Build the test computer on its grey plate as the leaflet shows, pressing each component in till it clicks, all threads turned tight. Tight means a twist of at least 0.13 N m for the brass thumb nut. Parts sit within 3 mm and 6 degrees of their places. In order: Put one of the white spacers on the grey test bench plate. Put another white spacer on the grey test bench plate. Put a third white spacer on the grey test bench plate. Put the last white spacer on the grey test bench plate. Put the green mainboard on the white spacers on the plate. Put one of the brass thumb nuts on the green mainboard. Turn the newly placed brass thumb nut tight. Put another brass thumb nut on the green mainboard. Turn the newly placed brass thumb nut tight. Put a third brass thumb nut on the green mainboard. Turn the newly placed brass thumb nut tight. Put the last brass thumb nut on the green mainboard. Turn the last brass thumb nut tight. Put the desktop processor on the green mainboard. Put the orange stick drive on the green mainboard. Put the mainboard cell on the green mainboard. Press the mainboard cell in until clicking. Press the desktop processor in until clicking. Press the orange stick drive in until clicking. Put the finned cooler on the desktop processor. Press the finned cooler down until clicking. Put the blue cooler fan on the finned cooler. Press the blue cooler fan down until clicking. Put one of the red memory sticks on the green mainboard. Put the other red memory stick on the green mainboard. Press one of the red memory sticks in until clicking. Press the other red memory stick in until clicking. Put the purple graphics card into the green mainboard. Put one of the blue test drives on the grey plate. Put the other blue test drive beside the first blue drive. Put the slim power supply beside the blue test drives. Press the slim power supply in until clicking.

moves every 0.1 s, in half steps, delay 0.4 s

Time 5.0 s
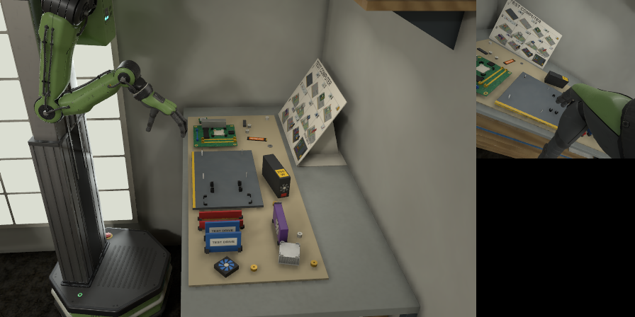C532 R445687587500600500600500493096t515488623i521606624m504606625r487607622e355669589

hold
Rm500498500
Ri498500500m500481499r500489501
Ri496500500m500456485r500458494
Ri495500500m502445462r502437467
Rm502459456r503449447
Ri498500500m502482469r502478457
Rr501496479
Rm500499494r500499493
Rm500500495r500500495
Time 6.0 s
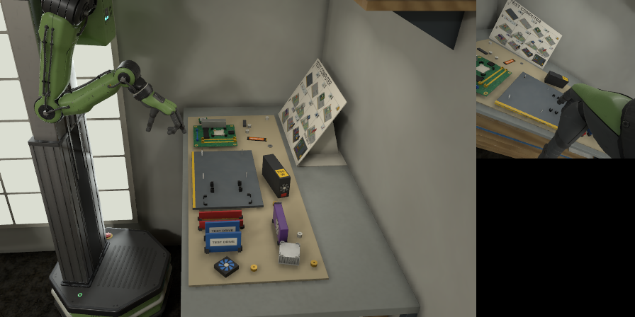C532 R445687587500600500600500493073t515488623i516605624m505548591r489543591e355669589

B500500503
B500500510
B500500521
B500500532
B500500541
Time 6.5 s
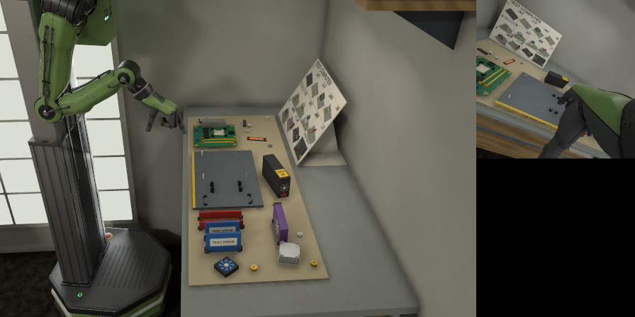C532 R445687587500600500600500493072t515488623i516605624m506543575r490540567e355669589

R500500502 B500500549
R500500502 B500500557
B500500565
B500500570
B500500575
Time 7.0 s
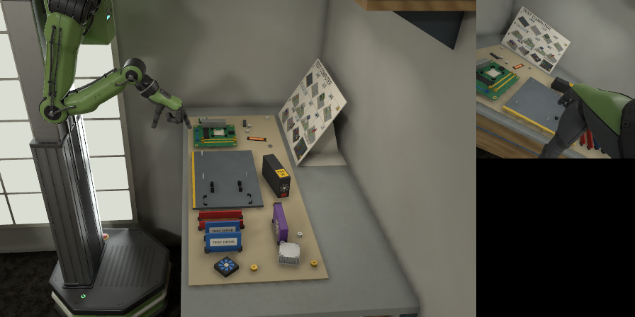C532 R449687595500600500600500504072t515488623i515605624m506544574r490540566e358669588

R502500502 B500500578
B500500581
B500500580
B500500580
B500500578
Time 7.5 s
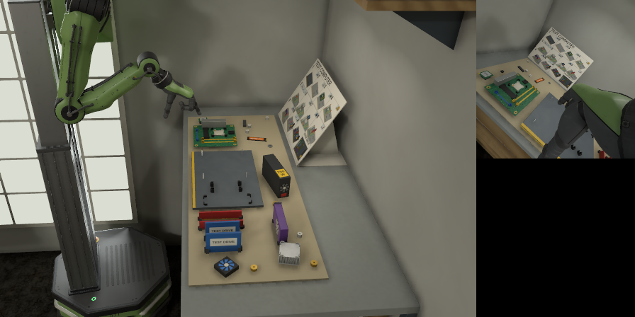C532 R456687621500600500595500532072t515488623i515605624m506544574r490540566e372669588

B500500575
B500500570
B500500564
B500500556
R498500499 B500500548
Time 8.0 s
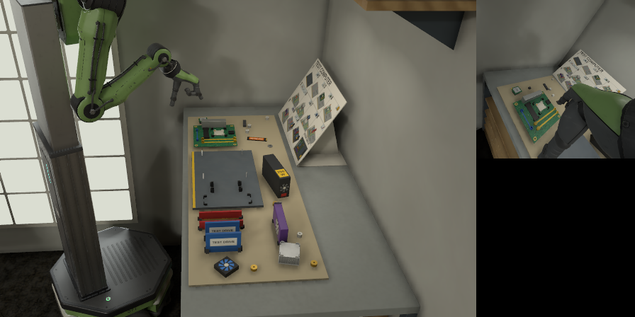C532 R455687648500600500581500559072t515488623i515605624m506544574r490540566e384669592

B500500540
B500500530
B500500520
B500500509
R501500498
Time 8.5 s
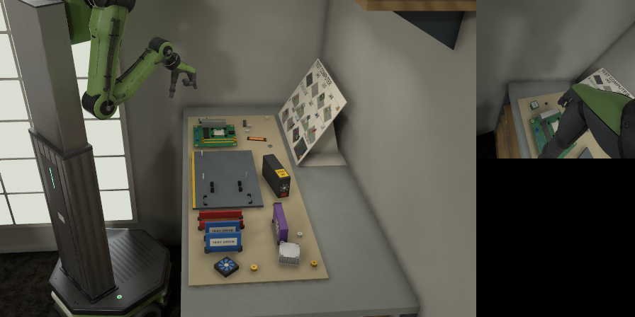C532 R449687666500600500568500574072t515488623i515605624m506544574r490540566e391669597

hold
hold
hold
hold
E488498
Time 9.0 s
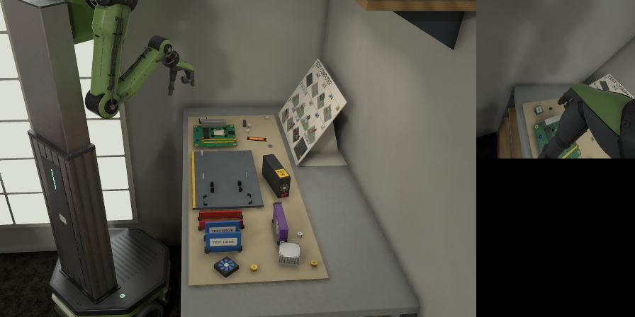C532 R448687669500600500565500576072t515488623i515605624m506544574r490540566e393669598

E462494
E428488
E398483
E383480
E387481
E410485
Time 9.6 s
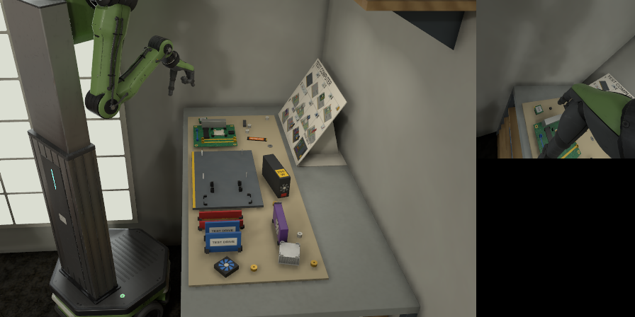C532 R448687669500600500565500576072t515488623i515605624m506544574r490540566e392669598

E445491
hold
hold
hold
hold
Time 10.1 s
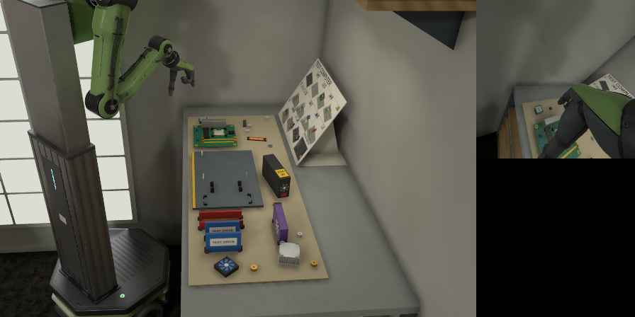C532 R448687669500600500565500576072t515488623i515605624m506544574r490540566e392669598

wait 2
R522506510498502498500t500505501i500496501
R546512520498504496500t500512501i500489501
R572518531498508496500t500512501i500488501
R588522539498510496500t500511499i500487495
R596524541498512496500t500511493i500487488
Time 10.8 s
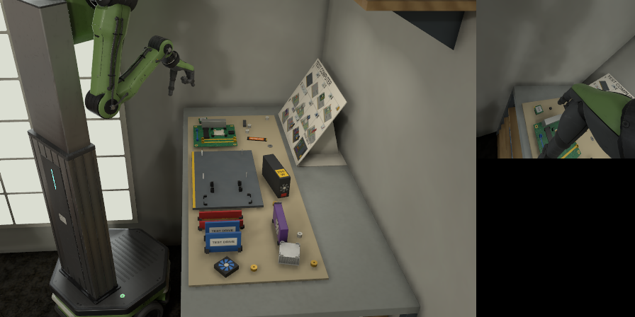C532 R448687669500600500565500576072t515488623i515605624m506544574r490540566e392669598

R596524541498512496500t500513485i500487483
R596522541500514496500t501511484i501489487
R596522541500514498500t501510489i501490494
R596522541500512498500t501511495i501490499
R596522541500512498500t501510498i501495500
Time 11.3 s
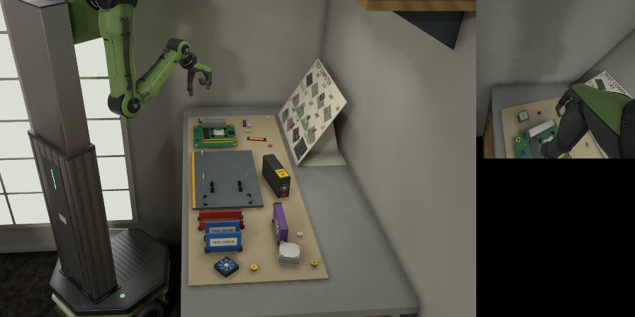C532 R470693678503600497571500570040t515507621i516583617m506544574r490540566e415672607

R596520539502514498500t500503499i500496500
R596518537502514500500
R598518537502514500500t500499500
R598516537504514500500t500502500
R598514535504514500500t500501500i500498499
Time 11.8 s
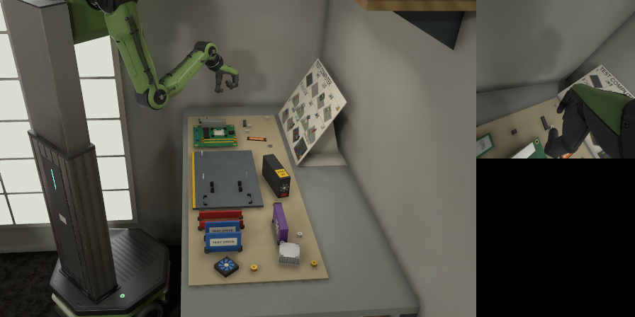C532 R493698689504600496579499562018t517523607i517569608m506544574r490540566e431670618

R594512531504514500500t500506498i501493497m500500498r500500498
R580510525506512500500t500501500i500498500m501500500r500500499
R564506520506510500500i500502501m500500501r500500501
R542502512504506500500r500500501
R524500506502504500500
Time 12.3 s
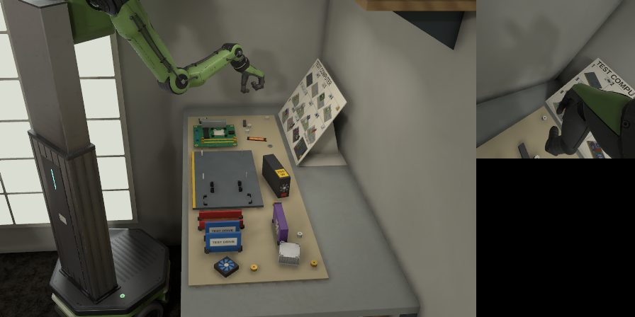C532 R522703700502600498587499550015t517525606i517567607m506543574r490540566e451659636

R510500500
R504498500
hold
hold
hold
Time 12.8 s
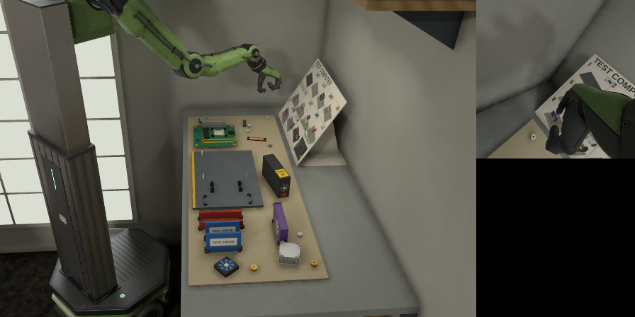C532 R535705704501600501590498543014t517526606i518567608m506543574r490540566e458651643

hold
R498500500
R498502502
R498502502
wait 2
R498502500
R498514500e500516500
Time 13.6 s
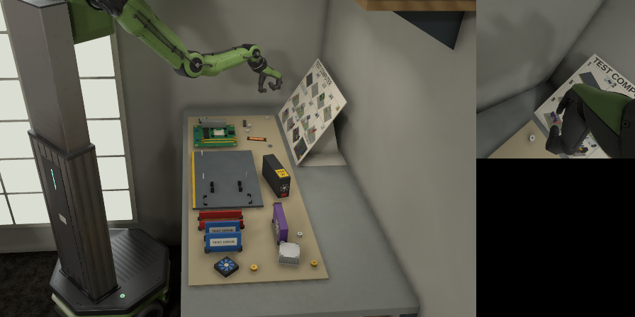C532 R535705704502600501590498544014t517526606i518567608m506543574r490540566e458652643

R500530500e500532500
R500544500e500542500
R502552500e500542502
R500550500e500542502
R500544502e500542500
R498542502e500544500
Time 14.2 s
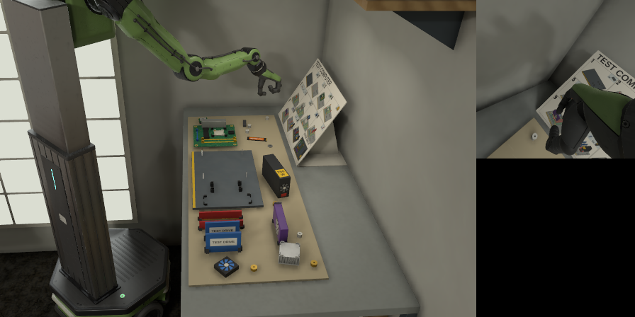C532 R535710704502600501590498544014t517526606i518567608m506543574r490540566e458655643

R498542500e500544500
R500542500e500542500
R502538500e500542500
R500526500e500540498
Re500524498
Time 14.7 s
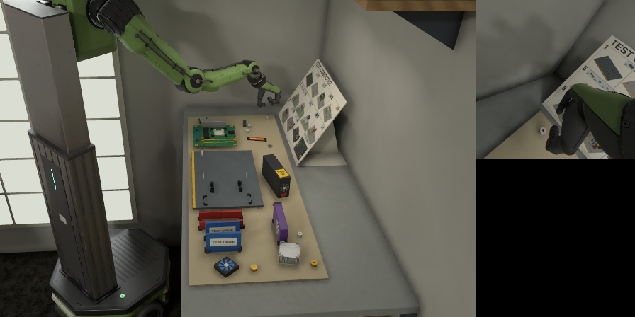C532 R535724705501600501590498544014t517526606i518567608m506543574r490540566e458669643

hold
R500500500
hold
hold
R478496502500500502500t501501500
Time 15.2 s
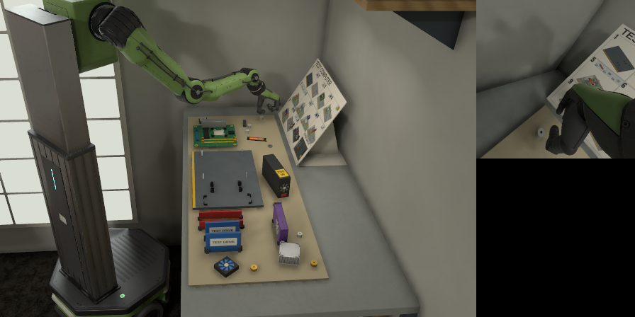C532 R535729704502600501590498543014t517526606i518567608m506543574r490540566e458677643

R458492504500500506500t501504499i500496499m500500499r500500499
R444492504500500506500t501502500i500498500m500501500r501500500
R442494502500498506500t501505498i501494498m500500499r500500499
R454504502500498506500t500499500i500500501m500500501r500500501
R474510502t500499501
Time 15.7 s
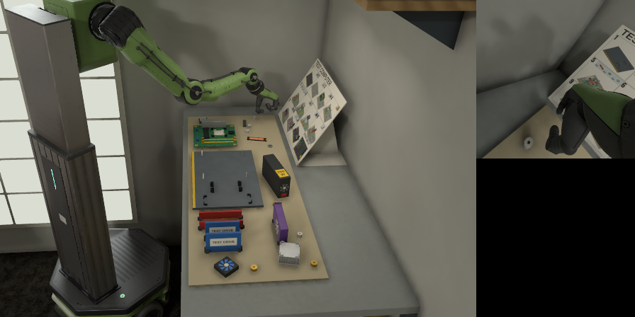C532 R530729705500600501590500544013t517527606i518567608m506543574r490540566e456679642

R488510502
hold
hold
hold
R500514502500500500500
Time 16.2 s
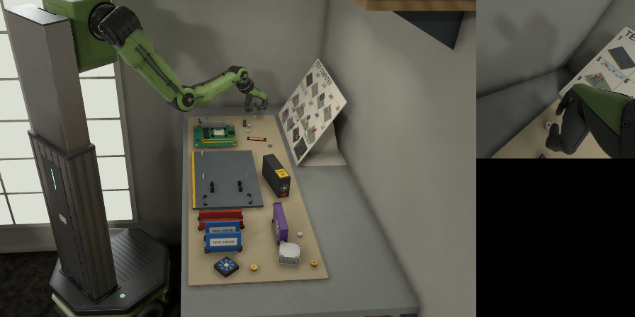C532 R521729705496600502589503545011t518528606i518565608m506543575r490540566e450683639

R500528502
R500536500500498500500
R500534500
R500528500
R500518500
R498510500500500500500
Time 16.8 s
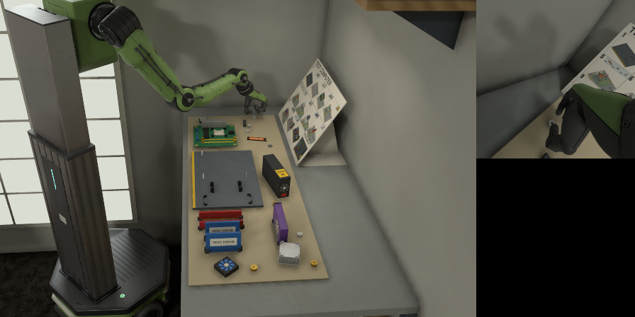C532 R520733706495600502589503545011t518528607i518565608m506543575r490540566e450683640

R498506500i500501500
hold
hold
R498502500t500504500i500497501
R498500500t500505500i500496501
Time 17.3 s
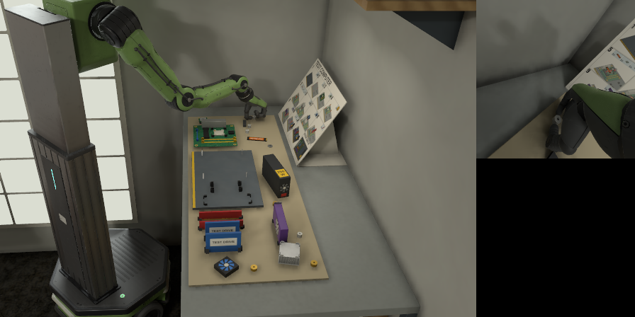C532 R521738706496600502589503546011t518528607i518565607m506543575r490540566e450683640

hold
Rt500503500i501495500
Ri501495500
Rt500502500i501495500
Rt500498499i500499499
Rt500501498i500497498m500500498r500500498
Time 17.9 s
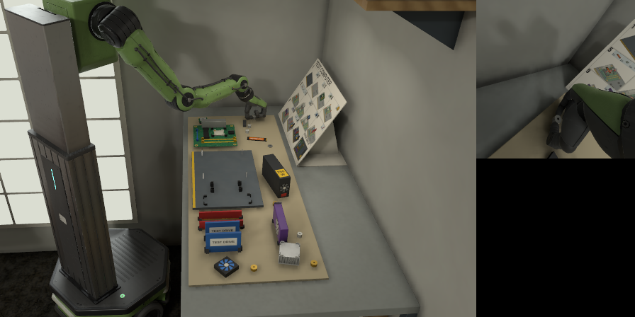C532 R521738706496600502589503546005t518532607i518562608m506543575r490540566e450683640

Rt500502498m500500497r500500497
Rt500504499i500497499m500500497
Ri501497499m500500497r500500497
Ri501496499m500500497r500500497
R500498500t501503499m500500497
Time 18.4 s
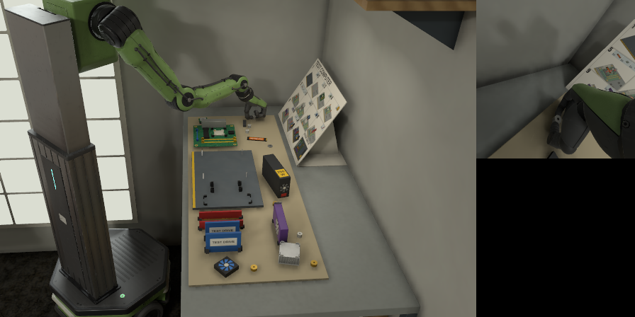C532 R520738706495600502589503546003t517533606i518559607m506543573r490540565e450683640

R500488500m500500497r500500497
R500472498m500500497
R500452484500506500500
R498438464500514502500m500501498r500501498
R496442438500524502500
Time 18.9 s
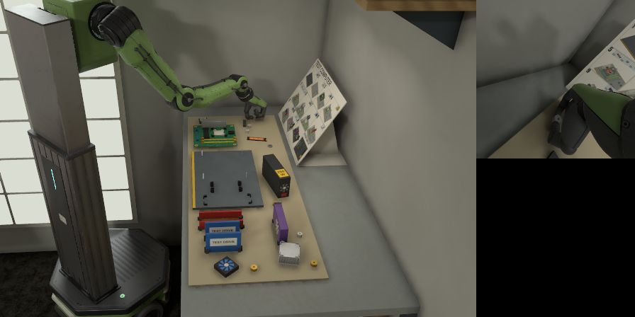C532 R520738705495600502589503546002t517534606i519559608m506544569r490540561e450683640

R493458420502532504500
R491472410502536504500m500500499r500501499
R491482408500536504500
R489488408500536502500
R489490410500536502500
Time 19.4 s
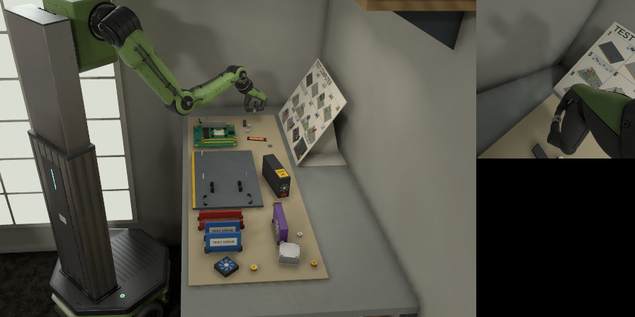C532 R520726698495600502593504536003t518534606i519559608m506544565r490541558e450685633

R487492410498538502500
R487494410498536500500
R485496412496536500500
R485498412496536498500
R483500414496536498500
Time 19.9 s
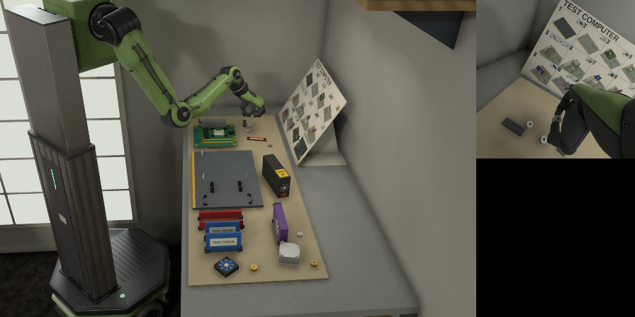C532 R517721671494600506600506500003t518534606i519559608m506544565r490542557e449687610

R483502416494536498500
R481504416494536496500
R481508418494534496500
R481516426494530496500
R484522438494524498500
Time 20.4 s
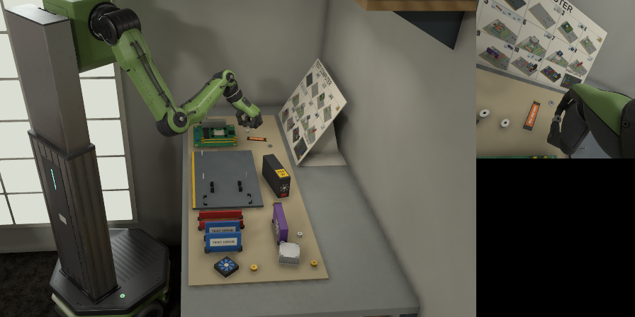C532 R513720648498600504594503466003t518534606i519559608m506544565r490542557e449683592

R490524458496514500500
R494522478498506500500
R498512490
hold
hold
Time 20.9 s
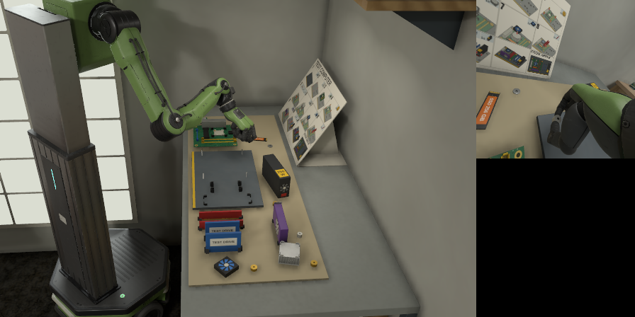C532 R508724628502600499581498442003t518534606i519559608m506544565r490542557e446679580

R500500502
hold
hold
hold
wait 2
R500508500500498502500
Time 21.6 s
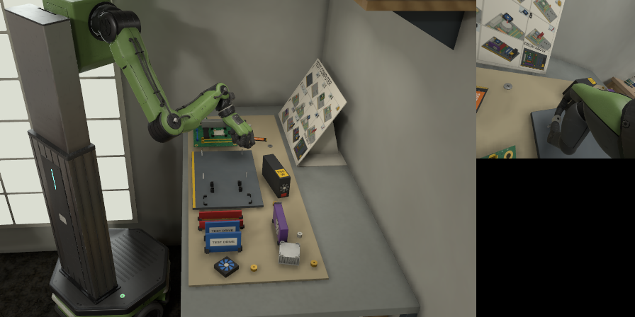C532 R508726626502600499581498441003t518534606i519559608m506544565r490542557e446679579

R498516500500496502500
R498518500502496502500
R498516500
hold
R500502500500498500500
R500500500
hold
R500502500
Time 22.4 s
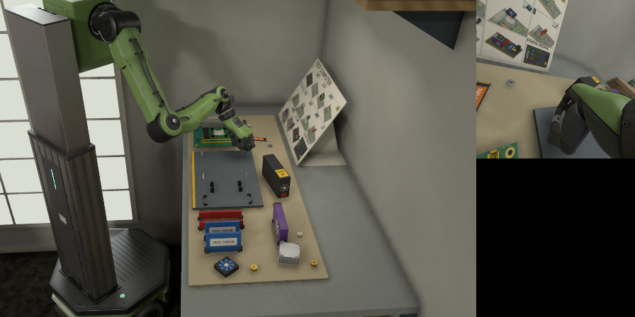C532 R507730626500600500582500443003t518534606i519559608m506544565r490542557e445680579

R500514500500496502500
R500526502502494502500
R500522502502494502500
R500512500
R500506500
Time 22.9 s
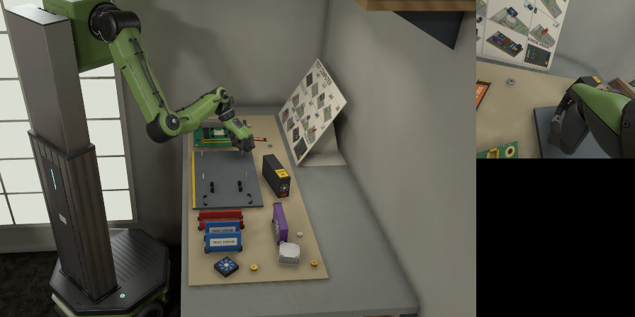C532 R508731626500600500583500444003t518534606i519559608m506544565r490542557e444680579

hold
hold
Rt500502499
Rt500501500i500499500
Rt500499500i500501500
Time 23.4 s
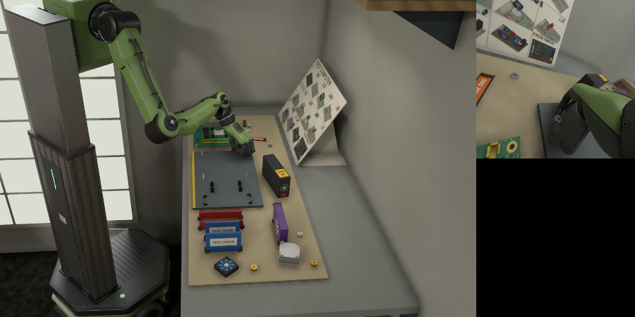C532 R507735626499600501585501447003t518534606i519559608m506544565r490542557e443680579

Rt500498500i500502500
Rt500496501i500504500
Rt500495500i500504500
Rt500497500
Rt500499499i499503500
R500498500
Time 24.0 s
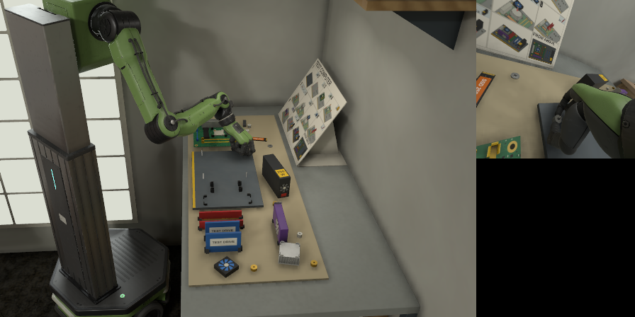C532 R507735626499600501585501447006t518531606i519561608m506544565r490542557e443680579

R500492502i500501500
R500484502498500498500m500500502r500499502
R500480500i499500500m500499505r500499505
R500480500498500498500m500499507r500498506
R498480500498500498500m500500506r500499506
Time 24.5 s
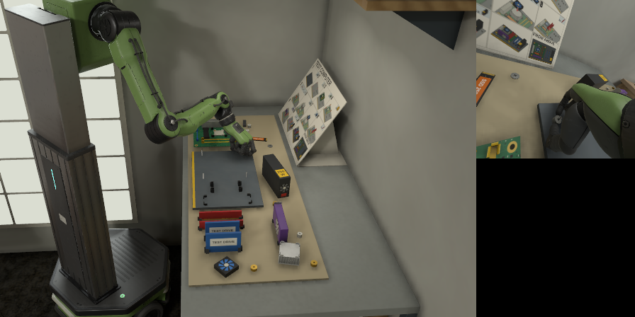C532 R507734627499600501585501447011t518528606i518565608m506544565r490542557e443680579

R500480500m500500504
R500488500r500500503
R500496500500500500500m500500502
hold
hold
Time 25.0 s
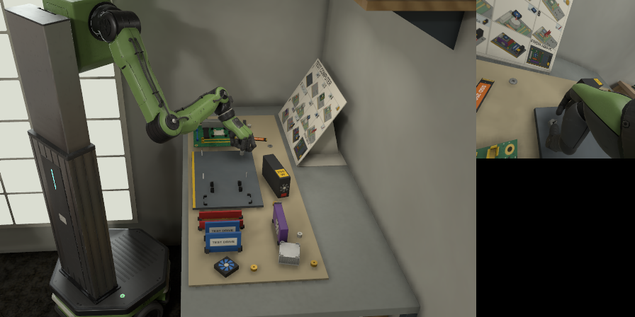C532 R508729626501600499585499447011t518528606i517565608m506544572r490540565e445679578

R508492520502492500500t500498501i500502500
R518484540502484500500
R524478560504476500500
R525478572504470500500
R521480578504466502500
R517482578502466502500
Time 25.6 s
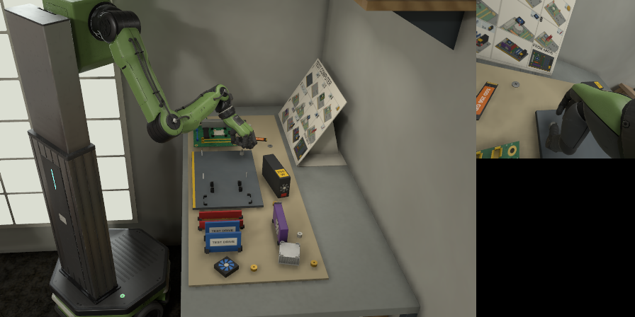C532 R509727629501600500587499450012t518527606i517566608m506543574r490540566e445679578

R513486576502466500500
R509490576502466500500
R505492574500466500500
R505494574500466500500
R503498576500466500500
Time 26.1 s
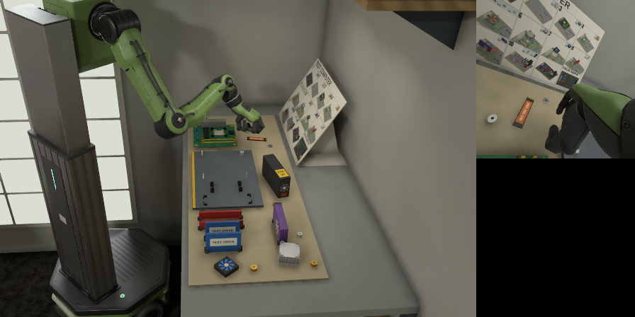C532 R514722649499600502597501477014t518526607i517567608m506544574r490540566e448683591

R501502576500466498500
R499508574500466498500
R497516572498466498500
R496526560498470498500
R496534548498476498500
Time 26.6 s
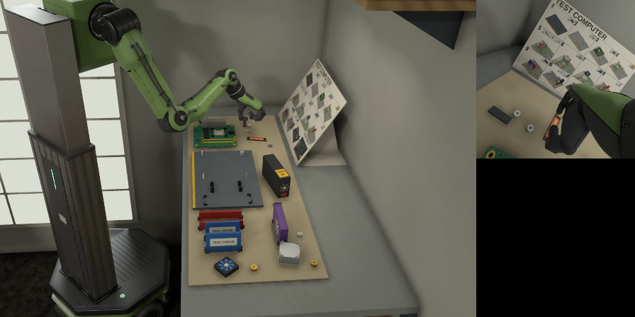C532 R516721669498600502600501509014t518526607i517567608m506544574r490540566e448687606

R498532530500484498500
R500524516500492498500
R498512506
R498504502
R500500500500500500500
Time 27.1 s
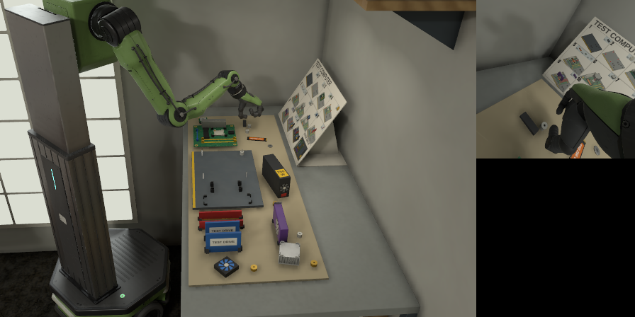C532 R515727685500600500594500535014t518526607i517567608m506544574r490540566e446689619

R500500500
R500502500
R498510496
R496522494500498500500
R496534494
R498540498500496500500
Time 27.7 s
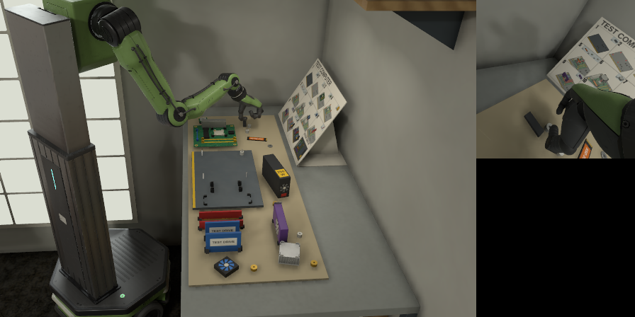C532 R516729686500600500593500538014t518526607i517567608m506544574r490540566e445689621

R500534500
R500522500
R500510500
hold
R498504500500500500500t499500499
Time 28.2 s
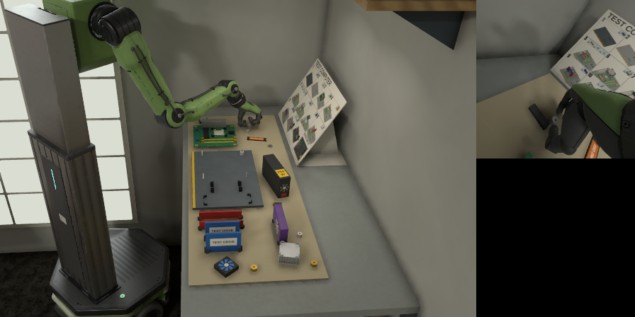C532 R515737685500600500592500540014t518526607i517567608m506544574r490540566e443690620

hold
Rt500504500i500496501
R498502500i500496501
R498500500t500504500i500495500
Rt500503500i501495500
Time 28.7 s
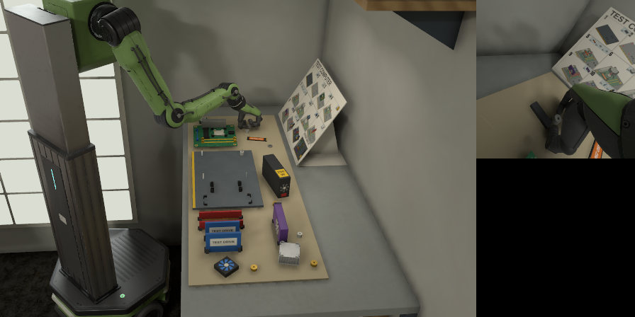C532 R515738685500600500592500540013t517527606i517567607m506544574r490540566e443690620

Ri501495500
Rt500502500i500495500
Rt500502500i500495500
Rt500503500i500495500
Rt500500499i500498499r500500499
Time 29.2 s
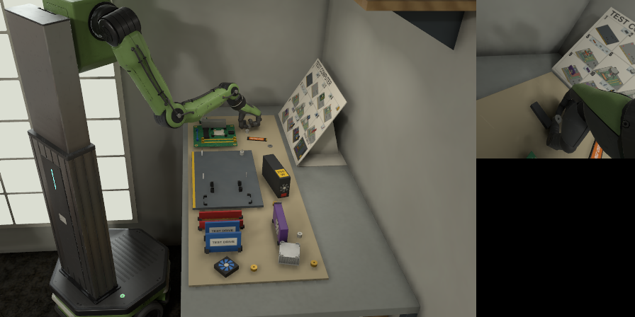C532 R515738685500600500592500540006t517531606i518562608m506543574r490540566e443690620

Rt501502498i501497498m500500497r500500497
hold
Rt501504498i501496498m500500497r500500497
R500500500t500503499m500500497r500500497
R500498500m500500497
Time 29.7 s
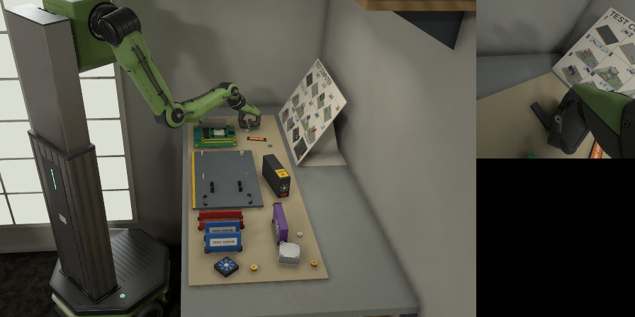C532 R515738685500600500592500540003t517532607i518558608m506543574r490540566e443690620

R500488500m500500497r500500497
R500472498500500498500m500500497
R498452488500502496500
R492440472498506496500m500500497r500501498
R484442446498510496500
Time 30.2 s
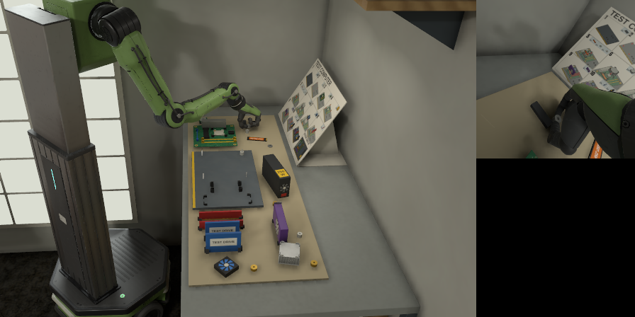C532 R515738685500600500592500540002t518533606i519558608m506544569r490540561e443690620

R475454424500514494500
R469468412500514492500m500501499r500502499
R467480406500514494500
R469486406498514494500
R469490408496512496500
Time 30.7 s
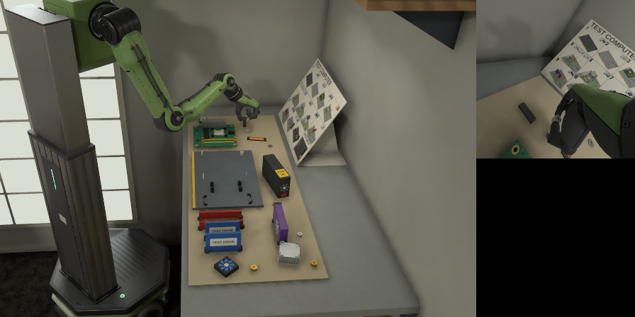C532 R513725677504600499594497535002t518534606i519558608m506544565r490541558e443690613

R467492408494512496500
R467492408492510496500
R465492408490510498500
R465492410490508498500
R465494410488508500500
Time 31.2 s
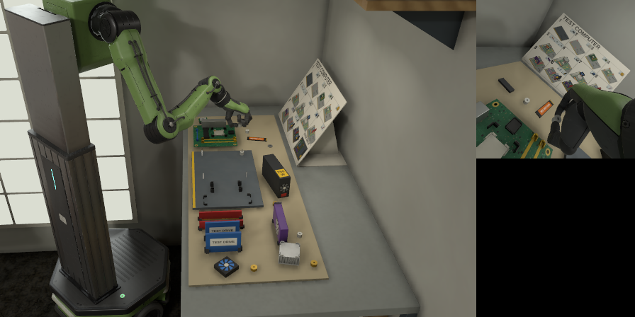C532 R503720649510599496597491522003t518534606i519558608m506545564r490543557e441681579

R465494410484508500500
R463494410482508502500
R465494414480506502500
R467496424480506502500
R472498434482506502500
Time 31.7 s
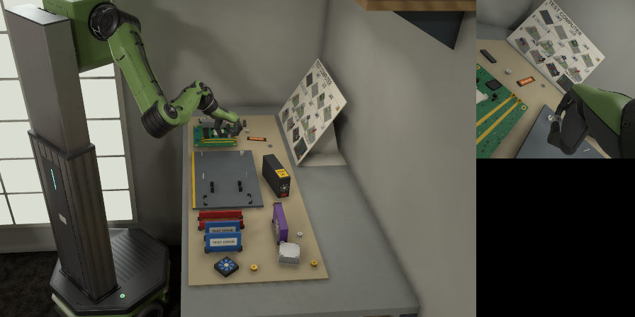C532 R494717624511598485598491515003t518534606i519558608m506545564r490543557e448656555

R480500452486504502500
R488500470492502500500
R492500486496502500500
hold
hold
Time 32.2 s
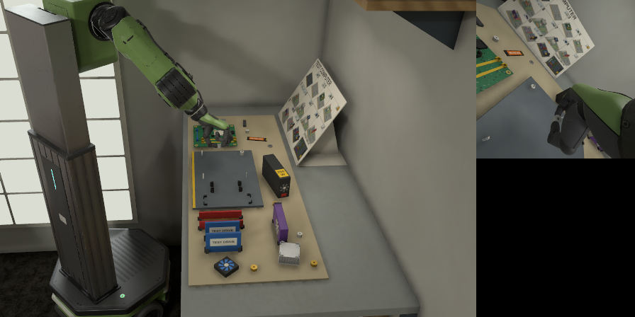C532 R487716604510595469599494512003t518534606i519558608m506545564r490543557e461632553

hold
hold
R500502500
R500502498
hold
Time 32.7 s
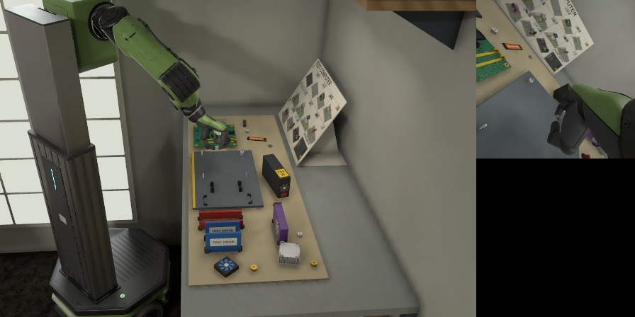C532 R486716603509594468599494511003t518534606i519558608m506545564r490543557e462630553

hold
hold
B500500503
B500500511
B500500524
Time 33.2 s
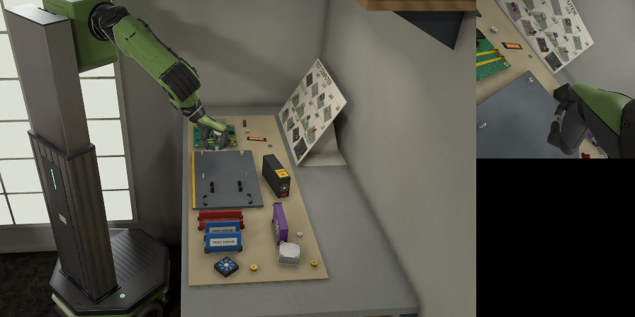C532 R486716602509594468599494511003t518534606i519558608m506545564r490543557e463630553

B500500537
R500500504 B500500547
B500500556
R500500502 B500500565
B500500571
B500500574
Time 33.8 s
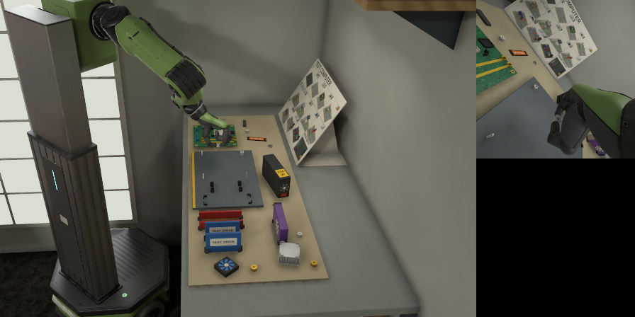C532 R487716610511594468598494517003t518534606i519558608m506545564r490543557e467630560

R500498502500498500500 B500500577
B500500578
B500500577
B500500572
R498500499 B500500566
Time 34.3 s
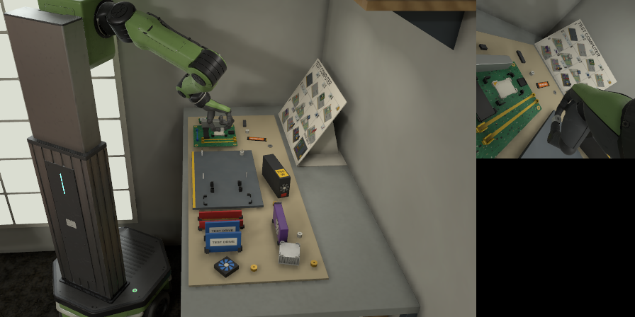C532 R489716641519594472591494541003t518534606i519558608m506545564r490543557e481631586

B500500558
B500500549
R501500498 B500500539
B500500528
B500500515
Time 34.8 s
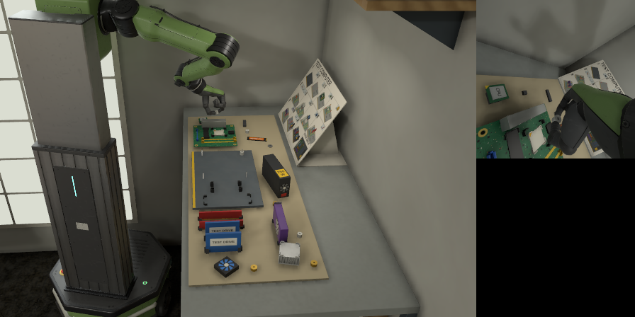C532 R480716677526594479574494567003t518534606i519558608m506545564r490543557e489630626

R500500497500502500500 B499500504
B494500500
B486500499
B478500499
B471500499
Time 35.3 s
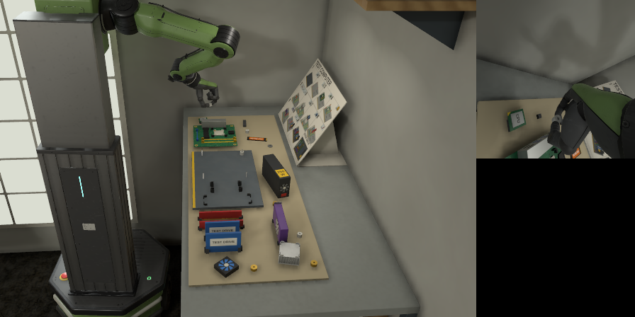C532 R475716690528594482567494574003t518534606i519558608m506545564r490543557e489630637

B465500500
B458500500
B452500500
B446500500
B441500500
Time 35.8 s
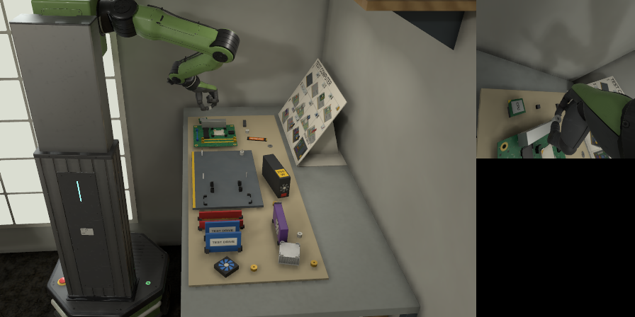C532 R475716681528594481567494574003t518534606i519558608m506545564r490543557e489630628

B437500500
B433500500
B431500500
B429500500
B428500500
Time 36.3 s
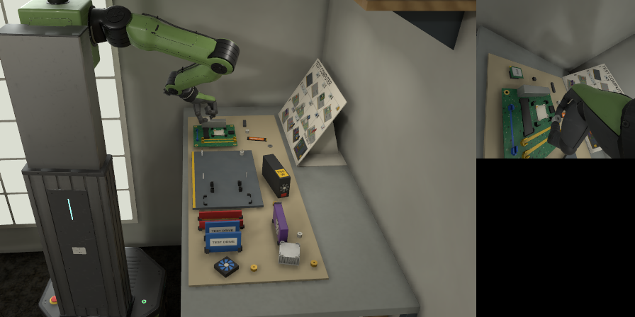C532 R475716654528594481567494574003t518534606i519558608m506545564r490543557e490630601

B428500500
B429500500
B430500500
B432500500
B434500500
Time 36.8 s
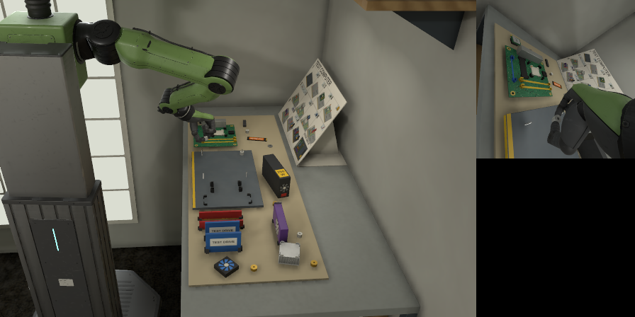C532 R476716612528594482567494574003t518534606i519558608m506545564r490543557e490630556

B439500500
B443500500
B448500500
B453500500
B460500500
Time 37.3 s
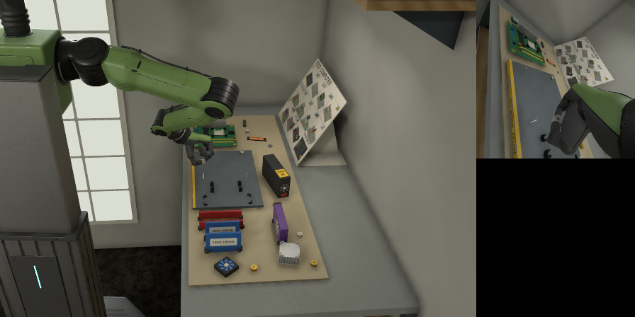C532 R476716575528594482567494574003t518534606i519558608m506545564r490543557e491630520

B466500500
B474500500
B481500500
B489500500
B495500498
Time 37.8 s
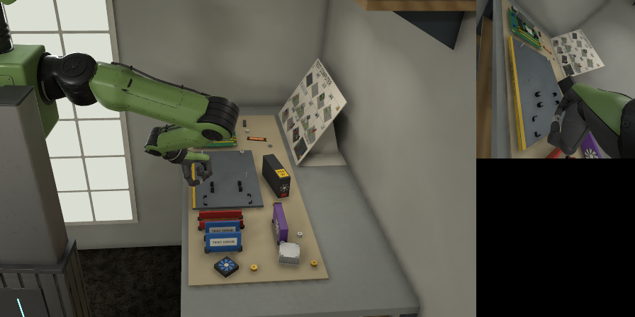C532 R476716551528594482567494574003t518534606i519558608m506545564r490543557e491630499

B499500493
B500500487
B501500488
hold
hold
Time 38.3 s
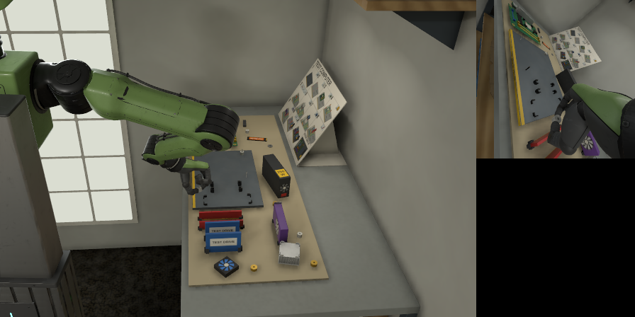C532 R477716542528594482567494574003t518534606i519558608m506545564r490543557e491630490

hold
hold
hold
hold
R499500514506504502500
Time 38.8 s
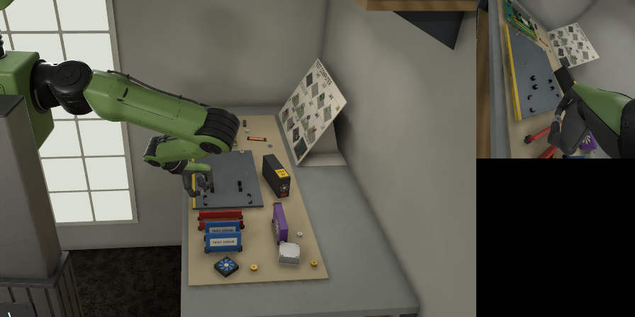C532 R478716539528594481570494572003t518534606i519558608m506545564r490543557e491630487

R498498532512510504500
R498498547517516504500
R499498561521520506500
R498500573522522508500
R496500581521522509500
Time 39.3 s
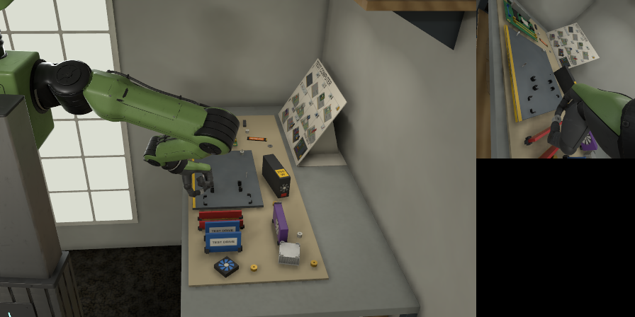C532 R478716540527595482570494571003t518534606i519558608m506545564r490543557e491631486

R496502587517524511500
R496504590514524511500
R495510589510520513500
R495518586506516515500
R495528573504510514500
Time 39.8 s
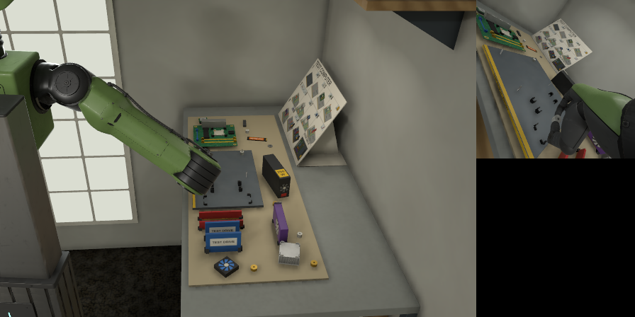C532 R477717558518598495583488555003t518534606i519558608m506545564r490543557e479657480

R497534554501502511500
R499530530501498506500
R500522513502496504500
R500512503
hold
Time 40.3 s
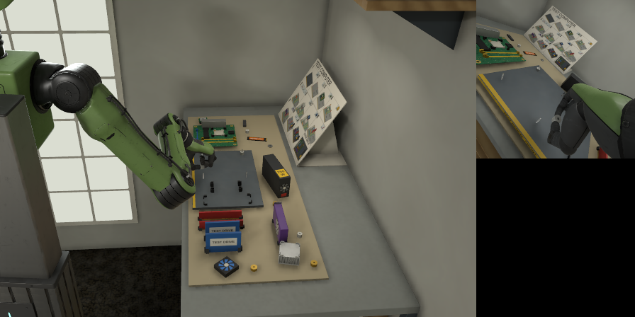C532 R474722582503600500592497539003t518534606i519558608m506545564r490543557e460681499

hold
hold
hold
hold
R501498498
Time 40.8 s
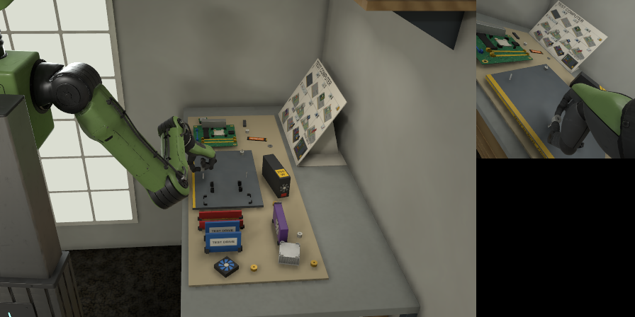C532 R474726585501600500591499541003t518534606i519558608m506545564r490543557e459682500

hold
R500498500500500500500
hold
hold
R503506500
R503510500500498500500
R501510498
R500506500
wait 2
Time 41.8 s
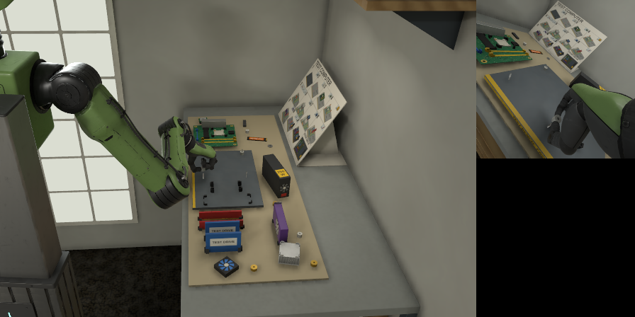C532 R475727585501600500591499542003t518534606i519558608m506545564r490543557e459682500

R498500499
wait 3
R500502500498498499500
R500506500498496499500
R500510500500496500500
R500512500
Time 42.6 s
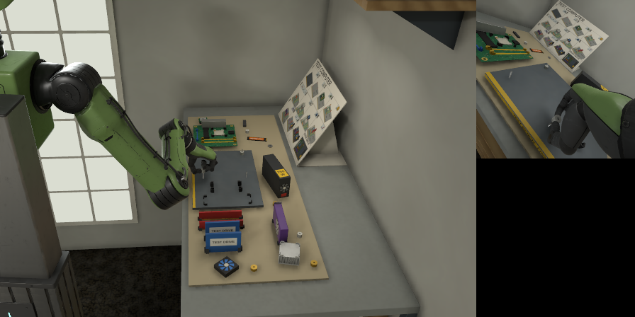C532 R475728585501600500591499542003t518534606i519558608m506545564r490543557e459682499

R498508499500498500500
hold
R500500500
hold
R500502500
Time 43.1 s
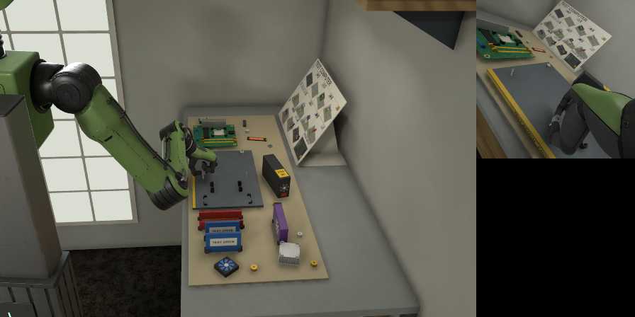C532 R475730585501600500590500544003t518534606i519558608m506545564r490543557e459682499

R500514500500496500500
R500526500499492502500
R500522500
R500512500500496500500
R499506502
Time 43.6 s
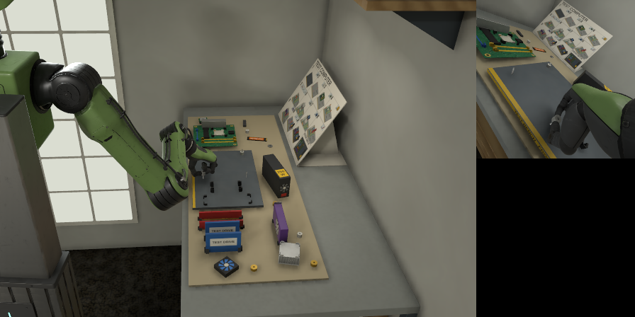C532 R475731585501600500589500545003t518534606i519558608m506545564r490543557e458682499

hold
hold
Rt501502499
Rt500501500i500499500
Rt500499500i500501500
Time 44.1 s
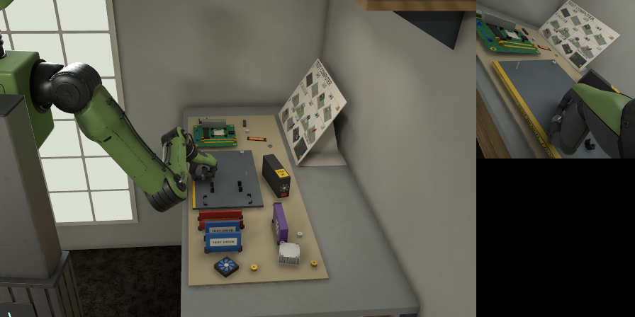C532 R475735585500600499587500549003t518534606i519558608m506545564r490543557e457683498

Rt500498500i500502500
Rt500496501i500504500
Rt500496500i500504500
hold
Ri499503500
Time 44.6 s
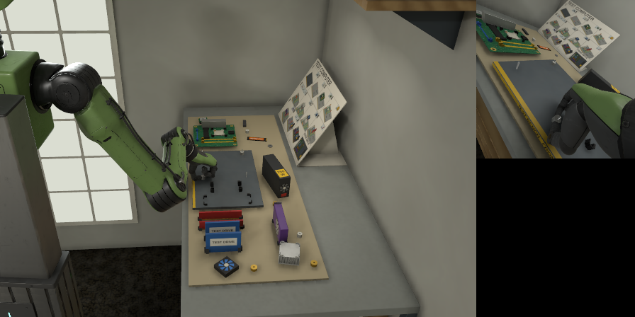C532 R475735585500600499587500549004t518532606i519560608m506545564r490543557e457683498

R500498500
R500492500
R500484500i500501500m500500502r500499502
R498480499501500498500m500499505r500499505
R498478499500500497500m500500506r500498506
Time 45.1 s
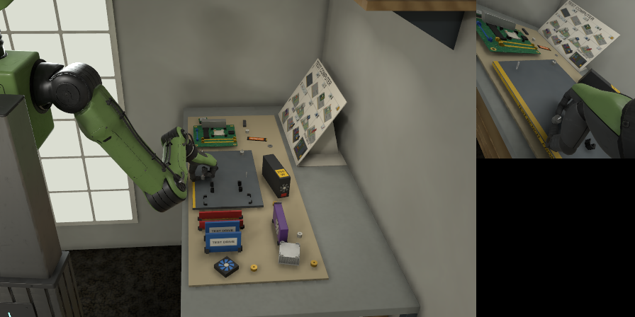C532 R475735585500600499587500549010t518528606i518564607m506545564r490543557e457683498

R500480500500502497500m500500506r500499505
R499480502m500500505r500499504
Rm500499504
R500496500
Rm500500501r500500501
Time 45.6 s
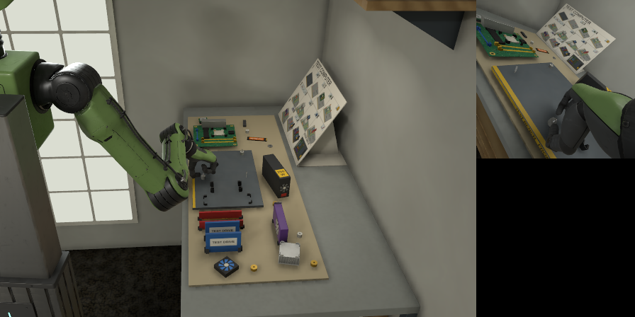C532 R475730585502600499587499549011t518528606i518565607m506544569r490541562e459682498

hold
R500498500500498500500t499498500i499502500
R502492494503494497500
R503486487505486494500
R502482478508478491500
R499480476508474491500
R496484473506470492500
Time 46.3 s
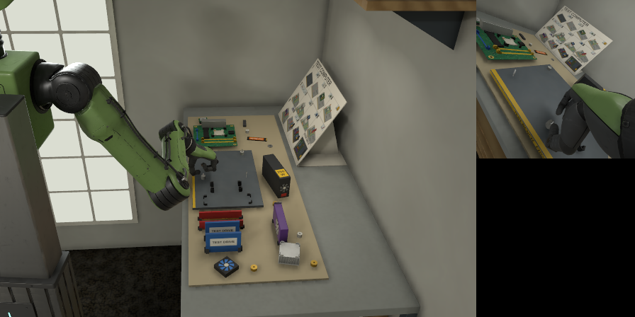C532 R475728585503600500587497549012t517528606i517566607m506544574r490540566e460681497

R491488472503468493500
R490492471502468494500
R488496470501468496500
R487498471500468497500
R487500474497468497500
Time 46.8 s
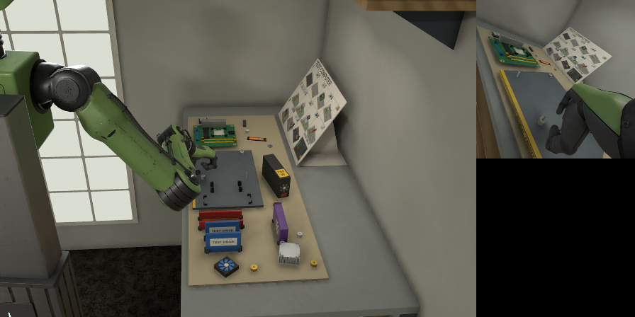C532 R476724580510599507576488564014t517527606i517567608m506544574r490540566e469672487

R488500477496472499500
R490500481494476501500
R493500487497482500500
R496500492497490500500
hold
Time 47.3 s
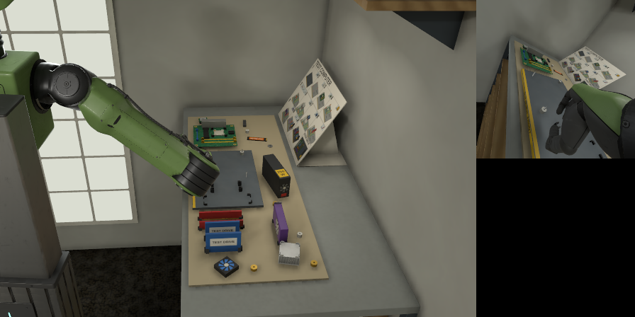C532 R473722572511599510552485584014t517527606i517567608m506544574r490540566e480655481

hold
hold
hold
hold
hold
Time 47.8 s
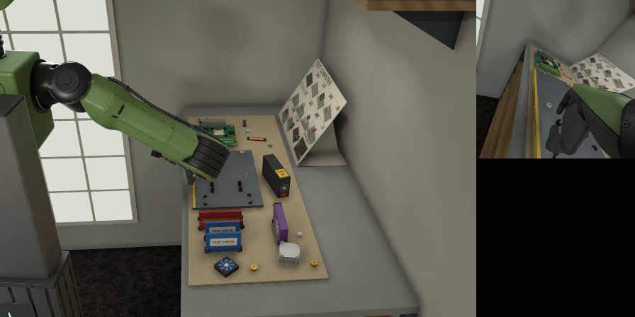C532 R471722569510599509540488591014t517527606i517567608m506544574r490540566e486645482

hold
B497500500
B490500500
B484500500
B487500500
R498498496
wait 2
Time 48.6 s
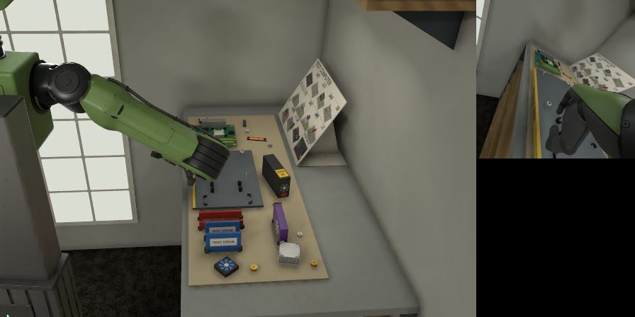C532 R471723566510599508540488591014t517527606i517567608m506544574r490540566e486645478

hold
hold
hold
hold
hold
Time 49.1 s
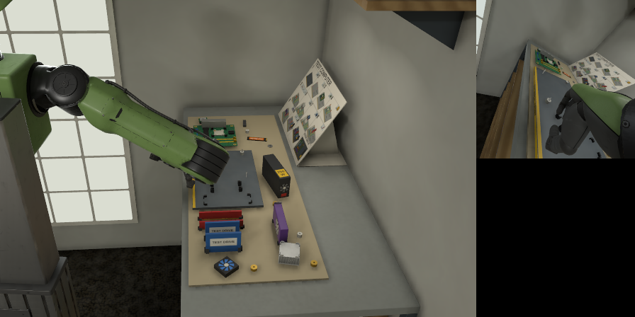C532 R471723565510599508540488591014t517527606i517567608m506544574r490540566e485645477

R518504507500492500500
R538508510500484500500
R557510515499478502500
R569510520497474503500
R576508518496472505500
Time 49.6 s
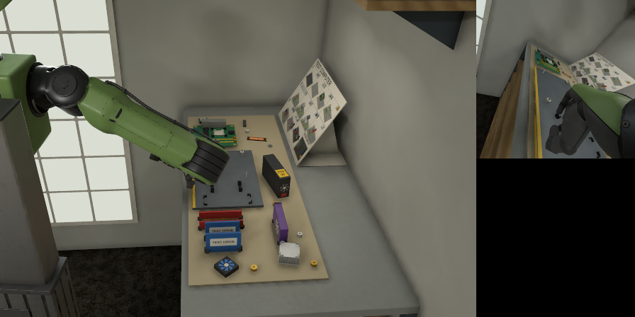C532 R472723565510599509538488592014t517527606i517567608m506544574r490540566e487643478

R577504513495474506500
R576498505495476506500
R575494497495478509500
R578490486495480509500
R580484478495482509500
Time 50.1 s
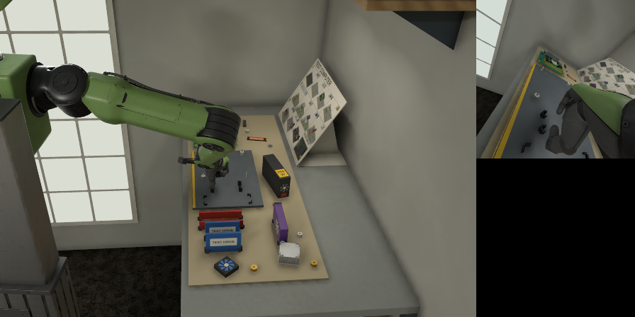C532 R491725569504600508516492598014t517527606i517567608m506544574r490540566e493627490

R586478467495486509500
R589472457494490508500
R589470448
R588472443496500502500
R586480436496508499500
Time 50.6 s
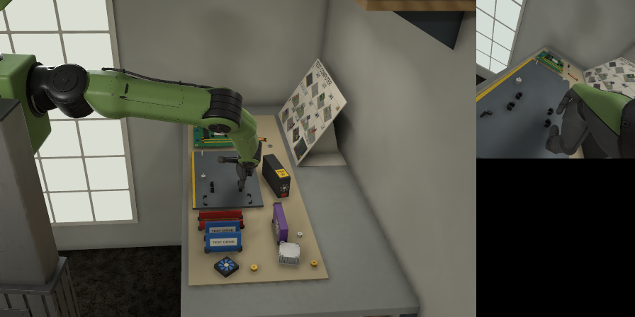C532 R512722564495600503499497600014t517527606i517567608m506544574r490540566e494621496

R581484432497512495500
R578490427498516493500
R571498419498520493500
R562510414498524493500
R551518412499524492500
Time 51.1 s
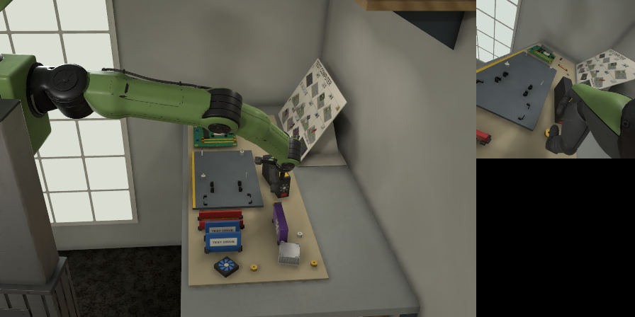C532 R534716550494600500500500600014t517527606i517567608m506544574r490540566e494622495

R533526418499522494500
R518530430500520497500
R506526451501516498500
R500518472500510500500
R500508487
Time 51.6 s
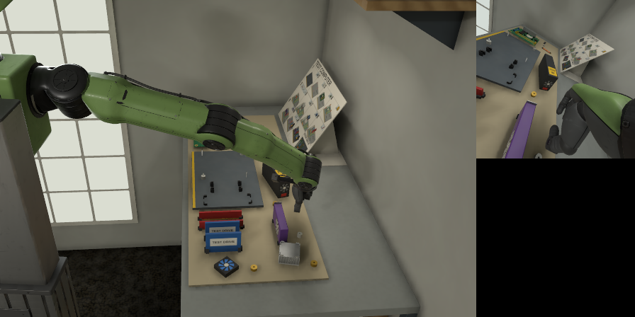C532 R551717527500600500520500598014t517527606i517567608m506544574r490540566e492628487

R500502497
hold
hold
R500500500
R500510500e498510499
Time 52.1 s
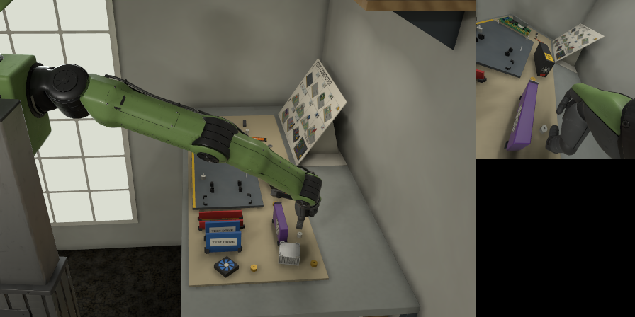C532 R552722518500600500530500595014t517527606i517567608m506544574r490540566e491633481

R500524500e498526499
R500534500e498536499
R500532500e500532500
R500518500
hold
hold
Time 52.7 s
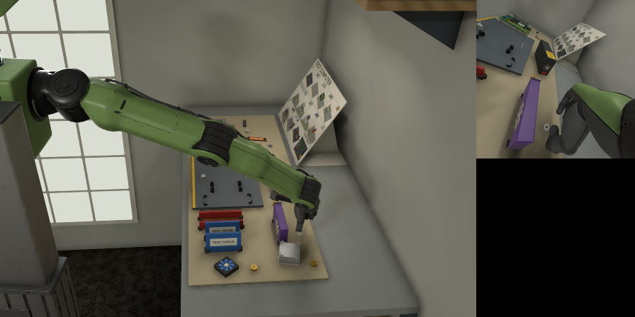C532 R552727518500600500530500596014t517527606i517567608m506544574r490540566e491638481

hold
hold
R502516501500512500500
R502530501500526500500
R500536500503532500500
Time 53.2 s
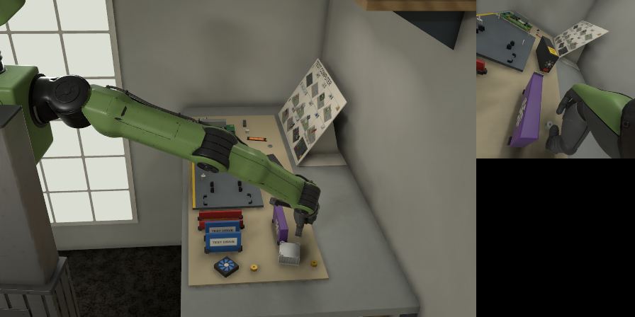C532 R552729518500600500530500595014t517527606i517567608m506544574r490540566e490640481

R500534500501532498500
R500528500501526498500
R500520500501520498500
hold
hold
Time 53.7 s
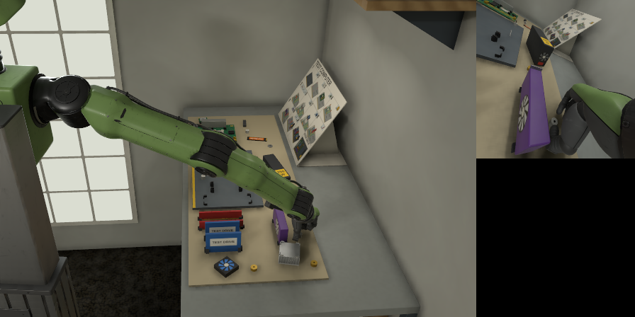C532 R552735518501600501547499588014t517527606i517567608m506544574r490540566e490642479

hold
Rt501504501i501496501
hold
Rt501505500i501495500
Ri500495500
Ri500495500
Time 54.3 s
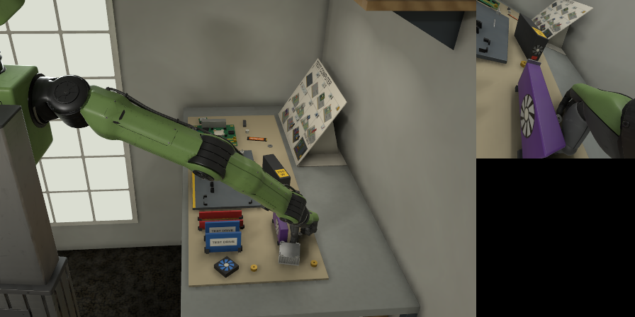C532 R552738518502600501557498582013t517527606i517567607m506544574r490540566e489643478

Rt500502500i500495500
Rt500503500i501495500
Rt500503500i501495500
Rt500499500i500499500
Rt500501499i500498499m500500499r500500499
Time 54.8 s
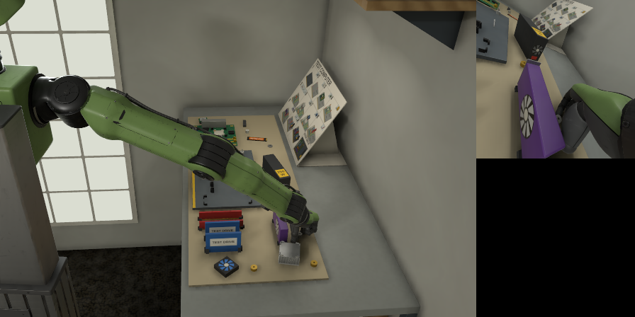C532 R553738518502600501557498582005t518531606i518560608m506544574r490540566e489643478

Rt500503498i500497498m500500497r500500497
hold
R500500497t501503499i501496499m500500497r500500497
R500490497499498504500m500500497r500500497
R502478501497498507500m500500497
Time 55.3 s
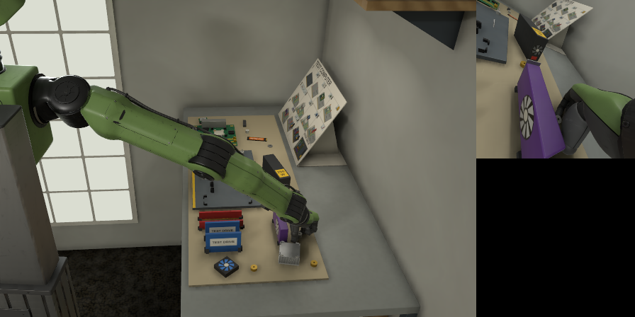C532 R553738518502600501557498582003t517533606i518558607m506544573r490541565e489643478

R512462517497500507500m500500497r500500497
R525456533500506503500
R533468548502514491500m500500497r500501498
R537484553506520479500
R532494552510524475500
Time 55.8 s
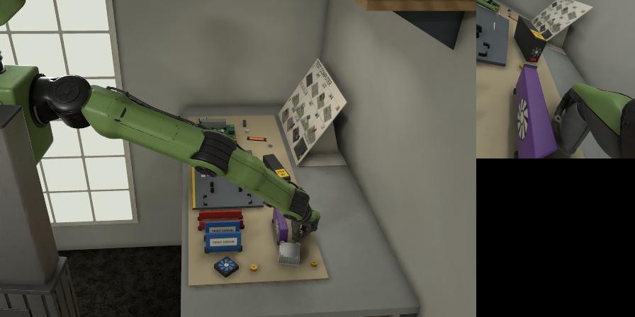C532 R554734519497600500557502582002t518533606i519558608m507544568r490541560e490639481

R526496547510526475500m500501499r500501499
R519496544507526475500
R514494543509528476500
R510494542508530478500
R508492538509530479500
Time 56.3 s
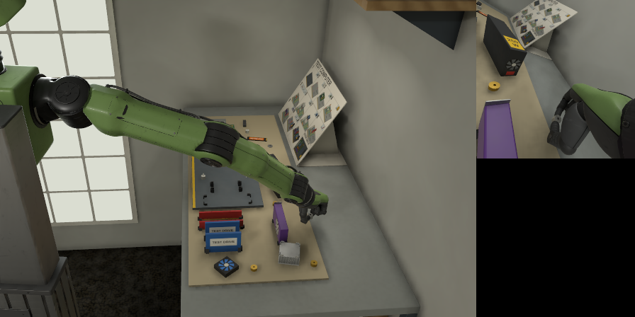C532 R563729532514599505570487570002t518533606i519558608m507544565r490542558e491639485

R502488535508530481500
R498486534507532482500
R493482533507534485500
R492476532506534487500
R489470532503534490500
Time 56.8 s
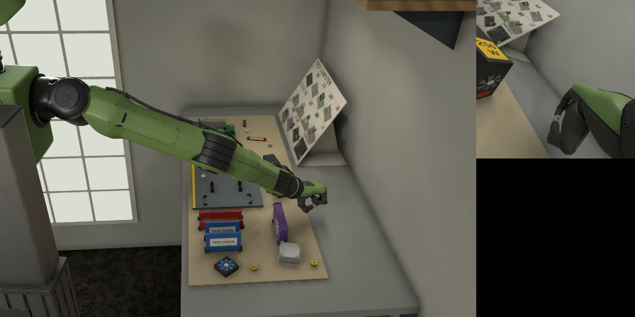C532 R566727543535594505582467547003t518533606i519558608m506545565r490542558e490645485

R483466530503536493500
R476460529502538494500
R468454530503536497500
R456454539503536503500
R442456546506534508500
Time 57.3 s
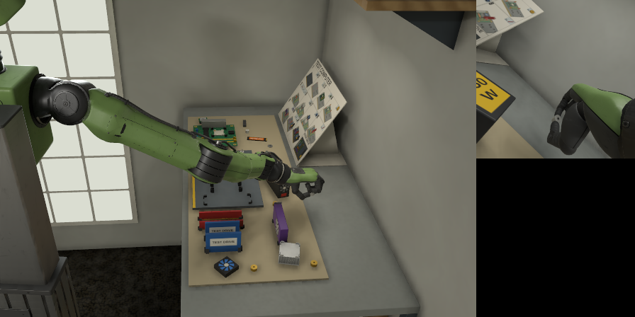C532 R564720552545589497588456518003t518533606i519558608m506545565r490542558e486655491

R427468552508528512500
R419480552510524516500
R415494554509518520500
R415504554511514522500
R415516554511512522500
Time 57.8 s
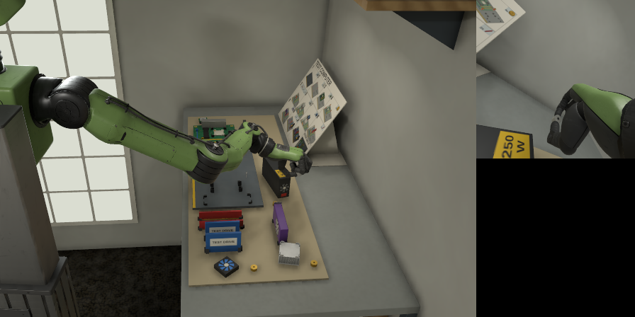C532 R552710561540591488591459490003t518533606i519558608m506545565r490542558e484660500

R417524554509510523500
R422534555509506523500
R429546553509504523500
R446554544508500519500
R465556533506496515500
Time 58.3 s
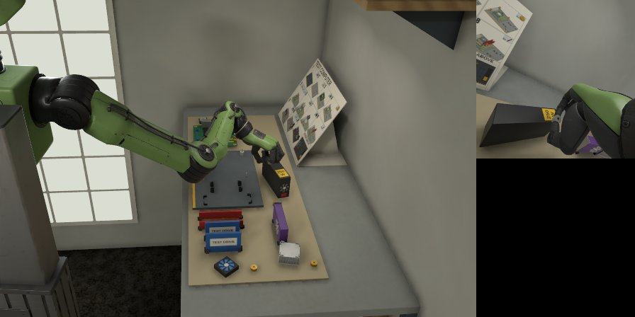C532 R528711576520598493594479473003t518533606i519558608m506545565r490542558e476669513

R481546520502496510500
R490530512503498505500
R496514505502498501500
R499504502
hold
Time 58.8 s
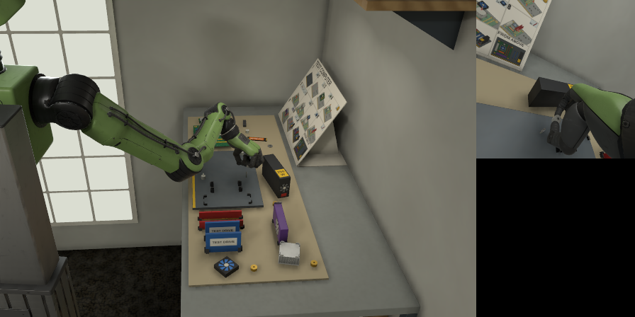C532 R513724587502600499596498471003t518533606i519558608m506545565r490542558e466677523

hold
R497506500500498500500
R497510500500496500500
R497508500
R499504502500498500500
hold
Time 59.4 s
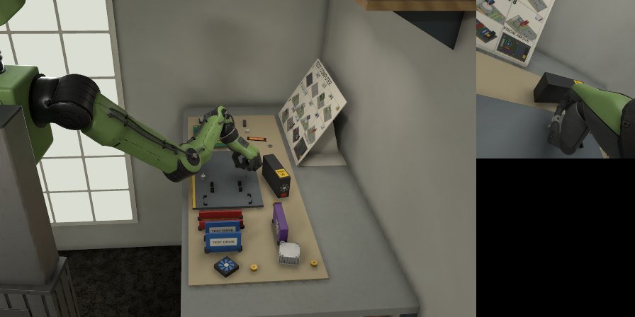C532 R512727589501600500596499473003t518533606i519558608m506545565r490542558e464678524

hold
hold
R498502499500498500500
R497504500
R497508500500496500500
R500510500
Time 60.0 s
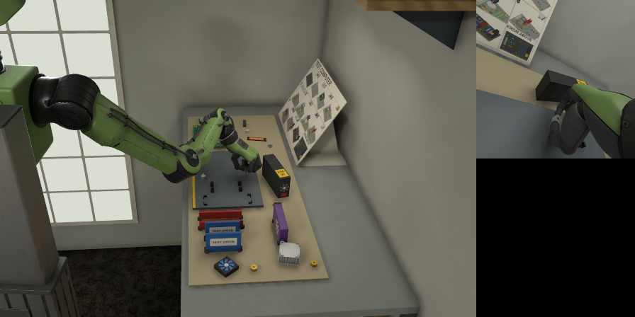C532 R512728589501600500597499475003t518533606i519558608m506545565r490542558e464678524

R500508500500498500500
hold
hold
hold
R500514500500496500500
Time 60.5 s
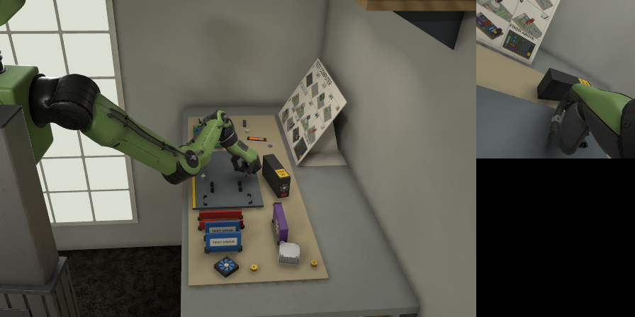C532 R512730589500600500597500477003t518533606i519558608m506545565r490542558e464679523

R500526500500494500500
R498524499502494501500
R500514500
R500506500
hold
hold
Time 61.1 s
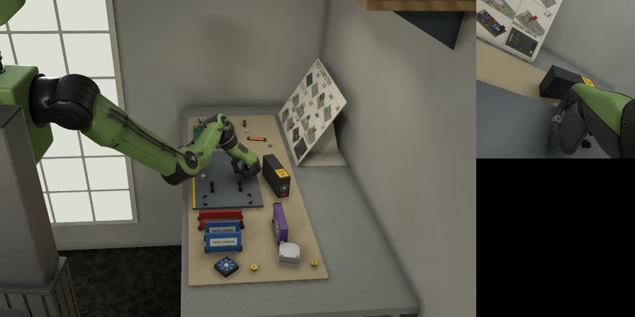C532 R512734589500600500598500480003t518533606i519558608m506545565r490542558e463680522

Rt500501499i500497498
Rt500501500i500499500
Rt500499500i500501500
Rt500498500i500502500
Rt500496501i500504500
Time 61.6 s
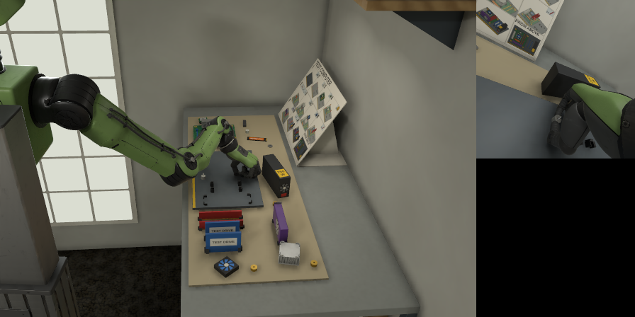C532 R512735589500600501598500481003t518533606i519558608m506545565r490542558e463680522

Rt500495500i500504500
Ri500504501
hold
Rt500500499i500503501
R500492500498500499500t500501500
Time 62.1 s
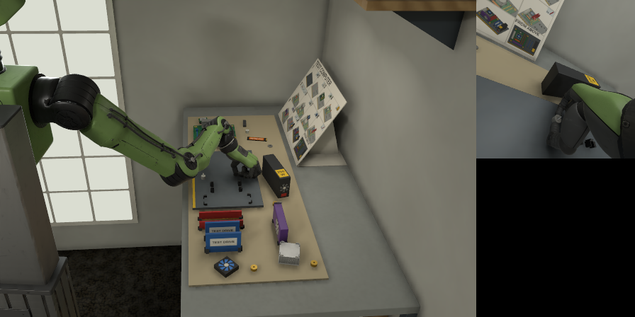C532 R512735589500600501598500481006t518531606i519560607m507545565r490542558e463680522

R500484500i499502500
R500480500498500499500m500499503r500499502
R499478502498500499500m500499505r500499505
R499478502t499500500m500499507r500498506
R499482502498500499500m500500506r500499505
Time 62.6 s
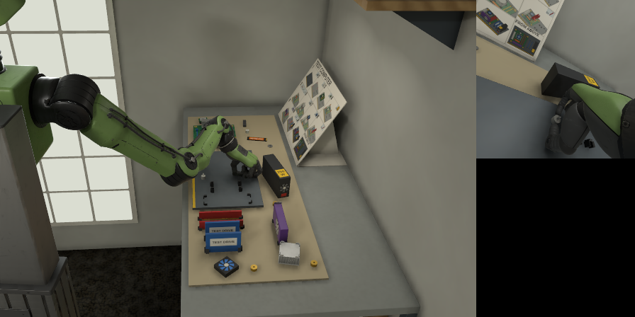C532 R512734589500600500598500481011t518528606i519565608m506545565r490542558e463680522

R500488500r500499504
Rm500500502
hold
Rm500500501
R500498497t500497500i500502500
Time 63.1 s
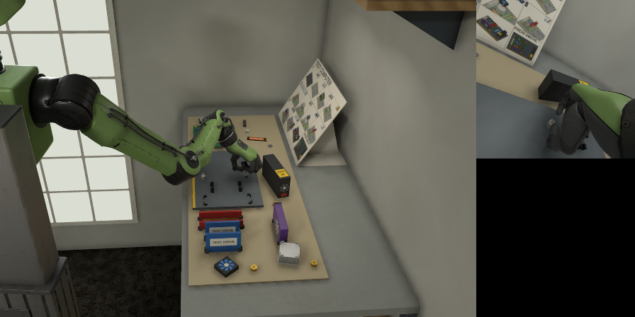C532 R512729589501600499598499481010t518529606i518565608m506543572r490540564e464679522

R503480493498500496500
R510460485494496492500t500498500
R520442470489494488500
R527434455484492485500
R540440448480488481500
R550452445478488482500
R549464449479490485500
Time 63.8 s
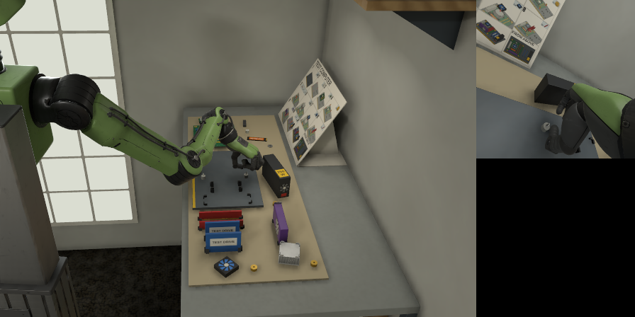C532 R513723586505600496598494483014t517526606i518567608m506543574r490540566e468677519

R543474457482492488500
R532482470488494490500
R521488481492496494500
hold
R503498497498500499500
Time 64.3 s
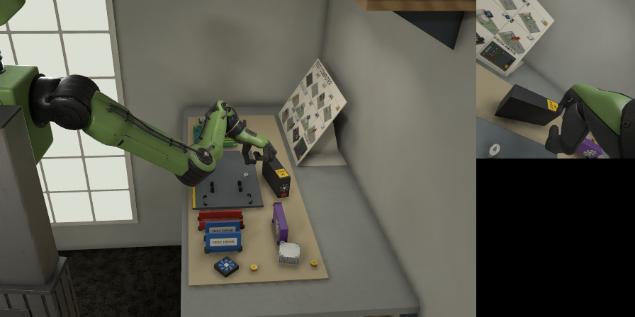C532 R525709572522595479597477495014t517526606i518567608m506544574r490540566e477669509

hold
hold
R498500499
B500500506
B500500516
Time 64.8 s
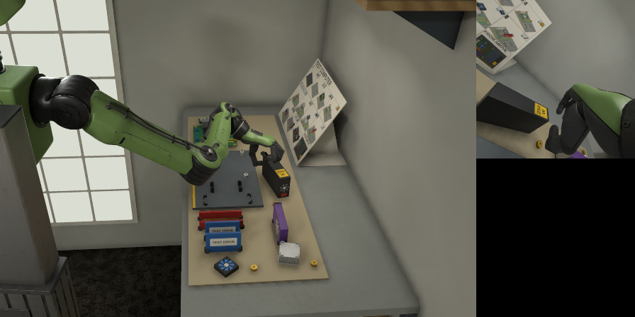C532 R530707568526593475596473499014t517526606i518567608m506544574r490540566e479667507

B500500528
R497500503 B500500538
B500500548
R497498503 B500500557
B500500564
B500500570
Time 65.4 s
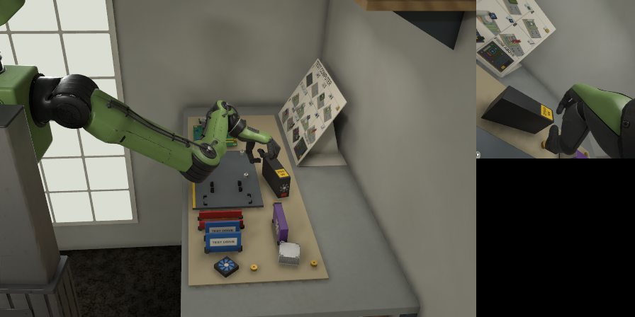C532 R524707577528593476596473504014t517526606i518567608m506544574r490540566e476667515

B500500575
B500500578
R498500501500498500500 B500500580
B500500579
R497500499500500500500 B500500577
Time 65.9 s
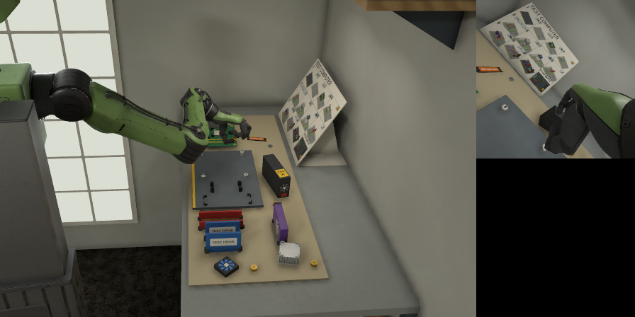C532 R497707611532593483593473526014t517526606i518567608m506544574r490540566e464667541

B500500573
B500500568
R502498499 B500500562
B500500554
R502500500 B500500545
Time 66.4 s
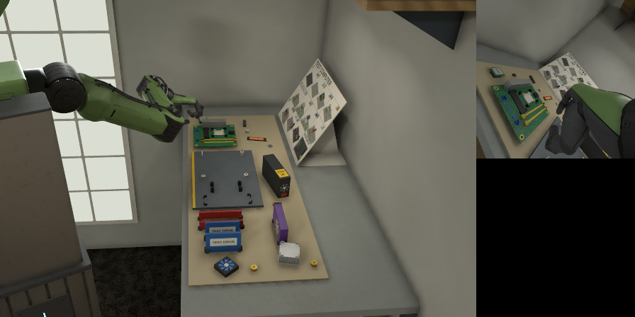C532 R453707644536593494581473552014t517526606i518567608m506544574r490540566e442667567

B500500535
B500500524
B500500512
R504500500 B502500501
B507500492
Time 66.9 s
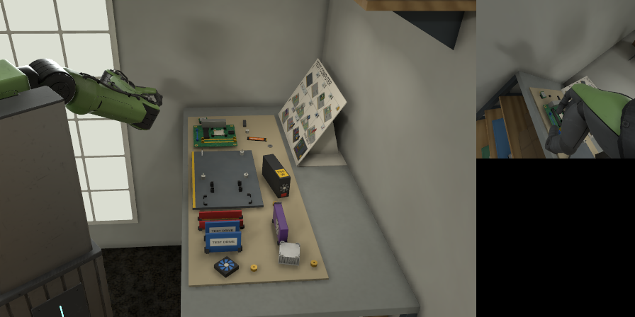C532 R420707657536593500569473567014t517526606i518567608m506544574r490540566e427667578

R500500500500500500500 B514500484
B521500476
R496502502 B529499468
R500502502500502500500 B536499460
B543498454
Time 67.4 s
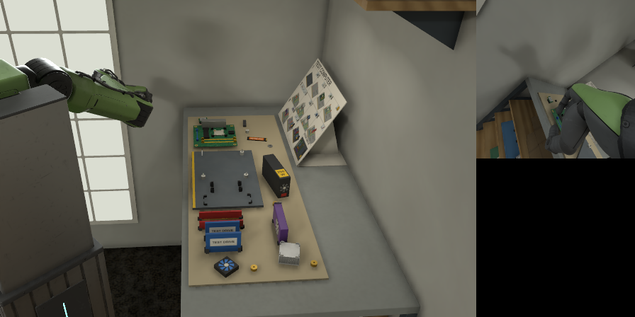C532 R413707660536593502567472569014t517526606i518567608m506544574r490540566e422667581

B548498448
B553497443
R500500500 B558497438
B563496433
B566495428
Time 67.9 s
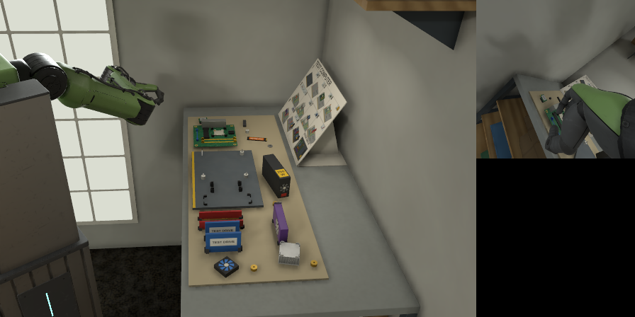C532 R426707665536593496577473558014t517526606i518567608m506544574r490540566e424667587

R501502502 B568495426
B570495426
B572495424
B572495423
B572495423
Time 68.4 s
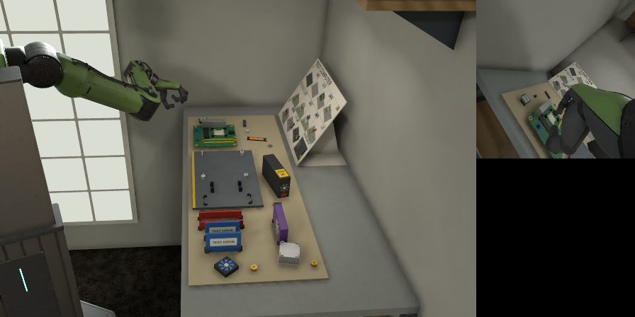C532 R450707670534593487589472537014t517526606i518567608m506544574r490540566e428667595

B571495424
B568495427
B566495429
B563495433
B559496438
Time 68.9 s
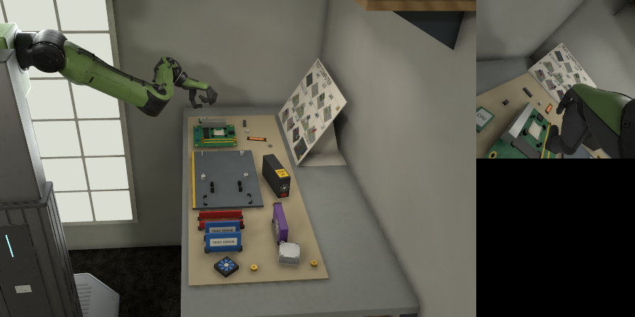C532 R474707669530593479595472513014t517526606i518567608m506544574r490540566e433667601

B554496444
B549497449
R499498497 B543497456
B536498463
R498498499 B529498470
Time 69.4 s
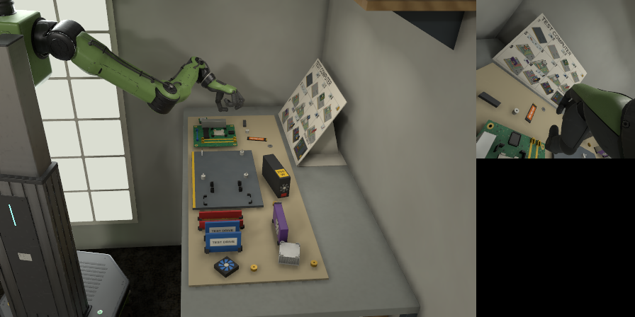C532 R500707661523593471595472485014t517526606i518567608m506544574r490540566e442667607

B522498478
B515499486
R498498499 B507499494
hold
hold
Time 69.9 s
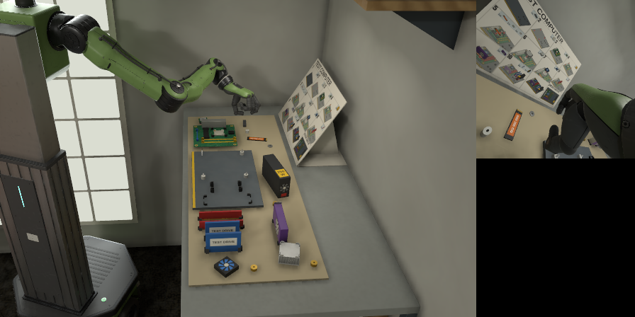C532 R513707654518593468592473472014t517526606i518567608m506544574r490540566e447667609

hold
hold
hold
R499500502
hold
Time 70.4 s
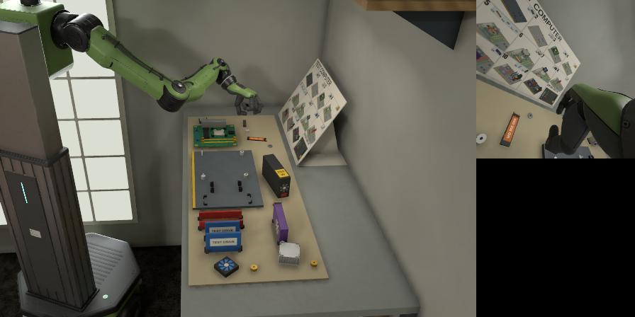C532 R514707653517593468591473469014t517526606i518567608m506544574r490540566e448667610

hold
hold
R499502502 B500500500
R499508513507504503500
R499516525514510503500
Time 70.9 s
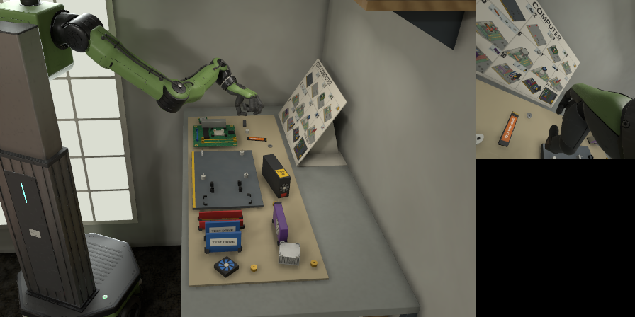C532 R514707652517593468591473469014t517526606i518567608m506544574r490540566e448667610

R497526540521518506500
R496536550527522508500
R495544556529524509500
R494550558526522510500
R495554552522516509500
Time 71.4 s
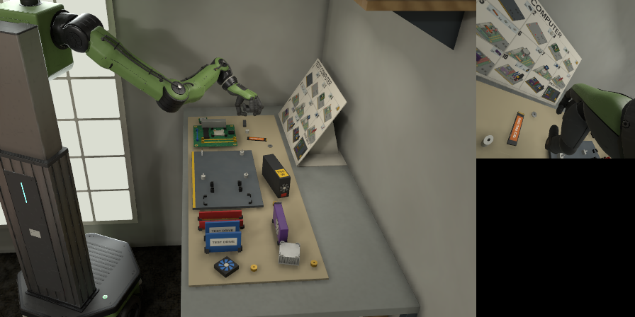C532 R514710656514596474590477463014t517526606i518567608m506544574r490540566e447669613

R494556543519512507500
R496544526511504504500
R497530514506500502500
R499516504
R499506502
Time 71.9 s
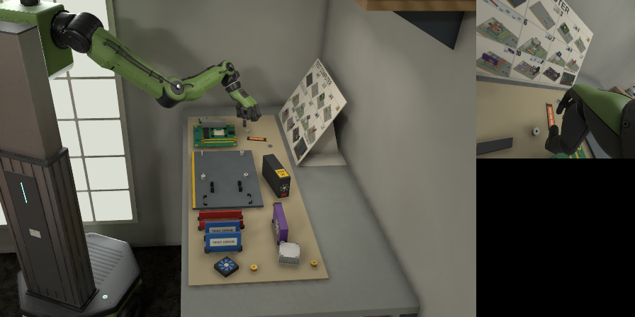C532 R513723671502600495582496443014t517526606i518567608m506544574r490540566e443673629

hold
hold
R499512502500494500500
R501526503500490500500
R500534500500488500500
R500532500501488498500
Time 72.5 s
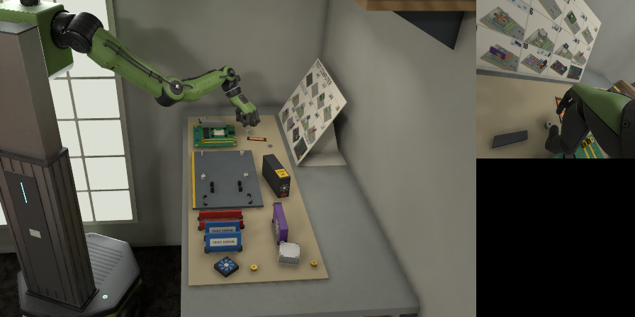C532 R512729674500600500581500442014t517526606i518567608m506544574r490540566e441675634

R500524500503490499500
R500518500
R500510500500496500500
R499504502500498500500
hold
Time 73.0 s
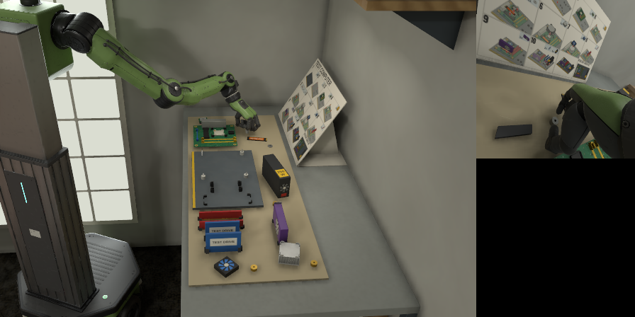C532 R512735675500600500586500449014t517526606i518567608m506544574r490540566e440676633

hold
R500500500
R500502500
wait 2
Rt500504500i500496500
Rt500505500i500495500
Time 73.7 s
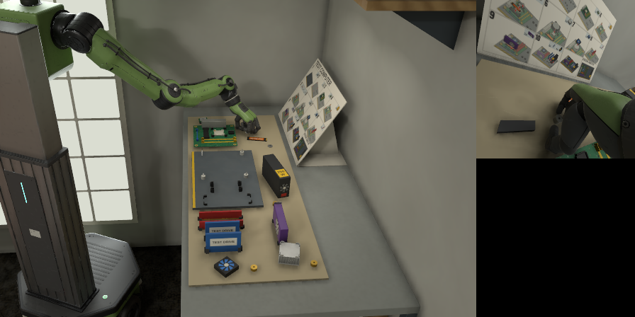C532 R512738675500600501588500452014t517526606i518567608m506544574r490540566e439677633

hold
Ri500495500
Rt500502500i500495500
Ri501495500
Rt500503500i501495500
Rt500500499i500499500
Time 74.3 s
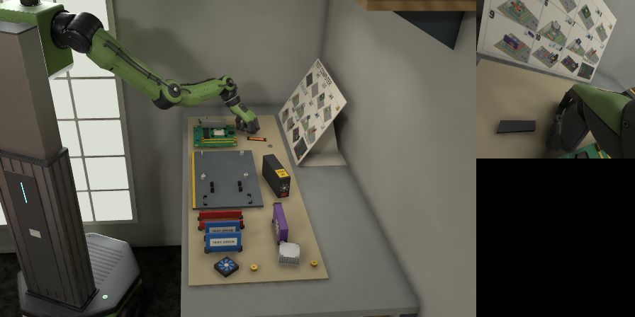C532 R512738675500600501588501452008t517530606i518563608m507543574r490540566e439677633

Rt500501499i500498499m500500499r500500499
Rt500502498i500497498m500500497r500500497
Rt501503499
Rt501504499i501496498m500500497r500500497
R500498500m500500497r500500497
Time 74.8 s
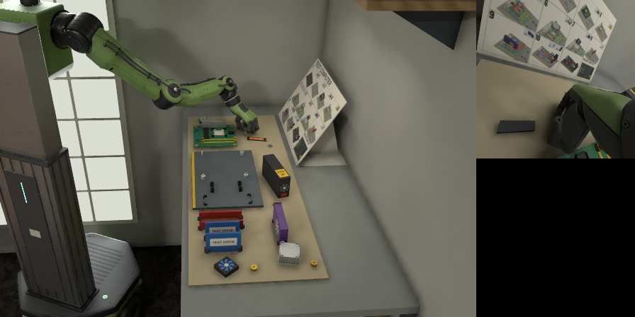C532 R512738675500600501588501452004t517532606i518558608m507544574r490540566e439677633

R500488500498500499500m500500497
R499478502m500500497r500500497
R500476500498500499500
R498480499498500499500m500500497r500501498
R500488500
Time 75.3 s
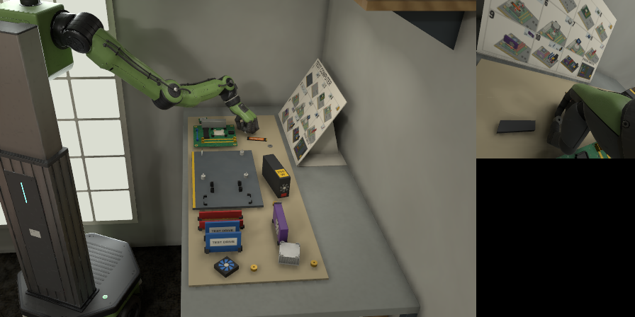C532 R512738675500600501588501452003t518533606i519558608m507544570r490540562e439677633

R500494500
R500498500m500501499r500501499
R500500500500500500500
hold
R500492500e500492500
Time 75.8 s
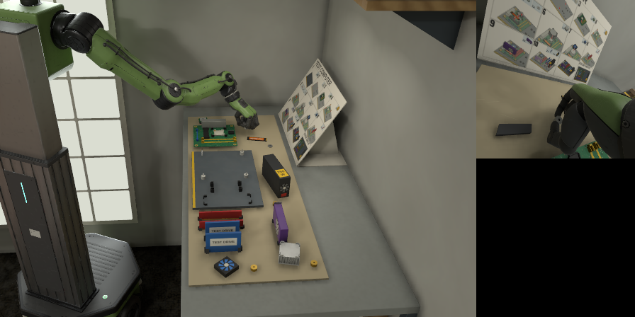C532 R512733675501600499588499452002t518533606i519558608m507544565r490541558e440676632

R500478500e500478500
R500462500e500464500
R498450499e501458498
R498444499e501454496
R498446499e501454498
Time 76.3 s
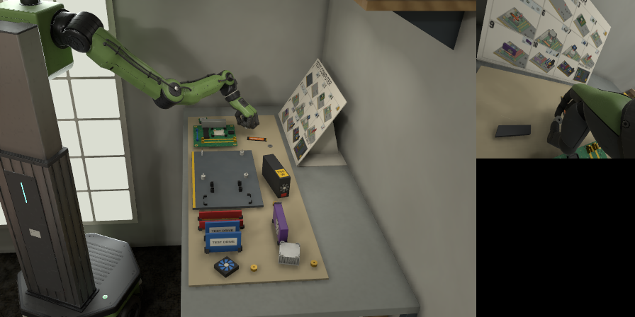C532 R512732675501600499588499452003t518533606i519558608m507545565r490542558e440676632

R498452499e500456500
R500456500e500456500
R500456500e500456500
R500454500e500456500
R498456499e500456500
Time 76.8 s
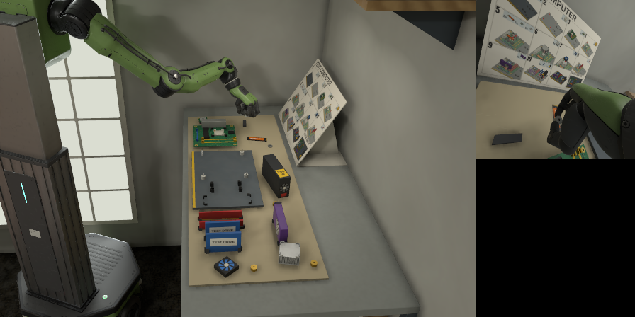C532 R512717675501600499587498452003t518533606i519558608m507545565r490542558e441662631

R498460499e500458500
R498470499e497460501
R500484500e497476501
R500494500
hold
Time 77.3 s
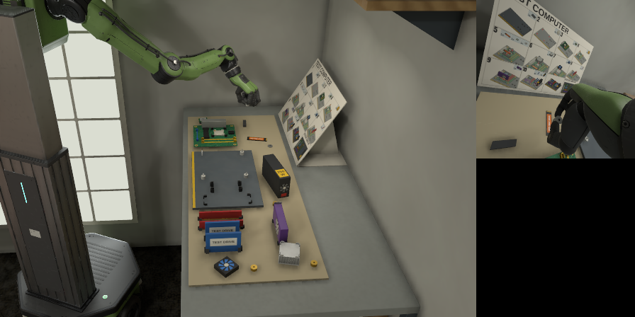C532 R512705675501600499588499452003t518533606i519558608m507545565r490542558e440649631

hold
hold
R497500497
R487510484498496495500
R475520466497492490500
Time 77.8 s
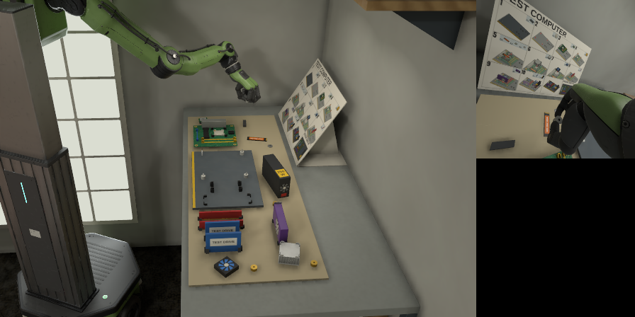C532 R512703675501600499588499452003t518533606i519558608m507545565r490542558e440647632

R458530447497486486500
R445534431498482484500
R437534424499478487500
R436530423499478491500
R436526423500478496500
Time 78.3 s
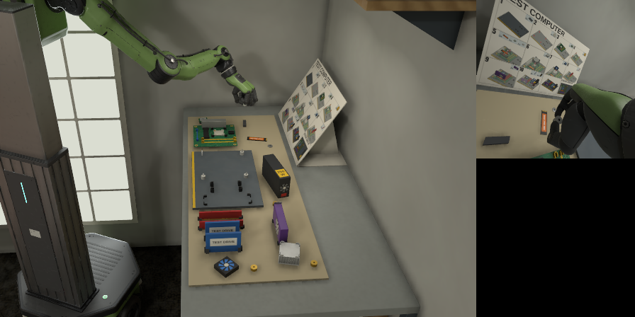C532 R509706670506600498589494455003t518533606i519558608m507545565r490542558e439649625

R436524423501478498500
R436524423501478503500
R434522421500480506500
R434522421498484510500
R437526424497488514500
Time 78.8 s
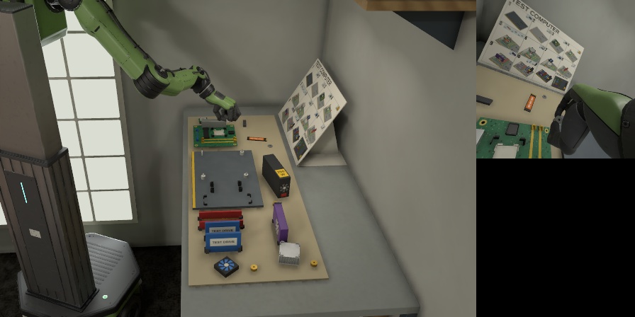C532 R492714649516599500595484474003t518533606i519558608m507545565r490542558e435647593

R446532434499494514500
R458536447499500513500
R472534468499504508500
R485526483500504506500
R494514493
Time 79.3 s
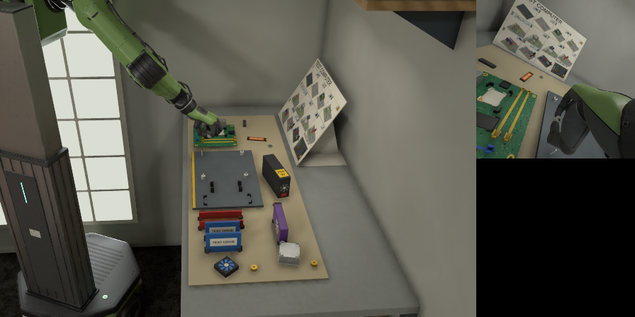C532 R475720627507600501599493489003t518533606i519558608m507545565r490542558e436628571

R498506499500502500500
hold
hold
hold
hold
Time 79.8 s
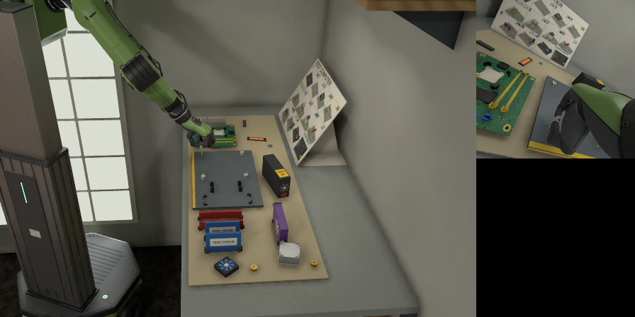C532 R471726622502600501599498487003t518533606i519558608m507545565r490542558e432630569

hold
R499498497
hold
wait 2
R500508504499498502500
R500514506499494502500
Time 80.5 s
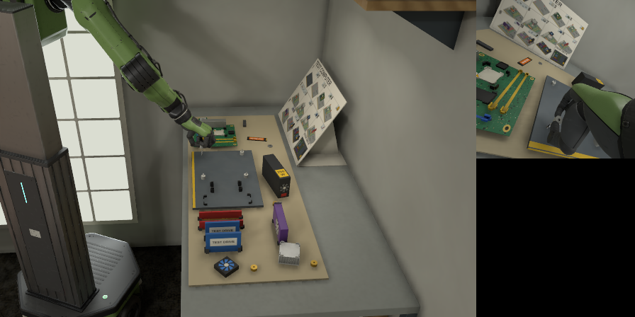C532 R471726622503600501599498486003t518533606i519558608m507545565r490542558e432631569

R499512502499496502500
R500506500
hold
hold
hold
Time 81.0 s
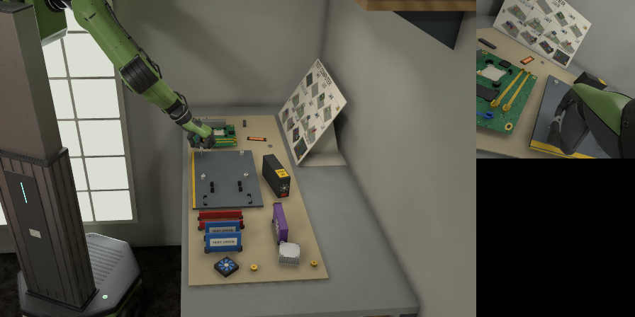C532 R471728623501600501599499489003t518533606i519558608m507545565r490542558e431632569

R500502500500502500500
R499506502
R499508502498502499500
R500510500499502502500
R500508500500502500500
hold
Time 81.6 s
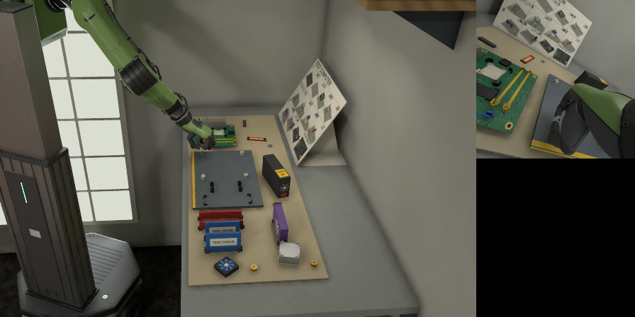C532 R471729623501600500599499488003t518533606i519558608m507545565r490542558e430634570

hold
R498500499500500500500
hold
hold
R500514500499504502500
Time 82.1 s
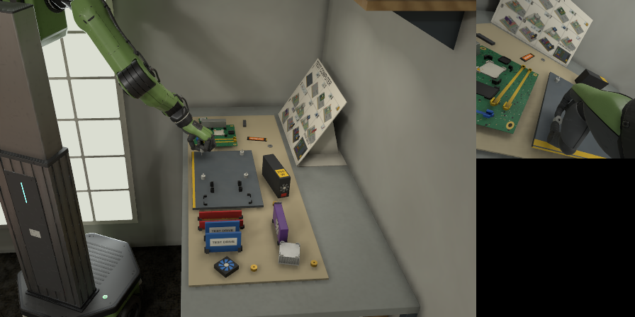C532 R471730623501600500599499487003t518533606i519558608m507545565r490542558e429636570

R500526500499508502500
R499522502
R501512503499504502500
R502506501500502500500
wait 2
Rt500501499i500498499
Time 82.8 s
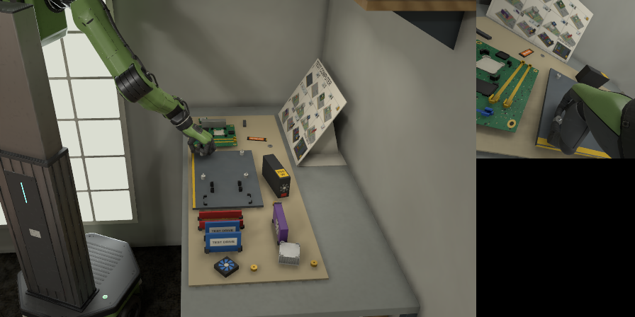C532 R471735623499600500599501483003t518533606i519558608m507545565r490542558e425641572

Rt500500499i500500501
Rt500498500i500502500
Rt500497500i500503500
Rt500495502i500505500
Rt500496500
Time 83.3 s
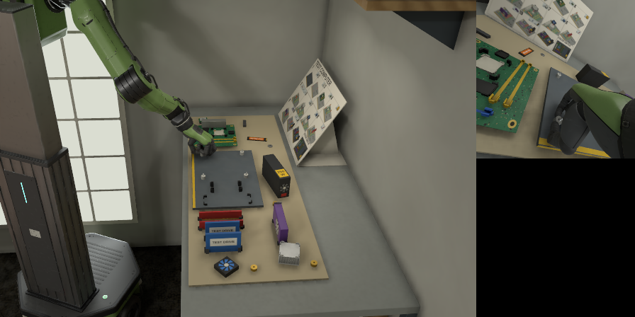C532 R471735623499600500598500482003t518533606i519558608m507545565r490542558e425641572

Rt500499500i499504500
hold
R498496499i499502500
R498488499501500498500
R500482500m500499503r500499503
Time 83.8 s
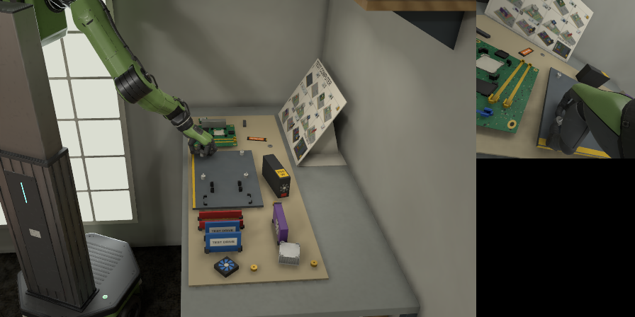C532 R471735623499600500598500482009t518529607i519562607m507545565r490542558e425641572

R500480500501500498500m500499506r500499505
R497480501501500498500t499500500m500500506r500499506
R499478502499500497500m500500506r500499505
R500484500
Rr500500502
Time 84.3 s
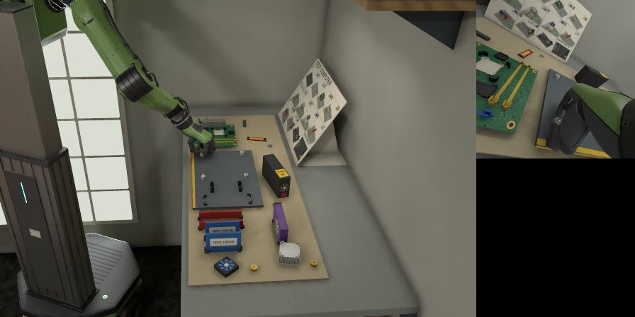C532 R471733623500600500598500482010t518529607i518565607m507544565r490541558e427639571

R500498500
Rm500500501
hold
hold
R500490500501498498500
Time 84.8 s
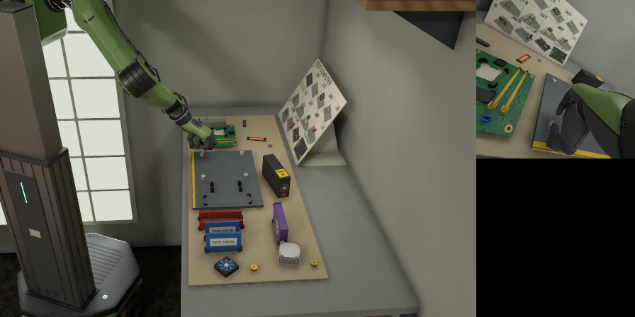C532 R471729623502600500598498482010t517529607i518565607m507544573r490540566e429636570

R498482499
R497486501
hold
R500500500
hold
Ri500500501
Rt501497504i499504506m499500504
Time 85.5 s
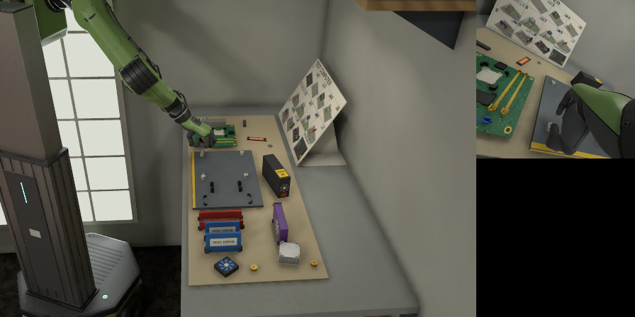C532 R471726623503600500599497483010t517529607i518565607m507543574r490540566e431633570

Rt501487513i500516515m498504522
Rt502471517i502530516m497527543
Rt499467512i504531509m500551544
Rt498472503i505522501m501551527
Rt496486499i505510499m502539507
Rt498494499i503505500m501519501
hold
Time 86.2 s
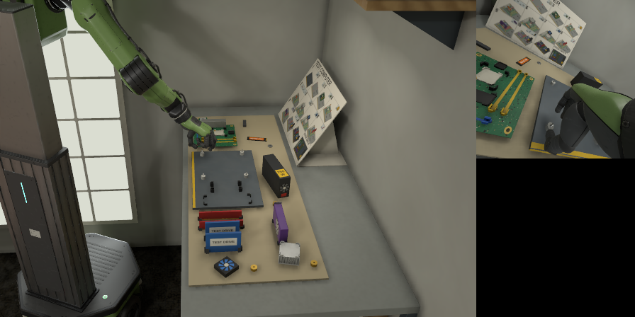C532 R471726623503600500599497483035t519516620i517583623m505548598r490540566e431633570

Rt500499500
R500496500t500509501i500496501m500496499
R497486501498498499500t500516502i500489501m500488500
R494474504495496496500t500514501i500489500m500489500
R487468506493496497500t500511500m500488500
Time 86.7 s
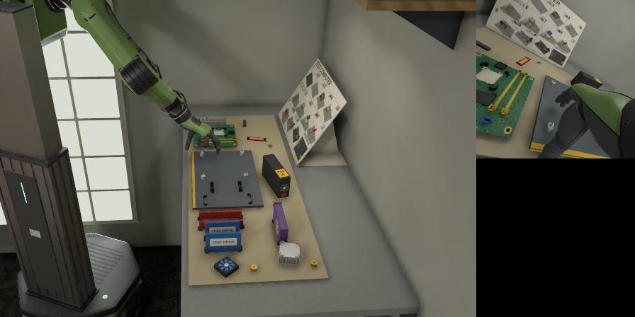C532 R471726623503600500599497483096t515488623i523605624m506606626r490540566e431633570

R482468502493496497500t500509500i500492499m500488500
R481482499494496500500t500513500i500488500m500488500
R484496496t500506500i500487500m500488500
R491502496497500501500t500503500i500490500m500494500
Rt500502500m500495500
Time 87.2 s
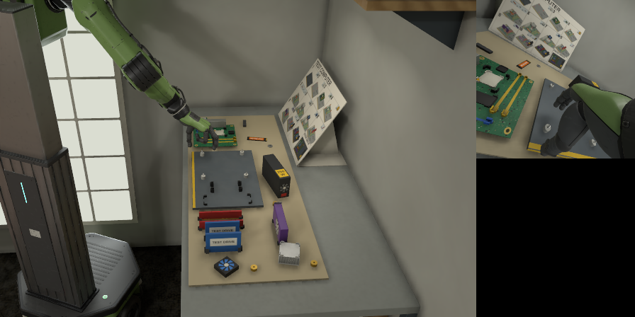C532 R469721623505600497599494486074t515504625i523592625m506594625r490540566e433630570

Rm500496500
Rt500503500
Ri500498500
Rt500513498i500493499m500494498r500500498
Rt500502500i501500500m501500500r500500501
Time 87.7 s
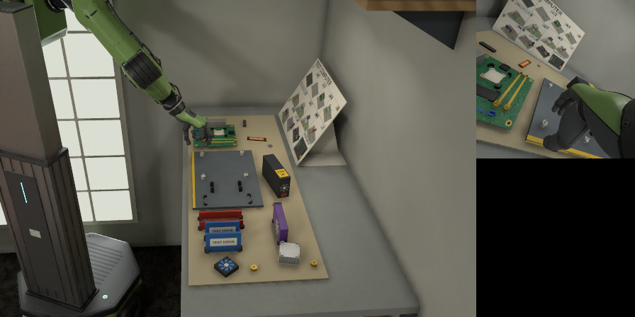C532 R466719622505600494599494487048t515514625i523577625m506578625r490540566e434628569

R499500502m500501500r500500501
Rm500503501
Ri500501500
hold
hold
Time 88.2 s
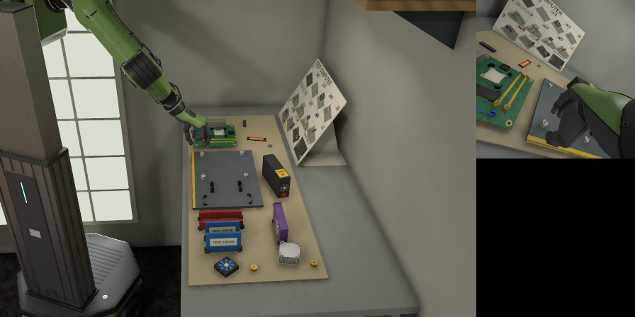C532 R466719623505600494599494487037t515522624i524574625m506574625r490540565e434629569

B500500505
B500500517
B500500530
R498500504 B500500533
B500500523
hold
R500500496
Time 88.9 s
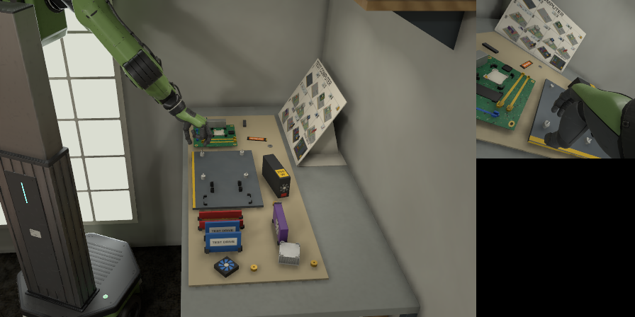C532 R466719627505600494599494490042t515518625i524576625m506576625r490540566e436629574

hold
hold
hold
R501500503500502500500
R509502504502508496500
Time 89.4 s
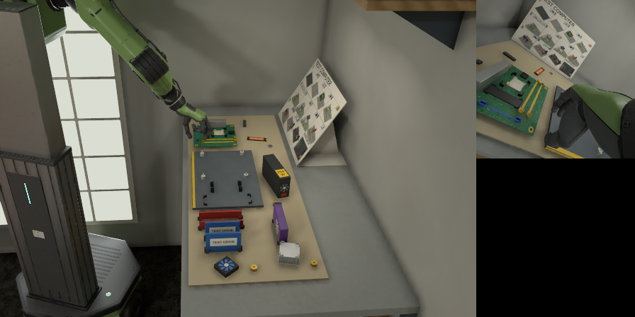C532 R465719634506600494600494496042t515518625i524576625m506576625r490540566e437629578

R518504509503516495500
R528504516504526491500
R534504521505532489500
R538506523505534489500
R539504524504536491500
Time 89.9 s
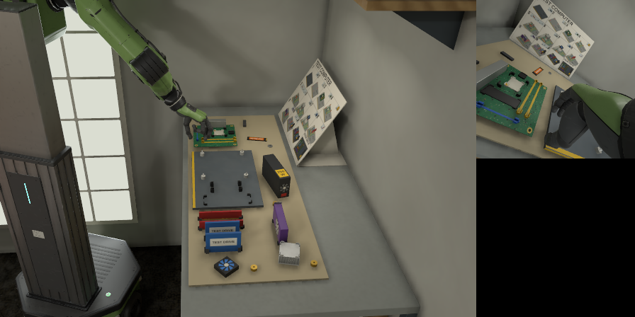C532 R466720635506600494600493493042t515518625i524576625m506576625r490540566e437630578

R539502524504536491500
R538500523504536491500
R535500524504536493500
R533498528505536494500
R531496531505536494500
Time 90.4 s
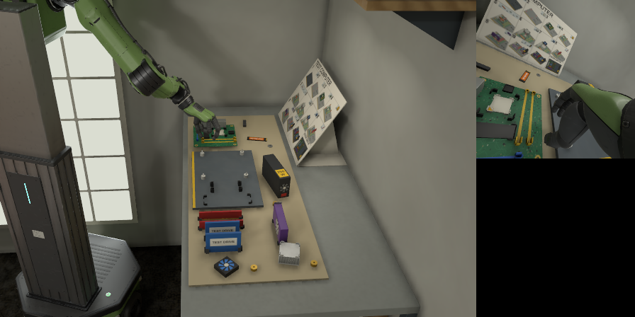C532 R475721640513599496593486465042t515518625i524576625m506576625r490540566e432642586

R529492532504536496500
R525490535504536497500
R522490537505538498500
R515488543504538500500
R509486545504536502500
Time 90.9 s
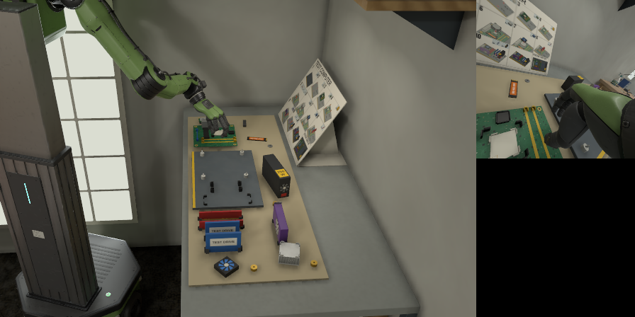C532 R486721648518598495572483433042t515518625i524576625m506576625r490540566e431653606

R500486549504536504500
R490488553505536507500
R476490562505536509500
R465494567505534512500
R460500563504528511500
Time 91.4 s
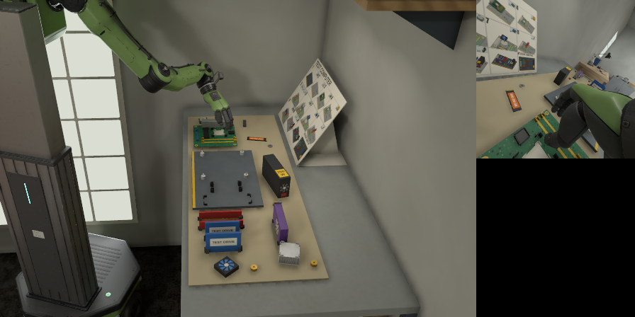C532 R490718659515599493545487412042t515518625i524576625m506576625r490540566e432655628

R458506553502524510500
R466510537501516507500
R480510523502510505500
R491506509
hold
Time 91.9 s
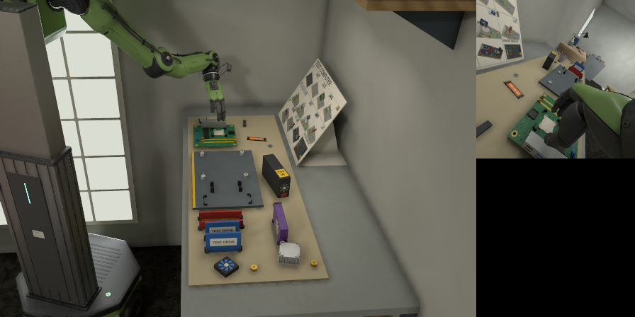C532 R483717674505600494519493402042t515518625i524576625m506576625r490540566e430652647

hold
hold
R500510500
R501522498502498501500
R500534500504498500500
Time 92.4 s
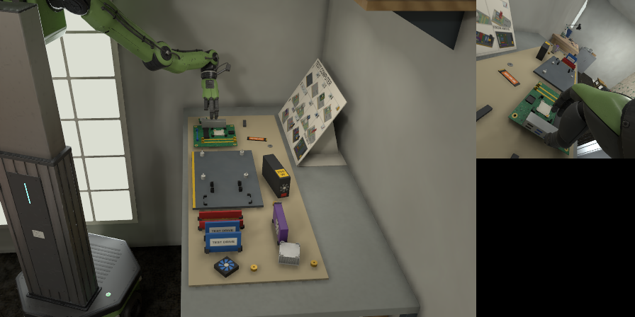C532 R478719680500600495510495401042t515518625i524576625m506576625r490540566e429650655

R500540500506500501500
R500530500
R500516500503500499500
R500508500
hold
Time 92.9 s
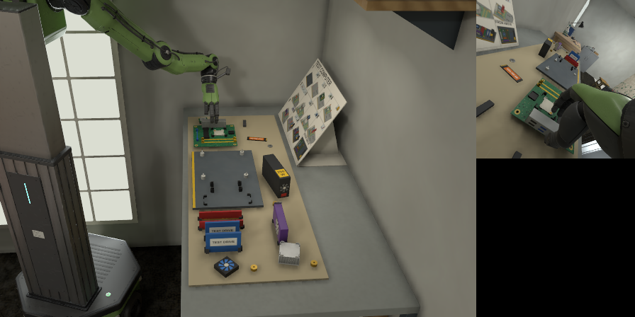C532 R478725680500600497511497401042t515518625i524576625m506576625r490540566e428650656

hold
Rt500506500i500496500m500496500
Rt500513500i500488500m500488500
Rt500513499
Rt500502499i500494500m500495500
Rt501514496i499495499m500495498r500500499
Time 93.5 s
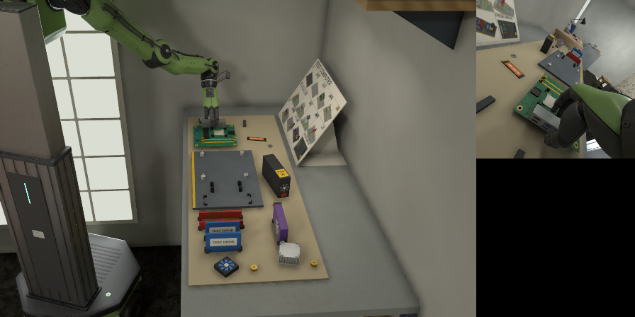C532 R478728680500600499511499401042t515518625i524576625m506575625r490540566e428649658

Rt503532487i498486495m499487494r500500497
Rt507548473i496476490m499477488
Rt507548470i496474488m499475486r500500497
Ri497473488m500474486r500500497
Rt507545472m501475487r500500497
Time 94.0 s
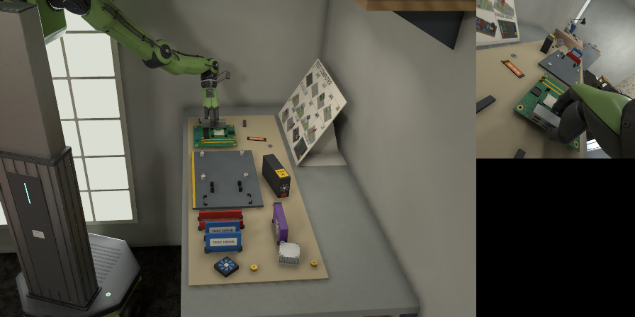C532 R478728680500600499511499401020t515530624i524564625m506565625r490540566e428649658

Rt506541476i497476490m500478489r500500497
Rt505537480i500478491m501480490r500500497
Rt504534483i499480492m503482491
Rt502532485i497482494m504485493r500501498
Rt500529487i498484494m499486494r500501498
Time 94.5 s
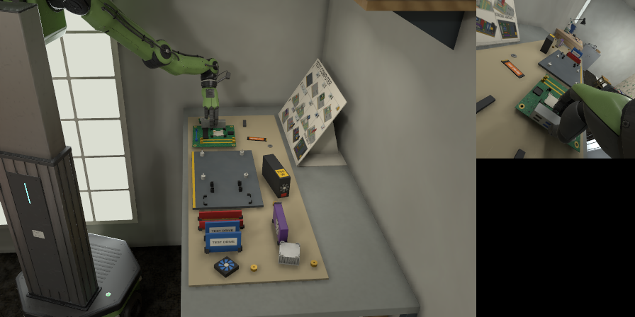C532 R478728680500600499511499401015t515534623i521564625m505564625r490540561e428649658

R501498503t499527489i498485495m500487495
Rt499525490i498485495m500488495r500501499
R499498502500500500500t499524490i498486495m500488495
Rt499524491r499501499
R500500500t499525490r499501499
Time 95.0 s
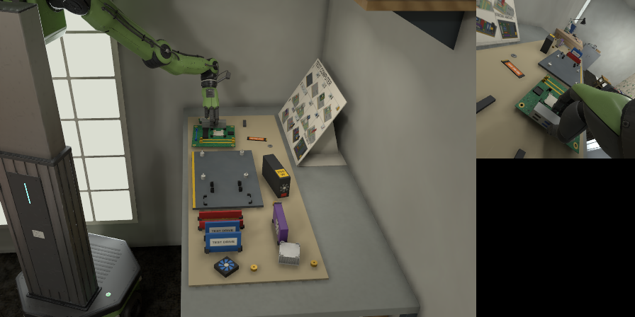C532 R478728680500600499511499401016t517533624i524564625m505564625r490541557e428649658

Rt500528488i498485495m500486494
R500494500t500529488
R500484500498498499500t501530486i497484494m500485493
R503468499496498498500
R506450496495498497500
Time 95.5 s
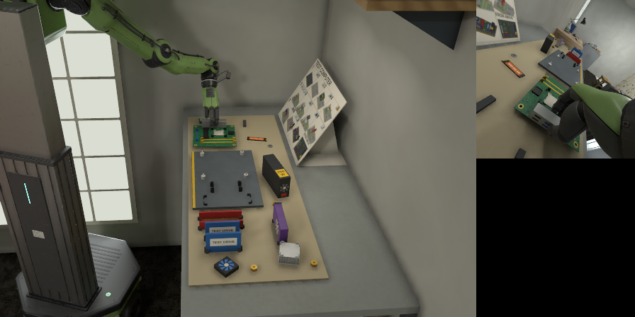C532 R478728680500600499511499401016t516533624i524564625m506564625r489543556e428649659

R525448486496494496500
R554464468498486495500t502530486i498483493m499482491
R572478453497484496500t502531486i498482493
R576476446495486502500
R571470441491488505500
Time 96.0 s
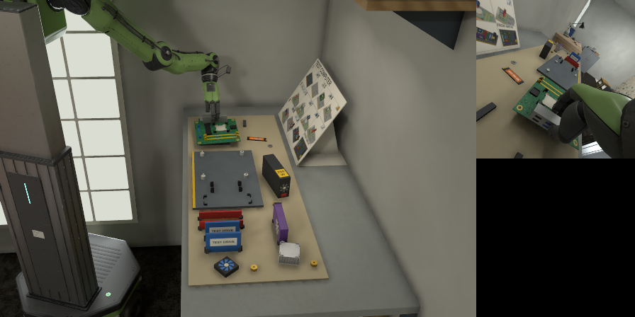C532 R479720680501600496512496401016t515534623i523564625m506565625r489543555e429650655

R562464437488488505500
R555460434488490507500
R551458429487492509500t503530487i497484494
R544460433487494509500
R535464439488494507500
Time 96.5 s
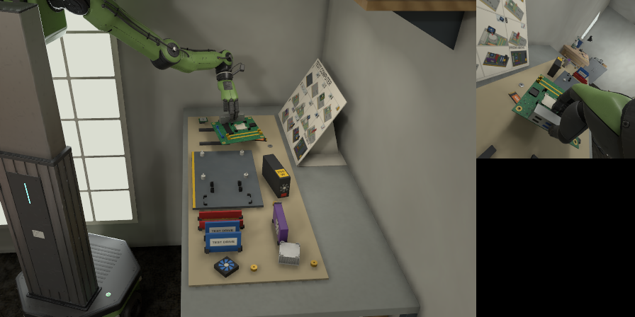C532 R498714667501600492525492404015t514534623i525564625m506565625r489543555e437646649

R525472454491494505500
R514480467494496504500t503529488m500483492
R507486481
R501492494498500499500
R498496499498500499500
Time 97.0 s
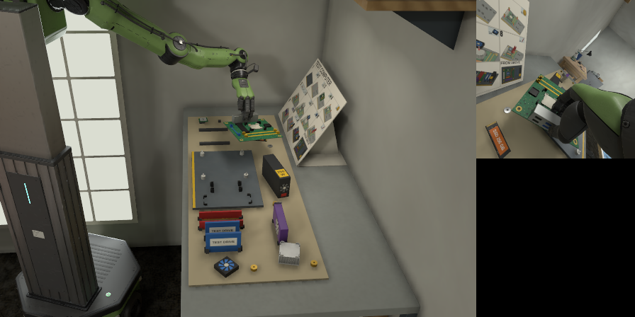C532 R511704648494598481533484407016t514533623i525564625m506565625r489543555e445638642

Rt504528488i497485494
hold
Rt504527489i497486495m499484493
Rt504528488m499484492
Ri497485494
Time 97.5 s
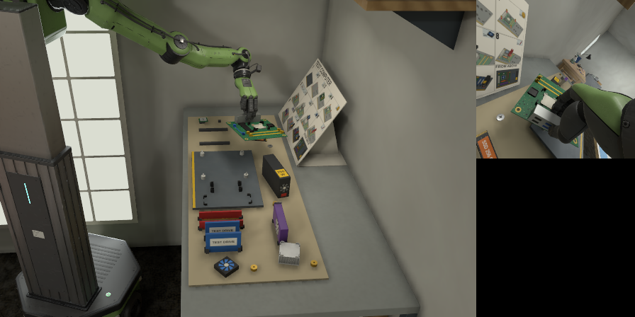C532 R512702646493598479534483408016t514533624i525563625m507565625r489543555e446637641

Rm499483492
hold
hold
Rt504529487 B496500500
B485500500
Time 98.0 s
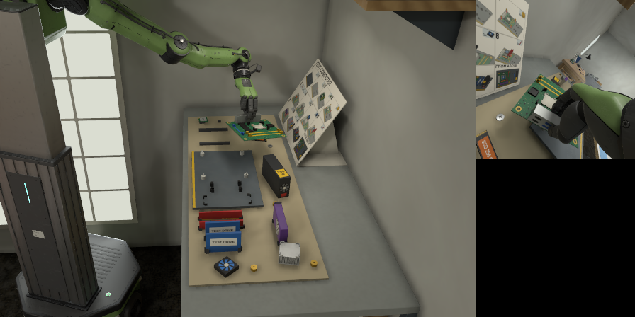C532 R512702646493598479534483408016t515533624i524563625m507565625r489543555e446637641

R497496496 B470500500
R495494491 B456500500
B447500500
B443500500
Rt505530487i497484494m499482491 B445500500
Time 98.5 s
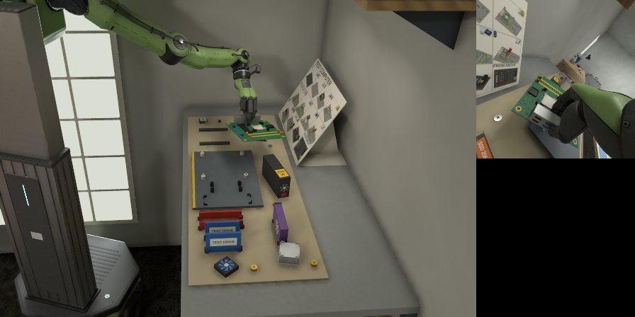C532 R511703641493597478534482408016t515533623i524563625m507565625r489543555e445637635

B452500500
B464500500
B478500500
hold
Rt504529488
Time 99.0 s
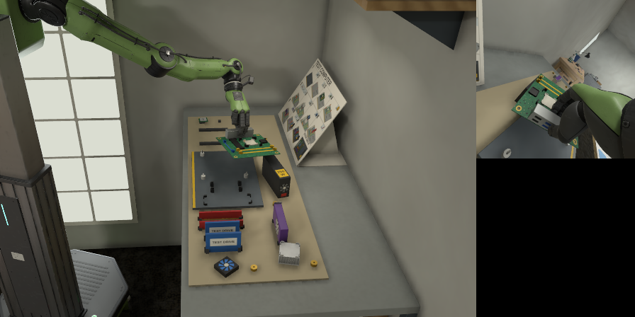C532 R504702614493598479534483408016t515533624i524564625m507565625r489543555e439637612

hold
R499498502498500499500
hold
hold
hold
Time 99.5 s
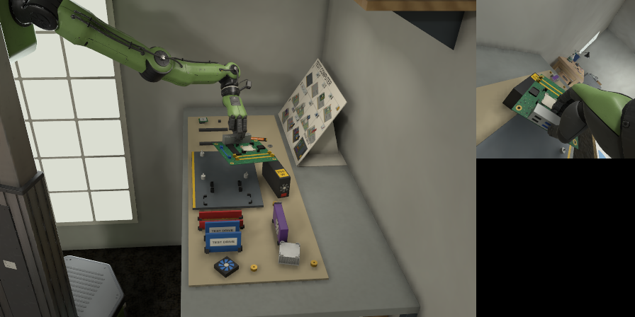C532 R502702607493598479534483408016t515533624i524564625m507565625r489543555e436637602

hold
R492500516502506496500
R482504531504512491500
R467510548509518487500
R456516563509520487500
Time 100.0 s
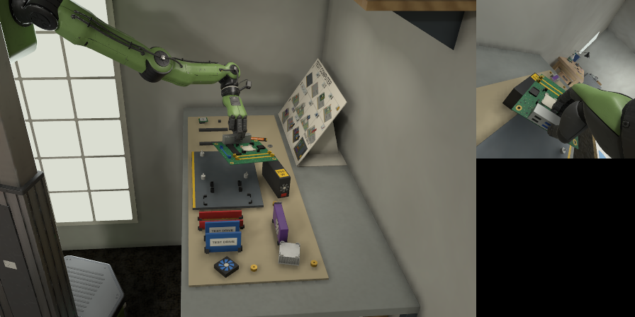C532 R502702607493598479534482408016t516533624i524564625m507564625r489543555e436637602

R452518561507516490500
R454518549504512496500t504528488i497485494m498484492
R464512531502506496500
R476504517
R488498507500502500500t504531486i497482493m500483491
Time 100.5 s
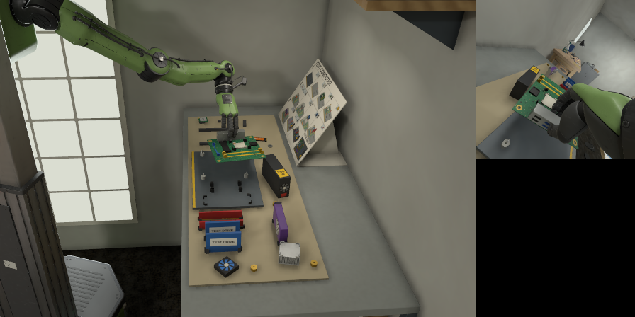C532 R495706619500599486520487403016t516533624i524564625m507564625r489543555e434639607

R495498502t503533485i497481493m501482491
Rt503534484i497480493
Ri498480492
Rm498482491
Rt502533485i498481493m497483492
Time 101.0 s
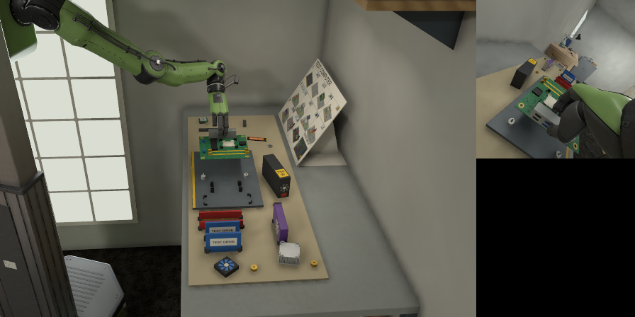C532 R489708625501599488515488402016t517533624i523564625m505563625r489543555e430643609

Rt502532485i497483493
R497496496498500499500t502530486m499484492
Rt502530487i498483494
R499496497
Rt502531486i499482493
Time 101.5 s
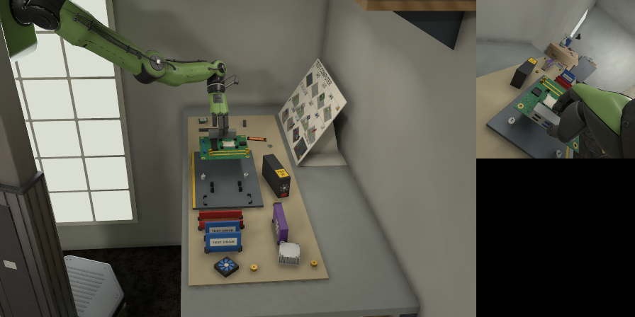C532 R489708625501599488515488402015t517533624i523564625m505563625r489543555e430643610

hold
R498502499t501530487i498483494
R498512499e501516498
R497522501e501530498
R498524499t501529488m499484493e501530498
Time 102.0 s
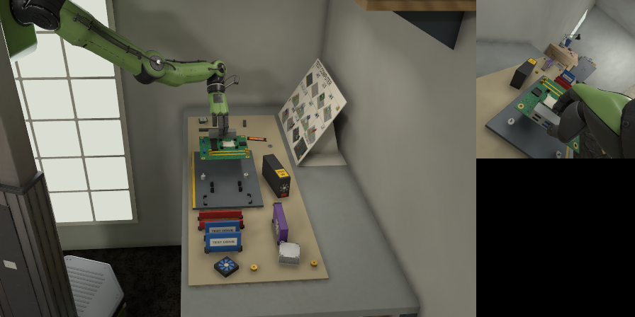C532 R489708625501599488515488402016t516533624i524564625m506564625r489543555e430643609

R500512500e501516498
Re501504498
Rt502527489i498485495m500485493
hold
Rt502526489
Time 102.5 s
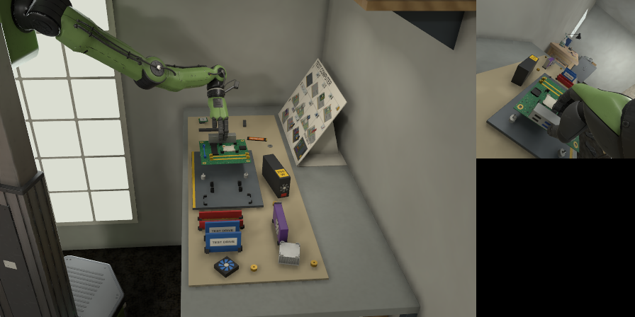C532 R489713625501599488515488402016t516533624i524564625m506564625r489543555e430647609

Ri498486495
R499506497501504503500t502526490
R500516496502512505500
R497522496504510504500
R496522498504504502500
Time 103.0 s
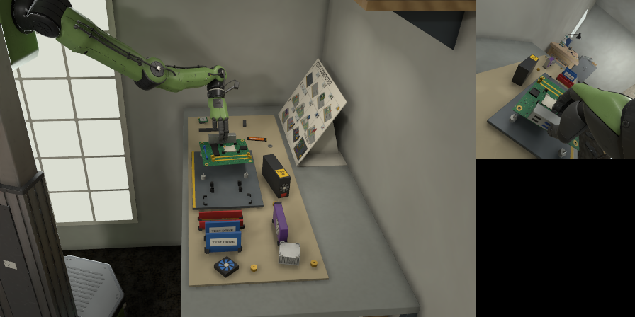C532 R489713625501599488515488402016t515533624i524564625m507564625r489543555e430648610

R498514499
R498504499
hold
hold
R500496500500504500500
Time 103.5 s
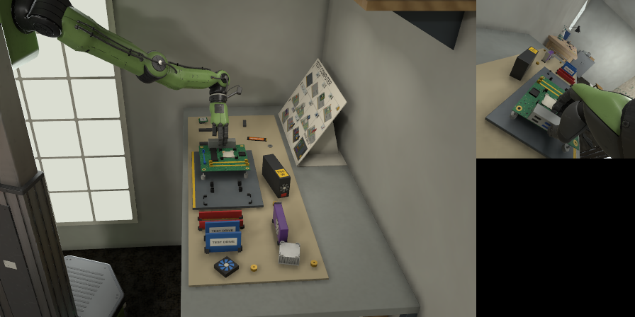C532 R489719624497600491510491401016t515533624i524564625m507564625r489543555e430644615

R500498500501506498500
R500498500501504498500
R499502497
R498502499
R498500499500498500500
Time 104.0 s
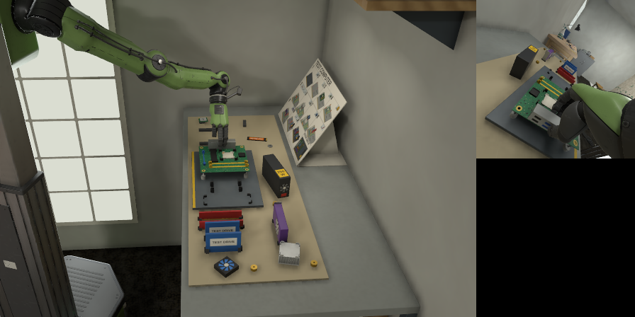C532 R489719624498600492508492401016t515533624i524564625m507564625r489543555e431644616

R500500500500500500500
R498500499502504501500
R498500499500502500500
R498500499498496499500
R498500499500500500500
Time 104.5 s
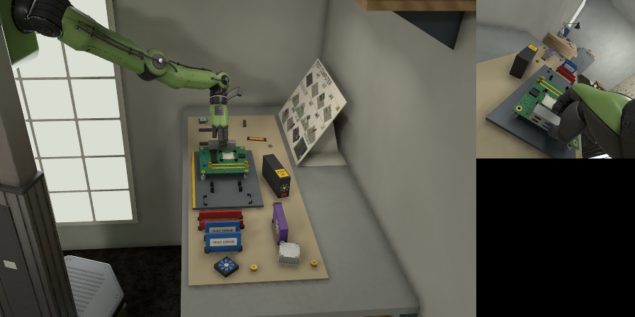C532 R489720624498600493507493401016t515533624i524564625m507564625r489543555e431643617

R500500500503506499500
R500500500
R498500499500498500500
R498500499
R498500499
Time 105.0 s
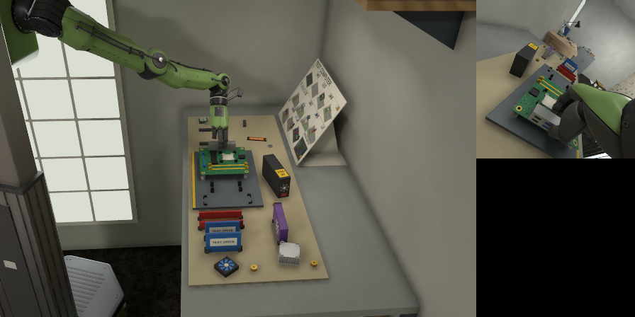C532 R489721624498600495505495400016t515533624i524563625m507564625r489543555e431641618

R500500500t503526489i498487495
R500500500501500498500
R498498499498500499500
R494498499t504528488i497486495m498484492
R496498500t504529487i497485494
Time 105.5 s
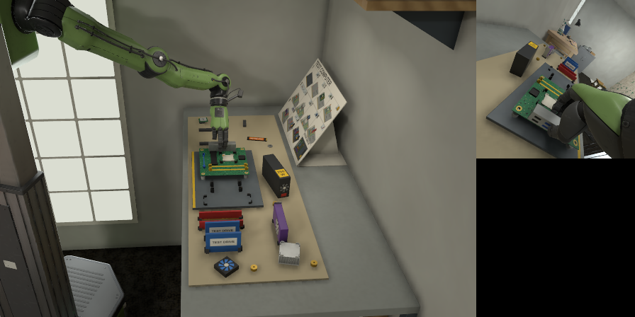C532 R489721624498600495506495400016t515533624i524563625m507564625r489543555e431642618

R500500500500500500500
R501502498t504531486i498484494m500482491
R498502499500500500500t505532486i498483494
Rt505532485m499481491
Rm498482491
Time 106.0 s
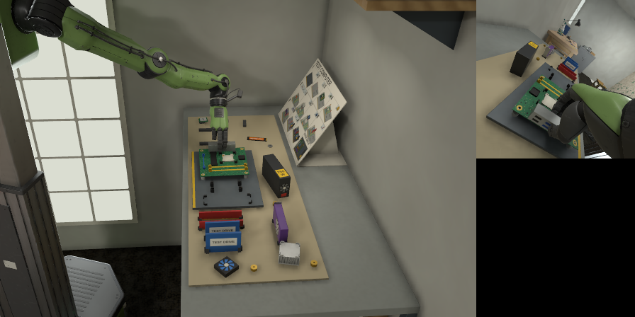C532 R489722625498600495507495400016t515533624i523564625m505564625r489543555e431642618

R500498500t504530486i498484494
Rt504529487m500483491
R498498499500502500500
hold
R500496500
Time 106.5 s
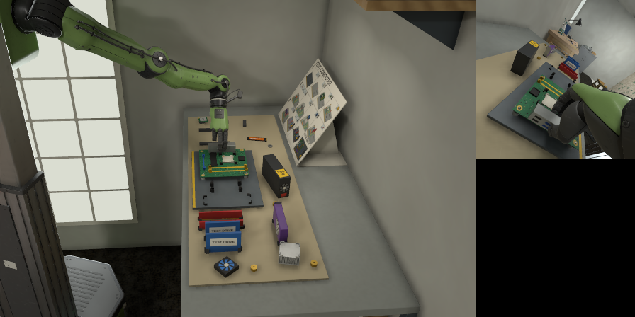C532 R489723624498600496507496400016t515533624i523564625m506564625r489543555e431642618

Rt504528488i498485495m498483492
hold
R498498499
R498504499501500498500
R498508499
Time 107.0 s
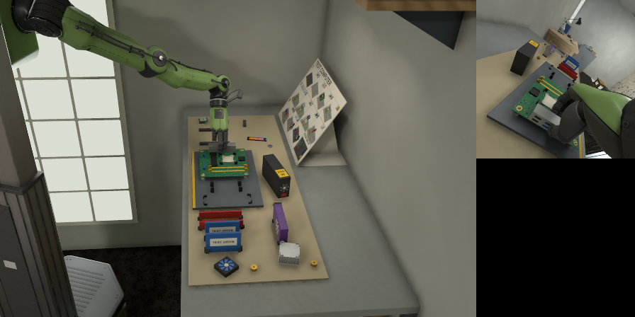C532 R489723625498600496506496400016t515533624i524564625m506564625r489543555e431641619

hold
Ri498486495m500484493
hold
hold
R500500500502500501500t502515496i499493498m500492497
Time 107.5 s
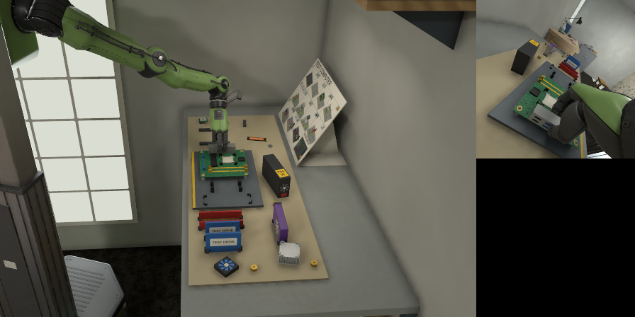C532 R489724624499600497507497400016t515533624i524563625m505564625r489543555e431642619

Rt499500500i500499500m500499500
Rt500499500i500502500m500501500
Rt500498500i500503500m500503500
Rt500498500i500504500m500504500
Rt500493500i500506500m500506500r500499503
R498500499i500504500m500504500r501498506
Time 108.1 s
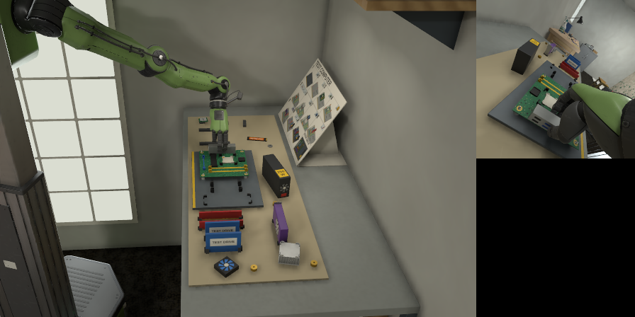C532 R489724624499600497507497400019t514530624i524564625m505565625r489543555e431641619

Rm501502500r501498508
hold
Rr500499504
R499494502
R499484502497502501500r500500502
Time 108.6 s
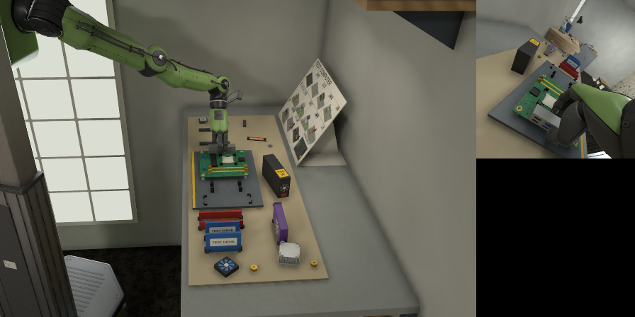C532 R489724624499600497506497400032t514524624i524570625m505571625r490541560e431641619

R500476500495502502500
R500472500495502502500
R500472500495500502500
R499474502495500502500
R497480501
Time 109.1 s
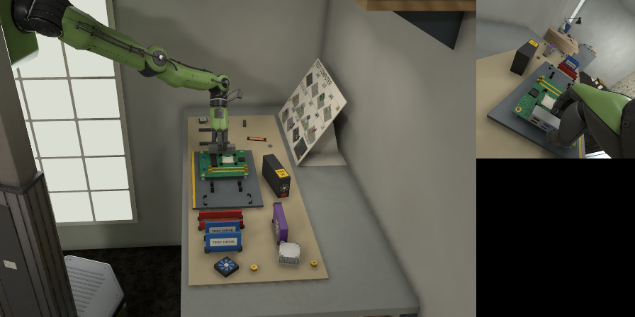C532 R489721625498600495506495400033t514523624i524570625m506571625r490540566e431641619

R498490499
R498498499500500500500
R498500499
hold
hold
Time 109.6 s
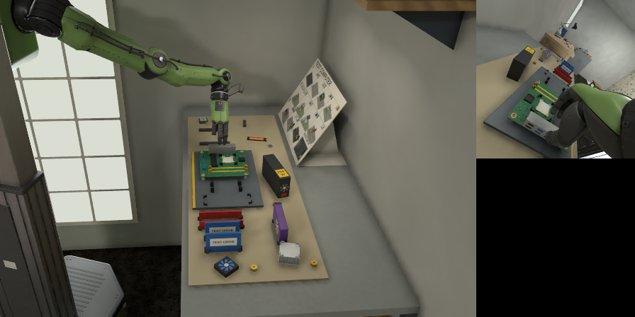C532 R489716625496600491505492400033t514523624i524570625m506571625r490540566e432642617

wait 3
Rt501499500i500502500m500499500
Rt500492501i498511502m499492496
Rt500479502i496523502m499476477
Rt500471500i495529499m500476462
Rt501474497i494523496m502485461
R500500500i495512496m501495476
Rt500493498m500498490
Rm500499494
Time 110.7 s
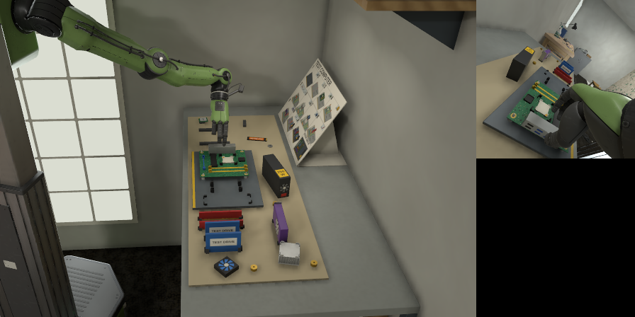C532 R489716625496600491505491400042t514514626i522583628m504560618r490540566e431642617

Rm500500495
hold
Rm500500499
R500498500t500502501i499495502
R510490503503496499500t500511502i499483500
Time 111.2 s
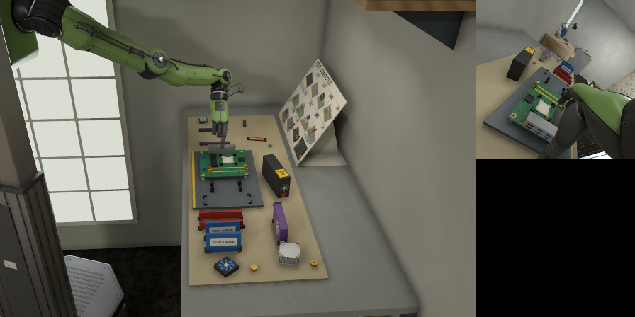C532 R489716625496600491505492400071t515488623i516605624m506543578r490540566e431642617

R525482503504492497500t500512501i500483497
R539470506506486496500t500513501i500488495
R550462507509482495500i501490484
R550462507510482494500i501489486
R543466508507484495500t500501497i501490489
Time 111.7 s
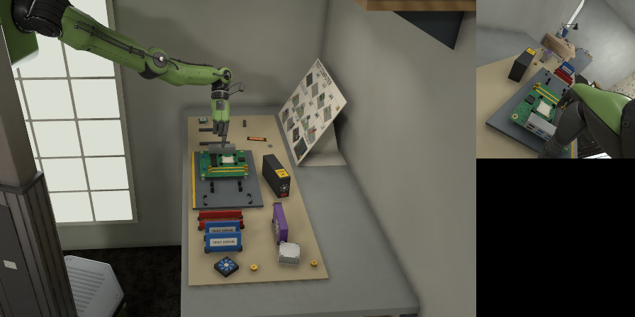C532 R490714625497600492507493401060t515493624i514593625m506543574r490540566e432642616

R530474506504488496500t500505493i501491497
R521482503504494497500t501510486i501496500
R511492501501496498500t501511484i501496500
R502498501501498498500t500510488i500498500
Rt501509494
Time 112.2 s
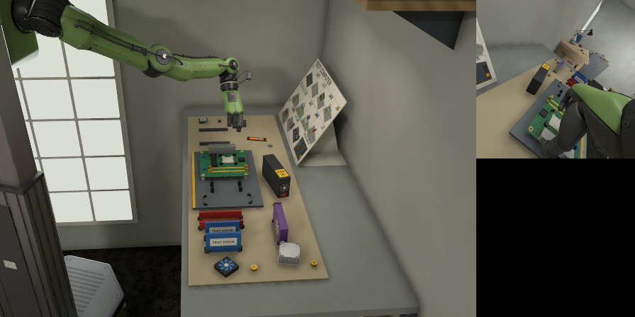C532 R503705627502600499522499403038t515506623i516574608m506543574r490540566e436638613

Rt500503500i500498499
Rt500504499i501493498m500500498r500500499
Rt500502499i500501500m500501500r500499500
Rt501503499i500502501m500500501r500500501 B500500494
Rm500500501r500500501 B500500480
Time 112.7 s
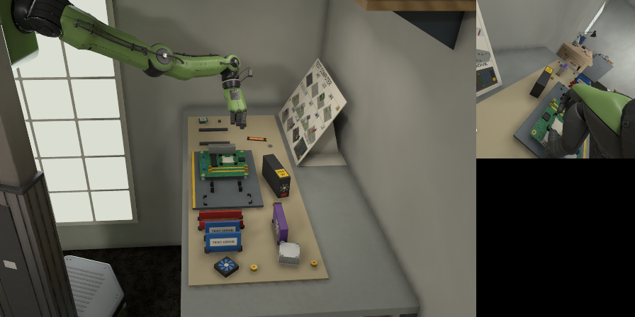C532 R504704627503600500524499403021t516521607i517570608m506543574r490540566e436638612

R501500498 B500500462
R503500495 B500500447
B500500437
B500500434
R498498499 B500500436
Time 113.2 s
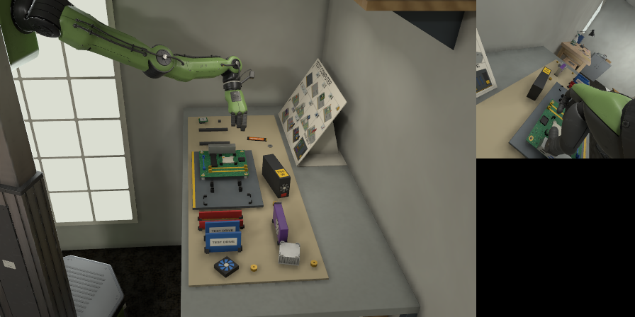C532 R507704618503600500519499402017t517524606i517569608m506544574r490540566e438638606

R498498499 B500500444
B500500455
R498500502 B500500472
R497500504 B501500488
R497500508 B508500492
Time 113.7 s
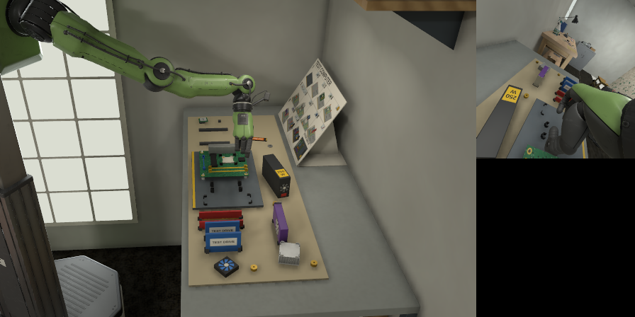C532 R511704573503600499495499400017t517524606i517569608m506544574r490540566e441638579

B520500482
R502500502 B533499468
B545498456
B554498449
R502502500 B560497443
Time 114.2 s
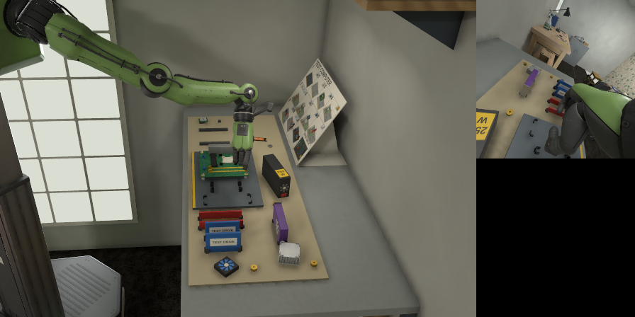C532 R511704562503600499488500401017t517524606i517569608m506544574r490540566e443638573

B562497439
B561496440
B559497444
B552497451
B544498459
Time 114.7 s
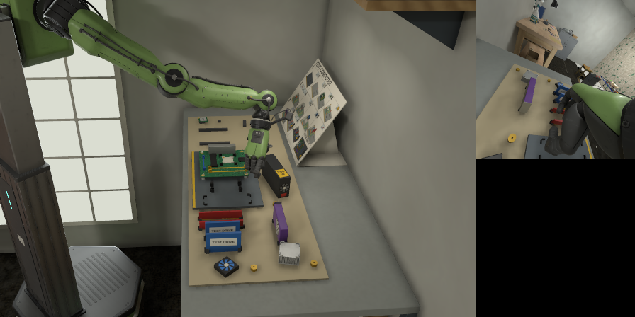C532 R522704550503600498471499404017t517524606i517569608m506544574r490540566e454638573

B532499469
B519499483
R494496500
R494496502
hold
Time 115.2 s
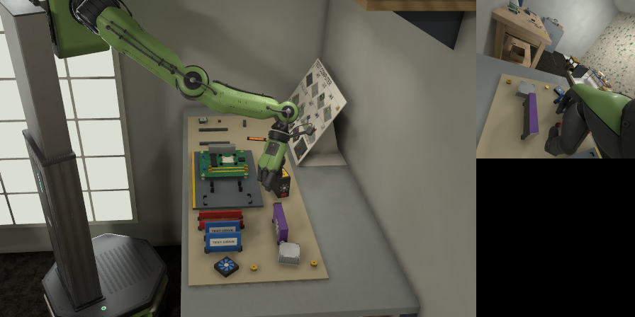C532 R531704535502600498453499412017t517524606i517569608m506544574r490540566e469638569

hold
hold
hold
hold
hold
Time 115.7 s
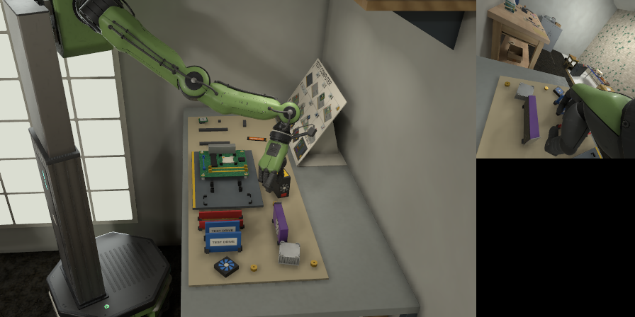C532 R531704534503600498452499412017t517524606i517569608m506544574r490540566e472638569

R504504507500492500500
R510508514500482500500
R515514523501474502500
R516516527502468501500
R517516528502464499500
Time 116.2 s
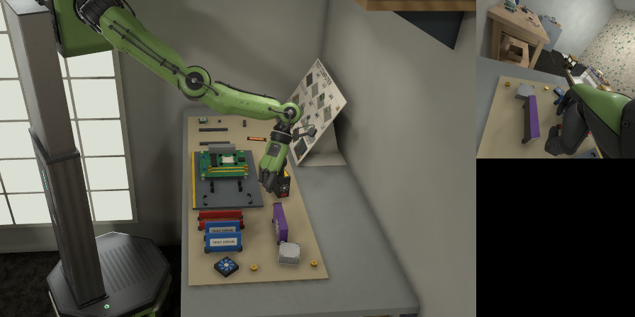C532 R532704534503600498454500411017t517524606i517569608m506544574r490540566e471638569

R515516529500464500500
R513516530500464500500
R513516530500464500500
R510518528500464500500
R508518527500464500500
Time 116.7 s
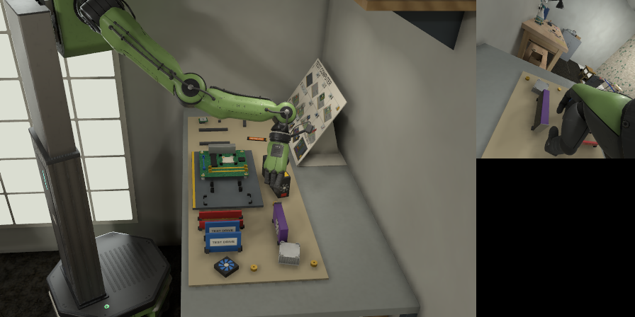C532 R536708541502600500481500402017t517524606i517569608m506544574r490540566e467645568

R504520526498464501500
R502522527498464501500
R497528526498464501500
R494534523498466501500
R490536515498470501500
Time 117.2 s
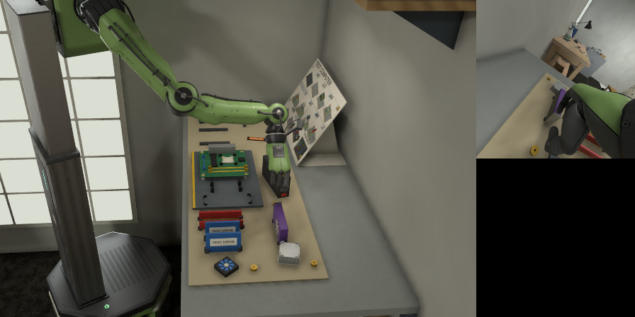C532 R538713548502600500515499401017t517524606i517569608m506544574r490540566e460651566

R489536512499474502500
R492528509500482500500
R493518506500490500500
R497508503500494500500
hold
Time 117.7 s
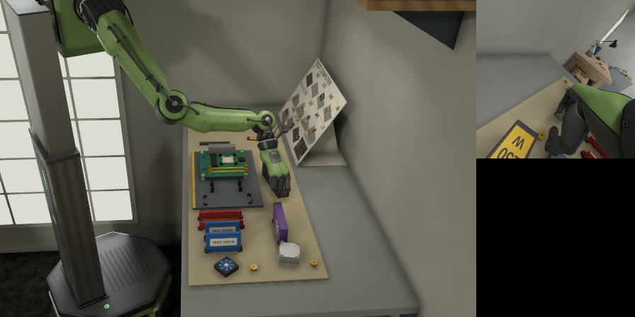C532 R536722553500600498544499410017t517524606i517569608m506544574r490540566e453656564

R501500502
hold
R500500500
hold
R500504500
R500514500e500516500
R500526500e500528500
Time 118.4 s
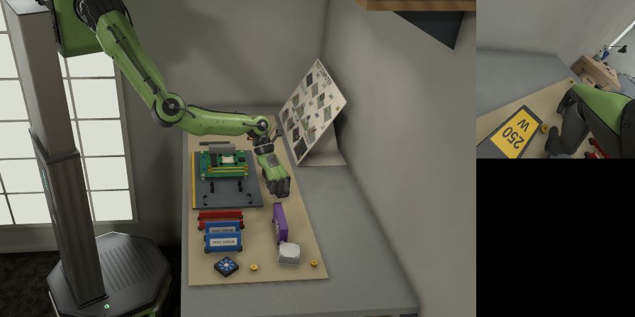C532 R535724554500600499549499413017t517524606i517569608m506544574r490540566e451657563

R500526500e500528500
Re500514500
hold
hold
R498500501
hold
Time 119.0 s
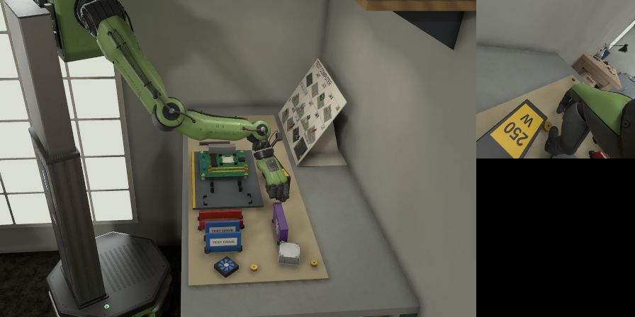C532 R535729554500600499549499413017t517524606i517569608m506544574r490540566e452661563

R500504500
R498514501500494500500
R499528502502488499500
R498536501502486501500
R498534501502486501500
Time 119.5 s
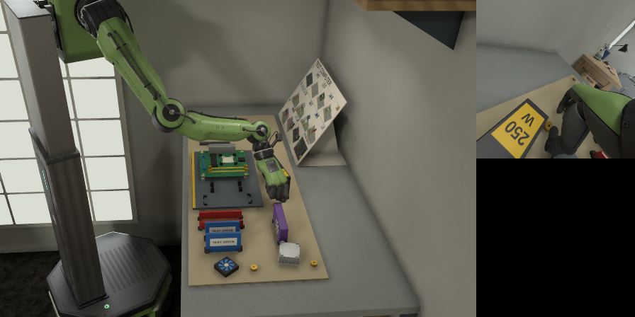C532 R535729554501600499549499413017t517524606i517569608m506544574r490540566e451662563

R499528502502488499500
R498520501500490500500
R500510500
hold
hold
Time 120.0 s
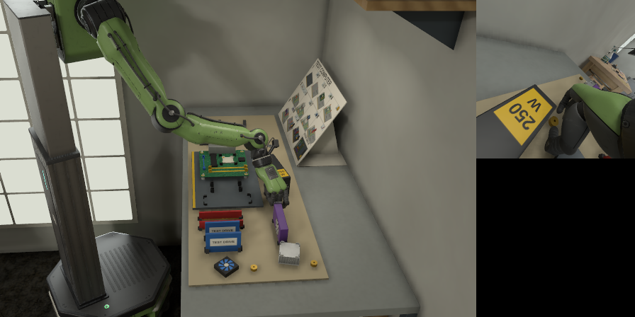C532 R535737554500600500558500418017t517524606i517569608m506544574r490540566e451663565

Rt500503500i500497501
R500502500t500505500i500496501
R500502500500502500500
Rt500503500i500495500
Rt500502500i500495500
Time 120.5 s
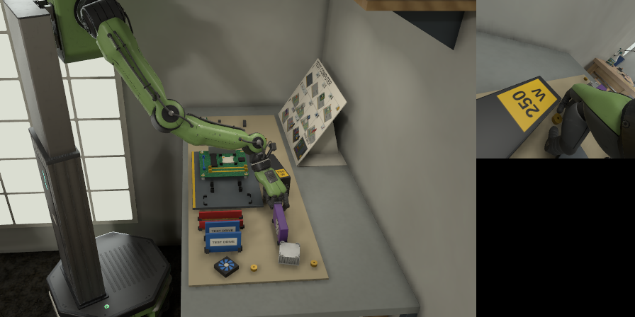C532 R535738554500600500561500420017t517524606i517569607m506544574r490540566e451663565

hold
Rt500502500i500495500
Rt500502500
Rt500503500i500495500
Rt500499500i500499500
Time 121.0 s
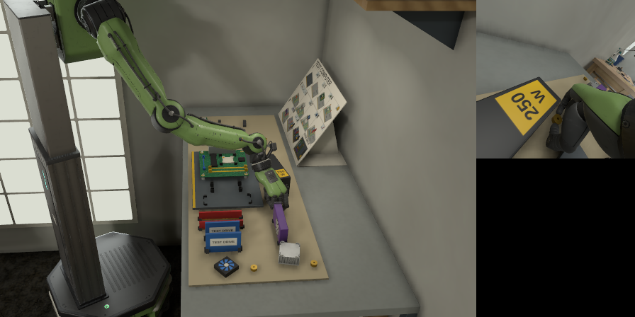C532 R535738554500600500560500420009t517530606i518564608m506543574r490540566e451663565

Rt500501499i500498499m500500499r500500498
Rt501502498i501497498m500500497r500500497
R499500502t501504498i501496498r500500497
R499490502498500501500m500500497r500500497
R499474502496502499500i500496499m500500497r500500497
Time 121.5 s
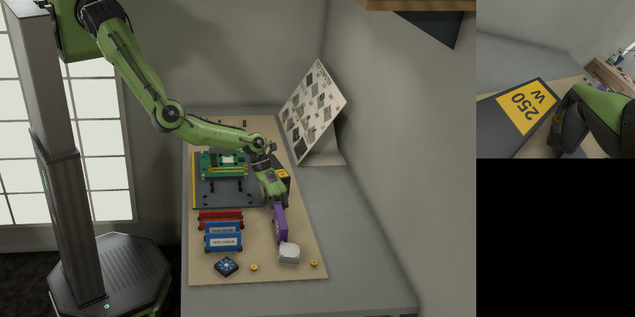C532 R535738554500600500560500420006t517531607i518562608m506543574r490540566e451663565

R493452504494508500500m500500497r500500497
R485436506494514500500m500500497r500500497
R476428511493522498500m500500497
R467432516496530499500
R466444518498530499500m500501498r500501499
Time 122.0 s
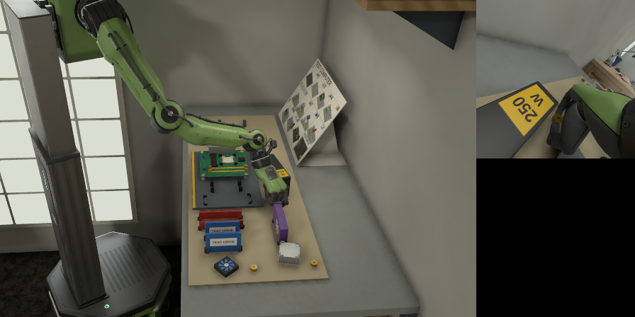C532 R535735554500600499559499419005t518532606i518561607m506544569r490540561e450663564

R471454515498526499500
R478468511498518501500
R487480506498512501500m500500499r500501499
R495492504
R499498502500502500500
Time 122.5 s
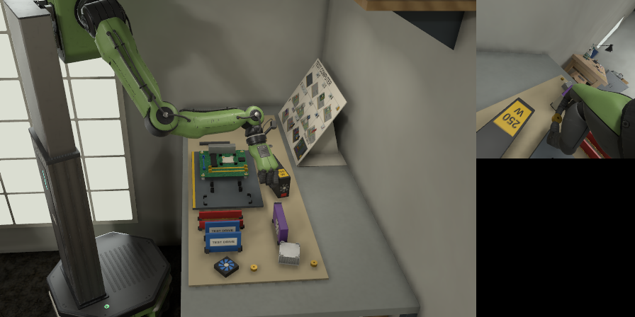C532 R527718558501600494539494408005t518533606i518561608m506544566r490541559e447662558

hold
R500500500
B499500501
B493500507
B482500518
B469499528
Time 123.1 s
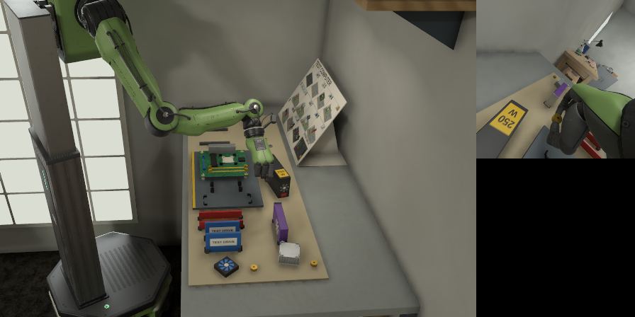C532 R525714559501600493532493406005t518533606i518561608m506544564r490542558e447662558

R494496500 B458499534
B449499542
B442498551
R500500500 B437498559
Rt499502499i501495498 B436498561
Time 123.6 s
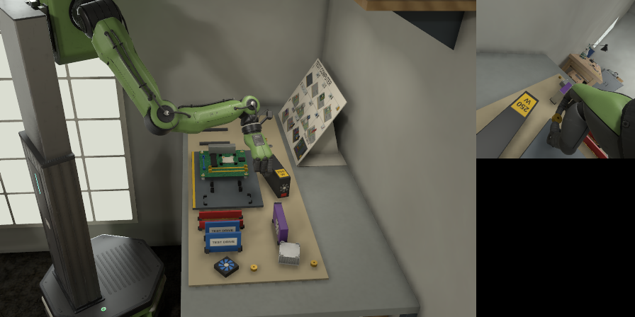C532 R523714568501600493540493409005t518533606i518561608m506544564r490542558e446662560

R500498502 B437498562
B441498560
B448498554
B457499546
R504504502 B468500534
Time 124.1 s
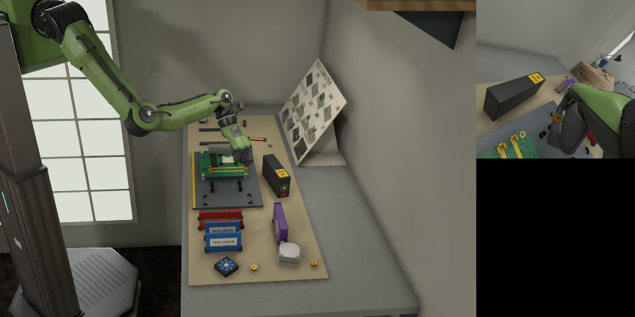C532 R503714583503600494561493421005t517533606i518561608m506544564r490542558e430662557

B480500522
B492500512
R502502502 B499500514
B501500529
B500500549
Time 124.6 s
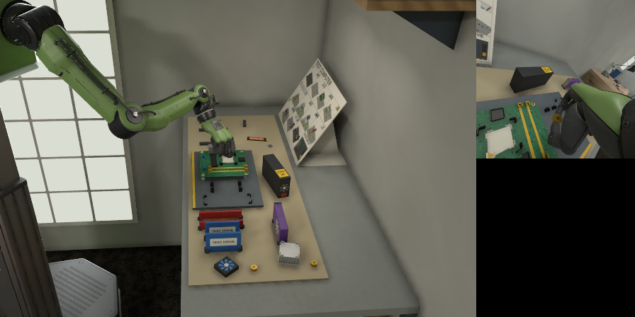C532 R491714590504600495571493430005t517533606i518561608m506544564r490542558e423662554

R497498503 B500500559
B500500559
B500500551
B500500536
B500500516
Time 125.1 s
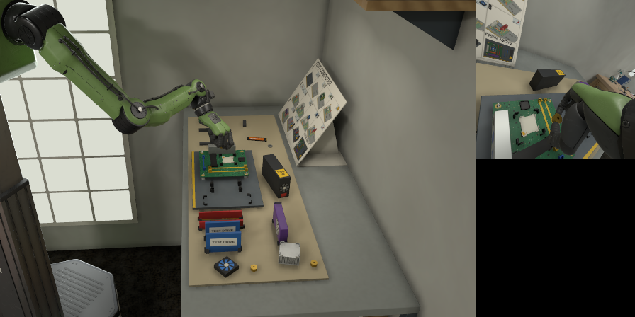C532 R488714607504600495578494438005t517533606i518561608m506544564r490542558e423662562

R502500496
hold
hold
hold
R499500502
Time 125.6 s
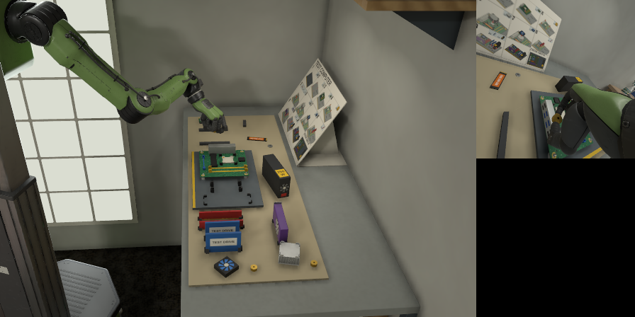C532 R482714630505600495586493450005t517533606i518561608m506544564r490542558e423662578

hold
hold
R500496500
R500490500e500490500
R500484500e500484500
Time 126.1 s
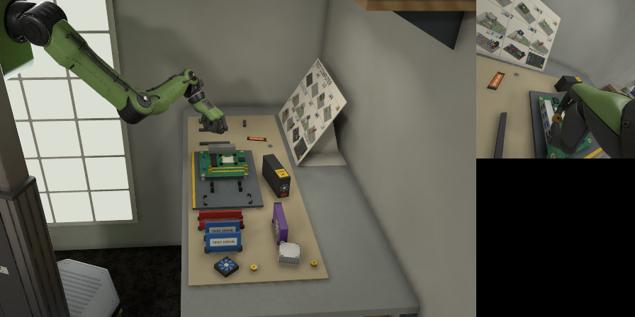C532 R482714629505600495586493449005t517533606i518561608m506544564r490542558e423662578

R498488499e500486500
R498496499
hold
hold
hold
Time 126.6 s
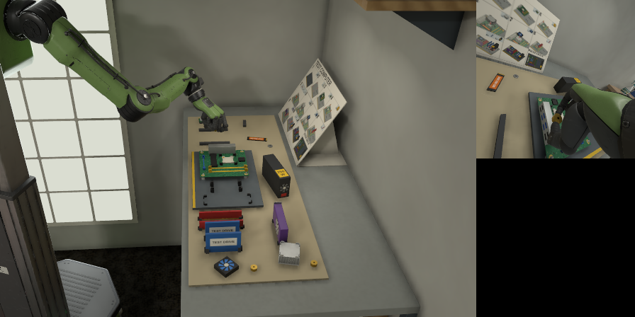C532 R482712629505600495586493449005t517533606i518561608m506544564r490542558e424660578

R497500501
R485504493503506499500
R469512486503514499500t501501500
R455526478504522500500
R450540475504526502500
R460552478503522503500
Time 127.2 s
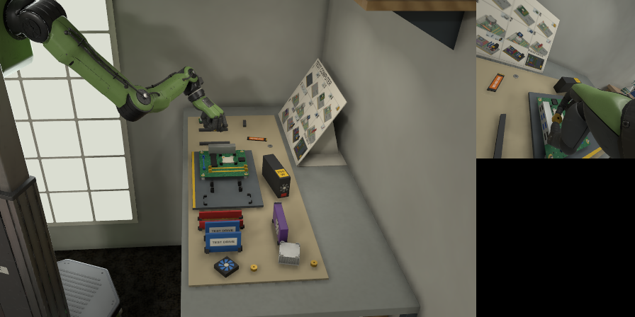C532 R482712629505600496586493449005t517533606i518561608m506544564r490542558e423660578

R475552482503514503500
R487542490501508503500
R495528496501504503500
R498514499
hold
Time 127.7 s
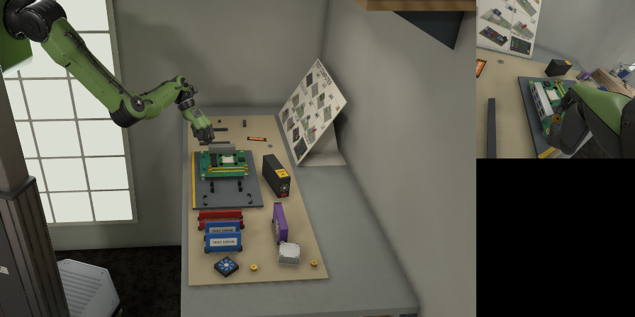C532 R471721623503600498575496433005t518532607i518560607m506544564r490542558e418664575

hold
R501508498499500502500
R501516498t500503498
R500516500
R500512500502500501500
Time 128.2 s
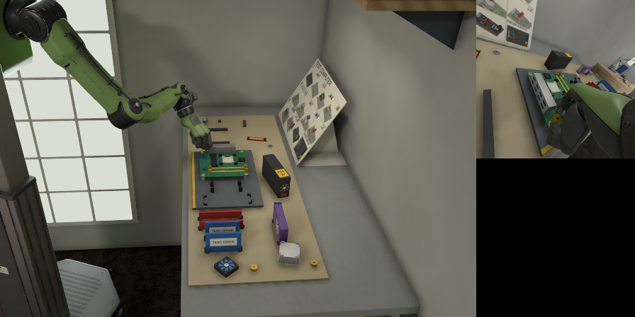C532 R470727622502600499573498431005t518532607i518560607m506544564r490542558e416665575

R500506500
hold
hold
R500502500
R500506500
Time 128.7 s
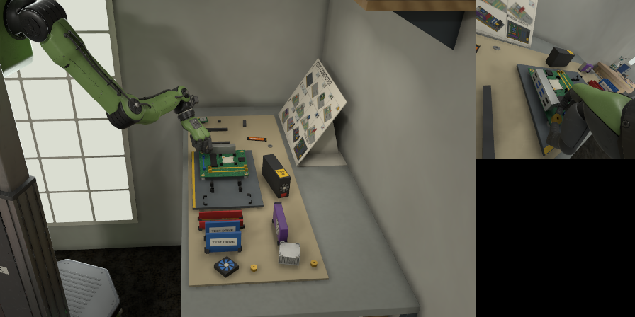C532 R470730622500600499573499431005t518532607i518560607m506544564r490542558e416666576

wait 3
Rt499501499i500498499
Rt499500500i500499500
Rt500498500i500501500
Ri500502500
hold
Rt500499500
R499496502
R499490502
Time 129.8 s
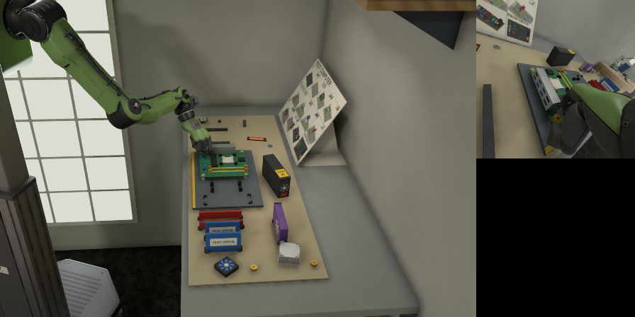C532 R470731622500600500573500431007t518531607i518561608m506544564r490542558e415666576

R499490502498514499500t500501500i500501500m500499503r500499503
R498494499499536497500
R499498502500552496500m500499505r500499504
R499500502501554494500m500500505r500499504
R494500499498542495500
R484498493496520500500m500500503r500500503
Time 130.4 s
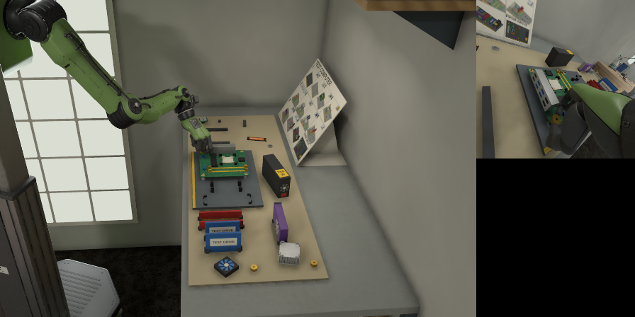C532 R470730622500600499570499429009t518530606i518563608m506544565r490542558e416666577

R483498488495504502500r500500501
R489500486r500500501
R510500493m500500501r500500501
R534500507501500503500
R538500517503500503500m500501501r500500501
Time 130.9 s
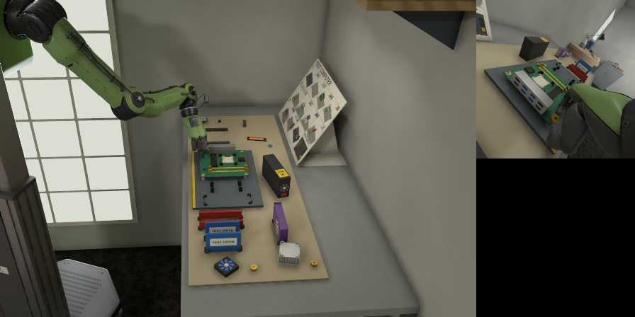C532 R468729622503600497538496408008t518530606i518564608m506543572r490540564e415665587

R522500523505500502500
R494500517504500502500
R462500501500500500500
R459498484497500497500m500500501
R476500476495500496500
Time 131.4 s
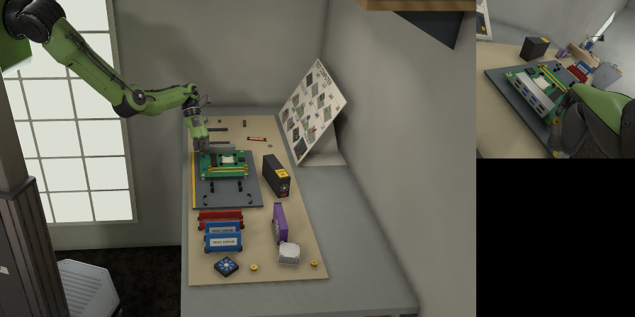C532 R471729622502600496539496408009t517529607i518564608m506543573r490540565e417663590

R510500483i500498499
R538502499499500502500
R538500517503500503500
R524500524505500504500
R493502516
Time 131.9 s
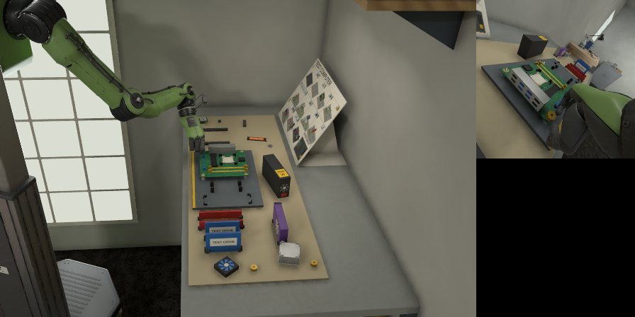C532 R467729621503600496539495408008t518531606i518564608m506544574r490540566e415666587

R461500500501500498500
R459498484497500497500
R476498476495500498500
R510498483i500498500
R539502500500500500500
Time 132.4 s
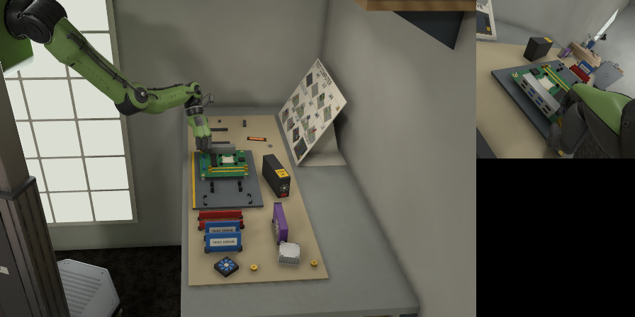C532 R472730624500600498539498408008t518530607i518564607m506544574r490540566e417663592

R538502517503500503500
R521500522505502504500
R493500516
R462500501501500498500
R459498484497498497500
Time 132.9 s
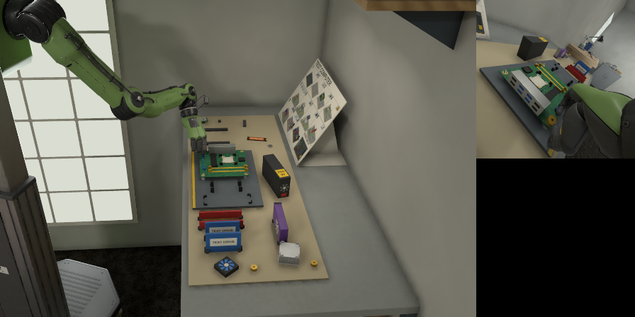C532 R470729621502600496539495408009t515529607i518563608m506544574r490540566e416664588

R476500476495500496500
R508500482i500498499
R538502499499500502500
R540500518503500503500
R524500524505500502500
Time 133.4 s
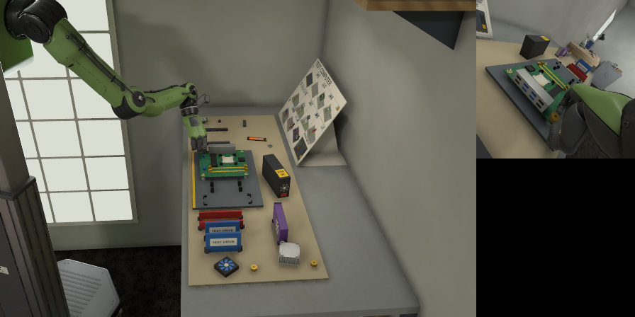C532 R467730622502600497539496408009t518530606i518565609m506544574r490540566e415665588

R493502516i500501500
R461500500500500500500
R459498484496500498500
R476500476495500498500i500497499
R508500482
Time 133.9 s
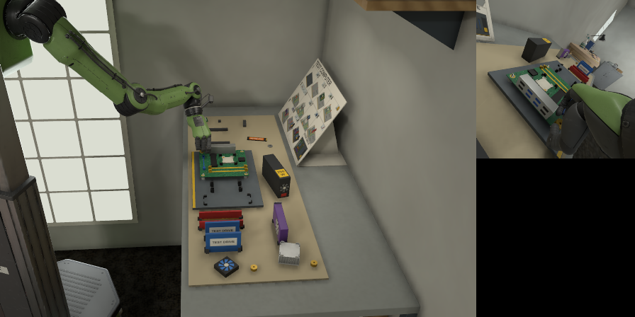C532 R473729624501600498539497408008t517530607i518563608m506544574r490540566e418663592

R538500499500500500500i500499500
R540500518503500503500
R524500524505502502500
R504502521
R495500511502500501500
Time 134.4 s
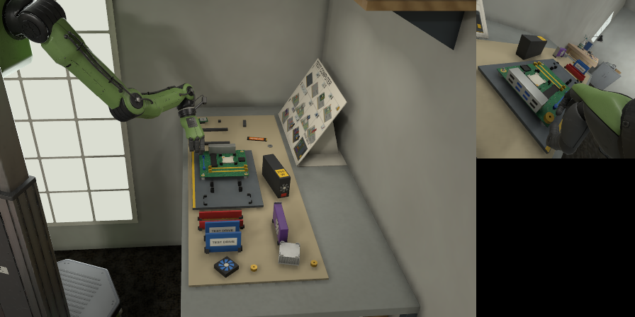C532 R468729620503600495539495408009t516529607i518564608m506544574r490540566e416664588

R497498503
hold
hold
hold
R476498494498500499500
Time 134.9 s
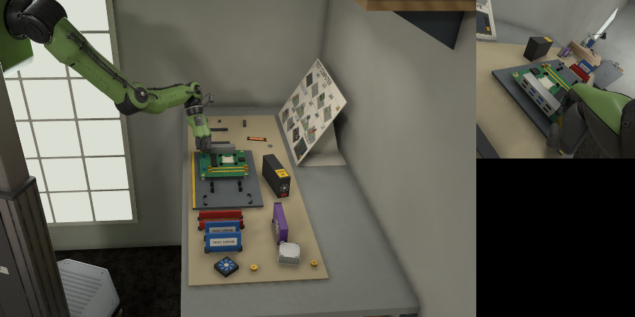C532 R472730625501600498538498408008t518530606i518564608m506544574r490540566e417663593

R456498485497500497500t500504498i501496498m500500499r500500499
R464500477495498498500t500508497i501490496m500500497r500500497
R491498476t501513494i502485493
R526500492498500499500t501513494i502488494m500500497r500500497
R544502509502502501500t500494503i499506503m500500502r500500503
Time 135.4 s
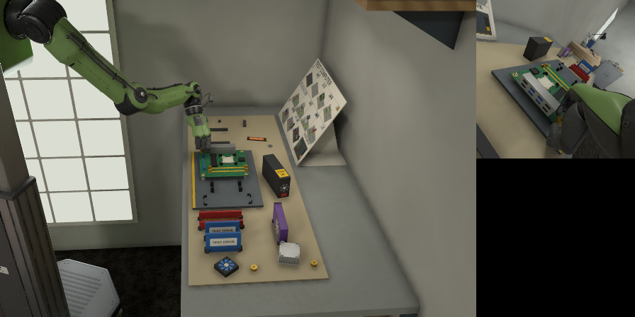C532 R471729624501600498539498408009t518530606i518565609m506544574r490540566e417663591

R531500523503502503500t499491504
R502500525503500503500
R471502511t500492504
R456500491499500497500t500497502
R462502477497500497500t500499500
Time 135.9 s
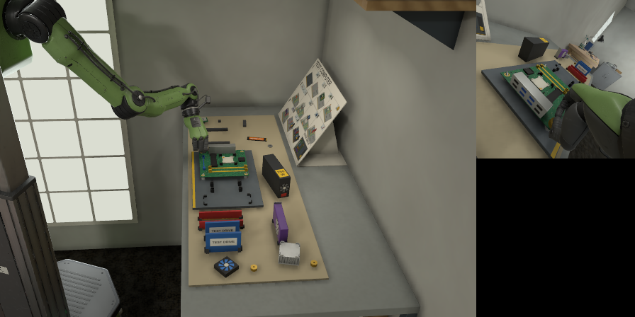C532 R471729621502600496539496408000t518541602i519554603m506544571r490540563e417664589

R489498475497498497500i500496499
R524498491
R542502510501500503500t500501500
R531500523503502503500
R508500521503502503500t503503499
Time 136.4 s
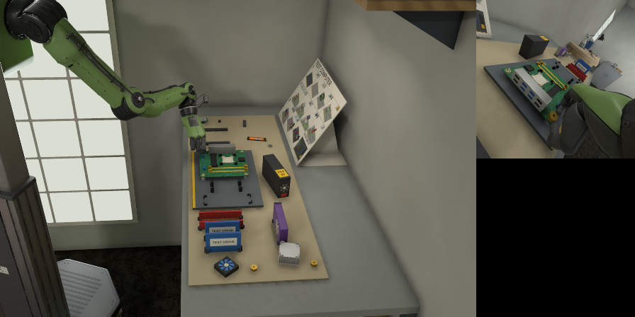C532 R467729621503600496539496408007t517531607i518563608m506544574r490540566e415666586

R476500509502500501500
R458498492499500497500
R461500478497500497500t500499500i500498499
R488500477497500497500i500497499
R524500491
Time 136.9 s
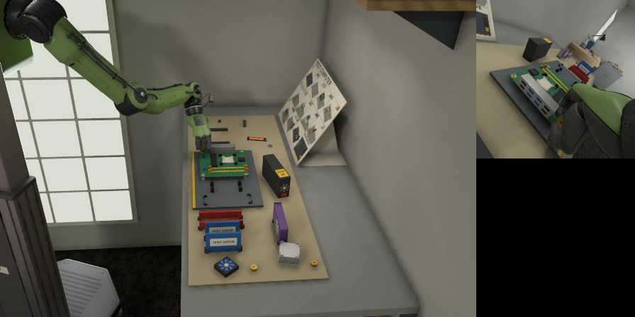C532 R472729624501600498539498408006t517532606i518563608m506544574r490540566e417663591

R544502509501500503500
R534500522503500503500t502501500
R508502521503500503500
R476502509502500501500
R456498491499500497500
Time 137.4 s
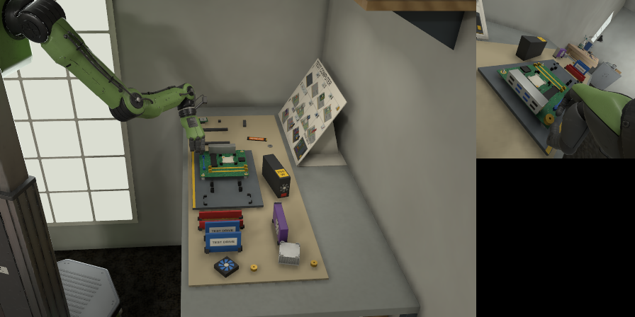C532 R469729621503600496539495408007t515530607i518562608m506544574r490540566e417664589

R461500478497500497500
R490498478497500497500
R526500492
R544502509501500503500
R532500521503500503500
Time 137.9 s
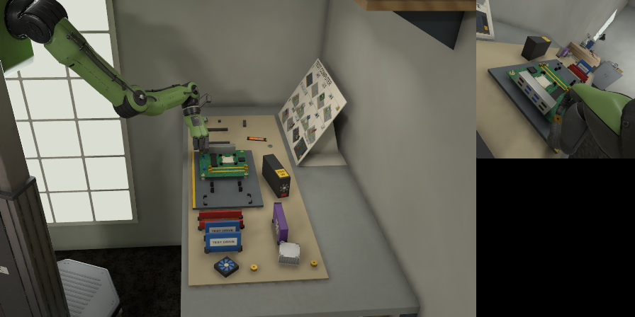C532 R467729622502600497539497408007t518532606i518564608m506544574r490540566e415666587

R508502521503502503500
R476502509502500501500
R456498491499500497500
R461500478497500497500
R490498478497500497500
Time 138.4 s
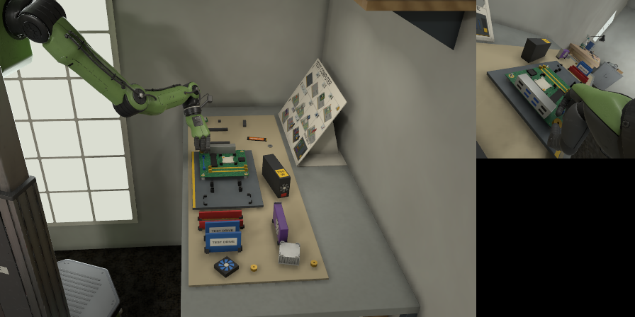C532 R472729624501600497539497408006t517531606i518562608m506544574r490540566e417663592

R524500491
R544502509501500503500
R534500522503500503500
R508502521503500503500
R476500509502500501500
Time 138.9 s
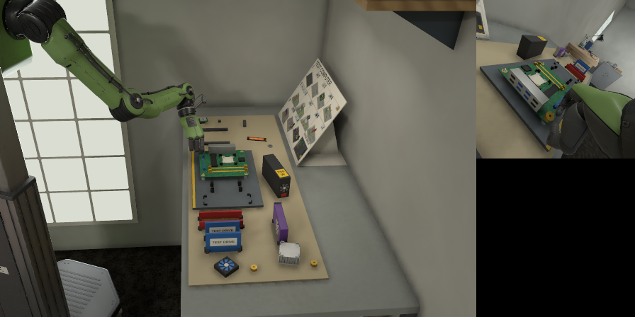C532 R467729621503600496539495408006t518532606i518562608m506544574r490540566e415666586

R456498491499500497500
R461500478497500497500
R488498477497500497500
R524500491
R544502509501500503500
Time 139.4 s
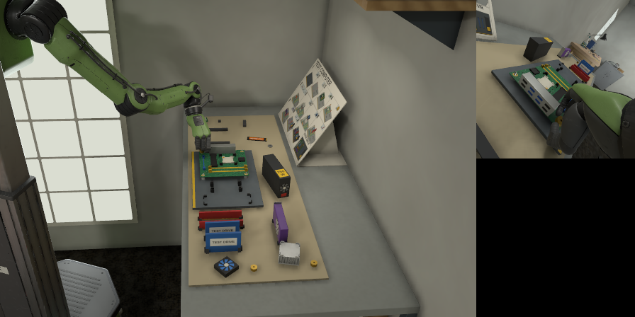C532 R471729624501600498539498408007t518532606i518564609m506544574r490540566e417664591

R534500522503500503500
R512502523503502503500
R499500517
R498498505502500501500
R497498501
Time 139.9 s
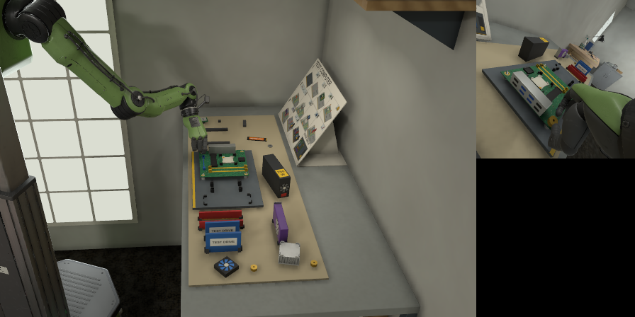C532 R470729622503600497539496408007t515530607i518562608m506544574r490540566e417664589

hold
R496500500500500500500
R475500493499500497500
R456500485497500497500
R459500475495500498500
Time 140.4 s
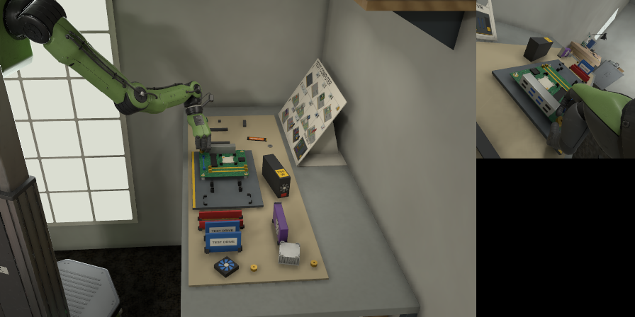C532 R472729625501600498539498408006t518532606i518562608m506544574r490540566e417663593

R486496476
R524500491
R546502510501500503500
R534500522503500503500
R508502521503500503500
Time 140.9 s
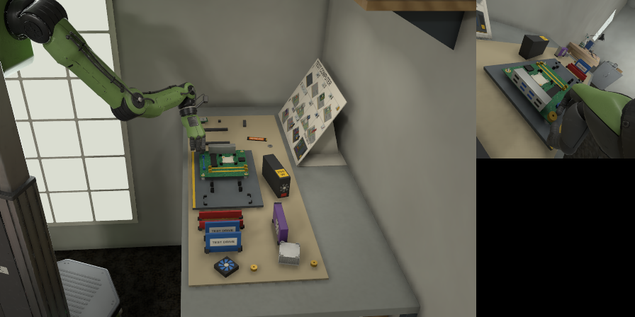C532 R467729622502600497539496408007t518532606i518563608m506544574r490540566e415666587

R474500508502500501500
R457498489499500497500
R461500478497500497500
R488500477497500497500
R524500491
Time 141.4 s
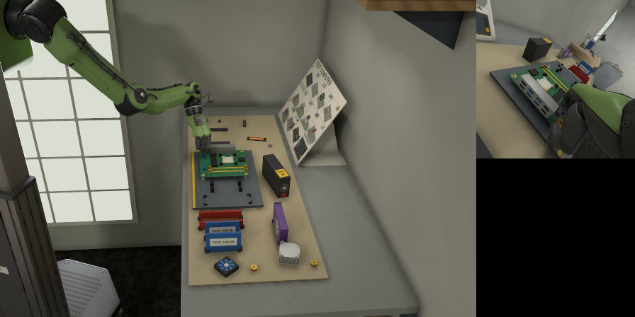C532 R472729625501600498539498408007t518531606i518563608m506544574r490540566e417664591

R544502509501500503500
R533500524503500503500
R510500522503502503500
R476500509502500501500
R458500492499500497500
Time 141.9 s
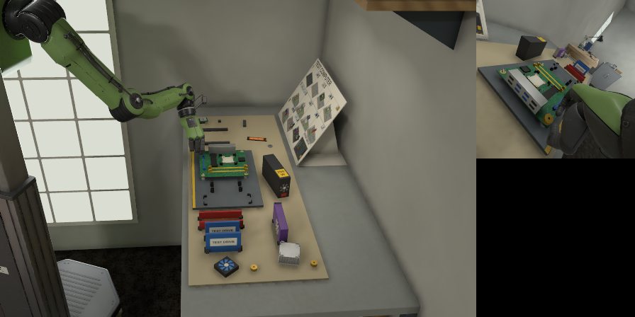C532 R468729620503600496539495408007t516531607i518562608m506544574r490540566e416665587

R467500485
R493498490498500499500
R512500497
R514502502
R508502501
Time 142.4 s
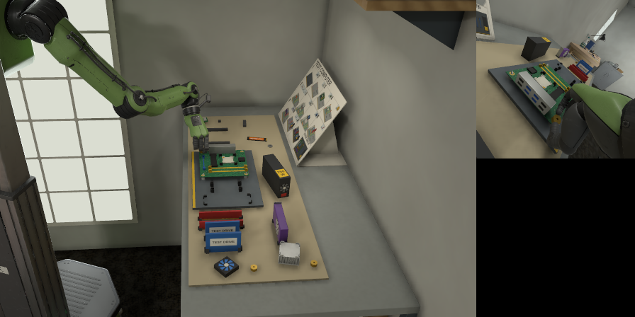C532 R469729623502600497539497408008t518532606i517565608m506544574r490540566e416665589

hold
R497498501
hold
hold
hold
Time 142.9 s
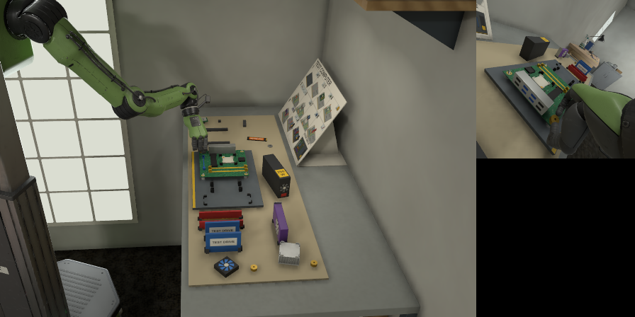C532 R469729622502600496539496408006t518532606i518562608m506544574r490540566e416665589

R501500498
R501500498
hold
hold
Rt500497500i500503500
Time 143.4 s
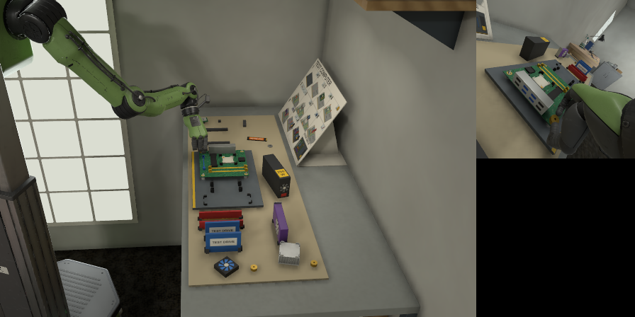C532 R469729622502600497539496408006t518532606i518562608m506544574r490540566e416664589

hold
hold
hold
R500500500500496500500
R501504498504472502500
R501506498505444502500
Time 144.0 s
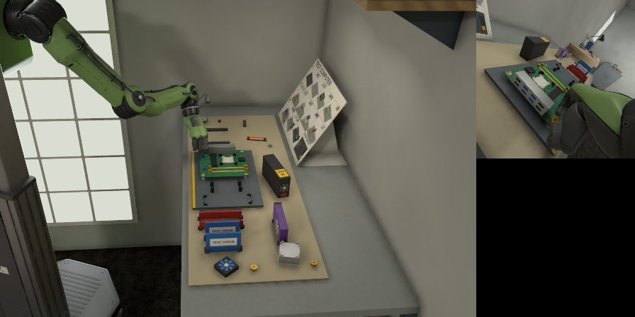C532 R469729622502600497539496408010t518529606i518565608m506544574r490540566e416664589

R501504498503430503500
R501500498501432503500
R499500502500456500500
R499500502500484500500
hold
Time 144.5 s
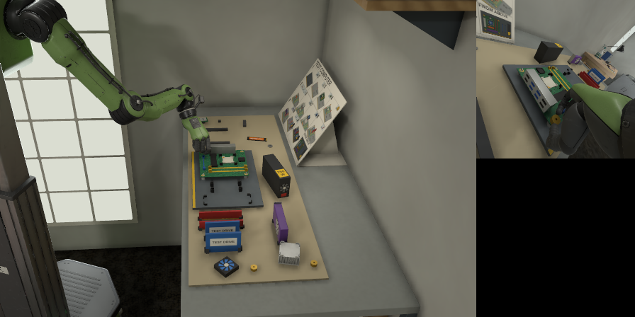C532 R470730622501600499563499422010t518529606i518565608m506544574r490540566e416666582

hold
hold
hold
hold
R497500501
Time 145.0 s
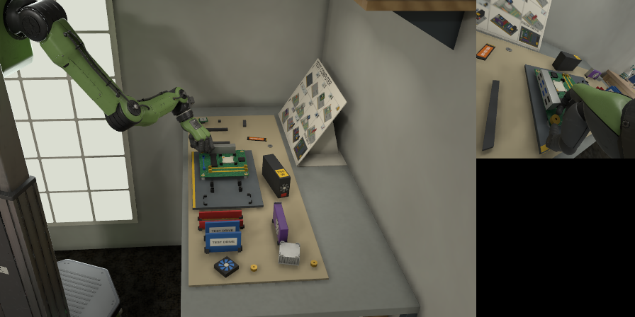C532 R470730622500600499581499442010t518529606i518565608m506544574r490540566e416666572

hold
hold
hold
Rt500505500i500495500
hold
Ri501495500
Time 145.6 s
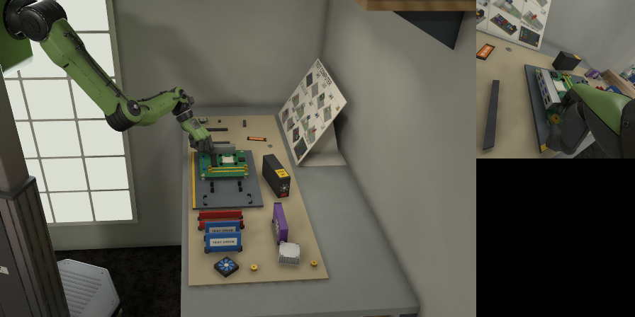C532 R469730622500600499581499441010t518529606i518565608m506544574r490540566e415666572

Rt500501500i500501500
Rt500503498i501494497m500500499r500500499
Rt501509494i502488493m500500497r500500497
Rt502514492i503483490
Ri503484491m500500497r500500497
R501498503501516498500t502515492i502483491m500500497r500500497
R504498506501546498500m500500497r500500497
R504498506500568496500i498483490m500500497r500500497
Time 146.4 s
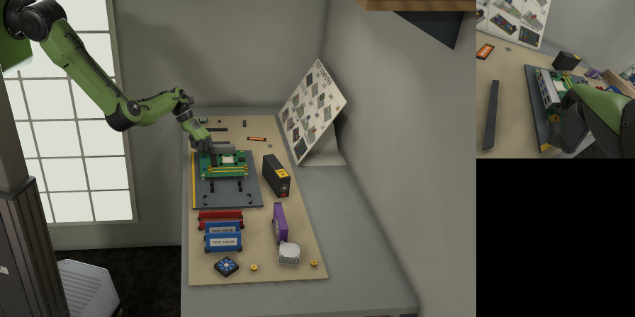C532 R470730622500600499581499441004t518533606i518562608m507544572r490540564e415666572

R501500503499574493500t504516491m500500497r500500497
R501498503500572489500
R502498501499568487500m500500497r500501498
R502500501498564484500
R502500501497562483500
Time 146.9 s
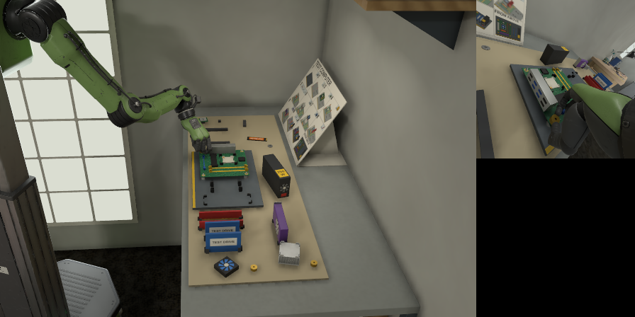C532 R470730622502600499555498416004t516533606i518561608m507544567r490540560e416665584

R502498501497548488500m500501498r500501499
R503498499498524495500
hold
Rr499501499
hold
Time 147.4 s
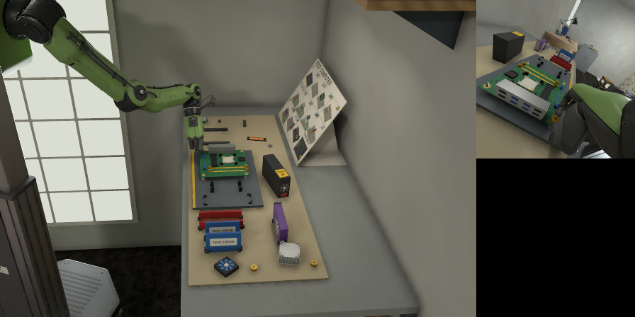C532 R470730623513599495503494400004t516533606i518561608m507544564r490541557e417662598

Rt503508496i502491495
Rt500500499i500499500r501499501
Rt500498500i500501500
Rt500497500i500503500
Rt500496500i500504499
hold
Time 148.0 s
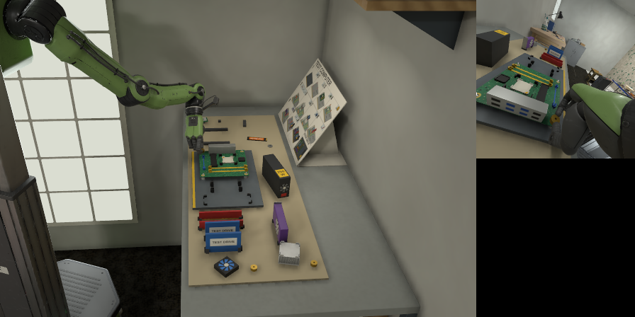C532 R470730623514599492492493401005t515533606i518561609m507545562r489543556e417660602

Ri499503500m500500501r500500501
Rt501500500i499501500m500499505r500499504
R500500500501486503500t502500501m500499506r500499505
R501500498502462510500i500499500m500500506r500499506
R500500496502446514500t501500500m500500506r500499505
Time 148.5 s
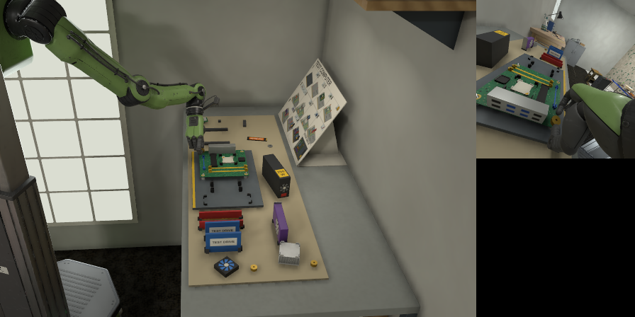C532 R470730622514599492492493401012t515528606i518565608m507545562r490542557e417660602

R499500497502438516500m500500505
R501500498501436513500m500499504
R502500501501432512500r500500501
R502500501500428509500
R500500500500424504500
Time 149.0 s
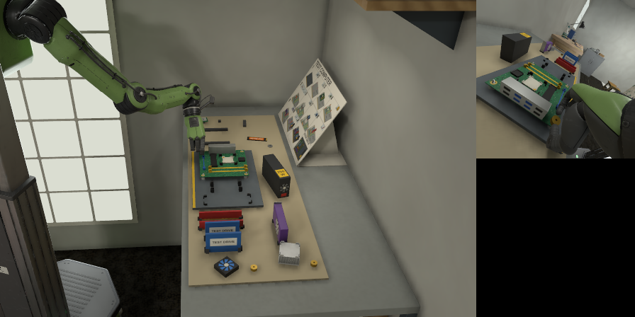C532 R470730622508600497522495403011t517528606i517566608m507544571r491540565e416663594

R498500499499440502500
R498500499500472500500
hold
R500502504500500500500
hold
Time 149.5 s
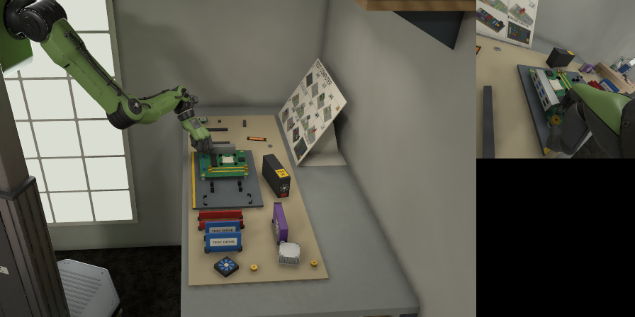C532 R470730622501600500577499436011t517528606i517566608m507543574r491540566e416666576

hold
Rt501505500i501494499
hold
Ri501495500
Rt500499500i500499500
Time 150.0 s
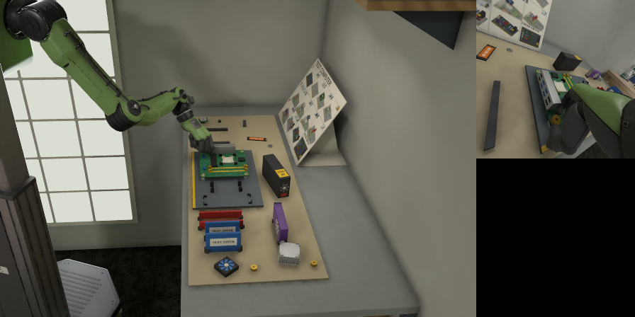C532 R470730622501600500581499442011t517528606i517566608m507543574r491540566e416666572

Rt500503498i501494497m500501499r500500499
Rt501510495i502488493m500500497r500500497
Rt502515492i503484490m500500497
Ri503485491m500500497r500500497
R500498500500518500500t502516492i503483490m500500497r500500497
R501500503501548498500m500500497
R501500503500568496500m500500497r500500497
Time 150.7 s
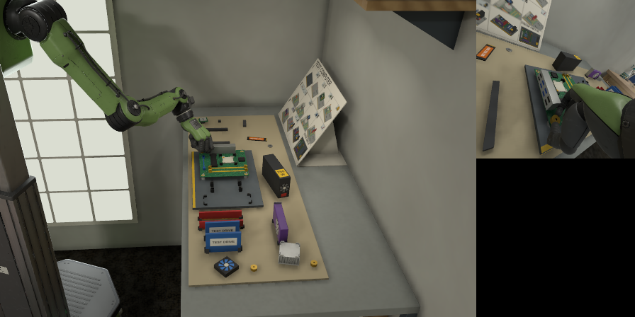C532 R470730622501600500581499442005t517532606i518561608m507544573r491540565e416666572

R499500502499574493500m500500497r500500497
R497500501500572491500
R498500499499568487500i503482489m500500497r499501498
R498500499498564484500
R498502499496562485500
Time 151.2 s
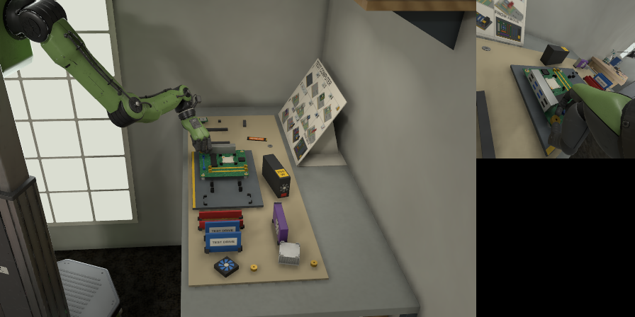C532 R470730622502600500555498416004t516533606i518561608m507543567r491540560e416665585

R500502500497548488500t507516492m500501499r500501499
R500502500498524495500
hold
R503502499500500500500t509515492m500501499r500501499
hold
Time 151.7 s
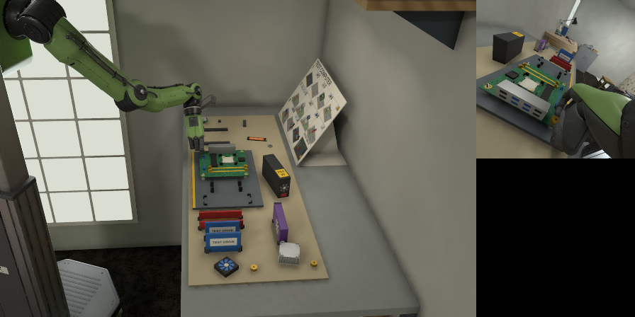C532 R470730623512599494502494400004t513533606i520561609m507543564r490541557e417662599

Rt505508496i501491495
Rt499500500i500499500m500499501r500499501
Rt499498500i500501500
R503502497t499496501i499503500
Rt500495500i500504500
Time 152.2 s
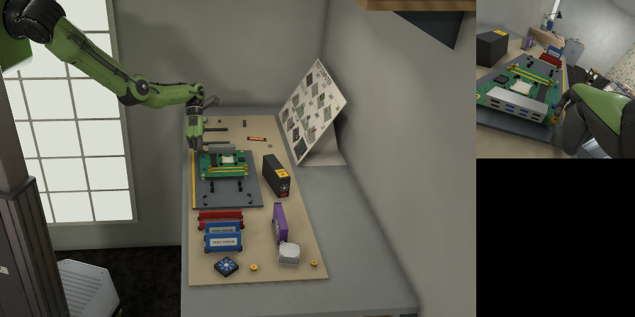C532 R470730623514599492491493401004t513533606i520560609m507545563r490543556e417660602

Rt500496501i500504500
Rt501498500i500504500m500500501r500500501
Rt503500500i499502500m500499505r500499505
R500492500t504500500i498501500m500500506r500499505
R500480500498500499500i498500499m500500506r500499506
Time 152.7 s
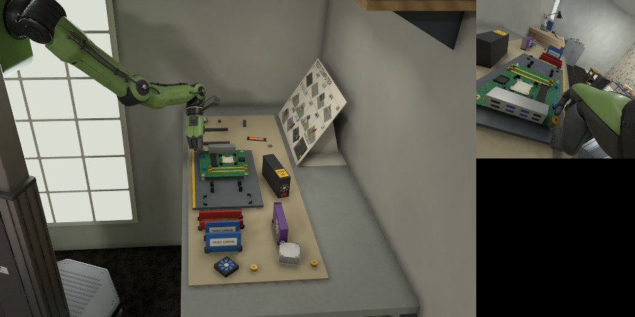C532 R470730622514599492491493401010t512529606i520564609m507544564r490542557e417660602

R499472502496498498500t502500500m500500506r500500505
R499470502
R500476500t501500500r500500502
R499488497498500499500
hold
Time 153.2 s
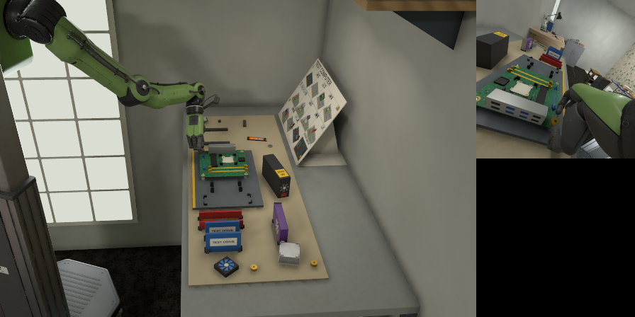C532 R470727622515598491491492401012t516528607i518566608m507544570r490540563e418660600

R500500500
hold
R510494502t500497500i499503500
R524484504503498499500
R545476507505494498500t500497500
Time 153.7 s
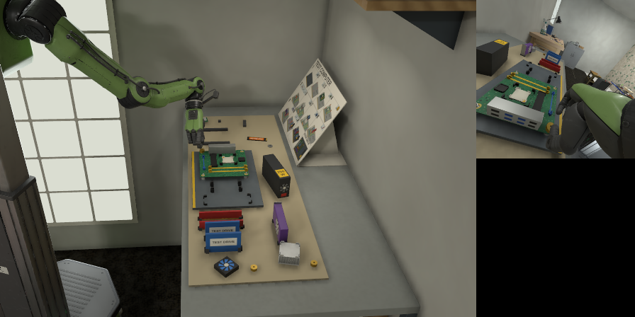C532 R470723622516598490492491401012t517528607i518566608m507543574r490540566e418660599

R565468507509490500500
R577464504509488500500
R581464499509484500500
R581464490507482503500
R576464477505480509500
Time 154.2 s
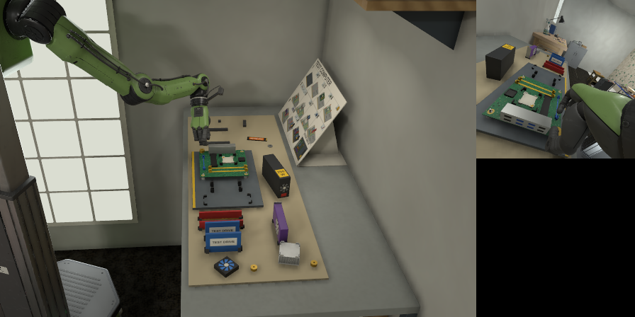C532 R477720623516598493495494400016t517525607i517569608m507543574r490540566e421658600

R562466469501480513500
R544472465496482514500
R527480468497486512500
R514488478496492509500
R508492488498496504500
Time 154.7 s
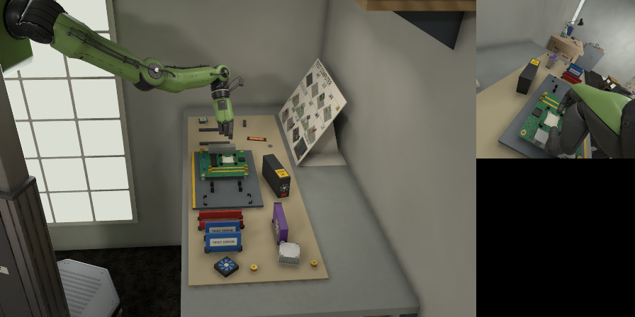C532 R499709620510599502513500401017t517524607i517569608m507543574r490540566e432644603

hold
hold
R498500499500500500500
hold
B500500497
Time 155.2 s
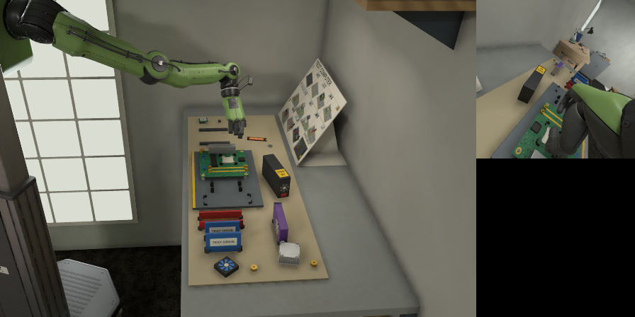C532 R503706614503600500520500402017t517524607i517569608m507543574r490540566e435640602

B500500491
B500500480
B500500469
B500500459
R501500496 B500500450
B500500443
B500500436
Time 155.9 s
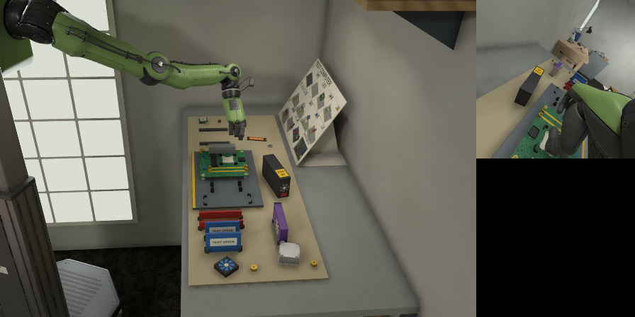C532 R504706610503600500517499402017t517524607i517569608m507543574r490540566e436640599

R499500498 B500500430
R498500498 B500500425
R498500498500500500500 B500500422
B500500420
B500500419
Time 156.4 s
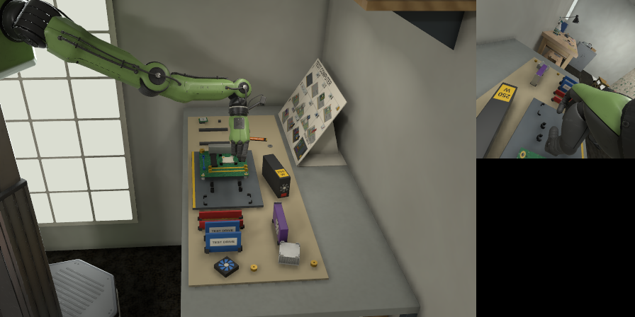C532 R508706568503600499495499400017t517524607i517569608m507543574r490540566e439640570

B500500420
B500500422
B500500426
B500500431
B500500437
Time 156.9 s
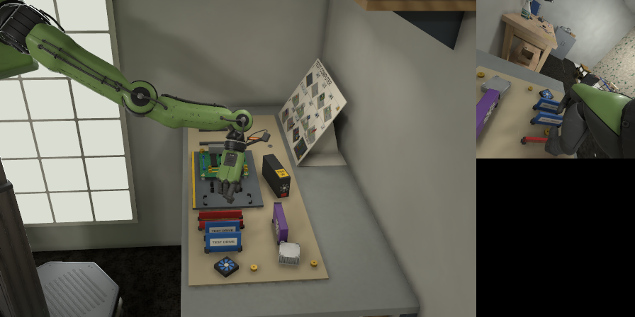C532 R499706512502600498466499406017t517524607i517569608m507543574r490540566e433640535

B500500444
R501498502 B500500453
R502498504 B500500462
B500500472
R500500504 B500500482
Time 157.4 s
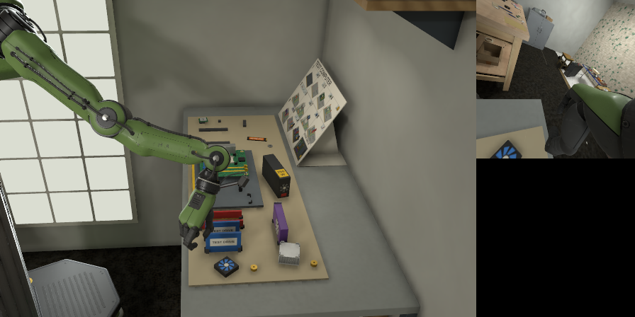C532 R477706468502600498443499418017t517524607i517569608m507543574r490540566e420640508

R500500504
B506500499
B519500500
B534500499
B546500499
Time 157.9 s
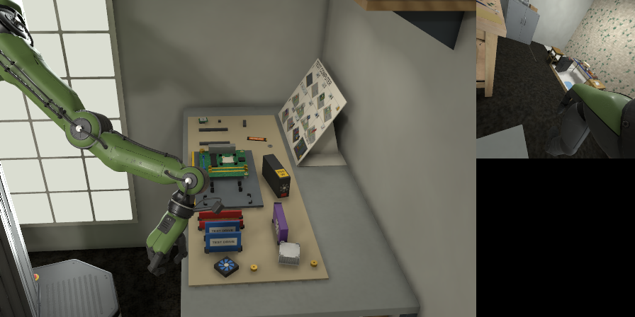C532 R465706452502600498434499425017t517524607i517569608m507543574r490540566e413640499

B554500498
B560500498
B561500497
B558500497
B552500498
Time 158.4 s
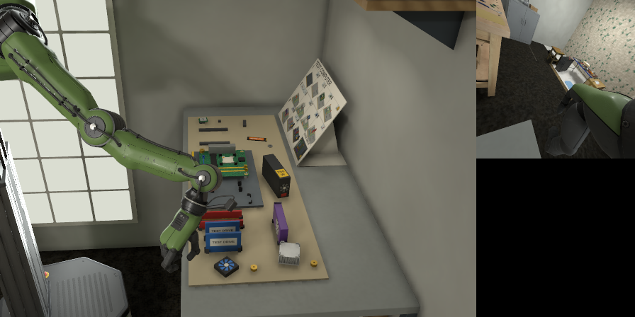C532 R479706457502600498434499425017t517524607i517569608m507543574r490540566e431640505

B542500499
B529500499
B515500499
hold
hold
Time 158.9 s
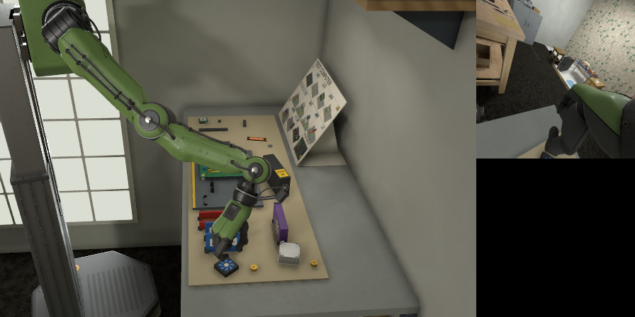C532 R505706466501600497433499425017t517524607i517569608m507543574r490540566e454640514

hold
hold
hold
hold
hold
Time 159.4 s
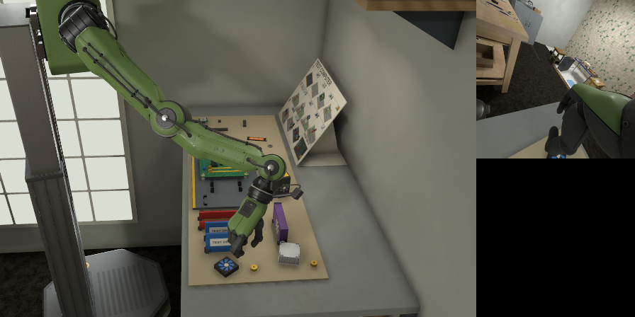C532 R511706468502600498433499426017t517524607i517569608m507543574r490540566e461640516

hold
R501504506500492500500
R508510514501484502500
R512514521501478502500
R512514525501472502500
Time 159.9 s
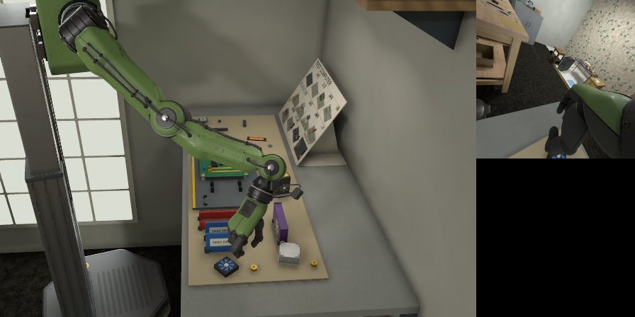C532 R511706468502600498433499426017t517524607i517569608m507543574r490540566e461640516

R511516528499468503500
R509516529501468502500
R510516531501468502500
R511514528501470502500
R509514525501474502500
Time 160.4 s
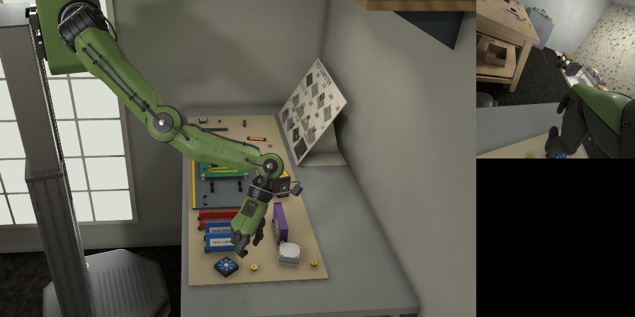C532 R514709472500600498446498416017t517524607i517569608m507543574r490540566e458645517

R507510521500478500500
R504508516500484500500
R503504510500490500500
R501502506
R502500503500498500500
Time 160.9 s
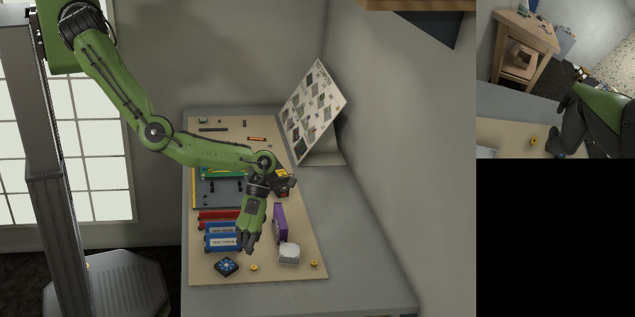C532 R516713480499600498473498404017t517524607i517569608m507543574r490540566e450652516

hold
hold
R500500500
R500510500e500510500
R500526500e500526500
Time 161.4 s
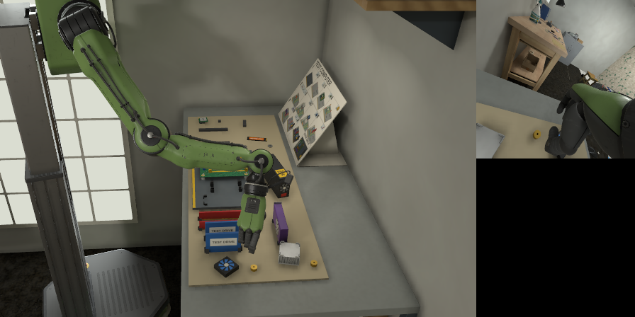C532 R517714482499600498480498402017t517524607i517569608m507543574r490540566e449653516

R500542500e500540500
R500550500e501546502
R500550500e501546502
R500542500e500544500
R501530502e499538498
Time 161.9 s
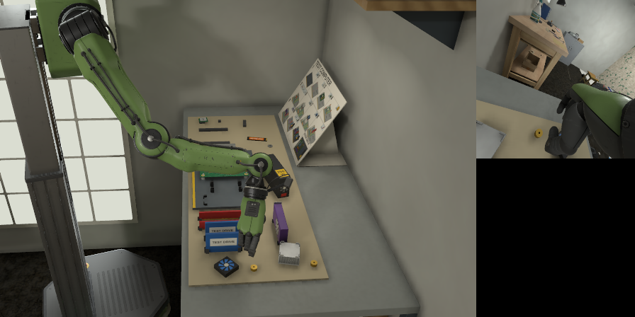C532 R516718482499600498480498402017t517524607i517569608m507543574r490540566e449656516

hold
R500502500
hold
hold
hold
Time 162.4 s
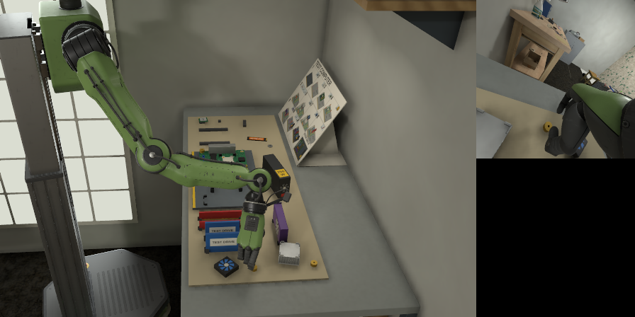C532 R517729482499600498480498402017t517524607i517569608m507543574r490540566e449669516

R501506502500498500500
R499510503500496500500
R497512504500494500500
R497516504500494500500
R499528503502490499500
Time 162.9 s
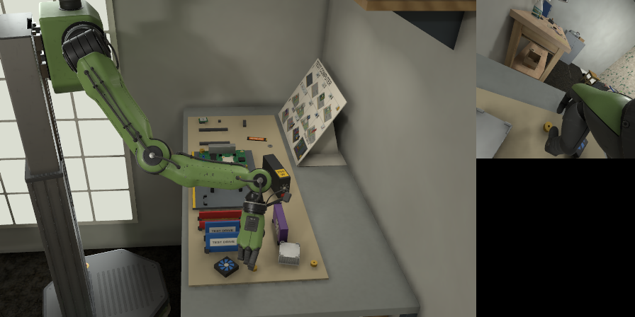C532 R517729482499600498480498402017t517524607i517569608m507543574r490540566e449668516

R500540500502484499500
R500534500502486499500
R500522500502492499500
R500510500
R501504502500498500500
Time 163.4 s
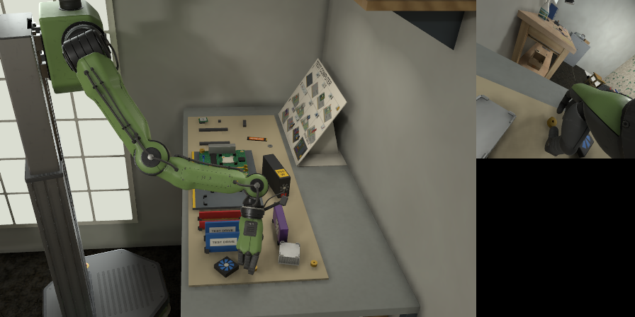C532 R516735483500600499488499401017t517524607i517569608m507543574r490540566e447670517

hold
hold
Rt500505500i500496501
R498502501
R498502501500502500500
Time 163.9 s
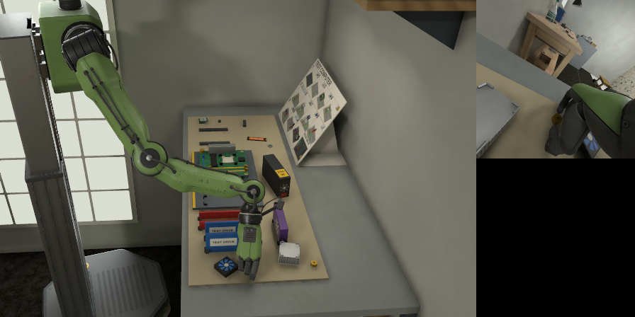C532 R516738483500600500494500400017t517524606i517569607m507543574r490540566e446671517

Ri501495500
R499502503t501501500i501495500
Rt501502500
Rt500502500i500495500
Rt500503500
Rt500502500i500498500
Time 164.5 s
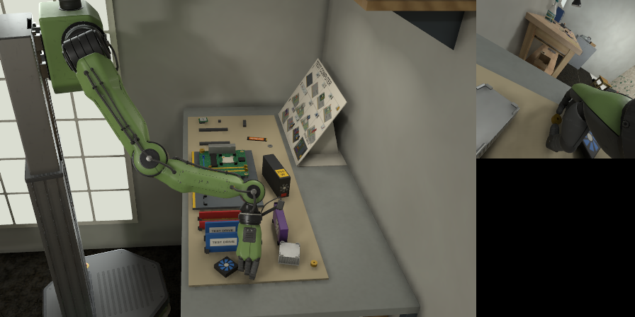C532 R516738483500600500493500400009t517529606i518565607m507543574r490540566e446671517

Rt500501499i500499499
Rt500502498i500497498m500500497r500500497
hold
R500498500t501503499i501496499m500500497r500500497
R501486502498500501500m500500497r500500497
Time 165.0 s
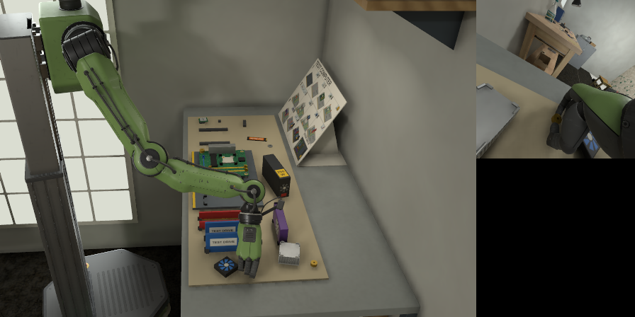C532 R516738483500600500493500400006t517531607i518561608m507543574r490540566e446671517

R501472502497498502500m500500497
R506454503493490499500t500503499i501496499m500500497r500500497
R512444509490480494500m500500497r500501497
R515446514490470490500
R515456519489464488500
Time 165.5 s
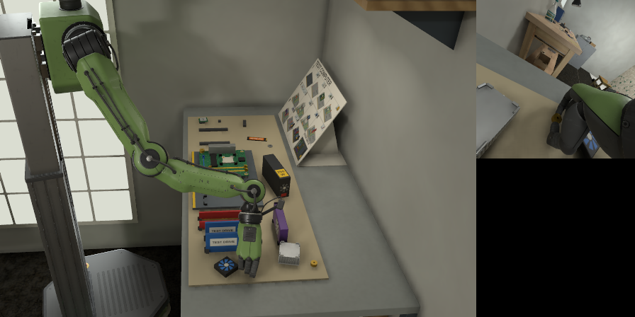C532 R517737483500600499493499400005t518532606i518561607m507543569r490540561e446671516

R514466520490460490500i500496498m500501498r500501499
R513474523491460489500
R512476525491460489500
R508478527491458492500
R504480528491458492500
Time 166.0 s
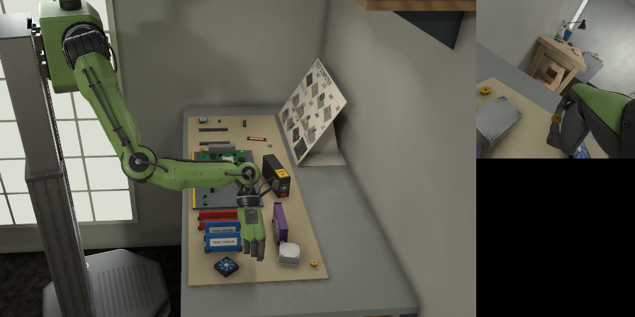C532 R520724486508599491517490402005t518532606i519561608m507543566r490541558e436671508

R502484529492458493500
R501484530492458493500
R498484533491460496500
R495486535491458496500
R492488534491458496500
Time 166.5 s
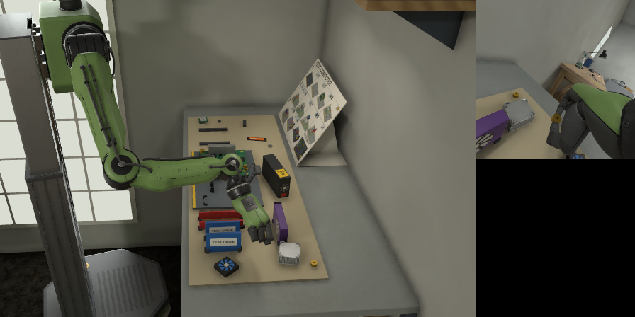C532 R522717492521597488551478417005t518532606i518560608m507544564r490542557e427668499

R487492535490458499500
R486492536491458500500
R484494537491458500500
R480494539490458503500
R478496538490460503500
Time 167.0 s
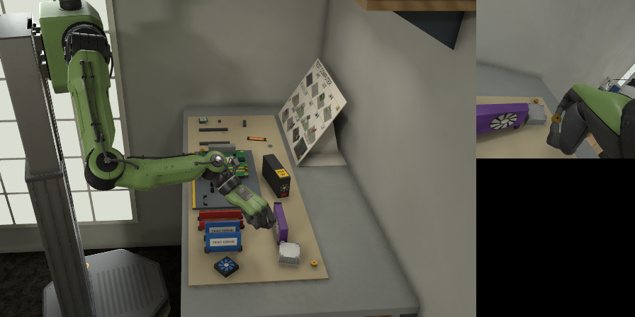C532 R522713501529595489578470445005t518532606i518560608m507544564r490542557e420660490

R478496538490458503500
R476496539491458505500
R474496540491458505500
R473496542491458505500
R471496542492458507500
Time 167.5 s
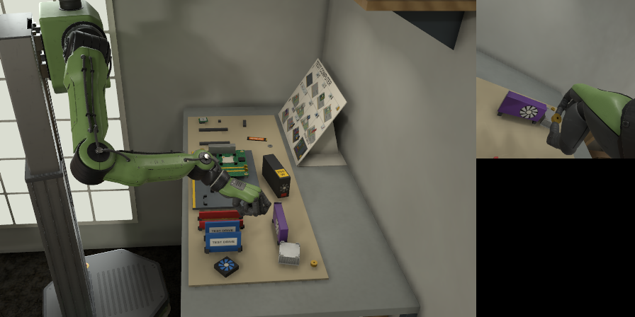C532 R517712510531594491592467478005t518532606i518560608m507544564r490542557e418651484

R469496543492458507500
R469496543491458508500
R467496544492460507500
R467496544493460508500
R467494544493458508500
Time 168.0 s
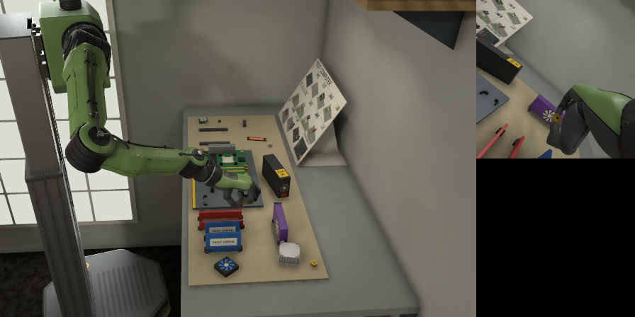C532 R511711521530595495594471518005t518532606i518560608m507544564r490542557e421638479

R465494545493458508500
R464496546493458508500
R463494544493458508500
R463494544494458510500
R460492543494458510500
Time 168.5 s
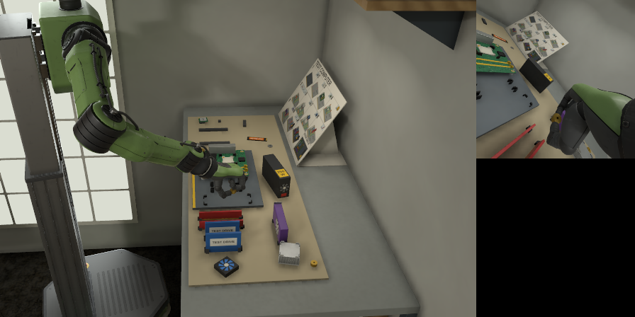C532 R501709534524597499579481558005t518532606i518560608m507544564r490542557e431622478

R462492542494460510500
R460490543496458509500
R457490542497458511500
R457488538497460511500
R456488536495458512500
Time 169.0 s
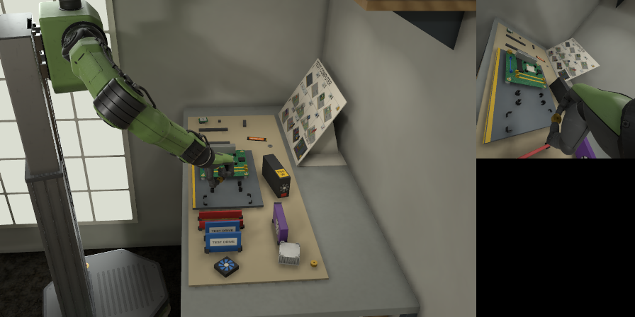C532 R491708545517599501555490583005t518532606i518560608m507544564r490542557e441611482

R458486535495458512500
R462486530496464509500
R466486526498470508500
R475490516498478505500
R484494509499488503500
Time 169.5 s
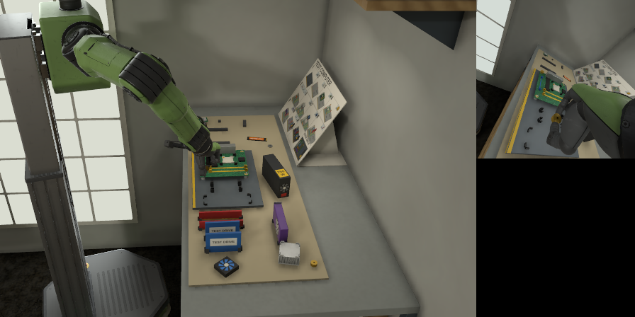C532 R479705556507600501519497598005t518532606i518560608m507544564r490542557e454600493

R493498504499494503500
hold
R500500500
hold
B500500501
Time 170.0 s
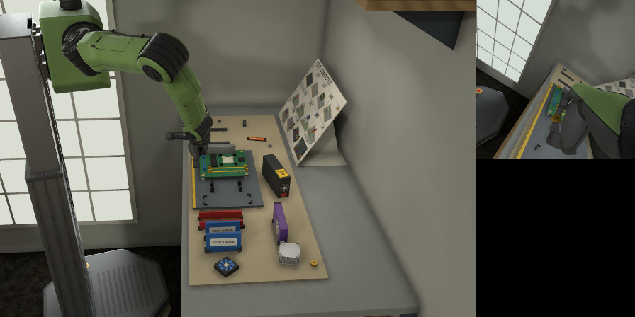C532 R471703562501600500494500600005t518532606i518560608m507544564r490542557e462593502

B500500511
B500500528
B500500546
R502498504 B500500557
B500500559
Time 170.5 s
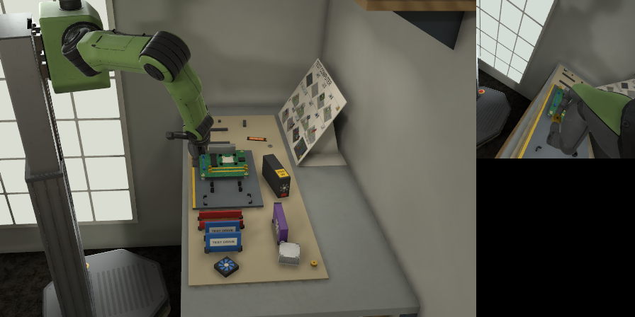C532 R471703562500600500493500600005t518532606i518560608m507544564r490542557e462593502

B500500551
B500500536
Rt499502499i501495497 B500500516
R499502498
hold
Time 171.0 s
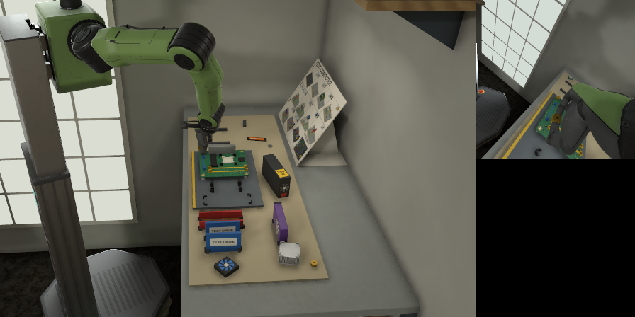C532 R475702581500600499476501597005t518532606i518560608m507544564r490542557e475592519

hold
hold
hold
R500496500501494502500
R500494500501488502500
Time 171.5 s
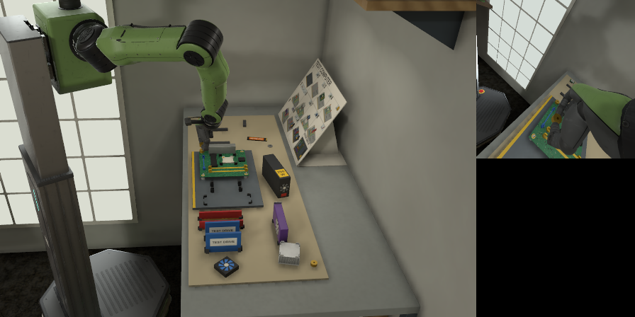C532 R475703586500600500471500596005t517532606i518560607m507544564r490542557e480593526

R500492500501480504500
R498488501502476506500
R498488501502476506500
R500490500501480504500
R500494500501486502500
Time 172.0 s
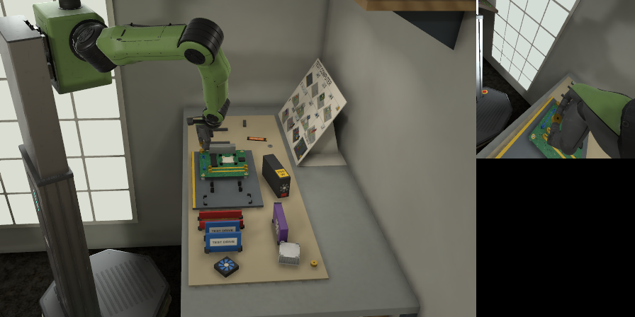C532 R475702586499600500463499593005t517532606i518560607m507544564r490542557e480591528

R500496500501492502500
hold
R500500500
hold
hold
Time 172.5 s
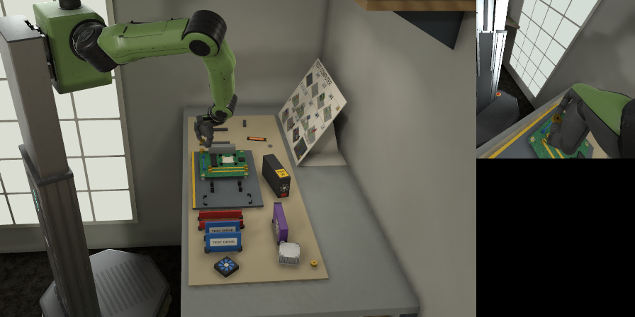C532 R475699586496600501449497586005t517532606i518560607m507544564r490542557e482589533

R500502500
R500514500e501514502
R501530502e501530502
R501544502e501542502
R501552502e501546502
R499556502e502548499
R499552502e500546500
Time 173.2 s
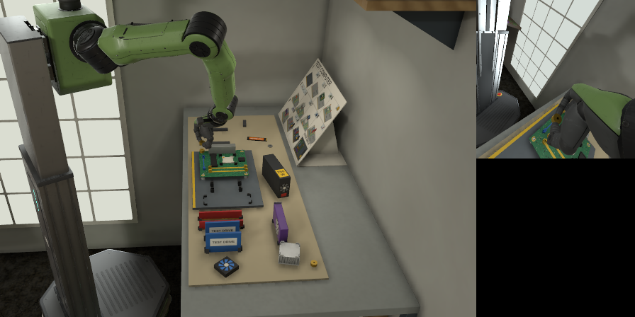C532 R474701586495600501449497586005t517532606i518560607m507544564r490542557e482590533

R501548504e500544500
R501548504e501544502
R502548506e501544502
R502546506e501542502
R501536504e499540502
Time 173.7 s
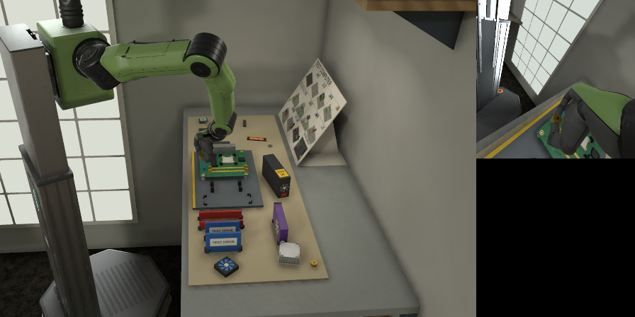C532 R474715585496600500449498586005t517532606i518560607m507544564r490542557e482603533

R501522504e499526502
hold
hold
hold
hold
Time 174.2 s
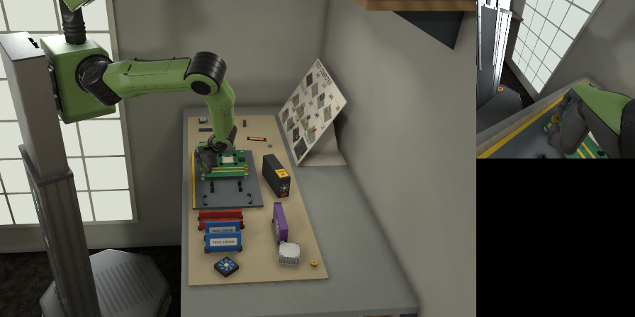C532 R475726586495600501449497586005t517532606i518560607m507544564r490542557e482615533

Rt501503499i501496499
R500502500
R500504500499500498500
R502504499499502498500
R502504499499504498500
R502506499501504498500
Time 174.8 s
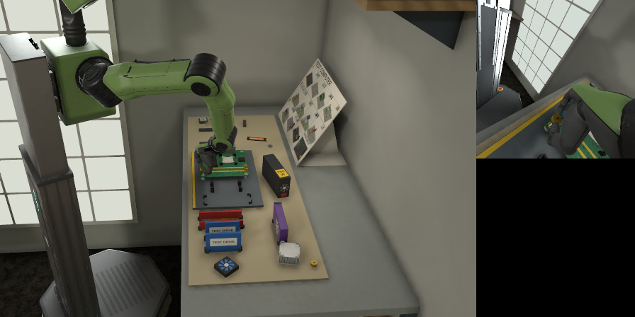C532 R475726586495600501449497586005t517532607i518560607m507544564r490542557e482616533

R500506500499506498500
R500502500499506498500
hold
R498500501
hold
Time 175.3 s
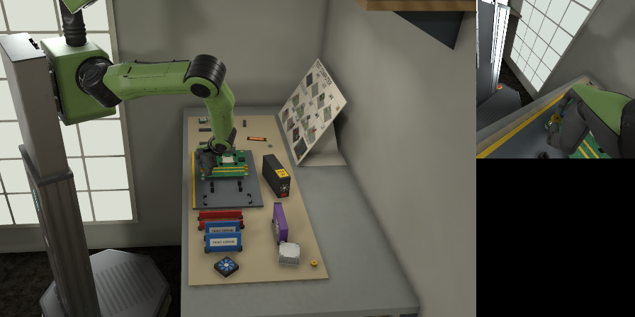C532 R475728586497600501451498587005t518532607i519560608m507544564r490542557e482617532

hold
R500502500500504500500
R501502502500508500500
R501502502499508498500
R501502502499510498500
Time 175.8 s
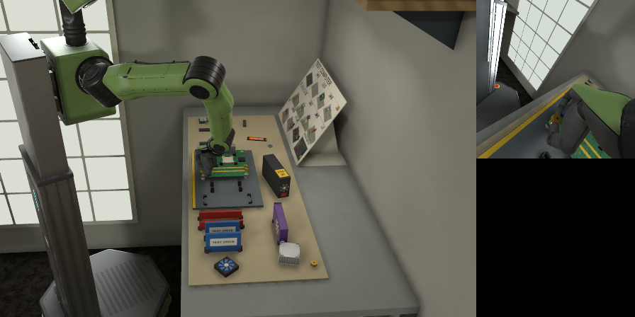C532 R475728586498600500453498588005t518532607i519560608m507544564r490542557e481617531

R500506500499518498500
R499510498499522496500
R499506498499516496500
R500502500
hold
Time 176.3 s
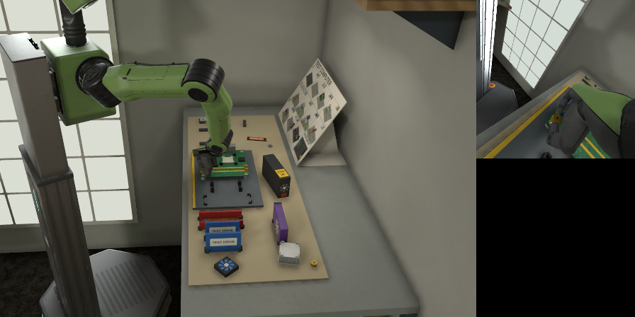C532 R475729586499600500463499593005t518532607i519560608m507544564r490542557e480619528

hold
hold
R500502500500508500500
R500504500499516498500
R500504500499512498500
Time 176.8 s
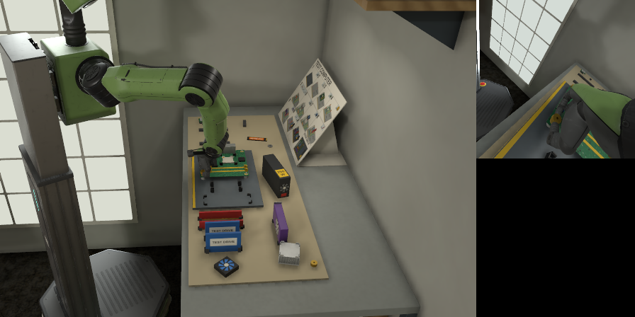C532 R475730586500600500469500595005t518532607i519560608m507544564r490542557e480620526

hold
hold
Rt500502499i500497499
Rt500501500i500499500
Rt500499500i500501500
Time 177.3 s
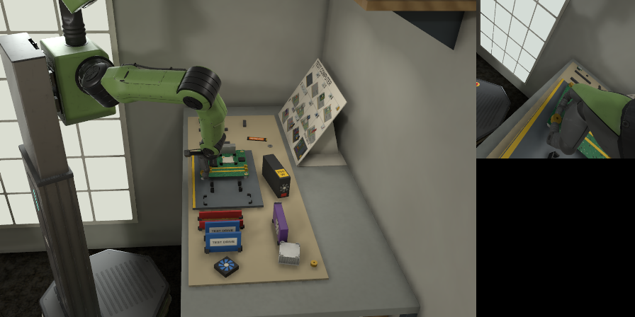C532 R475730586501600500476501597005t518532607i519560608m507544564r490542557e479621524

Rt500498500i500502500
Rt500498500i500502500
Ri500502500
R500500500501500502500
R500496500502494508500
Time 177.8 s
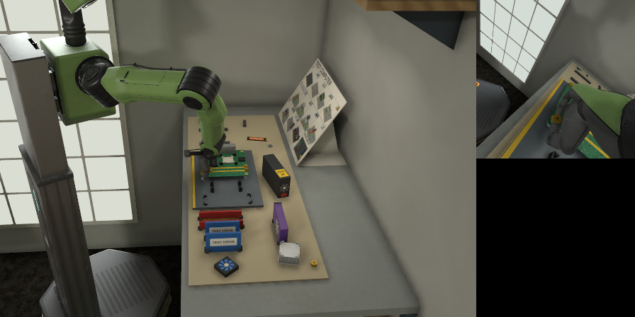C532 R475730586501600500476501597006t518531607i519561608m507544564r490542557e479621524

R499492498503488512500i500501500
R498492499500484508500
R500496500496484499500
R510500505495490489500
R515500510493498483500
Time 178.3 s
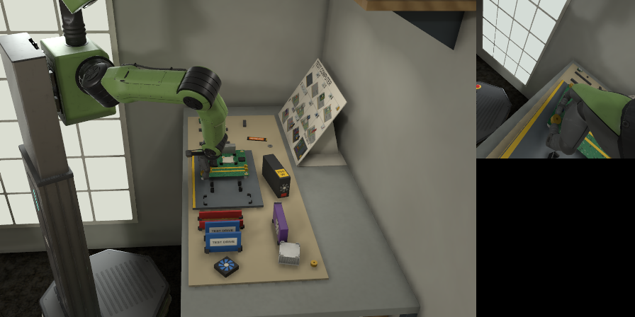C532 R475730586498600501474499596009t518529607i519563608m507544564r490542557e479621524

R512500511489502482500
R501500512488502487500t500501499m500499503r500499503
R478500502502498506500i499500500m500500506r500499505
R460500491517496522500m500500506r500499506
R466500477522496531500m500500505
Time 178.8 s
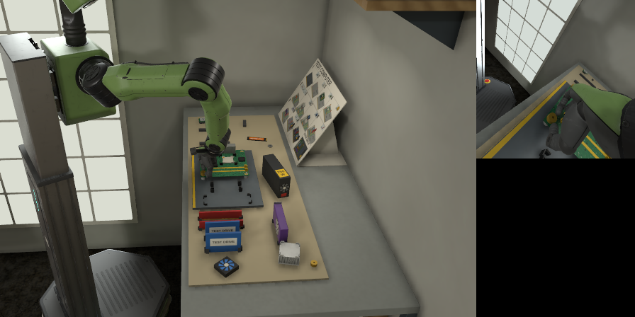C532 R477729586504600496466505594009t518529607i519563608m507544564r490542557e481618530

R486500473516496527500
R520498490503500503500m500500502r500499501
R542498509491504482500m500500502r500499502
R534500523481506470500
R509502524478504473500
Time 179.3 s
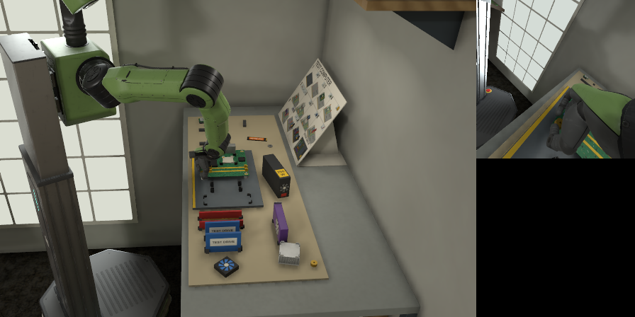C532 R472729584492600504464494593008t517530607i518563608m507544571r490541564e480620526

R476500511494500495500
R457500494516498518500
R467500478522496531500
R486500473516494527500
R522500491503498503500
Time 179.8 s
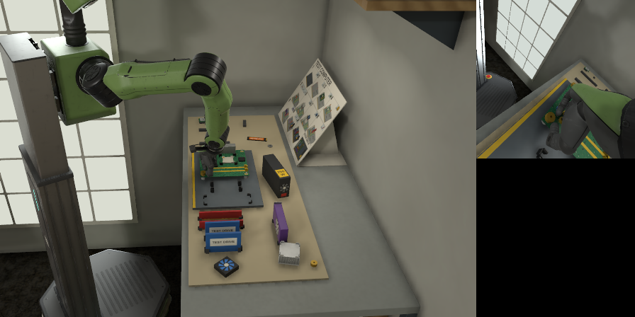C532 R477729587506600493466508594009t517530607i518564608m507544574r490540566e482616533

R541500511491504482500
R534500523481506470500
R509500522480506473500
R476498509496502495500
R457498494516496518500
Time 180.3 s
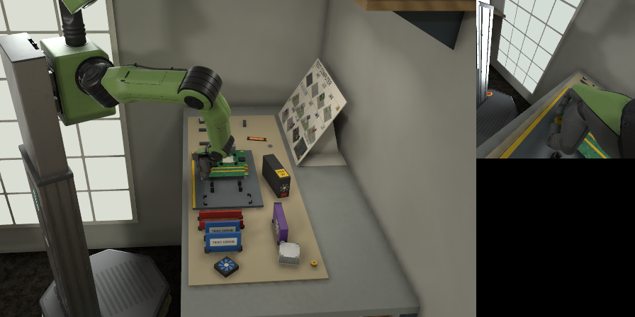C532 R474729584493600503463495593009t518530606i518566608m507544574r490540566e479621525

R467500478519494530500
R486502473514496527500
R522500489504500505500
R540500509493504483500
R534500523481506470500
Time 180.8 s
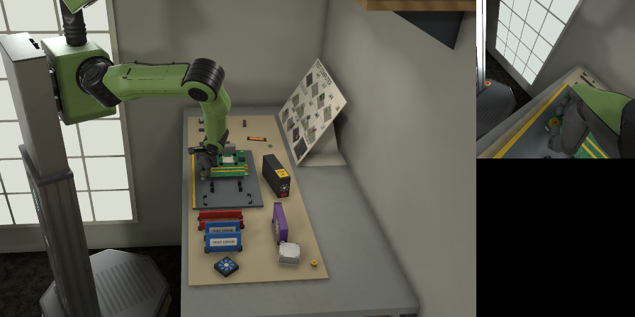C532 R472729585495600502464496593009t517530607i518564608m507544574r490540566e480620527

R509500524478504473500
R476500511496500495500
R458500493516498518500
R466500477521496529500
R486500473514494527500
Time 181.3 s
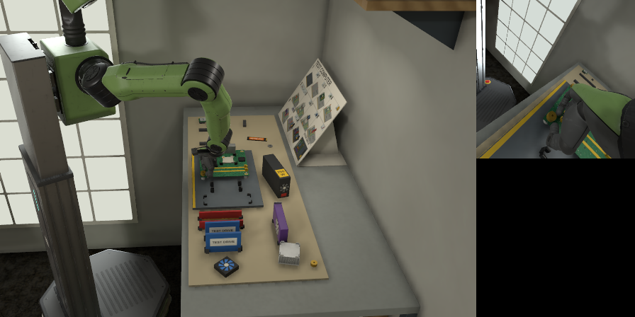C532 R478729586504600495466506594008t518530606i518564608m507544574r490540566e481618530

R522498491503498503500
R543498511493504483500
R534500523481506470500
R507502523478506473500
R476500511496502495500
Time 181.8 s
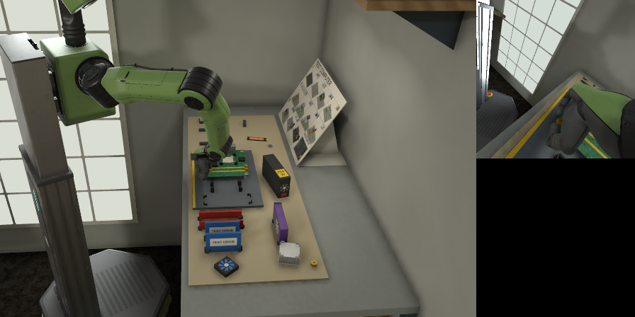C532 R473729584491599504463493593009t518530606i518565608m507544574r490540566e479621525

R458498493516496518500
R466500477522494531500
R486502473514496527500
R522500491503500503500
R542498509494504485500
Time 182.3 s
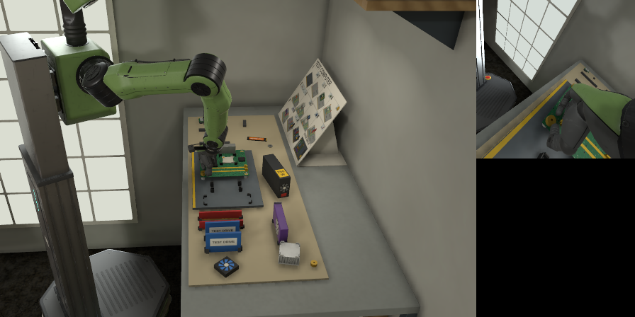C532 R475729587501600498465502594010t515529607i518564608m507544574r490540566e481618529

R538498508493504483500
hold
R506502498i500497499
hold
R499500502497500497500i500499500
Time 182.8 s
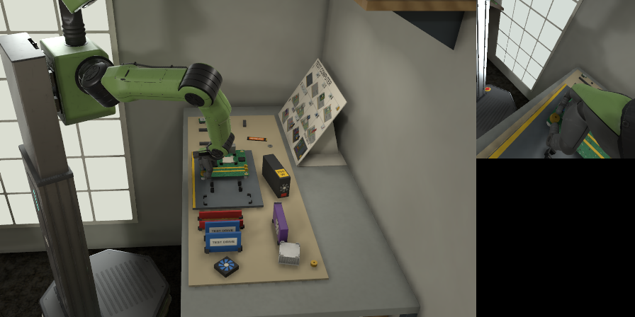C532 R478729585497600501465498593009t518530606i518565608m507544574r490540566e480619527

R498502513488502489500t500504499i501496498r500500499
R493500521484502482500t500510496i501492496m500500497r500500497
R476500511497500497500t501514494i502488494
R461500495514498519500m500500497r500500497
R465500479519496530500t502496502i499506504m499500502r500500503
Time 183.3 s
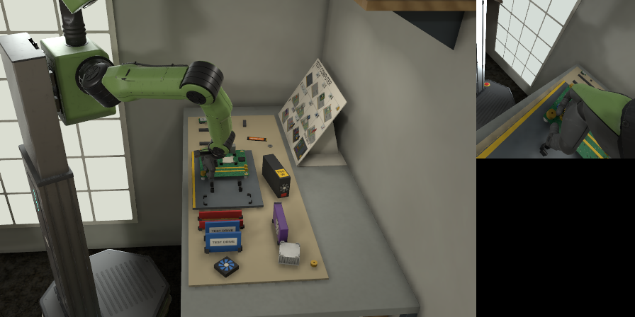C532 R479729585500600499465501594008t518530606i518564608m507544574r490540566e480619528

R475502470516494527500t505493503i499506504
R498502480506498505500t507491504
R529502500494504481500t506496502m500500502
R533502522481504472500t502500500
R516504527478504475500i500495498
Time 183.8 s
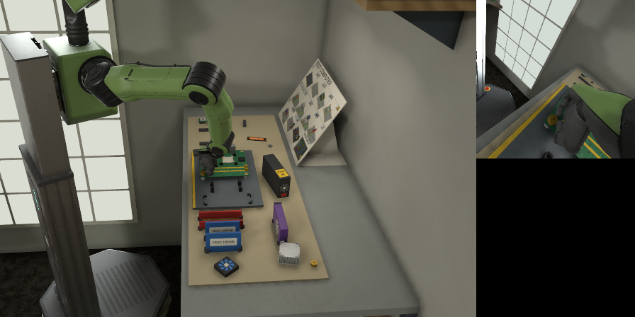C532 R476729586492600502464495593002t510536604i518562607m506544572r490540564e480619527

R479502512497500497500t499502499i500496498
R456498492516498518500i500498499
R467500474520496527500
R492500471516496525500t503504499
R526500490503500503500
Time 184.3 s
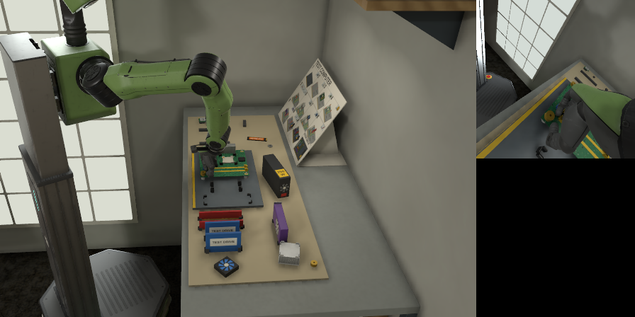C532 R477729587504600494466507594007t517530607i518563608m506543574r490540566e482616533

R543500510491504484500
R540500522481506470500t500499500
R513502523480504475500i500495498
R478500511497500497500
R457498494514498519500i500499500
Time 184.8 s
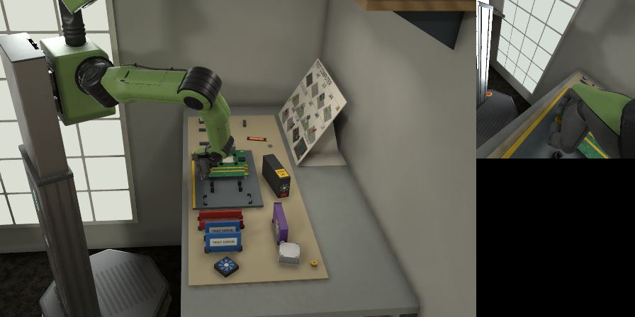C532 R476729584496600502464497593007t518532606i517566609m506544574r490540566e480620526

R469498478520496527500t500501500
R490500474515494525500t502503499
R524502489503500503500
R542500509491504482500
R540500522481506470500
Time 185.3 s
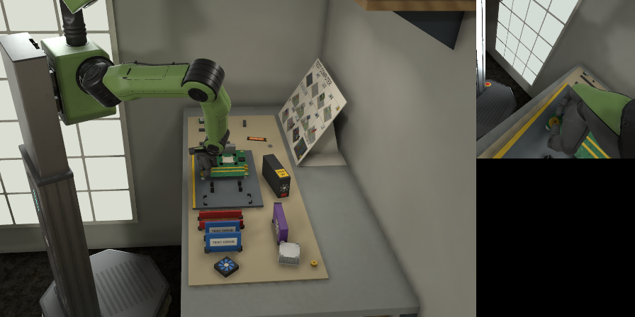C532 R473729585494600502464496593007t517531607i518562608m506543574r490540566e480620526

R513502523478504475500
R478502511496500495500
R458500493516498518500
R469498478520496527500t501500500
R490500474514496525500
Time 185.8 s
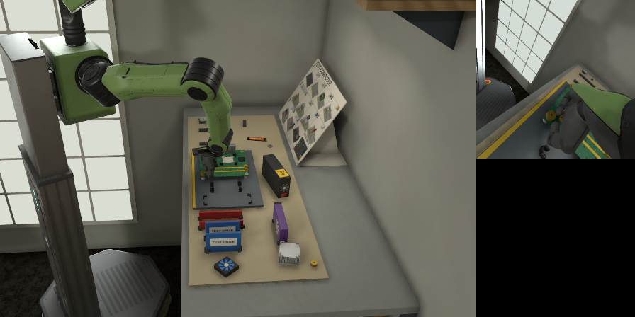C532 R478729586505600493466508594005t517532606i518562608m506543574r490540566e482616533

R524500491501500504500t501501500
R543500511491504484500
R540500522483506470500
R512502521480504473500
R478500509496500495500
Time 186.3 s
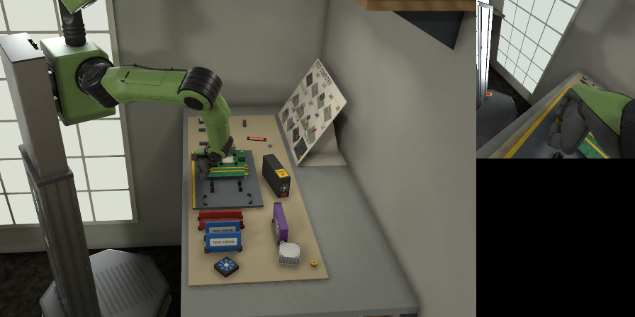C532 R473729583490599504464493593007t517532606i518564609m506544574r490540566e479621525

R457498494514498519500
R469500480520496527500
R490500474515494525500t503502499
R524500491503500503500
R543500511491504484500
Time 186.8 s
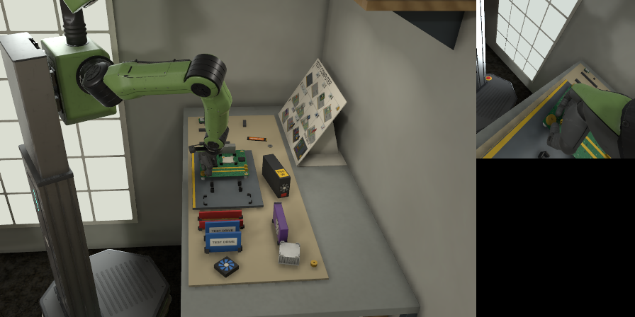C532 R475729586500600498465502594007t515530607i518562608m506543574r490540566e481618529

R540500522481506470500
R513502523478504475500
R478500509495500497500
R458500493516498518500
R469500478520496527500t500501500
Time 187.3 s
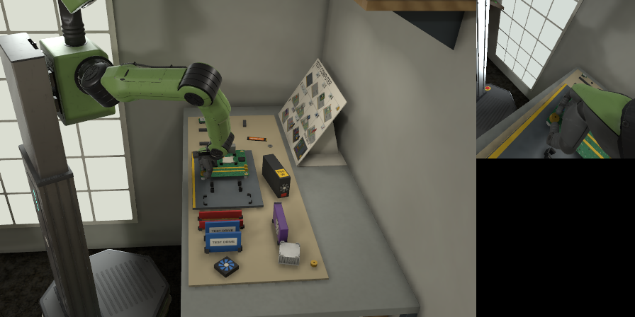C532 R477729585498600500465499594007t518532606i518565609m506544574r490540566e480620526

R488500474515496525500
R524500491503500503500t501501500
R542498509493504483500
R542500509492504481500
R523502500496502493500i500495498
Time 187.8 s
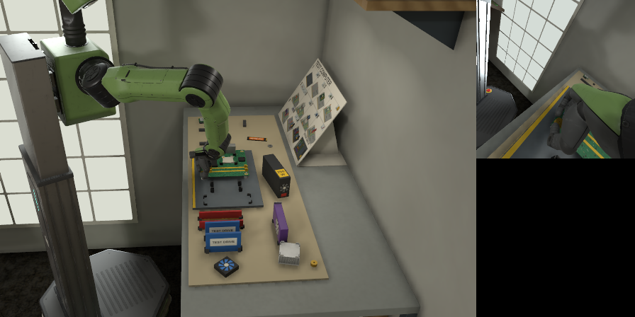C532 R473729583490599504464492593006t517532607i518563608m506543574r490540566e479622525

hold
hold
R496500516490502486500
R492500523482502480500
R474500512495500497500
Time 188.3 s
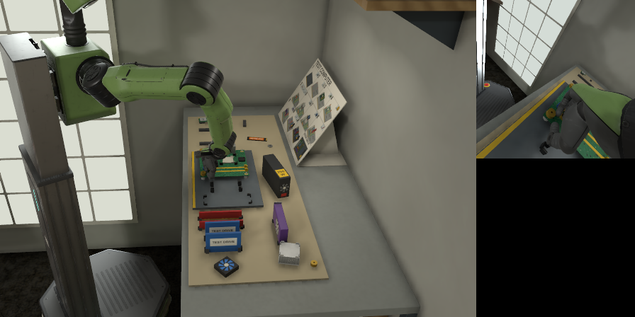C532 R479729584498600501465499594006t518532607i518563608m506543574r490540566e480619527

R460500493514498519500i500500501
R472500477520496527500
R492500471515494525500
R524500489503500503500
R545500510491504482500i500498499
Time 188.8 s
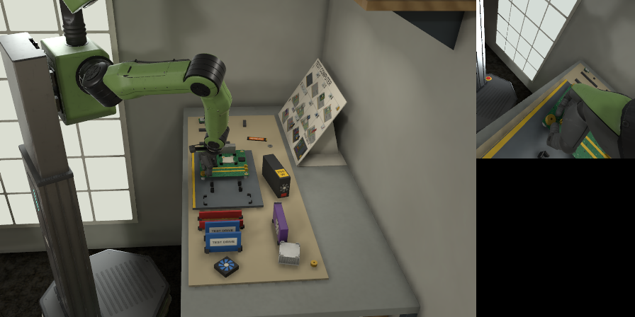C532 R476729587502600496466505594007t516530607i518562607m506543574r490540566e482616533

R542502523481506470500i500496498
R515504523480504475500i500494497
R478502509497500497500
R457498494516498518500i500499500
R469500478520496527500i500501501
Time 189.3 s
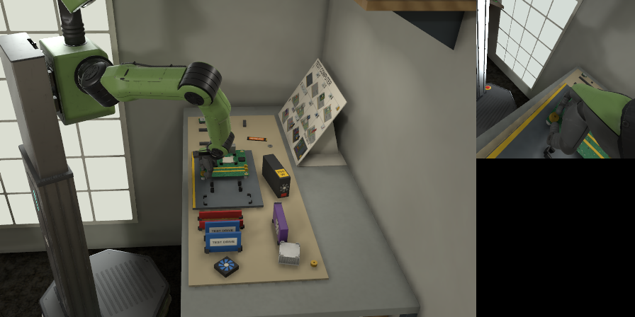C532 R479729585502600497465503594006t518532607i518564609m506544574r490540566e481618530

R494500473513496523500
R526500490501500504500
R544498508493504483500
R535500513492504479500i500495499
R507502508495502489500i500493498
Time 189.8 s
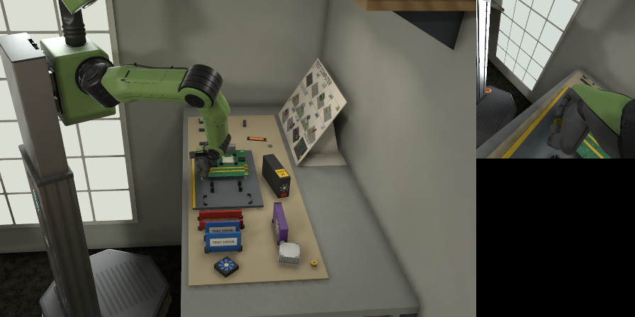C532 R473729584492600503464494593006t517531607i518562608m506543574r490540566e480621526

R490502501500500500500i500497499
R485500498501500504500i500498499
R487500498501500504500
R491500498
hold
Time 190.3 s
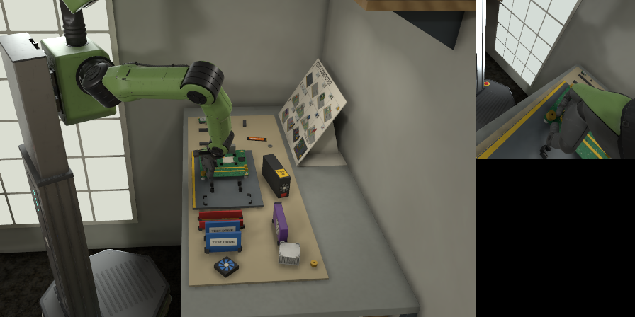C532 R478729585500600500465500594006t518532607i518562608m506543574r490540566e480619528

Ri501496498
hold
Rt500496500i500499498
Ri500500498
Ri500500498
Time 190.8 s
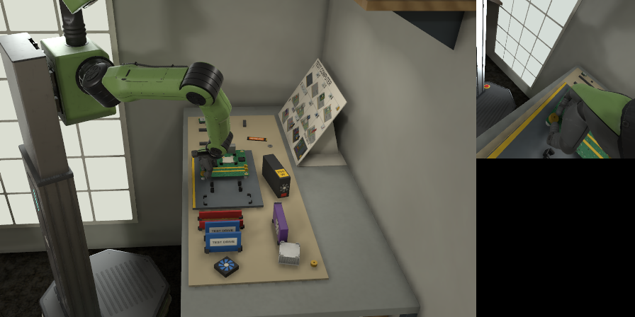C532 R476729585497600501465498594006t518532607i518564608m506544574r490540566e480620527

hold
R498500501501494498500
R494500502500470487500i500499499
R491502505501446481500
R493502504499432484500
R499500502495426491500i500501501
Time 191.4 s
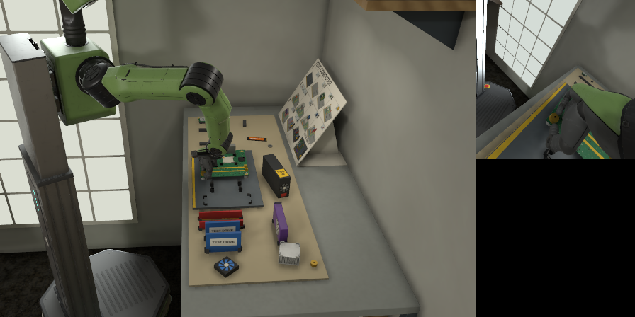C532 R476729585498600501465498594011t518528607i518565607m506544574r490540566e480620527

R500500500492424502500
R499500502490432509500
R499500504492460509500
hold
R499500498500500500500
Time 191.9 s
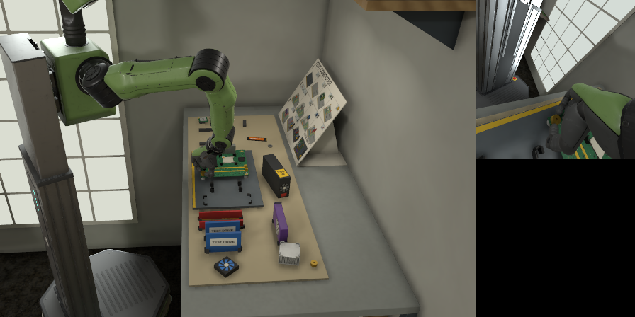C532 R475730586508600502425505566010t518528607i518565606m506544574r490540566e485614543

hold
R500500500t500505500i500496501
hold
Ri501495500
Rt500501500i500500499
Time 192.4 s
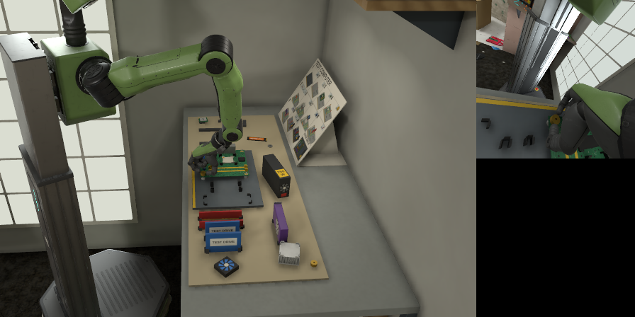C532 R475730586503600499408504539011t518528607i518565607m506544574r490540566e487613560

Rt500504497i501493496m500500498r500500499
Rt501510494i502488493m500500497r500500497
R499500498502508499500t502514492i503484491m500500497
R501500496508538493500m500500497r500500497
R501500496512570492500t502515492i503483491m500500497r500500497
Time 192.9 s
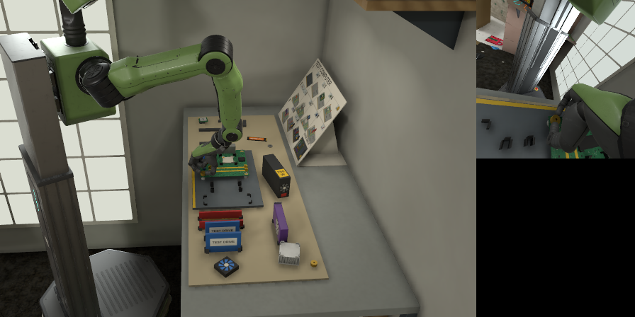C532 R475730586503600499408504539006t518532607i518563608m506544574r490540566e487613559

R503500495508584498500m500500497
R503502497503584510500t503515492m500500497r500500497
R501502498499578517500m500500497r500501497
R501502498497572524500
R501502498496570528500t506514492m500500497r500501497
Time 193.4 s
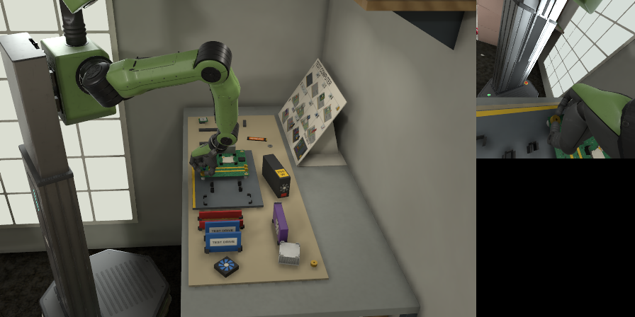C532 R475730586507600503422504563005t517533606i519562608m506544570r490540562e485614544

R501502498498562528500
R499502498499536519500
R498502501500512506500t506514493i499483489m500501498r500501499
R498502501
R500502500500500500500
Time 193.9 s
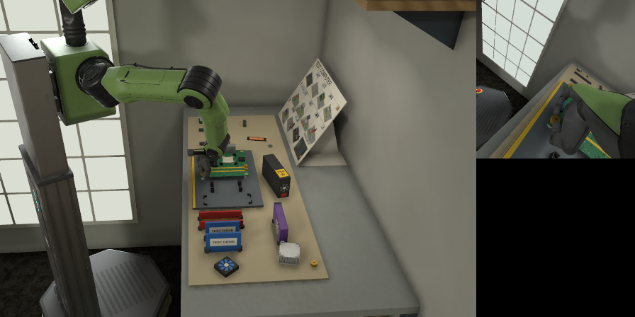C532 R475730585489599501488498599003t515534605i523561608m506544565r490541557e477623521

R500502500t504511495i501488493r500501500
Rt501504498i502496498r500499500
Rt499500499i502501500m500500501r500499500
Rt499498500i502502500
Rt499496501i501504500
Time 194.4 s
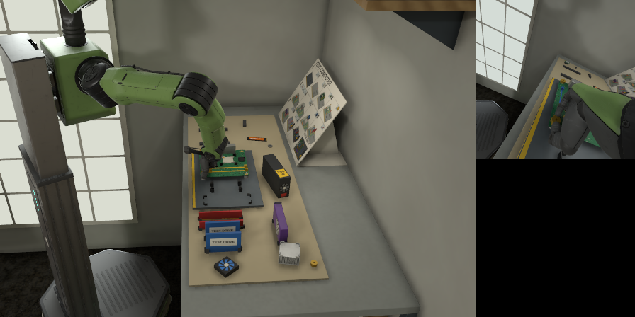C532 R475730585484599502499498600005t516533606i518561608m506545563r490542556e477623520

Rt499496501
Rt499498500i500503500r500500501
Rt501499500i499501500m500499505r500499505
R500500500499494498500i498500500m500498507r500499506
R500500500500470485500m500499507r500499506
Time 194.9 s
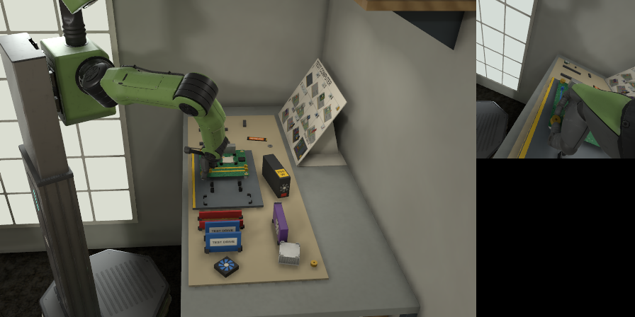C532 R475730585484599502499498600009t516530606i520564608m506545563r490542556e477624520

R498498501501444475500m500500506r500500505
R499498502504432472500r500500504
R498500501505430474500
R498500501503424480500i499500499
R498498501499418488500i499500500
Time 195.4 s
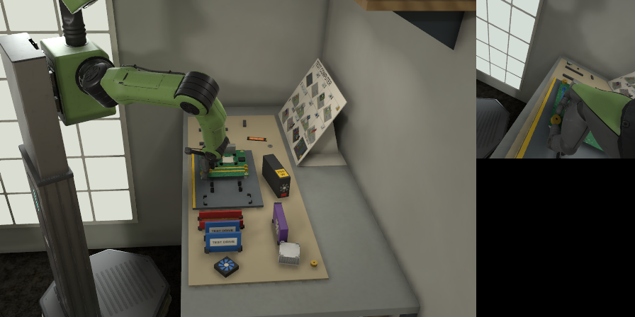C532 R475730585488599501490498599010t517529606i518566608m506543570r490540562e478623522

R498498501492416500500
R499500502488424510500m500500501
R501500502492454509500
hold
R499500496
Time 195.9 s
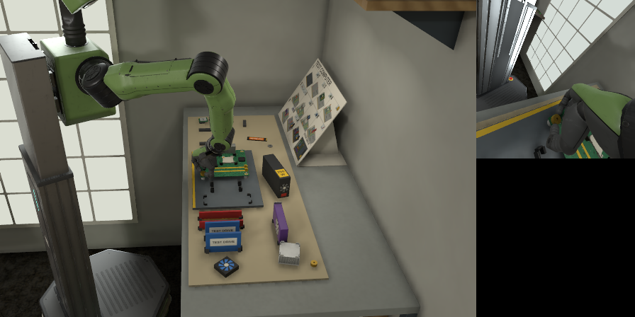C532 R475730585508600503423504564011t517529606i517566608m506543574r490540566e486614547

hold
Rt501505501i501495500
hold
Ri501494500
Ri500500499
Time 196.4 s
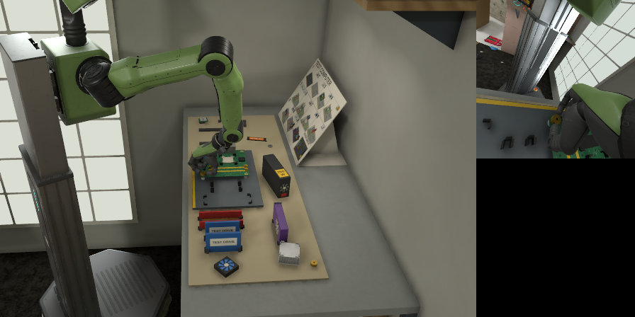C532 R475730585503600500408502540011t517529606i517566608m506543574r490540566e487613558

Rt500501498i500495497m500500499
Rt501507495i502489494m500500497r500500497
Rt501513492i503483491
Rt502514492i504483490m500500497r500500497
R502500499501508498500t501515492i503482490m500500497r500500497
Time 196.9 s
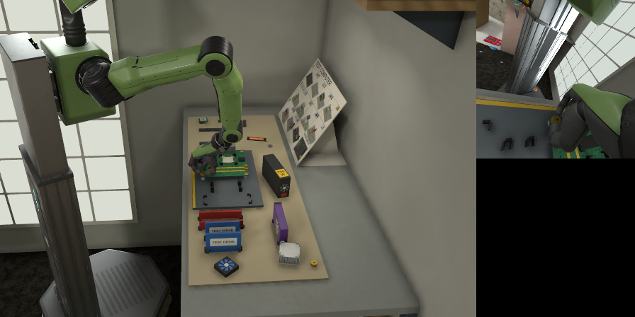C532 R475730585503600500408502540005t518533607i518563609m506543574r490540566e487613558

R501500498506538492500m500500497
R502500499510568491500m500500497r500500497
R501500498508582498500m500500497r500501497
R503500497502584508500t503514492i500484491m500500497
R504502501499580517500t505515491i500483489m500500497r500501497
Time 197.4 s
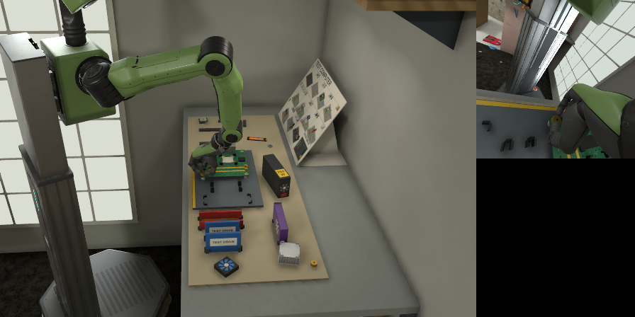C532 R475730586503600500409503542005t518533606i518562608m506543570r490540562e487613557

R506502500497574524500m500500497r500501498
R506502498498570528500t506515492i500483489m500501498r500501498
R504502499498562528500m500501498r500501499
R504502499499538517500
hold
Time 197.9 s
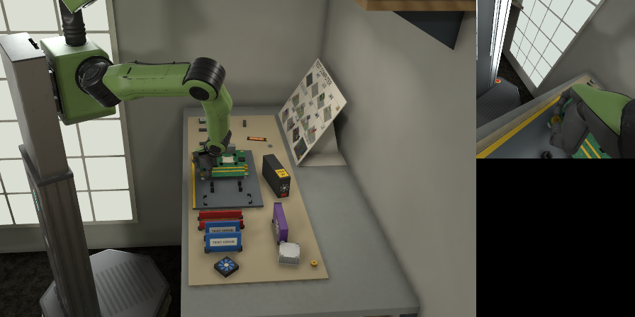C532 R475730585499600500464499593003t514533606i521561608m506543565r490542557e480620526

hold
Rt505511495i501487493
Rt501503499i500496498
Rt500499500i500501500
Rt500497500i500503500
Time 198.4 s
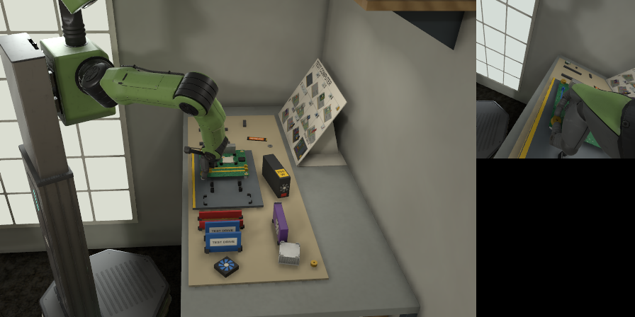C532 R474730585484599502498498600004t515533606i520561609m506544563r490543556e477623520

Rt499496500i500504500
Rt499496500i500504500
Rt500498501i499503500m500499503r500499502
Rt502499501m500499506r500499505
R498498501499494498500i498500499m500500507r500499505
R498498501500470487500t502500500m500500506r500499506
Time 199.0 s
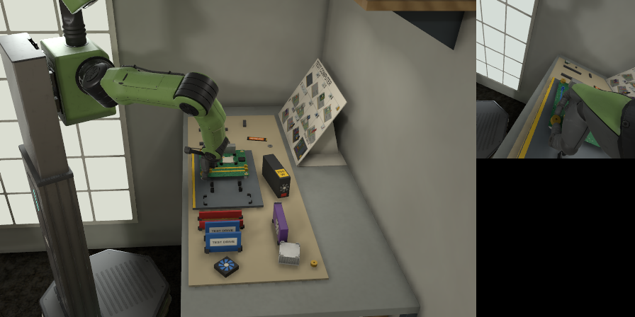C532 R475730585484599502499498600008t515531605i520564609m506544563r490543556e477624520

R500498500501446475500m500500505r500499505
R498498501502436472500t501500500m500500504r500499504
R498500501503432476500
R498500501503426480500r500500501
R498498501500420487500
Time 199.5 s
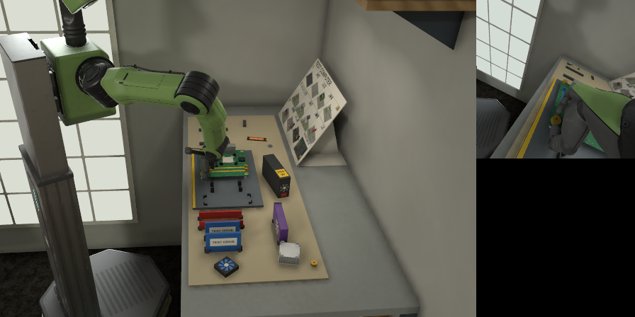C532 R475730585488599501489498599011t516528606i518566608m506544570r490541562e478622522

R499500502494418500500
R499500502490426507500
R499500504493456506500
R500500500
hold
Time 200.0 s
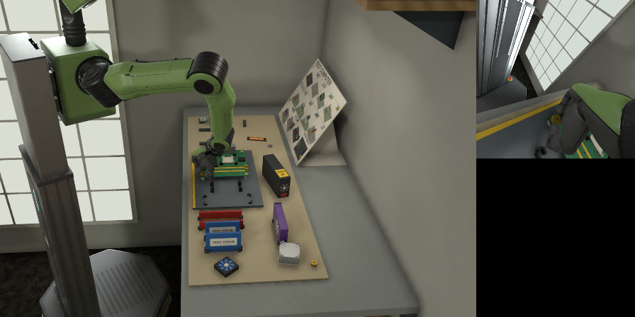C532 R475730585507600503424504565011t517528606i517566608m506544574r490540566e486614547

hold
R500500500498500501500t500505500i500495500
hold
Ri500495500
Ri500501500
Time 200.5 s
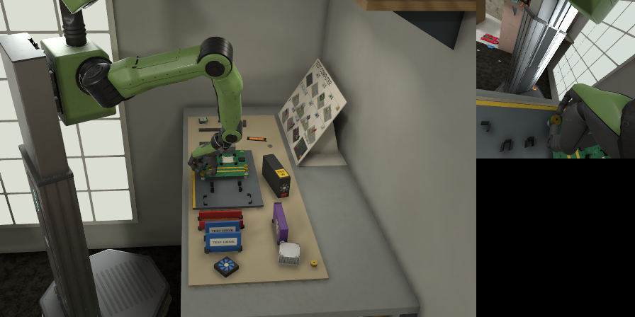C532 R475730585503600501409503542011t517528606i517566608m506544574r490540566e487613557

Rt501501499i501496498
Rt501507496i502490495m500500497r500500498
Rt502512493i503484491r500500497
Rt501513493i503484491m500500497
R502498499501508498500t502516492i504483491m500500497r500500497
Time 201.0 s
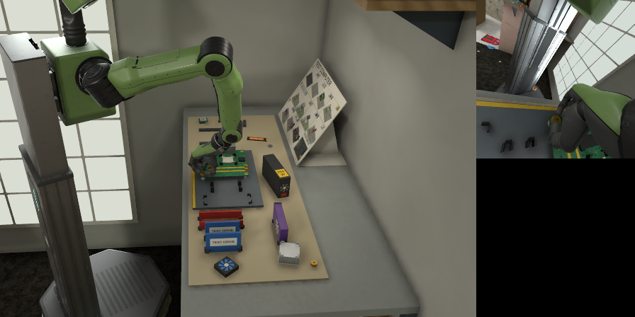C532 R475730585503600500409503542006t517533607i518564608m506544574r490540566e487613557

R501498498507540494500t501514493i503484492m500500497r500500497
R504498499510570493500t502516491i504483490m500500497
R503498497506584498500m500500497r500501497
R506500498501584510500m500500497
R506500500499580519500m500500497r500501497
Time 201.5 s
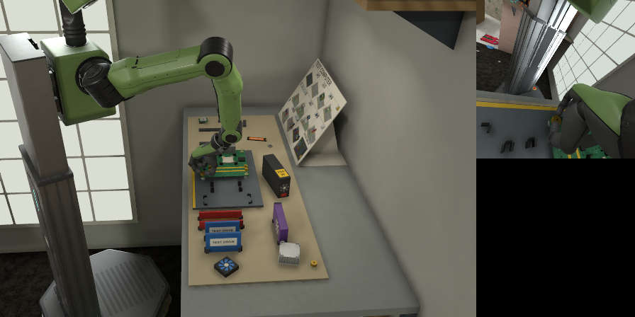C532 R475730586504600500412503547005t517533606i518562608m506544569r490541562e486614551

R508500500497574524500
R508500500496570528500t505515492m500501498r500501498
R508502500498562528500
R506502498501538516500
R506502498500516506500
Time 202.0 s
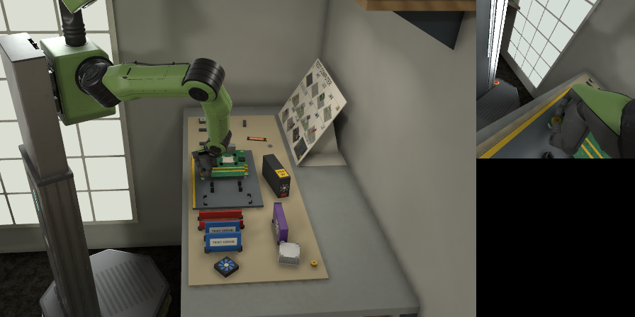C532 R474730585500600500459499591004t515533606i518561608m506544565r490542558e481619529

hold
hold
Rt504511495i502488493
Rt501503499i500496499
Rt500499500i500501500
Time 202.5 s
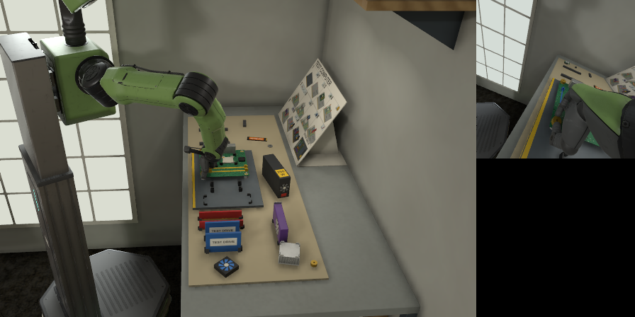C532 R474730585482598502500498600004t515533606i518561608m506545563r490543556e477623520

Rt500497500i500502500
R504502499t500496501i500504500
Rt500497500
hold
Rt501499500m500499504r500499503
R498500501501494498500t502499500i500500499m500499507r500498506
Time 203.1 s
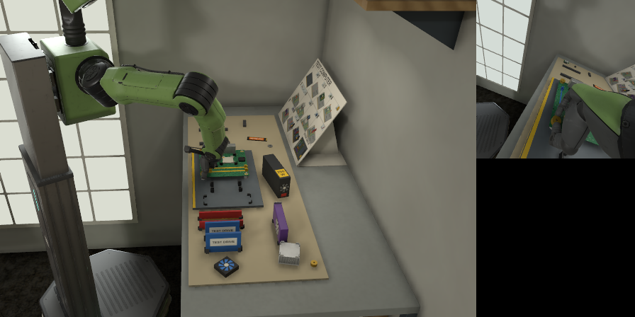C532 R475730585482598502501498600006t515532606i518563609m506545563r490543556e477623520

R498500501502470485500m500499507r500498506
R499500502501446475500m500500506r500499506
R499498502502432472500t501499501m500500504r500500504
R499498502503428474500m500500503r500500503
R498498501502424479500
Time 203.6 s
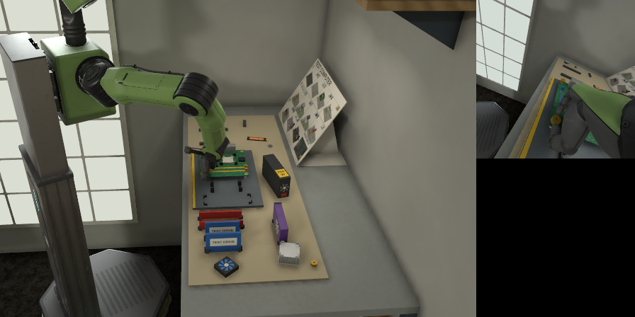C532 R475730585484599502497497600010t516529606i518565608m506544568r490541560e477623520

R498500501500420487500
R500500500496416499500
R501500502492424507500
R499500502492454507500
R498500501
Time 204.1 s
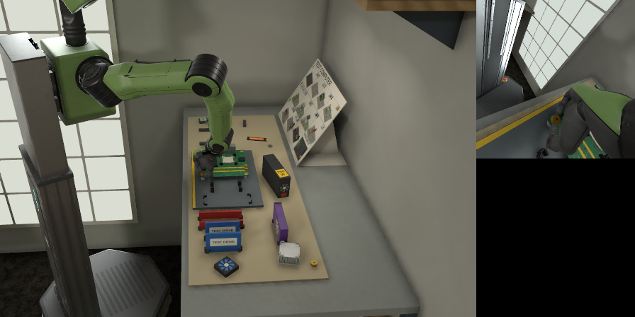C532 R475730585507600502430503572011t517528607i518566608m506543574r490540566e484615540

hold
hold
Rt500505500i500495500
hold
Ri500498500
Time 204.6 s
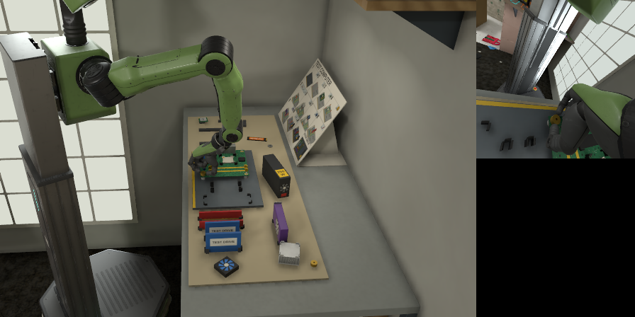C532 R475730585503600499409503542011t517528607i518566608m506543574r490540566e487613558

Rt500502500i500501500
Rt500498499i500499499
Rt501503497i502492496m500500499r500500499
Rt502510494i503486493m500500497r500500497
Rt502514493i503483491
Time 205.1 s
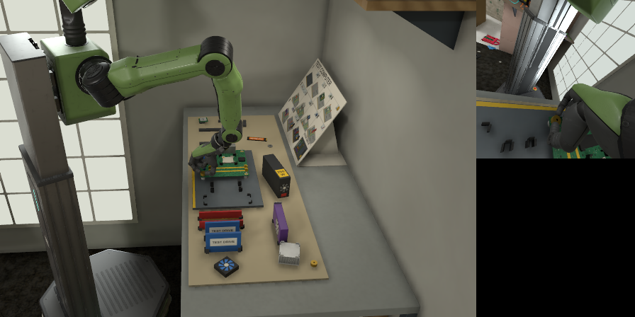C532 R475730585503600499409503542005t517533607i518563608m507543574r490540566e487613558

Rm500500497r500500497
Rt501515492i501482490m500500497r500500497
R501500498502508499500i498483490m500500497
R501500496507538494500m500500497r500500497
R504500501512568490500m500500497r500501497
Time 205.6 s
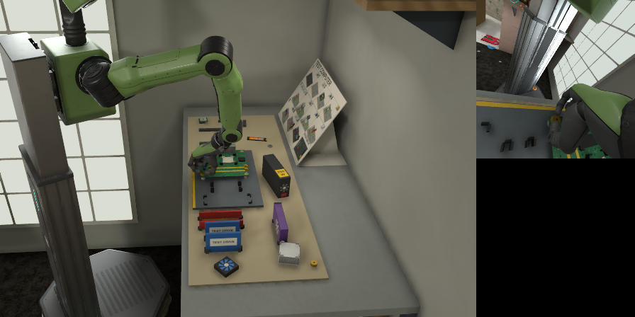C532 R475730586503600499409503542004t519533606i524561608m507543571r490540563e487613558

R507500502508582498500
R506500500501586510500t505516491m500500497r500501498
R508502500497582520500
R508502500497576524500
R508502500498572528500m500501498r500501499
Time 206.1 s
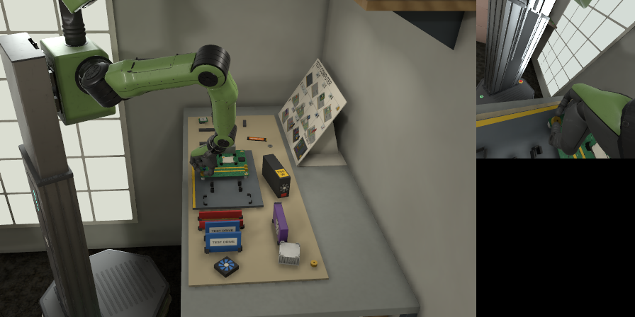C532 R474729585506600502434502575004t515533606i518561608m507543566r490541558e483616537

R508502500498564528500
R508504500499540519500
hold
hold
hold
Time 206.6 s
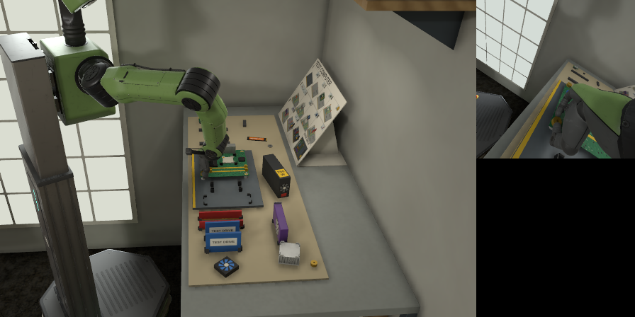C532 R474729585485599502494498600005t513533606i518561609m507544563r490542556e478623521

Rt507511494i502488493
Rt502503499i500496499
Rt500499500i500501500
Rt500497500i500502500
Rt499496500i500504500
Ri499504500
Ri500504500m500500501
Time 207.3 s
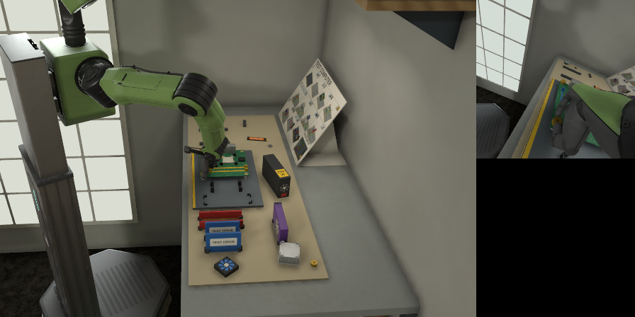C532 R474729585482598503500497600005t513533606i518562609m507545562r490543556e477624520

Rt502499500i499501499m500499505r500498505
R500496500501500502500t504499500m500499506r500499505
R502486499503496510500t504499501m500500506r500499505
R502476499505490517500m500500506r500499505
R502470499507490519500m500500505
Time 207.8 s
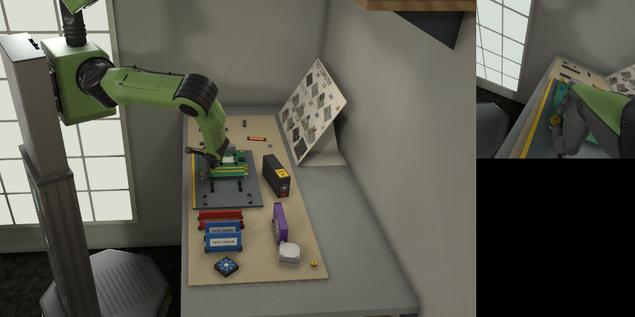C532 R475730585482598503501497600012t512529606i518567609m507544563r490542556e477624520

R502472499507492517500t501500500m500500504r500500503
R500484500
R500494500r500500501
hold
R500500500
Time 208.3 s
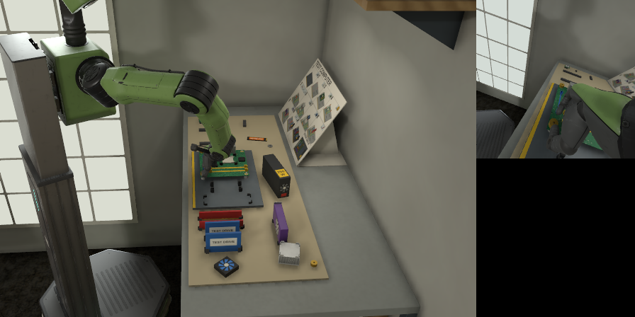C532 R475725585472596505497494600012t516528606i517566608m507543572r490540564e477622521

R506500500t500497500i500503500
R528498502500508492500
R553494503502520485500
R580490502504530478500
R596488499504536472500
R599484496506540471500
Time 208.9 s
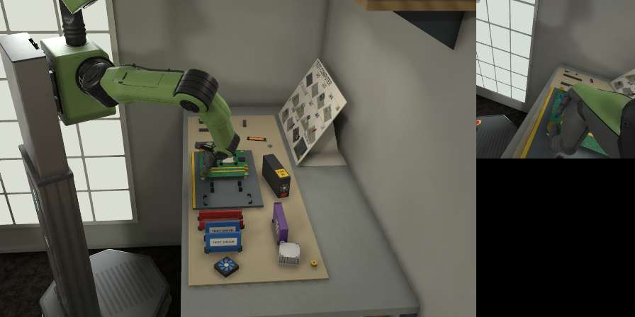C532 R475723585468595506495492600013t517527606i517567608m507544574r490540566e477622521

R596480493506542471500
R592480488505542474500
R586478481505544474500
R583476476505544476500
R579474471507544475500
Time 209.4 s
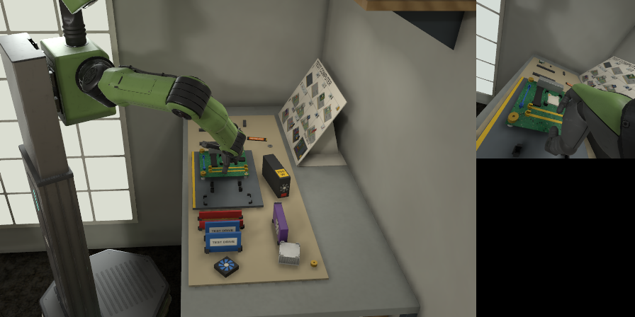C532 R497721586491598515520487597017t517525606i517569608m507544574r490540566e472624513

R575476466508544477500
R570476461507546479500
R564478456507546481500
R559480452510546483500
R555484445510546485500
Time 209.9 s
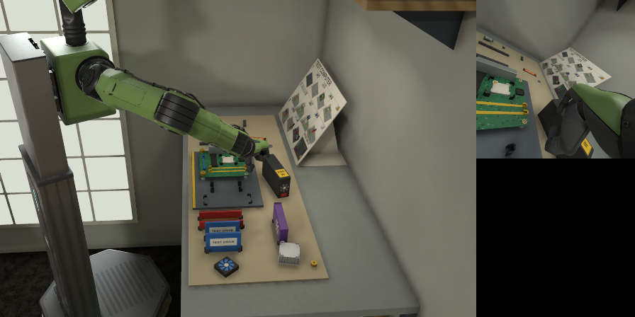C532 R524714579524596518555472578017t517525606i517569608m507544574r490540566e464633503

R549490438510546485500
R544496435509548487500
R537500435510548491500
R537504433510548493500
R535508436511548495500
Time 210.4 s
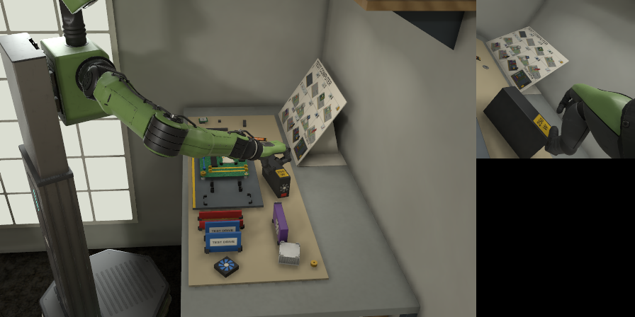C532 R540708567543590511576458550017t517525606i517569608m507544574r490540566e459643498

R535510436512548497500
R535508436510550499500
R534506438509550502500
R534506438509548504500
R532502437510548505500
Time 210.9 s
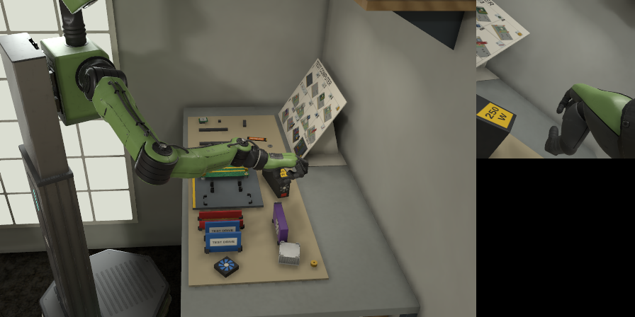C532 R551709549552585498585448508017t517525606i517569608m507544574r490540566e453663497

R528500431509548508500
R524498431510548512500
R519498430512548513500
R515496429512546513500
R512494428513544515500
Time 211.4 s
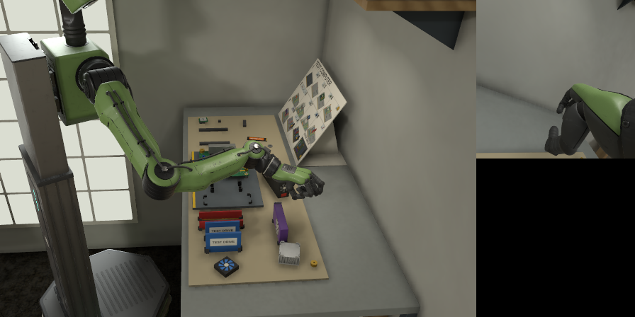C532 R561712529544588483579453460017t517525606i517569608m507544574r490540566e456682511

R506492427515544516500
R499490425518544518500
R492490423520542517500
R484488423522538517500
R477488429521534515500
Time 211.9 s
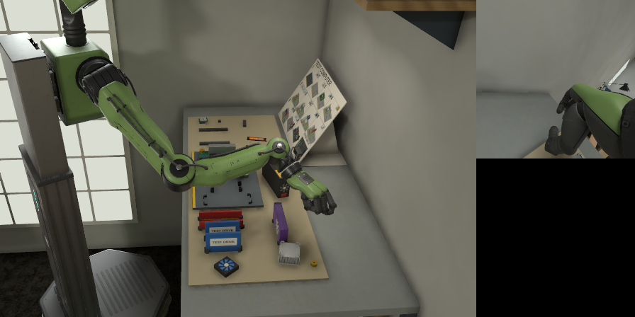C532 R565712511523595480559470425017t517525606i517569608m507544574r490540566e468681523

R476488440518526511500
R479492458514518506500
R487496477509512504500
R493498492
hold
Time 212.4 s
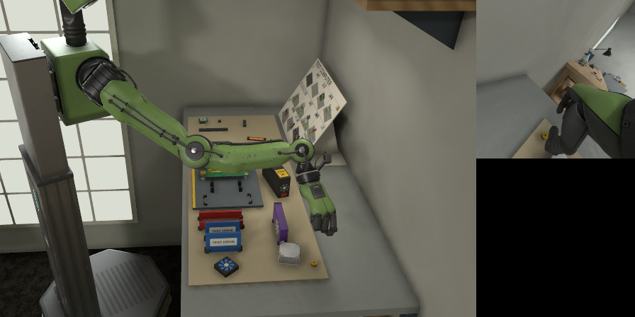C532 R562710494503600493534492406017t517525606i517569608m507544574r490540566e477670529

hold
R500500500
R500510500e500510500
R500526500e500526500
R500542500e500540500
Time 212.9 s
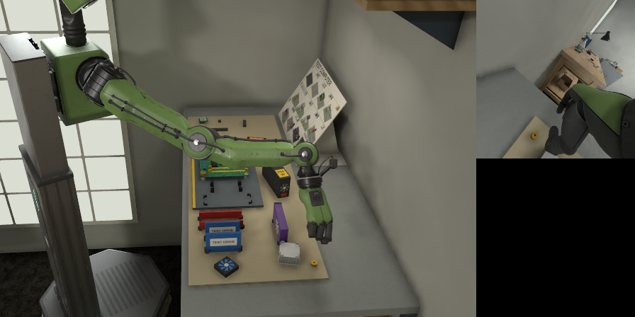C532 R559709488500600501525501403017t517525606i517569608m507544574r490540566e479664529

R500550500e500546500
R500552500e501546502
R500546500e500544500
R500540500e500542500
R500536500e500542500
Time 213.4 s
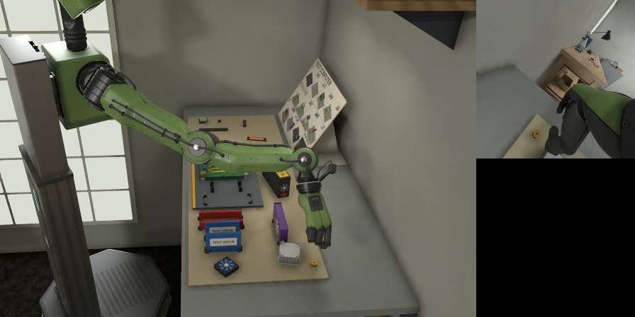C532 R559715488500600501525501403017t517525606i517569608m507544574r490540566e479669529

R500528500e499538498
hold
hold
R499498502
hold
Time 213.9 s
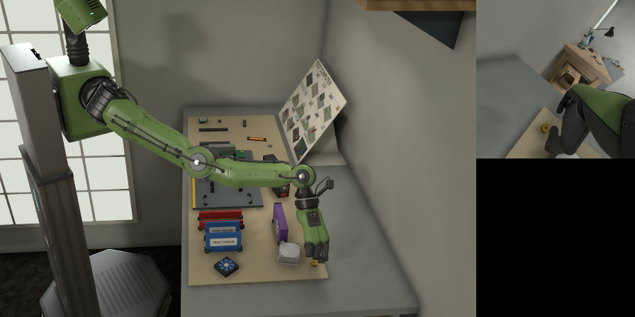C532 R559727488500600501525501403017t517525606i517569608m507544574r490540566e479681529

hold
R499512504
R498522507
R498536507
R499542502
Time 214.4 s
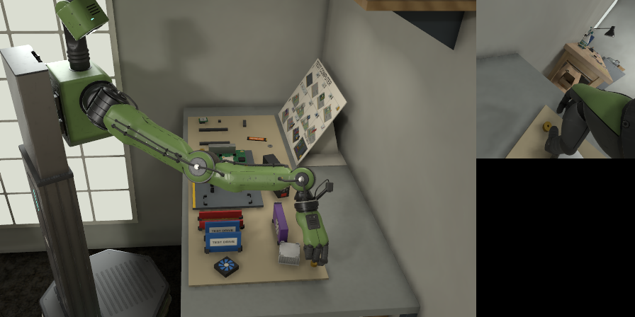C532 R559729488500600500525500403017t517525606i517569608m507544574r490540566e479684529

R500536500500498500500
R500522500
hold
R499504502
hold
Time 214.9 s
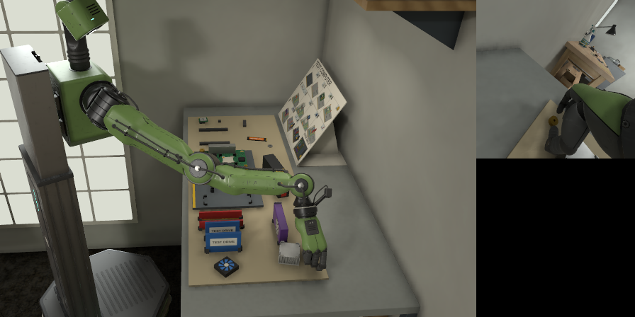C532 R558737489500600500525501403017t517525606i517569608m507544574r490540566e479686530

hold
Rt500505500i500496501
R500502500
Ri500495500
Ri500495500
Rt500501500i500495500
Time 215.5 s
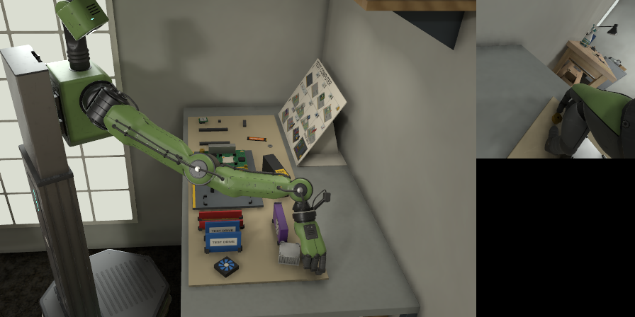C532 R558738489500600500526500403016t517525606i517569607m507544574r490540566e479687530

Rt500501500i500495500
Rt500502500i500495500
Rt500503500i500495500
Ri500500501
Rt500501499i500499499
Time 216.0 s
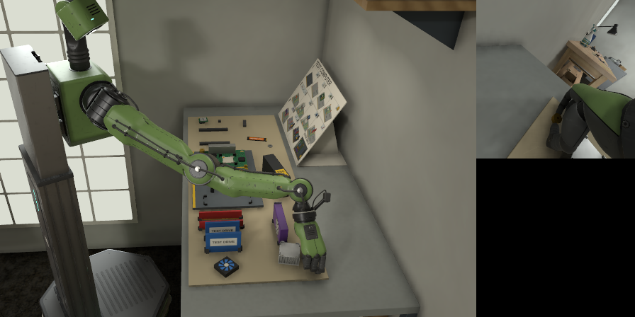C532 R558738488500600500526500403008t517530606i518563607m507544574r490540566e479687530

Rt501502498i501497498m500500497r500500497
hold
Rt501503499i501496499m500500497r500500497
Rm500500497r500500497
Rm500500497
Ri500496499m500500497r500500497
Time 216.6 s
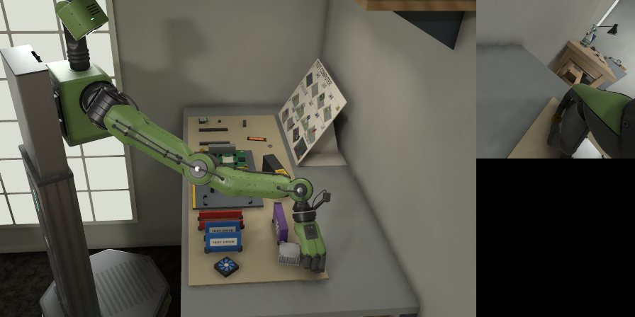C532 R558738489500600500526500403006t517532606i518562607m507544573r490540565e479687530

Rm500500497r500501497
hold
Ri501496499m500500497
Rm500501498r500501499
hold
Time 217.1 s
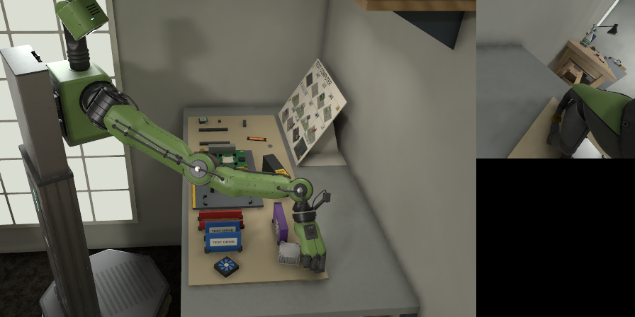C532 R558738489500600500526500403005t518532606i518561607m507544568r490540560e479687530

R501502502
hold
R501494502
R501482502
R505460503496498499500
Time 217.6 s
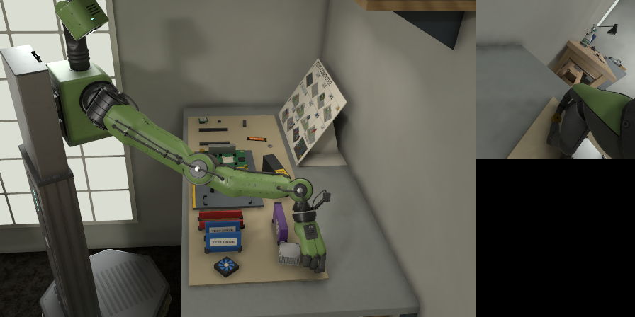C532 R558738489500600500526500403005t518532606i518561607m507545565r490542558e479687530

R507436504491494496500
R512430511485488492500
R517444516480484487500
R518462520477478486500
R517476524477476484500
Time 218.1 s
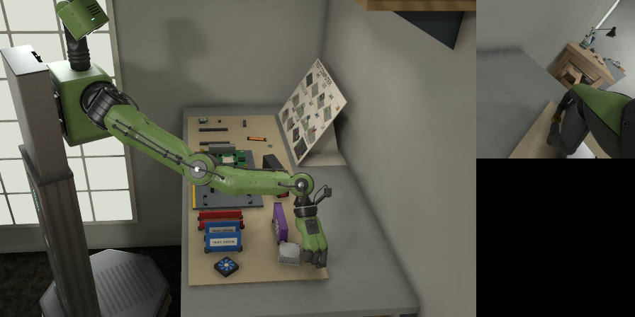C532 R559730489501600497528497404005t518532606i518561608m507545565r490542558e478686529

R516484527479474483500
R512490528479474485500
R511496530481472485500
R509502533483470484500
R508504535485470486500
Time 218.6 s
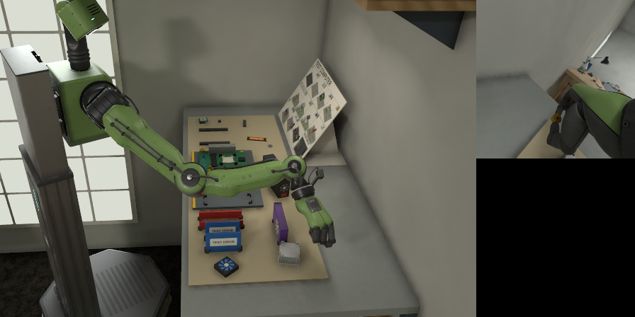C532 R564721494515597480542475413005t518532606i519561608m507545565r490542558e473691523

R507506538486468487500
R505508540488466489500
R503508539490466488500
R501508539491466490500
R499506538493466492500
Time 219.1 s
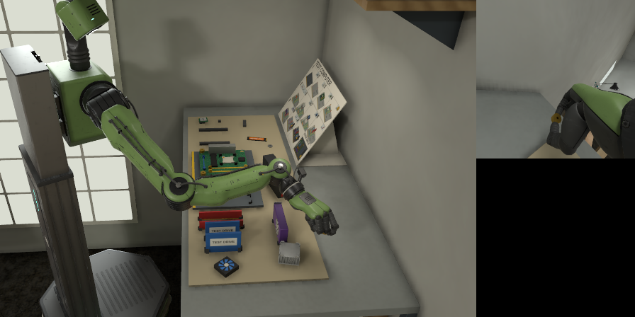C532 R567720502535589471559455432005t518532606i519561608m507545565r490542558e464695514

R499504538494464493500
R497502538493464496500
R497498538493464498500
R495498541496462499500
R493498542496464501500
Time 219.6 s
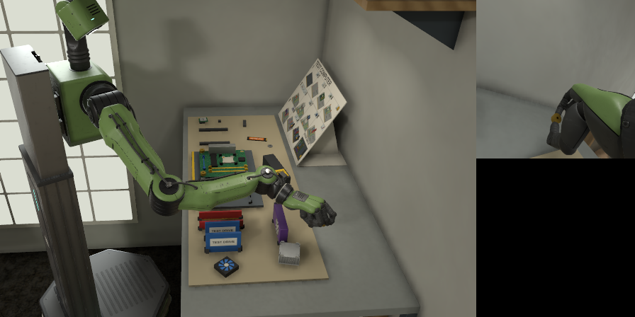C532 R568721513552582478573444461005t518532606i519561608m507545565r490542558e456689503

R491496542495464506500
R492494544494464508500
R492494550495464510500
R491494555493464510500
R491492557493466512500
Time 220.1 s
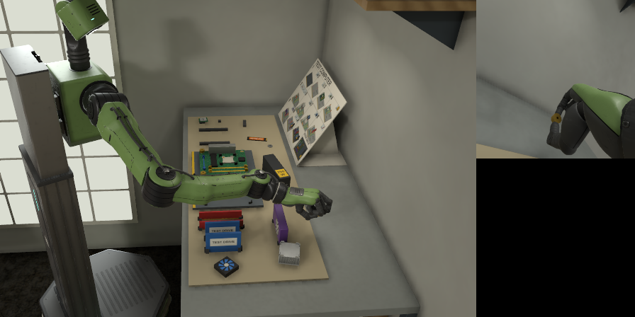C532 R567720524557582493582443491005t518532606i519561608m507545565r490542558e456675498

R491488561493466512500
R490484565493466512500
R487482568493466512500
R485480569493466512500
R479478573493464512500
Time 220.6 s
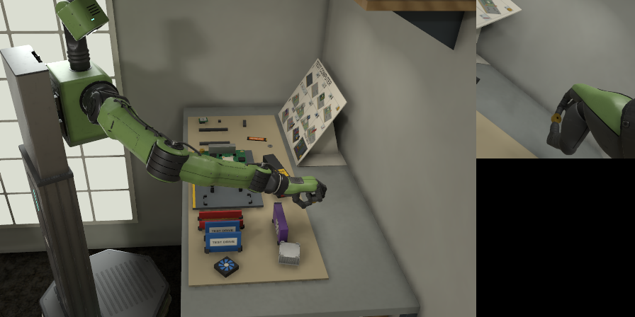C532 R564719540549587505585452522005t518532606i519561608m507545565r490542558e462657500

R474474576493464510500
R468476578492466509500
R461478580492466509500
R453482580491464511500
R445488576491464511500
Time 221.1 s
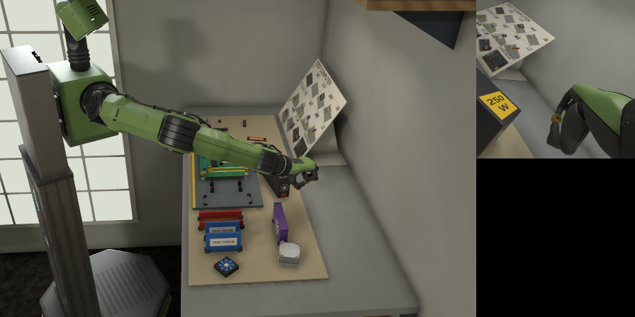C532 R559714557537592512578462549005t518532606i519561608m507545565r490542558e467644507

R436496575491466511500
R429500571491468511500
R423504566489466512500
R418506563487466512500t500503499i501495498
R413508559487468512500
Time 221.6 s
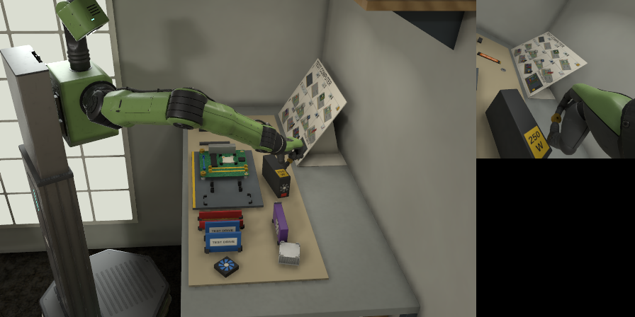C532 R545710581522596514559475577005t518532606i519561608m507545565r490542558e472630519

R409508552487468512500
R412508542487470512500
R420508534488476510500
R438506522492482507500
R458504512493488506500
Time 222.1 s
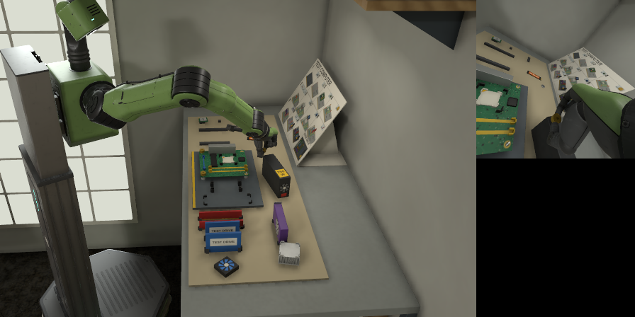C532 R524712596510599508537489592005t518532607i519560608m507545565r490542558e473622528

R477502507497492503500
hold
R498498501501500502500
hold
R500500500500500500500
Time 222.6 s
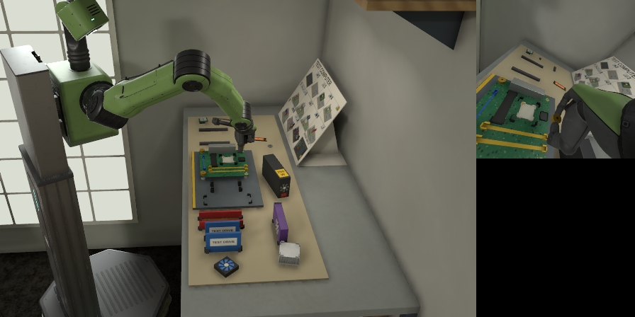C532 R507714602502600499519500598005t518532607i519560608m507545565r490542558e473614537

B500500505
B500500519
B500500538
B500500551
B500500555
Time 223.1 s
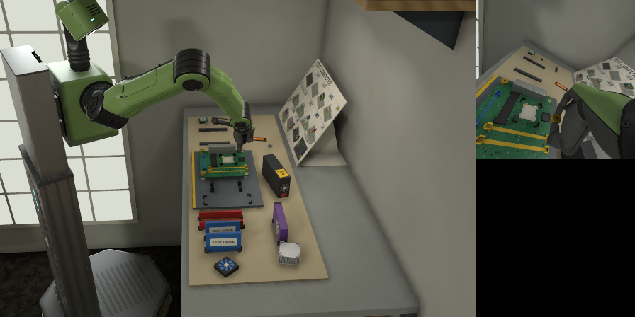C532 R507714603502600500519500598005t518532607i519560608m507545565r490542558e473614538

B500500547
B500500531
B500500514
B501500514
B503500527
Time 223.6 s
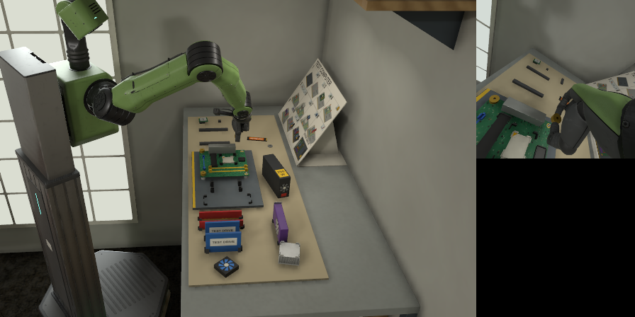C532 R503714624502600500503500600005t518532607i519560608m507545565r490542558e479614552

B504500539
R500500506 B503500536
B502500520
R500498496
hold
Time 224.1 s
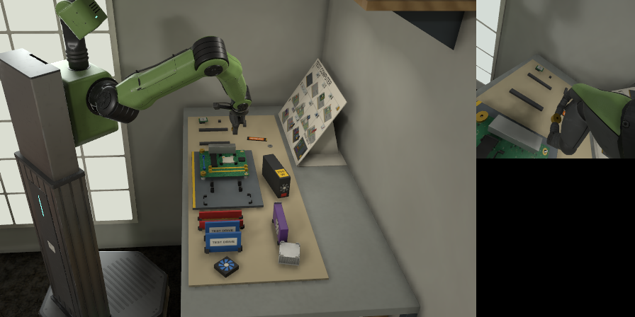C532 R500714639502600500493500600005t518532607i519560608m507545565r490542558e484614567

R500500498
hold
hold
hold
hold
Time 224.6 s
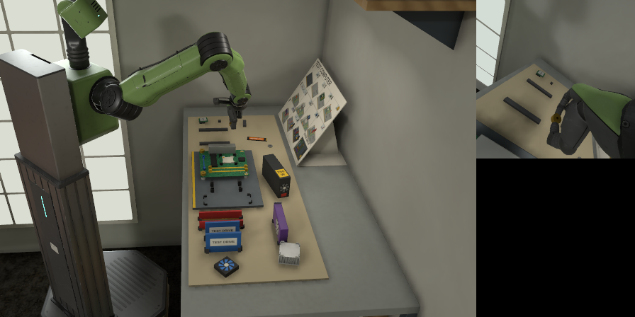C532 R498714644502600500489500599005t518532607i519560608m507545565r490542558e485614572

R500496500
R500486500e500486500
R500472500e500470500
R498464500e500462500
R498468500e500468500
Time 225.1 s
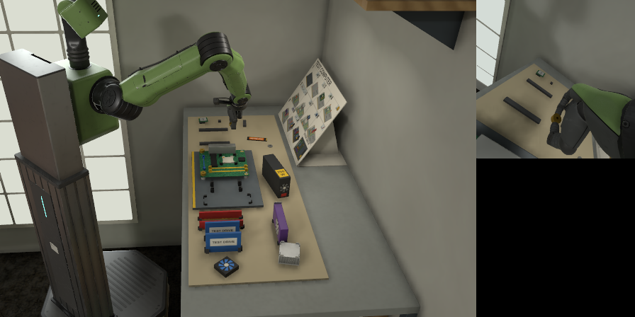C532 R498714644502600500489500599005t518532607i519560608m507545565r490542558e485614572

R500482500e500482500
hold
hold
hold
hold
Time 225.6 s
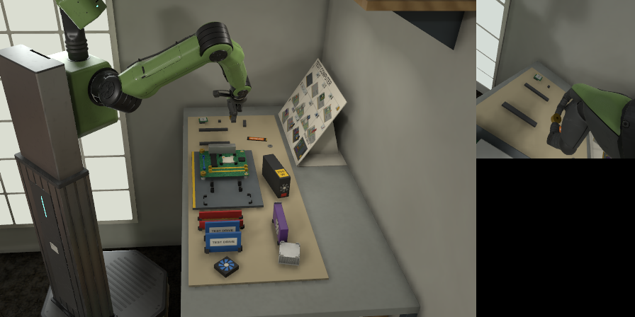C532 R498706644502600500489500599005t518532607i519560608m507545565r490542558e485607572

R512514486500492502500
R529532470500484502500
R543552453500480504500
R545562441500478504500
R533562443500482502500
R517554452500490502500
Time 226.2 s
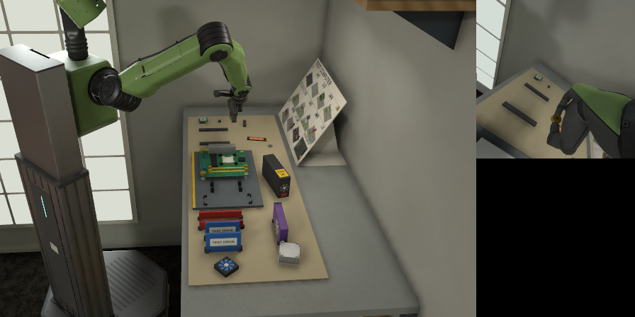C532 R500708642501600500485500599005t518532607i519560608m507545565r490542558e487611570

R507542470500500500500
R502528484498506500500
R498514494
R498504500
hold
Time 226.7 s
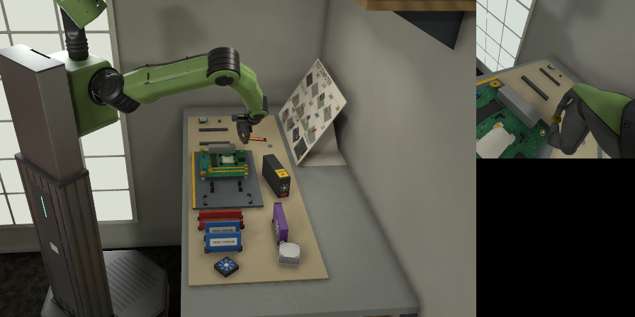C532 R508722629498600501471499596005t518532607i519560608m507545565r490542558e492623564

hold
hold
hold
hold
R500498502
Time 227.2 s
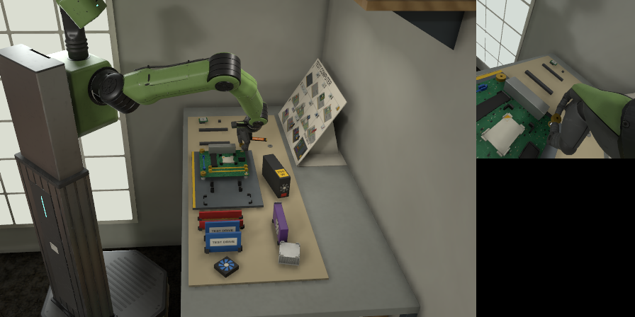C532 R508726627498600500474499596005t518532607i519560608m507545565r490542558e493625563

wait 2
R500500500
hold
R502502500500502498500
R502504500502506498500
R502506500502510498500
R502506500500510500500
R500506500500508500500
R500506502500506498500
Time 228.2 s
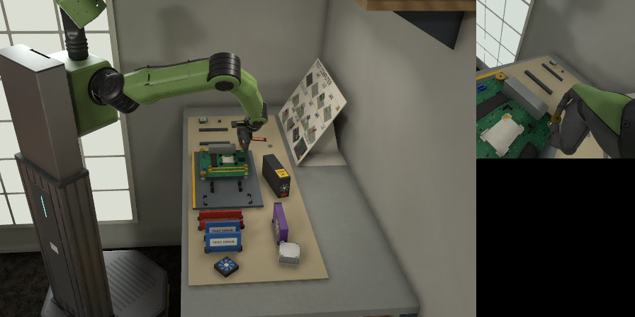C532 R508726627499600500474500597005t518532607i519560608m507545565r490542558e493625563

R500502502500504498500
R500500500
hold
hold
R500502500498502500500
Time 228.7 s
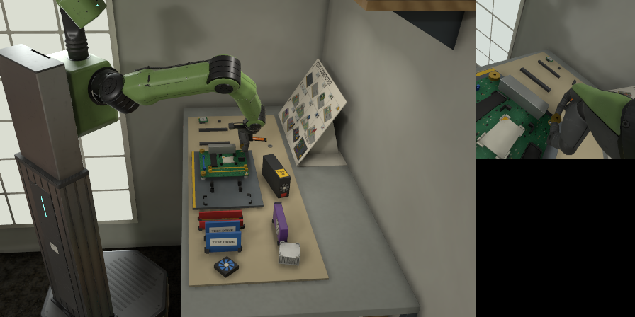C532 R509728627500600501482499598005t518532607i519560608m507545565r490542558e493627561

R500504500498506502500
R498508500498510500500
R498510500500512500500
R500508500500508498500
R500502500
hold
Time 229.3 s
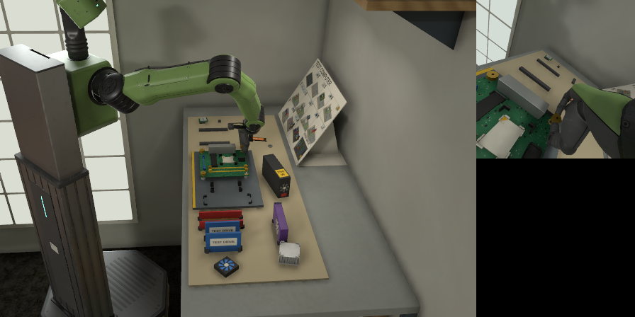C532 R509729627499600500486500599005t518532607i519560608m507545565r490542558e493627561

hold
hold
R500502500500504500500
R500506498500506500500
Rt502503499i500496498
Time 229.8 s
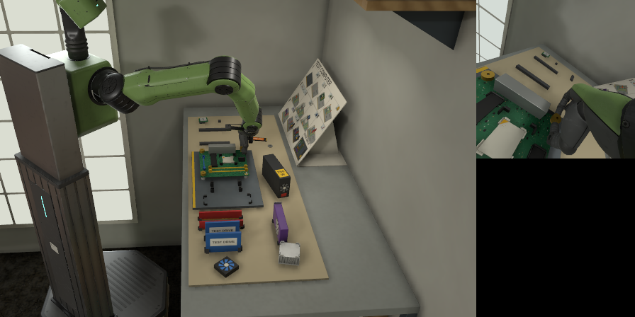C532 R509730627500600500490500600005t518532607i519560608m507545565r490542558e493627561

R500502500500502500500
R500500500
hold
Rt500502499i500497499
Rt500501500i500499500
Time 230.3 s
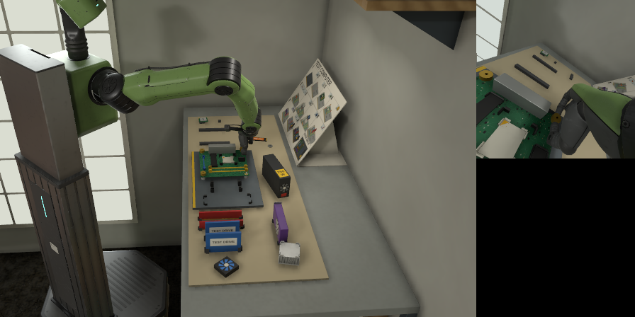C532 R509731627500600500493500600005t518532607i519561608m507545565r490542558e493628560

Rt500499500i500501500
Rt500498500i500502500
Rt500498500
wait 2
R498494500502496502500
R498488500502492504500
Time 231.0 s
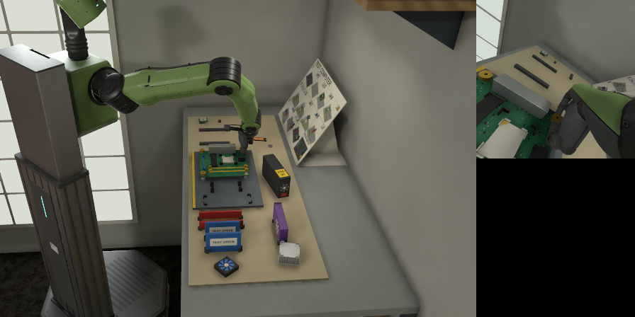C532 R509731627500600500493500600008t519530607i518562608m507545565r490542558e493628560

R508490500500494500500
R518496502494496494500
R516498508492498492500
R504498512492500494500i500501500m500499502r500499502
R478500508500500500500t499501500m500499505r500499505
R458500499508498508500m500499507r500499506
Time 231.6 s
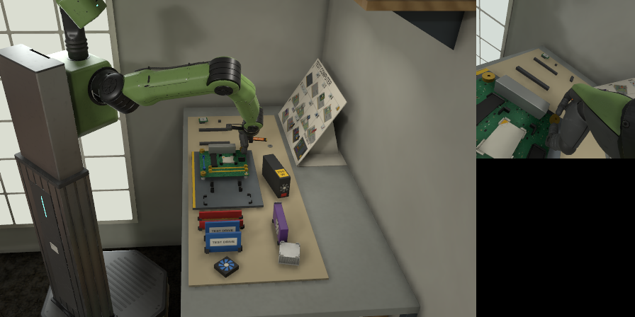C532 R510729627500600500489500599009t519530607i518563608m507545565r490542558e493627562

R462502483512494516500t501501499m500500506r500499505
R482502478510494518500
R518500486504500506500
R542498497496504492500m500500501r500500501
R538500513488506484500
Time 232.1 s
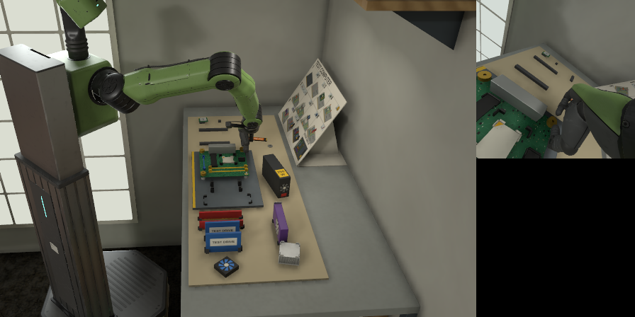C532 R508729628501600499488501599010t515529608i518564608m507544569r490541562e493626563

R512502522488504484500i500497499
R478500520496502494500m500500501
R456498505506498506500r500500501
R462500485512494516500
R484502476510494518500t504503499
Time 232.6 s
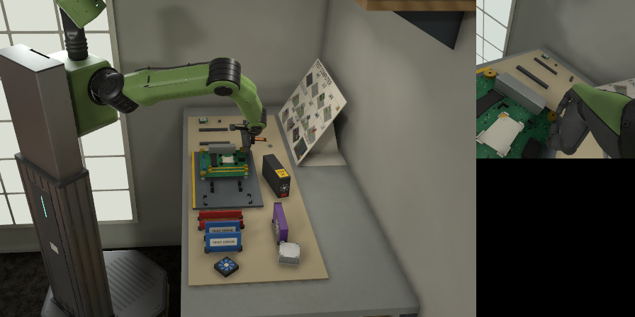C532 R511729626499600499488500599009t517530606i518565608m507544573r490540565e493627561

R522500484502500506500
R542500497496504492500
R538500513490506482500
R512502522488504484500t500499500i500497499
R480500518496502494500
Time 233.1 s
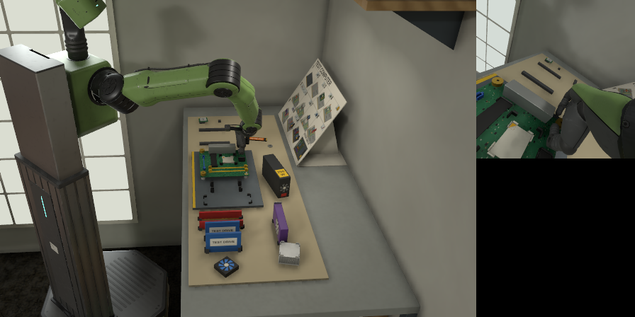C532 R506729625493600503486496599008t518530606i518564608m507544574r490540566e493629558

R458498505506498506500
R462500485512496516500
R484502476510494518500t503503499
R520500484502498506500
R542500499494504492500t500501500
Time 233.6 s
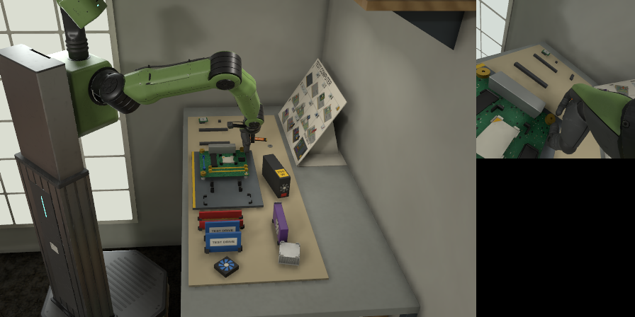C532 R509729628502600498489502599010t515528607i518564608m507544574r490540566e493626562

R540500515490506482500i500498500
R514502522488506484500
R480500518496502496500
R458498505506498506500
R462500485512494516500
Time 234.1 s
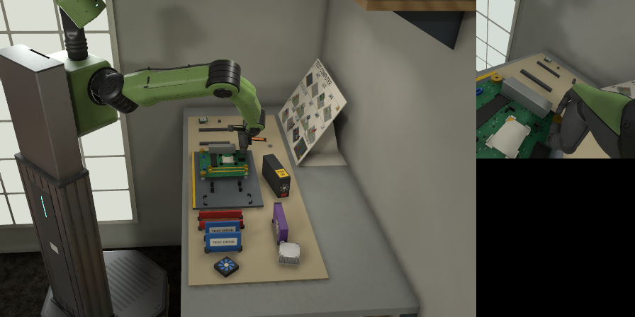C532 R509729626496600501487498599009t518531606i518566608m507544574r490540566e493628559

R484500476512494518500
R520500484504500504500
R542500499494504490500
R538500513488506482500
R514502522488504486500i500497499
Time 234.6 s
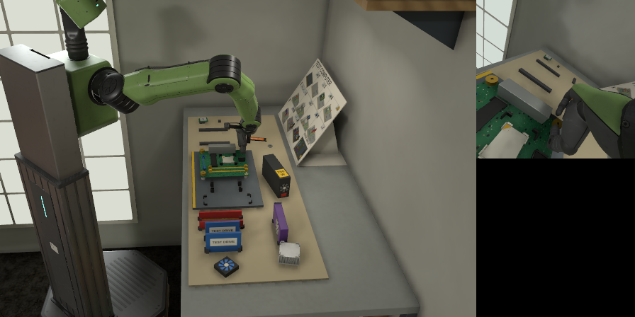C532 R506729627497600501487499599009t517529607i518563608m507544574r490540566e493627560

R480500518496502496500
R458500505506498506500
R462498485512494516500
R482500476512494518500
R520500484504500504500
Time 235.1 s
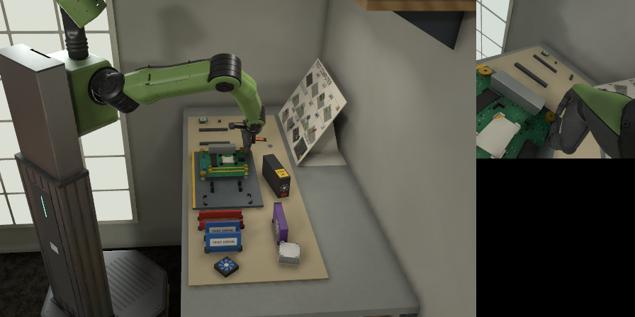C532 R511729628503600497489504599008t518530607i518563608m507544574r490540566e493625564

R542500497494504490500
R538500513488506482500
R518502522486506484500
R504502518
hold
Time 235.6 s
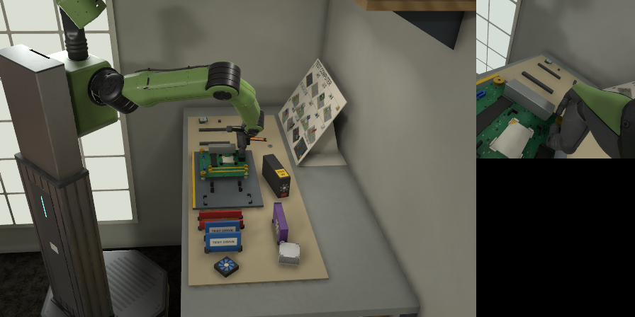C532 R506729625493600504486495599009t518530607i518565608m507544574r490540566e493629557

hold
R500498500
R496498500
R476498500504498504500t500503498i500496498r500500499
R456500497510496510500t500501500i500499500r501500500
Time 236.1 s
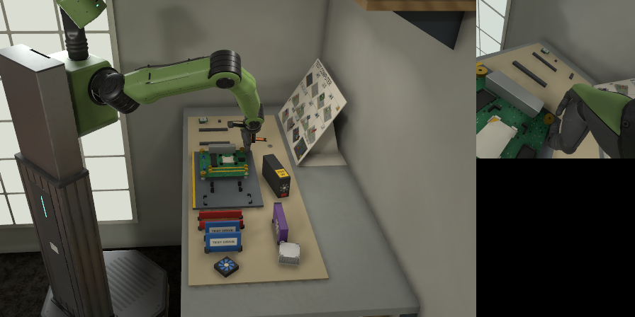C532 R512729628504600496489505599008t518530607i518563608m507544574r490540566e493625566

R462502485512494518500t502505498i501496499m500500499r500500499
R480502478510494520500t505508497i501495498m500500497r500500497
R520500486502500504500t502501500i500501501m500500501r500500501
R542500497494504490500t500498501
R544500513490506482500r500500502
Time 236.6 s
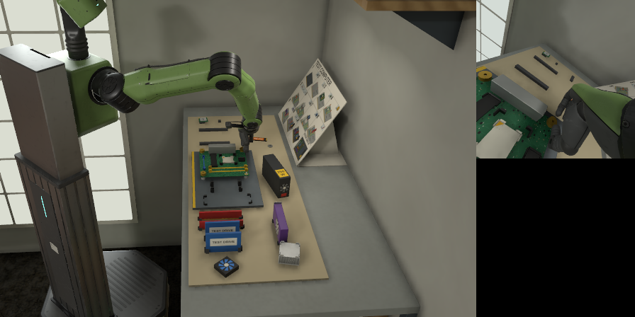C532 R508729628501600499488501599008t514529607i518561607m507544574r490540566e493626562

R534502523488508484500i499500501
R488504516496502496500i500499500
R458498503506498506500
R458498485512496516500
R476500478510494518500t506502499
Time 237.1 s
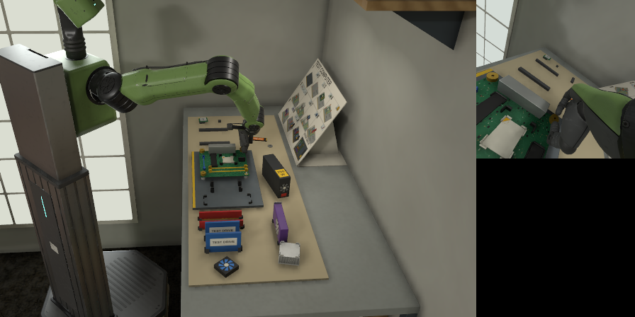C532 R510729627500600500487500599006t518532606i518563608m507544574r490540566e493627561

R518500486502498504500
R544500499494504492500t501500500
R540500513490506484500
R514504522490504486500i500496498
R480502518496502494500
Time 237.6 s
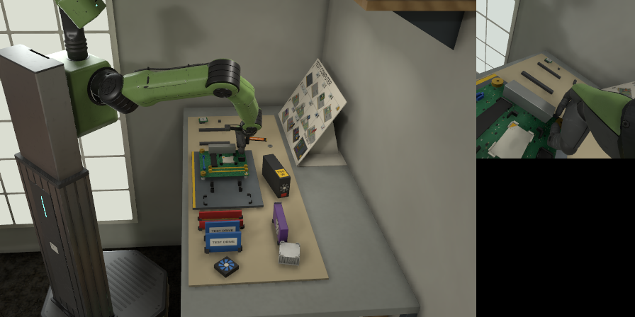C532 R505729626494600503486496599006t517532606i518562608m507544575r490540566e493629558

R456498505506498506500
R460498485512494516500
R482502478510494518500t504504498
R520502486502500504500t501502499
R542500499496504492500i500500501
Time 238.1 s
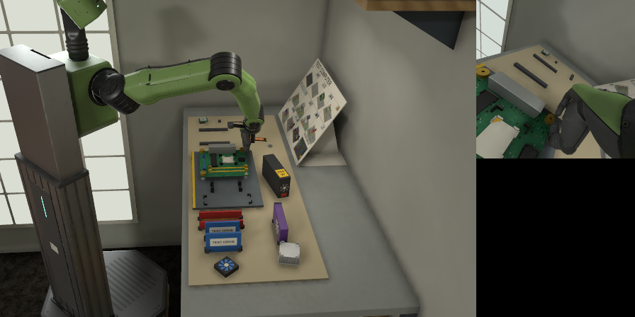C532 R510729628502600498489502599008t514529608i518562607m507544575r490540566e493626562

R542500513490506484500
R516502520488506486500i500497499
R480502518496502496500
R456498505506498506500
R460500487512494516500t502501500
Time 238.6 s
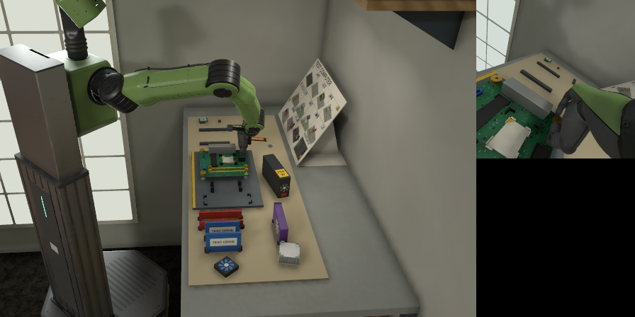C532 R510729626498600501487499599006t518532606i518564608m507544575r490540566e493627561

R480502478512494518500t506503499
R520502486504498504500
R542500497494502492500t501501500
R540500513488506482500
R516502522488506486500t499500500
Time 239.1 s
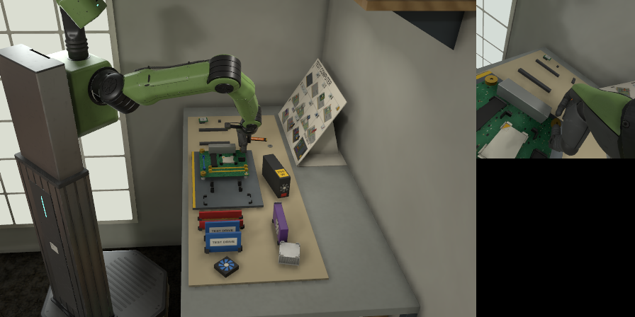C532 R505729626495600502487497599006t517531607i518562608m507544575r490540566e492629558

R480500518496502496500
R456498503506498506500
R460500485512494516500
R480502476512494518500t506503498
R520502486504500504500
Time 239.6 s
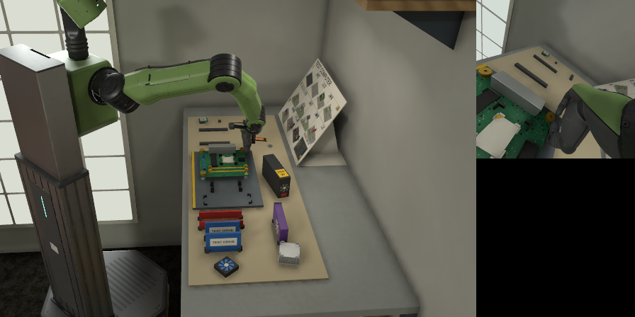C532 R511729628502600497488503599005t518532607i518562608m507544575r490540566e493625564

R542500499494504490500t501500500
R542500515488506482500
R516502520488506486500t499500500
R480500516498502496500
R456498503506498506500
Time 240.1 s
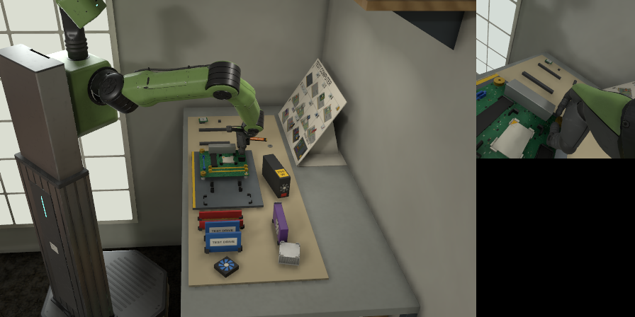C532 R506729625493600503486496599007t518532606i518564608m507544575r490540566e493629557

R460500487512494516500
R480502478510494518500t506503499
R520500486502498506500
R542500497494504492500t501500500
R540500513490506482500t499500500
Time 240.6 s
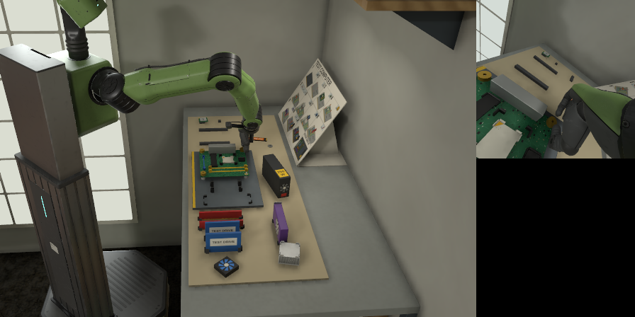C532 R508729628501600499488501599008t513529607i518562608m507544575r490540566e493626562

R518502520488506484500
R504500518492504490500
R498498508
hold
R500500498500500500500
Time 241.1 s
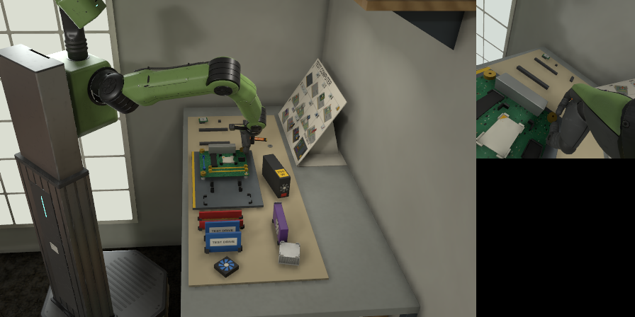C532 R512729627501600499488502599006t518532606i518562608m507544575r490540566e493626564

R496500500
R474500500504498504500
R456498497510496510500
R460500485512494518500
R478502478510494520500t506503498
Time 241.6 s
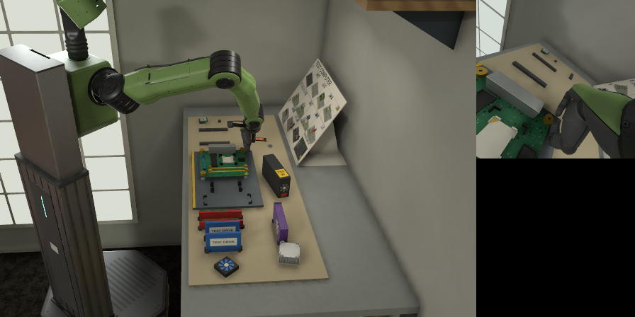C532 R512729628504600496489504599006t517532606i518562608m507544575r490540566e493625566

R518502486502500504500
R544500499496504490500t501500500
R542500513490506482500
R518502520488506486500
R480500518496502496500
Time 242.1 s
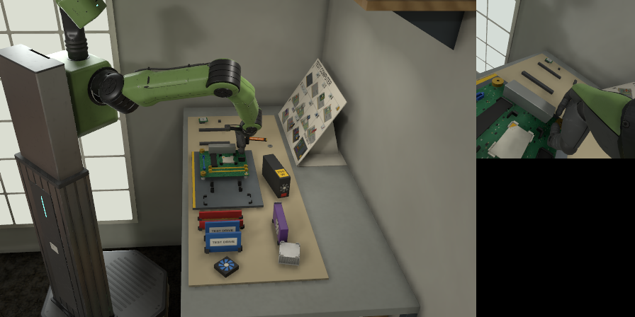C532 R505729625493600503486496599006t518532606i518562608m507544575r490540566e493629557

R456498505506498506500
R460500487512494516500
R480500478510494518500t505503498
R518500486502498506500
R540500497496504492500t500501500
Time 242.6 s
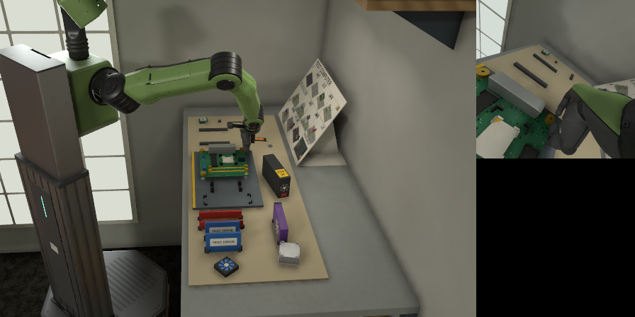C532 R510729628503600497489503599007t516530607i518562608m507544575r490540566e493625564

R534500507494506486500t499500500
R520502510
R494504506
R488500502
R488496502
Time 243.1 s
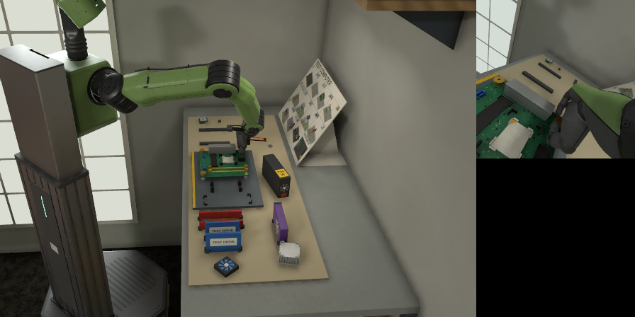C532 R509729626498600502487498599006t518532606i518564608m507544575r490540566e493628560

R494498500500500502500
hold
R502500500
Rt500496500i499504500
hold
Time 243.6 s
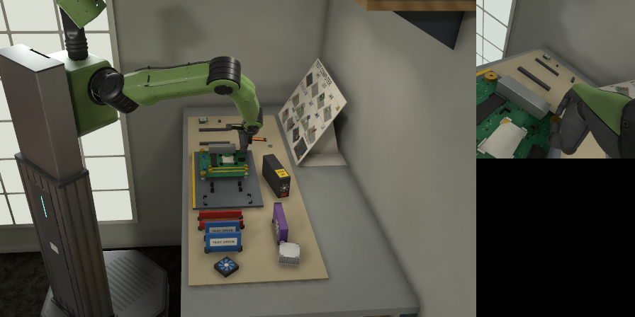C532 R508729627499600501488499599006t517532606i518562608m507544575r490540566e493627560

Rt500497500
hold
R500500500500496498500
R500502500500474486500
R500504500498452476500
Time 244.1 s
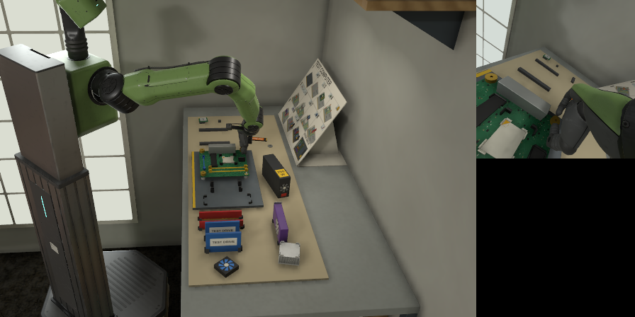C532 R508729627498600501488499599010t517529606i517565608m507544575r490540566e493627560

R498502500496440474500
R498500502498442476500
R500500500500464486500
R500500500500488494500
hold
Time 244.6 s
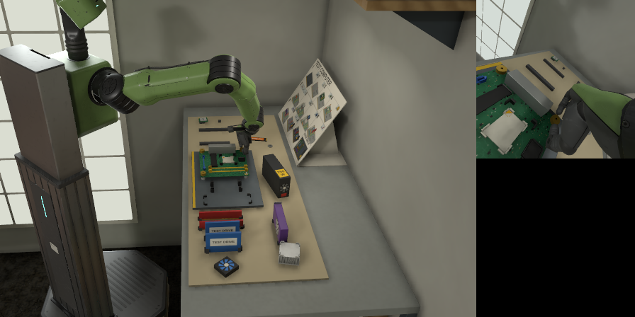C532 R509730627510600501464503593011t517528606i517566608m507544575r490540566e493625565

R498498500
hold
Rt500504500i500496500
Rt500505500i500495500
hold
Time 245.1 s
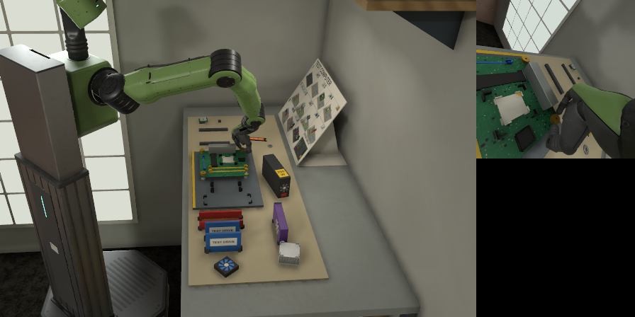C532 R509730627519598504445507583011t517528606i517566608m507544575r490540566e493624567

Ri500499500
Ri500501500
Rt500499499i500497499
Rt501506496i502490495m500500497r500500498
Rt502512493i503485492r500500497
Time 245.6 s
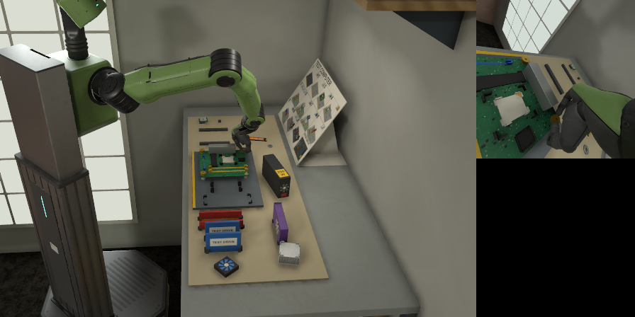C532 R509730627518598504445507583006t517532606i518563608m507544575r490540566e493624567

Rt502513493i503484490m500500497r500500497
Rt502515493i504483491m500500497r500500497
R498502498500504504500m500500497r500500497
R500500496500528512500m500500497r500500497
R506500498500554522500t503515492i504483490m500500497r500500497
R506502498502564528500
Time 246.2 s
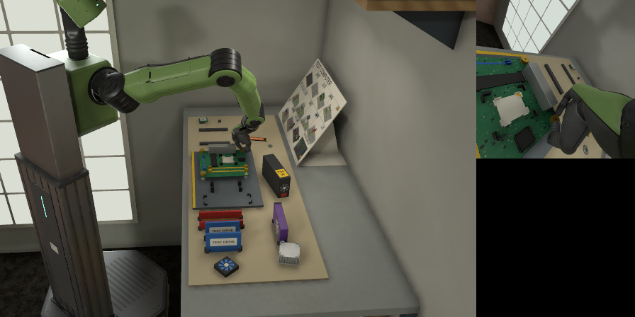C532 R509729627519598504445507584004t519533605i523561608m507544571r490540563e493624567

R506502498501566532500m500500497r500501497
R506502498503568534500
R504502498503564534500m500500497
R504502498504540522500m500501498r500501499
hold
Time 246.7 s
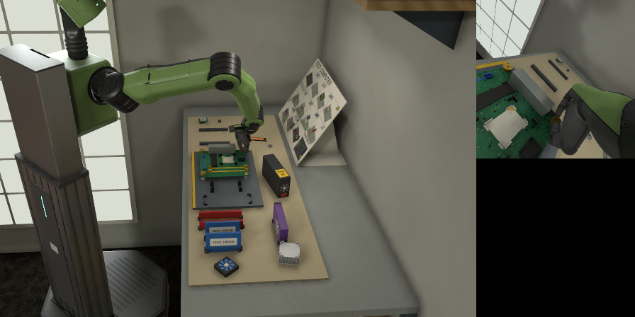C532 R508729627502600500479501598004t516534605i518562609m507544567r490540559e493627561

R502502498500504502500
Rm500501499r499501499
hold
Rt504512494i503487492r500501500
Rt501504498i501495498m500499500r501500500
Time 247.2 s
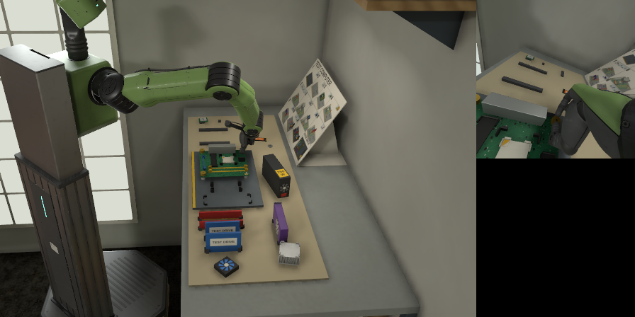C532 R508729627483599504514498599005t516533606i518562609m507545563r490542556e492630557

Rt500499500i500501500m500499501r501499501
Rt499497500i499502500
Rt500496501i499504500
Rt500497500i499504500
hold
Rm500499503r500499503
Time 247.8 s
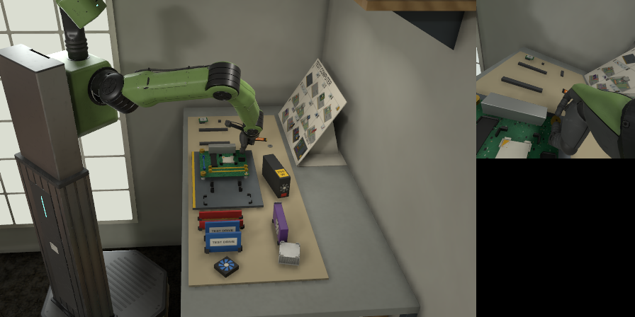C532 R508729627483598504515498599005t516533605i518562609m507545563r490542556e492630557

R498500500500496496500t501499500i500500499m500500506r500499505
R498498500498474484500t501499501m500500506r500499505
R498498502496450472500t501499501m499500506r500499506
R500498502497436466500m499499505
R498500502499434466500t501500500
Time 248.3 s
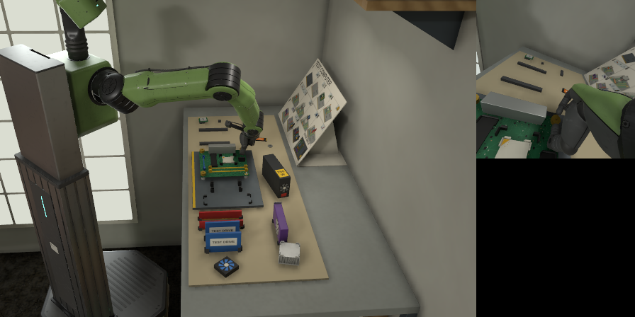C532 R508730626483598504515498599010t516529605i517566609m507544565r490541558e492630556

R498498502499434470500m500500502r500500501
R498500500498438474500i500499500
R500500500500460484500
R500500500500486494500
R500498500
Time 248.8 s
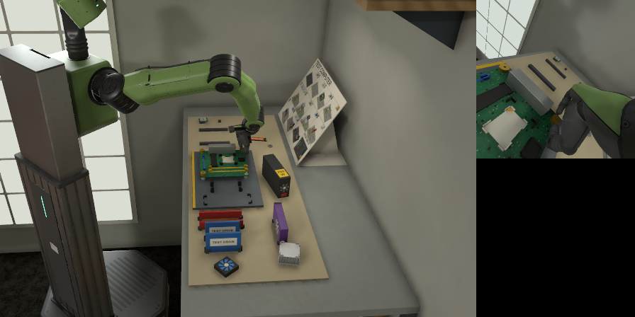C532 R509730627511599501460503592011t517528606i517566608m506543573r491540565e493625564

Rr500500501
Rt500504500i500496500
Rt500505500i501495500
Ri501495500
Ri500500499
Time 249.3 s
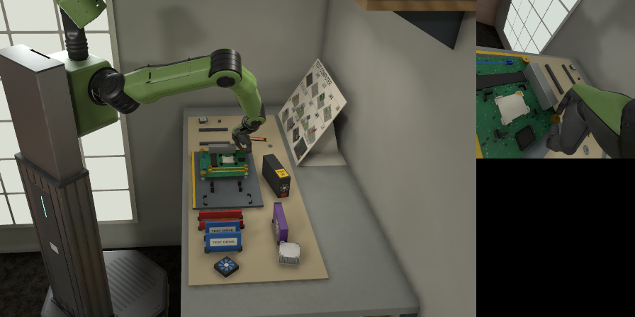C532 R509730627518598504445507583011t517529606i517566608m506543574r491540566e493624567

hold
Rt500500499i500495498
Rt501506496i502488495m500500498r500500497
Rt502511494i503484493m500500497
R500500498500504502500t502512493i503484491m500500497r500500497
R500500498500528510500t502514493i504484491m500500497r500500497
R502500498500556520500m500500497
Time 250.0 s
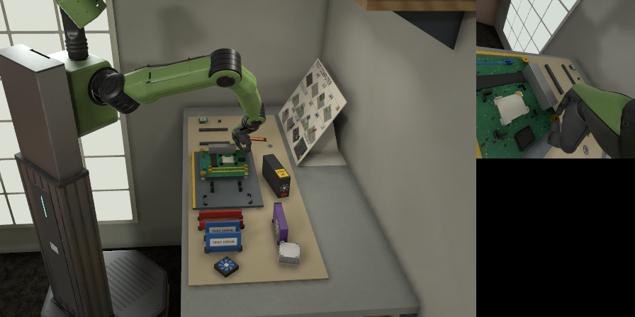C532 R509729627518598504445507583005t517533606i518563608m506543574r490540566e493624567

R502500496502566528500m500500497r500500497
R502502496501566532500t504514492m500500497r500500497
R502502498503566536500
R500502498505562534500m500500497r500501497
R498502498504540522500
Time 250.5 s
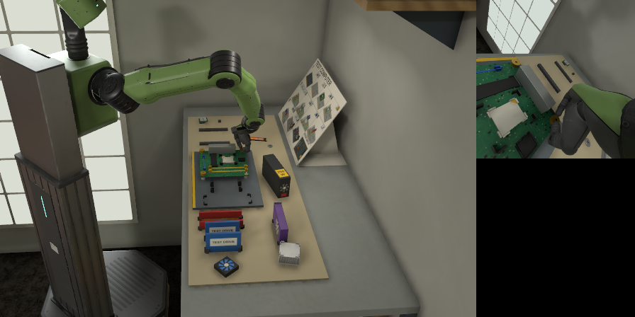C532 R509729627508600500468503595004t515533606i518562608m506543569r491540561e493626563

hold
Rt508513493m500501498r499501499
hold
Rt506510495i502488493
Rt502504498i501496498m500499501r501500500
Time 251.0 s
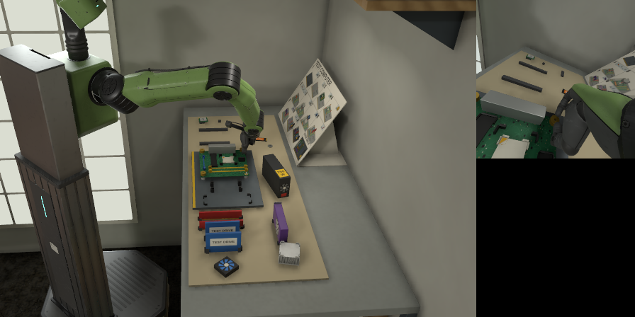C532 R508729627484599504515498599003t513534605i518561608m506543565r491541557e492630557

Rt500499500i500501500r501499501
Rt500497500i500502500
Rt499496500i499504500
Rt499496500i499504500
Rt500498500m500500501
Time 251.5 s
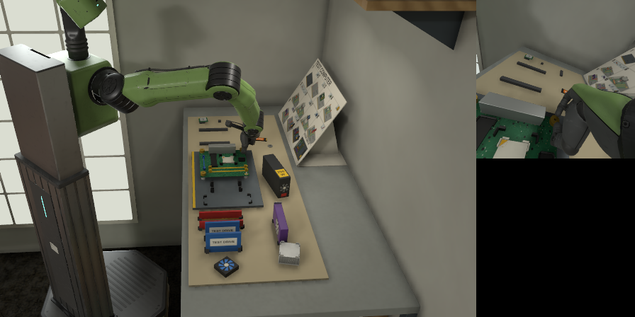C532 R508729627484599504515498599004t513534605i519561608m506544563r490542556e492630557

Rt503498501m500500505r500499504
R500498500500500502500t504499501m500500506r500499506
R502488500502498506500m500500506r500499506
R502476500506494510500t502499501m500500505r499500505
R502470500506492512500
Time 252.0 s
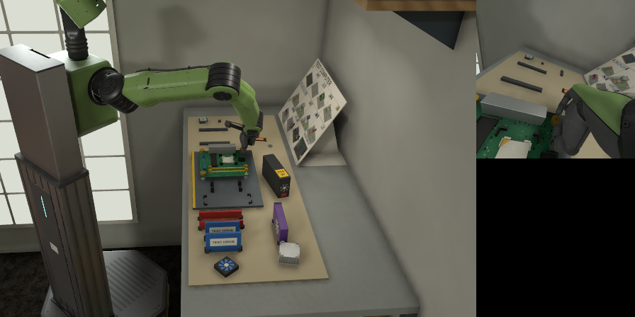C532 R508730627483599504515498599010t512529605i518566608m506543565r491541557e492630556

R502472498504492510500m500500502
R500482500502494506500t501500500
hold
Rm500501501
hold
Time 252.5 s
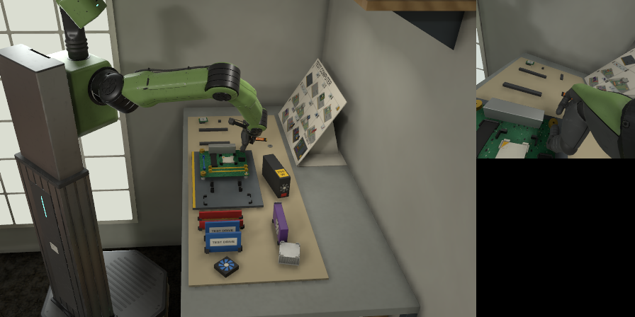C532 R508725627477597507512496599011t516528607i518566608m506543573r490540565e492629555

hold
R500494500500498502500
R500488500502496502500
R500486500502494502500
R500490500500496502500
hold
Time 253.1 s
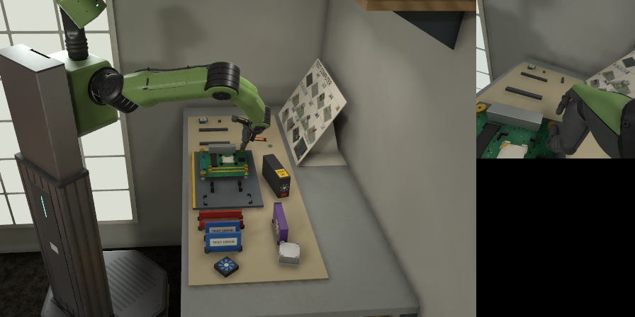C532 R508723626473596507509496600012t517528607i518566608m506544574r490540566e492629555

hold
hold
Rt500499501i499501502
Rt501493509i498509511
Rt501479517i497523517
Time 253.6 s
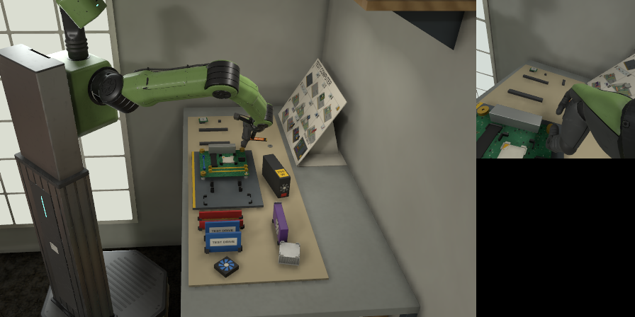C532 R508721627472596506506495600012t517528607i518566608m506544574r490540566e492628556

Rt500469516i498531513
Rt498469507i500525505
Rt497481500i501516499
Rt498491498
hold
hold
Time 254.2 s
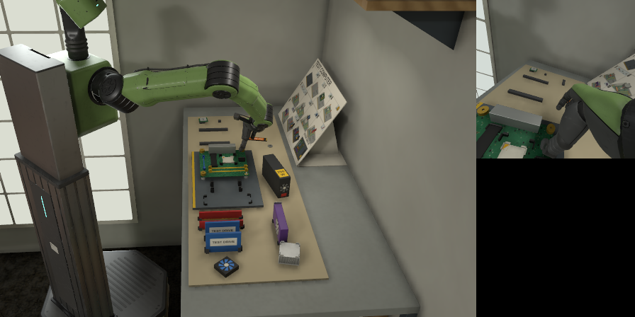C532 R508721627472596506506495600052t518502625i514595626m506544574r490540566e492628556

hold
R504492498502492498500t500508501i500492501
R510484494506484494500t500511501i500488501
R516474492508476490500t500513501i500489501
R518470490508472488500t500512500i500494499
R520466488510470488500t500512500i500493499
R518466486510468488500t500512500i500491499
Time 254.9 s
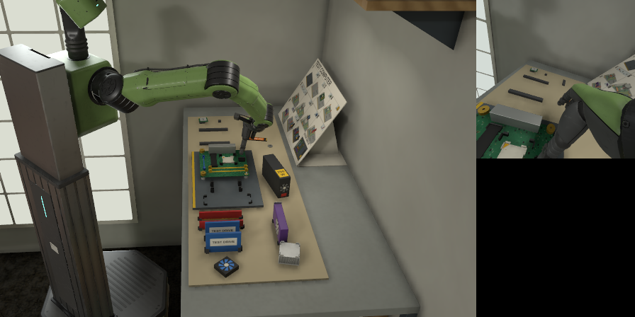C532 R509720626473596506502494600063t515493624i515598626m506544574r490540566e492628555

R518466486510468488500t500512500i500490500
R518464486510470486500t500510500i500488500
R518464486512470486500t500509500i500488500
R518464484512470486500t500509500i500489500
R518464482510470486500i500495500
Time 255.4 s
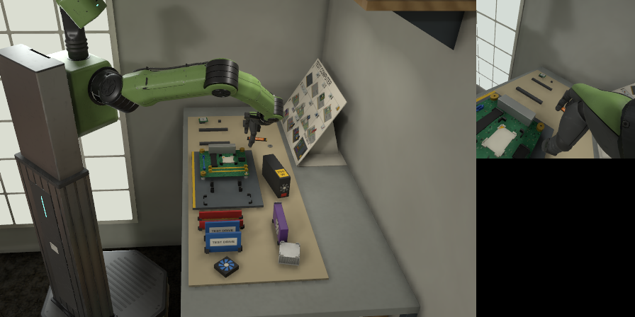C532 R514711623482598509474486596037t515512625i515583625m506544574r490540566e491626555

R518464482510470486500t500503500i500496500
R516464482512470486500t500502499i500496499
R516464482512472486500t500511497i501486497m500500498r500501498
R514468484510476488500t500505499i500495499m500500499r501500500
R512472486508480490500t500510498i501491498m500500497r500500498
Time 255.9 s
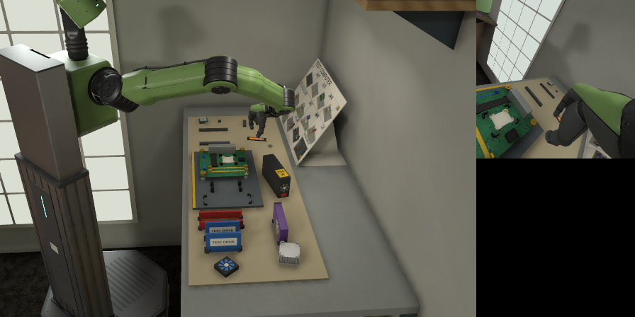C532 R520702619491598516447481583016t515525625i515569626m506544574r490540566e490624556

R508480490506484492500t500494502i499508502m500500501r500500502
R506488494504490494500
R502494498502496498500
hold
hold
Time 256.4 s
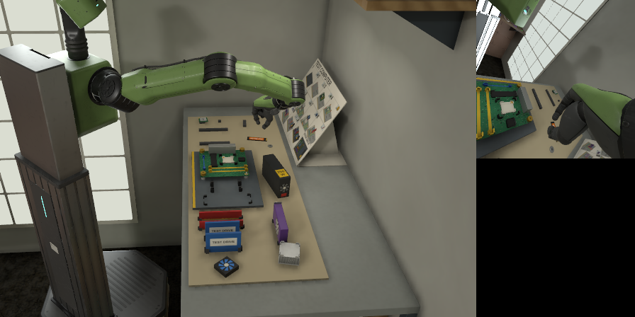C532 R524693615497597525427481566002t515534623i516558624m506544572r490540564e490622557

hold
B500500503
B500500513
B500500527
B500500541
R498500504 B500500552
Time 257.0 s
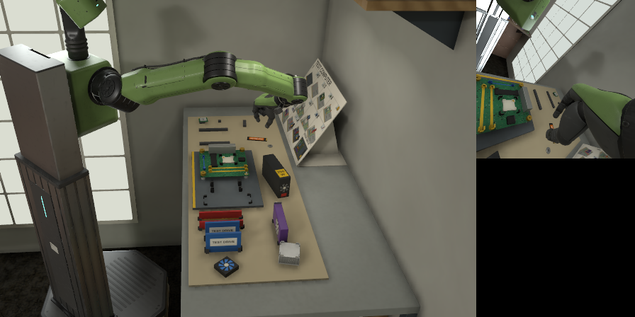C532 R525692615497596526425481563014t515526625i515567626m506544574r490540566e490622557

R498500504 B500500562
B500500569
B500500573
R498500501 B500500574
B500500573
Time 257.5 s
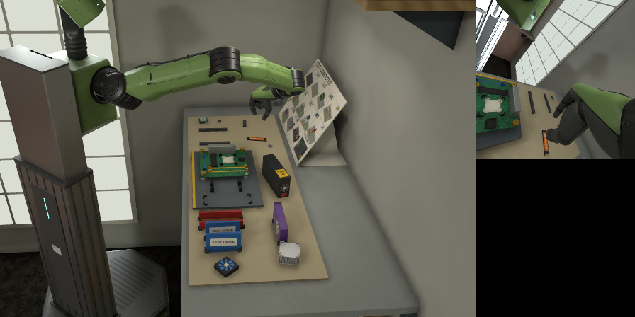C532 R521692632494596526419481555014t515526625i515567626m506544574r490540566e493622571

B500500570
B500500563
B500500553
B500500542
R501500498 B500500530
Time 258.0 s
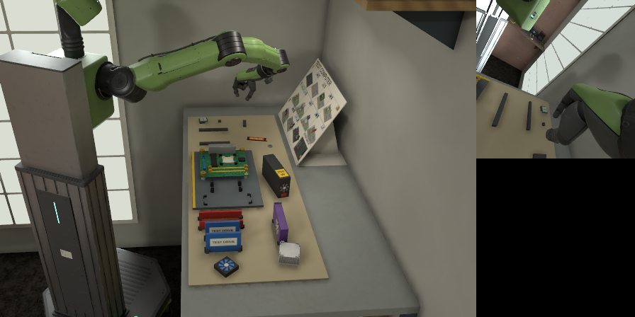C532 R502692675487597523406481528014t515526625i515567626m506544574r490540566e493622611

R503500499 B500500516
R504500498 B499500505
B494500500
B486500499
B478500499
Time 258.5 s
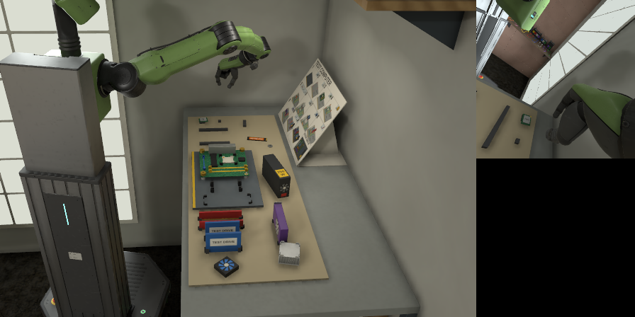C532 R487692695484597520403481513014t515526625i515567626m506544574r490540566e490622627

B471500499
B465500500
B458500500
B452500500
B447500500
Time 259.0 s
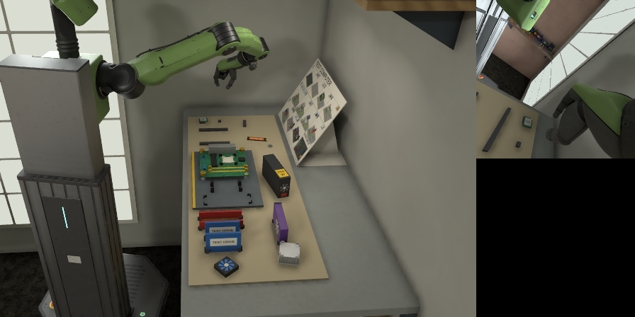C532 R486692689484597520403481512014t515526625i515567626m506544574r490540566e489622620

B442500501
B438500501
B434500501
B431500501
B429500501
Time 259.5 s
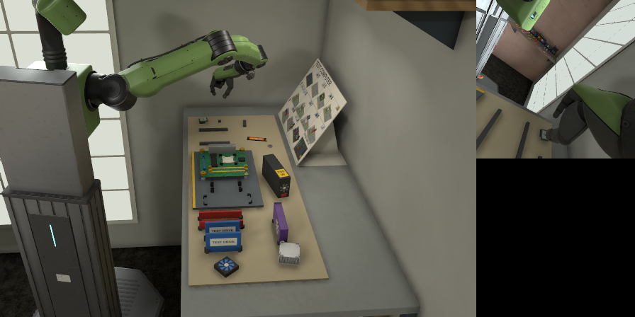C532 R484692668483597520403481512014t515526625i515567626m506544574r490540566e487622600

B428500501
B428500501
B428500501
B428500501
B430500501
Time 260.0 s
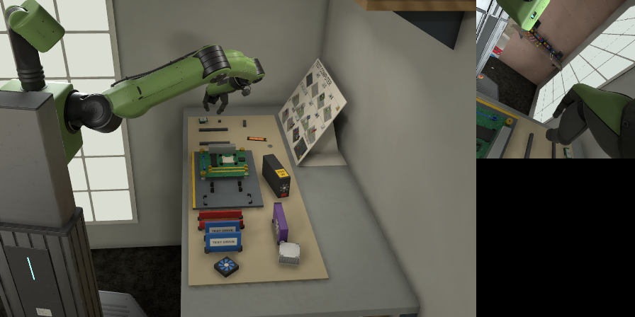C532 R480692632483597520403481512014t515526625i515567626m506544574r490540566e483622565

B433500501
B437500501
B441500501
B445500501
B450500501
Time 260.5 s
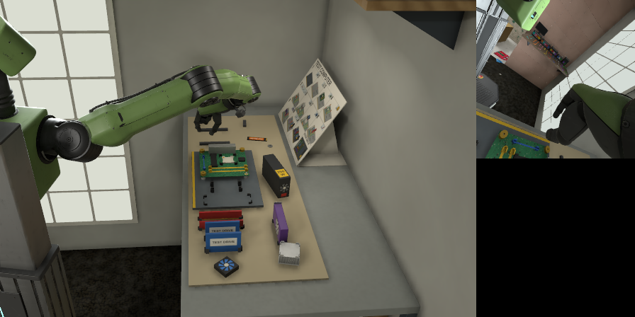C532 R475692590483596520403481511014t515526625i515567626m506544574r490540566e478622519

B455500501
B462500500
B469500500
B476500500
B483500500
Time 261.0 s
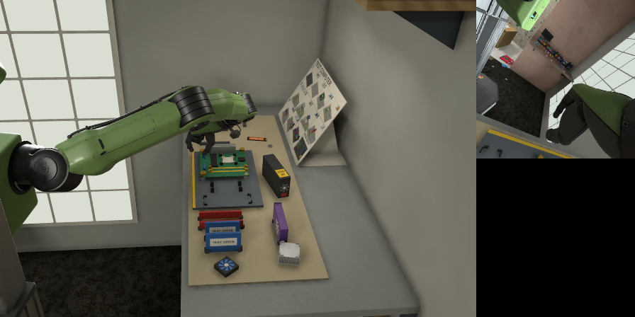C532 R472692563483596520402481511014t515526625i515567626m506544574r490540566e476622495

B490500500
B497500497
B500500485
B501500467
R502498497 B500500451
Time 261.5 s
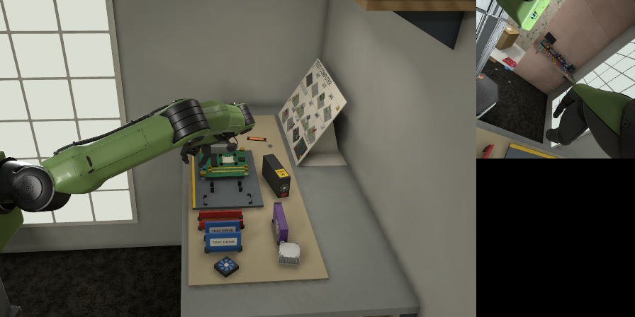C532 R471692546483596520402481511014t515526625i515567626m506544574r490540566e474622479

B500500443
B500500445
R499500502 B500500455
B500500472
hold
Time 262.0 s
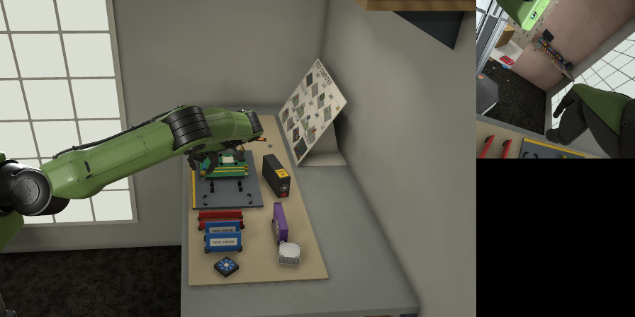C532 R482692533485597522404481521014t515526625i515567626m506544574r490540566e478622463

R497500503
hold
hold
hold
hold
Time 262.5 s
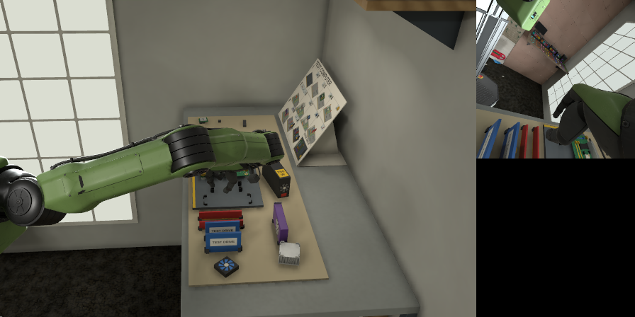C532 R492692517488596524407481533014t515526625i515567626m506544574r490540566e480622451

R500494500494496498500
R502488501489490495500
R504484502485484494500
R504480502481480492500
R504478502479478494500
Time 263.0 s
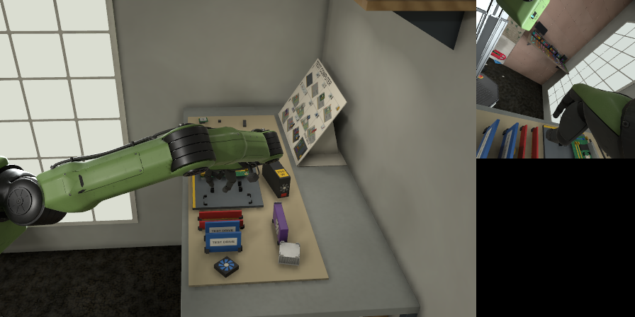C532 R491692518488596523407481532014t515526625i515567626m506544574r490540566e480622452

R503478503479480494500
R504480506481482494500
R501482507483484495500
R500488504486490497500
R499494502492494499500
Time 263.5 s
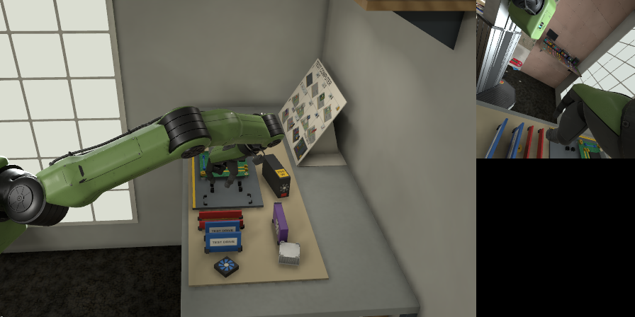C532 R492688518491599508403490520014t515526625i515567626m506544574r490540566e476618464

R500496500
hold
hold
hold
R500504500
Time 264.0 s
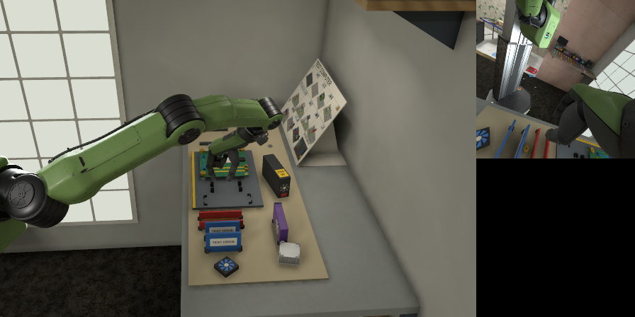C532 R493684519494600493401495509014t515526625i515567626m506544574r490540566e472618476

R500514500e499514502
R500528500e499530502
R499542502e499542502
R499550502e499546502
R500552500e501548503
R500550500e501546503
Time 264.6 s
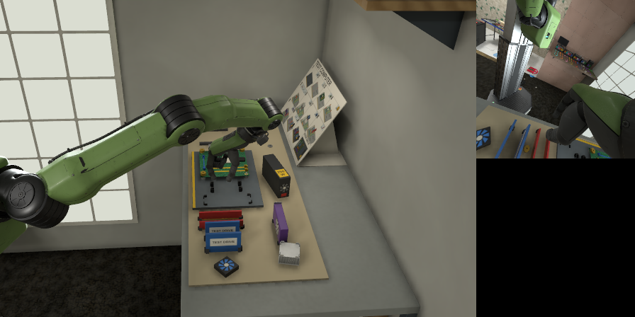C532 R493685519495600493400495509014t515526625i515567626m506544574r490540566e472619476

R500544500e500542500
R500542500e500542500
R500540500e499542502
R499540502e499542502
R499542502e499542502
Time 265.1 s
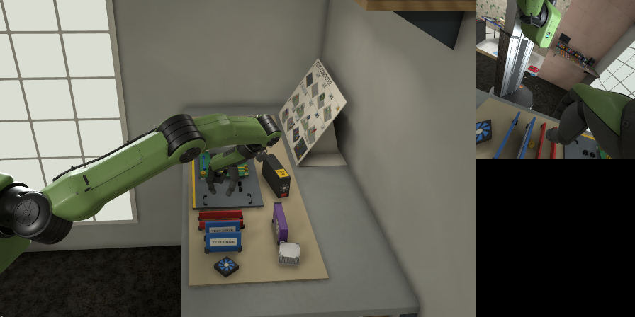C532 R493698519495600493400495509014t515526625i515567626m506544574r490540566e472632476

R498540499e499542502
R500530500e498538499
R500514500e498524499
hold
hold
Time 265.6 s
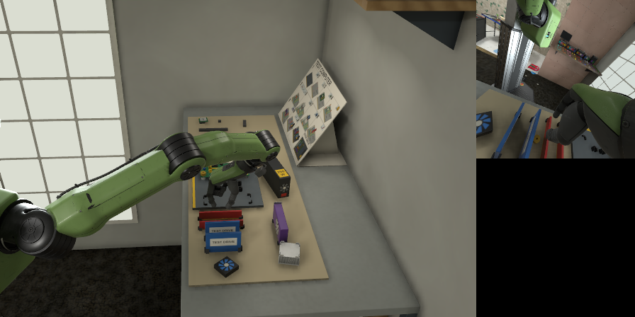C532 R493710519495600493400495509014t515526625i515567626m506544574r490540566e472643476

hold
hold
R500510500
R500516500498502499500
R500520500
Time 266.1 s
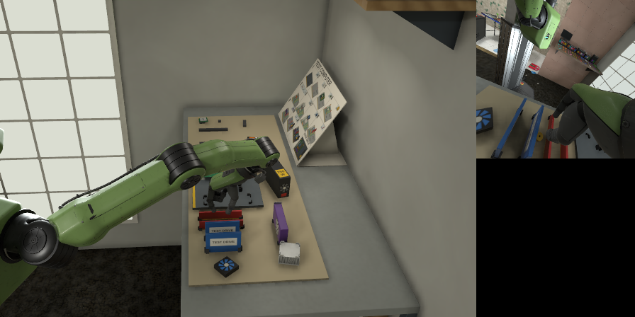C532 R493713519495600493400495509014t515526625i515567626m506544574r490540566e472648476

R501520503499504497500
R501526503
R498534499501500498500
R498538499
R500536500501500498500
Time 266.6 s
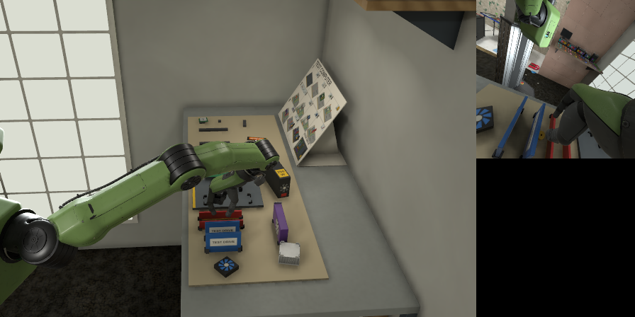C532 R493716519495600492401496510014t515526625i515567626m506544574r490540566e472650477

R500522500
hold
hold
hold
R500512500501500498500
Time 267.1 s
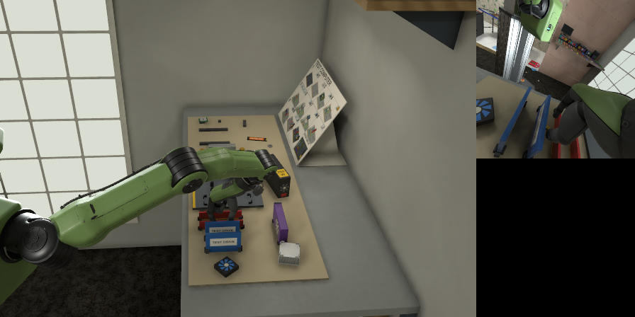C532 R493726519497600492401497511014t515526625i515567626m506544574r490540566e473653477

R500524500
R500530500501500498500
R499528502502498496500
R497524501
R498518499
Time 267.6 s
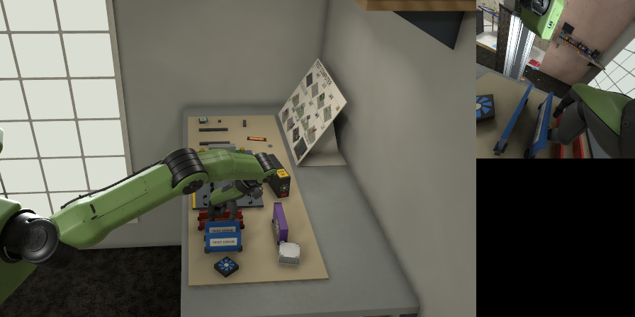C532 R493728519497600493401498511014t515526625i515567626m506544574r490540566e473653477

R500510500
hold
hold
R502502501t500507500i500494500
R502500501
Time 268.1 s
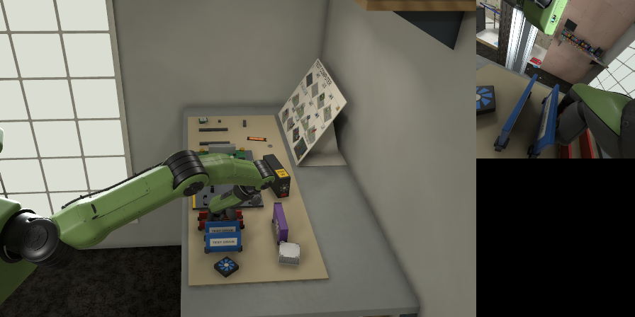C532 R493733519499600493400500510014t515526625i515567626m506544574r490540566e474655478

Rt500507500i501493500
Rt500506499i501492499
Rt500501499i501492499
Rt500504498i501494498r500500499
Rt500509498i501491497m500500497r500500497
hold
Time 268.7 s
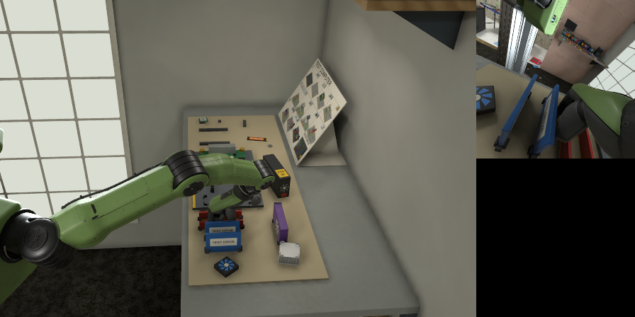C532 R493733519499600493400500510007t515532625i515563626m506544574r490540566e474655478

R500500500t501509498m500500497r500500497
Rm500500497r500500497
Rm500500497
Rm500500497r500500497
R500498500
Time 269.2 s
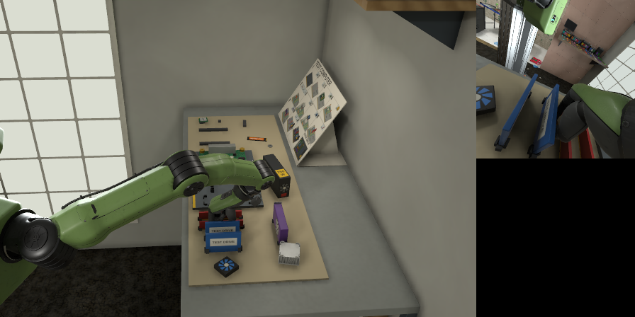C532 R493733519499600493400500510005t515532625i515561626m506544572r490541564e474655478

R500488500m500500497r500501497
R500474500499502502500
R500452500498502504500
R500432500498500504500
R497416501498500504500t502508498m500500498r500501499
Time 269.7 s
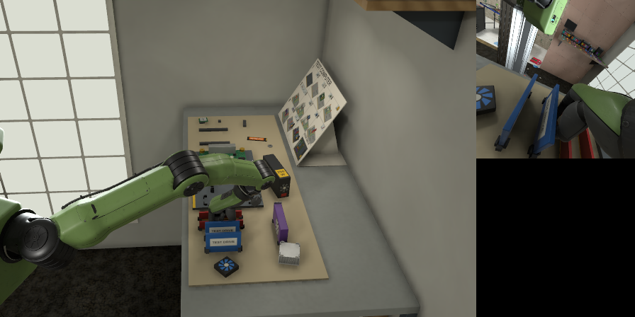C532 R493733519499600493400500510005t515533625i515561626m507544568r490541560e474655478

R494416504499504502500
R478438517501514498500
R460468529502524494500
R453494535503530493500
R453510537504532491500
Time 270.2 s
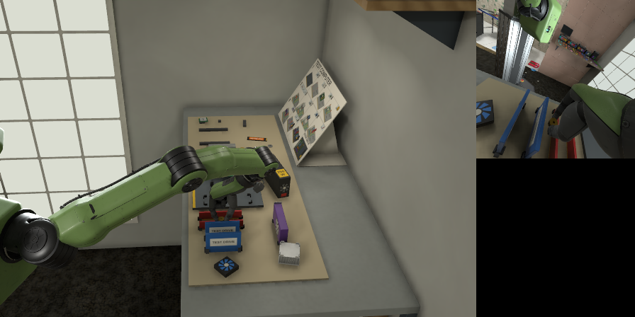C532 R493717519495600492401496511005t515533625i515561626m507544565r490542557e472648476

R459514533505528493500
R466512525504522495500
R476510516503516497500
R483506510503510497500
R491502505
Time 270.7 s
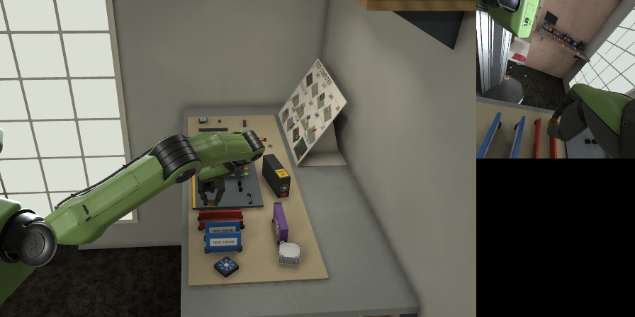C532 R484712527500600495405502532005t516533625i515561626m507544564r490543557e469640471

R497500501
hold
hold
B504500501
B514500506
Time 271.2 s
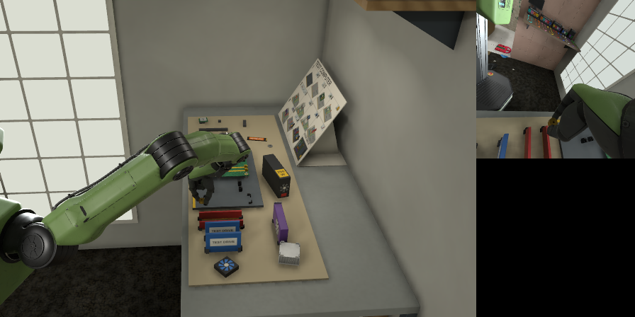C532 R478714531503600497410504544005t516533625i515561626m507544564r490543557e468636468

B528500513
B542501519
B553501523
B559501525
B559501525
B555501525
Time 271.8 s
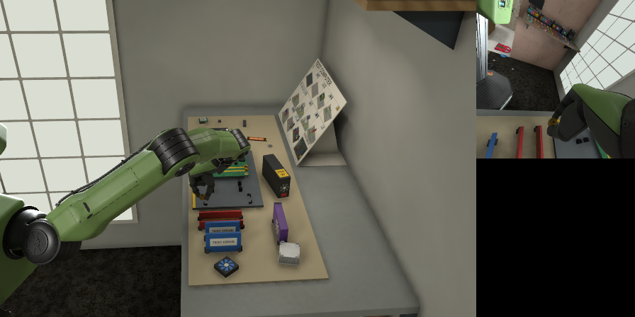C532 R478713538503600498410503542005t516533625i515561626m507544564r490543557e470636475

B549501522
B538501516
B524500510
B509500505
B500500513
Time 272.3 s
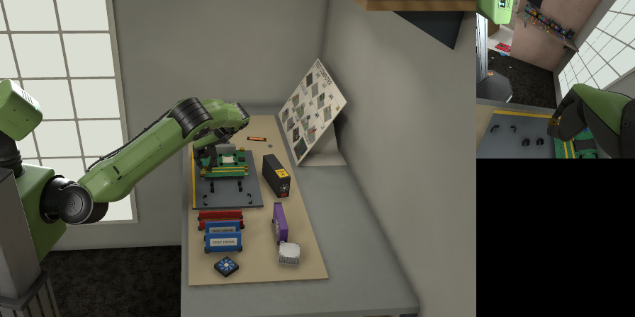C532 R477714582503600498406504533005t516533625i515561626m507544564r490543557e474636521

B498500529
B499500544
R496502507 B500500547
B501500536
R500498497 B501500517
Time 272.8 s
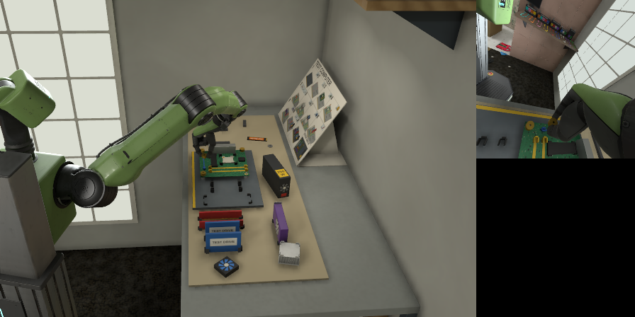C532 R474714594503600498405503529005t516533625i515561626m507544564r490543557e474637531

R504498495
R504500498
R501500498500502500500
hold
R500500500500500500500
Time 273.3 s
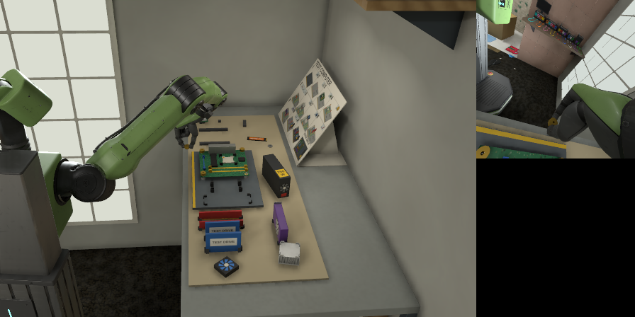C532 R458714608504600498401504517005t516533625i515561626m507544564r490543557e467636545

R500500500
hold
hold
hold
R500496500
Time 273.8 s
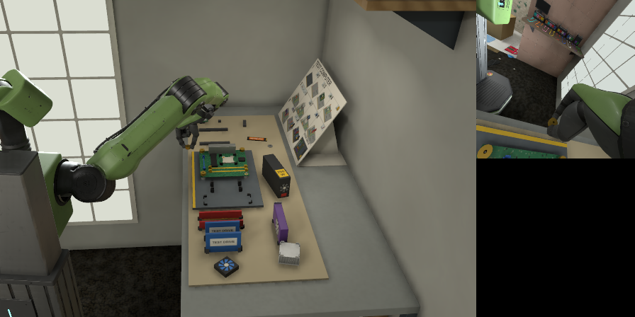C532 R459714608503600498402503517005t516533625i515561626m507544564r490543557e468637544

R500490500e500490500
R500480500e500480500
R498472499e500470500
R498466499e500464500
R500458500e500458500
R500452500e498456499
R500448500e498454499
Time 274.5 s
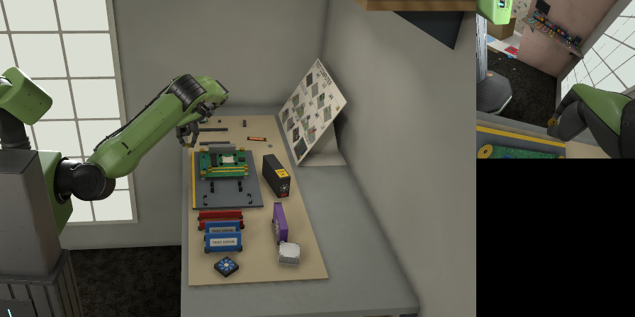C532 R459711608503600498402503517005t516533625i515561626m507544564r490543557e468634544

R500448500e498454499
R500452500e498456499
R498458499e500458500
R498460499e500458500
R498458499t500508498i501493498e500458500
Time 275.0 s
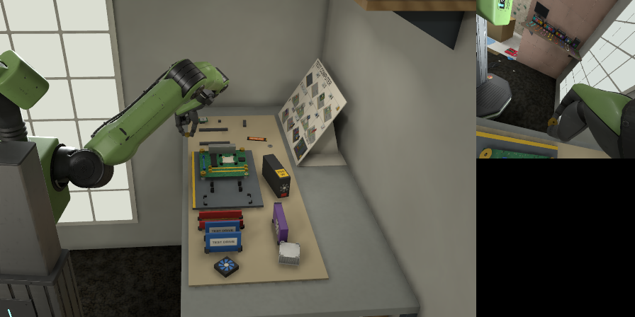C532 R459698608503600498402503517005t516533625i515561626m507544564r490543557e467621544

R500460500e500460500
R500462500e500460500
R500458500e500458500
R500456500e500456500
R500456500e500456500
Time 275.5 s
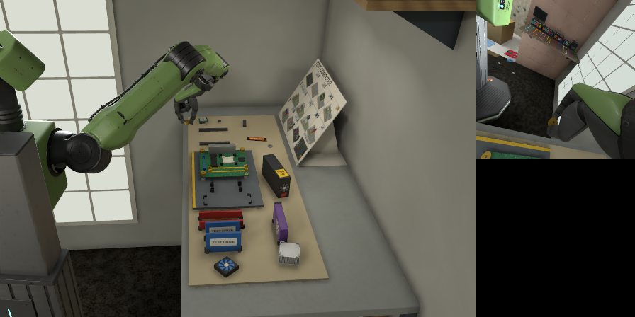C532 R459687608503600498402503517005t516533625i515561626m507544564r490543557e467611544

R498456499e500456500
R498456499e500456500
R500454500e500456500
R500458500e500458500
R500458500e500458500
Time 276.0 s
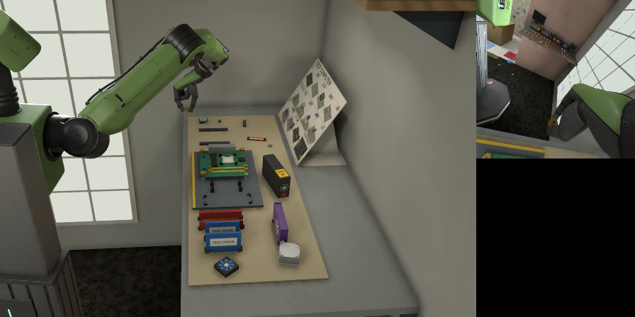C532 R459675608503600498402503517005t515533625i515561626m507544564r490543557e467598544

R498458499e500458500
R498456499e500458500
R500458500e500458500
R500456500e500458500
R500460500e500458500
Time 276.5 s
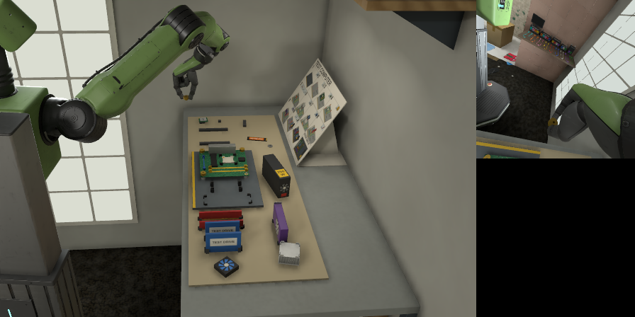C532 R459664608503600498402503517005t515533625i515561626m507544564r490543557e467588544

R498458499e500458500
R498458499e500458500
R500456500e500458500
R500458500e500458500
R500462500e502460501
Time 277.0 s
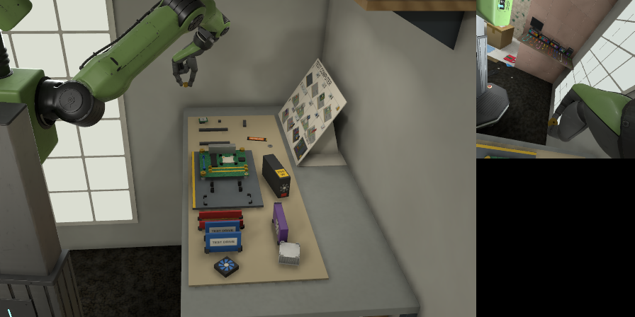C532 R459653608503600498402503517005t515533625i515561626m507544564r490543557e467577544

R498470499e502462501
R498478499e502472501
R500488500e500484500
R500494500
hold
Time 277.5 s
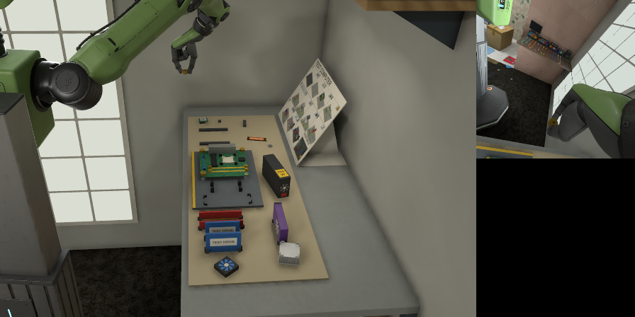C532 R459642608503600498402503517005t515533625i515561626m507544564r490543557e467565544

hold
hold
R509516505505512504500
R519538508509524505500
R531558509514536508500t502509497
R537570511517546511500
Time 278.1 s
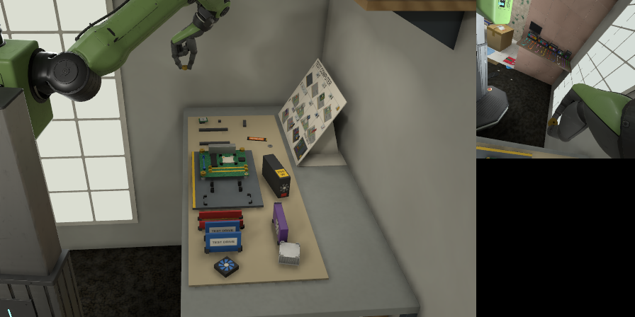C532 R459639607503600498402503517005t515533625i515561626m507544564r490543557e468561544

R540574511516550512500
R538572507516552512500
R536570506515552510500
R536568503514552508500
R536568500514552508500
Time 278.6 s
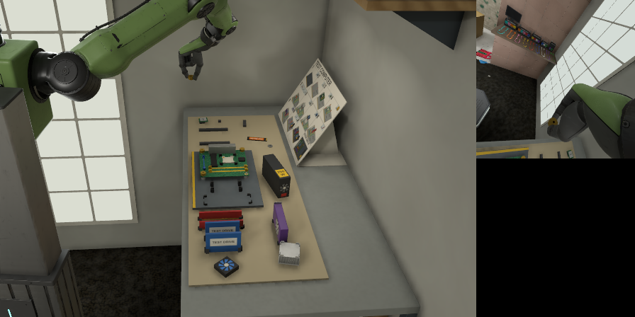C532 R466652610497600509411493546004t516533624i515561626m507544564r490543557e480573535

R535562497514552508500
R536558493512552507500
R536556490511552509500
R534552486509554507500
R532546485509554507500t500508498
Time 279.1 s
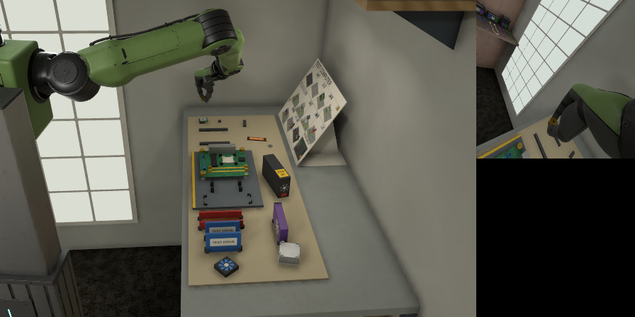C532 R475670611495597522440479577004t516533624i515561626m507544564r490543557e489587524

R532544482509554507500
R533542478509554507500
R533538478507552508500
R530536478507552508500
R530534478507554508500
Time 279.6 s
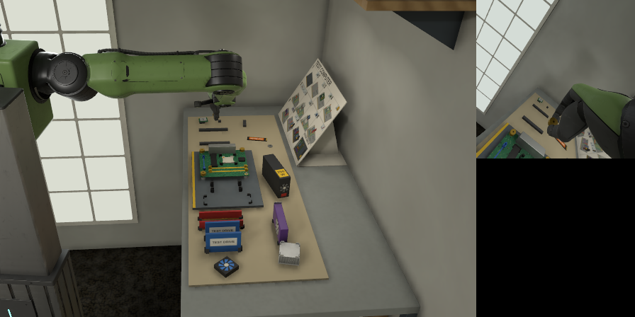C532 R486685608502594534491466594004t516533624i515561626m507544564r490543557e494611506

R527530478505554509500
R528530481504554511500
R526528483504554511500
R527526485501552511500
R526524487498552512500
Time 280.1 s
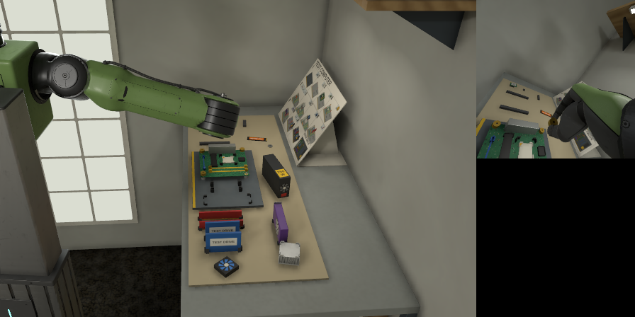C532 R495695602512592537540462583004t515533624i515561626m507544564r490543557e489634496

R526522490497554513500
R525520491496554515500
R523520490494552513500
R524520489493552515500
R523520487492552517500
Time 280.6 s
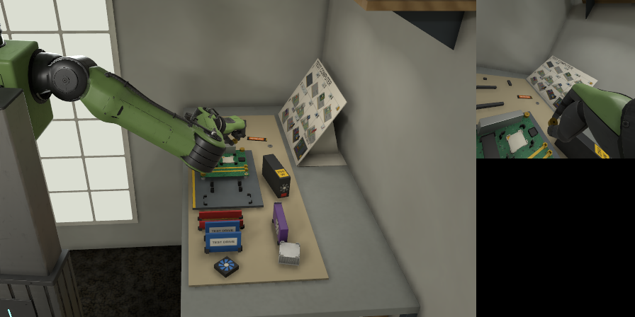C532 R501702598518593531575466557004t515533624i515561626m507544564r490543557e481651496

R521520486489550517500
R521522486488548516500
R520526485486548517500
R514532486486542517500
R511538486488534516500
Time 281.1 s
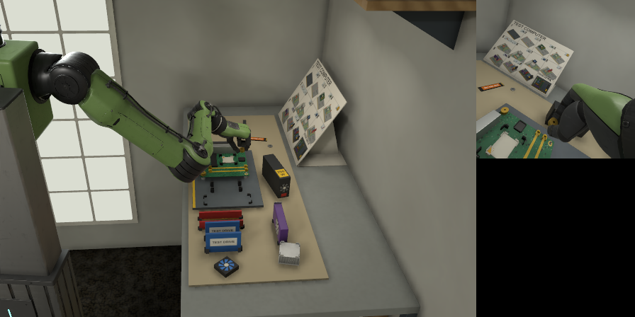C532 R507709595517597518597481514004t515533624i515561626m507544564r490543557e471665508

R509538489491520511500
R503532492497508508500
R502518494
hold
R500498500500500500500
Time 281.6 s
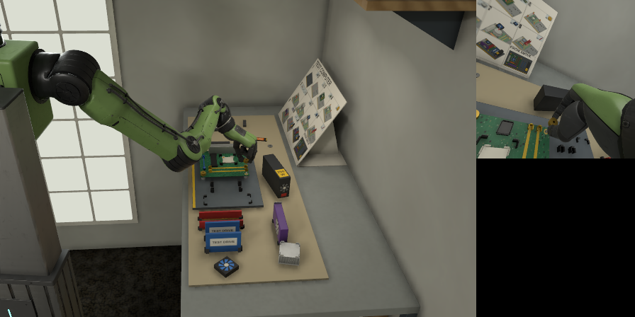C532 R511717591504600501597496476004t515533624i515561626m507544564r490543557e465668524

hold
R500500500
R498508499502502501500
R498514496502504501500
R498514499
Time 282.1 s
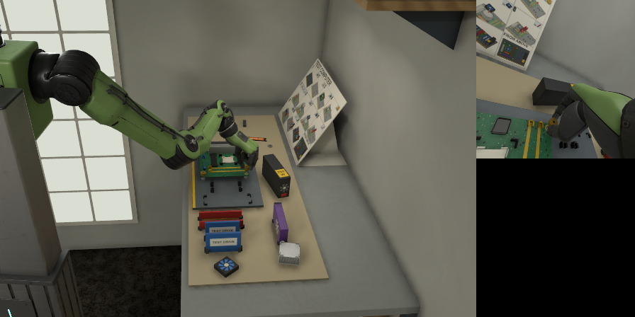C532 R512722590501600499596499472004t515533624i515561626m507544564r490543557e463668526

R498512499
R500508500500498500500
hold
R500500500500500500500
hold
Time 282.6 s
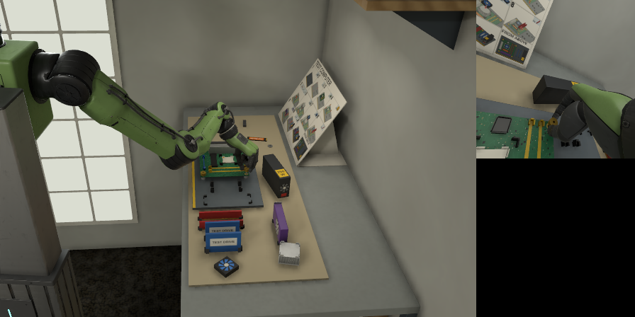C532 R512724589500600500595500470004t515533624i515561626m507544564r490543557e463669526

hold
R500502500
R500504500500498500500
hold
hold
hold
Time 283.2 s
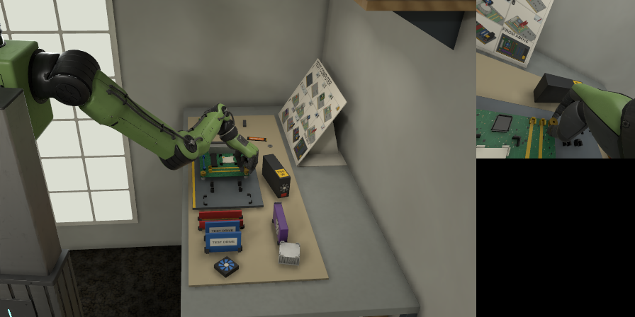C532 R512725589500600500596500471004t515533624i515561626m507544564r490543557e463669526

Rt501504499i501496499
Rt500501500i500501500
Rt500499500i500502500
Rt500498500i499502500
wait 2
R500496500i500501500m500500502r500499502
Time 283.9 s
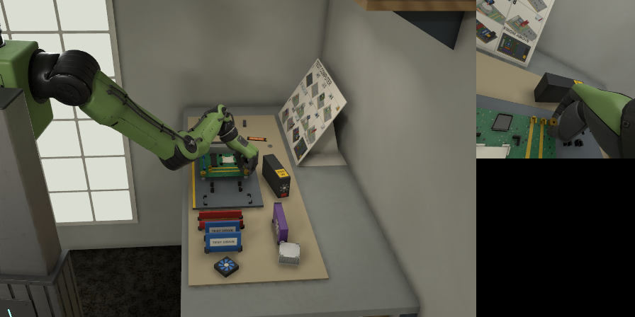C532 R512726589500600500596500471007t515532625i515563626m507544564r490543557e462669526

R499488502m500498504r500499505
R499480502498500499500i500500499m500499507r500498506
R498478499r500499505
R498480499500502497500i500499500m500501504r500499504
R498480499
R500484500498500499500m499500502r500500502
Rm499500502
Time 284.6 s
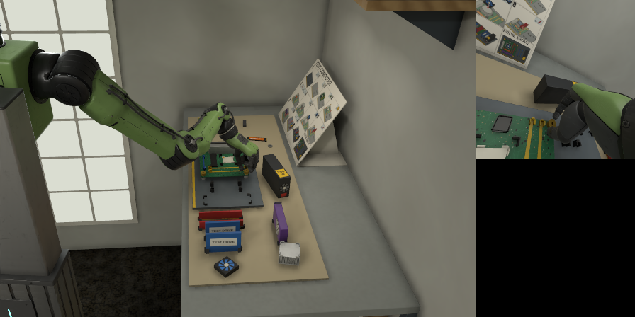C532 R512724589501600499596499471008t515530624i515564626m507543568r490541561e463669526

R499498502
Rm500500501
Rm500500501
R500488500
R500470500498502499500
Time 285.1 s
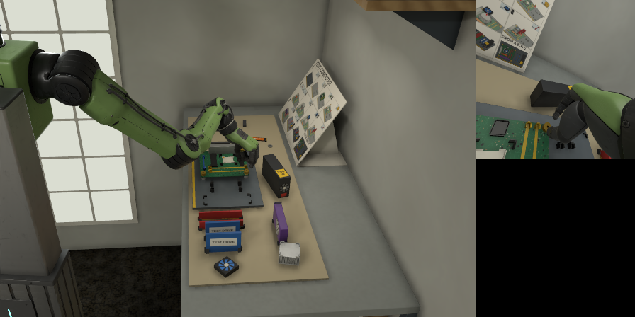C532 R512719589502600498596498471008t515530624i515564626m506543573r490540566e464668526

R500462500500504497500
R500468500500502497500
R498480499
hold
hold
hold
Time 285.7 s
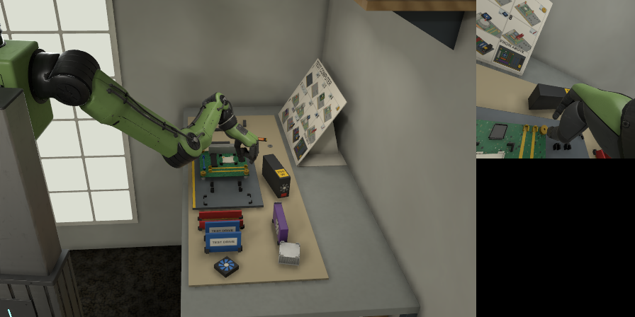C532 R512714590504600498595496469008t515530624i515564626m506543574r490540566e466666526

R500500500
hold
Rt499495501i499506501
Rt500483502i499520502
Rt500469501i500533500
Rt501464498i501534497
Rt500473496i501523496
hold
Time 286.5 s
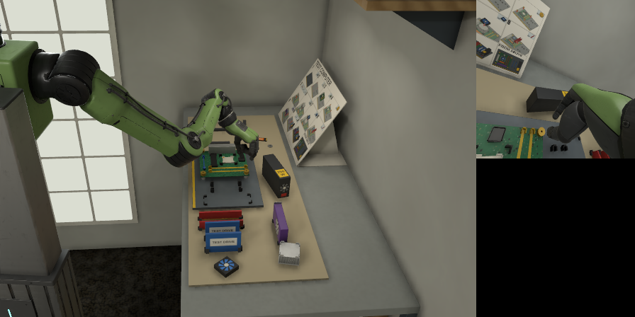C532 R512712589504600498595495469012t515528625i515567626m506543574r490540566e466666526

Ri500503499
hold
hold
Rt500508502i500497501
Rt500516502i499489502
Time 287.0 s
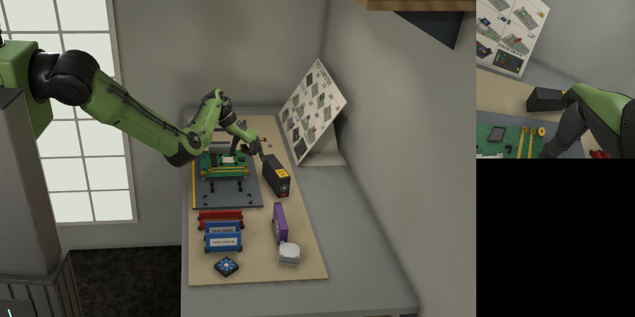C532 R512712589504600498595495469070t515488623i515605624m506543574r490540566e466666526

Rt500516498i499489501
Rt500512495i500488498
Rt500509489i500489492
Rt501510485i501487484
Rt501511487i501489485
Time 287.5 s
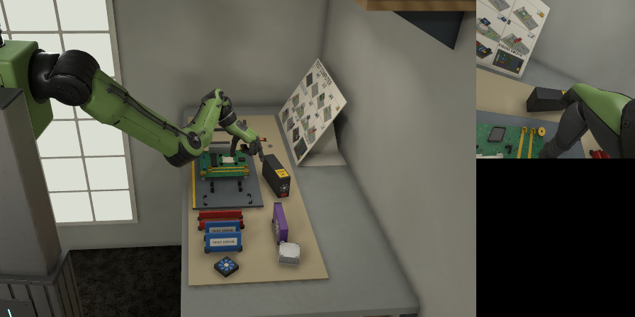C532 R512712589504600498595495469053t515502624i515596626m506543574r490540566e466666526

Rt501513492i501490490
Rt501510497i501490497
Rt501504499i501494499
Ri500495500
Rt500499500i501496500
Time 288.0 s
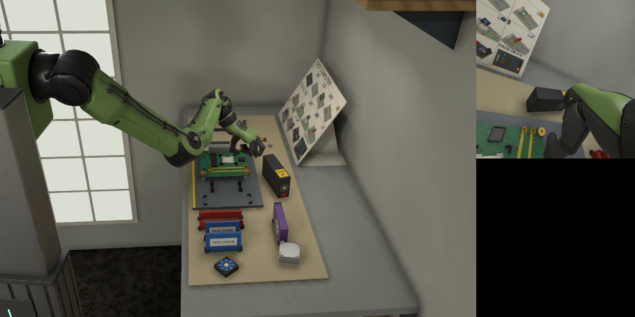C532 R512712589504600498595495469026t516519607i516576608m506543574r490540566e466666526

hold
Rt500503500i500498500
Rt501504500
Rt500504499i500496498m500500499r500500499
Rt500501500i500499500m501500500r501500500
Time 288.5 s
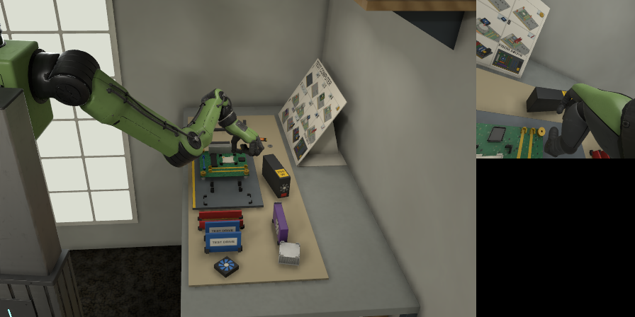C532 R512712589504600498595495469017t517523606i517568608m506543574r490540566e466666526

Rt500503499i501496499m500500499r500500499
Rt500500501i500502501m500500501r500500501
hold
hold
R498510499
R500520497500500503500
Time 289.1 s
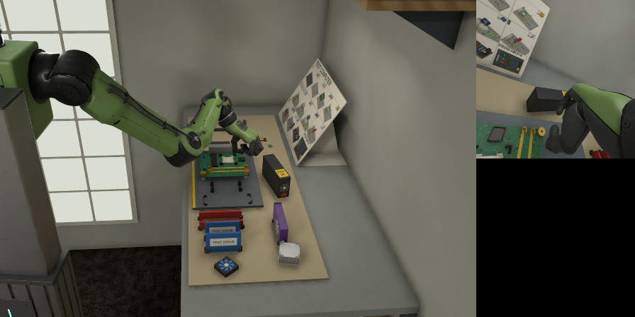C532 R512712589504600498595495469011t517528606i518564607m506543573r490540565e466666526

R500526497
R500524500
R498524499502498501500
R500524497502498501500
R500524497
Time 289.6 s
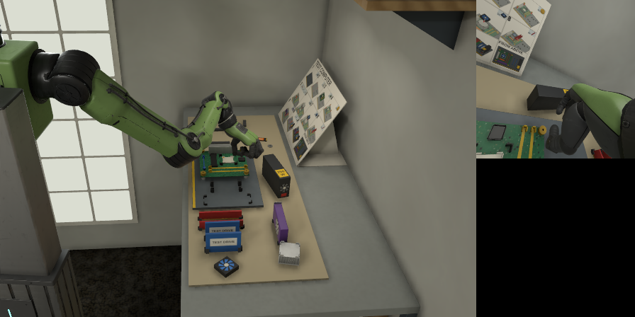C532 R512715589503600497595496469013t517527607i518567608m506543574r490540566e465667526

R500524500502500501500
R500522500502498501500
R500522500502498501500
R500522500
R498520499502500501500
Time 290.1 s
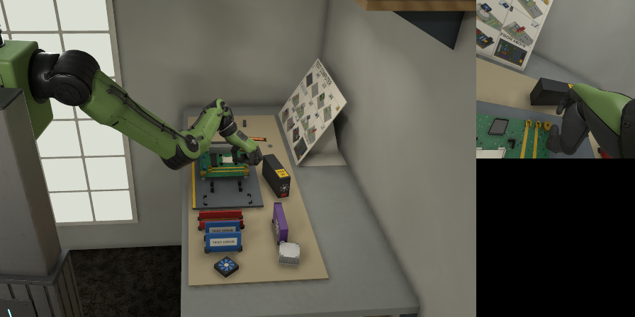C532 R512722589501600499595498470013t517527607i518567608m506543574r490540566e463668526

R499512502
R500504500
R500500500500500500500
hold
Rt500503500i500497500
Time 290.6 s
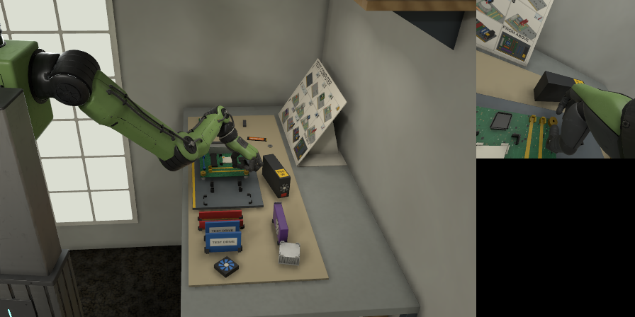C532 R511727589500600500596500471013t517527607i518567608m506543574r490540566e462669526

Rt500505498i500495498m500500499r500500499
Rt500503500i500497500m500501500
Rt501505498i501495498m500500499
Rt500499501i500500501m500500501
R500504500t501503499i501496499m500500499
R500510500500498500500t500498501i500502501m500500501r500500501
R496508492498494499500
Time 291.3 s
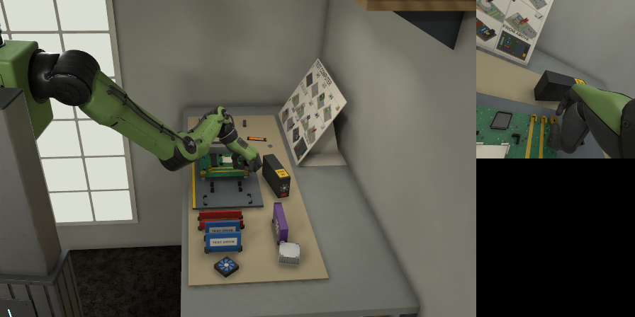C532 R511728589500600500596500471007t517531606i518563607m506544574r490540566e462669526

R495504481498490496500i499503501m500500501
R502504478t500498501i499503502
R509502489498498499500
R514500518500500503500i500501500
R513500541502498507500i500499500
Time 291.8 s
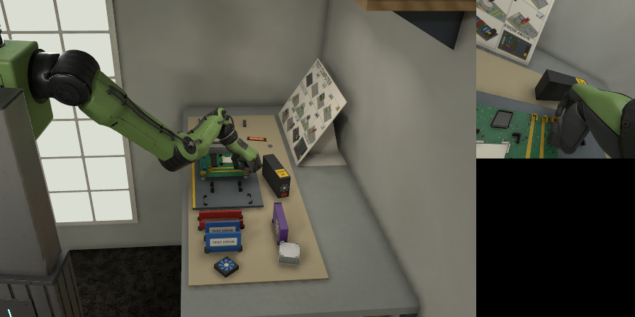C532 R511728588500600500596500473005t518532606i519562606m506543574r490540566e462670525

R501498541505498507500
R487500520t503501499
R478502485498500499500t501501499
R479498458497502495500
R495500458497502495500i500499499
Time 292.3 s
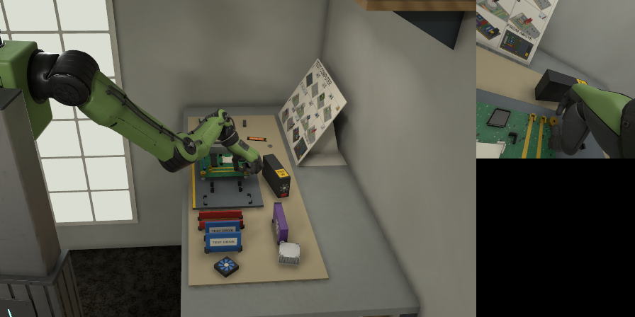C532 R513729589500600500597500477009t515529607i518564608m506543575r490540566e462669526

R513500480498500496500i500497498
R525500517502500501500i500499499
R521502542503500505500
R502500540505500507500
R486500517
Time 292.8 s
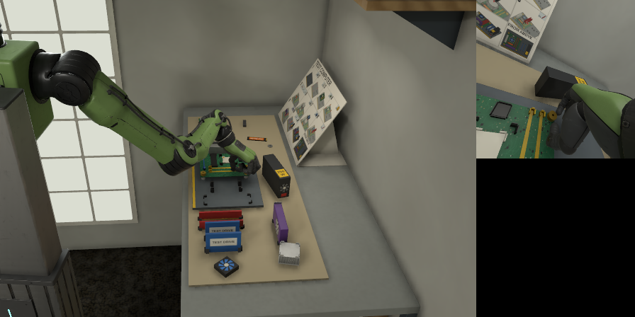C532 R510729586502600499597498476008t518530606i518564608m506543575r490540566e463670522

R477500484498500499500
R481498459497500495500
R498500458495500493500
R513500480498500496500
R523500516502500501500i500499500
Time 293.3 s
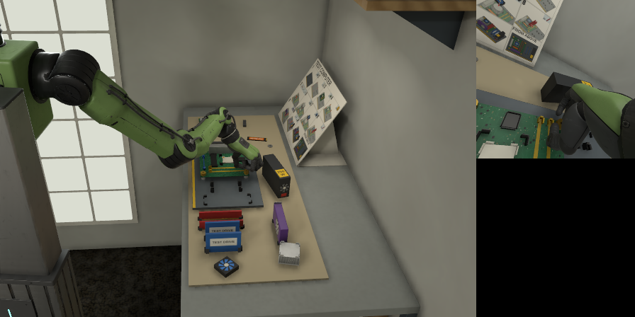C532 R512729592498600501597502476008t518530606i518564607m506543575r490540566e461669528

R519502541502500507500
R502500540505500507500
R488502518502500504500
R478502485498500499500
R480498461497500495500
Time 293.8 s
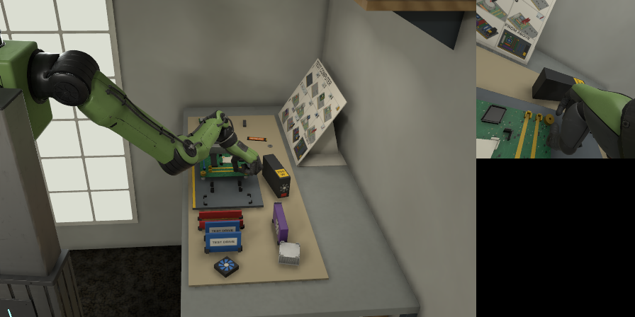C532 R512729587501600499597499476008t516530606i518564608m506543575r490540566e463670523

R497498459497502495500
R513498480498502496500
R523500516502500501500
R519502541502498507500
R502500540505498507500
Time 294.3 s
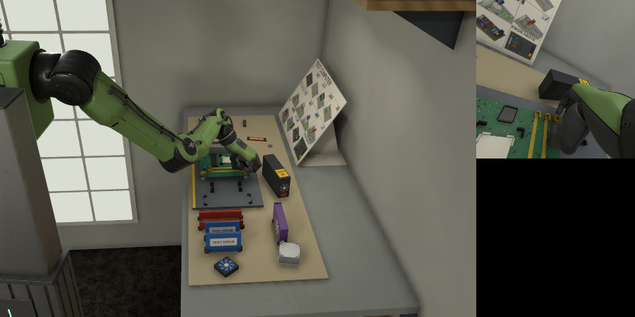C532 R510729588500600500597500477009t518530606i518566608m506543575r490540566e462670523

R488500518t502501500
R480500484498500499500
R481498459497502495500
R497500459497502495500
R512500482498500496500
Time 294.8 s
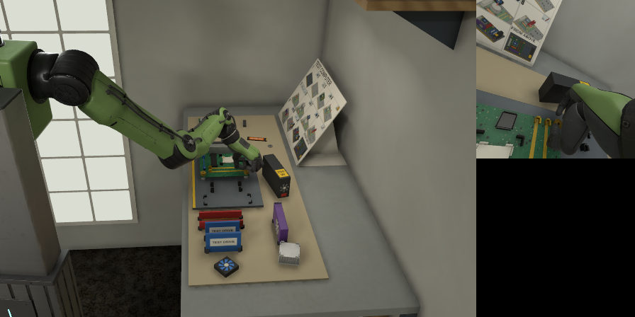C532 R513729592499600501597501477008t517530606i518564608m506543575r490540566e462669528

R523500516502500501500
R519502541502500507500
R502500540503500505500
R486500517502500504500
R477500484498500499500
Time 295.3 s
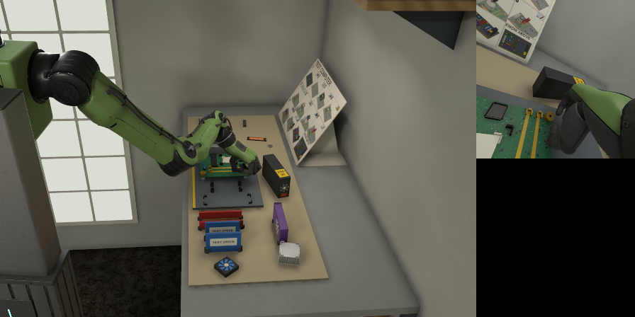C532 R512729586502600499597498476008t518530607i518564608m506543575r490540566e463670523

R480498461497500495500
R497500459497500495500
R511500476498500496500
R515500491
R508502499
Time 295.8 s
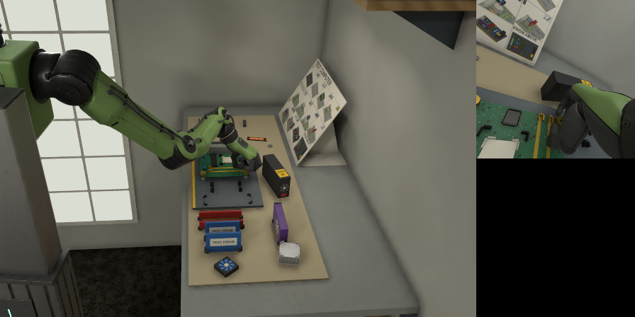C532 R511729591499600501597501477009t518530607i518565609m506543575r490540566e462670526

R502500501500500500500
hold
hold
hold
R507500523502500504500t500501499i500498499r500500499
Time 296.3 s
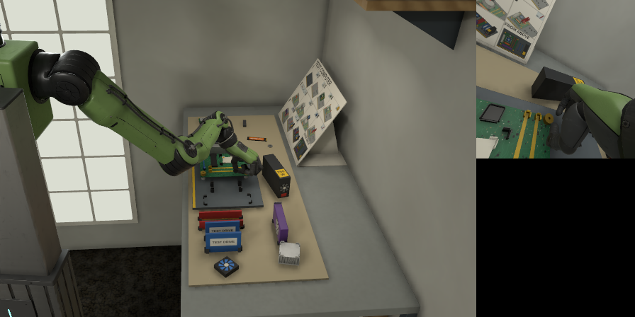C532 R512729585502600498597497476008t518530607i518564608m506543575r490540566e463670521

R512500543505500507500t500506498i501494498m500500498r500500498
R499498540505500507500t501503499i500498499m500500499r500500499
R486500517t502505498i500498499m500500498r500500499
R480500487498500499500t501500500i499502501m500500501r500500501
R481500459497500495500
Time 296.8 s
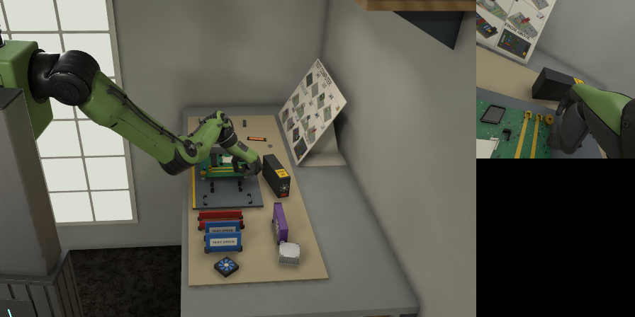C532 R512729586501600499597499476009t516529607i518563608m506543575r490540566e463670523

R497500459497500495500
R516502480498500496500i500502502
R525502517502500501500
R519502541502500507500
R501500541505500507500i500499499
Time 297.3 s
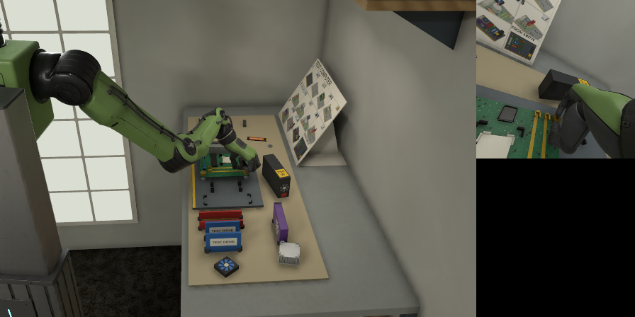C532 R509728587501600499597499477004t517532606i518561607m506543574r490540566e462671522

R489502520502500504500t505501499
R480502487498500499500t502501500i500499500
R481498459497500495500t501500500
R495500455495502493500t499500500
R510498477
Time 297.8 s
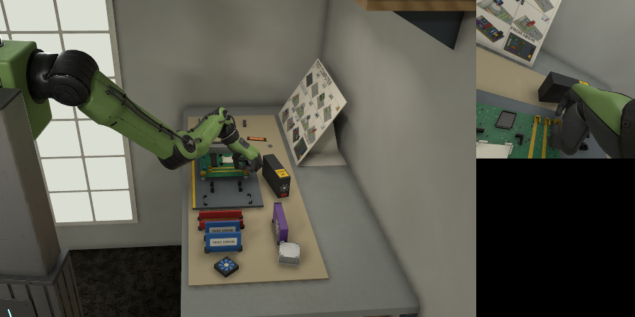C532 R512729591499600501597501477006t517531607i518563608m506543574r490540566e462669528

R522498515502500501500
R521502542502500507500
R500502538502500507500
R482502516502500504500
R475500483500500497500
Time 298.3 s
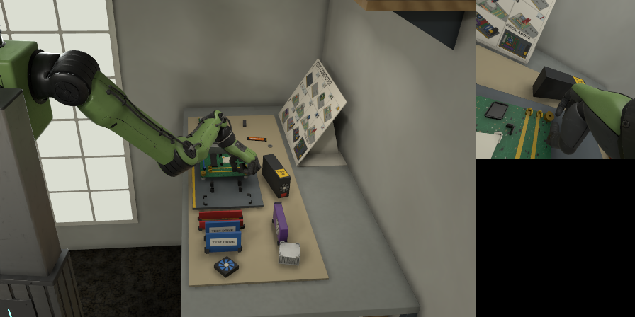C532 R511728585502600499597498476006t518532606i518562608m506543574r490540566e463670521

R481498459498500493500
R496502453494502495500
R511500476498500496500i499495498
R523498513502500501500
R519500541502500507500i500500499
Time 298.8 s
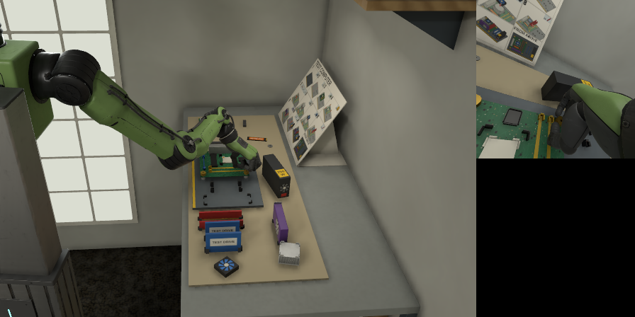C532 R510728591500600501597500477008t517532606i518566610m506543574r490540566e462670524

R501500541
R486500517502500504500t503503499i500501500
R478500483501500498500
R479498458498500493500t501500500
R496502456494502495500t500499500i500497499
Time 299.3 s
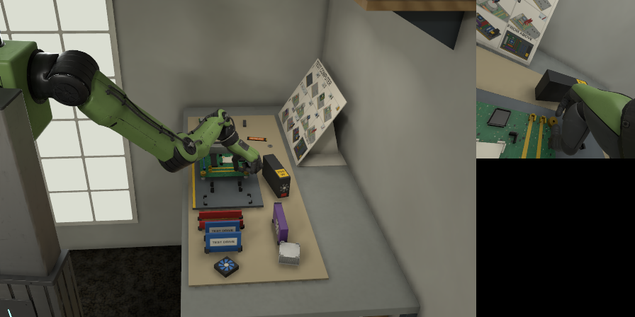C532 R513729589500600500597500477007t515530607i518562608m506543574r490540566e462669526

R512500482
R523500516502500501500
R519500541503500505500
R501500537503500505500t502502500
R486500517502500504500
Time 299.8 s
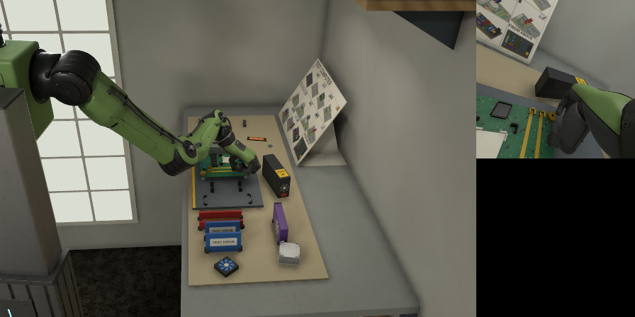C532 R510729586502600499597498476006t518532606i518563608m506543574r490540566e463670522

R477500484498500499500
R480498461498500493500
R496502456495502493500
R512500479i500496499
R522500515500500500500
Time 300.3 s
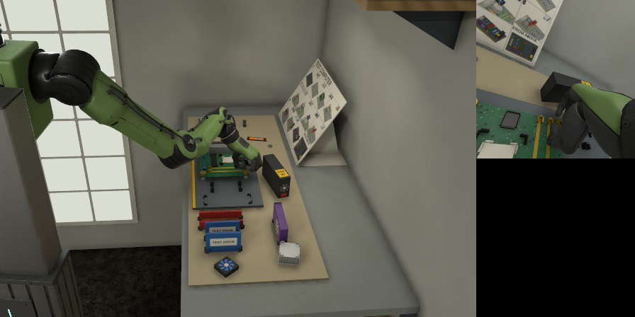C532 R512729592498600501597502476006t518532607i518562608m506543574r490540566e461669528

R519502541502498507500
R502500540
R486500517502500504500t502503499
R477500484498502499500
R480498461498500493500
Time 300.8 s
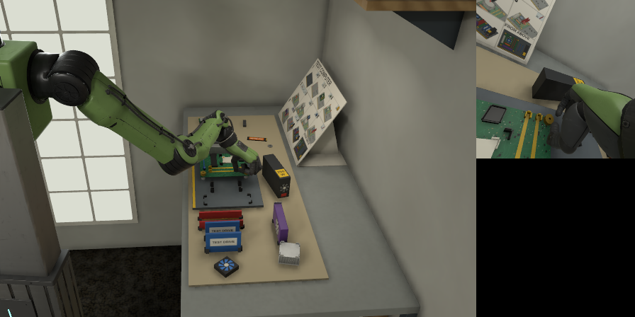C532 R512729588501600500597499477008t516529607i518562608m506543574r490540566e462669526

R496500456495502493500
R510500475
R515500491t500499500
R506502499498500499500
hold
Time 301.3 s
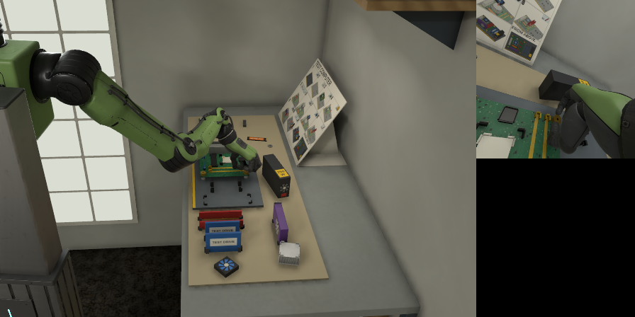C532 R510729589500600500597500477007t518532606i518565609m506543574r490540566e462670523

hold
R500498497
hold
hold
hold
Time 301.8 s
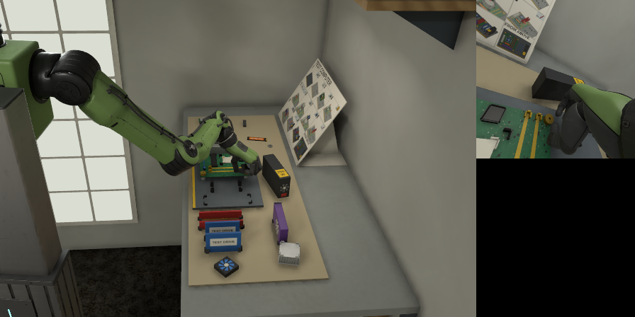C532 R512729585502600498597497476006t518532606i518562608m506543574r490540566e463670521

hold
hold
R508500522502500504500
R515502542504500508500
R502500542505498507500t502501500
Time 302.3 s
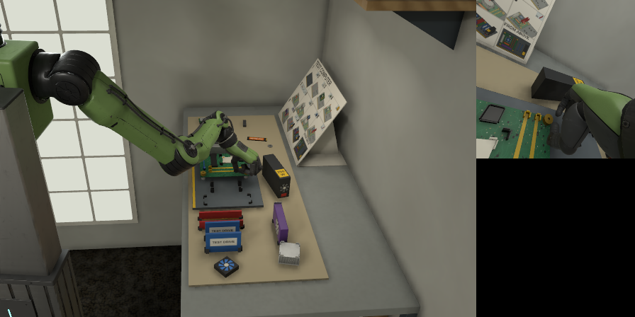C532 R512729585502600498597497476006t518531606i518562608m506543574r490540566e463670521

R490502523t504502499
R480504487500500500500
R481498459498502493500
R495498455
R512498479498500496500
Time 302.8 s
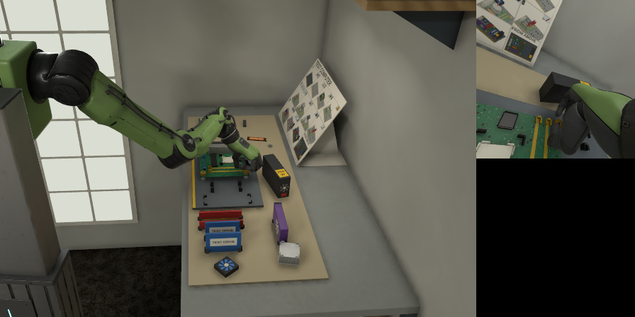C532 R512729592498600500597502477006t517531607i518562608m506543574r490540566e462669528

R523500516500500503500
R521502542502500507500
R502500540505500507500
R488500518
R478502485498500499500
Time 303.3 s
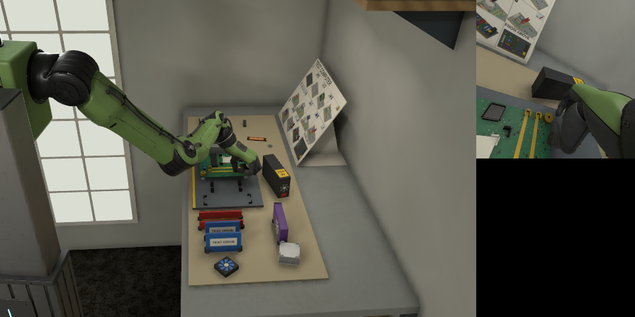C532 R512729586501600499597499476007t516530607i518562608m506543574r490540566e463670523

R480500461497500495500
R492502465i500498499
R503498492
R510498510
R510502513502500501500
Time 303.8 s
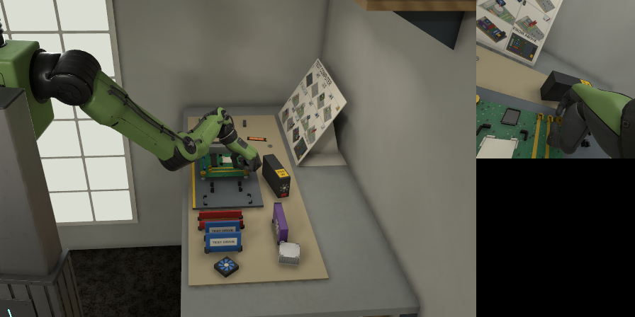C532 R511729590499600500597501477007t518532607i518565609m506543574r490540566e462670526

R504502508
hold
hold
hold
Rt499496500i499503500
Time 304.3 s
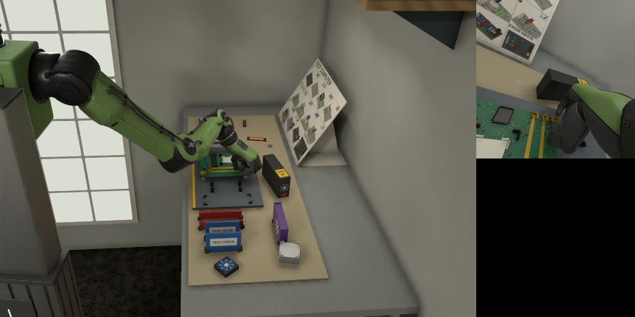C532 R512729589500600500597500476006t518532606i518562608m506543574r490540566e462670524

hold
hold
Rt500499500i500501500
R500498500498496499500
R501500498491470498500
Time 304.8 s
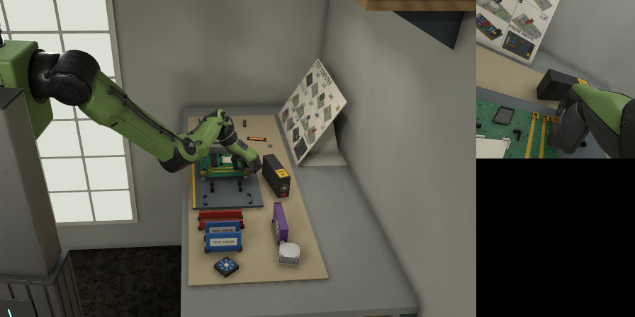C532 R511729589500600500597500476008t517530606i518564608m506543574r490540566e462670525

R500502497484442495500
R498502499481430492500
R499502502479434491500
R499500502487460494500
R499500502
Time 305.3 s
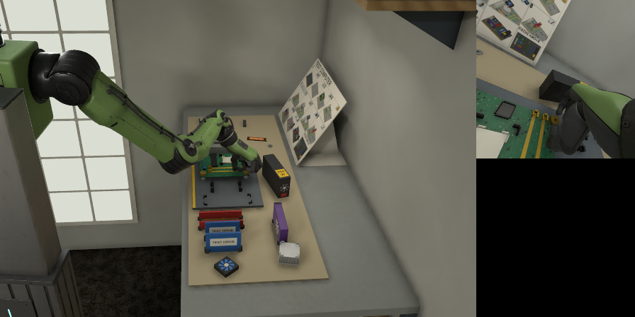C532 R512729588502600496600498491011t517528606i518565608m506543574r490540566e463670523

R499500502500498500500
hold
Rt500504500i500496500
R500500500t500505500i500495500
Ri500495500
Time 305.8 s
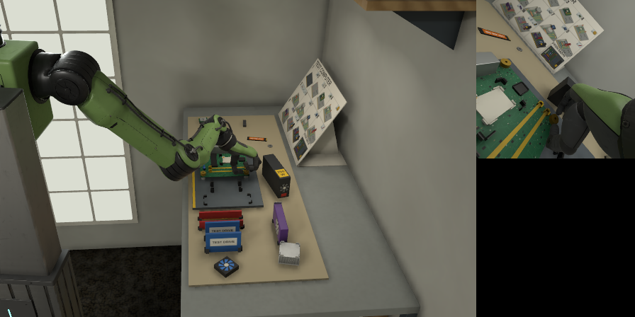C532 R512729588510598486595494530011t517528606i518565608m506543574r490540566e464670516

Ri500500499
hold
Rt501499499i501497499
R500500500502504501500t501500498i501494498m500500499r500500499
R500500500509528505500m500500498r500500498
R498502499517554508500t500501499m500500497r500500497
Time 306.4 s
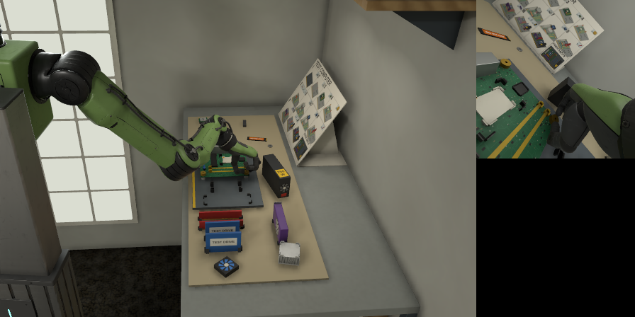C532 R512729588510599486595495530005t517533606i518563608m506543574r490540566e464670516

R497500498521568509500t500502500
R497500498521572506500i501495499m500500498
R497500498518576506500t501503498i501494498r500500499
R497502498513582506500t502504498m500500498r500501499
R497502500509584507500
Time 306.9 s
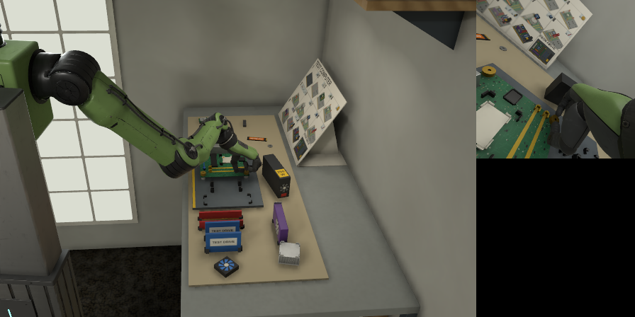C532 R512729588502600495600498497004t517533606i518561607m506543571r490540563e463670521

R497502500506578505500t502506497i501493498r500501498
R497502500503550502500
Rt503507496i501492497m500501499
hold
Rt503509495i501491496m500500498r500500499
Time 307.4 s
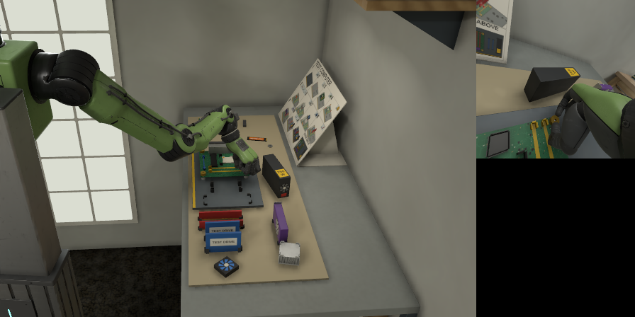C532 R511729589498600506577506437005t516532606i518561607m506543569r490541562e460667534

Rt502507496i501493497m500500499
Rt501502499i501498499m500500501
Rt500499500i500501500m500500501r500500501
Rt500497500i500502500r500500501
Rt499496500i499504500
hold
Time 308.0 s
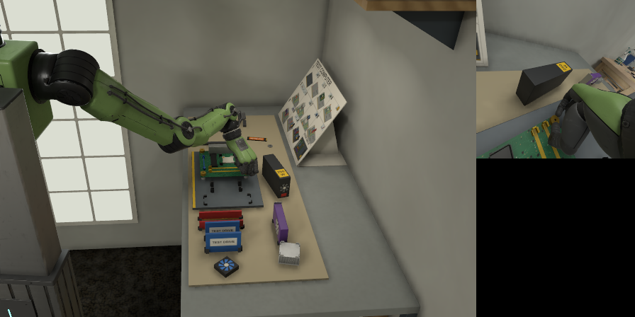C532 R511729589498600507567506426005t516532606i518561607m507544567r490542560e459665540

Rt500499500m500500502r500500501
Rt501500500i500501500m500500504r500499503
R500498500500494500500m500500504r500499504
R501498498498466499500t501500500m500500503r500499504
R501500498495436496500m500500502
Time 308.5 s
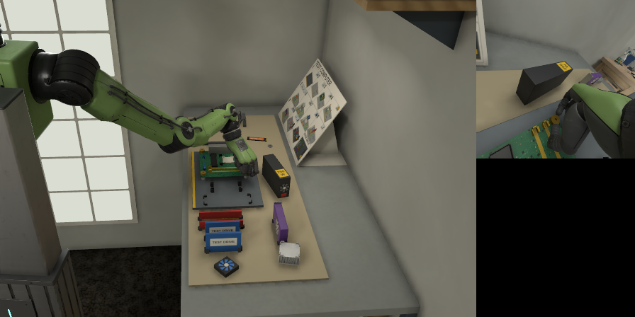C532 R511730589498600507567506426010t515529606i518565607m506544568r490542561e459665540

R501500498492422494500
R501498498489420494500m500500501
R500500500485422493500
R499502504482426494500
R500500503479432494500
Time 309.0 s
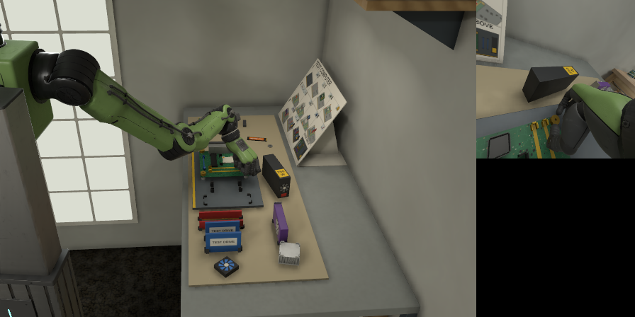C532 R511730589498600505583504445011t517529606i518565607m506544573r490540565e460668533

R499500502478438493500
R499500502487460494500
hold
hold
hold
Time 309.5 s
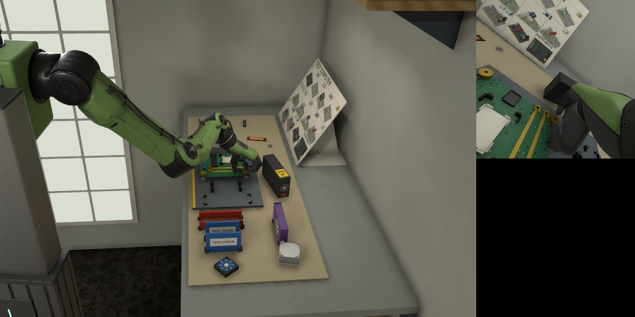C532 R512729588505599490599496512011t517529606i518565607m507544574r490540566e464670518

hold
Rt501505500i500495500
hold
hold
Ri500501500
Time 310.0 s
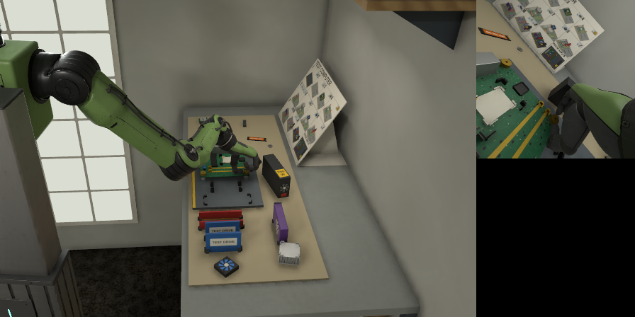C532 R512729588510598486595495530011t517529606i518565607m507544574r490540566e464670516

Rt500498500i500499500
Rt500500499i501495498m500500499r500500499
R500502500506514502500i501495498m500500498r500500498
R498502499515542507500t500502499i501494498m500500498
R497502498519562508500m500500498r500500498
R497502498519570508500
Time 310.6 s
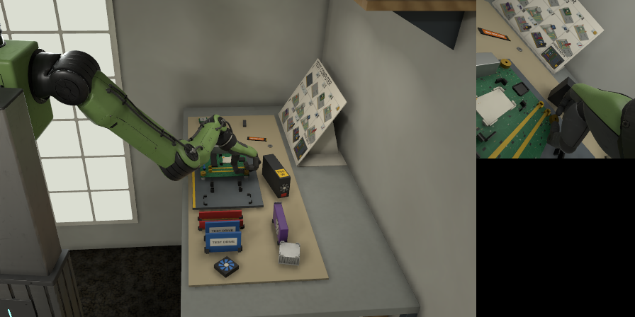C532 R512729588510599486595495529006t518532606i518563608m507544574r490540566e464670516

R497502498518574506500t502503499
R497502498515580507500
R497502498511582506500m500500499
R497502500508584506500t502504499
R497502500505566504500t502504498i501495498m500500499r500501499
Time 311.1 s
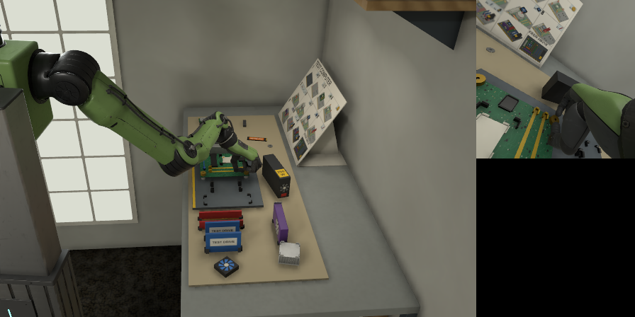C532 R512729588501600497600498490005t517532606i518561607m507544571r490540563e463670522

R497502500502534501500t503505497i501494498m500500499
hold
Rt503506497i501493497m500500498r500500499
Rt502507497i501492497r500500498
Rt501504498i500496498m500500499r500500499
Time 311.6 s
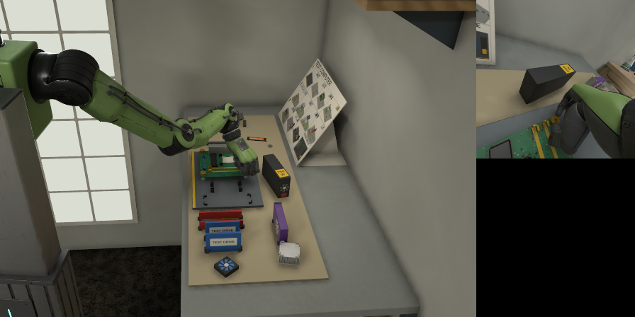C532 R511729589498600507568506427005t516532606i518561607m507544570r490541562e459665540

Rt499500500i501500500m500500501r500500501
Rt500498500i500502500
Rt500496501i500503500
Rt500496500i499503500
Rt500498500i500502500m500500501
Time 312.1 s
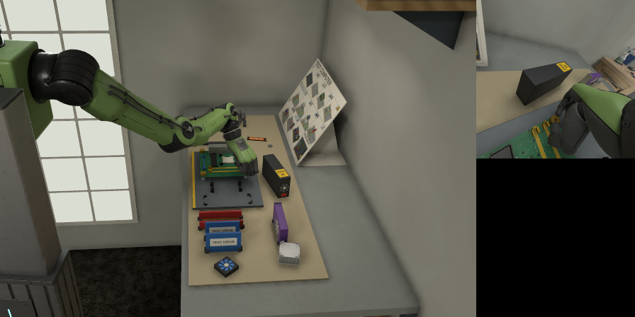C532 R511729589498600507567507426005t517532606i518561607m507544568r490541561e459665541

Rm500500503r500499502
Rt501500500i500501500m500500504r500499503
R500500500498482499500i499501500r500499503
R502500501497448498500m500500502r500500502
R503500500494424495500
R501498498492418494500
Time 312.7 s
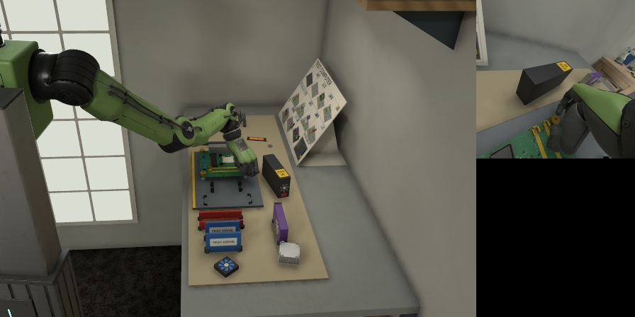C532 R511730589498600507567507426010t517528606i518565607m507544571r490541563e459665541

R500498500488422493500
R499500502484428495500
R500502503479430494500
R500502503478432493500
R499500502485450493500
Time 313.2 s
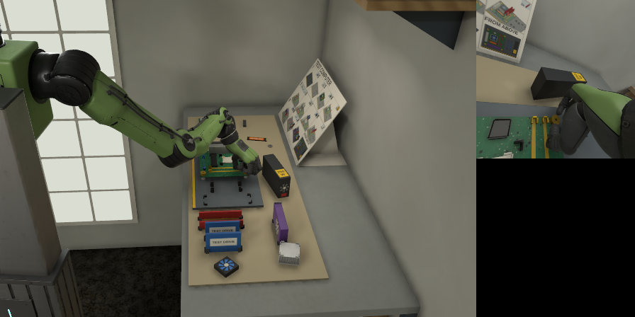C532 R511729589499600502594502465011t517528606i517566607m507544574r490540566e461670527

R499500502492476497500
hold
R499500502500500500500
hold
hold
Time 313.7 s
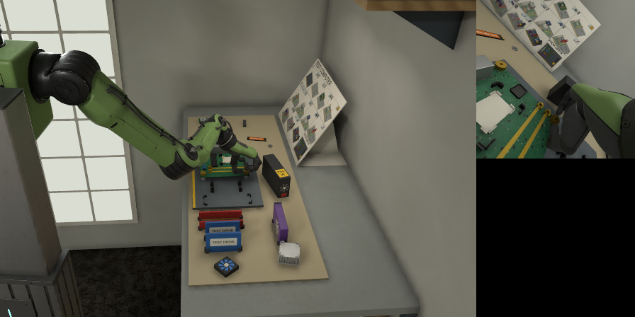C532 R512729588509599487596495526011t517528606i517566607m507544574r490540566e464670517

Rt500505500i500495500
hold
Ri501495500
Ri500501500
Rt500500499i500497499
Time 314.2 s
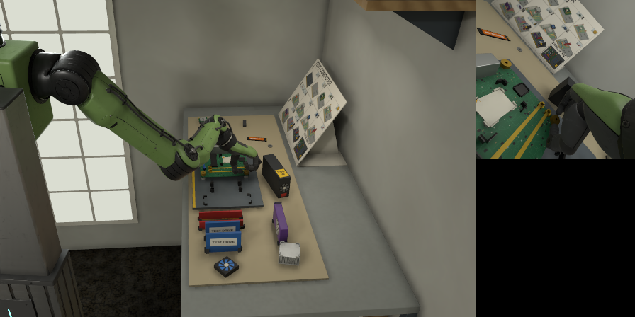C532 R512729588509599486596495529011t517528606i517566607m507544574r490540566e464670516

Rt501501498i501496498m500500499r500500499
R500502500506514502500i501494498m500500498r500500498
R498502499515542507500t500502499
R498500499519562508500m500500498r500500498
R498502496519570508500
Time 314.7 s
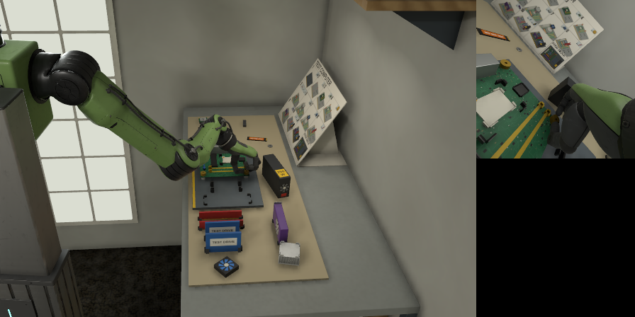C532 R512729588509599486596495528005t517533606i518563608m507544574r490540566e464670516

R498502496518574506500t502502499
R497502498515578507500
R496502499511582506500
R497502500508584506500t502504498i501495498m500500499r500500499
R497502500503564505500
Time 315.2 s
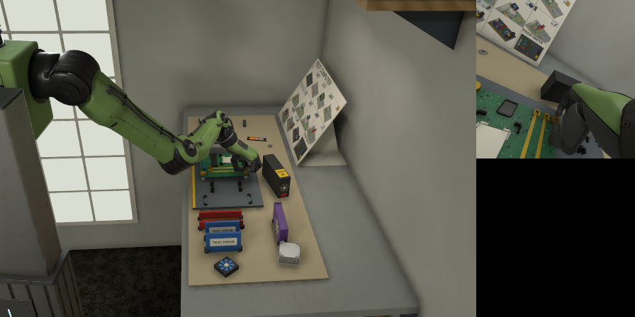C532 R512729589500600500597500475005t516533606i518561607m507544571r490540563e462670525

R497502500500532503500
R497502498t502506497i501492497m500500498r500501499
hold
hold
Rt501504498i501496498
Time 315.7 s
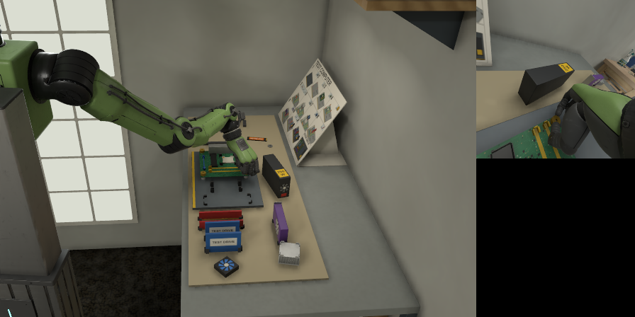C532 R511729589498600508567507426005t516533606i518562608m507544570r490540562e459665540

Rt499500500i501500500m500500501r500499500
Rt500498500i500502500
Rt499497500i499503500
Rt500497500i499503500
hold
R500498500500482497500t500499500m500500502r500500502
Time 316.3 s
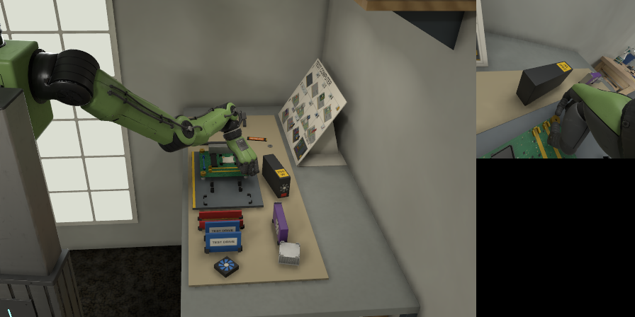C532 R511730589498600507566507425005t517532606i519562608m507544569r490541561e459664541

R501498498498450496500m500500504r500500504
R501498498494426495500i499501500
R501500498491418495500m499500503
R502500501487420494500r500500501
R500500503484426495500r500500501
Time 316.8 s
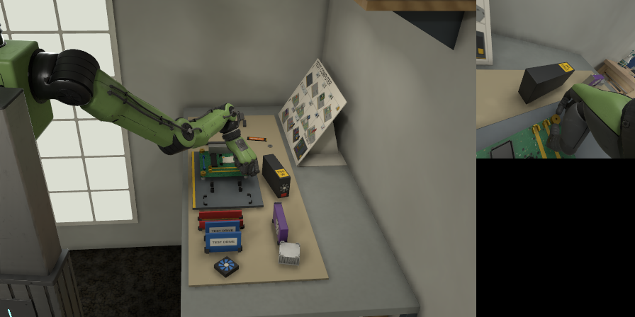C532 R511730589498600507574506432010t517529606i518565608m507544570r490540562e459665539

R500500503482430494500
R500500503479432491500
R499500502482448494500
R499500502492474497500
hold
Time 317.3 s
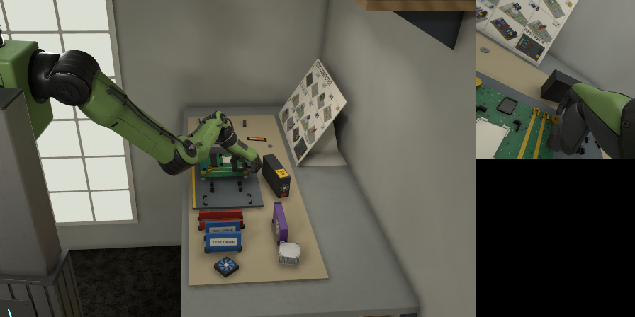C532 R512729588502600494600497498011t517529606i517566608m506543574r490540566e463670522

hold
hold
Rt501504500i501495500
hold
Ri501495500
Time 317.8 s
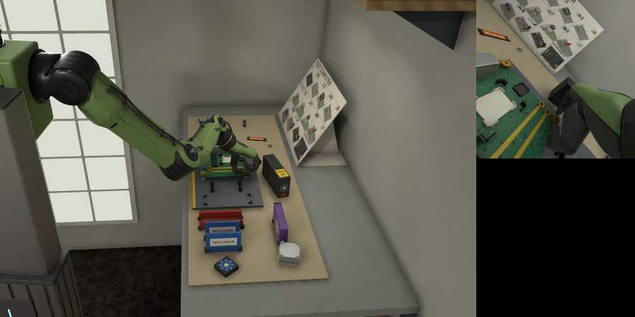C532 R512729588510599487596495529011t517529606i517566608m506543574r490540566e464670516

Rt500502501i499500500
Rt500500501
Rt500501499i500496498m500500499r500500499
R500500497505514504500i501495498m500500498r500500498
R500502497513542506500t500502498i501494498
R498502499519562508500m500500498r500500498
R497502498519570508500
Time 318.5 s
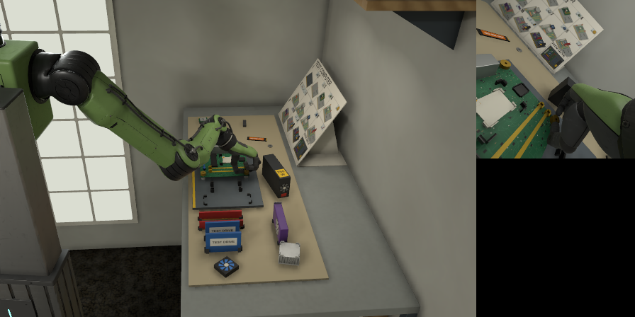C532 R512729588510599487596495528005t517533607i518563608m506543574r490540566e464670516

R497502498518574506500t502502499
R497502498515580507500t502503499m500500499r500500499
R497502498511582506500
R497502498508582506500
R497502500505564504500t502504498i501493498m500500498r500501499
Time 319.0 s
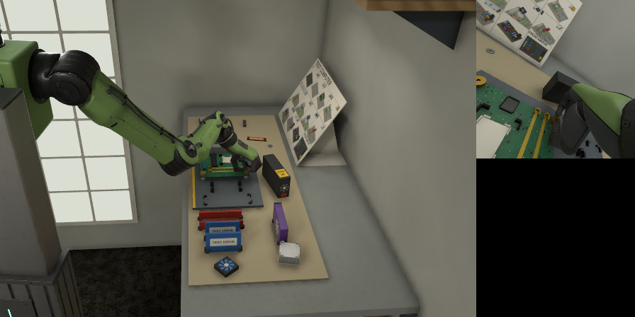C532 R512729589500600499598499482005t516533606i518561607m506543571r490540563e462670525

R497502500500534503500
Rt502506497i501492497r500501498
hold
Rt502507496i501491496m500500499
Rt501504498i501496498
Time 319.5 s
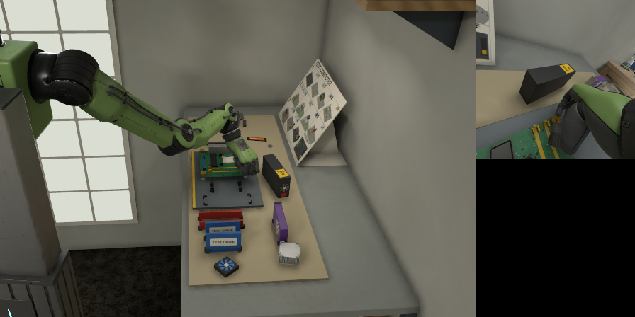C532 R511729589499600508569507428005t516532606i518562608m506543570r490541562e459665540

Rt499500500i501500500m500500501r500500501
Rt500498500i500502500m500500501
Rt500497500i500503500
Rt500496500i499503500
hold
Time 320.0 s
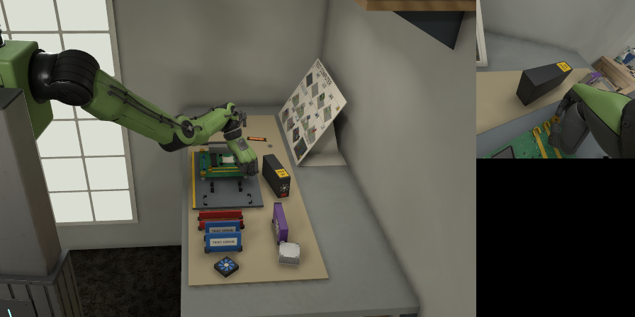C532 R511729589498600508566507425005t517533606i518562608m506543568r490542560e459664541

Ri500502500m500500501r500499501
Ri500501500m500500503r500499503
R501498498500482497500t501500501m500500504r500499503
R501498498498448496500r500499503
R501500498494424495500m500500502
R501500498491418495500
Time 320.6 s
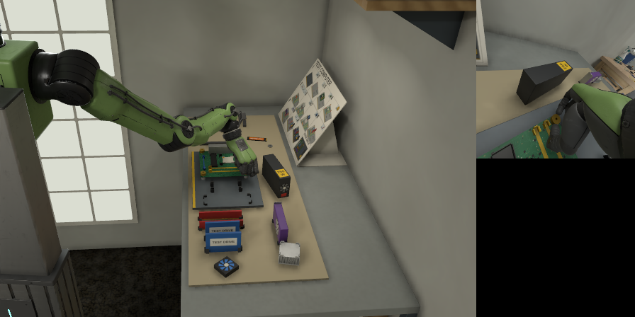C532 R511730589498600507566507425011t516528606i518565608m506543569r490541561e459664541

R502500501487420494500m500500501r500500501
R500500503484426495500
R500500503482430494500
R499500502479432491500
R499500502482448494500
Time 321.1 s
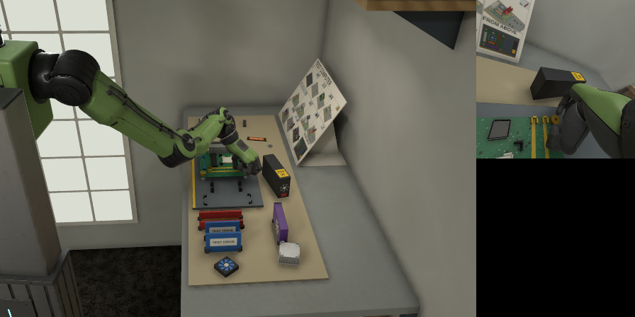C532 R511730588499600502593502464011t517528607i518566608m506543573r490540565e461670528

R499500502492476497500
R499502502498494499500
hold
R500500500
Rt500505500i500495500
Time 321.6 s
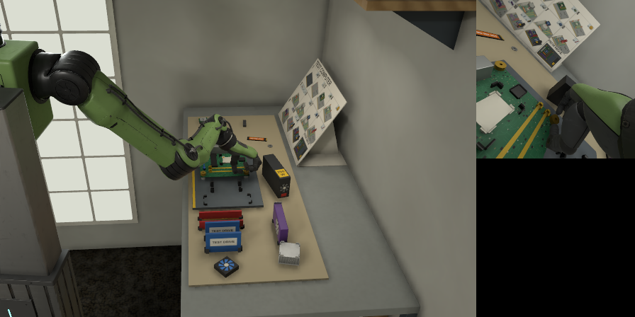C532 R512729588509599487596495526011t517528607i518566608m506543574r490540566e464670517

hold
Ri500495500
Ri500500499
Rt501500498i501496498
Rt501506496i502490495m500500498r500501498
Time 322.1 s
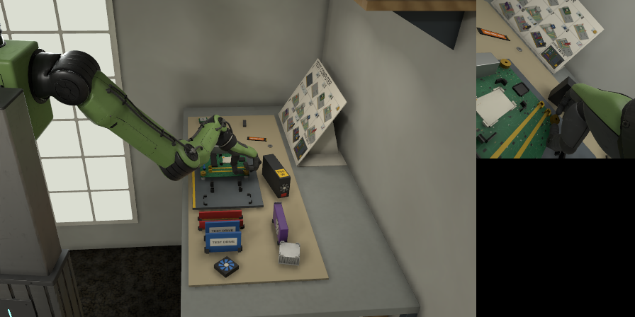C532 R512730588509599486596495529006t517532607i518563608m506543574r490540566e464670516

Rt502512493i503485492m500500497r500500497
Rm500500497r500500497
R497500500506514502500t502514493i503485492m500500497r500500497
R497500500515542507500i502484492m500500497r500500497
R499500502519562508500t501515492i501483491m500500497r500500497
R498500503519568508500m500500497r500500497
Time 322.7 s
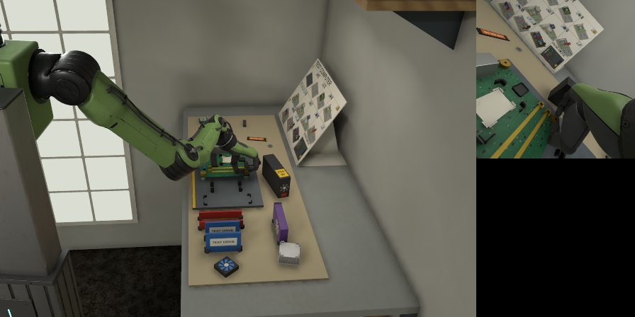C532 R512730588509599486596495528004t518533606i518561607m506543572r490541564e464670516

R497500500518574506500t504516491m500500497r500501497
R498500496515580507500
R497500495511582506500t507516491m500500497r500501498
R494502495508584506500
R492502497503568505500
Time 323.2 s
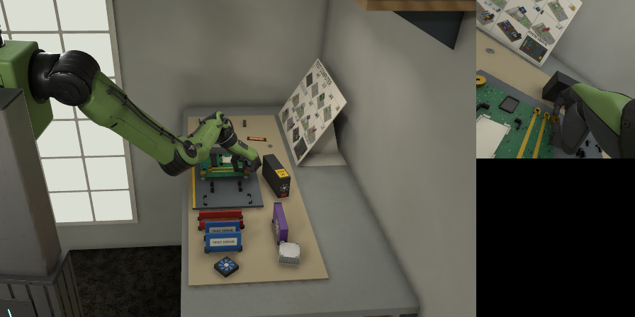C532 R512730589500600499599499483004t514533606i519561608m506543567r490540559e462670525

R492502497500534503500t508516490m500501499r500501499
hold
hold
Rt508513493i502487493m500501500
Rt502504498i500495498m501500500
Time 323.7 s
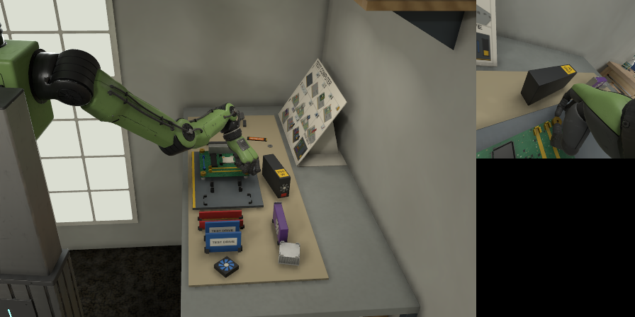C532 R512729590498600508570507429004t512533607i519561609m506543564r490542557e460665540

Rt499499500i499501500m500499500
Rt499498500i499502500m500499500
Rt499496501i500504500
Rt499495500i500504500
Rt499497500i499503500
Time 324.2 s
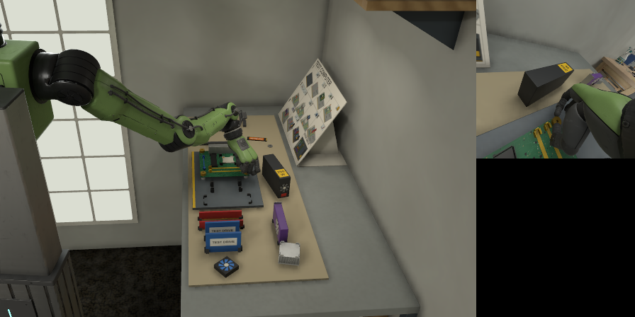C532 R512729590498600508567507426005t514533607i520561609m506545563r490543556e459664541

Rt501499500m500500503r500499503
R500498500t503500500i499501499m500500506r500499505
R500486500t504500499m500501507r500499505
R500474500498502499500t504500499m500500506r500499506
R500468500498500499500m500500505r500499505
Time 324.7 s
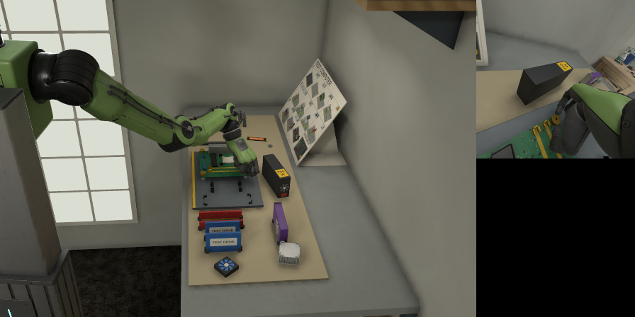C532 R511730589498600508567507426012t512528607i518566609m506544563r490543556e459664541

R498472499498500499500i500499500
R498482499498500499500m500500502
Rr500500501
Rm500500501
hold
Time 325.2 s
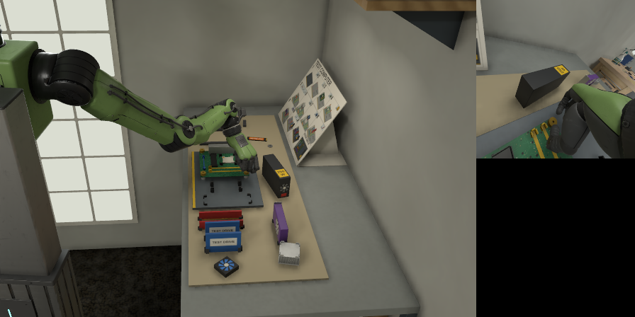C532 R511725589499600506566505425012t517528606i518567608m506544572r490540565e460664540

Rt500496500i499504500
R502494494501494496500t498487503i498513500
R504488485500484490500t498488502
R509484476500476487500t499493500
R512482472500472484500t500498499
R515482471501468483500
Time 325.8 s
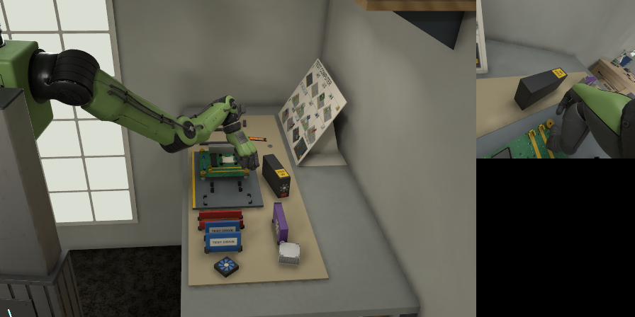C532 R511723589500600506566505425013t517527606i517567608m506544574r490540566e461664540

R515484471499468482500
R515482471498468483500
R515482471498468483500
R515482471495468483500
R514482473494468485500
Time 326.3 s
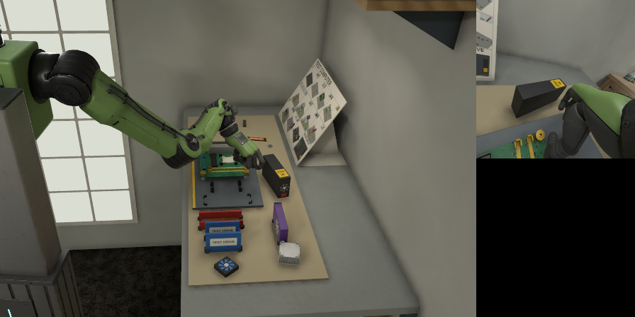C532 R514719583511599507581495442030t516515607i516579608m506544574r490540566e465668524

R512484479494472488500
R509486482496476489500
R507490488496484492500
R505494491497490495500
hold
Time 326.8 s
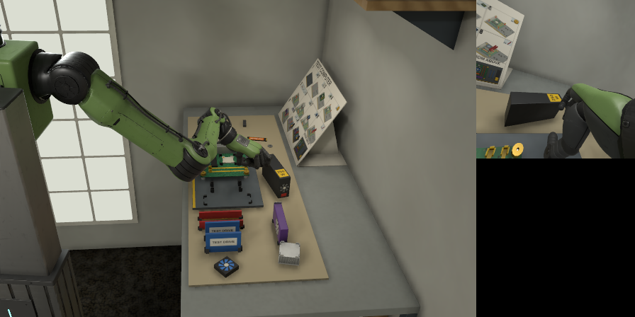C532 R519714575525596509593479472031t516515607i516579608m506544574r490540566e474662503

R500498500
hold
hold
hold
B500500507
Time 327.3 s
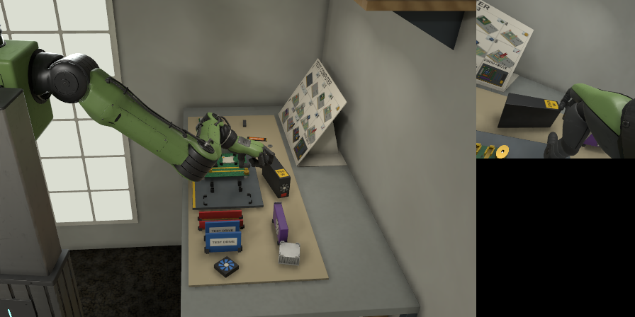C532 R521712572529595510595473483031t516515607i516579608m506544574r490540566e477658499

B500500515
B500500517
B501500510
B508500505
B519500507
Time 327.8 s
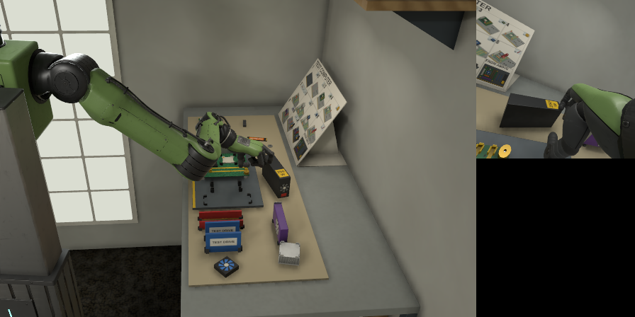C532 R520712574529595510595473484031t516515607i516579608m506544574r490540566e477658500

B531500513
B542501519
B551501524
R497500506 B558501525
B563502526
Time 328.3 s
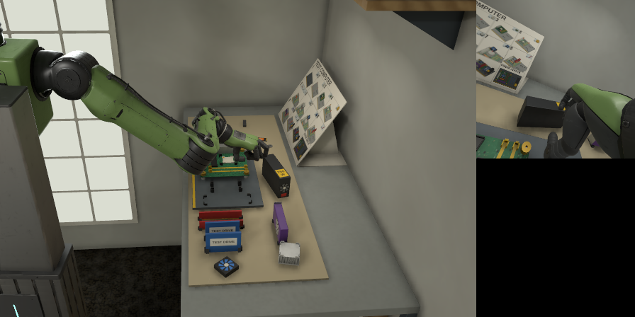C532 R516711587528595512596473488031t516515607i516579608m506544574r490540566e476658512

B566502529
B566502528
B564502526
B559501525
B553501522
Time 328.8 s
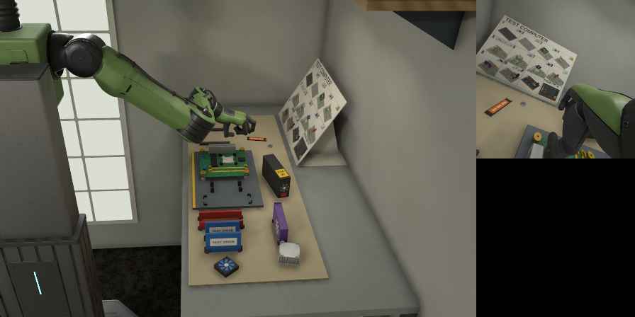C532 R505711629527595514596473496031t516515607i516579608m506544574r490540566e473658545

B545501520
B534501516
B523501509
R501498494 B511500503
hold
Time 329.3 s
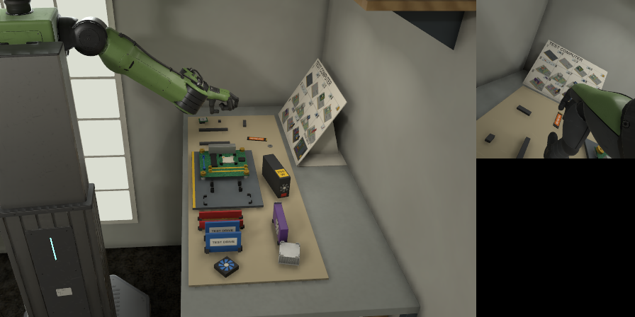C532 R488712677526595516596473506031t516515607i516579608m506544574r490540566e463658595

hold
hold
hold
hold
hold
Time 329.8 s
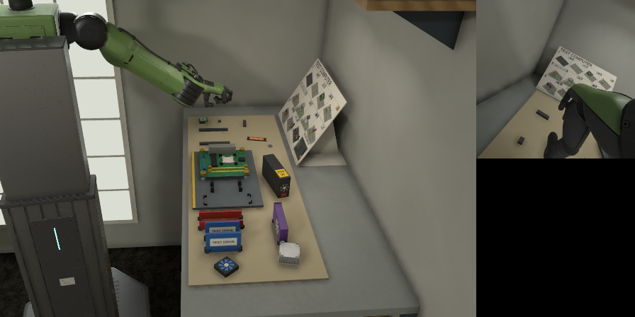C532 R484712685525595517596473508031t516515607i516579608m506544574r490540566e461658603

hold
R483508510495498506500
R462520523488496511500
R443532537483492518500
R433540544480488520500
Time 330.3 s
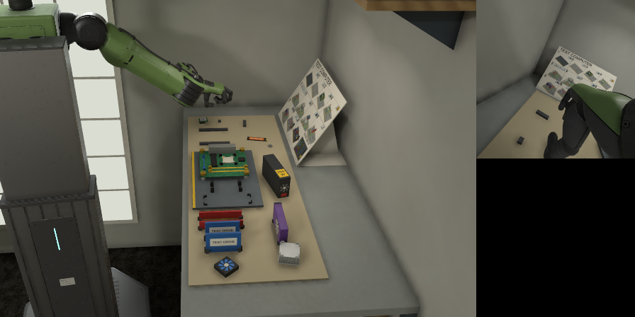C532 R484712685525595517596473508031t516515607i516579608m506544574r490540566e461658602

R440546537483488520500
R455546526488492517500
R472538516493494510500
R486526508498496507500
R497514502
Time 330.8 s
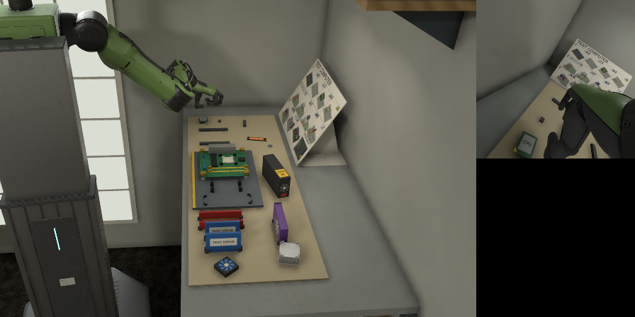C532 R470721693510599504598490518031t516515607i516579608m506544574r490540566e448669612

hold
hold
hold
R500516500498500501500
R500532500498500504500
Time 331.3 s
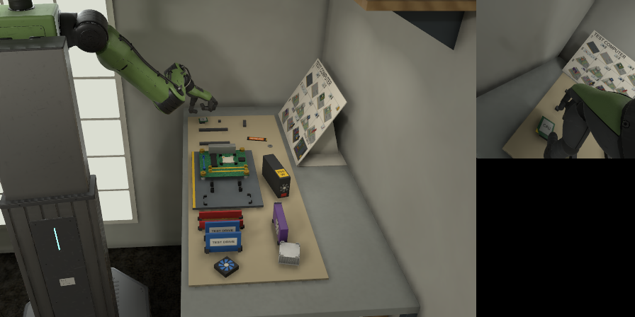C532 R466727695504600501598496521031t516515607i516579608m506544574r490540566e443672615

R498538501499500506500
R498534501499500506500
R497526500
R499516498501500502500
hold
R500502500
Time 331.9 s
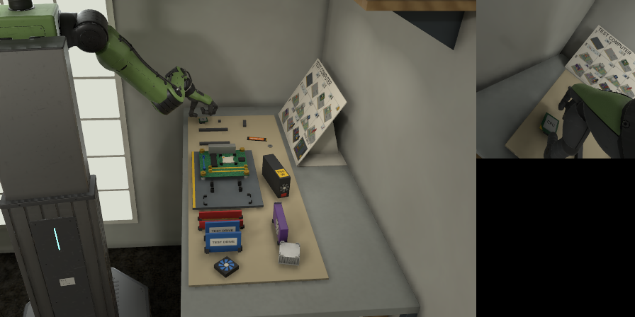C532 R466733695501600499598499521031t516515607i516579608m506544574r490540566e441673616

hold
hold
hold
hold
R500500500500500500500
hold
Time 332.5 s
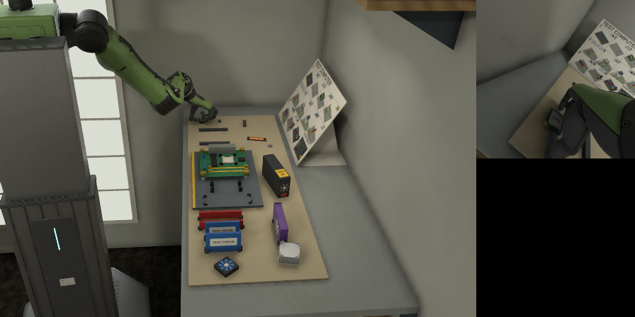C532 R466736695499600500598501521031t516515607i516579608m506544574r490540566e440673616

hold
R498498501t501503499i501496500
Rt501504499i501495500
Rt501504499
Rt500505500i500495500
Rt500504500i500495500
Ri500495500
Ri501495500
Rt500497500i500499500
Rt500500499i500497498m500500499r500500499
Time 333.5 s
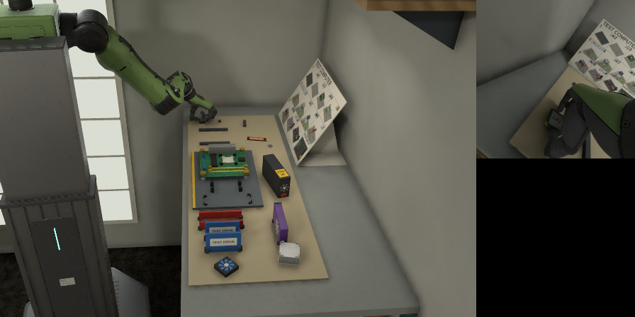C532 R465736695499600500598501521023t516520606i517573608m506544574r490540566e440673616

Rt500502499i500497498m500500497r500500497
Rt501505499i501495498
Rt500504499i501495499m500500497r500500497
Rm500500497r500500497
Rm500500497
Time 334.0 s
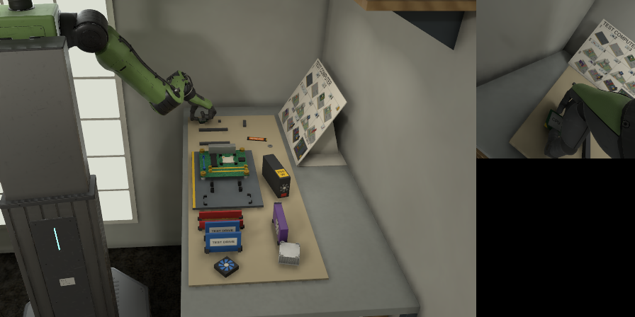C532 R465736695499600500598501521020t516520606i517569607m506544574r490540565e440673616

Rm500500497r500500497
hold
R500490500m500500497r500501498
R502476499499500496500
R502458496500494493500
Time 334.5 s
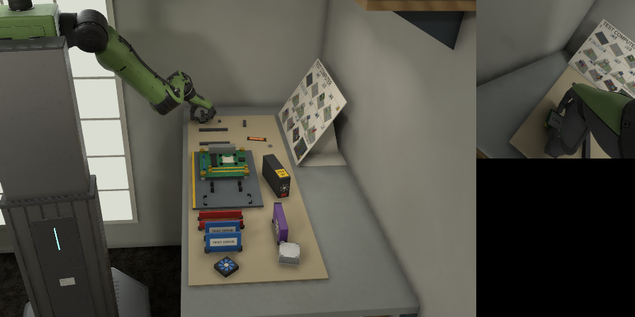C532 R465736695499600500598501521020t517522607i517570608m506544569r490541561e440673616

R503448490500488490500m500501499r500501499
R505454486500480487500
R508466484498474487500
R508476484498470487500
R505482484498470487500
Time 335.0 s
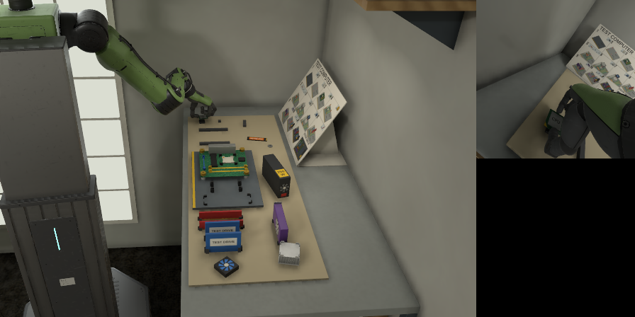C532 R466731695502600500597498523019t517522607i517570608m506544565r490541558e442672615

R507486482496470488500
R507486482496470488500
R507488482495472486500
R507490482493472488500
R505492486494474489500
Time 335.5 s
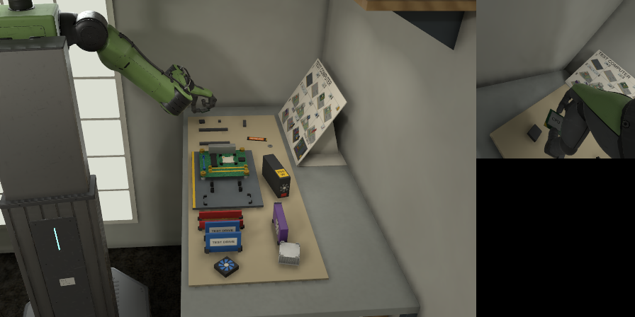C532 R468722690516599501587486547020t517522607i517570608m506545565r490542558e453667604

R504492489496478491500
R501494492496486495500
R501498494498492497500
hold
hold
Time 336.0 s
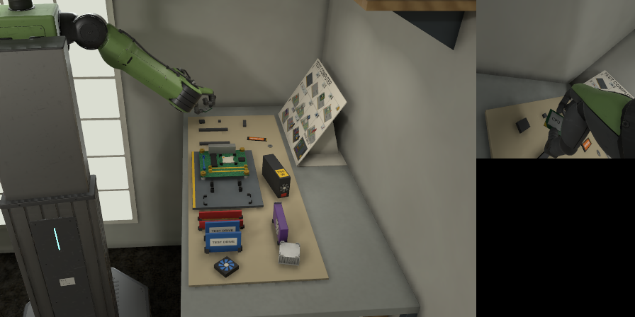C532 R471719686526596501570480569020t517522607i517570608m506545565r490542558e461659597

hold
B501500497
B506500489
B513500477
R500500500 B519499465
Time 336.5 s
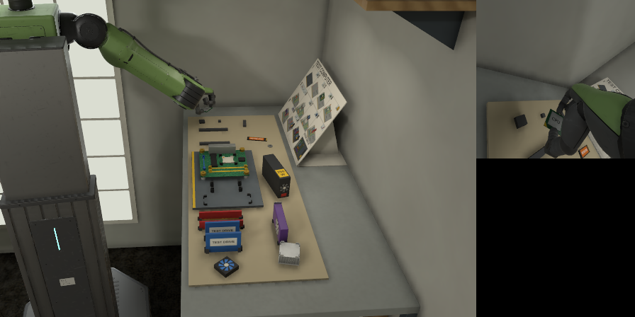C532 R471718685528596501565480573020t517522607i517570608m506545565r490542558e462658597

B525499455
B530499446
R501500499 B535498438
B538498430
B541497427
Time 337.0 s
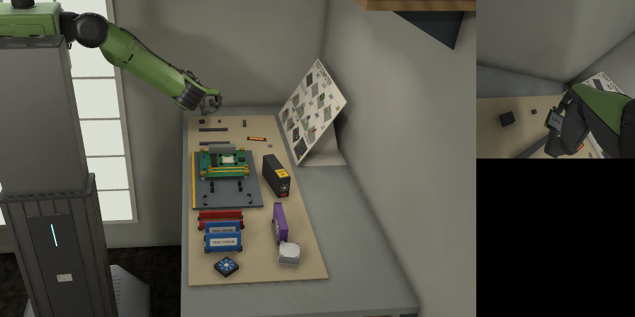C532 R482718680529596499572479566020t517522607i517570608m506545565r490542558e464658593

B543497423
B544497422
B543497424
B541497426
R501500498 B539497430
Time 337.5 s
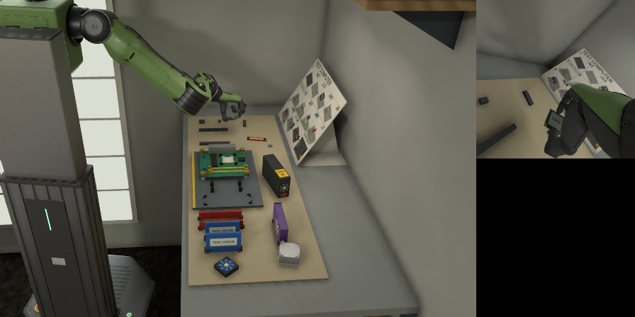C532 R504718666528596492586479547020t517522607i517570608m506545565r490542558e466658587

B536498436
B531498445
R499498502 B526498454
B520499464
B514499476
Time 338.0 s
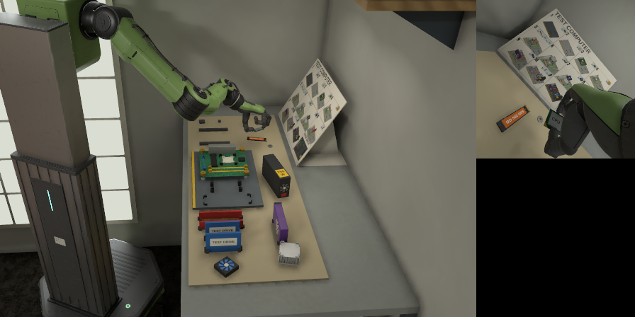C532 R525718644524596485595479522020t517522607i517570608m506545565r490542558e467658578

B507499487
R498498502 B502499492
B500499484
B499499472
R500498498 B500499472
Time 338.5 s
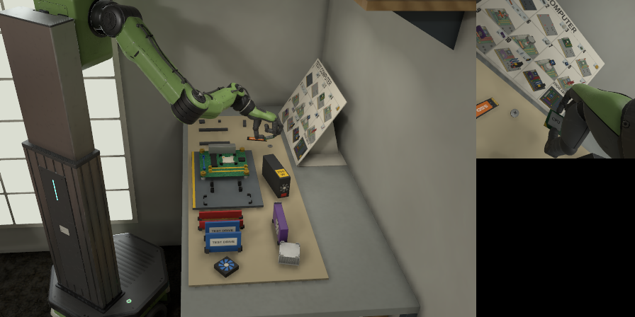C532 R533719631522596481598480508020t517522607i517570608m506545565r490542558e466658573

B500499484
hold
hold
hold
hold
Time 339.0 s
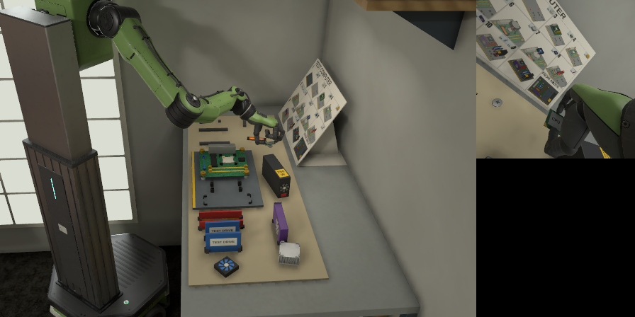C532 R534718619520596480598479501020t517522607i517570608m506545565r490542558e462658566

hold
R481502492502498500500
R459504486506496501500
R440506475510494501500
R427508472511492505500
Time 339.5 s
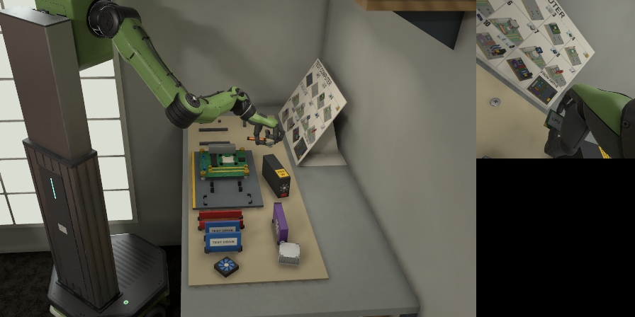C532 R534718620520596480598479501020t517522607i517570608m506545565r490542558e463658566

R420510473511492509500
R420512475511492513500
R418516479510492517500
R416518481508492521500
R425522486508494521500
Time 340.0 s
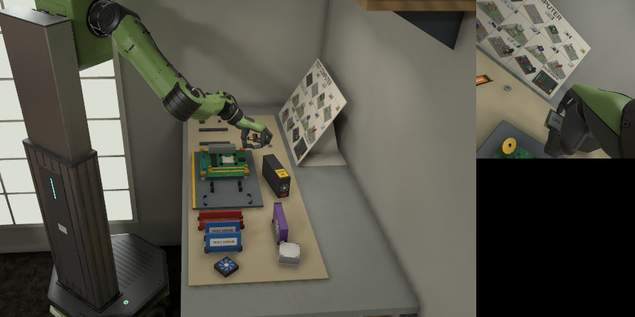C532 R518720614518598489598482505020t517522607i517570608m506545565r490542558e464642555

R439524489508496519500
R460522494506498515500
R478518496505498509500
hold
R498502500
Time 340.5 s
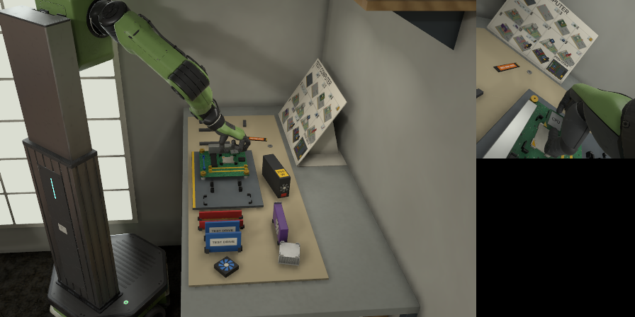C532 R498724610502600498599498511020t517522607i517570608m506545565r490542558e468628552

hold
hold
hold
R500504498502504500500
R500508498506506503500
R500510498
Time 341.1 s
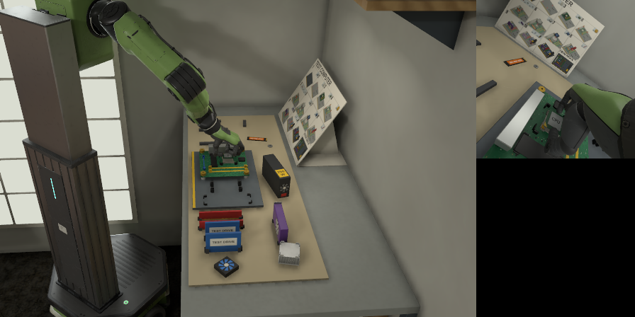C532 R495727610498600500599502512020t517522607i517570608m506545565r490542558e467629551

R502510500t498502499
R500510502
R500508502
R500504502
R500502500
R500500500500500500500
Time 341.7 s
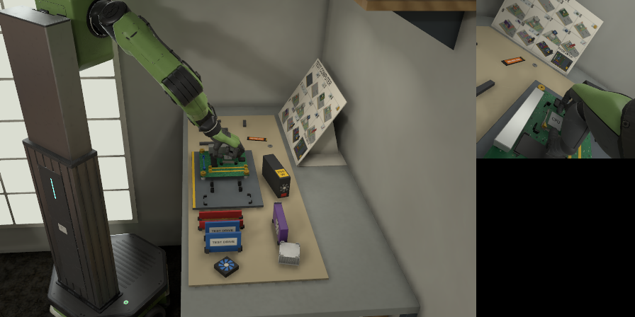C532 R495729610497600503600502509020t516522607i517570608m506545565r490542558e463633549

hold
hold
hold
R500500502
hold
hold
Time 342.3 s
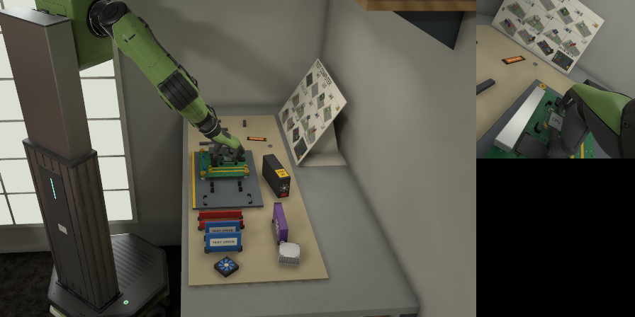C532 R495730610497600503600502509020t515522607i517570608m506545565r490542558e462635549

Rt500502499i500495498
Rt500501500i500498500
Rt500499500i500501500
Rt499498500i500502500
Rt499496500i500504500
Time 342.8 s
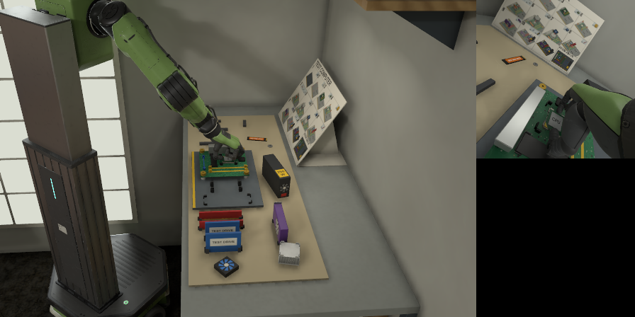C532 R495730610498600503600502509020t515522607i517570608m506545565r490542558e461635548

Rt500498500i499504500m500499503r500499503
Ri500503499m500499506r500499505
Rt502501499i500501499m500500506r500498506
R500498500t501501499m500500506r500499505
R502488500
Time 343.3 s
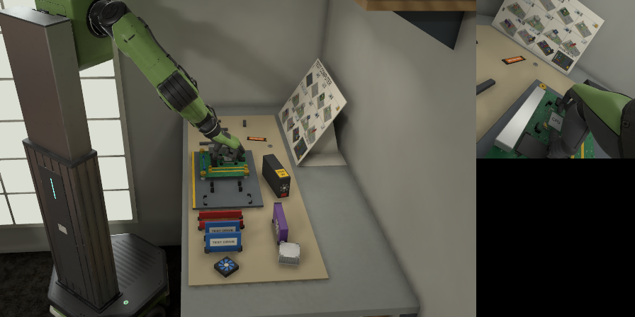C532 R495730610498600503600502509024t515519607i517572609m506545565r490542558e461635548

R502478498r500500502
R500474498498502502500m500500501
R498474500m500500501
hold
hold
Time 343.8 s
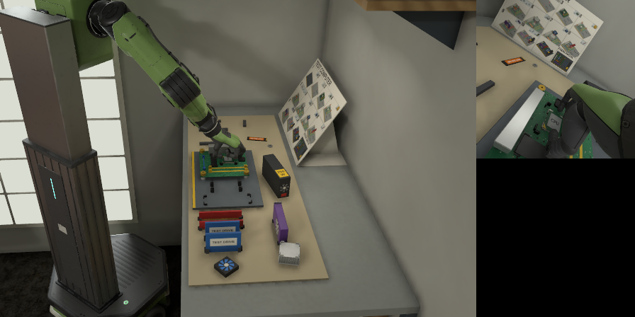C532 R496728610498600503600502509024t516520606i517574608m506544573r490540565e466630550

R498498498
hold
hold
hold
hold
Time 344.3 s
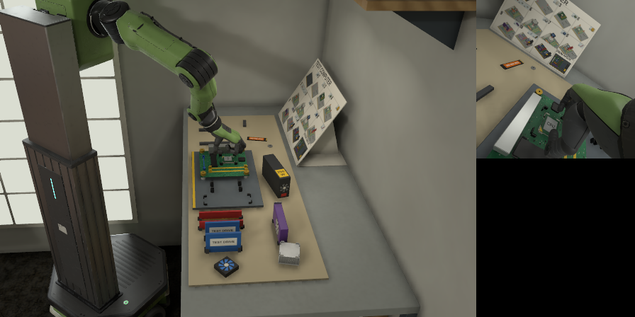C532 R495724610497600502600503508024t516520606i517574608m506544574r490540566e474621556

R515492508498498496500i500499500
R534486516499496490500t501504499i501494498m500500499r500500499
R556484524498494484500t501502500i500497500m499500500r500500501
R570484526498492482500t500505499i500495499m500500499r500500499
R578486525500492484500t501511498i501490497m500500497r500500498
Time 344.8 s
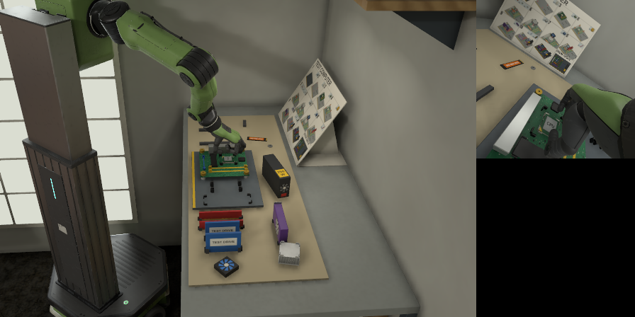C532 R496724610498600502600502509024t516520606i517574608m506544574r490540566e475621557

R582490523500492484500t500501500i500498500m501500500r499500500
R574492522502492486500t500497501i499504501r500500501
R562494519501494488500m500500502
R545496513501496492500
R527496509501498494500i500501501
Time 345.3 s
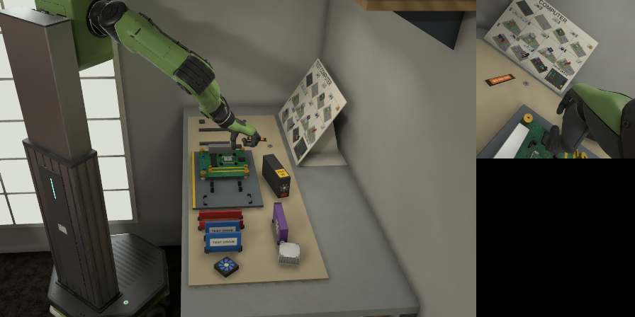C532 R513720615511599501598489515010t517528605i518565605m506544572r490540564e473626556

R515496508
hold
hold
hold
B500500501
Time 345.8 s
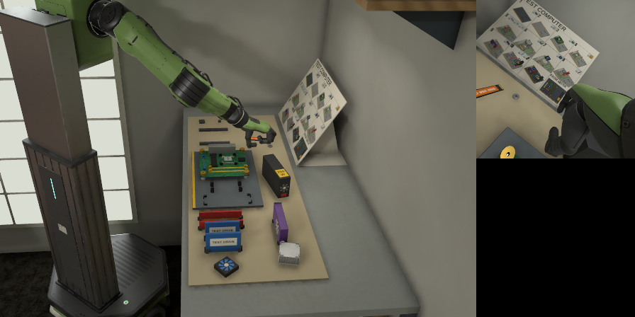C532 R526719619519598502596481519019t517523606i517571608m506544574r490540566e469635556

B500500511
B501500528
B501500545
R499500506 B500500554
B500500550
B501500534
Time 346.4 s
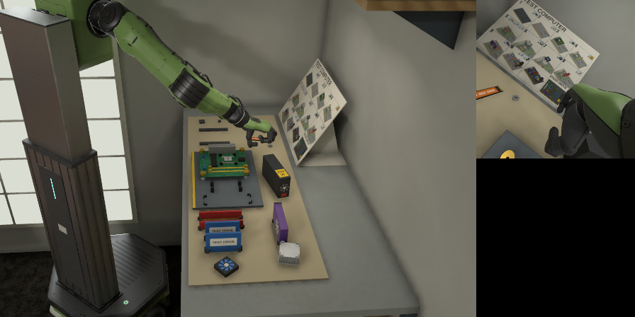C532 R526719622519598503596481521019t517523606i517571608m506544574r490540566e471636559

R499500496 B501500514
R502500494
R501500496
hold
hold
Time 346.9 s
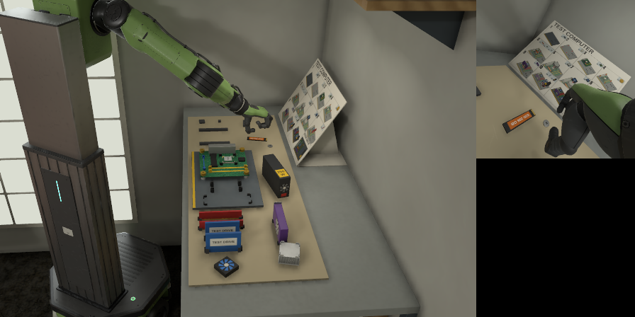C532 R524719648519598505592481535019t517523606i517571608m506544574r490540566e478636575

hold
hold
hold
R502502501504508501500
R504504501508518500500
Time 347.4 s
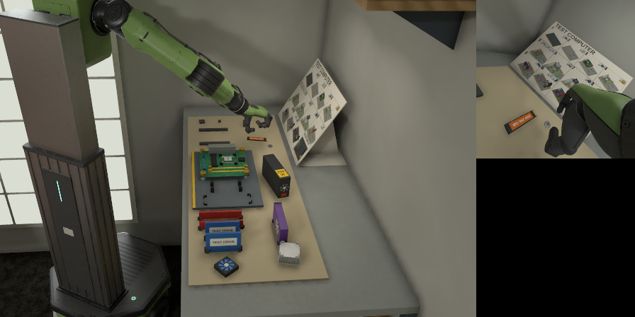C532 R524719647518598506592481535019t517523606i517571608m506544574r490540566e478636575

R508508502510526501500
R509508505512532501500
R509510505512534501500
R511510505512536501500
R512508508512536503500
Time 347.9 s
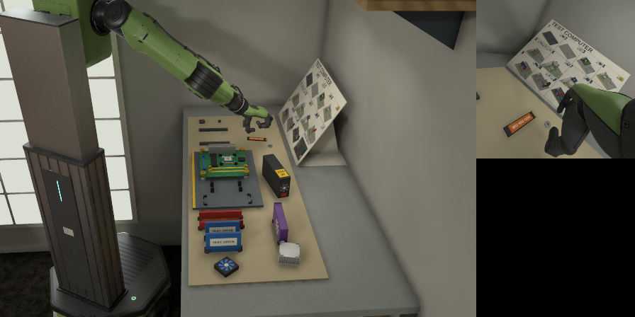C532 R524720648519598508594480526019t517523606i517571608m506544574r490540566e476642575

R512508508512536503500
R510510507512536503500
R510510507509536505500
R510508509507536504500
R508508509507536504500
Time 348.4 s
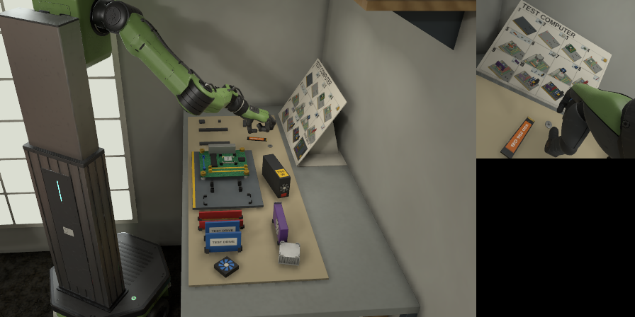C532 R527723650520597513598481492019t517523606i517571608m506544574r490540566e469656580

R508510509507536506500
R507510510507536506500
R507508510507536506500
R505506510506536508500
R505506512504538507500
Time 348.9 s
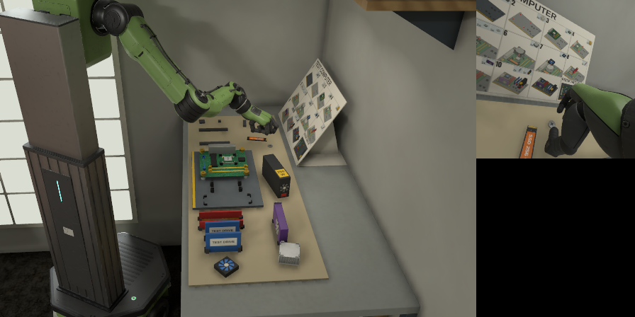C532 R529725652519597514592487462019t517523606i517571608m506544574r490540566e466665588

R503506511504538507500
R501506511504536507500
R501504511502536509500
R499502510502536509500
R497500512500536508500
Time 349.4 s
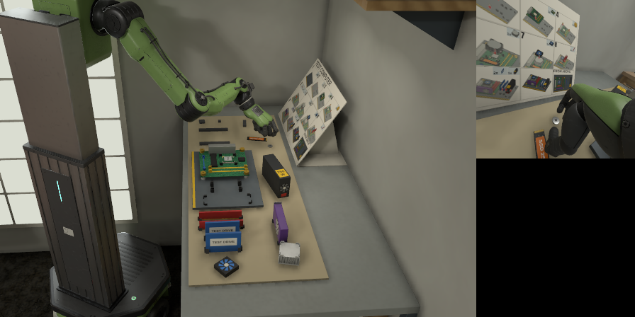C532 R531728655517598513571497430019t517523606i517571608m506544574r490540566e465672606

R495500511500538508500
R493500510500538508500
R488500511497536510500
R485496510495536509500
R481494509495536511500
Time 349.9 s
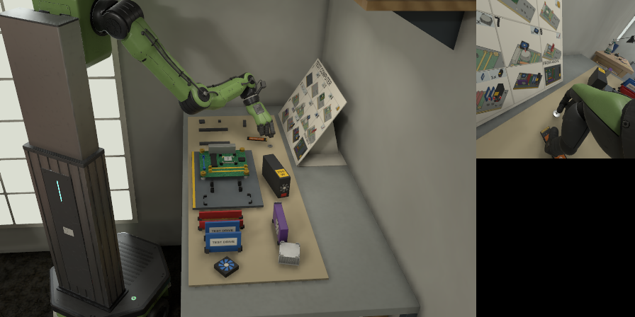C532 R531729658513599509543503410019t517523606i517571608m506544574r490540566e466672621

R477494508493534510500
R477496506493530510500
R478502504493524508500
R482504503494518507500
R487504500496512505500
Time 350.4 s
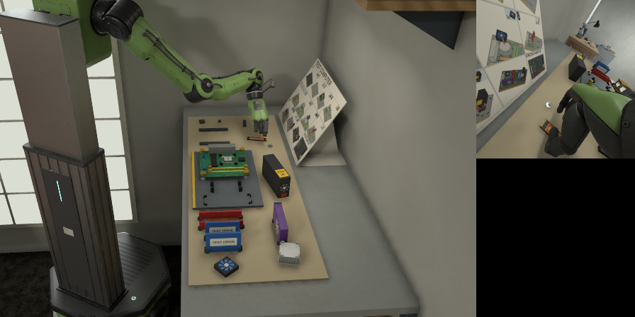C532 R527729660506600502510502401019t517523606i517571608m506544574r490540566e468668636

hold
hold
hold
R500514500
R498528501502500499500
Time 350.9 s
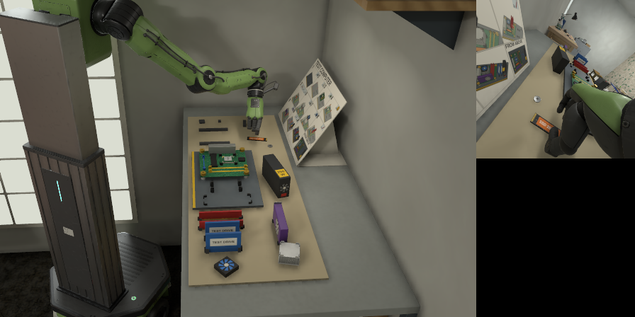C532 R522729661500600497493497400019t517523606i517571608m506544574r490540566e469665642

R498536501504502499500
R500534500
R500526500504500501500
R500518500
R500510500
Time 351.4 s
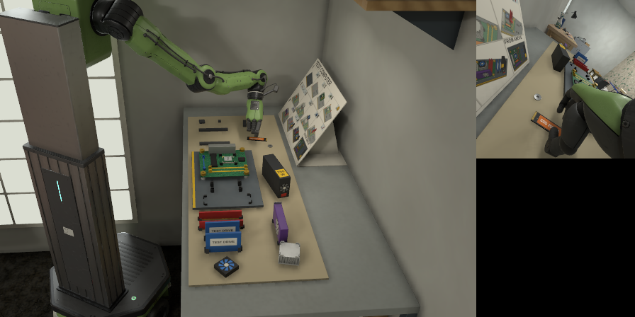C532 R522733661500600498492498400019t517523606i517571608m506544574r490540566e468665644

R500504500501500498500
hold
hold
R499502502t500504500i500496500
R499500502
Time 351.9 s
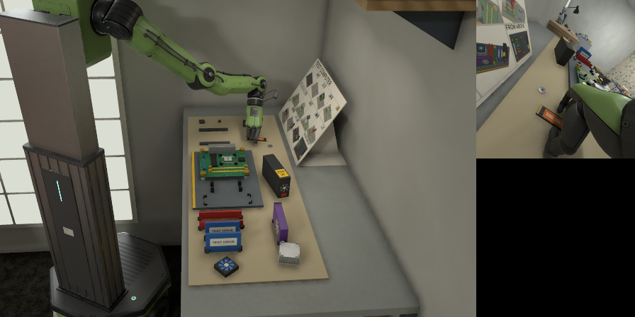C532 R522738661500600500491500400019t517523606i517571607m506544574r490540566e468664646

Rt501504500i501495500
Rt501503500i501496500
Ri500496500
Rt500502500i500496501
Rt500502500i500496501
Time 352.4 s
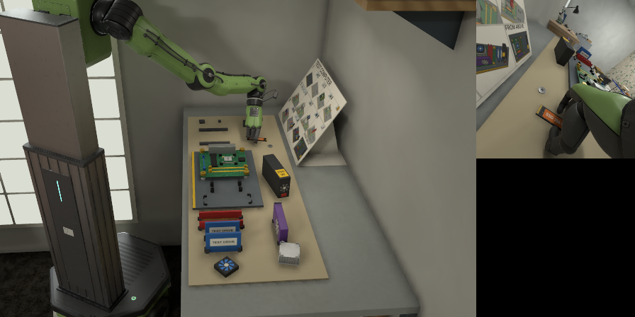C532 R522738661501600500491500400015t517526606i517568607m506544574r490540566e468665645

Rt500503500i501496500
Rt500501500i500499500
Rt500501499i500498499
Rt500503498i500496498m500500497r500500497
hold
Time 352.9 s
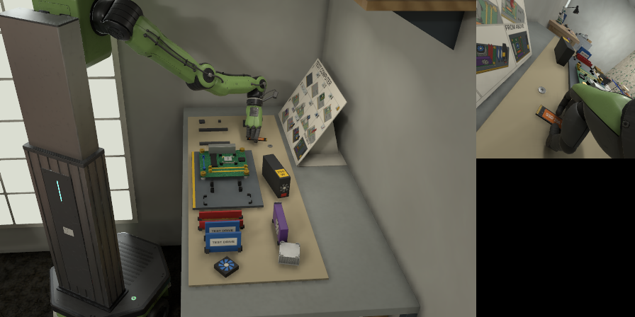C532 R522738661500600500491500400009t518529606i518563608m506544574r490540566e468665645

R500498500i501495498m500500497r500500497
R500488500498500501500m500500497r500500497
R502476499498498499500m500500497
R509468497500492494500t500503498m500500497r500500497
R517468492503484490500
R524478488505478485500m500500497r500501498
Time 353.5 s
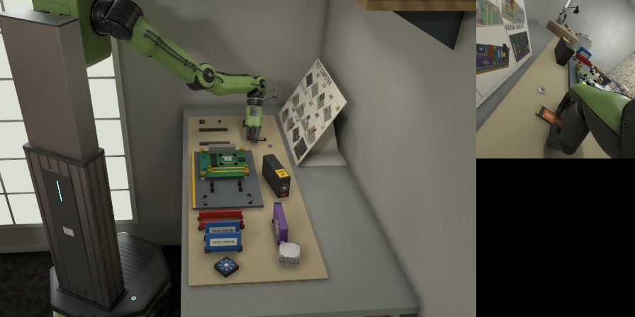C532 R522737661500600499492499400008t518530606i518563608m506544570r490540562e468665645

R525490485508472481500
R520494481506468481500
R513492479506468481500m500501499r500501499
R502488473504468480500
R493486469501468482500
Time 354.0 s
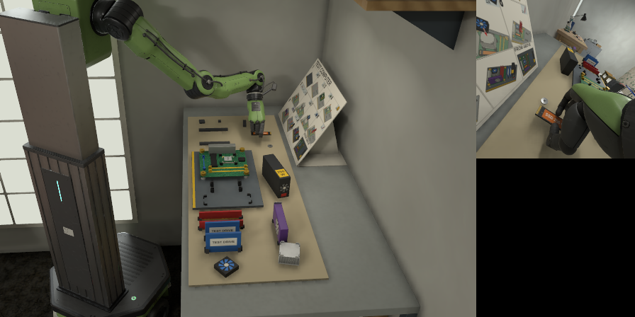C532 R526731660509600502505502400008t518530606i518563608m506544566r490541559e468668636

R486480463499468483500
R478474460497466482500
R469470457496466484500
R463466456494466486500
R457464454493466488500
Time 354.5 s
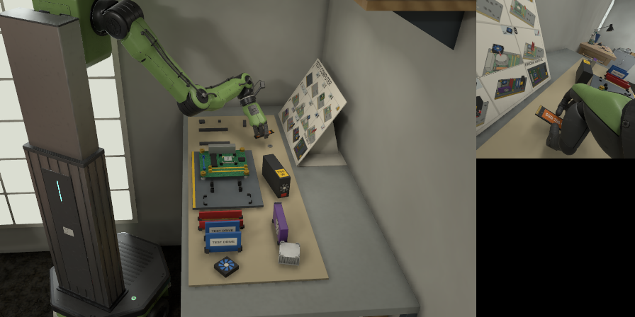C532 R528728653525596510535501406008t518530606i518563608m506545565r490542558e465673614

R453464453493466490500
R448466451490466491500
R444470448489464495500
R439476445488464499500
R437482444489468503500
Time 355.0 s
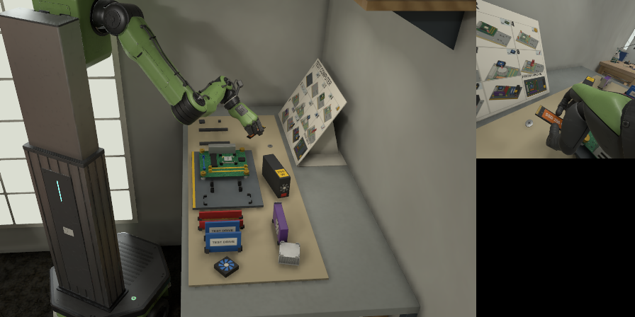C532 R519719641534593515562490422008t518530606i518563608m506545565r490542558e464666587

R443490452488474507500
R453496461488480507500
R467500471490486507500
R478502483494492505500
R488502492497496503500
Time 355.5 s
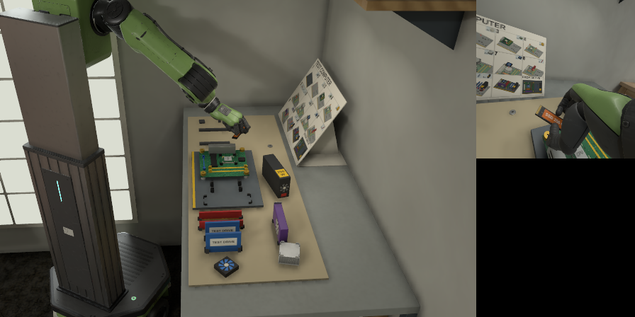C532 R502711625530594517584482450008t518530606i518563608m506545565r490542558e476632570

hold
hold
hold
hold
hold
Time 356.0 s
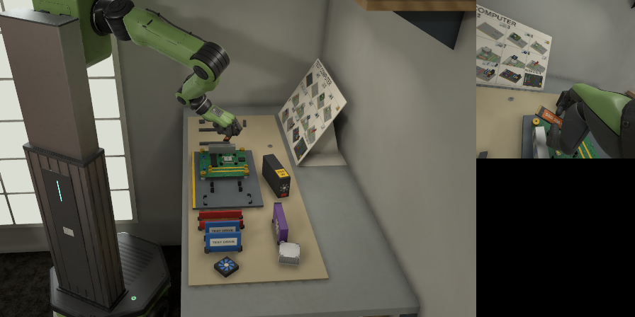C532 R496711621525596514589483458008t518530606i518563608m506545565r490542558e482622574

R501500498
R501500496
hold
hold
hold
B500500503
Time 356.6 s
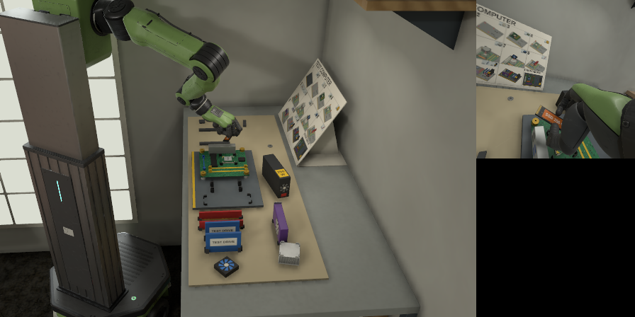C532 R496711621525596514589483457008t518530606i518563608m506545565r490542558e481623573

B500500513
B500500528
R501500504 B500500543
B500500556
B500500564
R499498502 B500500570
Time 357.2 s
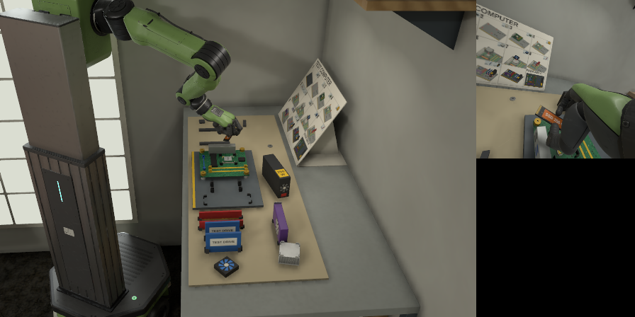C532 R496711625525596515590483461008t518530606i518563608m506545565r490542558e484622578

B500500572
B500500572
B500500569
B500500562
B500500553
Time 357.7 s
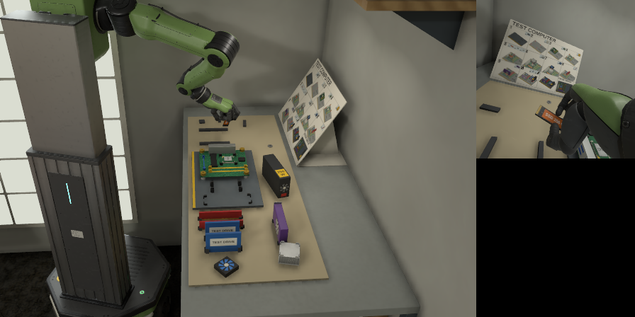C532 R492711653521596520597483481008t518530606i518563608m506545565r490542558e489623600

B500500540
R500500497 B501500526
B500500511
R500500497 B495500502
B485500498
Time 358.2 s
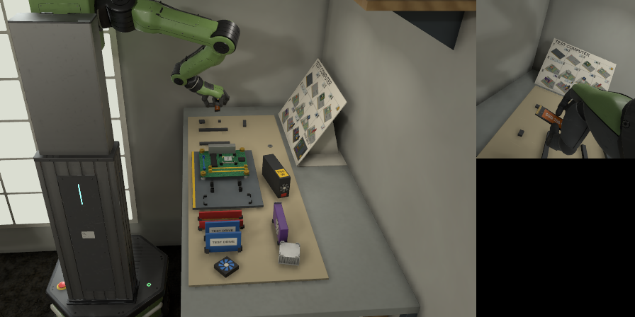C532 R480711683516596524598483505008t518530606i518563608m506545565r490542558e489623634

R501498496 B472500498
B460500498
B451500498
B444500498
B439500499
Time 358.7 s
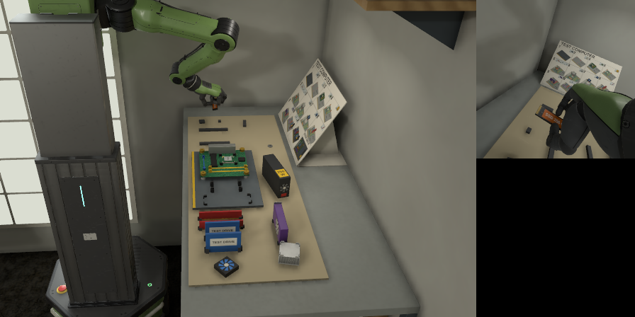C532 R479712682515596524598483507008t518530606i518563608m506545565r490542558e490623635

B436500499
B435500499
B437500499
B441500499
B447500499
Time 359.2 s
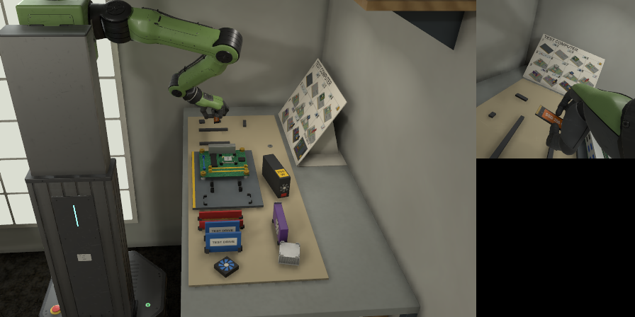C532 R483711652515596524598483507008t518530606i518563608m506545565r490542558e492622608

B455500499
B465500500
B476500500
B488500500
B498500493
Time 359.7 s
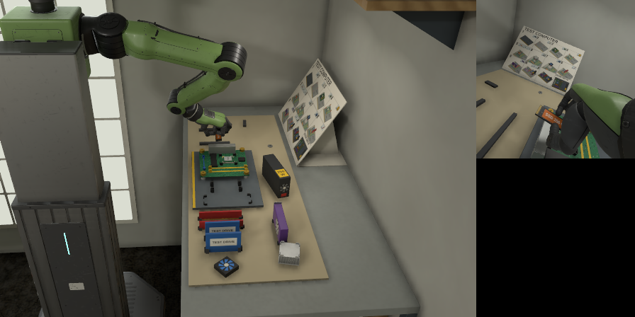C532 R486711618515596525598483506008t518530606i518563608m506545565r490542558e496622570

B501500480
B501500467
R500500494 B500500465
B500500477
hold
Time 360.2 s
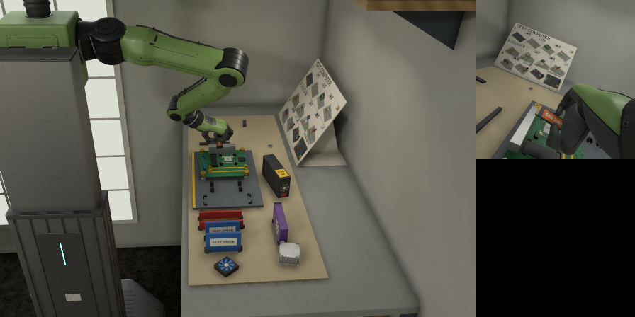C532 R489711609516596524598483504008t518530606i518563608m506545565r490542558e497622560

R498498506
hold
hold
hold
R501500498
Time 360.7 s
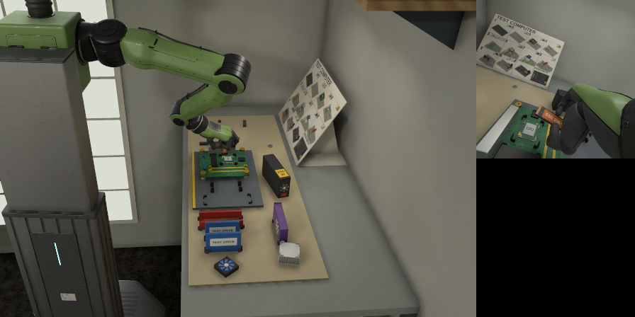C532 R493711600518596523598483497008t518530606i518563608m506545565r490542558e498622552

hold
hold
hold
hold
R496502502497498500500
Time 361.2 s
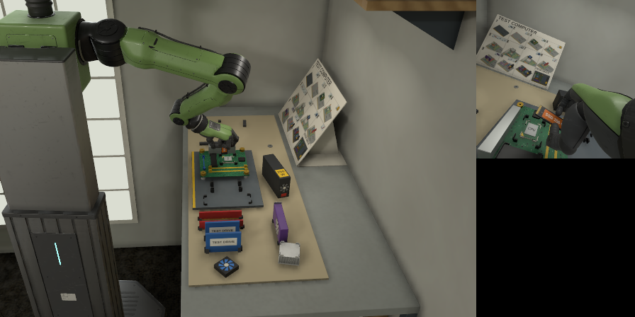C532 R493711600518596523598483497008t518530606i518563608m506545565r490542558e498622552

R489506507493496502500
R485510511492496504500
R483512514489494504500
R479516516486494504500
R476520519486494504500
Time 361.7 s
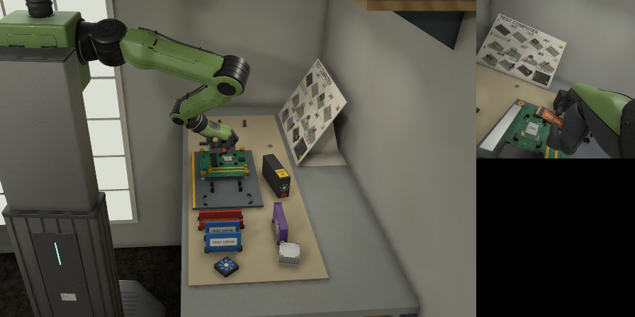C532 R492712601517596521599483499008t518530606i518563608m506545565r490542558e497626548

R478524520485494506500
R479530522484494507500
R482536519485494508500
R484540516488494508500
R491534511491496508500
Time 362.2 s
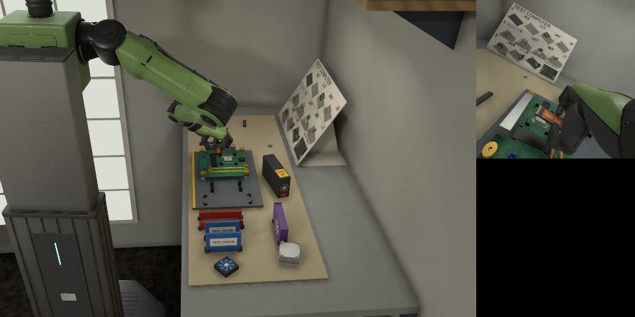C532 R486716605512599511599487505008t518530606i518563608m506545565r490542558e489641539

R495524506
R499512502499500502500
hold
hold
hold
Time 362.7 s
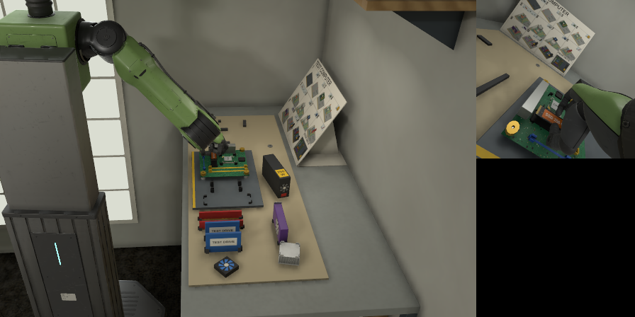C532 R482726608505600499599495510008t518530606i518563608m506545565r490542558e477659538

R498500499500500500500
hold
hold
R497498500
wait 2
R500500500
R500502500
R501504498504500501500
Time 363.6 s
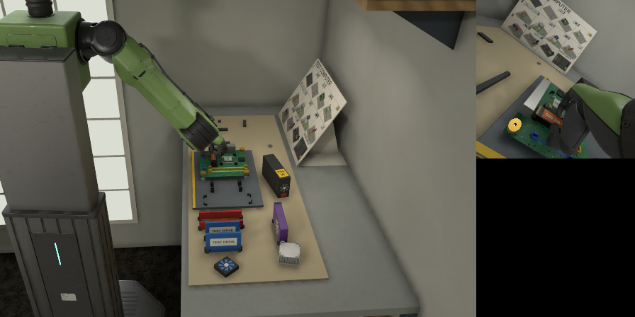C532 R482727608504600499599496510008t518530606i518563608m506545565r490542558e476660537

R501508498506500502500
R501510498
R500510500
R500510500499502502500
R500508500
R500504500
R498502499502498501500
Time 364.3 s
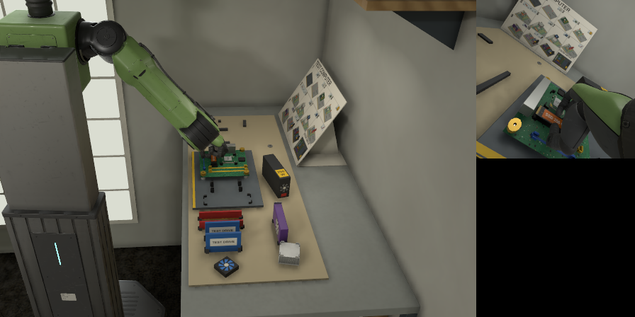C532 R482728608503600501599497510008t518530606i518563608m506545565r490542558e477659537

hold
R500500500500500500500
hold
Rt500502499i501496498
Rt500501500i500499500
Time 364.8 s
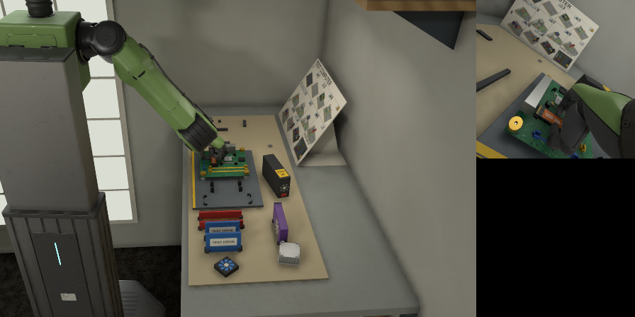C532 R482730608502600501600498509008t518530606i518563608m506545565r490542558e476660536

Rt500499500i500501500
Rt500497500i500502500
Rt500496501i500503500
Rt500498500i500503500m500499503r500499503
R499496502i499502500m500499506r500499505
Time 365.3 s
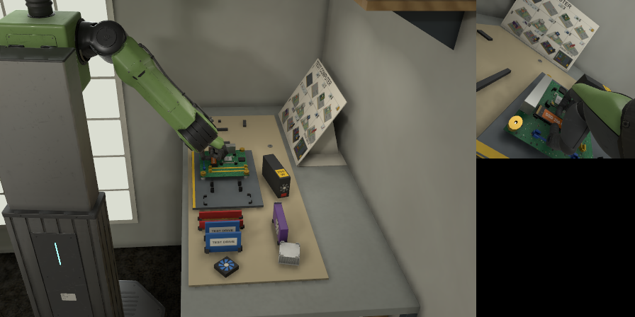C532 R482730608502600501600498509009t518530607i518563608m506545565r490542558e476660536

R499488502501500498500m500500506r500499506
R500480500501500496500m500500506r500499505
R498476499
R498476499501500496500m500500503r500500502
R498484499r500500501
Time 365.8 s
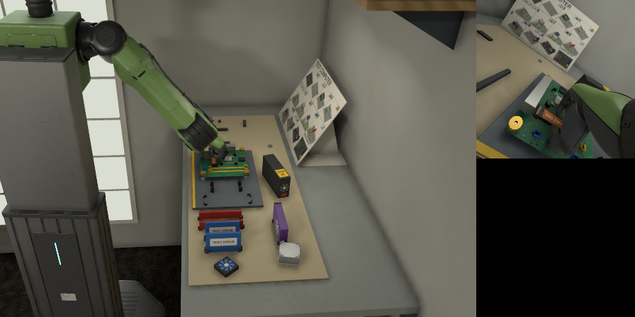C532 R482730608502600501600498509013t518527607i517566608m506544569r490541561e476660536

hold
R500500500
hold
hold
hold
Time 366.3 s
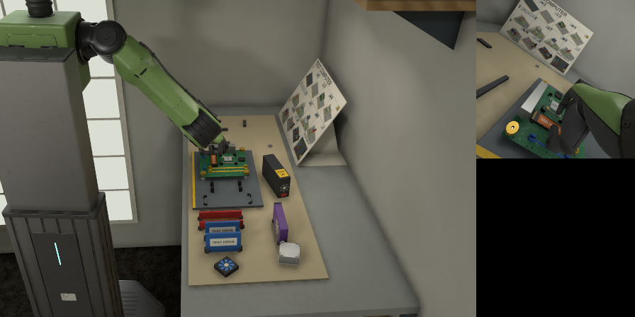C532 R482724608505600502599495509013t518527607i517567608m506544574r490540566e478657537

hold
R500500503
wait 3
R512486513500502494500t499497500i500503500
R528470532499504489500
R544462550500508484500
R559460563501512483500
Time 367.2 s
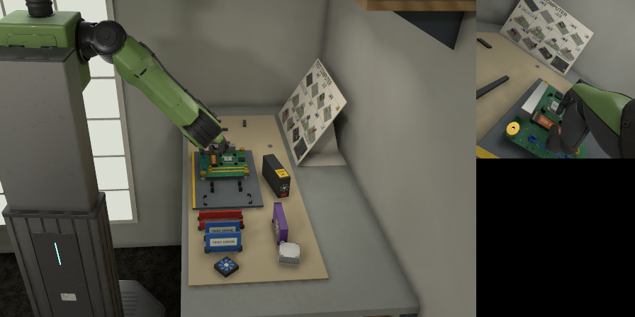C532 R482725608505600502599495509013t518527607i517567608m506544574r490540566e478657537

R571472568502518486500
R578488569501522490500
R582502567501526496500
R585510564500526500500
R582516558499526504500
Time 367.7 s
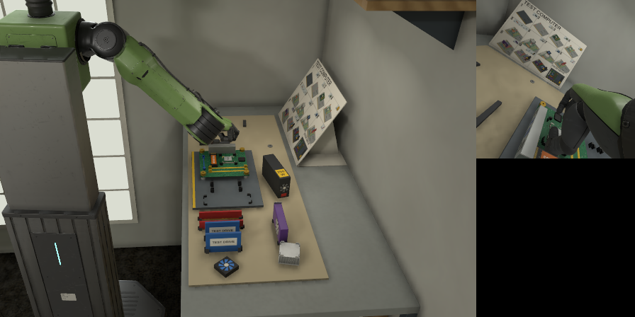C532 R493717620517599502599483502017t517524607i517570608m506544574r490540566e480659546

R578518553499526507500
R575520545501524508500
R570520538502520510500
R564520533504518511500
R558520528504514511500
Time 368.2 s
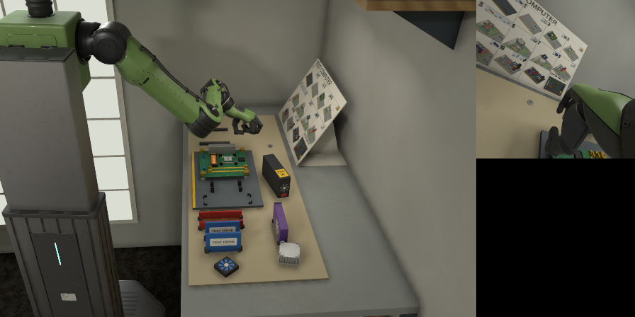C532 R517719638515599496596485476017t517524607i517570608m506544574r490540566e475667573

R546524520505508510500
R534526513506502508500
R522522508503498505500
R513516503503496503500
R504510501
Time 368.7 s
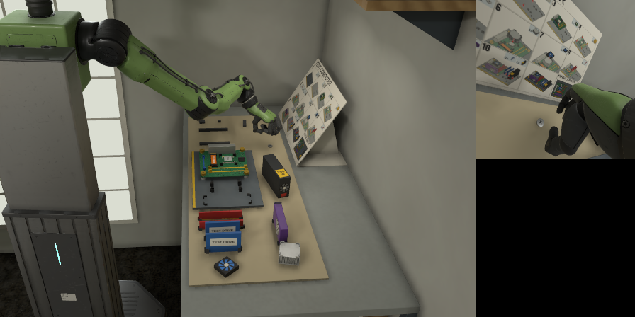C532 R532724647504600497592495462017t517524607i517570608m506544574r490540566e473664591

hold
hold
hold
R500504497
R498510496500498500500
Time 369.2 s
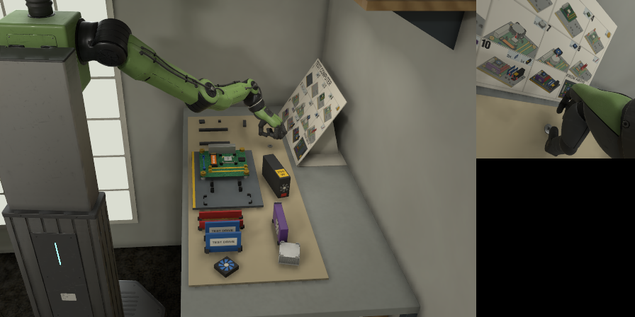C532 R536729649501600499593499463017t517524607i517570608m506544574r490540566e472661598

R495514496
R495516496500496500500
R497526497500490500500
R498538499502482501500
R498534499502484501500
R499522502502488501500
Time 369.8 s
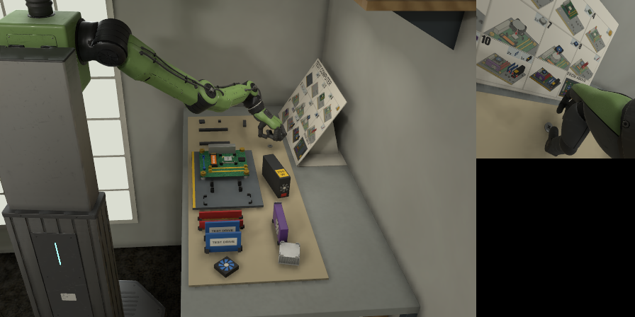C532 R536731648501600499593499464017t517524607i517570608m506544574r490540566e472662597

R499510502
R499504502
hold
hold
Rt500505500i500496501
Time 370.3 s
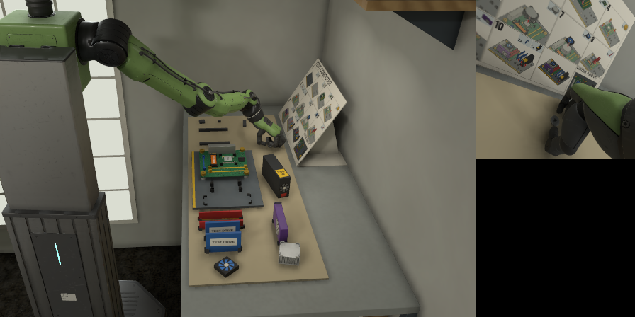C532 R535738647500600500597500475017t517524607i517569607m506544574r490540566e470664596

R499502502
Ri501495500
R497502500t501502500i501495500
Ri501495500
Rt500501500i500495500
Rt500502500i500495500
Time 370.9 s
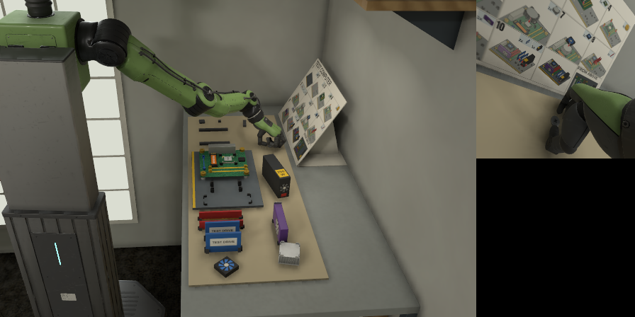C532 R536738648500600500597500476013t517527607i517568608m506544574r490540566e470663596

Rt500503500i500495500
Rt500504500i500495500
Rt500500499i500499499
R497502500499502502500t501503498i501497498m500500498r500500498
Rm500500497r500500497
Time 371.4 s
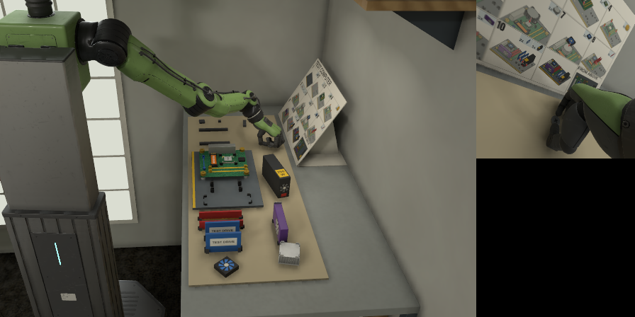C532 R535738648500600500597500476007t517530607i518561608m506544574r490540566e470664596

R498502499500500500500i501496499m500500497
Rm500500497r500500497
R500502500m500500497r500500497
R500500500m500500497
R500490500498500499500m500500497r500500497
R497478503497500497500
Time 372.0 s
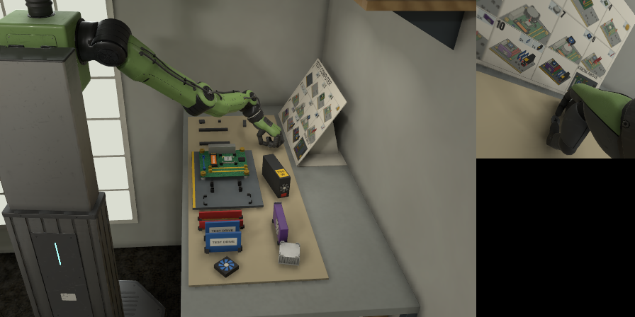C532 R535738648500600500597500475006t518531606i518561608m506544571r490540563e470664596

R488460511498498496500m500500497r500501498
R473448522500492494500
R454452539503482497500
R438466555506474500500t499503498r500501499
R428476560510470501500
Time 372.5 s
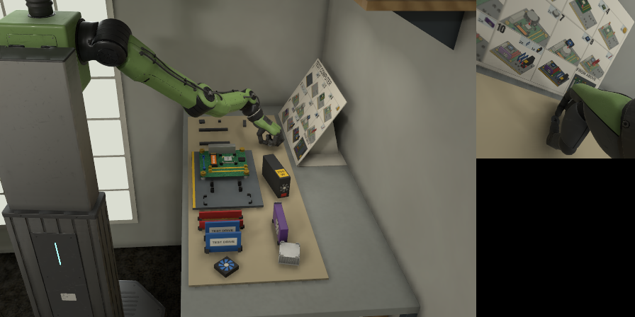C532 R535735648501600499597498476006t518531607i518561608m506544567r490540559e471664594

R427480561513470500500
R424482559514470502500
R425484557514470502500
R432488550514474502500
R442488540512478502500
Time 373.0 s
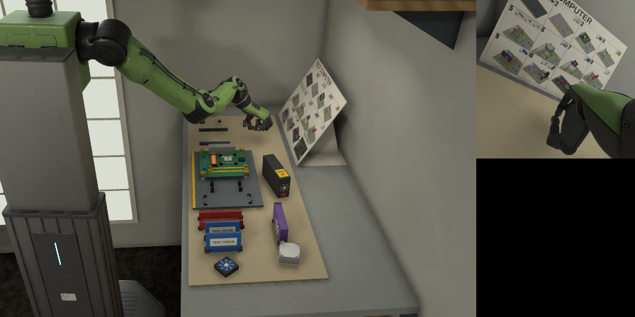C532 R522725659504600503600496493006t518531607i518561608m506544565r490542557e470667589

R458492528509484502500
R475496518507490501500
R488498508
hold
hold
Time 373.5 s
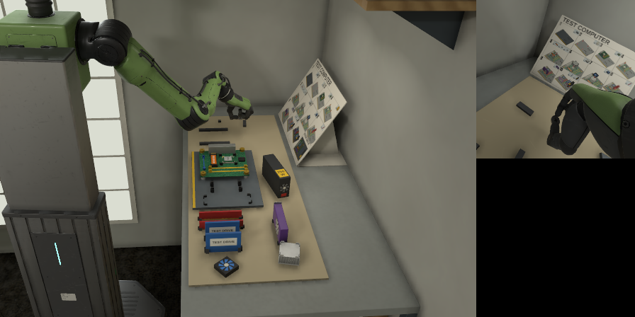C532 R504721673500599516598497518006t517531607i518561608m506544565r490542557e466672587

hold
B500500496
B500500483
R500500500 B500500466
R503500497 B500500450
Ri500495497 B500500439
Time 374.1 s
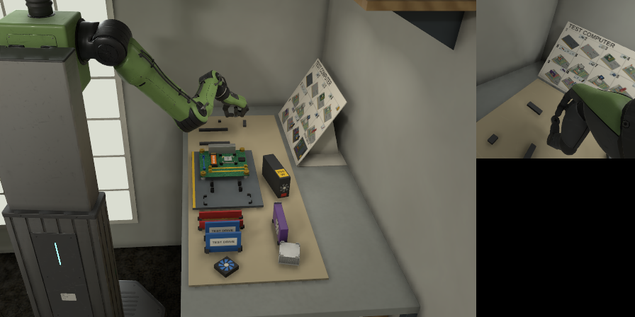C532 R501720675499598519598496522006t517531607i518561608m506544565r490542557e465673586

B500500433
B500500435
R498500499 B500500442
B500500454
R499500502 B500500470
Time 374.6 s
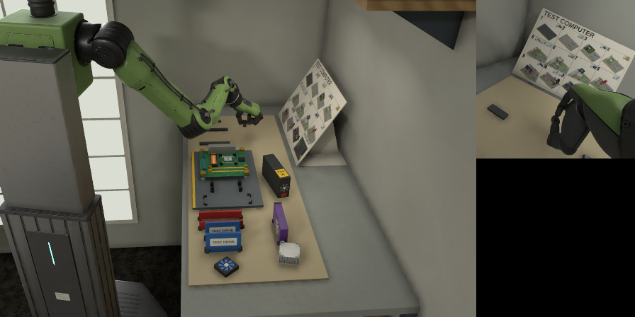C532 R520720653503598519600496505006t517531607i518561608m506544565r490542557e471673568

B500500488
R499498504
hold
hold
hold
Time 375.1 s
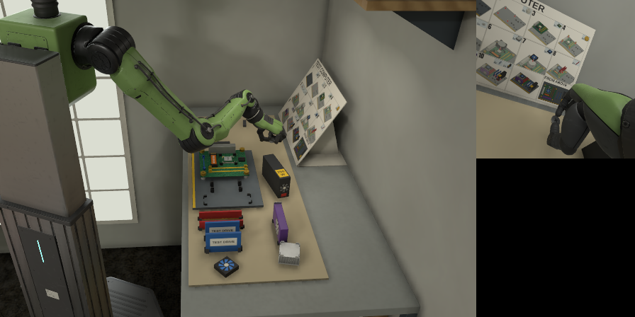C532 R536720626506598518599496489006t517531607i518561608m506544565r490542557e473673554

hold
R500496500
R499482502e500484500
R499466502e500466500
R498452499e501456498
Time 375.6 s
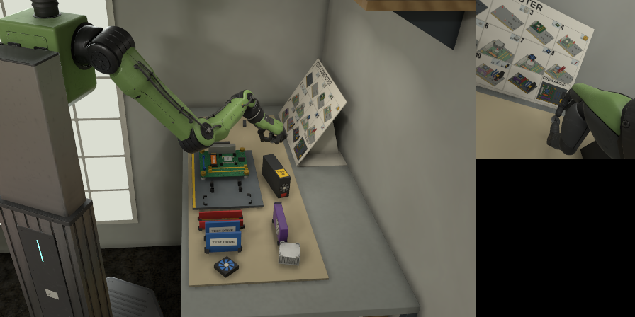C532 R536720626506598518599496489006t517531607i518561608m506544565r490542557e473673554

R499446497e501454498
R501450498e503454499
R500454500e500456500
R500462500e497458501
R500476500e497468501
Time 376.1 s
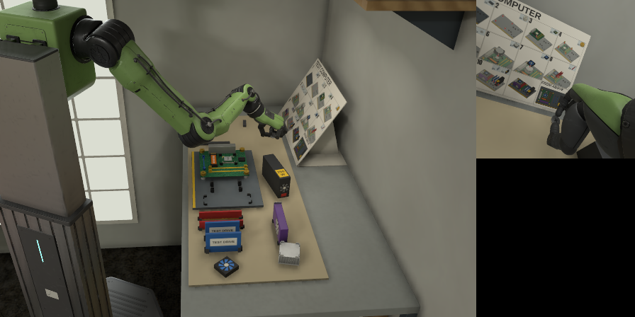C532 R536714627506598518599496489006t517531607i518561608m506544565r490542557e473667554

hold
hold
Rt500502499i501495497
hold
hold
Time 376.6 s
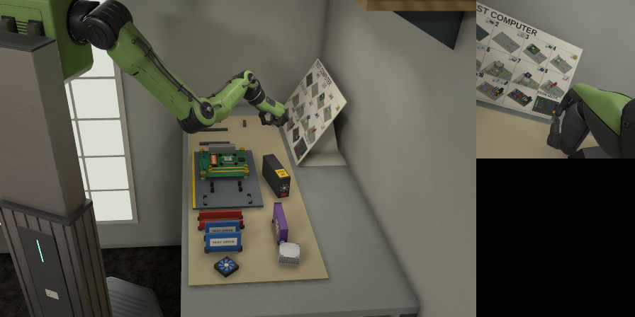C532 R536702626506598518599496489006t517531607i518561608m506544565r490542557e473655554

R485508494496494499500
R471520487492486499500
R455532478489478500500
R444538472487472499500
R439542470487468499500
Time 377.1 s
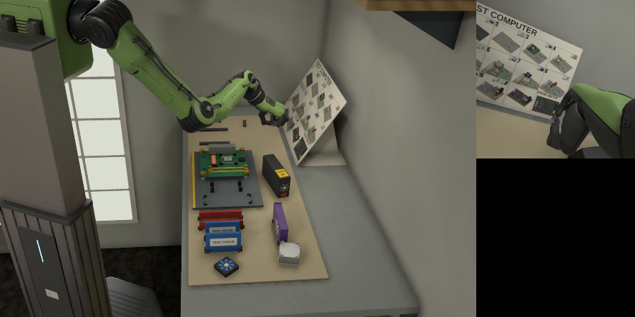C532 R536702626506598518599496489006t517531607i518561607m506544565r490542557e473655554

R437542469487468499500
R439546470489468502500
R440548473489468502500
R447548475491472501500
R459546480495476502500
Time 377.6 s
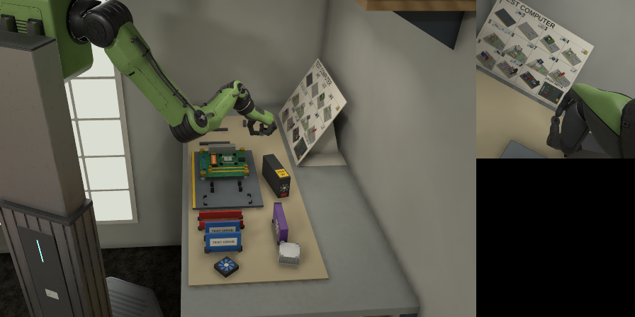C532 R524711620503600509599496510006t517531607i518561607m506544565r490542557e468659544

R473538487497484501500
R485528494497490501500
R494514500
hold
hold
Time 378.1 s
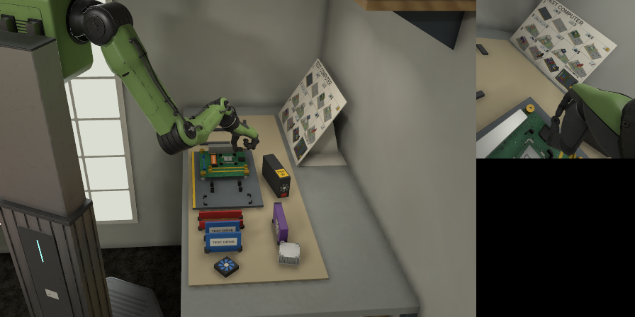C532 R509723612501600501593498537006t517531607i518561607m506544565r490542557e461662533

hold
R500508500500500500500
R503516499500498500500
R502516501
R500510500
R498504499500500500500
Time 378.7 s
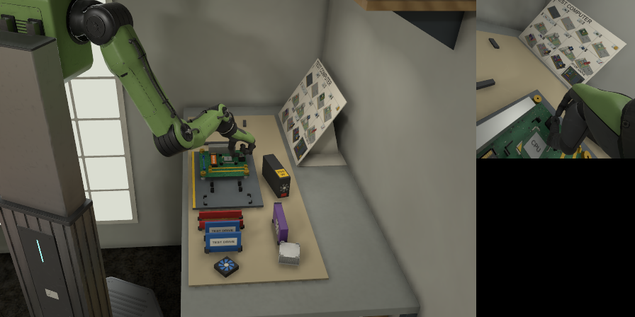C532 R507727611500600500591500541006t517531607i518561607m506544565r490542557e459663533

R498502499
hold
hold
Ri501497499
Rt500501500i500499500
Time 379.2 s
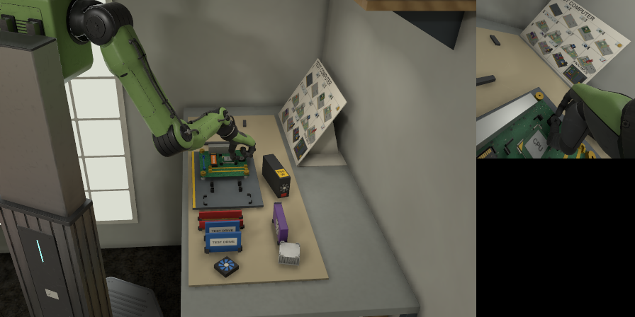C532 R508730611500600500591500542006t517531607i518561607m506544565r490542557e458663533

Rt500499500i500501500
Rt500497500i499502500
Rt500496500i500503500
hold
Rt500499500i500502500m500500502r500499502
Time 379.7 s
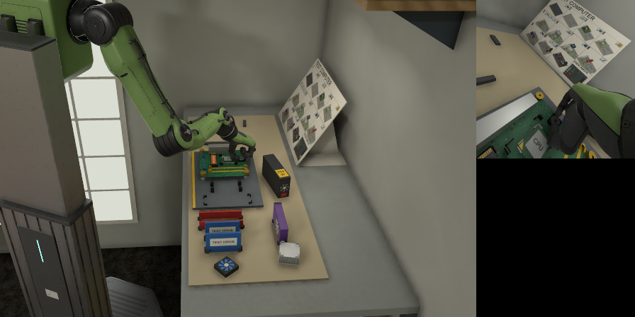C532 R508730611500600500591500542006t517531607i518561608m506544565r490542557e458663534

hold
R500498500m500500503r500499503
R500490500m500500503r500500503
R500480500501500498500i500501500m500499504r500499504
R500474500501500498500m500500505r500499504
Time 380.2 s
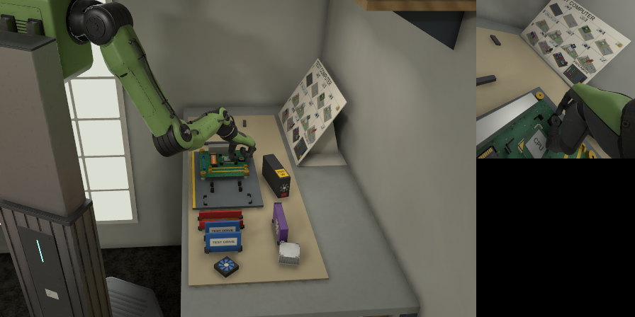C532 R508730611500600500591500542011t517528607i518565608m506544566r490541559e458663534

R498474499501500498500r500499504
Rm500500503
R500496500
hold
hold
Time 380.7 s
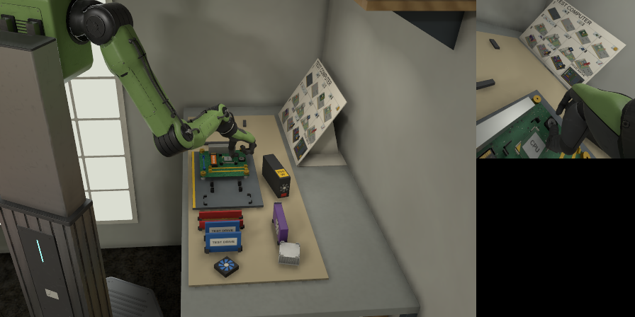C532 R508726611501600500591499542012t517528607i518565608m506543572r490540564e459662532

R500486500498502499500
R500474500
R500474500501502498500
R498482499
R500492500500502500500
R500498500
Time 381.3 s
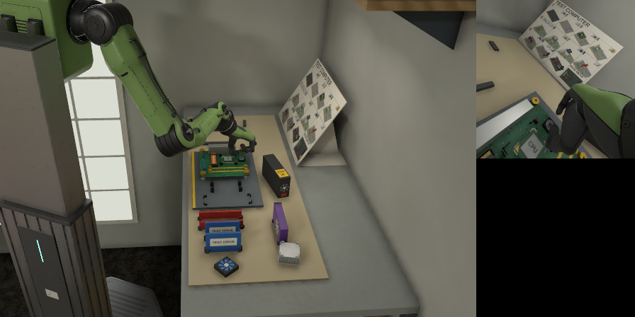C532 R508723611502600500591498541012t517528607i518566608m506543574r490540566e461661531

hold
hold
Rt504502501i499503502m500500501
Rt525515502i499517509m499503518r500500507
Rt543533495i501551506m497528545r498507532
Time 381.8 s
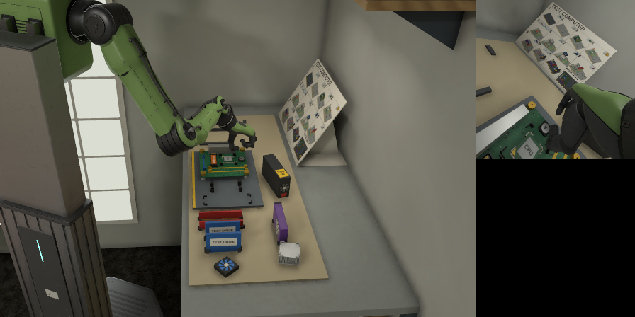C532 R508720611503600500592497540012t517528607i518566608m506543574r490540566e461661531

Rt543549481i503563494m497579544r495548553
Rt522555469i509555481m499599514r489592533
Rt496548468i508525486m501581482r493594500
Rt487529481i506509492r500555482
Rt492511492i501498502m500510491
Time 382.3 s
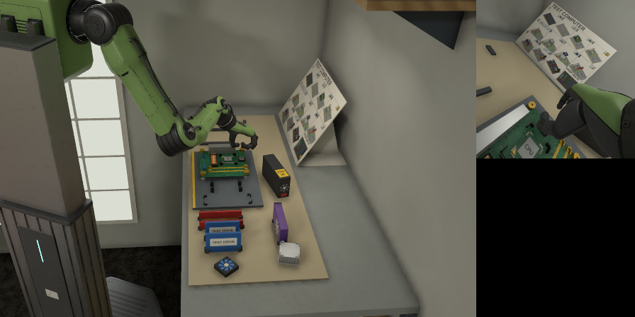C532 R508720611503600500592497540021t560557604i518613616m503572621r488548601e461661530

Rt498494505i494478517m499481513r502496503
Rt495478513i491446527m499432520r502455517
Rt485464513i493422520m501401489r506413498
Rt472456503i498432506m503420459r507413461
Rt472463496i501461497m501461452r504449447
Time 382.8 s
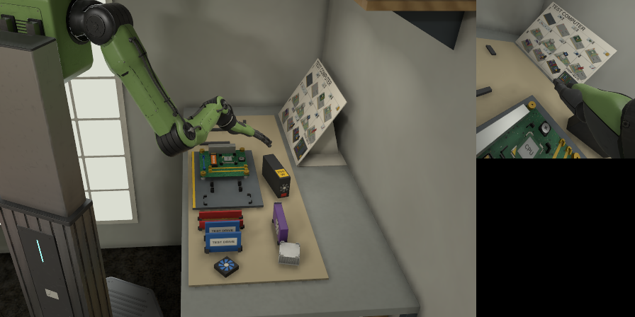C532 R508720611503600500592497540026t558603574i525638603m504651605r483639604e461661531

Rt481477495i501485497m501491474r502487464
Rm501498491
Rt496497497r500500497
R500502500500502500500t497498498
R500508500501506503500r500500499
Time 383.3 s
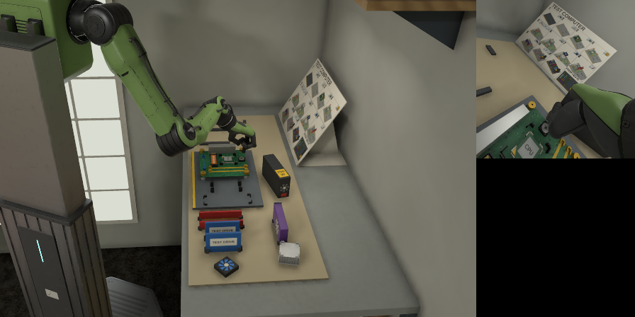C532 R508720611503600500592497540000t529552584i517551625m506545579r490540573e461661530

R498512499500508504500t498498499
R498510499t499499500
R499508502499502502500
hold
hold
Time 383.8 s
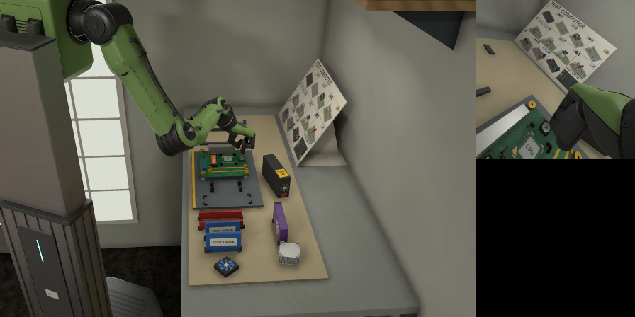C532 R508721611502600500593498538000t522545581i518549625m506544575r490540566e461661531

R498498499
hold
hold
R501510498
R499520497501500503500
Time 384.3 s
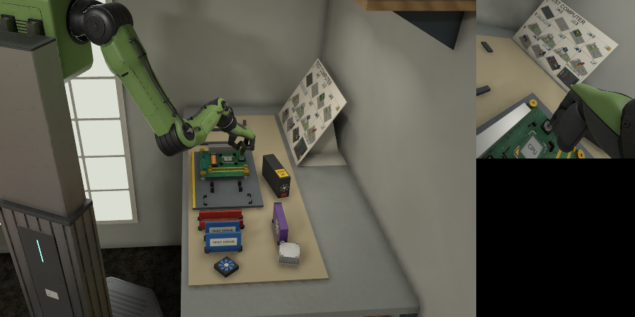C532 R507722611500600500593500536000t521544581i518548625m506544575r490540566e460662532

R500522500
R504518501
R504516500500498500500
R504518500i499502501
R505524498
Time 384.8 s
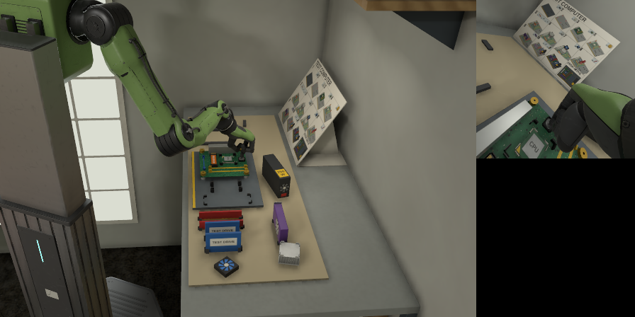C532 R507725611499600500593501536000t521544581i518548625m506544575r490540566e460662532

R505526498
R503528497497500503500i499503501
R503530497
R503532497t500501500
Ri499505502
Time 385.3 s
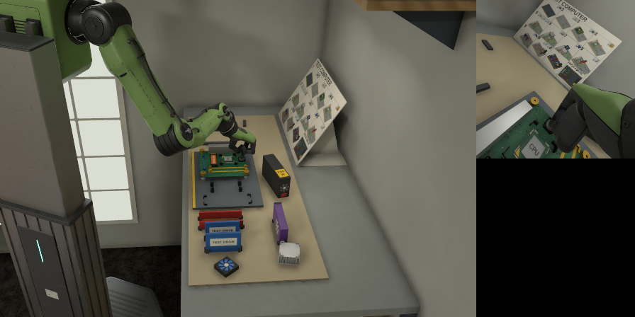C532 R508726611500600502593499537000t521544580i518543623m506544575r490540566e460662534

Ri499507502
hold
R501528496i498508503
R500516496i498510503
R497502497497502501500i498510503
R497488497i498510503
R493476497498502499500i498510503
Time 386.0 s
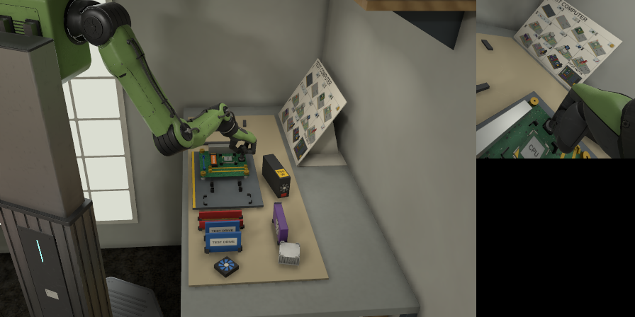C532 R509726611500600502593499537000t521543581i518542622m506544575r490540566e460663534

R474476496499500502500i499503501
R452490492500496504500i500497499
R443498491500492506500i501495498
R448500495500492506500i501496499
R467502498
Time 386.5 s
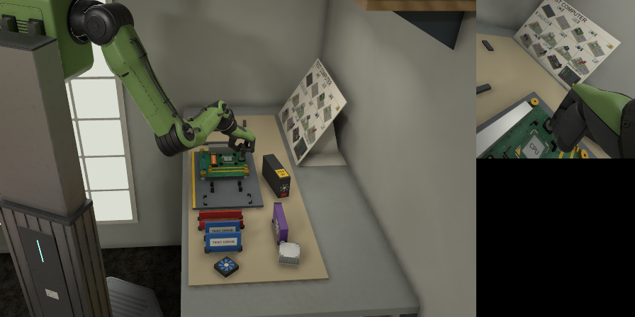C532 R507724611500600500593500536000t521544580i517552626m506544575r490540566e460662532

R487502501i500498500
R497502503500498500500i500499500
hold
hold
R500510500500496500500
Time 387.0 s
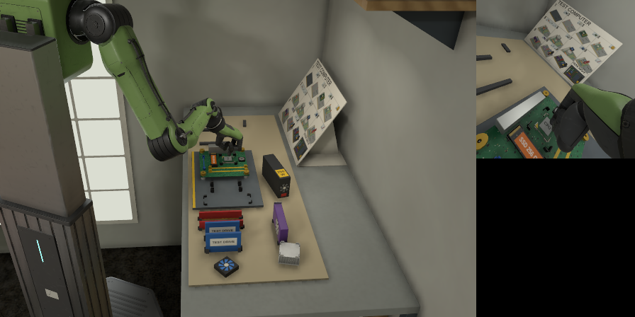C532 R495722609496600500591504540000t521544580i517549625m506544575r490540566e456663527

R502518501501490498500
R502520501
R504518500
R504516501
R503520499499500502500
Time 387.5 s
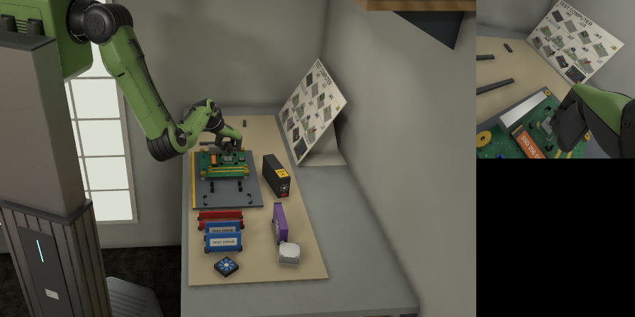C532 R495724610496600500590503543000t521544580i517547624m506544575r490540566e455663527

R504524500
R504528500
R503528499i499506502
R503530499497500503500i499508503
hold
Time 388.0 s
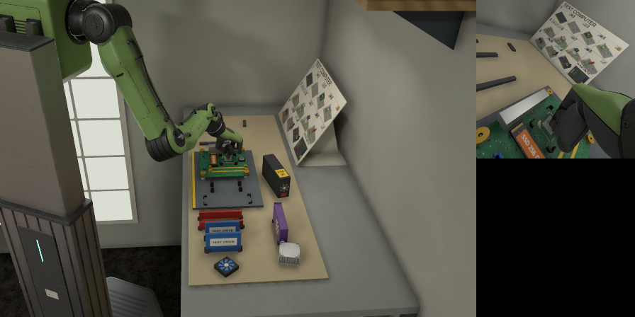C532 R496726610497600501589502546000t521544580i518544623m506544575r490540566e455664528

Ri498509503
R504504506500500500500i499508503
Ri498509503
R506506507i498510503
Ri498510503
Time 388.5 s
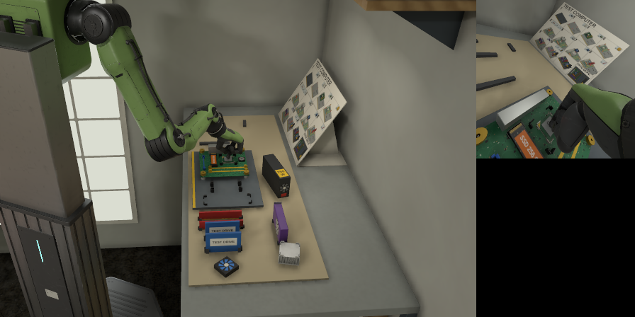C532 R497726610497600502589501546000t521544580i518542622m506544575r490540566e455664528

R503506497
R504504495497502501500i498510503
R500492489496504500500i498510503
R489484485495504502500i498510503
R466488487497498503500i500502500
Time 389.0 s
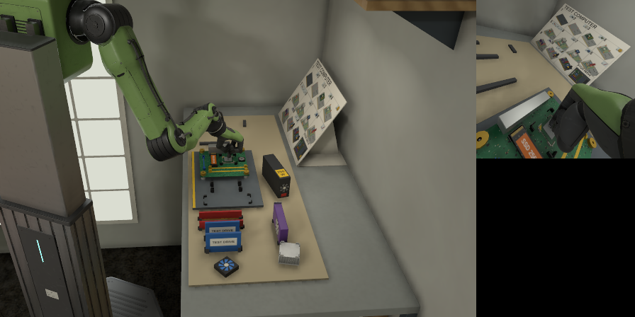C532 R496725611497600502588501547000t521544580i518545624m506544575r490540566e455664528

R447496492498492506500i501495499
R439500496500490506500i501494498
R447500499500492506500
R470502499500496504500
hold
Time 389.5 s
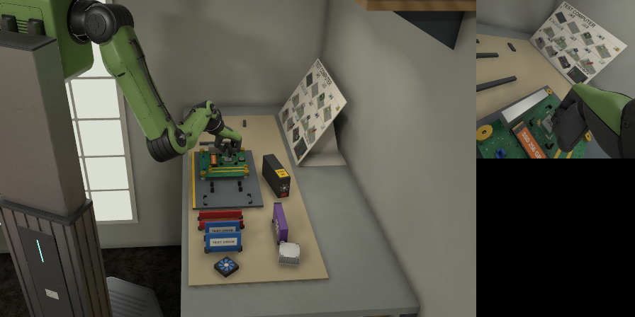C532 R493723609496600500589504546000t521544580i516554626m506544575r490540566e454663526

hold
hold
R495502502501490496500
R492504503502482494500
R495506502501486496500
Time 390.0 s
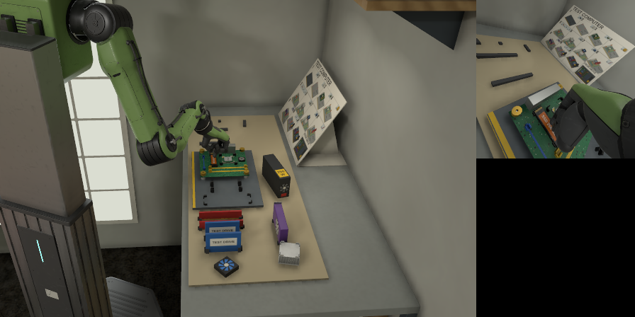C532 R483723608492600499586507550000t521544580i517548624m506544575r490540566e449665523

R499510502
R502514501
R504514501
R502516501i499504502
R503520499i499504502
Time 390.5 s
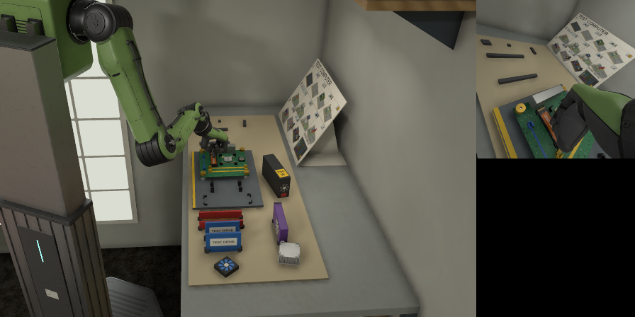C532 R482724608495600500581504558000t521544580i517548624m506544575r490540566e448665522

R504524500499500502500i499504502
R504528501i499503501
R502528501i499505502
R503530499497500503500i499507503
R501530496i498509503
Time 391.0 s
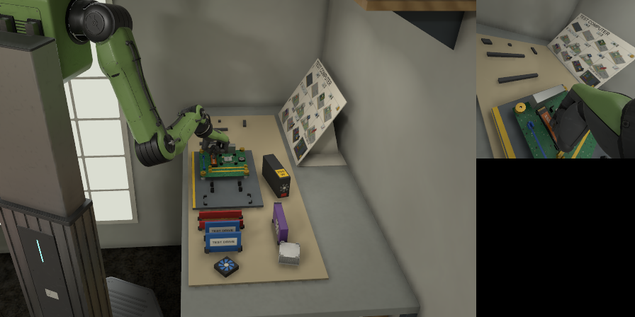C532 R483726609495600501581503559000t521544580i518544623m506544575r490540566e448665523

Ri498509503
hold
Ri499509503
R505528498i498510503
R503516497495502502500i498511504
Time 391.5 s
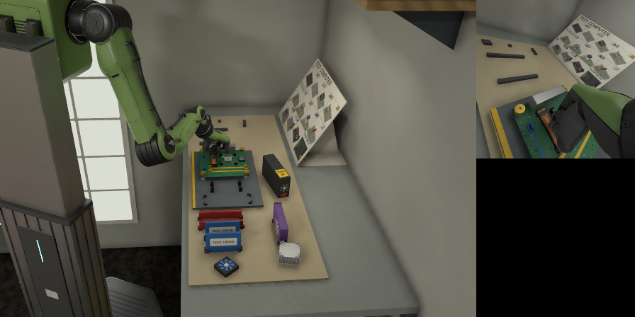C532 R483726609495600502581503559000t521543580i518541622m506544575r490540566e448665524

R501502496i498512504
R501488498497502501500
R501476496500504500500i498512503
R500466496i499503501
R496466494499502497500i501497499
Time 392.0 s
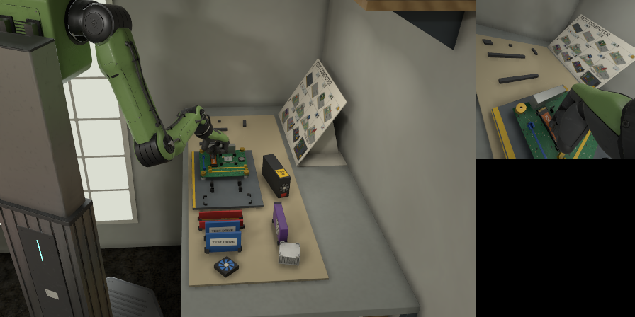C532 R483726609495600501581503559000t521543581i518543623m506544575r490540566e448665523

R496480499i501496499
R497494501i501496499
hold
hold
R500490500
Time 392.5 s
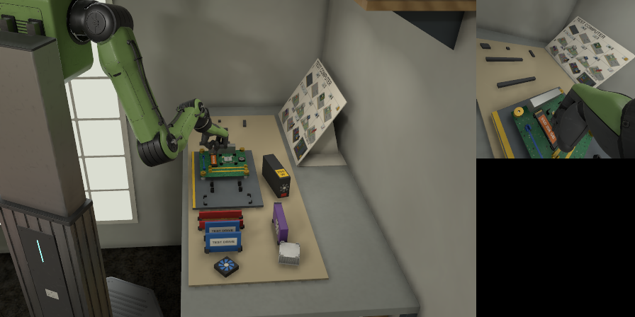C532 R482719608496600500582503557000t521544580i517551625m506544575r490540566e450664521

R500482500500502500500
R499486502
R499496502500500500500
hold
hold
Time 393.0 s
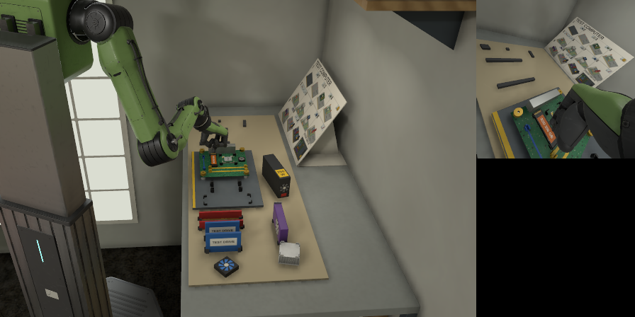C532 R482717608496600500582503557000t521544580i517548625m506544575r490540566e451663521

hold
Rt500500508i499508502m499500504
Rt498491529i500527504m499505522
Rt496467542i501543502m498523541
Rt495449533i506548498m499554543
Rt496455515i506532497m499550529
Rt498472501i505521496m503536508
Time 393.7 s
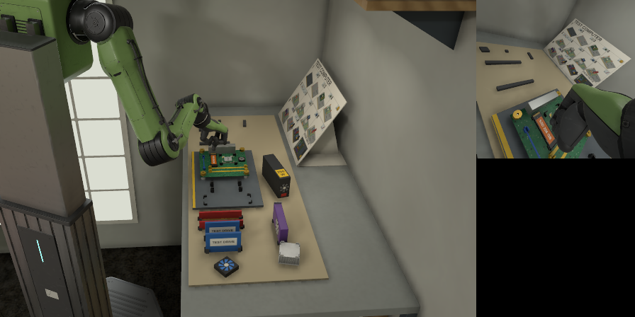C532 R482716609496600500583503556000t521544582i517549625m506543575r490540566e451663521

Rm502518500
Rt500496499
hold
R500498500
R500490500e500490500
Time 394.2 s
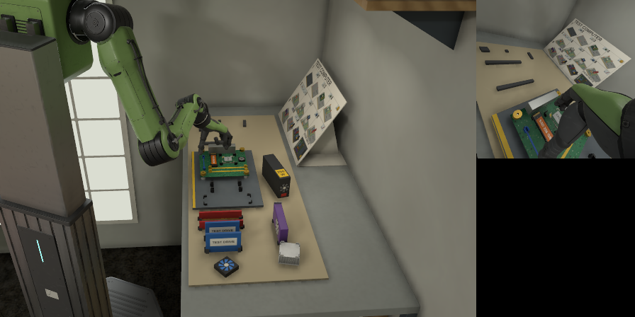C532 R482716609496600500583503556092t515492624i523600626m505597626r490540566e451663521

R500478500e500476500
R500470500e500468500
R500476500e500476500
hold
hold
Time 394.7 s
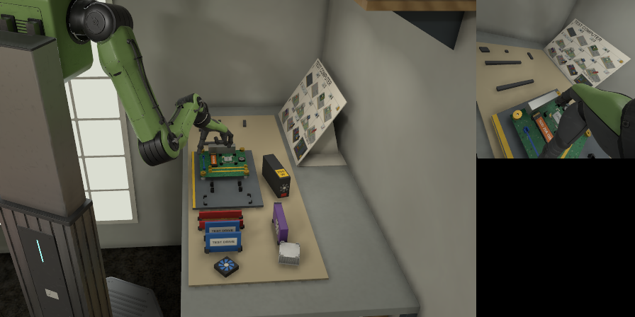C532 R482716609496600500583503556096t515488623i523604625m506606625r490540566e451662521

R512502479499502497500t500501500i500499500m500498500
R527502457498506495500t500509501i500490500m500490500
R540502434494508493500t500513501i500489500m500488500
R548502420492510493500t500508501m500488500
R553502413492510493500t500506500m500495500
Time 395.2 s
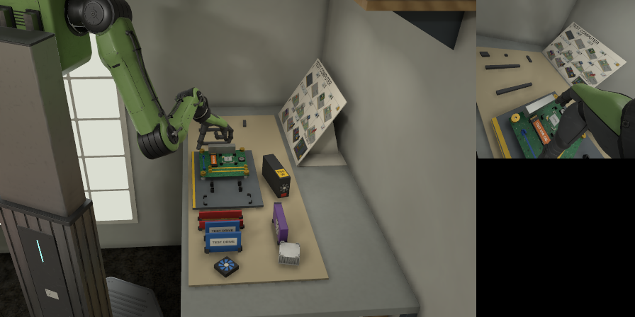C532 R482711609496600500583503556096t515488623i523604625m506606625r490540566e451658521

R555502414490510492500t500505500i500498500
R556500415488510491500t500515501i500493501m500495500r500500498
R556498415488510491500t500501500i501500500m500499500r499500500
R556498415488508491500r500500501
R556498415488508491500r500500501
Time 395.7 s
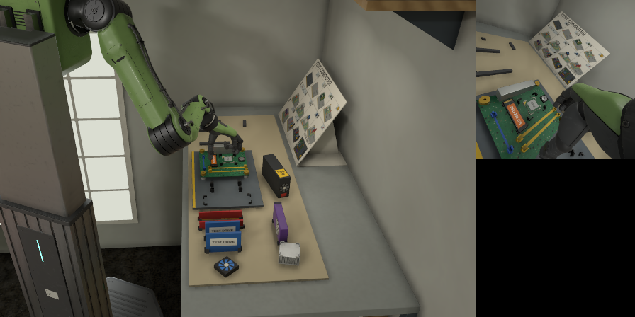C532 R493712591502600495587501550077t515500624i523592625m506593625r490540566e462645509

R558498417488508493500i500501500
R559496418487508491500
R561494420487510491500
R564494422488510491500
R568494423490508492500
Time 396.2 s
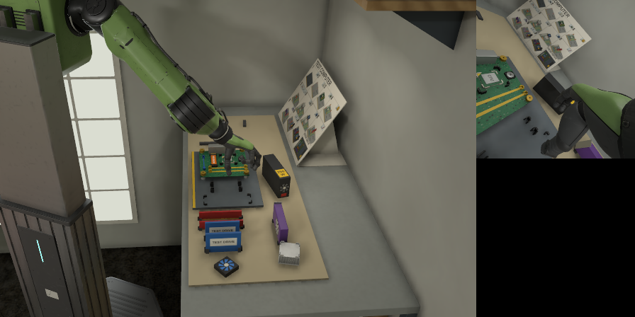C532 R509712567509598484591499542072t515504624i524591625m506591625r490540566e477623502

R571494427490508492500
R572494429495510492500
R572494429498512493500
R573494427500514494500
R570496424504514495500
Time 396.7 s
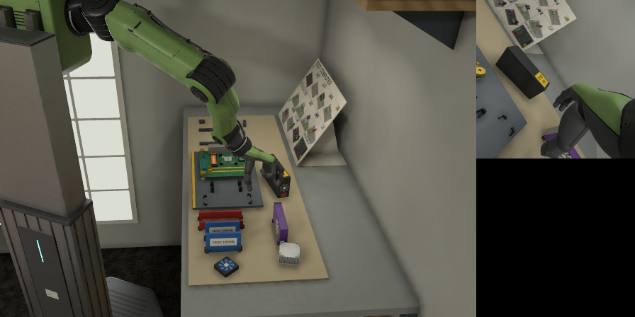C532 R528710543515595472594495535073t515503624i524591625m506591625r490540566e490603507

R566496418509516499500
R559498413515518501500
R542502409518522505500
R518508408521524508500
R485520417522526510500
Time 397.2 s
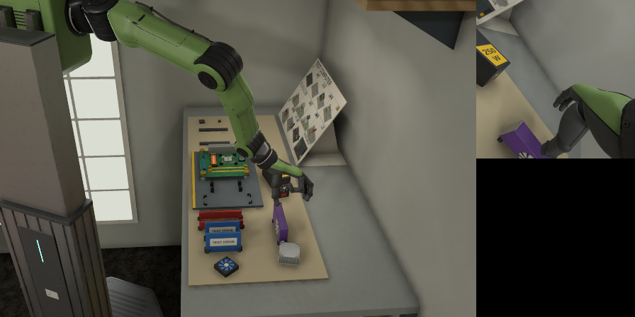C532 R546709525516594470597491524073t515503624i524591625m506591625r490540566e491600508

R458532432522526510500
R447542454520522510500
R450544474517518506500
R465534491513512505500
R479524498507506503500
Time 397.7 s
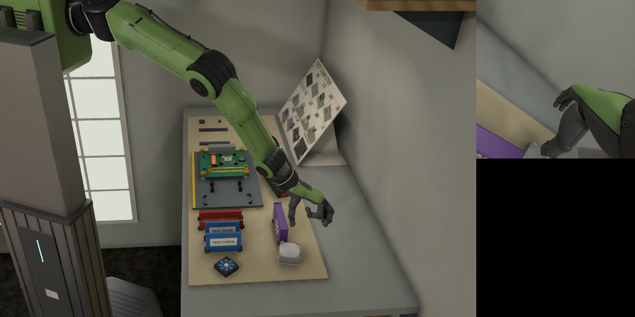C532 R552712500504599486600496500073t515503624i524591625m506592625r490540566e485605500

R491512501
R497504501500502500500
hold
hold
R500508500501500498500
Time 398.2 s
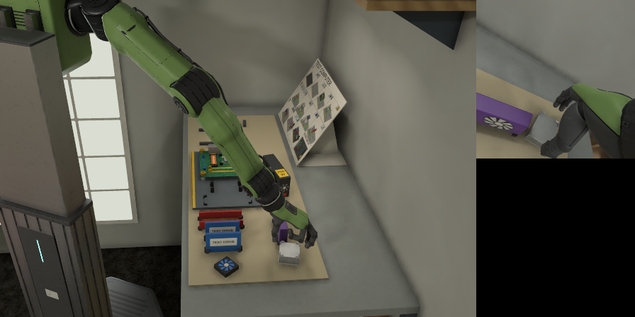C532 R542721496498600499599502488073t515503624i524591625m506592625r490540566e478612496

R502520501503498499500
R500526500503498497500
R500526500
R500526500499500497500
R500524500499500497500
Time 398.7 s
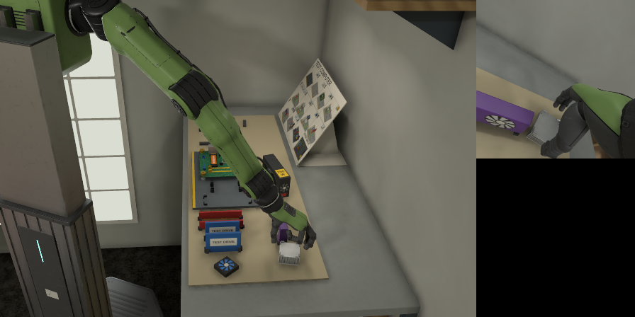C532 R542722496499600499599501487073t515503624i524591625m506592625r490540566e478613496

R500520500501500498500
R500514500
R500508500
R499502502
hold
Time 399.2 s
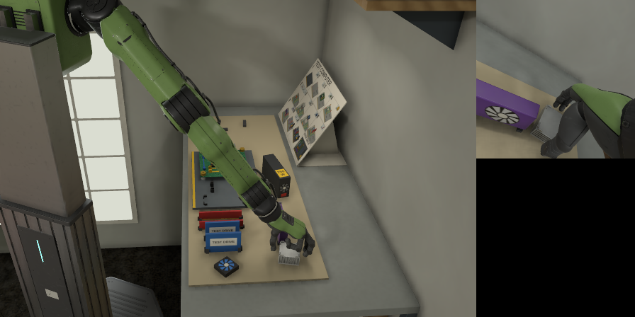C532 R542729496501600500599499488073t515503624i524591625m506592625r490540566e473623497

hold
Rt500505500i500496500m500496500
Ri500495500m500495500
Rt500505500m500495500
Rt500505500i500495500m500495500
Rt500505500i500495500m500495500
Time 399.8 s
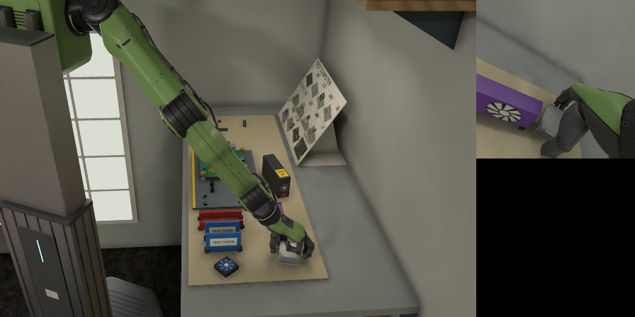C532 R542731496502600501599498488073t515503624i524591625m506592625r490540566e472626498

Rt500504500i500495500m500495500
Rt500504500i500495500m500495500
Rt500499500i499500500m501500500
Rt500513499i499495500m500495499r500500499
Rt502527495i499488498m500489497r500500497
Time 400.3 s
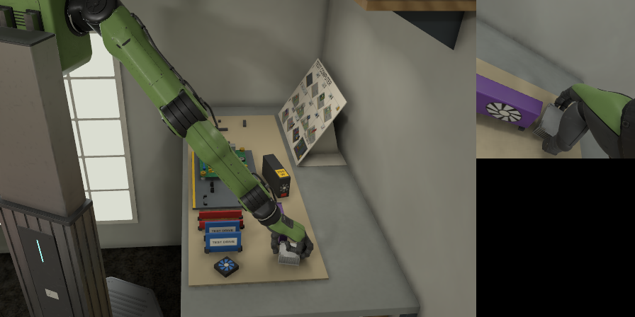C532 R542731496502600501599498488058t515510624i524584625m506584625r490540566e472626498

Rt503537491i499482497m499483495
Rr500500497
Rt503536490i499480497m499481495r500500497
hold
Rr500500497
R500498500
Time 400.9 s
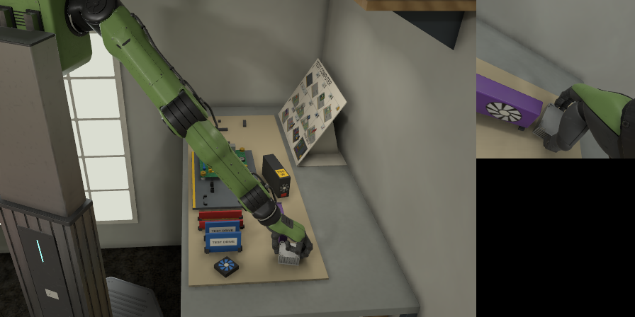C532 R542731496502600501599498488052t515514624i524581625m506581625r490540563e472626498

R502488501r500501497
R502476501497500501500
R510454502492500499500
R519436501486500497500t502536490r500501498
R530428511480500490500
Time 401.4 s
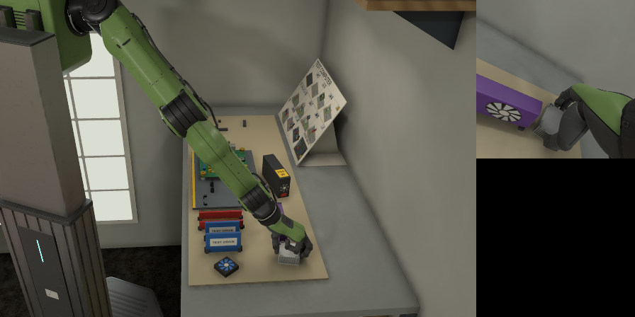C532 R542731496502600501599499488052t515514624i524581625m506581625r490540559e472626498

R536430524474500484500
R529440541476500480500
R520448555479500477500
R499460568485500477500
R480472580490500481500
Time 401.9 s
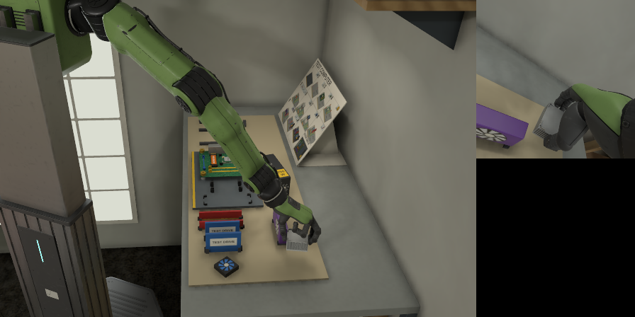C532 R548716497506599488599492488051t515514624i524581625m506581625r490542556e480611497

R462482586496498488500
R452490585502498494500
R443496581506498500500
R438502577509498504500
R435508574512498509500
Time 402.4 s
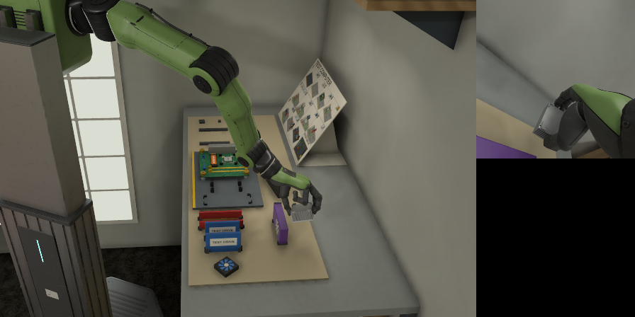C532 R548705516525593474596472491051t515514624i524581625m506581625r490542556e489602506

R432512570513498511500
R429514567514498514500
R427514566516496515500
R428514564516496515500
R429516563518496515500
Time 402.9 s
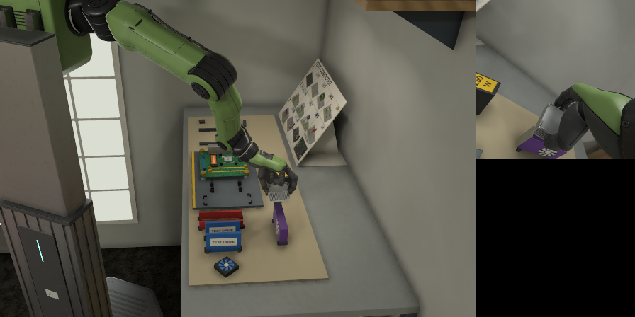C532 R533706535523596481597475491051t515514624i524581625m506581625r490542556e488605505

R435514557516496515500
R446510546513496511500
R462508532510498508500
R476506519506500507500
R488502508503500503500
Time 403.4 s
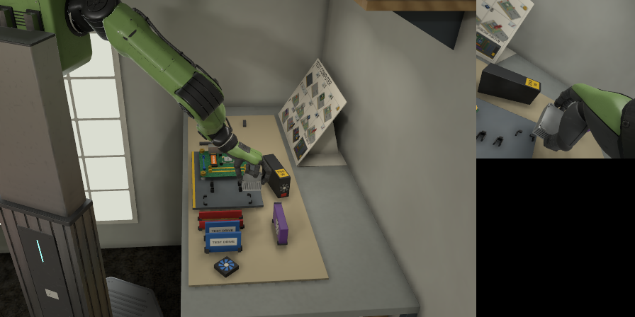C532 R514710554510599496599490491051t515514624i524581625m506581625r490542556e481616501

R497500503
hold
hold
hold
B500500509
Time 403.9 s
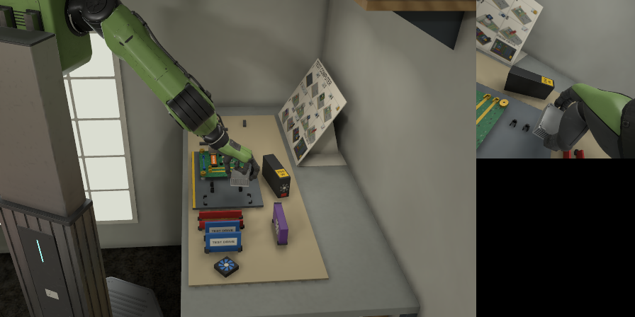C532 R506711560504600502600496492051t515514624i524581625m506581625r490542556e476622499

B500500524
R499498504 B500500542
B500500555
R497500505 B500500564
B500500567
R497498501500498500500t504536490m500481496r500501500 B500500564
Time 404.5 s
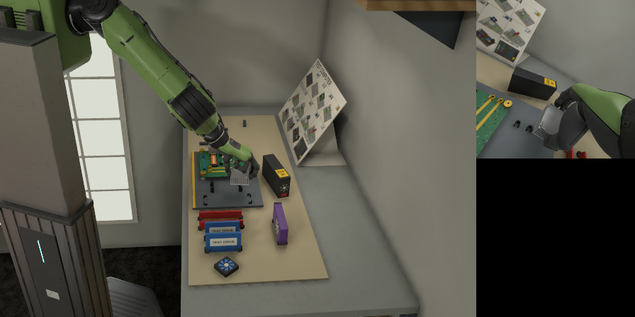C532 R506711566504600503600496497051t515514624i524581625m506581625r490542556e478622506

R498498499 B500500556
R498498499500500500500 B500500544
R500500497 B500500528
hold
R501498496
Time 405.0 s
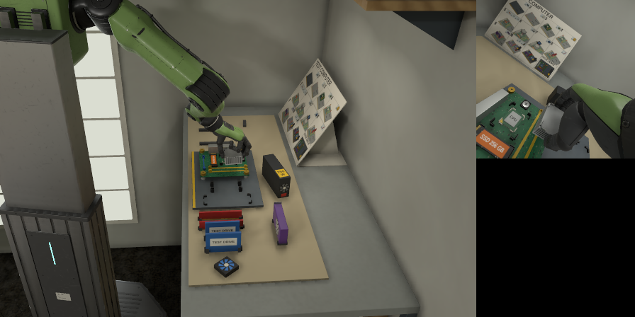C532 R498711594503600503598496518051t515514624i524581625m506581625r490542556e484623527

R501498496
hold
hold
hold
R501502508501506498500
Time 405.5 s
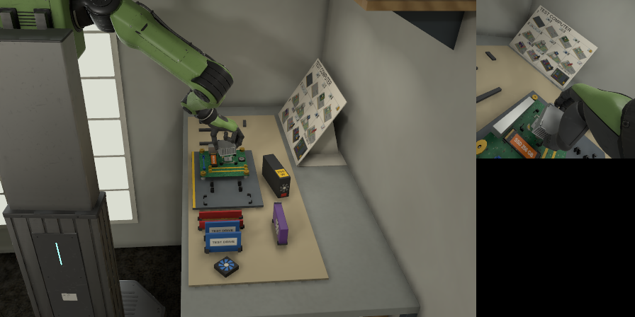C532 R493711605503600503596496527051t516514624i524581625m507581625r490543556e486622537

R500508516501514498500
R499514520501520498500
R500518521498520499500
R500520518497514500500
R501516511499508502500
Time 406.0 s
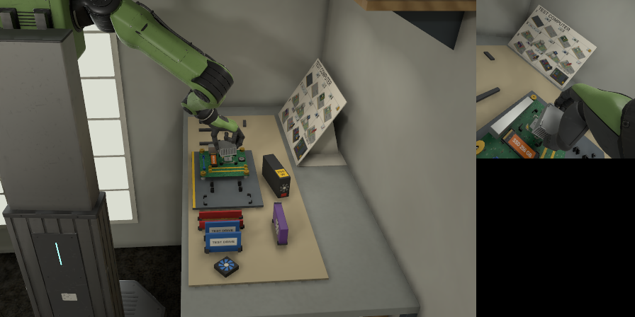C532 R494712606503600504597496526051t516514624i524581625m507581625r490543556e485624537

R500510506
hold
hold
hold
R504504498496500499500
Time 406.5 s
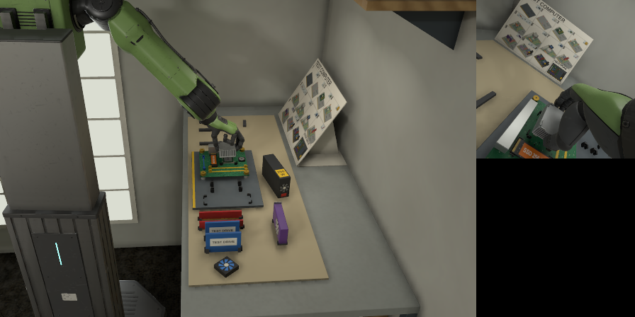C532 R494717610504600502599496511051t516514624i524581625m507581625r490543556e476637540

R505510497491500498500
R504514498493500499500
R500514500497500503500
R500514500
R500512500
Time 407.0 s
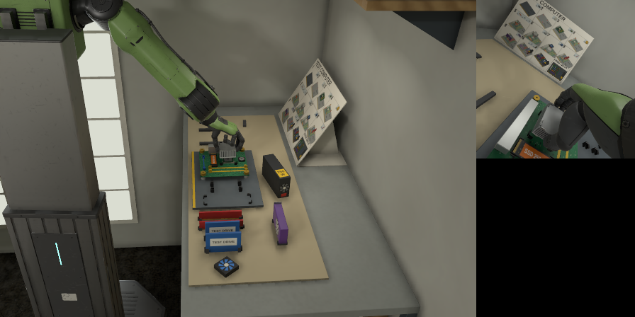C532 R494717610504600501599496511051t516514624i524581625m507581625r490543556e476638540

hold
hold
hold
R498500499t502528494i498485498m499486497
R500500500500500500500t500510499i499495500m500495499
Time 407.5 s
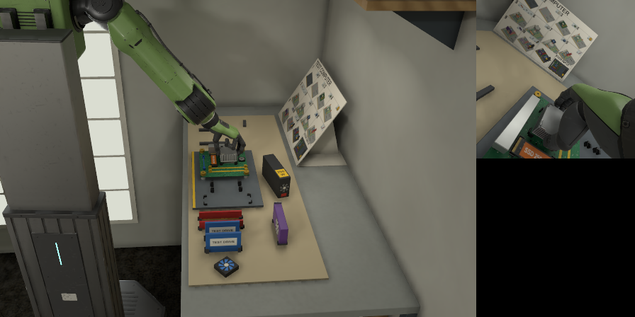C532 R495722610502600498599498511051t516514624i524581625m507581625r490543556e473641541

Rt500499500i500501500m500501500
R498500499t500498500i501502500m500502500
R498500499t500498500i500503500m500503500
Rt500497500i500504500m500504500
Rt499494500i500505500m500505500r500498504
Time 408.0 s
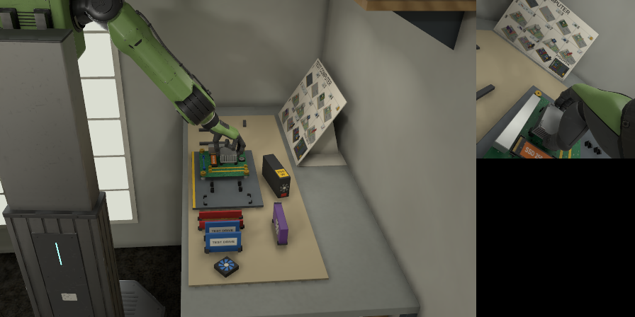C532 R495722610502600498599498511053t516513625i524581626m507581626r490543556e473641541

Rt499496500i500501500m500502500r500497506
R500498500t499499500m500499500r500497507
R500488500500500497500r500499506
R497478500
R497472500501500496500t500501500
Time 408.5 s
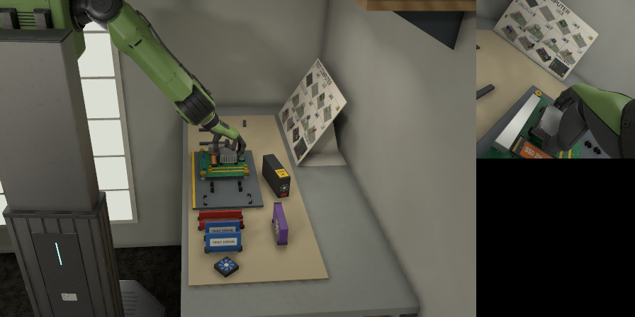C532 R495722610502600498599498511064t516507625i524587626m507587626r490542558e473641541

R500474500501500496500
R500484500r500500501
hold
hold
hold
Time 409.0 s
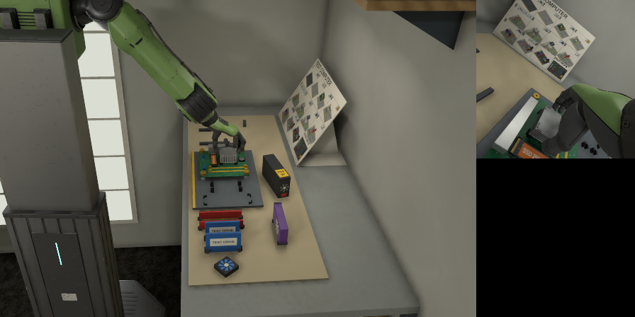C532 R495717610505600498599495511063t515507625i524586626m507585626r490540565e476638541

Rt500504500i499495500m500495500
hold
Rt500504500i500495500m500495500
Rt499504500i500495500m500494500
Rt499504500i500495500m500494500
Rt500504500i500495500m500494500
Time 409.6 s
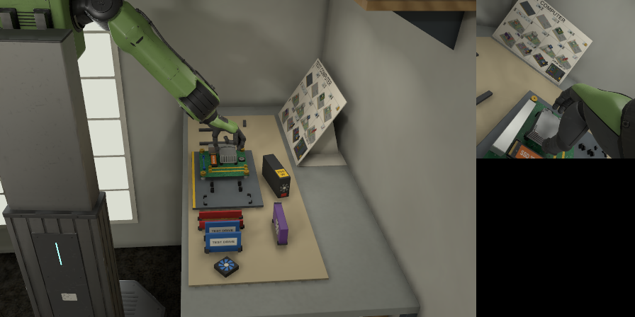C532 R495716610506600498599495511056t516510625i524582626m507582626r490540566e476638541

Rt500504500i500495500m500494500
Rt500504500i500494500m500494500
Rt500504500i500494500m500494500
Rt500505500i500494500m500494500
Rt500505500i500494500m500494500
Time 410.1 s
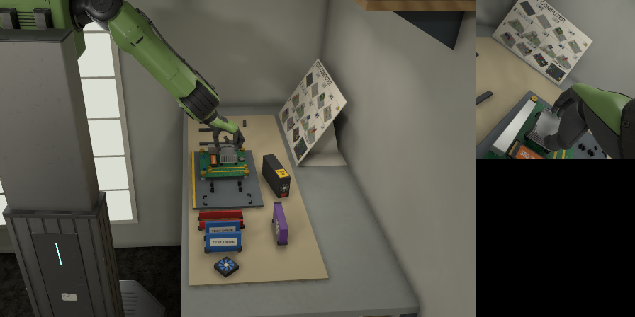C532 R495716610506600498599495511044t515515625i524576626m507574626r490540566e476638541

Rt500505500i500494500m500494500
Rt500505500i500494500m500494500
Rt500505500i500494500m500494500
Rt500506500i500494500m500494500
Rt500506500i500494500m500494500
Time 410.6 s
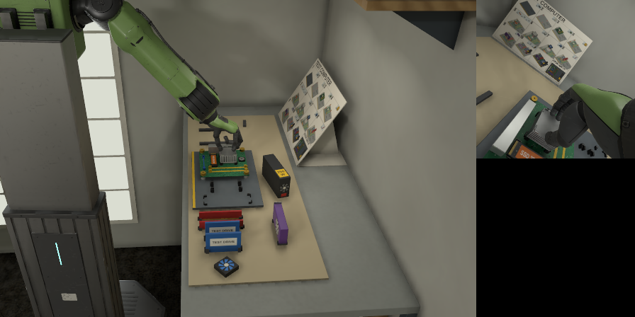C532 R495716610506600498599495511028t515522625i524566626m507565626r490540566e476638541

Rt500506500i500494500m500494500
Rt500506500i500494500m500494500
Rt500506499i500494499m500496499
Rt500506499
R500502500504498501500t500505500
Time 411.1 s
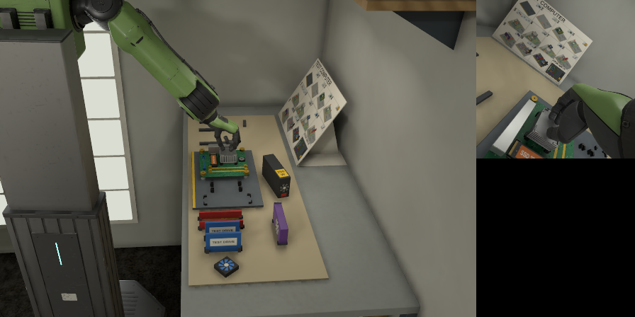C532 R495716610506600498599495511011t515530625i524557626m507555626r490540566e476638541

R500506503507496504500t500504500
R502512501507496504500t500504500
R500514500t500502500i500501500
R500514500500500503500t500507497i499497499m499496498r500500499
R503518500499502502500t502515494i498492497m499491496r500500497
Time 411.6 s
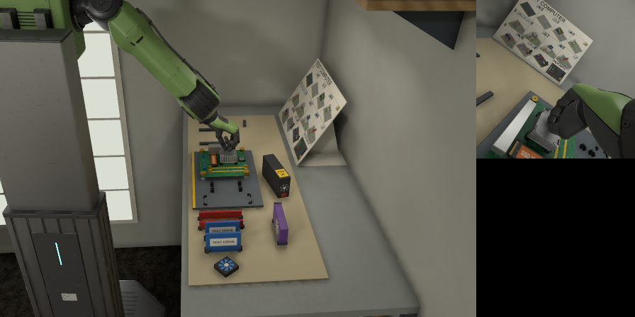C532 R495716610505600500599495512000t515538624i524550625m507550625r490540566e477637540

R506520500497502503500t503525488i496487494m498487493
R506522500t503525488i496487494m498488493r500500497
R504526498m498489494r500500497
R504528495
R504528495496502505500r500500497
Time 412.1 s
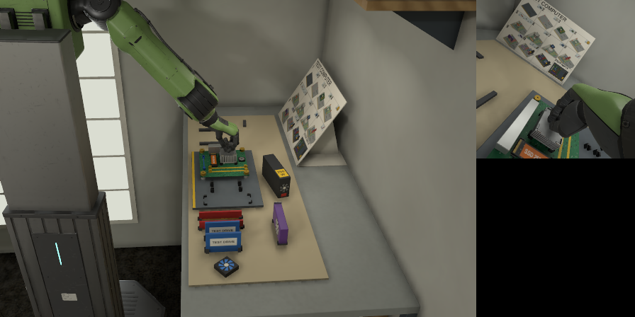C532 R494718611503600503599496513000t516543623i524550625m507548624r490540564e476637540

Rr500501497
hold
R502528494496500505500r500501498
Rr500501498
R502522494497500503500
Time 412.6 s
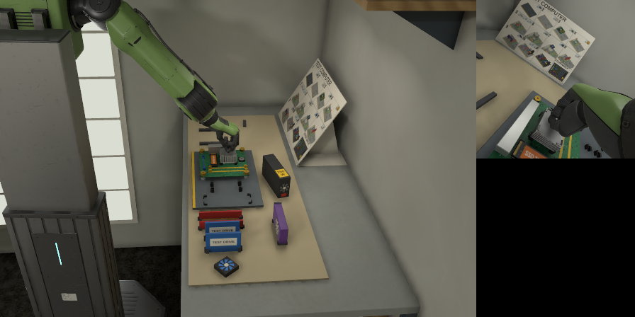C532 R495718611503600503599496512000t515544623i523550625m505547623r490540560e476638540

R502510494499500502500r500501499
R501496496500498500500r500501499
R501484496501498498500r500501499
R497472497504498498500i497487494
R495468496507496498500
R497476497506496500500
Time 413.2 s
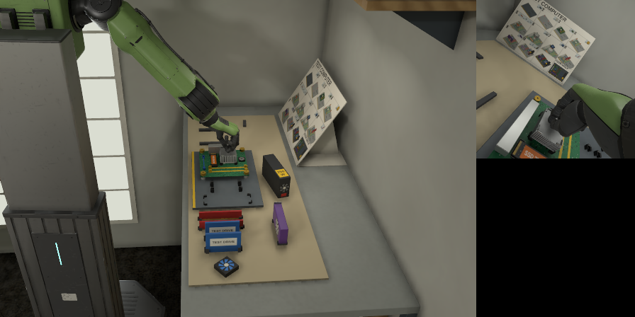C532 R495718611503600503599496513000t515545622i523550625m504547623r490542556e477637540

hold
Rt503517491i497489495m501493495r500501499
R500500500t501509496i498493497m501497498r500501498
Rt500499500i499498500m501502501r500501498
R498494499498498499500t499495501i500501501m501505503r500500499
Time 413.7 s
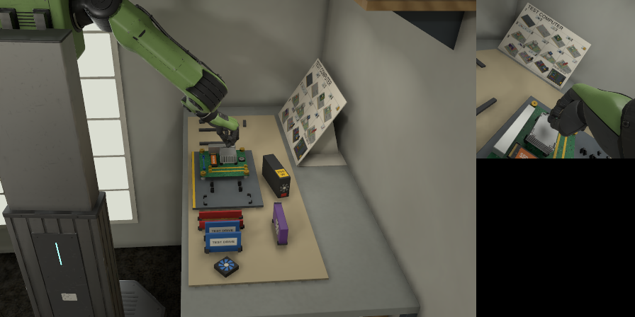C532 R495711610505600508599494516000t515546622i524550625m505546623r490543556e482630539

R499484502495496496500t498481502i502514502m501520504r500498504
R499482502494494495500t498466502i503530501m501531503r500498506
R500484500494494495500t499464501i500533499m501532501r500497510
R500490500t500476500i498524498m500525499r500498508
Rm500514499r500499506
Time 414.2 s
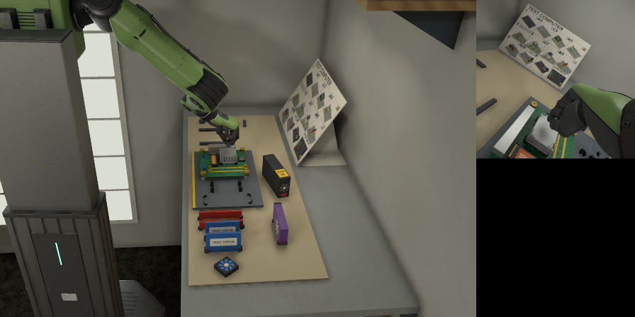C532 R495710610506600506598493517000t516541623i525554627m505551625r490543555e483628539

Rt500497500
Ri499500500m501501500
hold
B503500501
B512500504
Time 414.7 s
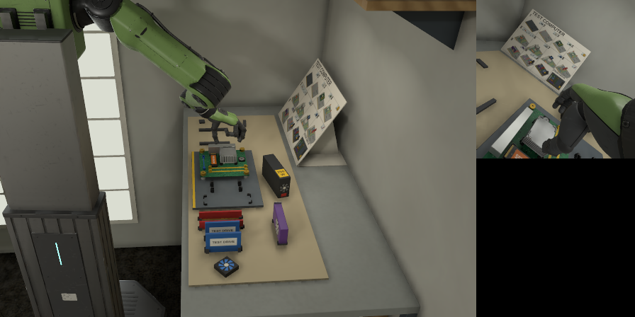C532 R495708610508600504598491520067t514506624i524588626m506588625r490540566e484627540

B525500509
B539500513
B549501517
B557501520
B561501520
B563501520
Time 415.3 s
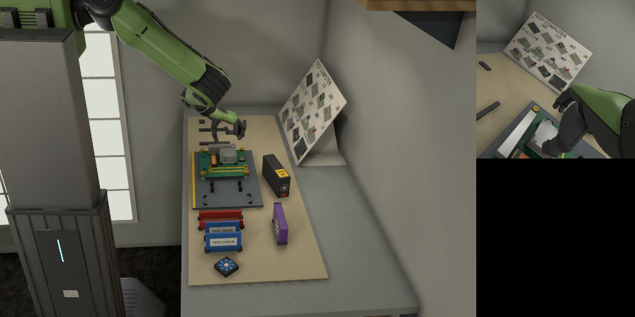C532 R494707615508600505597491521066t514506624i524588626m507587626r490540566e484627546

R499498499 B562501521
B557501519
B549501517
B539501513
B528501509
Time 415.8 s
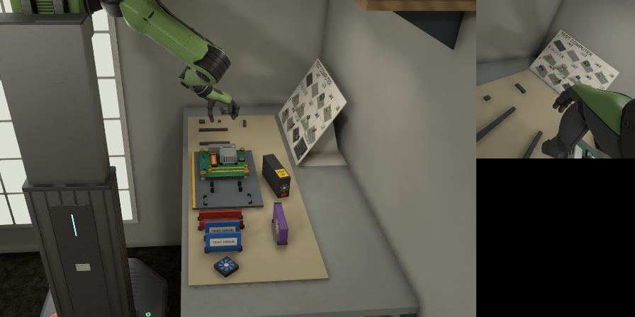C532 R486708660508600505595491529066t514506624i524588626m507587626r490540566e481627593

B514500503
B503500498
B499500493
B500500488
B500500481
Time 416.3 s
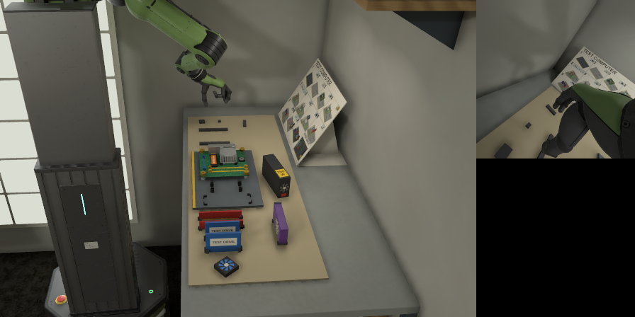C532 R479708688508600505594491534066t515506624i524588626m507587626r490540566e478627617

B500500475
R501500501 B500500469
R501500496 B500500464
B500500458
B500500453
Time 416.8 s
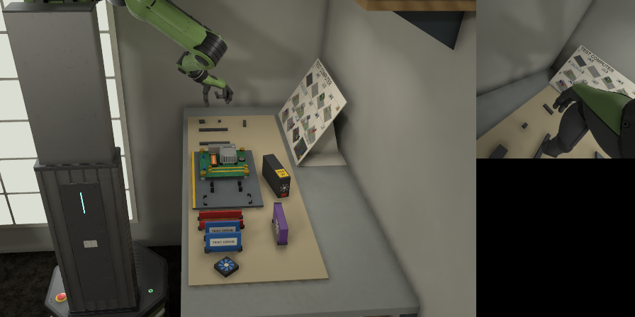C532 R482708683508600505595491530066t515506624i524588626m507587626r490540566e479627612

B500500447
B500500443
B500500439
B500500434
R501500498 B500500430
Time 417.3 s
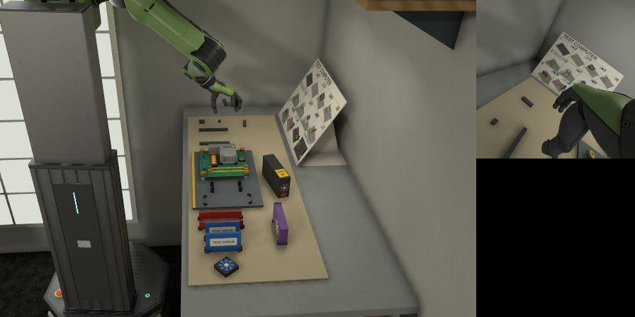C532 R492708666508600504598491517066t515506624i524588626m507587626r490540566e478627596

B500500427
B500500424
R498498499 B500500421
B500500419
B500500417
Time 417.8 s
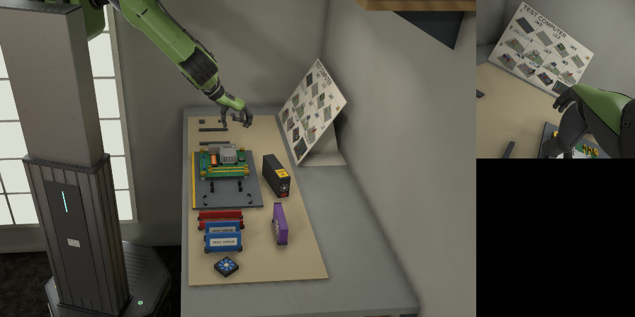C532 R502708635509600502599491493066t515506624i524588626m507587626r490540566e473627570

B500500415
B500500414
B500500414
B500500414
B500500414
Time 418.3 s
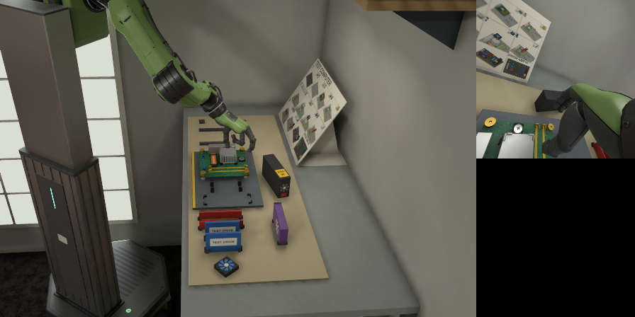C532 R504708594509600499593491464066t515506624i524588626m507587626r490540566e457626541

B500500415
B500500416
B500500418
B500500421
B500500423
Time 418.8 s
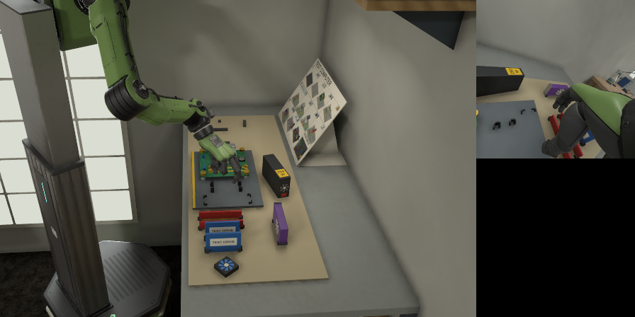C532 R493708551508600496577491436066t515506624i524588626m507587626r490540566e431626516

B500500426
B500500429
B500500434
B500500438
B500500442
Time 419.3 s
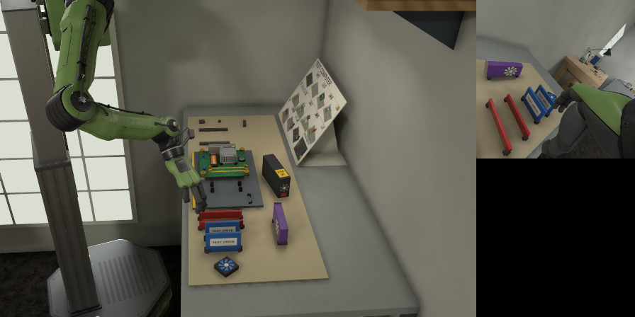C532 R470708516507600494554491416066t515506624i524588626m507587626r490540566e401626501

B500500447
B500500452
B500500457
R501500501 B500500462
B500500468
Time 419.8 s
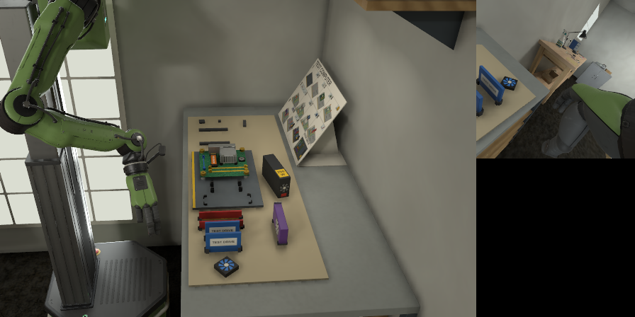C532 R444708493505600492532491406066t515506624i524588626m507587626r490540566e374626496

B500500474
R503498500 B500500480
B500500486
B500500493
R502500501
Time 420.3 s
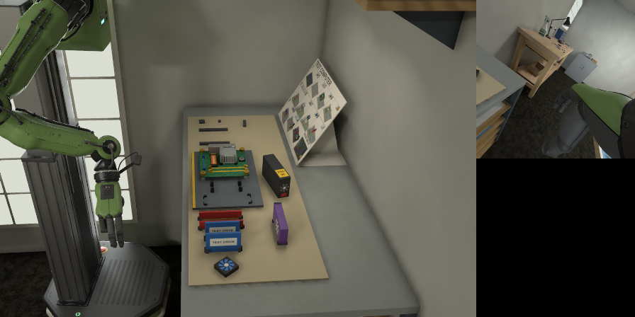C532 R425708482504600492516491402066t515506624i524588626m507587626r490540566e354627496

hold
hold
hold
R524504495501496498500
R550508490501490498500
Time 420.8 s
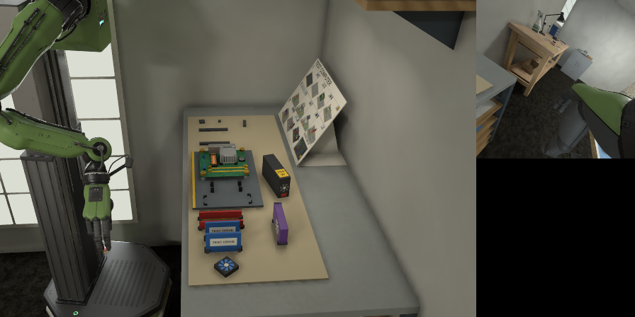C532 R420708480503600491512491401066t515506624i524588626m507587626r490540566e351627497

R573512485501486498500
R592514483502482497500
R602514483502480497500
R603512484500478497500
R601510488500478497500
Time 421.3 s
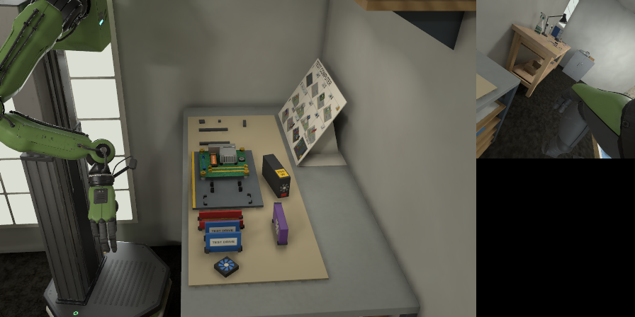C532 R426709479504600492515491402066t515506624i524588626m507587626r490540566e353630498

R602508493500478500500
R601508498499478502500
R602508503499476502500
R602508510499474504500
R603510516499472504500
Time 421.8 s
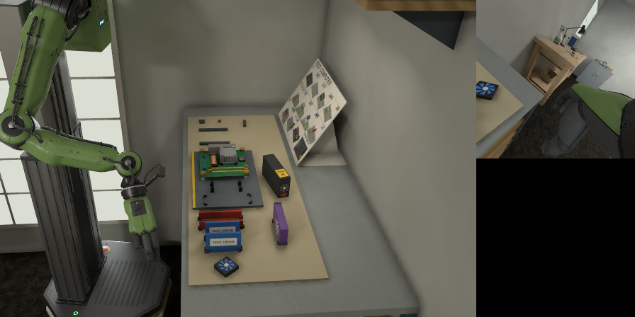C532 R455713475507600495535492407066t515506624i524588626m507587626r490540566e373648509

R600514519500472507500
R596522521500474507500
R576528519501478506500
R549532514501484506500
R526526509500490503500
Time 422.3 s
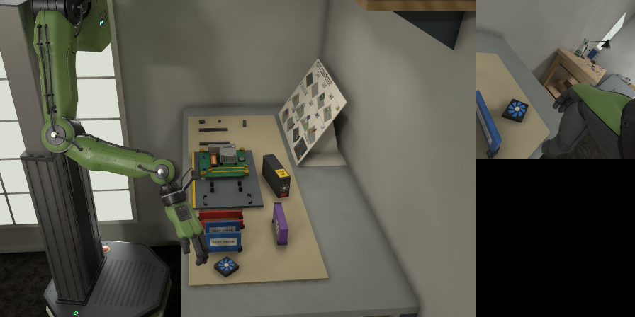C532 R480716478505600496554494416066t515506624i524588626m507587626r490540566e393654517

R509518504
R500508500500498500500
R500502500
hold
hold
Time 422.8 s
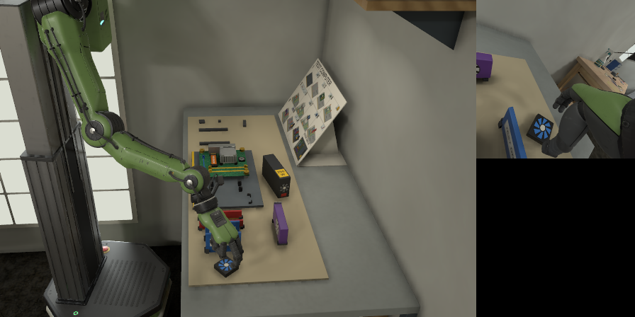C532 R498724482500600497569498428066t515506624i524588626m507587626r490540566e415653525

hold
R500500500
R502506501
R504516505503502500500
R502528507504502501500
R502540504504500501500
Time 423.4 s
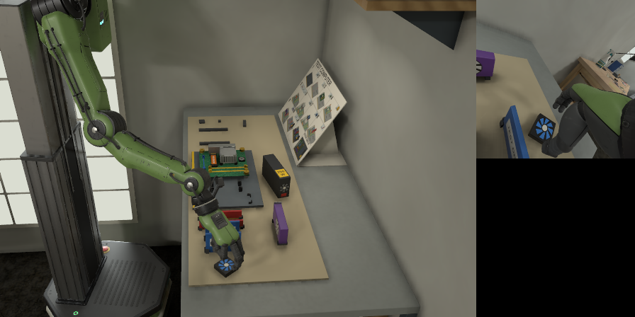C532 R498724482500600497569498428066t515506624i524588626m507587626r490540566e415653525

R500538500
R500524500501498498500
R500510500
hold
hold
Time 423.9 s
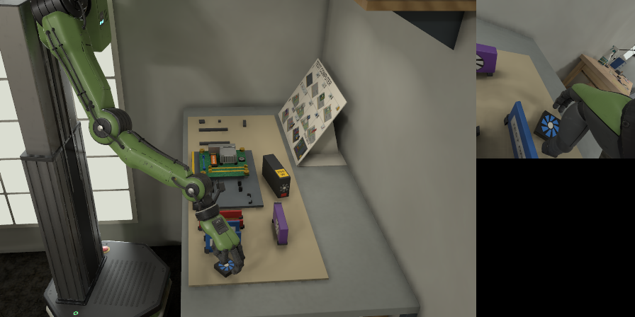C532 R498731483499600501569501428066t515506624i524588626m507587626r490540566e421650527

hold
R500502500
hold
Rm499501500
Rt500506500i500497500m499495500
R498500499
Ri500497500m500495500
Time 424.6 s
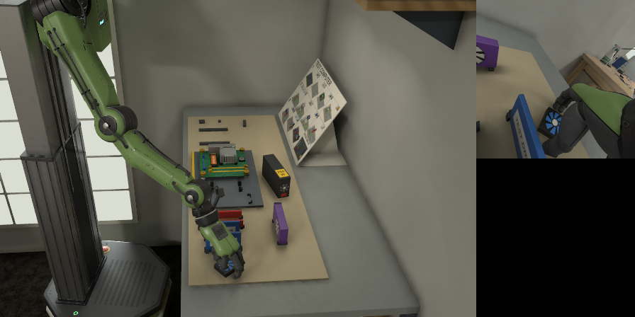C532 R498733483500600501569500428066t515506624i524588626m507587625r490540566e422650527

Rt500505500i500496500m500495500
Rt500504500i500496500m500495500
Rt500504500i500496500m500495500
R500500503t500504500i500496500m500495500
Rt500504500i500495500m500495500
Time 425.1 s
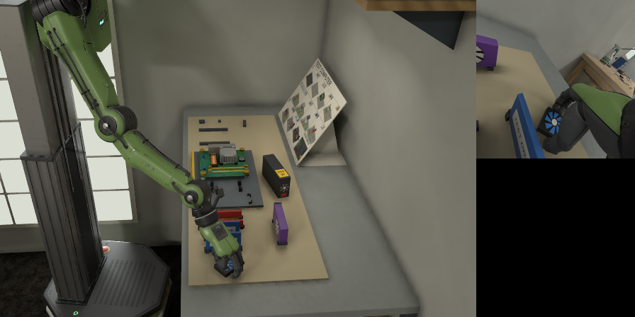C532 R498733483500600501569500428056t515512624i524584626m506582625r490540566e422650527

Rt500499500i500495500m501500500
Ri500494500
Rt501506499i500497499m500496499
Rt502520497i499493498m499491497r500500497
Rt503530493i499489497m499486496
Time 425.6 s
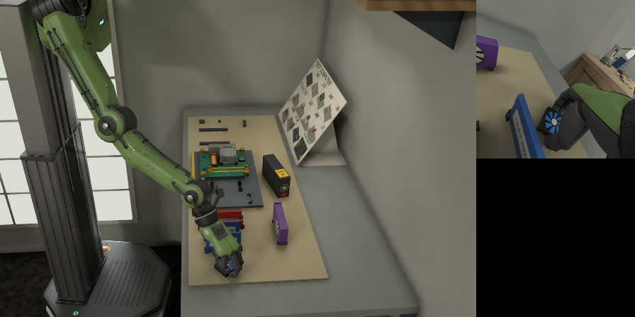C532 R498733483500600501569500428048t515515624i524577626m506578626r490540566e422650527

Rt502530493i499487497r500500497
Ri499486497m500486496r500500497
hold
Rt502529493r500500497
Ri498486498r500501497
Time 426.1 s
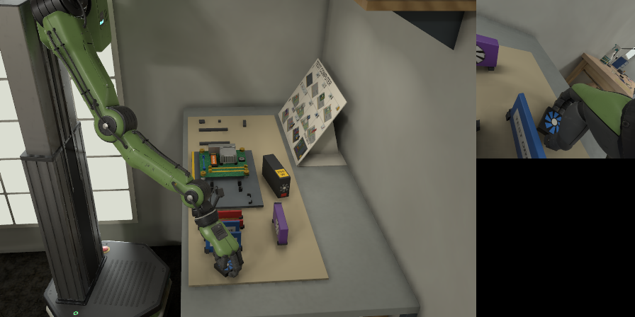C532 R498734483500600501569500428044t515517624i524576625m506576625r490540563e422650527

hold
R500500500r500501497
hold
R500494500500502500500
R501484498r500501499
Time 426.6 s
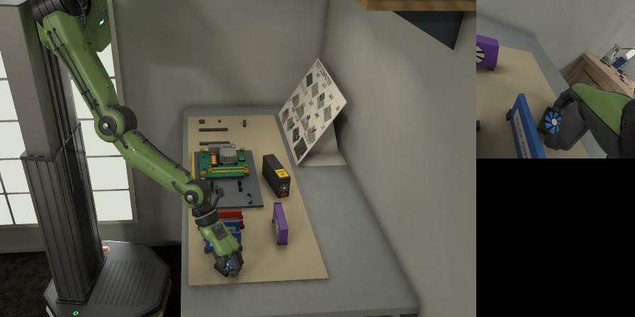C532 R498733483500600501569500428044t515517624i524576625m507576625r490541559e422650527

R501466498497500500500
R503446502494500501500
R511426508494498501500
R521414518494496501500
R523416539497492500500
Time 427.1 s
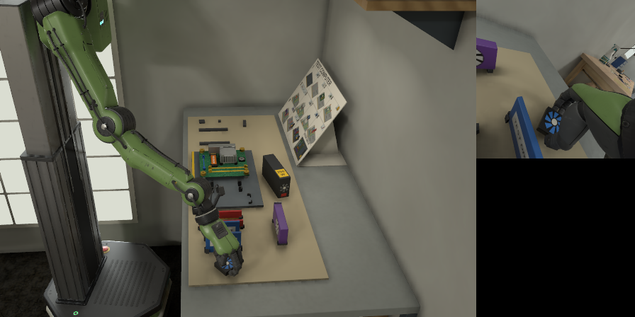C532 R498731483500600501569500427044t515517624i523576625m507576625r490542556e421651527

R519430559497488500500
R512452578500484500500
R505476591502480501500
R500490587504482501500
R499498576504484501500
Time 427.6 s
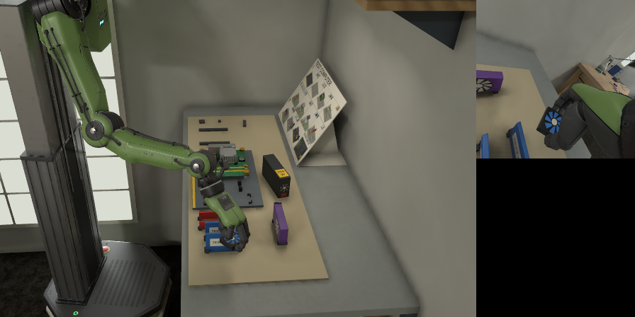C532 R502711489500600496572497431044t515517624i523576625m507576625r490542556e414653525

R501500553503490500500
R501502533503494500500
R500502517
R501500508
hold
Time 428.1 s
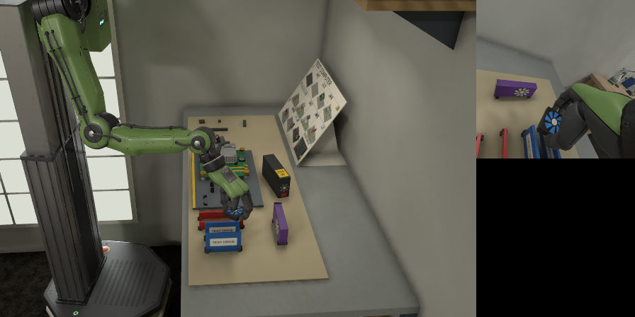C532 R503706509500600498582499443044t515517624i523576625m507576625r490542556e409659532

R502500501
hold
hold
B498500503
B490500515
B480499533
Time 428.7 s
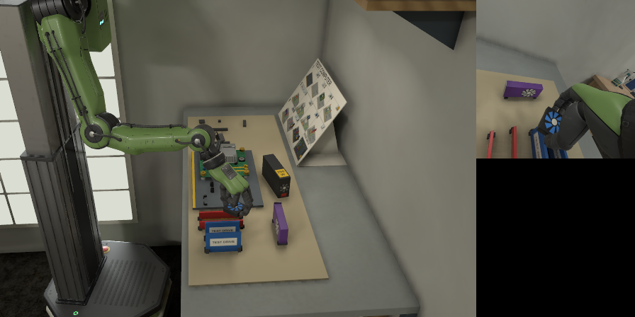C532 R503706512500600499583499444044t515517624i523576625m507576625r490542556e409660535

R498496503 B471499550
R496494505500498500500 B464498560
B459498566
B459497568
R499500499 B461498565
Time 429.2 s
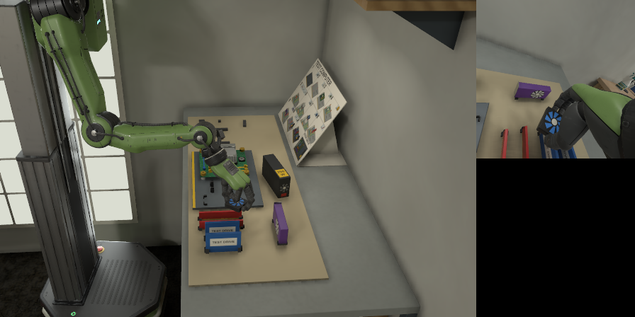C532 R504706525500600499587500452044t515517624i523576625m507576625r490542556e408660539

B466498556
R502502499500500500500 B473499543
B483499529
R503502498 B493500513
R503504498 B499500512
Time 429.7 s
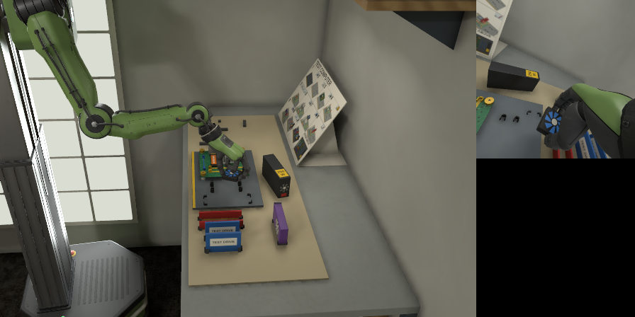C532 R498706559500600499597500474044t515517624i523576625m507576625r490542556e402660549

R504504500 B501500526
R502500503 B501500545
B500500556
R498498505 B500500557
B500500550
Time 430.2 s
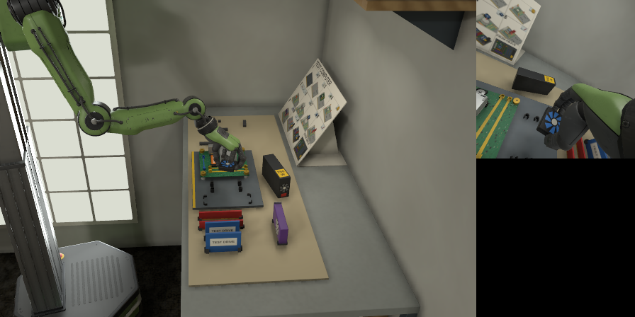C532 R497706568500600499598499481044t515517624i523576625m507576625r490542556e401660552

B500500535
R500500496 B500500516
hold
R499500496
hold
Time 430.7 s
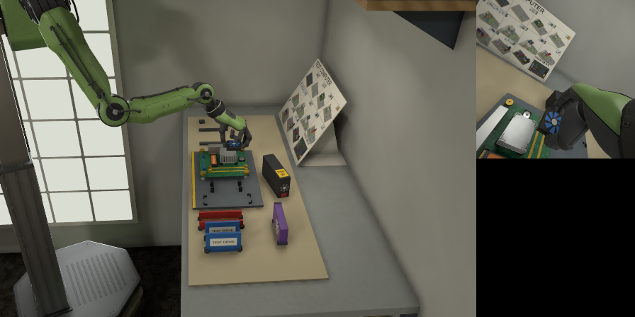C532 R500706601501600499600500501044t515517624i523576625m507576625r490542556e409660565

Rt501529493r500501500
hold
hold
R491506511500496500500
R482514521502490499500
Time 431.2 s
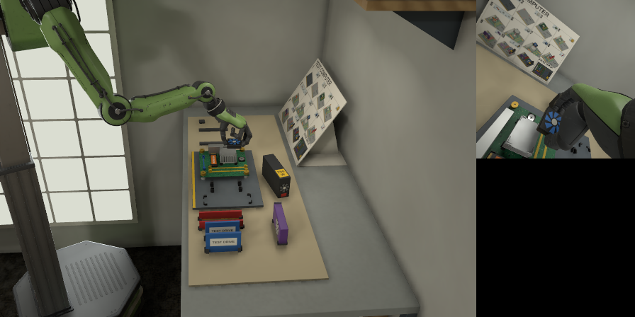C532 R501706602501600499600499502044t515517624i523576625m507576625r490542556e410660567

R476522529502488499500
R476524529502488499500
R482522521501492502500
R491516511501496502500
R498508505
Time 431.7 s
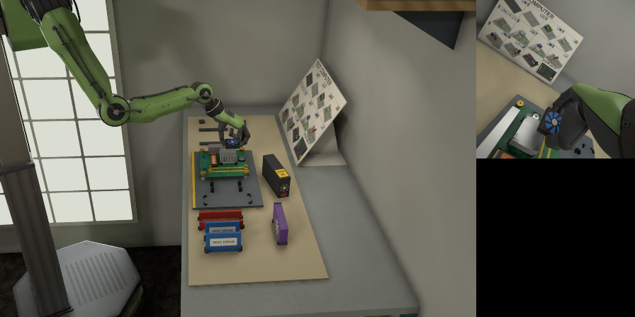C532 R498709606501600500600499507044t514517624i523576625m507576625r490543556e408661569

hold
R498500501
hold
hold
Rt503529493m499486497
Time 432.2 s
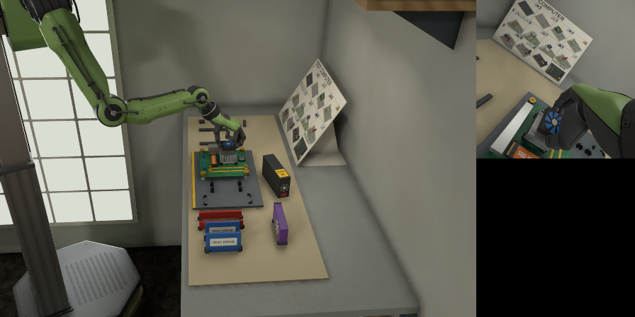C532 R495712609500600500599500511044t514517624i523576625m507576625r490543556e406662570

R501504502502500499500
R499508504
R498512505504500499500
R499514503
R500514500
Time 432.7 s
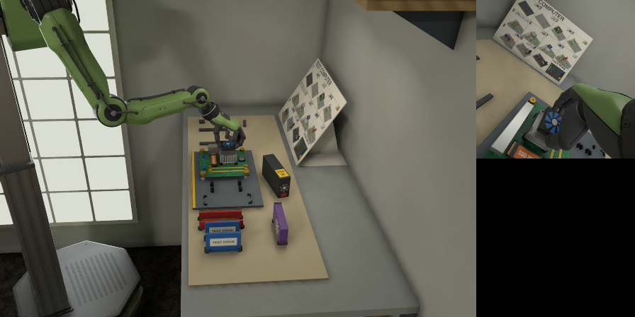C532 R495713610501600501599499511044t514517624i523576625m506576625r490543556e406662570

R500512500
R500508500
hold
hold
R498500501
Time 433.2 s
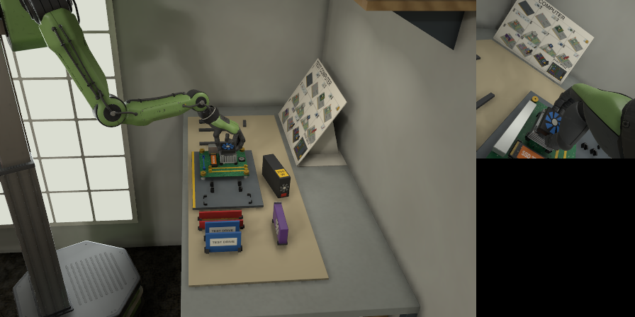C532 R495716610501600502599499511044t514517624i523576625m506576625r490543556e405662571

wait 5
Rt502515498i500493499m500492498
Rt500499500i500499500m500499500
Rt500498500i500501500m500501500
Rt500498500i500503500m500503500
Rt500497500i500504500m500504500
Rt500495500i500505500m500505500r500499502
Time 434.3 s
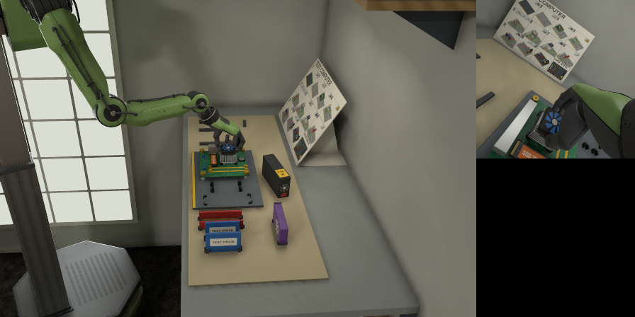C532 R495717610501600502599499511045t514517624i523576626m506577626r490543556e405662571

Rt501497500i500503500m500503500r500498506
Rt501499500i500501500m500501500r500497507
R500496500r500498506
R498486501r500499504
R498480501
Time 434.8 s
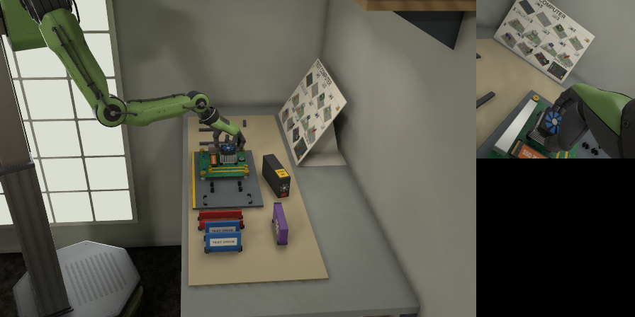C532 R495717610501600502599499511055t514511624i523582626m506582626r490543557e405662571

R500478500r500500502
R500484500
R500492500
R500498500500500500500
hold
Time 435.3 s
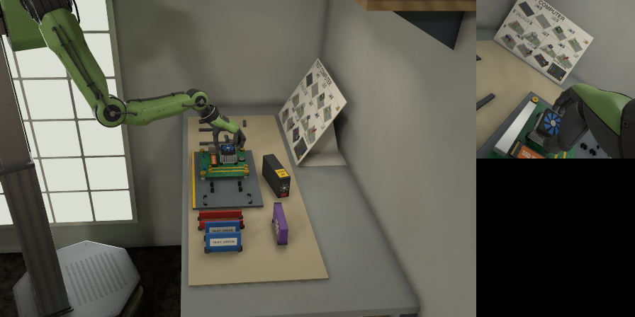C532 R494714610501600502599499511056t514511624i523582626m506582626r490540565e405662570

hold
Rt501505500i500495500m500494500
hold
Rt500505500i500495500m500494500
Rt500504500i500494499m500494499
Rt500504500i500495500m500494500
Rt500504500i500495500m500494500
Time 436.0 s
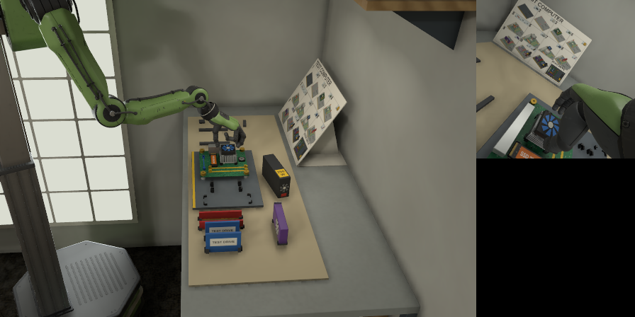C532 R495712610501600502599498511051t515513624i523580626m506579626r490540566e405662570

Rt500504500i500496500m500495500
Rt500504500i500495500m500494500
Rt500504500i500495500m500495500
Rt500504500i500495500m500495500
Rt500504500i500495500m500494500
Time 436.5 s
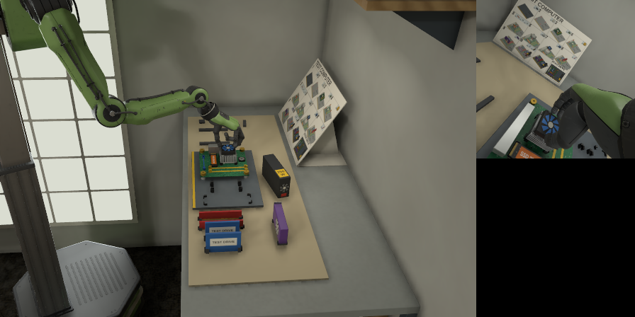C532 R495712610501600502599498511037t515519624i523573625m506571626r490540566e405662570

Rt500504500i500495500m500495500
Rt500504500i500495500m500494500
Rt500505500i500495500m500494500
Rt500505500i500495500m500494500
Rt500505500i500495500m500494500
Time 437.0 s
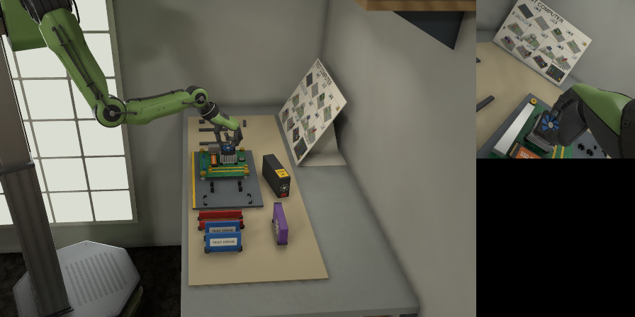C532 R495712610501600502599498511022t515525624i523564625m506562626r490540566e405662570

Rt500505500i500495500m500495500
Rt500505500i500494500
Rt500505500i500494500
Rt499505500
R501502502498500501500t499505500
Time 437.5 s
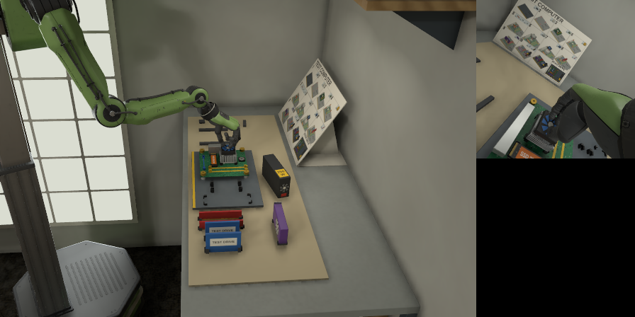C532 R495712610501600502599498511007t515532624i524557626m506553626r490540566e405662570

R503508503499498503500t500505500
R501512504499498503500t500503499i500498499m500498499
R501516502t501509497i499495498m500495497r500500498
R500520500t502517493i498492496m500492495r500500497
R499526498t504528486i496488494m499488492
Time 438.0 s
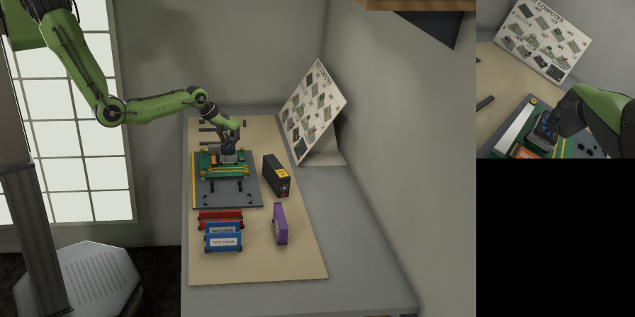C532 R495712610501600502599499511000t515539625i524550626m506551626r490540566e405662570

R501530497t504527487r500500497
R503534497r500500497
R505536496m499489494
R505540496r500500497
R507540496499500503500
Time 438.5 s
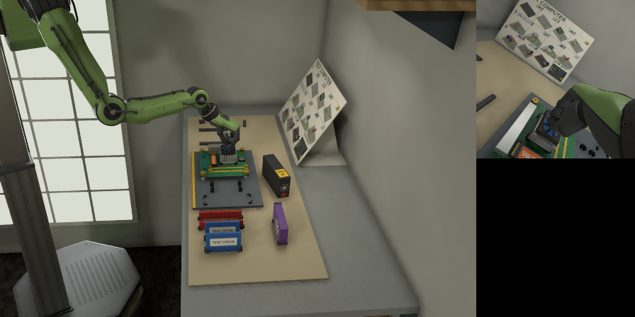C532 R494714611501600502599499512000t514542624i523547624m506549624r490540564e406662572

R511508502501500502500r500501497
hold
R509508501500500500500r500501498
Rr500501499
Rr500501499
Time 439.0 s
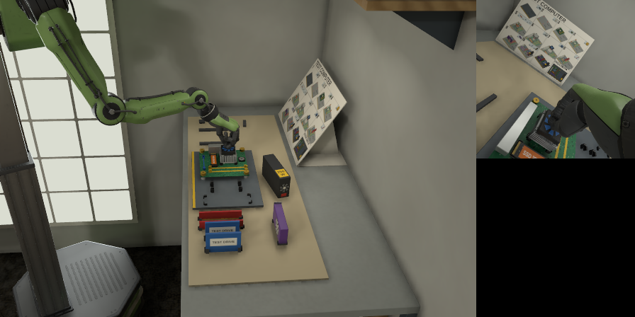C532 R494714611501600502599499512000t513543623i522547624m507549624r490540559e406662572

Rr500501499
R498500494r500501499
R497490492498502501500
R497478492498502501500
R496470493498502501500
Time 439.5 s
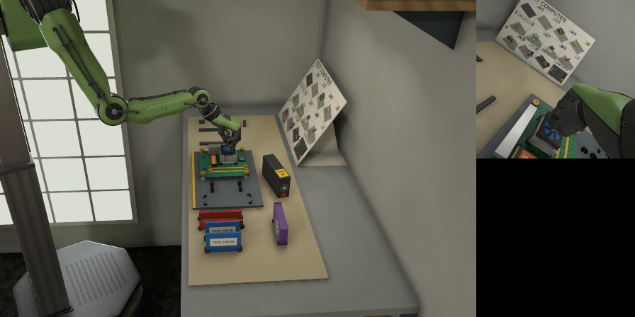C532 R496714612501600502599499513000t514543623i522548624m507549624r490542557e406662572

R494478496498502501500
R498490501
hold
hold
Rt504521491i498490496m498490495r500501499
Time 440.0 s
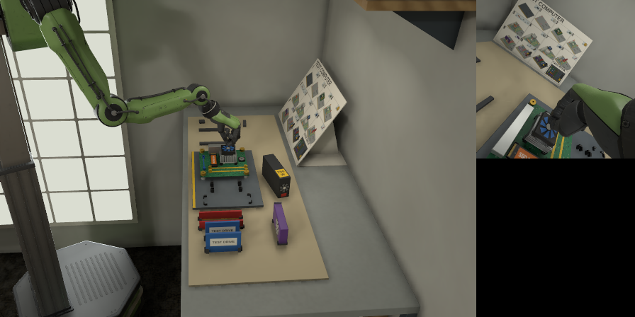C532 R495709610500600500599500511000t514543623i522548624m507549624r490543556e406662570

Rt503512495i500495498m498495497r500501498
R499500496500502500500t502507497i500497499m500498499
R502498480501510502500t502500499i501502500m502503500r500499502
R503498461501518504500t501490500i502511501m501511501r500497506
R503498442502528506500t500485501i503517502m500515501r500497510
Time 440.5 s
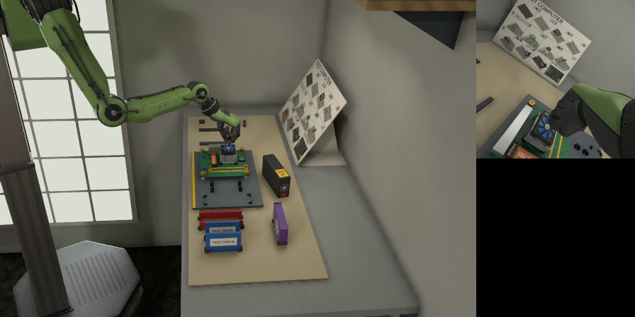C532 R495709610500600500599500511000t514544623i522549625m505549624r490543555e406662570

R504500427502534506500i500513500m501513501r500499507
R503502423500536506500t500492501r500500506
R501504423500536506500m501502500r500500503
R499504424498538507500
R499506424498538505500
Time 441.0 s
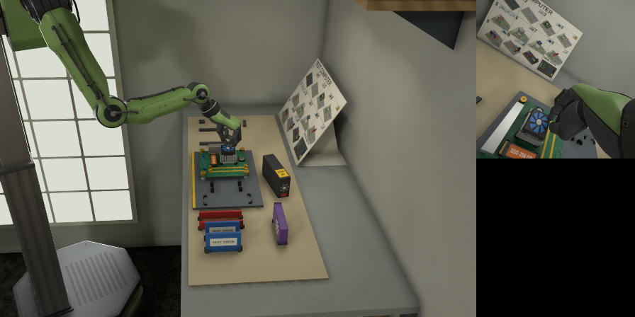C532 R495708603498600501600502498007t515536623i525559626m505558625r490541560e407661566

R497508425498536505500t500501500i500499500
R495508424497536503500i499499500m500499500
R493506424496538501500
R492506427496538501500
R488506428496536501500
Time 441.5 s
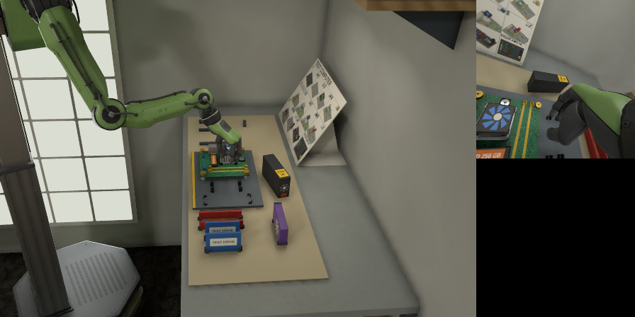C532 R495710582493600503593508464021t515529624i524565625m506565625r490541566e409658556

R488506428494536500500
R486506429494536500500
R484504429493536498500
R481502432493536498500
R479502433492536496500
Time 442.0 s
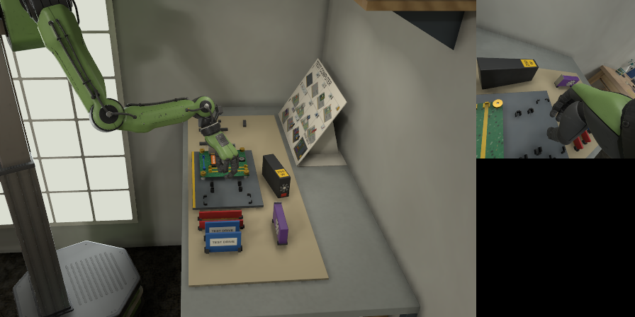C532 R493712563492600503575508434019t515529624i523564625m506564625r490541566e410655548

R479502433492536494500
R477506434492536494500
R474510437492536494500
R475512441494536494500
R477520446494532494500
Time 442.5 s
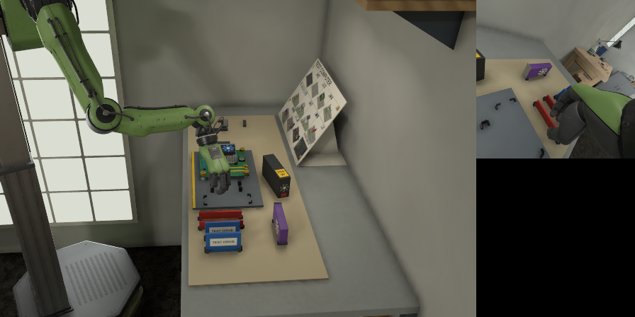C532 R488713542495600499546502411019t515530624i523564625m506564625r490541566e410651540

R480526454496524495500
R486526471499516496500
R492522484
R496512495500504500500
R498504501500502500500
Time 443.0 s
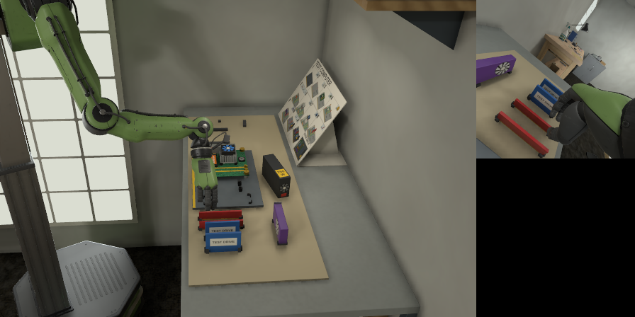C532 R483717527499600495518495402019t515530624i523564625m506564625r490541566e409650537

hold
hold
R503510501503498501500
R506522504504496501500
R506530504506498500500
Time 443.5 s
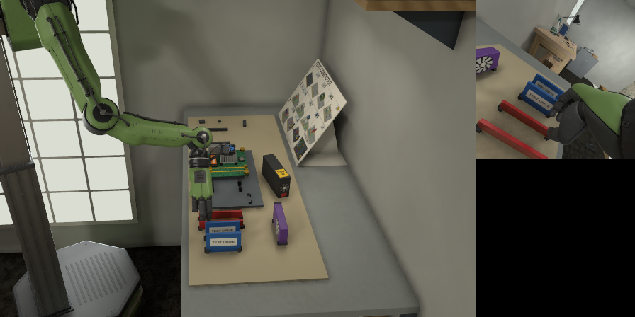C532 R481721523500600495509495401019t515530624i523564625m506564625r490541566e409650538

R503532501506500500500
R500526500504500501500
R500516500
hold
R499504498
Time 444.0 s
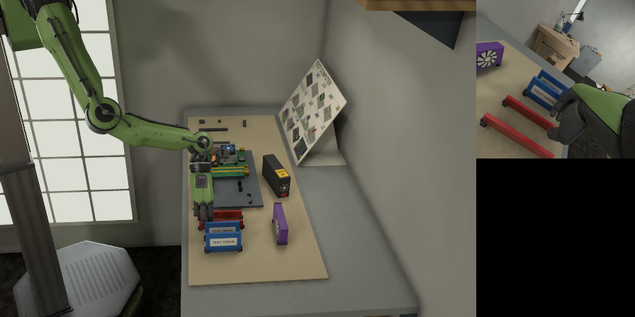C532 R482726524500600498511498401019t515530624i523564625m506564625r490541566e410651540

Rm501501500
hold
Rt500502500i500496500m500496500
Rt500503500i500495500m500495500
Rt500503500i500495500
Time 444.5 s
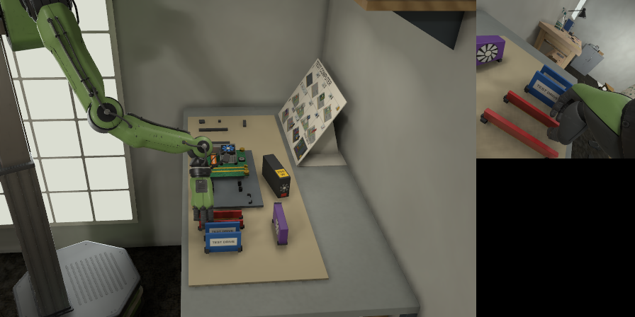C532 R482729524500600499511499401019t515530624i523564625m506563625r490541566e411651542

Rt500503501i500495500m500495500
Rt500503500i500495500m500495500
Rt500504500i500495500m500495500
Rt500505500i500495500m500495500
R501500502t500501500m500499500
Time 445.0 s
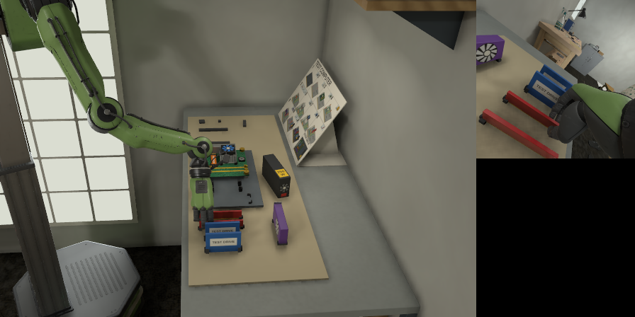C532 R482730523500600499511499401011t515532624i523559625m506558625r490541566e411651541

Rt500504499i500498499m500498499
Rt501509497i499497498m499496497r500500497
Rt501512496i499496498m499494497
Rt501511496r500500497
Rt501511496i499494498m500493497r500500497
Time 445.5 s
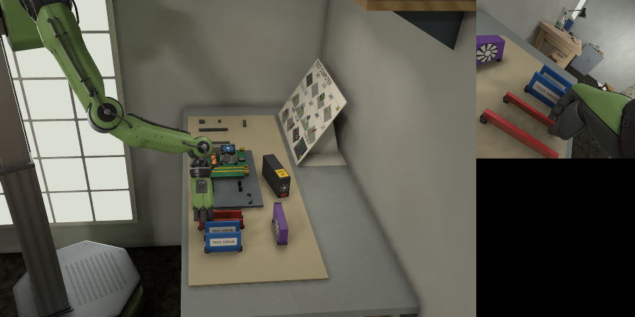C532 R482729523500600499511499401004t515534625i524553626m507554626r490541566e411651542

Rt501510497
Rr500500497
R501498502r500501497
R501490502
R501476502496500499500r500501497
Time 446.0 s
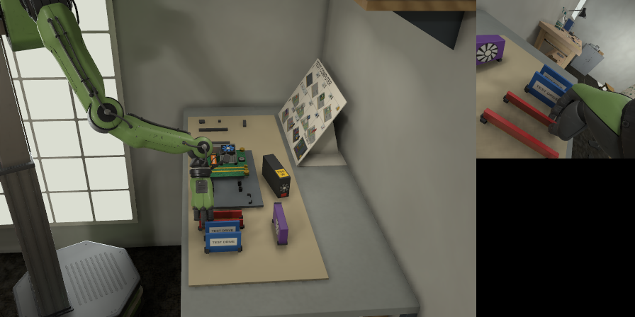C532 R482730523500600500511500401002t515537624i524553625m507553625r490541562e411651542

R499458503494500500500
R498442507492502501500
R497432516492504501500t501511496r500501499
R496428525494508500500
R495434527494510500500
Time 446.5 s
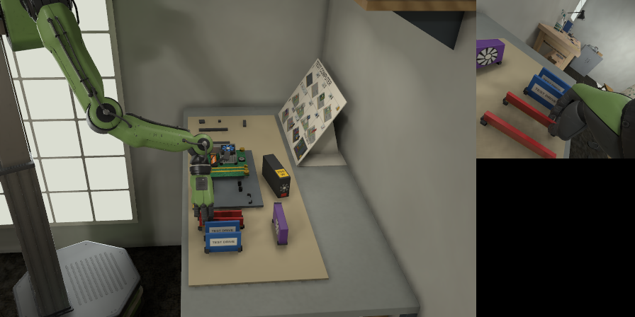C532 R482726524500600498511498401001t515536624i524553625m507553625r490542557e410651540

R494446525496508499500
R496462518498506501500
R496478512
R498490507500502500500
hold
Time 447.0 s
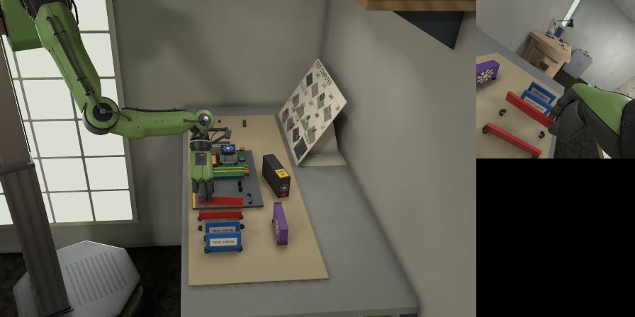C532 R481707529500600491505491401001t516536624i524553625m507553625r490543556e410649536

hold
B500500501
B500500509
B500500525
R501498502 B500500544
R501498504 B500500557
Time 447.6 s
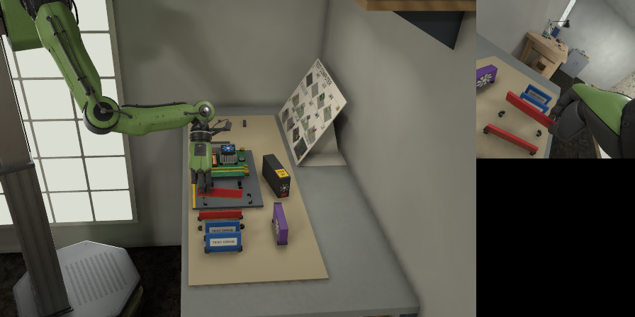C532 R480704531500600490503490401001t516536624i524553625m507553625r490543556e410649536

R502498506 B500500564
B500500564
B500500558
B500500546
B500500530
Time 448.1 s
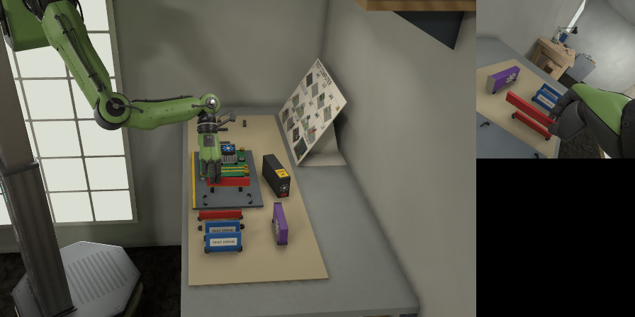C532 R489704552501600490516490402001t516536624i524553625m507553625r490543556e420649549

R500500498 B500500513
R500500496
hold
hold
hold
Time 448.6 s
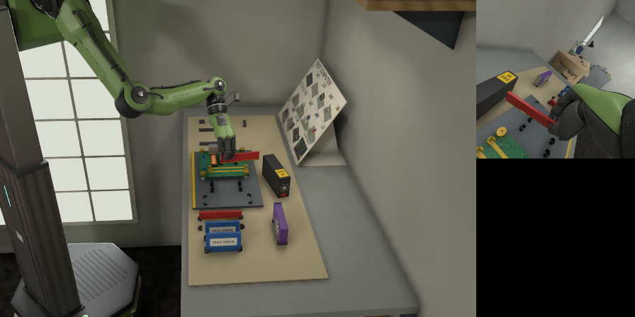C532 R496704579502600491533490406001t516536624i524553625m507553625r490543556e427649563

hold
R492512516506502496500
R483526532512504494500
R467536551516512496500
R457536563518518498500
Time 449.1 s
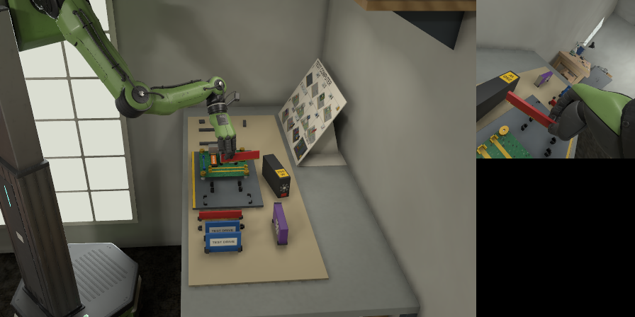C532 R496704578503600490533490406001t516536624i524553625m507553625r490543556e427649562

R459532559514522504500
R469526547508520508500
R479522530504514508500
R486518516502510504500
R492512506
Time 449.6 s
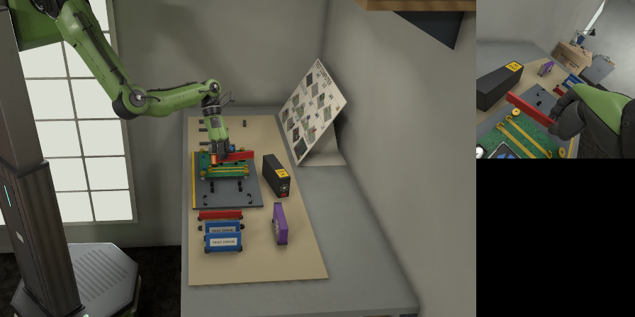C532 R488712590505600502523501403001t516536624i524553625m507553625r490543556e422655569

hold
R500500502500500500500
hold
hold
R502506500500498500500
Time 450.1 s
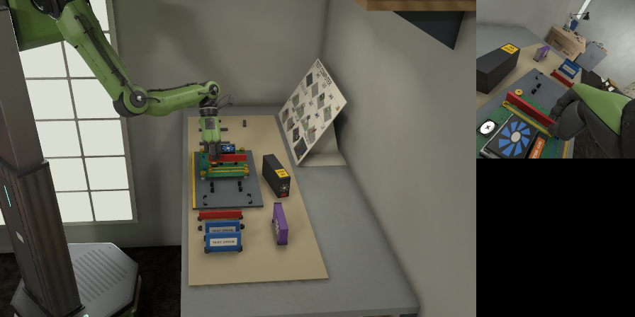C532 R484717596501600505512504401001t516536624i524553625m507553625r490543556e422656575

R504512500502498500500
R502514500502498500500
R500514500
R500514500
R500510500502500500500
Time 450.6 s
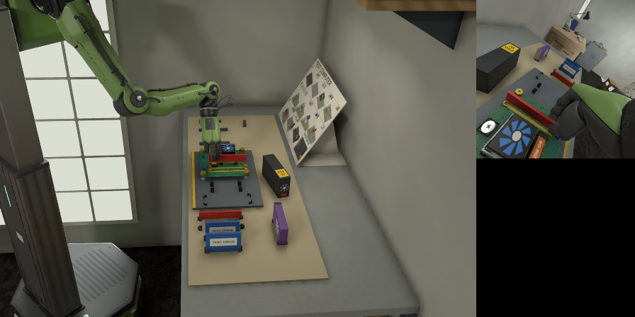C532 R484717596501600505513505401001t516536624i524553625m507553625r490543556e422656575

R498510500
R498510500
R500506500
hold
hold
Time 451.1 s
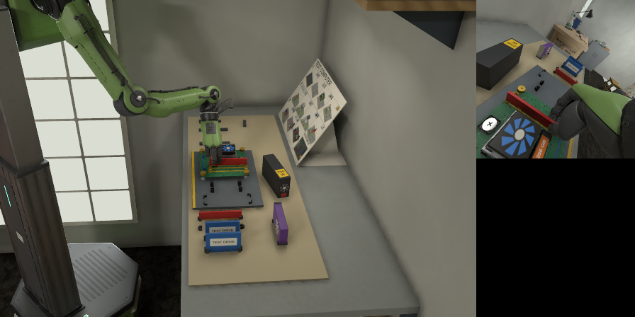C532 R484721596501600506514506401001t516536624i524553625m507553625r490543556e422656576

hold
hold
R500500502
hold
hold
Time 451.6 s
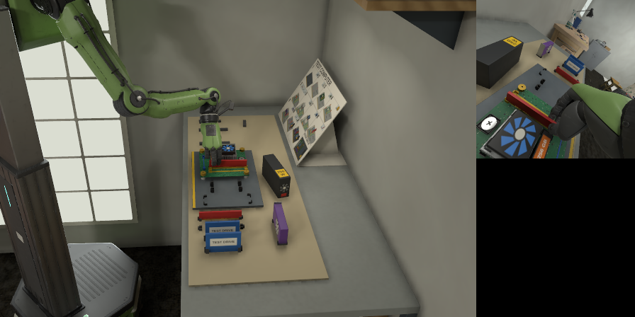C532 R484722596500600507514507401001t516536624i524553625m507553625r490543556e421657576

Rt501505499i499497499m499496498
Rt500501500i500499500m500499500
Rt500499500i500502500m500502500
Rt500498500i500503500m500503500
Rt500497500i500504500m500504500
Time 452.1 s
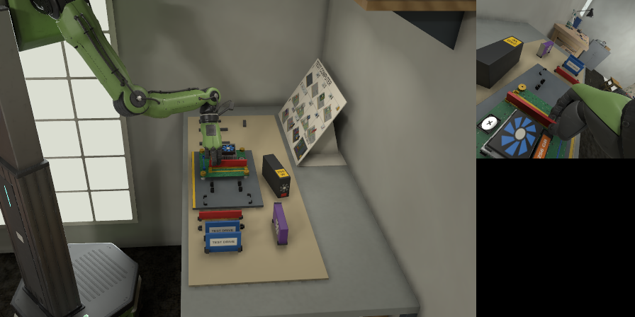C532 R484722596500600507514507401001t516536624i524553625m507553625r490543556e421657576

Ri500503500
Rt500499500i500504500m500505500r500499503
Rt500501500r500499505
R500494500r500499505
R500482500r500499506
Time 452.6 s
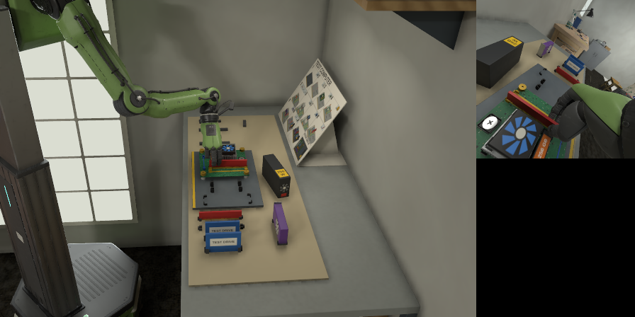C532 R484722596501600507514507401009t515533624i524557626m507556626r490543556e421657576

R500476500498500500500r500499505
R498474500498500498500r500499504
R498472500498500498500
R500472500
R502480502498500500500
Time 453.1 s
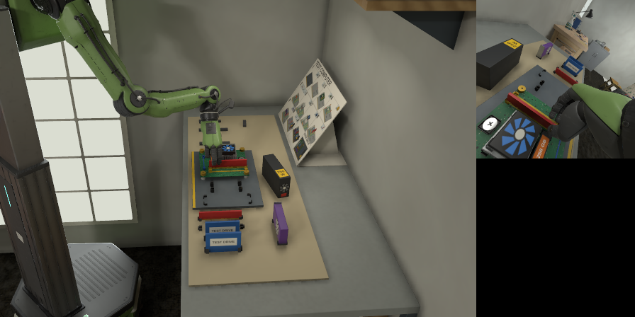C532 R485720596501600506514506401012t515533624i524560625m507560625r490541563e422656576

hold
R500498500
hold
hold
hold
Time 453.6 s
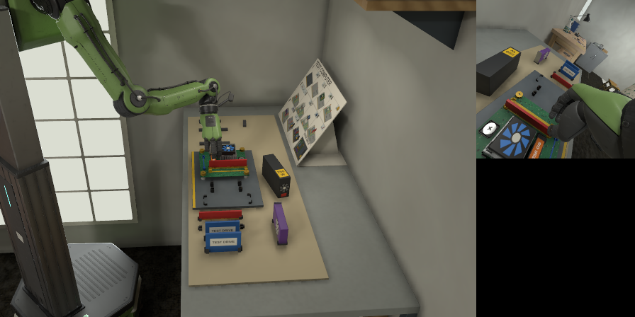C532 R484714596502600504514504401012t515533624i524560625m507561625r490540566e422656574

hold
hold
R508496482498494498500t500498500i500503500m500502500
R519494460494488496500t500497500i500504500m500503500
R537498441492484496500
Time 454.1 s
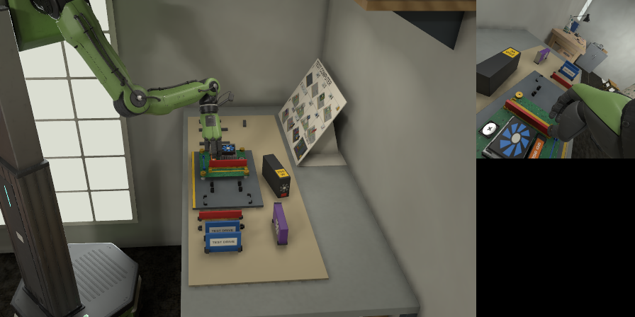C532 R484714596502600504514504401012t515533624i524560625m507561625r490540566e422656574

R549506435492484498500
R551518445494486502500
R543524463496492504500
R530520479498496504500
R516512490
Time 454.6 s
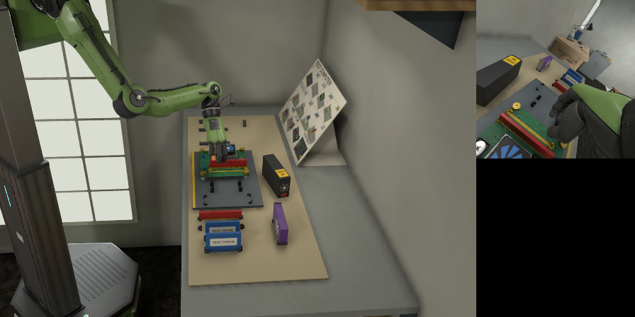C532 R492714585504600499524498403018t515530624i524564625m507563625r490540566e424653568

R506504496500500500500
R500500498500500500500
hold
hold
B500500499
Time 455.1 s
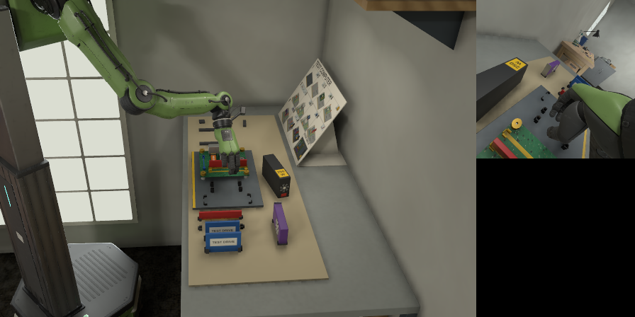C532 R499718579500600498528498404018t515530624i524564625m507563625r490540566e428651570

R500500500 B500500489
B500500472
R500500496 B500500454
B500500445
B500500443
B500500451
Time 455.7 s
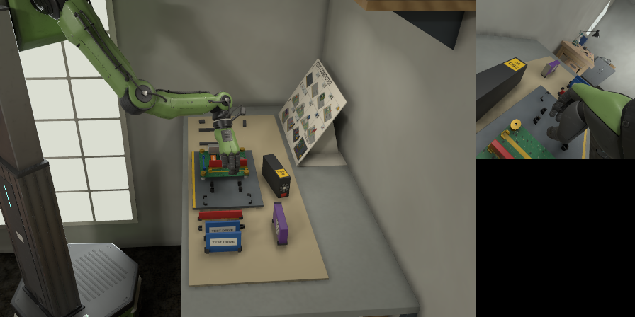C532 R498718576500600498526498404018t515530624i524564625m507563625r490540566e427651567

B500500467
B500500486
R499498506
hold
R500500500
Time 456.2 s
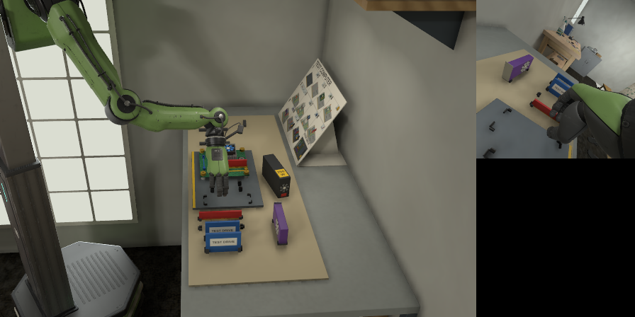C532 R490718545500600498508498400018t515530624i524564625m507563625r490540566e419651550

hold
hold
hold
hold
R505500478498496500500
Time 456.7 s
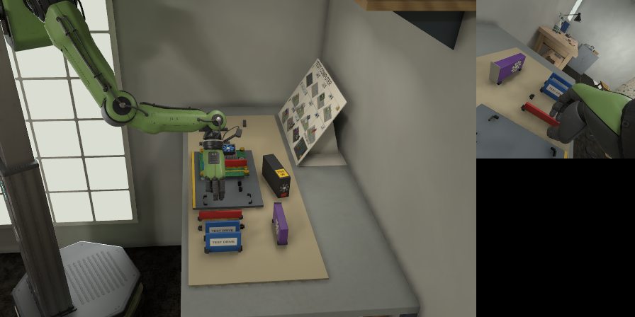C532 R489718544500600498506498400018t515530624i524564625m507563625r490540566e419651550

R510502456494494499500
R508506457496494501500
R505508472498496500500
R501506487
hold
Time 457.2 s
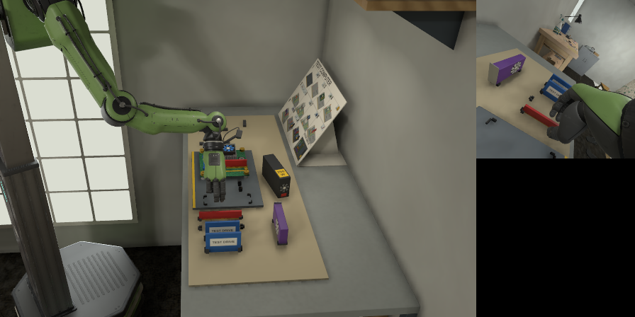C532 R490718541500600496508496400018t515530624i524564625m507563625r490540566e419650550

hold
hold
hold
hold
R502510501502498500500
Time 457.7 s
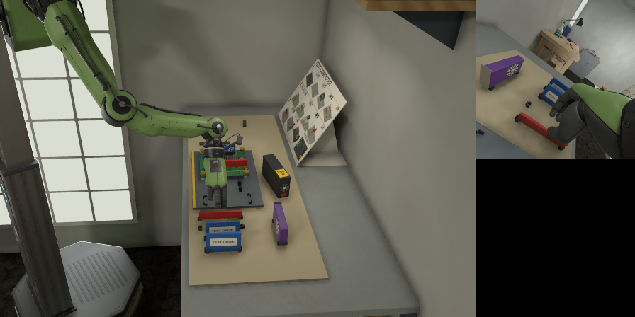C532 R491720535500600495511495401018t515530624i524564625m507563625r490540566e419649548

R505522503504498499500
R502534501506500501500
R500540500506500501500
R500532500
R500518500504500499500
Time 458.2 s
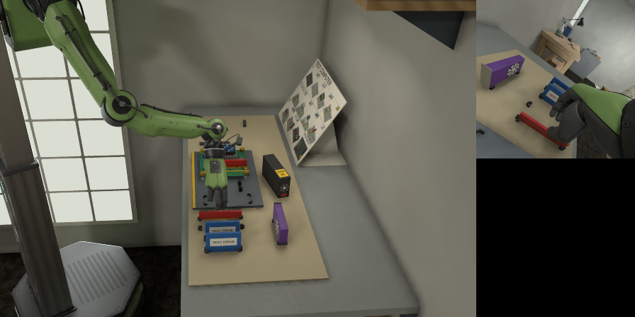C532 R491721535500600496511496401018t515530624i524564625m507563625r490540566e419649548

hold
hold
hold
R500500500t500506500i500495500m500495500
hold
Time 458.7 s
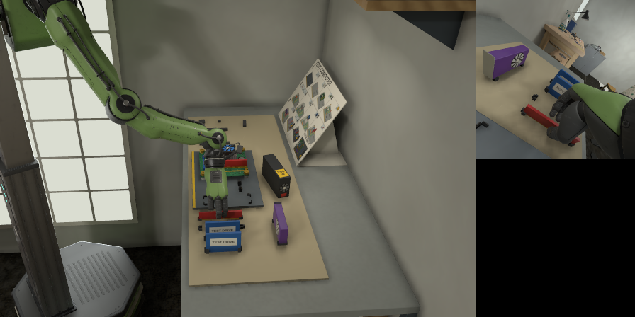C532 R492729536500600500511500401018t515530624i524564625m507563625r490540566e421650552

Ri500494500m500494500
Rt500505500i500494500m500494500
Rt500504500i500494500m500494500
Rt500504500i500494500m500494500
Rt500503499i499498499m499498499
Rt500508497i499497498m499497497r500500499
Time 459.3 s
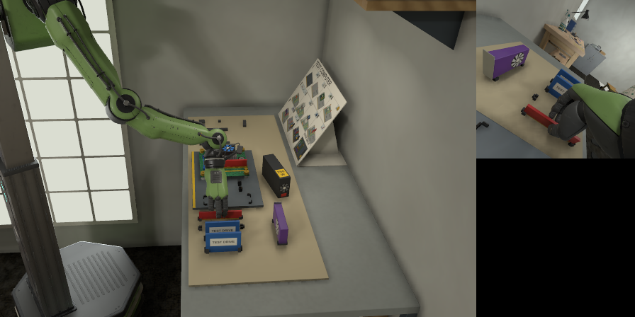C532 R492729536500600500511500401007t515536624i524558626m507558626r490540566e421650552

Rt501513495i498496497m499496496r500500497
Rm500495497
Ri499494498m500494497r500500497
Ri499494498r500500497
hold
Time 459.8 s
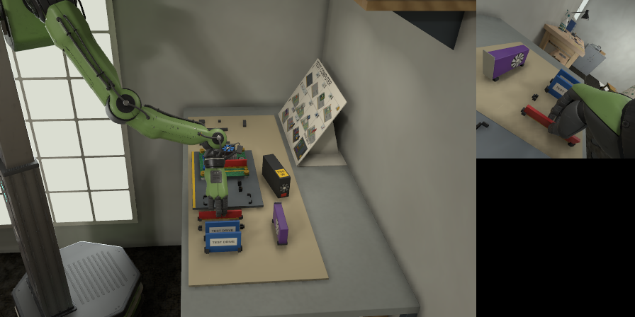C532 R492729536500600500511500401002t515537624i524555625m506555625r490540565e421650552

Rr500500497
hold
R500494500r500501497
R500484500498500500500
R498468500494500499500
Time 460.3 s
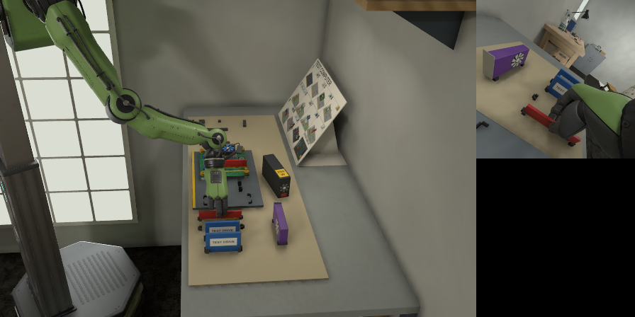C532 R492729536500600500511500401001t515538624i524555625m507555625r490540560e421650552

R499452502492500500500r500501499
R500436502490502500500
R502426501490504500500
R500426502490504500500r500501499
R500434502490504502500
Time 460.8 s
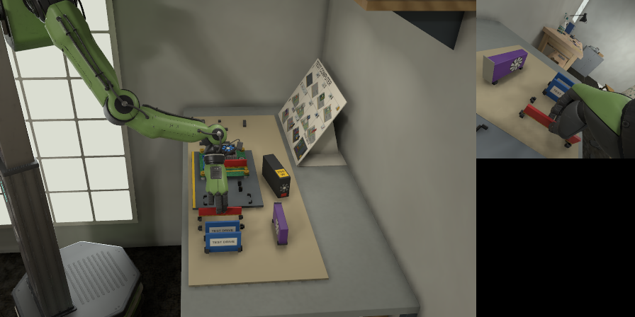C532 R492723536500600497511497401001t515538624i524555625m507555625r490542557e420649549

R499450502494502501500
R500466500496502501500
R498482500
hold
R500498500500500500500
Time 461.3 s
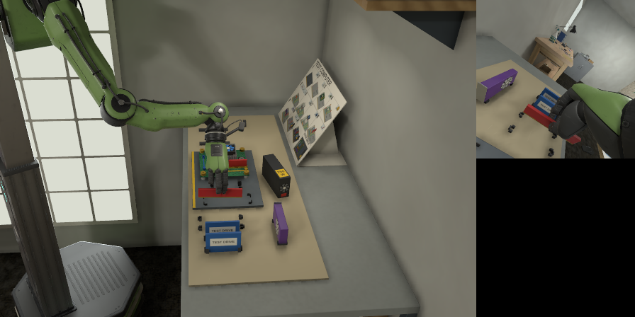C532 R492706536499599489508489401001t515538624i524555625m507555625r490543556e420647544

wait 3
B500500501
B500500510
B500500527
R501500504 B500500545
B500500557
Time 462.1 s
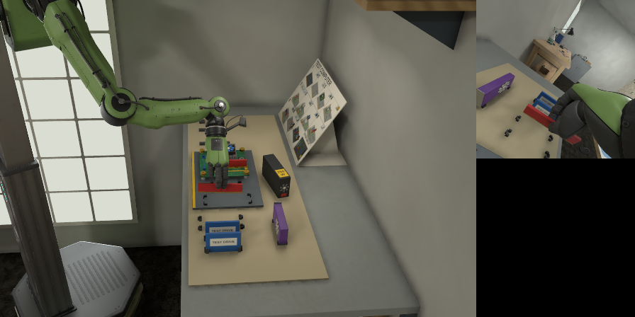C532 R492703536499599487508487401001t515538624i524555625m507555625r490543556e421646543

B500500563
R498498502 B500500563
B500500555
B500500542
B500500524
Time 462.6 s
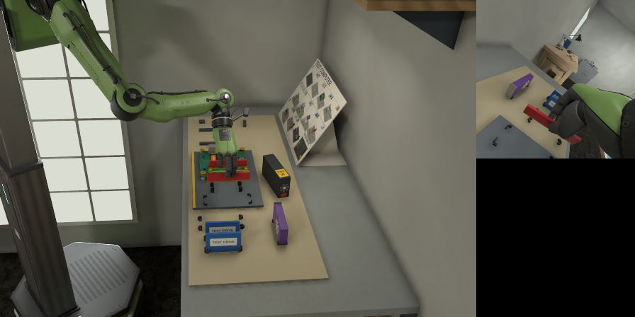C532 R499703555500599487519488403001t515538624i524555625m507555625r490543556e427646554

R500500498
R500500496
hold
hold
hold
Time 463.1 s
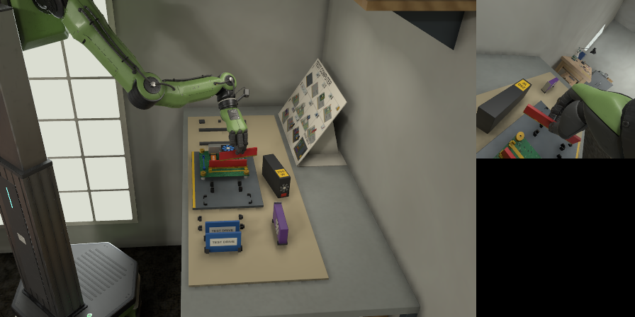C532 R505703586503599487537487408001t515538624i524555625m507555625r490543556e435646571

hold
R494510508504506498500
R485524515506512498500
R477536523508520498500
R471542526508524498500
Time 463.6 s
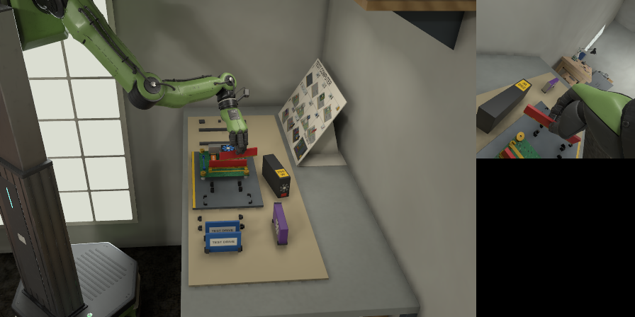C532 R505703585503599487536487408001t515538624i524555625m507555625r490543556e434646571

R471540526508524498500
R475534523506522500500
R481526513504514502500
R490520507502508502500
R496510504
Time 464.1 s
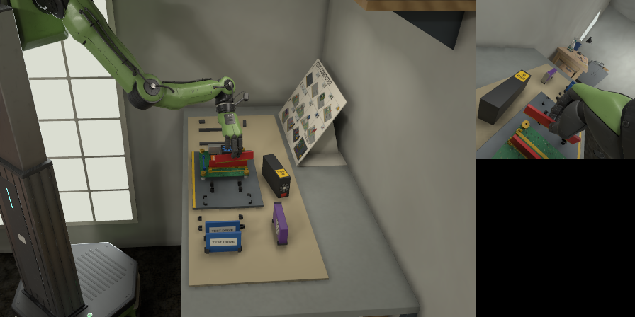C532 R499711590503600493521493403001t515538624i524555625m507555625r490543556e432650578

R498504502
hold
hold
R500506502502498498500
R500512504
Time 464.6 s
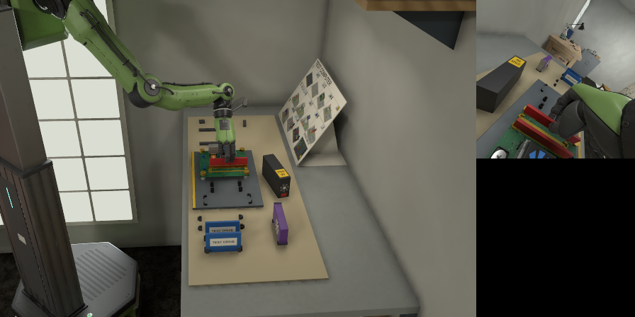C532 R496716593501600496511495401001t515538624i524555625m507555625r490543556e432651582

R500514502502500498500
R500514502502500500500
R500512500502500500500
R500510500
R500510500
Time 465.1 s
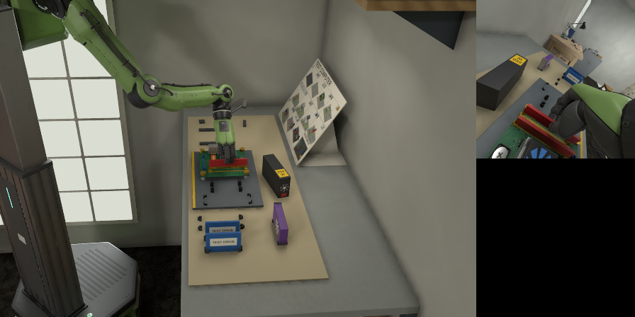C532 R496718593502600497512497401001t515538624i524555625m507555625r490543556e431651581

R500510500502500500500
hold
hold
hold
Rt501506498i499497499m499497499
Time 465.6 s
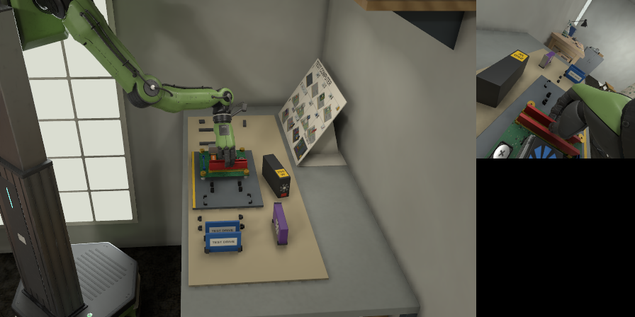C532 R496722593502600498512498401001t515538624i524555625m507555625r490543556e431651583

Rt500501500i500499500m500499500
Rt500499500i500502500m500502500
Rt500497500i500503500m500503500
Rt500497500i500504500m500504500
Rt500497500
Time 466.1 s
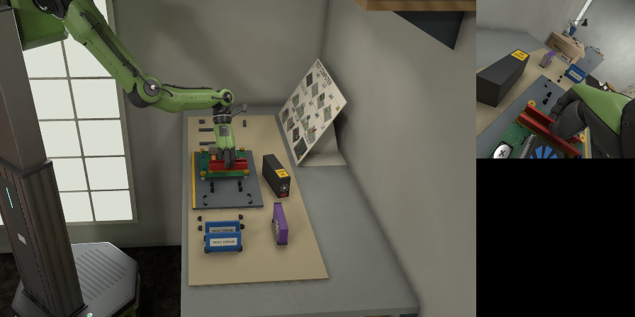C532 R496722593502600499512498401002t515538624i524555625m507555625r490543556e431651583

Rt500497500
Rt500497500
R498494500
R498484502498500500500
R500476500
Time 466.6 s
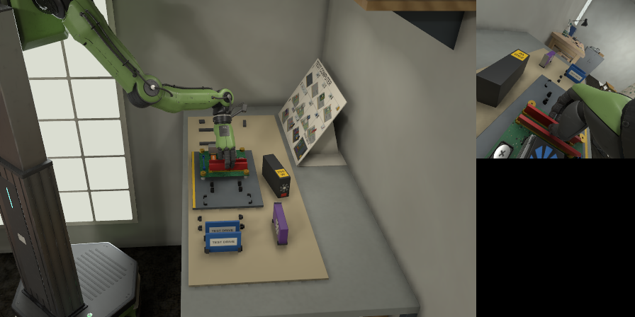C532 R496722593502600499512498401009t515535624i524560626m507560625r490543556e431651583

R500472500496500500500t500498501
R498474500t500500501r500499502
R498474500496498500500r500499505
R500480500t500501500r500497506
R500490500r500498506
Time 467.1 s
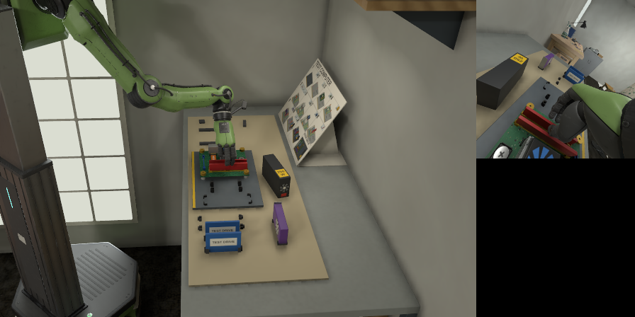C532 R496718593503600497512497401011t515533624i524560626m507560625r490543556e431651582

Rr500499505
hold
Rr500500502
hold
Rr500500501
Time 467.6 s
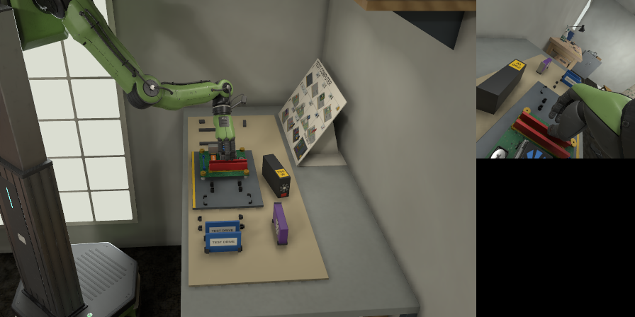C532 R496714593503600495513495401011t515534625i524560626m507560625r490540563e431651580

Ri500501500
Rt514506499i500509501m500506502r500500502
Rt538521491i503542498m500531506r500499516
Rt548538477i503562487m499562499r497525547
Rt535550462i502567473m498572484r493576547
Rt504552457i500541476m497558474r493598517
Rt493534470i499520484m498529481r495580483
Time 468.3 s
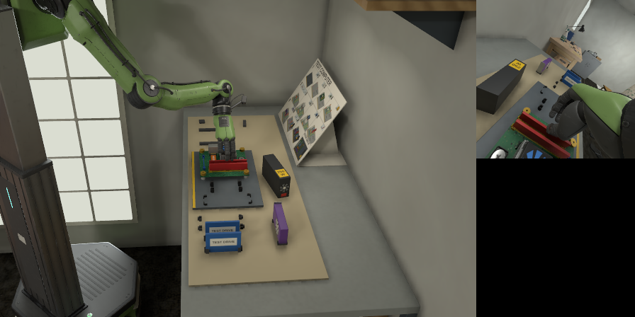C532 R496714593503600495513495401013t523536624i524566626m507564627r490540567e431651580

Rt495514486i499504497r500529486
Rt499500500i496493507m500495504r500506495
Rt498485511i491462525m499457519r501479512
Rt487471514i491431526m500412502r504430511
Rt475460508i495421514m502409465r507406477
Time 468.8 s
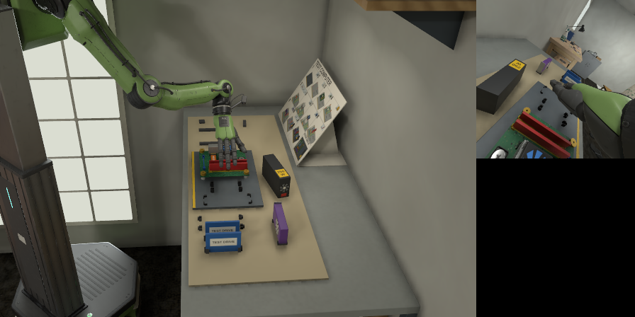C532 R496714593503600495513495401028t561601576i527640600m504647608r482639604e431651580

Rt466458495i499447502m503443449r506428451
Rt476471492i500477497r503471457
Rt487484496r501496482
Rt494495498i500496499m500499496r500499494
R502498500t498498499i501496499r500500495
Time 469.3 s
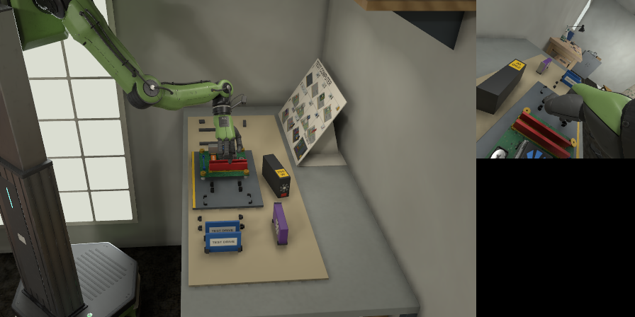C532 R496714593503600495513495401000t536562587i517558627m506546587r489543589e431651580

R516490501500494500500t498498499i501496499m500500499r500501496
R534478504502486500500t499499498
R550464505502480500500t499500498
R558452507502476500500
R562444507500474502500
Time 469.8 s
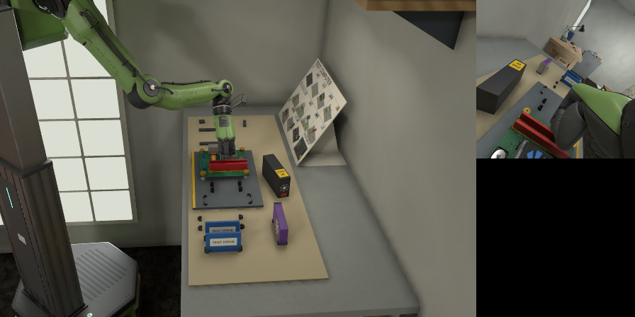C532 R496713593503600495514495401000t522545582i517550625m506543574r490540567e431651580

R560444509500474502500
R552448507500478502500
R542456506500482500500
R528468504500486500500
R516480503500490500500
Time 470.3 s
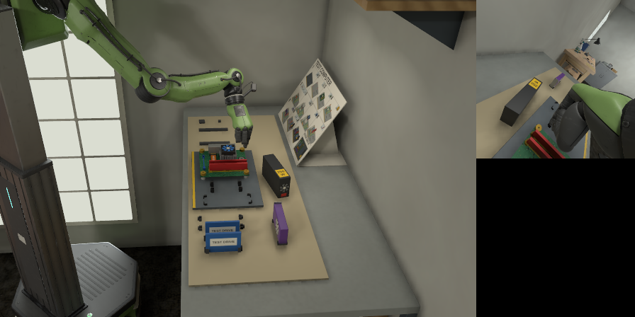C532 R511702595502600497534496406000t521544580i517548625m506543574r490540566e438645580

R508490500
hold
hold
hold
B501500497
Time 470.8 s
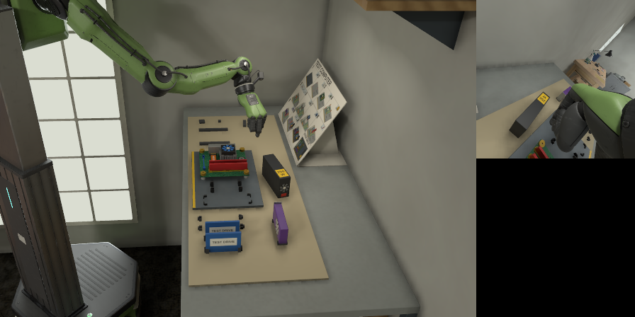C532 R519693596502600497546496411000t521544580i517548625m506543574r490540566e443640581

B504500489
B508500477
B512500464
B516499453
R502500498 B519499444
R500500498500500500500 B522499436
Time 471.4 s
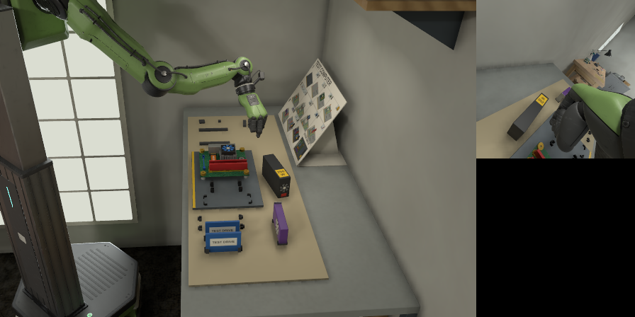C532 R520693593502600497544496410000t521544580i517548625m506543574r490540566e443640580

R500500498 B524498430
B526498425
B527498423
R500500500 B527498423
B526498424
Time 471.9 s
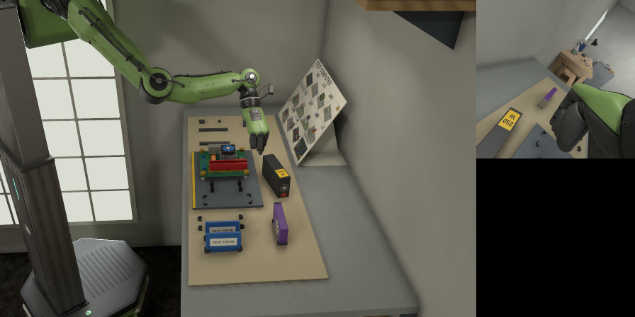C532 R520693559501600496523496403000t521544580i517548625m506543574r490540566e442640564

B525498427
B524498433
B521499440
B518499449
R499498503 B514499458
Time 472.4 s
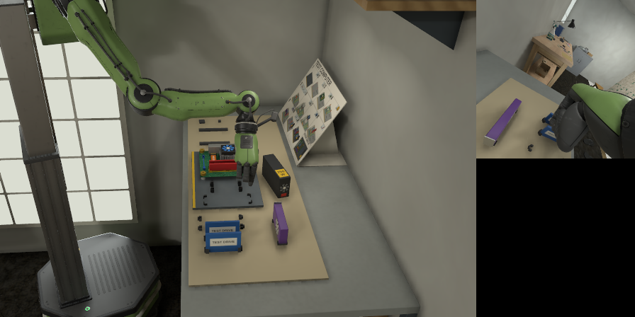C532 R512693522500600496497496400000t521544580i517548625m506543574r490540566e438640548

B511499468
B506499481
R500498503 B502500492
B500500488
B500500474
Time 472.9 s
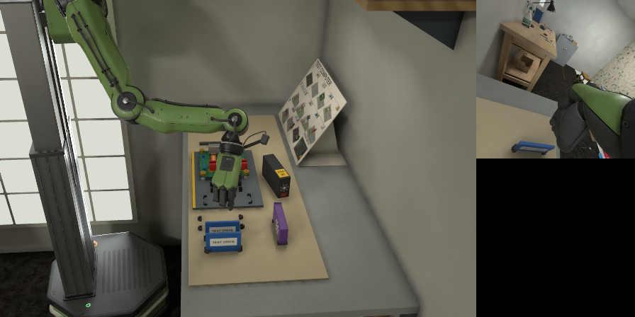C532 R499693496499600496477496403000t521544580i517548625m506543574r490540566e431640536

B500500465
B500500470
B500500485
hold
hold
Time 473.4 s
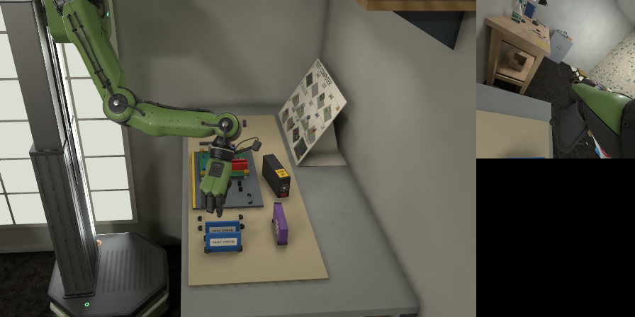C532 R491692487499600496470496405000t521544580i517548625m506543574r490540566e427640532

hold
hold
hold
R504504513501492501500
R509506530503482503500
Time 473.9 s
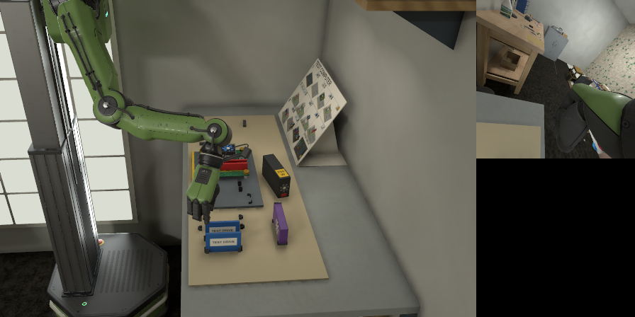C532 R485693482499600496466496406000t521544580i517548625m506543574r490540566e422640528

R515510547504474504500
R516512557506468506500
R516514560506464506500
R516514560506462503500
R516512563506464503500
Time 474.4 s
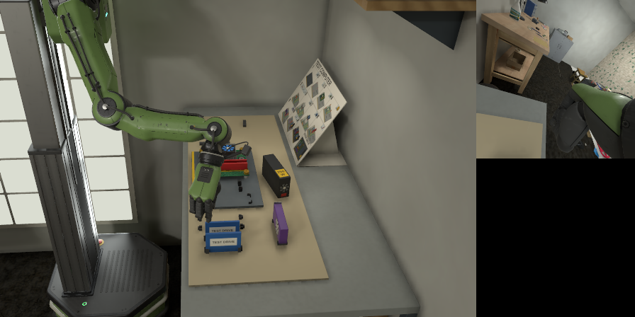C532 R486693486498600498475497403000t521544580i517548625m506543574r490540566e421641529

R514512564506464503500
R516512565506464503500
R513512565506464503500
R513510568506464500500
R511512567506464500500
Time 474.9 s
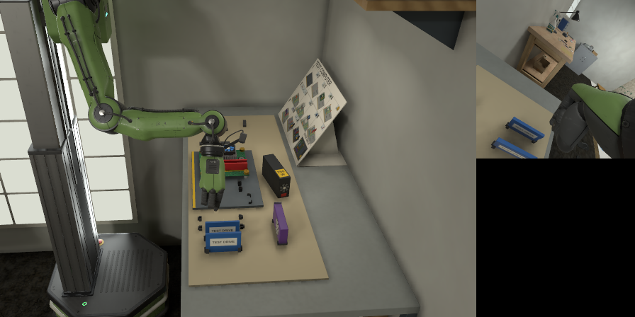C532 R490697504494600502512502401000t521544580i517548625m506543574r490540566e416648534

R510510568506464500500
R509510569503462500500
R510510571504462499500
R509510572504464499500
R507508574504464499500
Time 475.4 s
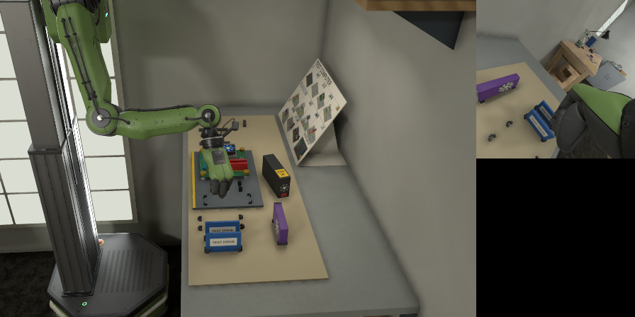C532 R493700520492600503541506409000t521544580i517548625m506543574r490540566e412653538

R507508574504464499500
R506508575503464497500
R504510576503464497500
R503508578503464497500
R503508578501464496500
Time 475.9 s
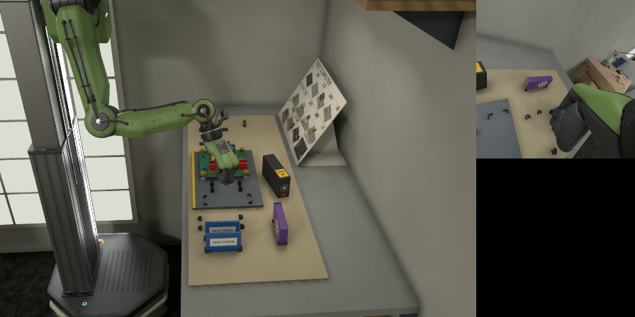C532 R495702539491600503570508429000t521544580i517548625m506543574r490540566e408658545

R501510579501462496500
R500512581500462497500
R498512582501464496500
R500512583500464494500
R498516585500464494500
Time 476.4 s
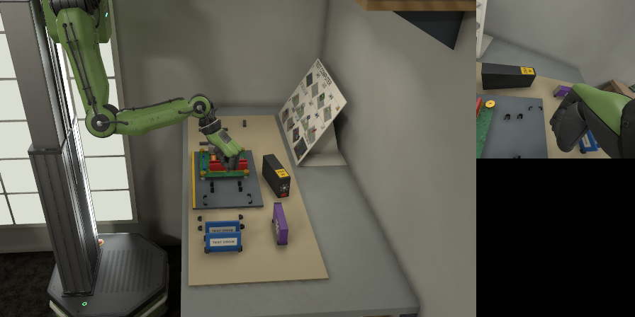C532 R496704559493600502590507457000t521544580i517548625m506543574r490540566e405663556

R497522583499464496500
R496532573499468496500
R497536561499474496500
R498532541499484496500
R498524521500492497500
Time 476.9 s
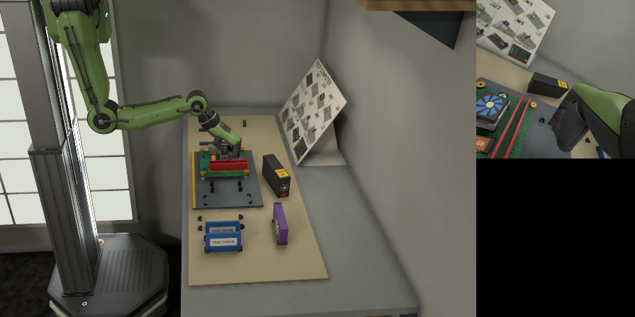C532 R496708582497600499600503493000t521544580i517548625m506543574r490540566e401668573

R498514510
hold
hold
hold
R501506501
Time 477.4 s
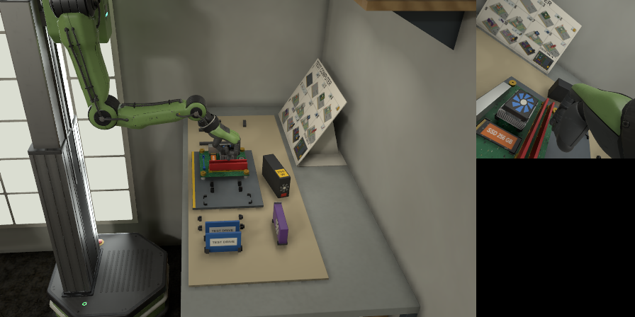C532 R495716592500600498600500507000t521544580i517548625m506543574r490540566e399669580

R500512503503502500500
R500512503
R500512500
R503514500
R504516499
R503518497
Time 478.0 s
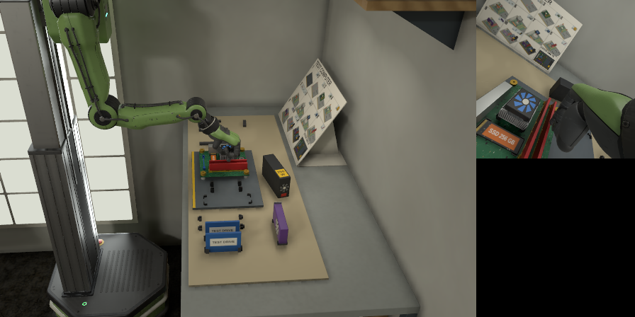C532 R495718592500600500600500506000t521544580i517548625m506543574r490540566e399669580

R501522496i499503501
R503526494500502503500
R500530494
R499532496
R496534496i498508503
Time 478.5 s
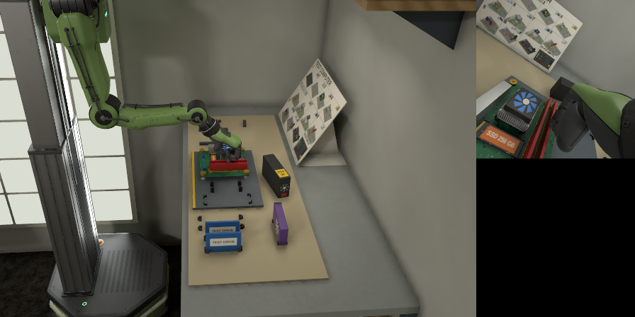C532 R497719593502600500600498506000t521544580i518543623m506543574r490540566e400668580

hold
Ri498511504
R492532497i497514505
Ri497516506
R489530497i496519507
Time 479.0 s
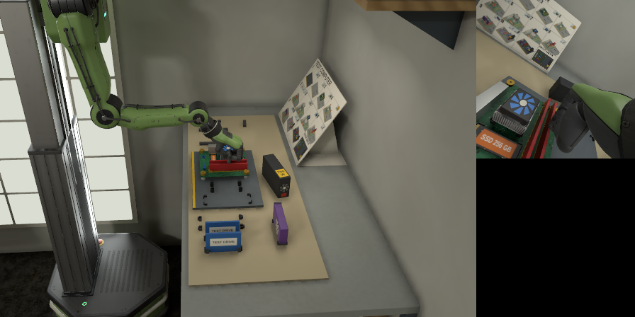C532 R498720592502600500600498505000t521544580i519538620m506543574r490540566e401668580

R487522498i496520508
R483514500i496520507
R484508501i496519506
R489502500499498501500i497517505
R494492500
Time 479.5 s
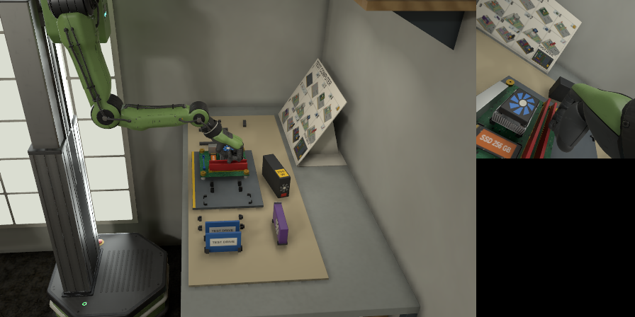C532 R498720592502600500600498505000t521544580i519539620m506543574r490540566e402668580

R499484501
R500486508501498501500i499502501
R498492518i501494499
R500496523503496500500i501492498
R500496523501494499500
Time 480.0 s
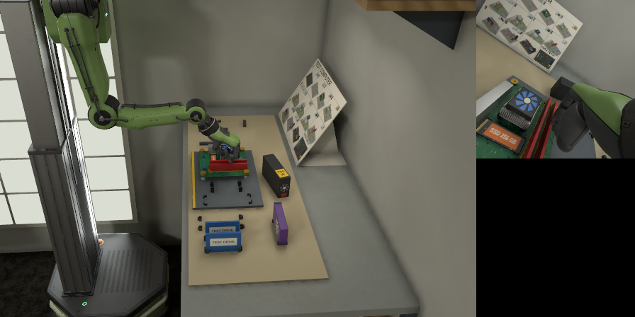C532 R496717593501600500600500506000t521544580i515559627m506543574r490540566e399669580

R500498514i501494499
R500500506i501496499
hold
hold
hold
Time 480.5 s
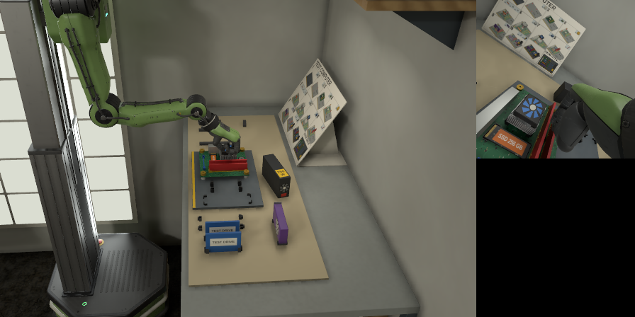C532 R495716597500600501600500509000t521544580i517552625m506543574r490540566e399669583

hold
R501508499
R503516497499500501500
R503520497
R503518497
R503518497
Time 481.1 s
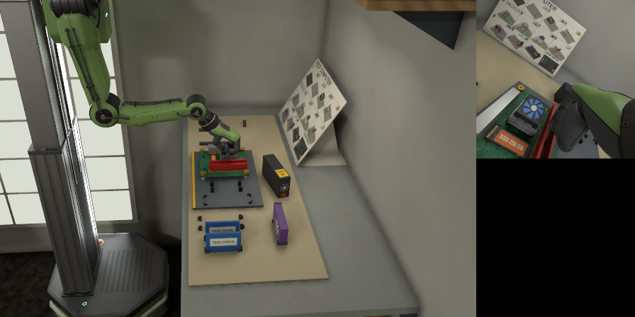C532 R495716598500600501600500509000t521544580i518546624m506543574r490540566e399669583

R500522497i499502501
R500526497i499502501
R499530496i499503501
R496532496i499506502
R494534494
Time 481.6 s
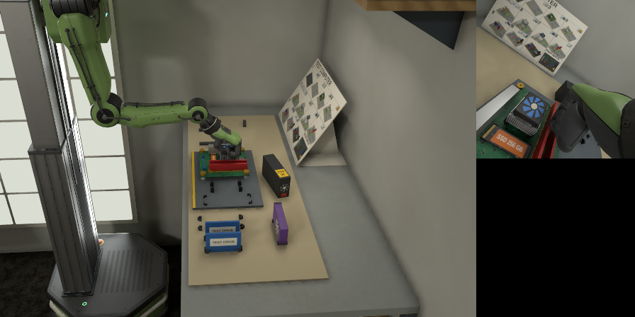C532 R497719597501600501600499509000t521544580i518544623m506543574r490540566e400668583

Rt500501500i498509503
Ri498510504
Ri498511504
Ri498512504
R493532496i497514505
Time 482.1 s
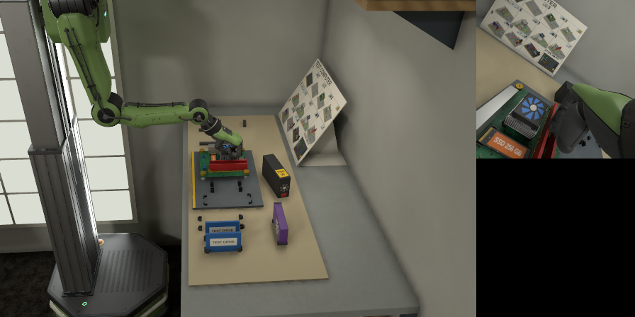C532 R498720597502600501600498509000t521543581i519539621m506543574r490540566e401668583

R489524497i497515505
R487516498i497517506
R490508498i497516505
R493500498i497516504
R496488499i497517504
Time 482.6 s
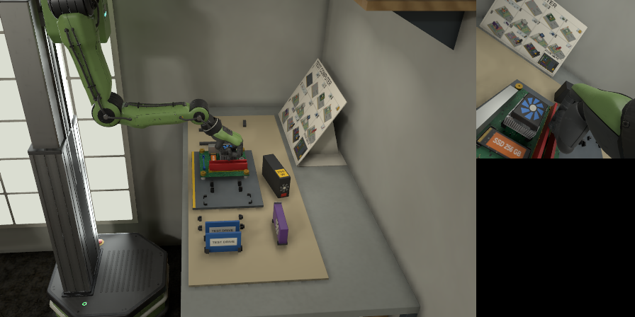C532 R498720597502600501600498509000t521543581i519539621m506543574r490540566e401668583

R499476499
R500466500i500499500
R499468501i501493498
R499480501i501492498
hold
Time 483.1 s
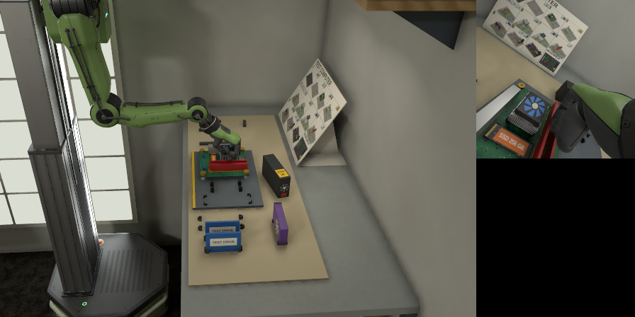C532 R496717597500600501600500509000t521544580i516556627m506543574r490540566e399669583

Ri500497499
hold
hold
R500500500
hold
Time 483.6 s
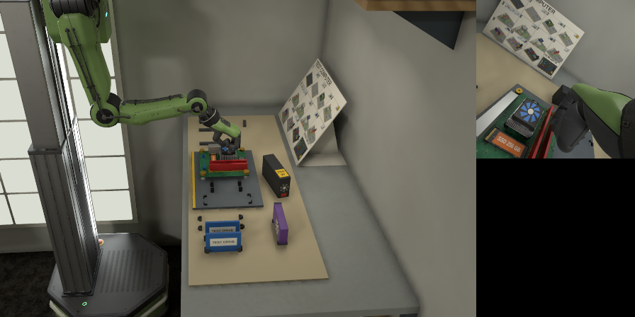C532 R496712597500600501600500509000t521544580i517549625m506543574r490540566e399668583

R500500497
hold
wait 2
Rt500500502i500503501m500500501
Rt499498517i499518504m499501511
Rt497481538i501536504m498514534
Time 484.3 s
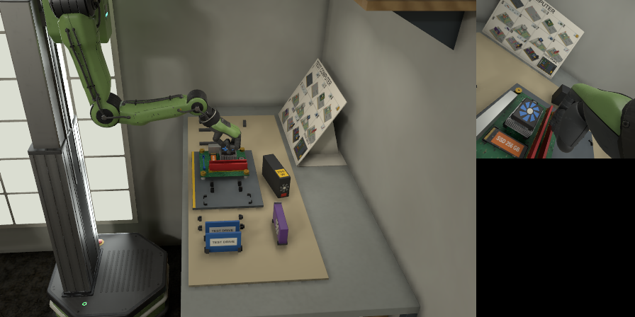C532 R496712597500600500600500509000t521544580i517548624m506543574r490540566e399668583

Rt495458540i504546500m499544547
Rt495448524i505541496m501558537
Rt498464507i506524495m502548516
Rt499482499m502525502
Rt500493498
hold
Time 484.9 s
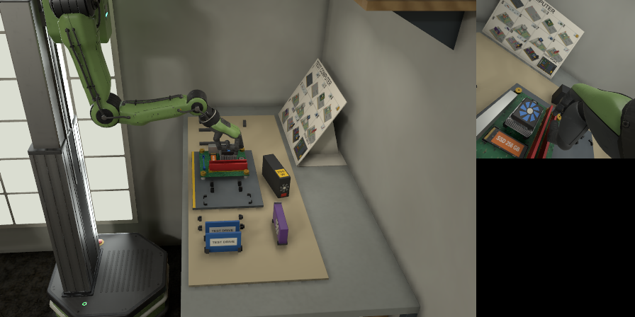C532 R496712597500600500600500509047t517517622i519589628m504569618r490540566e399668583

hold
hold
hold
R498490483500504494500t499510502i500499500m500496500
R496478462500510486500t499519502i500491500m500488500
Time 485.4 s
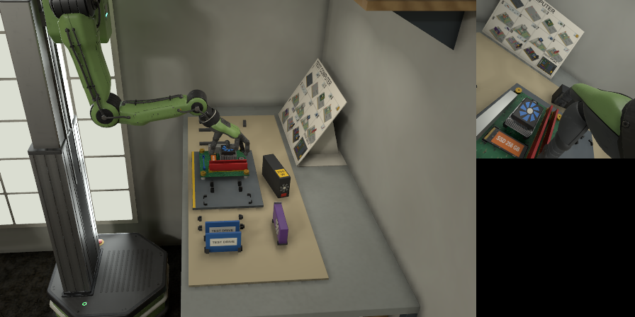C532 R496712597500600500600500509096t516489623i523601626m507606625r490540566e399668583

R494464439500516477500
R493452423502518473500t500513500m500488500
R492446416502518470500t500511500i500493499m500488500
R490444415503514469500t500512500i500491500m500488500
R490442415502510470500t500506500i500490500m500488500
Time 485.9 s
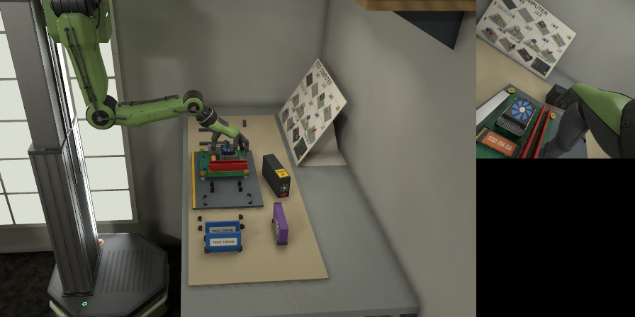C532 R495709592507600500600493504080t515501625i523594627m507598625r490540566e397669580

R493438415503508472500t500503500i500489500m500490500
R495436416503502475500t500502500i500491500m500495500
R497434419503498477500i500495500m500496500
R502434421503492480500t501504499i500498499m500497499
R507432427503488486500t501514498i500494499m500492498r500500498
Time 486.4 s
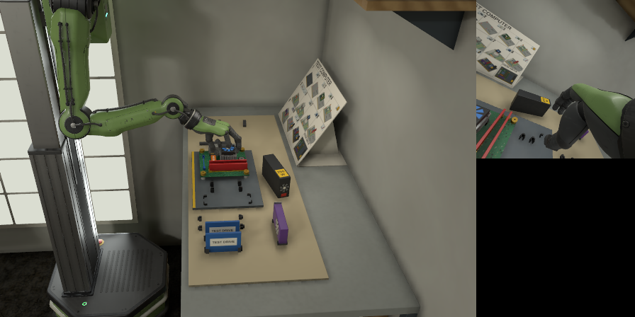C532 R494694569534594500594467491050t515516625i523582626m507580626r490540566e384665557

R514434434502486493500t500501500i501500500m499500500r500499500
R520434440500484497500t500497501m500502501r500500501
R524436447499482501500i500503500r500500501
R529436452500482506500t500497500
R533434457498484510500
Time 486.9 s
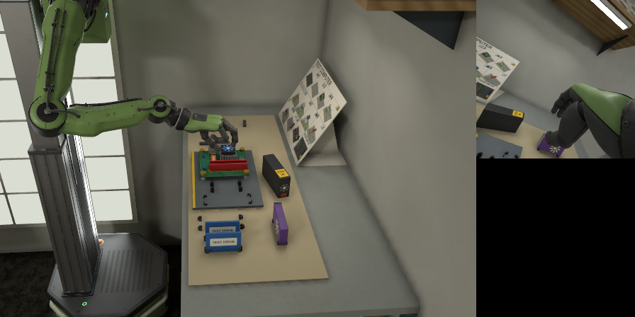C532 R495673547550587507587451496031t515526623i523572625m506571624r490540565e383635514

R539434460498486513500
R545432463497486517500
R549430464497488520500
R557426467494492523500
R564424472494494525500
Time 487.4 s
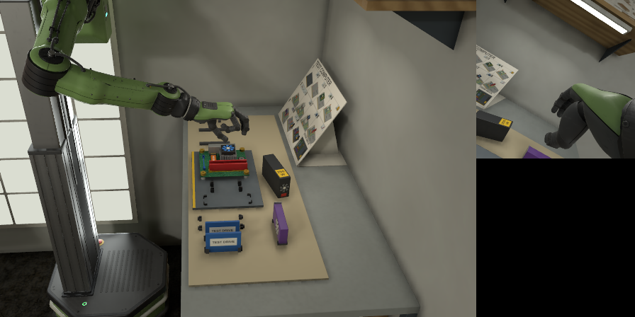C532 R503656534542589514589456510040t515519624i524575625m507575626r490540566e399594498

R568422476494498525500
R573422480494502525500
R575424486491504525500
R575428489491506522500
R565440493493508518500
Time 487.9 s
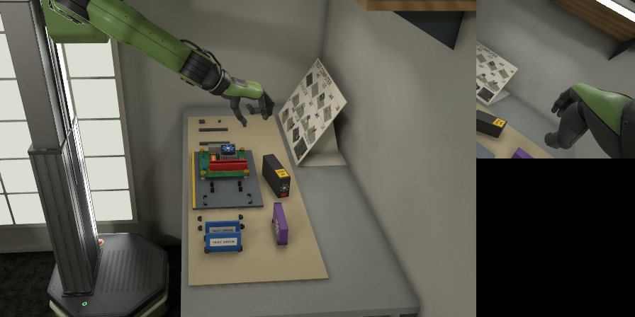C532 R515639526523596513595475519041t515519624i524575625m507575626r490540566e418563506

R552452497494508514500
R535468496494506508500
R520480498496504504500
R507490499499502501500
hold
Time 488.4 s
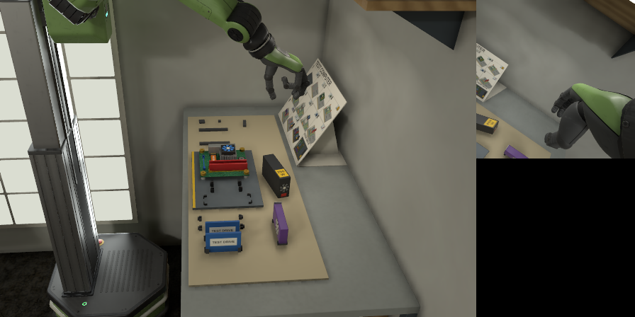C532 R533621522503600506599496515041t515519624i524575625m507575626r490540566e441547528

R500500500
hold
hold
hold
R499502501
R499506501e500506500
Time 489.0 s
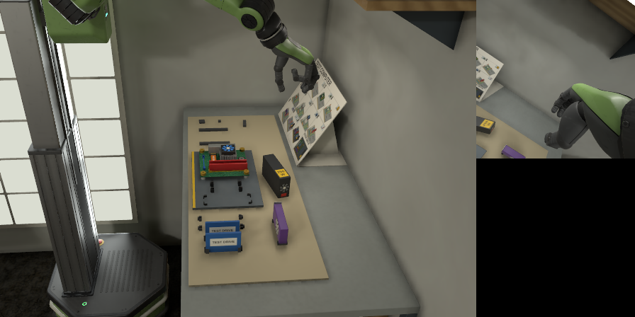C532 R537617522500600504599500513041t515519624i524575625m507575626r490540566e447548534

R500512500e500514500
R500520500e500522500
R500526500e500528500
R500534500e500534500
R500538500e500540500
R500544500e500544500
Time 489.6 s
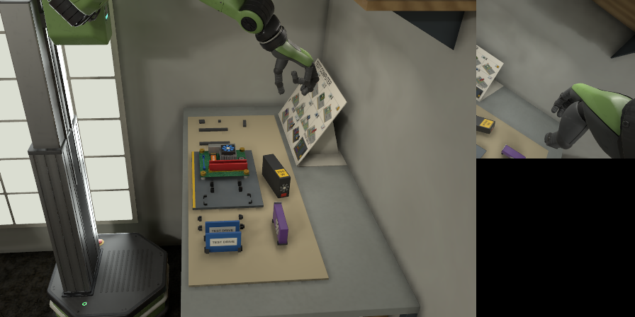C532 R537620522500600504599500513041t515519624i524575625m507575626r490540566e447550534

R500550500e500546500
R500554500e501548499
R500552500e500546500
R501548501e500546500
R501544501e500544500
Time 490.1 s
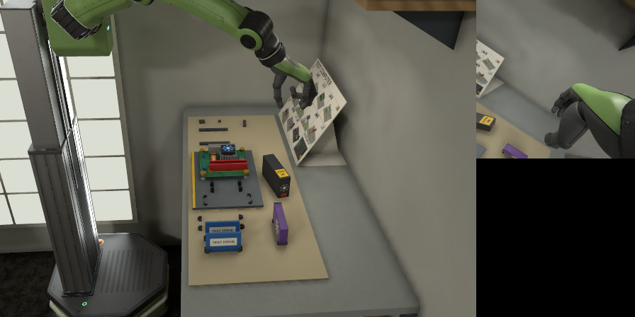C532 R537631522500600504599500513041t515519624i524575625m507575626r490540566e447561534

R500544500e500544500
R500544500e500544500
R500544500e500544500
R501544501e500544500
R501544501e500544500
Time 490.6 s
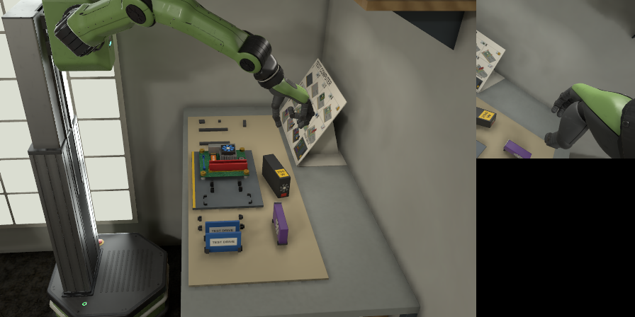C532 R537643522500600504599500512041t515519624i524575625m507575626r490540566e447571534

R500546500e500546500
R500548500e500546500
R500548500e500546500
R500546500e500546500
R500544500e500544500
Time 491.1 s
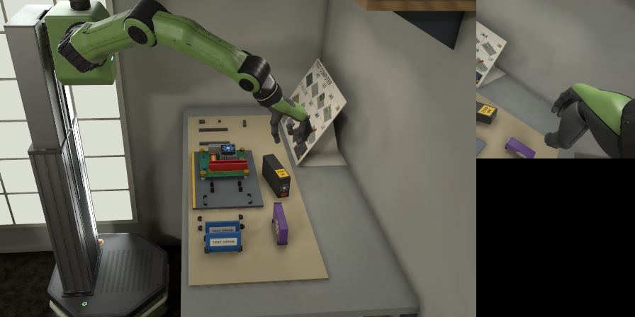C532 R537657522500600504599500512041t515519624i524575625m507575626r490540566e447586534

R500544500e500544500
R500544500e500544500
R500546500e500544500
R501546501e501544501
R501546501e501544501
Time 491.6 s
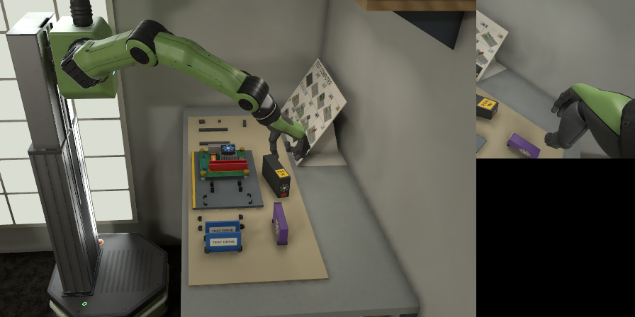C532 R537669522500600504599500512041t515519624i524575625m507575626r490540566e447599534

R500544500e500544500
R500544500e500544500
R500546500e500544500
R500548500e500546500
R500548500e500546500
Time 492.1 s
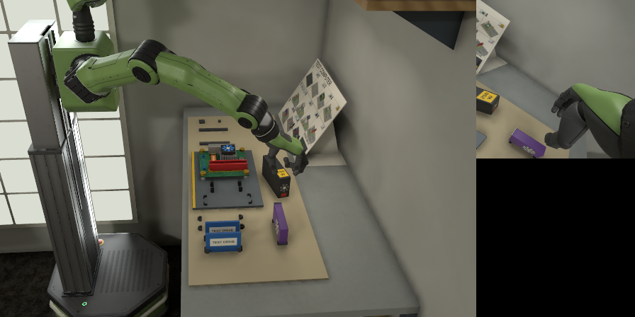C532 R537682522500600504599500512041t515519624i524575625m507575626r490540566e447611534

R500544500e500544500
R501544501e500544500
R501544501e500544500
R500546500e500544500
R500546500e500544500
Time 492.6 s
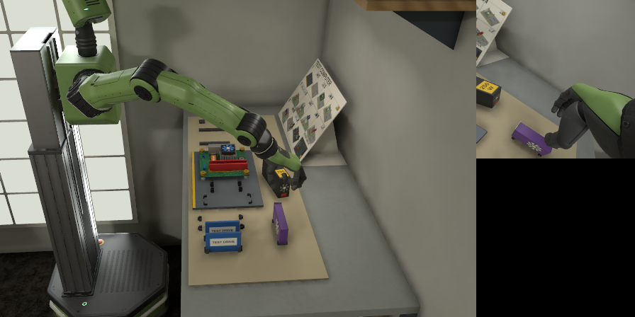C532 R537695522500600504599500512041t515519624i524575625m507575626r490540566e447624534

R500542500e500544500
R500536500e500542500
R500528500e499538501
R500522500e500528500
R499516501e500518500
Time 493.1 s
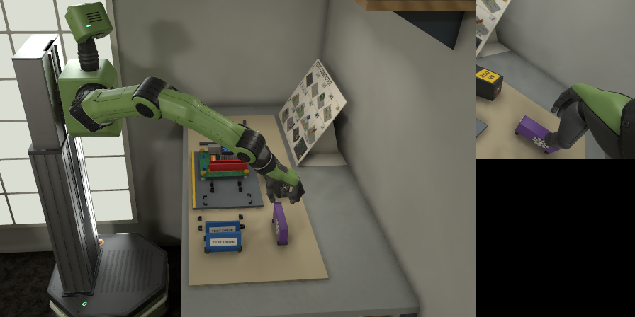C532 R537707522500600504599500512041t515519624i524575625m507575626r490540566e447636534

R500510503e500508500
hold
hold
R499512501
R499524501
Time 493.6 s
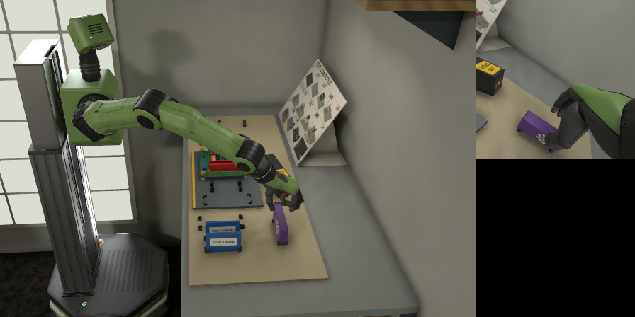C532 R537712522500600504599500513041t515519624i524575625m507575626r490540566e447642534

R499538501497502500500e504510499
R500544500494504500500
R499534501
R499522501
R500508500
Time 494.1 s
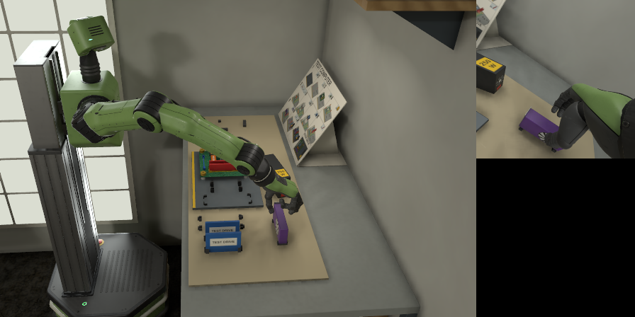C532 R537717522500600503599500512041t515519624i524575625m507575626r490540566e447645534

hold
hold
hold
Rt500505500i500496500m500495500
R500500500500500500500
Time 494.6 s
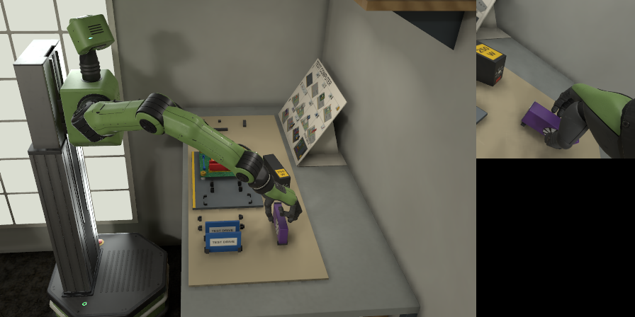C532 R537722522500600501599500511041t515519624i524575625m507575626r490540566e449645534

Rt500505500i500496500m500494500
Rt500504500i500496500m500494500
Rt500504500i500496500m500494500
Ri500496500m500494500
Rt500504500i500496500m500499499
Rt500504500i500496500
Rt500499500i500496500
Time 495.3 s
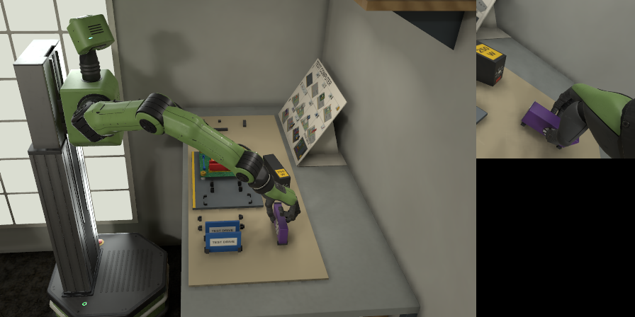C532 R537722522500600501599500511028t515525624i523569625m507567626r490540566e449645534

Ri500498500
Rt500508498i500497499m500496499r500500499
Rt501517496i499494498m499493498r500500497
Rt502523493i499491497m499490497
Rt502520493r500500497
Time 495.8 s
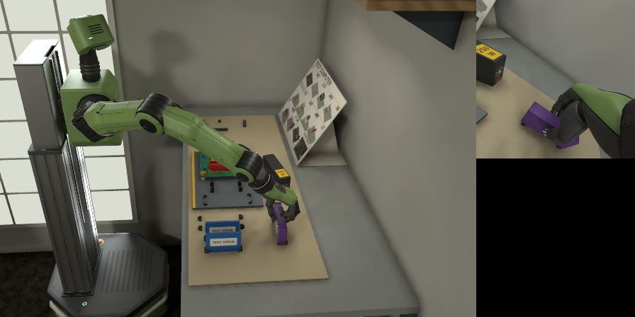C532 R537722522500600501599500511023t515527625i524565625m507565625r490540566e449645534

Rt502520493i498489497m500490496r500500497
hold
Rr500500497
Rr500501497
hold
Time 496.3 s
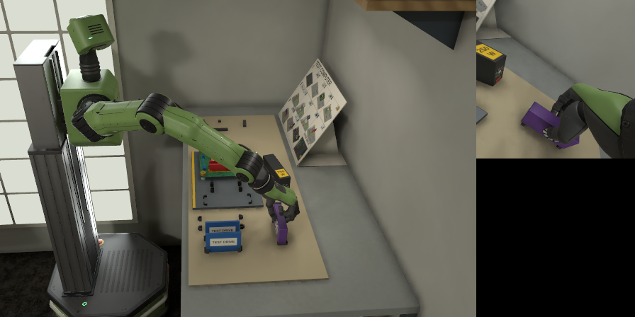C532 R537722522500600501599500511018t515530624i524564625m506564625r490540563e449645534

R500492500m499490496r500501497
R500480500501498499500
R497458497504496499500
R490436496507494499500r500501499
R475422488510490493500
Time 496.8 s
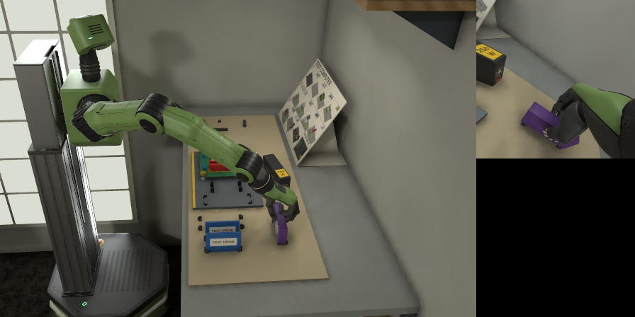C532 R537722522500600501599500511018t515530624i523564625m507564625r490541558e449645534

R454422478514484486500
R441436473516482482500
R447456476515484480500
R462472484512488483500
R477484494507492490500
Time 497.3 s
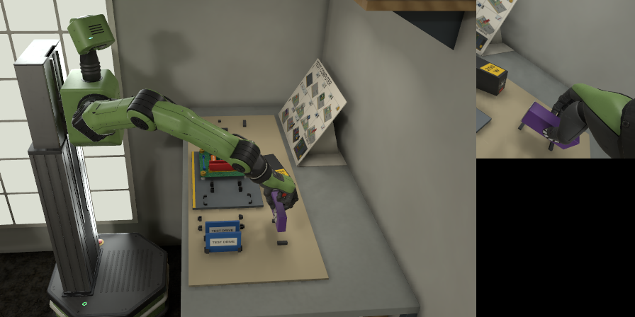C532 R534707520504600507598495517018t515530624i523564625m506564625r490542556e443641531

R487492498504494496500
R494496500501498499500
hold
hold
B499500501
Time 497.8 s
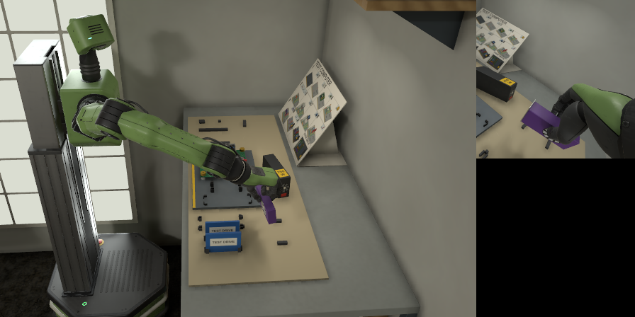C532 R523698516516597520594479528018t515530624i523564625m506564625r490542556e426641517

Rt501520494r500501500 B491500511
B478499527
R496496504 B467499541
B466499541
B476499529
B491500515
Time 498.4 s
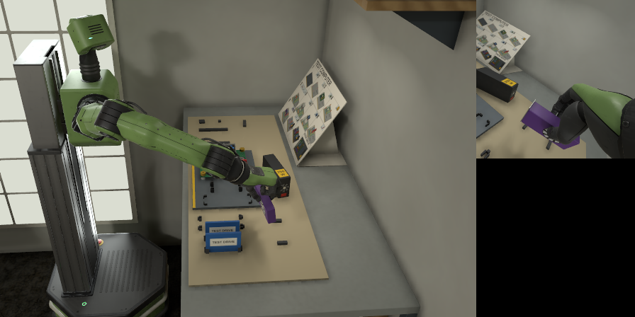C532 R524699519516597520593479529018t515530624i523564625m506564625r490543556e425641518

R508504497 B500500515
R506502501 B502500527
B500500537
B500500531
B500500514
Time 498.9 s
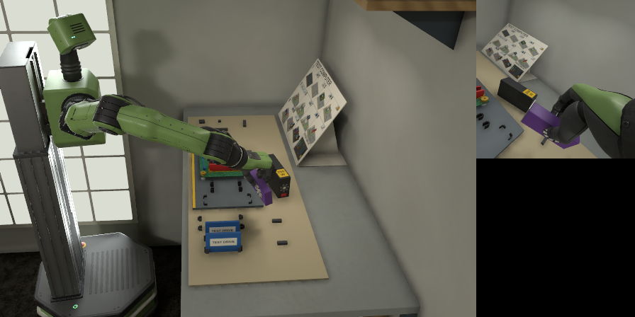C532 R521698535514597522589478539018t515530624i523563625m506563625r490543556e426641523

R500500496
R499500494
hold
hold
hold
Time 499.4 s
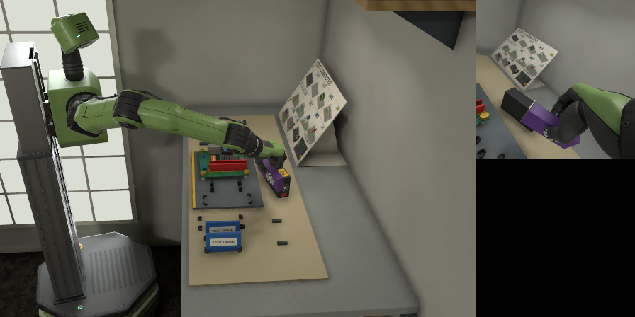C532 R529698552511597522585479548018t515530624i523563625m506564625r490543556e434641530

hold
hold
R498494501
R498486501e500488500
R500476500e500478500
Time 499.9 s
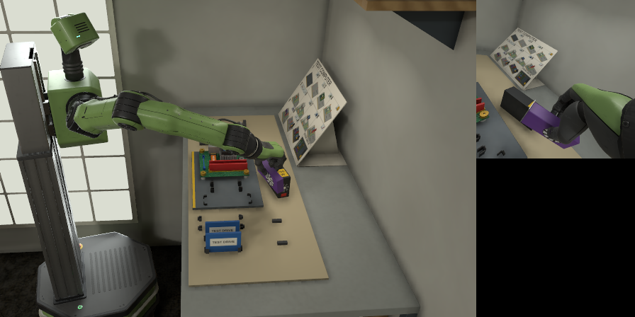C532 R529698550512597523586479547018t515530624i523563625m506564625r490543556e433641530

R500470500e500470500
R498466501e500464500
R498456501e500456500
R498450501e500454500
R498444501e499452503
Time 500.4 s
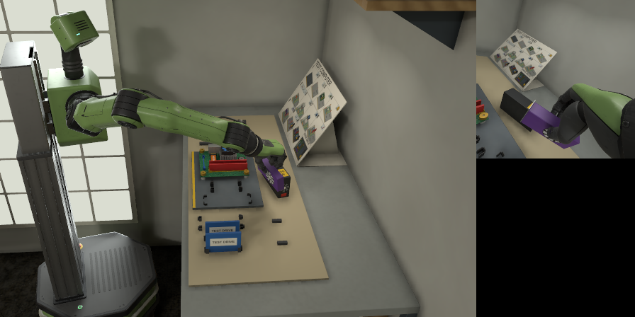C532 R529696550512597523586479547018t515530624i523563625m506564625r490543556e433639530

R500444500e499452503
R500448500e501454502
R498454501e500456500
R498454501e500456500
R498454501e500456500
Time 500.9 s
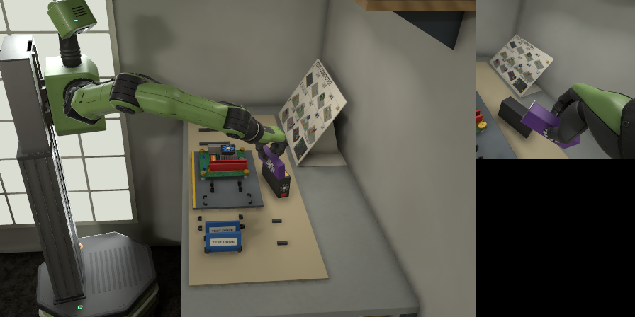C532 R529684550512597523586479547018t515530624i523563625m506564625r490543556e433627530

R498454501e500456500
R498454501e500456500
R498452501e500456500
R498456501e500456500
R498454501e500456500
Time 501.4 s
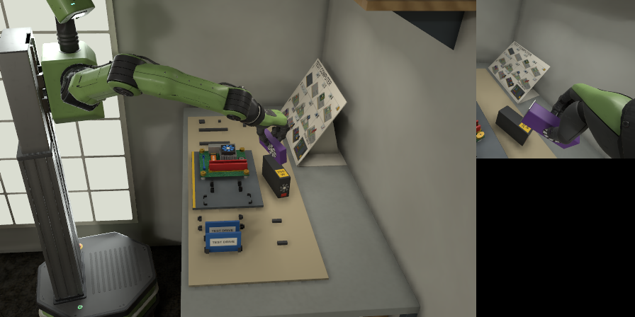C532 R529671550512597523586479547018t515530624i523563625m506564625r490543556e433615530

R498454501e500456500
R498452501e500456500
R498452501e500456500
R498452501e500456500
R500452500e500456500
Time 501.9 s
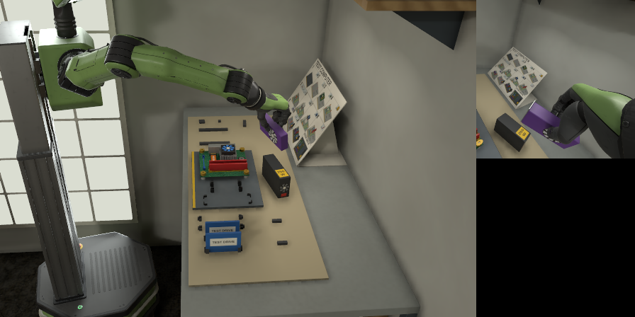C532 R529657550511597523586479547018t515530624i523563625m506564625r490543556e433600530

R498454501e500456500
R498456501e500456500
R498454501e500456500
R498452501e500456500
R498452501e500456500
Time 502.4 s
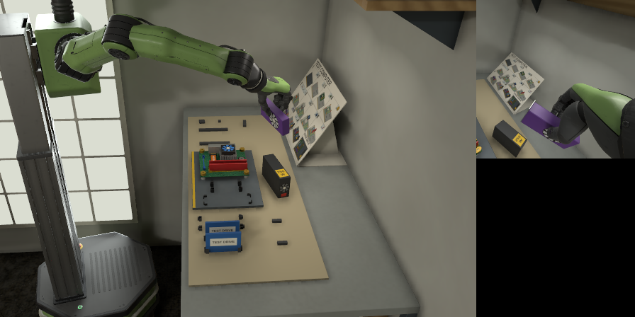C532 R529645550512597523586479547018t515530624i523563625m506564625r490543556e433588530

R498456501e500456500
R498454501e500456500
R498454501e500456500
R500454500e500456500
R500458500e500458500
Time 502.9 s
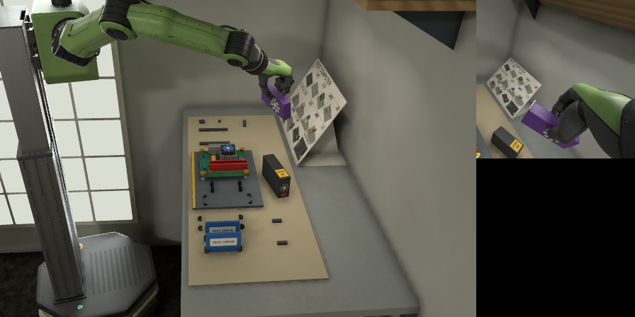C532 R529634550512597523586479547018t515530624i523563625m506564625r490543556e433578530

R498466501e501462497
R498474501e501470497
R500482500e500480500
R500488500e500490500
hold
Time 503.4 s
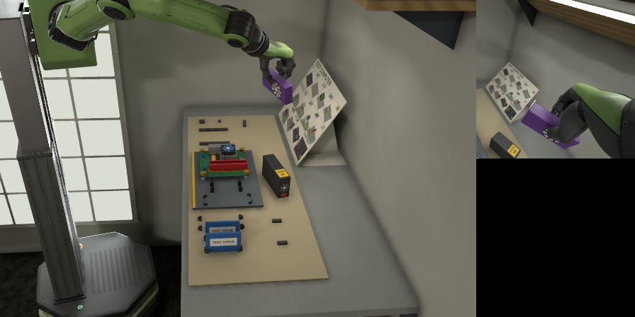C532 R529622550512597523586479547018t515530624i523563625m506564625r490543556e433566530

hold
R498500501
R494520509501500497500
R488544515501498495500
R479570520503500493500
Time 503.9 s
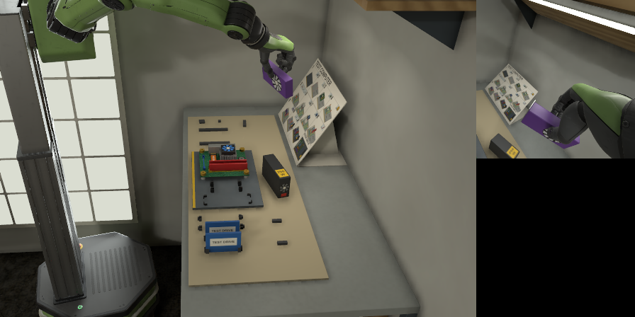C532 R529619550512597523586479547018t515530624i523563625m506564625r490543556e433561530

R472586524504500491500
R467594530503502489500
R462594530500504488500
R457592529498506489500
R451590530499508491500i499490497m500489496
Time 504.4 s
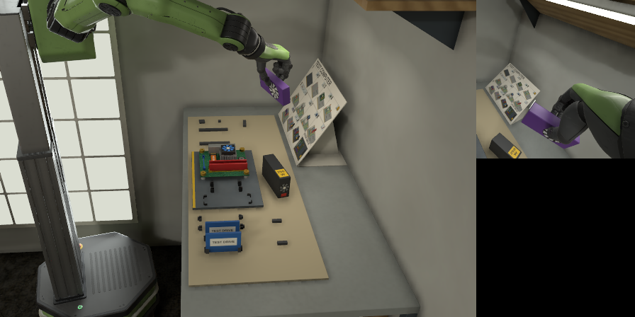C532 R526628553515596524585475547018t515530624i523563625m506564625r490543556e431565526

R445584529499512491500
R441582527498514489500
R434578526496516490500
R429572525498518492500
R425566527499522494500
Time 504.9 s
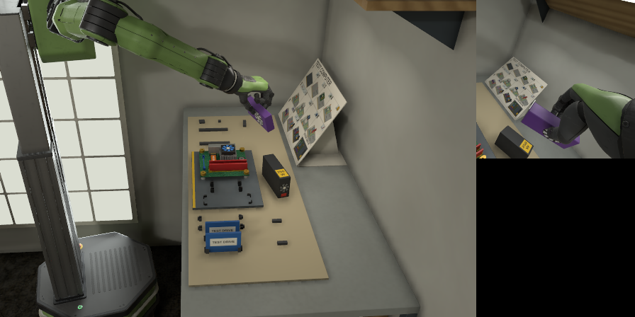C532 R516653561525594523584467543018t515530624i523563625m506563625r490543556e425580515

R423562528500524496500
R429552529499524498500
R435544535500522500500
R445538541501522502500
R454532544500520504500
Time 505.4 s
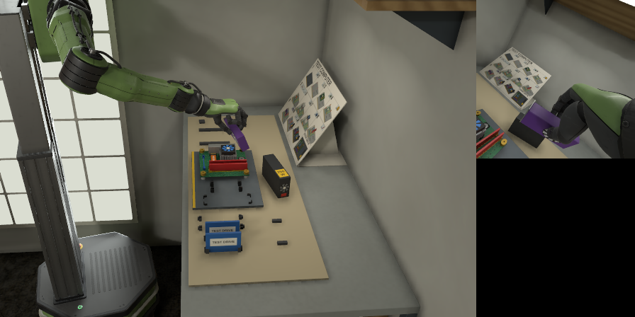C532 R498674567536592516587461530018t515530624i523563625m507563625r490543556e411608506

R461530552498518508500
R465530559497514514500
R471532567497510518500
R475534574498504524500
R479542581497498530500
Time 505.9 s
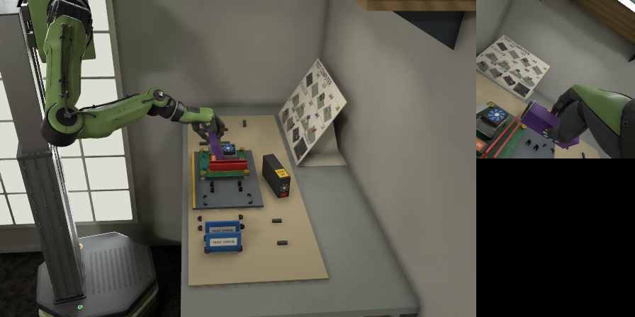C532 R481687578538592508592462509018t515529624i523563625m507563625r490543556e387656522

R485550579496492533500
R492556564497490530500
R497558544497490523500
R497548523498494515500i499491497m499489495
R498530508
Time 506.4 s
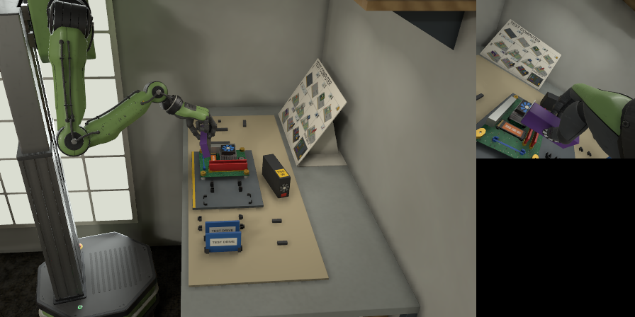C532 R474697597518598503598482505018t515530624i523563625m507563625r490543556e383681561

R501514502501498502500
R500504500
R500498500500500500500
hold
hold
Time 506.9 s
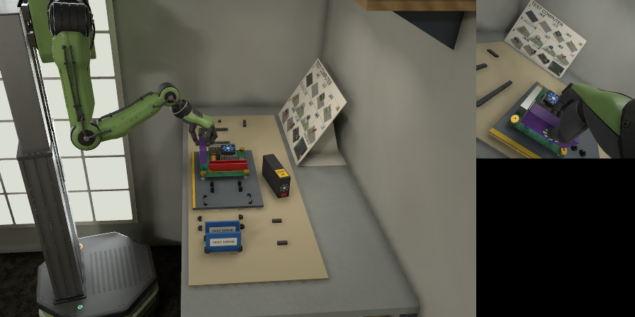C532 R473709605502600501599498511018t515530624i523563625m506563625r490543556e384683571

R502504499
R503508498
R502510499
R500510500
R500510500
R500510500
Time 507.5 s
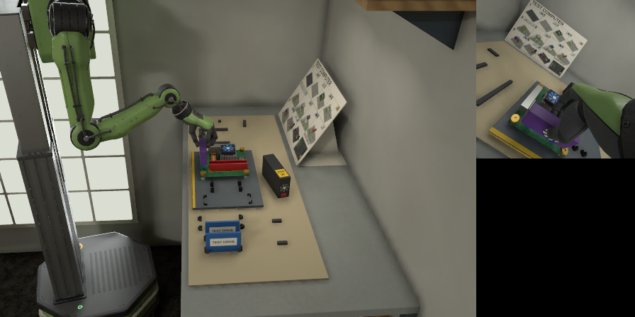C532 R473710605502600501599498511018t515529624i523563625m506563625r490543556e384683571

R500510500499500503500
R500510500
hold
R500502500
hold
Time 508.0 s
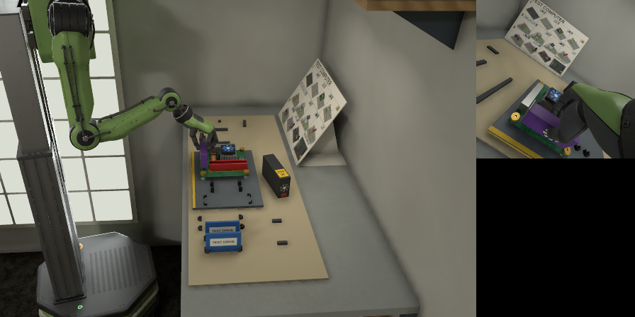C532 R473713604502600501599498511018t515529624i523563625m506563625r490543556e383683571

hold
hold
Rt503526491i499489496m499486493
Rt506541480i497480492m499479488r500499501
R498504501t508548471i497476489m499475485
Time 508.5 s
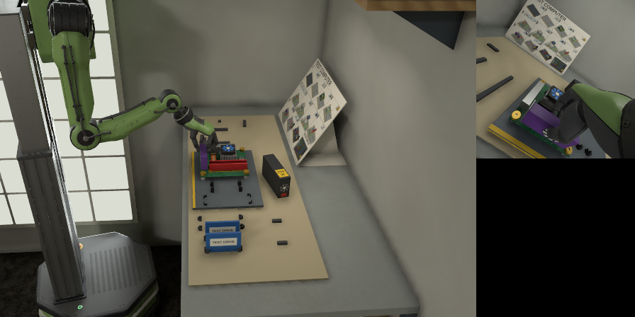C532 R473715604501600501599499511018t515529624i523563625m506563625r490543556e383684571

R500510500t507549471i497476489
R500514500i494475489m498474485r500501499
R498518501t506550470i489477490
R497522502
R497528502t507550469i488476489
R497530502501498502500t507551469i488478490m499477488
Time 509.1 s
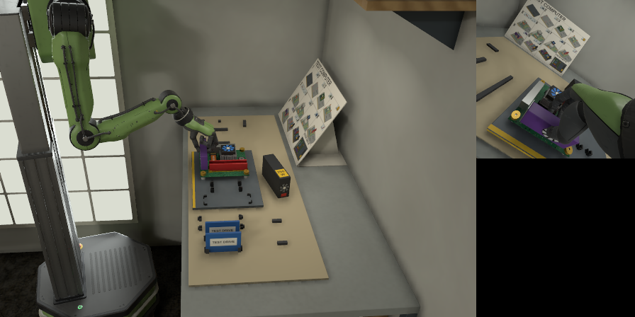C532 R474715604501600501599498511017t516530624i532561624m506562624r490542557e383683571

R498532501
Ri494475489
hold
hold
hold
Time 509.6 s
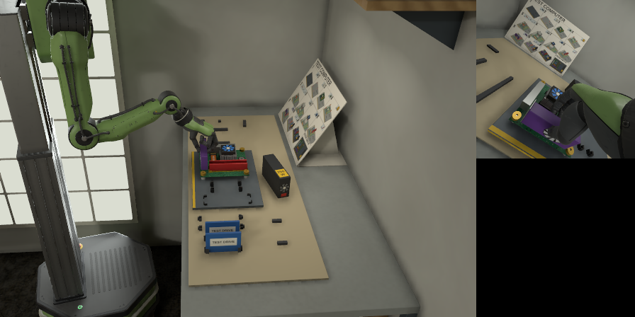C532 R473715605503600502599497511017t513531623i518563625m506563624r490544556e383683572

hold
R499520503
R499512503499500503500
R499504503
R499496503
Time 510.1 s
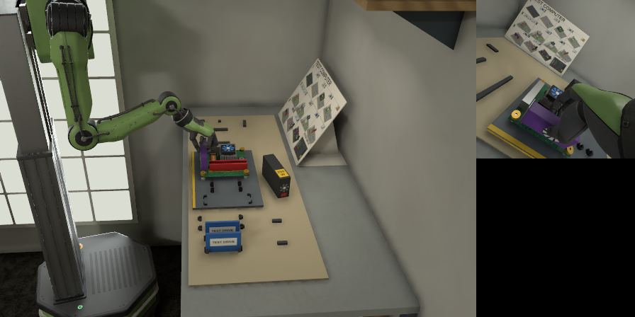C532 R474716604503600502599497511017t516531624i528562625m507563624r490544556e383683571

hold
hold
R499496505
hold
R499498505t504540480i493481492m498481491
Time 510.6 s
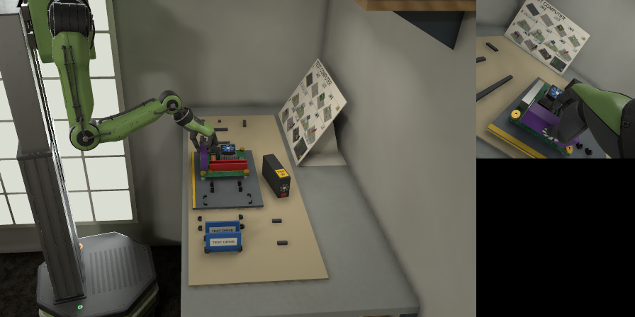C532 R474715604501600501599499511017t517531624i528562625m507563624r490544556e383684571

Rt501515495i497494498m499493497
Rt500499500i501501500m501501500
Rt501498500i502502500m501502500
Rt501497500i502503500m501503500
Rt501497500i501504500m500504500
Rt500494500i498505500m500506500r500498504
Rt499496500i496504500m499503500r500497506
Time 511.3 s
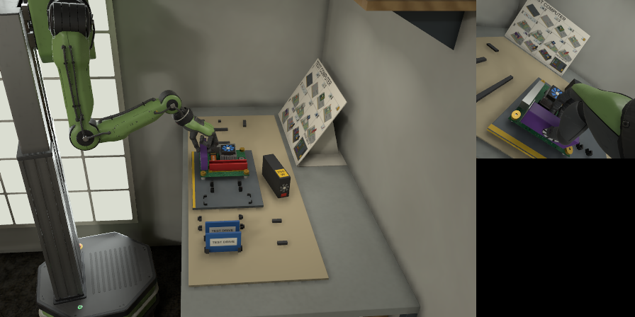C532 R474715604501600501599498511022t516528624i529565625m507565625r490544556e383683571

Rt499498500i496502500r500498507
Rt499501500i497500500r500499506
R500498500
R500492500r500500503
R500482500
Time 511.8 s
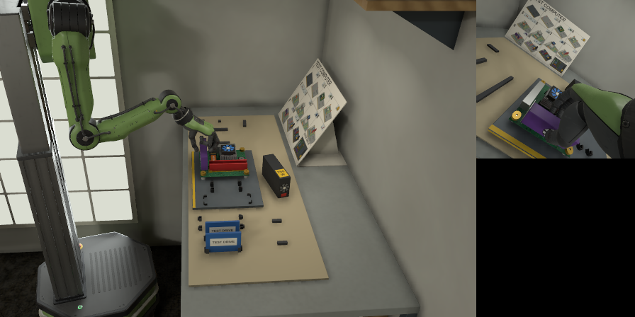C532 R473715605501600502599498511032t516523624i526570625m506570625r490541560e383684571

R500478500r500500501
R500478500500500500500
R500480500
R500480500
R500488500500500500500
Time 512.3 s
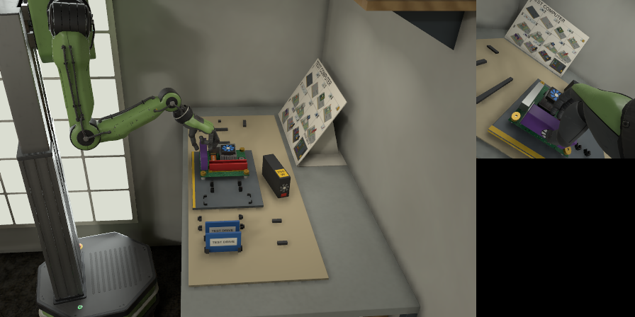C532 R473712605502600501599498511031t515524624i524570625m506570625r490541566e383683571

hold
hold
R500498500
R500488500e503490501
R500474500e500472500
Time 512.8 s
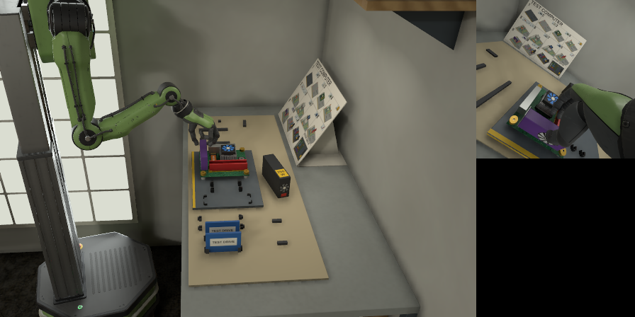C532 R473708605502600501599498511031t515524624i524570625m506570625r490541566e385683571

R500460500e500460500
R500452500e503456501
R500448500e504456500
R500454500e502456499
R500470500e497458499
R500488500
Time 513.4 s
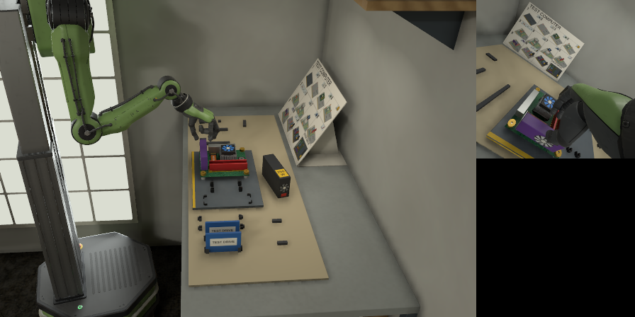C532 R473701605502600501599498511031t515524624i524570625m506570625r490541566e385679571

hold
hold
hold
R500498500
R501498497500502500500t500504500i499495500m500497500
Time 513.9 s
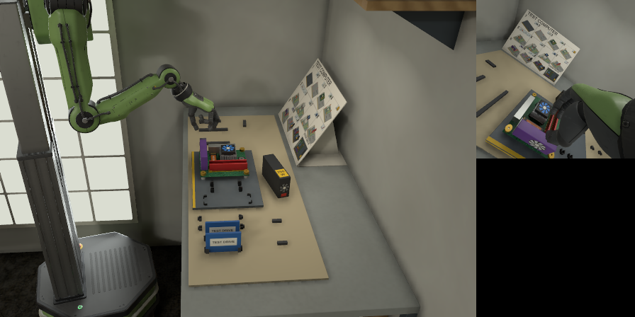C532 R473693605502600501599498511031t515524624i524570625m506570625r490541566e385668571

R506502480498508501500m500496500
R515504460498516504500t500504500i500495500m500496500
R522506440498526504500t499500500i500499500m501500500
R526508423498534504500t500509498i500495499m500497499r500500499
R527508418496536505500t500502500i500499500m500498500r500499500
R527506418496538505500t501509498i499494499m500495499r500500499
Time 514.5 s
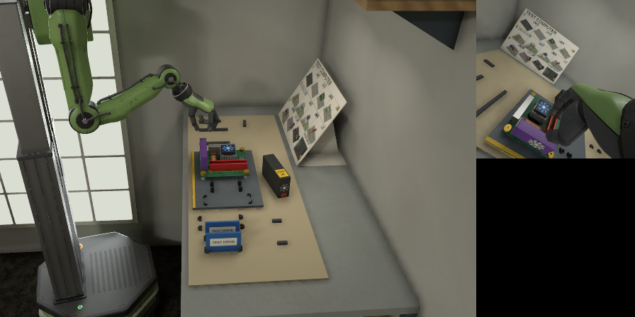C532 R474693602501600500600499507024t515527624i523566625m506567625r490541566e387668568

R525506419497538502500t500498501i500502500m500499501r500500501
R524506420497536502500
R522504421495536503500
R522504421496536500500
R520504422496536500500t500499500
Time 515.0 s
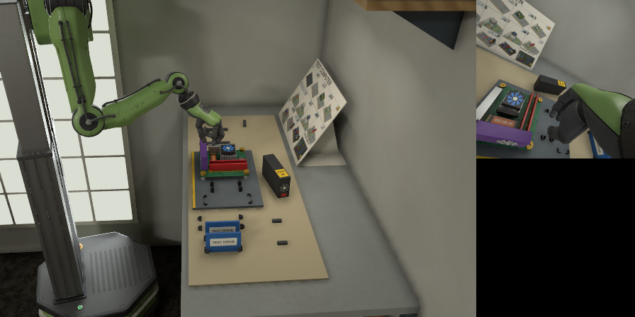C532 R481695582496600498597503475013t516534623i523561625m506563624r490540565e395662554

R516504422496536500500
R517502424496536500500
R517502424496538498500
R515504425496538498500
R512504424496536498500
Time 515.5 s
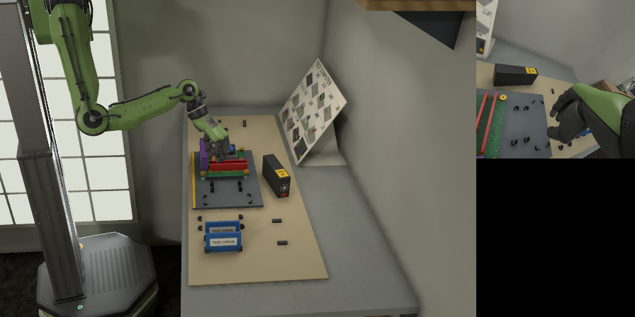C532 R486697563494600497585503447018t515530624i524564625m506564625r490540567e401658546

R511504425496536498500
R509504427496536498500
R510504428497536495500
R508508429497536495500
R506512429497536495500
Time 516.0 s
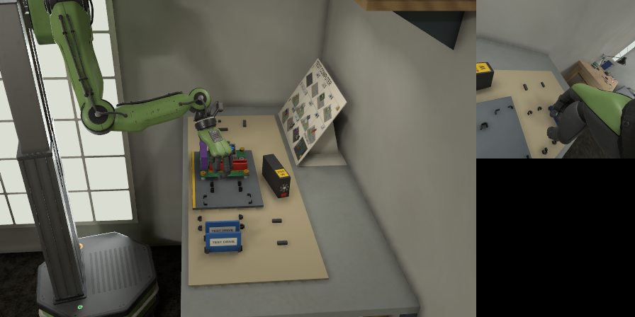C532 R491698543494600495561500421019t515530624i524564625m506564625r490540567e407652541

R504518430499536494500
R503528440501530495500
R503534451501524495500
R499532468502516496500
R498524482502508496500
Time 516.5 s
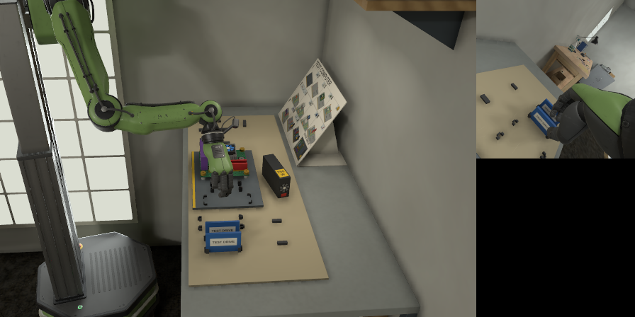C532 R493702522496600495528496404019t515530624i524564625m506564625r490540567e415647539

R499514494
hold
R498498501500500500500
R498498501
R498500501
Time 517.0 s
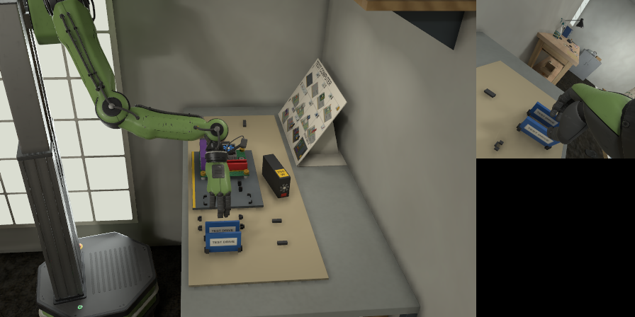C532 R494710512500600497511497401019t515530624i524564625m506564625r490540567e418647541

R499510503503502501500
R500522504504502500500
R499536503506502499500
R498542501506500499500
R500532500
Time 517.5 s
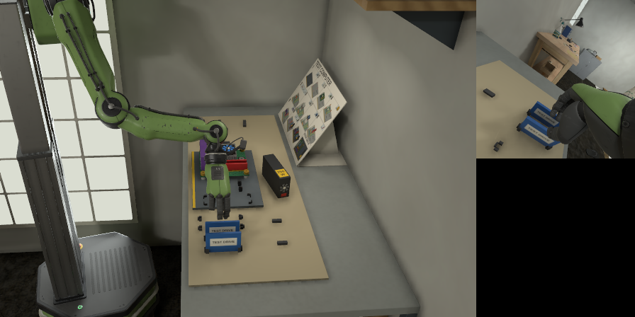C532 R494710512500600497511497401019t515530624i524564625m506564625r490540567e418647540

R500518500
R500508500502500499500
hold
hold
hold
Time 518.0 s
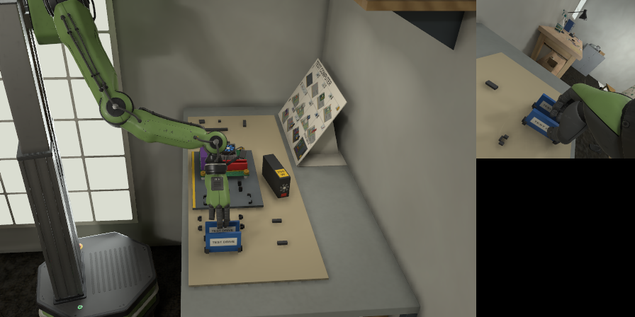C532 R494719513500600502510502401019t515530624i524564625m506564625r490540567e420648544

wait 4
Rt500504500i500496500m500495500
hold
Rt500504500i500496500m500495500
Rt500504500i500496500m500495500
R498498501i500496500m500495500
Rt500504500i500496500m500494499
Rt500499500i500496500m500499499
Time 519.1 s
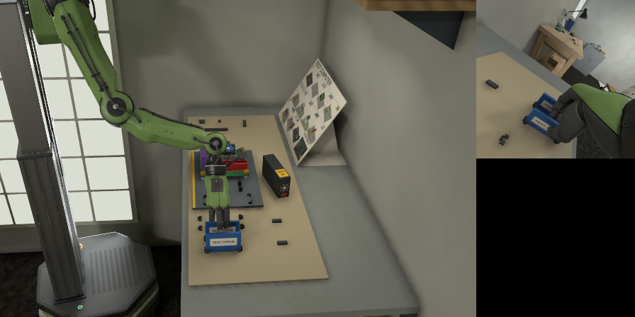C532 R494719513500600502510502401013t515533624i524561625m506560626r490540567e420648544

Ri500496500
Ri500495500
Rt500504499i500500499m500498499r500500499
Rt500508498i499498499m500496499r500500498
Rt501512497i498497498m500495498r500500497
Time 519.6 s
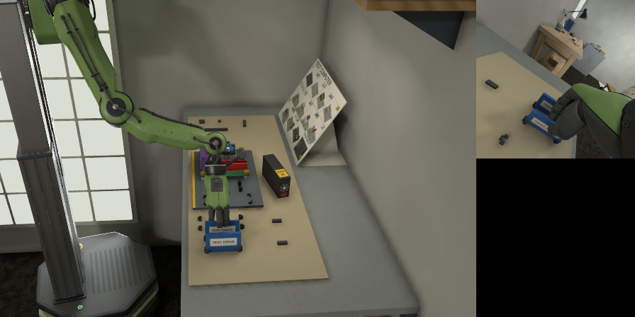C532 R494719513500600502510502401005t515535625i524555625m506555626r490540567e420648544

Rt501512496i498495498m499495498r500500497
Ri499494498m499494498r500500497
Rt501511497r500500497
Rm500494497r500500497
Rr500500497
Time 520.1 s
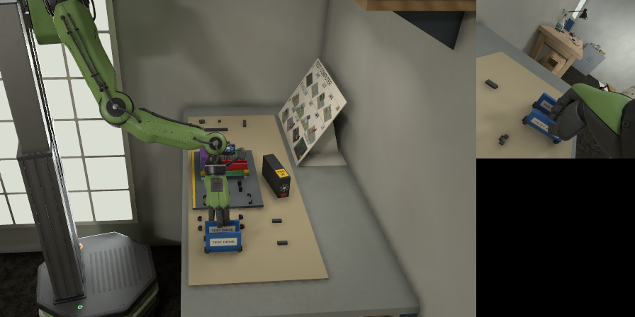C532 R494719513500600502510502401003t515536624i523555625m507555625r490540564e420648544

R500494500500500500500
R500484500498500501500t501511496i499495498r500501497
R499468503497500502500
R497452507494502501500
R491446520496506500500r500501499
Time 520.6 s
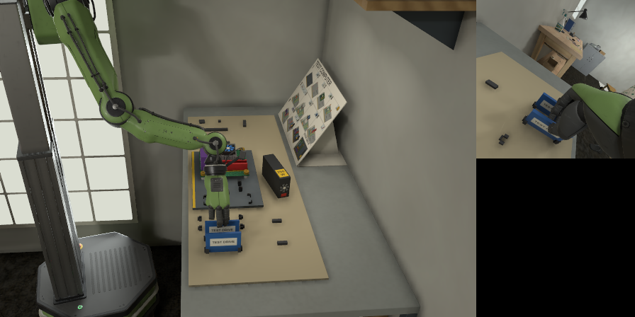C532 R494719513500600502510502401002t515536624i524554625m507554625r490540560e420648544

R481452542498512501500
R475464555500514500500
R472476554502512499500
R478486544503510501500
R484492528503508501500
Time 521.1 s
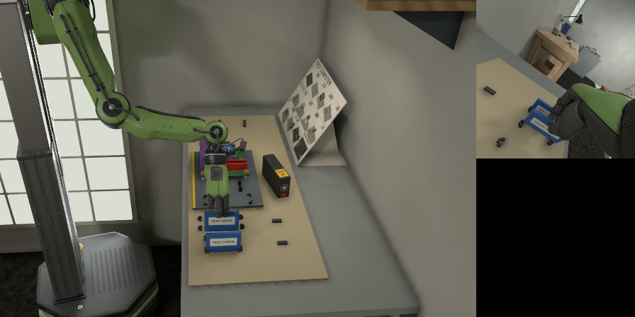C532 R493710514500600498508498400002t515536624i524554625m507554625r490542557e417648541

R493496516
hold
hold
R501500502
hold
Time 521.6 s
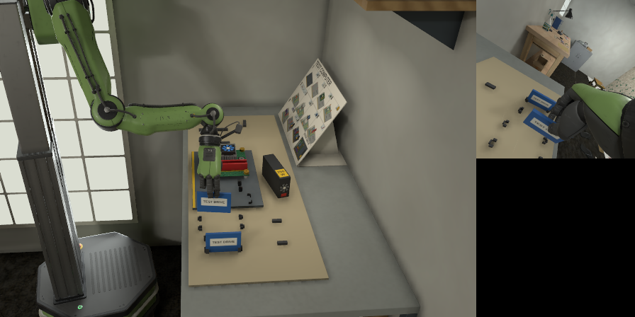C532 R487704526500600499498499400002t515536624i524554625m507554625r490542556e414650542

hold
B500500501
B500500510
B500500527
R501498502 B500500545
R503498505 B500500557
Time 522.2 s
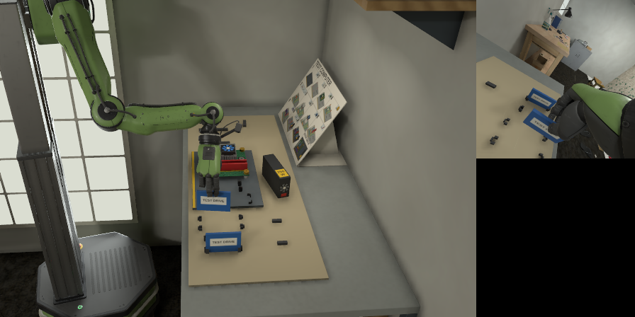C532 R487704527500600499497499400002t515536624i524554625m507554625r490542556e414650542

B500500561
B500500558
B500500548
B500500532
B500500513
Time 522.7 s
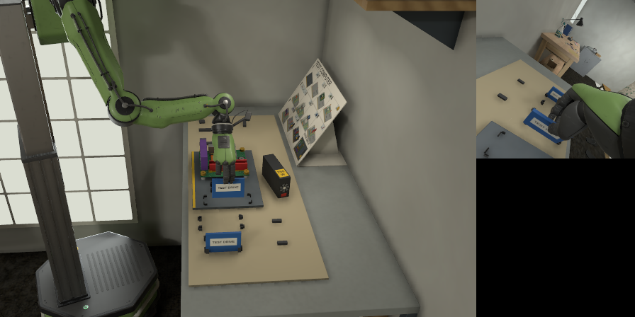C532 R500704551500600499514499401002t515536624i524554625m507554625r490542556e426650554

R499500496
hold
hold
hold
Ri499496499m499493497r500501499
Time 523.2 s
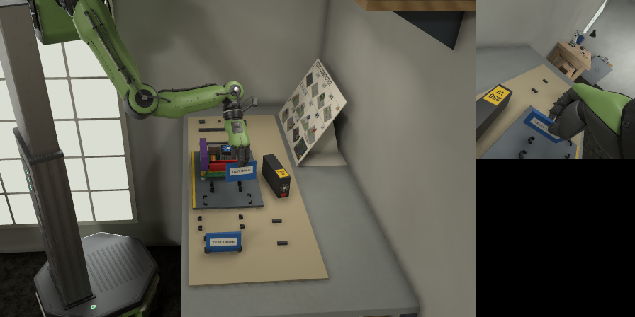C532 R506703566500600499524499403002t515536624i524554625m507554625r490542556e432650562

hold
hold
R489502512501502498500
R476506524505504494500
R462508534505506494500
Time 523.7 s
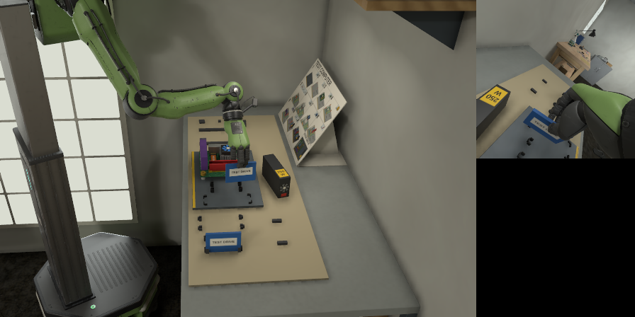C532 R506704566500600499524499403002t515537624i524554626m506554625r490543556e432650561

R455510538506510498500
R458512533505514503500
R467514524504514505500
R479514514502510506500
R488512508501506504500
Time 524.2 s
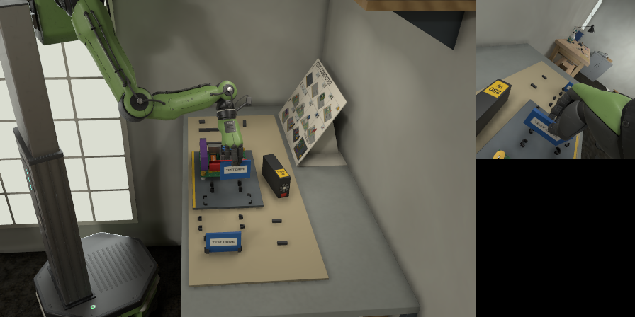C532 R501705571503600502520502402002t516537624i524555626m506554625r490543556e428652561

hold
hold
hold
R510494493499492498500
R522488483498484494500
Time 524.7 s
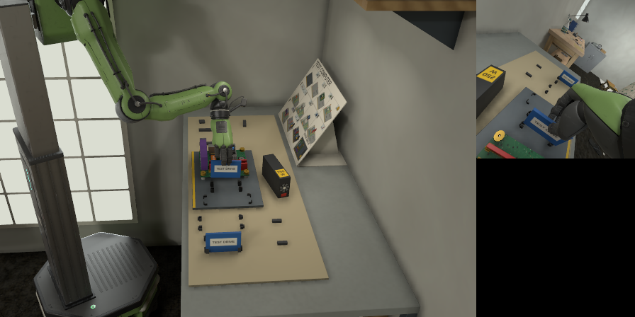C532 R494708576500600505511505401002t516537624i524555626m506554625r490543556e425655564

R535482469495476491500
R540482459493470492500
R536486460492470494500
R531490464491474496500
R521494473493482498500
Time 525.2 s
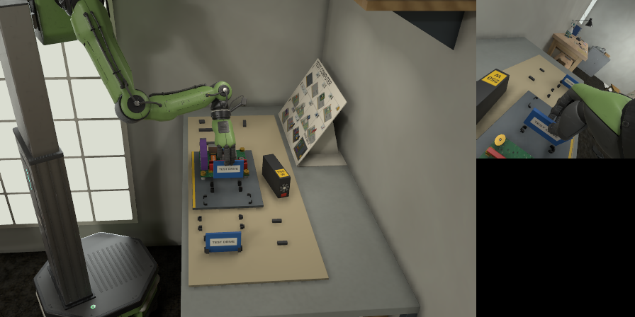C532 R498706572503600503521502402002t516537624i524555626m506554625r490543556e425654560

R512496484496488499500
R506498492
hold
Rt500510497i499495498m499493496
hold
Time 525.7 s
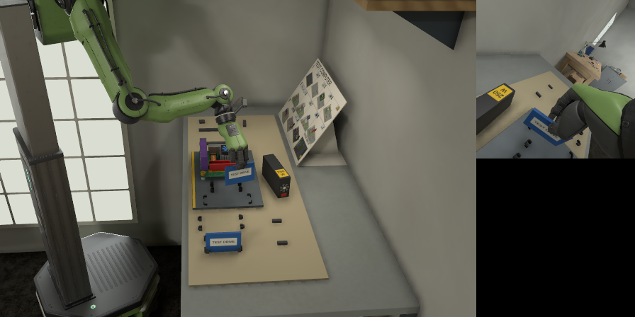C532 R506704564506600497541495409002t516537624i524555626m506554625r490543556e426650554

B500500501
B500500510
B500500524
B500500534
R501498504 B500500529
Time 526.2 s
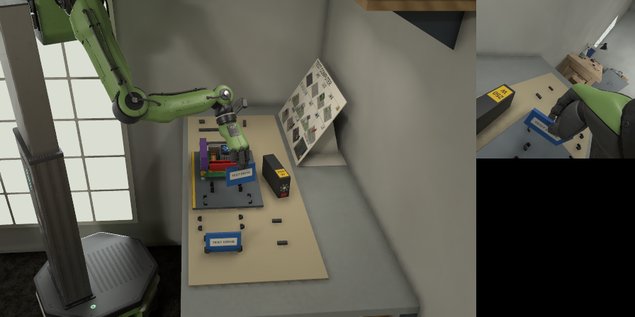C532 R506704563506600497542495409002t515536624i524554625m506553625r490543556e426649554

hold
R498500498
hold
hold
hold
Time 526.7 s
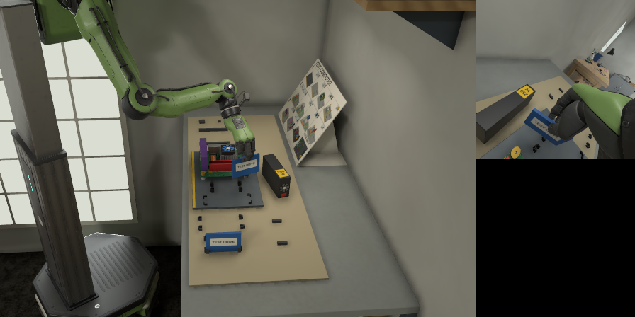C532 R511704577506600497549495413002t515536624i524554625m506553625r490543556e432649560

hold
R490500502500506500500
R477502499500514500500
R465504499502520500500
R457504501502526500500
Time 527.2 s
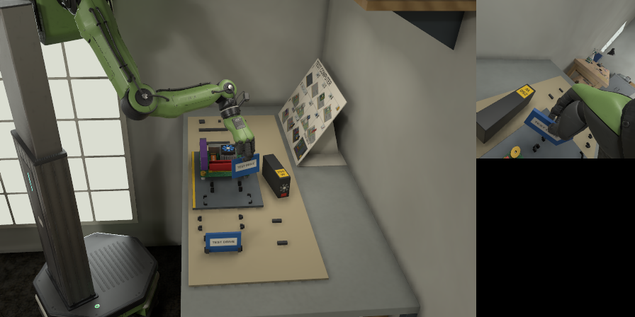C532 R510704576506600497549495413002t515536624i524554625m506553625r490543556e431649560

R454506503500528502500
R458508503499526504500
R464512501499524504500
R470514502499520504500t499511497m500494497
R480514502499514504500
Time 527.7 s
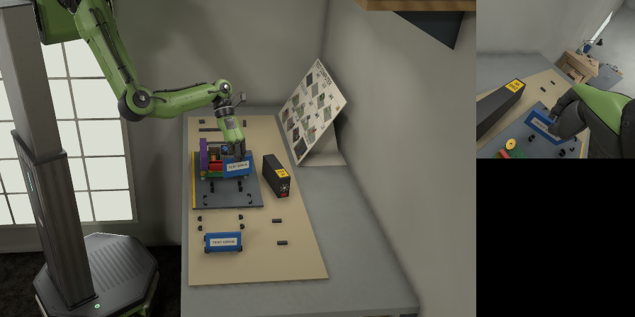C532 R502705576506600497533496406002t515536624i524554625m506553625r490543556e429651560

R490510502501508504500
R496506503500504502500
R498502500
hold
hold
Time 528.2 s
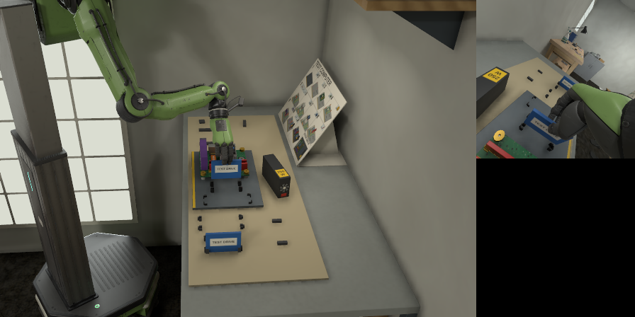C532 R494708576502600496516496401002t515536624i524554625m506553625r490543556e427653563

R498502500503500493500
R496506501505500487500
R496510499
R498510498
R500510500502500500500
R500510500
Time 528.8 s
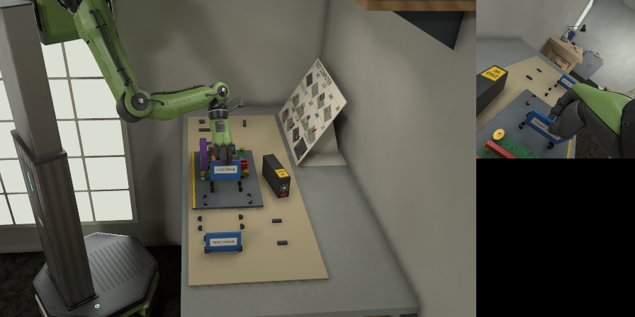C532 R494709576503600497515496401002t515536625i524554625m506553625r490543556e426654563

R496508501
R494504499
R500504500499502504500
R506508501498502511500
R509512502500500508500
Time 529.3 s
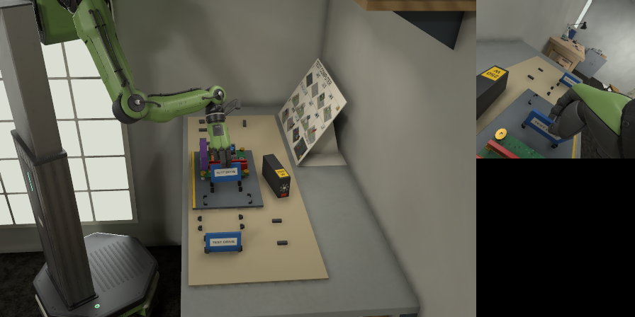C532 R493712576508600499515498401002t515536625i524554625m506553625r490543556e424654561

R504514501
R500508500
hold
R500500500500500500500
hold
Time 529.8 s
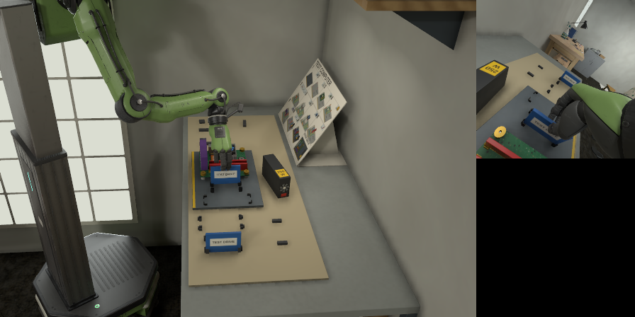C532 R494714576503600499514498401002t515536625i524554625m506553625r490543556e426655564

hold
hold
hold
Rt501523490i497490495m499488493r500499502
Rt505539478i495482490m498480487
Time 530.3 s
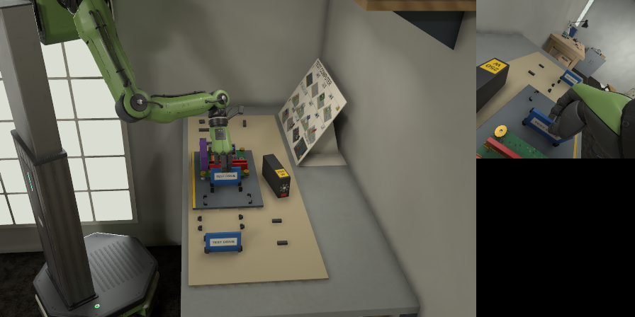C532 R494715576502600499514499401002t515536625i524554625m506553625r490543556e426655565

R500504500t507548468i494476487m498475482r500500501
R500510500
R500514500502500500500r500501499
R500518498i493476487
R500524498502500502500
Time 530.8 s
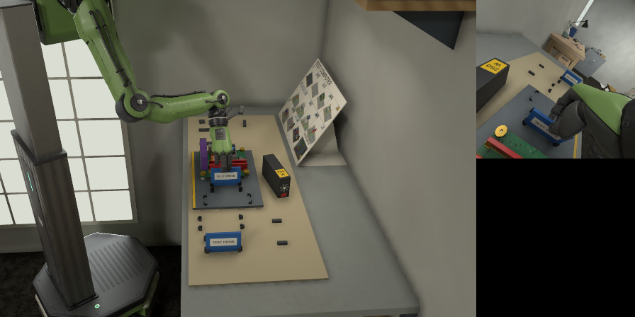C532 R494715576502600499514499401001t515538624i524554625m506553625r490542557e426655565

R500526498t508547467i494475486m498477485
R500528498
R500530498
hold
hold
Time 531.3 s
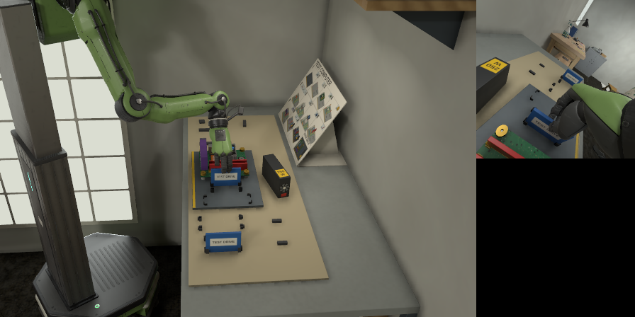C532 R494716576503600500514500401000t515539623i524554625m506553624r490543556e426655565

R499522496
R499514496
R500504498498500502500
R498498498498500502500
R498498500
R498498500
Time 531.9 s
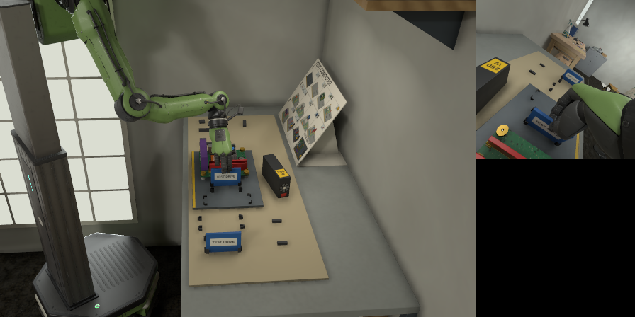C532 R494716576504600500514500401000t515539623i523554625m506554624r490543556e426655565

hold
hold
Rt503527488i498486494m499487493
Rt500501500i500500501m500499500
Rt500499500i499502500m500501500
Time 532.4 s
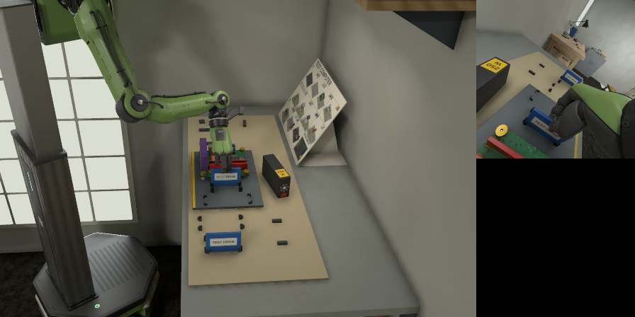C532 R494716576502600499515499401000t515539623i523554625m506554624r490543556e426655565

Rt500498500i499503500m500503500
Rt500498499i499503499m500503499
Rt500498499i500504499m500504499
R500500500t500498499i500502500m500502500
Rt500498500m500502500r500499502
R500494500t500499501i500501501m500501501r500498506
R500486500498500500500r500497507
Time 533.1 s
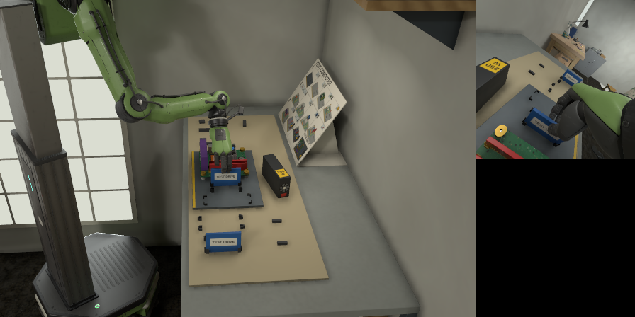C532 R494716576502600499514499401007t515535624i523557625m506557625r490543556e426655565

R500480500498500498500m500501501r500498506
R500478502498500498500r500499504
R500478500
R500478500498500500500i501500500
R500484500498500500500r500500501
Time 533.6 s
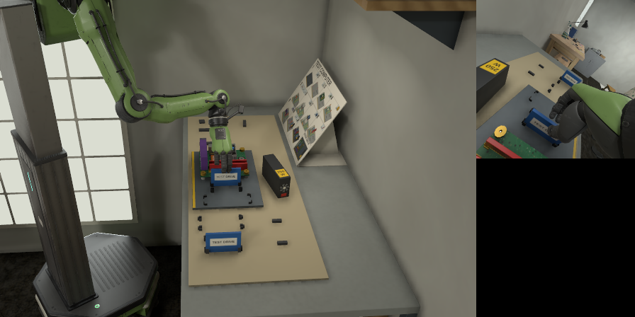C532 R494715576502600499515498401012t515533624i523560626m506560625r490541561e426655564

hold
hold
hold
R515490495500494498500t500497500i500503500m500504500
R536482487499490496500
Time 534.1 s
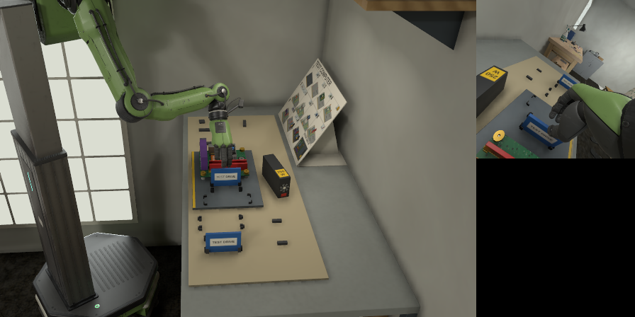C532 R494709576503600497515496401012t515533624i524560626m506560625r490540566e427654563

R559480478497486495500m500503500
R574484471497484496500
R578492464496484503500
R575500458497486505500
R563506460499490506500
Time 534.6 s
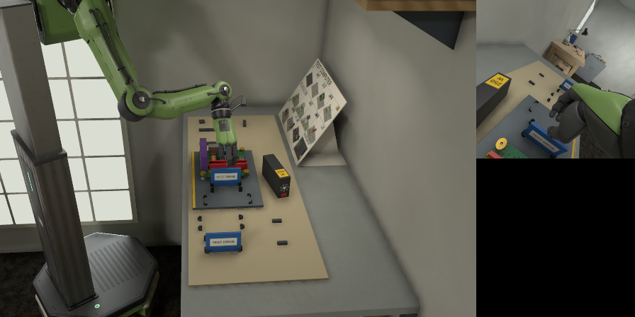C532 R501706573506600496521495402018t515530624i524563626m506564625r490540566e430651562

R550506465499494506500
R532504477501496504500
R518502486500496502500
R507500493
R501500496500500500500
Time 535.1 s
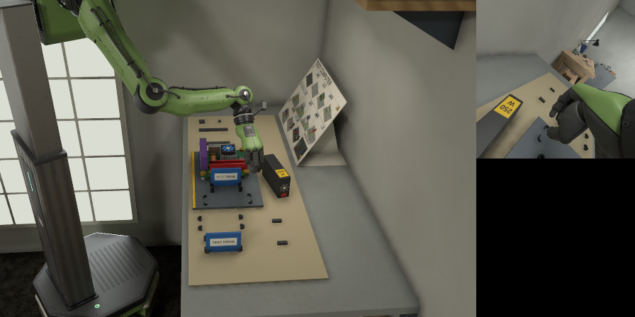C532 R520706563501600494532494405018t515530624i524563626m506564625r490540566e441646566

hold
hold
B500500499
B500500491
B500500475
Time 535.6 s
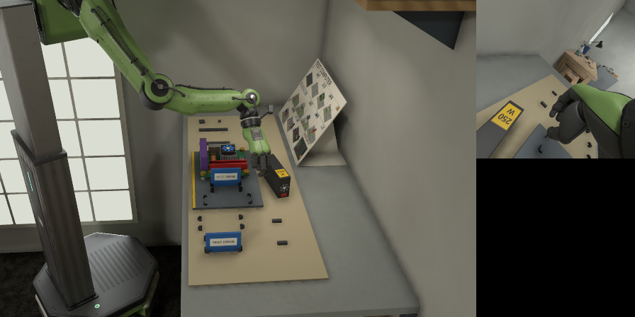C532 R522707561500600494533494406018t515530624i524563626m506564625r490540566e443645568

B500500457
R499500496 B500500444
R499500496 B500500436
B500500434
R498500501 B500500438
B500500446
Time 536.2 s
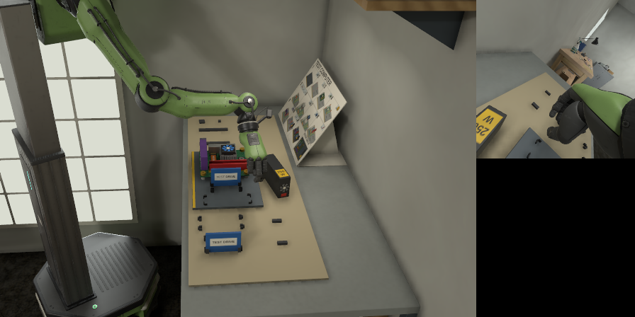C532 R518707550500600494527494404018t515530624i524563626m506564625r490540566e439645561

B500500459
R501498502 B500500476
hold
R502498503
R500498504
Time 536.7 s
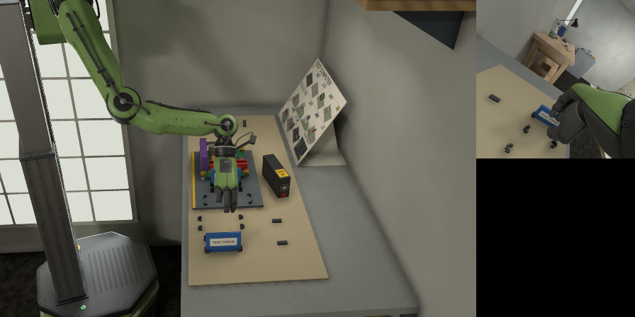C532 R495707511498600494502494400018t515530624i524563626m506564625r490540566e421645541

hold
hold
hold
R500500500
hold
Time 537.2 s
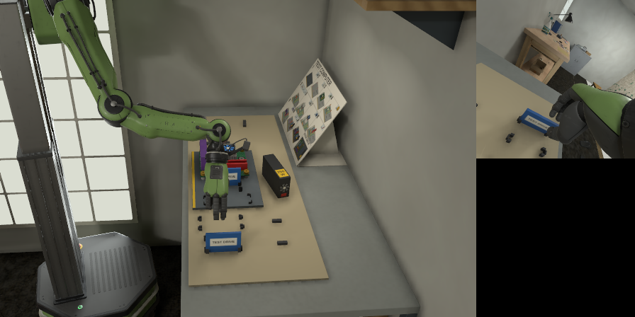C532 R493707508498600494499494400018t515530624i524563626m506564625r490540566e420645540

hold
R504502488500496500500
R508506474498490501500
R510510466498488501500
R510512466498488501500
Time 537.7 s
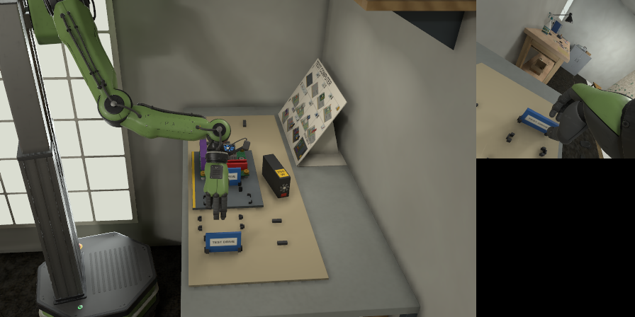C532 R493707508498600494500494400018t515530624i524563626m506564625r490540566e420645540

R509512476500492500500
R503510486500496500500
hold
R500500500
R500500500
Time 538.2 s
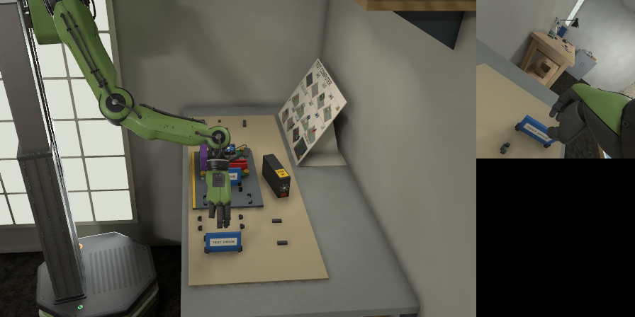C532 R495709501498600494508494401018t515530624i524563626m506564625r490540566e422643539

R500500500500500500500
R500502500
R500510504502500499500
R501522506503498498500
R500534504506498499500
R498542501506500499500
R498534501506500499500
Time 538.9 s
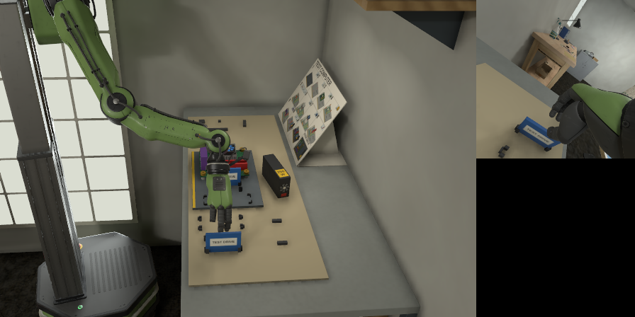C532 R495711499498600494509494401018t515530624i524563626m506564625r490540566e423643540

R500518500
hold
hold
R500500500
hold
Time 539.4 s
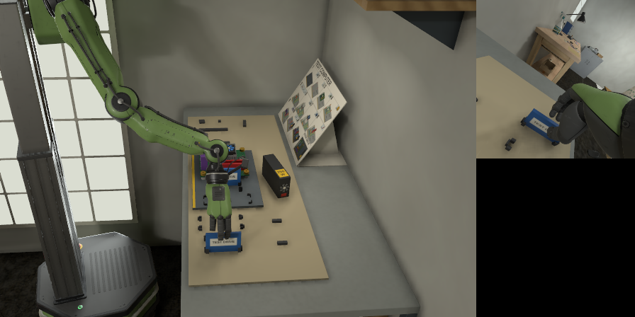C532 R495719500499600499510499401018t515530624i524563626m506564625r490540566e425644543

hold
hold
hold
hold
hold
R501500502
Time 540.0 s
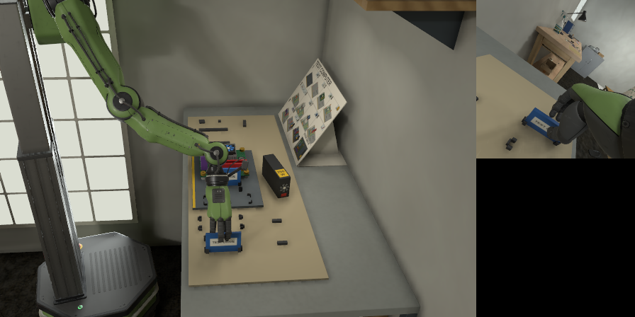C532 R495720500500600500510500401018t515530624i524563626m506564625r490540566e426644543

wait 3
Rt500505500i500493500m500495500
hold
Rt500505500i500493499m500494500
Rt500504500i500493499m500494500
Rt500504500i500494500m500494500
Rt500499500i499500500m500494500
Rt500502499i499498499m500499499
Rt500508498i499496498m500498498r500500499
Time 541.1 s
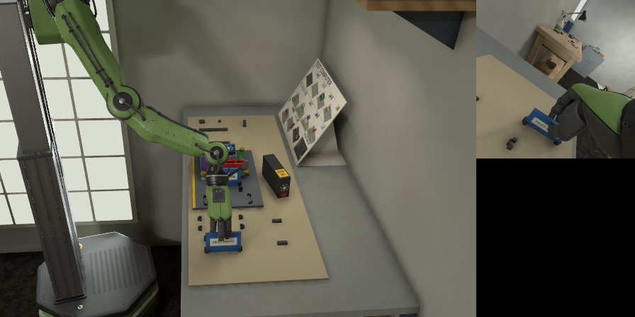C532 R495720500500600500510500401007t515535624i524556626m506558626r490540566e426644543

Rt501513496i499494498m500497497r500500497
Rt501513496i498494498m500496498
Ri498493498m499495498r500500497
Rr500500497
hold
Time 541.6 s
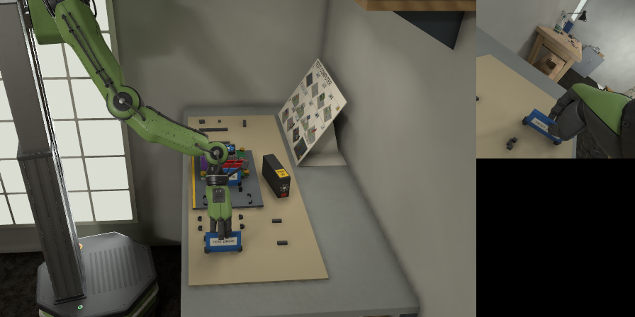C532 R495720500500600500510500401003t515536624i524554626m506555625r490540565e426644543

Rr500500497
hold
R500496500i498493497r500501497
R500488500498500501500
R501474502496500500500
R501456502494502501500r500501498
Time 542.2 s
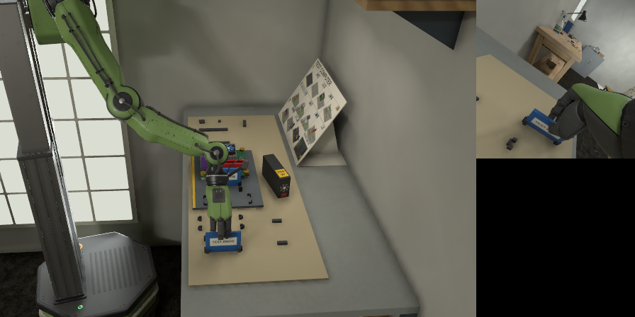C532 R495720500500600500510500401002t515536624i524554626m506554625r490540560e426644543

R498448501492504502500
R499448503494508501500
R499458503497510502500r500501499
R503470501498508501500
R503484501498506501500
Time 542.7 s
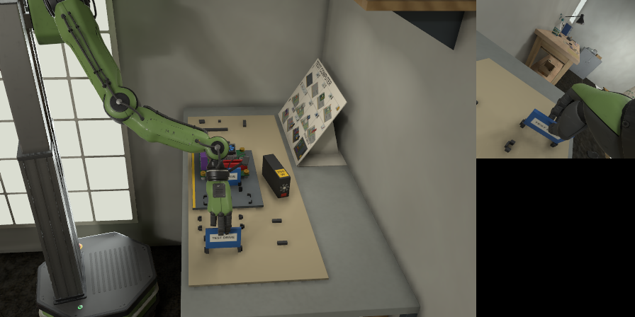C532 R495714500499600496510497401002t515536624i523554626m506554625r490541557e424644541

R498494501
hold
R500500500500500500500
R500500500
B500500505
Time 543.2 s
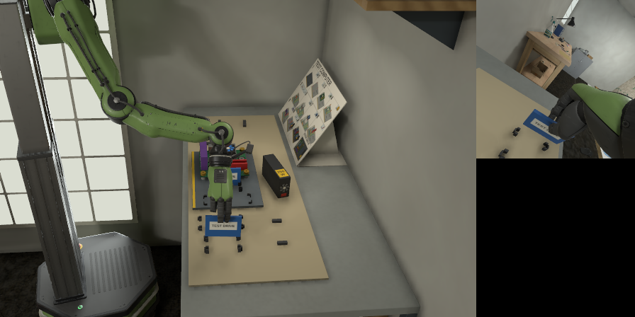C532 R496705500497600493502493400002t515536624i523554626m506554625r490543555e423642539

B500500518
B500500537
R503498505 B500500552
B500500560
B500500560
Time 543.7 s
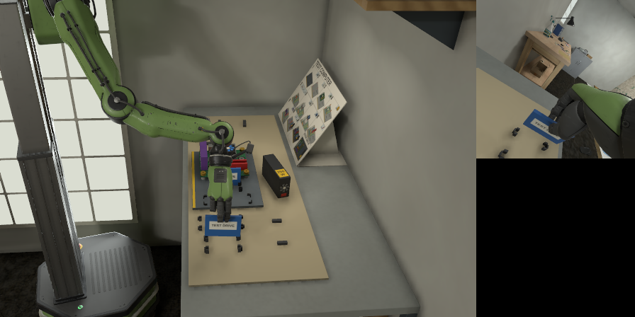C532 R496705502497600493503493400002t515536624i523554626m506554625r490543555e425642540

B500500553
B500500539
B500500521
R499500496
R499500496
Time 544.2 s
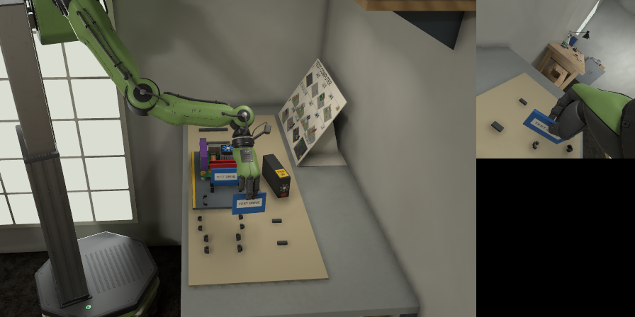C532 R517705534499600493523493403002t515536624i523554626m506554625r490543555e440642557

hold
hold
hold
R497500505
R485500519500502500500
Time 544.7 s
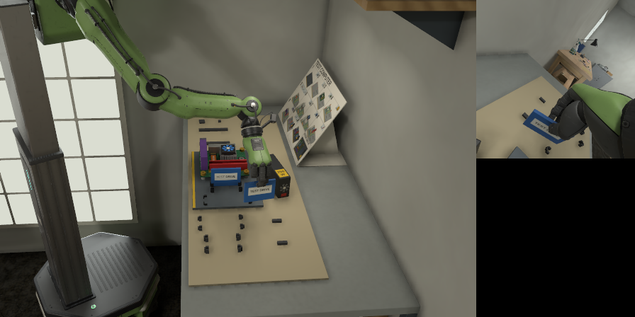C532 R522705542499600493528493404002t515536624i523554626m506554625r490543555e442642560

R469502536499506498500
R451502556501508498500
R436502568503510497500
R429504572505510496500
R429506570507512496500
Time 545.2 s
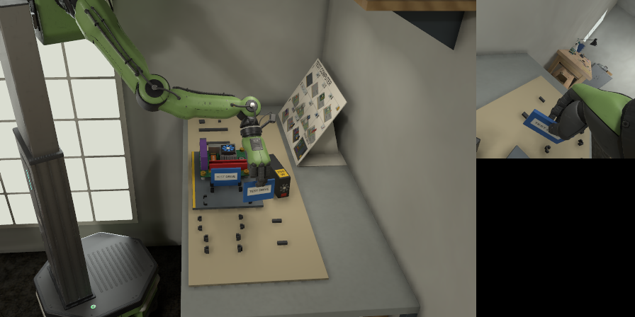C532 R519705545499600493527493404002t515536624i523554626m506554625r490543555e439644560

R436508560508514498500
R445512549507512502500
R462514534506510505500
R480514518504508505500
R492510509
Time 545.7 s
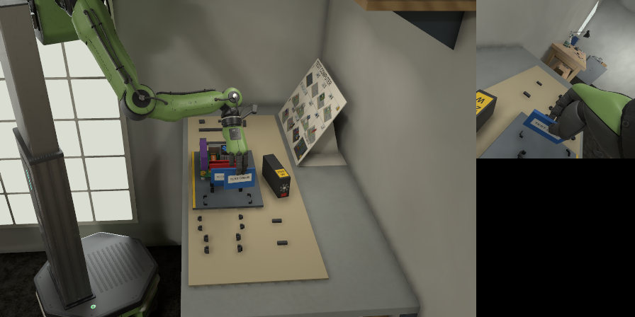C532 R504706561503600496519495402002t515536624i523554626m506554625r490543555e430650558

hold
hold
hold
R499506498502502493500
R499510496503506489500
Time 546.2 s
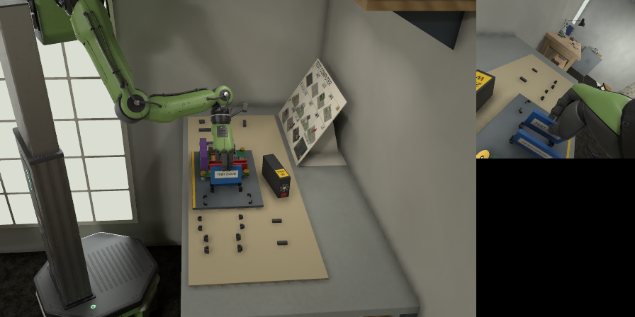C532 R495709568500600499510499401002t515536624i523554626m506554625r490543555e426654561

R499512496
R499512498
R500512500502500499500
R498510501
R496508499
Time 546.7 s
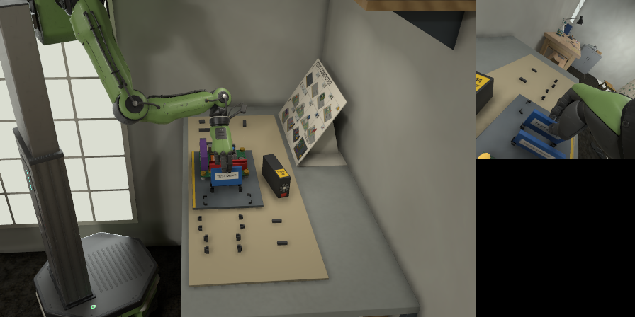C532 R495710568505600500508500400002t515536624i523554626m506554625r490543555e424654560

R494504500
R500504500500500506500
R506508500499500511500
R507512502500500508500
R504514501
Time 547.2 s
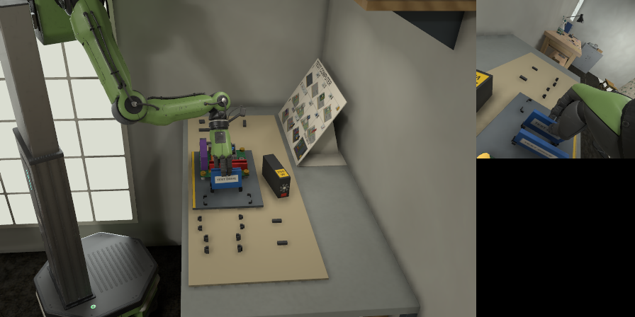C532 R495713567505600501508501400002t515536624i523554626m506554625r490543555e424654560

R502510499
R500502500
hold
R500500500500500500500
Rt503517494i498490496m500493497r500500501
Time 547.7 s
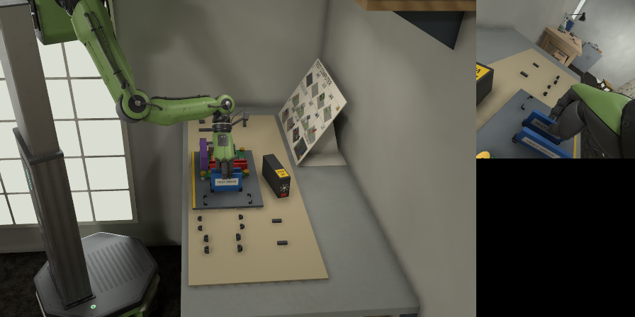C532 R495716567500600502508502400002t515536624i523554626m506554625r490543555e426655563

Rt505532485i496482492m499486492r500500502
Rt508546471i494474486m498478486
R499504502t509548467i493473484m500477484
R499510504502500499500m501477485r500500499
R499516504i493473484
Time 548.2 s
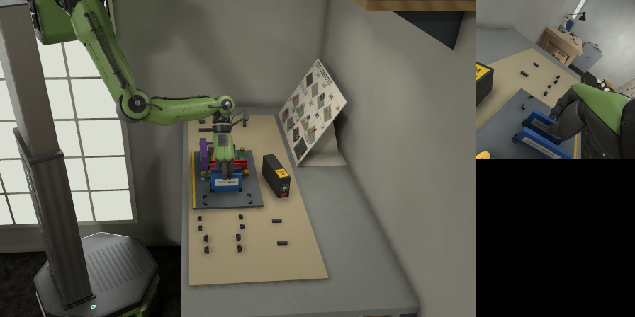C532 R495716567500600502508502400002t515537624i523553626m506554625r490543556e426655563

R499520502502500501500
R500526500
R500528500
R500530500502500501500
R502534499
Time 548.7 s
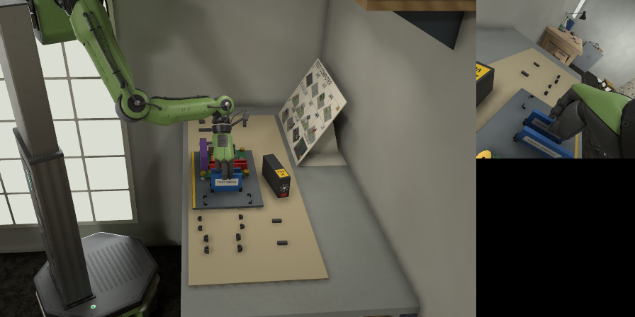C532 R495717568501600502508502400000t515538624i524553625m506553625r490543556e426655564

hold
hold
R500524500
R500514500
R500506500499498502500
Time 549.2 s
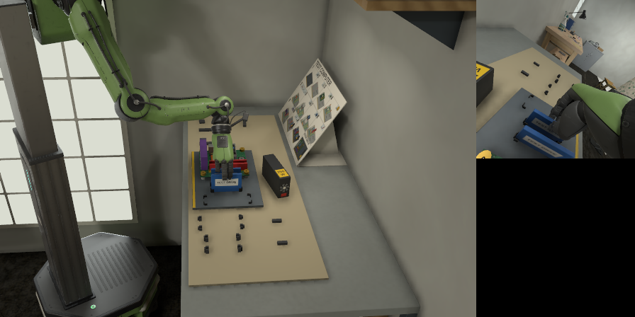C532 R495717568501600503507503400000t515538623i524552625m506553624r490543556e426655564

R501500502
R501498502
Ri493474485m498476484
hold
hold
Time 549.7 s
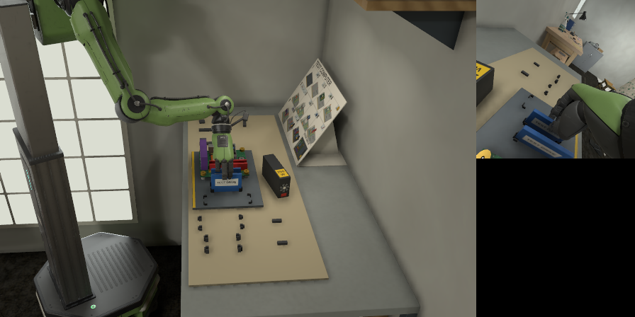C532 R495717568500600502508502400000t515538624i524553625m506553625r490543556e426655563

Rt503527488i496486494m499487493
Rt499500500i499500500m500499500
Rt500499500i500501500m500501500
Rt501498500i501502500m501502500
Rt501497499i500503499m500503499
Rt500496499i500506499m500505499r500499502
Rt500498500i500506499r500499505
Ri500504501m500503501r500497506
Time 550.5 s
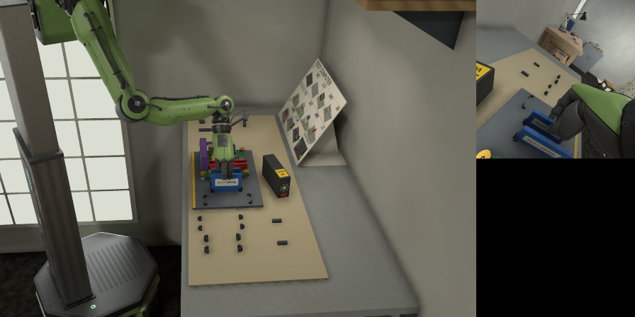C532 R495716568500600502508502400005t514535624i524555626m506555625r490543556e425655563

R500496500i500501501r500498506
R500488500498500501500r500499505
R500480500
R500478500498500499500
R498478501r500500501
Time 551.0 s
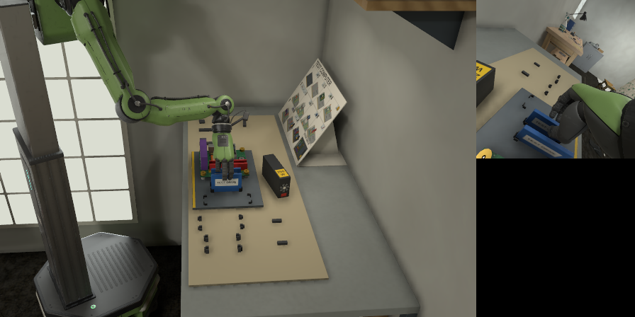C532 R495716568500600502508502400014t515532624i524562626m506561625r490540561e426655563

R498478501498500501500
R500484500
R500492500
R500498500500500500500
hold
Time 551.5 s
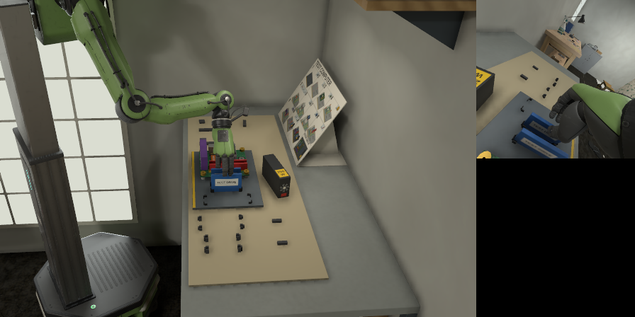C532 R495712568501600501508500400013t515532624i524561626m506561626r490540565e426654562

hold
R504494499501494496500t500491501i500509500m500509500
R510486497499486490500t500483501i500517500m500517500
R515478494500476485500t500480501i500520500m500520500
R519474494499470484500t500486500
R519474494499468482500
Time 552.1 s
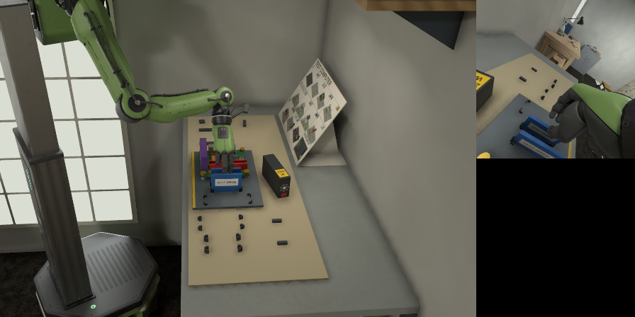C532 R496709568501600500509500400014t515532624i524561626m506561626r490540566e426654561

R518474497499468482500
R518474499499468482500
R518474499499466484500
R516474497497466484500
R516474497497466484500
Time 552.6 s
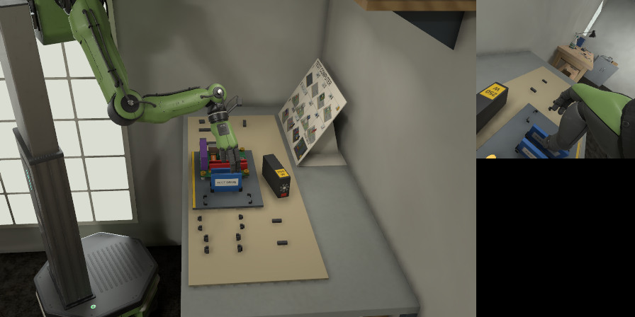C532 R500704567513599501530497405055t515512625i524582626m506582626r490540566e422651552

R516474499498466486500
R517474501498466486500
R518472503497466488500
R518472503497466488500
R520472503497464490500
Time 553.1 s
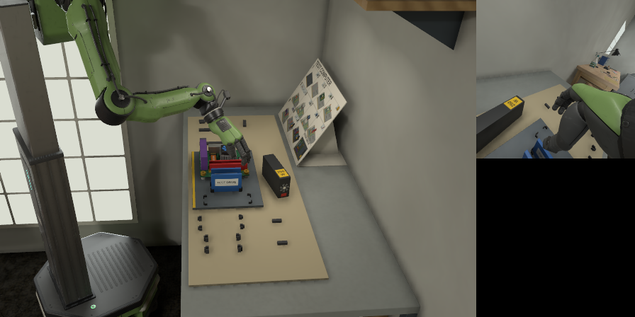C532 R506696566529596506559487420056t515511625i524582626m506583626r490540566e419640537

R520470505496464493500
R521468507494464493500
R523468508494464495500
R523468508495462497500
R526466509494464500500
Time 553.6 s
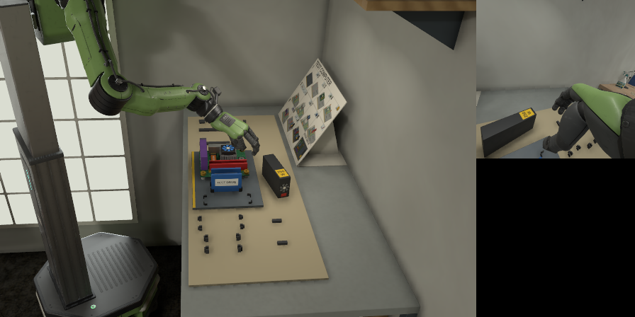C532 R511688567535593514580478444056t515511625i524582626m506583626r490540566e422623526

R529466513492464502500
R532464516493464504500
R533464520491464505500
R535464521490466507500
R538462524488466510500
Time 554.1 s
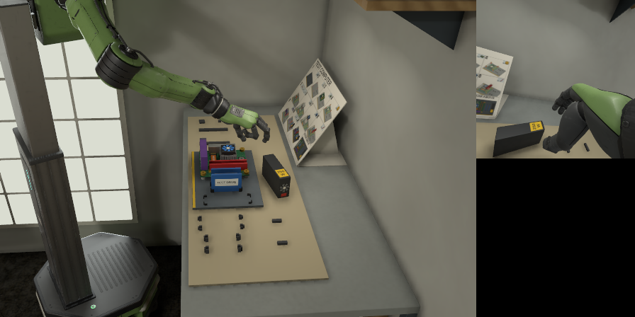C532 R517680570531593520593474476056t515511625i524582626m506583626r490540566e434601524

R539460528489466512500
R540460530489468512500
R540460530487470512500
R536462531487472512500
R531466529489478512500
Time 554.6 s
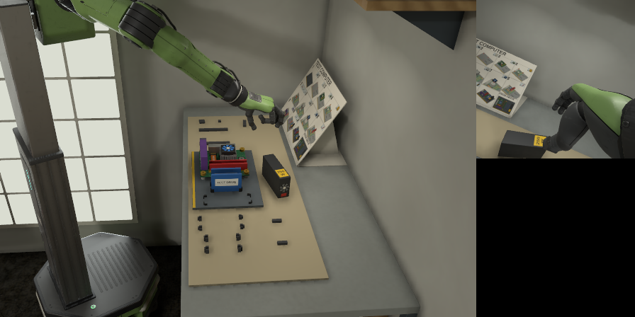C532 R526670575518596520597480510056t515511625i524582626m506583626r490540566e450578535

R523476521492486509500
R514486513495492504500
R506492505498496501500
R500496500500498500500
hold
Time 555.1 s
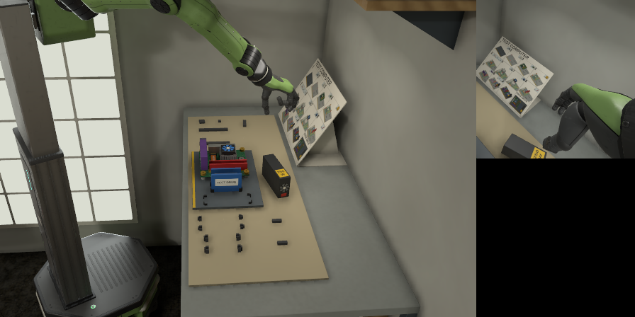C532 R535661582504599512594492534056t515511625i524582626m506583626r490540566e459567549

hold
hold
hold
hold
hold
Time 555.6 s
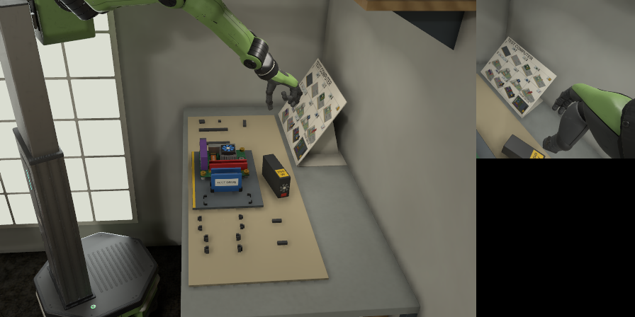C532 R536659583501599510592495538056t515511625i524582626m506583626r490540566e461565553

hold
R500504500
R501512502
R501522502e501520504
R500530500e501530504
R500540500e501538504
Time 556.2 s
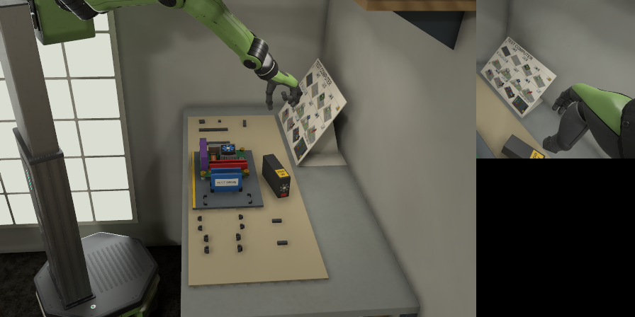C532 R536659583501599510592495538056t515511625i524582626m506583626r490540566e461565553

R500552500e504544505
R500556500500500500500e504546507
R502552501e504546505
R502550501e503544503
R502546501e501544502
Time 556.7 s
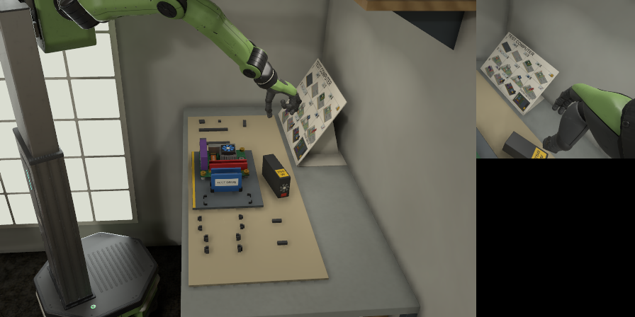C532 R536667584501600510592495538056t515511625i524582626m506583626r490540566e461572553

R501548502e501544502
R502548501e501544502
R502546501e500544500
R502548501e500544500
R502546499e500544500
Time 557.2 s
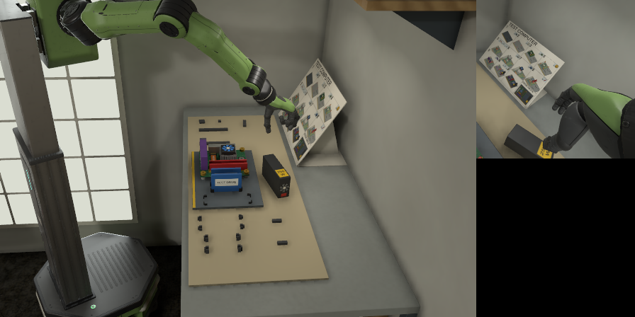C532 R536681583501600509593496537056t515511625i524582626m506583626r490540566e462585554

R502548499e500544500
R502546501e500544500
R501546502e501544502
R502546501e500544500
R502546499e500544500
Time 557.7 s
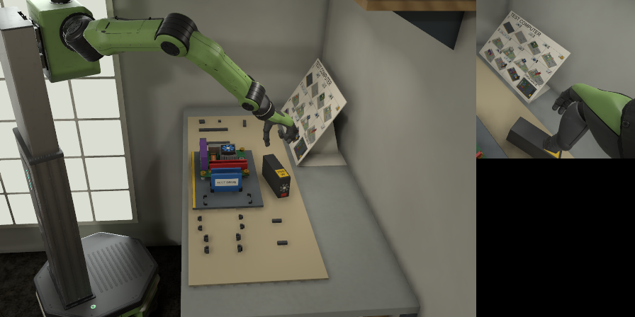C532 R536693583501600509593496537056t515511625i524582626m506583626r490540566e462597554

R502540499e499544498
R502530501e497538497
R500518500e499524498
R498508501
hold
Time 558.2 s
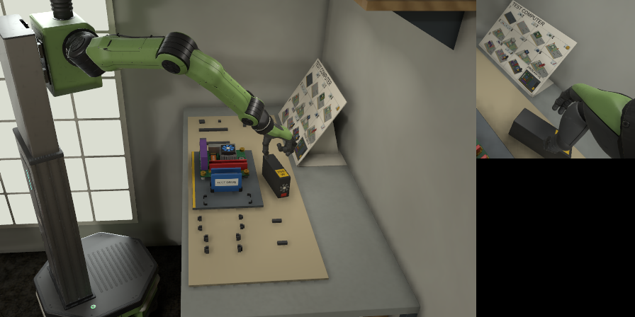C532 R536706583501600509593496538056t515511625i524582626m506583626r490540566e461610554

R498500501
hold
hold
R500512500496502501500
R500524500492504500500
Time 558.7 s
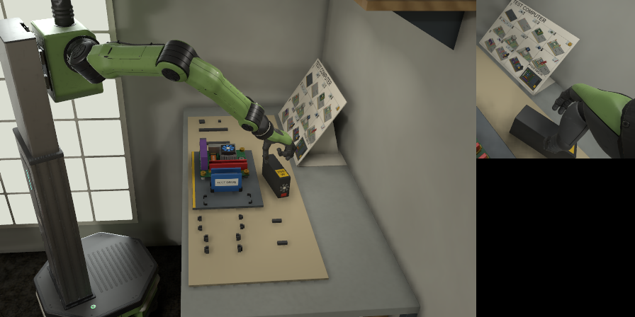C532 R536709584501600510592495538056t515511625i524582626m506583626r490540566e461615553

R501534502488504501500
R501540504486506502500
R501532502490504501500
R501518502494502502500
R500508500
hold
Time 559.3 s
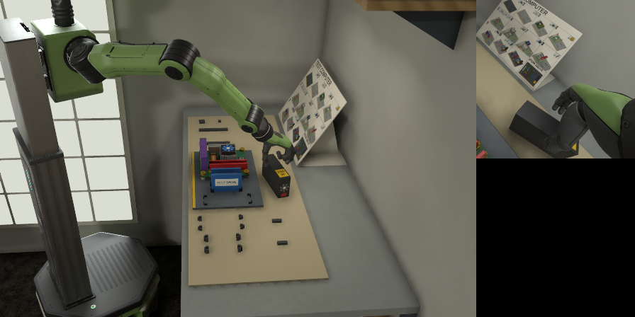C532 R537714583500600503593499535056t515511625i524582626m506583626r490540566e465616560

hold
hold
Rt500507500i500496500m500495500
hold
Ri500495500m500495500
Rt500505500i500495500m500494500
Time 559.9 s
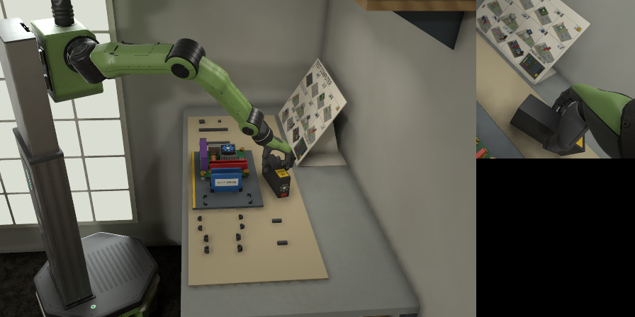C532 R537718583499600499594501534056t515511625i524582626m506583626r490540566e466617562

Rt500504500i500494500m500494500
Rt500504500i500494500m500494500
Rt500505500i500493500m500499500
Rt500501499i500498499m500498499
Rt501511497i499493498m500493497r500500499
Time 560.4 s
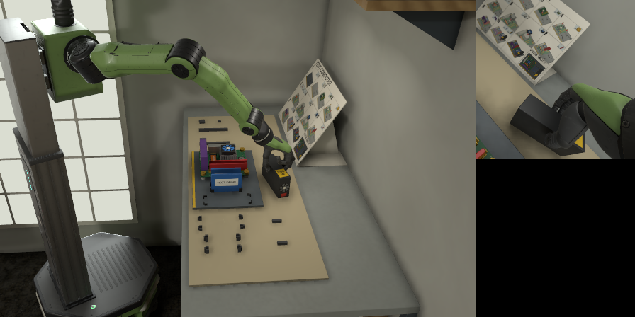C532 R537718583499600499594501534041t515519625i524576626m506575626r490540566e466617562

Rt502522494i499488497m500488496r500500497
Rt502529491i498485496m500485495
Rr500500497
Ri498485496r500500497
hold
Rr500500497
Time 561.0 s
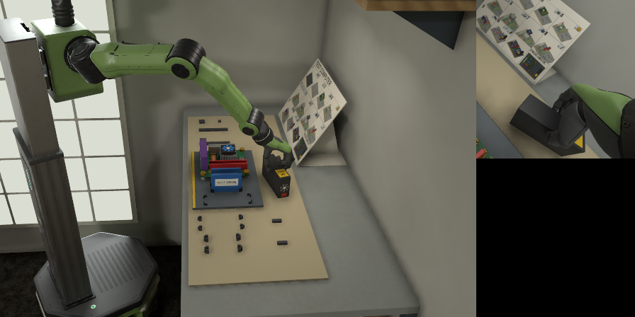C532 R537718583499600499594501534034t515523624i524572625m506572625r490540563e466617562

hold
Rr500501497
hold
hold
R500498500t503527492r500501499
hold
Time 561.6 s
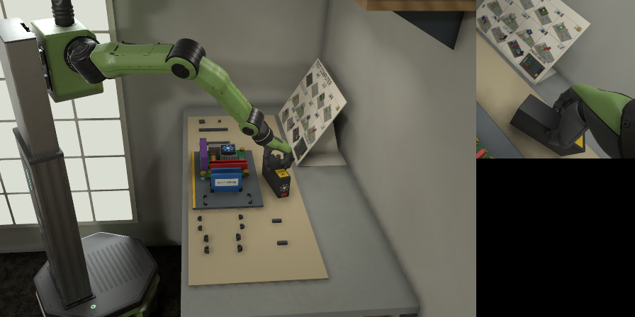C532 R537718583499600499594501534034t515523624i523572625m506572625r490540559e466617562

hold
R499486498504498499500r500501499
R498472501508496498500
R500454508515498494500
R498442521520502490500
R498444538522510490500
R496454551520518490500
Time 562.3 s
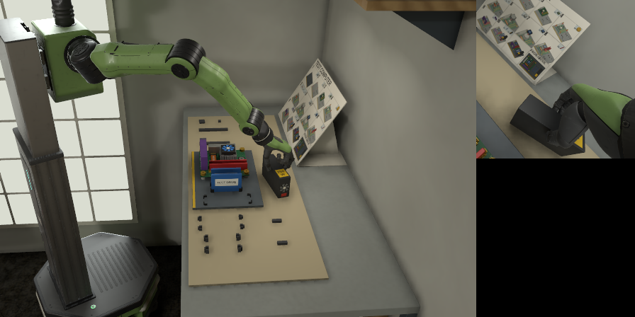C532 R537717583499600501594500535034t515523624i523572625m506572625r490542556e465616560

R496466551518520491500
R493472541514518492500
R493480527510512493500e499496502
R494484516507508496500e498500501
R496492507e501504502
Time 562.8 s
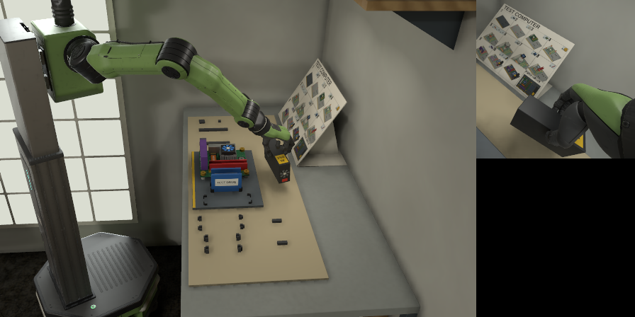C532 R537706591508598516595488528034t515523624i523572625m506572625r490543556e461612554

Re501502502
hold
R498496501
hold
hold
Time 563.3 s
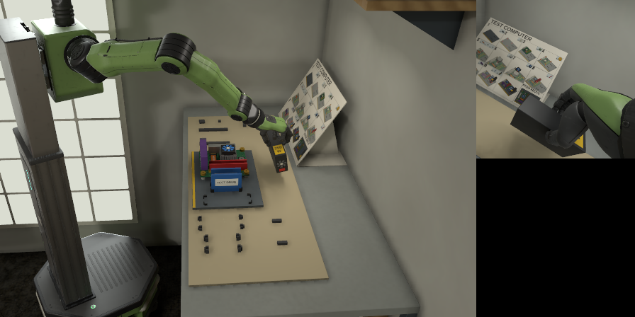C532 R536702598514596523597482516034t515522624i523572625m506572625r490543556e460610554

B500500495
B500500483
B500500469
R499496496 B500500464
B500500474
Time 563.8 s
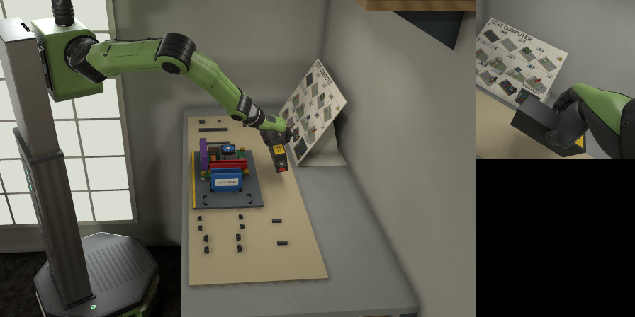C532 R536702598514596523597482516034t515522624i523572625m506572625r490543556e460610554

hold
R501494508
hold
R499496503
hold
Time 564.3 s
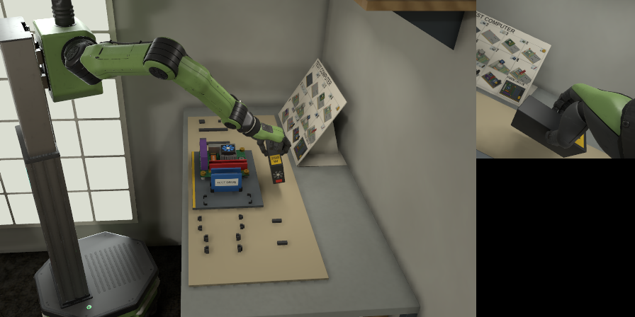C532 R533702580516596522598482507034t515522624i523572625m506572625r490543556e453610544

hold
hold
hold
R498492501
R497484499e499490496
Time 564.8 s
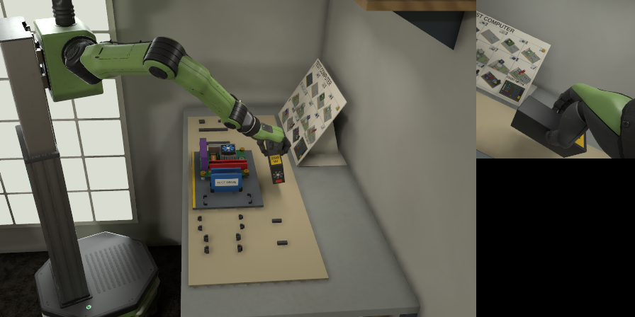C532 R533702581516596522598482507034t515522624i523572625m506572625r490543556e454610545

R497474499e500478500
R498460501e500466500
R497452503e499458498
R497442503e496454495
R498438501e495454491
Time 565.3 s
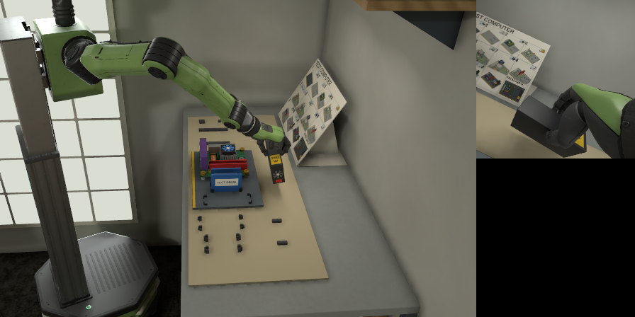C532 R533700581516596522598482508034t515522624i523572625m506572625r490543556e454607544

R497440499e495456493
R497444499e496456495
R496448501e499456498
R496448501e500456500
R496448501e500456500
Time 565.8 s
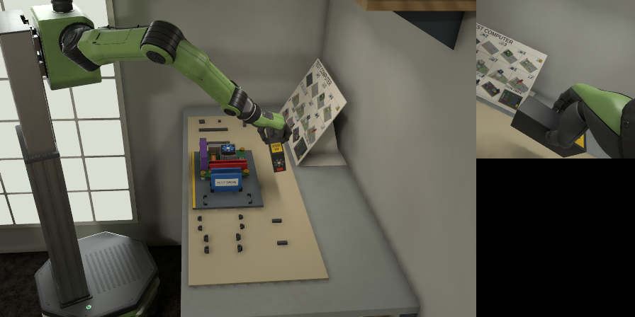C532 R533687581517596523598481508034t515522624i523572625m506572625r490543556e453595543

R498448501e500456500
R497448499e500456500
R496450500e500456500
R496448501e499456498
R496448501e500454500
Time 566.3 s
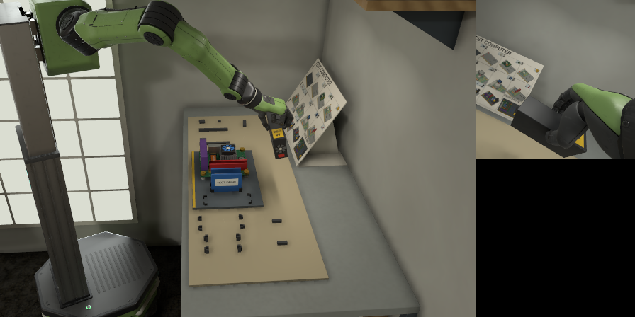C532 R533675581517596523598481508034t515522624i523572625m506572625r490543556e453583544

R498448501e500454500
R498456501e504456505
R496468501e505464507
R496482501
hold
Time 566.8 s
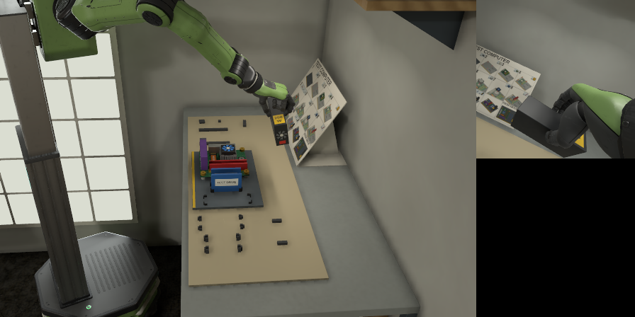C532 R533663581517596523598481508034t515522624i523572625m506572625r490543556e453573543

hold
hold
Rt502528491i500486497m499487496r500501500
hold
R489500494499504498500
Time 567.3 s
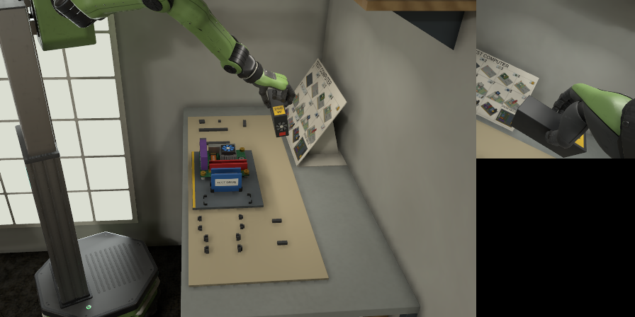C532 R533657581516596522598482508034t515522624i523572625m506572625r490543556e454566544

R475514480502508495500e483524468
R458532463503514490500e465548437
R441546448504522488500e443578415
R433548443504528488500e431594411
R430550448505532490500e422608421
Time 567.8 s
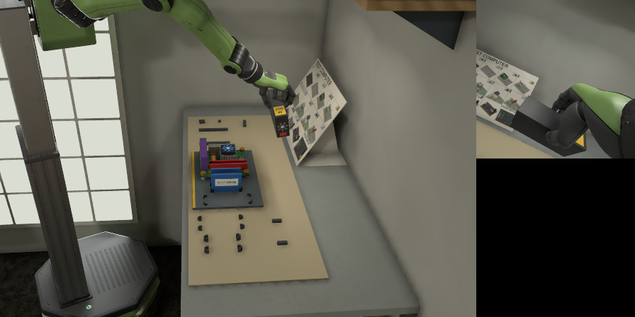C532 R533658581517596522598481507034t514523624i525571625m506572625r490544556e453566544

R438546457503534492500e423610440
R446542467502536495500e430612459
R455536472502536495500t505528491m500486495e434612474
R463532478504536499500e441608491
R469530482504536500500e450604504
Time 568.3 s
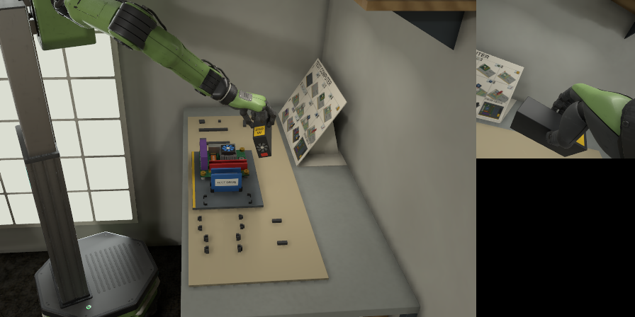C532 R518670567531593519595472485034t514522624i525571626m506572625r490544556e437586523

R473530487505536502500e461598515
R477526490504534505500
R482522492504534505500
R485522495505536507500
R486522497505536509500
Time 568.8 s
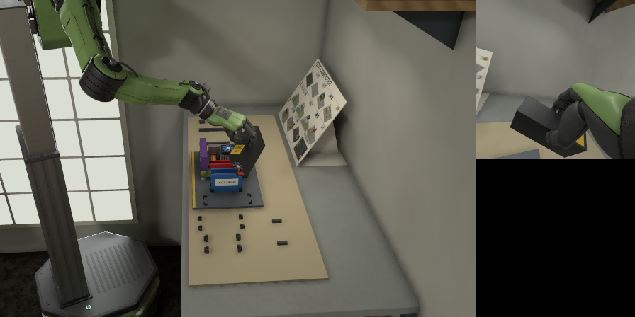C532 R507682559538592509582472450034t515522624i525571626m506572625r490544556e417621519

R486520497504534511500
R488520496504532511500
R489520498505532513500
R489520500505532513500
R490520502504532516500
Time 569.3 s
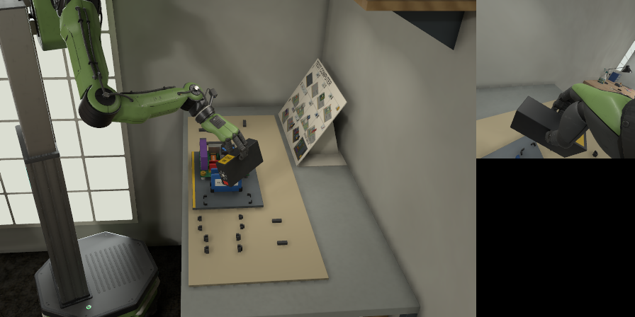C532 R502690556532595502563480425034t515522624i525571626m506572625r490544556e413641529

R492522501505532518500
R490524502505532518500
R489526500505532518500
R489528500505528518500
R490530502504524516500
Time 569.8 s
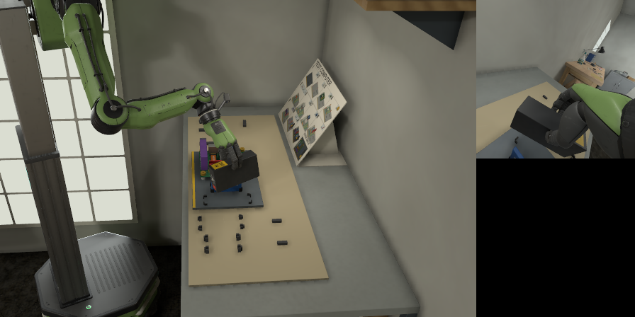C532 R499697556519598498539491408034t515522624i525571626m506572625r490544556e417652542

R490528502503518514500
R494520502504512509500
R496510501501506504500t504528491i497486496
R496502501
R498498501500500500500
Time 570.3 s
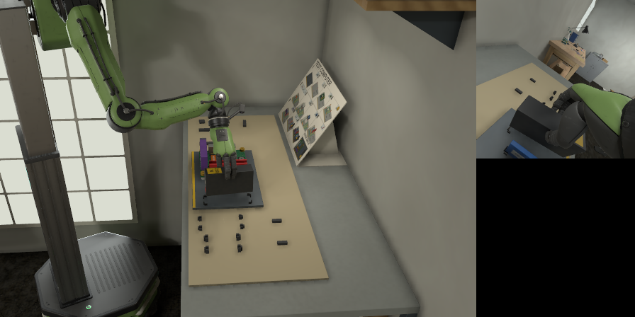C532 R497705556504600499516498401034t516522624i525571626m506572625r490544556e422656552

hold
R499494503
R499496503501498497500
R501502502502496493500
R501508502502496493500
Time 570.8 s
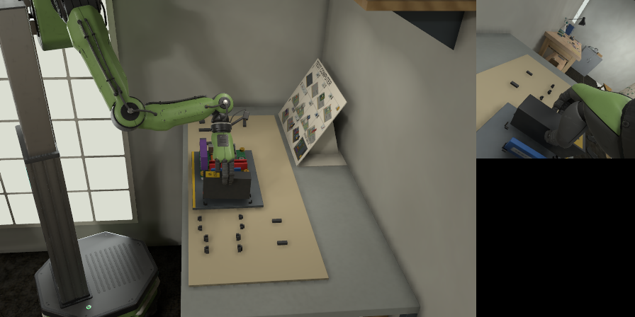C532 R496709555499600500510500401034t517522624i524572625m506571625r490544556e423657555

R501508502
R501508502502498499500
R501506502
R499506503
R498504501t501528491i499485496
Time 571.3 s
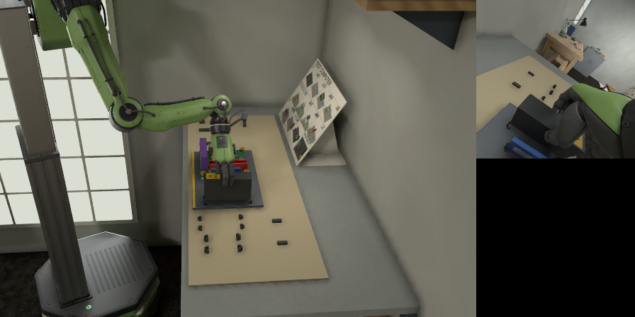C532 R496711555502600500513500401034t517522624i524572625m506571625r490544556e422657554

R498504501
hold
hold
hold
R499498503500500500500t501515497i499493499m500493498
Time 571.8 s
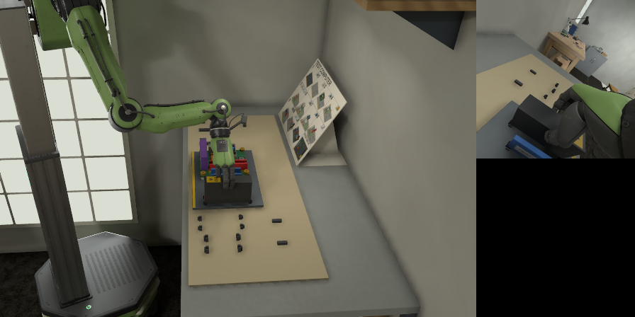C532 R496714555503600502514501401034t517522624i524572625m506571625r490544556e421658554

Rt501500500i500499500m500499500
R499498503t500499500i500502500m500502500
Rt500498500i500503500m500503500
Rt500497500i500504500m500504500
Rt499494500i500506500m500506500r500499502
Rt499495500i500503500m500504500r500499505
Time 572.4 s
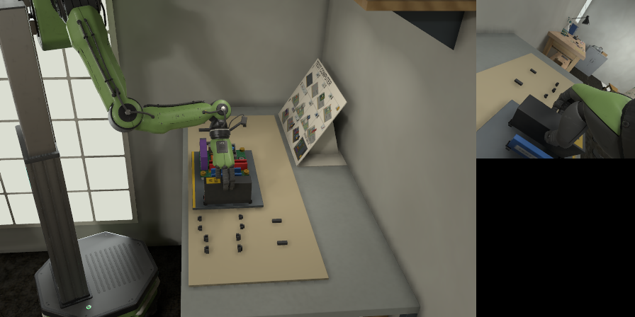C532 R496714555503600502513502401037t517520625i524572626m506572626r490544556e421658554

Rt499498500r500499505
Ri499500500r500499505
Rr500499504
R500494500r500498504
R500484500497500499500
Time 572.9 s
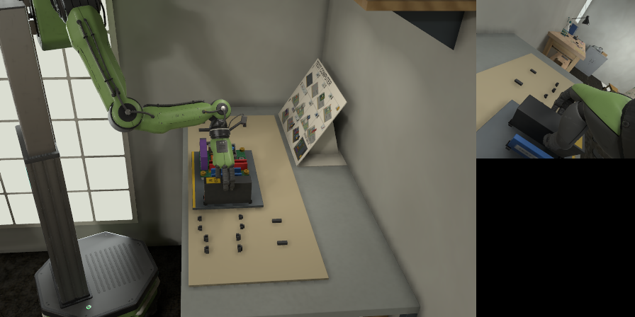C532 R496714556503600502513502401049t516515625i524578626m506579626r490542559e421658554

R500476500r500499502
R498474501497502499500
R499478503
R500490500498500501500
hold
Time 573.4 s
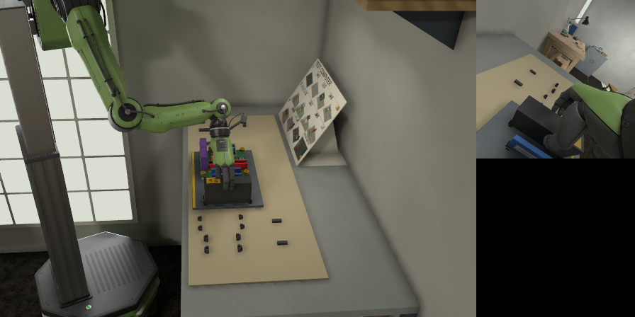C532 R496713556503600501514501401048t516515625i523578626m506579626r490540565e422657554

R500500500
hold
Rt499505500i500495500m500494500
hold
Rt500505500i500495500m500494500
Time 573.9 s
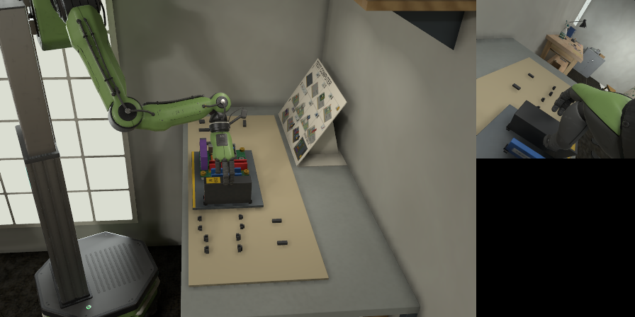C532 R496709556503600500513499401048t516515625i523578626m506579626r490540566e422656553

Rt500505500i500494500m500494500
Rt500504500i500495500m500494500
Rt500505500i500494500m500494500
Rt500505500i500494500m500494500
Rt500505500i500494500m500494500
Rt500505500i500494500m500494500
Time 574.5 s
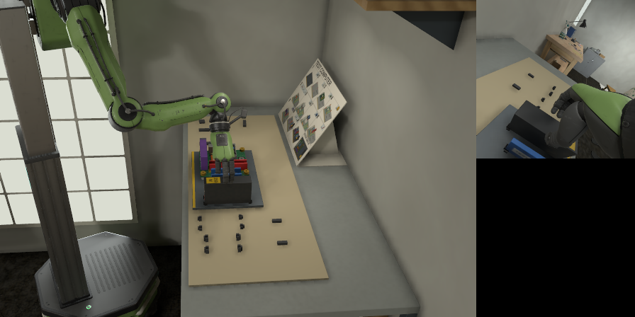C532 R496708556503600500513499401036t515521625i523572626m506571626r490540566e422656553

Rt500506500i500494500m500494500
Rt500505500i500494500m500494500
Rt500506500i500494500m500494500
Rt500506500i500494500m500494500
Rt500506499i500494499m500494499
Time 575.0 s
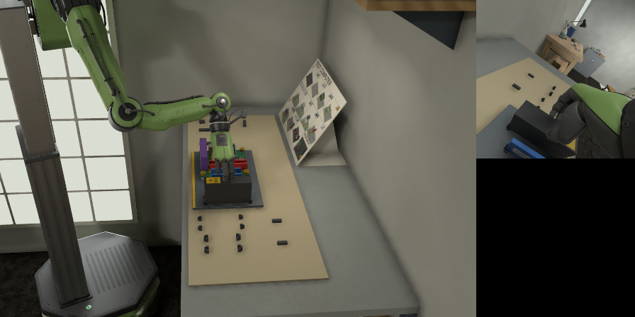C532 R496709556503600500513499401019t515528625i523563626m506562626r490540566e422657553

Rt500506499i500495499
Rt500505500
R503502501501500502500
R504506500500500506500i500500501
R505512502t500507497i499496499m500496498r500500499
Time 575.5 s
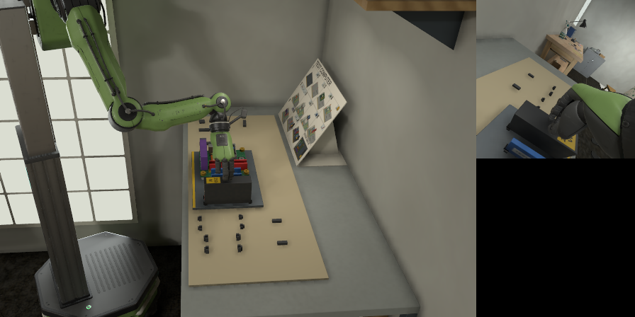C532 R496709556503600500513499401001t515537625i524553626m506552626r490540566e422657553

R501516502501500502500t501517493i498491496m499492496r500500497
R498518501503500501500t502523489i497488494m499489494
R497524499t503527487i496487494m498488493r500500497
R497528499i496488495r500500497
R497532499
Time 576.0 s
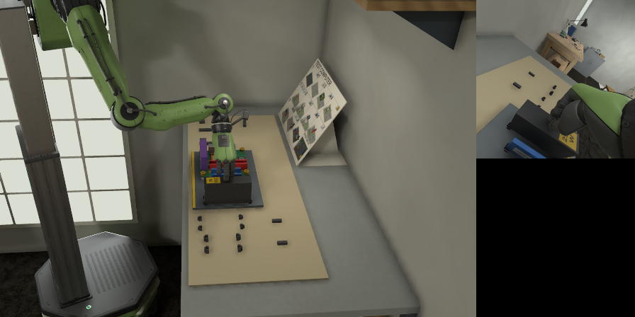C532 R497710556500600500513500401000t515541624i524551626m507550625r490540565e424657555

R497536499503500503500r500500497
R499538503t502524488i496490495m497490494r500501497
R501540502
R501540504t502525488r500501498
Rm498490494r500501498
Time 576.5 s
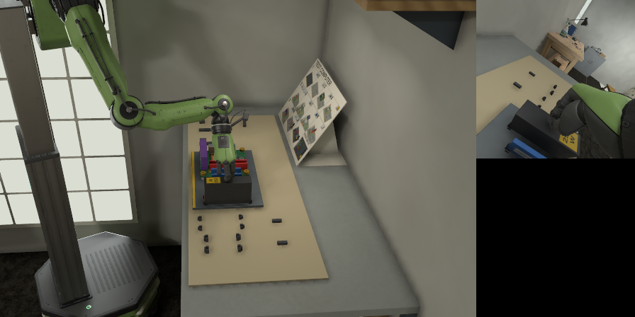C532 R497710555502600501513501401000t516543624i525548625m508548624r490540561e424657555

Ri495489495
Rr500501499
R499532503502498506500r500501499
R494518500500500506500t503524488
R494504500498500507500t502523489m497491495
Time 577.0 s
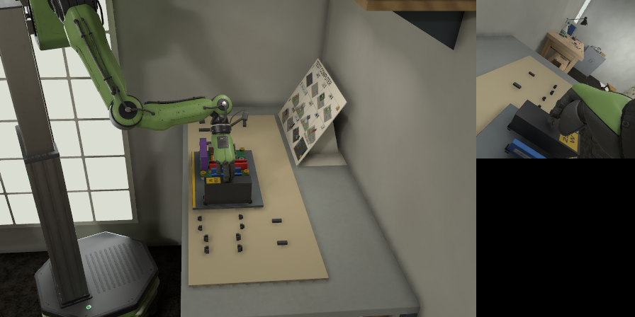C532 R497710555502600501512501401000t516544623i525548624m507548624r490541557e424657555

R494490500498500505500
R494476502497502503500
R496466501496502501500i499487494
R499472503
R501486502
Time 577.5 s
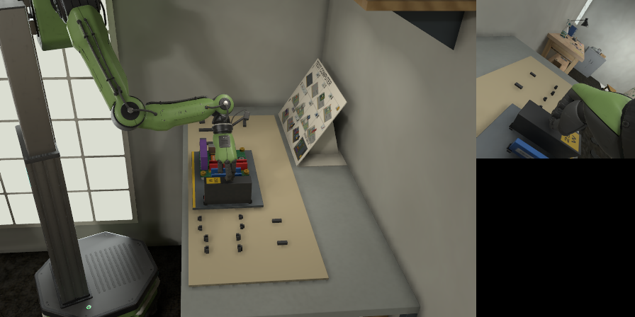C532 R498710556501600500513500401000t516544624i521550625m508548624r490543556e424657555

Rt502523489
Rt501516493i496492497m498494497r500501498
R500500500t500507497i498497499m498498499
Rt500499499i499500500m498502501
Rr500499502
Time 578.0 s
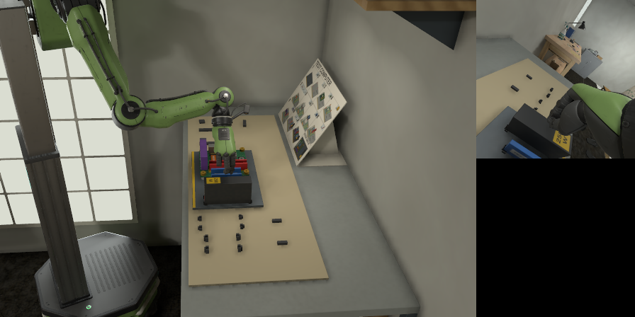C532 R496704556499600498512498401000t516544623i525549625m508548624r490543556e425656554

R500492500t500497499i501502500m500505501r500499503
R500476500497500499500t500486502i502514502m501517503r500497506
R500456500496500500500t500472502i502525502m500529502r500498508
R498440501493498498500t500471501i500528500m500528500r500500507
R499436503492494497500i499520498m500519498r500500506
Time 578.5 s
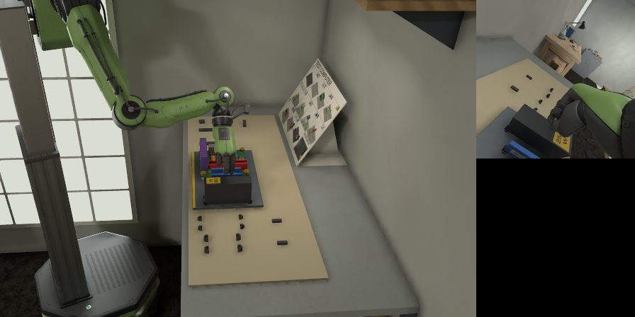C532 R497704556499600498512498401000t516542623i524551626m505549625r490543554e425656554

R498448501494490496500i498510498m500508499r500499503
R498466501496488495500i499504499r500499502
R498480501496490495500
R498492501t500501500
R500498500
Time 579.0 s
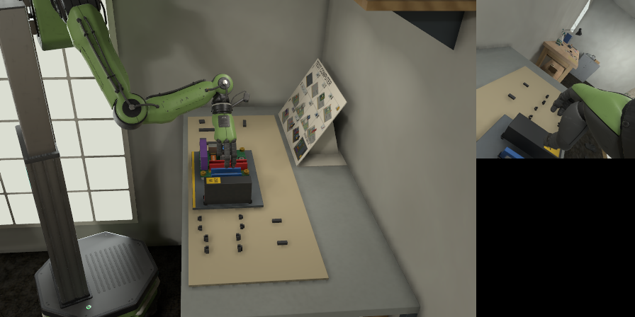C532 R497690556502600493515493401055t516512624i525581626m506582626r490541565e426652550

hold
Rm501499499
hold
hold
hold
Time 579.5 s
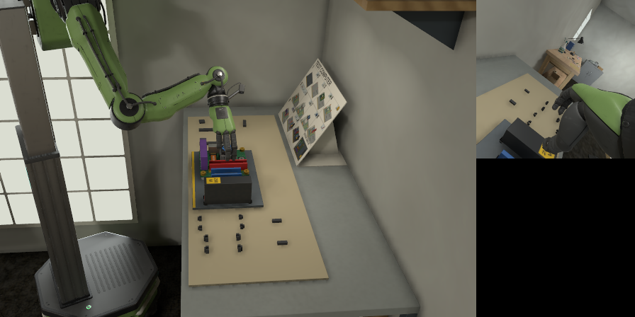C532 R497687556505600492521491403057t515511624i524583625m506584626r490540566e425651548

hold
hold
hold
hold
hold
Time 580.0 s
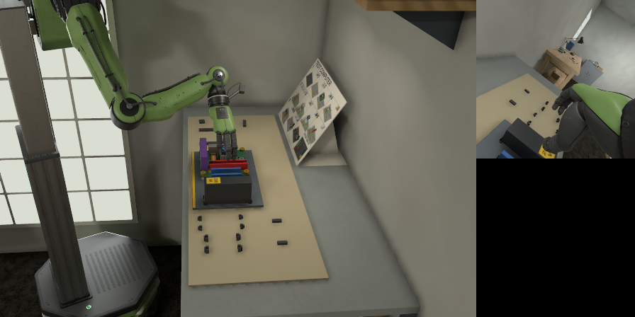C532 R497687556505600492521491403057t516511624i524583625m507583625r490540566e425651548

hold
hold
hold
hold
hold
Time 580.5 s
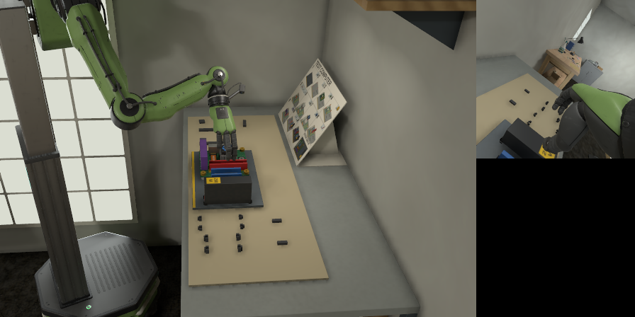C532 R497687556505600492521491403057t516511624i524583625m507583625r490540566e425651548

done
